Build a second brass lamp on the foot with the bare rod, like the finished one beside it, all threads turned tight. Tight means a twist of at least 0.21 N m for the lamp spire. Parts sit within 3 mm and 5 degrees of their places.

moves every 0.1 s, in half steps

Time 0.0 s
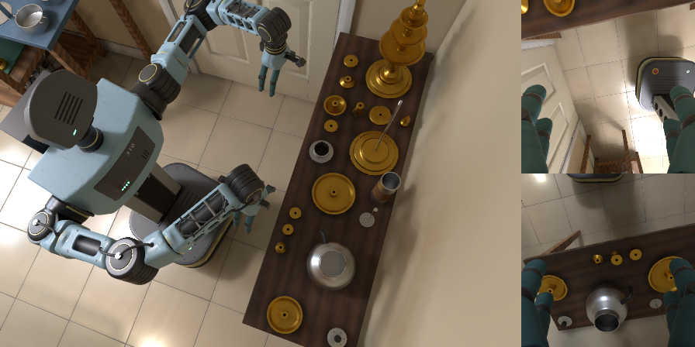C572 R475763314500600500551500586112t519434631i519566631m481566631r481434631e411719273 L492765417499600500449500414111t519566631i519434631m481434631r481566631e437742460

R497498499 L497498499
R496500500
R497508503503496501500
R495522509507490501500
R495538515514482503500
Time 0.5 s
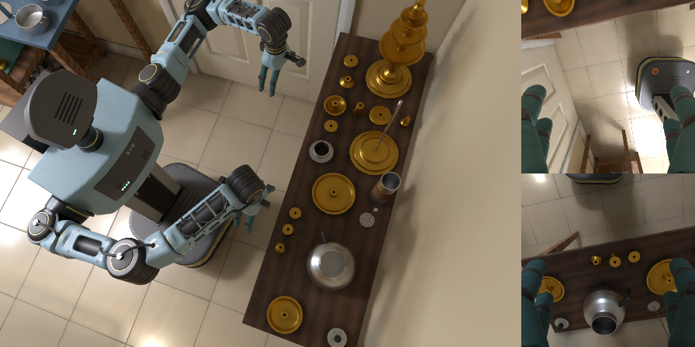C572 R475765315499600502548499588112t519434631i519566631m481566631r481434631e411720273 L492765417499600500449500414111t519566631i519434631m481434631r481566631e437742460

R493556525519474505500e509554490
R489572532526468505500e509572486
R487588542532460504500e510592487
R481600550540456503500e507606484
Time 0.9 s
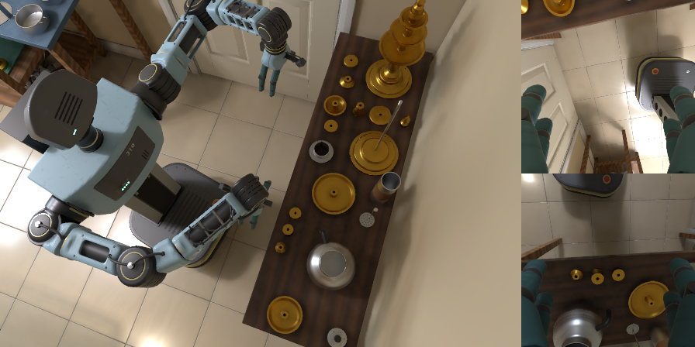C572 R473777321494599515532487594112t519434631i519566631m481566631r481434631e412729271 L492765417499600500449500414111t519566631i519434631m481434631r481566631e437742460

R476610559548452500500e500624489
R468616566554450496500e489636489
R462620571559450492500e476648494
R456620573563454486500e462658502
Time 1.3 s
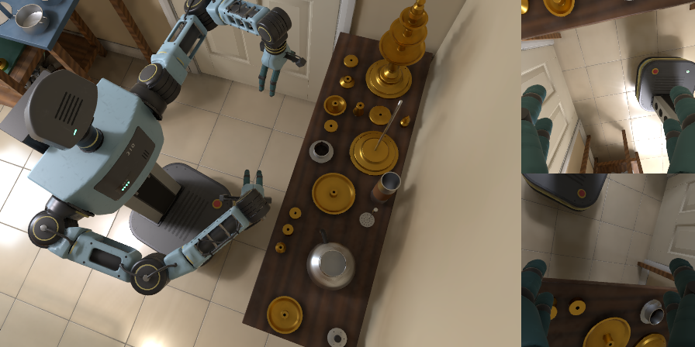C572 R469795332488590541505459591112t519434631i519566631m481566631r481434631e411750269 L492764417499600500449500414111t519566631i519434631m481434631r481566631e437742460

R450620574565458480500e446664511
R445620572566466476500e428664520
R439618569566472471500e410662529
R433618563562482467500e393654539
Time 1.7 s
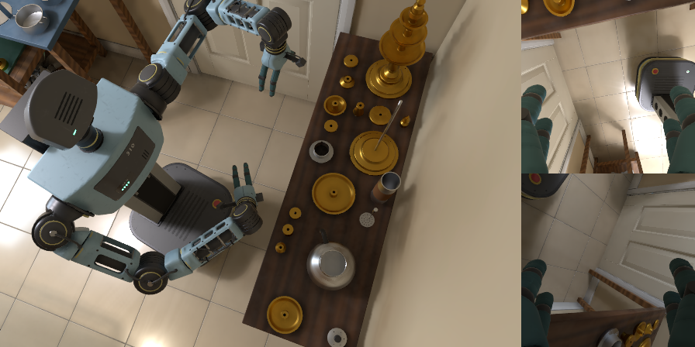C572 R460814344487572569482430569112t519434631i519566631m481566631r481434631e401776271 L492765417499600500449500414111t519566631i519434631m481434631r481566631e437742460

R427618555559490464500e375644548
R422618546552498462500e360628554
R412620539543504461500e350610562
R405620531533510463500e341590566
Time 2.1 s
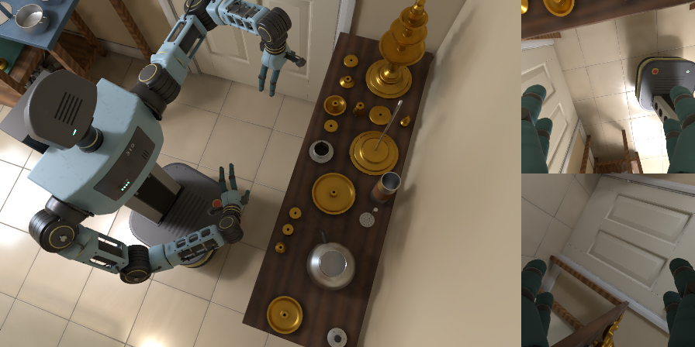C572 R449832352499551586465419547112t519434631i519566631m481566631r481434631e380798279 L492765417499600500449500414111t519566631i519434631m481434631r481566631e437742460

R396620524523514465500e338568569
R386618517513518469500e336548570
R378614512504518473500e340528568
R370608509497516477500e347510565
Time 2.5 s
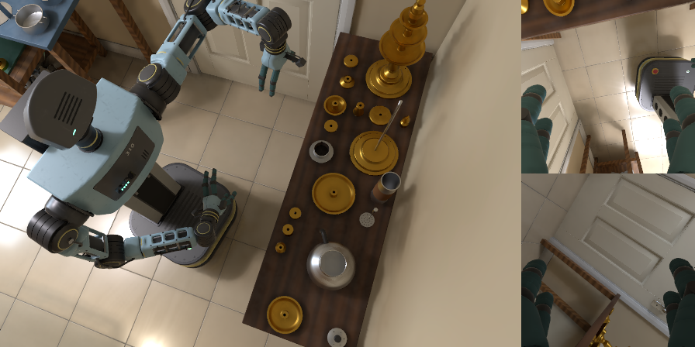C572 R432851355515542589455422544112t519434631i519566631m481566631r481434631e354807289 L492764417499600500449500414111t519566631i519434631m481434631r481566631e437742459

R367600506492512480500e360496560
R368588503489510483500e373484555
R374576503486506486500e387478547
R382564502486504491500e404472540
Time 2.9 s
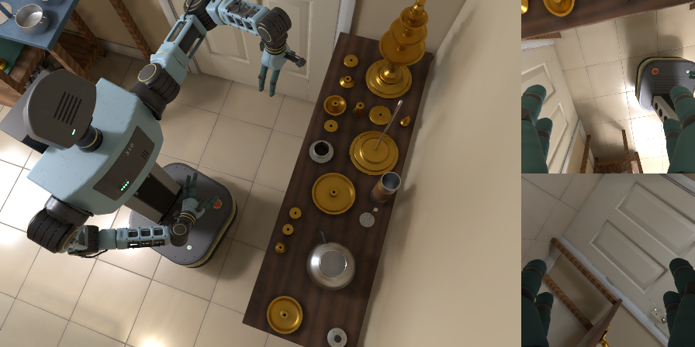C572 R411865355524545586450430551112t519434631i519566631m481566631r481434631e333806298 L491765417499600500449500414111t519566631i519434631m481434631r481566631e437742459

R395552501486502493500e421472534
R412540501487500494500e438474527
R433528499e454480519
R455516501493500499500e470486512
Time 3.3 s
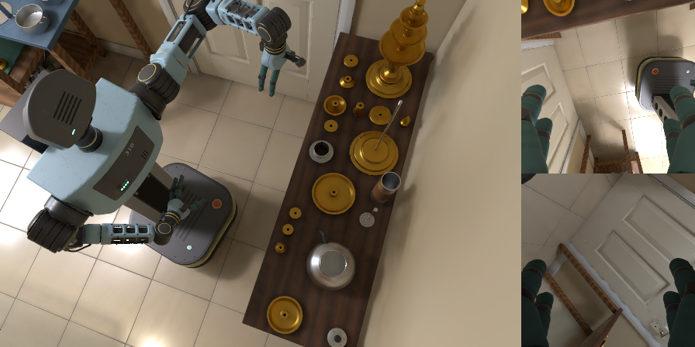C572 R398871355526550583449435556112t519434631i519566631m481566631r481434631e321802303 L491764417499600500449500414111t519566631i519434631m481434631r481566631e437742459

R474508500e483492507
hold
hold
hold
hold
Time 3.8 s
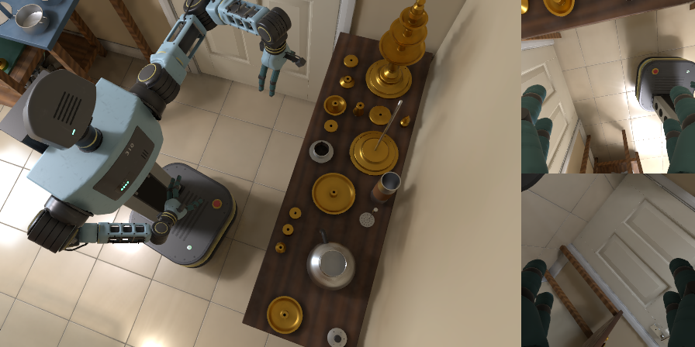C572 R396872355526551582449435556112t519434631i519566631m481566631r481434631e319801303 L491764417499600500449500414111t519566631i519434631m481434631r481566631e437742459

L488508503499502498500t500489500i500511500m500511500r500489500
L480520508499506498500t500488500i500512500m500512500r500488500e479522506
L464538517499512496500t500489500i500511500m500511500r500489500e458542513
L451556522499518496500t500498500i500504501m500504501r500496501e439562516
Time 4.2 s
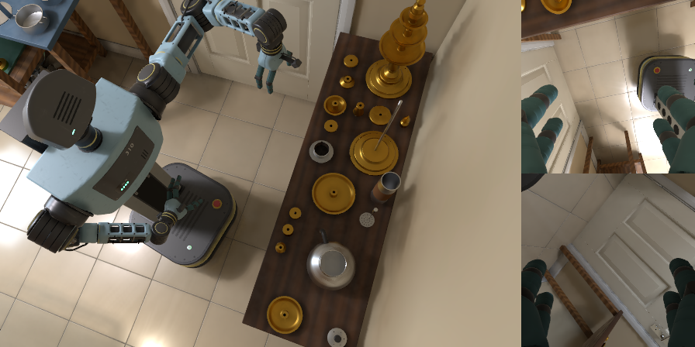C572 R396872355526551582449435556112t519434631i519566631m481566631r481434631e319800303 L488768419501600500445500416092t519554631i519445631m481445631r481554631e434745461

L438578527496522495500t500485501i500523501m500523501r500477501e415578514
L428596531496524495500t500495501i500507501m500507501r500493501
L428610531493524494500t500484500i500525499m500525499r500475499
L434620529493522494500t500505499i500492498m500492498r500508498
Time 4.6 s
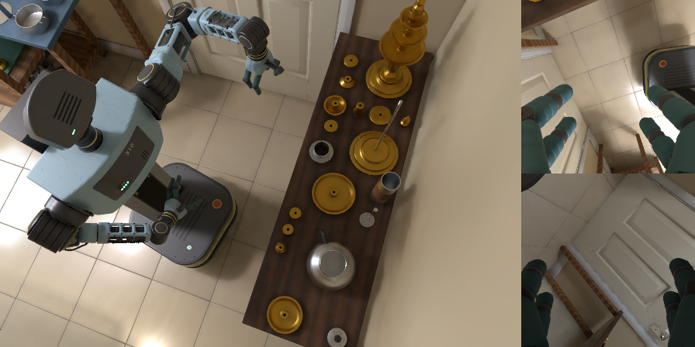C572 R396872355526551582449435556112t519434631i519566631m481566631r481434631e319801303 L478784424504600497435500424063t519542632i519463633m481463633r481537633e418757463

L451622522493516492500e382570480
L473620513493508492500e406562475
L504610499492498490500e449564469
L533598487493486492500e490554474
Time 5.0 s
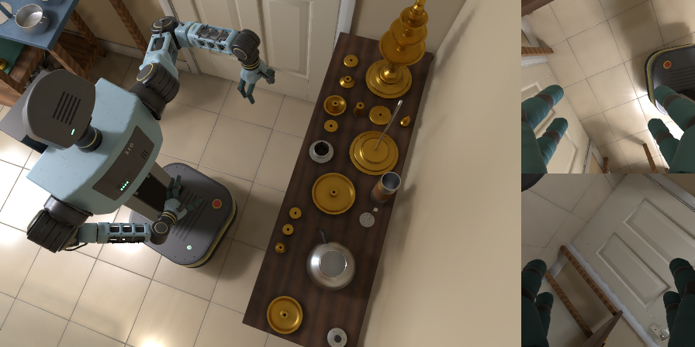C572 R396872355526551582449435557112t519434631i519566631m481566631r481434631e319801303 L474803426508599492432500426084t519550631i519450631m481450631r481550631e402767459

L567582469494474491500
L593566457494464491500
L611550449496460491500
L617536447497462493500
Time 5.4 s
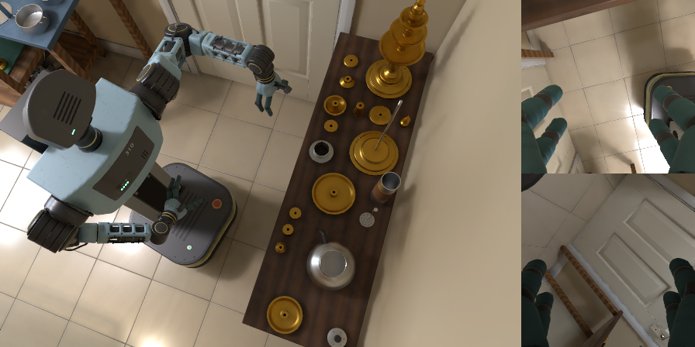C572 R396872355526551582449435557112t519434631i519566631m481566631r481434631e319801303 L488814420513599491447499416085t519551631i519449631m481449631r481551631e411772457

L606524451
L590516456499488496500
L567508467499504498500e576468496
L546502475500516500500
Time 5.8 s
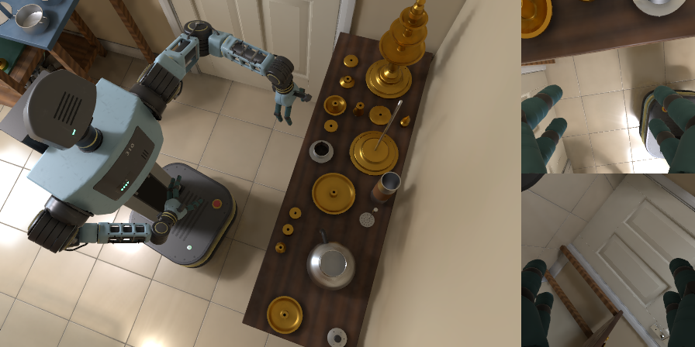C572 R396872355526551582449435556112t519434631i519566631m481566631r481434631e319801303 L502818413514599492451500413085t519551631i519449631m481449631r481551631e427770456

L530496484503528501500
L516494487503538503500
L507492491504544505500
L498492494507546506500
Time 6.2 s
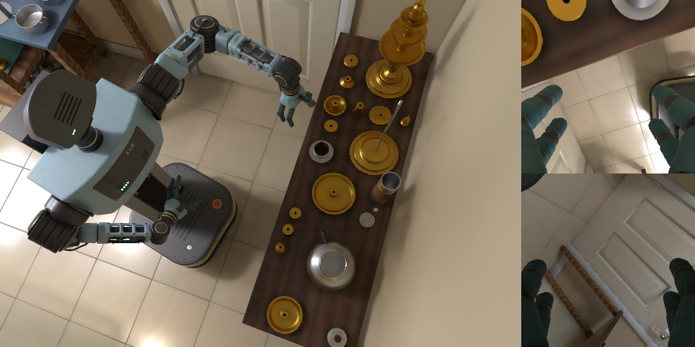C572 R396872355526551582449435556112t519434631i519566631m481566631r481434631e319801303 L505817411511599491435500424085t519551631i519449631m481449631r481551631e433765456

L491490495507548506500
L486490497507550506500
L484488498507550506500
L481488501506550504500
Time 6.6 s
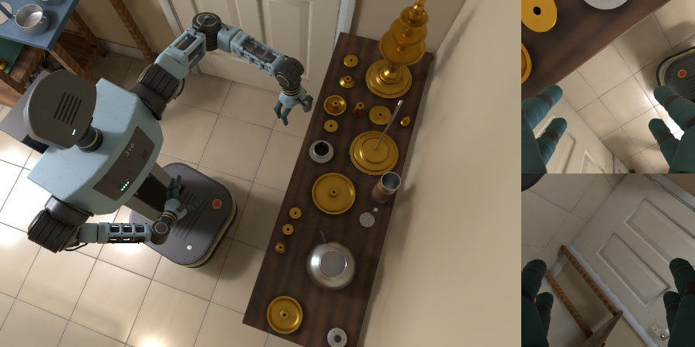C572 R396872355526551582449435556112t519434631i519566631m481566631r481434631e319801303 L503816411505600493417500445085t519551631i519449631m481449631r481551631e436762456

L479488502508548503500
L477488501508548503500
L477488501510548503500e501484504
L477488501510548503500e500478506
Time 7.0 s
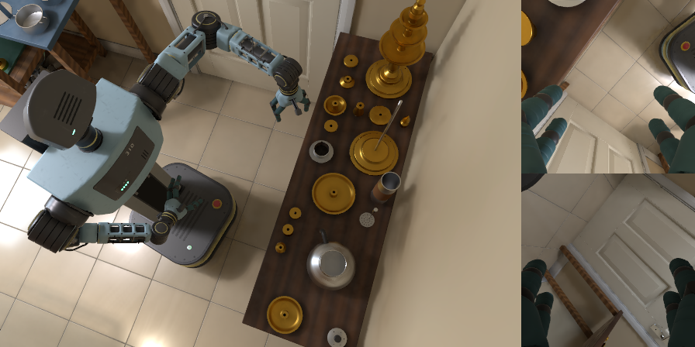C572 R396872355526551582449435556112t519434631i519566631m481566631r481434631e319801303 L500814411502600496405500469085t519551631i519449631m481449631r481551631e436761456

L477490501508544503500e499480507
L478490500507538501500
L482492498505530502500
L487494499504522500500
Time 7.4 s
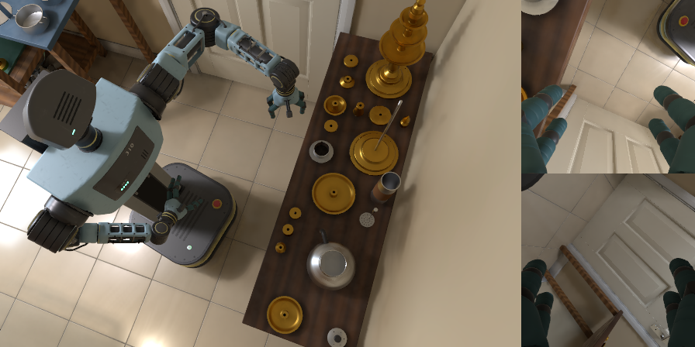C572 R396872355526551582449435556112t519434631i519566631m481566631r481434631e319801303 L497813412500600500401500490085t519551631i519449631m481449631r481551631e435758457

hold
hold
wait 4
L497496499
hold
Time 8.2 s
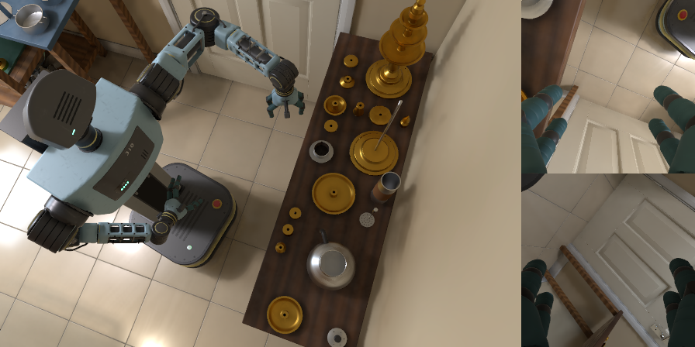C572 R396872355526551582449435556112t519434631i519566631m481566631r481434631e319801303 L496813412500600500400500493085t519551631i519449631m481449631r481551631e435758457

hold
hold
hold
B502503499
B508511498
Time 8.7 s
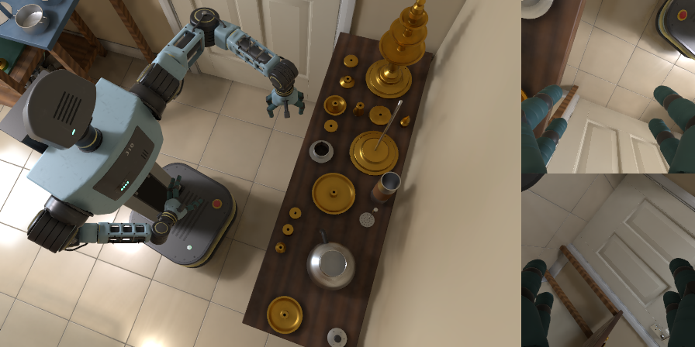C572 R396872355526551582449435556112t519434631i519566631m481566631r481434631e319801304 L496812412500600500400500493085t519551631i519449631m481449631r481551631e435758457

B516523495
B524534492
B531543490
B535548489
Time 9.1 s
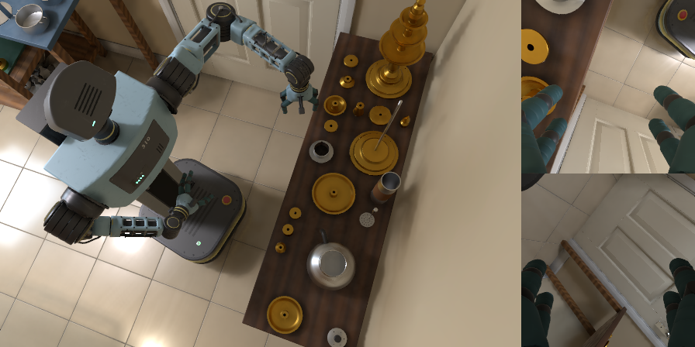C572 R410872361528551581450435558112t519434631i519566631m481566631r481434631e333801311 L511812415501600500400501495085t519551631i519449631m481449631r481551631e452758462

L502502499 B537551489
B535549489
B532544490
B526536492
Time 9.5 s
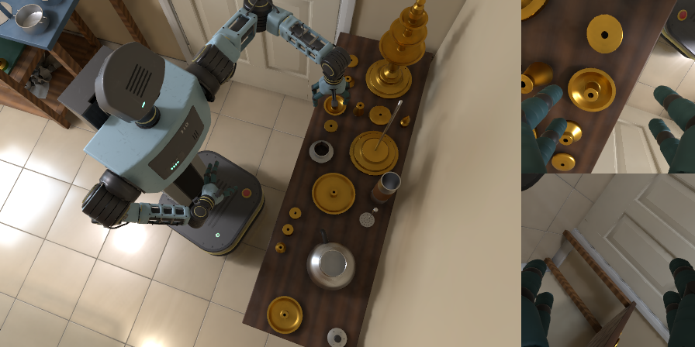C572 R434872370530551580452435559112t519434631i519566631m481566631r481434631e354801322 L537813421500600500400500499085t519551631i519449631m481449631r481551631e478758469

B519527494
B511515496
hold
hold
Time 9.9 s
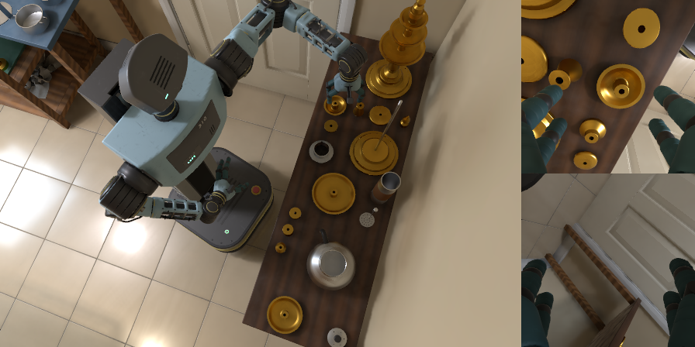C572 R443872372531551580453435560112t519434631i519566631m481566631r481434631e362800325 L547813422500600500400500500085t519551631i519449631m481449631r481551631e488758472

R497500499
hold
hold
hold
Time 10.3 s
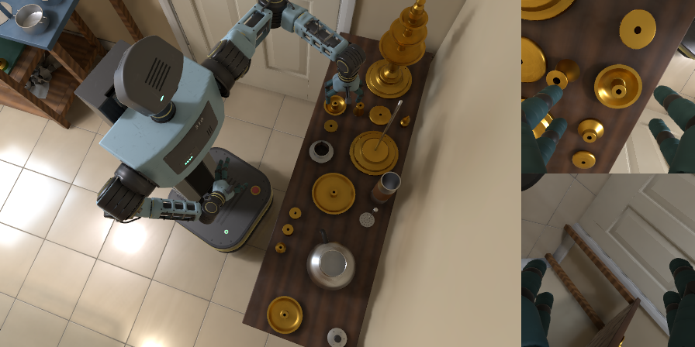C572 R442872372531551580453435560112t519434631i519566631m481566631r481434631e362801325 L546812422500600500400500500085t519551631i519449631m481449631r481551631e488758471

hold
hold
hold
hold
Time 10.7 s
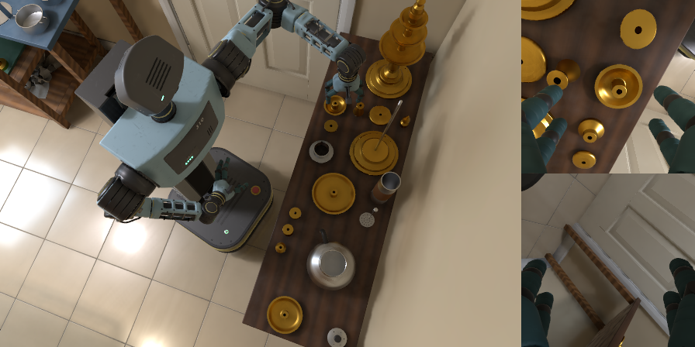C572 R442872372531551580452435560112t519434631i519566631m481566631r481434631e362801325 L546812422500600500400500500085t519551631i519449631m481449631r481551631e488758471

L497502508500496500500
L491504516498490501500
L486510529497482499500
L481514540496472500500
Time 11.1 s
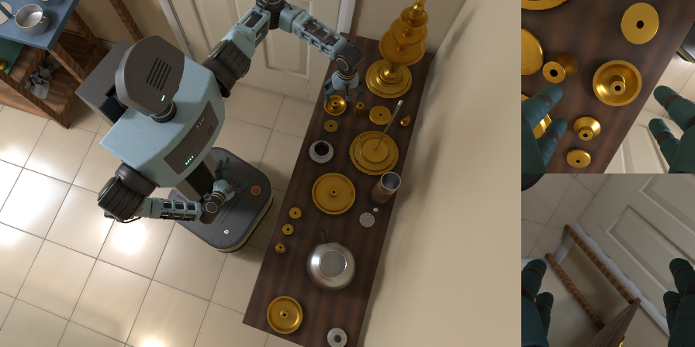C572 R442872372531551580453435560112t519434631i519566631m481566631r481434631e362801325 L545813425500600499400500494085t519551631i519449631m481449631r481551631e486760472

L480516547496464500500
L481516549496458500500
L484516545496454500500
L487514537497450497500
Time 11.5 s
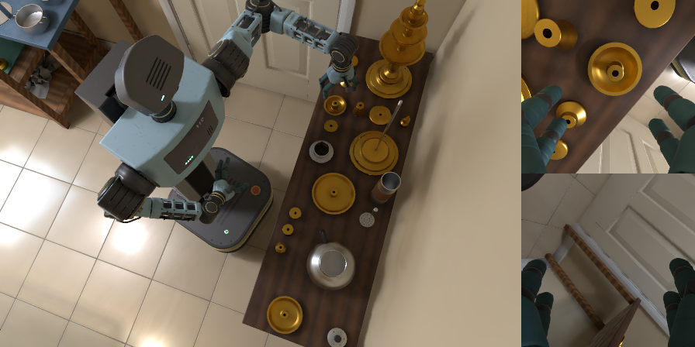C572 R442872372531551580452435560112t519434631i519566631m481566631r481434631e362801325 L542816432501600496404500471085t519551631i519449631m481449631r481551631e477766473

L494510528497450499500
L499506520497450499500
L506502510497450499500
L510498503497450499500e501506497
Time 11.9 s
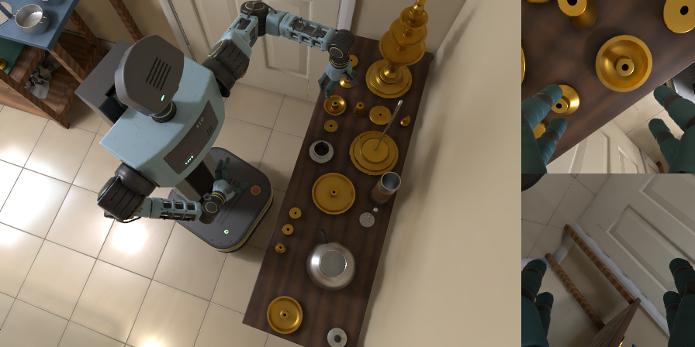C572 R442872372531551580453435560112t519434631i519566631m481566631r481434631e362801325 L542817435503600495416500446085t519551631i519449631m481449631r481551631e473770472

L515496494499450498500
L519494488499450498500
L525490481499450498500
L529488476500450500500
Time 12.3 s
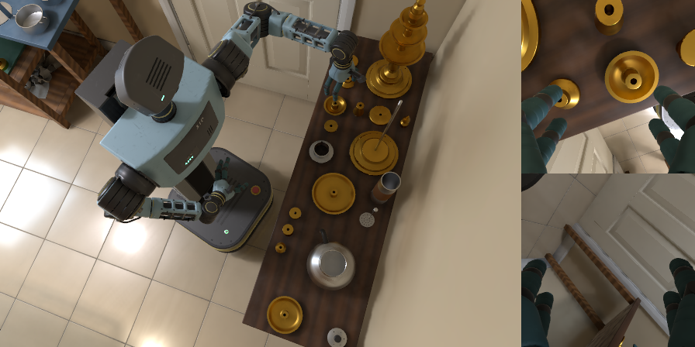C572 R442872372531551580453435560112t519434631i519566631m481566631r481434631e362801325 L546816434505600496434500425085t519551631i519449631m481449631r481551631e475771472

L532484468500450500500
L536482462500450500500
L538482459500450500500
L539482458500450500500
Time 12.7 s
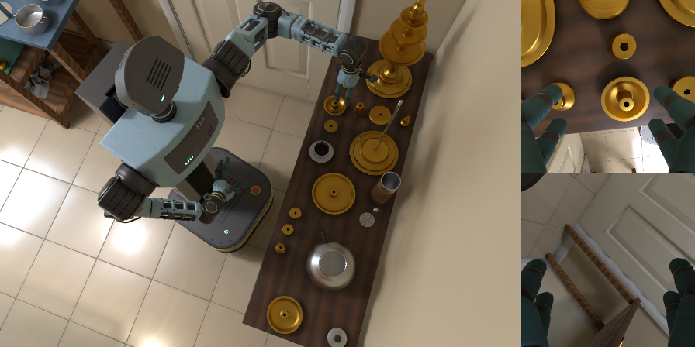C572 R442872372531551580453435560112t519434631i519566631m481566631r481434631e362801325 L552814428505600497458500409085t519551631i519449631m481449631r481551631e483769469

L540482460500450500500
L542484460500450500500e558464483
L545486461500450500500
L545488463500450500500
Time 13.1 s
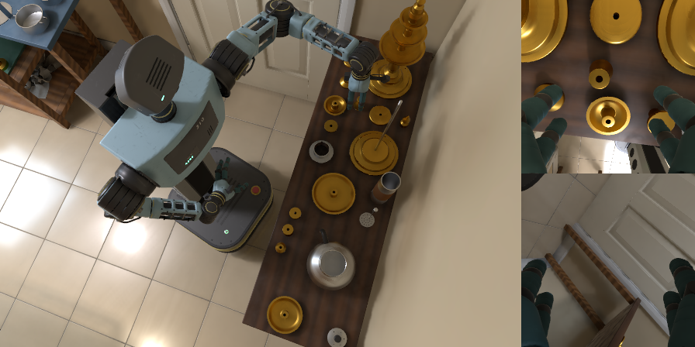C572 R442872372531551580453435560112t519434631i519566631m481566631r481434631e362801325 L559812422505600500484500401085t519551631i519449631m481449631r481551631e493764467

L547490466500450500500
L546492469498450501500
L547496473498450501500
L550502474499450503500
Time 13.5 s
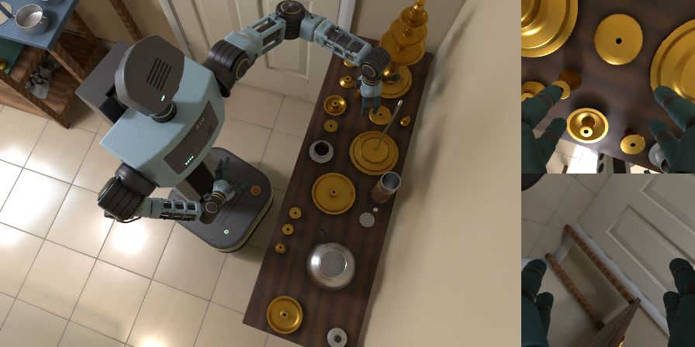C572 R442872372531551580453435560112t519434631i519566631m481566631r481434631e362801325 L566811417504600501512500401085t519551631i519449631m481449631r481551631e501761462

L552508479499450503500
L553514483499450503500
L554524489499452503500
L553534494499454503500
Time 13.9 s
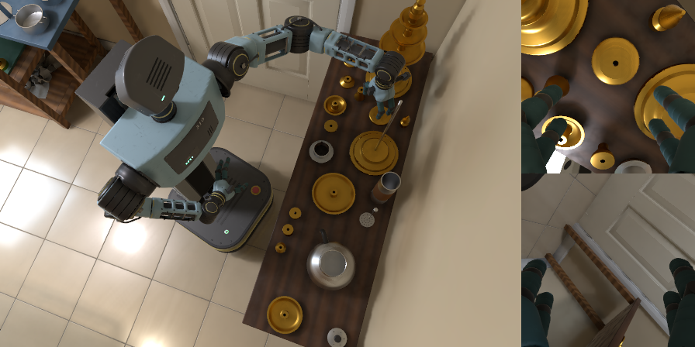C572 R442872372531551580453435560112t519434631i519566631m481566631r481434631e362801325 L575814415501600501539500408085t519551631i519449631m481449631r481551631e507766452

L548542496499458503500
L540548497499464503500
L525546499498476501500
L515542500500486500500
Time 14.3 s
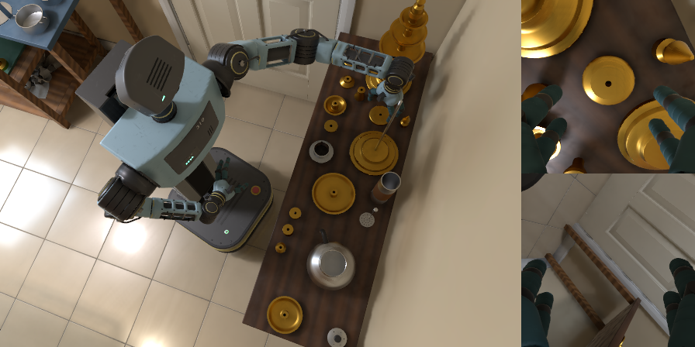C572 R442872372531551580453435560112t519434631i519566631m481566631r481434631e362801325 L582822415499600500556500417085t519551631i519449631m481449631r481551631e511770444

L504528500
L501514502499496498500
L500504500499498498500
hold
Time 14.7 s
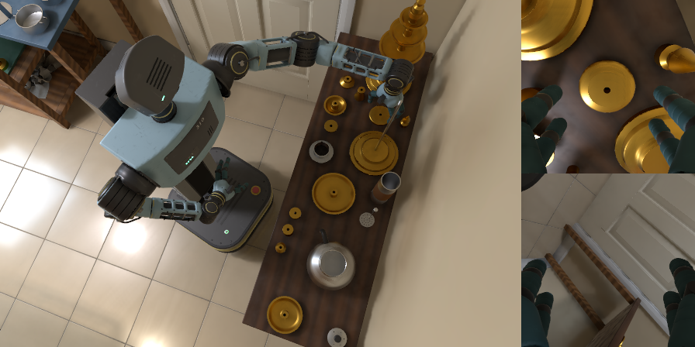C572 R442872372531551580453435560112t519434631i519566631m481566631r481434631e362801325 L583825415500600500558500418085t519551631i519449631m481449631r481551631e511771442

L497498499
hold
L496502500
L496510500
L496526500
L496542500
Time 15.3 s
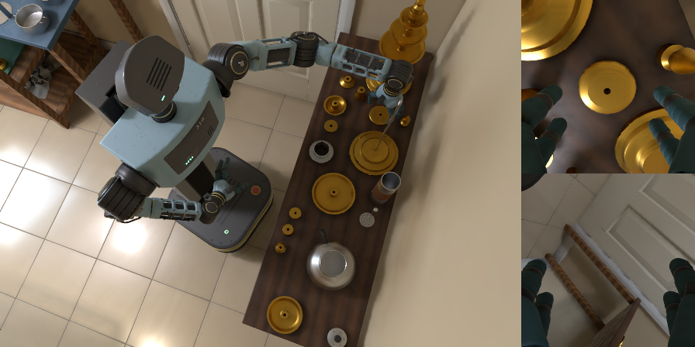C572 R442872372531551580453435560112t519434631i519566631m481566631r481434631e362801325 L582826415500600500558500418085t519551631i519449631m481449631r481551631e511772442

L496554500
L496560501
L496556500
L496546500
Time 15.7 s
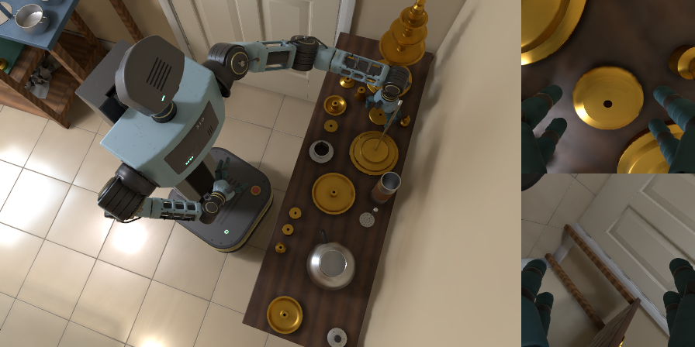C572 R442872372531551580453435560112t519434631i519566631m481566631r481434631e362801325 L582835415499600500557500418085t519551631i519449631m481449631r481551631e510774440

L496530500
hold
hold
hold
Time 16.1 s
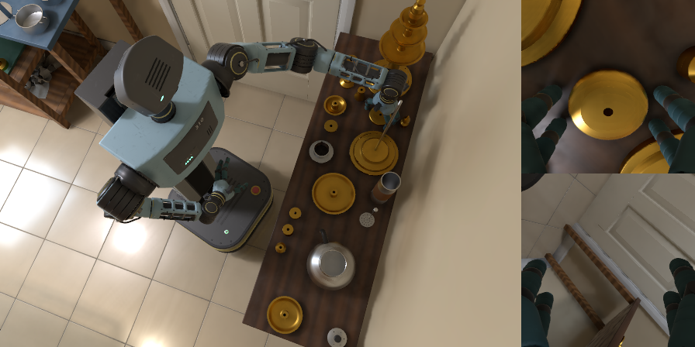C572 R442872372531551580452435560112t519434631i519566631m481566631r481434631e363801325 L582838415500600500557500418085t519551631i519449631m481449631r481550631e510775439

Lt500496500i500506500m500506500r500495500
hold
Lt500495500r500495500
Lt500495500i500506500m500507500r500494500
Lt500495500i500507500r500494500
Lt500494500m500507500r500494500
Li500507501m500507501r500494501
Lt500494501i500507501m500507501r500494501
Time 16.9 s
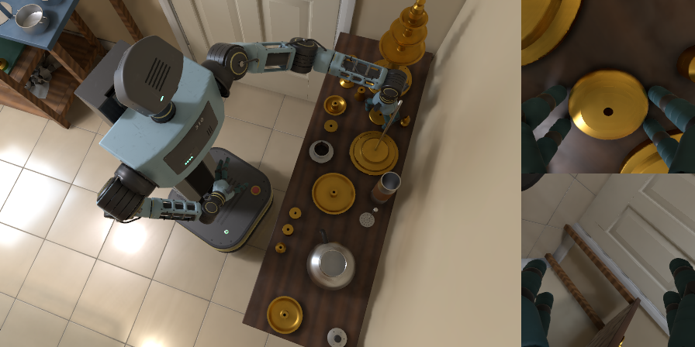C572 R442872372531551580452435560112t519434631i519566631m481566631r481434631e363801325 L582838415500600500558500418074t519544631i519454630m481454630r481545631e510775439

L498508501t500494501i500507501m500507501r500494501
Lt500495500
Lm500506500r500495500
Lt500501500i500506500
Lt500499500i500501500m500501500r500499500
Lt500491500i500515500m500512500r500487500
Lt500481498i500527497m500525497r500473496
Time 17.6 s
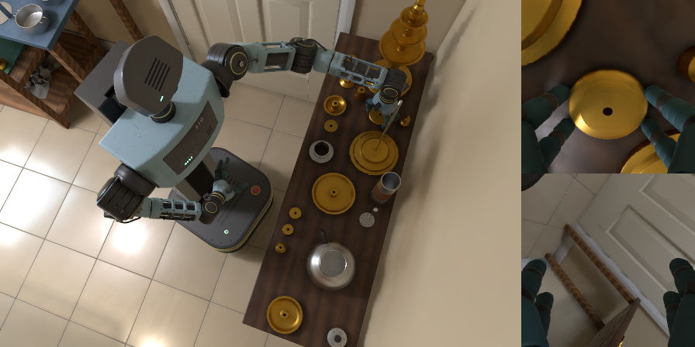C572 R442872372531551580452435560112t519434631i519566631m481566631r481434631e363801325 L582838415500600500558500418067t519541631i519457631m481459631r481541631e510775439

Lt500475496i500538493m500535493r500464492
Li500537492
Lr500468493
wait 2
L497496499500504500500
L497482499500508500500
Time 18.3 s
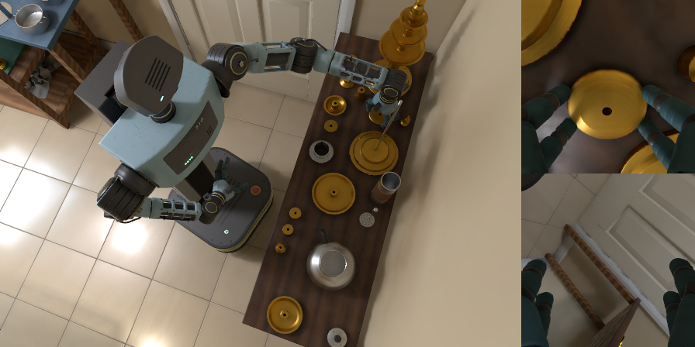C572 R442872372531551580452435560112t519434631i519566631m481566631r481434631e363801325 L582838415500600500557500418064t519538631i519458631m481461631r481538631e510775439

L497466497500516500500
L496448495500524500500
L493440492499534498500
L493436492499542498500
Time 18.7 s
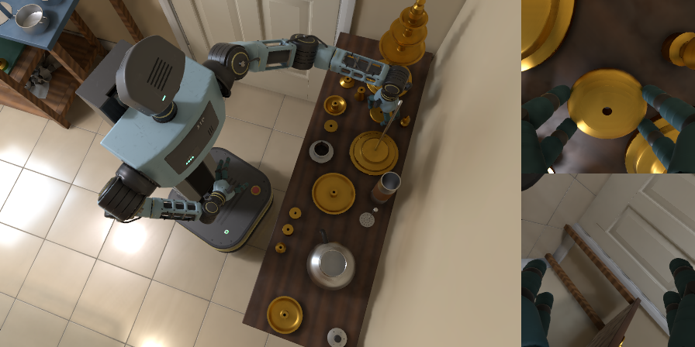C572 R442872372531551580453435560112t519434631i519566631m481566631r481434631e362801325 L581831414500600500545500411065t519538631i519458631m481461631r481538631e510773441

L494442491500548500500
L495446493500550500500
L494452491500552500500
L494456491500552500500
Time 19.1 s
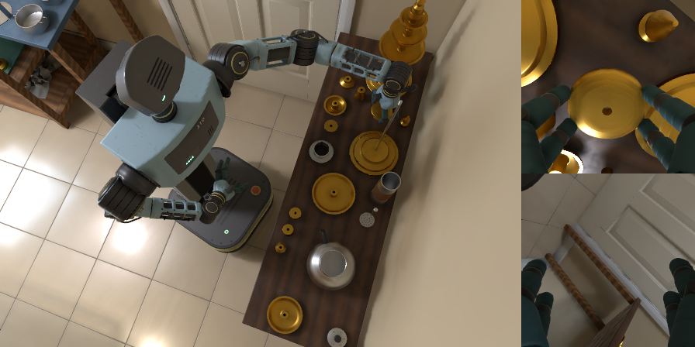C572 R443872372531551580453435560112t519434631i519566631m481566631r481434631e362801325 L581824413500600500519500402065t519538631i519458631m481461631r481538631e511771443

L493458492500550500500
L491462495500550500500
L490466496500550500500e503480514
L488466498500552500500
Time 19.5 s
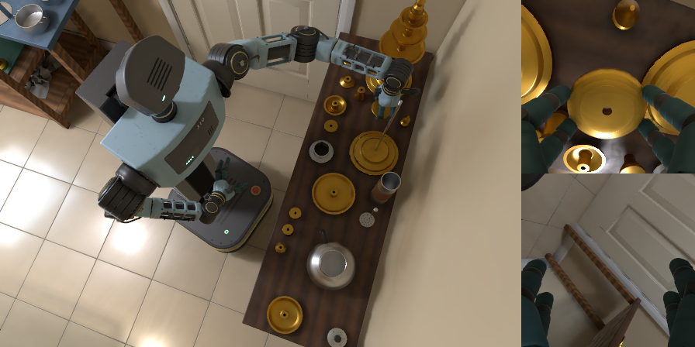C572 R443872372531551580453435560112t519434631i519566631m481566631r481434631e362801325 L580818412500600500490500400065t519538631i519458631m481461631r481538631e511768445

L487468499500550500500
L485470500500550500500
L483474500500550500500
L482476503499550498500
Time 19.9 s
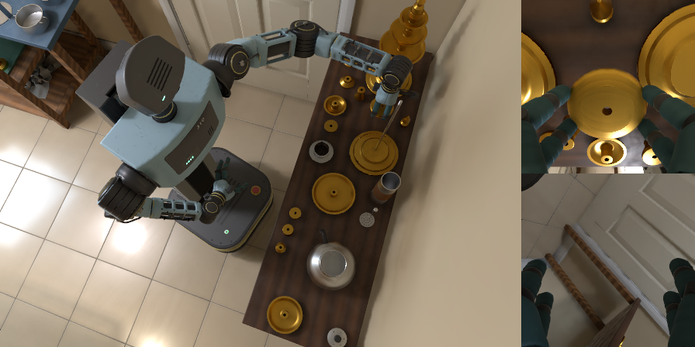C572 R442872372531551580453435560112t519434631i519566631m481566631r481434631e362801325 L578814412500600500463500407065t519538631i519458631m481461631r481538631e511766447

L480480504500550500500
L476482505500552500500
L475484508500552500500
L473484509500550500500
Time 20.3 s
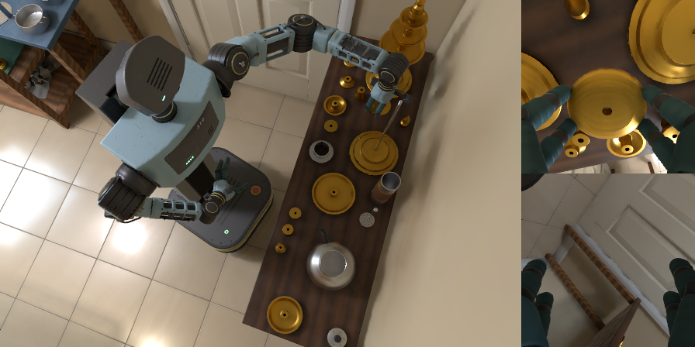C572 R442872372531551580453435560112t519434631i519566631m481566631r481434631e362801325 L575812413500600500438500421065t519538631i519458631m481461631r481538631e509763451

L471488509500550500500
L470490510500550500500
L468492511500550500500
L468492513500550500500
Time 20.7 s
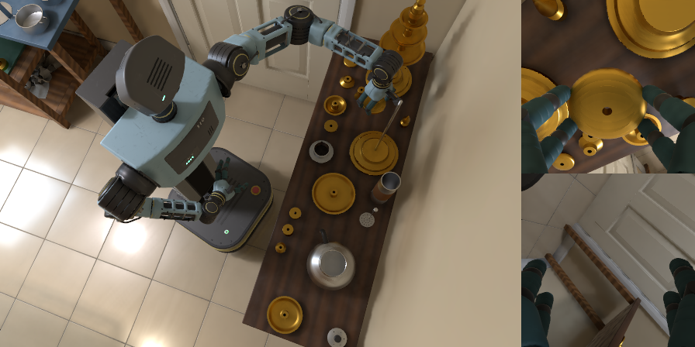C572 R442872372531551580453435560112t519434631i519566631m481566631r481434631e362801325 L571811415500600500419500442065t519538631i519458631m481461631r481538631e507760456

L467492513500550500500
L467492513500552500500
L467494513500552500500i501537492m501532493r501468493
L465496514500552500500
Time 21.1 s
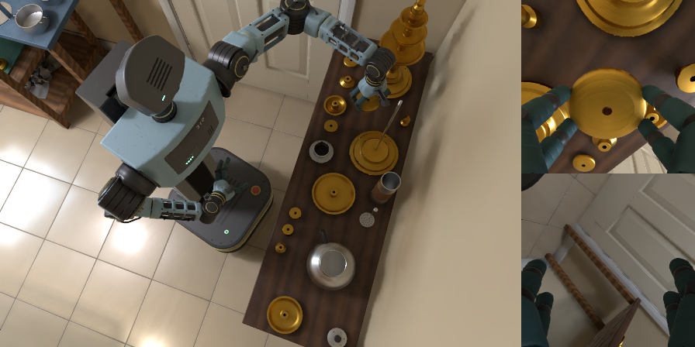C572 R442872372531551580453435560112t519434631i519566631m481566631r481434631e362801325 L566811417500600500406501467065t519538631i519458631m481461631r481538631e504754461

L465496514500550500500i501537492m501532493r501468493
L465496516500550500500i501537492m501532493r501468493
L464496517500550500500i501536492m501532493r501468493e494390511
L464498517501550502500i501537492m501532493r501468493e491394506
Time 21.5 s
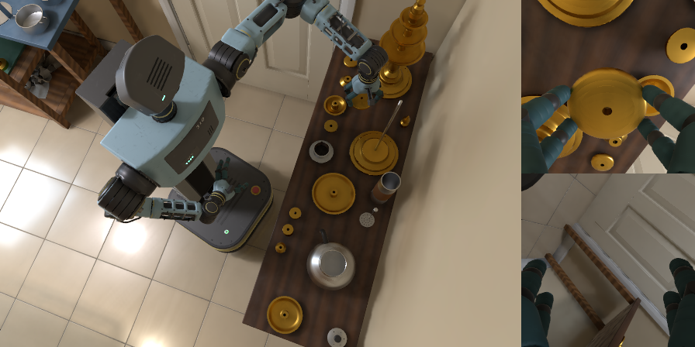C572 R443872372531551580453435560112t519434631i519566631m481566631r481434631e362801325 L560812419501600500400501495065t519538631i519458631m481461631r481538631e502740465

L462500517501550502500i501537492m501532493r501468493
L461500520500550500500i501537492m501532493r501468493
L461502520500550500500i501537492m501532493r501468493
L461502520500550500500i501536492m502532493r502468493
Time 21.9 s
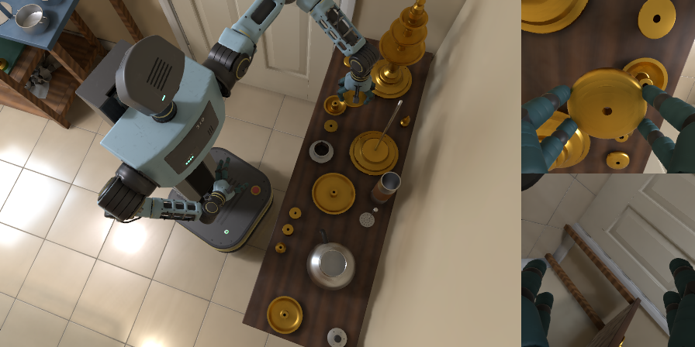C572 R443872372531551580453435560112t519434631i519566631m481566631r481434631e362801325 L555812422500600500403500523064t519538631i519458631m481461631r481538631e500726465

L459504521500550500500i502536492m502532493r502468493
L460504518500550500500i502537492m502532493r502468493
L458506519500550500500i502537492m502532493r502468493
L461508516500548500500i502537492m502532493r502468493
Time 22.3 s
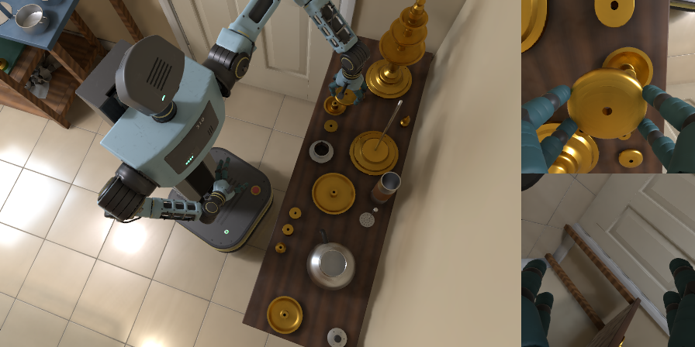C572 R442872372531551580453435560112t519434631i519566631m481566631r481434631e362801325 L549814426501600500413501549064t519538631i519458631m481461631r481538631e497719465

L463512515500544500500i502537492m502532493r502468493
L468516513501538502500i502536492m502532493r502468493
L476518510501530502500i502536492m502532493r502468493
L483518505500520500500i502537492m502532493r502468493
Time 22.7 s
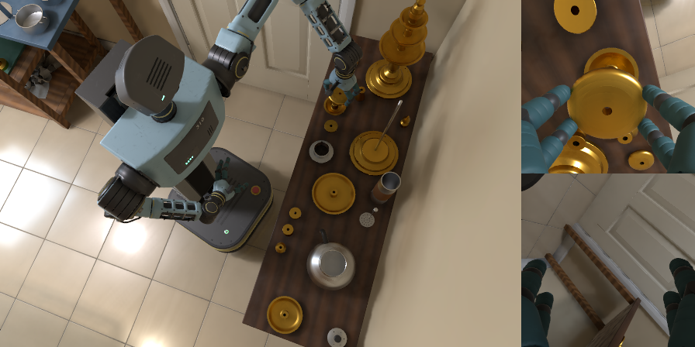C572 R442872372531551580453435560112t519434631i519566631m481566631r481434631e362801325 L544817428500600500425500566064t519538631i519458631m481461631r481538631e496717466

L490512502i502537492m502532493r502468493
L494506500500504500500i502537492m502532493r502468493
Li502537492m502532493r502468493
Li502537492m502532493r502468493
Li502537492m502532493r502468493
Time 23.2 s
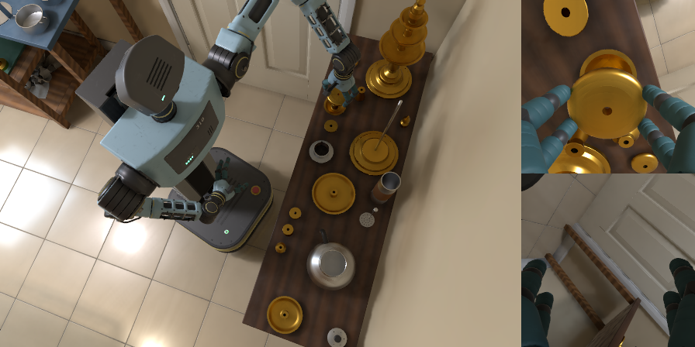C572 R442872372531551580453435560112t519434631i519566631m481566631r481434631e362801325 L543819428500600500427500568064t519538631i519458631m481461631r481538631e496717466

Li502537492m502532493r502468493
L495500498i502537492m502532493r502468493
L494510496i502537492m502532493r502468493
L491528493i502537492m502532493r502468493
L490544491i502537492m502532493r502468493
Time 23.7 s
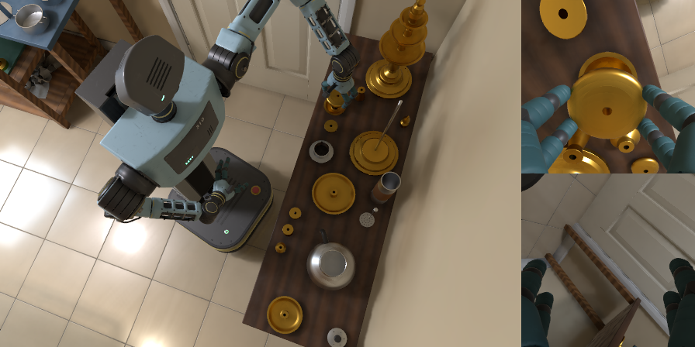C572 R442872372531551580453435560112t519434631i519566631m481566631r481434631e362801325 L543822427500600500427500568064t519538631i519458631m481461631r481538631e497719466

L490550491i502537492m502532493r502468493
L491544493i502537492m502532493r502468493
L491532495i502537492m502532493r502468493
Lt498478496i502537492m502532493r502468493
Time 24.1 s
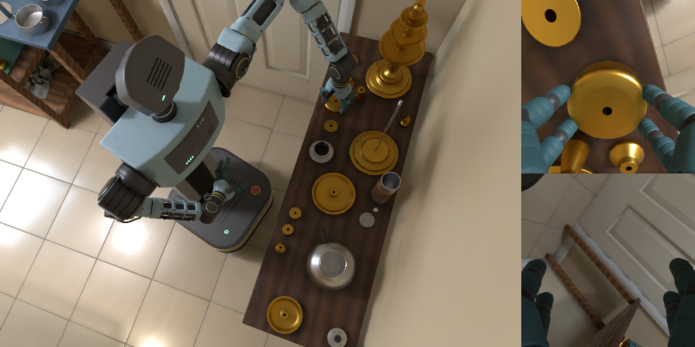C572 R442872372531551580453435560112t519434631i519566631m481566631r481434631e362801325 L542829426500600500427500568064t519538631i519458631m481461631r481538631e499724466

Li502537492m502532493r502468493
Li502537492m502532493r503468493
Li502536492m503532492r503468492
Li503536492m503532492r503468492
L500502500t499484498i502528496m502525496r502476496
Lt500494500i501510500m501509500r501492500
Lt500501500i500499500m500499500r500501500
Lt500503500i500497500m500497500r500503500
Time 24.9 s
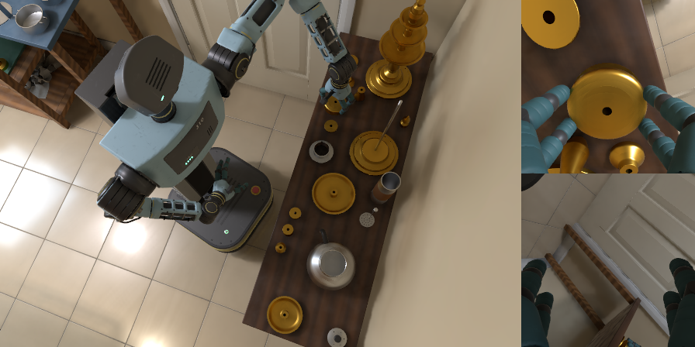C572 R442872372531551580452435560112t519434631i519566631m481566631r481434631e362801325 L542829426500600500427500568067t519540631i519456631m481460631r481540631e499725466

Lt500505500i500495500m500495500r500505500
Lt500515500i500486500m500485500r500516500
L497498499t500515500
Lt500509500i500495500m500491500r500509500
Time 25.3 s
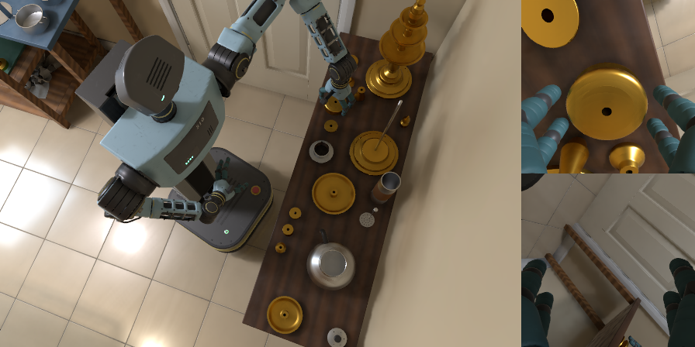C572 R442872372531551580453435560112t519434631i519566631m481566631r481434631e362801325 L542830426500600500427500568091t519553631i519445631m481448631r481552632e499726466

Lt500501500
hold
Lm500501500
L498498501505500496500
L500496500510500492500
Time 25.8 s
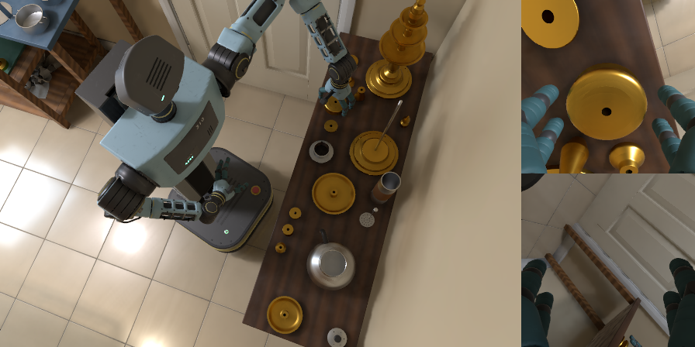C572 R442872372531551580453435560112t519434631i519566631m481566631r481434631e362801325 L542830426500600500427500568092t519554631i519446631m481446631r481554631e499725466

L500494500517500484500
L499494498523500478500
L499494498529500471500
L499494498534500467500
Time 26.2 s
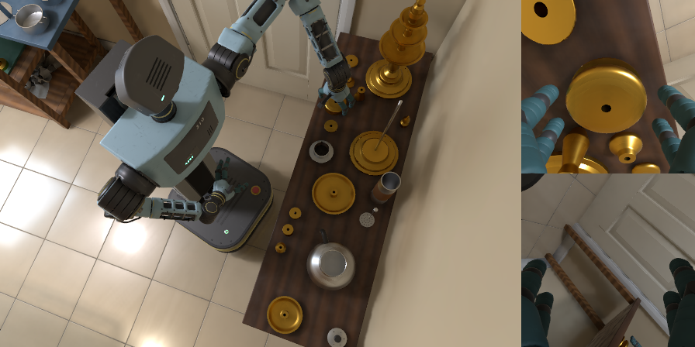C572 R442872372531551580453435560112t519434631i519566631m481566631r481434631e362801325 L542829427510599512427499568092t519554631i519446631m481446631r481554631e500726466

L499494498535500464500
L501494497537500464500
L501494497536500462500
L502496499536500462500
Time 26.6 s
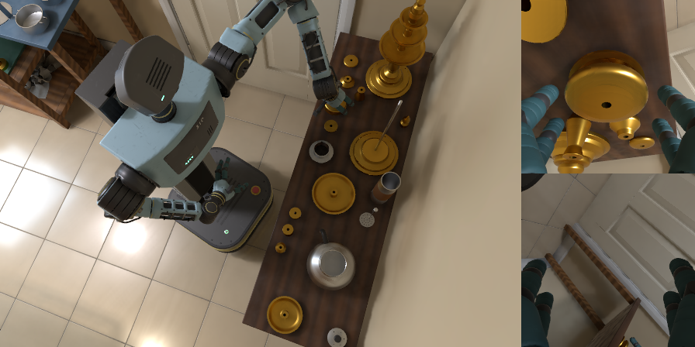C572 R442872372531551580453435560112t519434631i519566631m481566631r481434631e362801325 L542828427528591531427499568092t519554631i519446631m481446631r481554631e501734466

L499496498533500465500
L499498498529500471500
L497498499523500478500
L497500499517498483500
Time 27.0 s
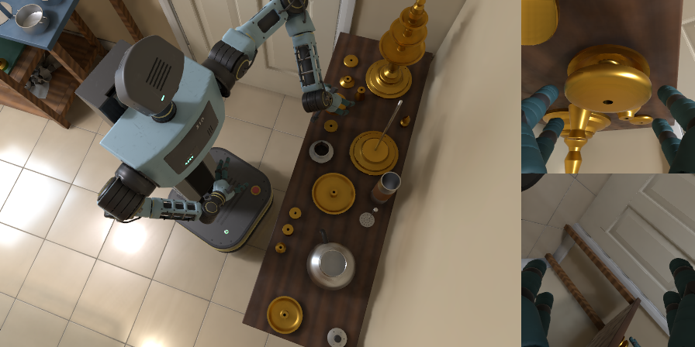C572 R442872372531551580453435560112t519434631i519566631m481566631r481434631e362801325 L543828427542579545427500568092t519554631i519446631m481446631r481554631e501747466

hold
hold
L499498498
L497498499502500499500
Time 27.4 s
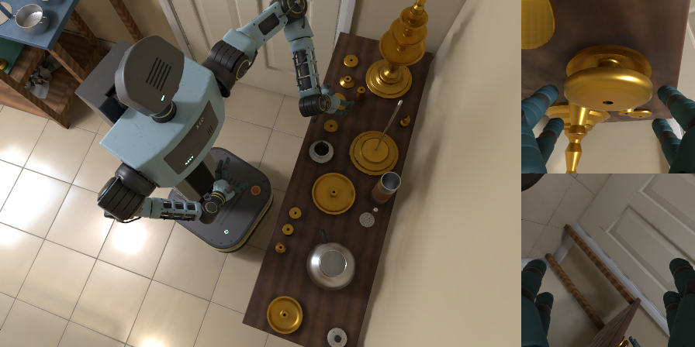C572 R442872372531551580453435560112t519434631i519566631m481566631r481434631e362801325 L543828427546575549427501568092t519554631i519446631m481446631r481554631e500751466

hold
hold
hold
Lt500488500i500511500m500511500r500489500
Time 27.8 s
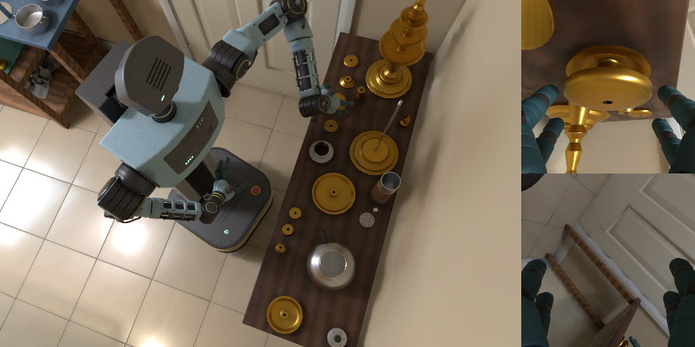C572 R442872372531551580453435560112t519434631i519566631m481566631r481434631e362801325 L543828427546574549427500568091t519554631i519446631m481446631r481554632e500752465

L499500498i500512500
Lt500489500i500511500m500511500r500490500
Lt500494500i500511500m500511500r500490500
Lt500501500i500499500m500511500r500489500
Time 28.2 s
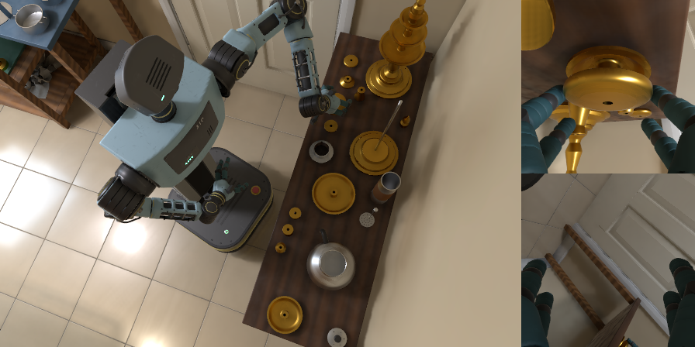C572 R442872372531551580453435560112t519434631i519566631m481566631r481434631e362801325 L543828427546574549427500568073t519544631i519455631m481460631r481541632e500752465

Lm500511500r500489500
Lm500512500r500489500
Lt500497500i500504500m500503499r500497499
Lt500490500i500515500m500510498r500490498
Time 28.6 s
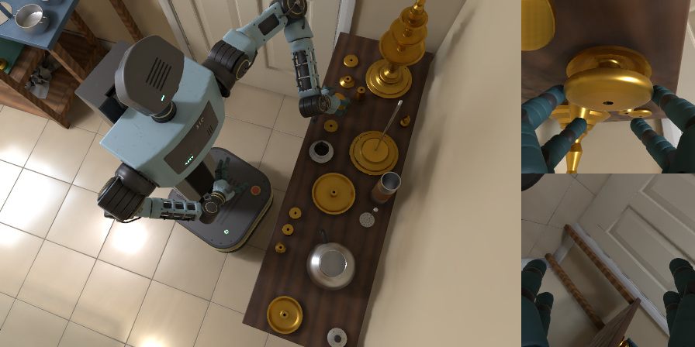C572 R442872372531551580453435560112t519434631i519566631m481566631r481434631e362801325 L543828427546574549427500568074t519545631i519455631m481470631r481531631e500752465

Lt500483499i500525498m500517495r500482495
Lt500481498i500527496m500520494r500480494
Lt500478497i500531495m500518494r500482494
hold
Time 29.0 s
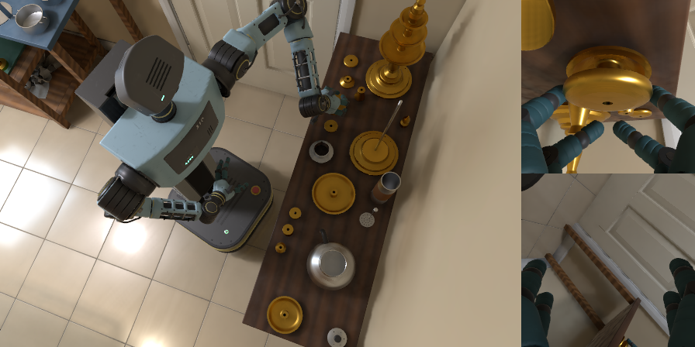C572 R442872372531551580453435560112t519434631i519566631m481566631r481434631e362801325 L543828427546574549427500568070t519543631i519456631m481490625r481511625e500752465

Lm500505499r500495499
Lm500501501
hold
L499496498
L500486494500502500500
L502474488500506500500
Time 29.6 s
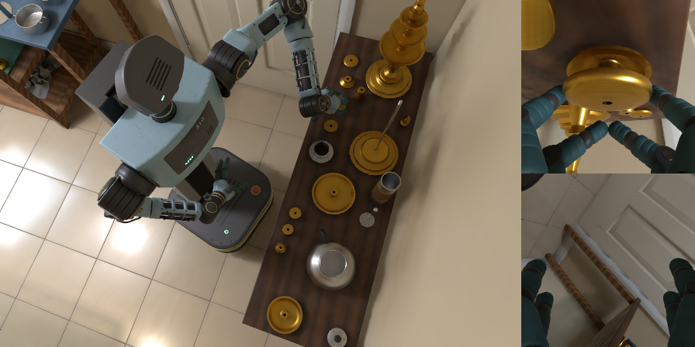C572 R442872372531551580453435560112t519434631i519566631m481566631r481434631e362801325 L543828427546574549427500568070t519542631i519456631m481492626r481508625e500752465

L506456472500512500500
L509440453500520500500
L516426427500530500500
L521420408500538500500
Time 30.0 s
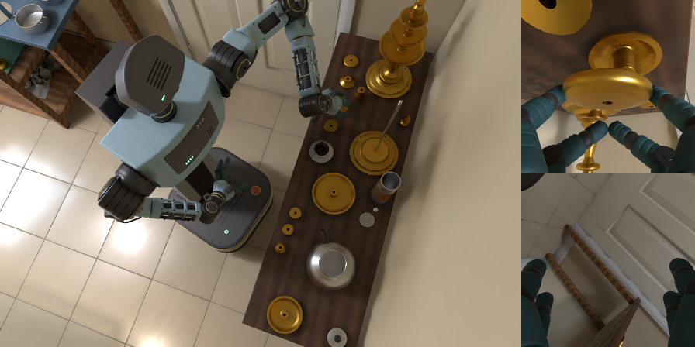C572 R442872372531551580453435560112t519434631i519566631m481566631r481434631e362801325 L545820421550575544434500575070t519542631i519456631m481492626r481508625e501751465

L526420393500544500500
L528422386499548498500
L529426383501550497500
L528428381499550498500
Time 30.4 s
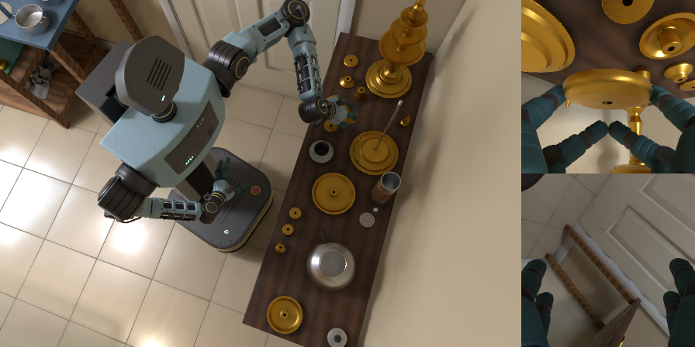C572 R442872372531551580453435560112t519434631i519566631m481566631r481434631e362801325 L550808403559575531454500589070t519542631i519456631m481492626r481508625e503759461

L528428381499550498500
L527428379499550498500
L525428380499550498500
L525426380499550498500
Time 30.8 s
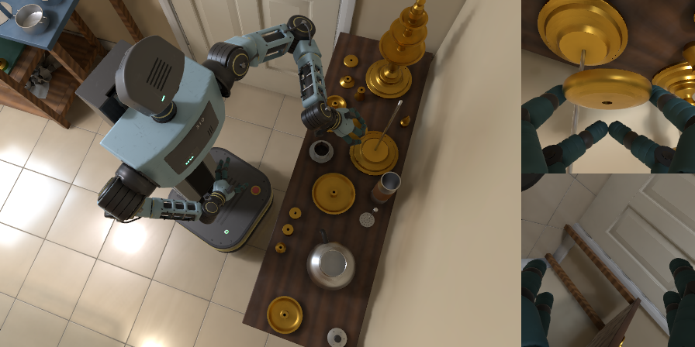C572 R442872372531551580453435560112t519434631i519566631m481566631r481434631e362801325 L555798384565575514480500598070t519542631i519456631m481492626r481508625e508767451

L524426381499550498500
L521424380499550498500
L519422380499550498500
L515420382499550498500
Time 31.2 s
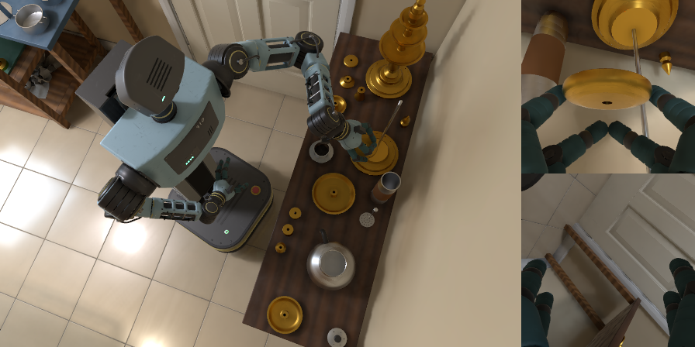C572 R443872372531551580453435560112t519434631i519566631m481566631r481434631e362801325 L560786364566575496507500600070t519542631i519456631m481492626r481508625e514770438

L513418383499550498500
L508416385499550498500
L502412387497550499500
L497408389497550499500
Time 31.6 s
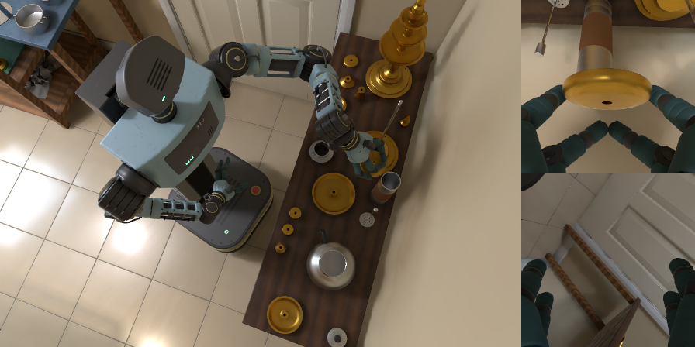C572 R443872372531551580453435560112t519434631i519566631m481566631r481434631e362801325 L562774345563575478534499594070t519542631i519456631m481492626r481508625e519767425

L491406392497550499500
L487404393499552498500
L485404396500552500500
L481402398500552500500
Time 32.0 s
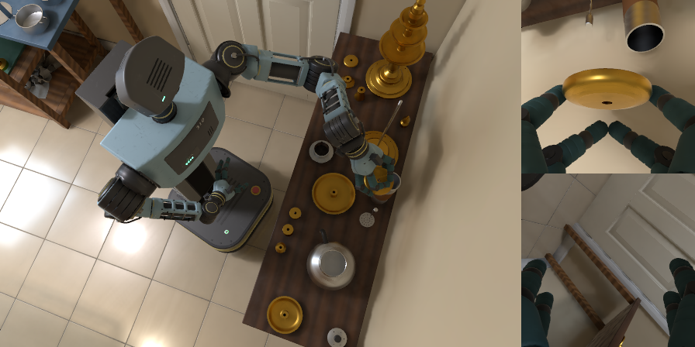C572 R442872372531551580453435560112t519434631i519566631m481566631r481434631e362801326 L561759328554575461558500581070t519542631i519456631m481492626r481508625e523761411

L477400399498550501500
L475400400497550499500
L474400403497550499500
L473402405497548499500
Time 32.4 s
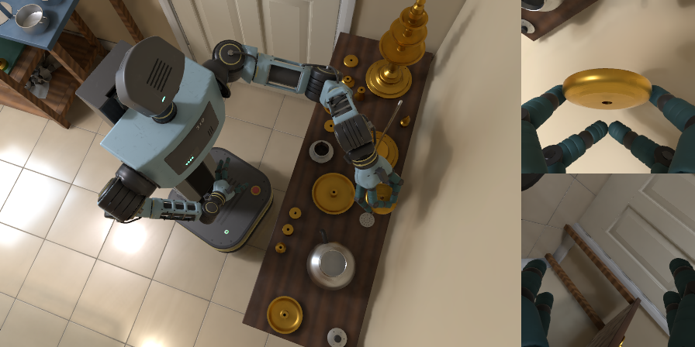C572 R442872372531551580453435560112t519434631i519566631m481566631r481434631e362801326 L558744311541575448579500562070t519542631i519456631m481492626r481508625e524751398

L475410415498544501500
L477422427498538501500
L480440445497528499500
L485456463497520499500
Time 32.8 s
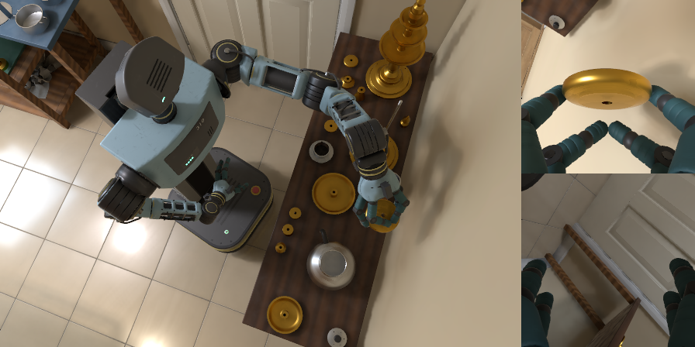C572 R442872372531551580453435560112t519434631i519566631m481566631r481434631e362801326 L555731298528575440590500543070t519542631i519456631m481492626r481508625e521740386

L490474480
L494486491500506500500
hold
hold
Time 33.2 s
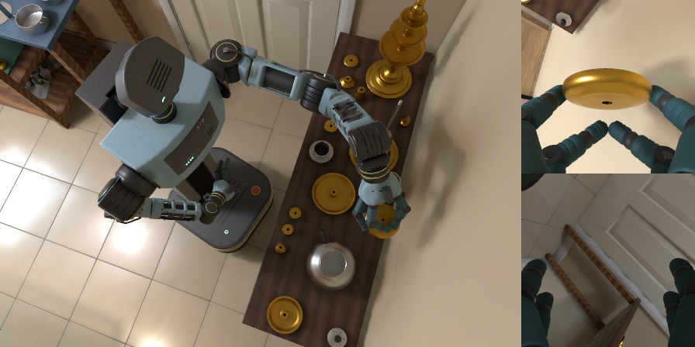C572 R442872372531551580453435560112t519434631i519566631m481566631r481434631e362801325 L554729295525574438592500538070t519542631i519456631m481492626r481508625e520737384

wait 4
L497496503
hold
Lt499480498i501531494m500500499
L497496503
hold
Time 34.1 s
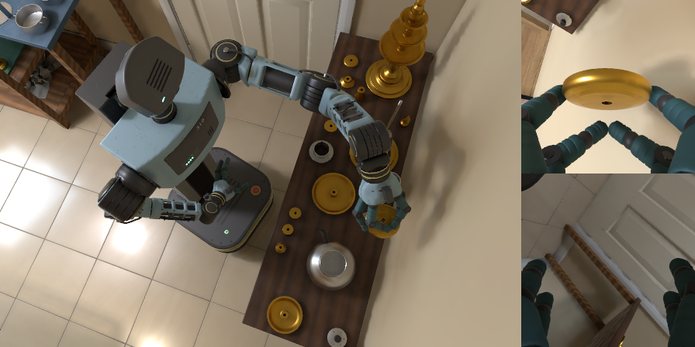C572 R442872372531551580453435560112t519434631i519566631m481566631r481434631e362801325 L554729295525574438592500538070t519542631i519456631m481492625r481508625e520737384

hold
B500500503
B500500513
B500500528
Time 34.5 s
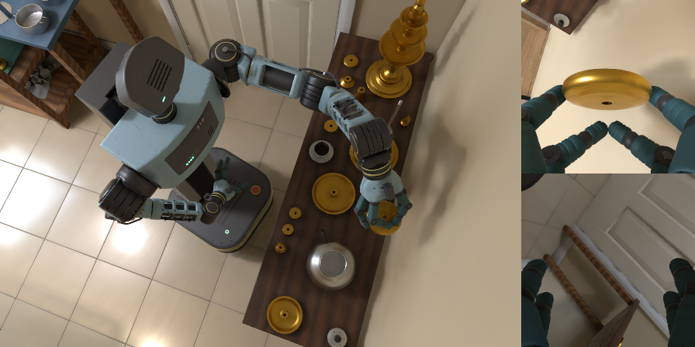C572 R442872373529551581451435558112t519434631i519566631m481566631r481434631e363801325 L556729298527575439592500540070t518542631i519456631m481492625r481508625e520737386

B500500543
B499500555
B499499565
B499499571
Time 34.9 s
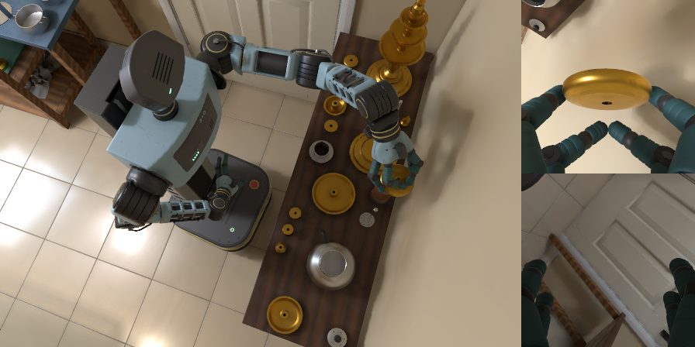C572 R442872378515551585442435550112t519434631i519566631m481566631r481434631e371801318 L566729324537574444584500555070t518542631i519456631m481492625r481508625e517737402

B500500575
B500500575
B499500573
B499499566
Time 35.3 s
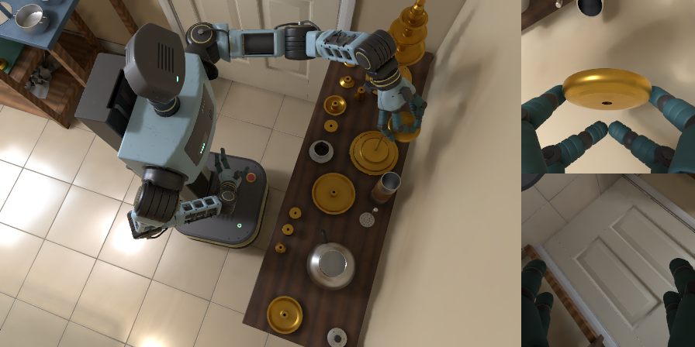C572 R440872385497551586433435536112t519434631i519566631m481566631r481434631e383801311 L573729359548574453570500572070t518542631i519456631m481492625r481508625e508737424

B499500557
B500500545
B500500532
B500499517
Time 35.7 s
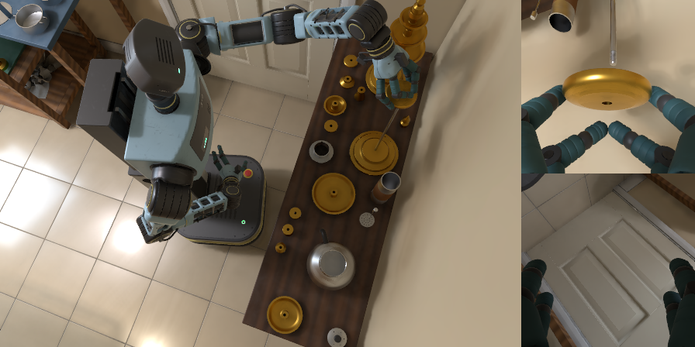C572 R438872389487551585429435528112t519434631i519566631m481566631r481434631e392801308 L573729379553574459561500579070t518542631i519456631m481492625r481508625e500737437

hold
hold
hold
hold
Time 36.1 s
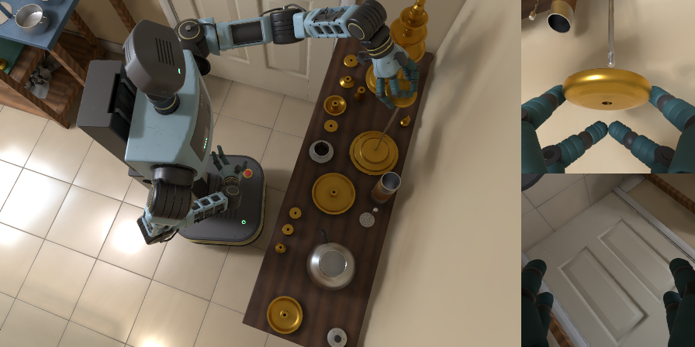C572 R438872388486551585429435527112t519434631i519566631m481566631r481434631e393801308 L573729378553574459561500580070t518542631i519456631m481492625r481508625e499737438

hold
L488496509
L478498515
L470498523
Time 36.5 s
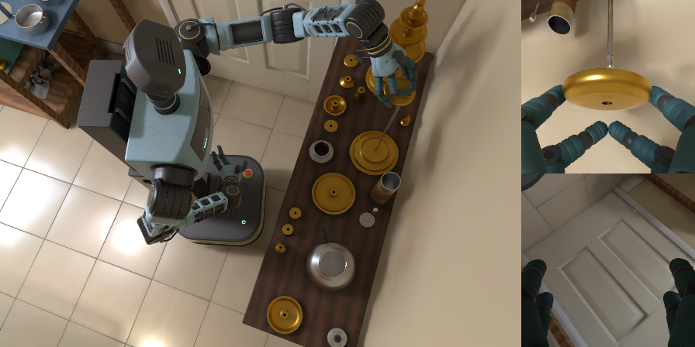C572 R438872388486551585429435527112t519434631i519566631m481566631r481434631e393801308 L572729380553574460560500580070t518542631i519456631m481492625r481508625e499738439

L469500525
L484502515
L502506499
L522512480
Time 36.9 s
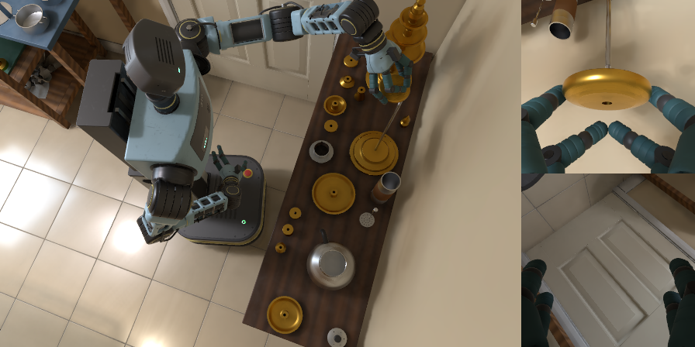C572 R438872388486551585429435528112t519434631i519566631m481566631r481434631e393801308 L570730382553574459561500580070t518542631i519456631m481492625r481508625e499740442

L533518470
L529522471
L520522481
L509516490
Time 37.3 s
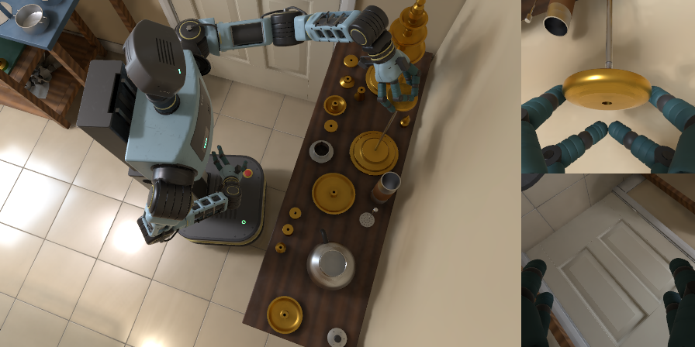C572 R438872388486551585429435527112t519434631i519566631m481566631r481434631e393801308 L575734378553575460561500580070t518542631i519456631m481492625r481508625e499739438

hold
hold
hold
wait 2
L496504501
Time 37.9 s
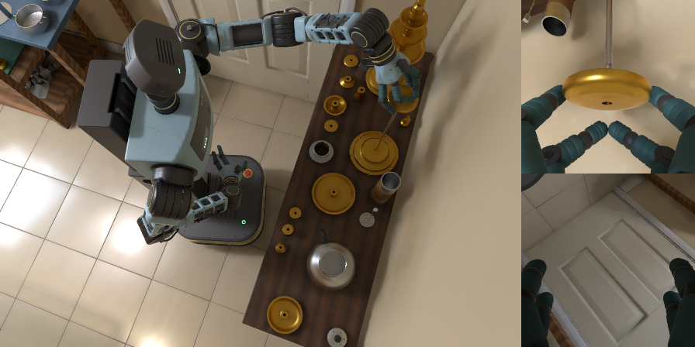C572 R438872388486551585429435527112t519434631i519566631m481566631r481434631e393801308 L576735377553574459561500580070t518542631i519456631m481492625r481508625e499740438

L498510501
L499512503
L498510501
L496510501
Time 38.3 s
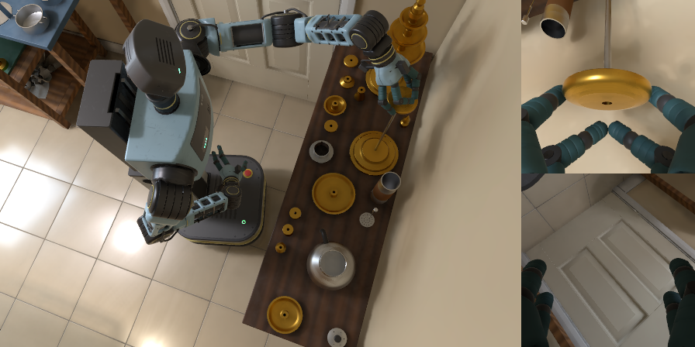C572 R438872388486551585429435527112t519434631i519566631m481566631r481434631e393801308 L576737377553574459561500580070t518542631i519456631m481492625r481508625e499741438

L496510501
hold
Li499531495
Li499531495
L496496500i499531495
Li499531495
Li499531495
Li498531495
L496498500i498531495
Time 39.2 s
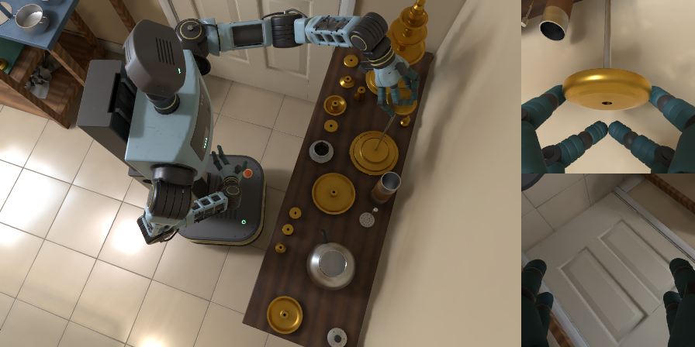C572 R438872388486551585429435527112t519434631i519566631m481566631r481434631e393801308 L576738378553574459561500580070t518542631i519456631m481492625r481508625e499743439

L496508500i498531495
L496524500i498531495
L496548501i498531495
L496572501i498531495
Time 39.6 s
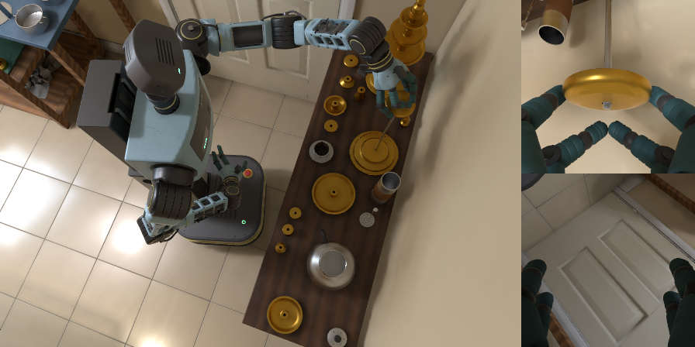C572 R438872388486551585429435527112t519434631i519566631m481566631r481434631e393801308 L576743378553574460561500580070t518542631i519456631m481492625r481508625e499745440

L496598501i498531495
L496616501i498531495
L496630500i498531495
L496636500i498531495
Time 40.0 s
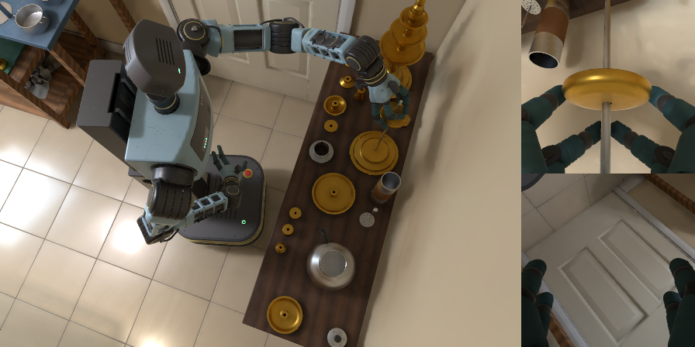C572 R438872388486551585429435528112t519434631i519566631m481566631r481434631e393801308 L576762378553574460561500580070t518542631i519456631m481492625r481508625e496756444

L496638500i498531495
L496640500i498531495
L496638501i498531495
L496638500i498531495
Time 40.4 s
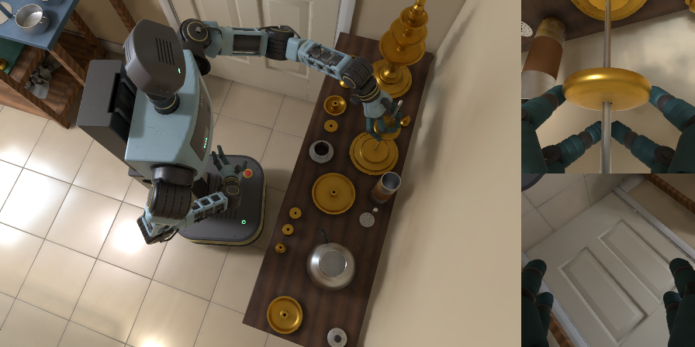C572 R438872388486551585429435528112t519434631i519566631m481566631r481434631e393801308 L576785378553574459561500579070t518542631i519456631m481492625r481508625e492767446

L497638499i498531495
L498638501500498500500i498531495
L496638501i498531495
L496636501i498531495
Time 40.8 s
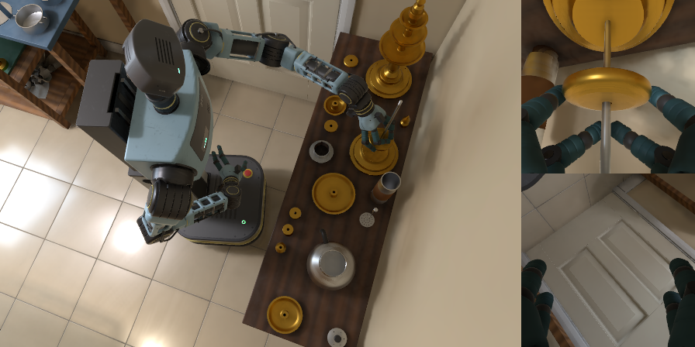C572 R438872388486551585429435528112t519434631i519566631m481566631r481434631e393801308 L576808378553574460560500580070t518542631i519456631m481492625r481508625e487776446

L497622499i497531495
L496604500i497531495
L496578500i497531495
L496554501i497531495
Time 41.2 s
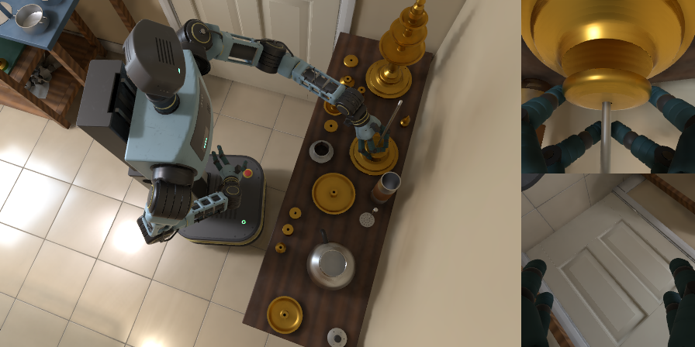C572 R438872388486551585429435528112t519434631i519566631m481566631r481434631e393801308 L576825378553574460560500580070t518542631i519456631m481492625r481508625e484781444

L496530500i497531495
Li497531495
Li497531495
L498498501i497531495
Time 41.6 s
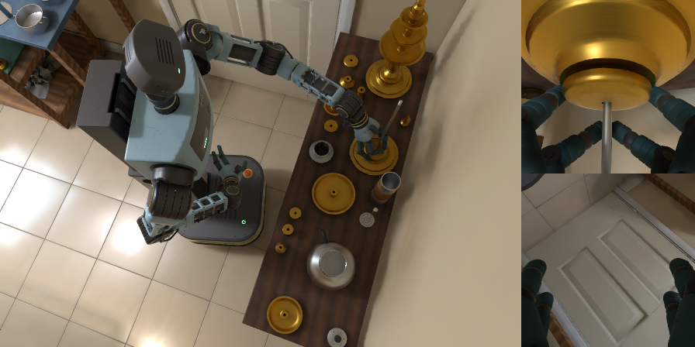C572 R438872388486551585429435527112t519434631i519566631m481566631r481434631e393801308 L575827378553574460560500580070t518542631i519456631m481492625r481508625e483782443

Li497531495
Lt501480498i497531495
Lt501485499i497529496m500498502r500503502
Lt500492502i498516501m500485507r500516507
Lt500505503i499497503m500466509r500534509
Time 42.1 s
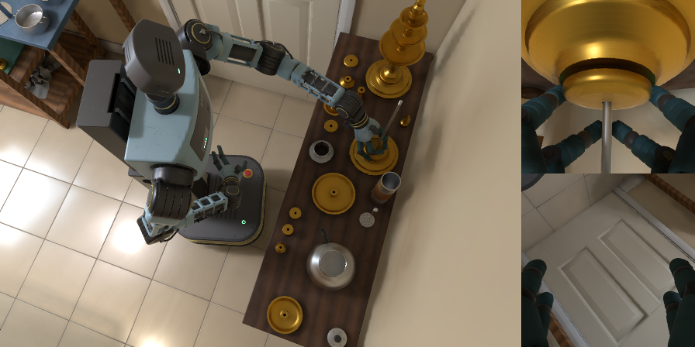C572 R438872388486551585429435527112t519434631i519566631m481566631r481434631e393801308 L575827378553574460560500580071t519543631i519456631m481489627r481512628e483782443

L498500501t500516502i500486502m500452506r500548506
Lt500521499i500482500m500455500r500544500
Lt500516498i500485498
Lt500509498i500489497m500484496r500515496
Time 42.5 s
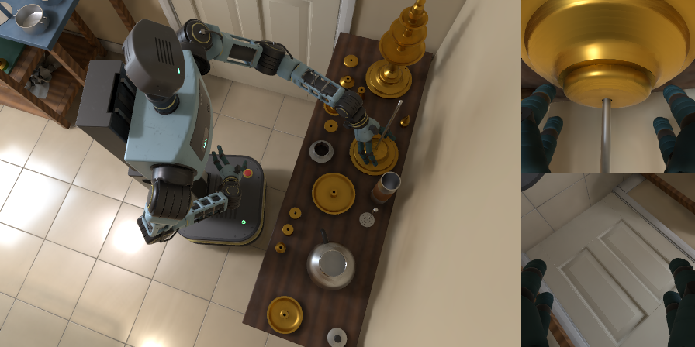C572 R438872388486551585429435527112t519434631i519566631m481566631r481434631e393801308 L576828378553574460560500580105t519562632i519440633m481441633r481560633e483782443

hold
Li500496499m500497499
L493496503t500489500i500512500m500512500r500489500
L485492510i500512500
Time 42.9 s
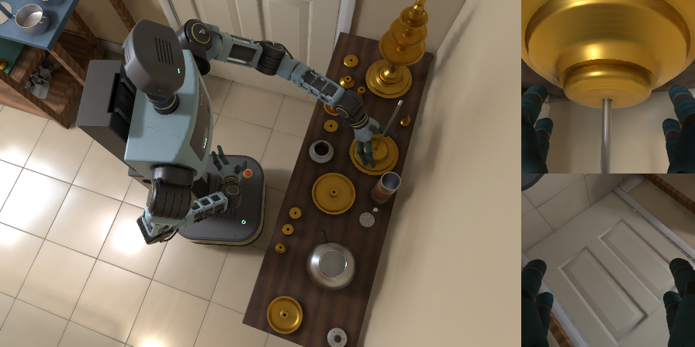C572 R438872388486551585429435527112t519434631i519566631m481566631r481434631e393801308 L575828378553574460560500580110t519563632i519437631m481436631r481564631e483782443

L470486523t500489500i500511500m500511500r500489500
L452478536t500490499i500510499m500510499r500490499
L440470550501502502500t500490499i500511498m500511499r500490500
L436460560503506503500t500489494i500511493m500511494r500490496
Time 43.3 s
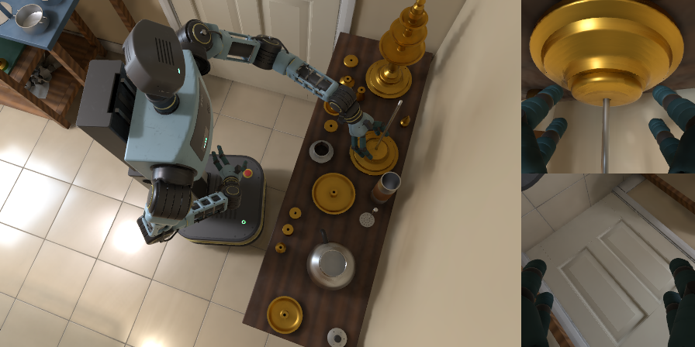C572 R438872388486551585429435527112t519434631i519566631m481566631r481434631e393801308 L569825382553575460560500580079t519548631i519452631m481451631r481549631e479784451

L443454572507514508500t500488487i500512487m500513487r500489489
L454454585512522514500t500494491i500506491m500506491r500491489
L469456594516530519500t500496493i500505493m500505492
L480460596522534522500t500499500i500502500m500502500r500497500
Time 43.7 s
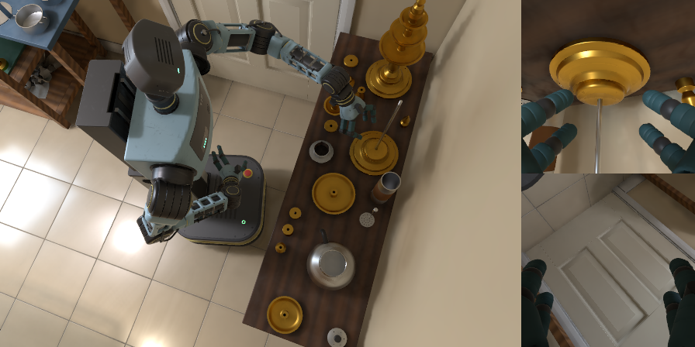C572 R438872388486551585429435527112t519434631i519566631m481566631r481434631e393801308 L561818395545580460567499574058t519537620i519463620m481462621r481538621e476780463

L485462598524538523500t500494498i500509498m500509498r500491500
L487466598526538522500t500499499i500502499m500502499r500498499
L489470601526538522500t500496498i500507498m500507498r500493497
L491474602528536521500t500494498i500510496m500510496r500490495
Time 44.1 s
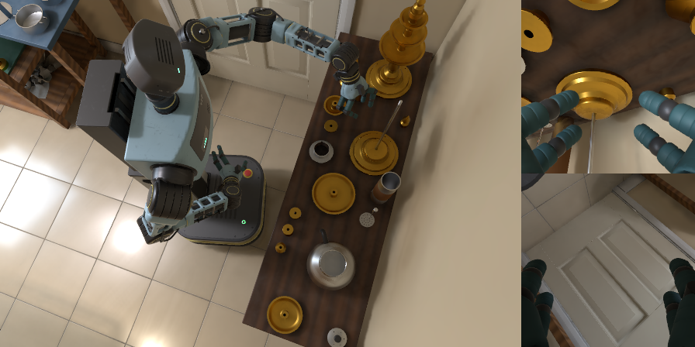C572 R438872388486551585429435527112t519434631i519566631m481566631r481434631e393801308 L559813411528589464581499559049t519534619i519468619m481468619r481533621e478772469

L492484604530534520500t500502500i500496499m500497499r500503498
L492494604532534520500r500506499
L490508603533534517500
L489518601534536515500
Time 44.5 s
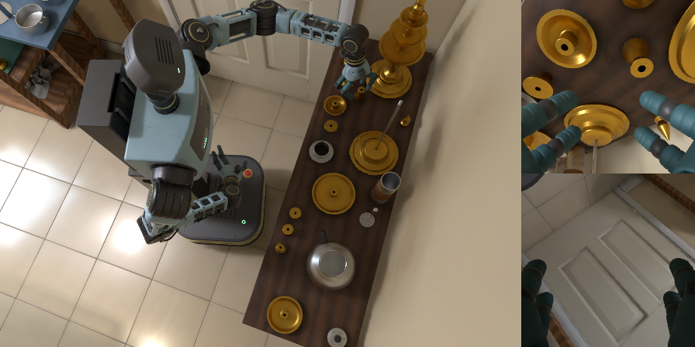C572 R438872388486551585429435528112t519434631i519566631m481566631r481434631e393801308 L557812428512596475590500543053t519535619i519466618m481466618r481534619e480766470

L487530598533536513500m500498500
L488538595532536509500
L487548585531534507500
L488556574527530504500
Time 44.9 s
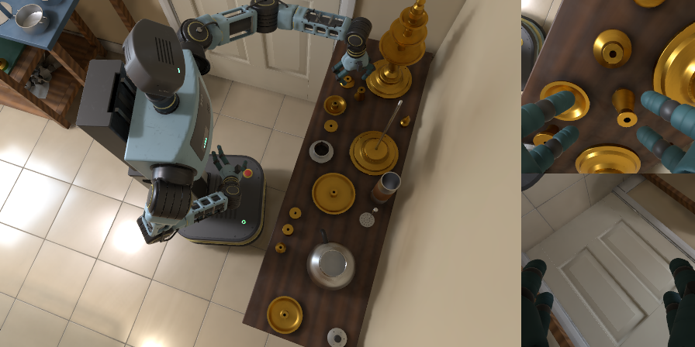C572 R438872388486551585429435528112t519434631i519566631m481566631r481434631e393801308 L555818444502599490597500524055t519535619i519464618m481465618r481535618e481764471

L490556556521522504500
L493548535514514503500
L494534517
L496520506
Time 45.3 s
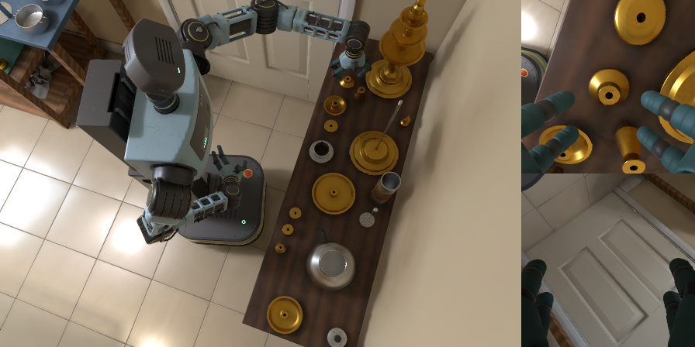C572 R438872388486551585429435528112t519434631i519566631m481566631r481434631e393801308 L554826451500600499599501514055t519535619i519464618m481465618r481535618e480765471

L498508501
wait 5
L499498496
hold
hold
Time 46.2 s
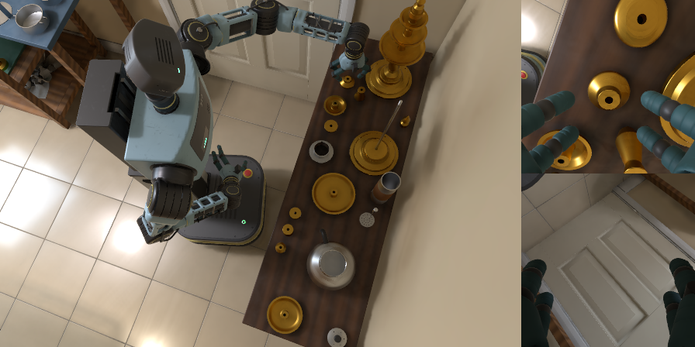C572 R438872388486551585429435528112t519434631i519566631m481566631r481434631e393801308 L554828451500600500599500514055t519535619i519464618m481465618r481535618e481766471

hold
L499506498
L499518496
L497536497
L497550497
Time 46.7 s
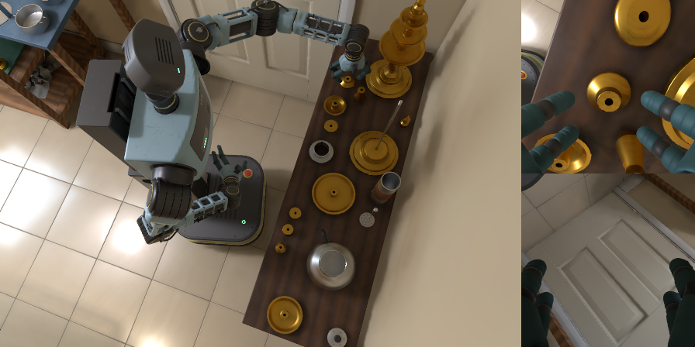C572 R438872388486551585429435528112t519434631i519566631m481566631r481434631e393801308 L554830451499600500599501514055t519535619i519464618m481465618r481535618e481767470

L497560499
L497562499
L497552499
L497538499
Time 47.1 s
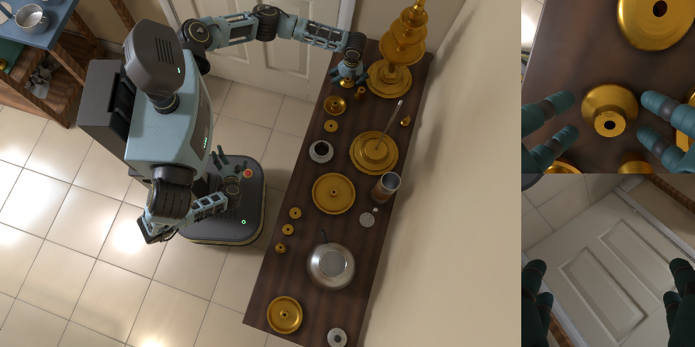C572 R438872388486551585429435528112t519434631i519566631m481566631r481434631e393801308 L554840451499600500599501514055t519535619i519464618m481465618r481535618e481770467

L497522499
Lt500501500
hold
hold
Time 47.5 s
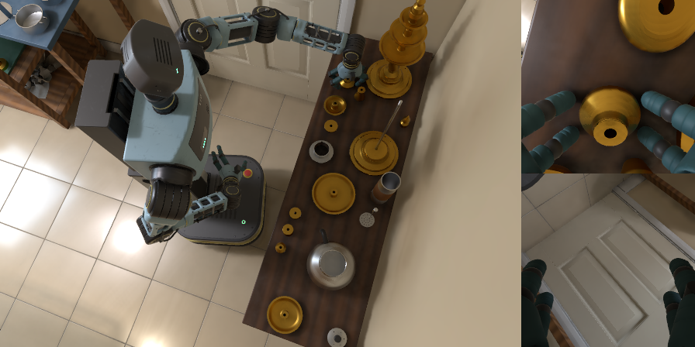C572 R438872388486551585429435527112t519434631i519566631m481566631r481434631e393801308 L554841451500600500599500514054t519536618i519465618m481465618r481536618e481770466

L497512499t500493495i500507495m500507495r500493495
L497514499
Lt500494495i500506495m500506495r500493495
L497510499t500501501i500504496m500504496r500495496
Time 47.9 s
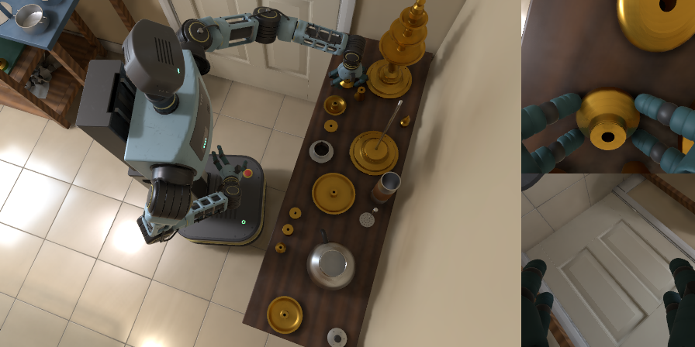C572 R438872388486551585429435527112t519434631i519566631m481566631r481434631e393801308 L554842451500600500599500514041t519529613i519471613m481471613r481529613e481771466

Li500500501m500501499
L496508501t500496498i500506498m500505498r500495498
Lt500487494i500518492m500517493r500484493
L498510501t500480488i500527483m500526484r500475485
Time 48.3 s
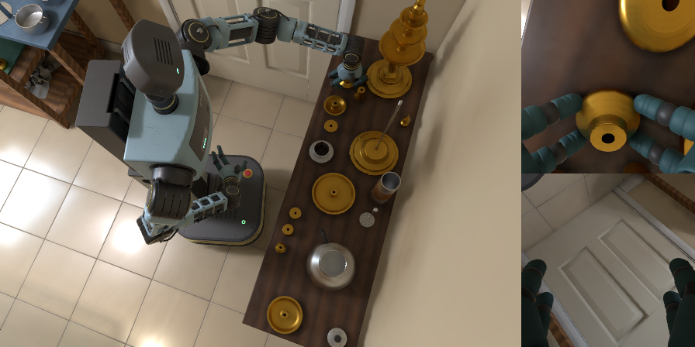C572 R438872388486551585429435527112t519434631i519566631m481566631r481434631e393801308 L554843451500600500599500514038t519527612i519472612m481474612r481526611e481771466

Lt500480487i500529480m500527481r500473482
Lt500481489m500524484r500477486
Lt500483491m500524483
Li500526483
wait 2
L496498501
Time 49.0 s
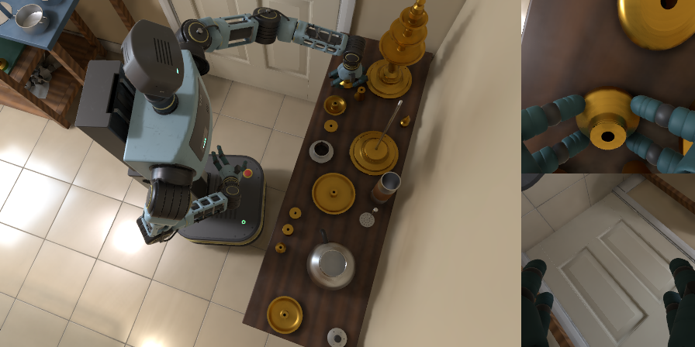C572 R438872388486551585429435527112t519434631i519566631m481566631r481434631e393801308 L554842451500600500599500514034t519525610i519475610m481476611r481524611e481771466

L494484500
L489458494500498500500
L483432485
L474406467499496498500
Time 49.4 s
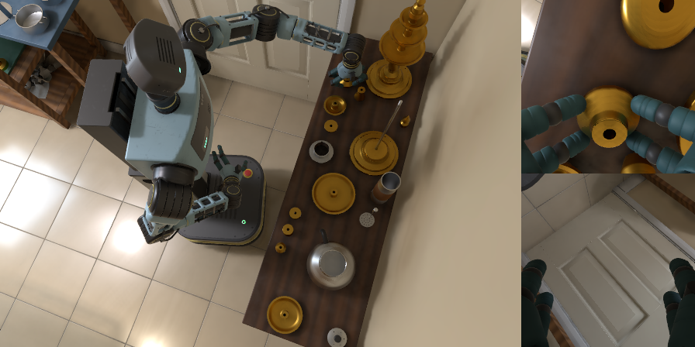C572 R439872389486551585429435528112t519434631i519566631m481566631r481434631e393801308 L553838450500600500599500514034t519525611i519475611m481476611r481524612e480770469

L464396454500494500500i500525483m500524483r500476484e488472535
L458406437e493476526
L457424425499500503500
L460448406498504501500
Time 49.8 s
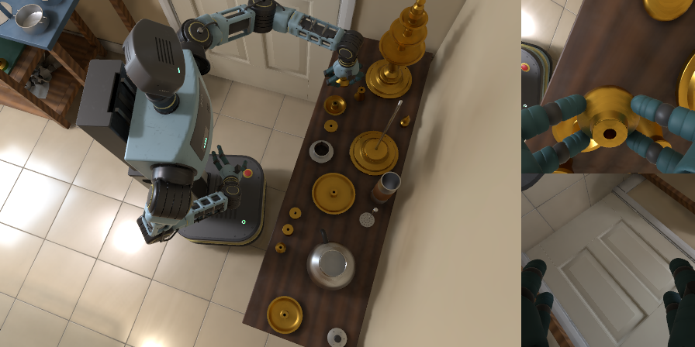C572 R438872388486551585429435527112t519434631i519566631m481566631r481434631e393801308 L548824442501600500599499517034t519526611i519475611m481476611r481524612e478766473

L463466392498506501500
L464480377
L465484370501500502500
L468488366501496502500
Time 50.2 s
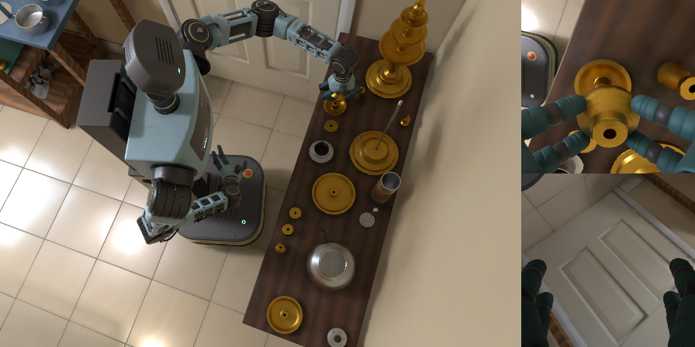C572 R438872388486551585429435528112t519434631i519566631m481566631r481434631e393801308 L542820424500600500599500514034t519526611i519475611m481476611r481524612e481768469

L469490368500494500500
L472496380498494501500
L475504400500494500500
L482512428
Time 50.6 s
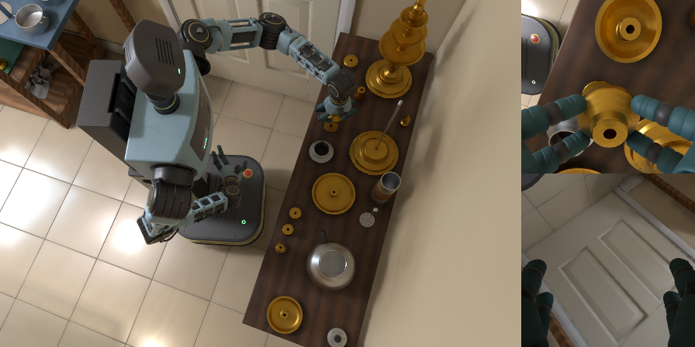C572 R438872388486551585429435527112t519434631i519566631m481566631r481434631e393801308 L538820404500600500598500518034t519526611i519475611m481476611r481524612e485771459

L489518455
L493514477
L496508491
hold
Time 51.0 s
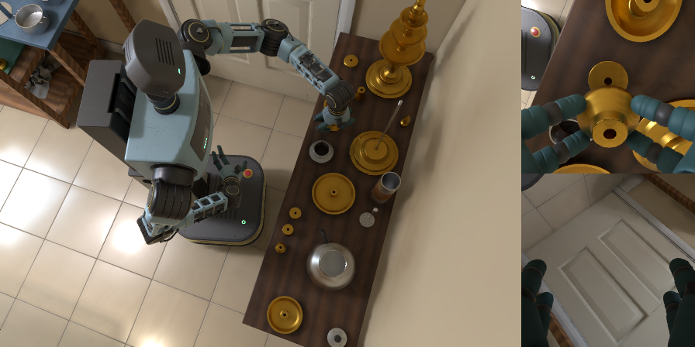C572 R438872388486551585429435527112t519434631i519566631m481566631r481434631e393801308 L537822399500600501598500519034t519526611i519475611m481476611r481524612e486772455

hold
hold
L498506505
L496518510
L494536517
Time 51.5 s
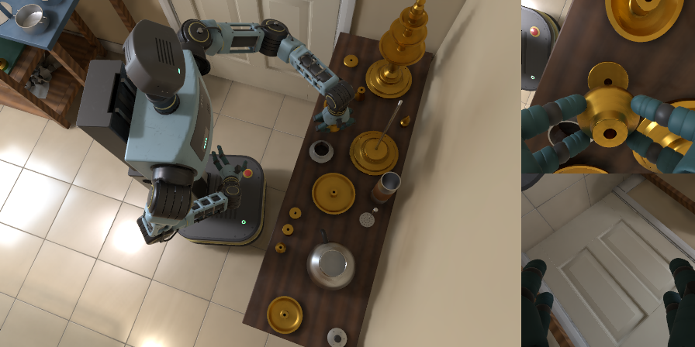C572 R438872388486551585429435527112t519434631i519566631m481566631r481434631e393801308 L537824399500600500598500519034t519526611i519475611m481476611r481524612e486773455

L493548520
L494550517
L496542512
L496526506
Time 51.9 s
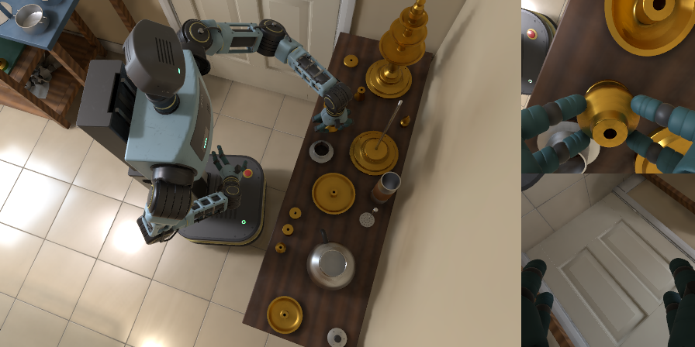C572 R438872388486551585429435528112t519434631i519566631m481566631r481434631e393801308 L536832402500600500598500519034t519526611i519475611m481476611r481524612e484775457

hold
hold
hold
hold
hold
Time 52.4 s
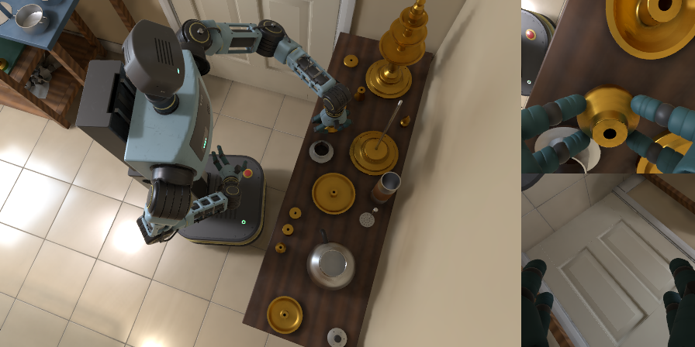C572 R438872388486551585429435527112t519434631i519566631m481566631r481434631e393801308 L536833402500600500598500519034t519526611i519475611m481476611r481524612e484775457

Lt500488494i500518491m500517490r500483490
Lt500497499i500504498m500504498r500496498
Lt500501501i500499501m500499501r500501501
Lt500503503i500497503m500496504r500504505
Lt500509507i500492507m500491507r500510508
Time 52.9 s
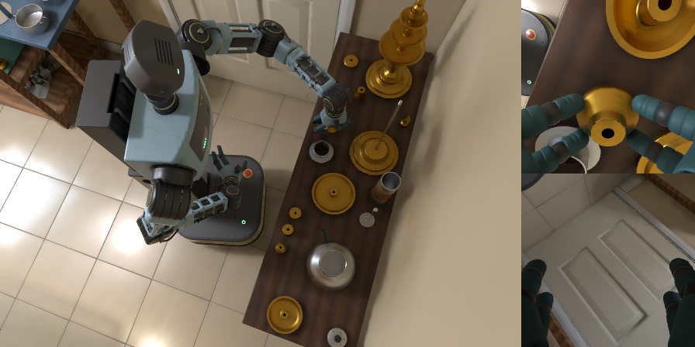C572 R438872388486551585429435527112t519434631i519566631m481566631r481434631e393801308 L536833402500600500598500519038t519527613i519473613m481474613r481526614e484775457

Lt500510507i500490507m500489507r500513508
Lt500510506i500490507m500488506r500513506
Lt500503501i500495502m500494501r500505500
L497496499t500500499i500499500m500499499r500500498
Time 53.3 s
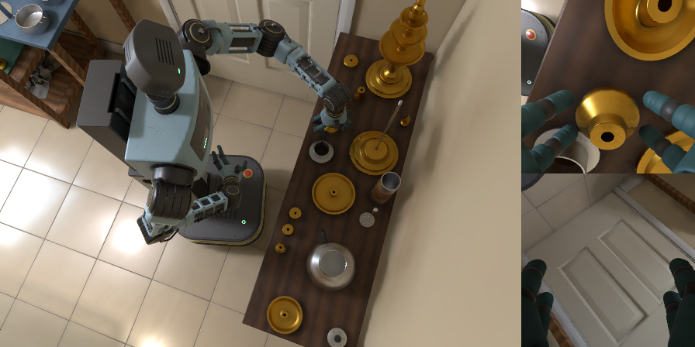C572 R438872388486551585429435527112t519434631i519566631m481566631r481434631e393801308 L536833402500600500598500519057t519537619i519463619m481463619r481538620e483775457

L497492499t500498498
L500488500t500499499i500501499
L500482500r500499499
L500482500
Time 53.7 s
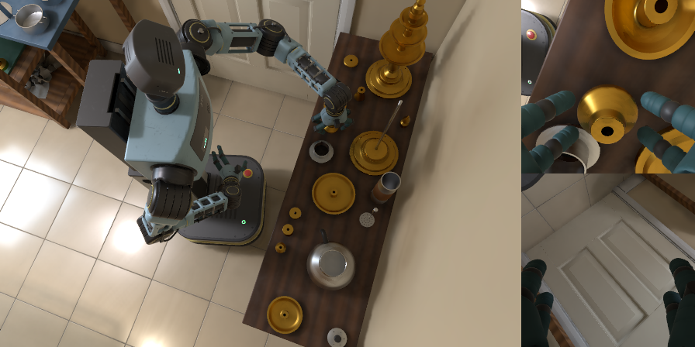C572 R438872388486551585429435527112t519434631i519566631m481566631r481434631e393801308 L536831402500600500598500519054t519535618i519465618m481465618r481535618e484775457

L497486499
hold
L497496499
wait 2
Lt500501501r500501501
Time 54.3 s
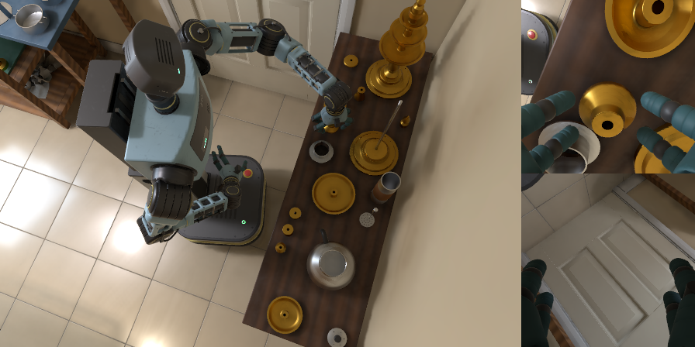C572 R438872388486551585429435527112t519434631i519566631m481566631r481434631e393801308 L536830402500600500598500519054t519535618i519465618m481465618r481535618e484775457

Lt500506505i500494505m500494505r500506505
Lt500517511i500484511m500483511r500517511
Lt500523512i500475512m500475512r500524512
Lt500523508i500479509m500479509r500521509
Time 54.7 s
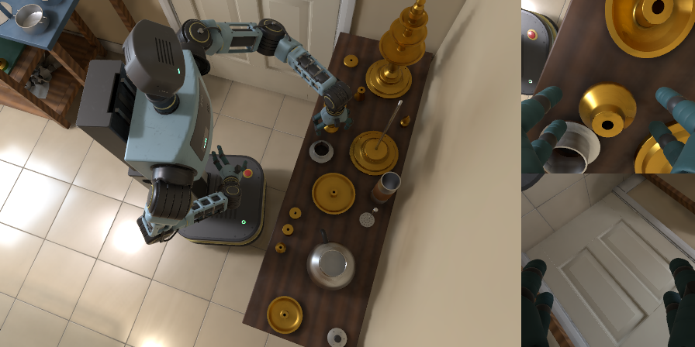C572 R438872388486551585429435527112t519434631i519566631m481566631r481434631e393801308 L536830402500600500598500519093t518556630i519446629m481446629r481554629e484775457

Li500484504m500484504r500516504
Li500491501r500509501
Lt500502500m500496500
hold
L497498499497500499500t500492500i500508500m500508500r500492500
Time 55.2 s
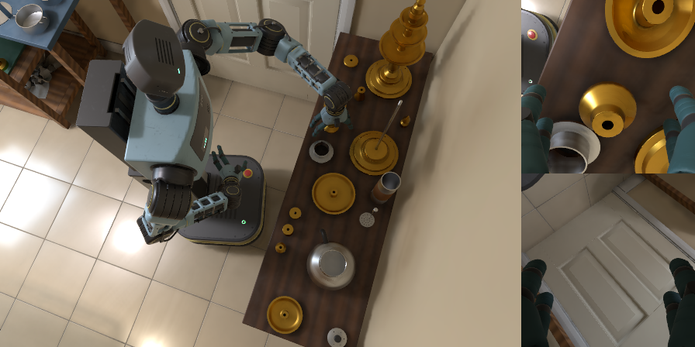C572 R438872388486551585429435527112t519434631i519566631m481566631r481434631e393801308 L536830402500600500598500519111t518566631i519434631m481434631r481566631e484775457

L497496499493500499500t500488500i500512500m500512500r500488500
L497496499484500498500t500489500r500489500
L499494498474500495500t500490499i500510499m500510499r500490499
L500492500467498494500t500489499i500510499m500510499r500490499
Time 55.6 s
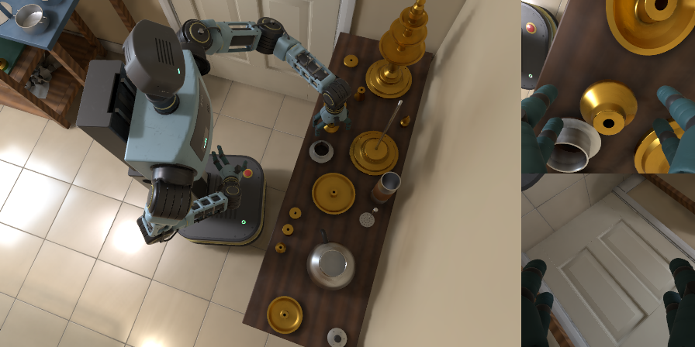C572 R438872388486551585429435527112t519434631i519566631m481566631r481434631e393801308 L536830402501600494598500519090t518553631i519446632m481447632r481554631e482775460

L498490501458498491500t500490500i500511500m500511500r500489500
L498488501453500491500t500495500i500504500m500504500r500495500
L498490501451500490500t500497500i500505500m500505500r500495500
L498492501449500490500t500496500i500505500m500505500r500495500
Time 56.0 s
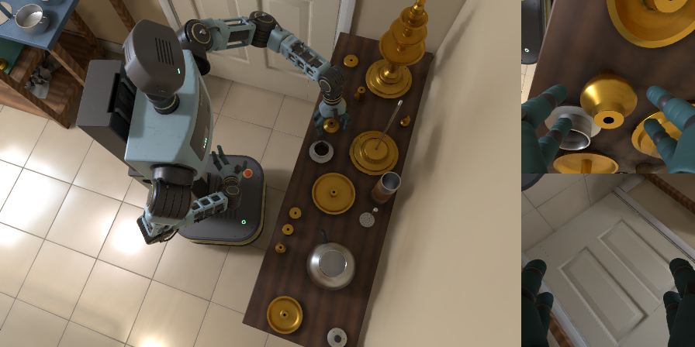C572 R438872388486551585429435527112t519434631i519566631m481566631r481434631e393801308 L536828401506595470598500519073t518543631i519454631m481455631r481545631e476777468

L498494501449500490500t500499500i500501500m500501500r500499500
L498494501451500490500i500502500m500501500r500499500
L498496501456500492500
L498498501462500491500r500499500
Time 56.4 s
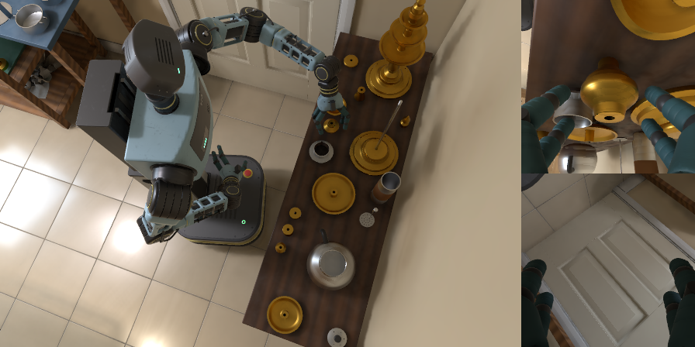C572 R438872388486551585429435527112t519434631i519566631m481566631r481434631e393801308 L536827401510583446598500519069t518542631i519457631m481457631r481543631e468779474

L500498500470500495500
L500498500479498496500
hold
L497500499
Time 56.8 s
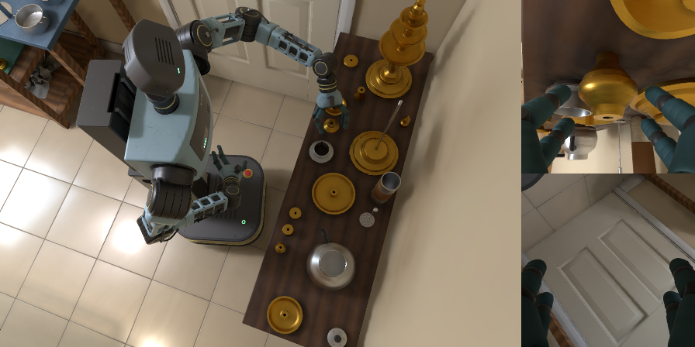C572 R438872388486551585429435528112t519434631i519566631m481566631r481434631e393801308 L537827400513575435598500519068t518542631i519458631m481457631r481542631e464780475

hold
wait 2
L497500497
L497500493
hold
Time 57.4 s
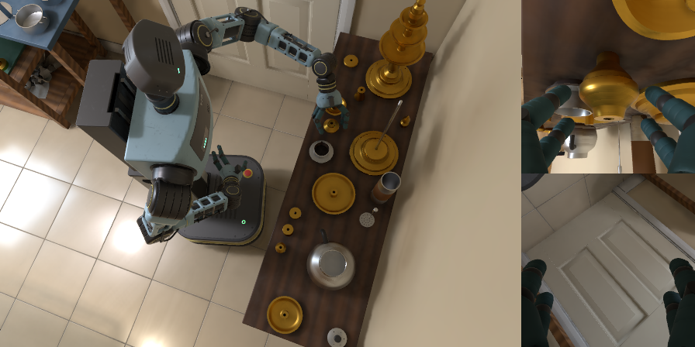C572 R438872388486551585429435528112t519434631i519566631m481566631r481434631e393801308 L536827400513574434598500519068t518542631i519458631m481457631r481542631e464780475

L498500494
L497500497
hold
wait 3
Lt500494500i500506500m500506500r500494500
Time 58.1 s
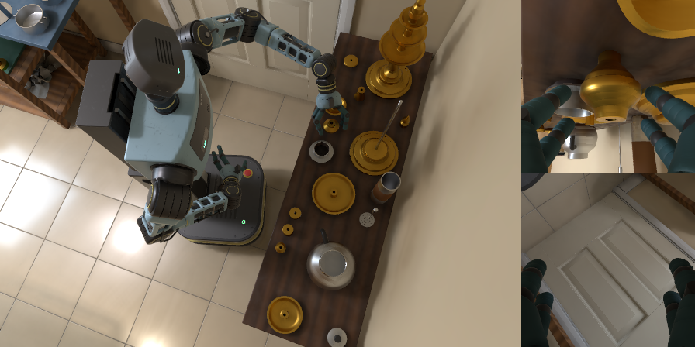C572 R438872388486551585429435528112t519434631i519566631m481566631r481434631e393801308 L536828400513574434598500519068t518542631i519458631m481457631r481542631e464781475

Lt500488500i500512500m500512500r500488500
Lt500488500i500512500m500512500r500488500
Lt500496500i500512500m500512500r500488500
Lt500503500i500500499m500512500r500488500
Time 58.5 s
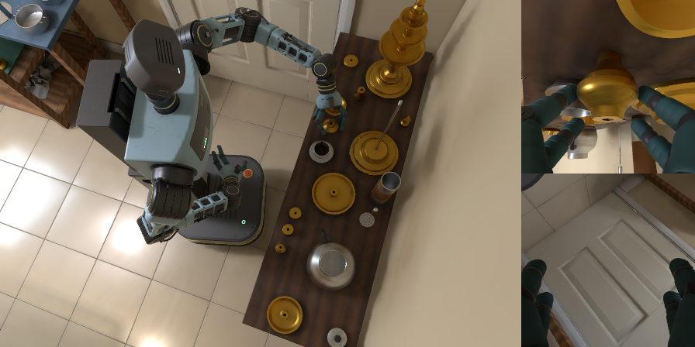C572 R438872388486551585429435528112t519434631i519566631m481566631r481434631e393801308 L536828400513574434598500519052t518534631i519466632m481469631r481530631e464781475

Lt500496499i500505499m500503499r500497499
Lt500489498i500512497m500509497r500491497
Lt500483497i500521496m500514495r500486495
Lt500484497i500523495m500516495r500484495
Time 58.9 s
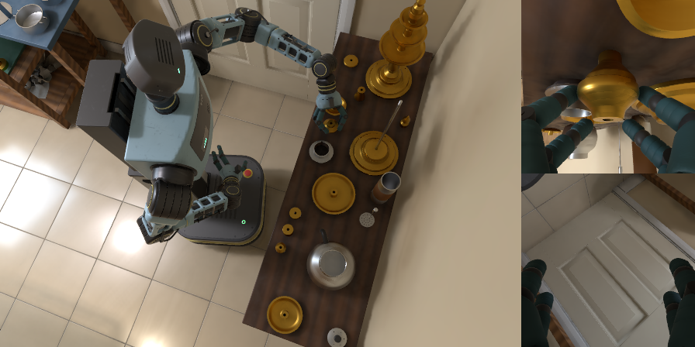C572 R438872388486551585429435528112t519434631i519566631m481566631r481434631e393801308 L536828400513574434598500519050t518533631i519467631m481480629r481520629e464781475

Lt500482497i500525494m500513496r500487496
hold
Lm500503499r500497499
Lt500483496
hold
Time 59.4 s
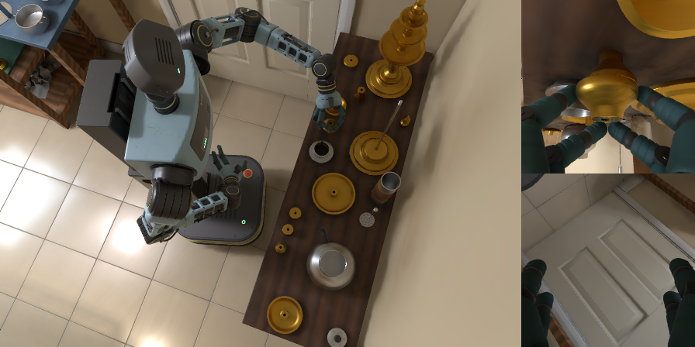C572 R438872388486551585429435528112t519434631i519566631m481566631r481434631e393801308 L536828400513574434598500519049t518532631i519466631m481492625r481508625e464781475

hold
L499486498
L501470497
L505446496500498500500
L510424494500496500500
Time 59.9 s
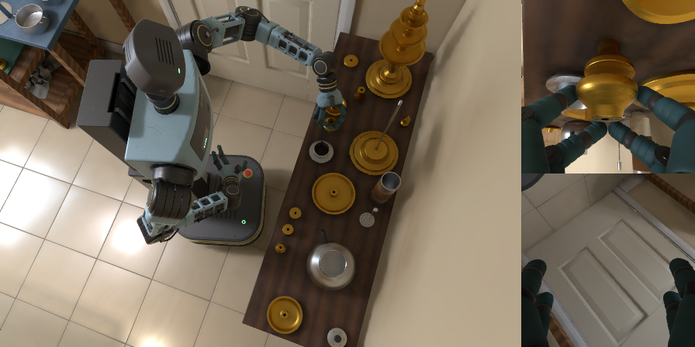C572 R438872388486551585429435528112t519434631i519566631m481566631r481434631e393801308 L537823399513574434598500520049t519532631i519466631m481492625r481508625e464780476

L518400491500492500500
L523380489500488500500
L529368486500486500500
L531362486500484500500e543458494
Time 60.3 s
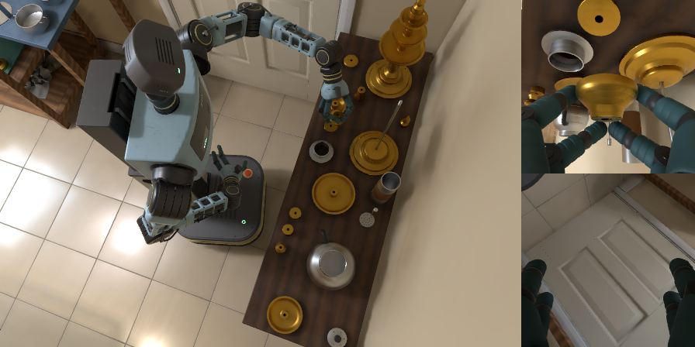C572 R438872388486551585429435527112t519434631i519566631m481566631r481434631e393801308 L541805398517574435596500526049t519532631i519466631m481492625r481508625e468776476

L535362484500482500500
L534362482500482500500
L536362481500480500500
L536362481500480500500
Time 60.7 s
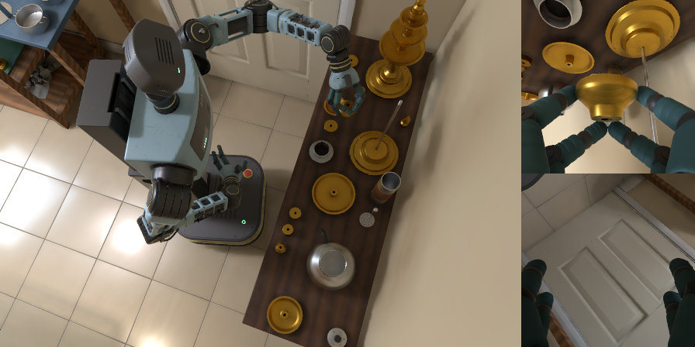C572 R438872388486551585429435527112t519434631i519566631m481566631r481434631e393801308 L547783395524574438593500536049t519532631i519466631m481492625r481508625e476769474

L535362480500476500500
L535364480499474498500
L534364478499470498500
L536364477499466498500
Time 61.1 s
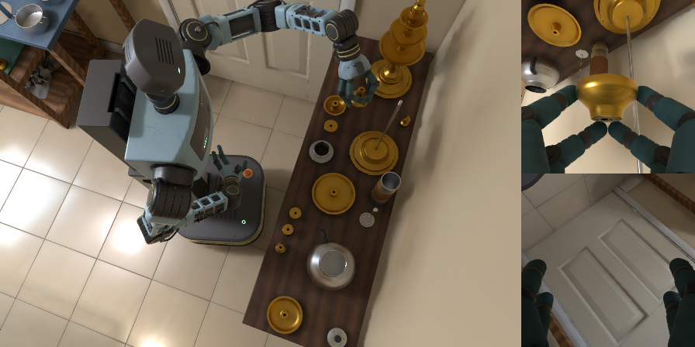C572 R438872388486551585429435527112t519434631i519566631m481566631r481434631e393801308 L554762392533574442587500549049t519532631i519466631m481492625r481508625e485761468

L537366474500462500500
L540368471500458500500
L543372463500456500500
L548380457499456498500
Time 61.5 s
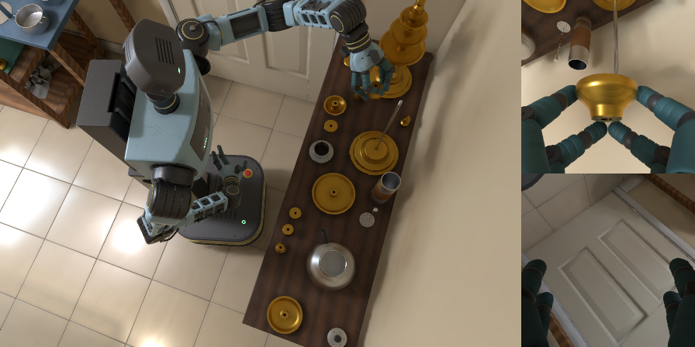C572 R438872388486551585429435527112t519434631i519566631m481566631r481434631e393801308 L561742388545575451574501568049t519532631i519466631m481492625r481508625e493749459

L552402451499460498500
L554426451499468498500
L554462451501478497500
L551492456
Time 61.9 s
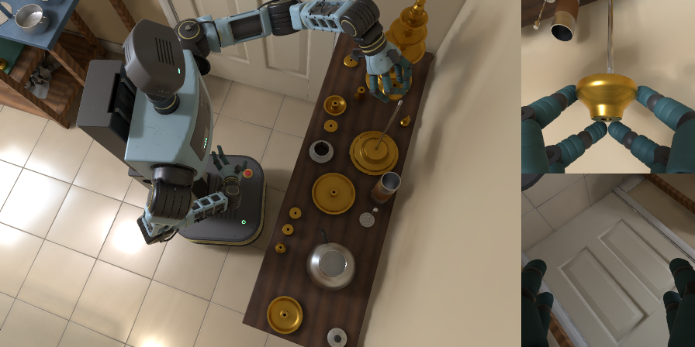C572 R438872388486551585429435527112t519434631i519566631m481566631r481434631e393801308 L571731380553575459561500579049t519532631i519466631m481492625r481508625e498737446

L539514467
L526524479
L511520489500500500500
hold
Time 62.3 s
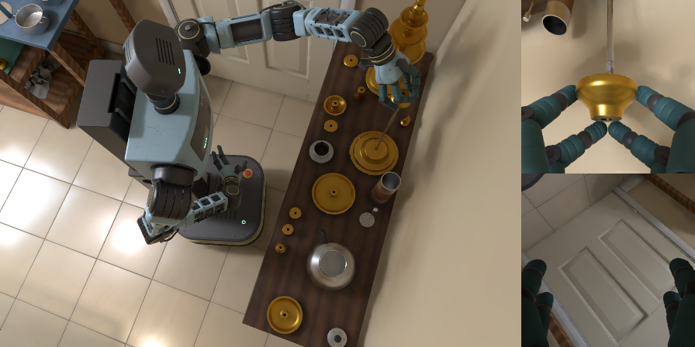C572 R438872388486551585429435527112t519434631i519566631m481566631r481434631e393801308 L575734377553574460560500580049t519532631i519466631m481492625r481508625e499736441

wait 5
L496498501
hold
hold
L496496501
hold
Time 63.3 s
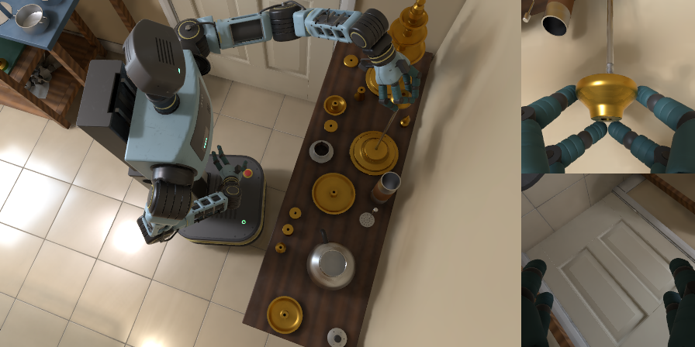C572 R438872388486551585429435527112t519434631i519566631m481566631r481434631e393801308 L575734377553574460560500580049t519532631i519466631m481492625r481508625e499737441

hold
L500504500
L503510501
L503514501
L501512502
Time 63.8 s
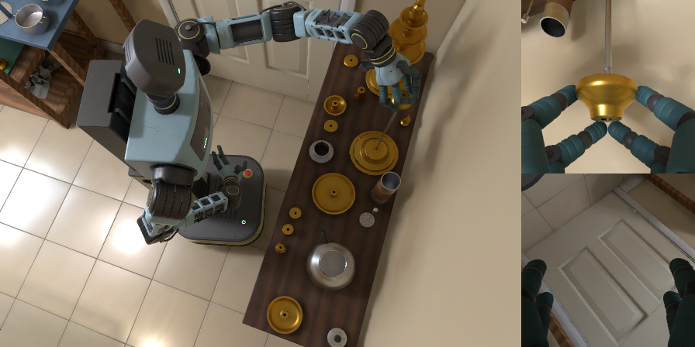C572 R438872388486551585429435527112t519434631i519566631m481566631r481434631e393801308 L576736377553574460560500580049t519532631i519466631m481492625r481508625e499737441

L498510501
L496508501
L496506500
hold
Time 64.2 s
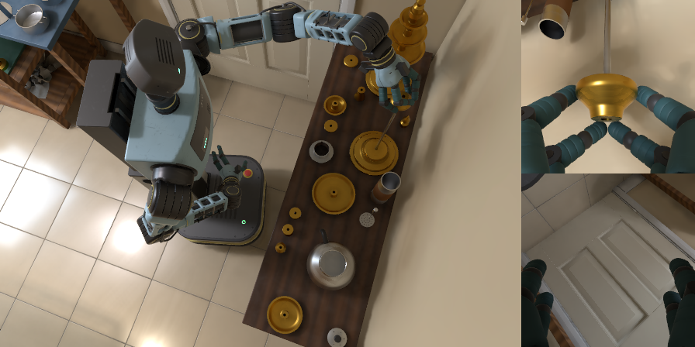C572 R438872388486551585429435527112t519434631i519566631m481566631r481434631e393800308 L576738377553574460560500580049t519532631i519466631m481492625r481508625e499739442

hold
hold
hold
L496508501
L496522501
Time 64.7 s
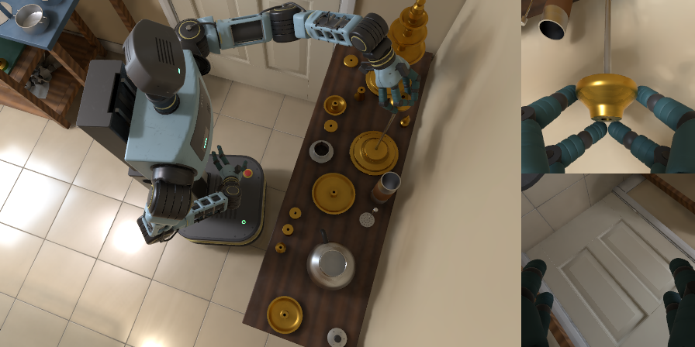C572 R438872388486551585429435527112t519434631i519566631m481566631r481434631e393800308 L576739377553574460560500580049t519532631i519466631m481492625r481508625e499739442

L496546501
L497570499
L497594499
L497614499
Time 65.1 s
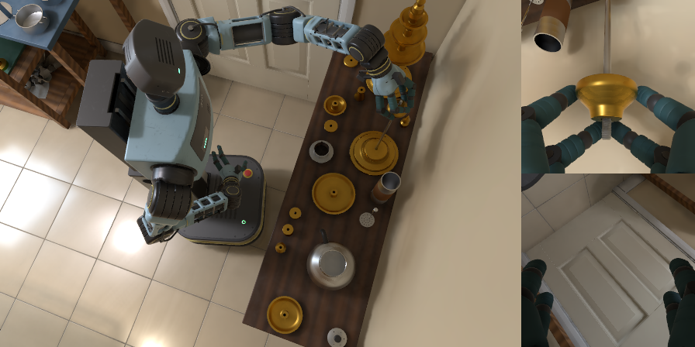C572 R438872388486551585429435527112t519434631i519566631m481566631r481434631e393801308 L576751377553574460560500580049t519532631i519466631m481492625r481508625e498745444

L496626501e483566528
L496632500e481564527
L496634501
L496634500
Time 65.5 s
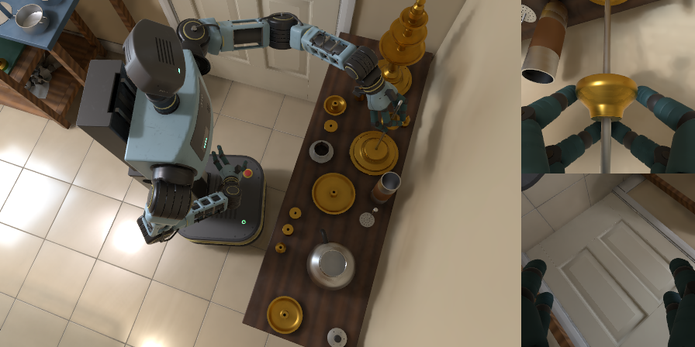C572 R438872388486551585429435528112t519434631i519566631m481566631r481434631e393800308 L576772377553574460560500580049t519532631i519466631m481492625r481508625e495756449

L496634501
L496636500
L496636500
L496634500
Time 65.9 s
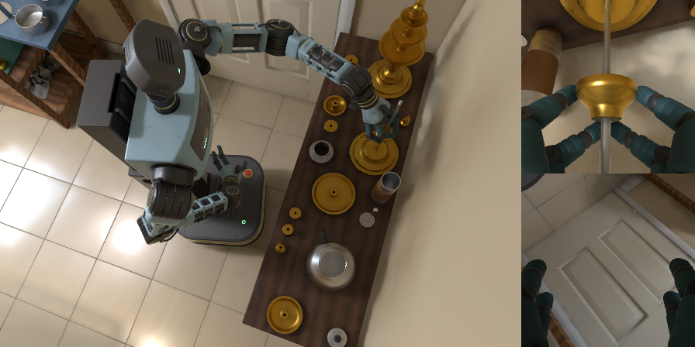C572 R438872388486551585429435528112t519434631i519566631m481566631r481434631e393801308 L576794377553574460560500580049t519532631i519466631m481492625r481508625e491766450

L496632500
L498630501
L496616501
L496600500
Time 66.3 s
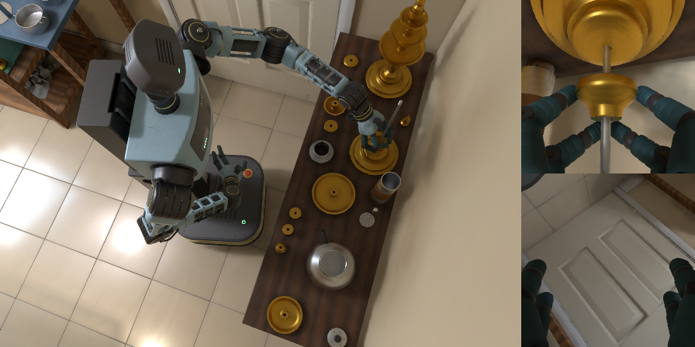C572 R438872388486551585429435528112t519434631i519566631m481566631r481434631e393801308 L576815377553575460560500580049t519532631i519466631m481492625r481508625e488773448

L496574501
L496552500
L497528499
hold
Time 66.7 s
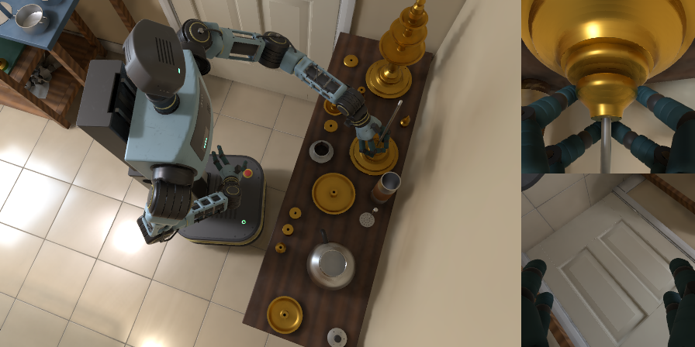C572 R438872388486551585429435527112t519434631i519566631m481566631r481434631e393801308 L576824377553574460560500580049t519532631i519466631m481492625r481508625e486776446

L498502501
hold
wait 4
L497494499
hold
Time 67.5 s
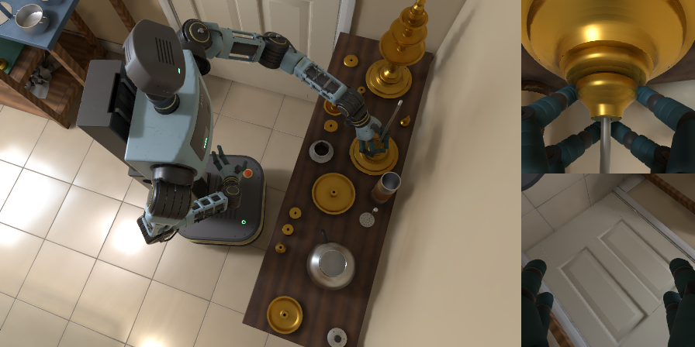C572 R438872388486551585429435527112t519434631i519566631m481566631r481434631e393801308 L576824377553575460560500580049t519532631i519466631m481492625r481508625e486777446

hold
hold
L498498501t500488498i500520496
Lt500496499i500507499
Lt500501500i500499500m500499500r500501500
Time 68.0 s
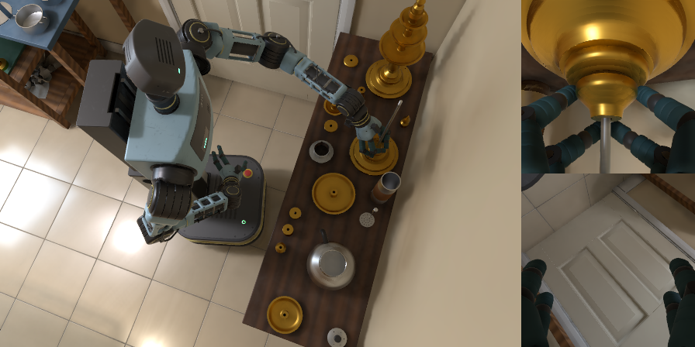C572 R438872388486551585429435527112t519434631i519566631m481566631r481434631e393801308 L576824377553574460560500580051t519532631i519466631m481492625r481508625e486777446

Lt500503500i500497500m500497500r500503500
Lt500505500i500495500m500494501r500506501
Lt500512500i500488500m500476505r500525505
Lt500508500i500492500m500474505r500526505
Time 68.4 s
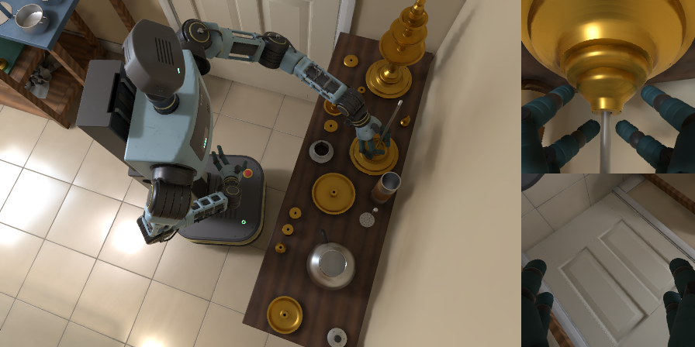C572 R438872388486551585429435527112t519434631i519566631m481566631r481434631e393801308 L576824377553574460560500580067t519541631i519458631m481479629r481521629e486777446

Lt500502500i500498500m500477504r500523504
Li500503500r500513501
Li500504500m500493500r500507500
Lr500504500
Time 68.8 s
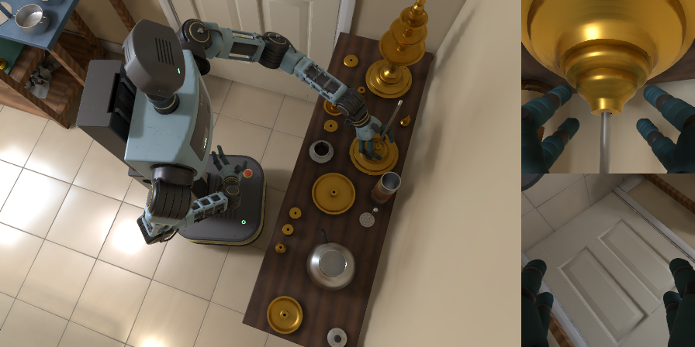C572 R438872388486551585429435527112t519434631i519566631m481566631r481434631e393801308 L576824377553575460560500580065t519541631i519459631m481462631r481538631e486777446

L490496506m500498500
L478490515
L458480530
L442472545
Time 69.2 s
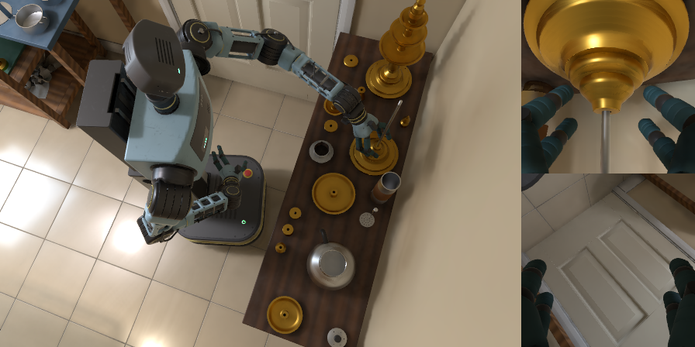C572 R438872388486551585429435527112t519434631i519566631m481566631r481434631e393801308 L572822380553574460560500580064t519541631i519460631m481460631r481540631e485777450

L433462559500498500500
L431456575501496502500
L439456595502492506500
L450460612506488509500
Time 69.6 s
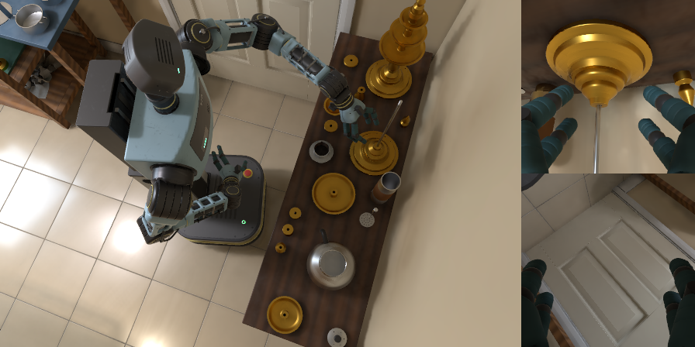C572 R438872388486551585429435527112t519434631i519566631m481566631r481434631e393801308 L562816393554575462558500582064t519541631i519460631m481460631r481540631e478776464

L462464625502484506500
L466470632499480498500
L471474637496480495500
L471478639497482493500
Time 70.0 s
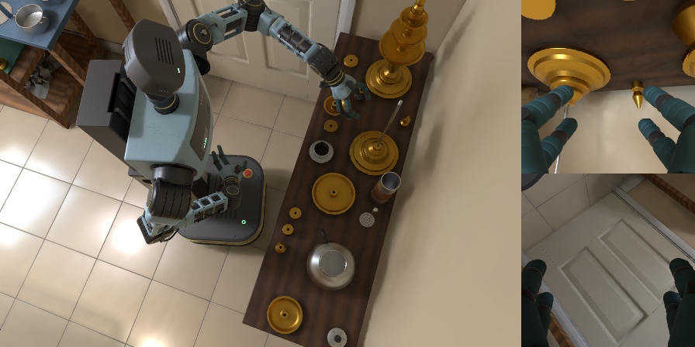C572 R438872388486551585429435527112t519434631i519566631m481566631r481434631e393801308 L557811414558575467549500587064t519541631i519460631m481460631r481540631e469771479

L475480633499486496500
L479486625499490498500
L488496604500492500500
L494506582
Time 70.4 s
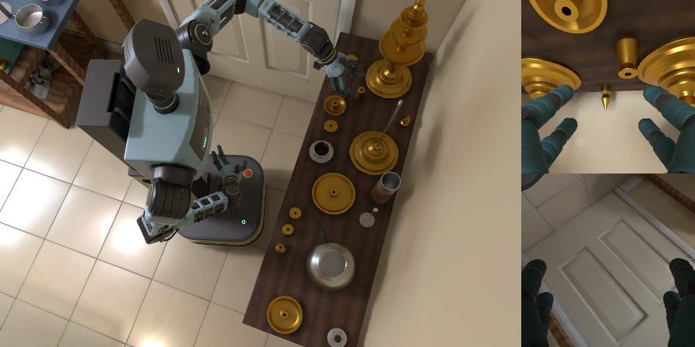C572 R438872388486551585429435527112t519434631i519566631m481566631r481434631e393801308 L554810433561574470544500590064t519541631i519460631m481460631r481540631e458762490

L502516553
L507522527
L506520510501498502500
hold
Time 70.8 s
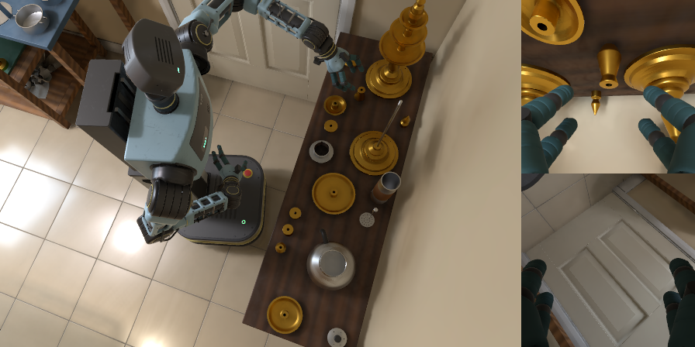C572 R438872388486551585429435528112t519434631i519566631m481566631r481434631e393801308 L555813438560574471543500590064t519541631i519460631m481460631r481540631e456761492

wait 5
L499498496
hold
hold
hold
L504502494t500494500i500506500m500506500r500494500
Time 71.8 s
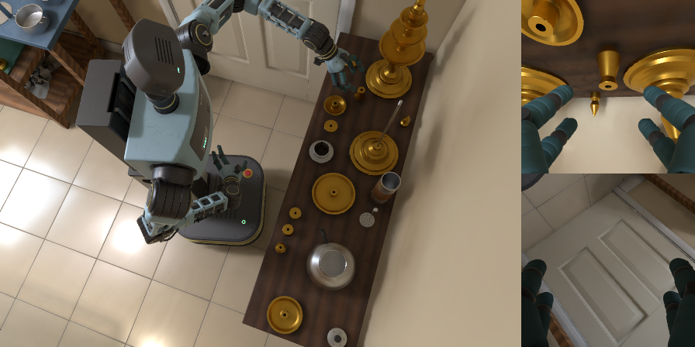C572 R438872388486551585429435528112t519434631i519566631m481566631r481434631e393801308 L555813438560575471542500591064t519541631i519460631m481460631r481540631e456761491

L513510490t500488500i500512500m500512500r500488500
L526522483t500488500i500512500m500512500r500488500
L536532477t500496499i500506499m500507499r500493499
L542538475t500485497i500523494m500523494r500477494
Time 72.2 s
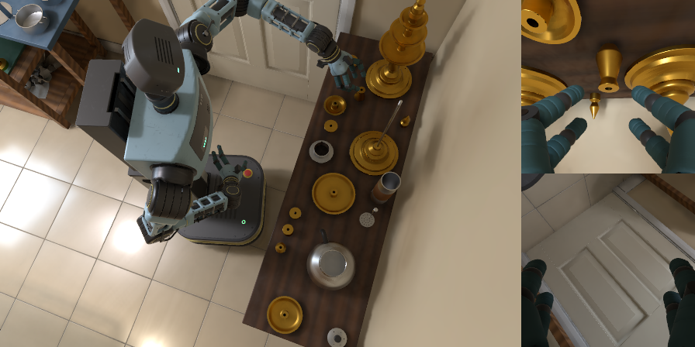C572 R438872388486551585429435528112t519434631i519566631m481566631r481434631e393801308 L559816436560575471542501591042t519529631i519471631m481471631r481529631e459765488

L542540475t500495499i500509498m500508498r500492498
L533536480t500486497i500521494m500520494r500481494
L523528487t500505502i500491503m500491503r500509503
L512516491i500489503m500489503r500511503
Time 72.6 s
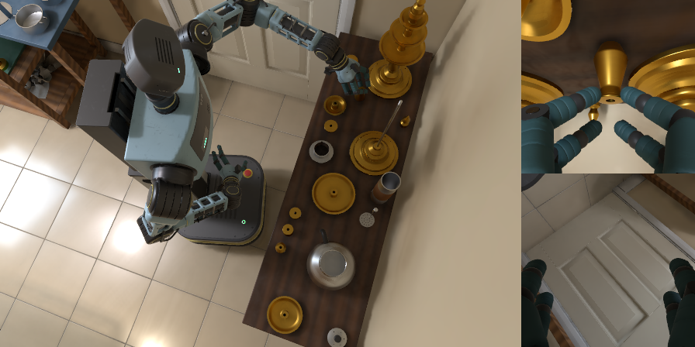C572 R438872388486551585429435528112t519434631i519566631m481566631r481434631e393801308 L565822433560575471543501590017t519519629i519486628m481486627r481514627e464770483

Lt500509502i500486503
L499502498i500493501
L497500499t500501500i500498500
hold
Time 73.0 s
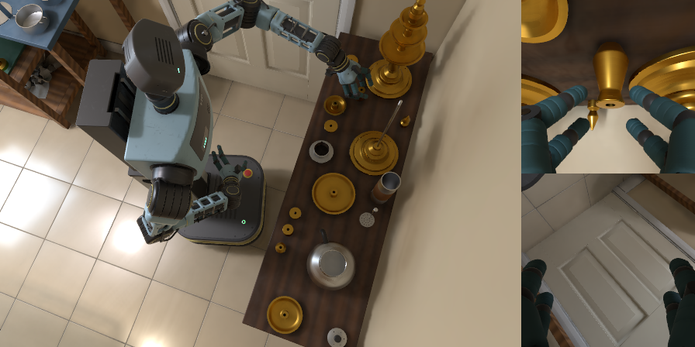C572 R438872388486551585429435528112t519434631i519566631m481566631r481434631e393801308 L565824433560574471542500591038t519527631i519473631m481473631r481527631e465771482

hold
Lt500495500i500505500m500504500r500496500
hold
Lt500495500i500505500m500505500r500496500
Lt500495500i500505500m500504500r500496500
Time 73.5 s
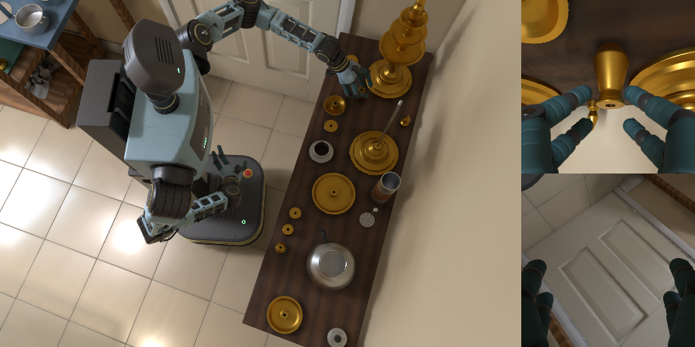C572 R438872388486551585429435528112t519434631i519566631m481566631r481434631e393801308 L565824433560574471542500591028t519522631i519478631m481477631r481523631e465771482

Lt500495500i500505500m500504500r500496500
Lt500495500i500505500m500504500r500496500
Lt500498500i500505500m500504500r500496500
Lt500501500i500505500m500504500r500496500
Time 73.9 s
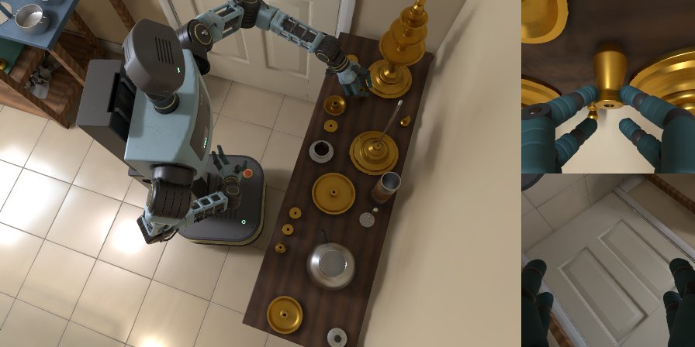C572 R438872388486551585429435528112t519434631i519566631m481566631r481434631e393801308 L565824433560575471542500591018t519518631i519483631m481482631r481519631e465771482

Li500505500m500504500r500496500
Li500502500m500504500r500496500
Li500499500m500504501r500496501
Lm500499501r500496501
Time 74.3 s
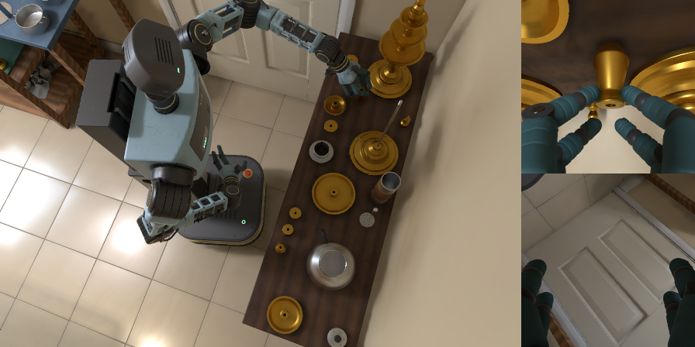C572 R438872388486551585429435528112t519434631i519566631m481566631r481434631e393801308 L565824433560575471542500591019t519520631i519484631m481486631r481514631e465771482

Lm500497500r500496500
Lt500497499i500506498m500504498r500497498
Lt500493498i500511496m500511496r500492496
Li500511496
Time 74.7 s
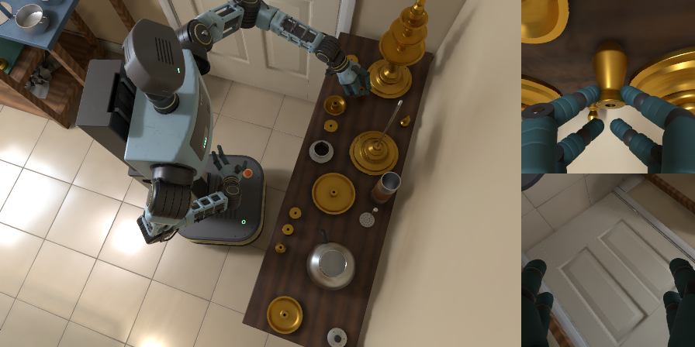C572 R438872388486551585429435528112t519434631i519566631m481566631r481434631e393801308 L565824433560575471542500591016t519518631i519486631m481491629r481508629e465771482

Lt500494498
Lt500494498i500511497m500504499r500497499
Lm500504499r500497499
Lt500493498i500511496
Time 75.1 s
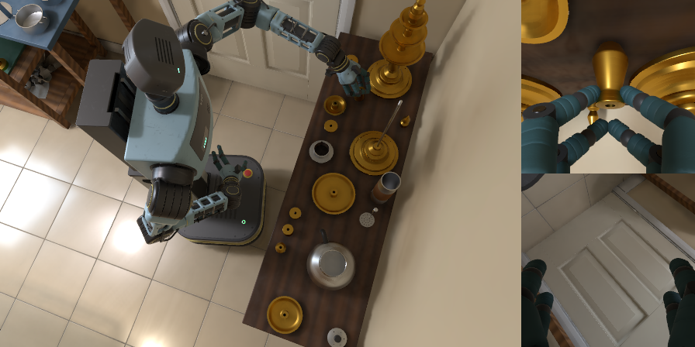C572 R438872388486551585429435528112t519434631i519566631m481566631r481434631e393801308 L565824433560575471542500591015t519518631i519486631m481494629r481507629e465771482

Li500512495m500505498r500496498
Lr500495498
Lt500495498i500509496m500504498r500496498
Lt500498499i500503499m500501499r500499499
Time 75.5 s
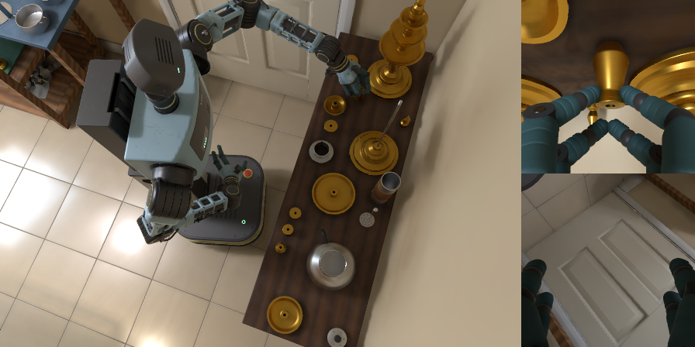C572 R438872388486551585429435528112t519434631i519566631m481566631r481434631e393801308 L565824433560575471542500591015t519518631i519486631m481494629r481507628e465771482

Lt500501500i500499500m500499500r500501500
Lt500503500i500497500m500496500r500503500
Lt500505500i500495500m500495500r500505500
Lt500512500i500487500m500483502r500516502
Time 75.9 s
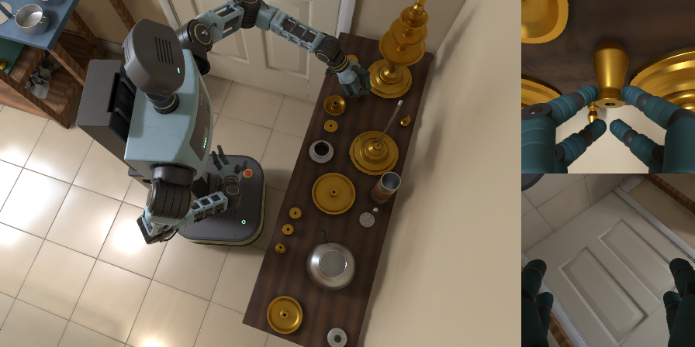C572 R438872388486551585429435528112t519434631i519566631m481566631r481434631e393801308 L565824433560574471542500591024t519522631i519482631m481490629r481511629e465771482

Lt500509500m500484502r500516502
Lt500503501i500492500m500486502r500513502
Lt500499500i500498500r500507501
Lt500498500
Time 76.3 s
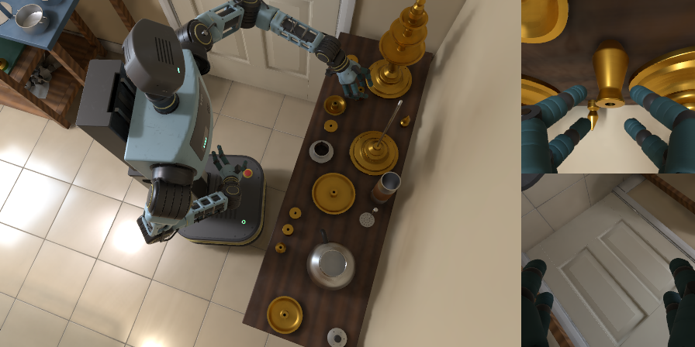C572 R438872388486551585429435528112t519434631i519566631m481566631r481434631e393801308 L565824433560574471542500591038t519527631i519473631m481474631r481525631e465771482

Lm500498500r500502500
L499498498500496500500
L500498500500492500500
L500498500500486500500r500501500
L498498501502480499500
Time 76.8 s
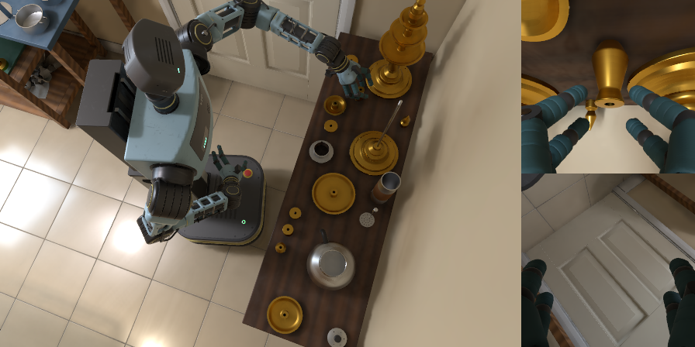C572 R438872388486551585429435528112t519434631i519566631m481566631r481434631e393801308 L566824433561575474539500592038t519527631i519473631m481473631r481527631e465771482

L497498499500474500500
L497498499499470498500
L499498498499468498500
L499498498500472500500
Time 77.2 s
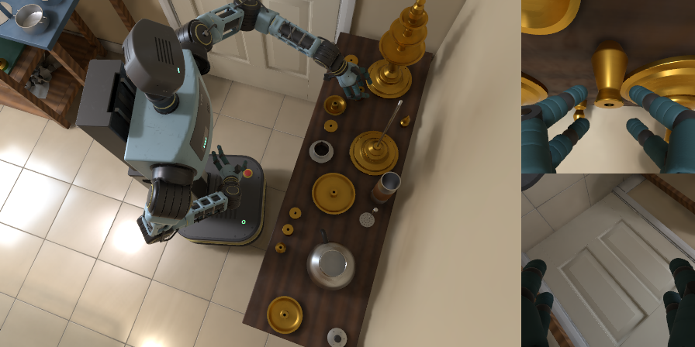C572 R438872388486551585429435528112t519434631i519566631m481566631r481434631e393801308 L566824434565574483525500597038t519527631i519473631m481473631r481527631e464773481

L499498498500478500500
L497498499500484500500
hold
hold
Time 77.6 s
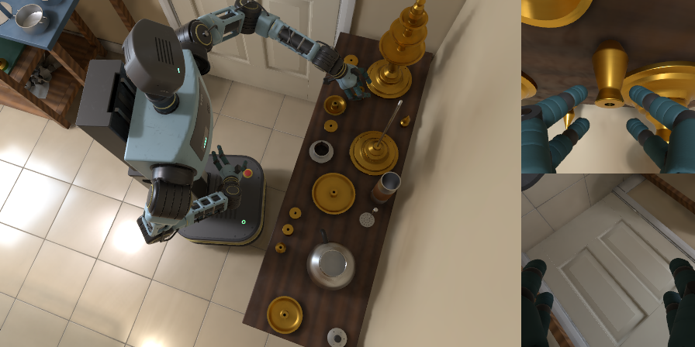C572 R438872388486551585429435528112t519434631i519566631m481566631r481434631e393801308 L566824434566574490515500599038t519527631i519473631m481473631r481527631e465775479

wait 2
L497500499
L496500500
hold
L496500500
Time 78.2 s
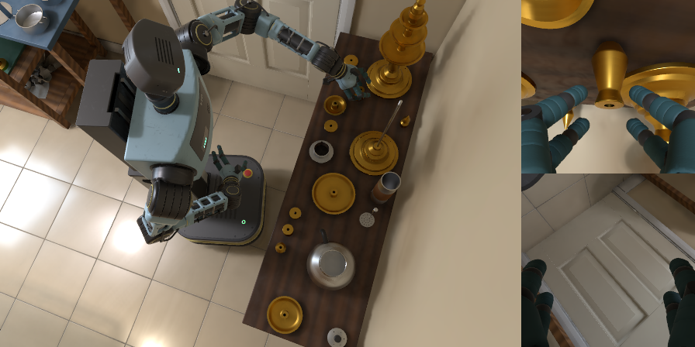C572 R438872388486551585429435528112t519434631i519566631m481566631r481434631e393801308 L565824434566574490514500599038t519527631i519473631m481473631r481527631e465775479

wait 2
L499498498
hold
Lt500495500i500506500m500505500r500496500
hold
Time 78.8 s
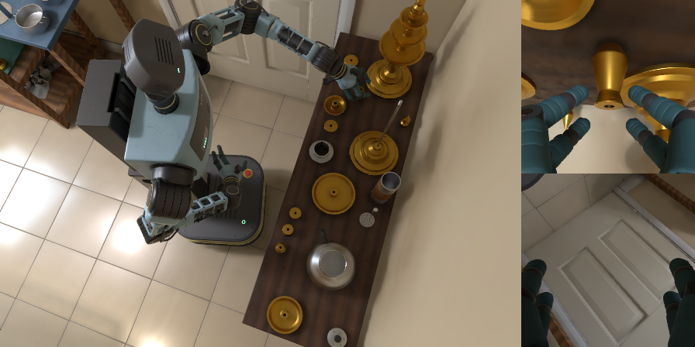C572 R438872388486551585429435528112t519434631i519566631m481566631r481434631e393801308 L565824434566574490514500599033t519525631i519475631m481475631r481525631e465775479

Lt500495500i500506500m500505500r500496500
Lt500495500i500506500m500505500r500496500
Lt500495500i500506500m500505500r500496500
Lt500495500i500506500m500505500r500496500
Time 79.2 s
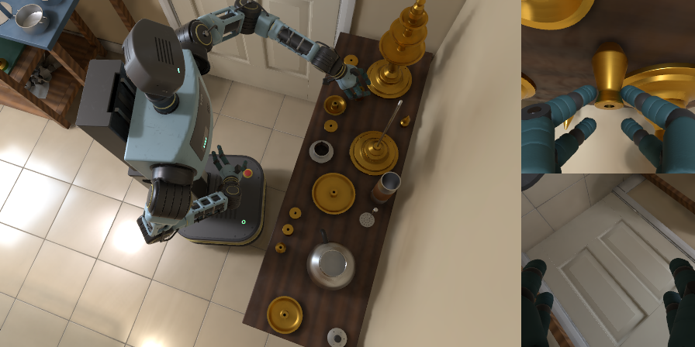C572 R438872388486551585429435528112t519434631i519566631m481566631r481434631e393801308 L565824434566574490514500599020t519519631i519482631m481481631r481521631e465775479

Lt500495500i500506500m500505500r500496500
Lt500501500i500506500m500505500r500496500
Lt500501500i500501499m500505500r500496500
Lm500505500r500496500
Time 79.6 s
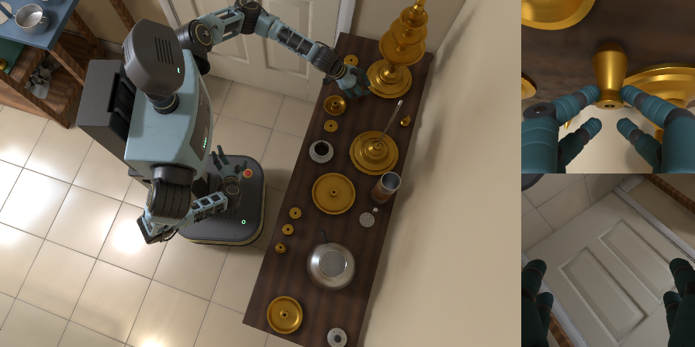C572 R438872388486551585429435527112t519434631i519566631m481566631r481434631e393801308 L565824434566574490514500599018t519519631i519484632m481486631r481516631e465775479

Li500500499m500504500r500496500
Lm500503500r500496501
Lt500498499i500502499r500499500
Lt500493498i500510497m500508497r500493497
Lt500489496i500516493m500514493r500487493
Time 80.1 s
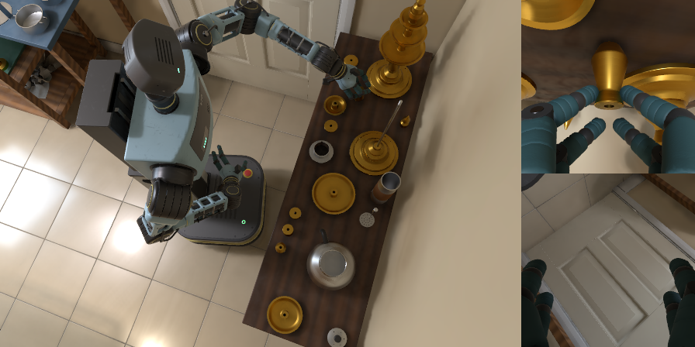C572 R438872388486551585429435528112t519434631i519566631m481566631r481434631e393801308 L565824434566574490514500599017t519517631i519484631m481491631r481512631e465775479

Lt500493497i500513495m500509495r500492496
Lt500493498i500513495m500506497r500494498
Lt500493498i500514495
Lt500492498m500506498r500494498
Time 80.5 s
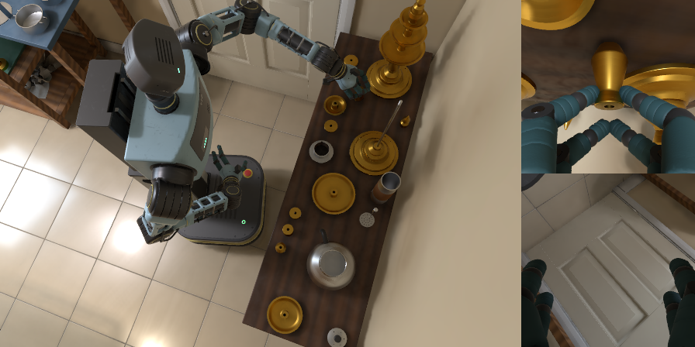C572 R438872388486551585429435528112t519434631i519566631m481566631r481434631e393801308 L565824434566574490514500599015t519517630i519485631m481495628r481508629e465775479

Lm500507497
Lt500491497i500514494r500493497
Li500515494m500508496
L497496499i500516494r500492497
L497484497i500516493r500492496
L498470494t500490496m500509495
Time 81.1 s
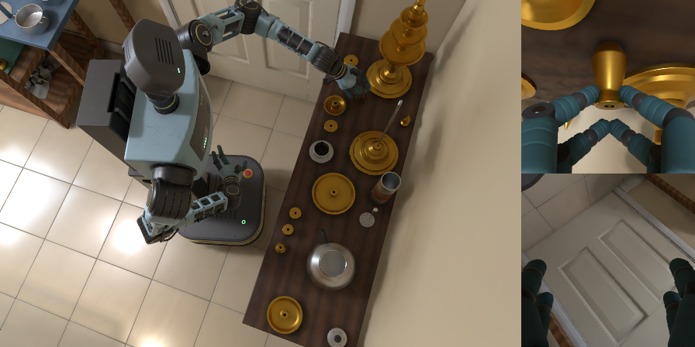C572 R438872388486551585429435528112t519434631i519566631m481566631r481434631e393801308 L565824434566574490514500599014t519516631i519486631m481496629r481508629e465775479

L499442487t500489496i500518492m500510495r500490495
L501420480502502499500t500488495i500520491m500512493r500489494
L502394467502506499500t500487495i500522490m500514492r500487493
L503378458500508500500
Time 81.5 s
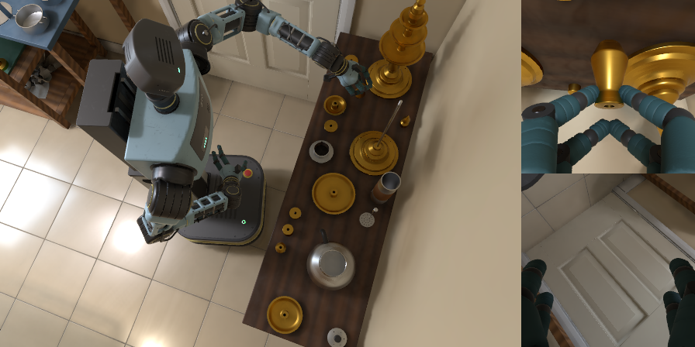C572 R438872388486551585429435528112t519434631i519566631m481566631r481434631e393801308 L566813431566574490515500599014t519516630i519486631m481496628r481507628e466772480

L503368447500508500500
L502364441500510500500m500513493
L503362438500512500500
L503364436500516500500e554462472
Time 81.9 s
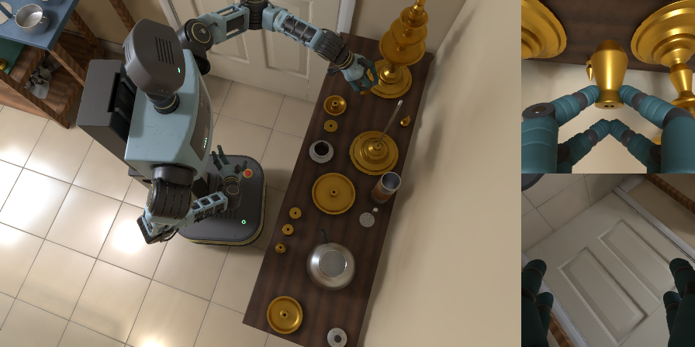C572 R438872388486551585429435528112t519434631i519566631m481566631r481434631e393801308 L567793423565574487520500598014t519516630i519486631m481496628r481507628e473768477

L502364435500520500500
L499366434500524500500
L497368432500526500500
L497368432500530500500
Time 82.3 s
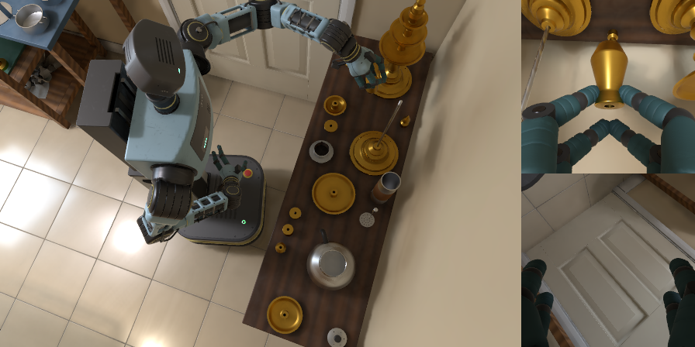C572 R438872388486551585429435527112t519434631i519566631m481566631r481434631e393801308 L568772412563575479531500595014t519516630i519486631m481496628r481507628e482761472

L496368431500528500500
L495368429499526498500
L493370428499520498500
L493370428
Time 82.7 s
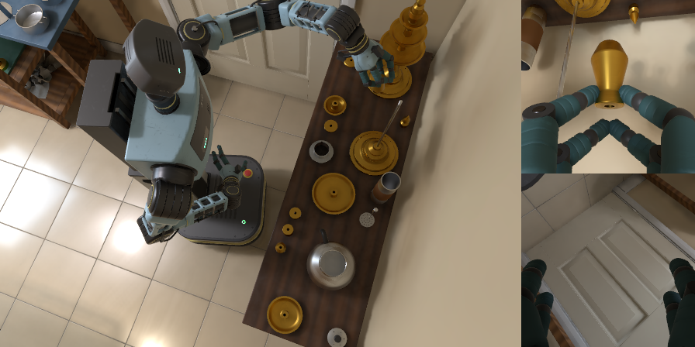C572 R438872388486551585429435527112t519434631i519566631m481566631r481434631e393801308 L568751401560574470545500589014t519516630i519486631m481496628r481507628e490752463

L493370428
L494370427500500500500
L497374428500496500500
L502382428500492500500
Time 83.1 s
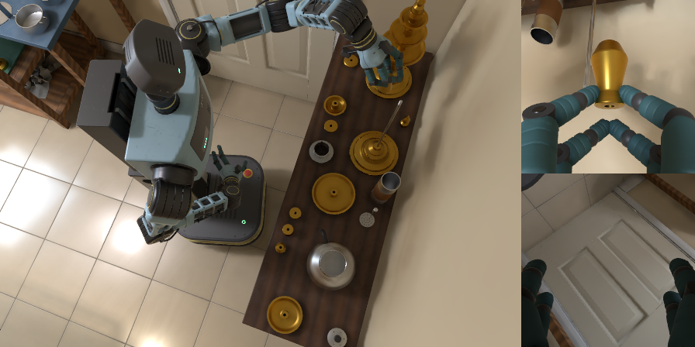C572 R438872388486551585429435527112t519434631i519566631m481566631r481434631e393801308 L567731390559575469546500589014t519516630i519486631m481496628r481507628e497739451

L509402436501492497500
L516428444501492497500
L530462456
L538490465
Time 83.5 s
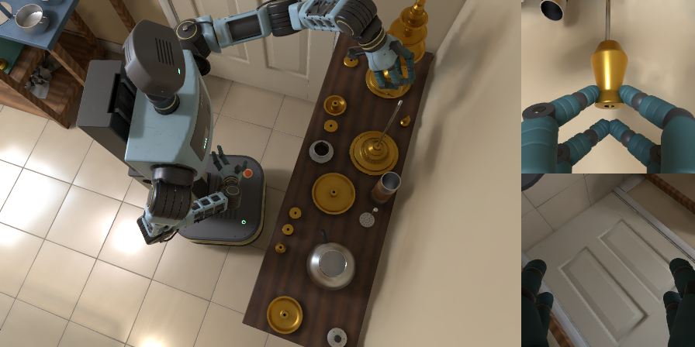C572 R438872388486551585429435527112t519434631i519566631m481566631r481434631e393801308 L570718380560575472543500590014t519516630i519486631m481496628r481507628e498727438

L536512477
L526522485
L513518495
L504510499
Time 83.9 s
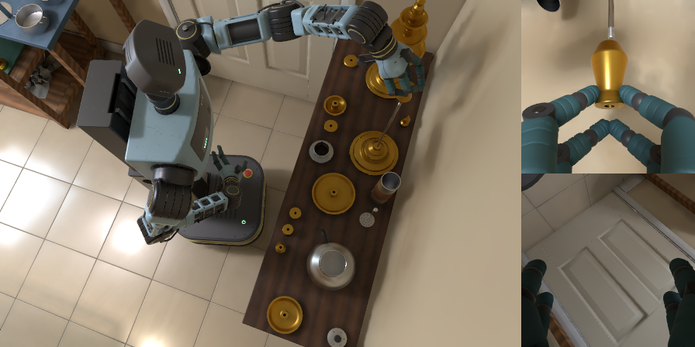C572 R438872388486551585429435527112t519434631i519566631m481566631r481434631e393801308 L576721377560575472542500591014t519516630i519486631m481496628r481507628e498727434

hold
Lt499487495i501522490
Li501522490
Li501522490
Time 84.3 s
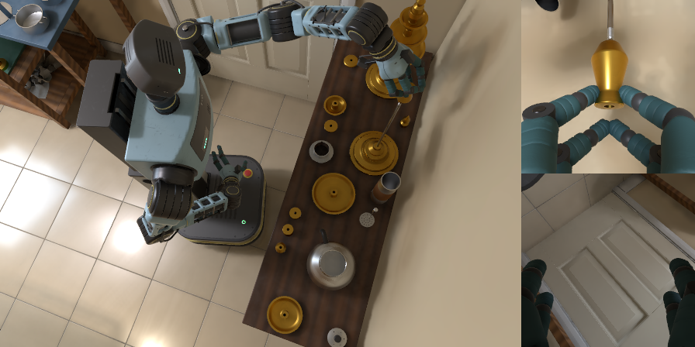C572 R438872388486551585429435527112t519434631i519566631m481566631r481434631e393801308 L576722377561574472542500591014t519516630i519486631m481496628r481507628e499727434

Li501522490
Li501522489
L494498502i501522489
Li501522489
Li501522489
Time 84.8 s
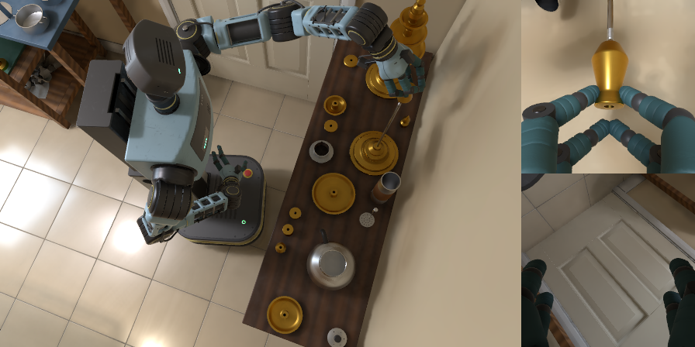C572 R438872388486551585429435527112t519434631i519566631m481566631r481434631e393801308 L576722377561574472542500591014t518516630i519486631m481496628r481507628e499728434

Li501522489
hold
hold
L498502501
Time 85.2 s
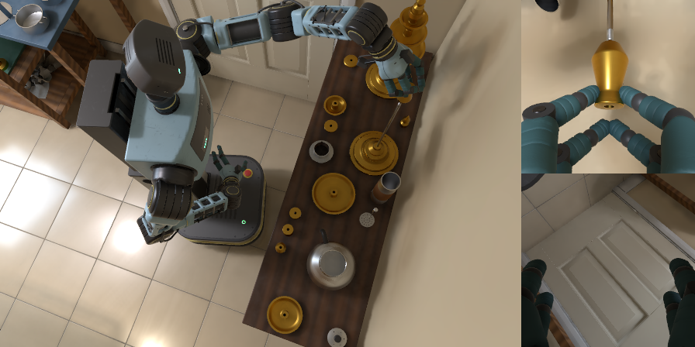C572 R438872388486551585429435527112t519434631i519566631m481566631r481434631e393801308 L576722377561574472542500591014t518516630i519486631m481496628r481507628e499728435

L498510501
L498512501
L496512501
L496510500
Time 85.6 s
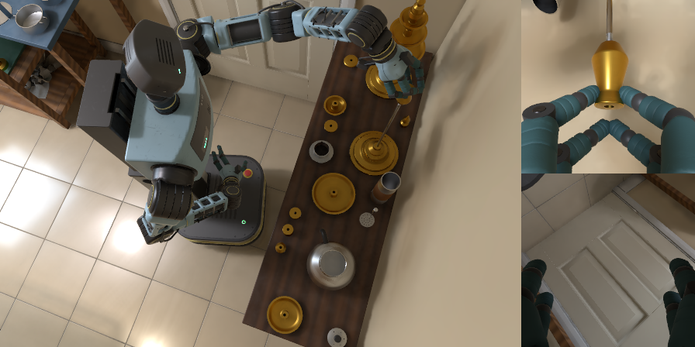C572 R438872388486551585429435527112t519434631i519566631m481566631r481434631e393801308 L576724377561574472542500591014t518516630i519486631m481496628r481507628e499729435

L496510500
hold
L496502501
hold
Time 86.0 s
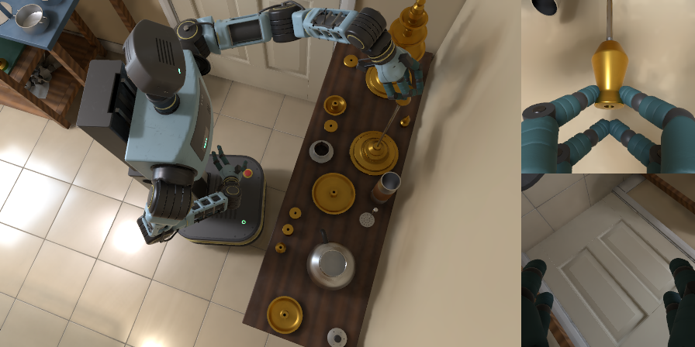C572 R438872388486551585429435527112t519434631i519566631m481566631r481434631e393801308 L576726377561574472542500591014t518516630i519486631m481496628r481507628e499730436

hold
hold
L496508500
L496524500
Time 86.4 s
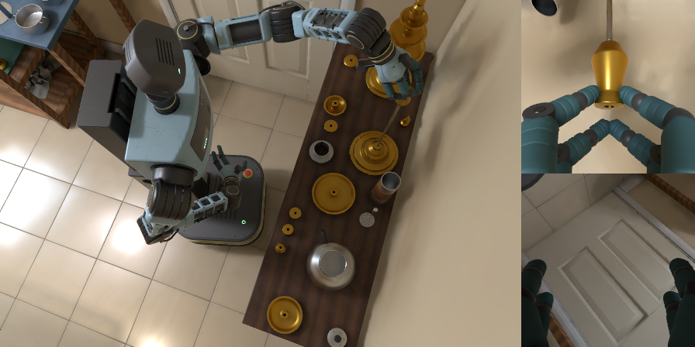C572 R438872388486551585429435527112t519434631i519566631m481566631r481434631e393801308 L576726377561574472542500591014t518516630i519486631m481496628r481507628e499731436

L496550500
L496576501
L496602501
L496622501
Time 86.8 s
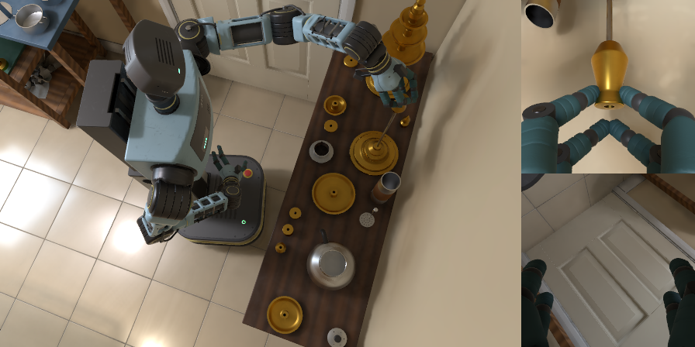C572 R438872388486551585429435527112t519434631i519566631m481566631r481434631e393801308 L576739378561574472542500591014t518516630i519486631m481496628r481507628e499738439

L498634501
L497640499e485578534
L498644501e483572533
L497644499
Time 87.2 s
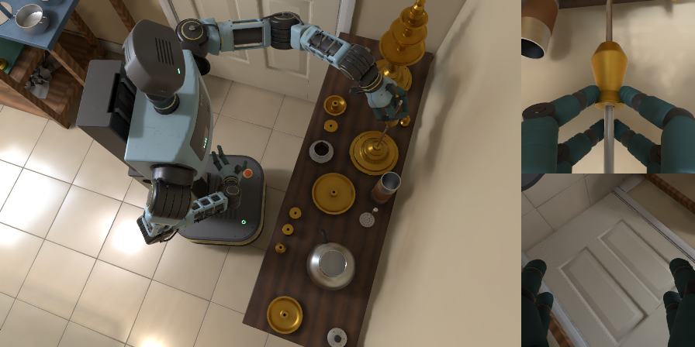C572 R438872388486551585429435527112t519434631i519566631m481566631r481434631e393801308 L576762378561574472542500591014t518516630i519486631m481496628r481507628e497751445

L497644499
L498644501
L497642499
L497640499
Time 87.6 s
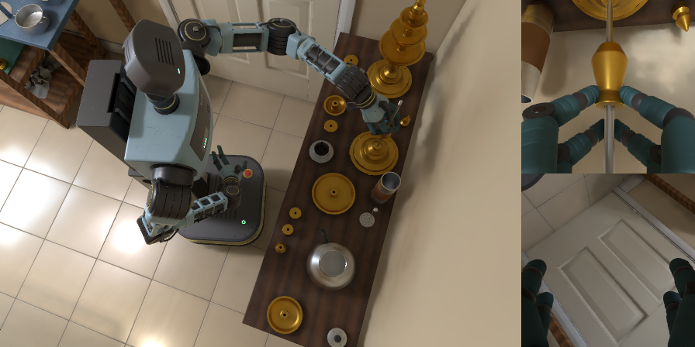C572 R438872388486551585429435528112t519434631i519566631m481566631r481434631e393801308 L576785378561574472542500591014t518516630i519486631m481496628r481507628e494762448

L498626501
L498608501
L497582499
L497558499
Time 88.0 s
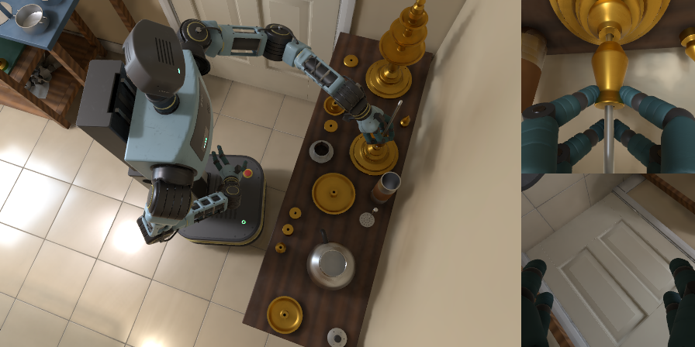C572 R438872388486551585429435527112t519434631i519566631m481566631r481434631e393801308 L575802378561574472542500591014t518516630i519486631m481496628r481507628e490769448

L497532499
hold
hold
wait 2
L498498501t500494498i500511496m500507497r500493497
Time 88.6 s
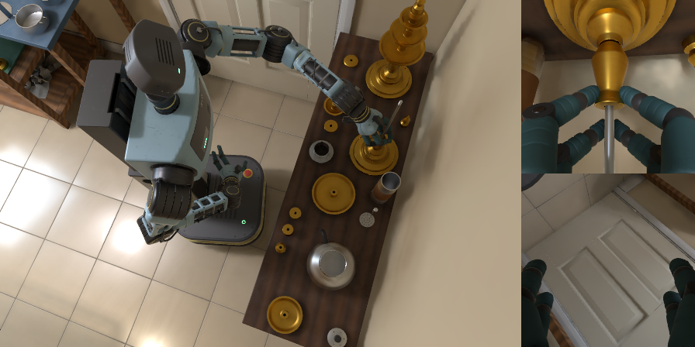C572 R438872388486551585429435527112t519434631i519566631m481566631r481434631e393801308 L575805378561574472542500591014t518516630i519486631m481496628r481507628e489771448

Lt500501500i500501500m500499500r500500501
Lt500502500i500498500m500498500r500502500
Lt500504500i500496500m500496500r500504500
Lt500510500i500489499m500485501r500513500
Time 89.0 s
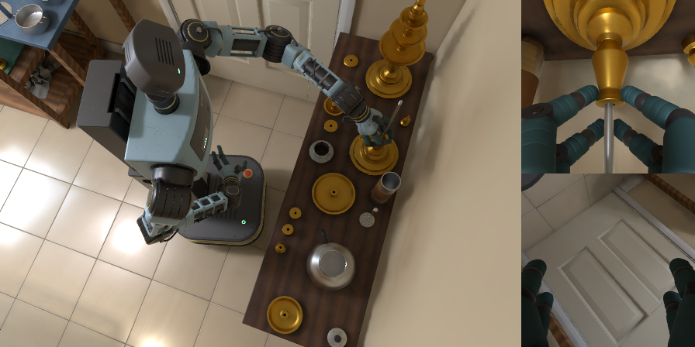C572 R438872388486551585429435527112t519434631i519566631m481566631r481434631e393801308 L576805378561574472542500591021t519520631i519483631m481493629r481510629e489771448

Lt500524499i500477499m500471502r500526502
Lt500522500i500476500m500468502r500529502
Lt500514500r500522501
Lm500487500r500513500
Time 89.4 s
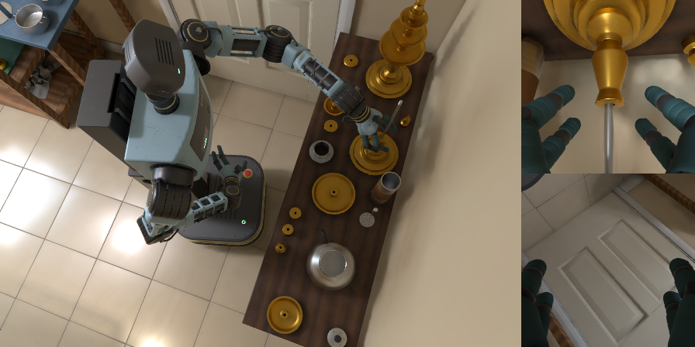C572 R438872388486551585429435527112t519434631i519566631m481566631r481434631e393801308 L576805378561574472542500591066t519542631i519460631m481462631r481538631e489771448

Lm500494500
hold
hold
L492496501
L481494507r500501500
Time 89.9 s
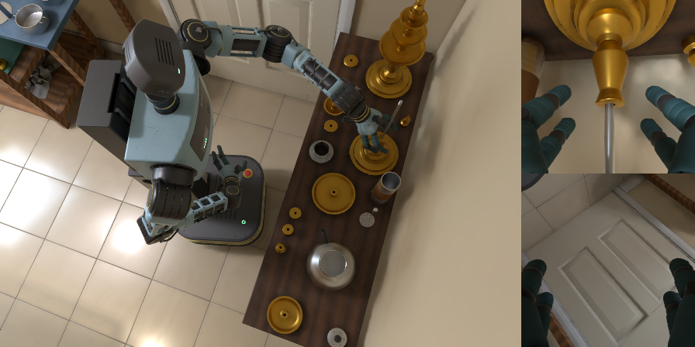C572 R438872388486551585429435527112t519434631i519566631m481566631r481434631e393801308 L575805378561574472542500591069t519543631i519458631m481458631r481542631e489771448

L464486517
L445478524
L435472532
L436472539
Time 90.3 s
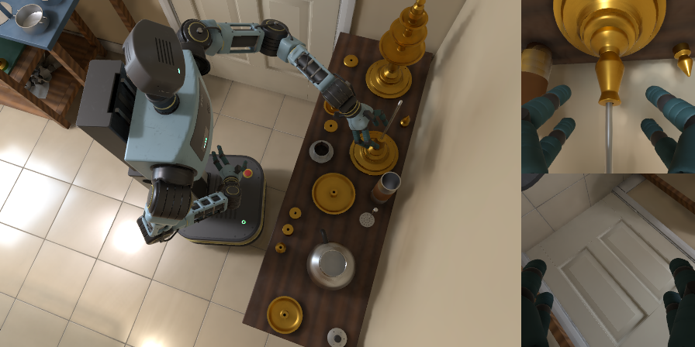C572 R438872388486551585429435527112t519434631i519566631m481566631r481434631e393801308 L567802382561574472542500591069t519543631i519457631m481458631r481542631e487772455

L442478553501502502500
L449488576501504504500
L456502599501508504500
L464514620501510504500
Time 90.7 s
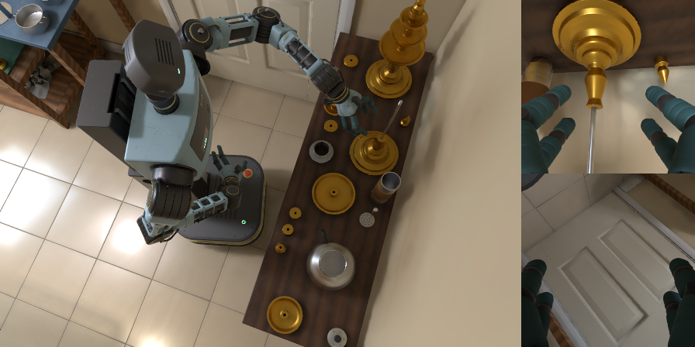C572 R438872388486551585429435527112t519434631i519566631m481566631r481434631e393801308 L559800394559575471544500590069t519543631i519457631m481458631r481542631e480771467

L470522630501512504500
L475528637501512504500
L478528638501512504500
L479530637501510502500
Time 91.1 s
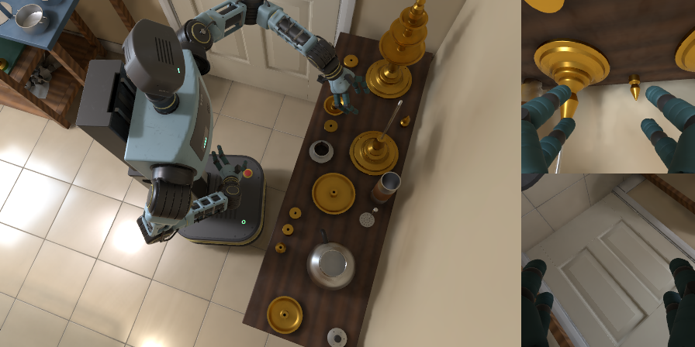C572 R438872388486551585429435527112t519434631i519566631m481566631r481434631e393801308 L555805415556576467550500586069t519543631i519457631m481458631r481542631e469766482

L479528637499508498500
L480530639498508494500
L480530639497504493500
L482530639497500493500
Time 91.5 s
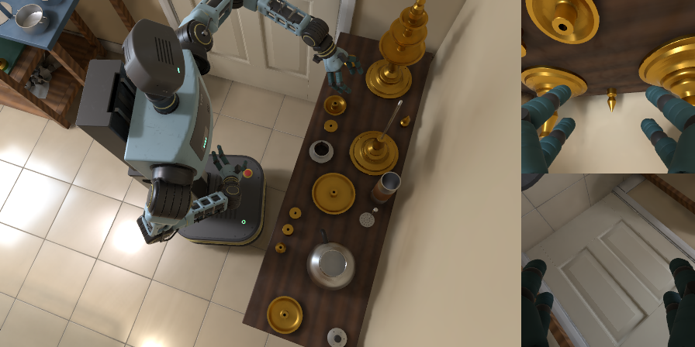C572 R438872388486551585429435527112t519434631i519566631m481566631r481434631e393801308 L552810438556574464554501584069t519543631i519457631m481458631r481542631e456758492

L482530639498496494500
L482528639499492496500
L483530636502488499500
L487532634503486501500
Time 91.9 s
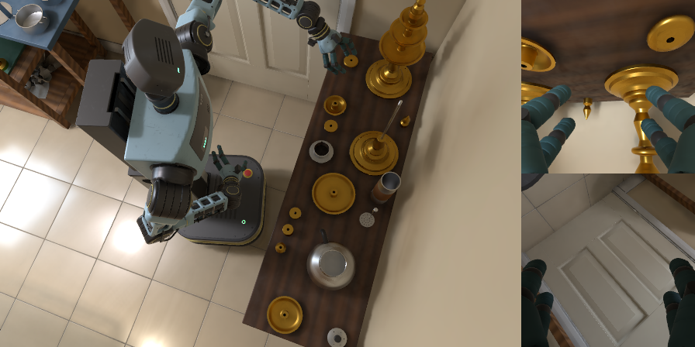C572 R438872388486551585429435528112t519434631i519566631m481566631r481434631e393801308 L549815460559573466550500587069t519543631i519457631m481458631r481542631e448750497

L491536622503484503500
L497540605503486503500
L503542577501488502500
L508540546501492502500
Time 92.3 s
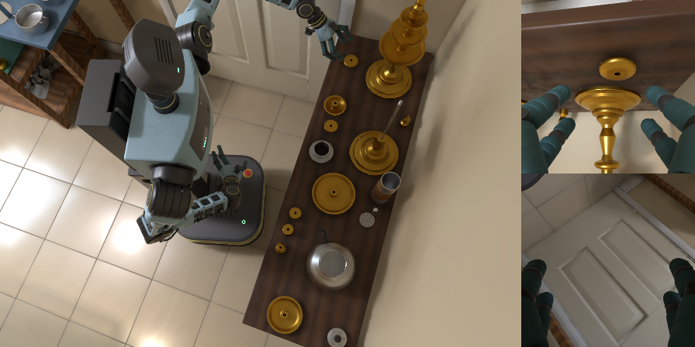C572 R438872388486551585429435528112t519434631i519566631m481566631r481434631e393801308 L549822476560574470544500590069t519543631i519457631m481458631r481542631e446749498

L508530520
L505518507
hold
hold
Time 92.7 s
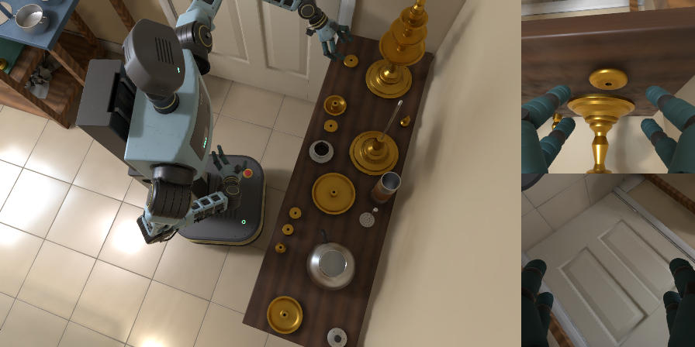C572 R438872388486551585429435528112t519434631i519566631m481566631r481434631e393801308 L550825478560574471542501591069t519543631i519457631m481458631r481542631e447752497

hold
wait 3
L501496497
hold
hold
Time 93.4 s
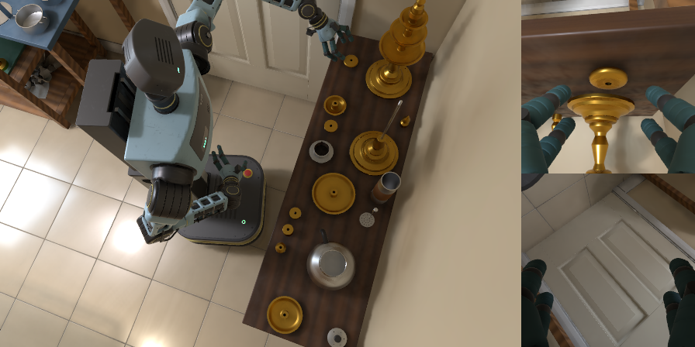C572 R438872388486551585429435528112t519434631i519566631m481566631r481434631e393801308 L550825478560574471542500591069t519543631i519457631m481458631r481542631e447752497

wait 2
L504504494
L513510490
L527522483
L539532478e536540477
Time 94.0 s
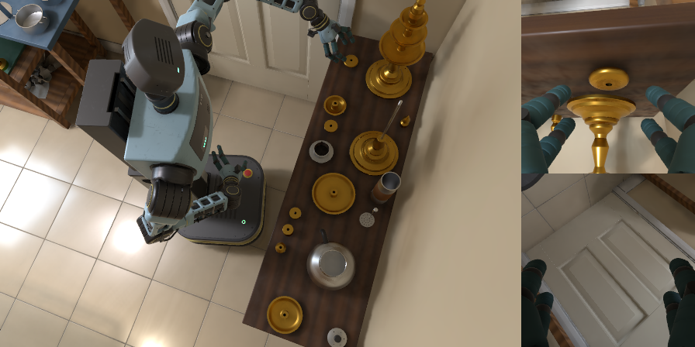C572 R438872388486551585429435528112t519434631i519566631m481566631r481434631e393801308 L552826477560574471543501590069t519543631i519457631m481458631r481542631e449755496

L545540473
L545542473
L535538480
L524530484
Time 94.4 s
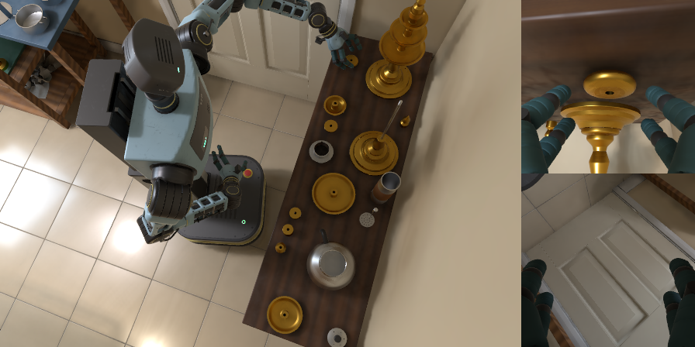C572 R438872388486551585429435528112t519434631i519566631m481566631r481434631e393800308 L559833473560574471543501590069t519543631i519457631m481458631r481542631e456762491

L512518491
hold
hold
hold
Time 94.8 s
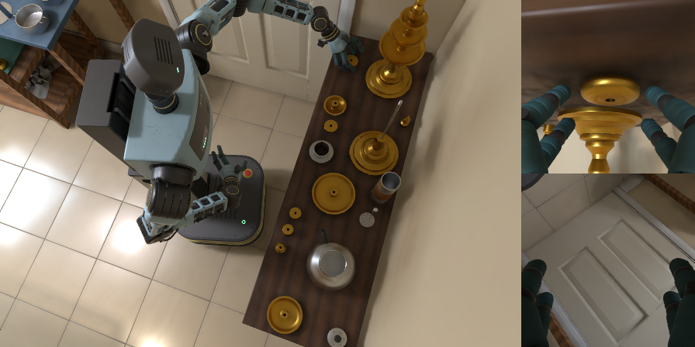C572 R438872388486551585429435528112t519434631i519566631m481566631r481434631e393800308 L561835472560574472542500591069t518543631i519457631m481458631r481542631e457764489

hold
Lt500488500i500512500m500511500r500488500
hold
Lt500488500m500511500r500488500
Lt500499500i500512500m500512500r500488500
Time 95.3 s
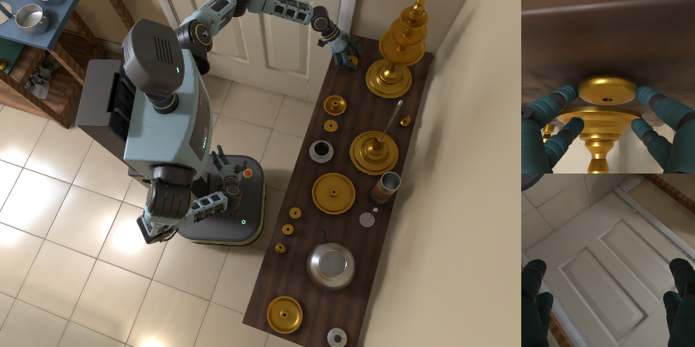C572 R438872388486551585429435528112t519434631i519566631m481566631r481434631e393800308 L561835472560574471542500591053t518533631i519464631m481469631r481531631e457764489

Lt501500500i500501500
Lt500494499i500508499m500506498r500495499
Lt500488498i500515497m500510496r500490497
Lt500485497i500521495m500514495r500486495
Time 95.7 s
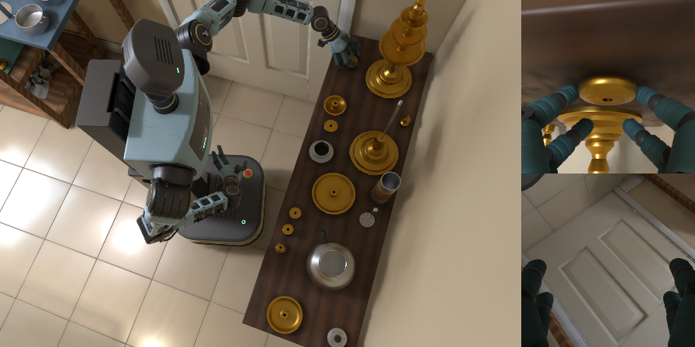C572 R438872388486551585429435528112t519434631i519566631m481566631r481434631e393800308 L561835472560574471542500591050t518532631i519466631m481479629r481521630e457764489

Li500521495
Lt500484497i500525494m500510497r500490497
hold
hold
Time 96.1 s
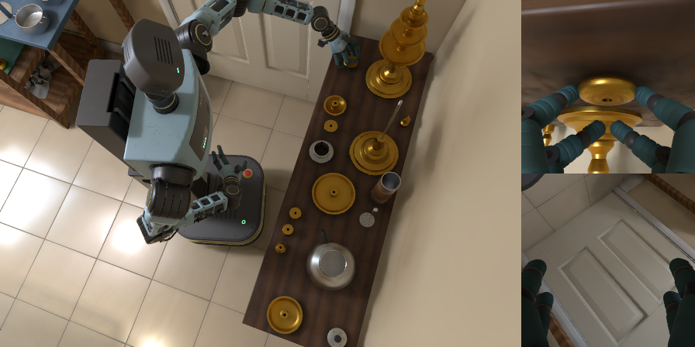C572 R438872388486551585429435528112t519434631i519566631m481566631r481434631e393800308 L561835472560574471542501591049t518531631i519466631m481491626r481509626e457764489

hold
L499498498
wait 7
Lt500489498i500517497
Lt500497500i500505500
Lt500501500i500499500m500499500r500501500
Lt500503500i500497500m500496501r500504501
Lt500505500i500495500m500492501r500508501
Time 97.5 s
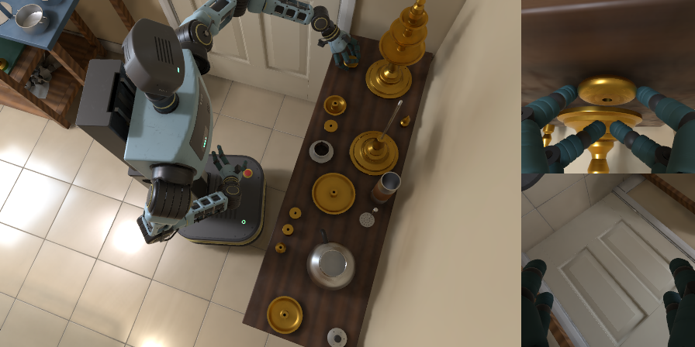C572 R438872388486551585429435528112t519434631i519566631m481566631r481434631e393800308 L561835472560574471542500591054t518534631i519464631m481489626r481510626e457764489

Lt500515500i500485499m500473504r500527504
Li500484499m500473504r500528504
Lt501511499i500489499m500477503r500523503
Lt501502500i500501500m500487501r500513501
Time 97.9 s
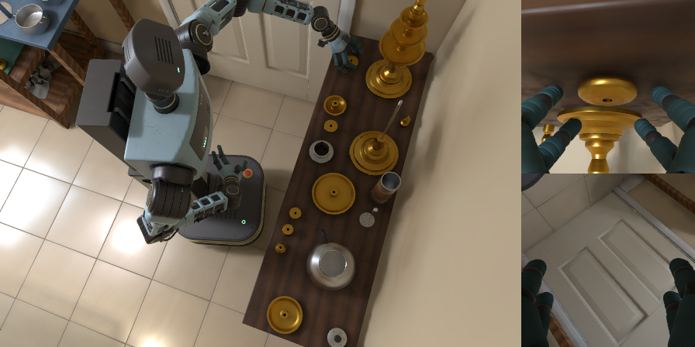C572 R438872388486551585429435528112t519434631i519566631m481566631r481434631e393800308 L561835472560574471542500591082t518548631i519450631m481463630r481537631e457764489

Lt500496501i500507501m500493501r500507501
Lt500494501
L497500499500496500500t500494500i500505500
L497502499500492500500t500495500m500499500r500501500
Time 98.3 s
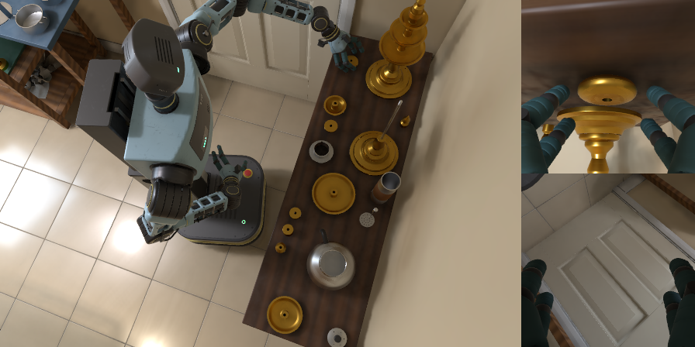C572 R438872388486551585429435528112t519434631i519566631m481566631r481434631e393800308 L561835472561574472542500591070t518543631i519457631m481458631r481542631e457764490

L497502499500486500500
L497500499500480500500
L497500499500472500500
L500502500500468500500
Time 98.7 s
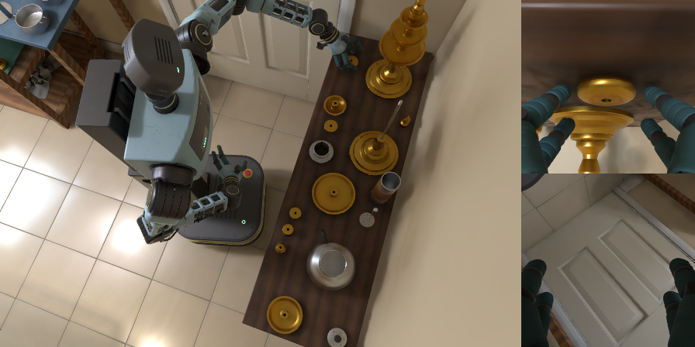C572 R438872388486551585429435528112t519434631i519566631m481566631r481434631e393800308 L561835473564574479531500595067t518541631i519458631m481458631r481542631e457763490

L499502498500468500500
L499500498500472500500t501500500
L500500500500478500500
L500500500500484500500t501501499
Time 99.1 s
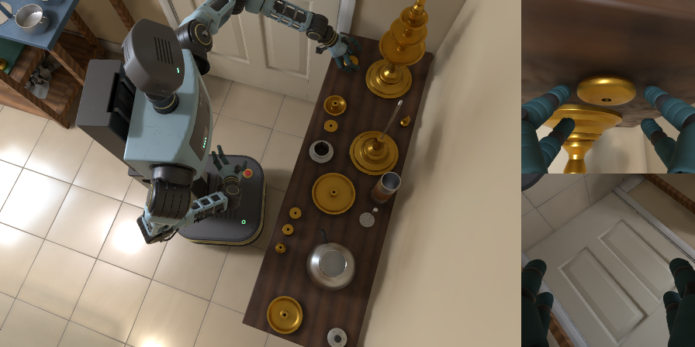C572 R438872388486551585429435528112t519434631i519566631m481566631r481434631e393800308 L561835473566574489517500599067t518541631i519458631m481458631r481542631e456763491

hold
hold
Lt501502500
hold
hold
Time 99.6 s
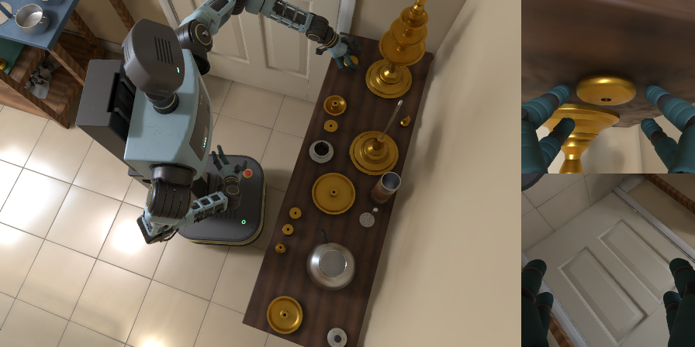C572 R438872388486551585429435528112t519434631i519566631m481566631r481434631e393800308 L561835473566574491514500599068t519542630i519458631m481458631r481542631e456763490

L497502497
L497502493t500502501
hold
hold
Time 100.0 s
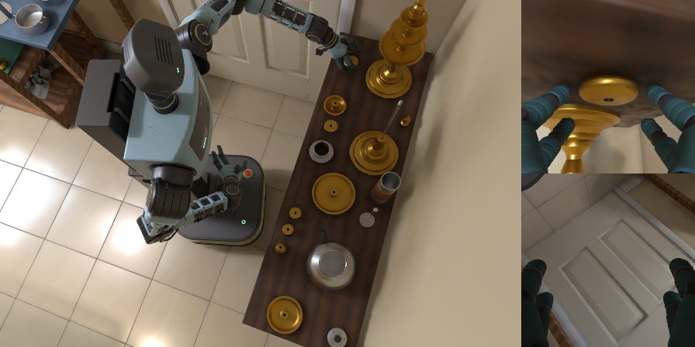C572 R438872388486551585429435528112t519434631i519566631m481566631r481434631e393800308 L561835472566574491514499599070t519544631i519458631m481458631r481542631e456763490

hold
Lt500499500
hold
Li500499500
Lt500489500i500512500m500512500r500488500
Lt500488500
Lt500488500i500512500m500512500r500488500
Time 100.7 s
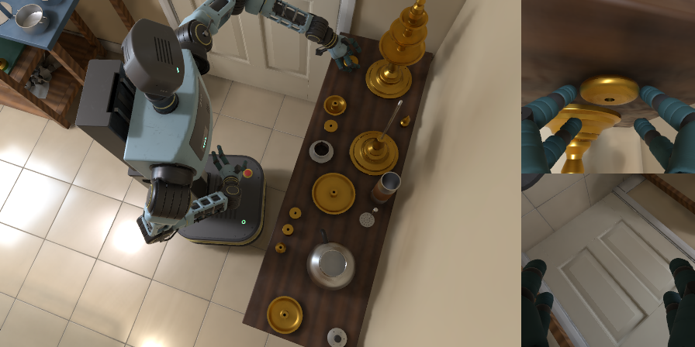C572 R438872388486551585429435528112t519434631i519566631m481566631r481434631e393800308 L561835472566574491514500599054t518536631i519465631m481467631r481533631e456763490

Lt500488500i500512500m500512500r500488500
Lt501500500i500512500m500511500r500489500
Lt500498499i500504499m500503499r500497499
Lt500493498i500512497m500507497r500493497
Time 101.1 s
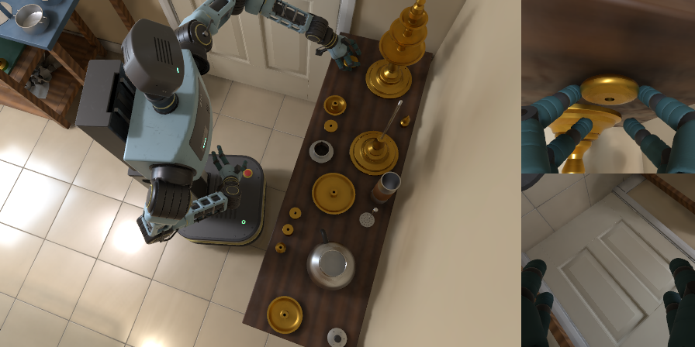C572 R438872388486551585429435528112t519434631i519566631m481566631r481434631e393800308 L561835472566574491514500599050t518534631i519468631m481476631r481524631e456763490

Lt500486497i500518495m500513495r500487495
Lt500485497i500520495m500514495r500485495
Lt500484497i500523495m500512496r500487496
Lm500507498r500493498
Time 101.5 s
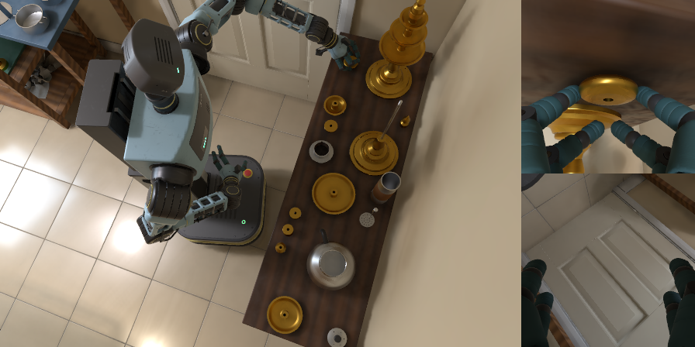C572 R438872388486551585429435528112t519434631i519566631m481566631r481434631e393800308 L561835472566574491514500599047t518532630i519468631m481490626r481509626e456763490

Li500523494
Lm500501500r500499500
hold
L499498498500500500500
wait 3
Lt500487498i500520496
Lt500495499i500509499
Lt500501500i500499500m500499500r500501500
Lt500503500i500497500m500497500r500503500
Lt500504500i500495500m500495501r500505501
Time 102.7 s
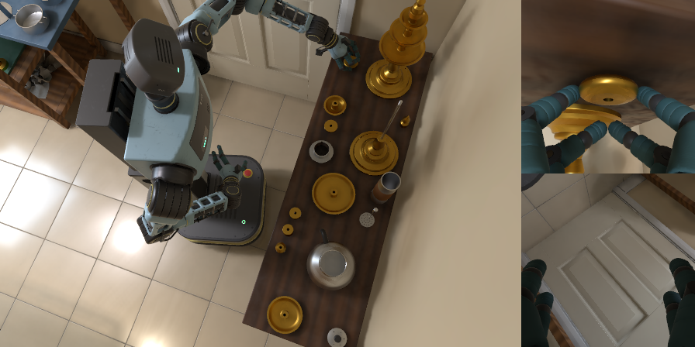C572 R438872388486551585429435528112t519434631i519566631m481566631r481434631e393800308 L561835472566574490514500599051t518534631i519466631m481491625r481509626e456763490

Lt500514500i500486500m500474504r500526504
Lt500514500i500486500m500472505r500529505
Lt500509500i500490500m500475504r500526503
Lt500501500i500499500m500485502r500515501
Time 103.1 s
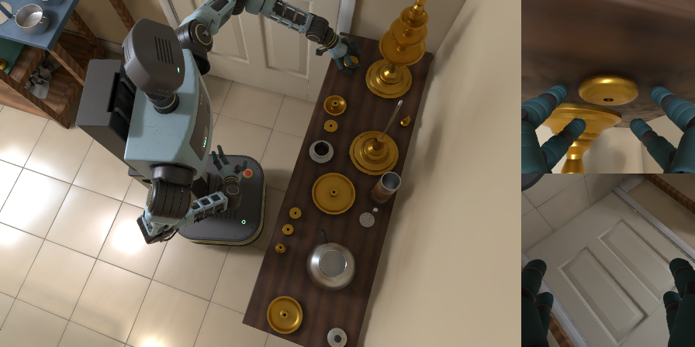C572 R438872388486551585429435528112t519434631i519566631m481566631r481434631e393800308 L561835472566574491514500599077t518547631i519454631m481466630r481534631e456763490

Lt500495501i500504500
Lt500495500i500504500m500496500r500504500
hold
Lm500498500
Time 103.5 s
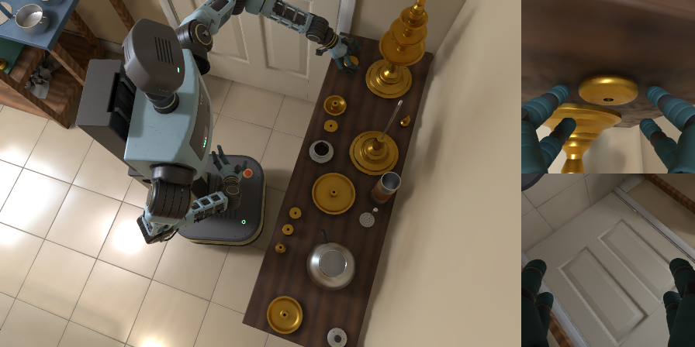C572 R438872388486551585429435528112t519434631i519566631m481566631r481434631e393800308 L561835472566574491514500599069t518542631i519457631m481458631r481542631e456763490

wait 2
L492492501
L486484501
L471472503
L458462504
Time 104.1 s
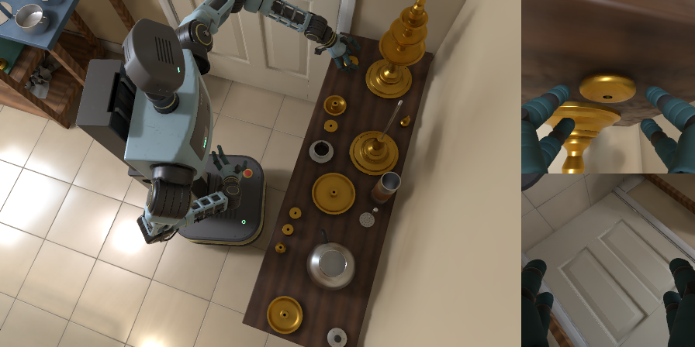C572 R438872388486551585429435528112t519434631i519566631m481566631r481434631e393800308 L560834473566574491514500599069t518542631i519457631m481458631r481542631e455761492

L448456506
L444456505
L450464505
L460474503
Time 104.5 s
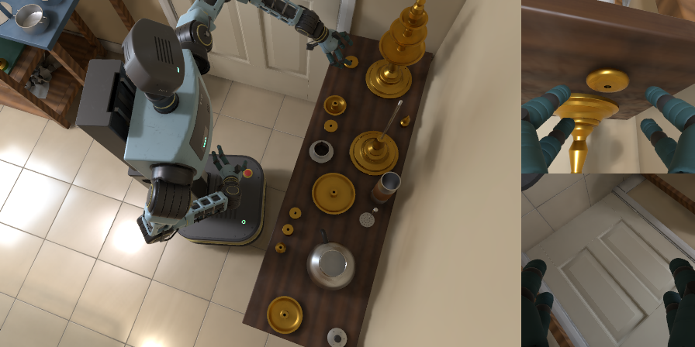C572 R438872388486551585429435527112t519434631i519566631m481566631r481434631e393800308 L552827474566574491514500599069t518542631i519457631m481458631r481542631e448753496

hold
hold
hold
L497498499
hold
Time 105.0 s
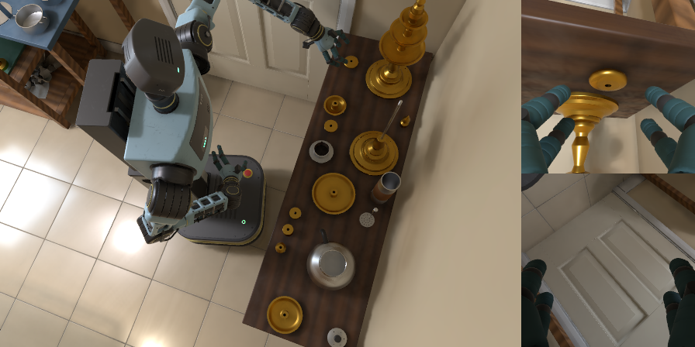C572 R438872388486551585429435528112t519434631i519566631m481566631r481434631e393800308 L549825474566574491514500599069t518542631i519457631m481458631r481542631e447750497

hold
L496494501500506500500
L496488506500510500500
L494482511502520499500
L493476514500528500500
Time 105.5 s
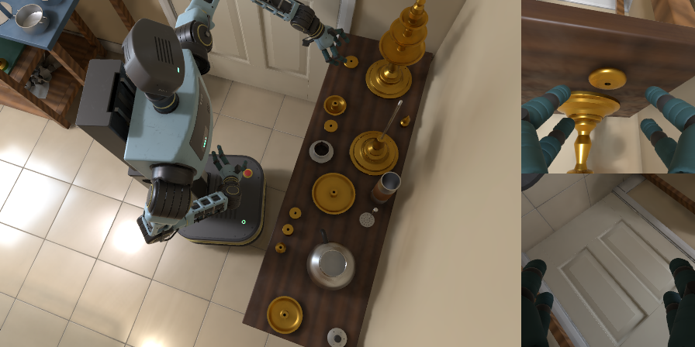C572 R438872388486551585429435528112t519434631i519566631m481566631r481434631e393800308 L548824475565575488518500598069t518542631i519457631m481458631r481542631e446749498

L493474516500534500500
L495474515500534500500
L499488509499530498500
L505502502499524498500
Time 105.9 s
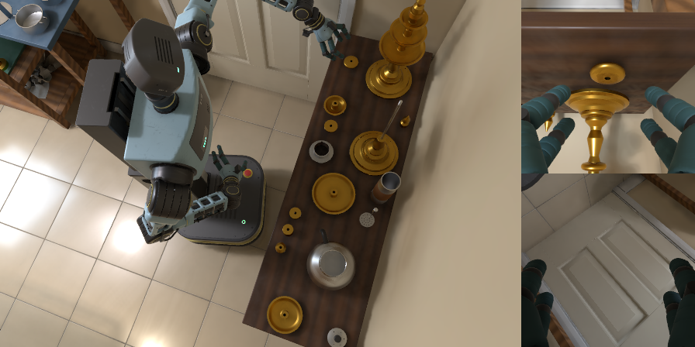C572 R438872388486551585429435528112t519434631i519566631m481566631r481434631e393800308 L548821477562575476536500593069t518542631i519457631m481458631r481542631e445747498

L509518496499516498500
L512524493
L510520494
hold
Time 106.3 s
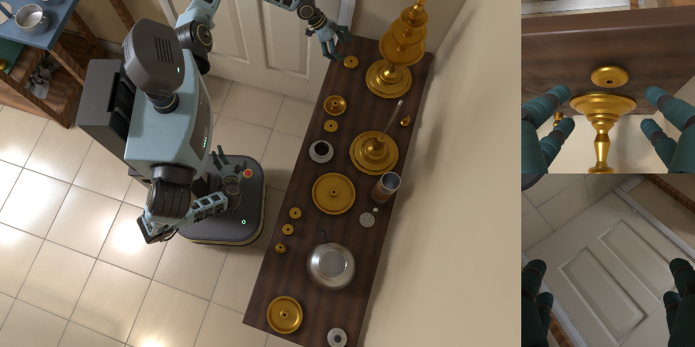C572 R438872388486551585429435528112t519434631i519566631m481566631r481434631e393800308 L549824477561574471542501591069t518542631i519457631m481458631r481542631e447750497

hold
hold
hold
L505504496
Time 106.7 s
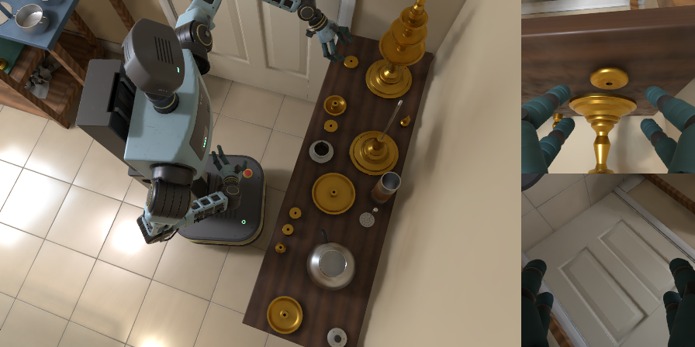C572 R438872388486551585429435528112t519434631i519566631m481566631r481434631e393800308 L550825477561574472542500591069t518542631i519457631m481458631r481542631e447751497

L513510490
L528522484
L539532480
L546540475
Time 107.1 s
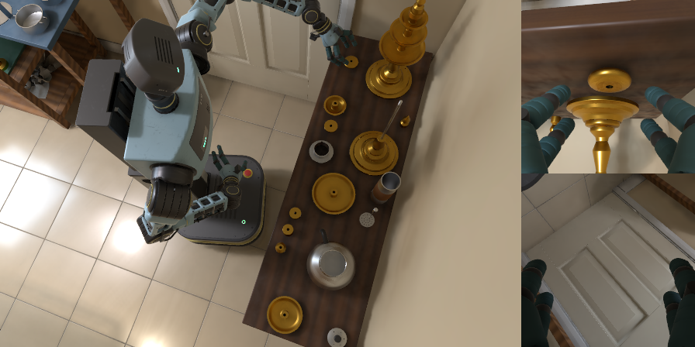C572 R438872388486551585429435528112t519434631i519566631m481566631r481434631e393800308 L554829474561574471542501591069t518542631i519457631m481458631r481542631e451755495

L546542475
L537538479502500499500
L525530486
L512518493
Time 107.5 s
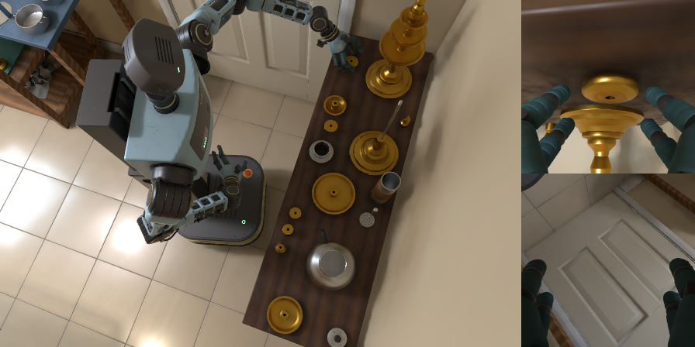C572 R438872388486551585429435528112t519434631i519566631m481566631r481434631e393800308 L560835471561574471542500591069t518542631i519457631m481458631r481542631e457763490

L505508496
hold
hold
hold
Lt500488500i500512500m500512500r500487500
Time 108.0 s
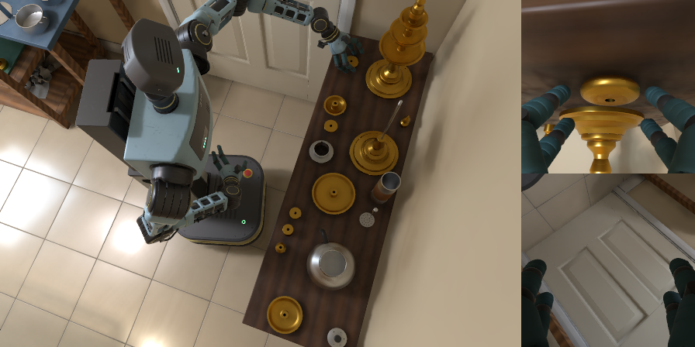C572 R438872388486551585429435528112t519434631i519566631m481566631r481434631e393800308 L561835471561574472542500591068t518542631i519457631m481458631r481542631e458764490

hold
Lt500488500i500512500m500512500r500488500
Lt501502500i500512500m500512500r500488500
Lt501499500i500501500m500506500r500496500
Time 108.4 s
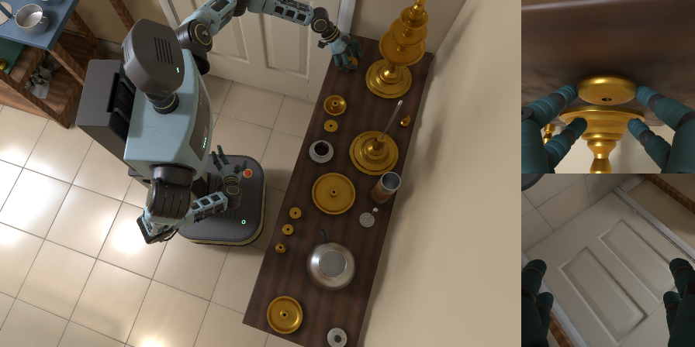C572 R438872388486551585429435528112t519434631i519566631m481566631r481434631e393800308 L561835471561574471542500591053t518534631i519465631m481472631r481527631e458764490

Lt500494499i500509499m500506498r500494499
Lt500487498i500515497m500511496r500489497
Lt500484497i500521496m500515495r500485495
Lt500486497i500521495
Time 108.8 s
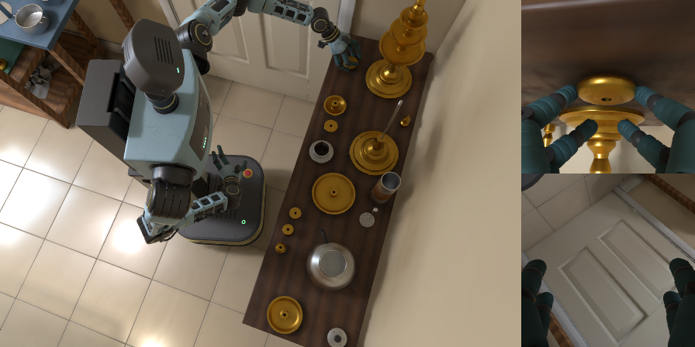C572 R438872388486551585429435528112t519434631i519566631m481566631r481434631e393800308 L561835471561574472542500591050t518531631i519465631m481484628r481515628e458764490

Lt500484497i500525495m500510497r500490497
hold
hold
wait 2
L499498498500500500500
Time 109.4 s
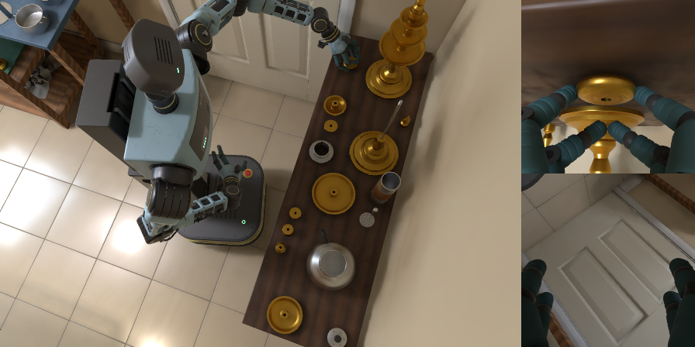C572 R438872388486551585429435528112t519434631i519566631m481566631r481434631e393800308 L561835471561574471542500591049t518531631i519465631m481492626r481508626e458764490

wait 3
Lt500491498i500515497
Lt500498500i500503500
Lt500502500i500498500m500498500r500502500
Lt500504500i500496500m500496500r500504500
Lt500508500i500493500m500487502r500513502
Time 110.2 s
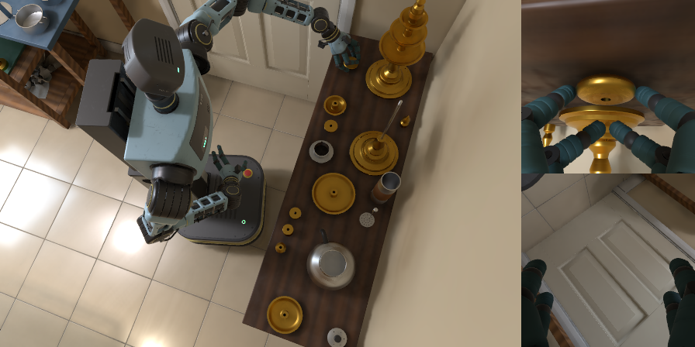C572 R438872388486551585429435528112t519434631i519566631m481566631r481434631e393800308 L561835471561574471542500591055t518534631i519462631m481489626r481510626e458764490

Lt500516500i500486500m500473505r500528505
Lt500516500i500491500m500473505r500528505
Lt500513499i500498500m500479503r500522503
Lt500501500i500505500m500488501r500512501
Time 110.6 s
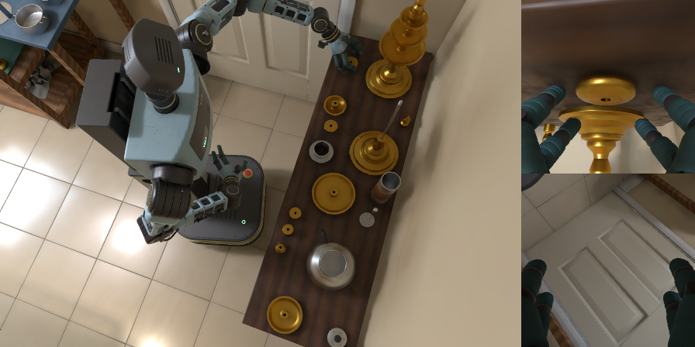C572 R438872388486551585429435528112t519434631i519566631m481566631r481434631e393800308 L561835471561574471542500591081t518551631i519453631m481462631r481538631e458764490

Lt500494500r500506500
Lt500492501
Lm500498500r500502500
hold
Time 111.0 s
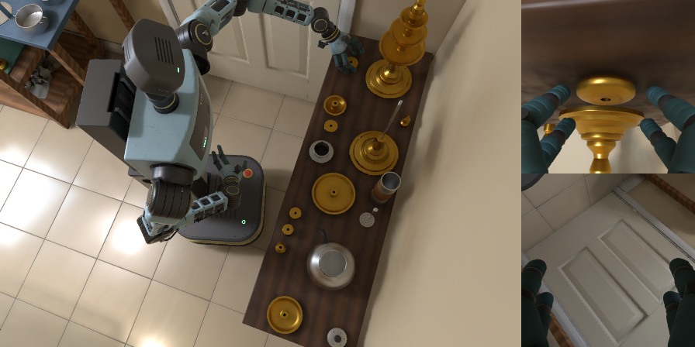C572 R438872388486551585429435528112t519434631i519566631m481566631r481434631e393800308 L561835471561574471542500591070t518543631i519457632m481458631r481542631e458764490

L497500499500496500500
L498502501500492500500
L498502501500484500500t501499500
L498502501500478500500t501499499
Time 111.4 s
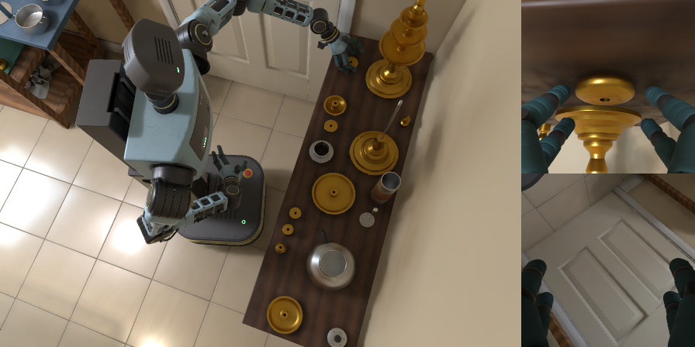C572 R438872388486551585429435527112t519434631i519566631m481566631r481434631e393800308 L561835471562574475538500593069t518543631i519457631m481458631r481542631e457763490

L497502499501472502500
L497502499500468500500i500501499
L499502498500470500500
L499500498500472500500
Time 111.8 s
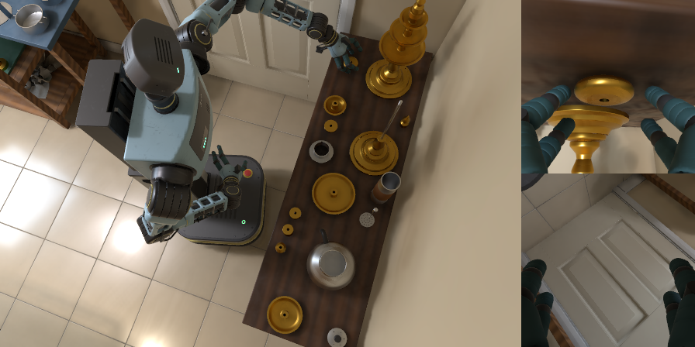C572 R438872388486551585429435528112t519434631i519566631m481566631r481434631e393800308 L561835472565574485522500597068t518542630i519458631m481458631r481542631e457762491

L499500498500480500500
L500500500500484500500t501501501
hold
L497500499i500499501
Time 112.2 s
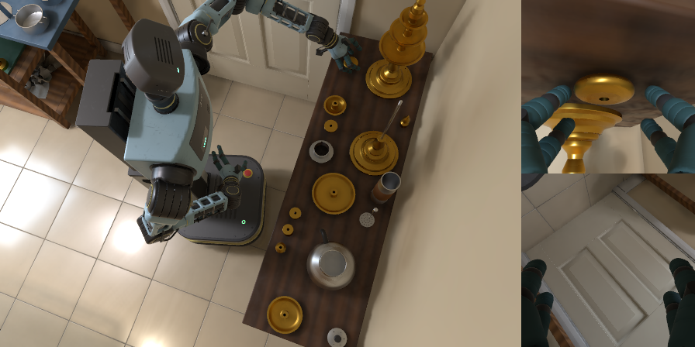C572 R438872388486551585429435528112t519434631i519566631m481566631r481434631e393800308 L562835472566574491514500599067t519542631i519458631m481458631r481542631e457763490

hold
hold
hold
L496502495t500501500
L494504491
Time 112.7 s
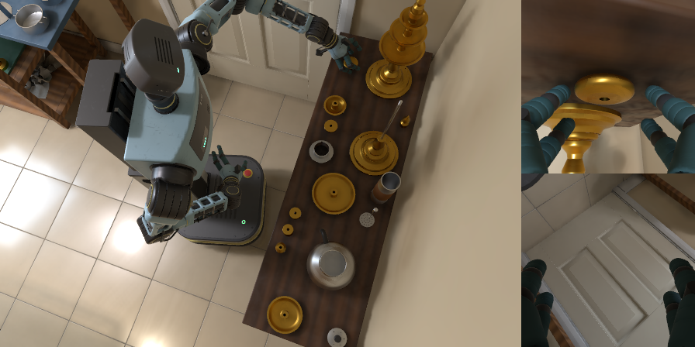C572 R438872388486551585429435528112t519434631i519566631m481566631r481434631e393800308 L561835472566574491514500599069t519542631i519457631m481458631r481542631e457763491

L496504491
hold
hold
hold
Lt500494500i500505500m500506500r500494500
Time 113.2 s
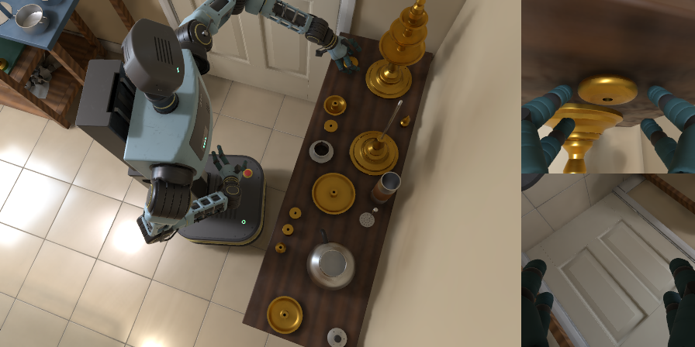C572 R438872388486551585429435528112t519434631i519566631m481566631r481434631e393800308 L561835471567574491514500599069t519544631i519459631m481458631r481542631e457763490

Lt500488500i500511500m500512500r500488500
Li500511500m500512500r500488500
Lt500488500i500512500m500512500r500488500
L497504499t500488500i500512500m500512500r500488500
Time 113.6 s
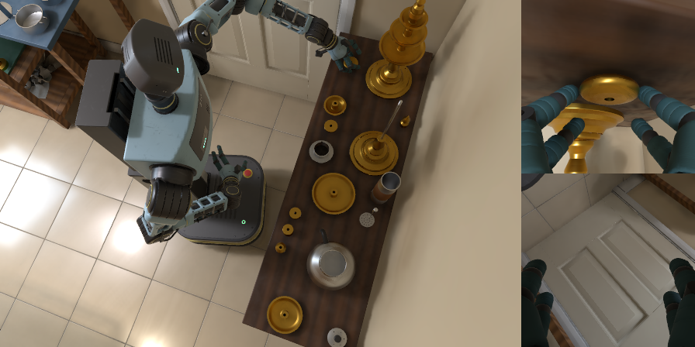C572 R438872388486551585429435527112t519434631i519566631m481566631r481434631e393800308 L561835471566574491514500599052t518534631i519466632m481469631r481531631e457763490

Lt500501500i500512500m500507500r500493500
Li500501500m500505500r500495500
Lt500495499i500505499m500503499r500497499
Lt500487498i500511497m500510497r500490497
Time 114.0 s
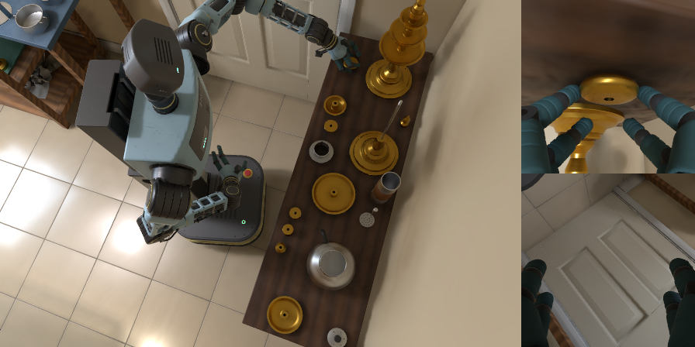C572 R438872388486551585429435527112t519434631i519566631m481566631r481434631e393800308 L561835471566574491514500599051t518534631i519467632m481477631r481523631e456763491

Lt500482496i500519495m500517494r500483494
Li500522494m500516494r500484494
Lt501485496i500524494m500512495r500488495
Lm500506498r500494498
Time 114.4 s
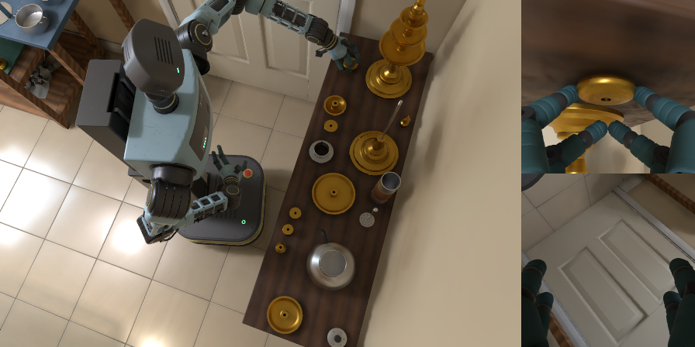C572 R438872388486551585429435528112t519434631i519566631m481566631r481434631e393800308 L561835471567574491514500599047t518530631i519466631m481493625r481507625e457763491

Lm500502500r500498500
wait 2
L497492497
L497476493500502500500
L497452482500506500500
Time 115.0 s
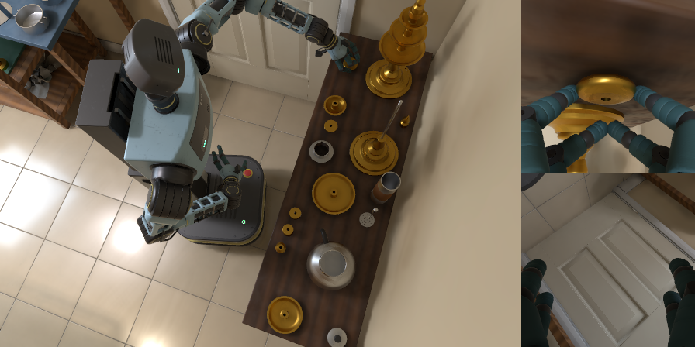C572 R438872388486551585429435528112t519434631i519566631m481566631r481434631e393800308 L561835471566574491514500599047t519530630i519466631m481493626r481507626e456762491

L496424469500510500500t500487498i500522495m500501500r500499500
L493402449500514500500t499486497i500524494m500502499r500498499
L490388437500518500500
L489382425500522500500
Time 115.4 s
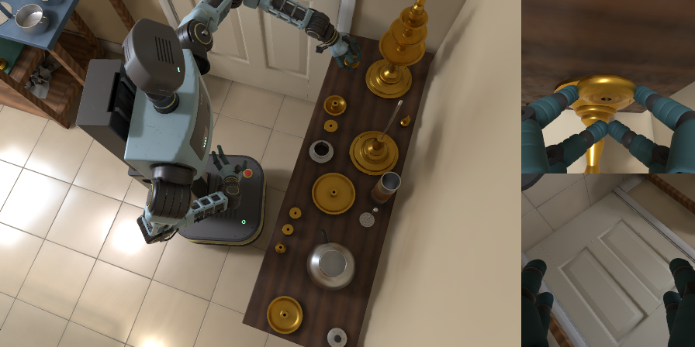C572 R438872388486551585429435527112t519434631i519566631m481566631r481434631e393800308 L560822464565574487520500598047t518530631i519466631m481493626r481507626e455757493

L489380418500524500500
L487380415500526500500
L488382410500526500500
L490382409500524500500
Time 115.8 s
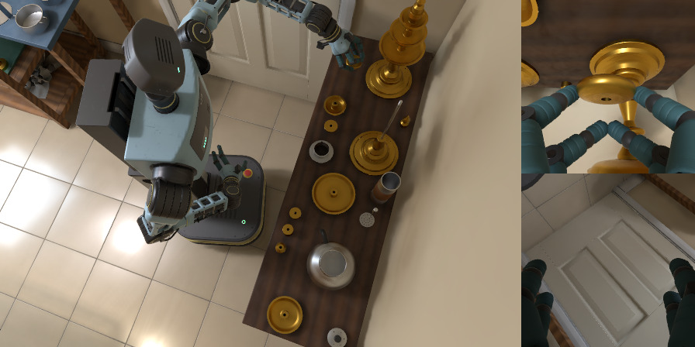C572 R438872388486551585429435527112t519434631i519566631m481566631r481434631e393800308 L559803452563574478533500595047t518530631i519466631m481493626r481507626e455753494

L492384409500522500500
L493384408500520500500
L495384407499518498500
L499384406499516498500e557494471
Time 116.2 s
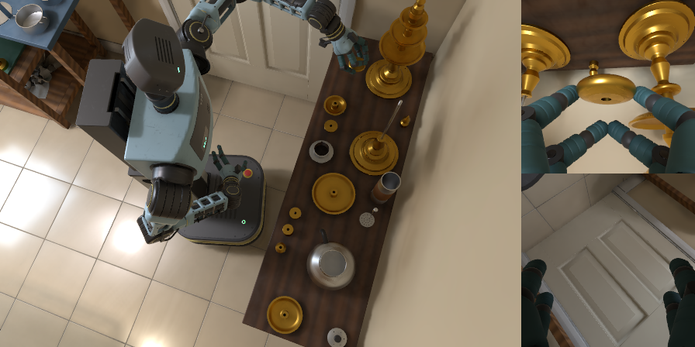C572 R438872388486551585429435528112t519434631i519566631m481566631r481434631e393800308 L558785437560575472543500590047t518530631i519466631m481493626r481507626e460752492

L503386404499512498500
L506388403500508500500
L508390402500506500500
L510392401500502500500
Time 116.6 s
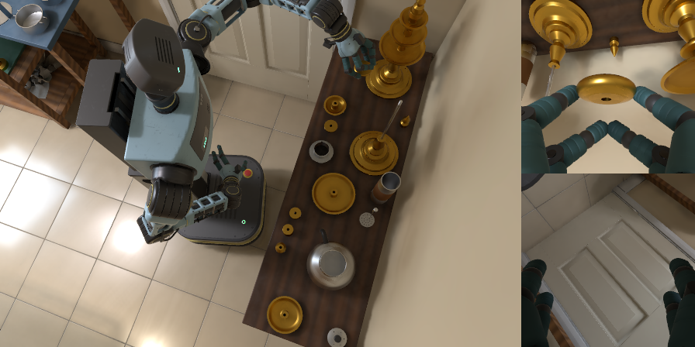C572 R438872388486551585429435528112t519434631i519566631m481566631r481434631e393800308 L560768422559574468548500588047t518530631i519466631m481493626r481507626e472751485

L512394400
L511394399500498500500
L512394396499496498500
L514396395499494498500
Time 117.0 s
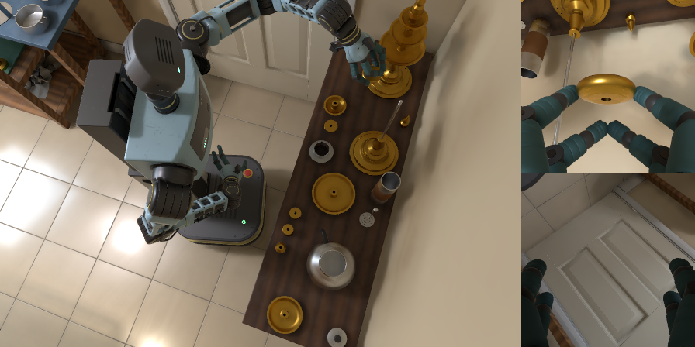C572 R438872388486551585429435528112t519434631i519566631m481566631r481434631e393800308 L562751406558575469547500588047t518530631i519466631m481493626r481507626e485747473

L516396395499494498500
L519402398499494498500
L523408400500494500500
L527424412499494498500
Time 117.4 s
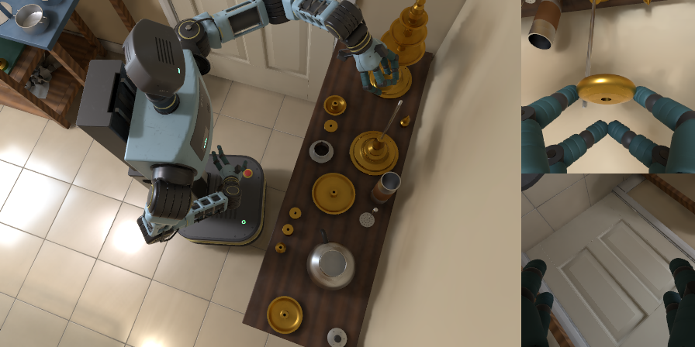C572 R438872388486551585429435527112t519434631i519566631m481566631r481434631e393800308 L566736390560575470544500590047t518530631i519466631m481493626r481507626e495737456

L531444425
L536472445
L540494460499498498500
L535514475
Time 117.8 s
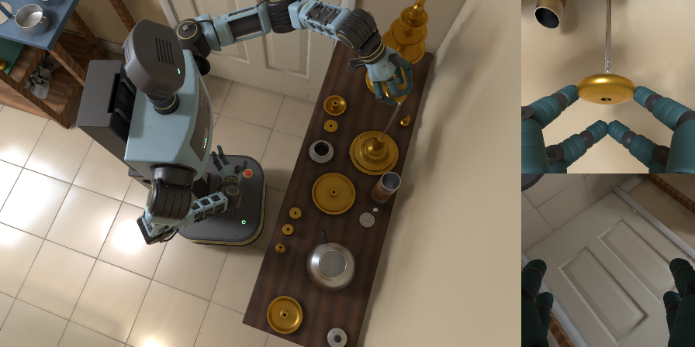C572 R438872388486551585429435527112t519434631i519566631m481566631r481434631e393800308 L572729379560575472543500590047t518530631i519466631m481493626r481507626e498730444

L526524485
hold
L504510500
L499502503
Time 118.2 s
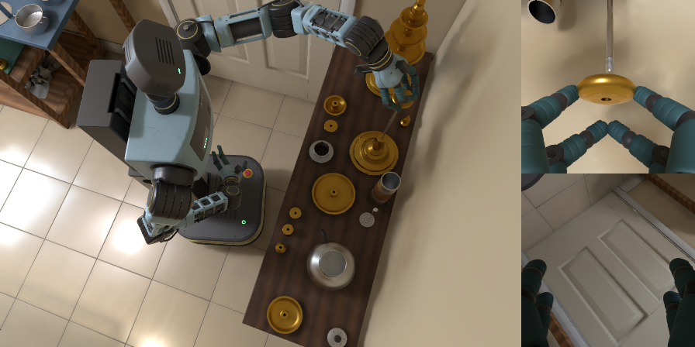C572 R438872388486551585429435527112t519434631i519566631m481566631r481434631e393800308 L576733377561574472542500591047t518530631i519466631m481493626r481507626e498731441

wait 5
L496498501
hold
hold
hold
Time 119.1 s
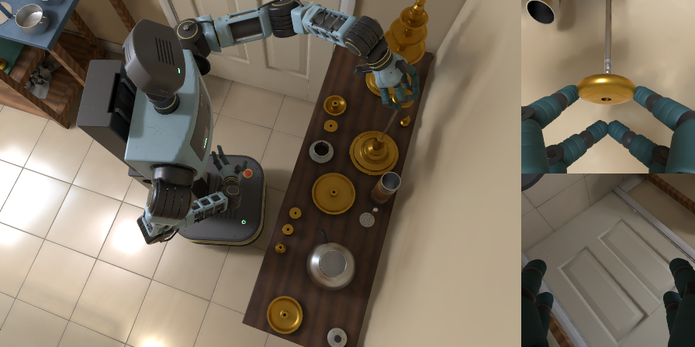C572 R438872388486551585429435527112t519434631i519566631m481566631r481434631e393800308 L576733378561574472542500591047t518530631i519466631m481493626r481507626e498732442

L498504501
L498510501
L498514501
L498512501
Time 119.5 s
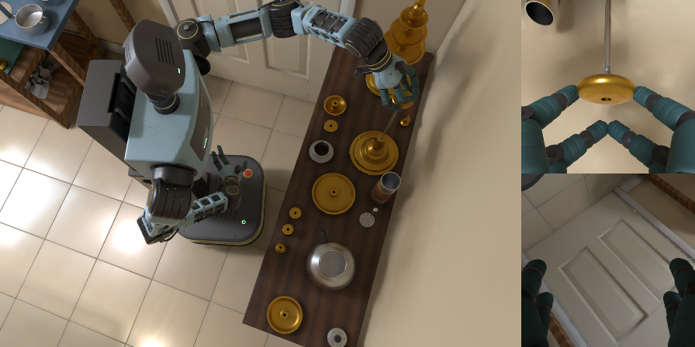C572 R438872388486551585429435527112t519434631i519566631m481566631r481434631e393800308 L576735378561574472542500591047t518530631i519466631m481493626r481507626e498733442

L496512501
L496510501
hold
hold
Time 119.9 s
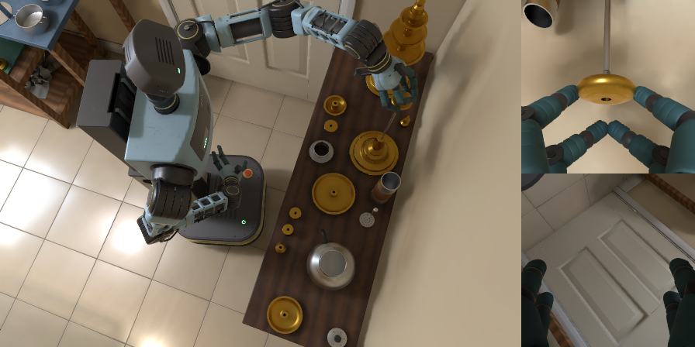C572 R438872388486551585429435527112t519434631i519566631m481566631r481434631e393800308 L576737378561574472542500591047t518530631i519466631m481493626r481507626e498734443

hold
hold
L496510500
L496524500e499512509
L496548500e500520515
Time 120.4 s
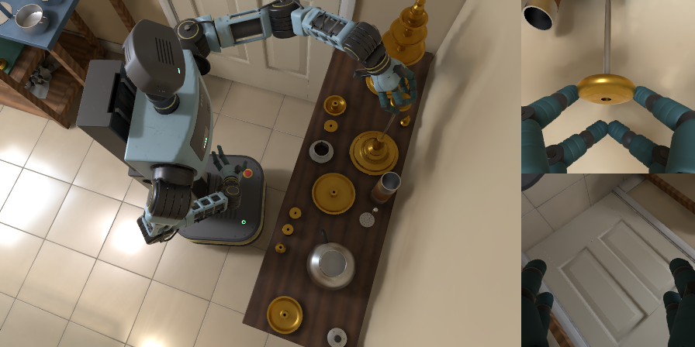C572 R438872388486551585429435527112t519434631i519566631m481566631r481434631e393800308 L576739378561574472542500591047t518530631i519466631m481493626r481507626e498735444

L498568501
L498592501
L498612501
L496626501
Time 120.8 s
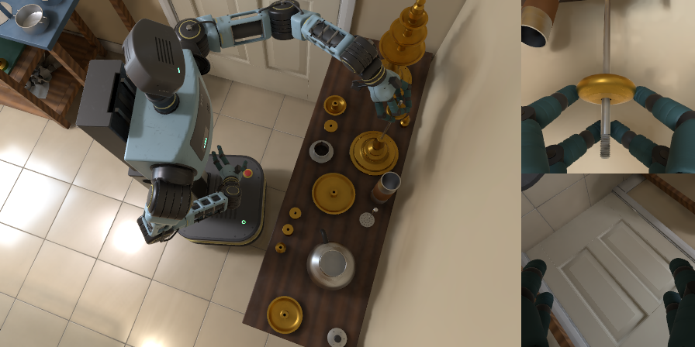C572 R438872388486551585429435527112t519434631i519566631m481566631r481434631e393800308 L576754378561574472542500591047t518530631i519466631m481493626r481507626e498742447

L496632500
L496634500
L497636499
L496634501
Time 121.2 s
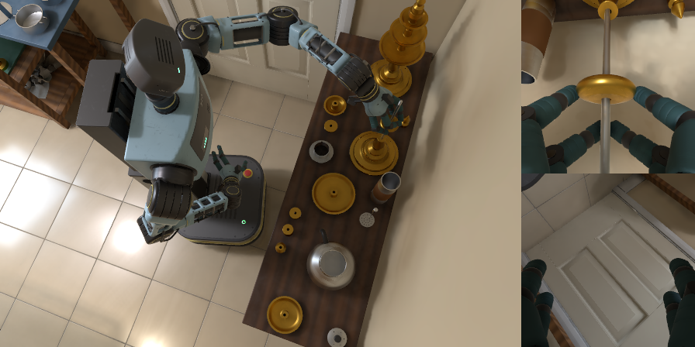C572 R438872388486551585429435528112t519434631i519566631m481566631r481434631e393800308 L576776378561574472542500591047t518530631i519466631m481493626r481507626e495752450

L496630500
L498616501
L497600499
L496574500
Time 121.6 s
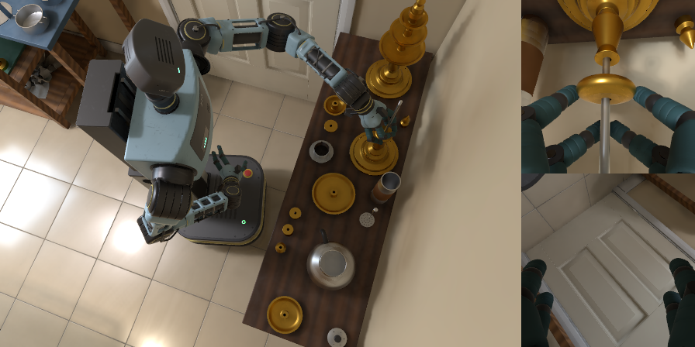C572 R438872388486551585429435528112t519434631i519566631m481566631r481434631e393800308 L576795378561574472542500591047t518530631i519466631m481493626r481507626e493761451

L496552500
L497530499
hold
hold
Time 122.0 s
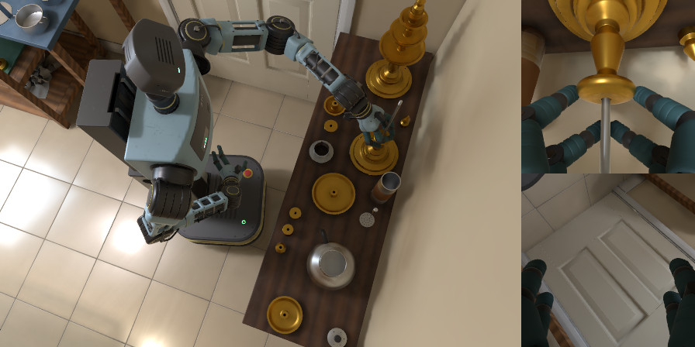C572 R438872388486551585429435527112t519434631i519566631m481566631r481434631e393800308 L576800378561574472542500591047t518530631i519466631m481493626r481507626e492764451

hold
Lt500489498i500519496
Lt500496500i500506500m500501500r500499500
Lt500501500i500499500m500499500r500501500
Lt500503500i500497500m500497500r500503500
L498498501t500505500i500495500m500495501r500505501
Lt500514500i500486500m500473504r500527504
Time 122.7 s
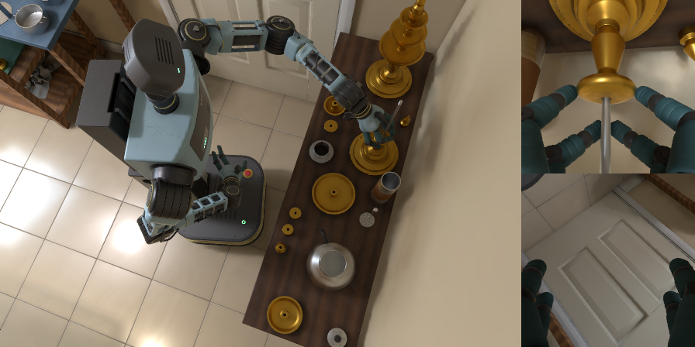C572 R438872388486551585429435527112t519434631i519566631m481566631r481434631e393800308 L576800378561574472542500591054t518533631i519463631m481491626r481509626e492764451

Lt500510500i500490500m500472504r500528504
Lt500504500i500496500m500476503r500524503
Li500504499m500486501r500514501
hold
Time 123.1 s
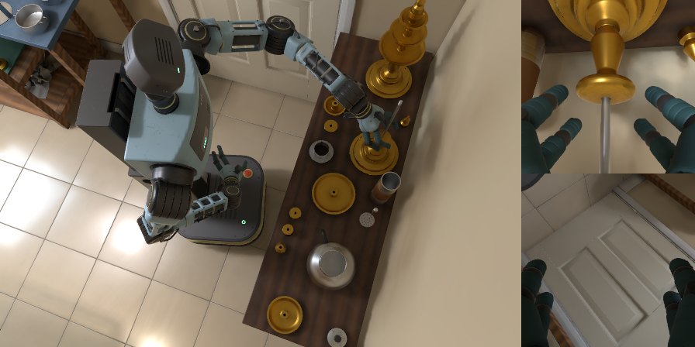C572 R438872388486551585429435527112t519434631i519566631m481566631r481434631e393800308 L576800378561574472542500591070t518542631i519456631m481464631r481536631e492764451

L496498500
L487496505i500502500m500498500r500502500
L474492510
L456482520e488494541
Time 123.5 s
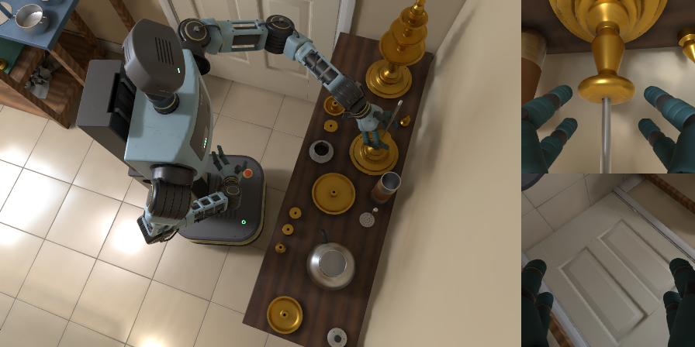C572 R438872388486551585429435527112t519434631i519566631m481566631r481434631e393800308 L575800379561574472542500591066t518541631i519459631m481460631r481540631e491764452

L438474529
L425470539500502500500
L416472544500506500500
L412490555501512502500
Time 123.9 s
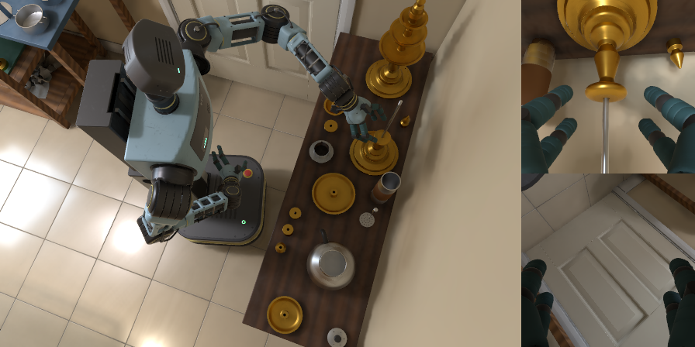C572 R438872388486551585429435527112t519434631i519566631m481566631r481434631e393800308 L564796384561574471543500590066t518541631i519459631m481460631r481540631e487763462

L409512564501520502500
L406532572501528502500
L404548577501534502500
L403556580500536500500
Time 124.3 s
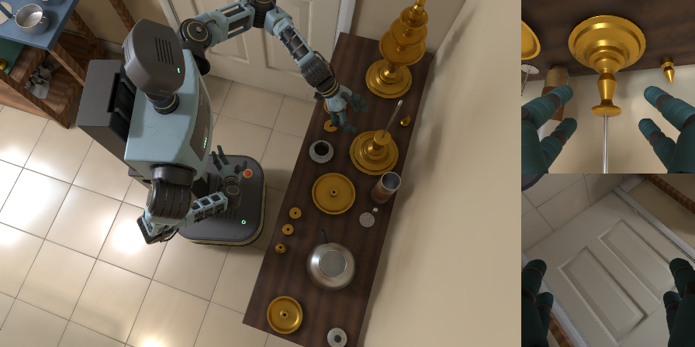C572 R438872388486551585429435527112t519434631i519566631m481566631r481434631e393800308 L550799395557574464554500584065t518541631i519459631m481460631r481540631e476762478

L403560582500536500500
L408560578500534500500
L414558571501532502500
L433558555501526502500
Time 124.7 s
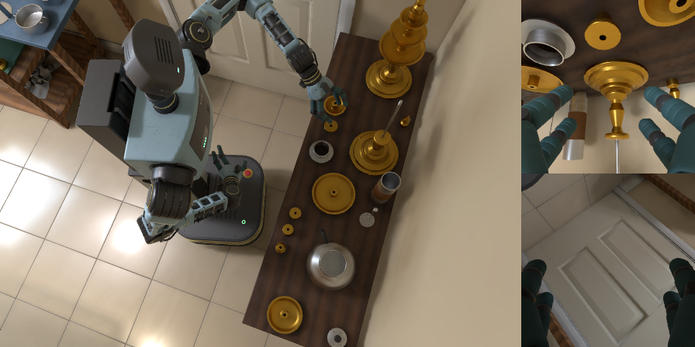C572 R438872388486551585429435527112t519434631i519566631m481566631r481434631e393800308 L535808407549574454569500572065t518541631i519459631m481460631r481540631e461757491

L452558536501520502500
L474552517
L491542504500508500500
L497526497
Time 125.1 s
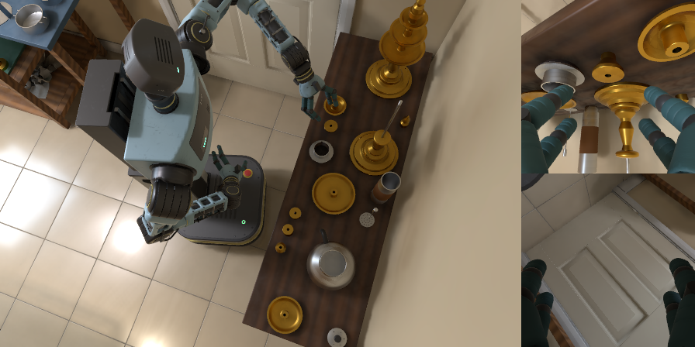C572 R438872388486551585429435528112t519434631i519566631m481566631r481434631e393800308 L529817411544574450575500566065t518541631i519459631m481460631r481540631e456755493

L499514496
hold
hold
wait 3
L501498497
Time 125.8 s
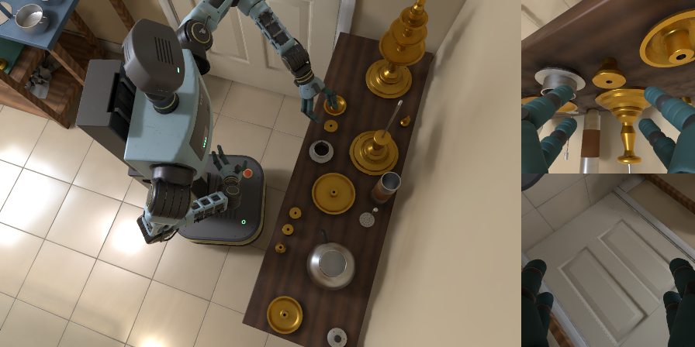C572 R438872388486551585429435528112t519434631i519566631m481566631r481434631e393800308 L529819411544574449576500565065t518541631i519459631m481460631r481540631e456756493

hold
hold
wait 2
L503504492t500498500i500504500m500504500r500496500
L509510484t500492499i500512499m500512499r500488499
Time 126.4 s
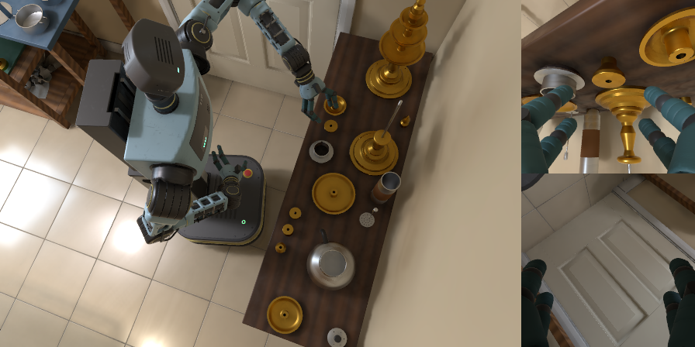C572 R438872388486551585429435528112t519434631i519566631m481566631r481434631e393800308 L530819411544574449576500565065t518541631i519460631m481460631r481540631e456756493

L519522471t500497500i500505500m500505500r500495500
L526532464i500498500m500498500r500502500
L530540458t500502500
L531542460
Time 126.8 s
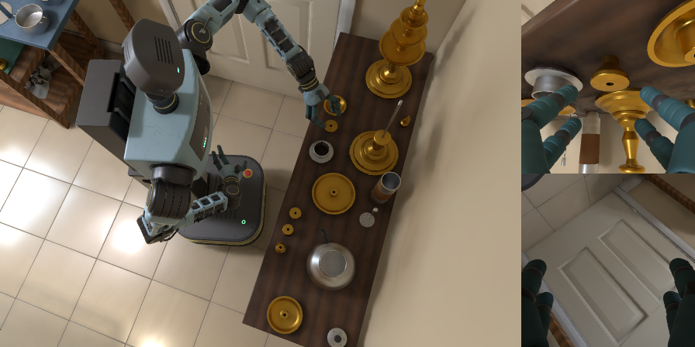C572 R438872388486551585429435528112t519434631i519566631m481566631r481434631e393800308 L533823406544574449576500565058t518538631i519463631m481464631r481536631e461762489

L525538466
L516530476
L507518486
hold
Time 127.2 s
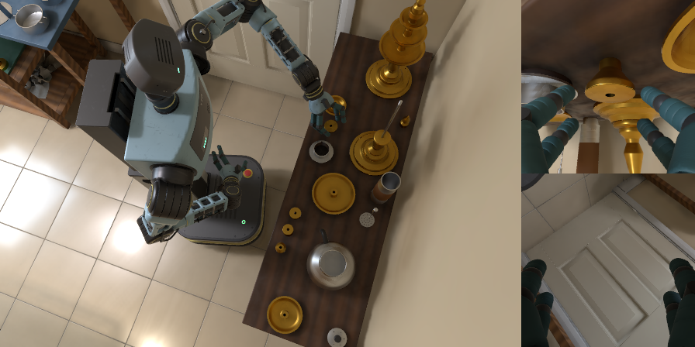C572 R438872388486551585429435528112t519434631i519566631m481566631r481434631e393800308 L537829401544574449576500565060t518538631i519461631m481462631r481538631e465766484

hold
hold
hold
Lt500488500i500512500m500512500r500488500
hold
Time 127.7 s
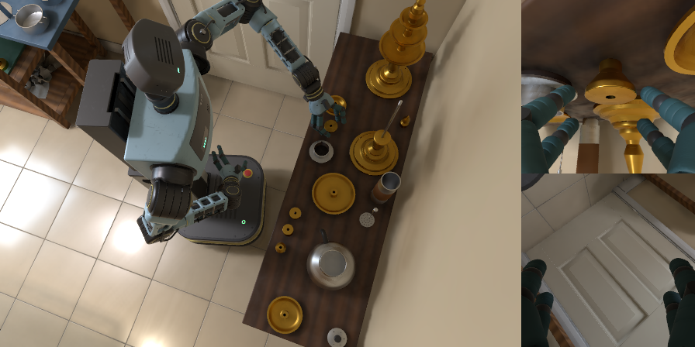C572 R438872388486551585429435528112t519434631i519566631m481566631r481434631e393800308 L537829401544574449576500565056t518536631i519463631m481464631r481536631e465767484

Lt500488500i500512500m500512500r500488500
Lt500502500i500508500m500512500r500488500
Lt500496499i500507499m500504499r500496499
Lt500491498i500513497m500509497r500492497
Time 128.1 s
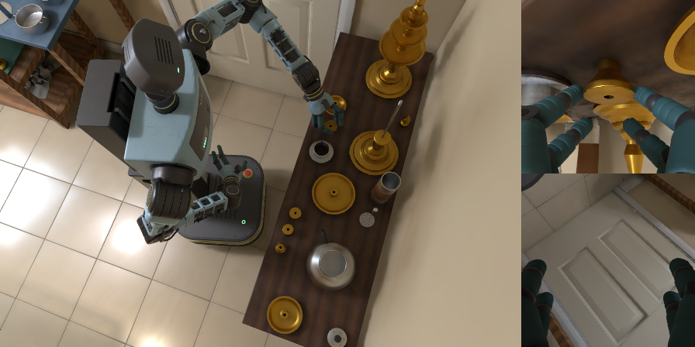C572 R438872388486551585429435528112t519434631i519566631m481566631r481434631e393800308 L537829401544574449576500565044t518531631i519471632m481477631r481522631e465767484

Lt500485496i500518495m500512495r500488495
hold
Lt500484496i500520494m500509497r500490497
Lt500485497r500495499
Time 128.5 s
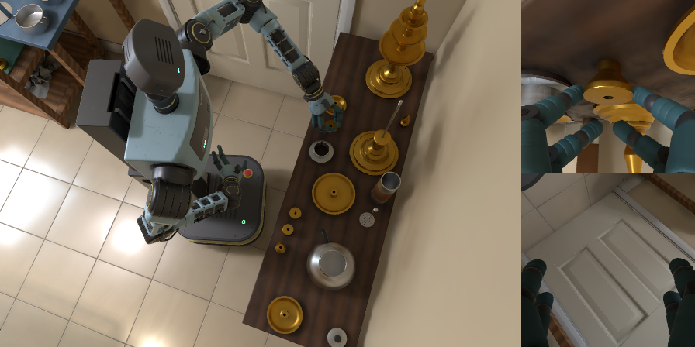C572 R438872388486551585429435528112t519434631i519566631m481566631r481434631e393800308 L537829401544574449576500565041t518529630i519471631m481488626r481512626e465767484

Lm500502500
hold
hold
L499486498
L501470497500498500500
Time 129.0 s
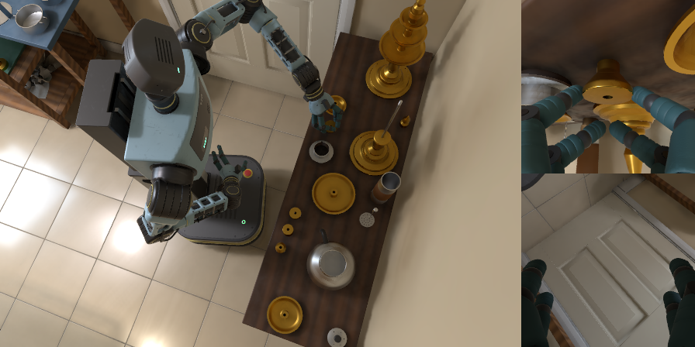C572 R438872388486551585429435528112t519434631i519566631m481566631r481434631e393800308 L537829401544574449576500565041t518528631i519470631m481490626r481509626e465767484

L507440495500496500500
L512416491500494500500
L518388486500492500500e519466503
L525370481500490500500e527464498
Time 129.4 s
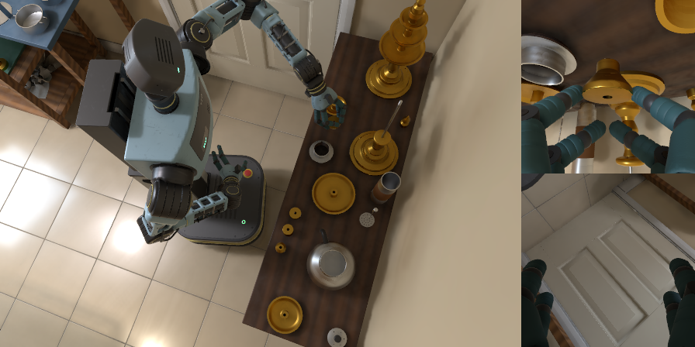C572 R438872388486551585429435528112t519434631i519566631m481566631r481434631e393800308 L540816400545574451573500568041t518528631i519470631m481490626r481509626e466763485

L529360480502488499500e533464491
L532356477500488500500e539466484
L532354477500486500500
L533354476500486500500
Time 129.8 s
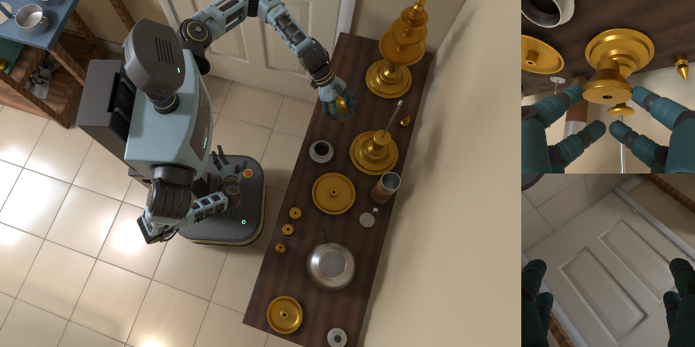C572 R438872388486551585429435527112t519434631i519566631m481566631r481434631e393800308 L545793397549574454568500573041t518528631i519470631m481490626r481509626e472758483

L533354476500488500500
L535354473500490500500
L535354473
L535354473499496498500
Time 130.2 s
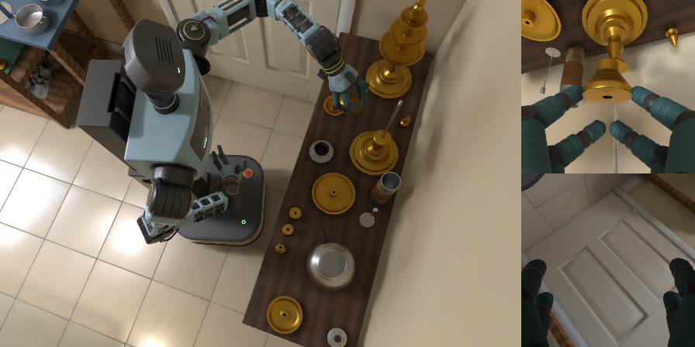C572 R438872388486551585429435527112t519434631i519566631m481566631r481434631e393801308 L552770393551575457564500577041t518528631i519470631m481490626r481509626e480752477

L536356471
L536356471
L537358468500494500500
L538358465500488500500e547422423
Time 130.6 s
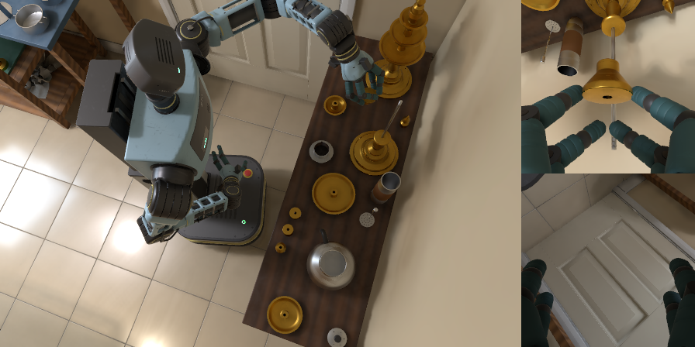C572 R438872388486551585429435528112t519434631i519566631m481566631r481434631e393801308 L558748389552575458563501578041t518528631i519470631m481490626r481509626e489743468

L541360462500476500500e540414417
L542366460501466497500
L545386461501464497500
L547412462501468497500
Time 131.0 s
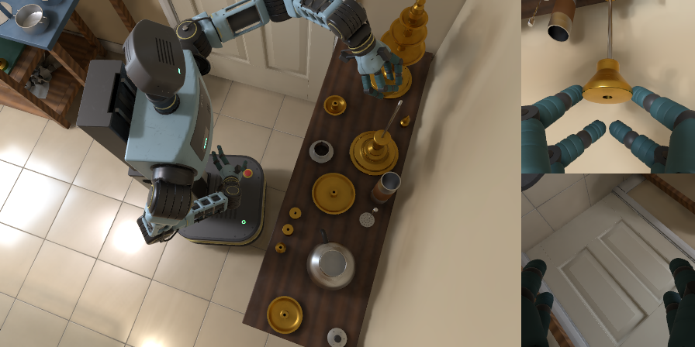C572 R438872388486551585429435527112t519434631i519566631m481566631r481434631e393801308 L566728383558575467549500587041t518528631i519470631m481490626r481509626e495729454

L552450464499478498500
L556484467499486498500
L547510477
L533522485
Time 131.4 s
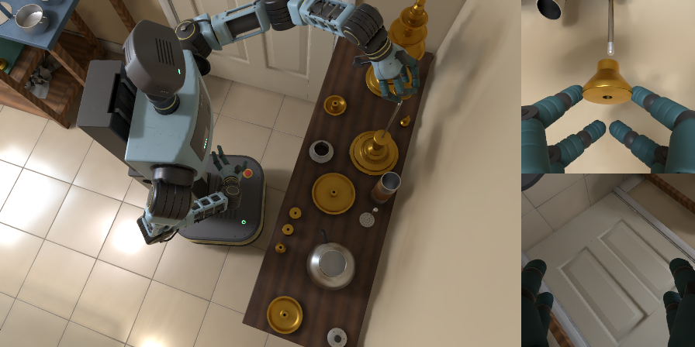C572 R438872388486551585429435527112t519434631i519566631m481566631r481434631e393801308 L574725378560575472543500590041t518528631i519470631m481490626r481509626e497723442

L517520493
hold
hold
hold
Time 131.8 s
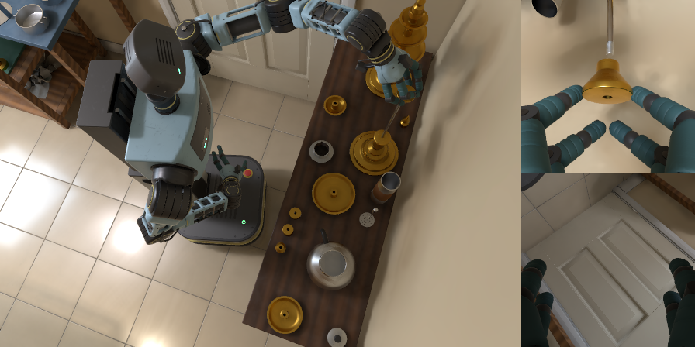C572 R438872388486551585429435527112t519434631i519566631m481566631r481434631e393801308 L576727378560574472542500591041t518528631i519470631m481490626r481509626e497725441

hold
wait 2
L494498502
hold
hold
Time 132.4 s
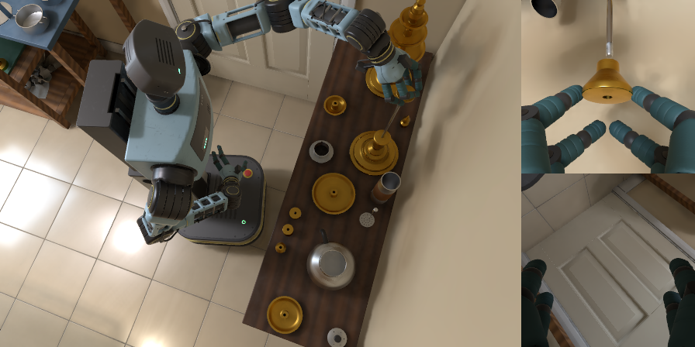C572 R438872388486551585429435527112t519434631i519566631m481566631r481434631e393801308 L576727378561574472542500591041t518528631i519470631m481490626r481509626e497725441

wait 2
L498504501
L498510501
L499514503
L498512501
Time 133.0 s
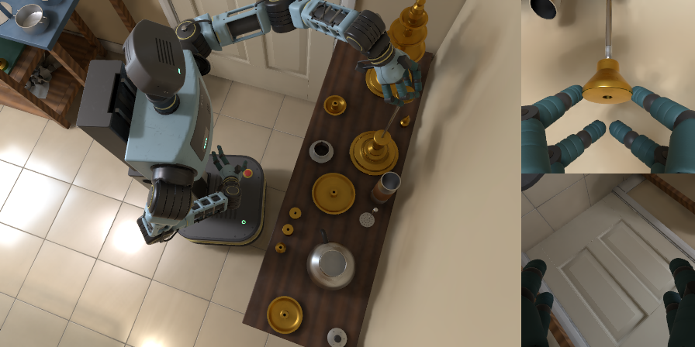C572 R438872388486551585429435527112t519434631i519566631m481566631r481434631e393801308 L576729378560574472542500591041t518528631i519470631m481490626r481509626e497726442

L496510501
L496508500
L496506500
hold
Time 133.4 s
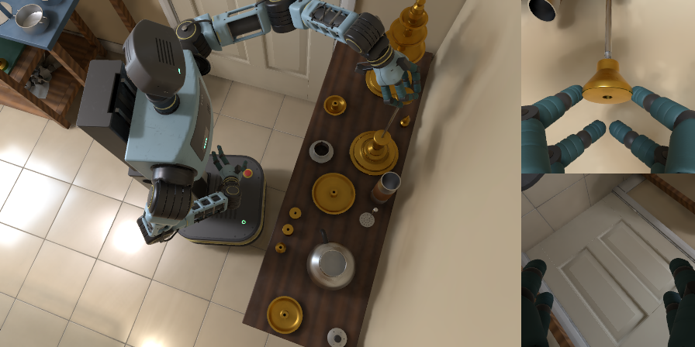C572 R438872388486551585429435527112t519434631i519566631m481566631r481434631e393801308 L576731378561574472542500591041t518528631i519470631m481490626r481509626e498727443

hold
hold
hold
L496510501t500487497i500522494
L496528501
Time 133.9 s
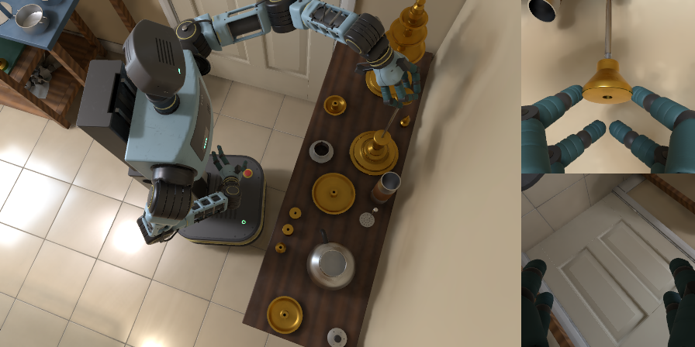C572 R438872388486551585429435527112t519434631i519566631m481566631r481434631e393801308 L576731378561574472542500591041t518528631i519470631m481490626r481509626e498727443

L496556501
L496580501
L496608500e498552533
L496628501
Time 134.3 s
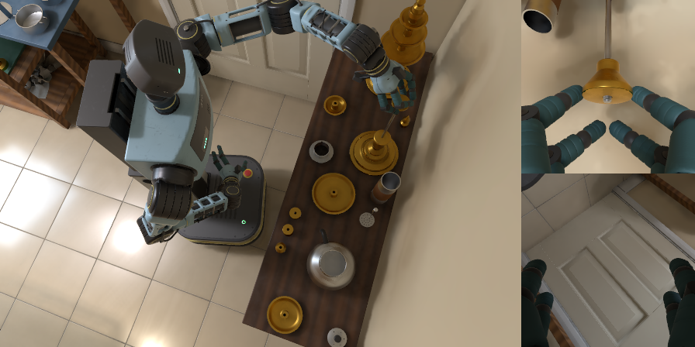C572 R438872388486551585429435527112t519434631i519566631m481566631r481434631e393801308 L576743378561574472542500591041t518528631i519470631m481490626r481509626e498734447

L496640501
L496646501
L496648500
L496644500
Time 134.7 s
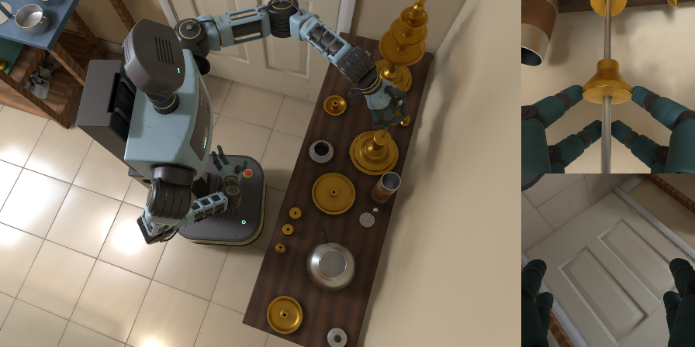C572 R438872388486551585429435528112t519434631i519566631m481566631r481434631e393800308 L576766378561574472542500591041t518528631i519470631m481490626r481509626e496745451

L496634501
L496614500
L496588500
L496562500
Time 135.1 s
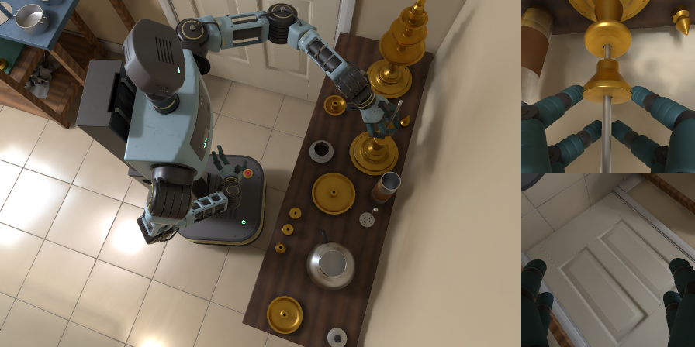C572 R438872388486551585429435528112t519434631i519566631m481566631r481434631e393800308 L576786378560574472542500591041t518528631i519470631m481490626r481509626e494754453

L496534501
hold
hold
hold
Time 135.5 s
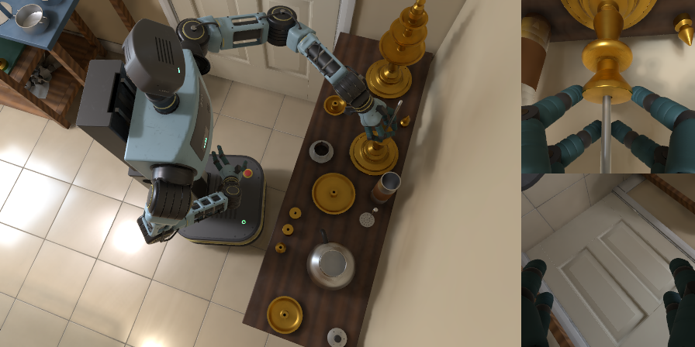C572 R438872388486551585429435527112t519434631i519566631m481566631r481434631e393800308 L575790378560574472542500591041t518528631i519470631m481490626r481509626e494756453

hold
L497498499t500494499i500512498
Lt500501500i500501500
Lt500502500i500498500m500498500r500502500
Lt500504500i500496500m500495501r500505501
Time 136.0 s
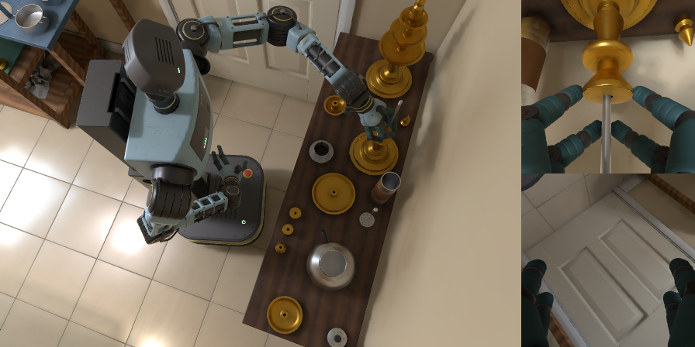C572 R438872388486551585429435527112t519434631i519566631m481566631r481434631e393800308 L575790378560574472542500591045t518530631i519469632m481490626r481509626e494756453

Lt500510500i500490500m500481503r500519503
Lt500510500m500479504r500522504
Lt500504500i500497499m500481503r500520503
Lt500499500m500488502r500513502
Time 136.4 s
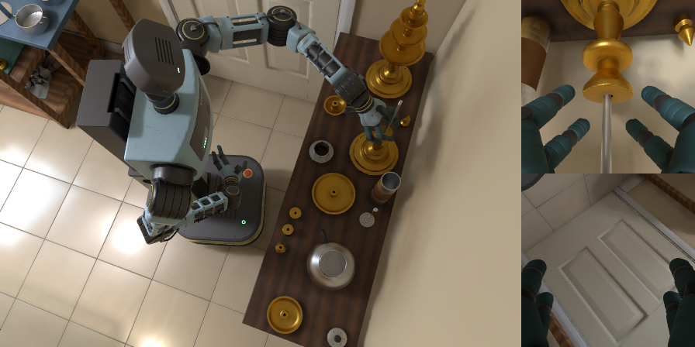C572 R438872388486551585429435527112t519434631i519566631m481566631r481434631e393800308 L575790378560574472542500591062t518539631i519461632m481471630r481529630e494756453

Li500503500m500493501
Lr500504501
L493496503i500501500
L481494507
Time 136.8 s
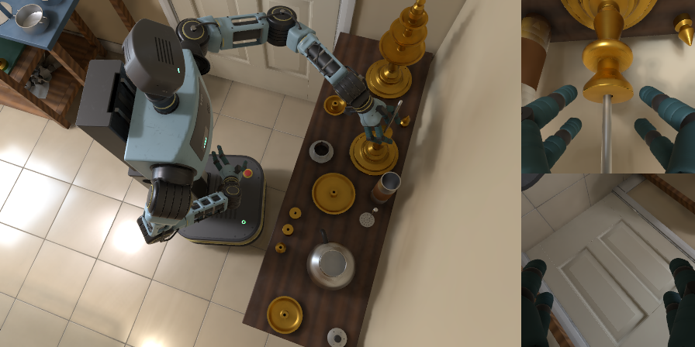C572 R438872388486551585429435527112t519434631i519566631m481566631r481434631e393800308 L575790378560574472542500591057t518537631i519463631m481465631r481536631e494756453

L464486517m500499500
L444478527
L432472529
L427470527e478488554
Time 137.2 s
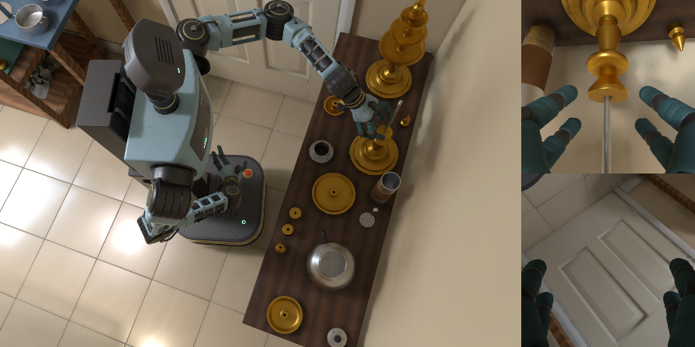C572 R438872388486551585429435527112t519434631i519566631m481566631r481434631e393800308 L568788382561574472542500591057t518537631i519464631m481464631r481536631e491756459

L427482512500502500500e482490542
L427500490501504502500
L423524464501506502500
L420546439501508502500
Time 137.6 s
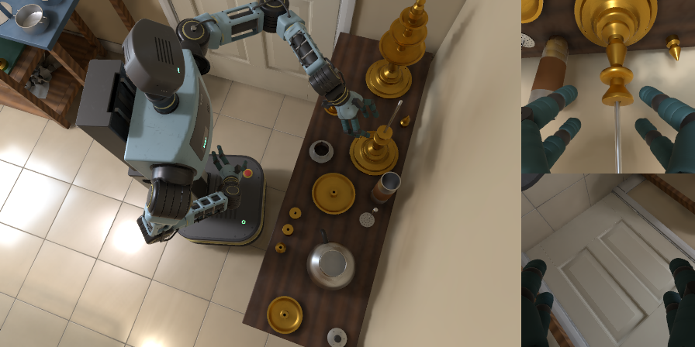C572 R438872388486551585429435527112t519434631i519566631m481566631r481434631e393800308 L557787382560574471544500590057t518537631i519464631m481464631r481536631e489755465

L418562423501508502500
L414570414500508500500
L413572412499506498500
L411574411499506498500
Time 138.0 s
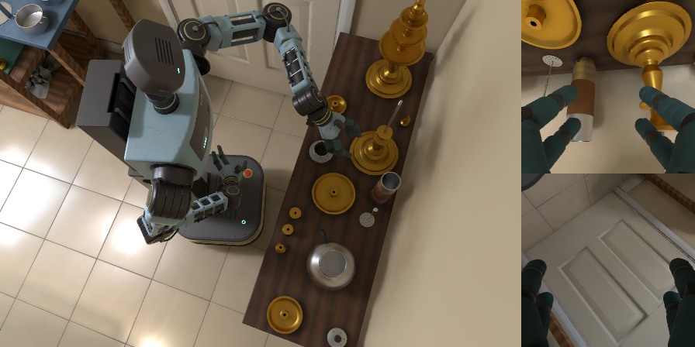C572 R438872388486551585429435527112t519434631i519566631m481566631r481434631e393800308 L544797369559575469547500588057t518537631i519464631m481464631r481536631e490761459

L413574412497506499500
L415574411498506501500
L426574417498506501500
L443574428500506500500
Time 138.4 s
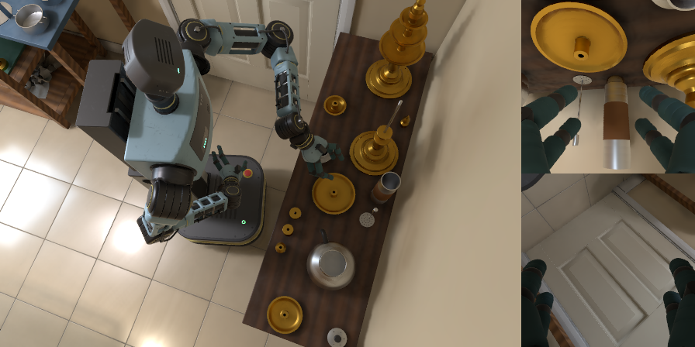C572 R438872388486551585429435527112t519434631i519566631m481566631r481434631e393800308 L531809355558574467550500587057t518537631i519464631m481464631r481536631e490770449

L463566446
L483554464
L496536478
hold
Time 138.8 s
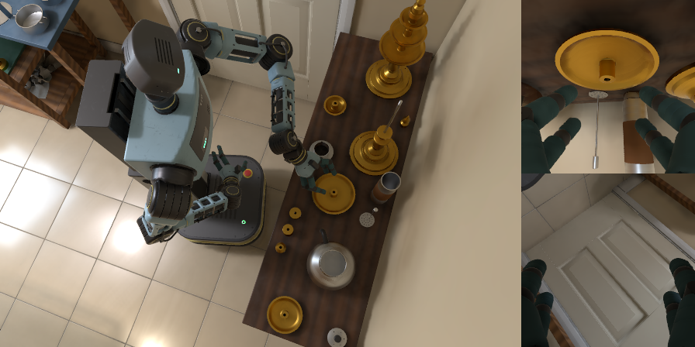C572 R438872388486551585429435527112t519434631i519566631m481566631r481434631e393800308 L527819347558574466551500586057t518537631i519464631m481464631r481536631e489775442

hold
hold
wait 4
L501498502
hold
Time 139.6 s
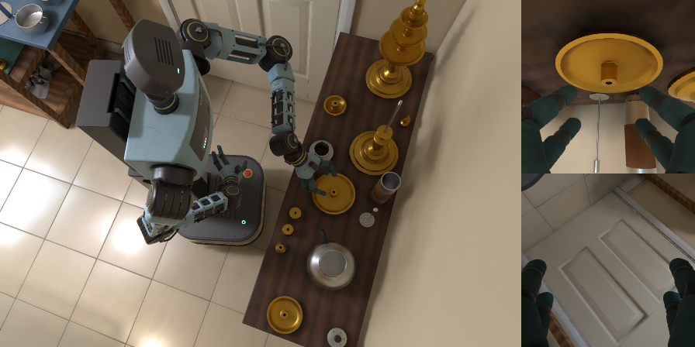C572 R438872388486551585429435527112t519434631i519566631m481566631r481434631e393800308 L527820347558574466551500586057t518537631i519464631m481464631r481536631e488775441

hold
hold
L505506496t500495500i500505500m500505500r500495500
L513512490
L526524483t500495500i500505500m500505500r500495500
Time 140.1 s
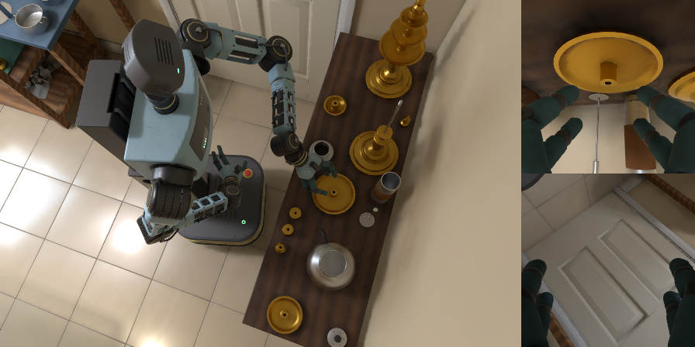C572 R438872388486551585429435527112t519434631i519566631m481566631r481434631e393800308 L528821346558574466551500586051t518533631i519466631m481467631r481533631e488775441

L535532475t500495500i500505500m500505500r500495500
L541540473t500495500i500505500m500505500r500495500
L541544473t500496499i500506499m500506499r500494499
L532538478t500489497i500518495m500518495r500482495
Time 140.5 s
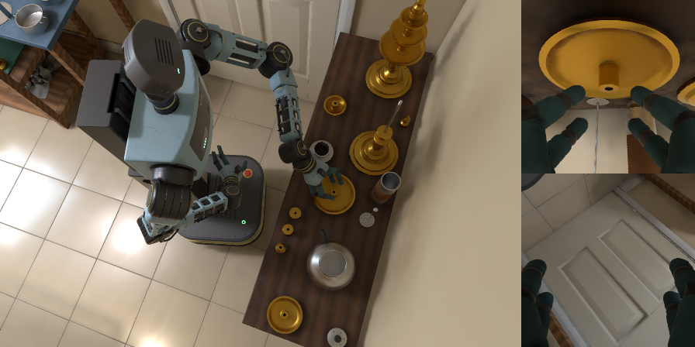C572 R438872388486551585429435527112t519434631i519566631m481566631r481434631e393800308 L534827342558574466551500586040t518528631i519472631m481472631r481528631e488776435

L522532485t500496499i500506499m500506499r500493499
Lt500502501i500497501m500497501r500503501
L503510497
hold
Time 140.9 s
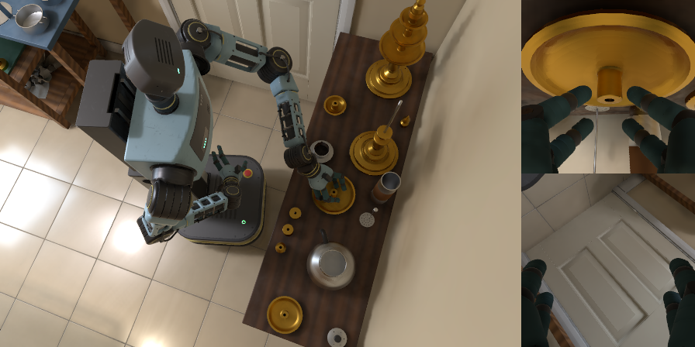C572 R438872388486551585429435527112t519434631i519566631m481566631r481434631e393800308 L537831340558574466551500586034t518526631i519476630m481476631r481524631e488777432

hold
hold
Lt500494500i500506500m500506500r500494500
Lt500488500i500512500m500512500r500488500
Lt500488500i500512500m500512500r500488500
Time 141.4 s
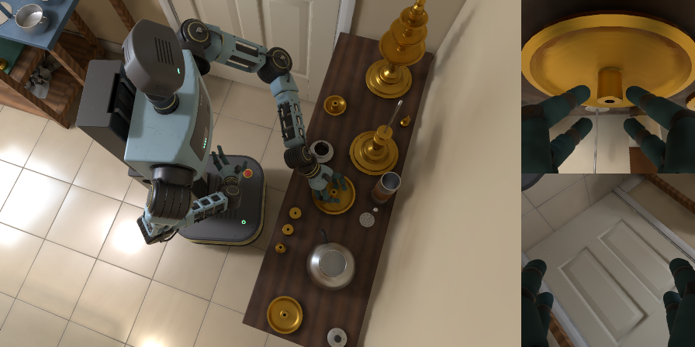C572 R438872388486551585429435527112t519434631i519566631m481566631r481434631e393800308 L537831340558574466551500586028t518522631i519478631m481478631r481522631e488777432

Lt500489500i500511500m500511500r500489500
Lt500496498i500505497m500506497r500494497
Lt500488493i500518491m500516491r500483491
Lt500480488i500530482m500525483r500474483
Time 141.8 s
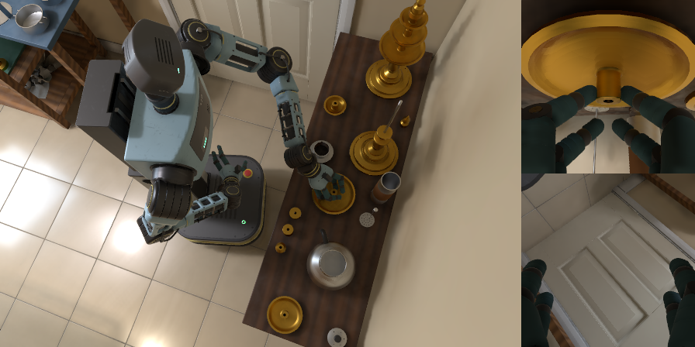C572 R438872388486551585429435527112t519434631i519566631m481566631r481434631e393800308 L538831340558574466551500586018t518518631i519484631m481490628r481510629e488777432

Lt500479489i500530482m500523485r500476484
Lt500477489i500532481m500521487r500479486
Lr500479487
hold
Lt500478490
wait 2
L498496501
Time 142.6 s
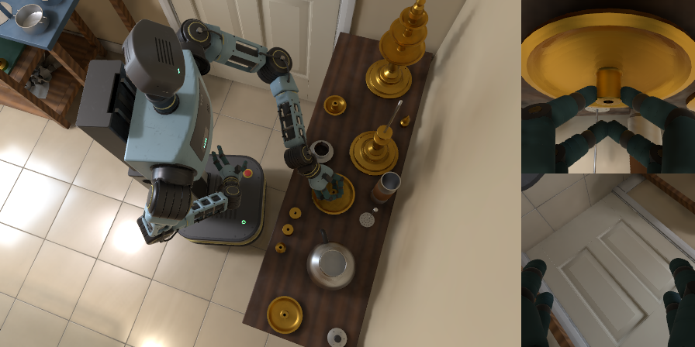C572 R438872388486551585429435527112t519434631i519566631m481566631r481434631e393800308 L537831340558574466551500586016t518516630i519484630m481495626r481505626e488777432

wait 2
L498482501
L500466504e512482508
L501440508
L503416514
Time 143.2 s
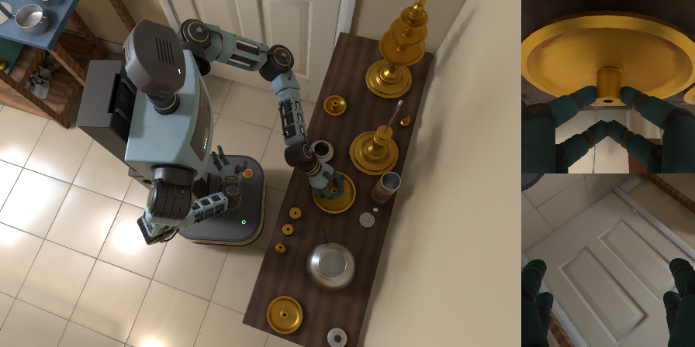C572 R438872388486551585429435527112t519434631i519566631m481566631r481434631e393800308 L538826341558574466551500586016t518516630i519484630m481495626r481505626e489776433

L506388521
L509368529
L511358532500502500500
L514352535
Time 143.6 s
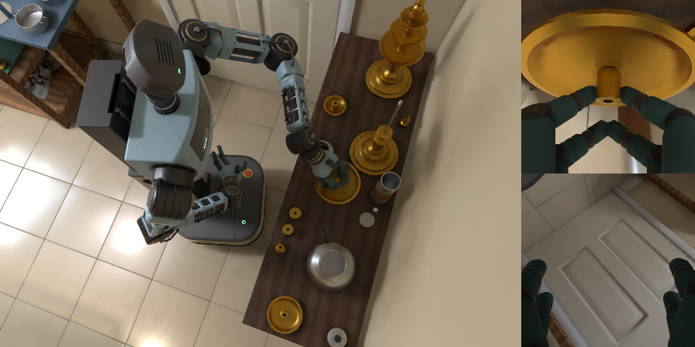C572 R438872388486551585429435527112t519434631i519566631m481566631r481434631e393800308 L540807345558574465552500586016t518516629i519484630m481495626r481505626e493768438

L514352535
L517350536
L517352536e519430520
L517352536e516430519
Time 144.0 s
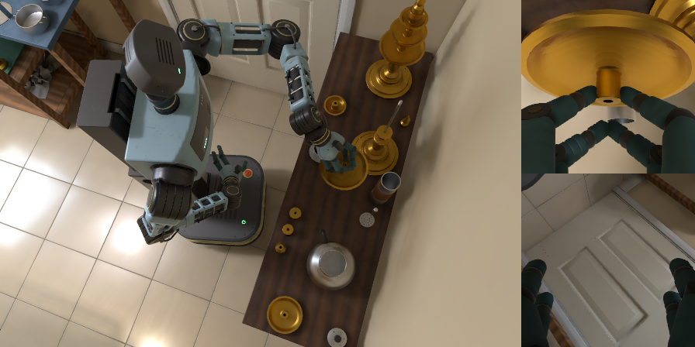C572 R438872388486551585429435527112t519434631i519566631m481566631r481434631e393800308 L543784351557574465552500585016t518516629i519484630m481495626r481505626e496759443

L515354537e514430514
L515354537i500533480e510432515
L516354539
L518354540500502500500
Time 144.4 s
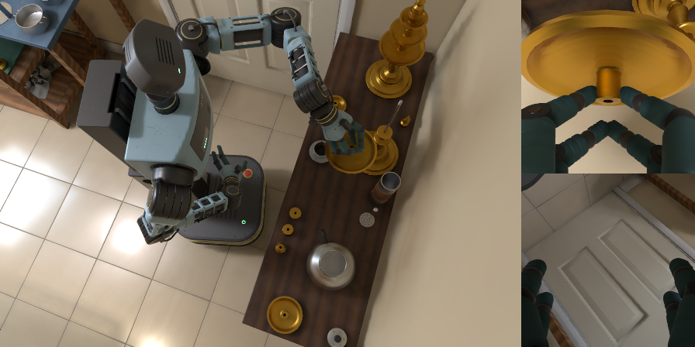C572 R438872388486551585429435527112t519434631i519566631m481566631r481434631e393800308 L546762356557574465552500585016t518516629i519484630m481495626r481505626e497748445

L518354540
L518354540
L520358539
L521366541
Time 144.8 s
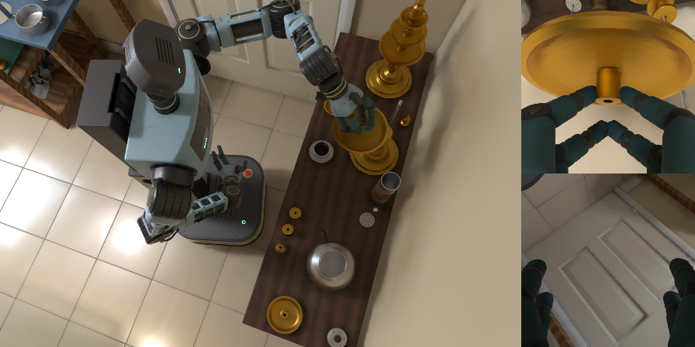C572 R438872388486551585429435527112t519434631i519566631m481566631r481434631e393800308 L550740363557574464553500585016t518516629i519484630m481495626r481505626e498738446

L527382545
L536400552502498499500
L554426565502492499500
L568450574502484499500
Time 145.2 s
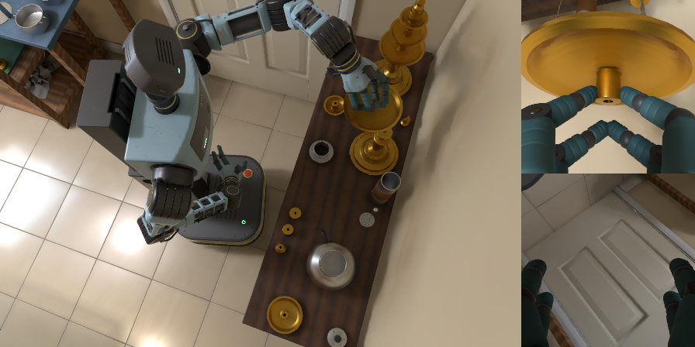C572 R438872388486551585429435527112t519434631i519566631m481566631r481434631e393800308 L557725371557575466551500586016t518516629i519484630m481495626r481505626e497729445

L579474568500480500500
L580490554499482498500
L575504526499486498500
L567514501
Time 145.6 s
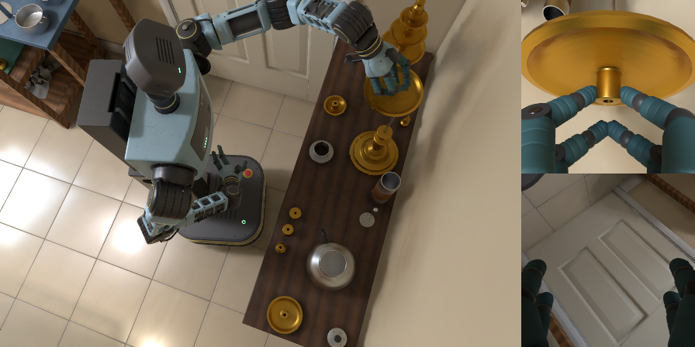C572 R438872388486551585429435528112t519434631i519566631m481566631r481434631e393800308 L570724380560574471543501590016t518516629i519484630m481495626r481505626e497727445

L549522487
L530524484
L513516490t500479491i500534479
hold
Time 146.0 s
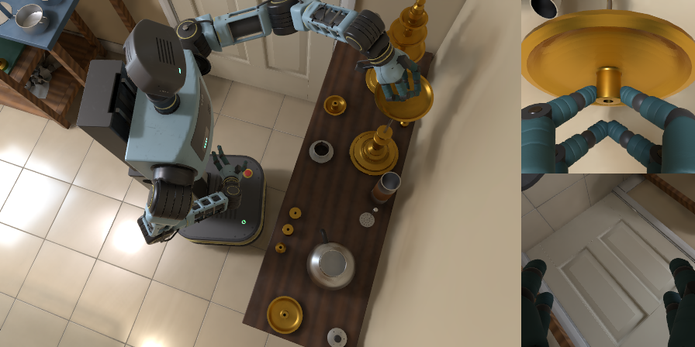C572 R438872388486551585429435527112t519434631i519566631m481566631r481434631e393800308 L576728378561574471542500591016t519516630i519484630m481495626r481505626e498728441

hold
hold
hold
hold
L494496500
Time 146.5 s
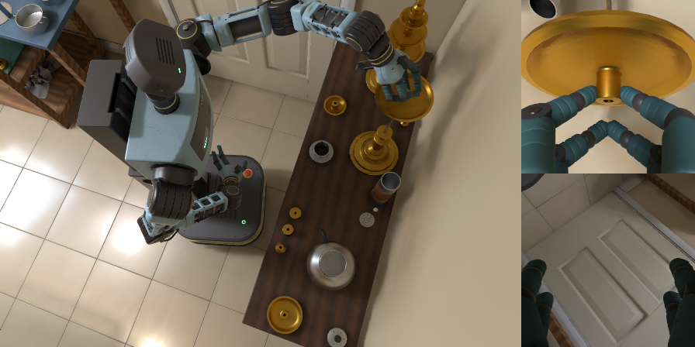C572 R438872388486551585429435527112t519434631i519566631m481566631r481434631e393800308 L576729378561574472542500591016t519516630i519484630m481495626r481505626e498728441

L493496499
hold
L493494499501500502500
hold
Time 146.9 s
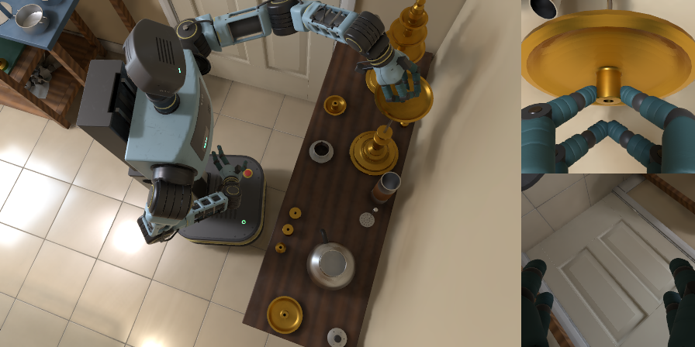C572 R438872388486551585429435527112t519434631i519566631m481566631r481434631e393800308 L576729378561574472542500591016t519516630i519484630m481495626r481505626e498728441

hold
hold
L496500501
L498506501
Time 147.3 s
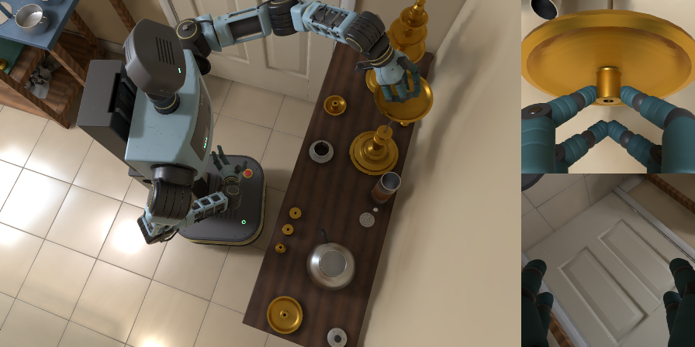C572 R438872388486551585429435527112t519434631i519566631m481566631r481434631e393800308 L576729378560574472542500591016t519516630i519484630m481495626r481505626e498728441

L498510501
L498510501
L496508501
L494506502
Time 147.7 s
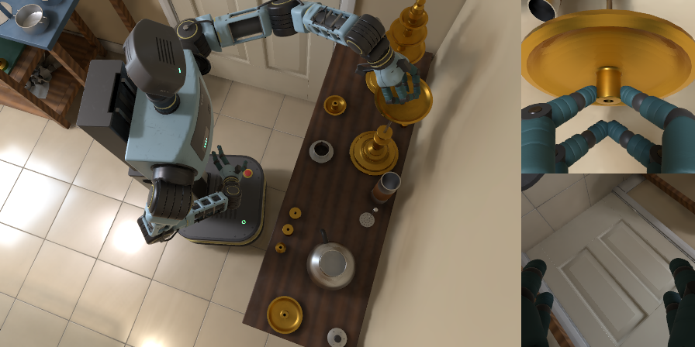C572 R438872388486551585429435527112t519434631i519566631m481566631r481434631e393800308 L576732378560574472542500591016t519516630i519484630m481495626r481505626e498730441

L494502500
hold
hold
hold
L494506500
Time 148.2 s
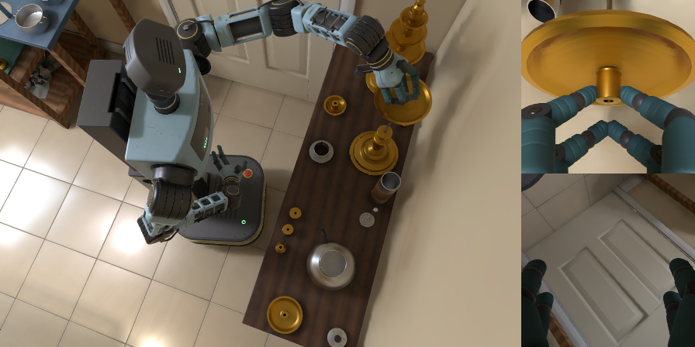C572 R438872388486551585429435527112t519434631i519566631m481566631r481434631e393800308 L576732378560574472542500591016t519516630i519484630m481495626r481505626e498730442

L494520500e498510512
L494542502i501534479e498522518
L496562501i501534479e499534520
L496586501i501534479e496550527
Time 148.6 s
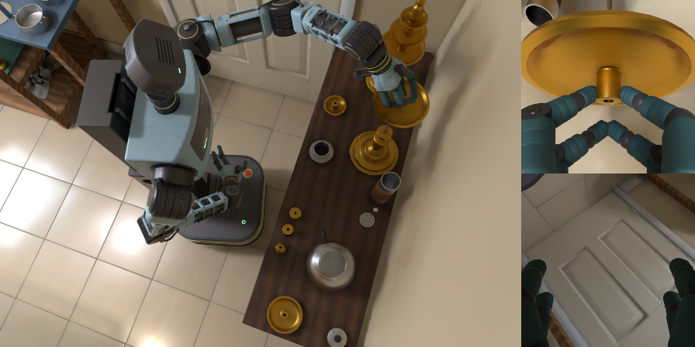C572 R438872388486551585429435527112t519434631i519566631m481566631r481434631e393800308 L576739378561574472542500591016t519516630i519484630m481495626r481505626e498733444

L496604500i501534479e495558526
L494618500i501534479e492564529
L496626500i501534479e492564523
L496628501i502534478e486566525
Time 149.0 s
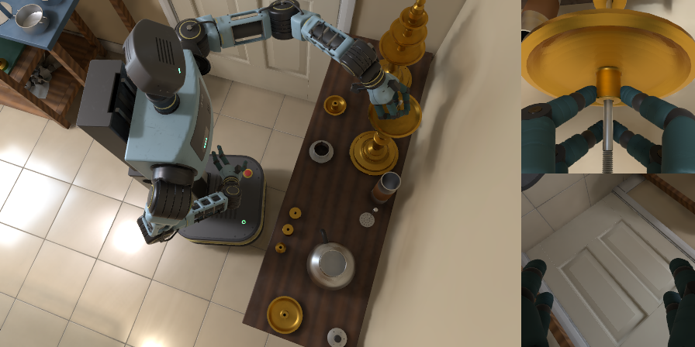C572 R438872388486551585429435528112t519434631i519566631m481566631r481434631e393800308 L576757378561574472542500591016t519516630i519484630m481495626r481505626e497743449

L494622500i502534478e488558518
L494610500i502534478e487550516
L494592500i502534478
L496568500i502534478
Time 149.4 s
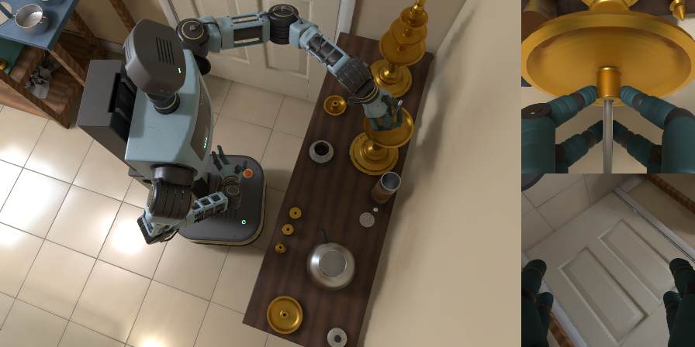C572 R438872388486551585429435528112t519434631i519566631m481566631r481434631e393800308 L576776378561574472542500591016t519516630i519484630m481495626r481505626e495752451

L494546500i502534478
L494524500i502534478
Li502534478
Li502534478
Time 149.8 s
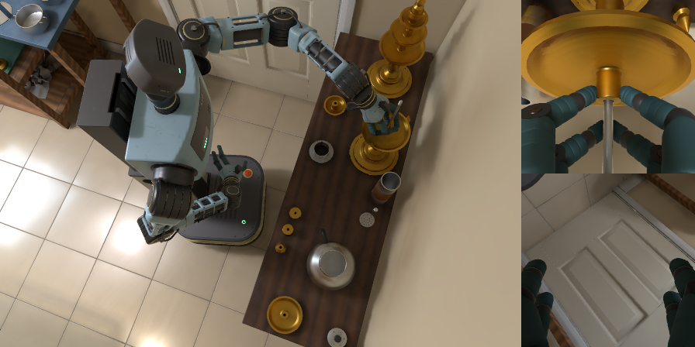C572 R438872388486551585429435527112t519434631i519566631m481566631r481434631e393800308 L576783378560574472542500591016t519516630i519484630m481495626r481505626e494755452

Li502534478
Li502534478
Li502534478
L498496501t500489496i501519491m500511494r500489494
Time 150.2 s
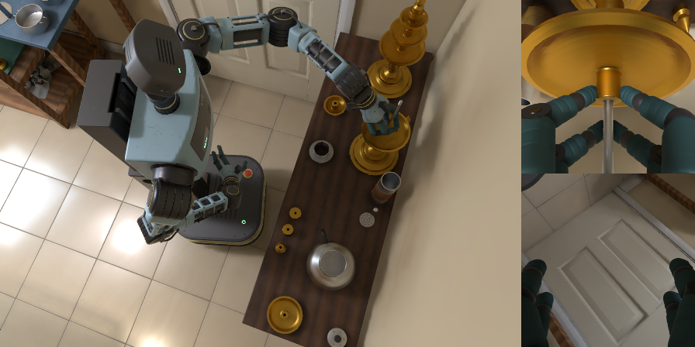C572 R438872388486551585429435527112t519434631i519566631m481566631r481434631e393800308 L576783378560575472542500591016t519516630i519484630m481495626r481505626e494755452

Lt500501500i500500501m500501500r500501500
Lt500502500i500498500m500498500r500502500
Lt500504500i500496500m500496500r500504500
L497500499500500500500t500510500i500490499m500486502r500514502
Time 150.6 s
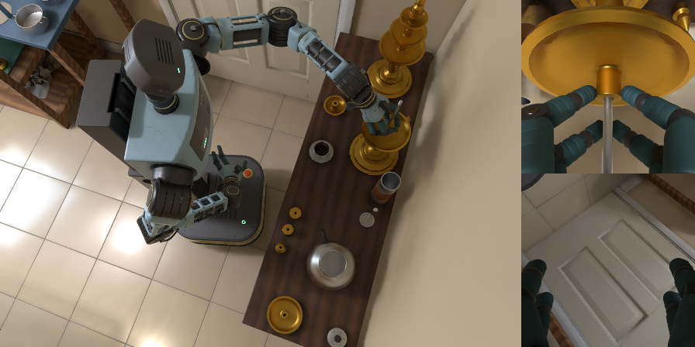C572 R438872388486551585429435527112t519434631i519566631m481566631r481434631e393800308 L576783378560574472542500591023t519520630i519481631m481492626r481509627e495755452

Lt500513500i500487500m500482503r500518503
Lt500508500i500491500m500483503r500517503
Lm500488502r500512502
Lt500500501m500493502
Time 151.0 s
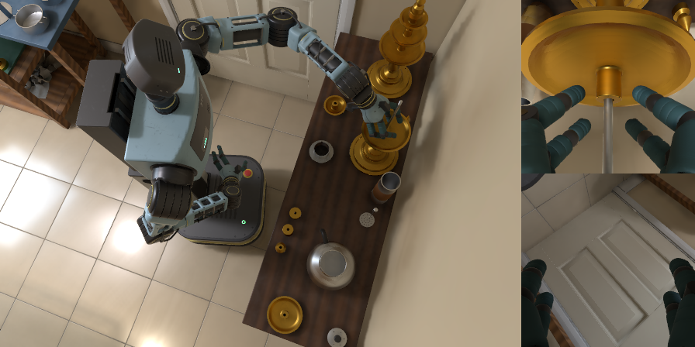C572 R438872388486551585429435527112t519434631i519566631m481566631r481434631e393800308 L576783378560574472542500591043t519530630i519471631m481474630r481527630e495755451

Lr500504501
L491496504m500497501
L481494507
L465486516
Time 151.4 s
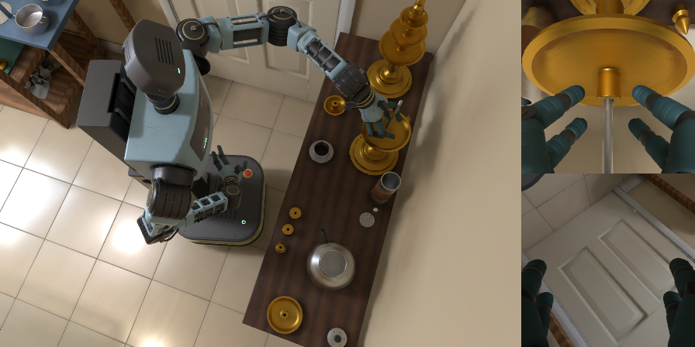C572 R438872388486551585429435527112t519434631i519566631m481566631r481434631e393800308 L574783379561574472542500591043t519530631i519471631m481470631r481529631e494755452

L447478523r500501500
L434472529
L429470526500504500500
L423476513500510500500
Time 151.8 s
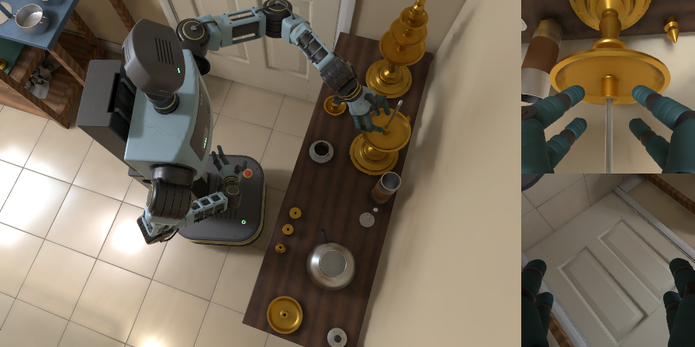C572 R438872388486551585429435527112t519434631i519566631m481566631r481434631e393800308 L565778383561574471543500590043t519530631i519471631m481470631r481530631e491755460

L413484492503520501500
L402494470503530501500
L393504452503540503500
L391514438501546504500
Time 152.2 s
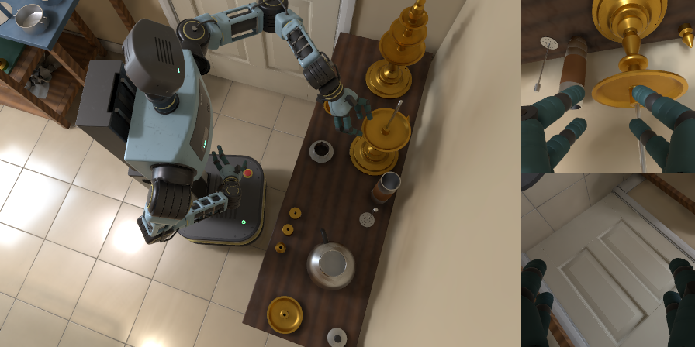C572 R438872388486551585429435527112t519434631i519566631m481566631r481434631e393800308 L549778378555575463557499582043t519530631i519471631m481470631r481530631e488756465

L392522429501548502500
L396532423501550502500
L400540417498550501500
L405548413497550499500
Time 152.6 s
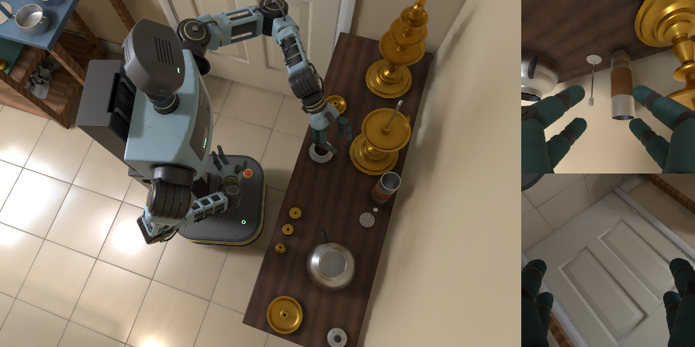C572 R438872388486551585429435527112t519434631i519566631m481566631r481434631e393800308 L533783365543575450577500564043t519530631i519471631m481470631r481530631e488759464

L411554411495550498500e504528473
L417560410494548496500
L421564409495548498500
L423568410496548500500
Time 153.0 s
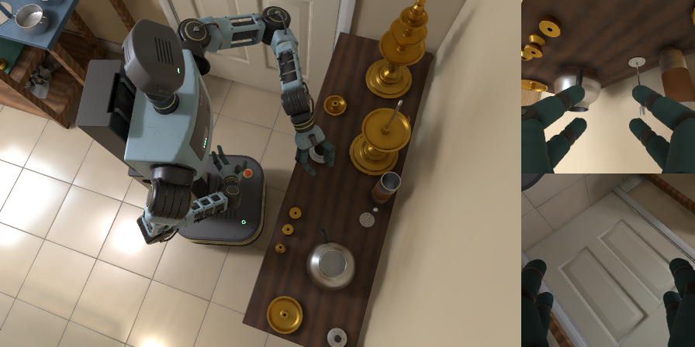C572 R438872388486551585429435527112t519434631i519566631m481566631r481434631e393801308 L520793350529573438591500542043t519530631i519471631m481470631r481530631e489764459

L425570409497550499500
L428572412500550500500
L429570414500550500500
L432572415503548501500
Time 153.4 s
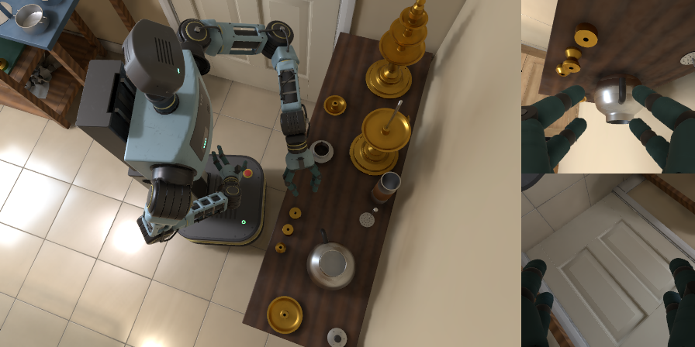C572 R438872388486551585429435527112t519434631i519566631m481566631r481434631e393800308 L508804336511573432599500516043t519530631i519471631m481470631r481530631e490769450

L434574415503548501500
L440574420502542499500
L450570429502536499500
L463562444502524499500
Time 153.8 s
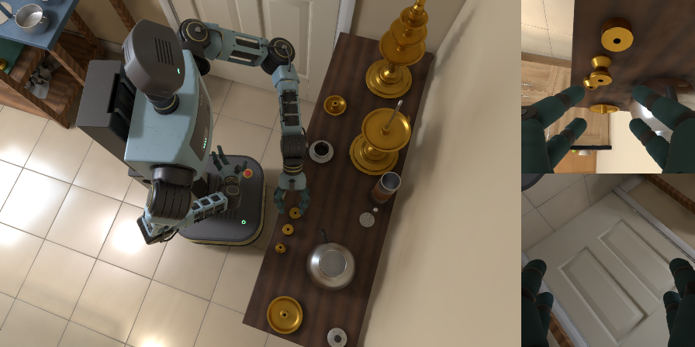C572 R438872388486551585429435527112t519434631i519566631m481566631r481434631e393800308 L499816323495574433600500493043t519530631i519471631m481470631r481530631e490773437

L476548460502516499500
L486534475
hold
hold
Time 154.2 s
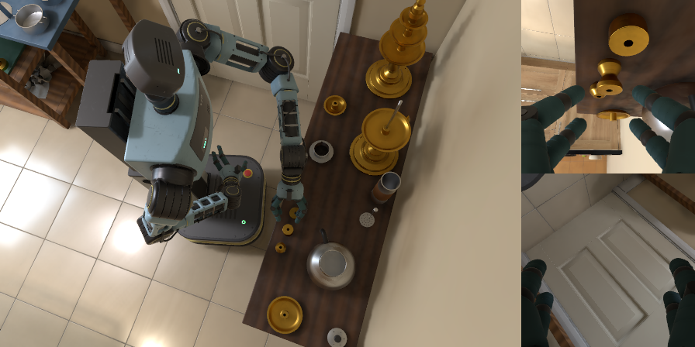C572 R438872388486551585429435527112t519434631i519566631m481566631r481434631e393800308 L497821319492574434599500488043t519530631i519471631m481470631r481530631e489775431

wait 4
L501500502
hold
hold
hold
L498504494
L496512484
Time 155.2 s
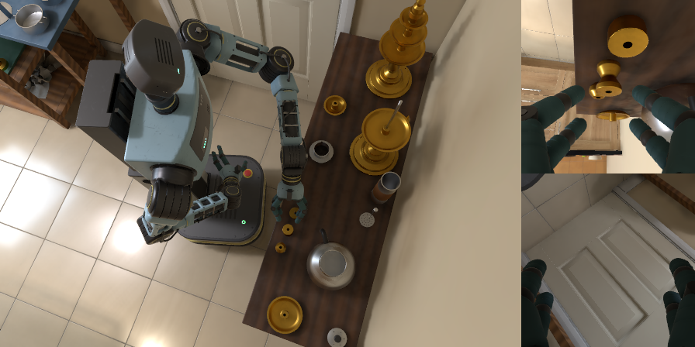C572 R438872388486551585429435527112t519434631i519566631m481566631r481434631e393801308 L497822319492574434599500488043t519530631i519471631m481470631r481530631e489775431

L494522470
L492532458
L492538452
L492542454
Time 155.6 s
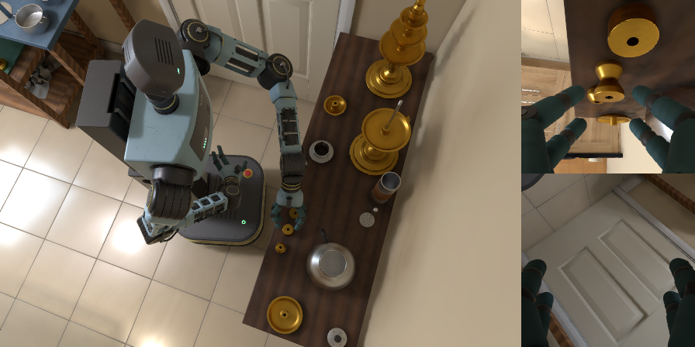C572 R438872388486551585429435527112t519434631i519566631m481566631r481434631e393801308 L496826313491574434599500488043t519530631i519471631m481470631r481530631e488777425

L492538464
L495530476
L497518486
hold
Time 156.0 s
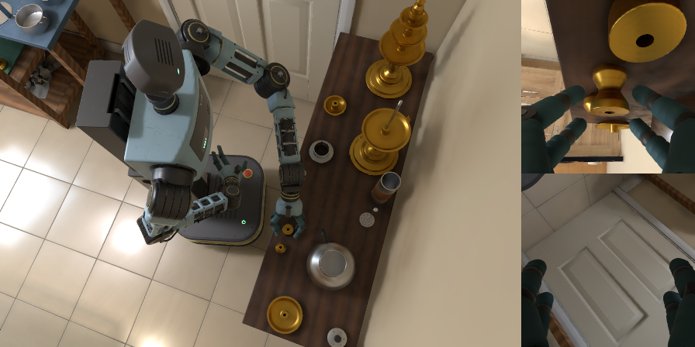C572 R438872388486551585429435527112t519434631i519566631m481566631r481434631e393800308 L496831309492574434599500488043t519530631i519471631m481470631r481530631e486778419

hold
hold
hold
Lt500488500i500511501m500512500r500488500
hold
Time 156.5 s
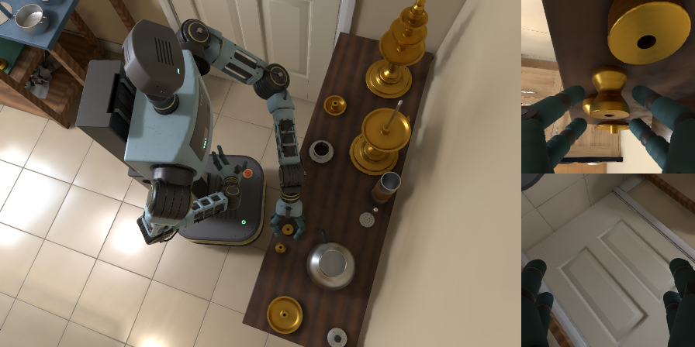C572 R438872388486551585429435527112t519434631i519566631m481566631r481434631e393801308 L496832308492574434599500488039t519528631i519472631m481472631r481528631e485778418

Lt500487500i500512500m500512500r500488500
Lt500489500i500513500m500512500r500488500
Lt500499500i500506500m500505500r500495500
Li500500499m500505500r500495500
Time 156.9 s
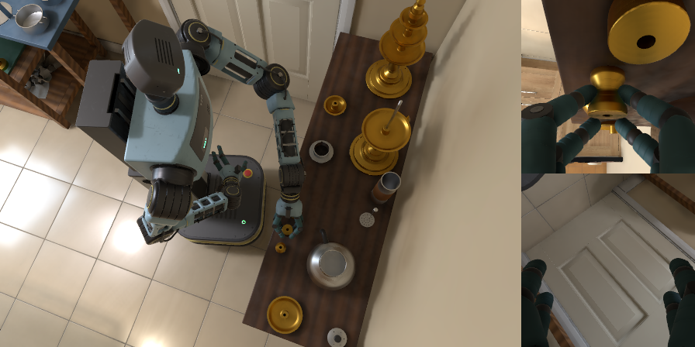C572 R438872388486551585429435527112t519434631i519566631m481566631r481434631e393801308 L496832308492574434599500488018t519516632i519482632m481486631r481514631e485778418

Lt500494498i500506498m500503499r500497499
Lt500488496i500513495m500510496r500491496
Lt500485494i500519492m500515493r500486493
Lt500486494i500522491m500515493r500486493
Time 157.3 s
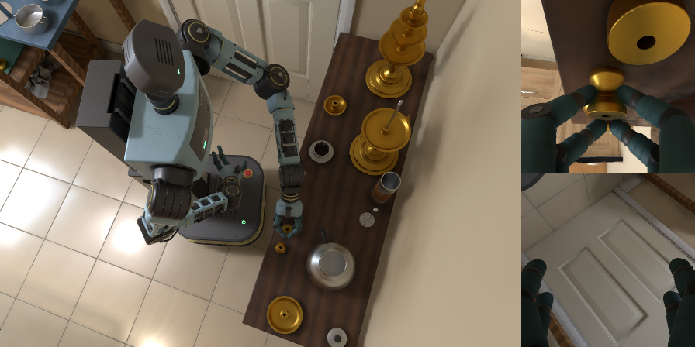C572 R438872388486551585429435527112t519434631i519566631m481566631r481434631e393801308 L496832308492574434599500488015t519514631i519483632m481494628r481507628e485779418

Lm500510495
Lt499488496r500491496
hold
hold
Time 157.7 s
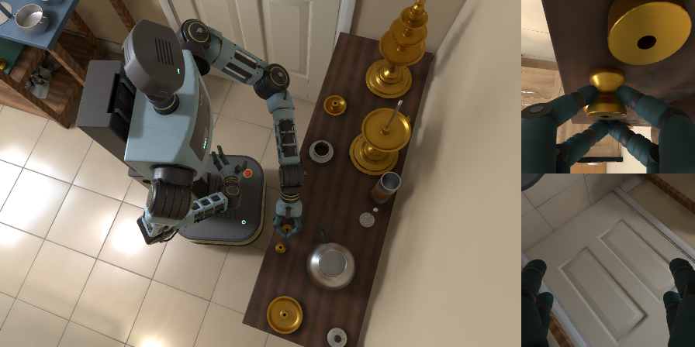C572 R438872388486551585429435527112t519434631i519566631m481566631r481434631e393800308 L496832308492574434599500488014t519514631i519483632m481495628r481506628e485779418

Lt500493498i500511496m500504498r500495498
Lt501500500i500499500m500501500r500500499
Lt501502499i500497500m500498500r500502500
Lt500504499i500496500m500496500r500504500
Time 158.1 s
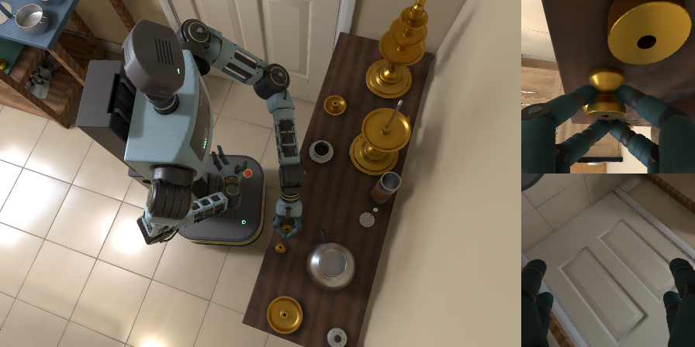C572 R438872388486551585429435527112t519434631i519566631m481566631r481434631e393800308 L496832308492574434599500488018t519515631i519481632m481494628r481508628e485779418

Lt500510499i500491499m500486501r500512501
Lt499515500i500486499m500480502r500518502
Lt500511500i500491499m500482502r500517502
Lm500488502r500512502
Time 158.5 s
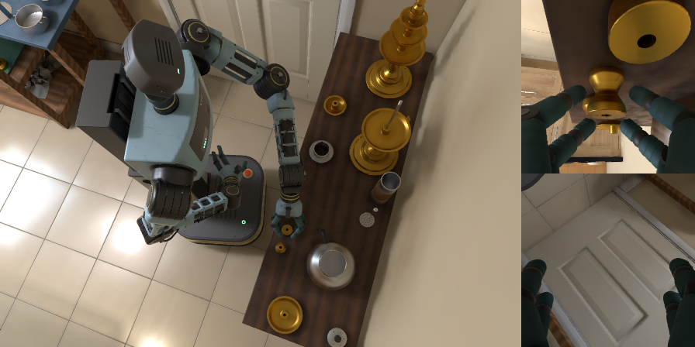C572 R438872388486551585429435527112t519434631i519566631m481566631r481434631e393800308 L496832308492574434599500488042t519529631i519470631m481477630r481523630e486778418

Lt500501500m500493501r500507501
hold
L498500501500502500500
L498500501500506500500i500501500
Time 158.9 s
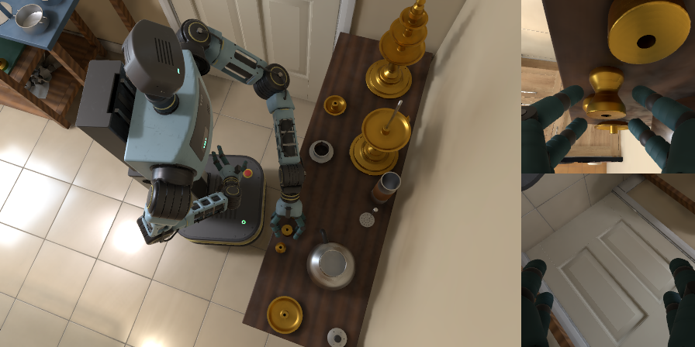C572 R438872388486551585429435527112t519434631i519566631m481566631r481434631e393801308 L496832308492574434599500488044t519530631i519469631m481471631r481529631e486778418

L498498501500510500500
L496498501500516500500
L497498503500522500500
L497500503500530500500
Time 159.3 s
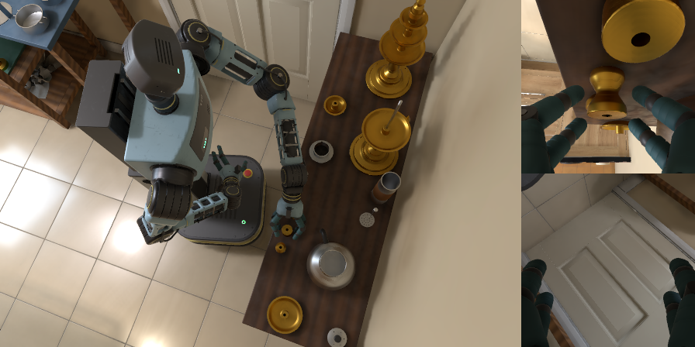C572 R438872388486551585429435527112t519434631i519566631m481566631r481434631e393801308 L495832308487574435598500480043t519530631i519470631m481470631r481529631e486778417

L498500501500532500500
L498498501500530500500
L497498499500524500500
L498498501500518500500
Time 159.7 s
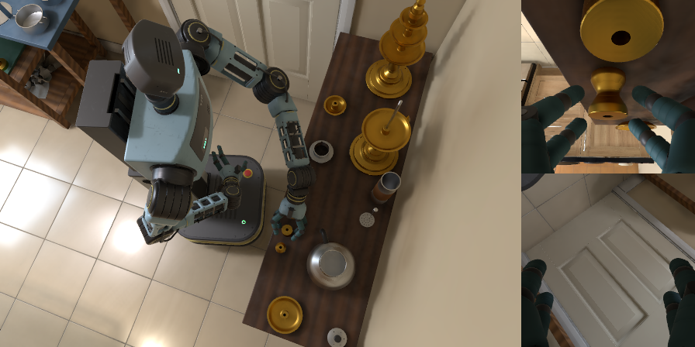C572 R438872388486551585429435527112t519434631i519566631m481566631r481434631e393801308 L495832308476575438593500464043t519530631i519470631m481470631r481529631e485777414

L496498501498512501500
hold
hold
hold
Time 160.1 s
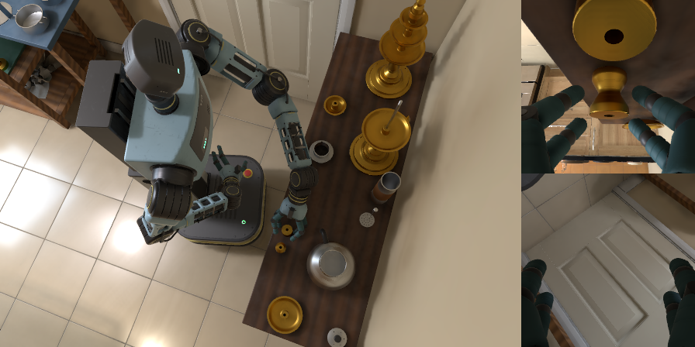C572 R438872388486551585429435527112t519434631i519566631m481566631r481434631e393800308 L495832308472574439591500459043t519530631i519470631m481470631r481529631e485777413

hold
L496500495
L494502490
hold
L495500493
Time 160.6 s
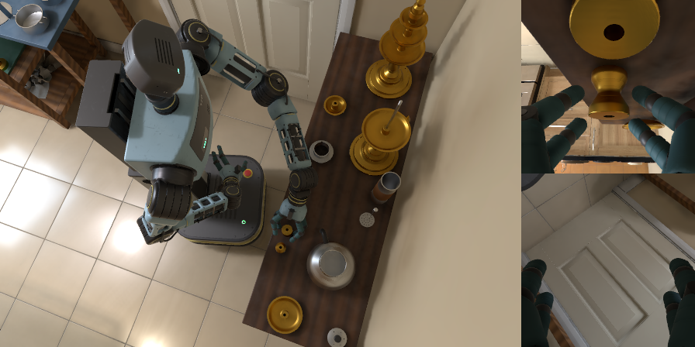C572 R438872388486551585429435527112t519434631i519566631m481566631r481434631e393801308 L494832307472574439591501459043t519530631i519470631m481470631r481529631e484777412

hold
hold
hold
Lt500489500i500512500m500512500r500489500
hold
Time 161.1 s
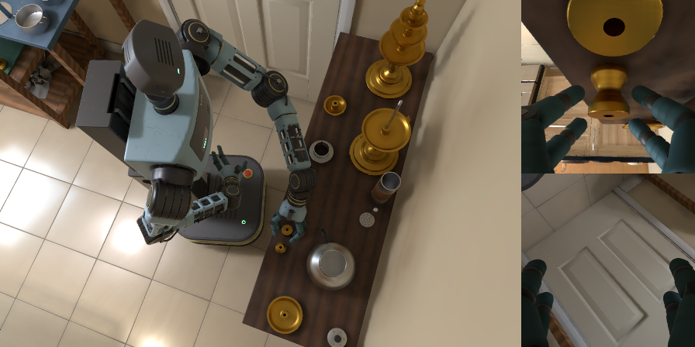C572 R438872388486551585429435527112t519434631i519566631m481566631r481434631e393801308 L494832307472574439591500459039t519528631i519472631m481472631r481528631e484777411

Lt500488500i500512500m500512500r500488500
Lt500488500i500512500m500512500r500488500
Lt500499500i500503500m500504499r500497500
Lt500497498i500508497m500507497r500494497
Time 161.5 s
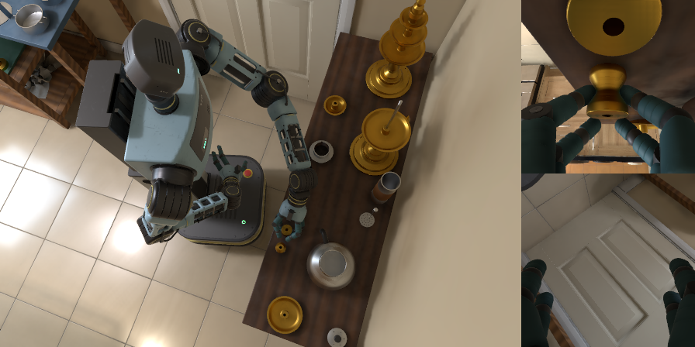C572 R438872388486551585429435527112t519434631i519566631m481566631r481434631e393800308 L494832307472574439591500460018t519517632i519482632m481486631r481514631e484777411

Lt500493496i500515493m500511494r500490495
Lt500490496i500516493m500513494r500488494
Lt500488496i500517493m500512495r500488495
Lm500507497r500493497
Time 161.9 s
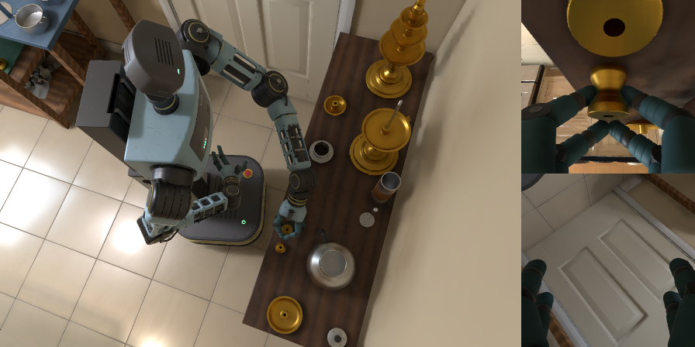C572 R438872388486551585429435527112t519434631i519566631m481566631r481434631e393801308 L494833307472574439591500460016t519516630i519484631m481495627r481507627e484777411

hold
Li500517493
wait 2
L500486504
L503472507499498498500
L512448514499492498500
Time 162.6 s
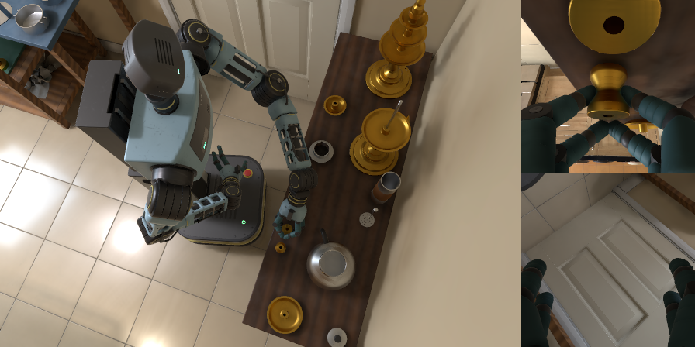C572 R438872388486551585429435527112t519434631i519566631m481566631r481434631e393801308 L494831307473574439592500460016t519516630i519484631m481495627r481507627e485777412

L523430525500486500500e530472544
L538412541500476500500
L547402554500468500500
L558396563500462500500
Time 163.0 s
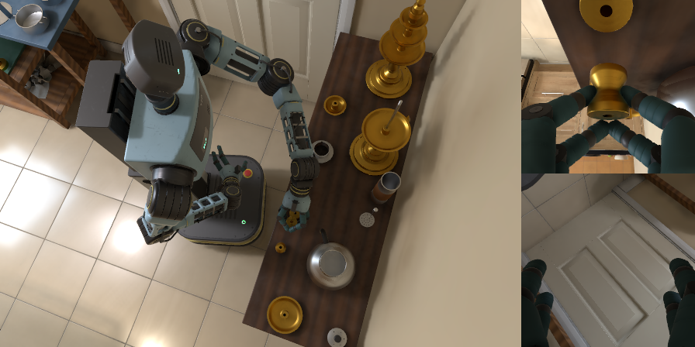C572 R438872388486551585429435527112t519434631i519566631m481566631r481434631e393800308 L500819312480574436595500470016t519516630i519484631m481495627r481507627e490772421

L562394570500460500500
L568396572500458500500
L568396574500458500500
L568398574500456500500
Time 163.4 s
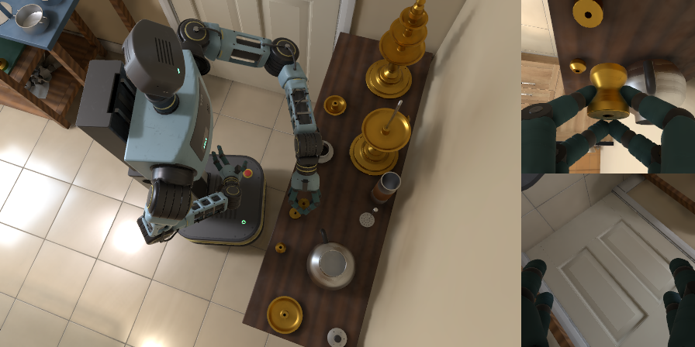C572 R438872388486551585429435527112t519434631i519566631m481566631r481434631e393800308 L510803323495574433600500493016t519516630i519484631m481495627r481507627e494766434

L568398574500456500500
L568398574500456500500e510448558
L570398573500456500500e508446553
L569398571500456500500e506446547
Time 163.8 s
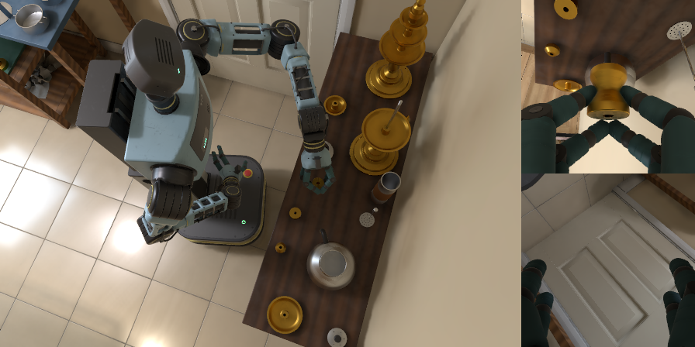C572 R438872388486551585429435527112t519434631i519566631m481566631r481434631e393800308 L522787335512574434599500517016t519516630i519484631m481495627r481507627e496758444

L569398571500456500500e504448542
L568398572500456500500e501450536
L568398574500456500500e501448530
L568400574500456500500e500450526
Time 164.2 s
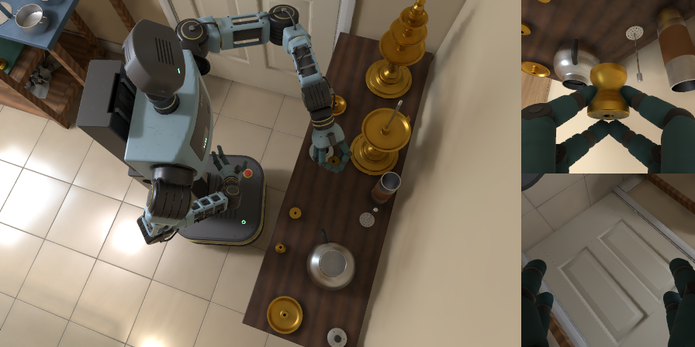C572 R438872388486551585429435527112t519434631i519566631m481566631r481434631e393800308 L533771347527574439592500540016t519516630i519484631m481495627r481507627e496750451

L568400574500456500500e500446522
L570398573500456500500
L568398572500456500500
L568398572500456500500
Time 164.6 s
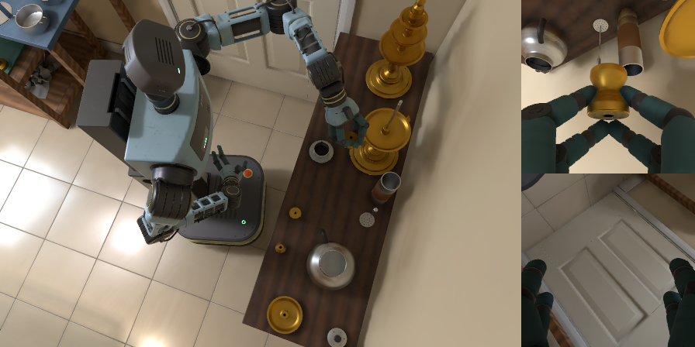C572 R438872388486551585429435527112t519434631i519566631m481566631r481434631e393801308 L545755359541574447579500561016t519516630i519484631m481495627r481507627e496742454

L566400573500454500500
L568398572500454500500
L567400570500456500500
L569404565500458500500
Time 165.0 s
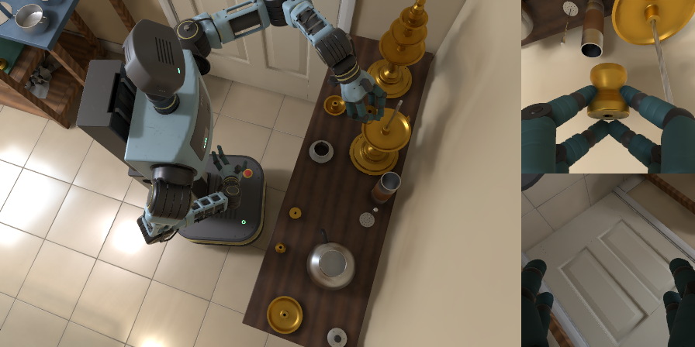C572 R438872388486551585429435527112t519434631i519566631m481566631r481434631e393801308 L556740371552574458562501578015t519516630i519484631m481495627r481507627e496733454

L569412559502460499500
L566428547501466497500
L561448529501474497500
L558476509
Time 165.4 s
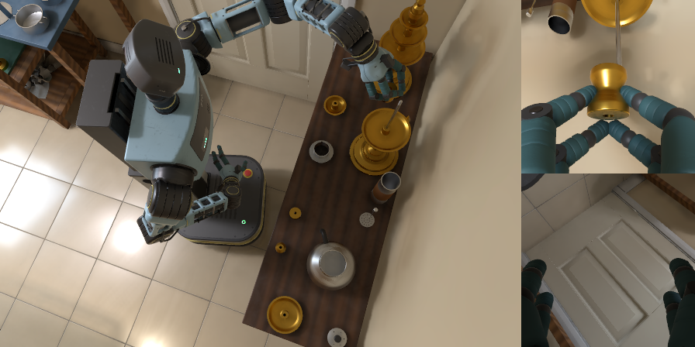C572 R438872388486551585429435527112t519434631i519566631m481566631r481434631e393801308 L567728379559575469546500589015t519516630i519484631m481495627r481507627e496725449

L552498494500490500500
L540516486500496500500
L525522486
L512518491
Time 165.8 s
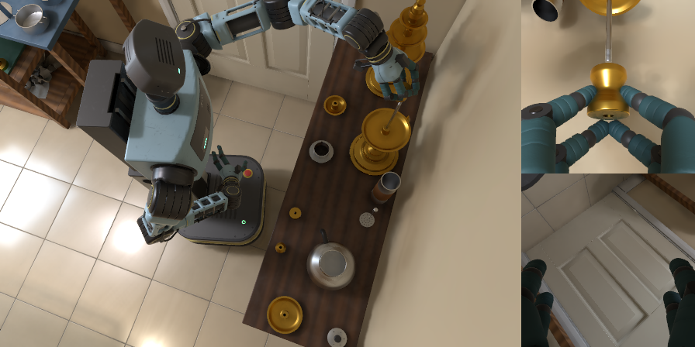C572 R438872388486551585429435527112t519434631i519566631m481566631r481434631e393801308 L575729378560575471542501591015t519516630i519484631m481495627r481507627e497725444

hold
hold
L497500499
hold
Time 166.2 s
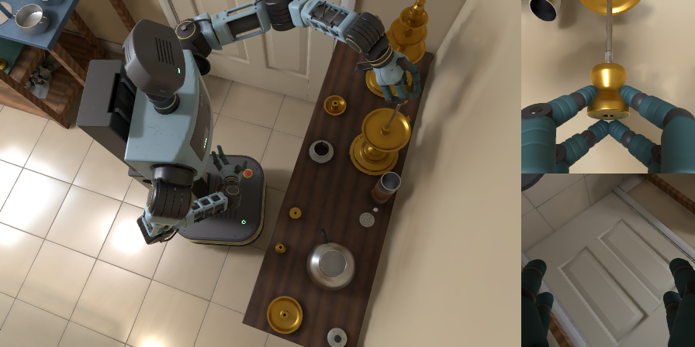C572 R438872388486551585429435527112t519434631i519566631m481566631r481434631e393800308 L576730378560574472542500591015t519516630i519484631m481495627r481507627e497725443

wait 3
L496496500
hold
hold
L499504498
L502510499
L502512499
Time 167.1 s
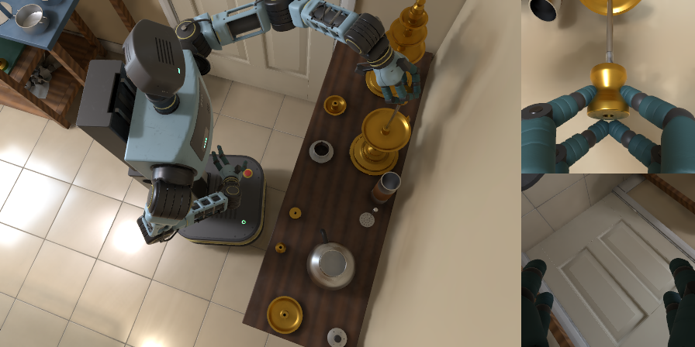C572 R438872388486551585429435527112t519434631i519566631m481566631r481434631e393801308 L576731378560574471542500591015t519516630i519484631m481495627r481507627e497726443

L500510500
L498510501
L496510500
hold
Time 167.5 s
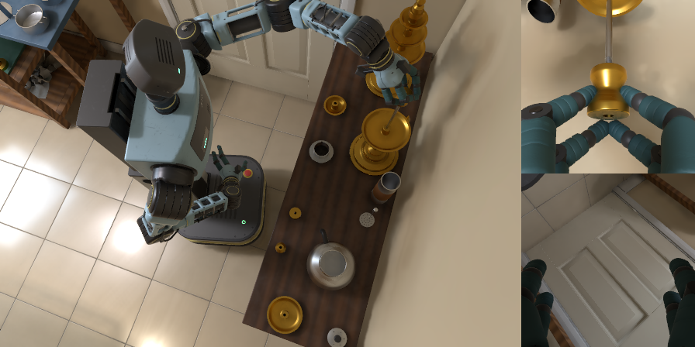C572 R438872388486551585429435527112t519434631i519566631m481566631r481434631e393801308 L576733378560574471542500591015t519516630i519484631m481495627r481507627e497727444

Le499496503
hold
hold
hold
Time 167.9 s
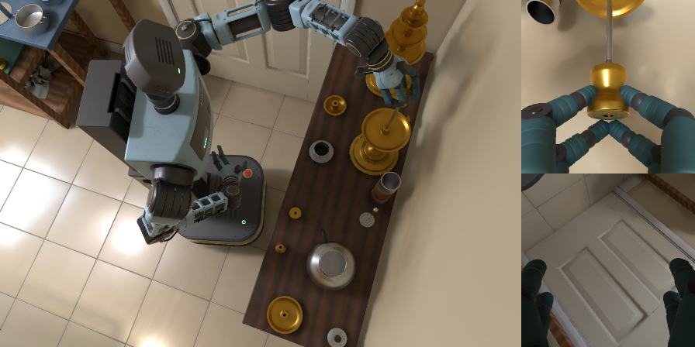C572 R438872388486551585429435527112t519434631i519566631m481566631r481434631e393800308 L576734378560574472542500591015t519516630i519484631m481495627r481507627e497727444

hold
L496510501
L496524501
L496548501
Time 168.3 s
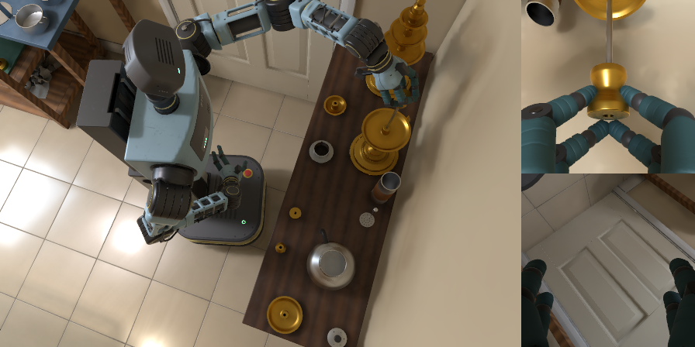C572 R438872388486551585429435527112t519434631i519566631m481566631r481434631e393800308 L576736378561574471542500591015t519516630i519484631m481495627r481507627e497727445

L498570501
L498596501
L497616499i501518492
L496626501
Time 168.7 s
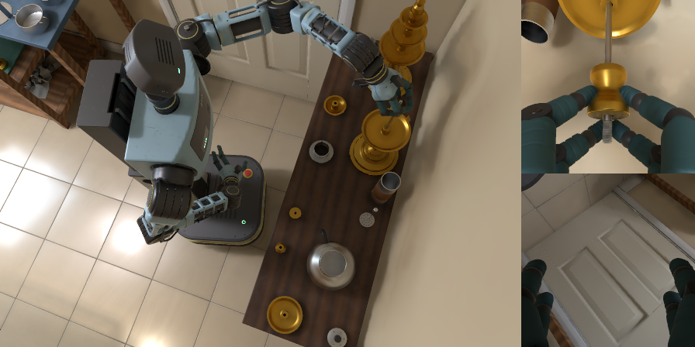C572 R438872388486551585429435527112t519434631i519566631m481566631r481434631e393800308 L576752378561574472542500591015t519516630i519484631m481495627r481507627e497735448

L496628500e493560525
L496618501e493550520
L496602500
L496578500
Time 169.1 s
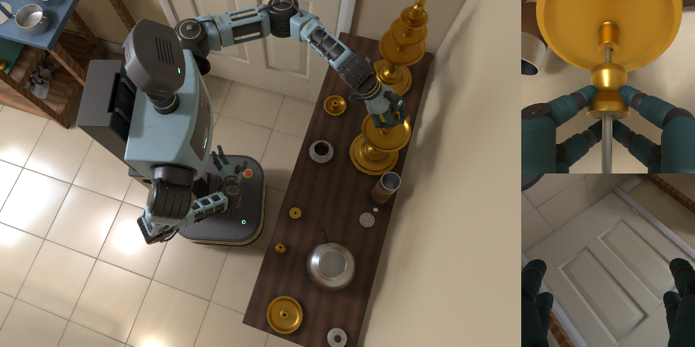C572 R438872388486551585429435528112t519434631i519566631m481566631r481434631e393800308 L576770378561574472542500591015t519516630i519484631m481495627r481507627e496744452

L496552500
L497530499
hold
hold
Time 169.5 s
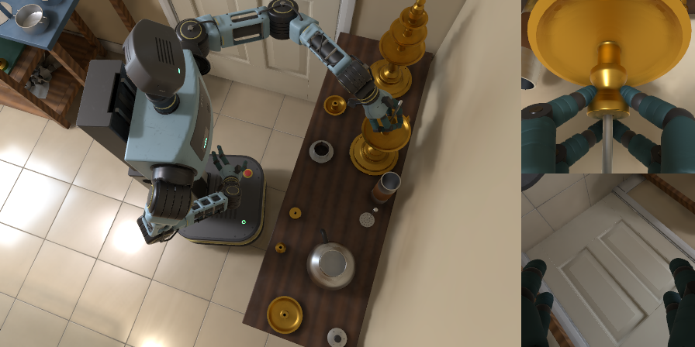C572 R438872388486551585429435527112t519434631i519566631m481566631r481434631e393800308 L576776378560574472542500591015t519516630i519484631m481495627r481507627e496747452

hold
hold
Lt500492498i500514495m500505498r500495498
Lt500497499i500505498m500502499r500498499
Lt500501500i500499500m500499500r500501500
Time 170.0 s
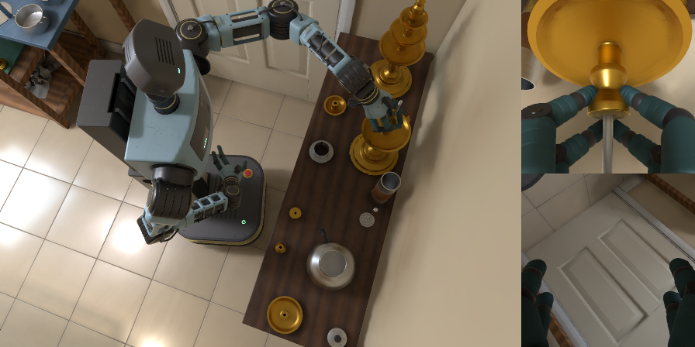C572 R438872388486551585429435527112t519434631i519566631m481566631r481434631e393800308 L576776378560574472542500591016t519517631i519484631m481494627r481507627e496747452

Lt500503500i500497500m500497500r500503500
Lt500505500i500495500m500495500r500505500
Lt500512500i500489500m500484503r500515503
Lt500509500m500483503r500516503
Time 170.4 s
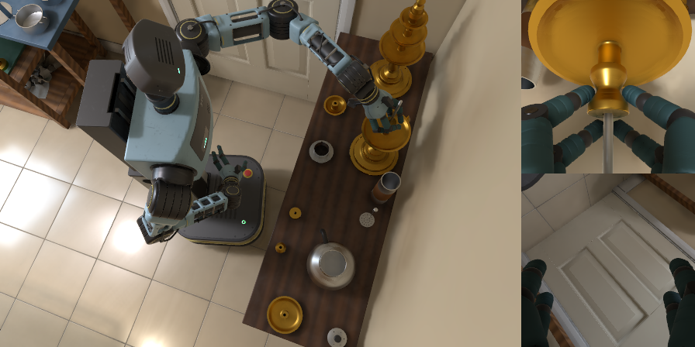C572 R438872388486551585429435527112t519434631i519566631m481566631r481434631e393800308 L576776378560574472542500591028t519523631i519478631m481488628r481513628e496747452

L498500501i500494500m500485503r500514503
Lt500501500m500491502
Lm500495501r500505501
L496498501
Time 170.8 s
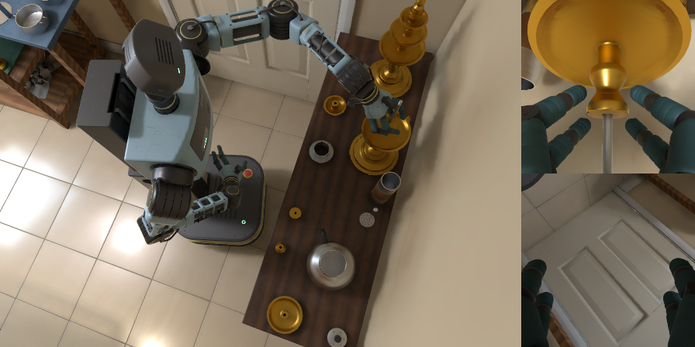C572 R438872388486551585429435527112t519434631i519566631m481566631r481434631e393800308 L576776378560574472542500591040t519528631i519472631m481474631r481526631e496747452

L487496505m500498500
L474492510
L454482520
L440474528
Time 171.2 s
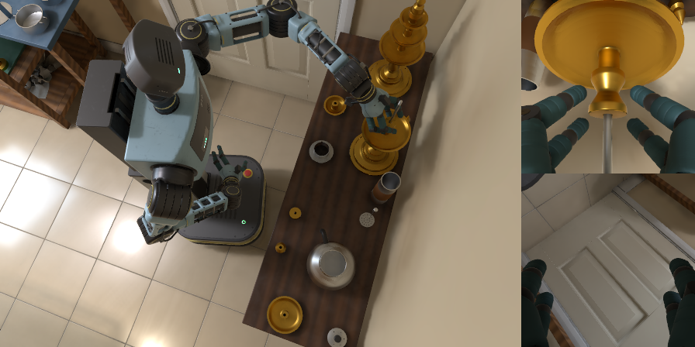C572 R438872388486551585429435527112t519434631i519566631m481566631r481434631e393800308 L573775379560574471542500591039t519528631i519472631m481472631r481528631e495747455

L429468528
L425466523500504500500
L430474502500508500500
L435488478500516500500
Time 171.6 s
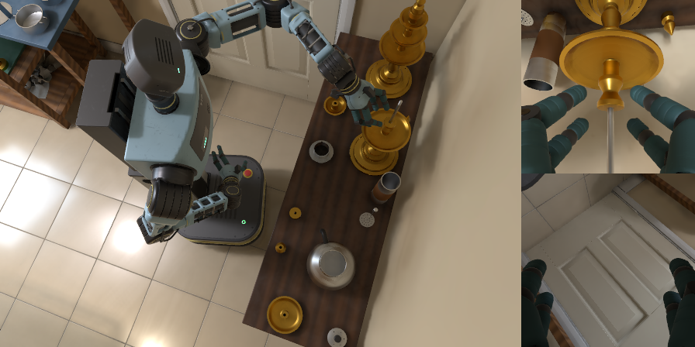C572 R438872388486551585429435527112t519434631i519566631m481566631r481434631e393800308 L562770383560574470544500590039t519528631i519472631m481472631r481528631e491746463

L438504447500524500500
L437514422502530499500
L432520404500536500500e515508466
L430524399500538500500e516508464
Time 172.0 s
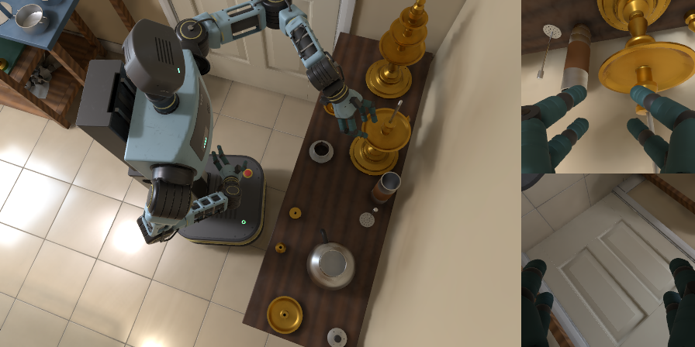C572 R438872388486551585429435527112t519434631i519566631m481566631r481434631e393800308 L552772372556574462556500583039t519528631i519472631m481472631r481528631e492747461

L434522404501536502500
L443520415500532500500
L455514436500526500500
L467510455500518500500
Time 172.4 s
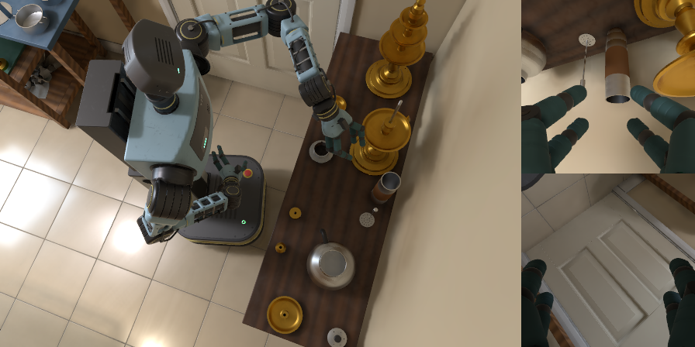C572 R438872388486551585429435527112t519434631i519566631m481566631r481434631e393800308 L543775358548574453570500571039t519528631i519472631m481472631r481528631e495748455

L481506473
L488502487
hold
hold
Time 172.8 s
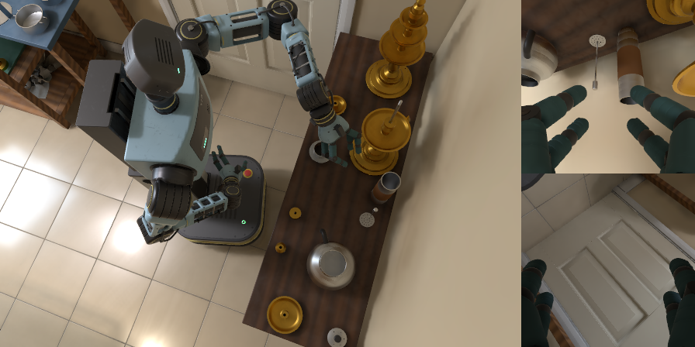C572 R438872388486551585429435527112t519434631i519566631m481566631r481434631e393800308 L541776354546574451573500568039t519528631i519472631m481472631r481528631e495749453

hold
B500499499
B499492493
B497479482
L498498494500502500500 B495464469
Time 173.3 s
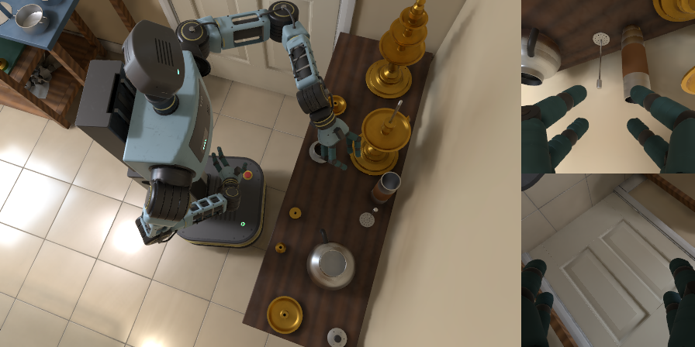C572 R438872385488552585430435529112t519434631i519566631m481566631r481434631e391800305 L540776350544574450575500566039t519528631i519472631m481472631r481528631e496749448

B493451459
B492443452
B491440449
B491443450
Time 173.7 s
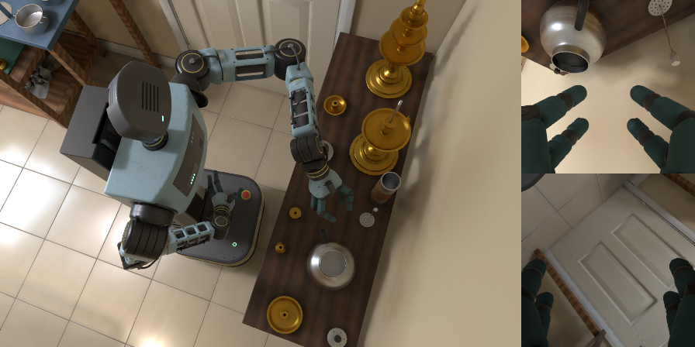C572 R434872358500551586434435538112t519434631i519566631m481566631r481434631e376800286 L530776308537574444583500555039t519528631i519472631m481472631r481528631e500749414

B492449456
L498498505 B494460465
B496474477
B499489490
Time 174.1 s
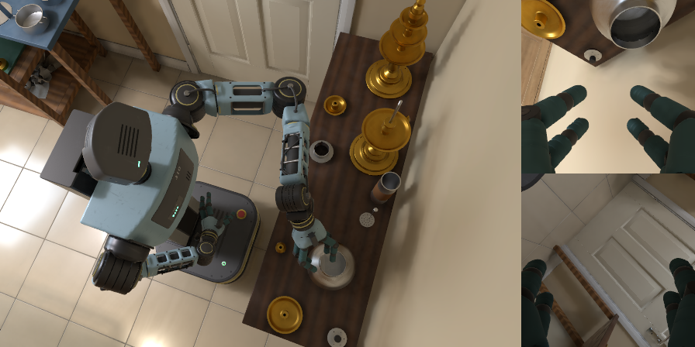C572 R427872338509550586438435545112t519434631i519566631m481566631r481434631e363800273 L518776278531575441589500546039t519528631i519472631m481472631r481528631e499749387

hold
hold
hold
hold
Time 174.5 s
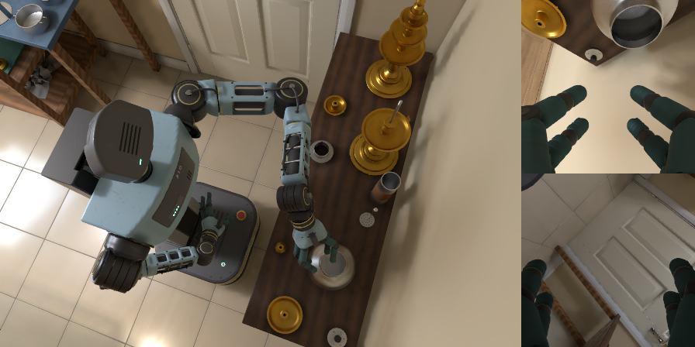C572 R428872339509551585439435545112t519434631i519566631m481566631r481434631e363800272 L518776279531574440589500546039t519528631i519472631m481472631r481528631e500749387

hold
hold
hold
hold
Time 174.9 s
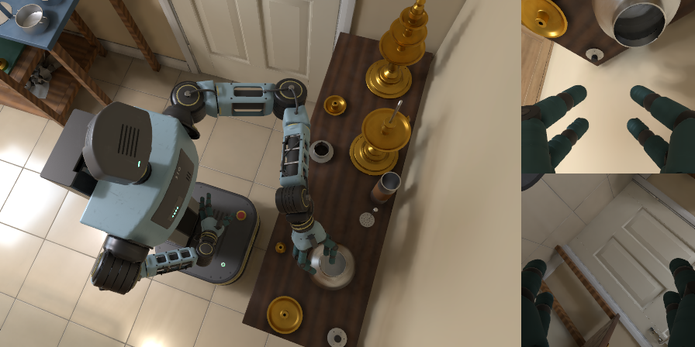C572 R428872338509551586439435545112t519434631i519566631m481566631r481434631e363800272 L518776279531574440589500546039t519528631i519472631m481472631r481528631e500749386

hold
hold
L491506495500502500500t500498499i500504499m500504499r500496499
L486516491500504500500t500494499i500509498m500509498r500491498
L475532480500506500500t500498500i500503500m500503500r500497500
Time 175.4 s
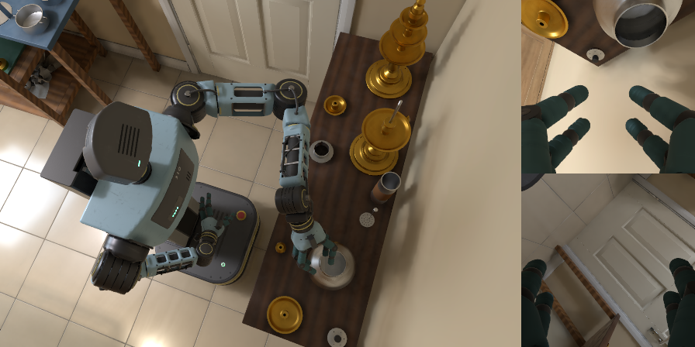C572 R428872338509551586439435545112t519434631i519566631m481566631r481434631e363800272 L517777278530574440589500545034t519526630i519475630m481475630r481525630e500749386

L465546471500510500500t500501501i500498501m500498501r500502501
L451562459500514500500i500495501r500505501
L440576453500516500500
L434586447500518500500m500498500
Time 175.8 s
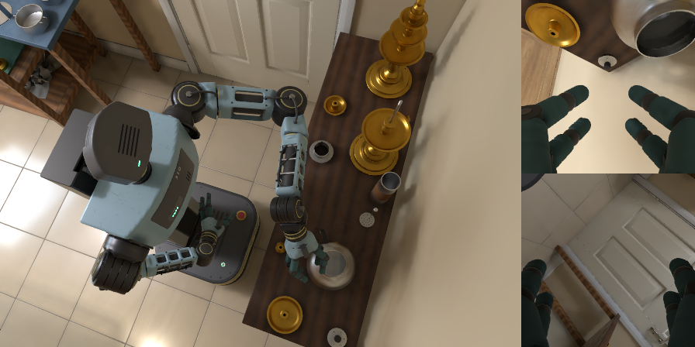C572 R428872338509551586439435545112t519434631i519566631m481566631r481434631e363800272 L512784273527574439591500540036t519527631i519474631m481474631r481526631e499754382

L428590445500520500500
L428592443500520500500
L428592445500520500500
L430592444500520500500
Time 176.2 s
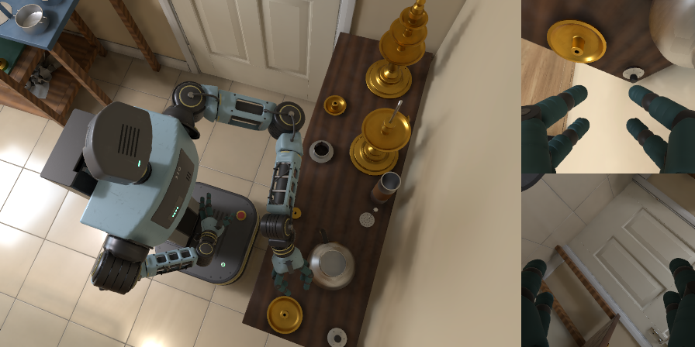C572 R428872338509551586439435545112t519434631i519566631m481566631r481434631e363800272 L500801263520575436596500529037t519527631i519473631m481473631r481527631e496761374

L435590446500518500500
L448582450497514499500
L463572457497510499500
L478556468
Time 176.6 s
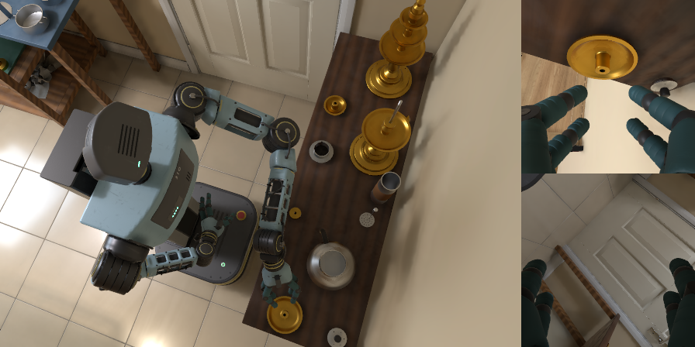C572 R428872338509551586439435545112t519434631i519566631m481566631r481434631e363800272 L491814254514574435598500521037t519527631i519473631m481473631r481527631e492768366

L489542478500504500500
L496524489
hold
hold
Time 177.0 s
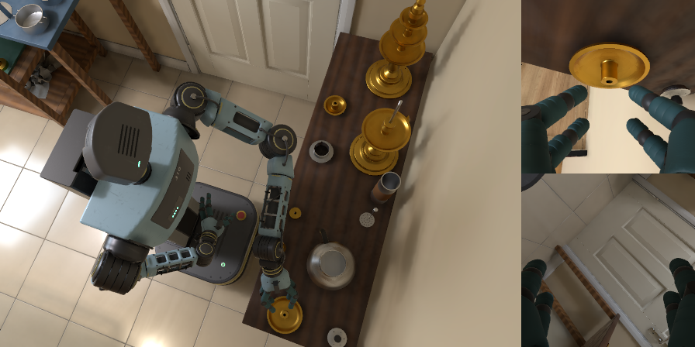C572 R428872338509551586439435545112t519434631i519566631m481566631r481434631e363800272 L490820252513574434598500519037t519527631i519473631m481473631r481527631e490770363

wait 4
L501500502
hold
hold
hold
L501504493
L502510484
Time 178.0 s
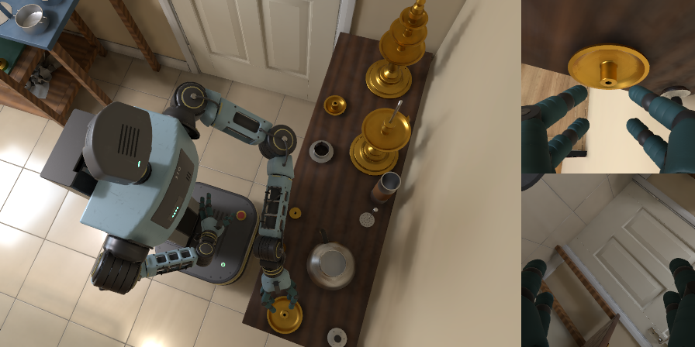C572 R428872338509551586439435545112t519434631i519566631m481566631r481434631e363800272 L490820251513574434598500519037t519527631i519473631m481473631r481527631e490770363

L504522468
L506532457
L506540450
L507542452
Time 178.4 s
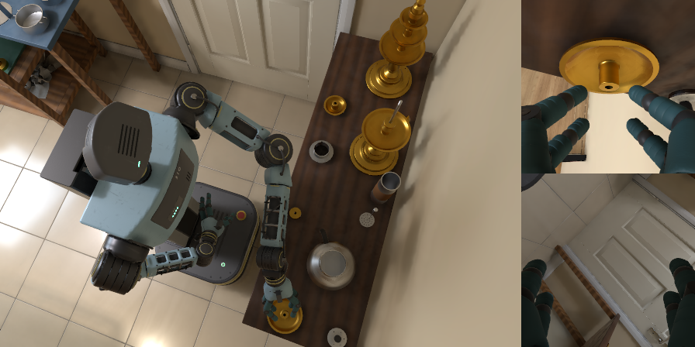C572 R428872338509551586439435545112t519434631i519566631m481566631r481434631e363800272 L492826244513575435598500519037t519527631i519473631m481473631r481527631e487771357

L504538462
L504530473
L501518487
hold
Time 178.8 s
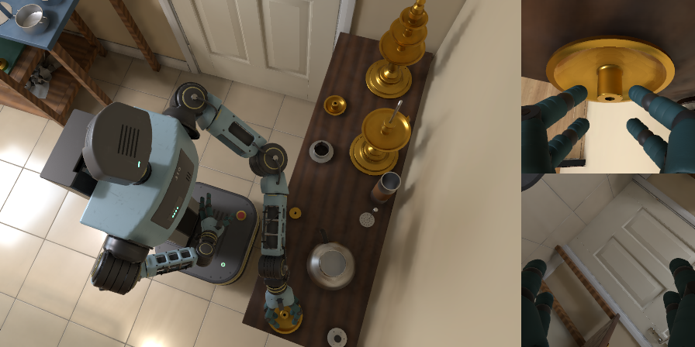C572 R428872338509551586438435545112t519434631i519566631m481566631r481434631e363800272 L492831240513575435598500519037t519527631i519473631m481473631r481527631e483772350

L500502500
hold
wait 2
Lt500488500i500512500m500512500r500488500
hold
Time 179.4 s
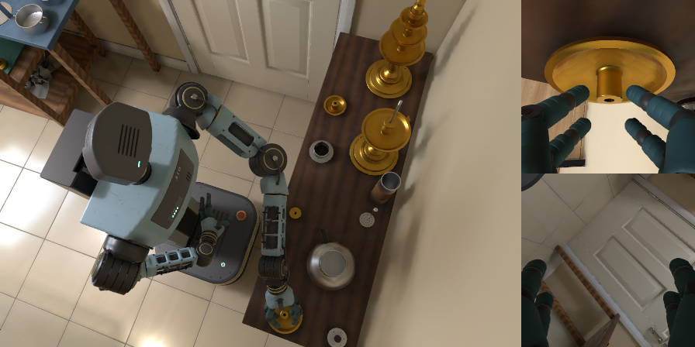C572 R428872338509551586438435545112t519434631i519566631m481566631r481434631e363800272 L492831240513574434598500519027t519521631i519478631m481478631r481522631e483772350

Lt500487500i500512500m500512500r500488500
Lt500499500i500505500m500505500r500495500
Li500500499m500505500r500495500
Lt500494497i500507497m500505498r500495498
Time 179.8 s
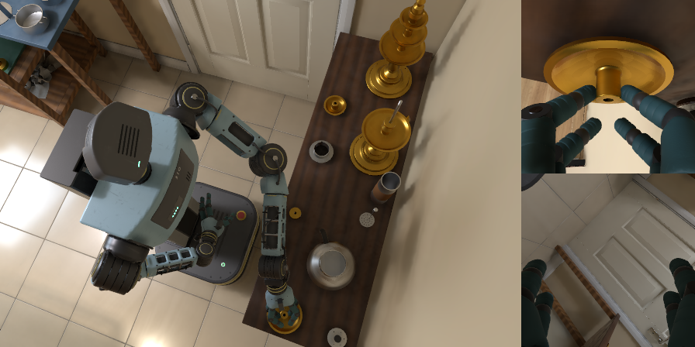C572 R428872338509551586438435545112t519434631i519566631m481566631r481434631e363800272 L492831240513574434598500519020t519518632i519482631m481486631r481514631e483772350

Lt500485495i500517494m500514494r500486494
Lt500480491i500526488m500522488r500478488
Lt500480491i500528486m500521488r500479488
Li500529486m500516491r500484491
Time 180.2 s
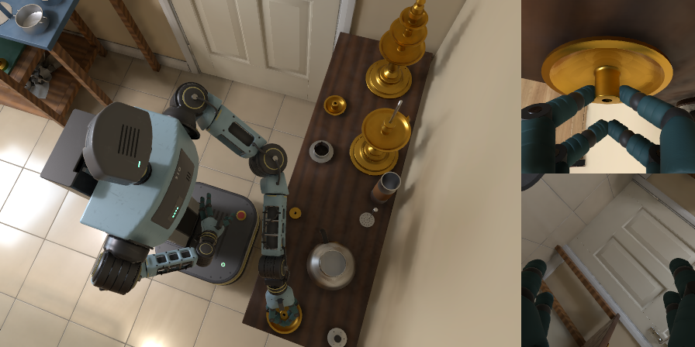C572 R428872338509551586439435545112t519434631i519566631m481566631r481434631e363800272 L492831240513574434598500519016t519515631i519483631m481495627r481505627e483772350

hold
hold
L500486504
L502470510500498500500
L506446521500496500500
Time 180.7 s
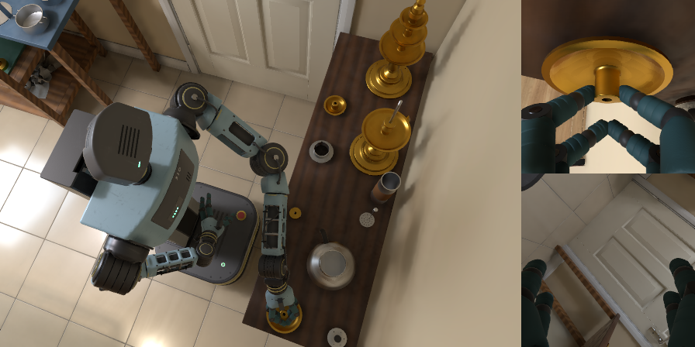C572 R428872338509551586439435545112t519434631i519566631m481566631r481434631e363800272 L493829240513574435598500519016t519515631i519483631m481495627r481505627e483772351

L510426537500494500500
L518404555500492500500e546464557
L524390572500490500500e552456570
L528382581500490500500e551452579
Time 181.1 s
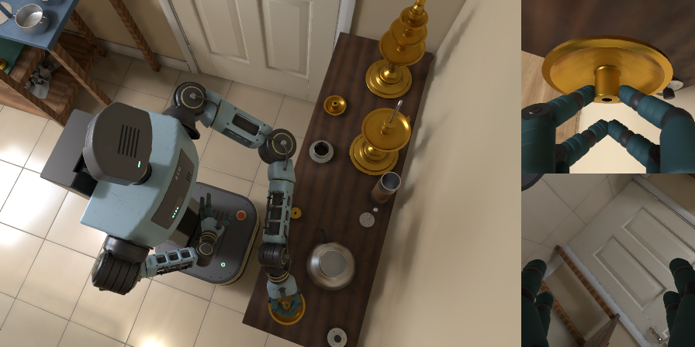C572 R428872338509551586439435545112t519434631i519566631m481566631r481434631e363800272 L496815249516574435597500524016t519515631i519483631m481495627r481505627e490767359

L530382587500488500500e545452581
L531382589500488500500e539452581
L532384591500488500500e533450582
L533386593500488500500e526450582
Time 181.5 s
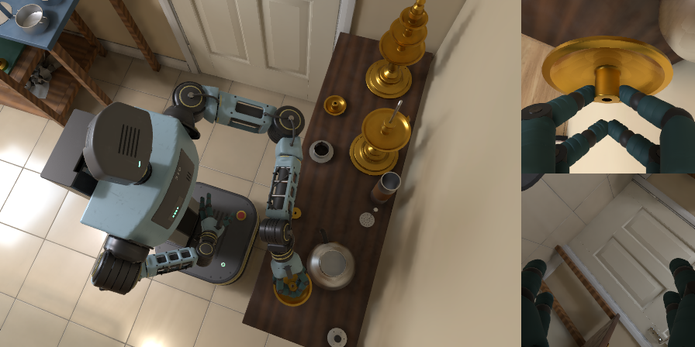C572 R428872338509551586439435545112t519434631i519566631m481566631r481434631e363800272 L501797263520574436595500531016t519515631i519483631m481495627r481505627e496760372

L533388594500486500500e520450582
L534390596500486500500e514450585
L537392597502486499500e509450582
L540396600502488499500e503452583
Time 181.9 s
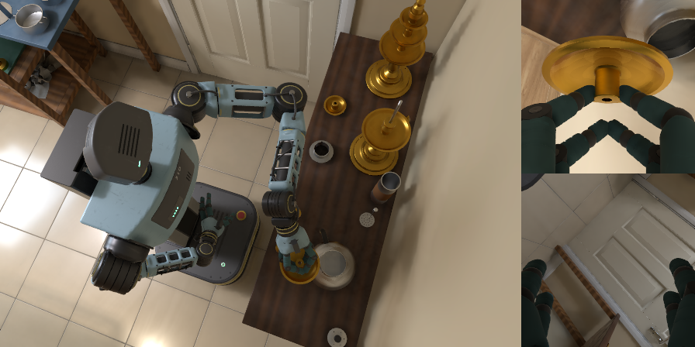C572 R428872338509551586439435545112t519434631i519566631m481566631r481434631e363800272 L507780278525574438593500538016t519515631i519483631m481495627r481505627e499752385

L543398601502488499500e497454585
L545400603500488500500e491458585
L548404604500488500500t499482493i500530485e486458583
L551408607500488500500e481460581
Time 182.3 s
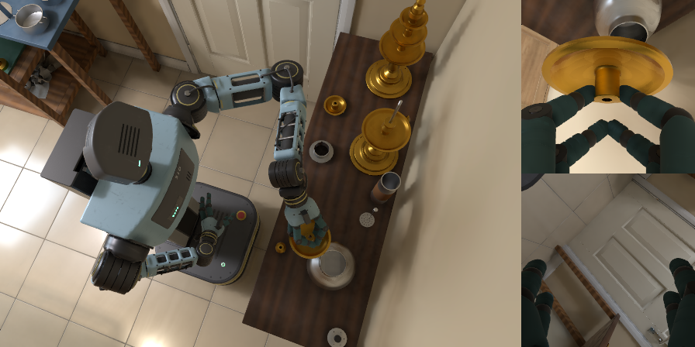C572 R428872338509551586439435545112t519434631i519566631m481566631r481434631e363800272 L514765294529574440590500544016t519515631i519483631m481495627r481505627e498746399

L552412608502490499500e476466581
L555416611502490499500e471468578
L558420613502490499500e469472573
L562424611500490500500e467478569
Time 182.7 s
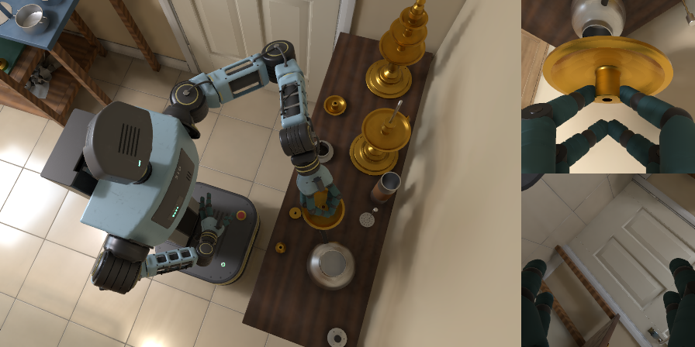C572 R428872338509551586439435545112t519434631i519566631m481566631r481434631e363800272 L523753312532574442587500549016t519515631i519483631m481495627r481505627e494741412

L565430614500490500500e463480564
L567432613500492500500e465482557
L567436615500490500500e466482550
L567438615500490500500e470486542
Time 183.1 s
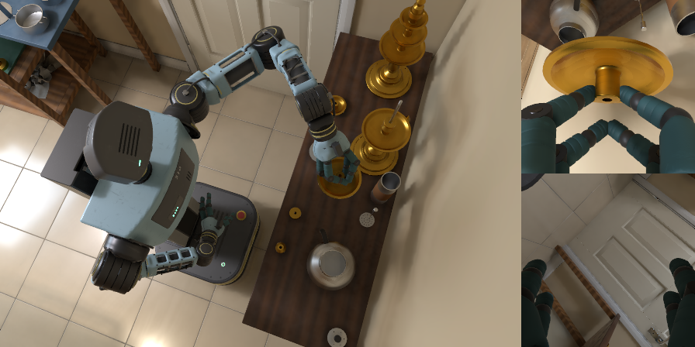C572 R428872338509551586439435545112t519434631i519566631m481566631r481434631e363800272 L534743330535574443585501553016t518515631i519483631m481495627r481505627e488738421

L567440615501488497500e472488537
L567442615501486497500e475484529
L567444615502484499500
L567446615500482500500
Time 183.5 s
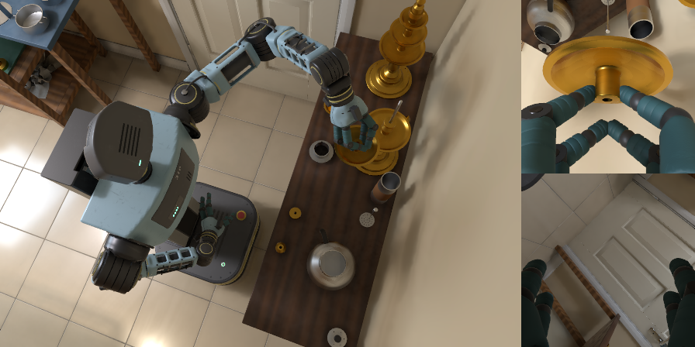C572 R428872338509551586439435545112t519434631i519566631m481566631r481434631e363801272 L546734349539574446581500559016t518515631i519483631m481495627r481505627e484735427

L569450614500480500500
L570454616502476499500
L572458616502472499500
L573462609502468499500
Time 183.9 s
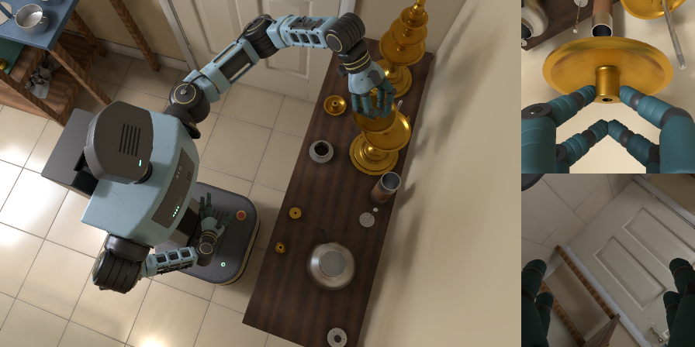C572 R428872338509551586439435545112t519434631i519566631m481566631r481434631e363801272 L558727367545574451573500568016t518515631i519483631m481495627r481505627e482734428

L572468600502468499500
L569476576502472499500
L563484550502476499500
L556496516
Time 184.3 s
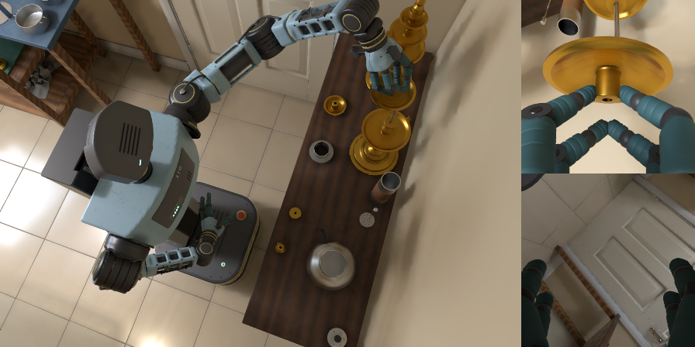C572 R428872338509551586439435545112t519434631i519566631m481566631r481434631e363801272 L569724380552575458562500578016t518515631i519483631m481495627r481505627e485731425

L548508492
L535518480
L523522482e505500491
L510516487499498498500e502500499
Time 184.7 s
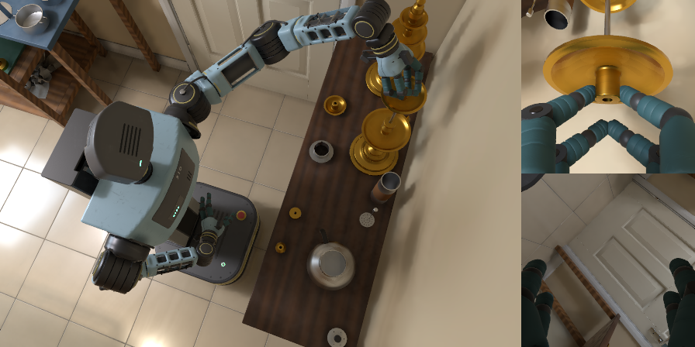C572 R428872338509551586439435545112t519434631i519566631m481566631r481434631e363801272 L576728378553575460561500580016t518515631i519483631m481495627r481505627e488731421

L502508495
hold
hold
hold
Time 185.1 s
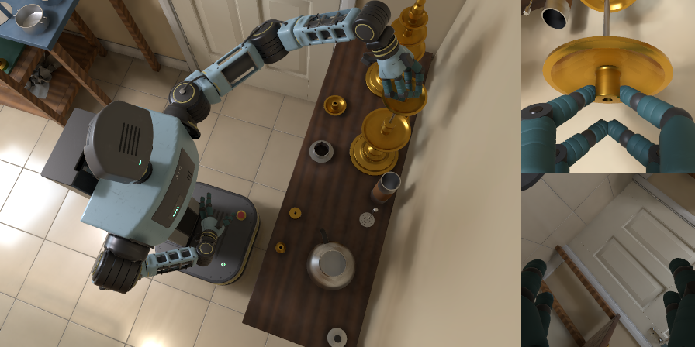C572 R428872338509551586439435545112t519434631i519566631m481566631r481434631e363800272 L576729378554574460560500580016t518515631i519483631m481495627r481505627e487731421

hold
hold
L492494497
L491492495
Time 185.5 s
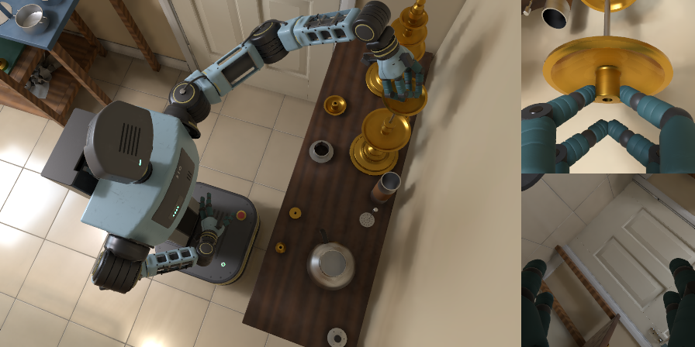C572 R428872338509551586439435545112t519434631i519566631m481566631r481434631e363800272 L576729378554574460560500580016t518515631i519483631m481495627r481505627e487731421

hold
hold
hold
hold
L496500500
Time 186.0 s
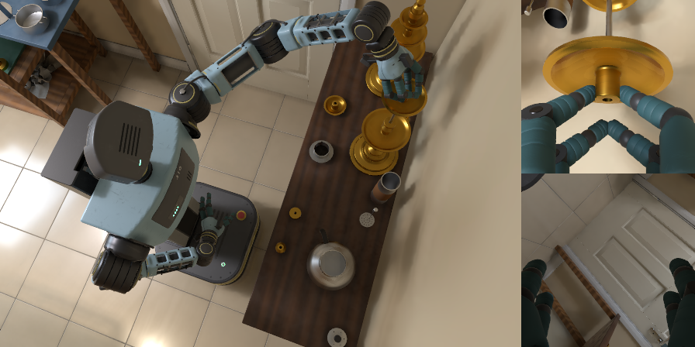C572 R428872338509551586439435545112t519434631i519566631m481566631r481434631e363800272 L576729377554574460560500580016t518515631i519483631m481495627r481505627e487731421

L496506500
L496510500
L496510500
L494508500t500482492i499529484
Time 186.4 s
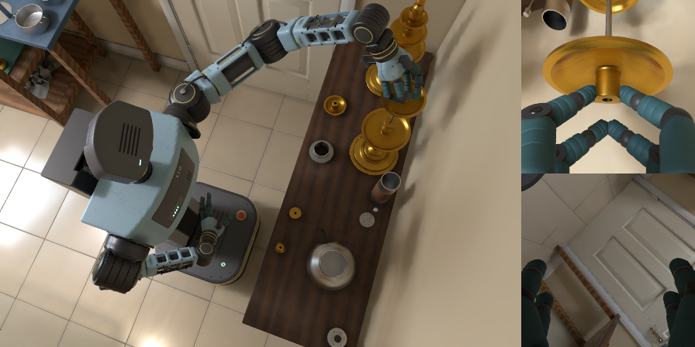C572 R428872338509551586439435545112t519434631i519566631m481566631r481434631e363800272 L576731377554574460560500580016t518515631i519483631m481495627r481505627e487732422

L494508500
L494504500
hold
hold
hold
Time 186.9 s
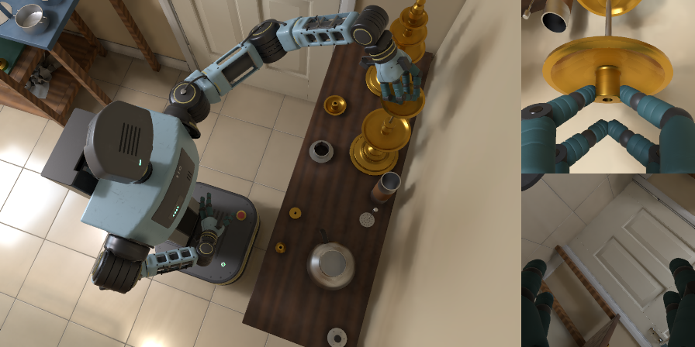C572 R428872338509551586439435545112t519434631i519566631m481566631r481434631e363800272 L576732377554574460560500580016t519515631i519483631m481495627r481505627e486733423

L496508500
L496522500
L496546500
L496568500
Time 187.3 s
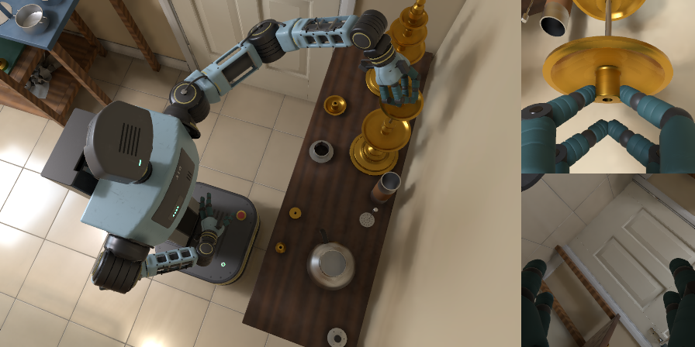C572 R428872338509551586439435545112t519434631i519566631m481566631r481434631e363800272 L576737377554574460560500580016t519515631i519483631m481495627r481505627e486734424

L496592500
L495608498i499529484
L496610500i499529484
L496598500i499529484
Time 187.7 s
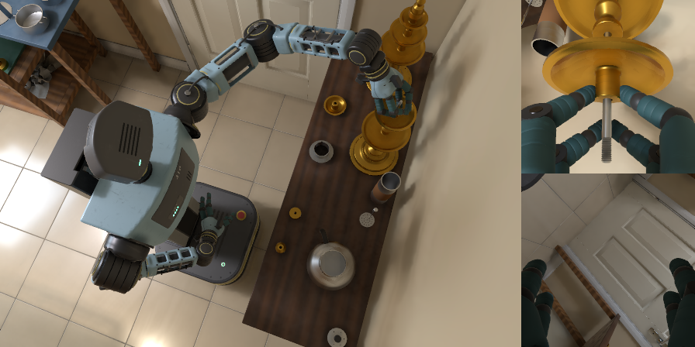C572 R428872338509551585439435545112t519434631i519566631m481566631r481434631e363800272 L576754377554574460560500580016t519515631i519483631m481495627r481505627e482740429

L496576500i499529484
L495552498i499529484
L496528500i499529484
Li499529484
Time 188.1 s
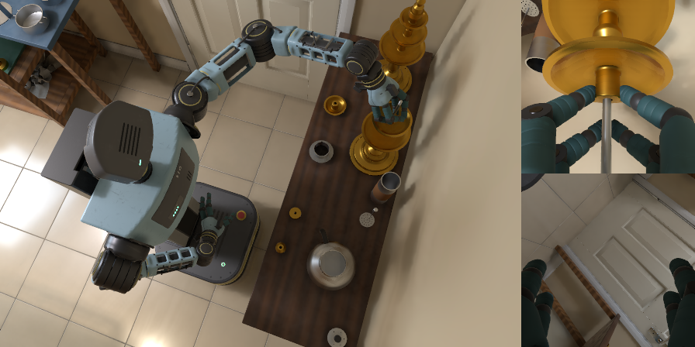C572 R428872338509551586439435545112t519434631i519566631m481566631r481434631e363800272 L576763378554574460560500580016t519515631i519483631m481495627r481505627e479743431

L496500500i499529484
Li499529484
Li499529484
Li499529484
L495496498t500491497i499516494m500508496r500492496
Lt500501500i500501500m500501500r500501500
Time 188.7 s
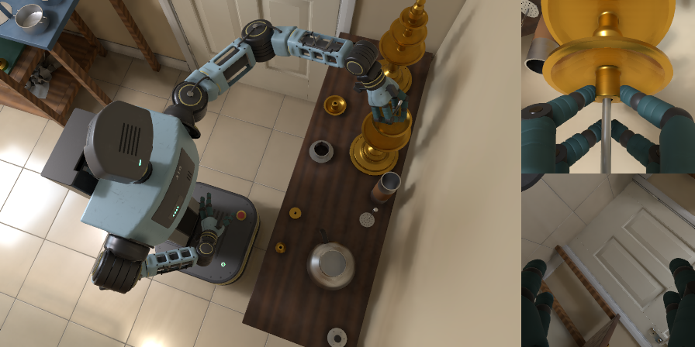C572 R428872338509551586439435545112t519434631i519566631m481566631r481434631e363800272 L576764378554574460560500580017t519516631i519483631m481494627r481506628e479743431

Lt500502500i500498500m500498500r500502500
Lt500504500i500496500m500496500r500504500
L497498499t500509499i500490499m500487501r500512501
Lt500517499i500484500m500478503r500521503
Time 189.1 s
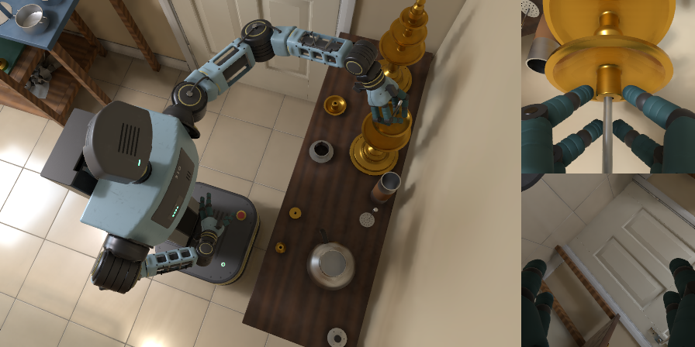C572 R428872338509551586439435545112t519434631i519566631m481566631r481434631e363800272 L576763378554574460560500580030t519523631i519477631m481487628r481514629e479743431

Lt500512500i500488500m500480503r500520503
Lm500485502r500515502
Li500498500
hold
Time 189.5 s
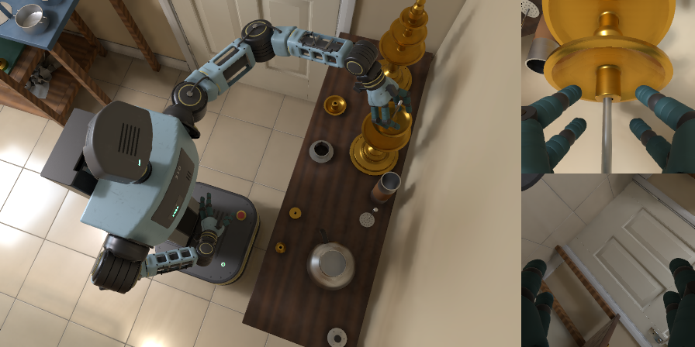C572 R428872338509551586439435545112t519434631i519566631m481566631r481434631e363800272 L576764378554574460560500580049t519533631i519467631m481469631r481531631e479743431

L493496503m500498500r500502500
L482494509
L468486522m500499500
L451478534
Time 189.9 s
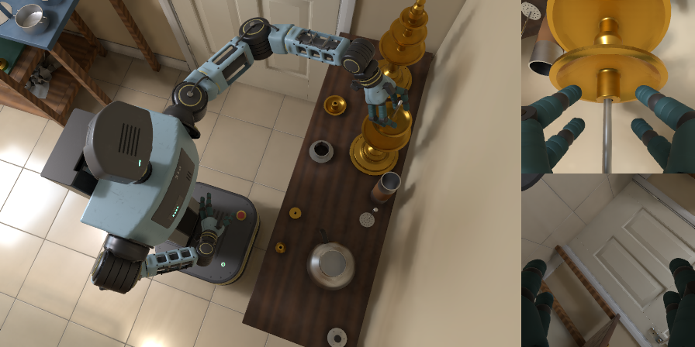C572 R428872338509551586439435545112t519434631i519566631m481566631r481434631e363800272 L573763380554574460560500580049t519533631i519467631m481468631r481532631e478743433

L440470539
L435468537500502500500
L431474521500508500500
L423488501501514502500
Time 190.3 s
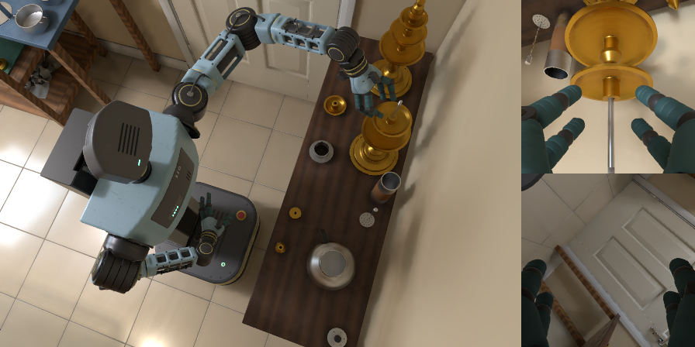C572 R428872338509551586439435545112t519434631i519566631m481566631r481434631e363800272 L563758385553574459561500579049t519533631i519467631m481468631r481532631e469740439

L411502475501520502500
L399518452501528502500
L395532432501534502500
L397544420500538500500
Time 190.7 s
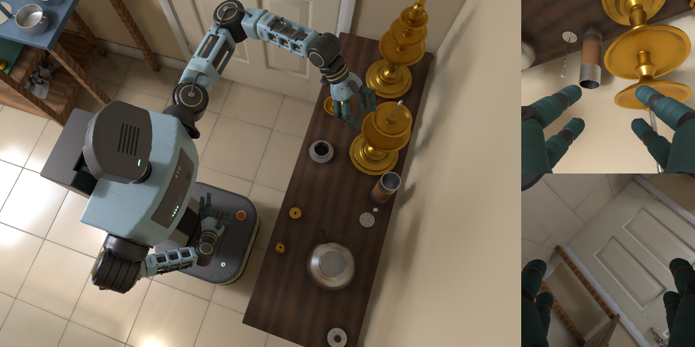C572 R428872338509551586439435545112t519434631i519566631m481566631r481434631e363800272 L548761377547574452572499569049t519533631i519467631m481468631r481532631e461737444

L403552414497542499500
L409562412497544499500
L414568409495544498500
L419572405495544498500
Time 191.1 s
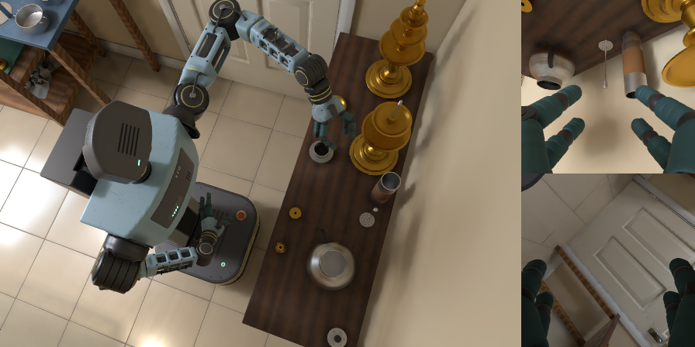C572 R428872338509551586438435545112t519434631i519566631m481566631r481434631e363800272 L534771363536573442586499551049t519533631i519467631m481468631r481532631e457736446

L422574406495540498500
L424576406496536500500
L424576406496532500500
L422576406498528501500
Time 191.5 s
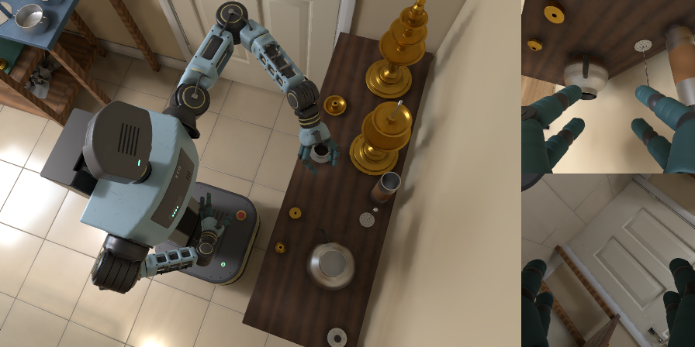C572 R428872338509551586439435545112t519434631i519566631m481566631r481434631e363800272 L522784348524571434594499534049t519533631i519467631m481468631r481532631e460739444

L422574406500524500500
L422574408501522502500e550538469
L422574408503518501500
L422574408503516501500
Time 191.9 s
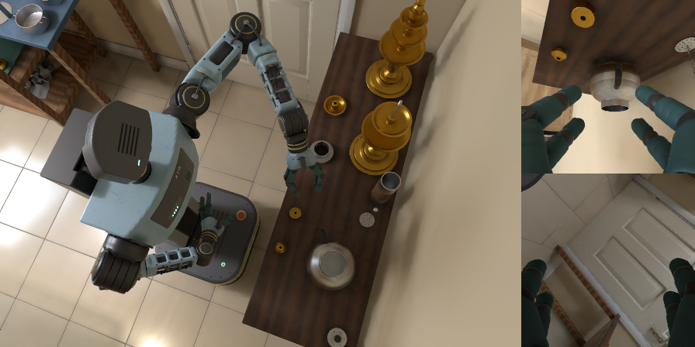C572 R428872338509551585439435545112t519434631i519566631m481566631r481434631e363800272 L510796333516572433597500522049t519533631i519467631m481468631r481532631e468745440

L421574409503516501500
L422574408503514501500
L425576409502514499500
L428578410502512499500
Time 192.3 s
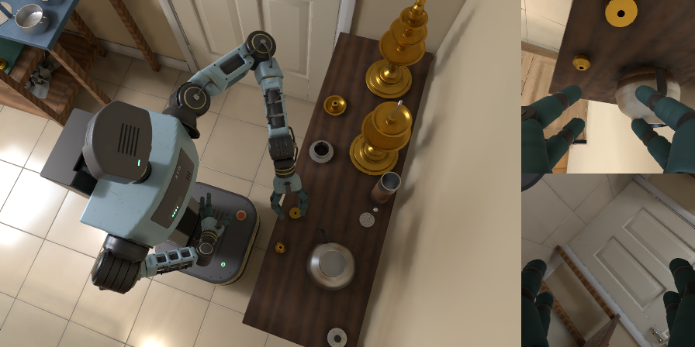C572 R428872338509551585439435545112t519434631i519566631m481566631r481434631e363800272 L498808319510573433599500514049t519533631i519467631m481468631r481532631e477755431

L434576416502510499500
L444570425503508501500
L459560441503506501500
L472546457502504499500
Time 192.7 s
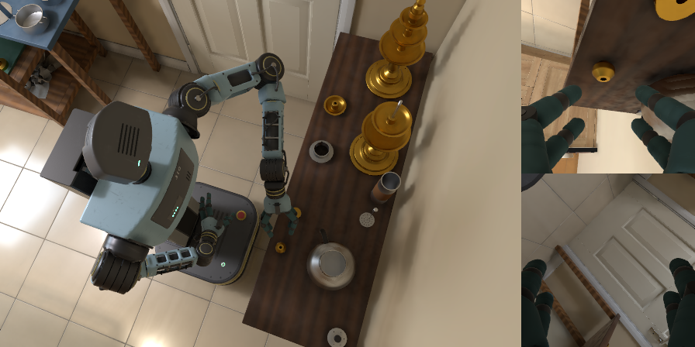C572 R428872338509551586439435545112t519434631i519566631m481566631r481434631e363800272 L489820307506574433600500510049t519533631i519467631m481468631r481532631e482766420

L483532474
hold
L496506495
hold
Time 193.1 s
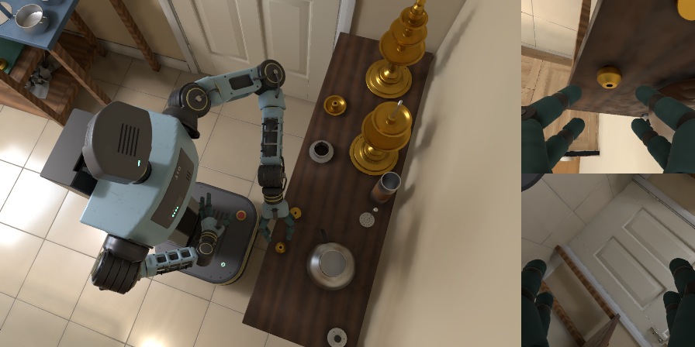C572 R428872338509551586439435545112t519434631i519566631m481566631r481434631e363800272 L488823305506574433600500509049t519533631i519467631m481468631r481532631e482769417

hold
hold
hold
L500500500
L503502501
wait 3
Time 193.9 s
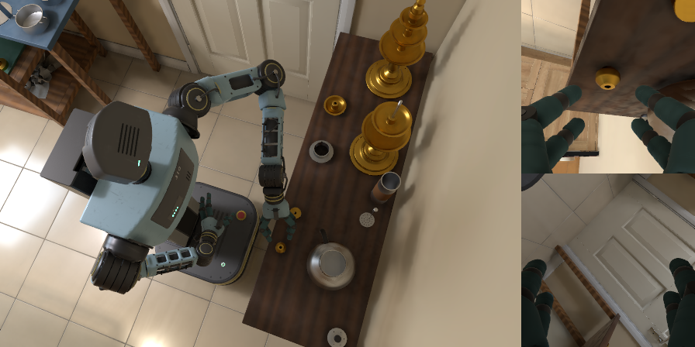C572 R428872338509551586439435545112t519434631i519566631m481566631r481434631e363800272 L489823305506574433600500509049t519533631i519467631m481468631r481532631e482769417

hold
L499504492
L500510483
L500522468
L500532457
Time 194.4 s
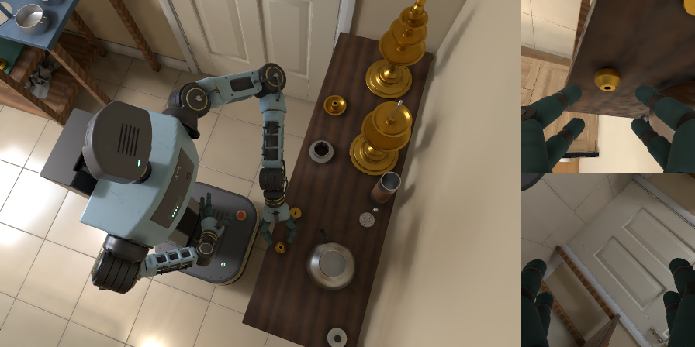C572 R428872338509551586439435545112t519434631i519566631m481566631r481434631e363800272 L489825302506574433600500509049t519533631i519467631m481468631r481532631e483771414

L500540451
L500542451
L500538461500500500500
L500530472
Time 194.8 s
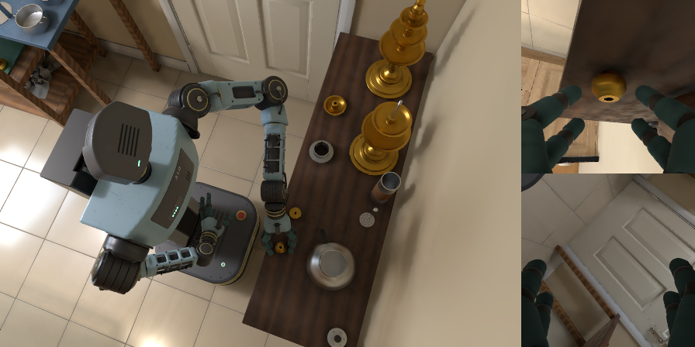C572 R428872338509551586439435545112t519434631i519566631m481566631r481434631e363800272 L489832295506574433600500509049t519533631i519467631m481468631r481532631e484776407

L500518485
hold
L499502498
hold
hold
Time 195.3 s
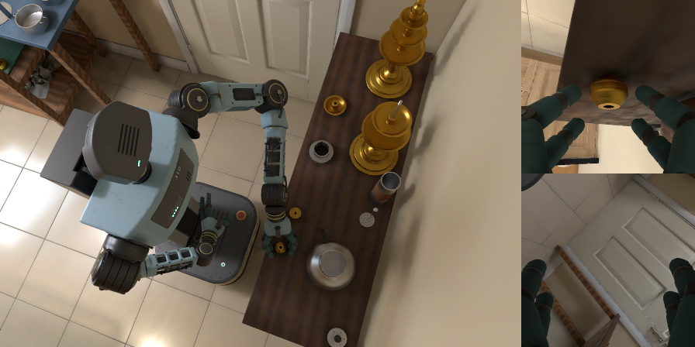C572 R428872338509551586439435545112t519434631i519566631m481566631r481434631e363800272 L490834293506574433600500509049t519533631i519467631m481468631r481532631e484777404

Lt500488500i500512500m500512500r500488500
hold
Lt500487500i500513500m500512500r500488500
Lt500498499i500502499m500501499r500499499
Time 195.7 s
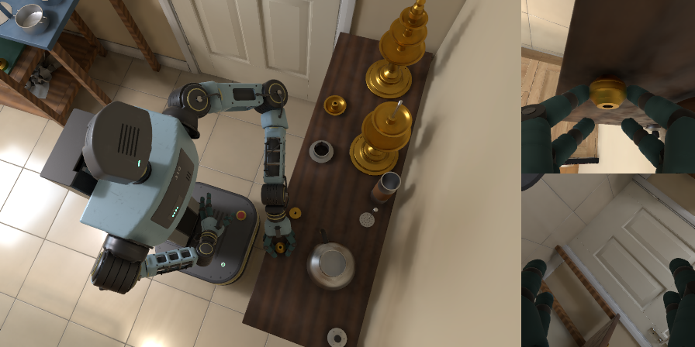C572 R428872338509551586439435545112t519434631i519566631m481566631r481434631e363800272 L490834293506574433600500509031t519523632i519476632m481479631r481521631e484777404

Lt500495498i500508497m500505498r500495498
Lt500491496i500516494m500511496r500489496
Lt500489496i500518494m500514495r500486495
Lt500487496i500520493m500513495r500487495
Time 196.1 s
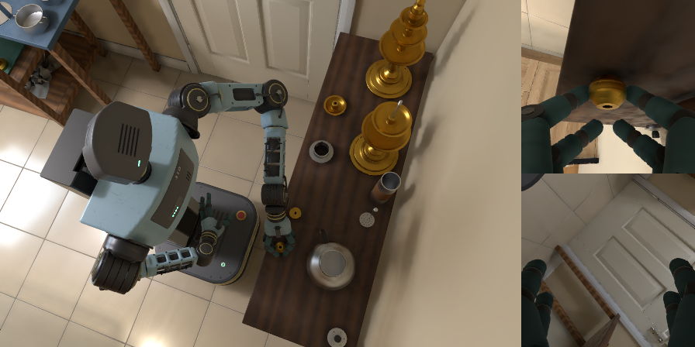C572 R428872338509551586439435545112t519434631i519566631m481566631r481434631e363800272 L490834293506574433600500509029t519522630i519477631m481489627r481511627e484777404

Lm500508497r500492497
Lm500504499r500496499
hold
hold
Lt500494499i500510498m500501500r500499500
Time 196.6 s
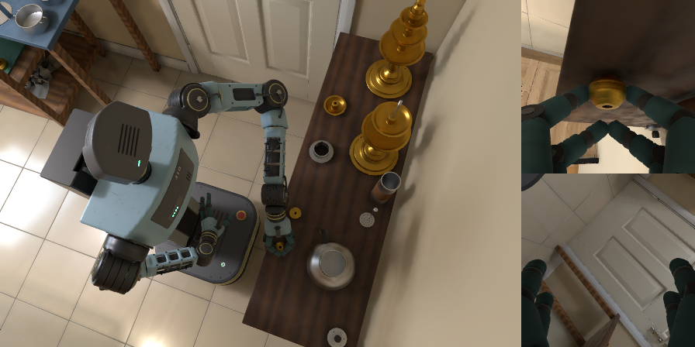C572 R428872338509551586439435545112t519434631i519566631m481566631r481434631e363800272 L490834293506574433600500509029t519522631i519477631m481493626r481507626e484777404

Lt500501500i500501500m500500499r500500499
Lt500502500i500498500m500498500r500502500
Lt500504500i500496500m500496500r500504500
Lt500510500i500490500m500484503r500516503
Lt500510500m500481504r500519504
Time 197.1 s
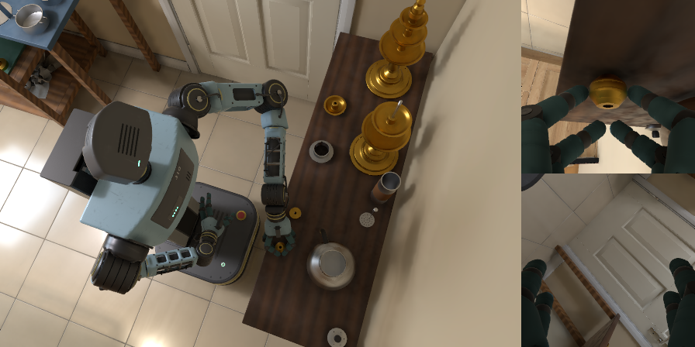C572 R428872338509551586439435545112t519434631i519566631m481566631r481434631e363800272 L490834293506574433600500509039t519527631i519472631m481488627r481512627e484777404

L498500501t500505500i500495500m500482504r500518504
Lm500488502r500512502
Lm500492501r500507501
Lr500504501
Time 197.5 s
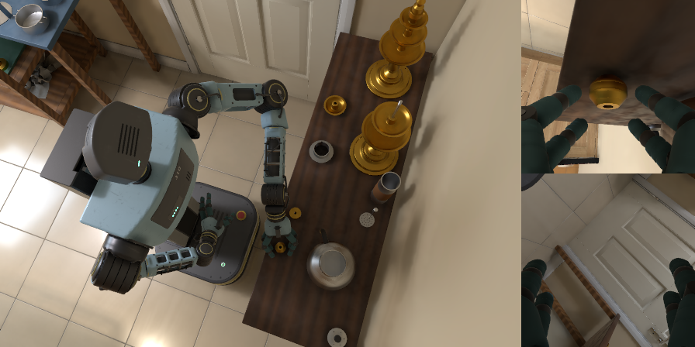C572 R428872338509551586439435545112t519434631i519566631m481566631r481434631e363800272 L490834293506574433600500509049t519533631i519467631m481470630r481530630e484777404

L498498501500498500500m500497501r500503501
L498498501500496500500
L500498500500490500500r500501500
L500500500500484500500
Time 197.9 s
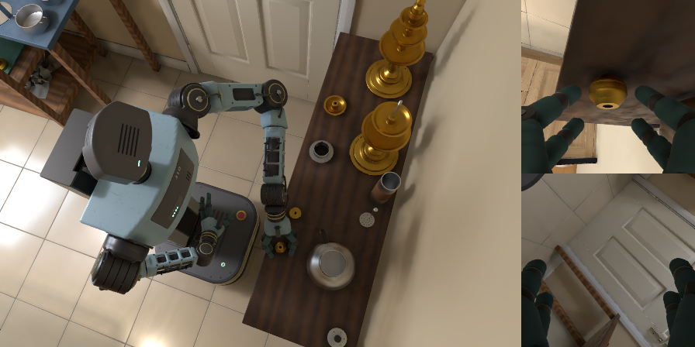C572 R428872338509551586439435545112t519434631i519566631m481566631r481434631e363800272 L490834293507574433599500511049t519533631i519467631m481467631r481532631e483778405

L499500498500476500500
L497500499500470500500
L499500498500468500500
L500500500500470500500
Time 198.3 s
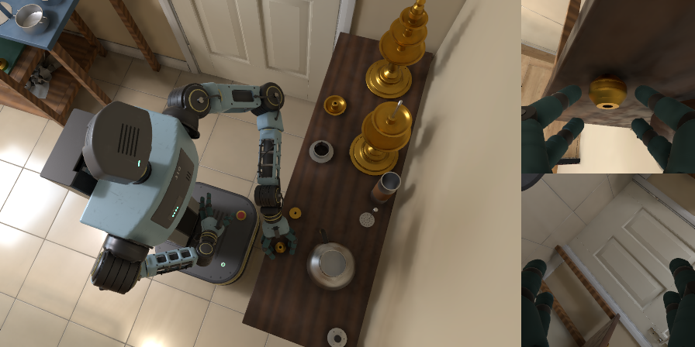C572 R428872338509551586439435545112t519434631i519566631m481566631r481434631e363800272 L490834293516574435597500525049t519533631i519467631m481467631r481532631e480782404

L500498500499474498500
L500498500499480498500
hold
L500498500500494500500
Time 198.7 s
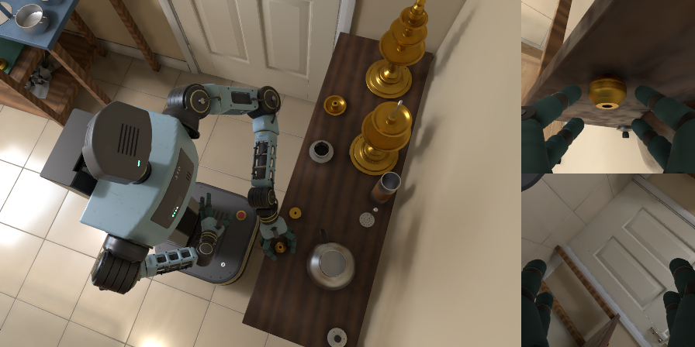C572 R428872338509551586439435545112t519434631i519566631m481566631r481434631e363800272 L490834293525574438593500536049t519533631i519467631m481467631r481532631e478785403

hold
L498500501
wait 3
L496500501
L494500502
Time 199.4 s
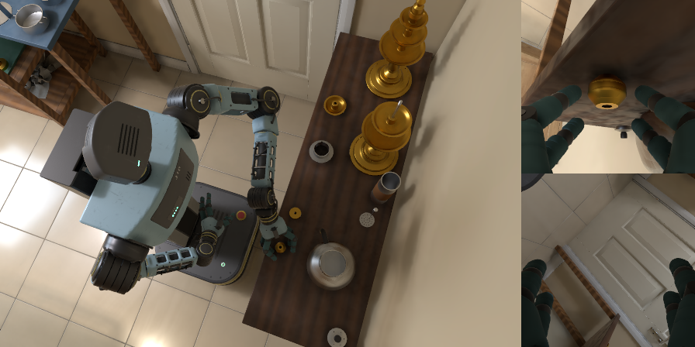C572 R428872338509551586439435545112t519434631i519566631m481566631r481434631e363800272 L490834293525574438593500537049t519533631i519467631m481467631r481532631e478785403

hold
hold
hold
hold
Lt500488500i500512500m500512500r500488500
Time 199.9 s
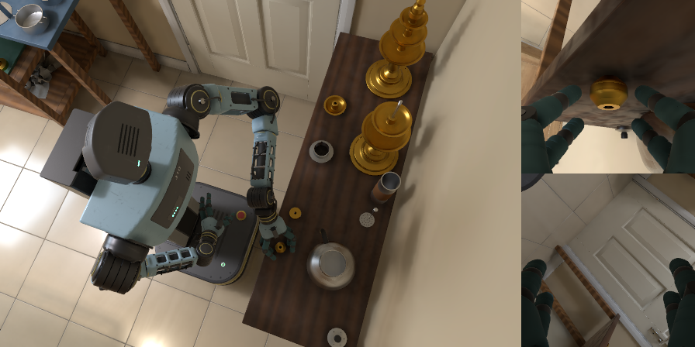C572 R428872338509551586439435545112t519434631i519566631m481566631r481434631e363800272 L490834293525574438593500537048t519532631i519468631m481468631r481532631e477785403

hold
Lt500488500i500513500m500512500r500488500
Lt500500499i500502499m500502499r500499499
Lt500496498i500508497m500505498r500495498
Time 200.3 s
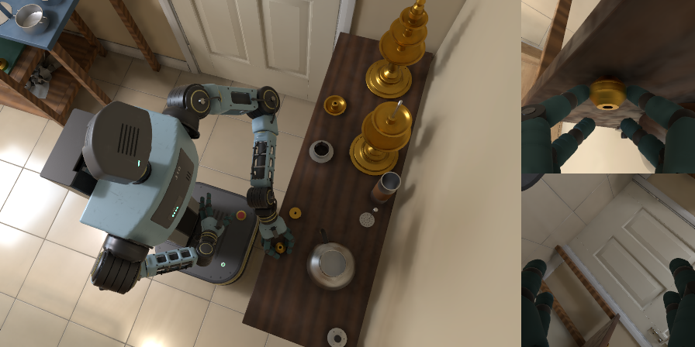C572 R428872338509551586439435545112t519434631i519566631m481566631r481434631e363800272 L490834293525574438593500537032t519524631i519475632m481479631r481521631e477785403

Lt500492496i500515494m500511495r500489495
Lt500489497i500517494m500514495r500486495
Lt500487497i500519494m500513496r500487496
Lr500493498
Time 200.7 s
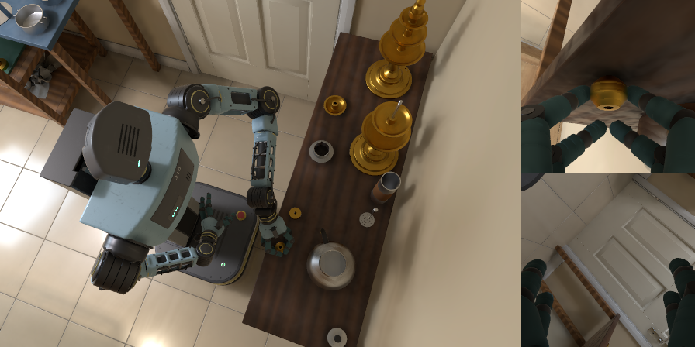C572 R428872338509551586439435545112t519434631i519566631m481566631r481434631e363800272 L490834293525574438593500537029t519523630i519477631m481492626r481508626e477785403

Lm500503499
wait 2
L501486502
L504472505500498500500
L513452516
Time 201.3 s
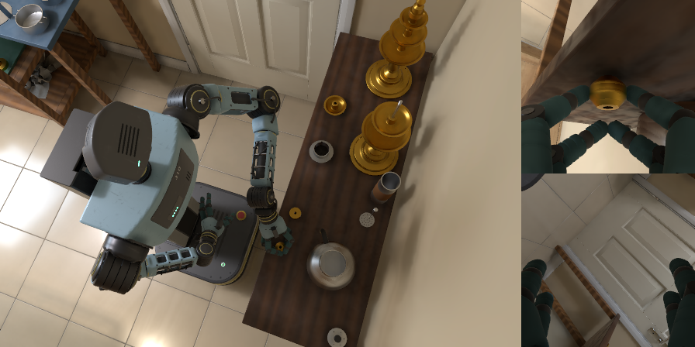C572 R428872338509551586439435545112t519434631i519566631m481566631r481434631e363800272 L490832294525574438593500538029t519522631i519477631m481493626r481507626e478785404

L522434528500496500500
L537418545500494500500
L549406558499492498500
L560404569499490498500
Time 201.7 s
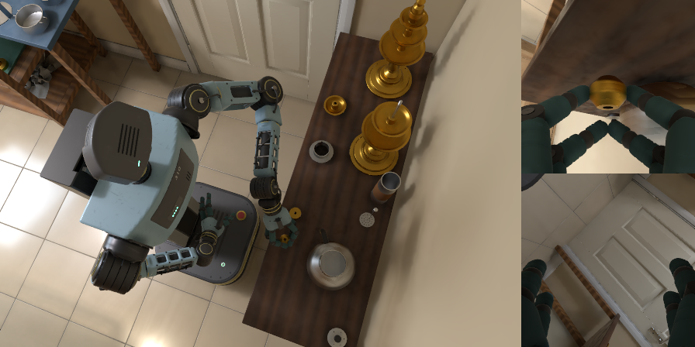C572 R428872338509551586439435545112t519434631i519566631m481566631r481434631e363800272 L495821300527574439592500540029t519522631i519477631m481493626r481507626e480779410

L564402574500490500500
L568402578500488500500
L569402580500488500500
L569404580502490499500
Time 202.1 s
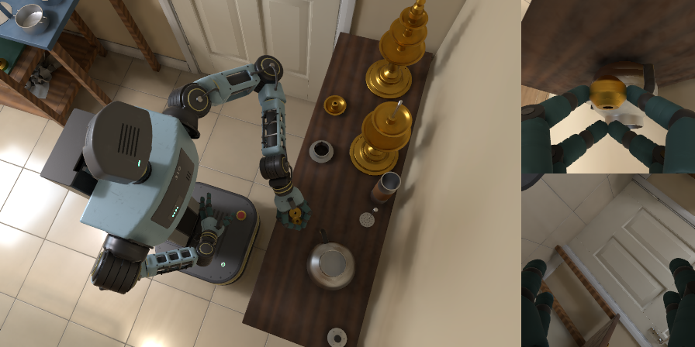C572 R428872338509551586439435545112t519434631i519566631m481566631r481434631e363800272 L506806312530574440589500546029t519522631i519477631m481493626r481507626e481767420

L570406580502492499500
L570406580500494500500
L570404580500494500500
L569404580
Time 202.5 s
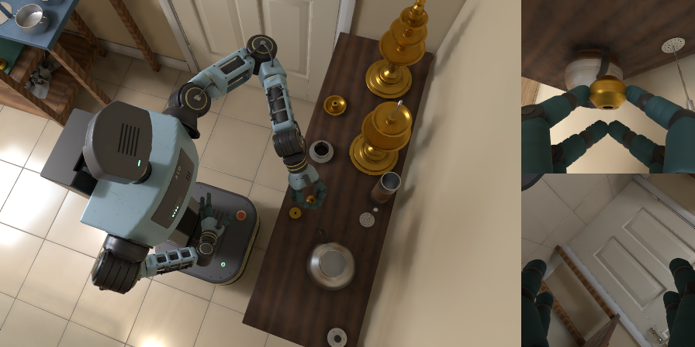C572 R428872338509551586439435545112t519434631i519566631m481566631r481434631e363800272 L518791325533575442587500549029t519522631i519476631m481493626r481507626e478755430

L569404580499496498500
L569404580
L569404580
L569404580500496500500
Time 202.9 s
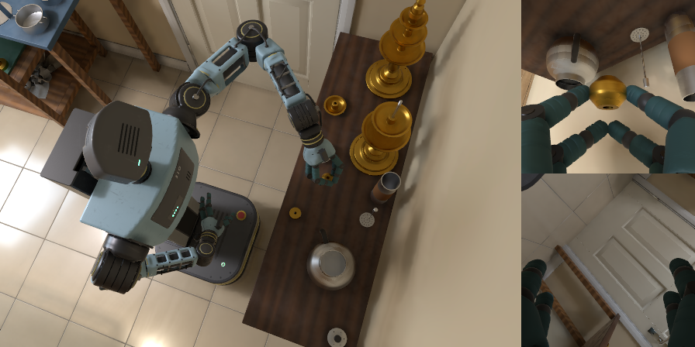C572 R428872338509551586439435545112t519434631i519566631m481566631r481434631e363800272 L529776338534574442586500551029t519522631i519476631m481493626r481507626e474747436

L568404578500494500500
L568406578500490500500
L566406579502488499500
L567406581501484497500
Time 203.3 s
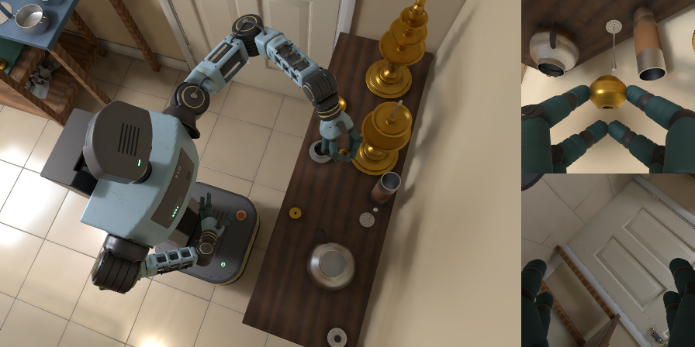C572 R428872338509551586439435545112t519434631i519566631m481566631r481434631e363800272 L540761351536574444584501554029t519522631i519477631m481493626r481507626e473744437

L567406581501480497500
L567406581499476498500e517482489
L568408578500474500500e525482481
L568408578500470500500
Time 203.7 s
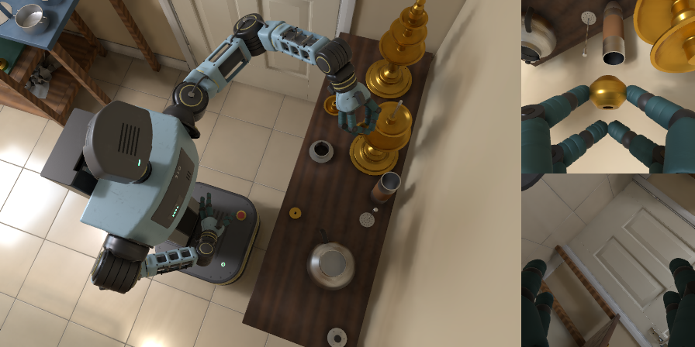C572 R428872338509551586439435545112t519434631i519566631m481566631r481434631e363800272 L552747365542574448578500563029t519522631i519477631m481493626r481507626e475741435

L570410578502470499500
L569414571502470499500
L568422563502472499500
L563438544502476499500
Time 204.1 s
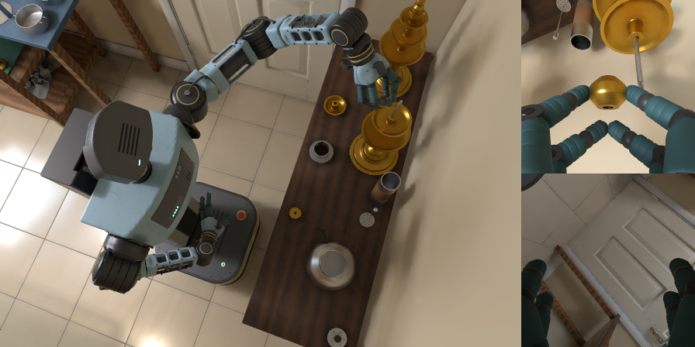C572 R428872338509551586439435545112t519434631i519566631m481566631r481434631e363800272 L563733377549574455567501574029t519522631i519477631m481493626r481507626e481738429

L557456525502480499500
L550480502
L545500484
L535516480
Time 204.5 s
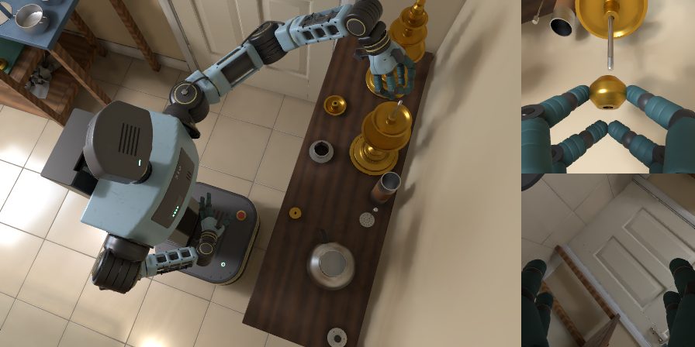C572 R428872338509551586439435545112t519434631i519566631m481566631r481434631e363800272 L572728380552575459561501579029t519522631i519477631m481493626r481507626e487735422

L523522482
L511518489
L502510495499498498500
L499502496
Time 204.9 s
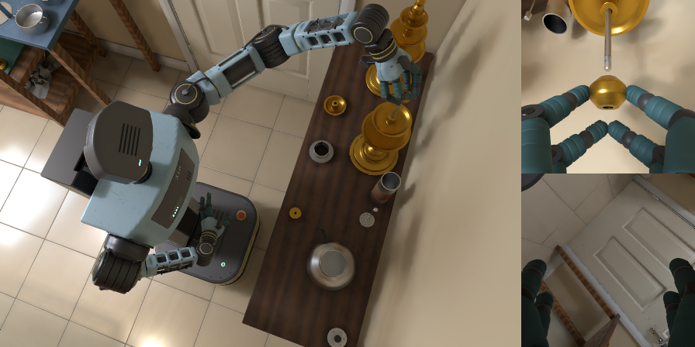C572 R428872338509551586439435545112t519434631i519566631m481566631r481434631e363800272 L575732378553575460560500580029t519522631i519477631m481493626r481507626e488736421

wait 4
L495496498
hold
hold
L495496498
hold
hold
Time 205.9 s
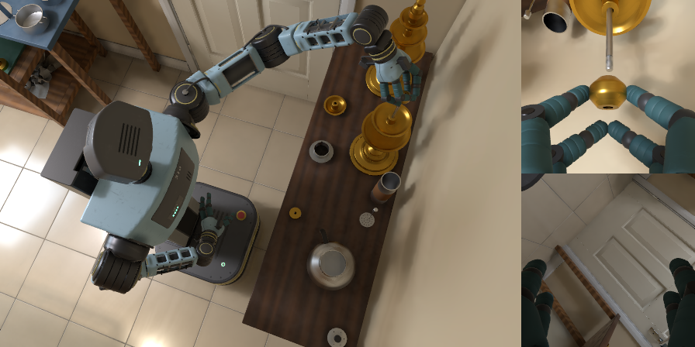C572 R428872338509551586439435545112t519434631i519566631m481566631r481434631e363800272 L575732377553574460560500580029t519522631i519477631m481493626r481507626e488736421

hold
L497504499
L500510500
L500514500
L498512501
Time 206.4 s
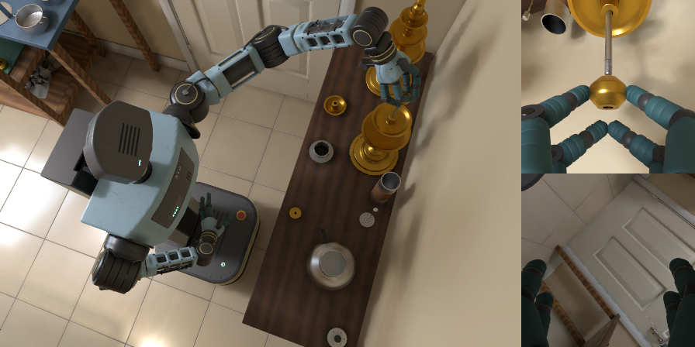C572 R428872338509551586439435545112t519434631i519566631m481566631r481434631e363800272 L576734377553574460560500580029t519522631i519477631m481493626r481507626e488737421

L496510500
L496508500
L495506498
hold
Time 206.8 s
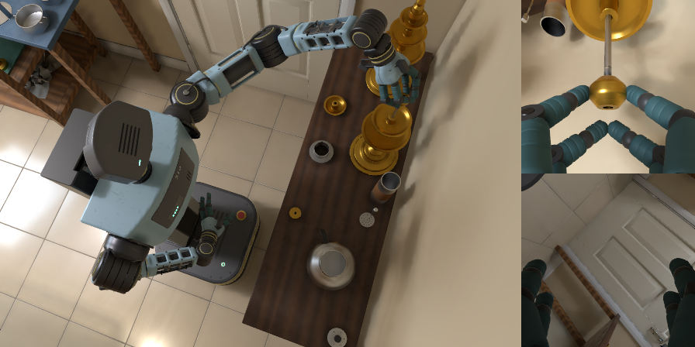C572 R428872338509551586439435545112t519434631i519566631m481566631r481434631e363800272 L576735378554574460560500580029t519522631i519477631m481493626r481507626e487738422

hold
hold
L496510500
L496526500
L496554500
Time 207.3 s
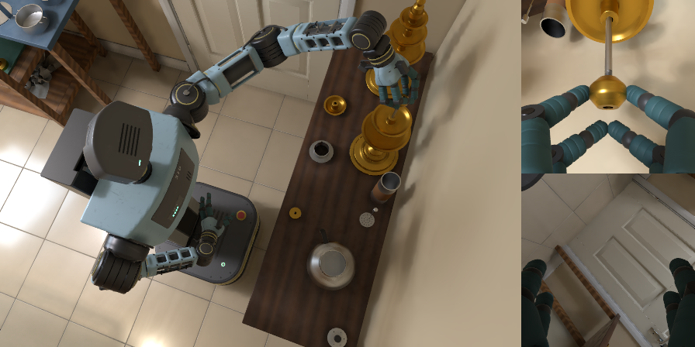C572 R428872338509551586439435545112t519434631i519566631m481566631r481434631e363800272 L575737377554574460560500580029t519522631i519477631m481493626r481507626e487738423

L496576500
L497590499
L496592500e473522530
L496578500
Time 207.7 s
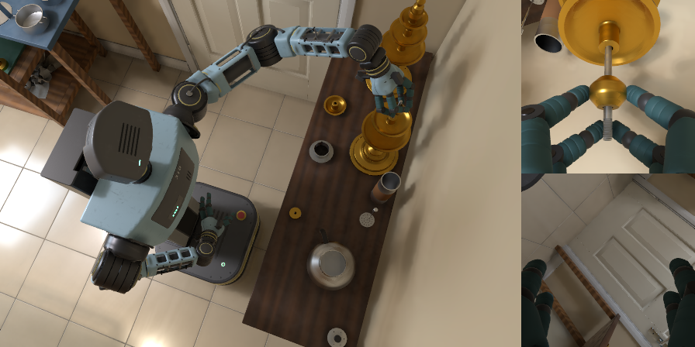C572 R428872338509551586439435545112t519434631i519566631m481566631r481434631e363800272 L575750378554574460560500580029t519522631i519476631m481493626r481507626e483743427

L495558498
L496534500
hold
L497504499
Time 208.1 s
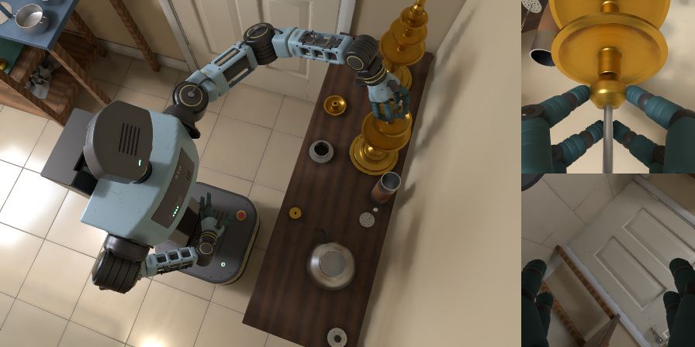C572 R428872338509551586439435545112t519434631i519566631m481566631r481434631e363800272 L575758378554574460560500580029t519522631i519476631m481493626r481507626e481744430

hold
hold
hold
Lt500494499i500510498r500499500
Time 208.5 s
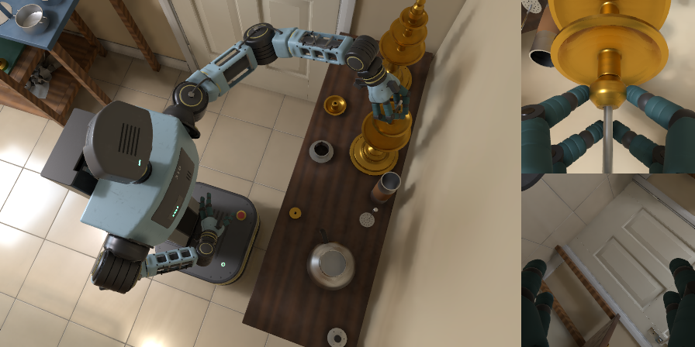C572 R428872338509551586439435545112t519434631i519566631m481566631r481434631e363800272 L575759378553574460560500580029t519522631i519476631m481493626r481507626e481744429

Lt500501500i500501500m500499500r500499500
Lt500502500i500498500m500498500r500502500
Lt500504500i500496500m500496501r500504501
Lt500508500i500491500m500485503r500515503
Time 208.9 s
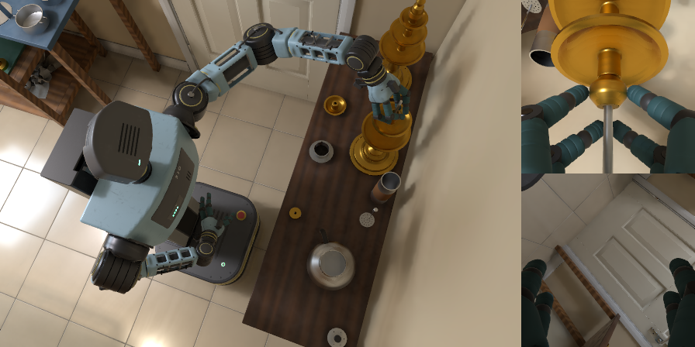C572 R428872338509551586439435545112t519434631i519566631m481566631r481434631e363800272 L575758378554574460560500580036t519526631i519473631m481490627r481510627e481744429

Li500493500m500483504r500518504
Lt500503500i500497499m500484503r500517503
Lm500489502r500511502
Li500501500r500507501
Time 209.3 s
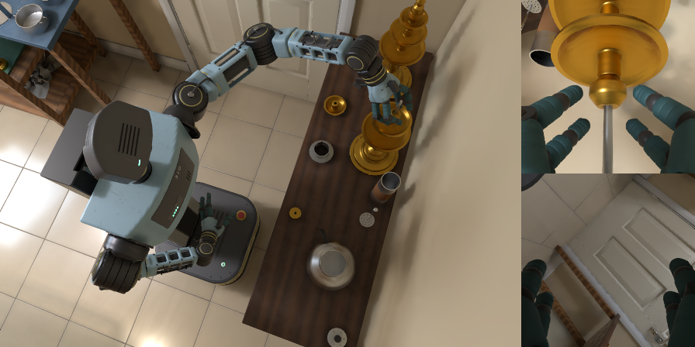C572 R428872338509551586439435545112t519434631i519566631m481566631r481434631e363800272 L575758378553574460560500580045t519531631i519469631m481473630r481527630e481744429

Lm500496501
L493496503
L482494509
L468486522m500499500
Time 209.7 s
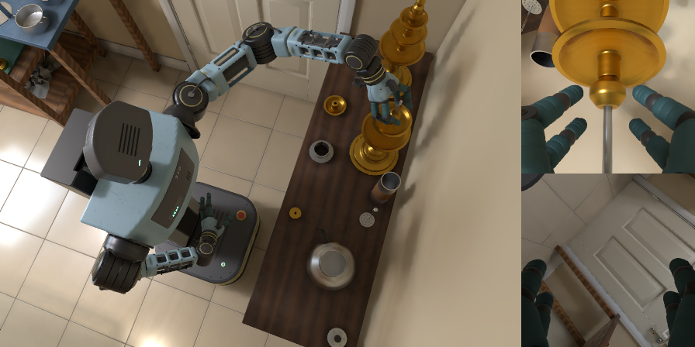C572 R428872338509551586439435545112t519434631i519566631m481566631r481434631e363800272 L574758378554574460560500580045t519530631i519469631m481470631r481530631e480744430

L451478534
L440472543
L437472547
L438488550
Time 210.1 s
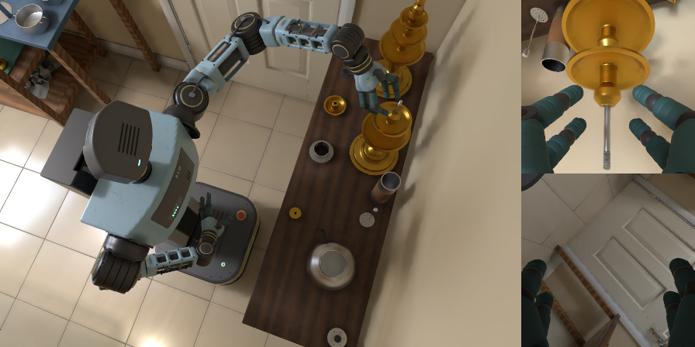C572 R428872338509551586439435545112t519434631i519566631m481566631r481434631e363800272 L565754385554574460560500580045t519530631i519469631m481470631r481530631e473742437

L441512556501502502500
L441544562
L443572568503504503500
L443590572503502503500
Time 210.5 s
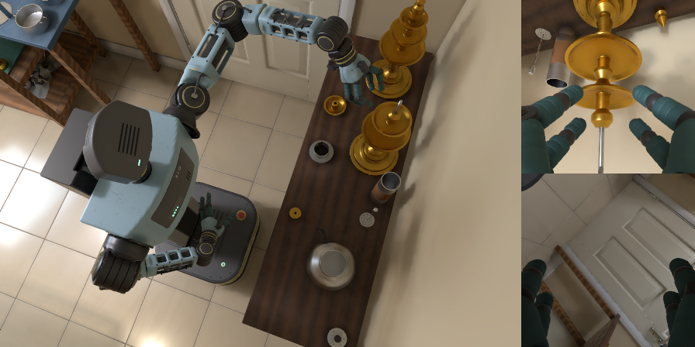C572 R428872338509551586439435545112t519434631i519566631m481566631r481434631e363800272 L557762395553575460561500579045t519530631i519469631m481470631r481530631e460736444

L444602576
L444606576500496500500
L446606575497492499500
L444606576497490499500e437478510
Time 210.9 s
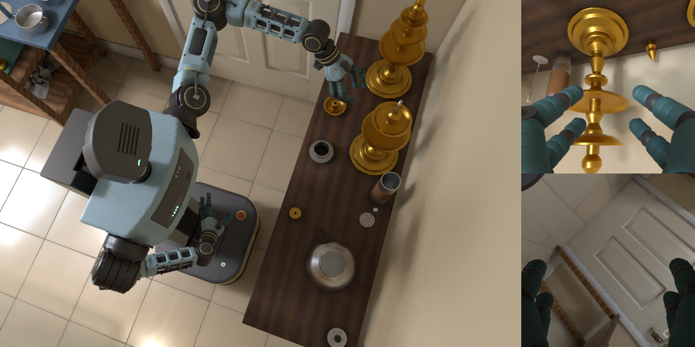C572 R428872338509551586439435545112t519434631i519566631m481566631r481434631e363800272 L548779407554574461559500581045t519530631i519469631m481470631r481530631e446729448

L444606576499488498500
L443606574499488498500
L445608573500490500500
L445608573500492500500
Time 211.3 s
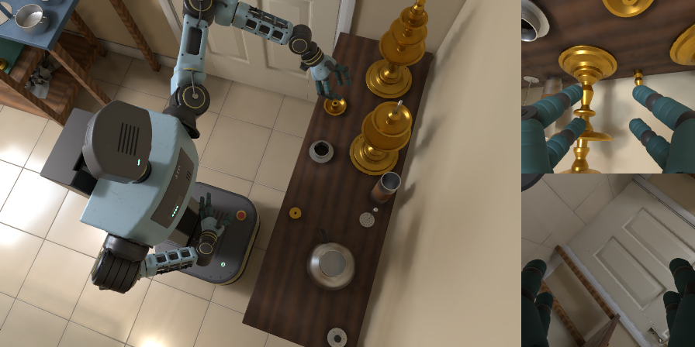C572 R428872338509551586438435545112t519434631i519566631m481566631r481434631e363800272 L539796419557573463554500584045t519530631i519469631m481470631r481530631e438727449

L448608570501494502500
L456604563
L467598548503496501500
L480584532
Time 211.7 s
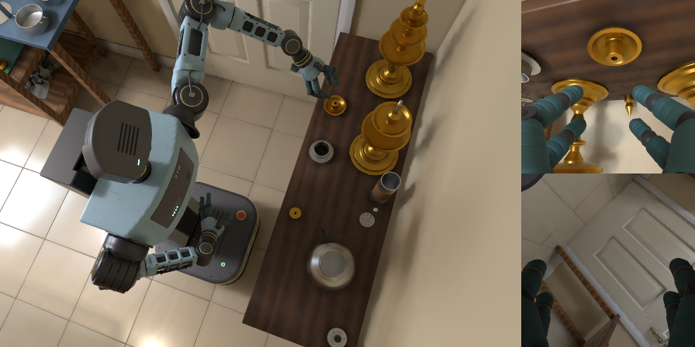C572 R428872338509551585438435545112t519434631i519566631m481566631r481434631e363800272 L533812429558574465552500585045t519530631i519469631m481470631r481530631e435732450

L493564516
L500542504
hold
hold
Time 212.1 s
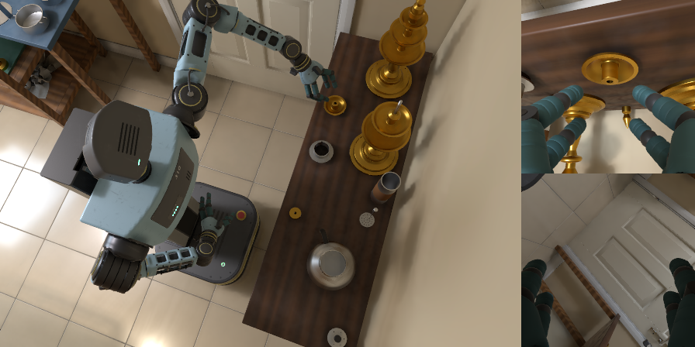C572 R428872338509551586439435545112t519434631i519566631m481566631r481434631e363800272 L532820430558574465552500586045t519530631i519469631m481470631r481530631e438735450

hold
L499498498501500502500
hold
hold
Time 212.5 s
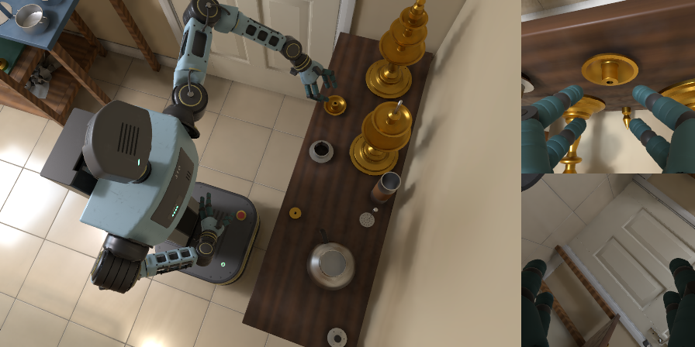C572 R428872338509551586438435545112t519434631i519566631m481566631r481434631e363800272 L532820430557574466552500586045t519530631i519469631m481470631r481530631e438735450

hold
L507504495i500501500
L513510490t500494499i500510498m500510498r500491499
L526522483t500497500i500504500m500503500r500497500
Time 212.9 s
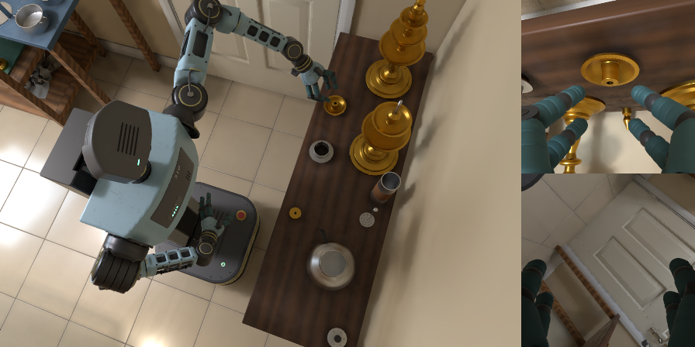C572 R428872338509551586438435545112t519434631i519566631m481566631r481434631e363800272 L534821430557574465552500586038t519528631i519473631m481473630r481527630e439736450

L536532477t500491498i500513497m500513497r500487497
L542540475t500500501i500499501m500498501r500502501
L542542475r500503501
L533536480
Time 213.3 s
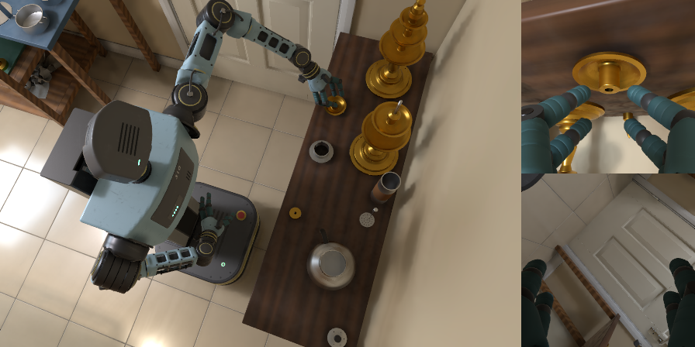C572 R428872338509551585439435545112t519434631i519566631m481566631r481434631e363800272 L540827426557574465552500585034t519526631i519475631m481475631r481525631e447739449

L522528485
L512516491m500499500
L505508496
hold
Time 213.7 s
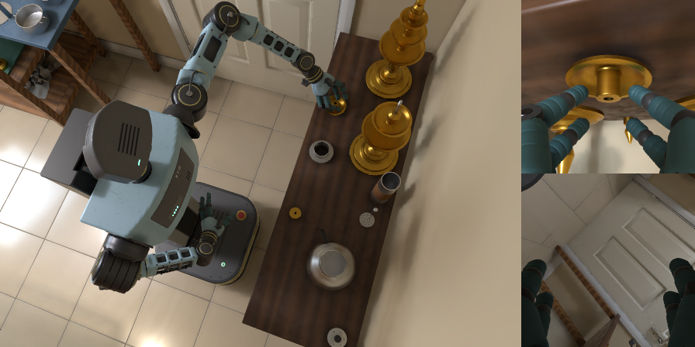C572 R428872338509551586439435545112t519434631i519566631m481566631r481434631e363800272 L543830425557574466552500586036t519527632i519474631m481473631r481527631e452741447

hold
hold
Lt500493500i500507500m500506500r500494500
Lt500487500i500513500m500512500r500488500
Lt500487500i500513500m500512500r500488500
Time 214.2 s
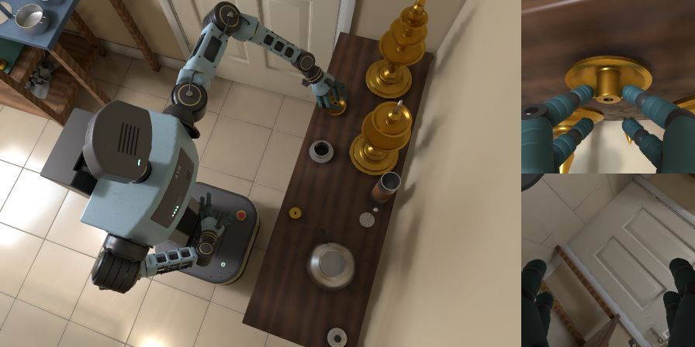C572 R428872338509551586439435545112t519434631i519566631m481566631r481434631e363800272 L543830425557575466552500586021t519518632i519481632m481480631r481520631e452741447

Lt500493499i500506499m500511500r500489500
Lt500500499i500501499m500505500r500495500
Lt500496499i500505499m500501500r500499500
Lt500490497i500513496m500507497r500493497
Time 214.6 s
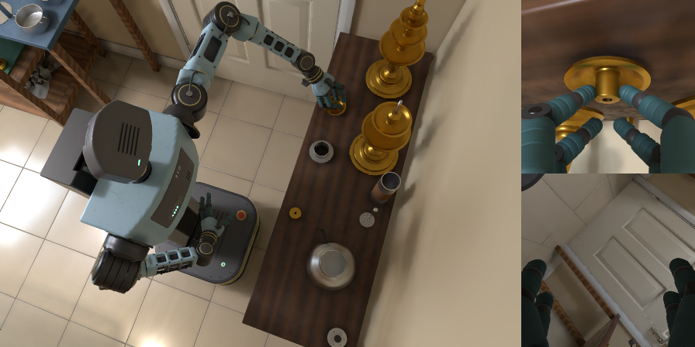C572 R428872338509551586439435545112t519434631i519566631m481566631r481434631e363800272 L543830425557575466552500586019t519517632i519482632m481487631r481513631e452741447

Lt500485495i500521492m500514493r500486493
Lt499483493i500525489m500518491r500481491
Lr500487493
hold
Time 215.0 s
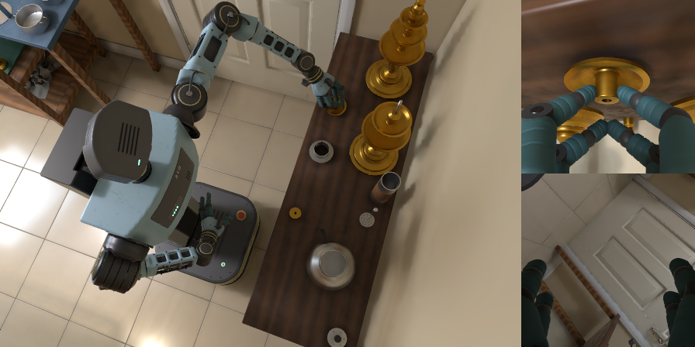C572 R428872338509551586439435545112t519434631i519566631m481566631r481434631e363800272 L543830425557575466552500586016t518515631i519483632m481494628r481505628e452741447

hold
hold
Lt500488495i500519492m500508496r500492496
Lt500496499i500507498m500503499r500497499
Lt500501500i500499500m500499500r500501500
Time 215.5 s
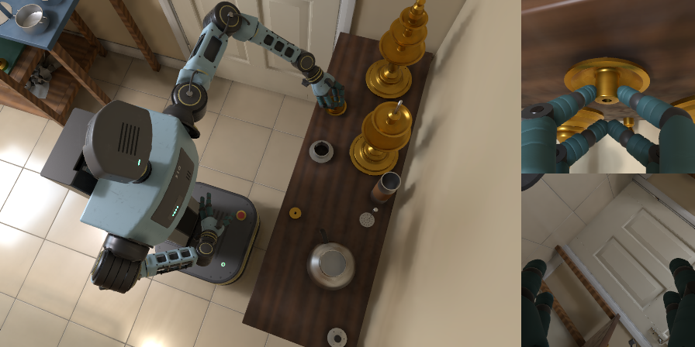C572 R428872338509551586439435545112t519434631i519566631m481566631r481434631e363800272 L543830425557575466552500586017t518516632i519482632m481494628r481506628e452741447

Lt500503500i500497500m500497500r500503500
Lt500505500i500495500m500495500r500505500
Lt500512499i500488499m500485502r500516502
Lt500510499i500492499m500484502r500516502
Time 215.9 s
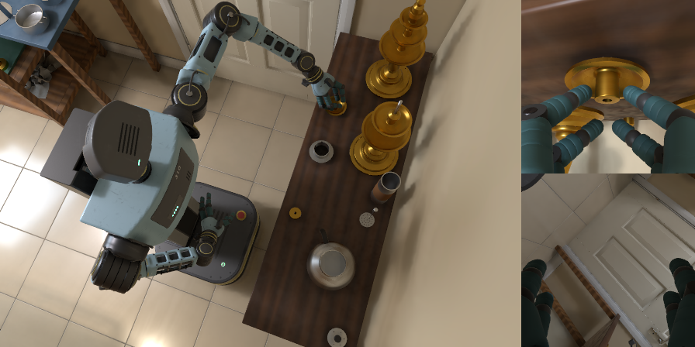C572 R428872338509551586439435545112t519434631i519566631m481566631r481434631e363800272 L543830425557575466552500586033t518524631i519475632m481485629r481515629e452741447

Lt500506499i500495499m500486502r500514502
Lt500501500
Li500501500r500505501
Lm500498501
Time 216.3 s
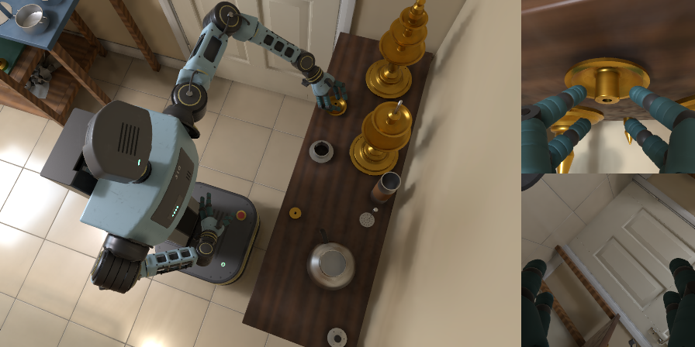C572 R428872338509551586439435545112t519434631i519566631m481566631r481434631e363800272 L543830425557575466552500586038t518527631i519472631m481474630r481526631e452741447

L497498499500504500500m500498501
L497498499500508500500
L499498496500516500500
L499498498499522498500
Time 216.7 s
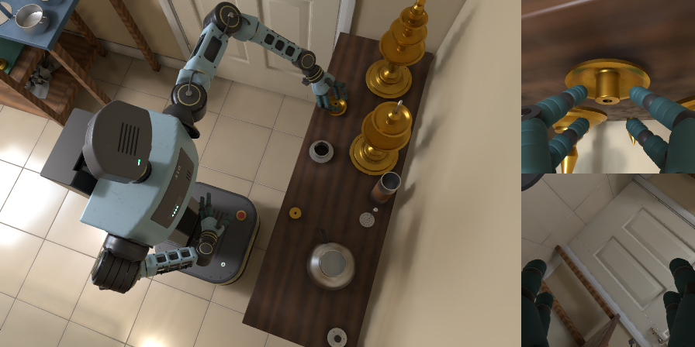C572 R428872338509551586438435545112t519434631i519566631m481566631r481434631e363800272 L542830425555575463556500583038t518527631i519473631m481473631r481527631e452741447

L499498496500524500500
Re500500500 L497496499500524500500e507512497
Re500500500 L498496501500524500500e501520497
L499496498500522500500e499526496
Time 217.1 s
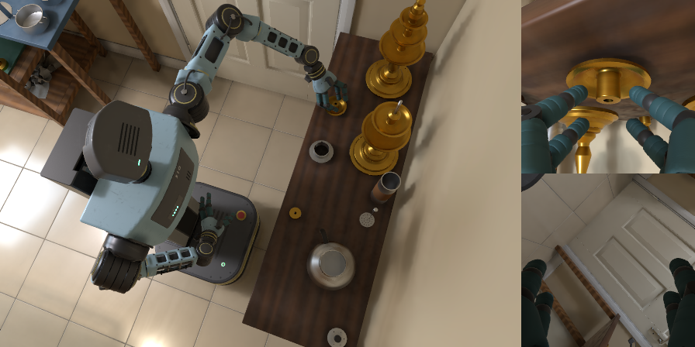C572 R428872338509551586439435545112t519434631i519566631m481566631r481434631e363800272 L542830425550574455567500575038t518527631i519473631m481473631r481527631e453743447

L499496496502516499500
L498496494502510499500
hold
hold
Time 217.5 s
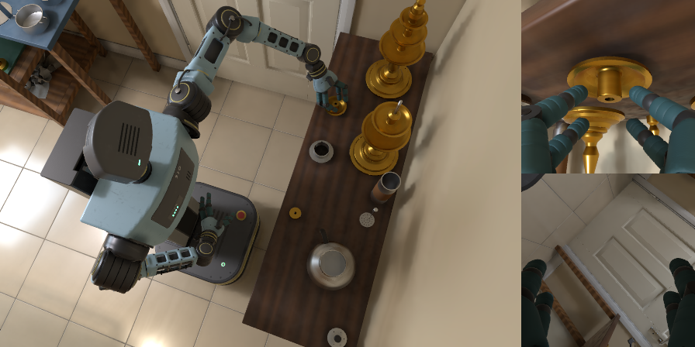C572 R428872338509551586439435545112t519434631i519566631m481566631r481434631e363801272 L542830424547575453571500570038t518527631i519473631m481473631r481527631e453745447

hold
L497496499500502500500
hold
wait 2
L501500497500496500500
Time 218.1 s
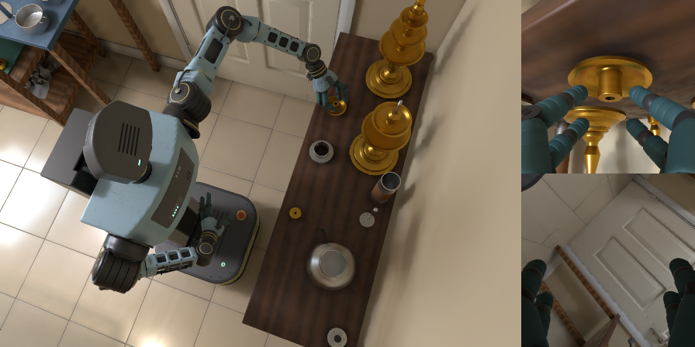C572 R428872338509551586439435545112t519434631i519566631m481566631r481434631e363801272 L542830424547575452572500570038t518527631i519473631m481473631r481527631e453745447

L503500497500492500500
L503500497500492500500
hold
hold
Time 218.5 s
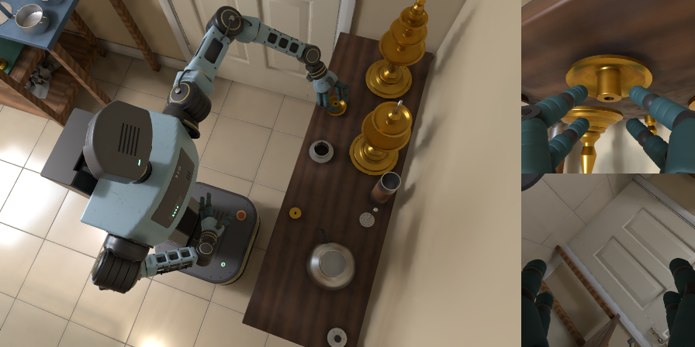C572 R428872338509551586439435545112t519434631i519566631m481566631r481434631e363801272 L543830424548575454569500572038t518527631i519473631m481473631r481527631e453745447

hold
Lt500494500i500506500m500506500r500495500
Lt500488500i500512500m500512500r500489500
Lt500488500i500512500m500512500r500489500
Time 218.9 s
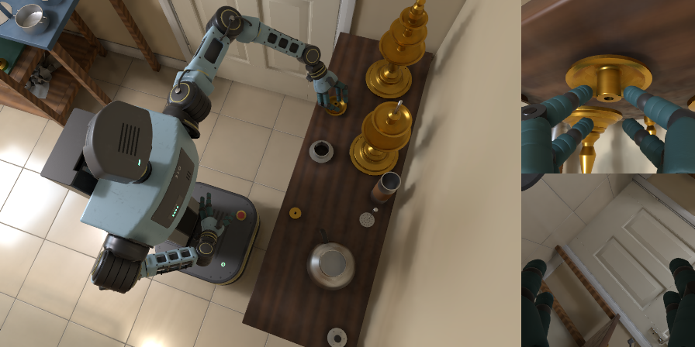C572 R428872338509551586439435545112t519434631i519566631m481566631r481434631e363801272 L543830424549575454569500573023t518519631i519480631m481480631r481521631e453745447

Lt500489500i500511500m500512500r500488500
Lt500498499i500504498m500504498r500497499
Lt500494496i500512494m500509495r500492496
Lt500489494i500520490m500514492r500487493
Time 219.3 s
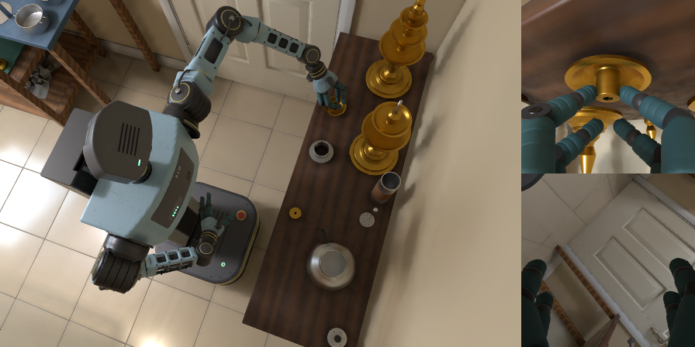C572 R428872338509551586439435545112t519434631i519566631m481566631r481434631e363801272 L543830424548575454569500573017t518517631i519483631m481490629r481512629e453745447

Lt500488495i500520491m500514493r500486493
Lt500486495i500521491m500511495r500489495
hold
hold
L499486496
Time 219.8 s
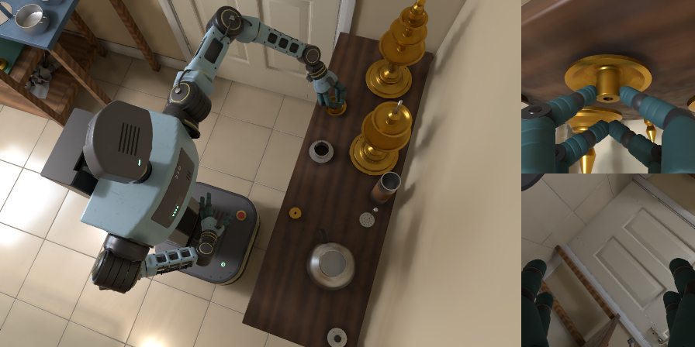C572 R428872338509551586439435545112t519434631i519566631m481566631r481434631e363801272 L543830424549575454569500573016t518516630i519484631m481495626r481507627e453745447

L500470496
L503446490500502500500
L507422484500504500500
L510400477500508500500
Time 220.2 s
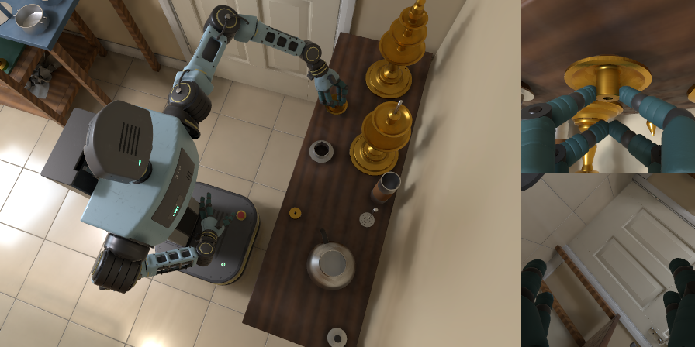C572 R428872338509551586439435545112t519434631i519566631m481566631r481434631e363801272 L543824423548575454569500572016t518516630i519483631m481495626r481507627e450745448

L514380471500510500500
L517368467500510500500
L520362464500512500500
L521362461500512500500
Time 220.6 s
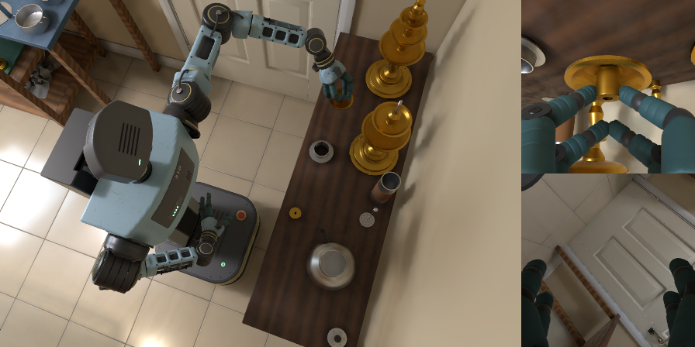C572 R428872338509551586439435545112t519434631i519566631m481566631r481434631e363801272 L546805418545575451573500568016t518516630i519483631m481495626r481507627e447744448

L522362457500512500500
L523364456499510498500
L523364454499510498500
L525364454
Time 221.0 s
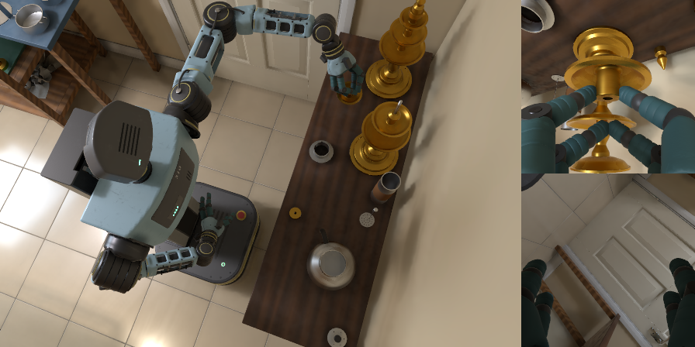C572 R428872338509551586439435545112t519434631i519566631m481566631r481434631e363801272 L550783411542575449577500564016t518516630i519483631m481495626r481507627e451742448

L525364454
L525366454500498500500
L524366452500492500500
L526366451500484500500
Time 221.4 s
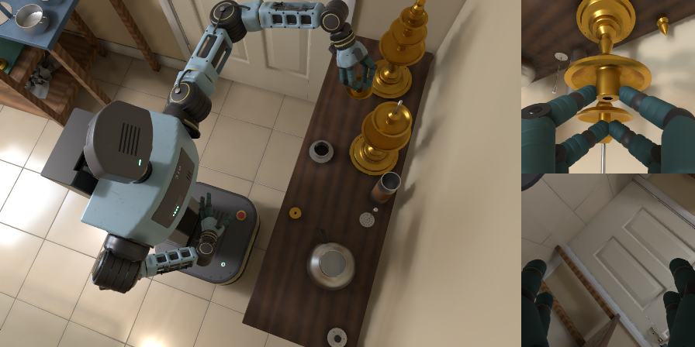C572 R428872338509551586439435545112t519434631i519566631m481566631r481434631e363801272 L555763404542575449577500563016t518516630i519483631m481495626r481507627e458738445

L528366450499478498500
L529368448499474498500e549452467
L531370442499474498500e554446463
L533374437e557436454
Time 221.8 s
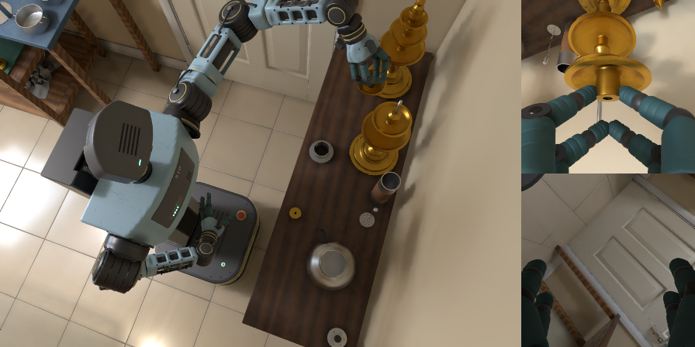C572 R428872338509551586439435545112t519434631i519566631m481566631r481434631e363801272 L560742396548575454569500573016t518516630i519483631m481495626r481507627e467732441

L535384432500490500500e561436443
L541406430500500500500
L545430428500506500500
L548464431499508498500
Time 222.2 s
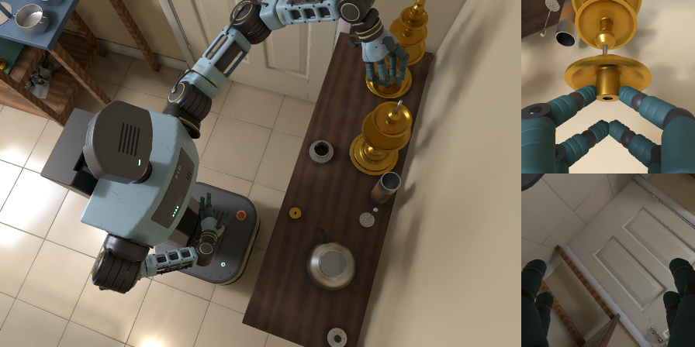C572 R428872338509551586439435545112t519434631i519566631m481566631r481434631e363800272 L567726386549575456567501574016t518516630i519483631m481495626r481507627e477722431

L546492438
L536514455
L523522471
L510518487
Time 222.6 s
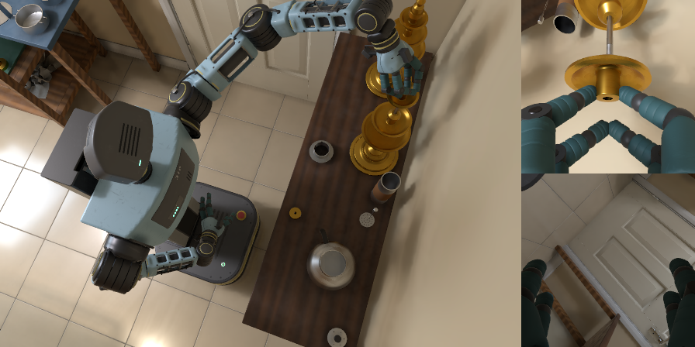C572 R428872338509551586439435545112t519434631i519566631m481566631r481434631e363800272 L575727378548575454569500573016t518516630i519483631m481495626r481507627e482720424

hold
L497500497
hold
hold
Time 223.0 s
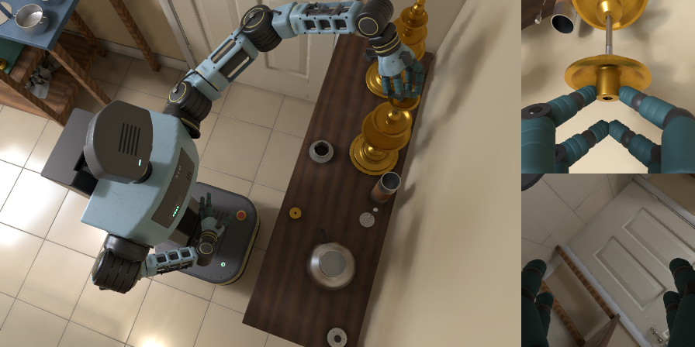C572 R428872338509551586439435545112t519434631i519566631m481566631r481434631e363800272 L575728377549574454568500573016t518516630i519483631m481495626r481507627e483720424

hold
L497502499
L499508498
L499512498
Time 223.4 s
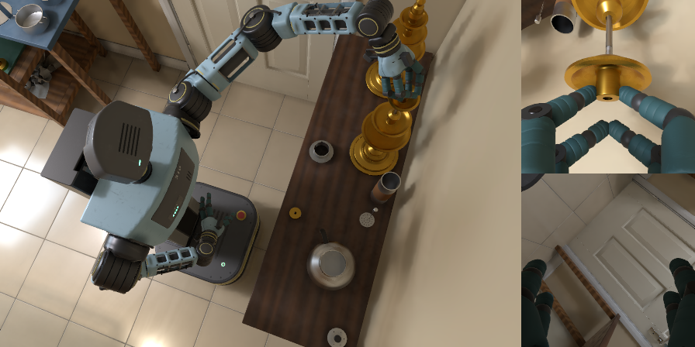C572 R428872338509551586439435545112t519434631i519566631m481566631r481434631e363800272 L575729377549574454568500573016t518516630i519483631m481495626r481507627e483720424

L497510499
L496510500
L496508500
L496506500
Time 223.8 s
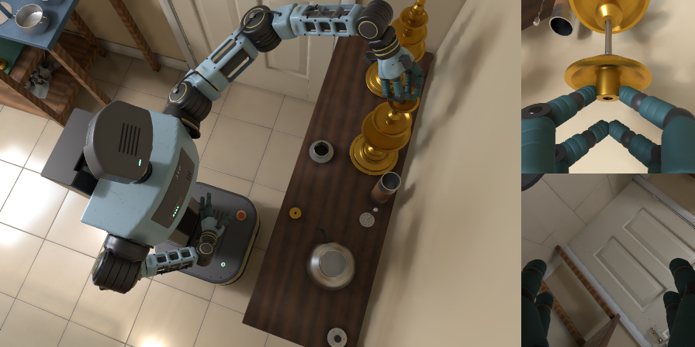C572 R428872338509551586439435545112t519434631i519566631m481566631r481434631e363800272 L576731377549574454569500573016t518516630i519483631m481495626r481507627e483721425

Lt500488496i500522490
hold
hold
hold
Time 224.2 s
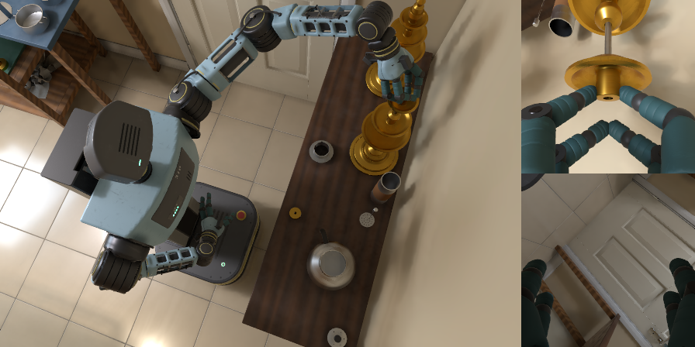C572 R428872338509551586439435545112t519434631i519566631m481566631r481434631e363800272 L576732377549574454568500573016t519516630i519484631m481495626r481507627e482722425

L496504500
L496516500
L496536500
L496550500
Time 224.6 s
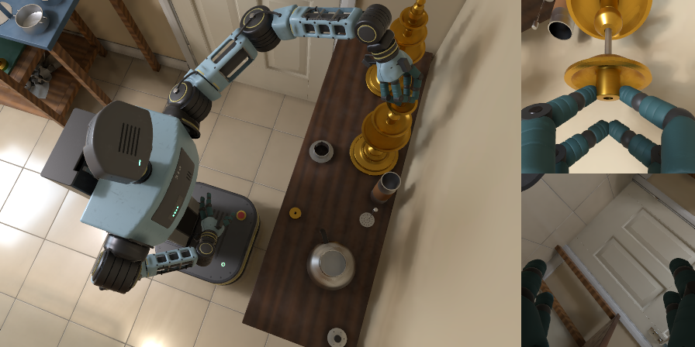C572 R428872338509551586439435545112t519434631i519566631m481566631r481434631e363800272 L576736377549574454568500573016t519516631i519484631m481495626r481507627e482723426

L494560500e488520520
L494562500e490516517
L495554498
L495538498
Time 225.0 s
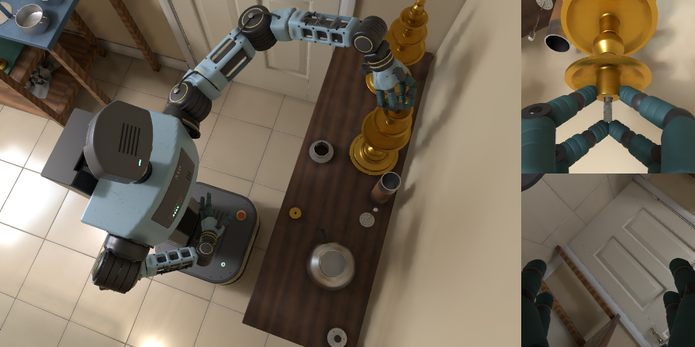C572 R428872338509551585439435545112t519434631i519566631m481566631r481434631e363801272 L575745377549574454568500573016t519516631i519484631m481495626r481507627e480726429

L496520500
hold
hold
hold
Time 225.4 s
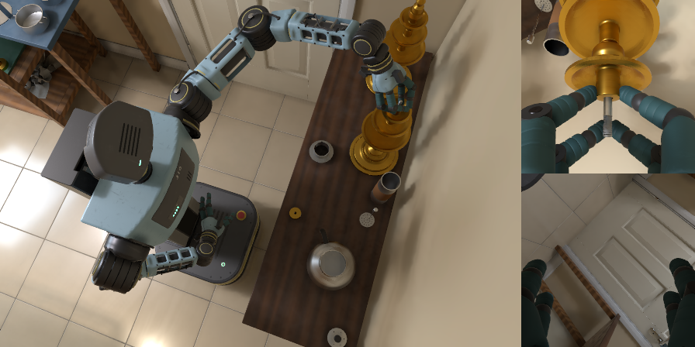C572 R428872338509551586439435545112t519434631i519566631m481566631r481434631e363801272 L575748378549574454568500573016t519516631i519484631m481495626r481507627e480727430

hold
L497498497t500494498i500511496m500504498r500496498
Lt500500499i500501500m500501500r500501500
Lt500502500i500498500m500498500r500502500
Lt500504500i500496500m500496500r500504500
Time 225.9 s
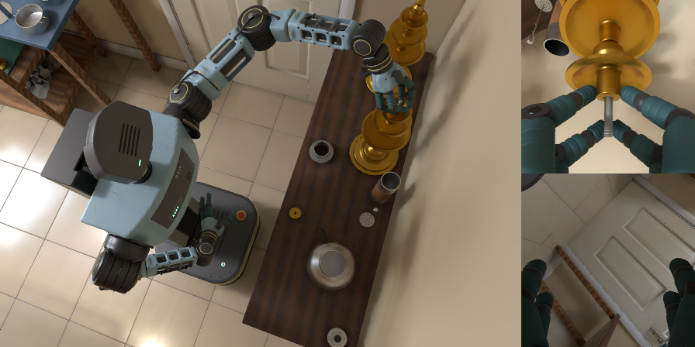C572 R428872338509551586439435545112t519434631i519566631m481566631r481434631e363801272 L575748377549574454568500573021t519519631i519482631m481494627r481509627e480727430

L497498499t500510500i500490500m500486502r500512502
Lt500518500i500483500m500476504r500522503
Lt500513500i500486500m500478504r500521503
Lm500484502r500515502
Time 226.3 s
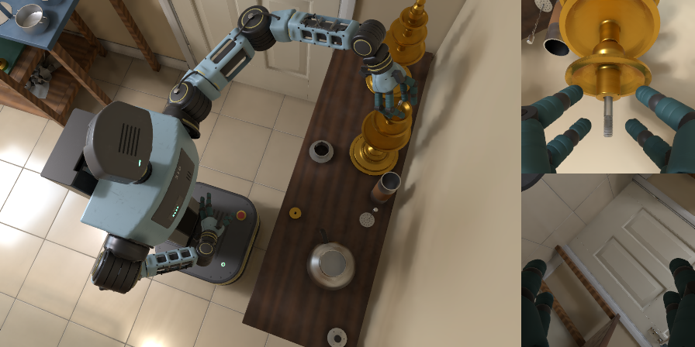C572 R428872338509551586439435545112t519434631i519566631m481566631r481434631e363801272 L575748377549574454568500573050t519534631i519467631m481473631r481528630e480727429

Li500497500m500491501r500508501
Lr500504501
L493496503m500497500
L485494510r500502500
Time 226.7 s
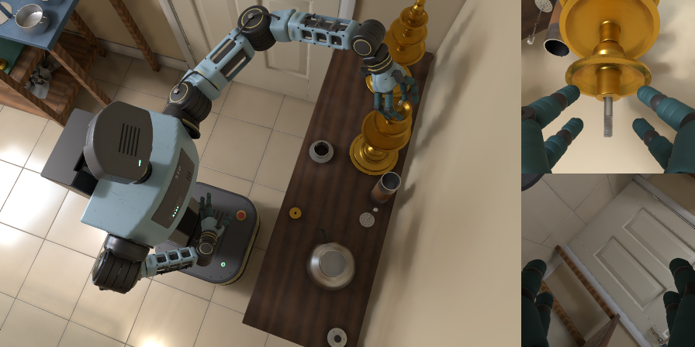C572 R428872338509551586439435545112t519434631i519566631m481566631r481434631e363801272 L575748378549574454568500573052t519535631i519466631m481466631r481534631e480727430

L471486524
L455478539
L445472546
L442470543500502500500
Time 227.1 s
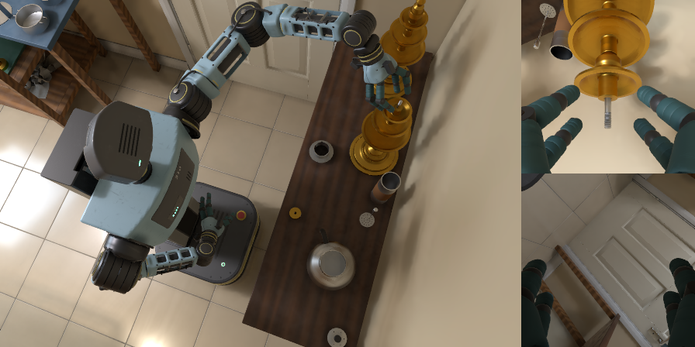C572 R428872338509551586439435545112t519434631i519566631m481566631r481434631e363801272 L568745384549574454568500573052t519535631i519466631m481466631r481535631e475729434

L436480530500506500500
L428494514500514500500
L413514494500522500500
L401532473501528502500
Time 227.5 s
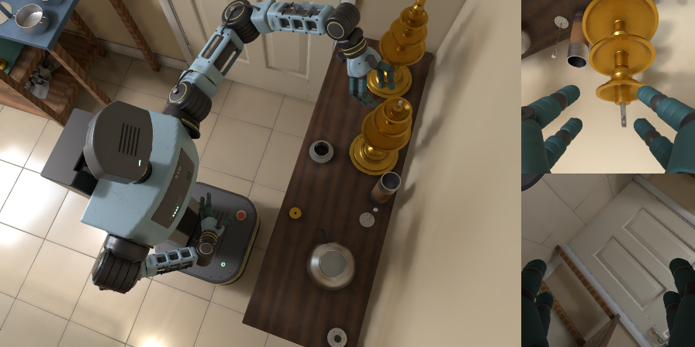C572 R428872338509551586439435545112t519434631i519566631m481566631r481434631e363801272 L557744385546574451573500568052t519535631i519466631m481466631r481535631e468732440

L394550456501534502500
L394564445500538500500
L400578439498540501500
L409586435498540501500
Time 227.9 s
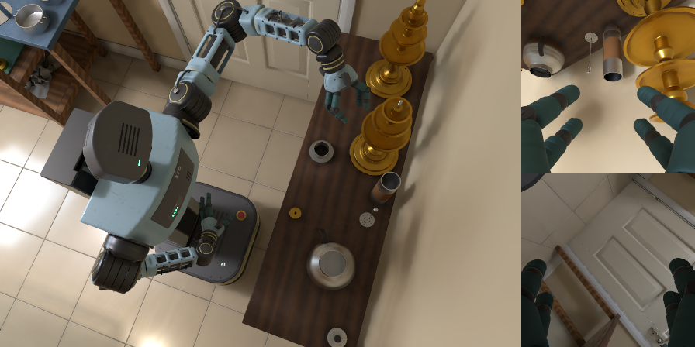C572 R428872338509551586438435545112t519434631i519566631m481566631r481434631e363801272 L541754377536574443585499552053t519535631i519466631m481466631r481535631e460737445

L418594434498538501500
L426600433498538501500
L432606432498538501500
L437608433497538499500
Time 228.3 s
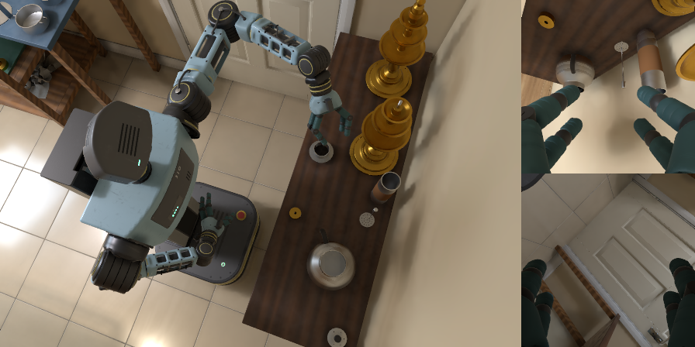C572 R428872338509551586438435545112t519434631i519566631m481566631r481434631e363801272 L530770366523573436594500534053t519535631i519466631m481466631r481535631e456740446

L440608431496538500500
L443610432498536501500
L443610432498536501500
L443610432500538500500
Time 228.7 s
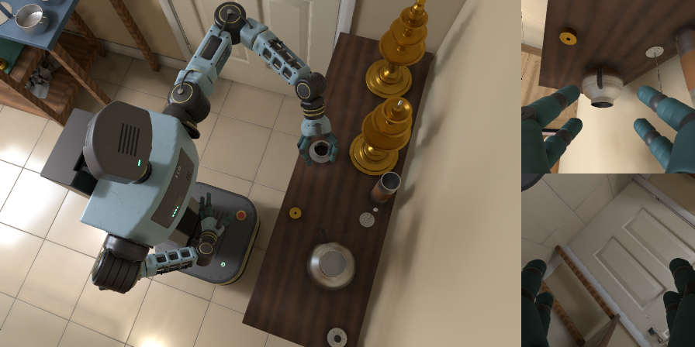C572 R428872338509551585439435545112t519434631i519566631m481566631r481434631e363801272 L521788355510572432599500514053t519535631i519466631m481466631r481535631e459740445

L443608432500538500500e556500473
L443608432502538499500e568500464
L445608433504538500500e575500455
L447608433504536500500e578502447
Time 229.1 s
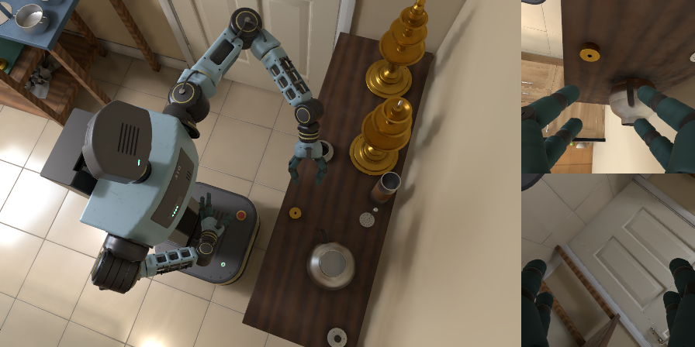C572 R428872338509551586439435545112t519434631i519566631m481566631r481434631e363800272 L512806344495573432600500493053t519535631i519466631m481466631r481535631e468740440

L451602438504532500500
L459592445504526499500
L470574456504518499500
L478556468502512499500
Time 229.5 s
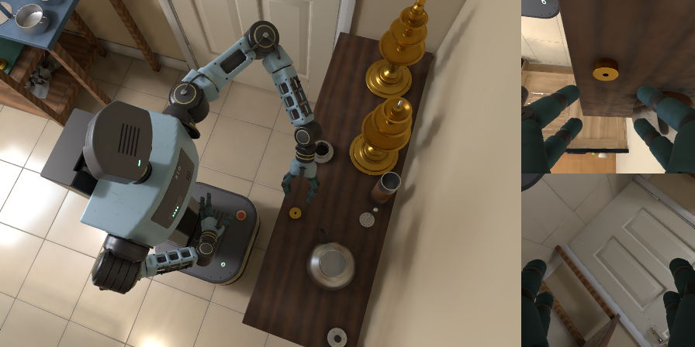C572 R428872338509551585439435545112t519434631i519566631m481566631r481434631e363800272 L505820336485574435598501479053t519535631i519466631m481466631r481535631e480742431

L487536477
hold
hold
hold
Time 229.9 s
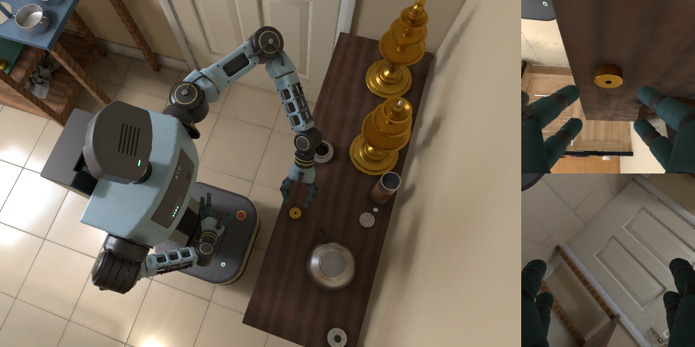C572 R428872338509551586439435545112t519434631i519566631m481566631r481434631e363800272 L505824334484574435597501477053t519535631i519466631m481466631r481535631e482744428

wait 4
L498500501
hold
hold
hold
L496504491
L495510483
L491522467
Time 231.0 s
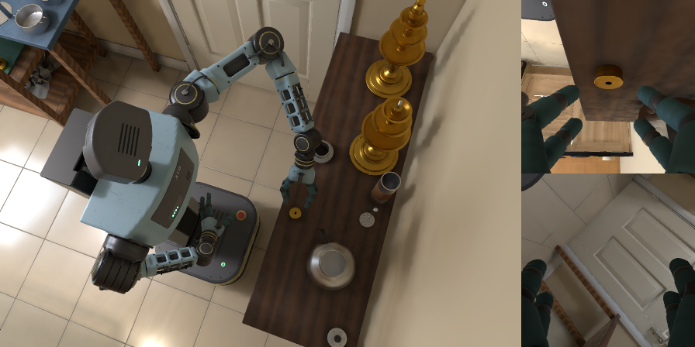C572 R428872338509551586439435545112t519434631i519566631m481566631r481434631e363800272 L504825333484574435597501477053t519535631i519466631m481466631r481535631e483744427

L489530457
L486538449
L484542450
L488538460e519526467
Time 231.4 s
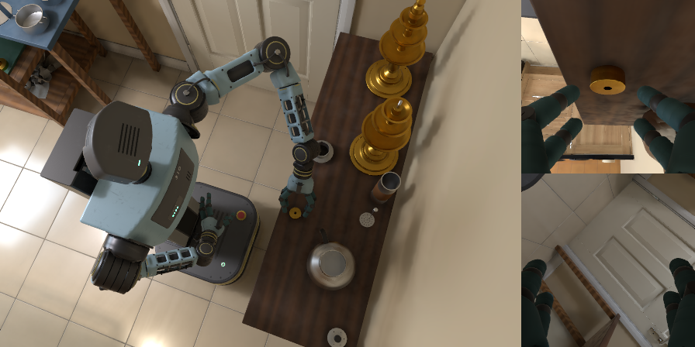C572 R428872338509551586439435545112t519434631i519566631m481566631r481434631e363800272 L503830326484574435597501477053t519535631i519466631m481466631r481535631e488747421

L489530472e510528477
L494518485
hold
hold
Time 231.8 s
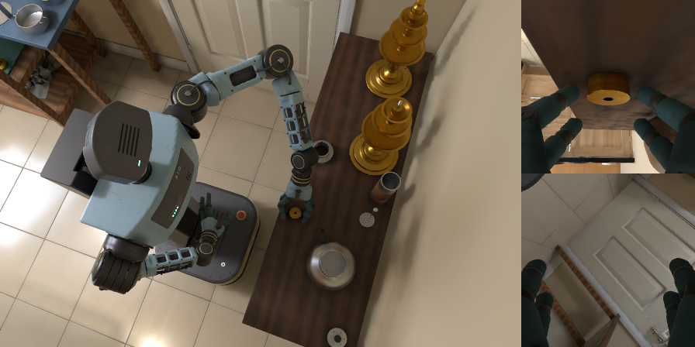C572 R428872338509551586439435545112t519434631i519566631m481566631r481434631e363800272 L502834323484574435597501477053t519535631i519466631m481466631r481535631e489751418

hold
hold
Lt500488500i500512500m500512500r500488500
hold
Lt500488500i500512500m500512500r500488500
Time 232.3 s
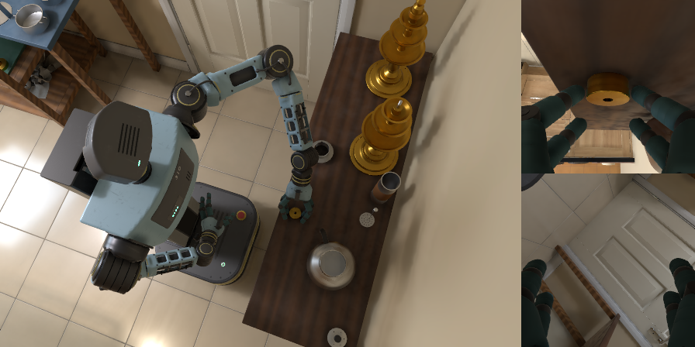C572 R428872338509551586439435545112t519434631i519566631m481566631r481434631e363800272 L502834323484574435597501477037t519526631i519473632m481473631r481528631e489751418

Lt500495500i500505499m500505500r500495500
Lt500497499i500508498m500505499r500495499
Lt500493497i500515495m500510496r500490496
Lt500490496i500519493m500514494r500486494
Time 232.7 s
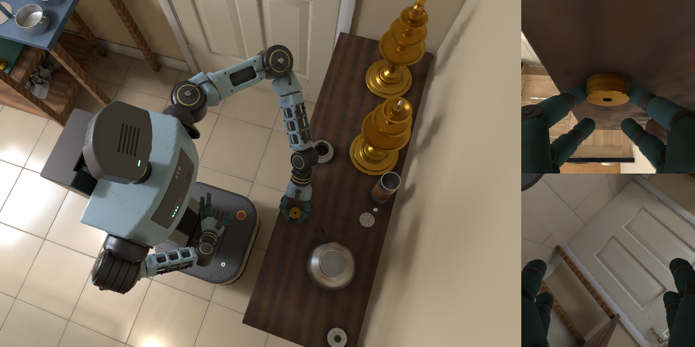C572 R428872338509551586439435545112t519434631i519566631m481566631r481434631e363800272 L502835323484574435597501477033t519525631i519475631m481481630r481520630e489751418

Li500518494m500511496r500489496
Lt500487496i500520493m500509497r500491497
Lt500487497i500520494m500504499r500495499
hold
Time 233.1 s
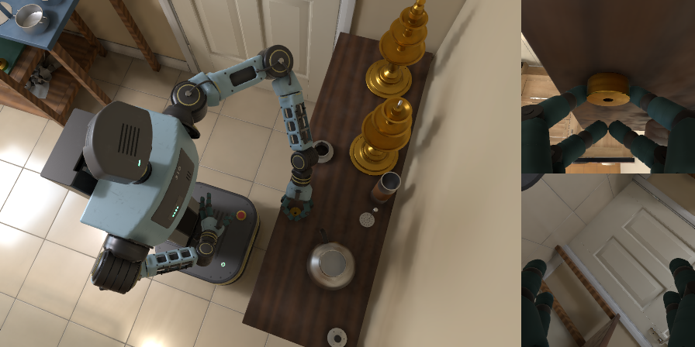C572 R428872338509551586439435545112t519434631i519566631m481566631r481434631e363800272 L502835323484574435597501477032t519524630i519476631m481492626r481508626e489751418

Lr500499500
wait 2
L501486502
L504470505
L512446513499496498500
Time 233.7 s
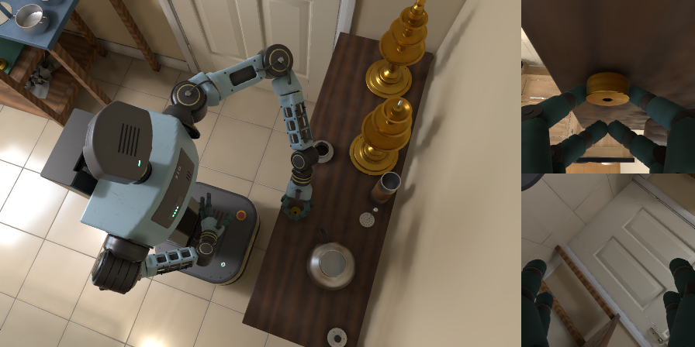C572 R428872338509551586439435545112t519434631i519566631m481566631r481434631e363800272 L502833323484574435597501477032t519524630i519475631m481492626r481507626e489750418

L520426522500494500500
L531406535500492500500
L542392546502490499500
L551384553500488500500e461456552
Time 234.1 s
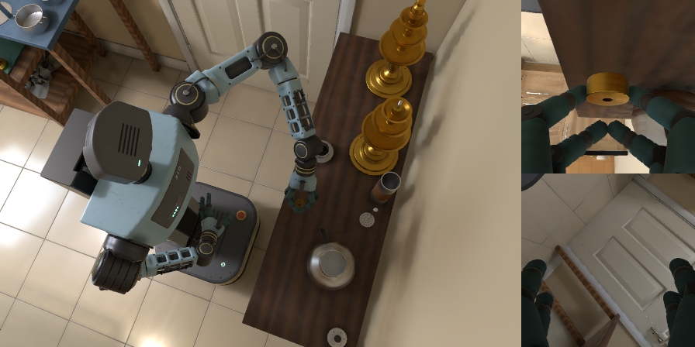C572 R428872338509551586439435545112t519434631i519566631m481566631r481434631e363800272 L507820328487574434598500481032t519524630i519475631m481492626r481507626e484745425

L555382558500486500500
L556380559500486500500
L557382561500486500500
L559382561500486500500
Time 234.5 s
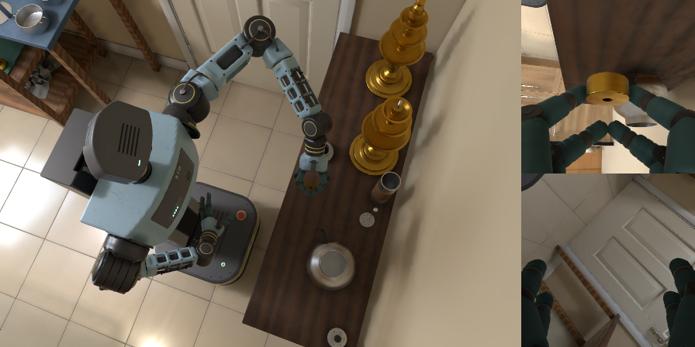C572 R428872338509551586439435545112t519434631i519566631m481566631r481434631e363800272 L516801337493575434599500489032t519524630i519475631m481492626r481507626e477739433

L559382562500484500500
L559382562500482500500
L559382562500482500500
L559382562500480500500
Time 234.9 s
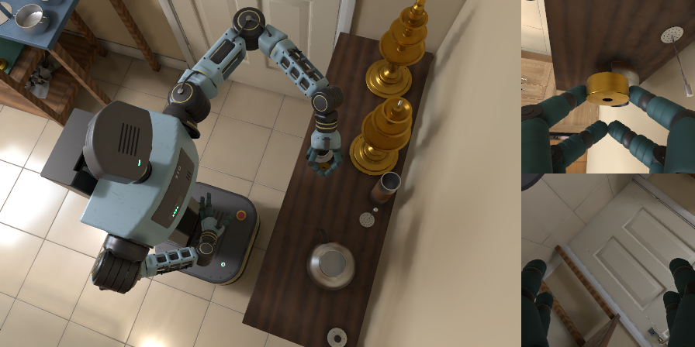C572 R428872338509551586439435545112t519434631i519566631m481566631r481434631e363800272 L526783347499575433600500498032t519524630i519475631m481492626r481507626e472737437

L559382562500478500500
L559382562500474500500
L560382564500470500500
L561384566500466500500e496476500
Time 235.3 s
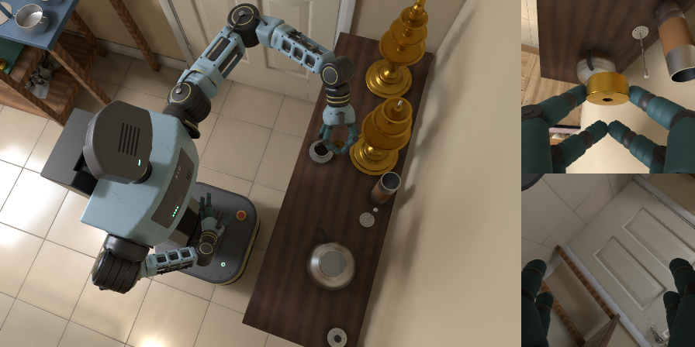C572 R428872338509551586439435545112t519434631i519566631m481566631r481434631e363800272 L536765358507574434599500511032t519524630i519475631m481492626r481507626e470734438

L561386566500462500500
L565390567500460500500
L572392566500456500500
L578398566499454498500
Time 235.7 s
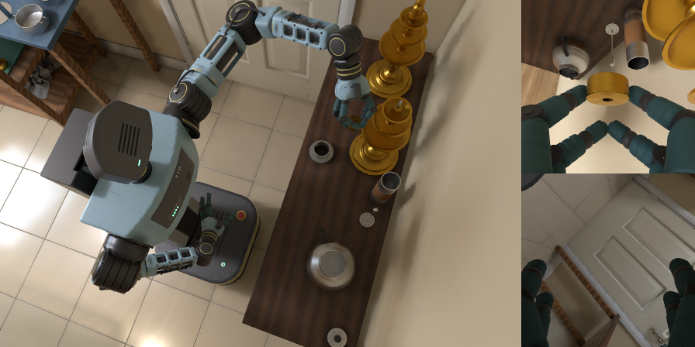C572 R428872338509551586439435545112t519434631i519566631m481566631r481434631e363800272 L547748369521575437595501532032t519524630i519475631m481492626r481507626e471730437

L584404565499454498500
L588412560501454497500
L588422553502456499500
L583436536500462500500
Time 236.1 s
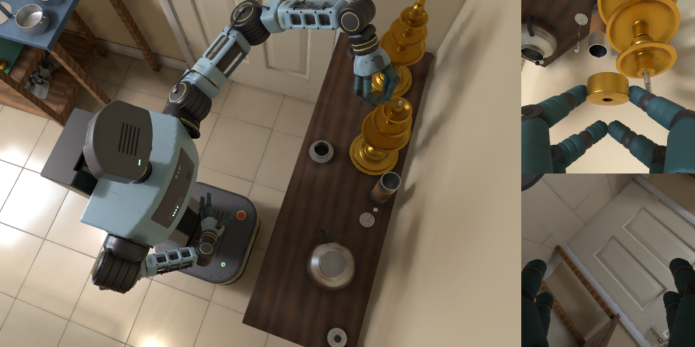C572 R428872338509551586439435545112t519434631i519566631m481566631r481434631e363800272 L561734379536575444584500554032t519524630i519475631m481492626r481507626e476725433

L573454516500470500500e533460452
L562478493499480498500
L549498476
L534514471
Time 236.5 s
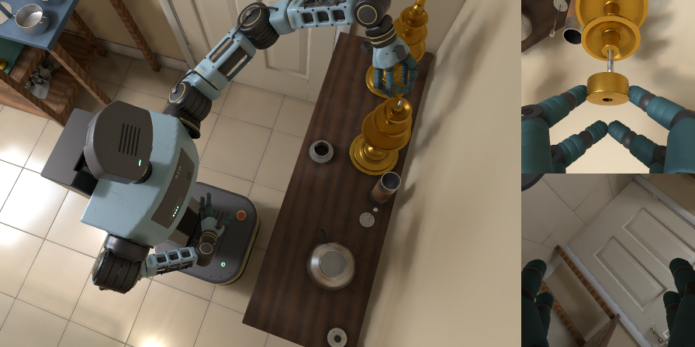C572 R428872338509551586439435545112t519434631i519566631m481566631r481434631e363801272 L572729381542574448577501564032t519524630i519475631m481492626r481507626e481720425

L522522474
L511520485
hold
hold
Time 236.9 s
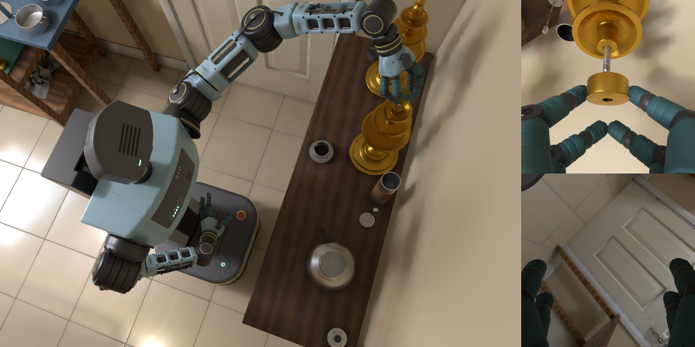C572 R428872338509551586439435545112t519434631i519566631m481566631r481434631e363801272 L575732378543574449576500565032t519524630i519475631m481492626r481507626e483721424

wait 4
L495496498
hold
hold
L495496498
hold
hold
L497504497
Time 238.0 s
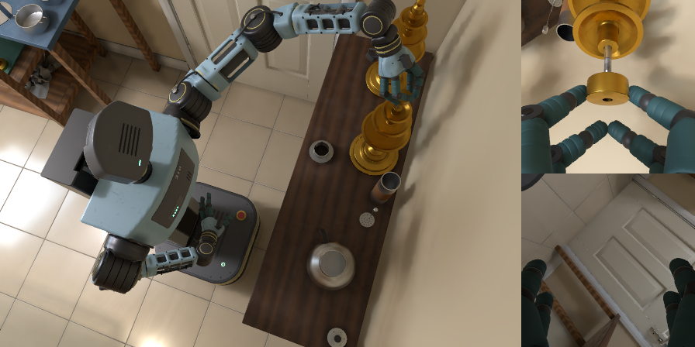C572 R428872338509551586439435545112t519434631i519566631m481566631r481434631e363801272 L575732377543574449576500565032t519524630i519475631m481492626r481507626e483721424

L499510496
L499512496
L497510497
L496510500
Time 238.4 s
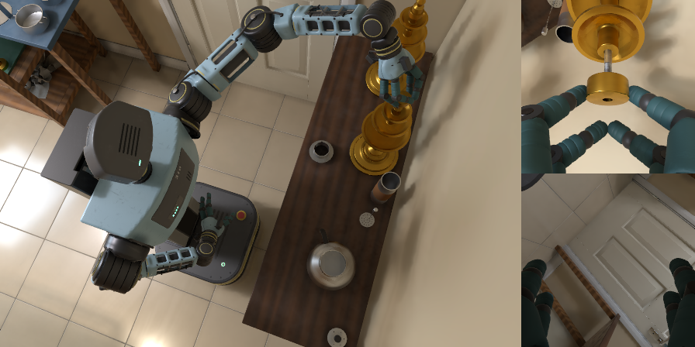C572 R428872338509551586439435545112t519434631i519566631m481566631r481434631e363801272 L575735377543574449576500565032t519524630i519475631m481492626r481507626e483721424

L496510500
hold
hold
hold
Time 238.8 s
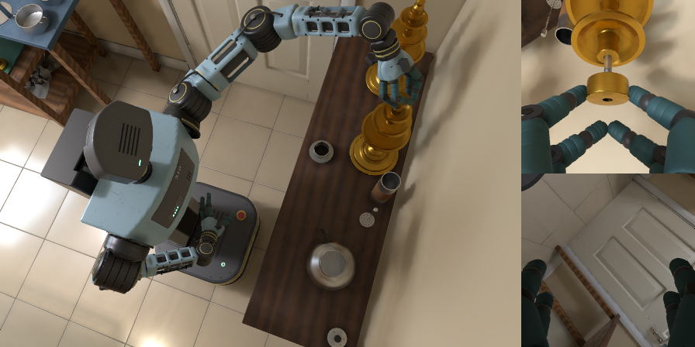C572 R428872338509551586439435545112t519434631i519566631m481566631r481434631e363801272 L575736377544574449576500565032t519524630i519475631m481492626r481507626e483722425

hold
L496504500
L496514500
L496526500
L497534499
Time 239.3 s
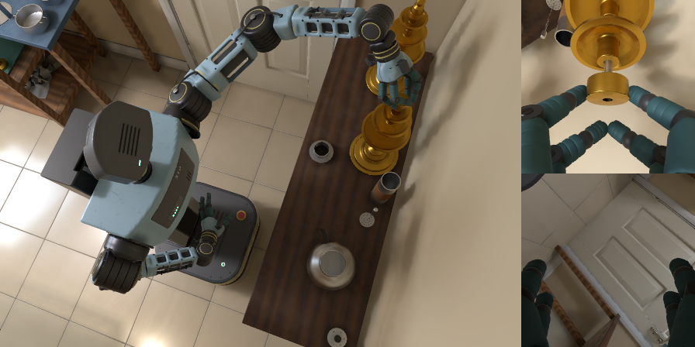C572 R428872338509551586439435545112t519434631i519566631m481566631r481434631e363801272 L575738377543574449576500565032t519524630i519475631m481492626r481507626e482723426

L497532499
L496526500
hold
hold
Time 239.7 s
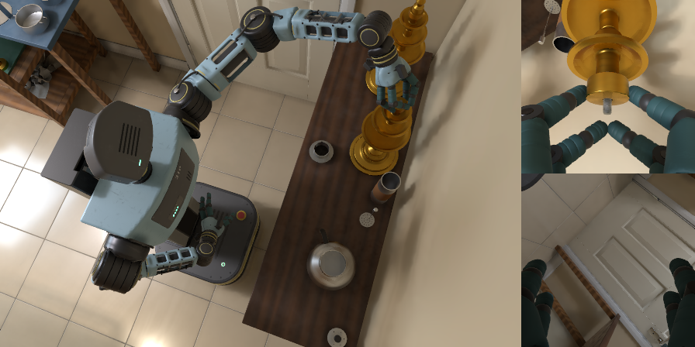C572 R428872338509551586439435545112t519434631i519566631m481566631r481434631e363801272 L575743377543574449576500565032t519524630i519475631m481492626r481507626e482725427

L497500499
hold
L497498499
hold
Lt500494499i500511497
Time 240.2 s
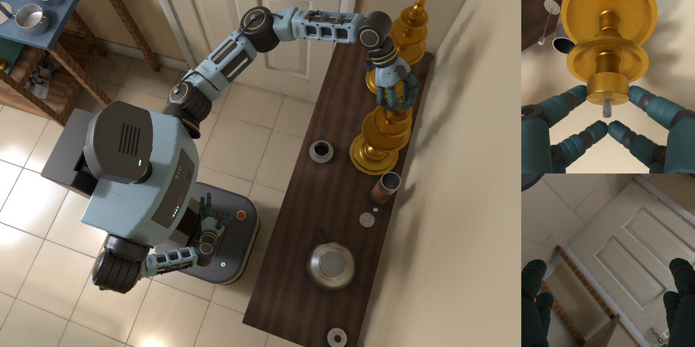C572 R428872338509551586439435545112t519434631i519566631m481566631r481434631e363801272 L575744377543574449576500565032t519524631i519475631m481492626r481507626e482725427

Lt500501500i500501500
Lt500502500i500498500m500498500r500502500
Lt500504500i500496500m500495501r500505501
Lt500509500i500491500m500484503r500517503
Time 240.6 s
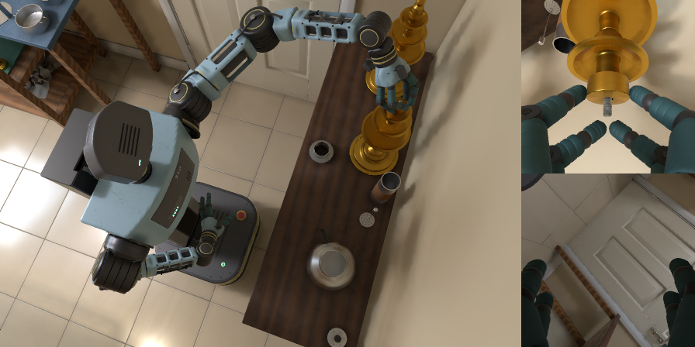C572 R428872338509551586439435545112t519434631i519566631m481566631r481434631e363801272 L575743377543574449576500565039t519528631i519472631m481490626r481510626e482725427

Lt500509500m500481504r500519504
Lt500503500i500496500m500483504r500518504
Lm500488502r500512502
Lm500493501r500507501
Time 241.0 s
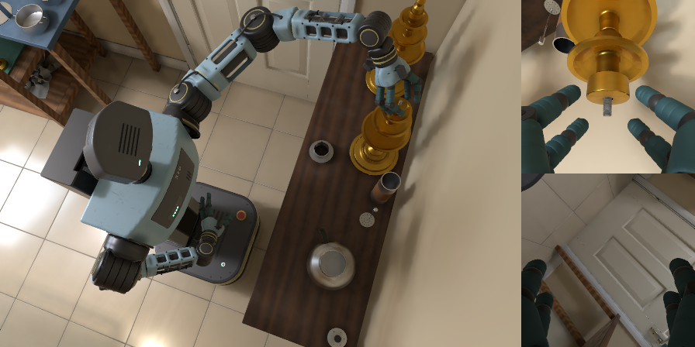C572 R428872338509551586439435545112t519434631i519566631m481566631r481434631e363801272 L575744377543574449576500565050t519533631i519467631m481471630r481529631e482725427

hold
L493496503
L486494512m500498500
L472486528r500501500
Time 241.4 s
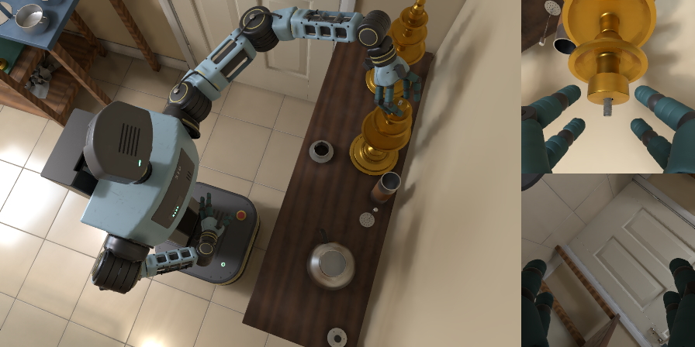C572 R428872338509551586439435545112t519434631i519566631m481566631r481434631e363801272 L574743378543574449576500565049t519532631i519467631m481468630r481531631e481725428

L458476545
L444466555503500501500
L439460557
L440460543507498506500
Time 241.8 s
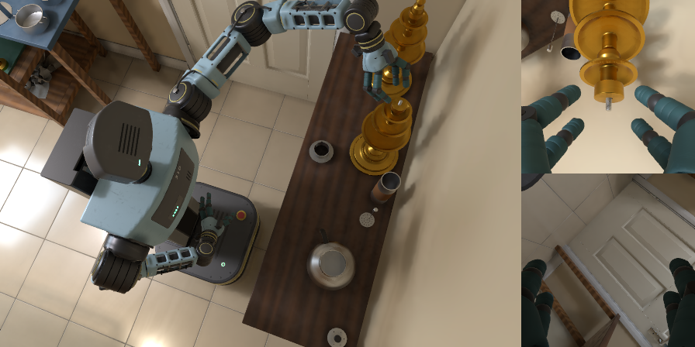C572 R428872338509551586439435545112t519434631i519566631m481566631r481434631e363801272 L566738387543575450576500565049t519532631i519467631m481468630r481532631e476727433

L444466520510496509500
L443472497517492515500e489482504
L437478478523490521500
L433480467525488525500
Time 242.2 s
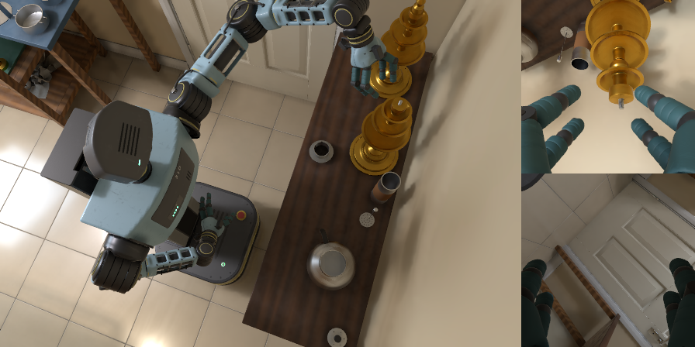C572 R428872338509551586439435545112t519434631i519566631m481566631r481434631e363801272 L557734387539582458573500569049t519532631i519467631m481468630r481532631e473725435

L434480464525488525500
L442484469522490522500
L456488477517492517500
L469492482512496513500
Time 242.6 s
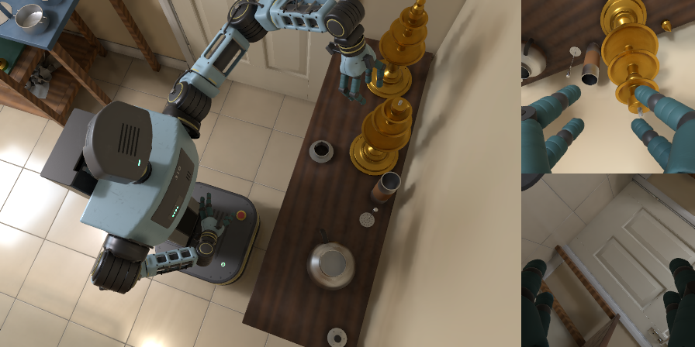C572 R428872338509551586439435545112t519434631i519566631m481566631r481434631e363801272 L549732383531590470569500573049t519532631i519467631m481468630r481532631e474721433

L483494490
hold
hold
hold
B500501500
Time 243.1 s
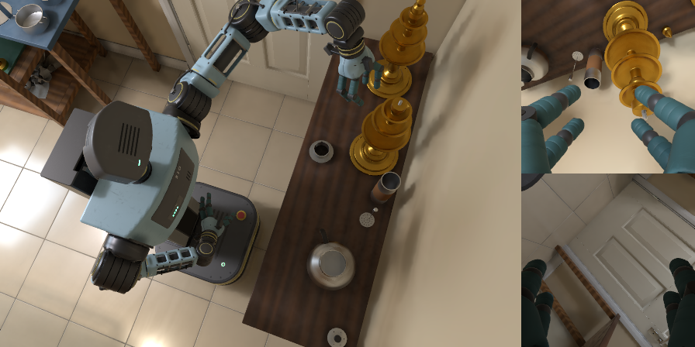C572 R428872338509551586439435545112t519434631i519566631m481566631r481434631e363801272 L547732382529591472568500573049t519532631i519467631m481468630r481532631e475720432

B504507500
B511517500
B518530500
B524541500
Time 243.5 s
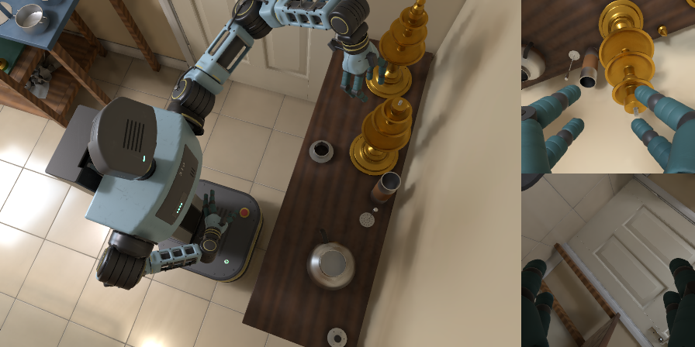C572 R433872342509551586438435545112t519434631i519566631m481566631r481434631e369800277 L552731386530591472569500573049t519532631i519467631m481468630r481532631e481720436

B529549500
B532552500
B533553500
B531550500
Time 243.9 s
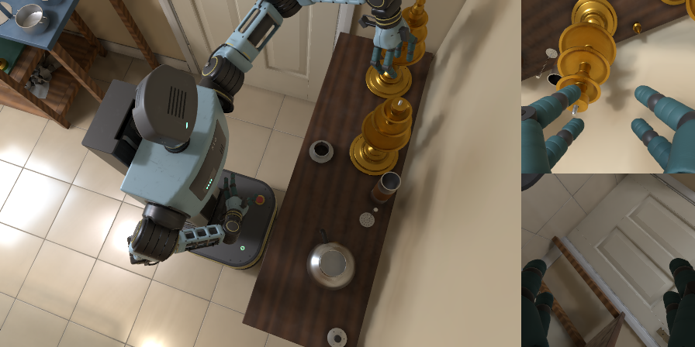C572 R453872359509551585439435545112t519434631i519566631m481566631r481434631e388801293 L573732403529591472569501573049t519532631i519467631m481468630r481532631e500720452

B527545500
L492496497 B521536500
B514524500
B507511500
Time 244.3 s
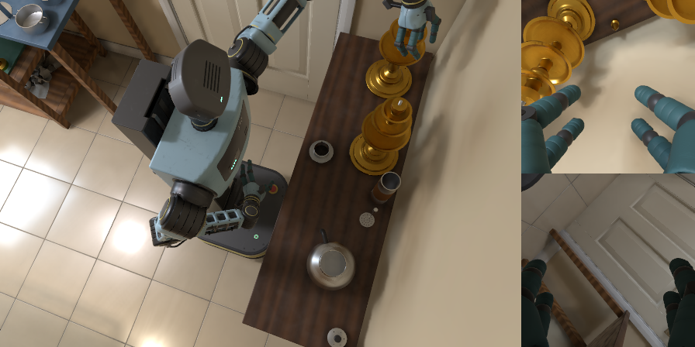C572 R467872371509551585439435545112t519434631i519566631m481566631r481434631e402800304 L587732415529591471569501573049t519532631i519467631m481468630r481532631e514720464

hold
L493494492502500499500
hold
hold
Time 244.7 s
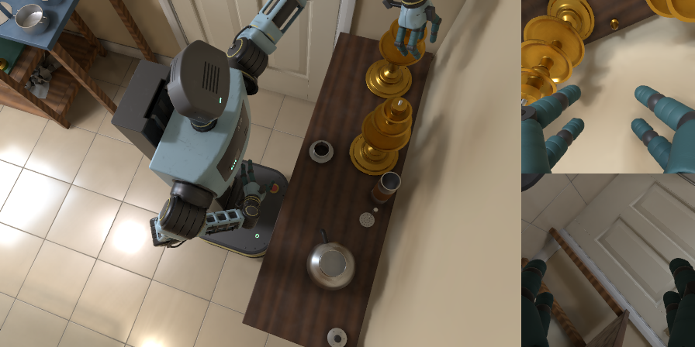C572 R467872371509551586438435545112t519434631i519566631m481566631r481434631e402800305 L586731414529591472569500573049t519532631i519467631m481468630r481532631e515720464

hold
hold
hold
hold
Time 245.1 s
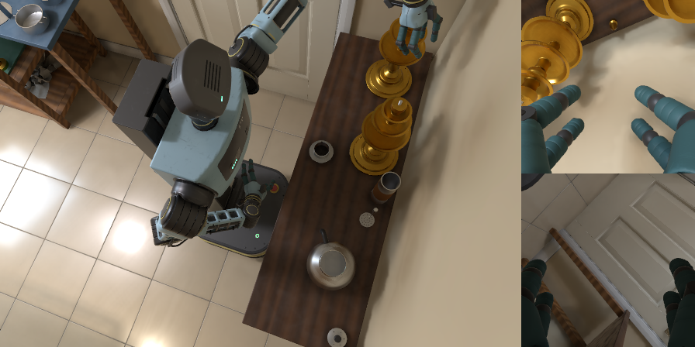C572 R467872371509551586439435545112t519434631i519566631m481566631r481434631e402801305 L587732415529591472569500573049t519532631i519467631m481468630r481532631e515720464

hold
hold
L499510498t500497500i500504499m500503500r500497500
L501526497501498502500t500495500i500505499m500504500r500495500
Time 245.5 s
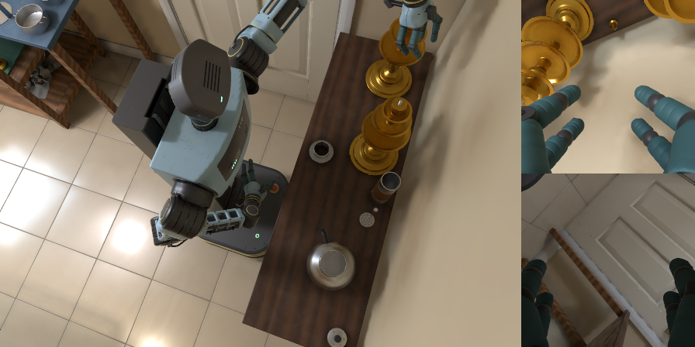C572 R467872371509551586439435545112t519434631i519566631m481566631r481434631e402801305 L587732415529591472569500573048t519532631i519467631m481468630r481532631e515720464

L505550496503498503500i500505500m500504501
L509572494503496503500t500495500i500505500m500504500r500495500
L512596493506496504500i500504500m500504500
L517616493507494506500t500494499i500509498m500510498r500490498
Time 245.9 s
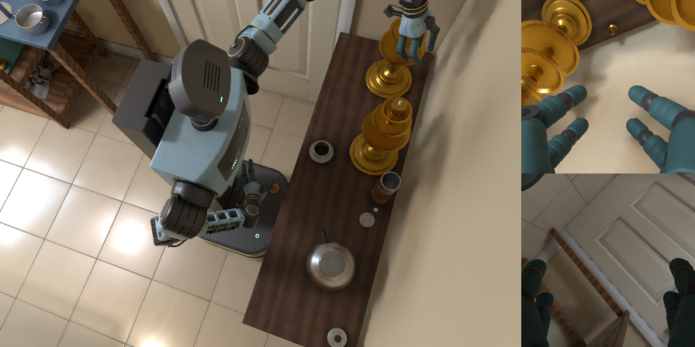C572 R467872371509551586439435545112t519434631i519566631m481566631r481434631e402801305 L588742414528592474567500574037t519526631i519473631m481473631r481526631e515723465

L517628493507494506500t500499500i500502500m500502500r500499500
L519634493507492508500t500494498i500509498m500509498r500491498
L519636493507492508500t500502501i500498501m500498501r500503501e509522496
L518636491507492508500e515516490
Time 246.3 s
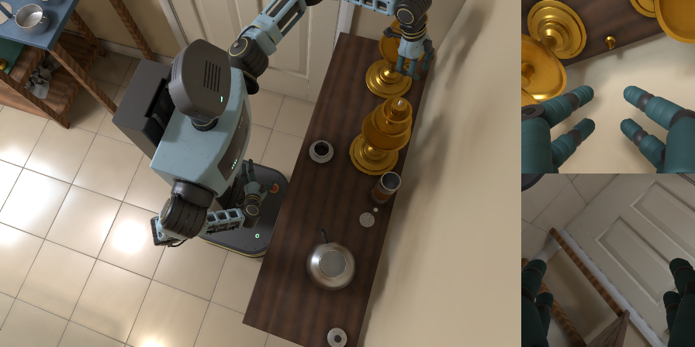C572 R467872371509551585439435545112t519434631i519566631m481566631r481434631e402801305 L592764413525595479564500577026t519522630i519479630m481479630r481520630e516728466

L520634490508490510500
L522632485509490512500t500501500
L527632481512492514500
L529632476513496516500
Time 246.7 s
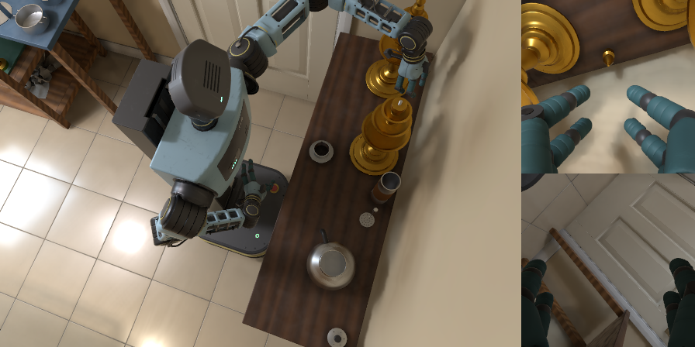C572 R467872371509551585439435545112t519434631i519566631m481566631r481434631e402801305 L595785412519597485560500580033t519525631i519475631m481476631r481525631e521731461

L532630472512498514500
L529628471512500513500e558526423
L524616473509500512500e545530430
L518602480507502508500
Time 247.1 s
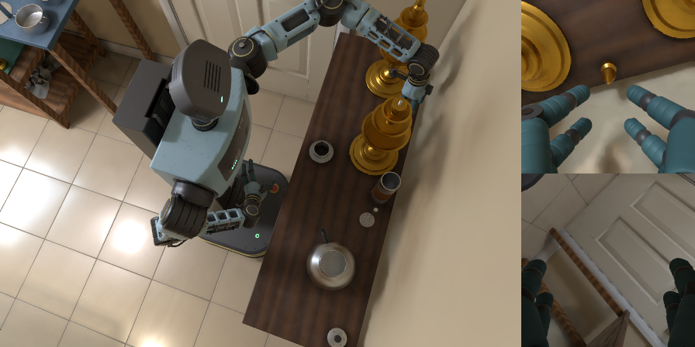C572 R467872371509551585439435545112t519434631i519566631m481566631r481434631e402800305 L600806408511599491560501580033t519525631i519475631m481476631r481525631e530735450

L512578487
L505554491503500501500
L502530495
hold
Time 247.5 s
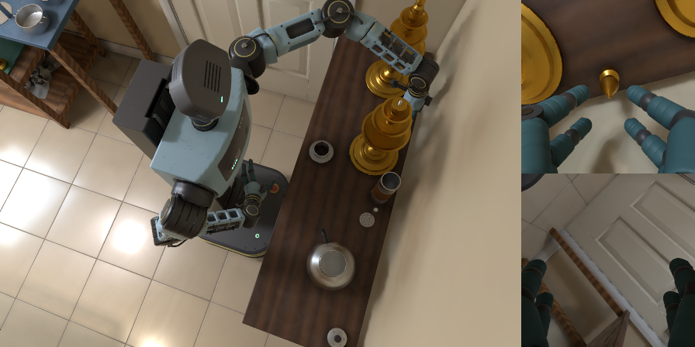C572 R467872371509551586439435545112t519434631i519566631m481566631r481434631e402800305 L602817406508599493560500580033t519525631i519475631m481476631r481525631e533739444

hold
hold
hold
L497510499
L497524499
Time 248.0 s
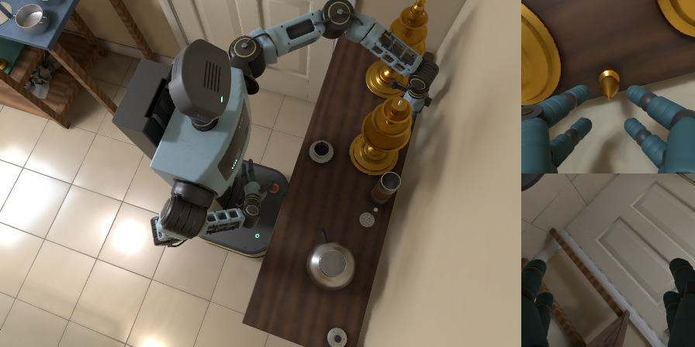C572 R467872371509551586439435545112t519434631i519566631m481566631r481434631e402800305 L602818406508599493560500580033t519525631i519475631m481476631r481525631e533740444

L498546501
L498562501
L497576503
L496578501
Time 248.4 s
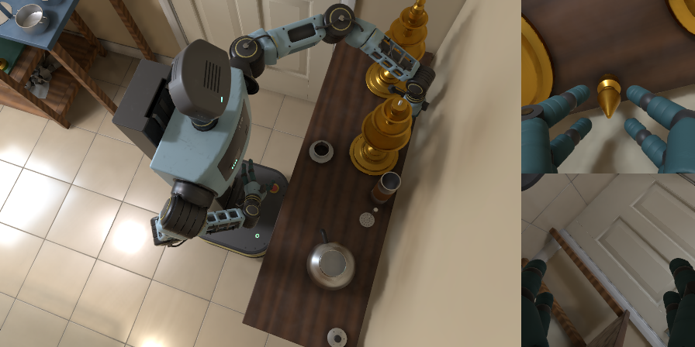C572 R467872371509551586439435545112t519434631i519566631m481566631r481434631e402800305 L602827406508599493560500580033t519525631i519475631m481476631r481525631e534744442

L496566501
L496550500e505520481
L497528499
hold
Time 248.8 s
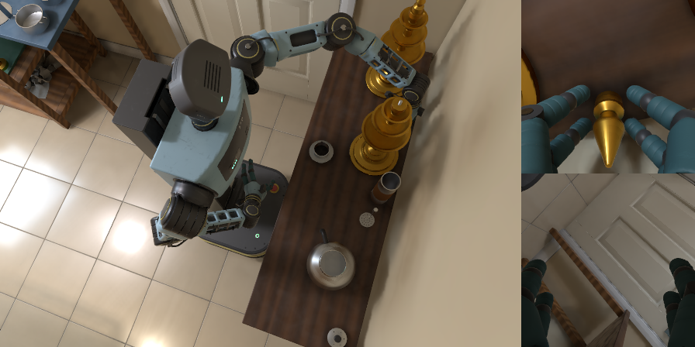C572 R467872371509551586439435545112t519434631i519566631m481566631r481434631e402800305 L602837407508599494560500580033t519525631i519475631m481476631r481525631e535748439

hold
hold
hold
Lt500495500i500505500m500505500r500495500
hold
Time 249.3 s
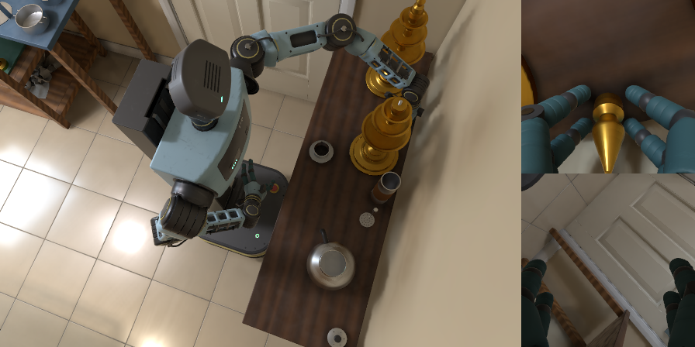C572 R467872371509551586439435545112t519434631i519566631m481566631r481434631e402800305 L602837407509599493560500580029t519522631i519477631m481477631r481523631e535748439

Lt500495500i500505500r500495500
Lt500495500i500505500m500505500r500495500
Lt500495500i500505500m500505500r500495500
Lt500495500i500505500r500495500
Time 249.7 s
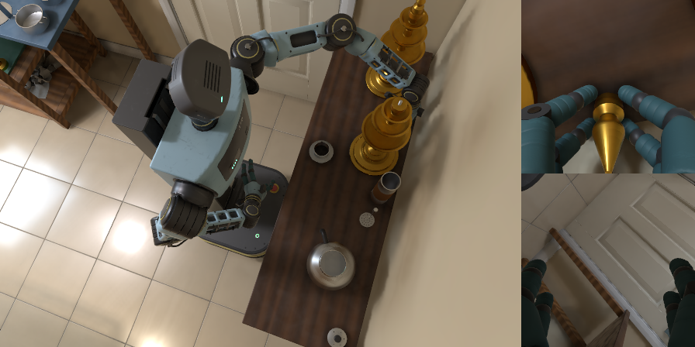C572 R467872371509551586439435545112t519434631i519566631m481566631r481434631e402800305 L602837407509599493560500580017t519516631i519483631m481483631r481517631e535748439

Lt500495500i500505500m500505500r500495500
Lt500495500i500505500m500505500r500495500
Lt500495500i500505500r500495500
Lt500495500i500505500m500505500r500499500
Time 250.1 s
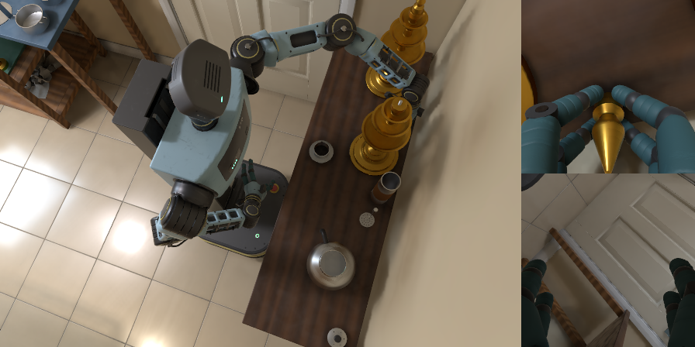C572 R467872371509551586439435545112t519434631i519566631m481566631r481434631e402800305 L602837407509599493560500580005t519510631i519489631m481487631r481513631e535748439

Lt500495500i500505500m500499500r500501500
Lt499500500i500505500m500499500
Lt500499499i500501499m500502499r500498499
Lt500492496i500512494m500515494r500486494
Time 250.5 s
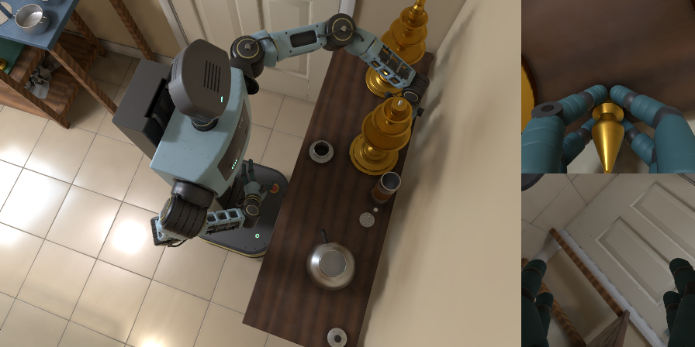C572 R467872371509551586439435545112t519434631i519566631m481566631r481434631e402800305 L602837407509599494560500580001t519509631i519491631m481487631r481513631e535748439

Lt500483492i500522488m500526487r500475488
Lt500482491i500525485m500527485r500474486
Lt500488494i500519489m500520489r500479490
Lr500480490
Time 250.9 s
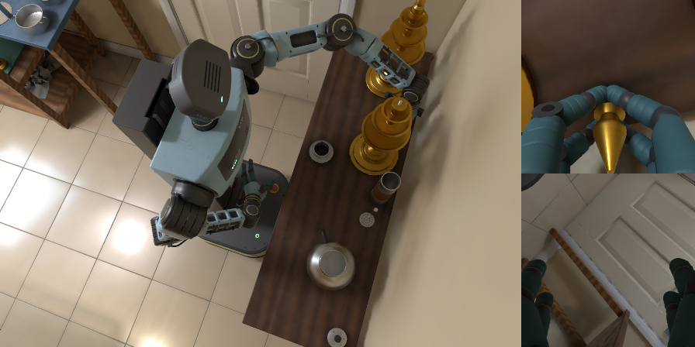C572 R467872371509551586439435545112t519434631i519566631m481566631r481434631e402800305 L602837407508599494560500580000t519505629i519494630m481492630r481509630e535748439

Lt499489494
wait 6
R497498499 L497494499
R497490499e500494500 L497488499e501492497
R497480499e500482500 L498476501e501482497
R497468499e500470500 L498464501e501470497
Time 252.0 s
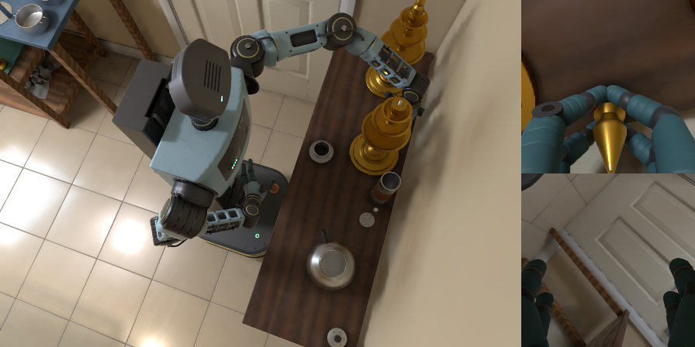C572 R467871371509551586439435545112t519434631i519566631m481566631r481434631e402799305 L602836407508599494560500580000t519505629i519494630m481492630r481509630e535747439

R499458498e502458499 L497454499e501458497
R500446500e500450500 L497442499t499488494i500520488m500520489r500479489e500450500
R500436500e497444499 L497432499t499486492i500523485m500523486r500476486e501442502
R498434501e497442499 L497430499t499484491i500526483m500525484r500474484e501440502
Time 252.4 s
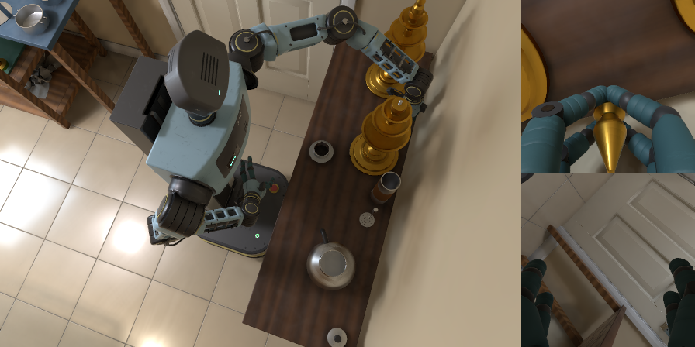C572 R467863371509551585439435545112t519434631i519566631m481566631r481434631e402792305 L602828407508599493560500580000t519505629i519494630m481492630r481509630e535740439

R497434499e497442499 L497432499t499484490i500527482m500527483r500472483e500440500
R497438499e499442498 L497438499m500526483e500442500
R497442499e500444500 L497438499r500473483e501444497
R499446498e502444499 L497442499e501446497
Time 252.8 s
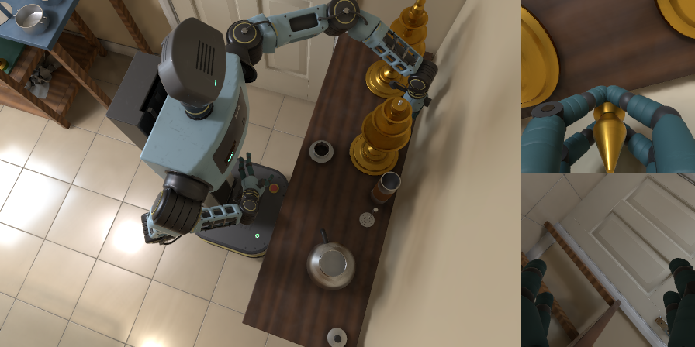C572 R467853371509551585439435545112t519434631i519566631m481566631r481434631e401783305 L602818407509599494560500580000t519504629i519494630m481493629r481508630e535730439

R499444498e503444501 L497442499e501444497
R499442498e502444499 L497440499e501444497
R498442501e500444500 L497440499e501444497
R498442501e500444500 L497438499r500474484e500444500
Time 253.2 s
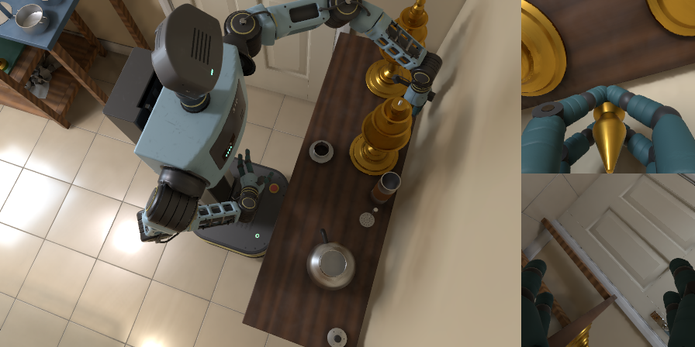C572 R467844371509551586439435545112t519434631i519566631m481566631r481434631e401774305 L602809407508599493560500580000t519504629i519495629m481494629r481507629e535721439

R497444499e500444500 L497442499e501446497
R497442499e500444500 L497440499t499486492i500525483e501444497
R497444499e502444499 L497442499e501446497
R497444499e502444499 L497440499m500524485e501444497
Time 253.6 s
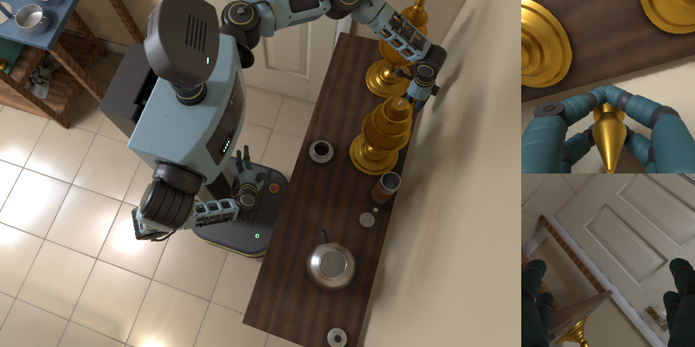C572 R467835371509551585439435545112t519434631i519566631m481566631r481434631e401765305 L602800407508599493560500580000t520502628i519496629m481495628r481507629e535712439

R497444499e503444501 L496440500e501444497
R497444499e503444501 L496440500e501444497
R497442499e501442502 L496438500e501442497
R497440499e500442500 L497438499e501442497
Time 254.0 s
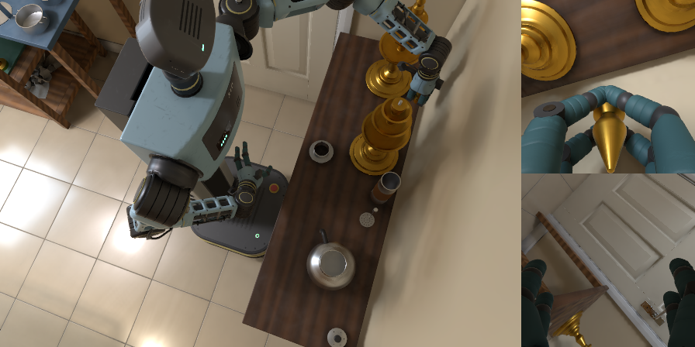C572 R467826371509551586439435545112t519434631i519566631m481566631r481434631e401755305 L602791407508599494560500580000t520502628i519496629m481497628r481506629e535703439

R497442499e502444499 L497440499e501444497
R497442499e502444499 L497440499e501446497
R497444499e503444501 L497440499e501444497
R498444501e503444501 L497442499e501444497
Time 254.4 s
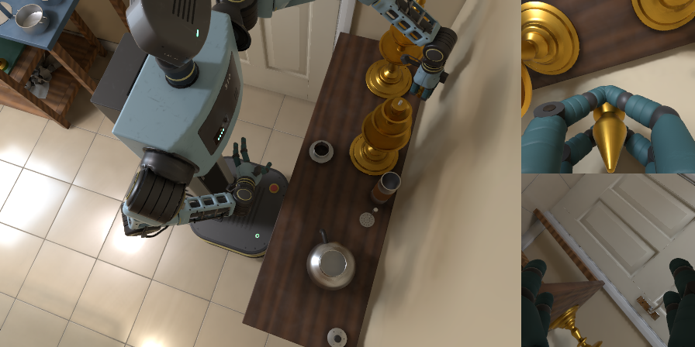C572 R467817371509551586439435545112t519434631i519566631m481566631r481434631e401746305 L602781407508599494560500580000t520502628i519496629m481497628r481506629e535694439

R498450501e505446502 L497448499e502448495
R499460498e508452503 L497458499e501454493
R499472498e507464501 L496468500e501468493
hold
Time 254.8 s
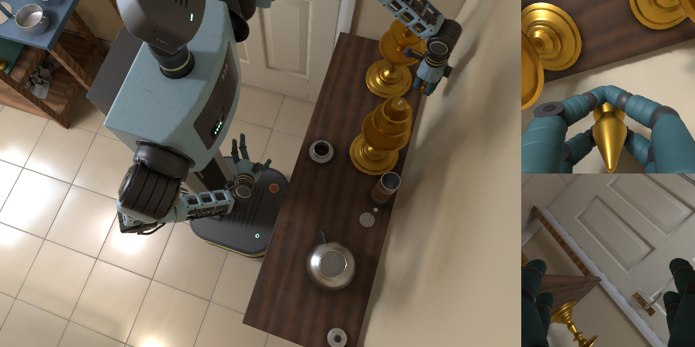C572 R467810371509551586439435545112t519434631i519566631m481566631r481434631e402738305 L602775407509599493560500580000t520502628i519496629m481497628r481506629e535686439

R497492499
hold
hold
hold
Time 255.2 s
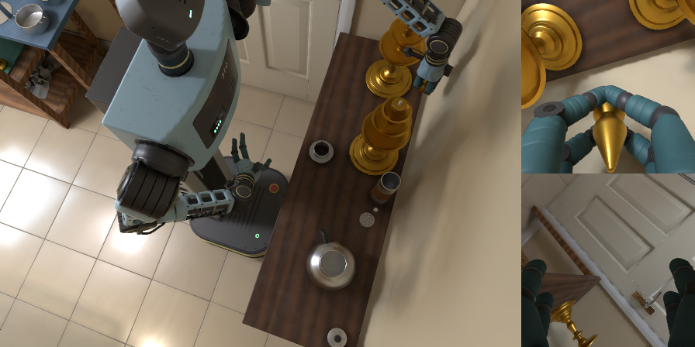C572 R467809371509551586439435545112t519434631i519566631m481566631r481434631e402737305 L602774407509599493560500580000t520502628i519496629m481497628r481506629e535685439

hold
L493490503500492500500
L486484508500480500500
L475474514500460500500
L464464523500442500500
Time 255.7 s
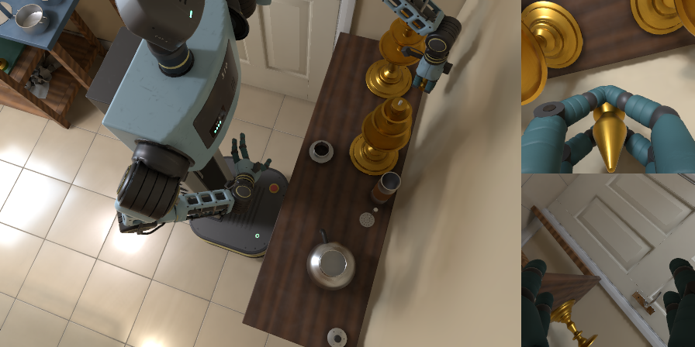C572 R467809371509551586439435545112t519434631i519566631m481566631r481434631e402737305 L601772408509599494553500585000t520502628i519496629m481497628r481506629e534683442

L454452529500422500500
L444442533501404502500e471456561
L438436533501390502500e467458563
L435432530501382502500e462458556
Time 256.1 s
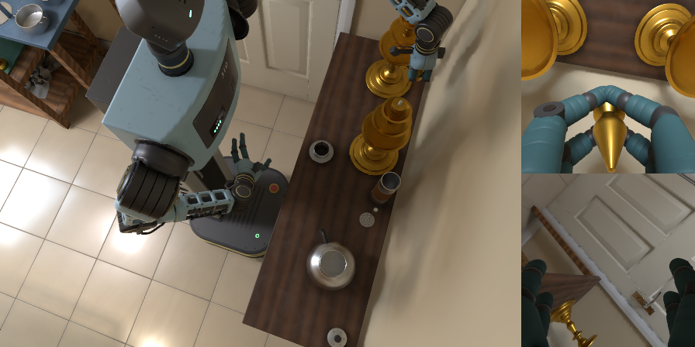C572 R467809371509551586439435545112t519434631i519566631m481566631r481434631e402737305 L593764413511599499508500600000t520502628i519495629m481497628r481506629e529677451

L433432522500376500500
L435434515500374500500
L439436505500374500500
L444440494501374502500
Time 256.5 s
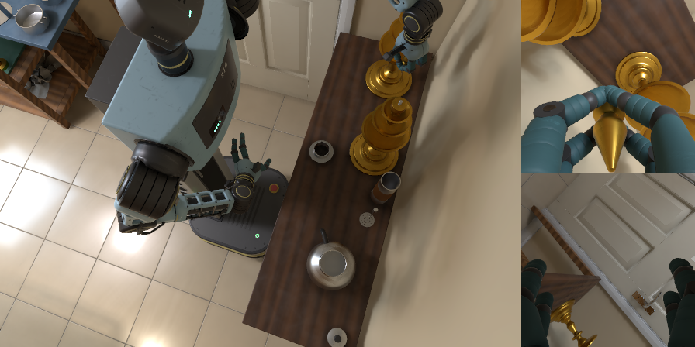C572 R467809371509551586439435545112t519434631i519566631m481566631r481434631e402737305 L583754416509599506443500582000t520502628i519495629m481497628r481506629e523673459

L447442480499374503500e495482504
L452444467499374503500e502478495
L457446457501374502500
L460448449501374502500
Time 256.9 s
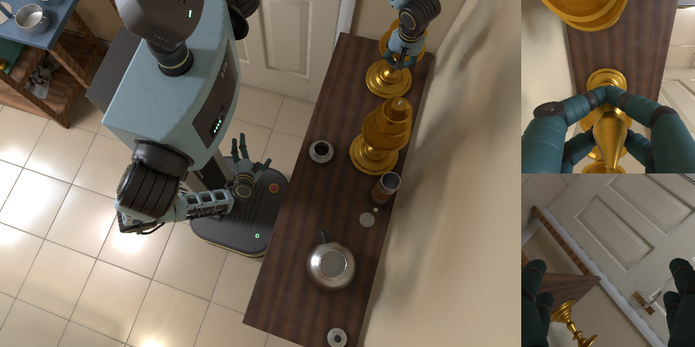C572 R467809371509551586439435545112t519434631i519566631m481566631r481434631e402737305 L576746412503599510404500527000t520502628i519495629m481497628r481506629e523670459

L464448441501374502500
L466448436500374500500
L470450430500374500500e523476465
L473450427500374500500
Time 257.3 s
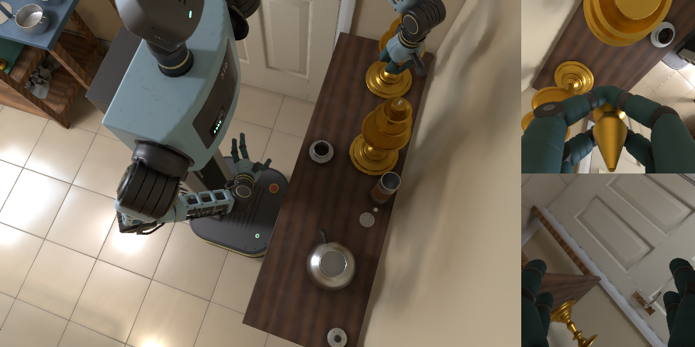C572 R467809371509551586439435545112t519434631i519566631m481566631r481434631e402737305 L571738403496599509409500459000t520502628i519495629m481497628r481506629e526667455

L477450421500374500500
L483450419500376500500
L486456417500380500500e522478457
L490462422498388501500e520480458
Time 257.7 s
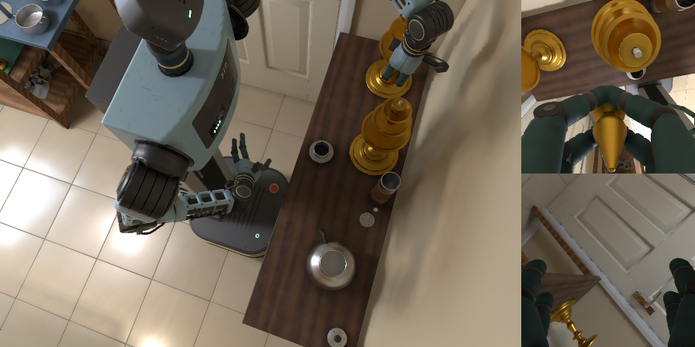C572 R467809371509551586439435545112t519434631i519566631m481566631r481434631e402737305 L568730390491599505455500411000t520501628i519495630m481497628r481506629e529664449

L494470431498402501500e517480461
L497480443500418500500
L496492458500440500500
L497502471500460500500
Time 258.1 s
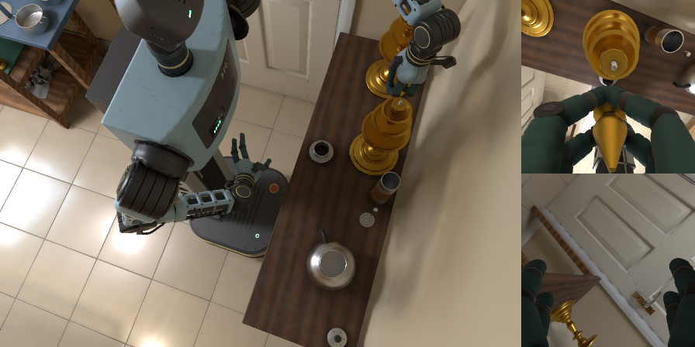C572 R467809371509551586439435545112t519434631i519566631m481566631r481434631e402737305 L568727380489599500502500400000t520501628i519495630m481497628r481506629e532661443

hold
L497502493
hold
hold
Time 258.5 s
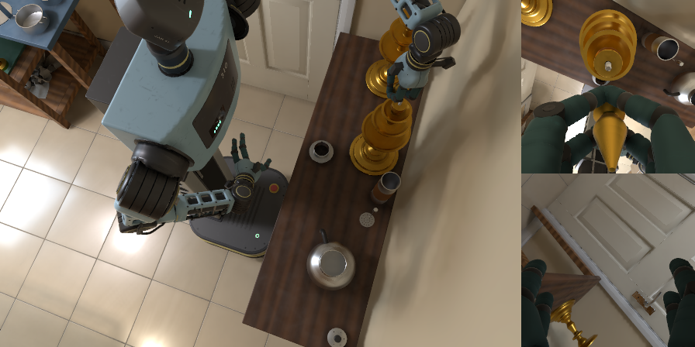C572 R467809371509551586439435545112t519434631i519566631m481566631r481434631e402737305 L568728378489599499512500401000t520501628i519495630m481497628r481506629e532661442

hold
hold
L497496499500500494500
L497494499498500490500
L497492499497500486500
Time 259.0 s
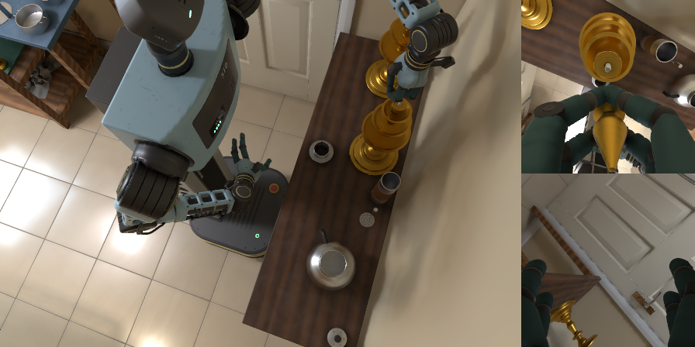C572 R467809371509551586439435545112t519434631i519566631m481566631r481434631e402737305 L568728378492600498511499401000t520501628i519495630m481497628r481506629e532661443

L497490499497500486500
hold
hold
hold
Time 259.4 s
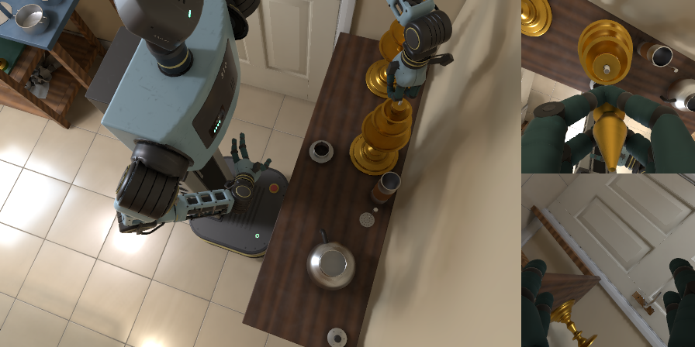C572 R467809371509551586439435545112t519434631i519566631m481566631r481434631e402737305 L568727378497600497511497401000t520501628i519495630m481497628r481506629e531661445

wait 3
L496498500
hold
L497500499
hold
hold
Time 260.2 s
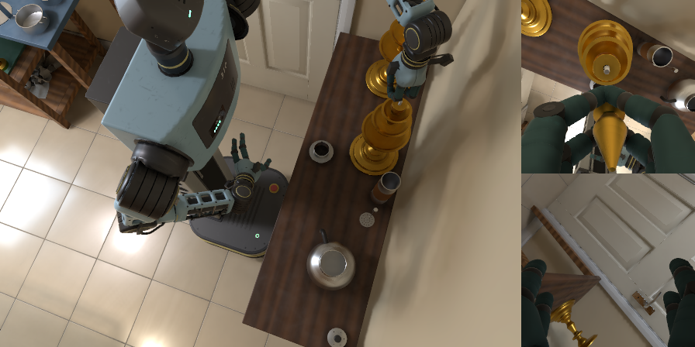C572 R467809371509551586439435545112t519434631i519566631m481566631r481434631e402737305 L568727378497600497511497401000t520501628i519495630m481497628r481506629e531661445

hold
hold
L505510502
L514524503
L523534504
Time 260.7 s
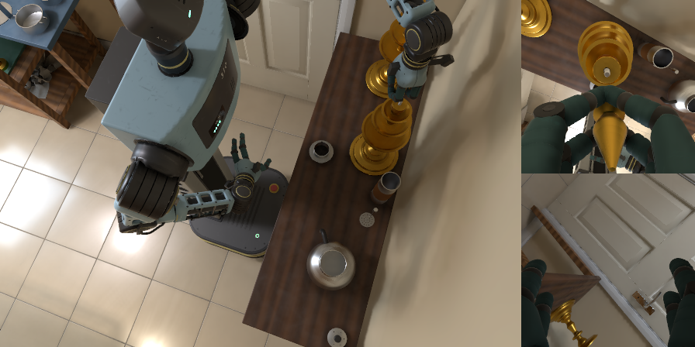C572 R467809371509551586439435545112t519434631i519566631m481566631r481434631e402737305 L569729378497600497511497401000t520501628i519495630m481498628r481506629e531661444

L525534503
L520532503
L513530501
L504526500
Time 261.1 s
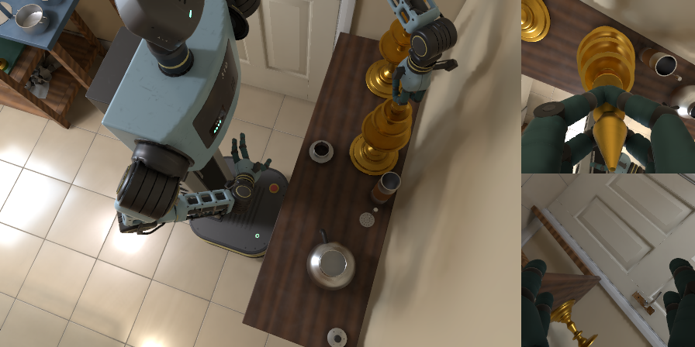C572 R467809371509551586439435545112t519434631i519566631m481566631r481434631e402737305 L573735379497600497511497401000t520501628i519495630m481498628r481506629e533664443

L500522500
L497516499
L497514499
L497512499
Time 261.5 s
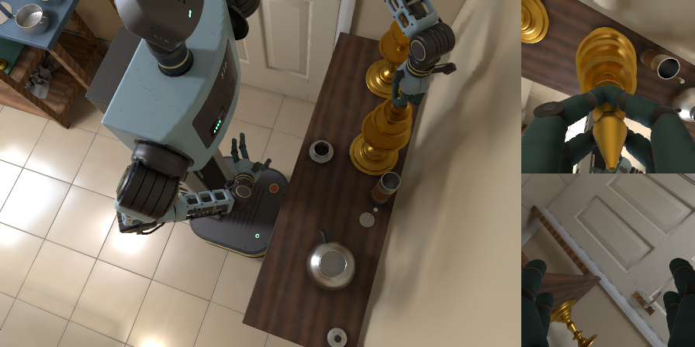C572 R467809371509551586439435545112t519434631i519566631m481566631r481434631e402737305 L573738379497600497511497401000t520501627i519495630m481498628r481506629e533665442

L497512499
Le500494496
hold
hold
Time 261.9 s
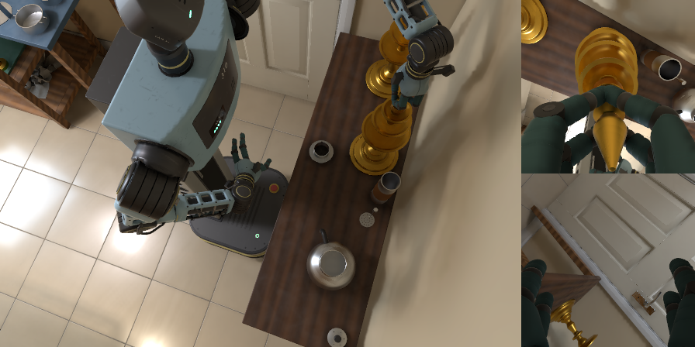C572 R467809371509551586439435545112t519434631i519566631m481566631r481434631e402737305 L574740379497600497511497401000t520501627i519495630m481498628r481506629e533665442

hold
hold
L497502499
L497506499
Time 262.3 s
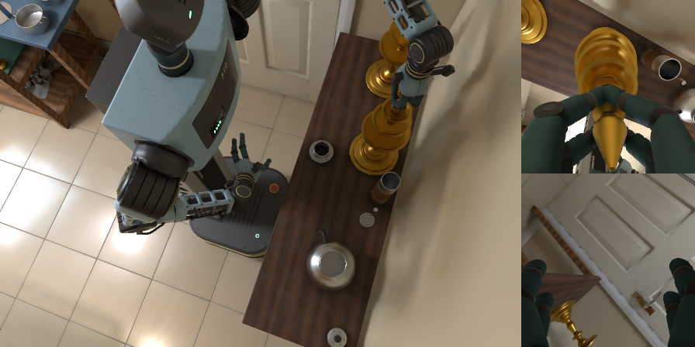C572 R467809371509551586439435545112t519434631i519566631m481566631r481434631e402737305 L574740379497600497511497401000t520501627i519495630m481498628r481506629e533665442

L496510500
L496508500
hold
hold
L497498499
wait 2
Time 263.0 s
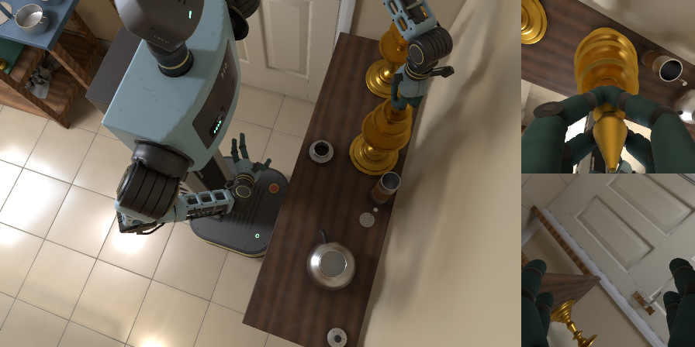C572 R467809371509551586439435545112t519434631i519566631m481566631r481434631e402737305 L574741379498600497511497401000t520501627i519495630m481498628r481506629e534665442

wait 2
Lt499492495i500520487m500516490r500481489
Lt499504500i500504496m500500498r500496497
Lt499515503i500489501m500486503r500510502
Lt499518503i500484502m500483503r500513502
Lt499519504i500483503m500482504r500514503
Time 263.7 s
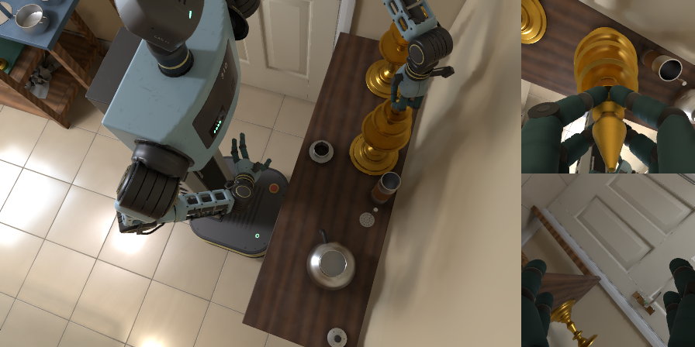C572 R467809371509551586439435545112t519434631i519566631m481566631r481434631e402737305 L574741379497600497511497401007t520513630i519489630m481491629r481512630e534665441

Lt499511502i500486502m500485503
Lt499502501i500495501m500495501r500503501
Lt500497500i500501500m500501500r500499500
Li500504500m500504500
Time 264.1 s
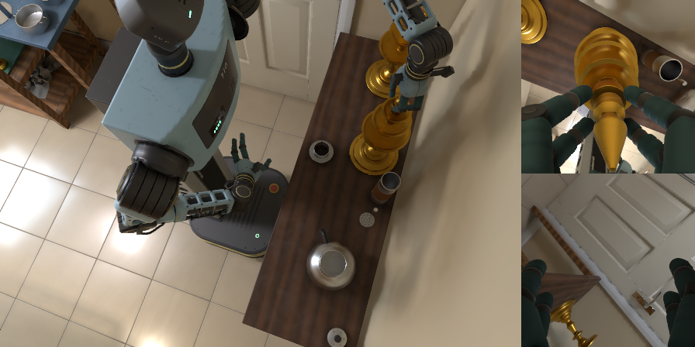C572 R467809371509551586439435545112t519434631i519566631m481566631r481434631e402737305 L574741379497600497511497401026t519521631i519478632m481478632r481520631e534665442

Lt500497500
Lr500499500
Lr500499500
L497500499i500501500r500499500
L497502497501500497500r500499500
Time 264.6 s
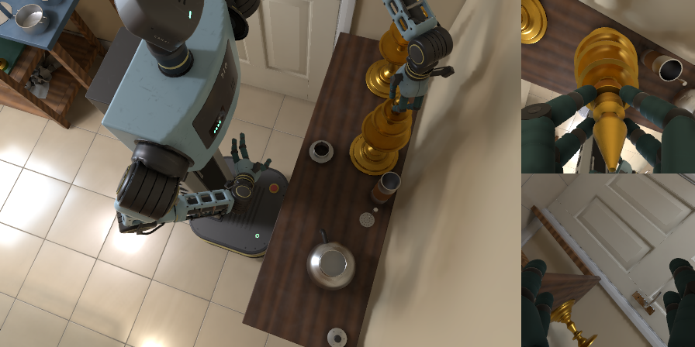C572 R467809371509551586439435545112t519434631i519566631m481566631r481434631e402737305 L574741379497600497511497401020t519518631i519482632m481482632r481518631e534665442

L497500497503498497500
L496498495505498496500
L496496495
L498494494503500497500
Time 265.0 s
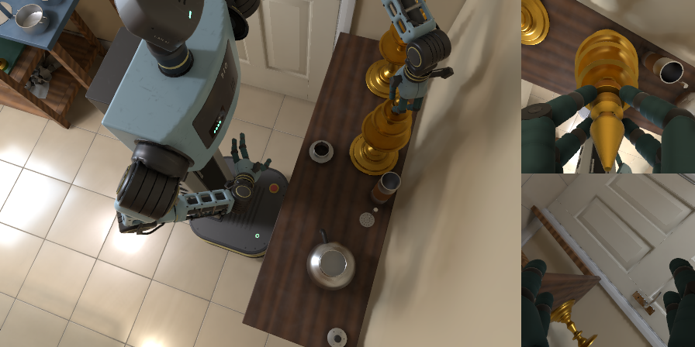C572 R467809371509551586439435545112t519434631i519566631m481566631r481434631e402737305 L573741379499600499512499401020t519518631i519482631m481482632r481518631e534665441

hold
hold
hold
L497498499500504500500t500496500i500505500m500505500r500496500
L497498499500510500500t500494500i500506500m500506500r500495500
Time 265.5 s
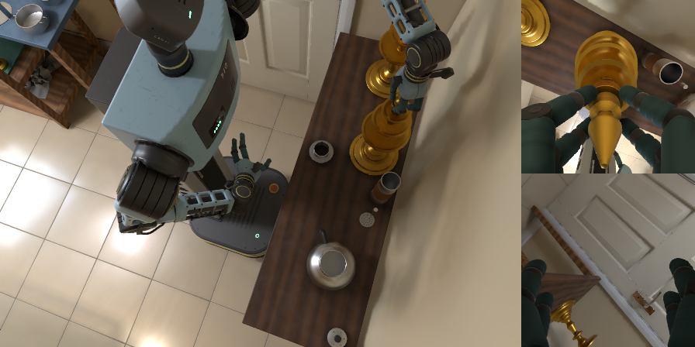C572 R467809371509551586439435545112t519434631i519566631m481566631r481434631e402737305 L574741378500600499512499401018t519517631i519483631m481483632r481517631e534665440

L497498499500522500500t500494500i500506500m500506500r500495500
L496500500502540499500t500498499i500503499m500503499r500498499
L497500499502572499500t500496498i500509496m500509496r500492497
L497500499500604500500t500491495i500516492m500516492r500486493e500502500
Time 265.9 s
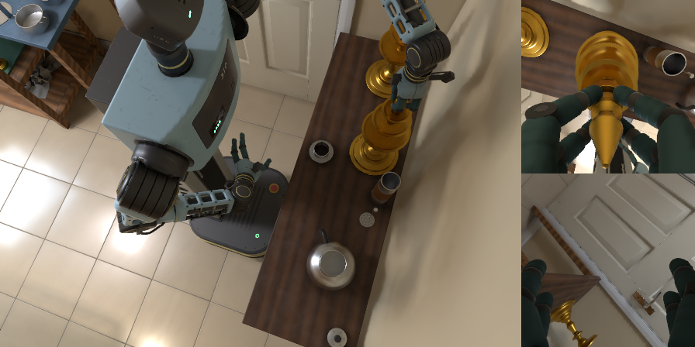C572 R467809371509551586439435545112t519434631i519566631m481566631r481434631e402737305 L574741379500600500492500400007t519512630i519488631m481488631r481512630e534665440

L497498499500628500500t500488494i500520490m500520490r500481491
L497496497500638500500t500488494i500521488m500520489r500482490
L499496496499642498500i500520489r500481490
L499496496499642498500e501506502
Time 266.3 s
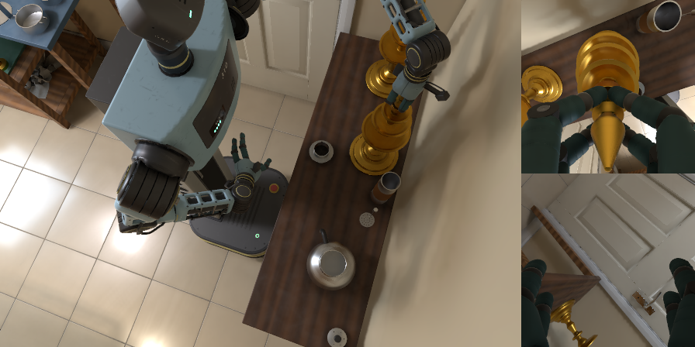C572 R467809371509551585439435545112t519434631i519566631m481566631r481434631e402737305 L574741379500600500429500430000t519507628i519492629m481493629r481508629e534667441

L499496496500642500500
L499496496500642500500t499491495r500482490
L499496496500642500500t499491496m500517491r500483491e501502497
L498496494500644500500
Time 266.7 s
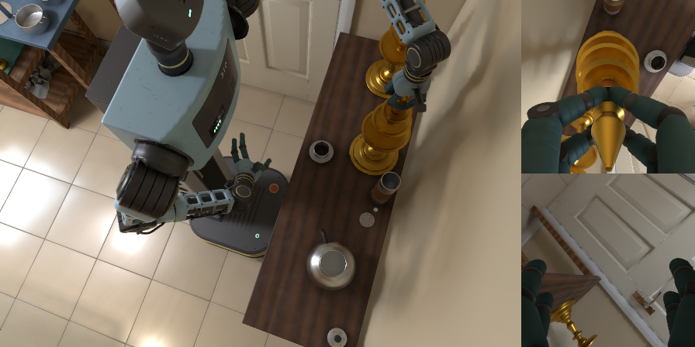C572 R467809371509551586439435545112t519434631i519566631m481566631r481434631e402737305 L574742379500600500400500501000t519507628i519492629m481493629r481508629e534668441

L498494494500644500500
L498496494500644500500i500518490m500515491e500502500
L498496494500642500500
L496496495500642500500
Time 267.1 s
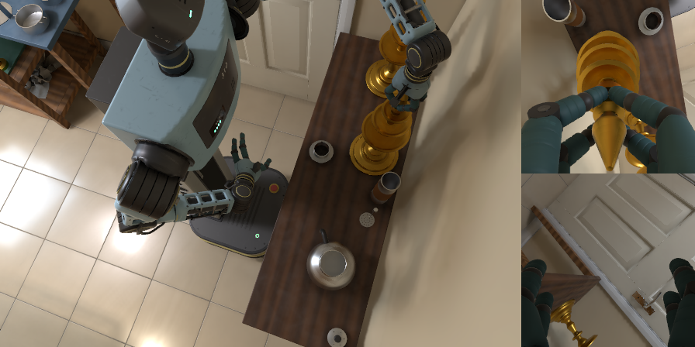C572 R467809371509551586439435545112t519434631i519566631m481566631r481434631e402737305 L574742379500600500430499571000t519508629i519492629m481494629r481508629e534668441

L497496497500642500500t499492496i500517491m500514492r500484491e500502500
L497496497500644500500
L497496497499644498500
L497496497499642498500e500500500
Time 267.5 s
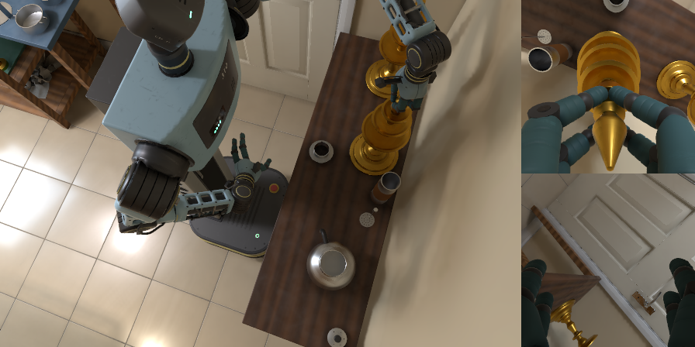C572 R467809371509551586439435545112t519434631i519566631m481566631r481434631e402737305 L574742379500600500501500600000t519508629i519492629m481494628r481507628e534669441

L499494496499642498500
L499494496500642500500
L499496496502642499500t499491495i500518490
L499496496501642497500e500500500
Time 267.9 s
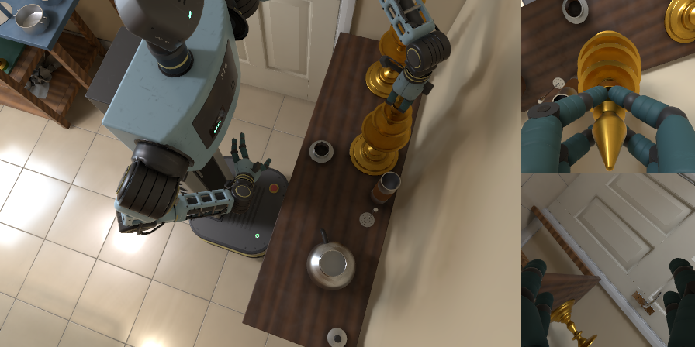C572 R467809371509551585439435545112t519434631i519566631m481566631r481434631e402737305 L574742379499600500571500570000t519508628i519492629m481494628r481507628e534670441

L499496496499644498500
L499494496499644498500t499490495i500519489m500516490r500483491
L499494496500644500500t499489495i500521488m500518489r500482490
L499494496499642498500e499500503
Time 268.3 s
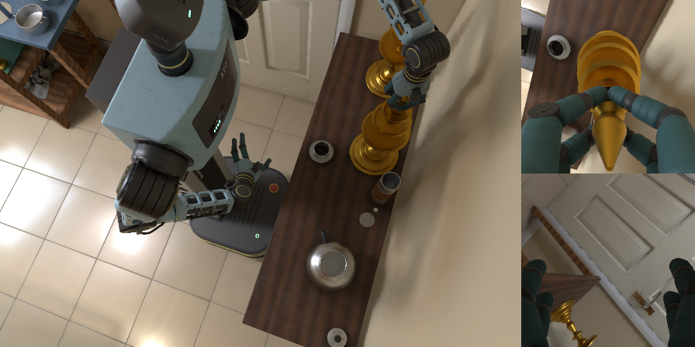C572 R467809371509551585439435545112t519434631i519566631m481566631r481434631e402737305 L573742379500600500600500499000t519507628i519492629m481494628r481507628e534670442

L499494496499642498500
L499494496499636498500
L498494494499600498500
Li500520489m500517490r500483491
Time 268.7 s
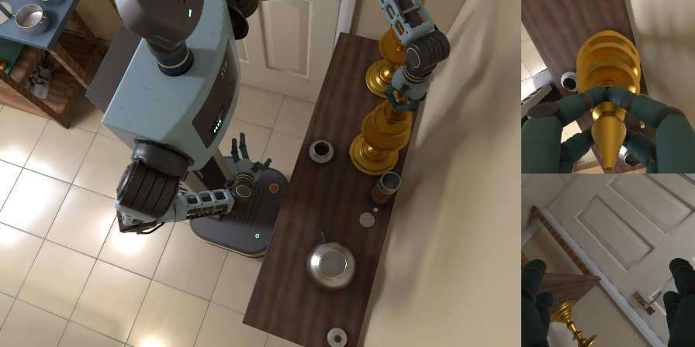C572 R467809371509551586439435545112t519434631i519566631m481566631r481434631e402737305 L573742379500600500574500432000t519507628i519492629m481494628r481506628e534671442

hold
Lt499491496i500519490m500516491r500484492
L498494494500502500500
Lm500515492r500485492
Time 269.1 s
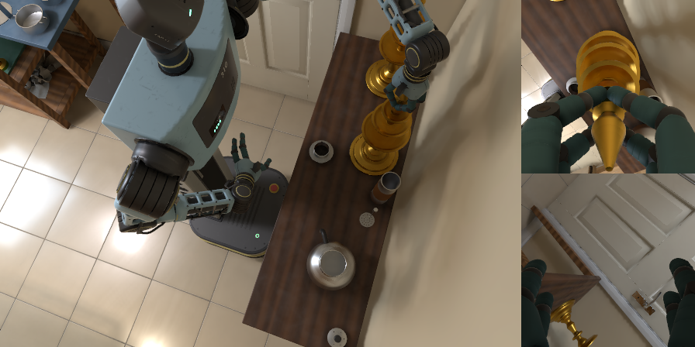C572 R467809371509551585439435545112t519434631i519566631m481566631r481434631e402737305 L574742379500600500566500425000t519507628i519492629m481494628r481506628e534671442

Lt499492497i500518491r500486493
Li500517492m500514493r500487493
L497498497500500500500t499493497r500487494
Lt499492497
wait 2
L497498499500500500500
Lt499492496i500518491m500515493r500486493
hold
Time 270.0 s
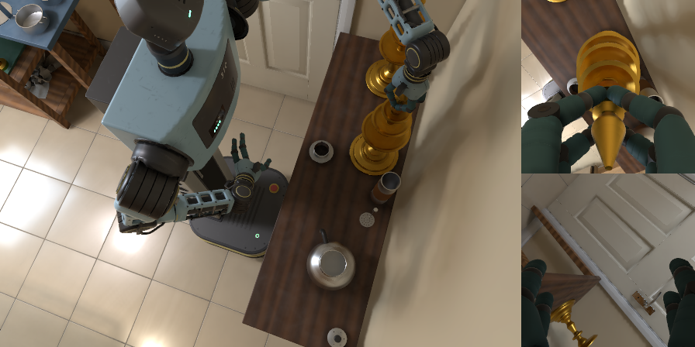C572 R467809371509551586439435545112t519434631i519566631m481566631r481434631e402737305 L574742379500600500566500425000t519506629i519491630m481494629r481506629e534671442

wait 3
Lm500514493r500487493
Lm500514492r500486493
Lr500487493
L499498496500494500500t499495498i500513494m500508495r500492495
L498496494500482500500t499504500i500501498m500497499r500503499
L498496494500446500500t499510502i500493501m500488502r500511502
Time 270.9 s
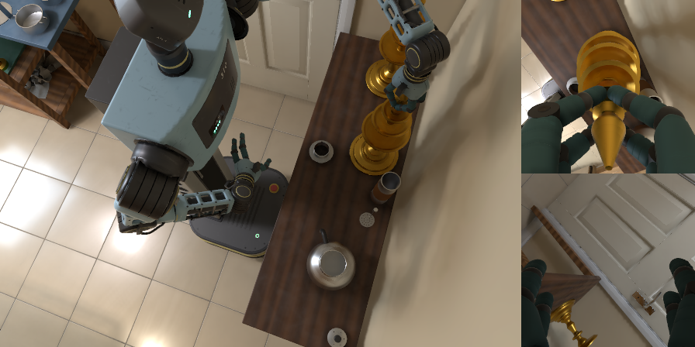C572 R467809371509551586439435545112t519434631i519566631m481566631r481434631e402737305 L573742379500600500568500427001t519508629i519491630m481493629r481507628e534671442

L499494496499406498500t499510502i500491501m500487502r500512503
L499494496500374500500t499510502i500491501m500488502r500512503e501496497
L497496497500360500500t500504500i500493501m500495501r500505501
L497496499500354500500t500501500i500497500m500499500r500501500
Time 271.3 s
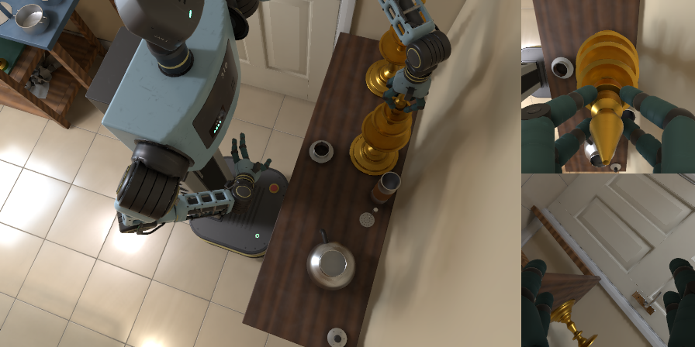C572 R467809371509551586439435545112t519434631i519566631m481566631r481434631e402737305 L574741378500600500594500466020t518518631i519482631m481481631r481518631e534671442

L496498500500352500500t500499500i500501500m500501500e499492498
L498498501500352500500m500502500r500499500
L498496501500352500500r500499500
L498496501500352500500
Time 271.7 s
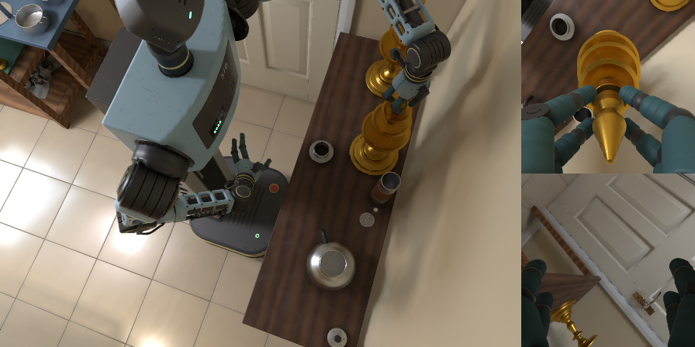C572 R467809371509551585439435545112t519434631i519566631m481566631r481434631e402738305 L574741378500600500584500554020t518518631i519482631m481482631r481518631e534670442

L497498499500352500500e501496497
L497498499500352500500
L497498499500352500500
L497498499500352500500e501496497
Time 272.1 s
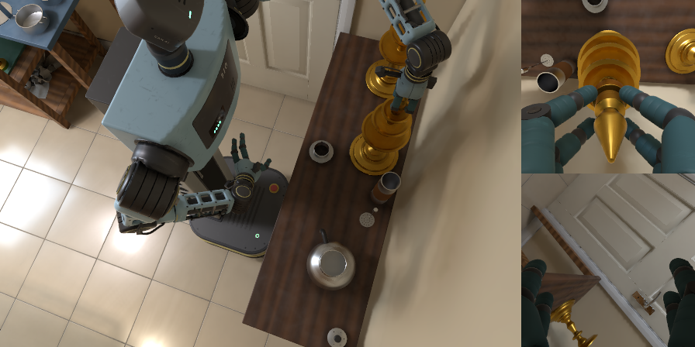C572 R467809371509551586439435545112t519434631i519566631m481566631r481434631e402737305 L574741378500600501518499598019t518518631i519482631m481483631r481518631e534670441

L497498499500352500500
L497498499500352500500e499490498
L497500499498352501500
L497498499498352501500
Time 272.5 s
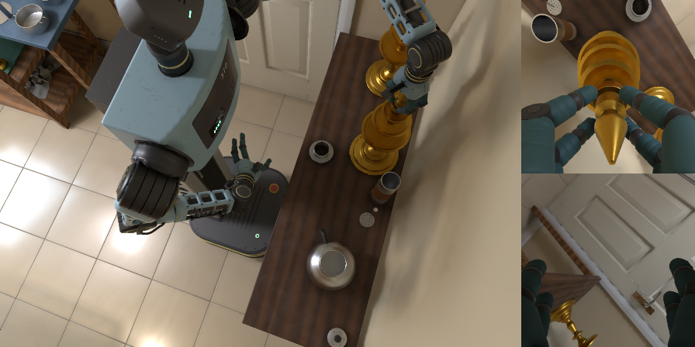C572 R467809371509551586439435545112t519434631i519566631m481566631r481434631e402737305 L574741378500600500441499581019t518518631i519482631m481483631r481518631e534669441

L496498500500352500500
L497498499500352500500e500496500
L497498499500352500500
L497498499500352500500e499488498
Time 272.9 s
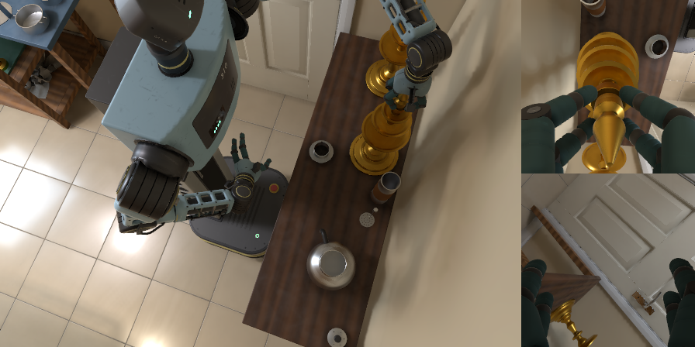C572 R467809371509551586439435545112t519434631i519566631m481566631r481434631e402737305 L574741378499600500401499512019t518518631i519482631m481483631r481518631e534669441

L496500501500352500500
L496498500500352500500
L496498500500352500500
L497498499500352500500e499490498
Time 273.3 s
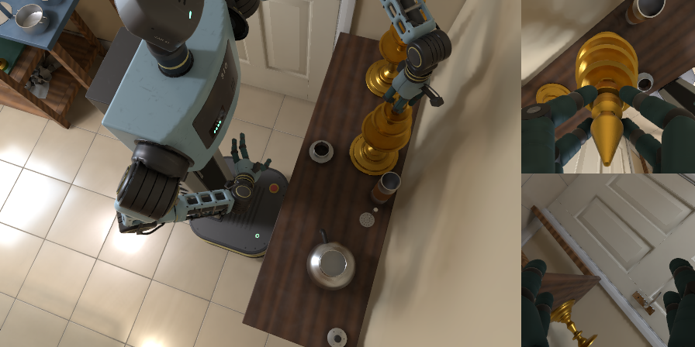C572 R467809371509551586439435545112t519434631i519566631m481566631r481434631e402737305 L574741378500600500423499436019t518518631i519482631m481483631r481518631e534668441

L497498499500352500500
L497498499500352500500
L497498499500356500500
L497500499500392500500
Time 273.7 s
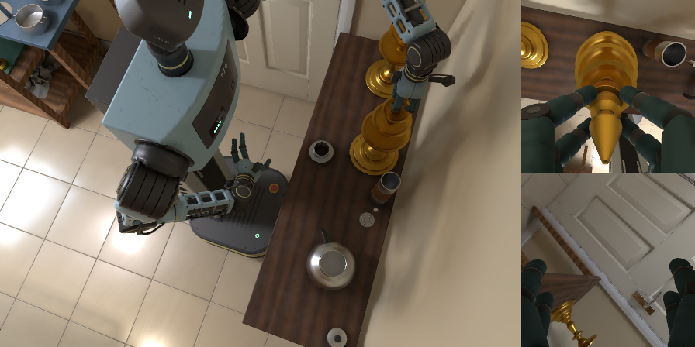C572 R467809371509551586439435545112t519434631i519566631m481566631r481434631e402737305 L574741378500600499493499400019t518518631i519482631m481483631r481518631e534667441

L497500499500436500500
hold
hold
hold
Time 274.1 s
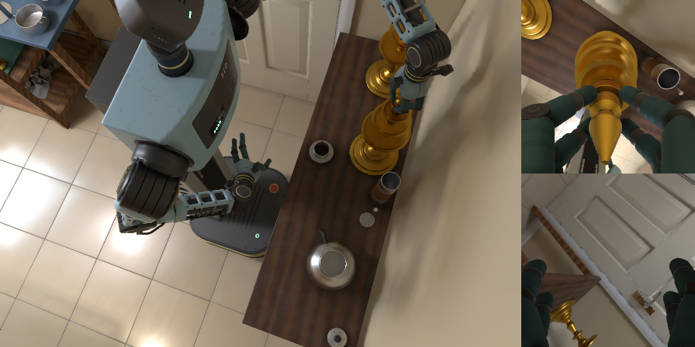C572 R467809371509551586439435545112t519434631i519566631m481566631r481434631e402737305 L574741378500600499521499402019t518518631i519482631m481483631r481518631e534667441

hold
L497498499502504499500t500495500i500505500m500505500r500495500
L497498499502510499500
L498498501500522500500t500494500m500505500r500495500
L497498499500540500500t500499500i500501500m500501500r500499500e501498497
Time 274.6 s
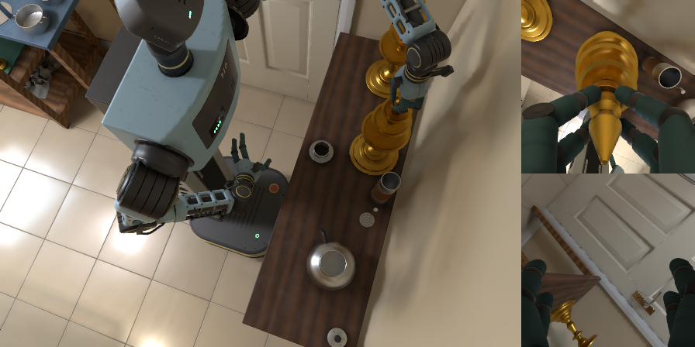C572 R467809371509551586439435545112t519434631i519566631m481566631r481434631e402737305 L574741378500600500517500401010t518513631i519486631m481486631r481514631e534667441

L497498499500574500500t500495498i500508497m500509497r500492497
L497498499500606500500t500488494i500519491m500519491r500481491
L497498499500630500500t500484492i500524488m500524488r500477488e500502500
L499498498500640500500t500489495i500518491m500518491r500483492
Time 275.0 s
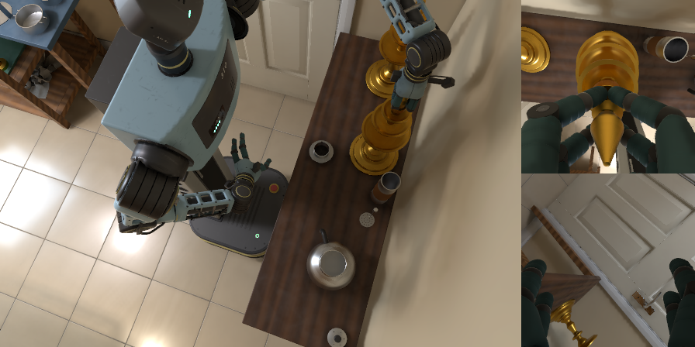C572 R467809371509551586439435545112t519434631i519566631m481566631r481434631e402737305 L574741379500600500468500405000t519506628i519492629m481493629r481506628e534667441

L499496496499644498500t500492497i500515493m500515492r500487493
L499496496499644498500t500494498i500512494m500513493r500488494e500500500
L499496496499646498500t499495498i500511495m500511494r500489495
L499496496500646500500t499497499i500509496m500509496r500491496
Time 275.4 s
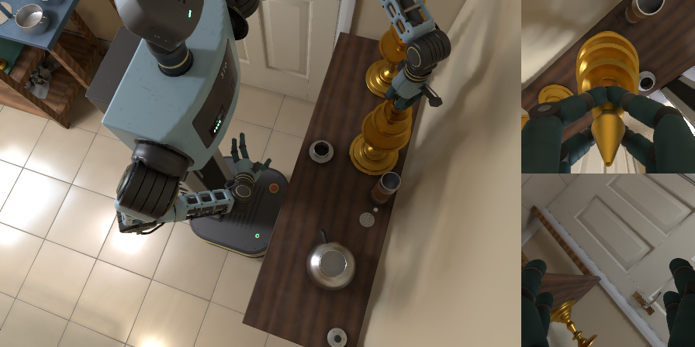C572 R467809371509551585439435545112t519434631i519566631m481566631r481434631e402737305 L574741379500600500410500456000t519505628i519493629m481494629r481506629e534668441

L498496494500646500500t499498499i500507497m500507497r500493497
L499496496500644500500t499499500i500506498m500506498r500495498e500502500
L499496496500644500500t499500500i500504499m500504498r500496499
L498496494500646500500i500503499m500503498r500497499
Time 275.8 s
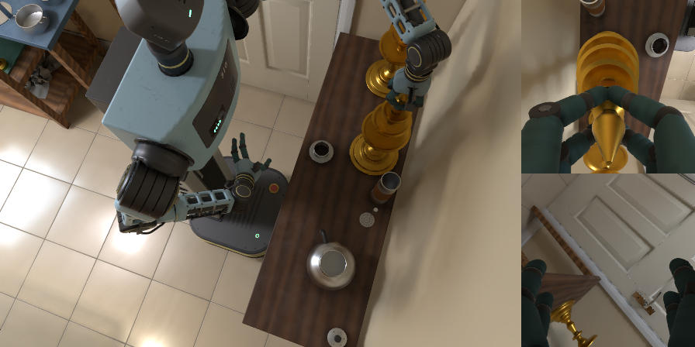C572 R467809371509551586439435545112t519434631i519566631m481566631r481434631e402737305 L574741379499600500406500533000t519506629i519493629m481493630r481508629e534669441

L496498495500646500500t499500500i500502499m500502499r500498499
L497498497499646498500t499501501i500501500m500501500r500499500e500500500
L497498497499646498500i500500501
L497498497499646498500m500501500r500499500
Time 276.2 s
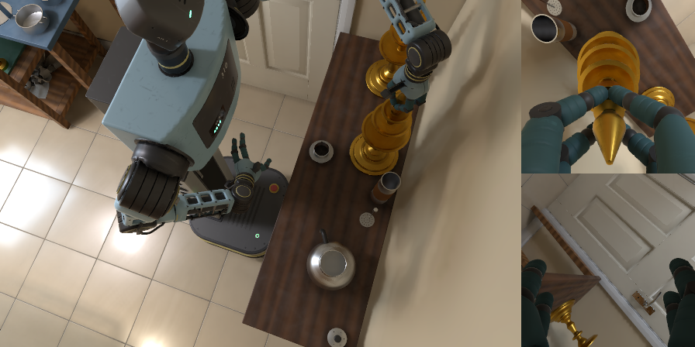C572 R467809371509551586439435545112t519434631i519566631m481566631r481434631e402737305 L574741379500600500459500591000t519507630i519492630m481493630r481509630e534669441

L497498497500646500500t500501500m500499500
L497498497500644500500r500499500e500500500
L499500496500644500500i500499500
L499500496501644497500t499502501m500499500
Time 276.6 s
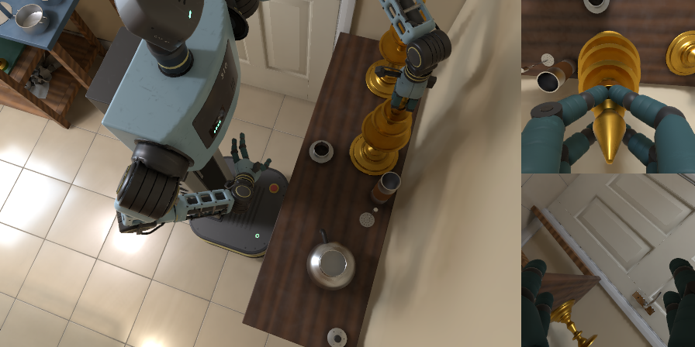C572 R467809371509551586439435545112t519434631i519566631m481566631r481434631e402737305 L574741379500600500536500593000t520508630i519492631m481493630r481509630e534670442

L499500498501646497500r500500501
L499498498499646498500i500499500e499502503
L499500498500646500500m500498500
L499500496500646500500m500499501
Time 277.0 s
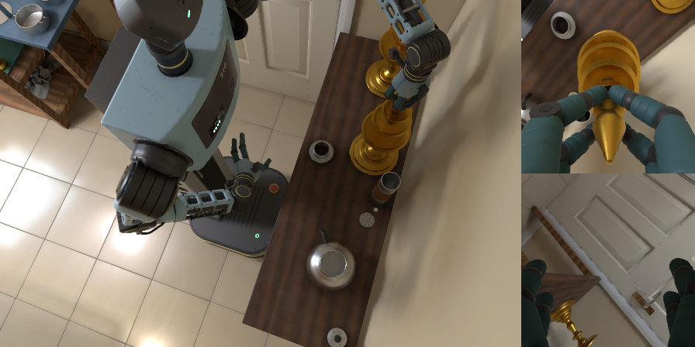C572 R467809371509551586438435545112t519434631i519566631m481566631r481434631e402737305 L574741379500600500592500539000t519508630i519492630m481492630r481509631e534670442

L499500496502646499500e500502500
L499498496501646497500
L499500496501646497500i500499500m500499500
L499500496500638500500r500501500e500502500
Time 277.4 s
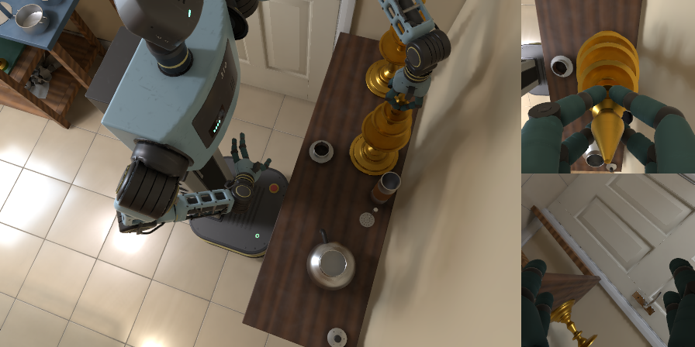C572 R467809371509551586439435545112t519434631i519566631m481566631r481434631e402737305 L574741379500600500592500461001t519508630i519490631m481491631r481508631e534671442

L497500497500600500500
L497498497500558500500
hold
hold
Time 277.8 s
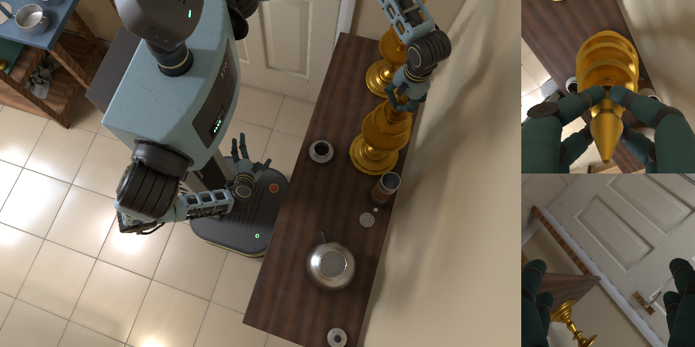C572 R467809371509551586439435545112t519434631i519566631m481566631r481434631e402737305 L574741379500600500567500425002t519508630i519490631m481490631r481509631e534671442

hold
hold
L497500497500494500500t500502500m500499500r500501500
L497500497500482500500t500505500i500497500m500496500r500504500
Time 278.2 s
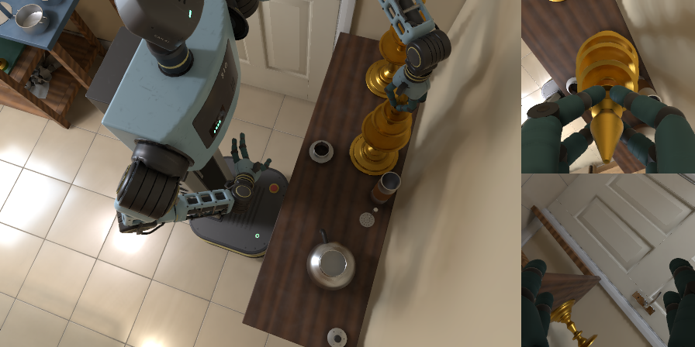C572 R467809371509551586439435545112t519434631i519566631m481566631r481434631e402737305 L574741379500600500567500426003t519509630i519490630m481490631r481509631e534671442

L497498497500444500500t500508501i500494501m500493501r500507501
L497498497500404500500t500507501i500493501m500493501r500508501e501498497
L495498498500372500500i500492501m500493500r500506500
L495498498500358500500i500493501m500495500
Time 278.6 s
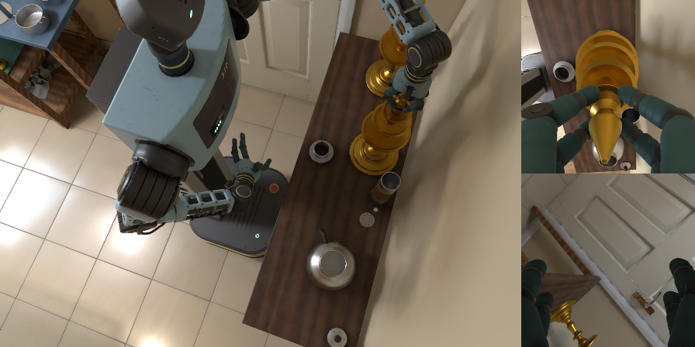C572 R467809371509551586439435545112t519434631i519566631m481566631r481434631e402737305 L574741378500600500595500467017t519517631i519484631m481483631r481517631e534671442

L495498498500352500500i500494500m500498500e502494495
L497498499500352500500i500499500
L498498501500352500500i500501500m500501500
L498500501500352500500e502496495
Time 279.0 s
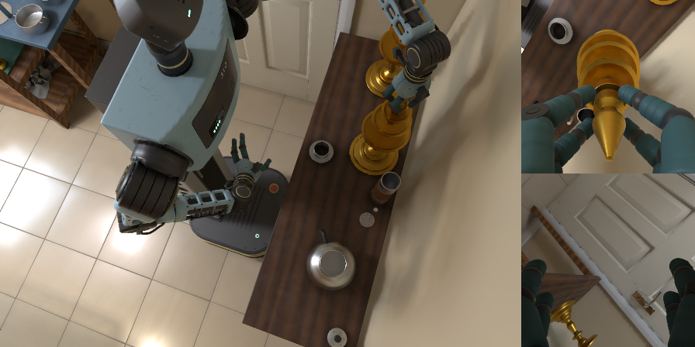C572 R467809371509551586439435545112t519434631i519566631m481566631r481434631e403737305 L574741378500600500589500546019t519517631i519481631m481482631r481518631e534670442

L498500501500352500500
L497498499500350500500
L497498499498350501500e502496495
L497498499498352501500
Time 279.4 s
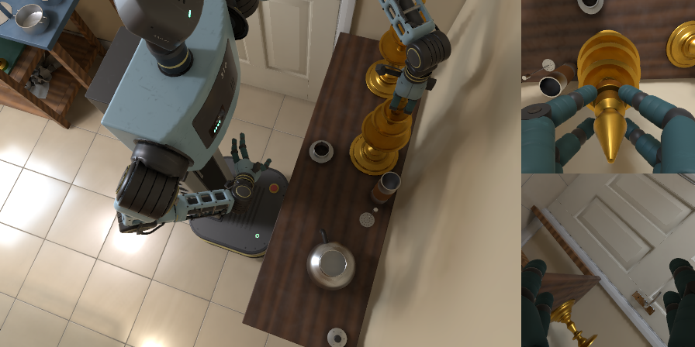C572 R467809371509551586439435545112t519434631i519566631m481566631r481434631e403737305 L574741378500600500526500596019t519517631i519482631m481482631r481518631e534670442

L497498499500352500500
L497498499500352500500e499492498
L497498499500352500500
L497498499500352500500
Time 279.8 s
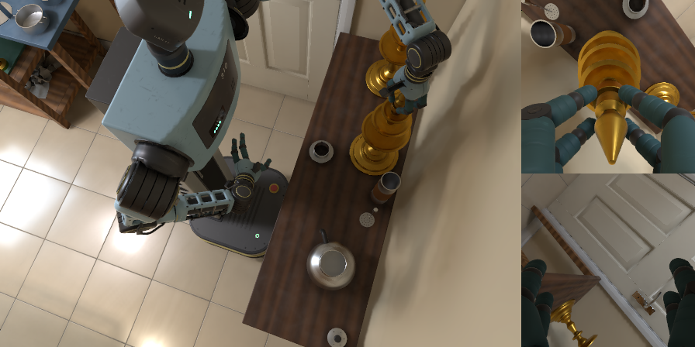C572 R467809371509551586439435545112t519434631i519566631m481566631r481434631e402737305 L574741378500600500448500585019t519517631i519482631m481482631r481518631e534669441

L496498500500352500500
L496498500500352500500e500498500
L497500499500352500500
L497500499498352501500e501494497
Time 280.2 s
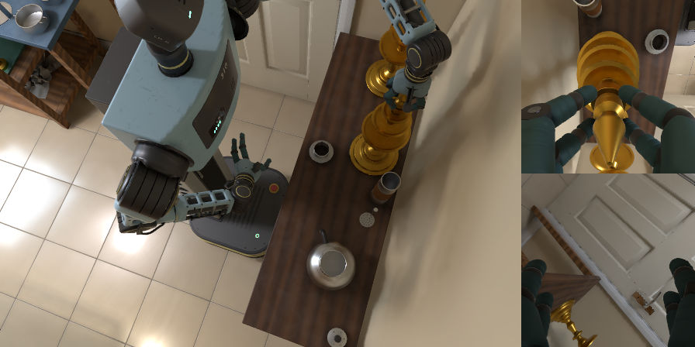C572 R467809371509551586439435545112t519434631i519566631m481566631r481434631e402737305 L574741378500600500402499520019t519517631i519482631m481482631r481518631e534669441

L497500499500352500500
L498498501500352500500
L497498499500352500500e499490498
L497498499499352498500
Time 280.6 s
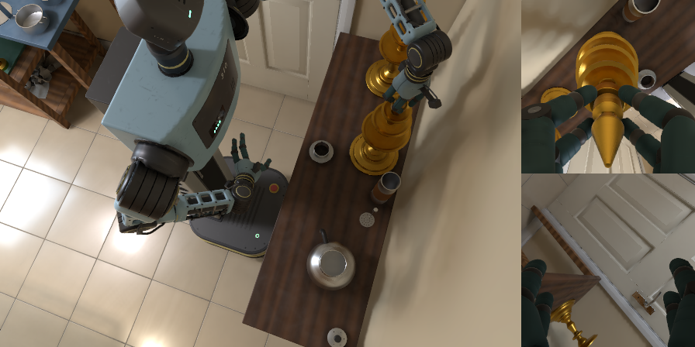C572 R467809371509551586439435545112t519434631i519566631m481566631r481434631e402737305 L574741378499600500418499443019t519517631i519482631m481482631r481518631e534668441

L496498500499350498500
L496498500500350500500
L497498499500352500500e500490496
L497498499500360500500
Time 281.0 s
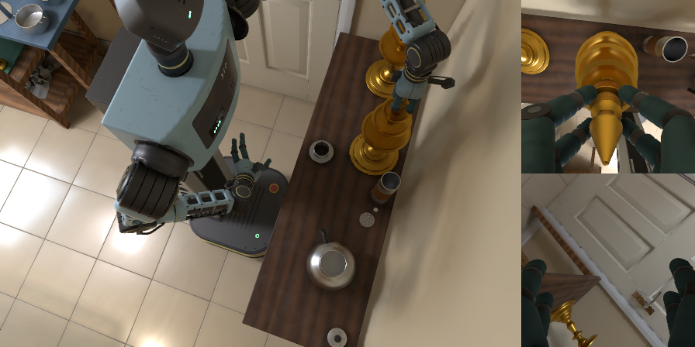C572 R467809371509551586439435545112t519434631i519566631m481566631r481434631e402737305 L574741378500600500486500401019t519517631i519482631m481482631r481518631e534667441

L497498499500398500500
L497498499500440500500
L497498499
hold
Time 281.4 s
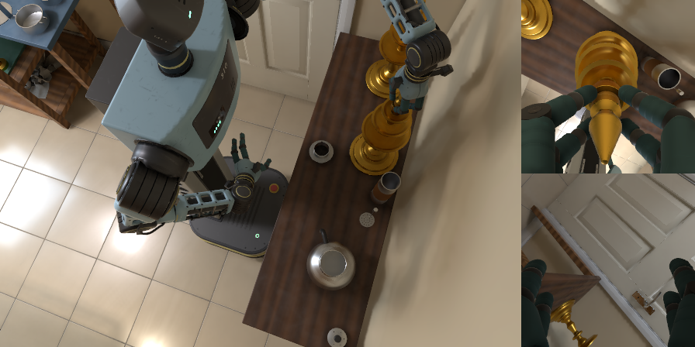C572 R467809371509551586439435545112t519434631i519566631m481566631r481434631e402737305 L574741378500600500521500402019t519517631i519482631m481482631r481518631e534666441

hold
hold
L497498499500504500500t500495500i500505500m500505500r500495500
L497498499500510500500
L497498499500524500500t500494500i500506500m500505500
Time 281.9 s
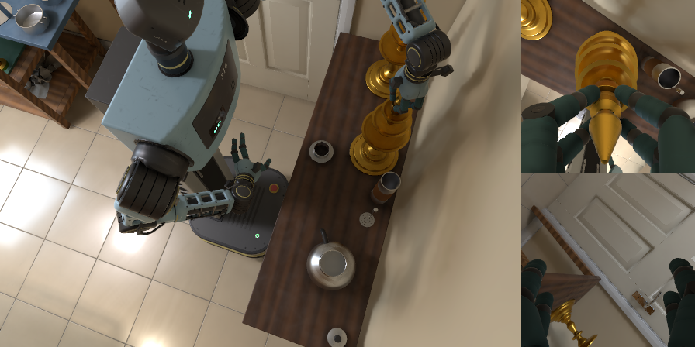C572 R467809371509551586439435545112t519434631i519566631m481566631r481434631e402737305 L574741378500600500519500402011t519513631i519486631m481486631r481514631e534666441

L497500499500540500500t500499500i500502500m500502500
L497500499500574500500t500496498i500508497m500507497r500493497
L497500499500606500500t500491495i500515492m500515493r500486493
L497498499500630500500t500489494i500519490m500518491r500483491e500502500
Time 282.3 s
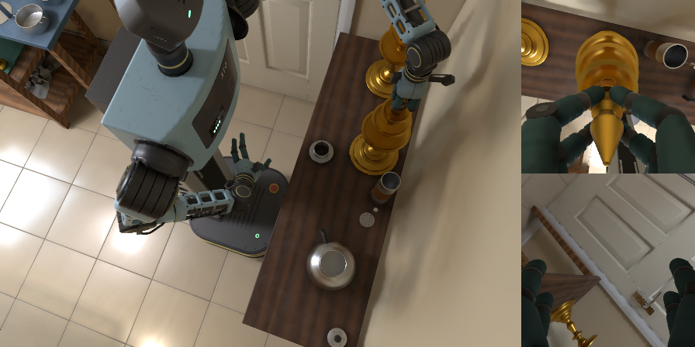C572 R467809371509551586439435545112t519434631i519566631m481566631r481434631e402737305 L574741379500600500478500403001t519507629i519490630m481491629r481509629e534667441

L499498498499640498500t500491496i500518491m500517492r500485493
L499496496499644498500t499492496i500518491m500517491r500483492
L499496496499644498500t499490495i500520489m500519490r500481490e500500500
L499496496500646500500i500519490
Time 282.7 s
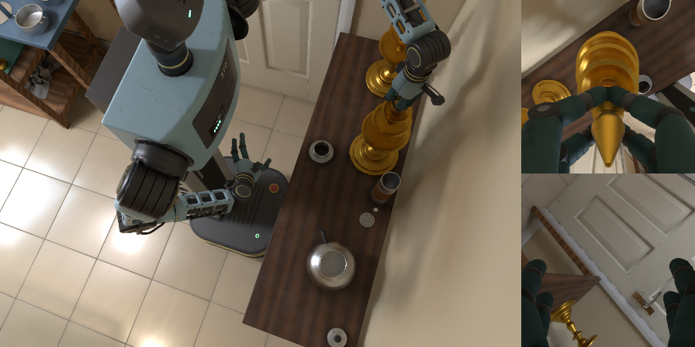C572 R467809371509551585439435545112t519434631i519566631m481566631r481434631e402737305 L574741379500600500415500447000t519505628i519493629m481494628r481507628e534668441

L499496496500646500500t499491496m500517491r500483491
L496496495500646500500t499492497i500516492m500514493r500485493
L496496495499644498500t499493497i500515493m500513493r500486493e500500500
L496496495499644498500t499493497i500514493m500512494r500487494
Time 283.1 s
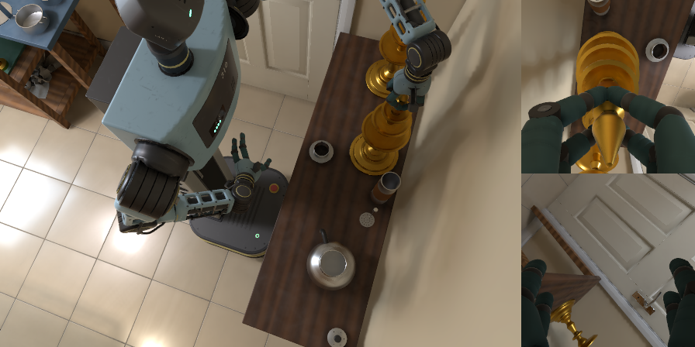C572 R467809371509551586439435545112t519434631i519566631m481566631r481434631e402737305 L574741379500600500403500524000t519505628i519493629m481495629r481507629e534669441

L496496495499646498500t499494498i500512494m500510495r500488495
L497496497500646500500t499495498i500511495m500509496r500490496
L497496497500646500500t499496499i500510496m500508497r500491497e501502497
L497496497502646499500t499497499i500508497m500506497r500492497
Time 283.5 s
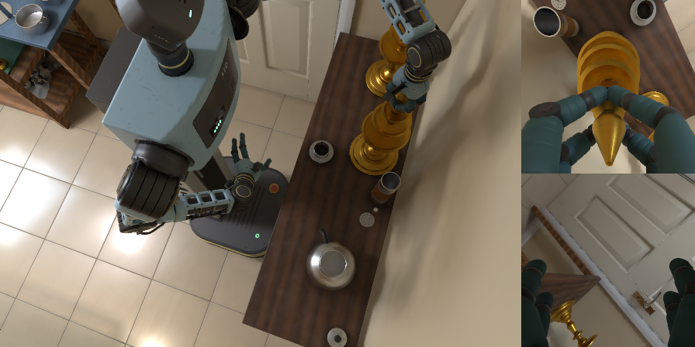C572 R467809371509551586439435545112t519434631i519566631m481566631r481434631e402737305 L574741379499600500450500586000t519506629i519493629m481494629r481508629e534669442

L497496497500646500500t499498500i500507498m500505498r500494498
L497498497500646500500t499499500i500505498m500503499r500495498
L497498497500644500500t499500500i500503499m500501500r500497499e500500500
L497498497499644498500t499501500i500502499m500500499r500498500
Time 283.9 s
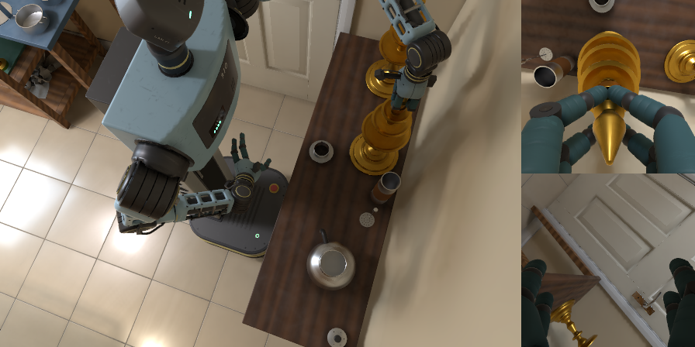C572 R467809371509551586439435545112t519434631i519566631m481566631r481434631e402737305 L574741379499600500527500596000t519507630i519492630m481494630r481509630e534670442

L499498496499646498500i500501500m500499500r500499500
L499498496499646498500t499502501i500501500m500498500r500499500
L499498498501646497500i500501500m500498501r500499500e499502503
L499498498501646497500i500499500r500499500
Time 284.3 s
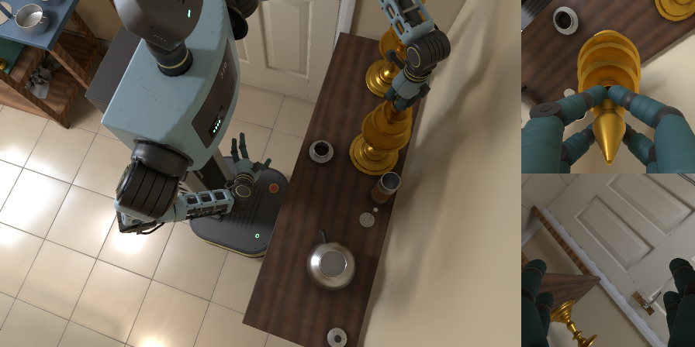C572 R467809371509551586438435545112t519434631i519566631m481566631r481434631e402737305 L574741379500600500588500548000t519508630i519491631m481493630r481509630e534671442

L499498496502646499500m500498501r500501500
L499500496500646500500e501500497
L499500496500644500500
L499500496500644500500t499502501
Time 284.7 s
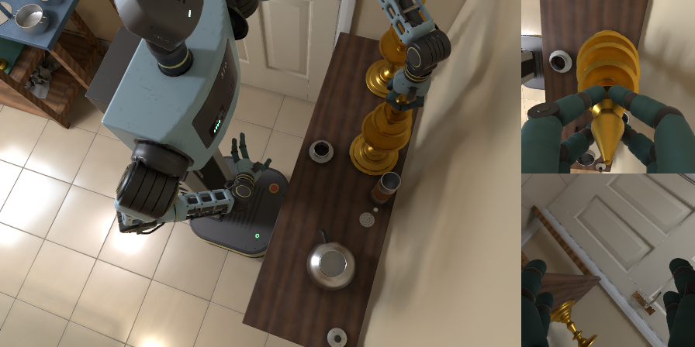C572 R467809371509551585439435545112t519434631i519566631m481566631r481434631e402737305 L574741379500600500596500470002t519508630i519490631m481492630r481509630e534671442

L497498497499638498500
L497498497499602498500
hold
L497500497500524500500t500501500
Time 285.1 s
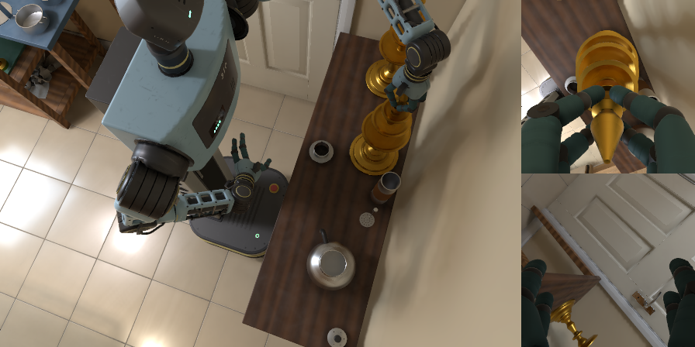C572 R467809371509551586439435545112t519434631i519566631m481566631r481434631e402737305 L574741379500600499567500426003t519509631i519489631m481492630r481510630e534672442

hold
hold
hold
hold
L497498497500494500500t499502501i500501500m500498501
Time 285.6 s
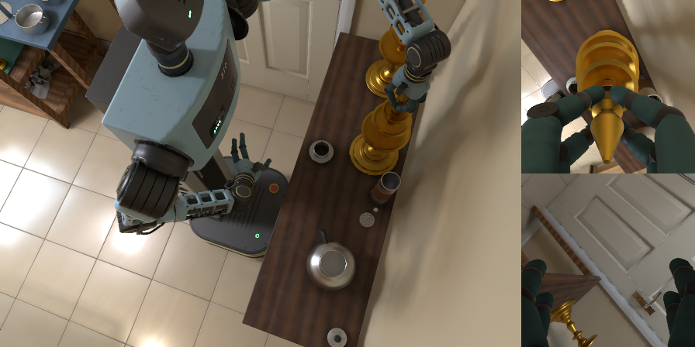C572 R467809371509551586439435545112t519434631i519566631m481566631r481434631e402737305 L574741379500600500566500425003t519509630i519489631m481492630r481510630e534672442

L497498497500482500500t499505501i500498500m500495501r500504501e502492495
L497498497500444500500t500508501i500494500m500492501r500507501
L497500497500404500500t500507500i500493500m500492501r500507501
L495500498500372500500i500493500m500492500r500505500
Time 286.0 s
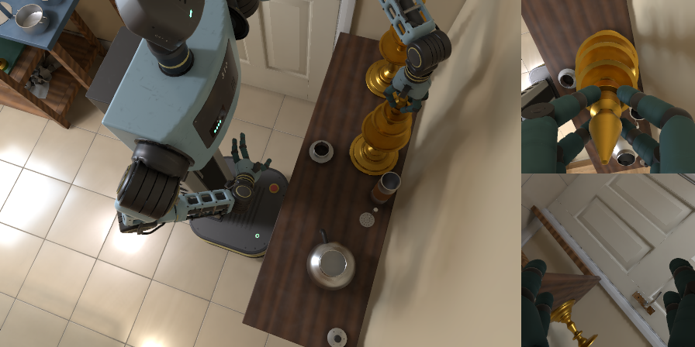C572 R467809371509551586439435545112t519434631i519566631m481566631r481434631e402737305 L574741378500600500587500450016t519516631i519484631m481485631r481516631e534671442

L496498500502358499500t500502500i500495500e502496495
L497498499500354500500i500498500m500498500
L497498499500352500500i500500501
L497500499500352500500i500501500m500501500e499492498
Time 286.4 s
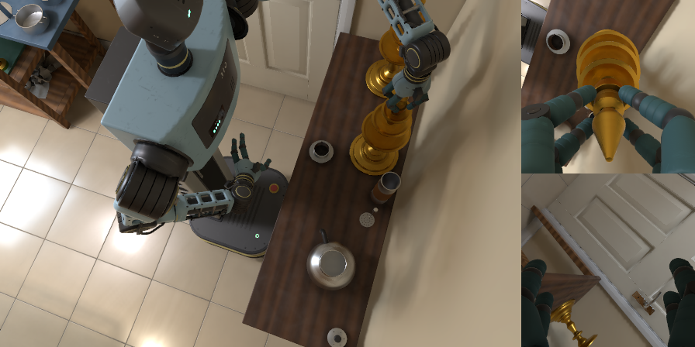C572 R467809371509551586439435545112t519434631i519566631m481566631r481434631e403737305 L574741378500600500596500527020t519517631i519481631m481482631r481517631e534671442

L498498501500350500500
L498498501500352500500
L497496499500352500500
L497498499500352500500e501498497
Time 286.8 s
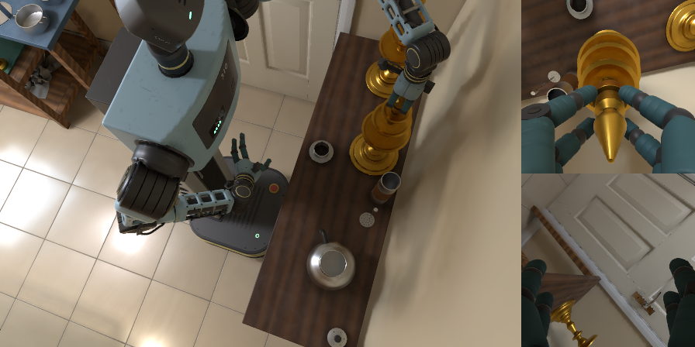C572 R467809371509551586438435545112t519434631i519566631m481566631r481434631e402738305 L574741378500600500546500589019t519517631i519482631m481482631r481517631e534670442

L497498499498350501500
L498500501498350501500e501494497
L498500501498352501500
L497498499500352500500
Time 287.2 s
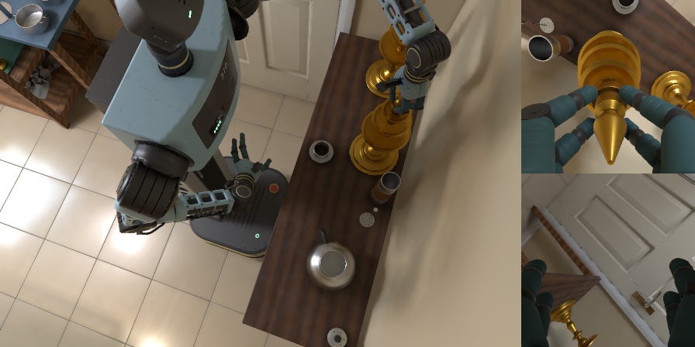C572 R467809371509551586439435545112t519434631i519566631m481566631r481434631e402737305 L574741378500600500466500594019t519517631i519482631m481482631r481517631e534670442

L497498499500352500500e501496497
L497498499500352500500
L497498499500352500500e499490498
L496498500498352501500
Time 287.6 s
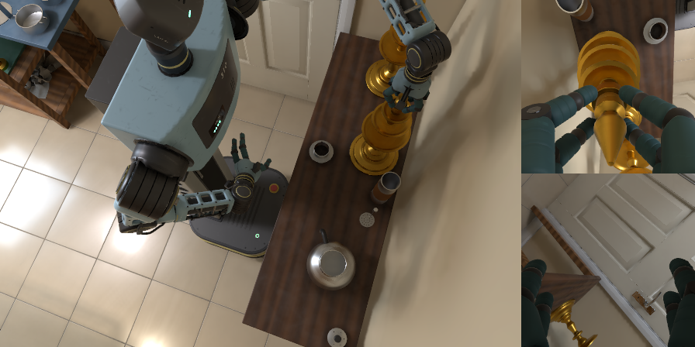C572 R467809371509551586439435545112t519434631i519566631m481566631r481434631e403737305 L574741378500600500408500540019t519517631i519482631m481482631r481517631e534669441

L496498500498352501500
L497498499500352500500e499492498
L497498499500352500500
L497498499500350500500
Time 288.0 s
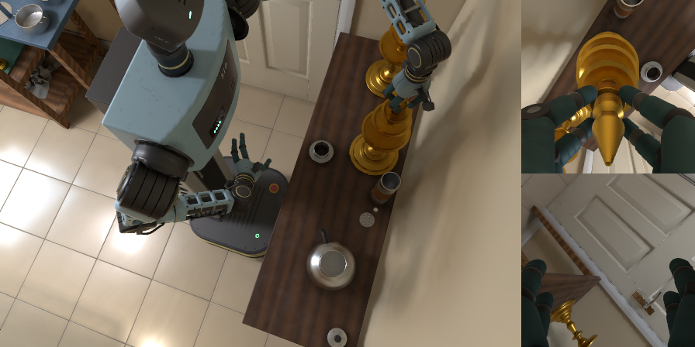C572 R467809371509551586439435545112t519434631i519566631m481566631r481434631e402737305 L574741378500600500408500460019t519517631i519482631m481482631r481517631e534668441

L497500499500350500500
L497498499500352500500e501496497
L497500499500352500500
L497498499500352500500e500488496
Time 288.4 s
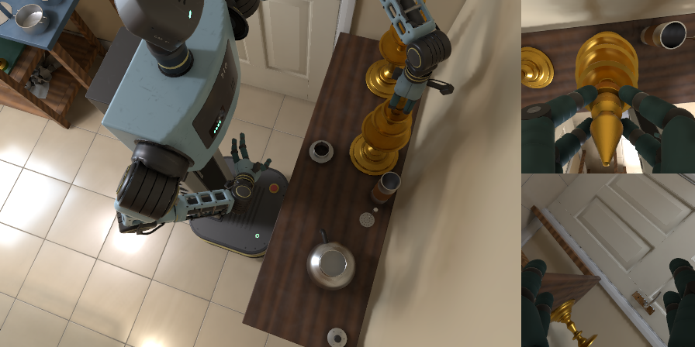C572 R467809371509551586439435545112t519434631i519566631m481566631r481434631e402737305 L574741378500600500466500406019t519517631i519482631m481482631r481517631e534668441

L497498499500358500500
L497498499500396500500
hold
hold
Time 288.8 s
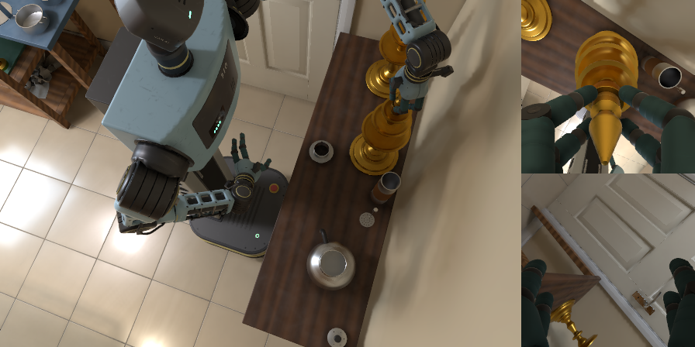C572 R467809371509551586439435545112t519434631i519566631m481566631r481434631e402737305 L574741378500600500520500402019t519517631i519482631m481482631r481517631e534667441

hold
hold
hold
L496498500500504500500t500494500i500505500m500505500r500495500
L496498500500510500500
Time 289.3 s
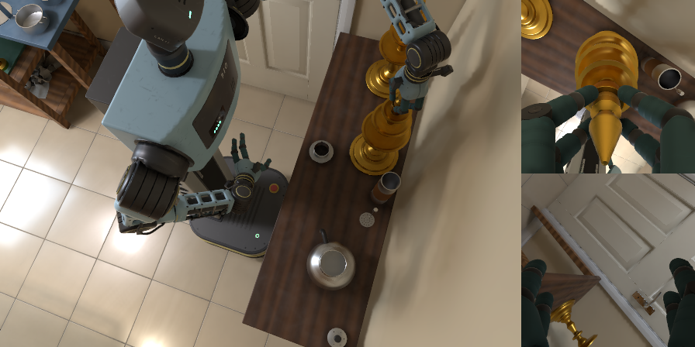C572 R467809371509551586439435545112t519434631i519566631m481566631r481434631e402737305 L574741378500600500520500402014t519515631i519484631m481484631r481515631e534667441

L496498500500522500500t500494500m500505500
L497498499500540500500t500499500i500501500m500501500r500499500
L497498499500572500500t500496498i500507497m500507497r500494497
L497498499500606500500t500493496i500513495m500512495r500488495e500500500
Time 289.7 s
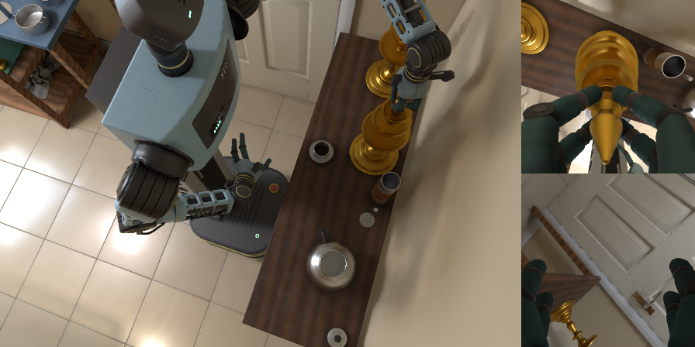C572 R467809371509551586439435545112t519434631i519566631m481566631r481434631e402737305 L574741379500600500495500400005t519510630i519488630m481488630r481511630e534667441

L497500499499628498500t500494497i500510496m500510496r500491496
L499498498499640498500t500494497i500511495m500510495r500491496
L499498496499644498500t500493497i500513494m500512494r500490495
L499498496500646500500t500492496i500515493m500514493r500487494e501502497
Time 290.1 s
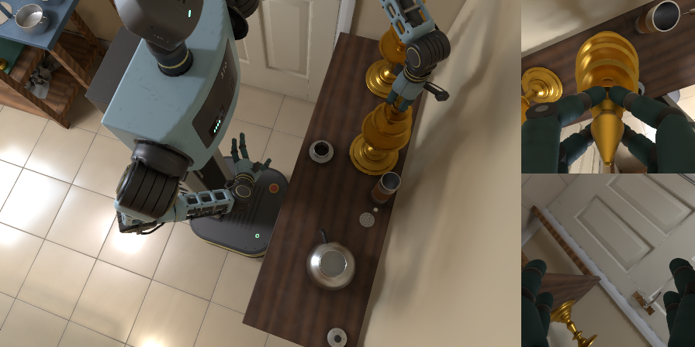C572 R467809371509551586439435545112t519434631i519566631m481566631r481434631e402737305 L574741379500600500427500431001t519508629i519491629m481491629r481508629e534668441

L499496496500646500500t500490495i500517491m500516492r500485492
L499496496500644500500t499491496i500516492
L499496496499644498500
L499496496499644498500t499492496e500500500
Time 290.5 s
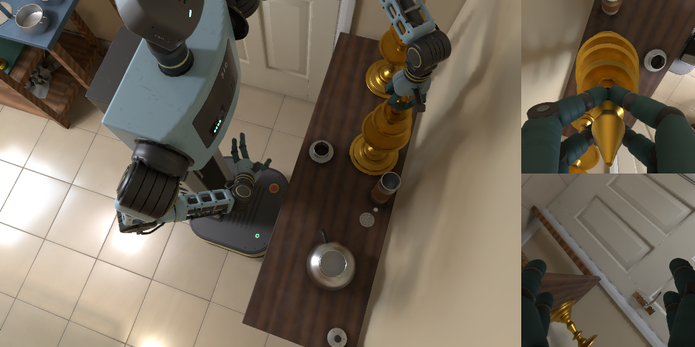C572 R467809371509551586439435545112t519434631i519566631m481566631r481434631e402737305 L574742379499600500400499504000t519507629i519492629m481492629r481508629e534669441

L499496496499646498500i500514492m500514492r500486493
L499496496500646500500i500514493m500514493
L499496496500646500500
L499496496500646500500e500502500
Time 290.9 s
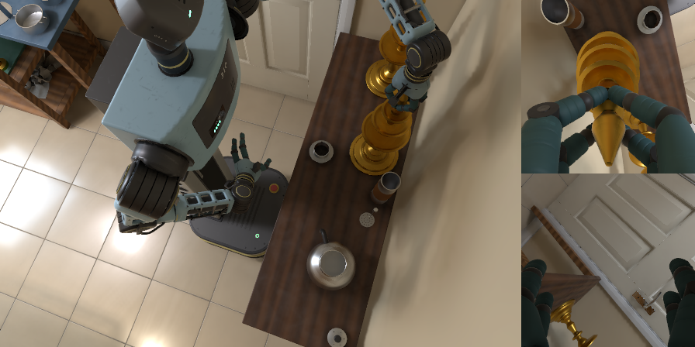C572 R467809371509551586439435545112t519434631i519566631m481566631r481434631e402737305 L574742379499600500433500574000t519507629i519492629m481493629r481508629e534670441

L499496496499646498500
L499496496499646498500
L497496497499644498500t499492496i500513493m500513493r500487493e500498500
L499496496500644500500
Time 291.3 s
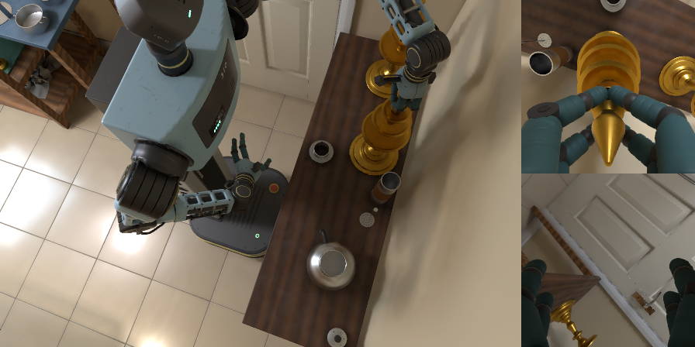C572 R467809371509551586439435545112t519434631i519566631m481566631r481434631e402737305 L574742379500600500507500600000t519507629i519492629m481493629r481508629e534670442

L499496496502644499500
L499496496502646499500
L499496496499646498500e500500500
L499496496499646498500
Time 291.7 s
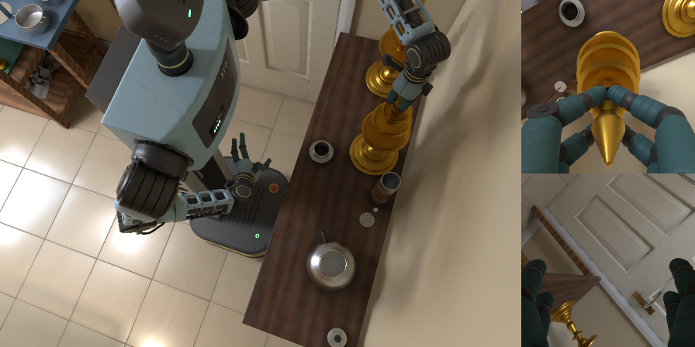C572 R467809371509551586439435545112t519434631i519566631m481566631r481434631e402737305 L574742379500600500576500565000t519507629i519492629m481493629r481508628e534671442

L499496496499646498500
L499496496500646500500
L499496496500644500500e500502500
L499496496500644500500t499492496i500515492m500514492r500486493
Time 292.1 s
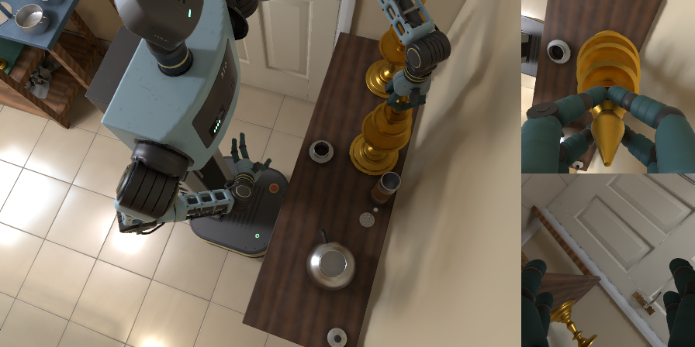C572 R467809371509551586439435545112t519434631i519566631m481566631r481434631e402737305 L574742379499600500600501491000t519507628i519492629m481492629r481508628e534671442

L499496496499644498500
L499496496499638498500e500500500
L497496497499602498500m500515492r500486493
Lt499492496i500516492
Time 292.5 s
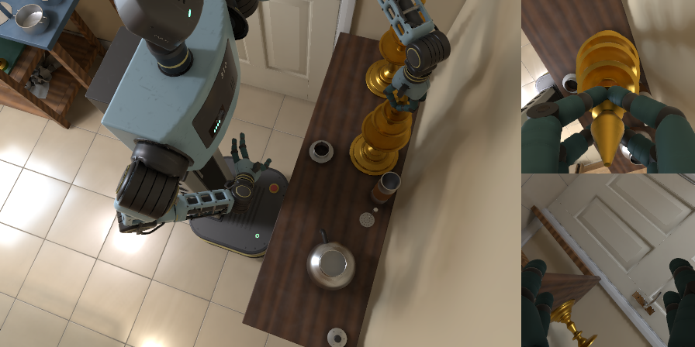C572 R467809371509551586439435545112t519434631i519566631m481566631r481434631e402737305 L574742379500600500571500430000t519507628i519492629m481492629r481507628e534671442

hold
hold
L499496496500502500500
hold
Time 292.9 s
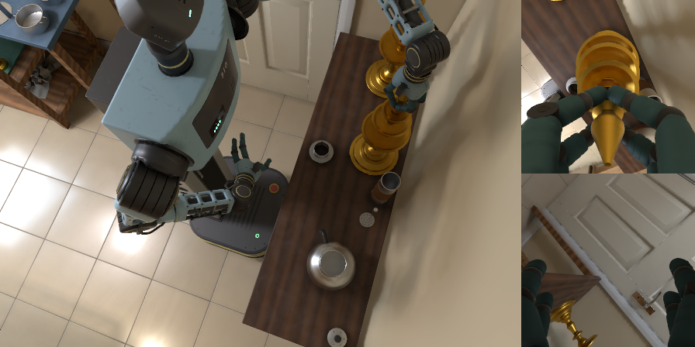C572 R467809371509551586439435545112t519434631i519566631m481566631r481434631e402737305 L574742379500600500566500425000t519507628i519492629m481492629r481507628e534671442

hold
hold
L499496496500494500500t499494497i500513493m500513493r500488494
L499496496500480500500t499505500i500500498m500500498r500501499
L499496496500444500500t499517503i500485502m500485502r500516503
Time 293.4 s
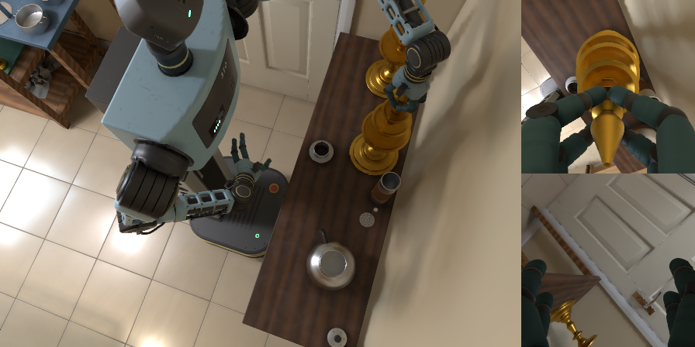C572 R467809371509551586439435545112t519434631i519566631m481566631r481434631e402737305 L574742379500600500570500429003t519509628i519490629m481490629r481508628e534671442

L497496497500404500500t499521503i500480502m500480502r500521503
L497496497500374500500t500518502i500479502m500480502r500521503e501496497
L496498500500360500500t500508500i500488501m500489501r500512501
L496498500500354500500i500496500m500496500r500504500
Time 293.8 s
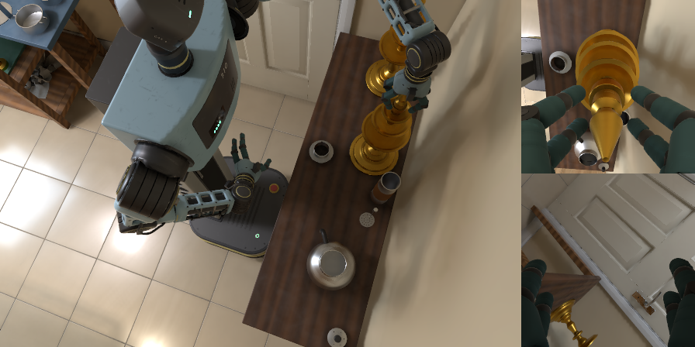C572 R467809371509551586439435545112t519434631i519566631m481566631r481434631e402737305 L574741378500600500599500487042t518529631i519471631m481471631r481529631e534671442

L496498500500354500500e502494495
L497498499500354500500i500501500
L497498499500354500500
L497500499500352500500e502498495
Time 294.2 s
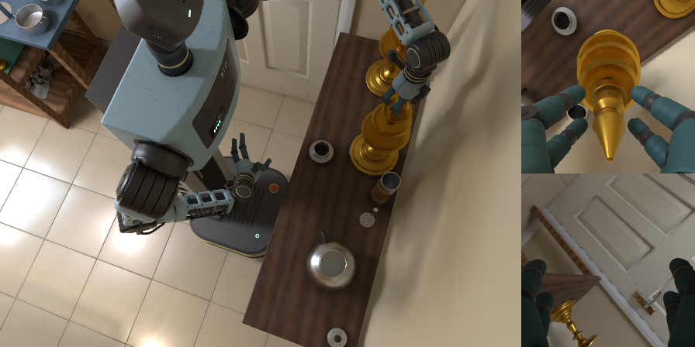C572 R467809371509551586439435545112t519434631i519566631m481566631r481434631e403737305 L574741378500600500578500562041t518529631i519471631m481471631r481528631e534671442

L497500499501352502500
L497498499500354500500
L497498499500354500500e499492498
L498498501500354500500
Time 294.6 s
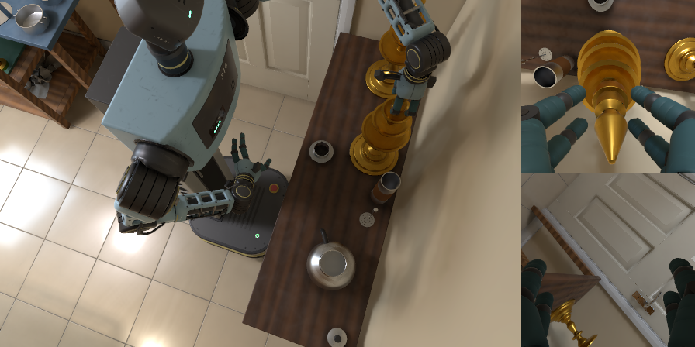C572 R467809371509551586439435545112t519434631i519566631m481566631r481434631e402737305 L574742378500600500509500600041t518529631i519471631m481471631r481528631e534670441

L498498501500354500500
L499498503498354501500
L500498504498354501500e500494500
L500500506500354500500
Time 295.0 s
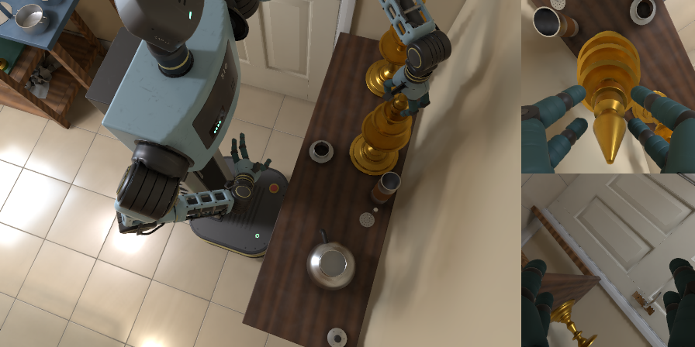C572 R467809371509551586439435545112t519434631i519566631m481566631r481434631e402737305 L574741379500600500434500575041t518529631i519471631m481471631r481528631e534670442

L499498509500354500500
L496498510500354500500
L491498510500352500500e496496510
L486498508500352500500e494490511
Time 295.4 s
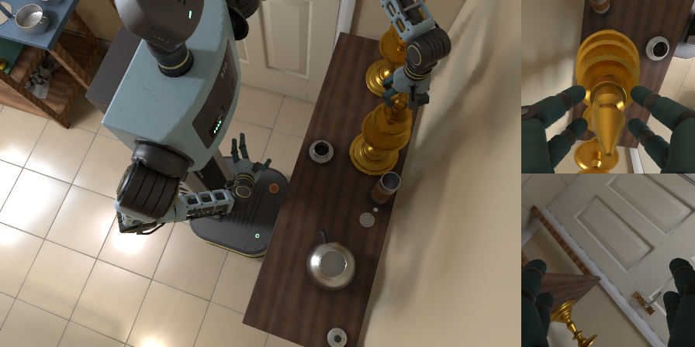C572 R467809371509551586439435545112t519434631i519566631m481566631r481434631e402737305 L574741380500600500400500504041t518529631i519471631m481471631r481528631e534669443

L483498507500354500500
L482498503500354500500
L480500497500354500500
L480498493500354500500e500496500
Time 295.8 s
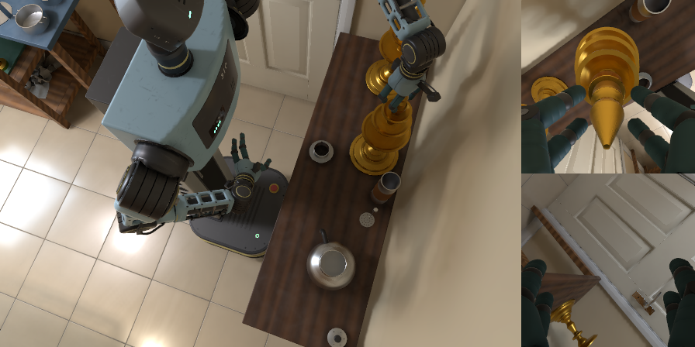C572 R467809371509551586439435545112t519434631i519566631m481566631r481434631e402737305 L571741381500600500428500431041t518529631i519471631m481471631r481528631e533668444

L478498487500354500500e500488496
L484498483500354500500
L489498478500360500500
L493500483500398500500
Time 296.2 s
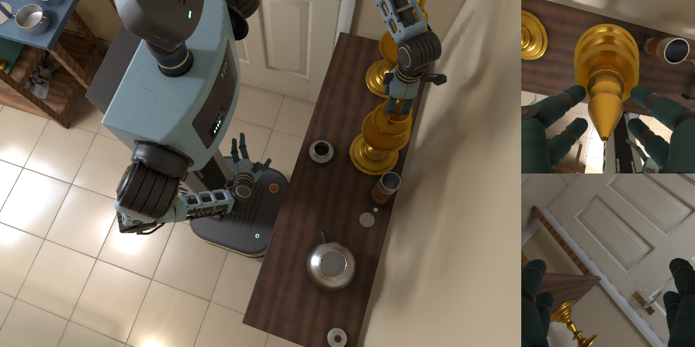C572 R467809371509551586439435545112t519434631i519566631m481566631r481434631e402737305 L569741378500600500498500400041t518529631i519471631m481471631r481528631e533667443

L496498491500442500500
L497500497500476500500
hold
hold
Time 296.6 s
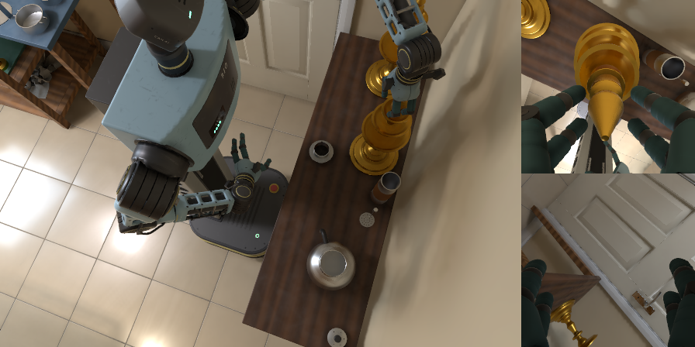C572 R467809371509551586439435545112t519434631i519566631m481566631r481434631e402737305 L569742378500600500515500401041t518529631i519471631m481471631r481528631e533667442

hold
L497498499
Lt500495500i500505500m500505500r500495500
hold
Li500505500m500505500r500495500
Lt500496500i500505500m500505500r500495500
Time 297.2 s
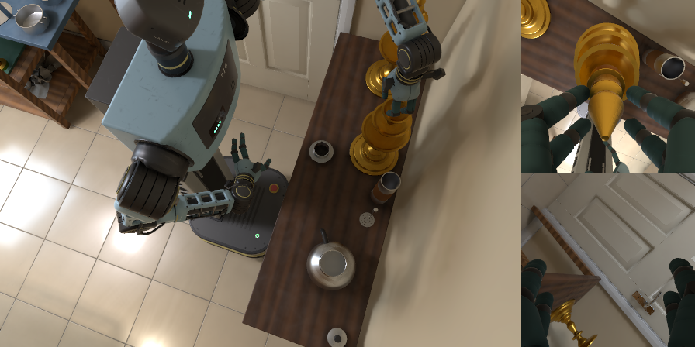C572 R467809371509551586439435545112t519434631i519566631m481566631r481434631e402737305 L569741378500600500515500401032t518524631i519476631m481475631r481524631e533667442

Lt500496500i500505500m500505500r500495500
Lt500496500i500499500m500505500r500495500
Lt500496500i500499500m500505500r500495500
Lt500501500m500505500r500495500
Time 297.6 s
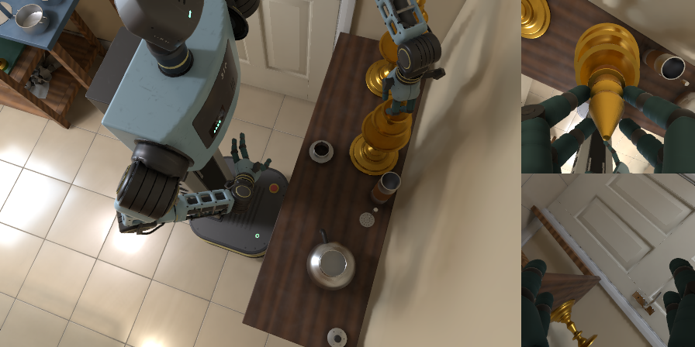C572 R467809371509551586439435545112t519434631i519566631m481566631r481434631e402737305 L569741378500600500515500401028t518520631i519476631m481481631r481519631e533667442

Lt500501500m500505500r500495500
Lm500505500r500495500
Lm500505500r500495500
Lm500505500r500495500
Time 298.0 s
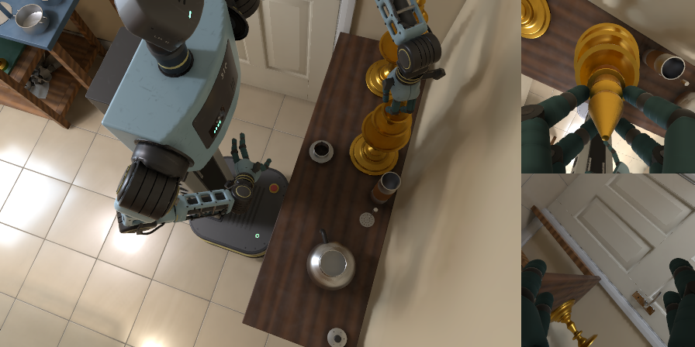C572 R467809371509551586439435545112t519434631i519566631m481566631r481434631e402737305 L569741378500600500515500401029t518521631i519475631m481487631r481513631e533667442

Lm500505500r500495500
Lm500505500r500495500
Lm500505500r500495500
Lm500505500r500495500
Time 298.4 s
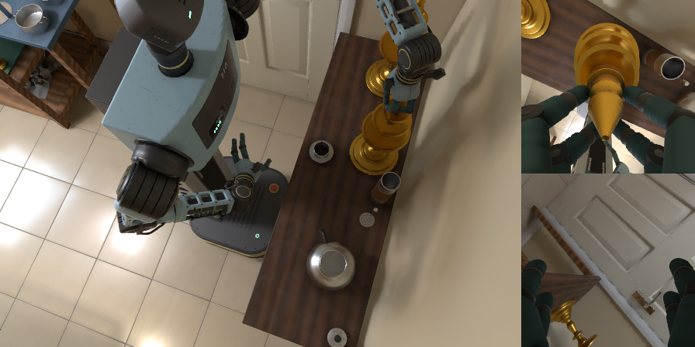C572 R467809371509551586439435545112t519434631i519566631m481566631r481434631e402737305 L569741378500600500515500401029t518521631i519475631m481492631r481507631e533667442

Lt500494498i500510497m500508496r500492496
Lt500481493i500529488m500525484r500474484
Lt500471485i500543475m500538469r500462468
Lt500469483i500545471m500540465r500460464
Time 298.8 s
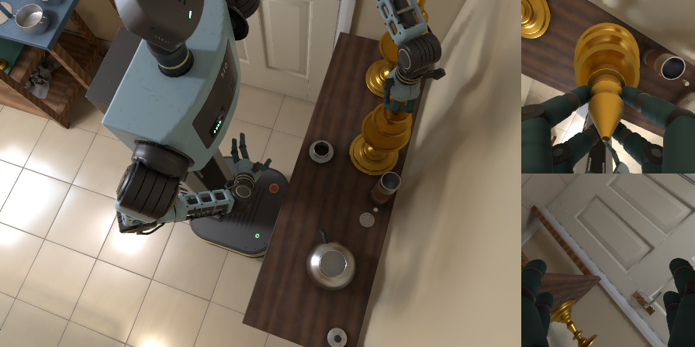C572 R467809371509551586439435545112t519434631i519566631m481566631r481434631e402737305 L569742378500600500515500401022t518518630i519479630m481495630r481505630e533667442

L496498501500512500500i500545470
L496496506500536500500t500471484
L497496510500568500500
L500498515499600498500e496500510
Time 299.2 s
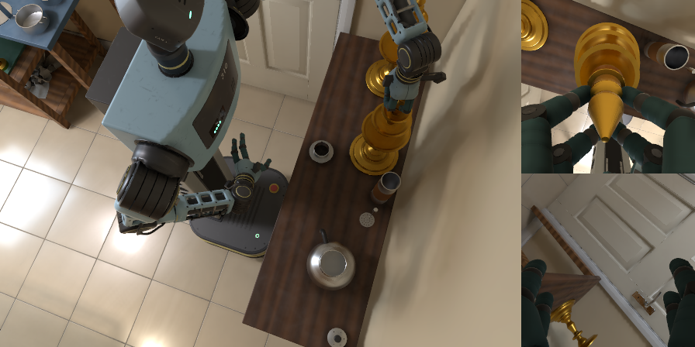C572 R467809371509551586439435545112t519434631i519566631m481566631r481434631e402737305 L569742379499600500493500400022t518517630i519479630m481495630r481504630e533668443

L503498518499622498500e494502513
L507498519499634498500e496502510
L511498517500640500500e497504508
L517496515500642500500e498504505
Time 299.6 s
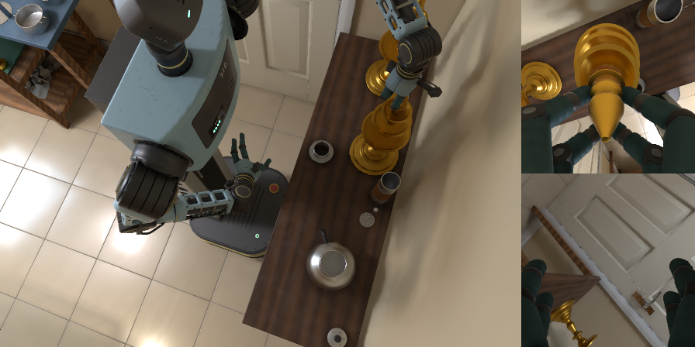C572 R467809371509551586438435545112t519434631i519566631m481566631r481434631e402737305 L570742382500600500428500430022t518518630i519479630m481495630r481504630e532668445

L519496510500642500500e499504503
L522498506499642498500e501502497
L522498502499642498500
L523496497500642500500
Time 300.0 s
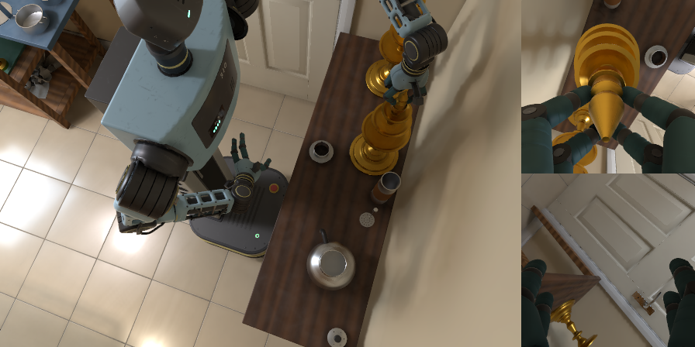C572 R467809371509551585438435545112t519434631i519566631m481566631r481434631e402737305 L573742383500600500400500501022t518518630i519480630m481495630r481504630e532669445

L522496491500642500500
L521498487500642500500e510506481
L517496484499632498500e511502478
L515498483499612498500e507500484
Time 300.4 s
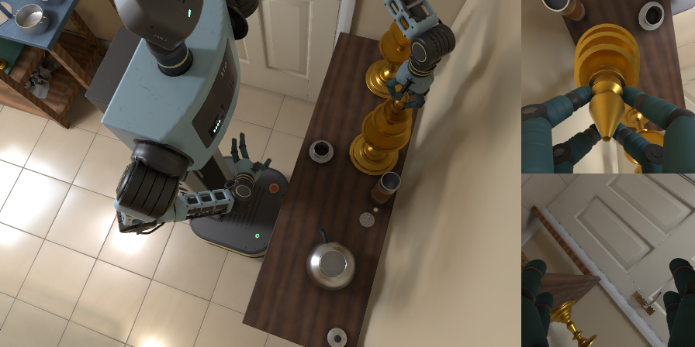C572 R467809371509551585439435545112t519434631i519566631m481566631r481434631e402737305 L577742382499600500428500570022t518518630i519480630m481495630r481504630e534670443

L510498483499594498500e507500484
L506496483500582500500
L504496483500576500500
L503496481500576500500
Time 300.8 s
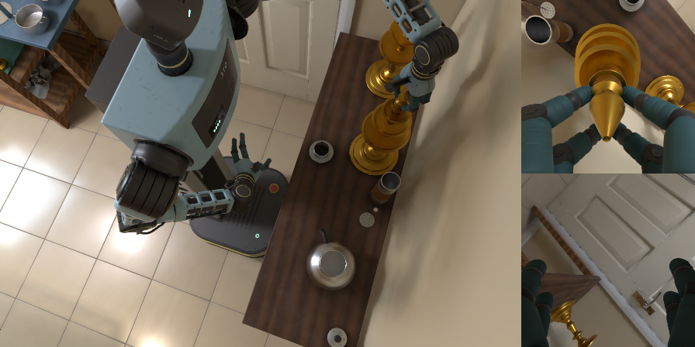C572 R467809371509551585439435545112t519434631i519566631m481566631r481434631e402737305 L578742381499600500467500595022t518518630i519480630m481495630r481504630e534670441

L502496482500576500500
L499496481499576498500
L499496481499574498500
L497496482500574500500e503498490
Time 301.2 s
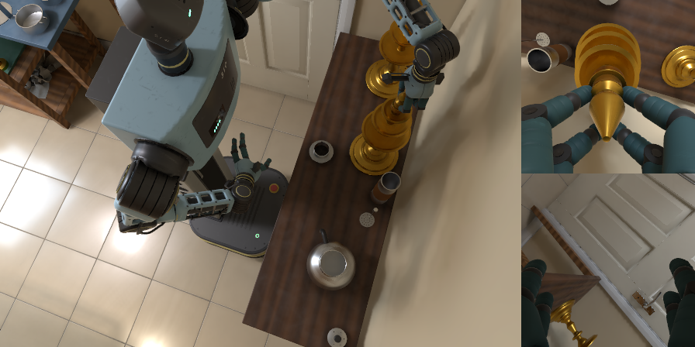C572 R467809371509551585439435545112t519434631i519566631m481566631r481434631e402737305 L578742379500600500509500600022t519518630i519480630m481495630r481504630e535671439

L495496483500574500500e506498487
L494498481500576500500e503496490
L493498481500576500500
L491496482500576500500
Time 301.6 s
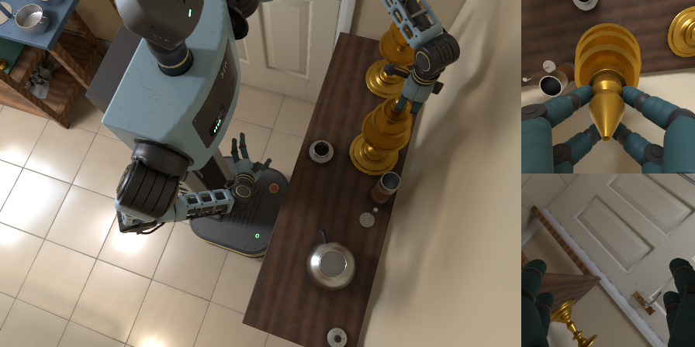C572 R467809371509551585439435545112t519434631i519566631m481566631r481434631e402737305 L578742377500600500549500587022t519518630i519480630m481495630r481504630e536671438

L490496485500574500500
L490496485500574500500
L488496486499576498500
L486496486499576498500e501498497
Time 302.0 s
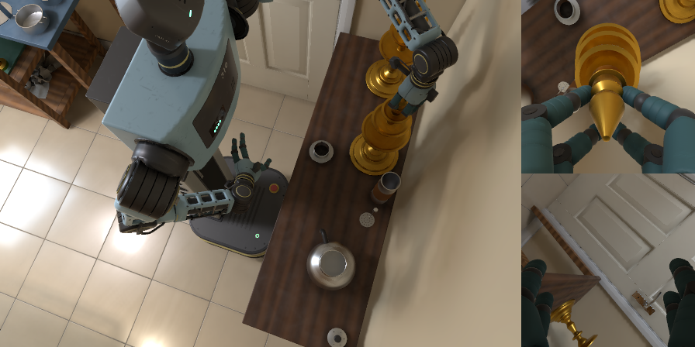C572 R467809371509551585439435545112t519434631i519566631m481566631r481434631e402737305 L577742375500600500580500560022t519518630i519480630m481495630r481504630e536671437

L485496489500576500500e501498497
L485498489500576500500e501498497
L484498491500576500500e500498500
L484496491500576500500
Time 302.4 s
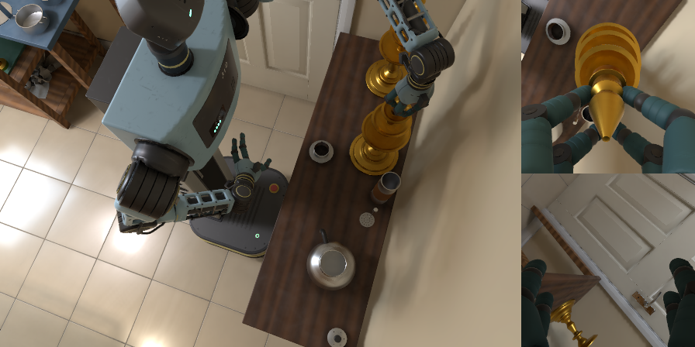C572 R467809371509551586439435545112t519434631i519566631m481566631r481434631e402737305 L575742374500600500597500523022t519518630i519480630m481495630r481504630e536671438

L483496494500576500500
L483496496500576500500
L483498496499576498500
L484498498499576498500
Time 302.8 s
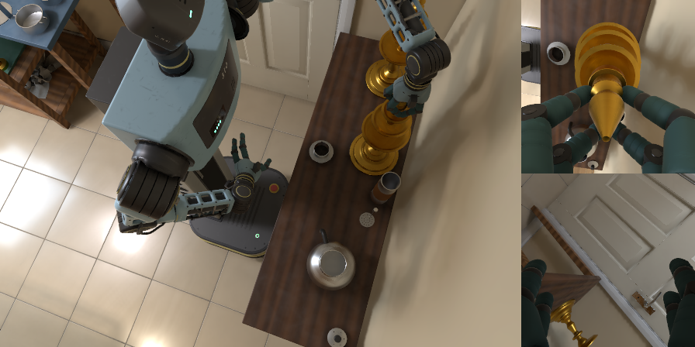C572 R467809371509551586439435545112t519434631i519566631m481566631r481434631e402737305 L573742374500600500598500481022t519518630i519480630m481495630r481504630e535671439

L483498500500576500500e498496505
L484498502502576499500
L486498503502568499500
L491498506500554500500
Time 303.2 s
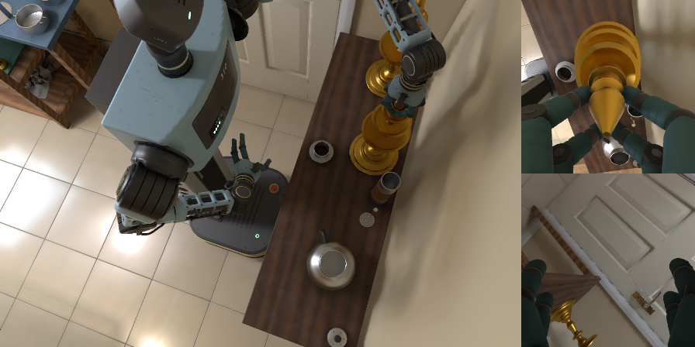C572 R467809371509551586439435545112t519434631i519566631m481566631r481434631e402737305 L571742374500600500584500445021t519518629i519480630m481495630r481504630e535671440

L493498505500540500500
L495498504500532500500
L494498502500528500500
L494498502500528500500
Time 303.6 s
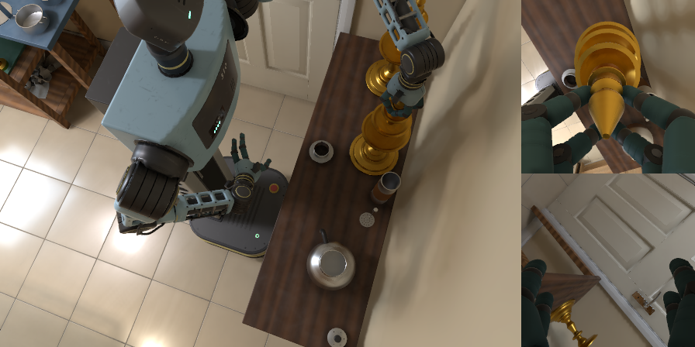C572 R467809371509551586439435545112t519434631i519566631m481566631r481434631e402737305 L570742375500600500573500431021t519517629i519480630m481495630r481504630e535672441

L494498502499522498500
hold
hold
L498496501500504500500
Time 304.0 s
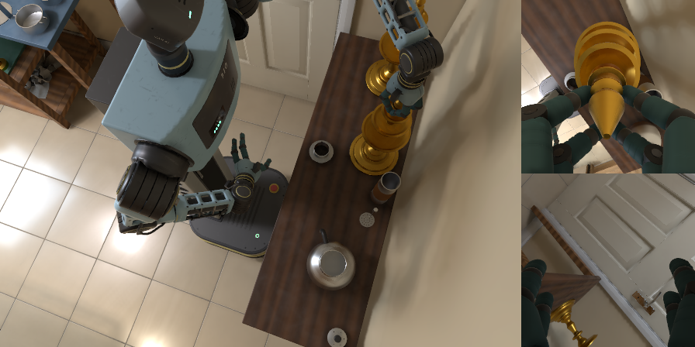C572 R467809371509551586439435545112t519434631i519566631m481566631r481434631e402737305 L570742375500600500568500426021t519517629i519480630m481495630r481504630e534672441

hold
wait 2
Lt499478490i501536480m500532476r500468475
L497498499t500492498i500513496m500512494r500488494
Lt500501500i500499500m500499500r500501500
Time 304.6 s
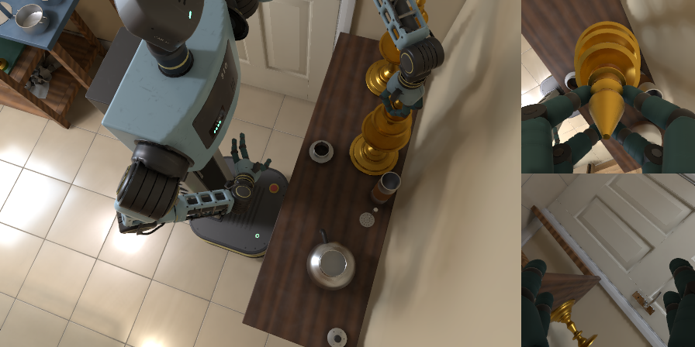C572 R467809371509551586439435545112t519434631i519566631m481566631r481434631e402737305 L570742375500600500567500426022t520518630i519479631m481495630r481505630e534672441

Lt500503500i500497500m500497500r500503500
Lt500505500i500495500m500495500r500505500
Lt499513500i500488500m500480500r500520500
Lt499511501m500480501r500520500
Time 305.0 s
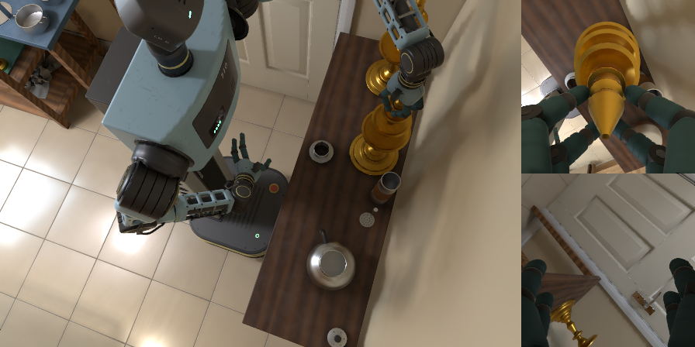C572 R467809371509551586439435545112t519434631i519566631m481566631r481434631e402737305 L570742375500600500567500426035t520524630i519473631m481488631r481512631e534672441

Lt499504501i500496500r500516500
Li500502500
Li500504500
Lm500498500
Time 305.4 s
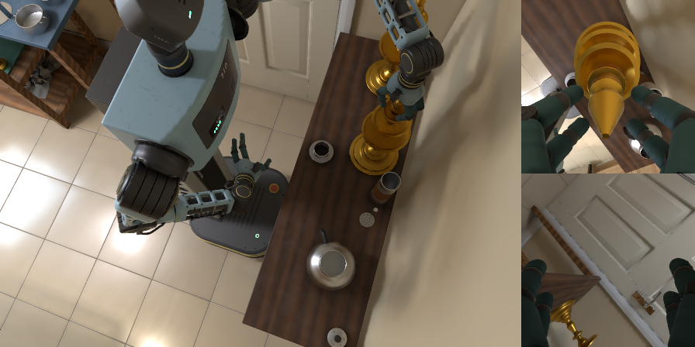C572 R467809371509551586439435545112t519434631i519566631m481566631r481434631e402737305 L570742375500600500567500426043t519529631i519470631m481473631r481528631e534672441

L497498499500494500500r500501500
L499498498500484500500
L504498494500450500500
L510498492500414500500e507496484
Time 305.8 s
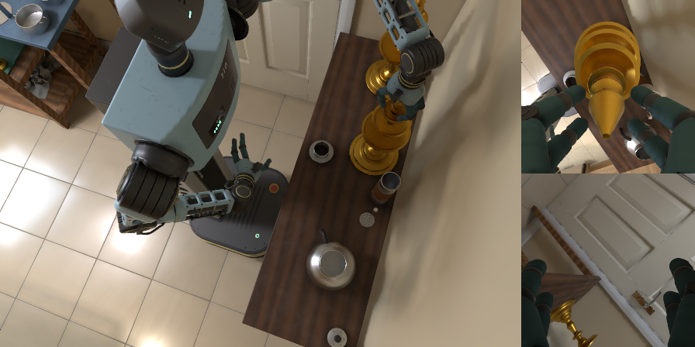C572 R467809371509551586439435545112t519434631i519566631m481566631r481434631e402737305 L570742375500600500573500432041t519529631i519471631m481472631r481528631e535672441

L513498490500386500500e506492483
L516500491500372500500
L517500495500368500500
L519498499500368500500
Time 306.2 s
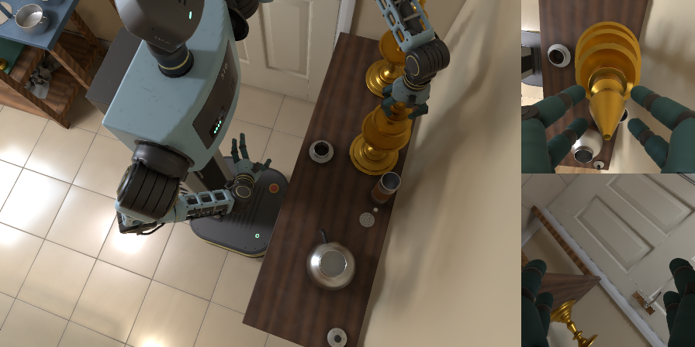C572 R467809371509551586439435545112t519434631i519566631m481566631r481434631e402738305 L573742374500600500600500490041t519529631i519471631m481472631r481528631e535671438

L519498503500368500500e504500490
L517498506500368500500e504496490
L515498511500366500500e501496497
L512498513500368500500e500496500
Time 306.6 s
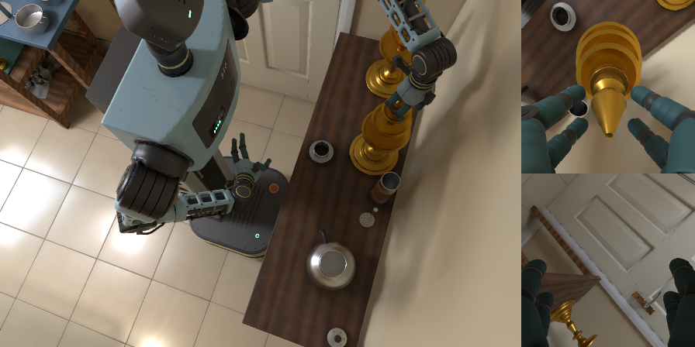C572 R467809371509551586439435545112t519434631i519566631m481566631r481434631e402737305 L577742375500600500581500559041t519529631i519471631m481472631r481528631e536671437

L510498515500368500500e498498505
L507498519500368500500e497496508
L504498520500366500500e494496513
L499498520500374500500e494496513
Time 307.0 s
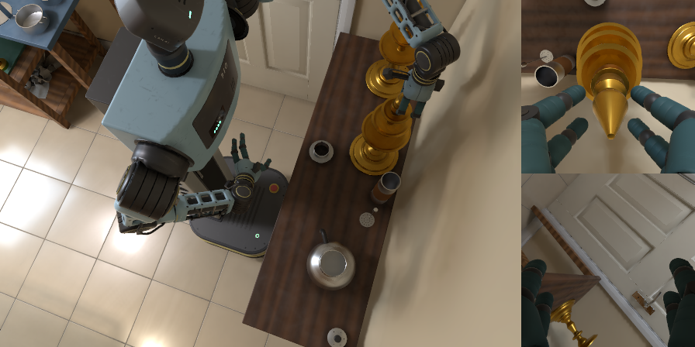C572 R467809371509551586439435545112t519434631i519566631m481566631r481434631e402737305 L578742378500600500520500598041t519529631i519471631m481472631r481528631e535670439

L497498514500408500500
L497498508500448500500
hold
hold
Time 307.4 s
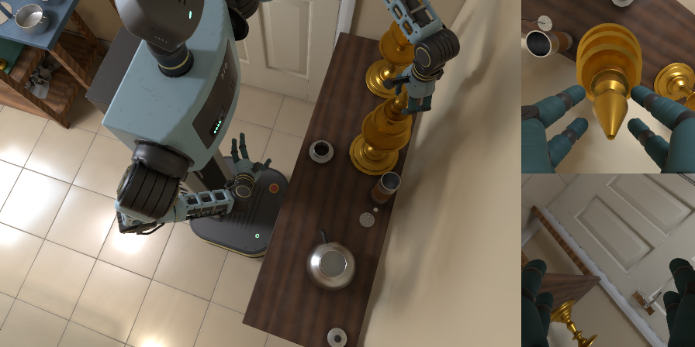C572 R467809371509551586439435545112t519434631i519566631m481566631r481434631e402737305 L578742379500600500480500598041t519529631i519471631m481472631r481528631e535670440

hold
hold
L497500499500500500500t500495500i500505500m500505500r500495500
hold
Lt500495500i500505500m500505500r500495500
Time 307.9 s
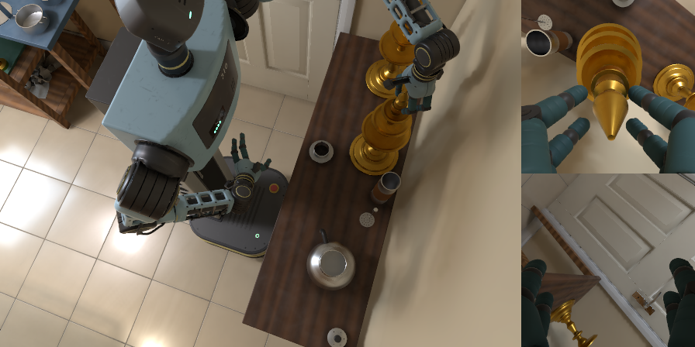C572 R467809371509551586439435545112t519434631i519566631m481566631r481434631e402737305 L578742379500600500480500598034t519525631i519474631m481475631r481525631e535670440

Lt500495500i500505500m500505500r500495500
L497498499t500495500i500505500m500505500r500495500
Lt500501500i500505500m500505500r500495500
Lt500501500i500505500m500505500r500495500
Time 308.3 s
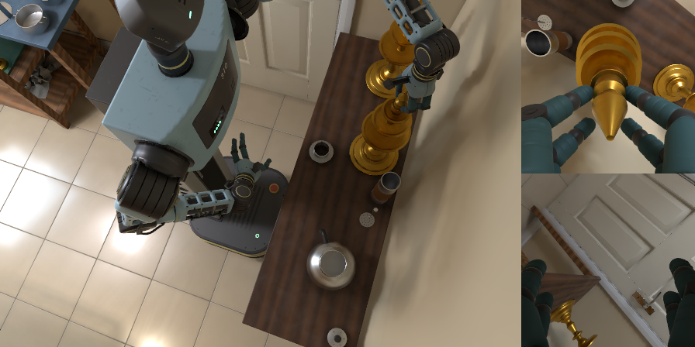C572 R467809371509551586439435545112t519434631i519566631m481566631r481434631e402737305 L578742380500600500480500598026t519522631i519479631m481480631r481520631e535670440

Li500500501m500505500r500495500
Li500499500m500505500r500495500
Lm500505500r500495500
Lm500505500r500495500
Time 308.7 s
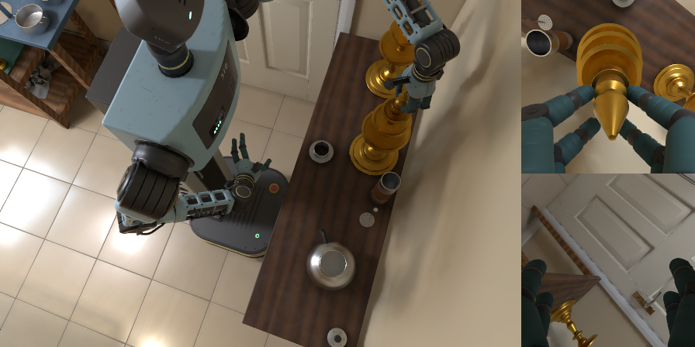C572 R467809371509551586439435545112t519434631i519566631m481566631r481434631e402737305 L578742379500600500480500598028t519524631i519479631m481486631r481514631e535670440

Lm500505500r500495500
Lm500505500r500495500
Lm500505500r500495500
Lm500505500r500495500
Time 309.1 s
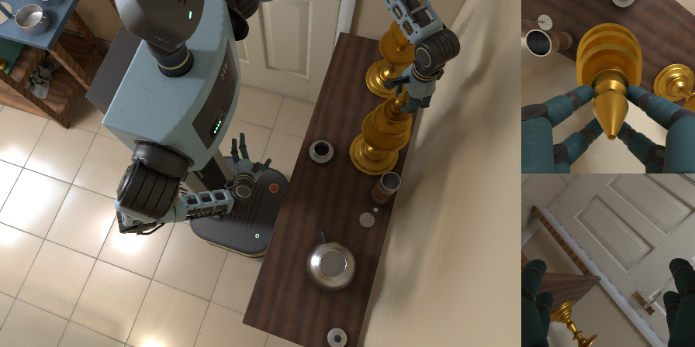C572 R467809371509551586439435545112t519434631i519566631m481566631r481434631e402737305 L578742379500600500480500598028t519524631i519479631m481491631r481509631e535670440

Lm500505500r500495500
Lt500487496i500519493m500517491r500484491
Lt500475489i500535481m500532477r500469477
Lt500468483i500544469m500540463r500460464
Lr500462465
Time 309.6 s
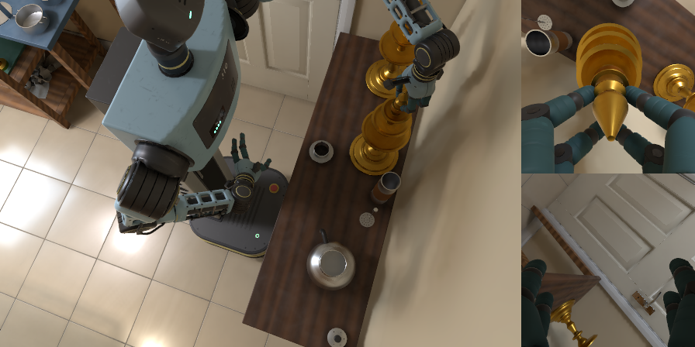C572 R467809371509551586439435545112t519434631i519566631m481566631r481434631e402737305 L578742380500600500480500598021t519520630i519482630m481495630r481505630e535670440

L497496497500506500500t500469484i500543469m500539464r500461465
L498496494500516500500
L497496493500534500500
L497496488500552500500
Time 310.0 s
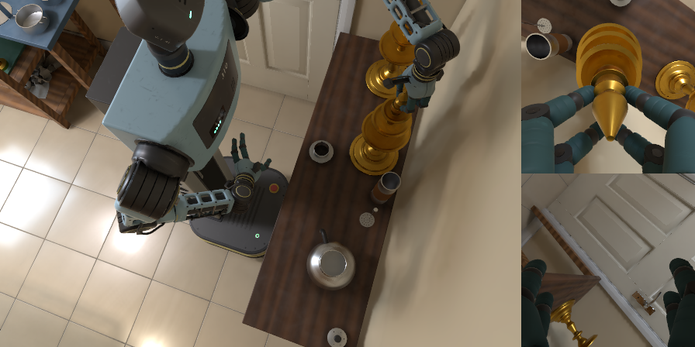C572 R467809371509551586439435545112t519434631i519566631m481566631r481434631e402737305 L578742379500600500487500599021t519520630i519482630m481496630r481505630e535670440

L497496486500566500500
L497496486502572499500
L495498487502568499500e503494490
L494498490500554500500e504496490
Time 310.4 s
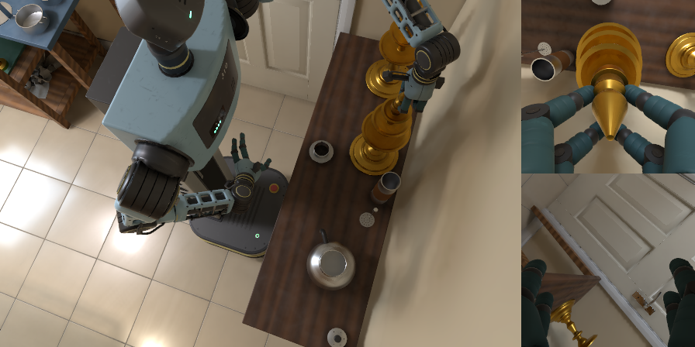C572 R467809371509551586439435545112t519434631i519566631m481566631r481434631e402737305 L578742377500600500522500597021t520520630i519482630m481496630r481505630e535671438

L494496491500540500500
L495496493500532500500
L497498499500498500500
hold
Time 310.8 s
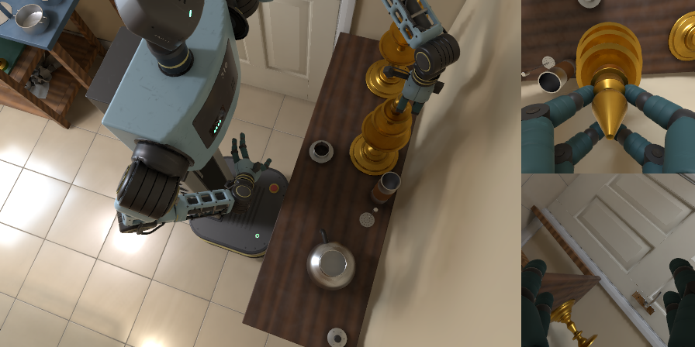C572 R467809371509551586439435545112t519434631i519566631m481566631r481434631e402737305 L578742377500600500538500592021t520520630i519482630m481496630r481505630e536671438

hold
hold
hold
L497498497500512500500
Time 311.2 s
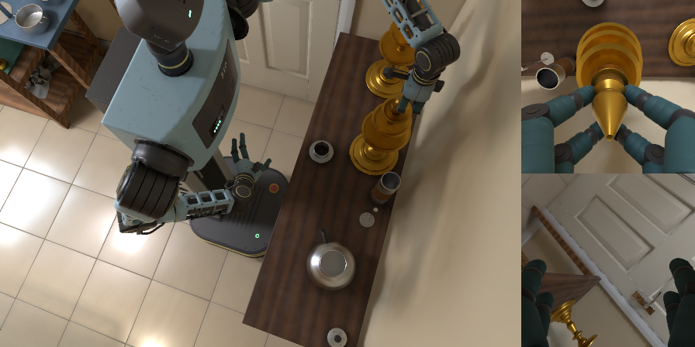C572 R467809371509551586439435545112t519434631i519566631m481566631r481434631e402737305 L578742377500600500533500595021t520520630i519482630m481496630r481505630e536671438

L496498495500522500500
L495498493500530500500i501544468
L495498493502532499500i501544468
L496498495502526499500i501544468
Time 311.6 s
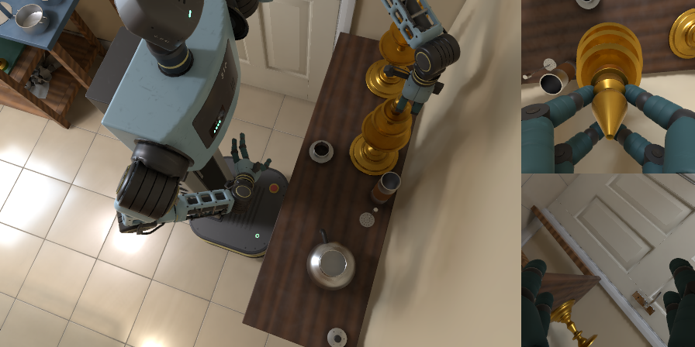C572 R467809371509551586439435545112t519434631i519566631m481566631r481434631e402737305 L578742376500600500544500590021t520520630i519482630m481496630r481505630e536671438

Li501544468
Li501544468
Li502544468
Li502544468
Li502544468
Lt499484494i501525488m500523485r500477486
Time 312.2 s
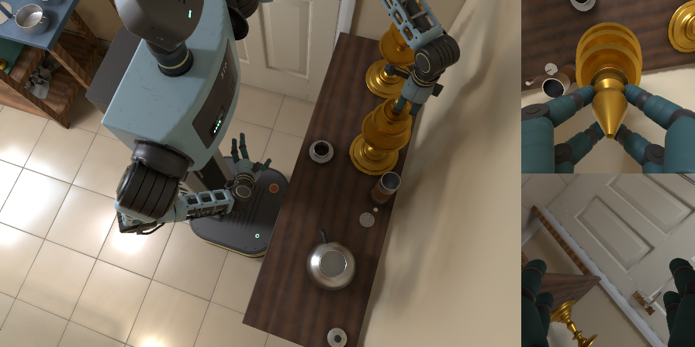C572 R467809371509551586439435545112t519434631i519566631m481566631r481434631e402737305 L578742376500600500549500587021t520520630i519482630m481495630r481505630e536671438

Lt500501500i500501500m500501500r500501500
Lt500502500i500498500m500498500r500502500
Lt500504500i500496500m500496500r500504500
Lt499510500i500490500m500484500r500515500
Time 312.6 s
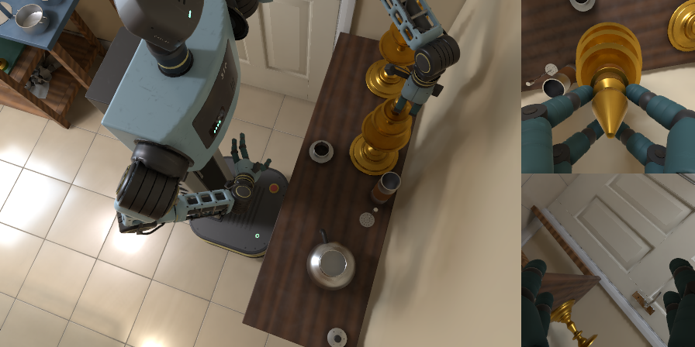C572 R467809371509551586439435545112t519434631i519566631m481566631r481434631e402737305 L578742376500600500550500587029t521524630i519479631m481492631r481508630e536671438

Lt499514500i500486500m500478500r500521500
Lt498508500i500491500r500519500
Lt499500501i500497500m500488500r500512500
Lt499496501
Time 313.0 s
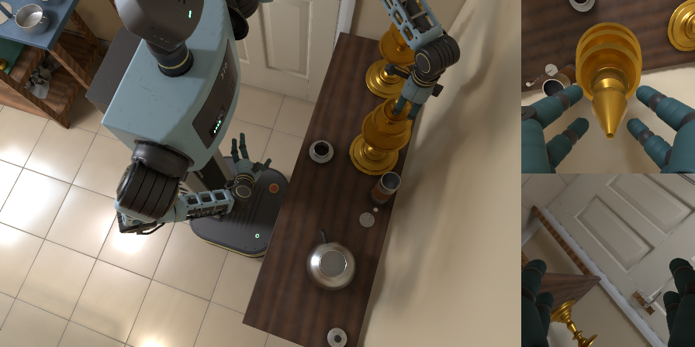C572 R467809371509551586439435545112t519434631i519566631m481566631r481434631e402737305 L578742376500600500550500587047t519533631i519469631m481472631r481528631e536671438

hold
L496492500
L496478500
L497456499
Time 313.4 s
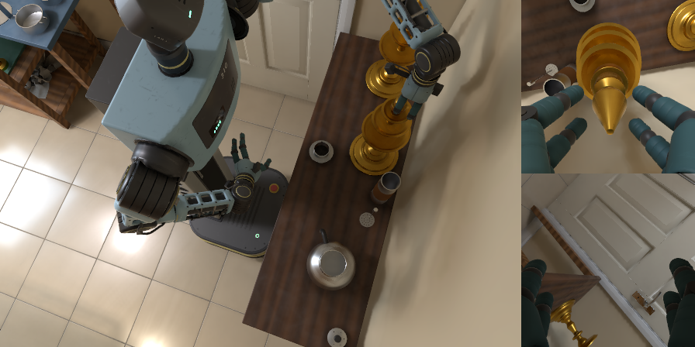C572 R467809371509551586439435545112t519434631i519566631m481566631r481434631e402737305 L578740376500600500550500587044t519530631i519470631m481470631r481529631e536671438

L497432499e495472504
L496422500e493464505
L496420500
L484430504
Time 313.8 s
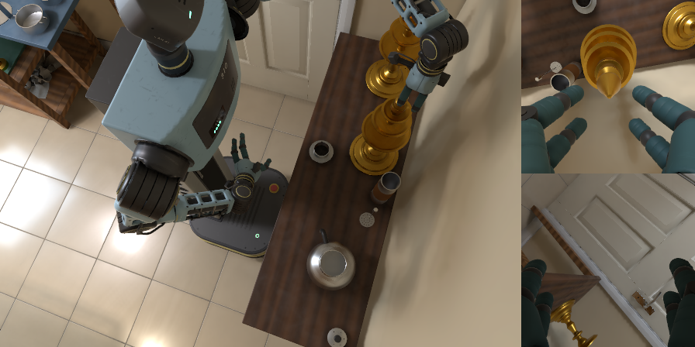C572 R467809371509551586439435545112t519434631i519566631m481566631r481434631e402737305 L578729376500600500550500587044t519530631i519470631m481470631r481529631e535666439

L467442509
L439454520
L411464531
L394474538
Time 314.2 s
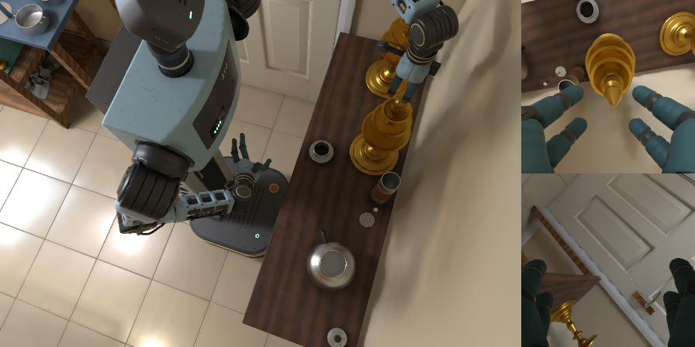C572 R467809371509551586439435545112t519434631i519566631m481566631r481434631e402737305 L569721379500600500550500587044t519530631i519470631m481470631r481530631e532663444

L391482539
L404488534
L426492525e471498542
L450496516
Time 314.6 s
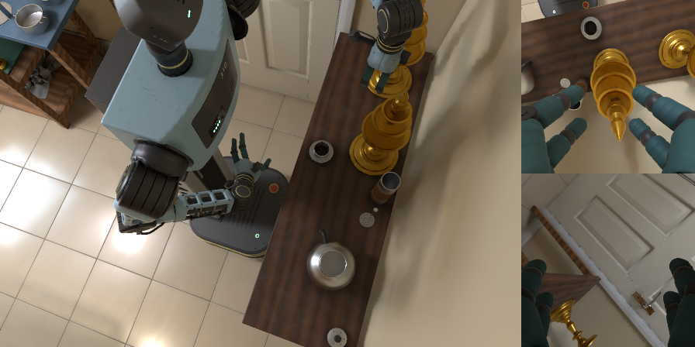C572 R467809371509551586438435545112t519434631i519566631m481566631r481434631e402737305 L554719385501600500550500587044t519530631i519470631m481470631r481530631e526664454

hold
L486500501
L494500500
L496500500500500500500
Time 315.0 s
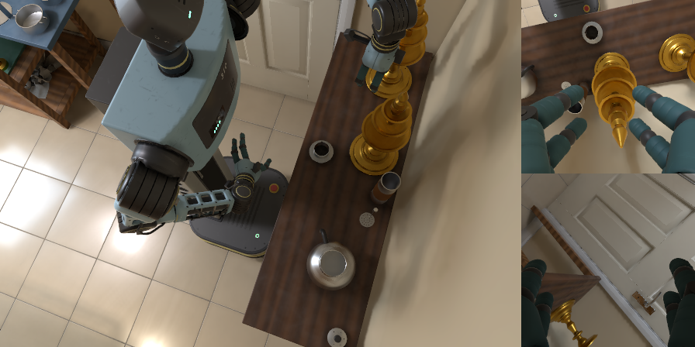C572 R467809371509551586439435545112t519434631i519566631m481566631r481434631e402737305 L552719385500600500550500587044t519530631i519470631m481470631r481530631e525663456

hold
hold
hold
hold
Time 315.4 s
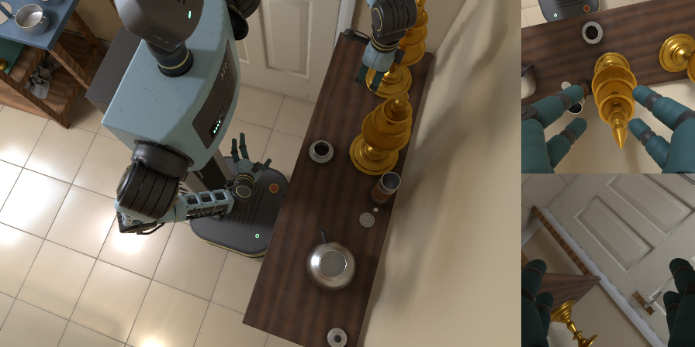C572 R467809371509551586439435545112t519434631i519566631m481566631r481434631e402737305 L552719385500600500550500587044t519530631i519470631m481470631r481530631e524664456

hold
hold
hold
hold
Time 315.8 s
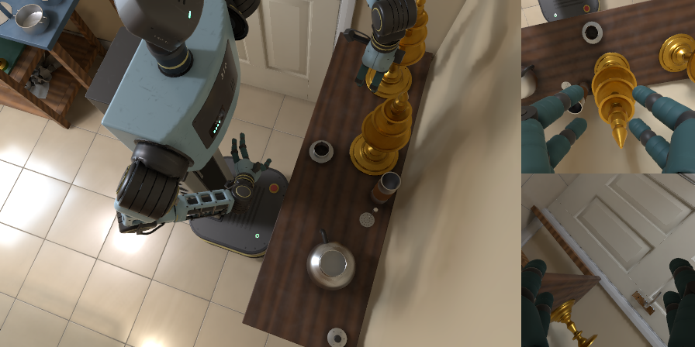C572 R467809371509551586439435545112t519434631i519566631m481566631r481434631e402737305 L552719385500600500550500587044t519530631i519470631m481470631r481530631e524664456

done
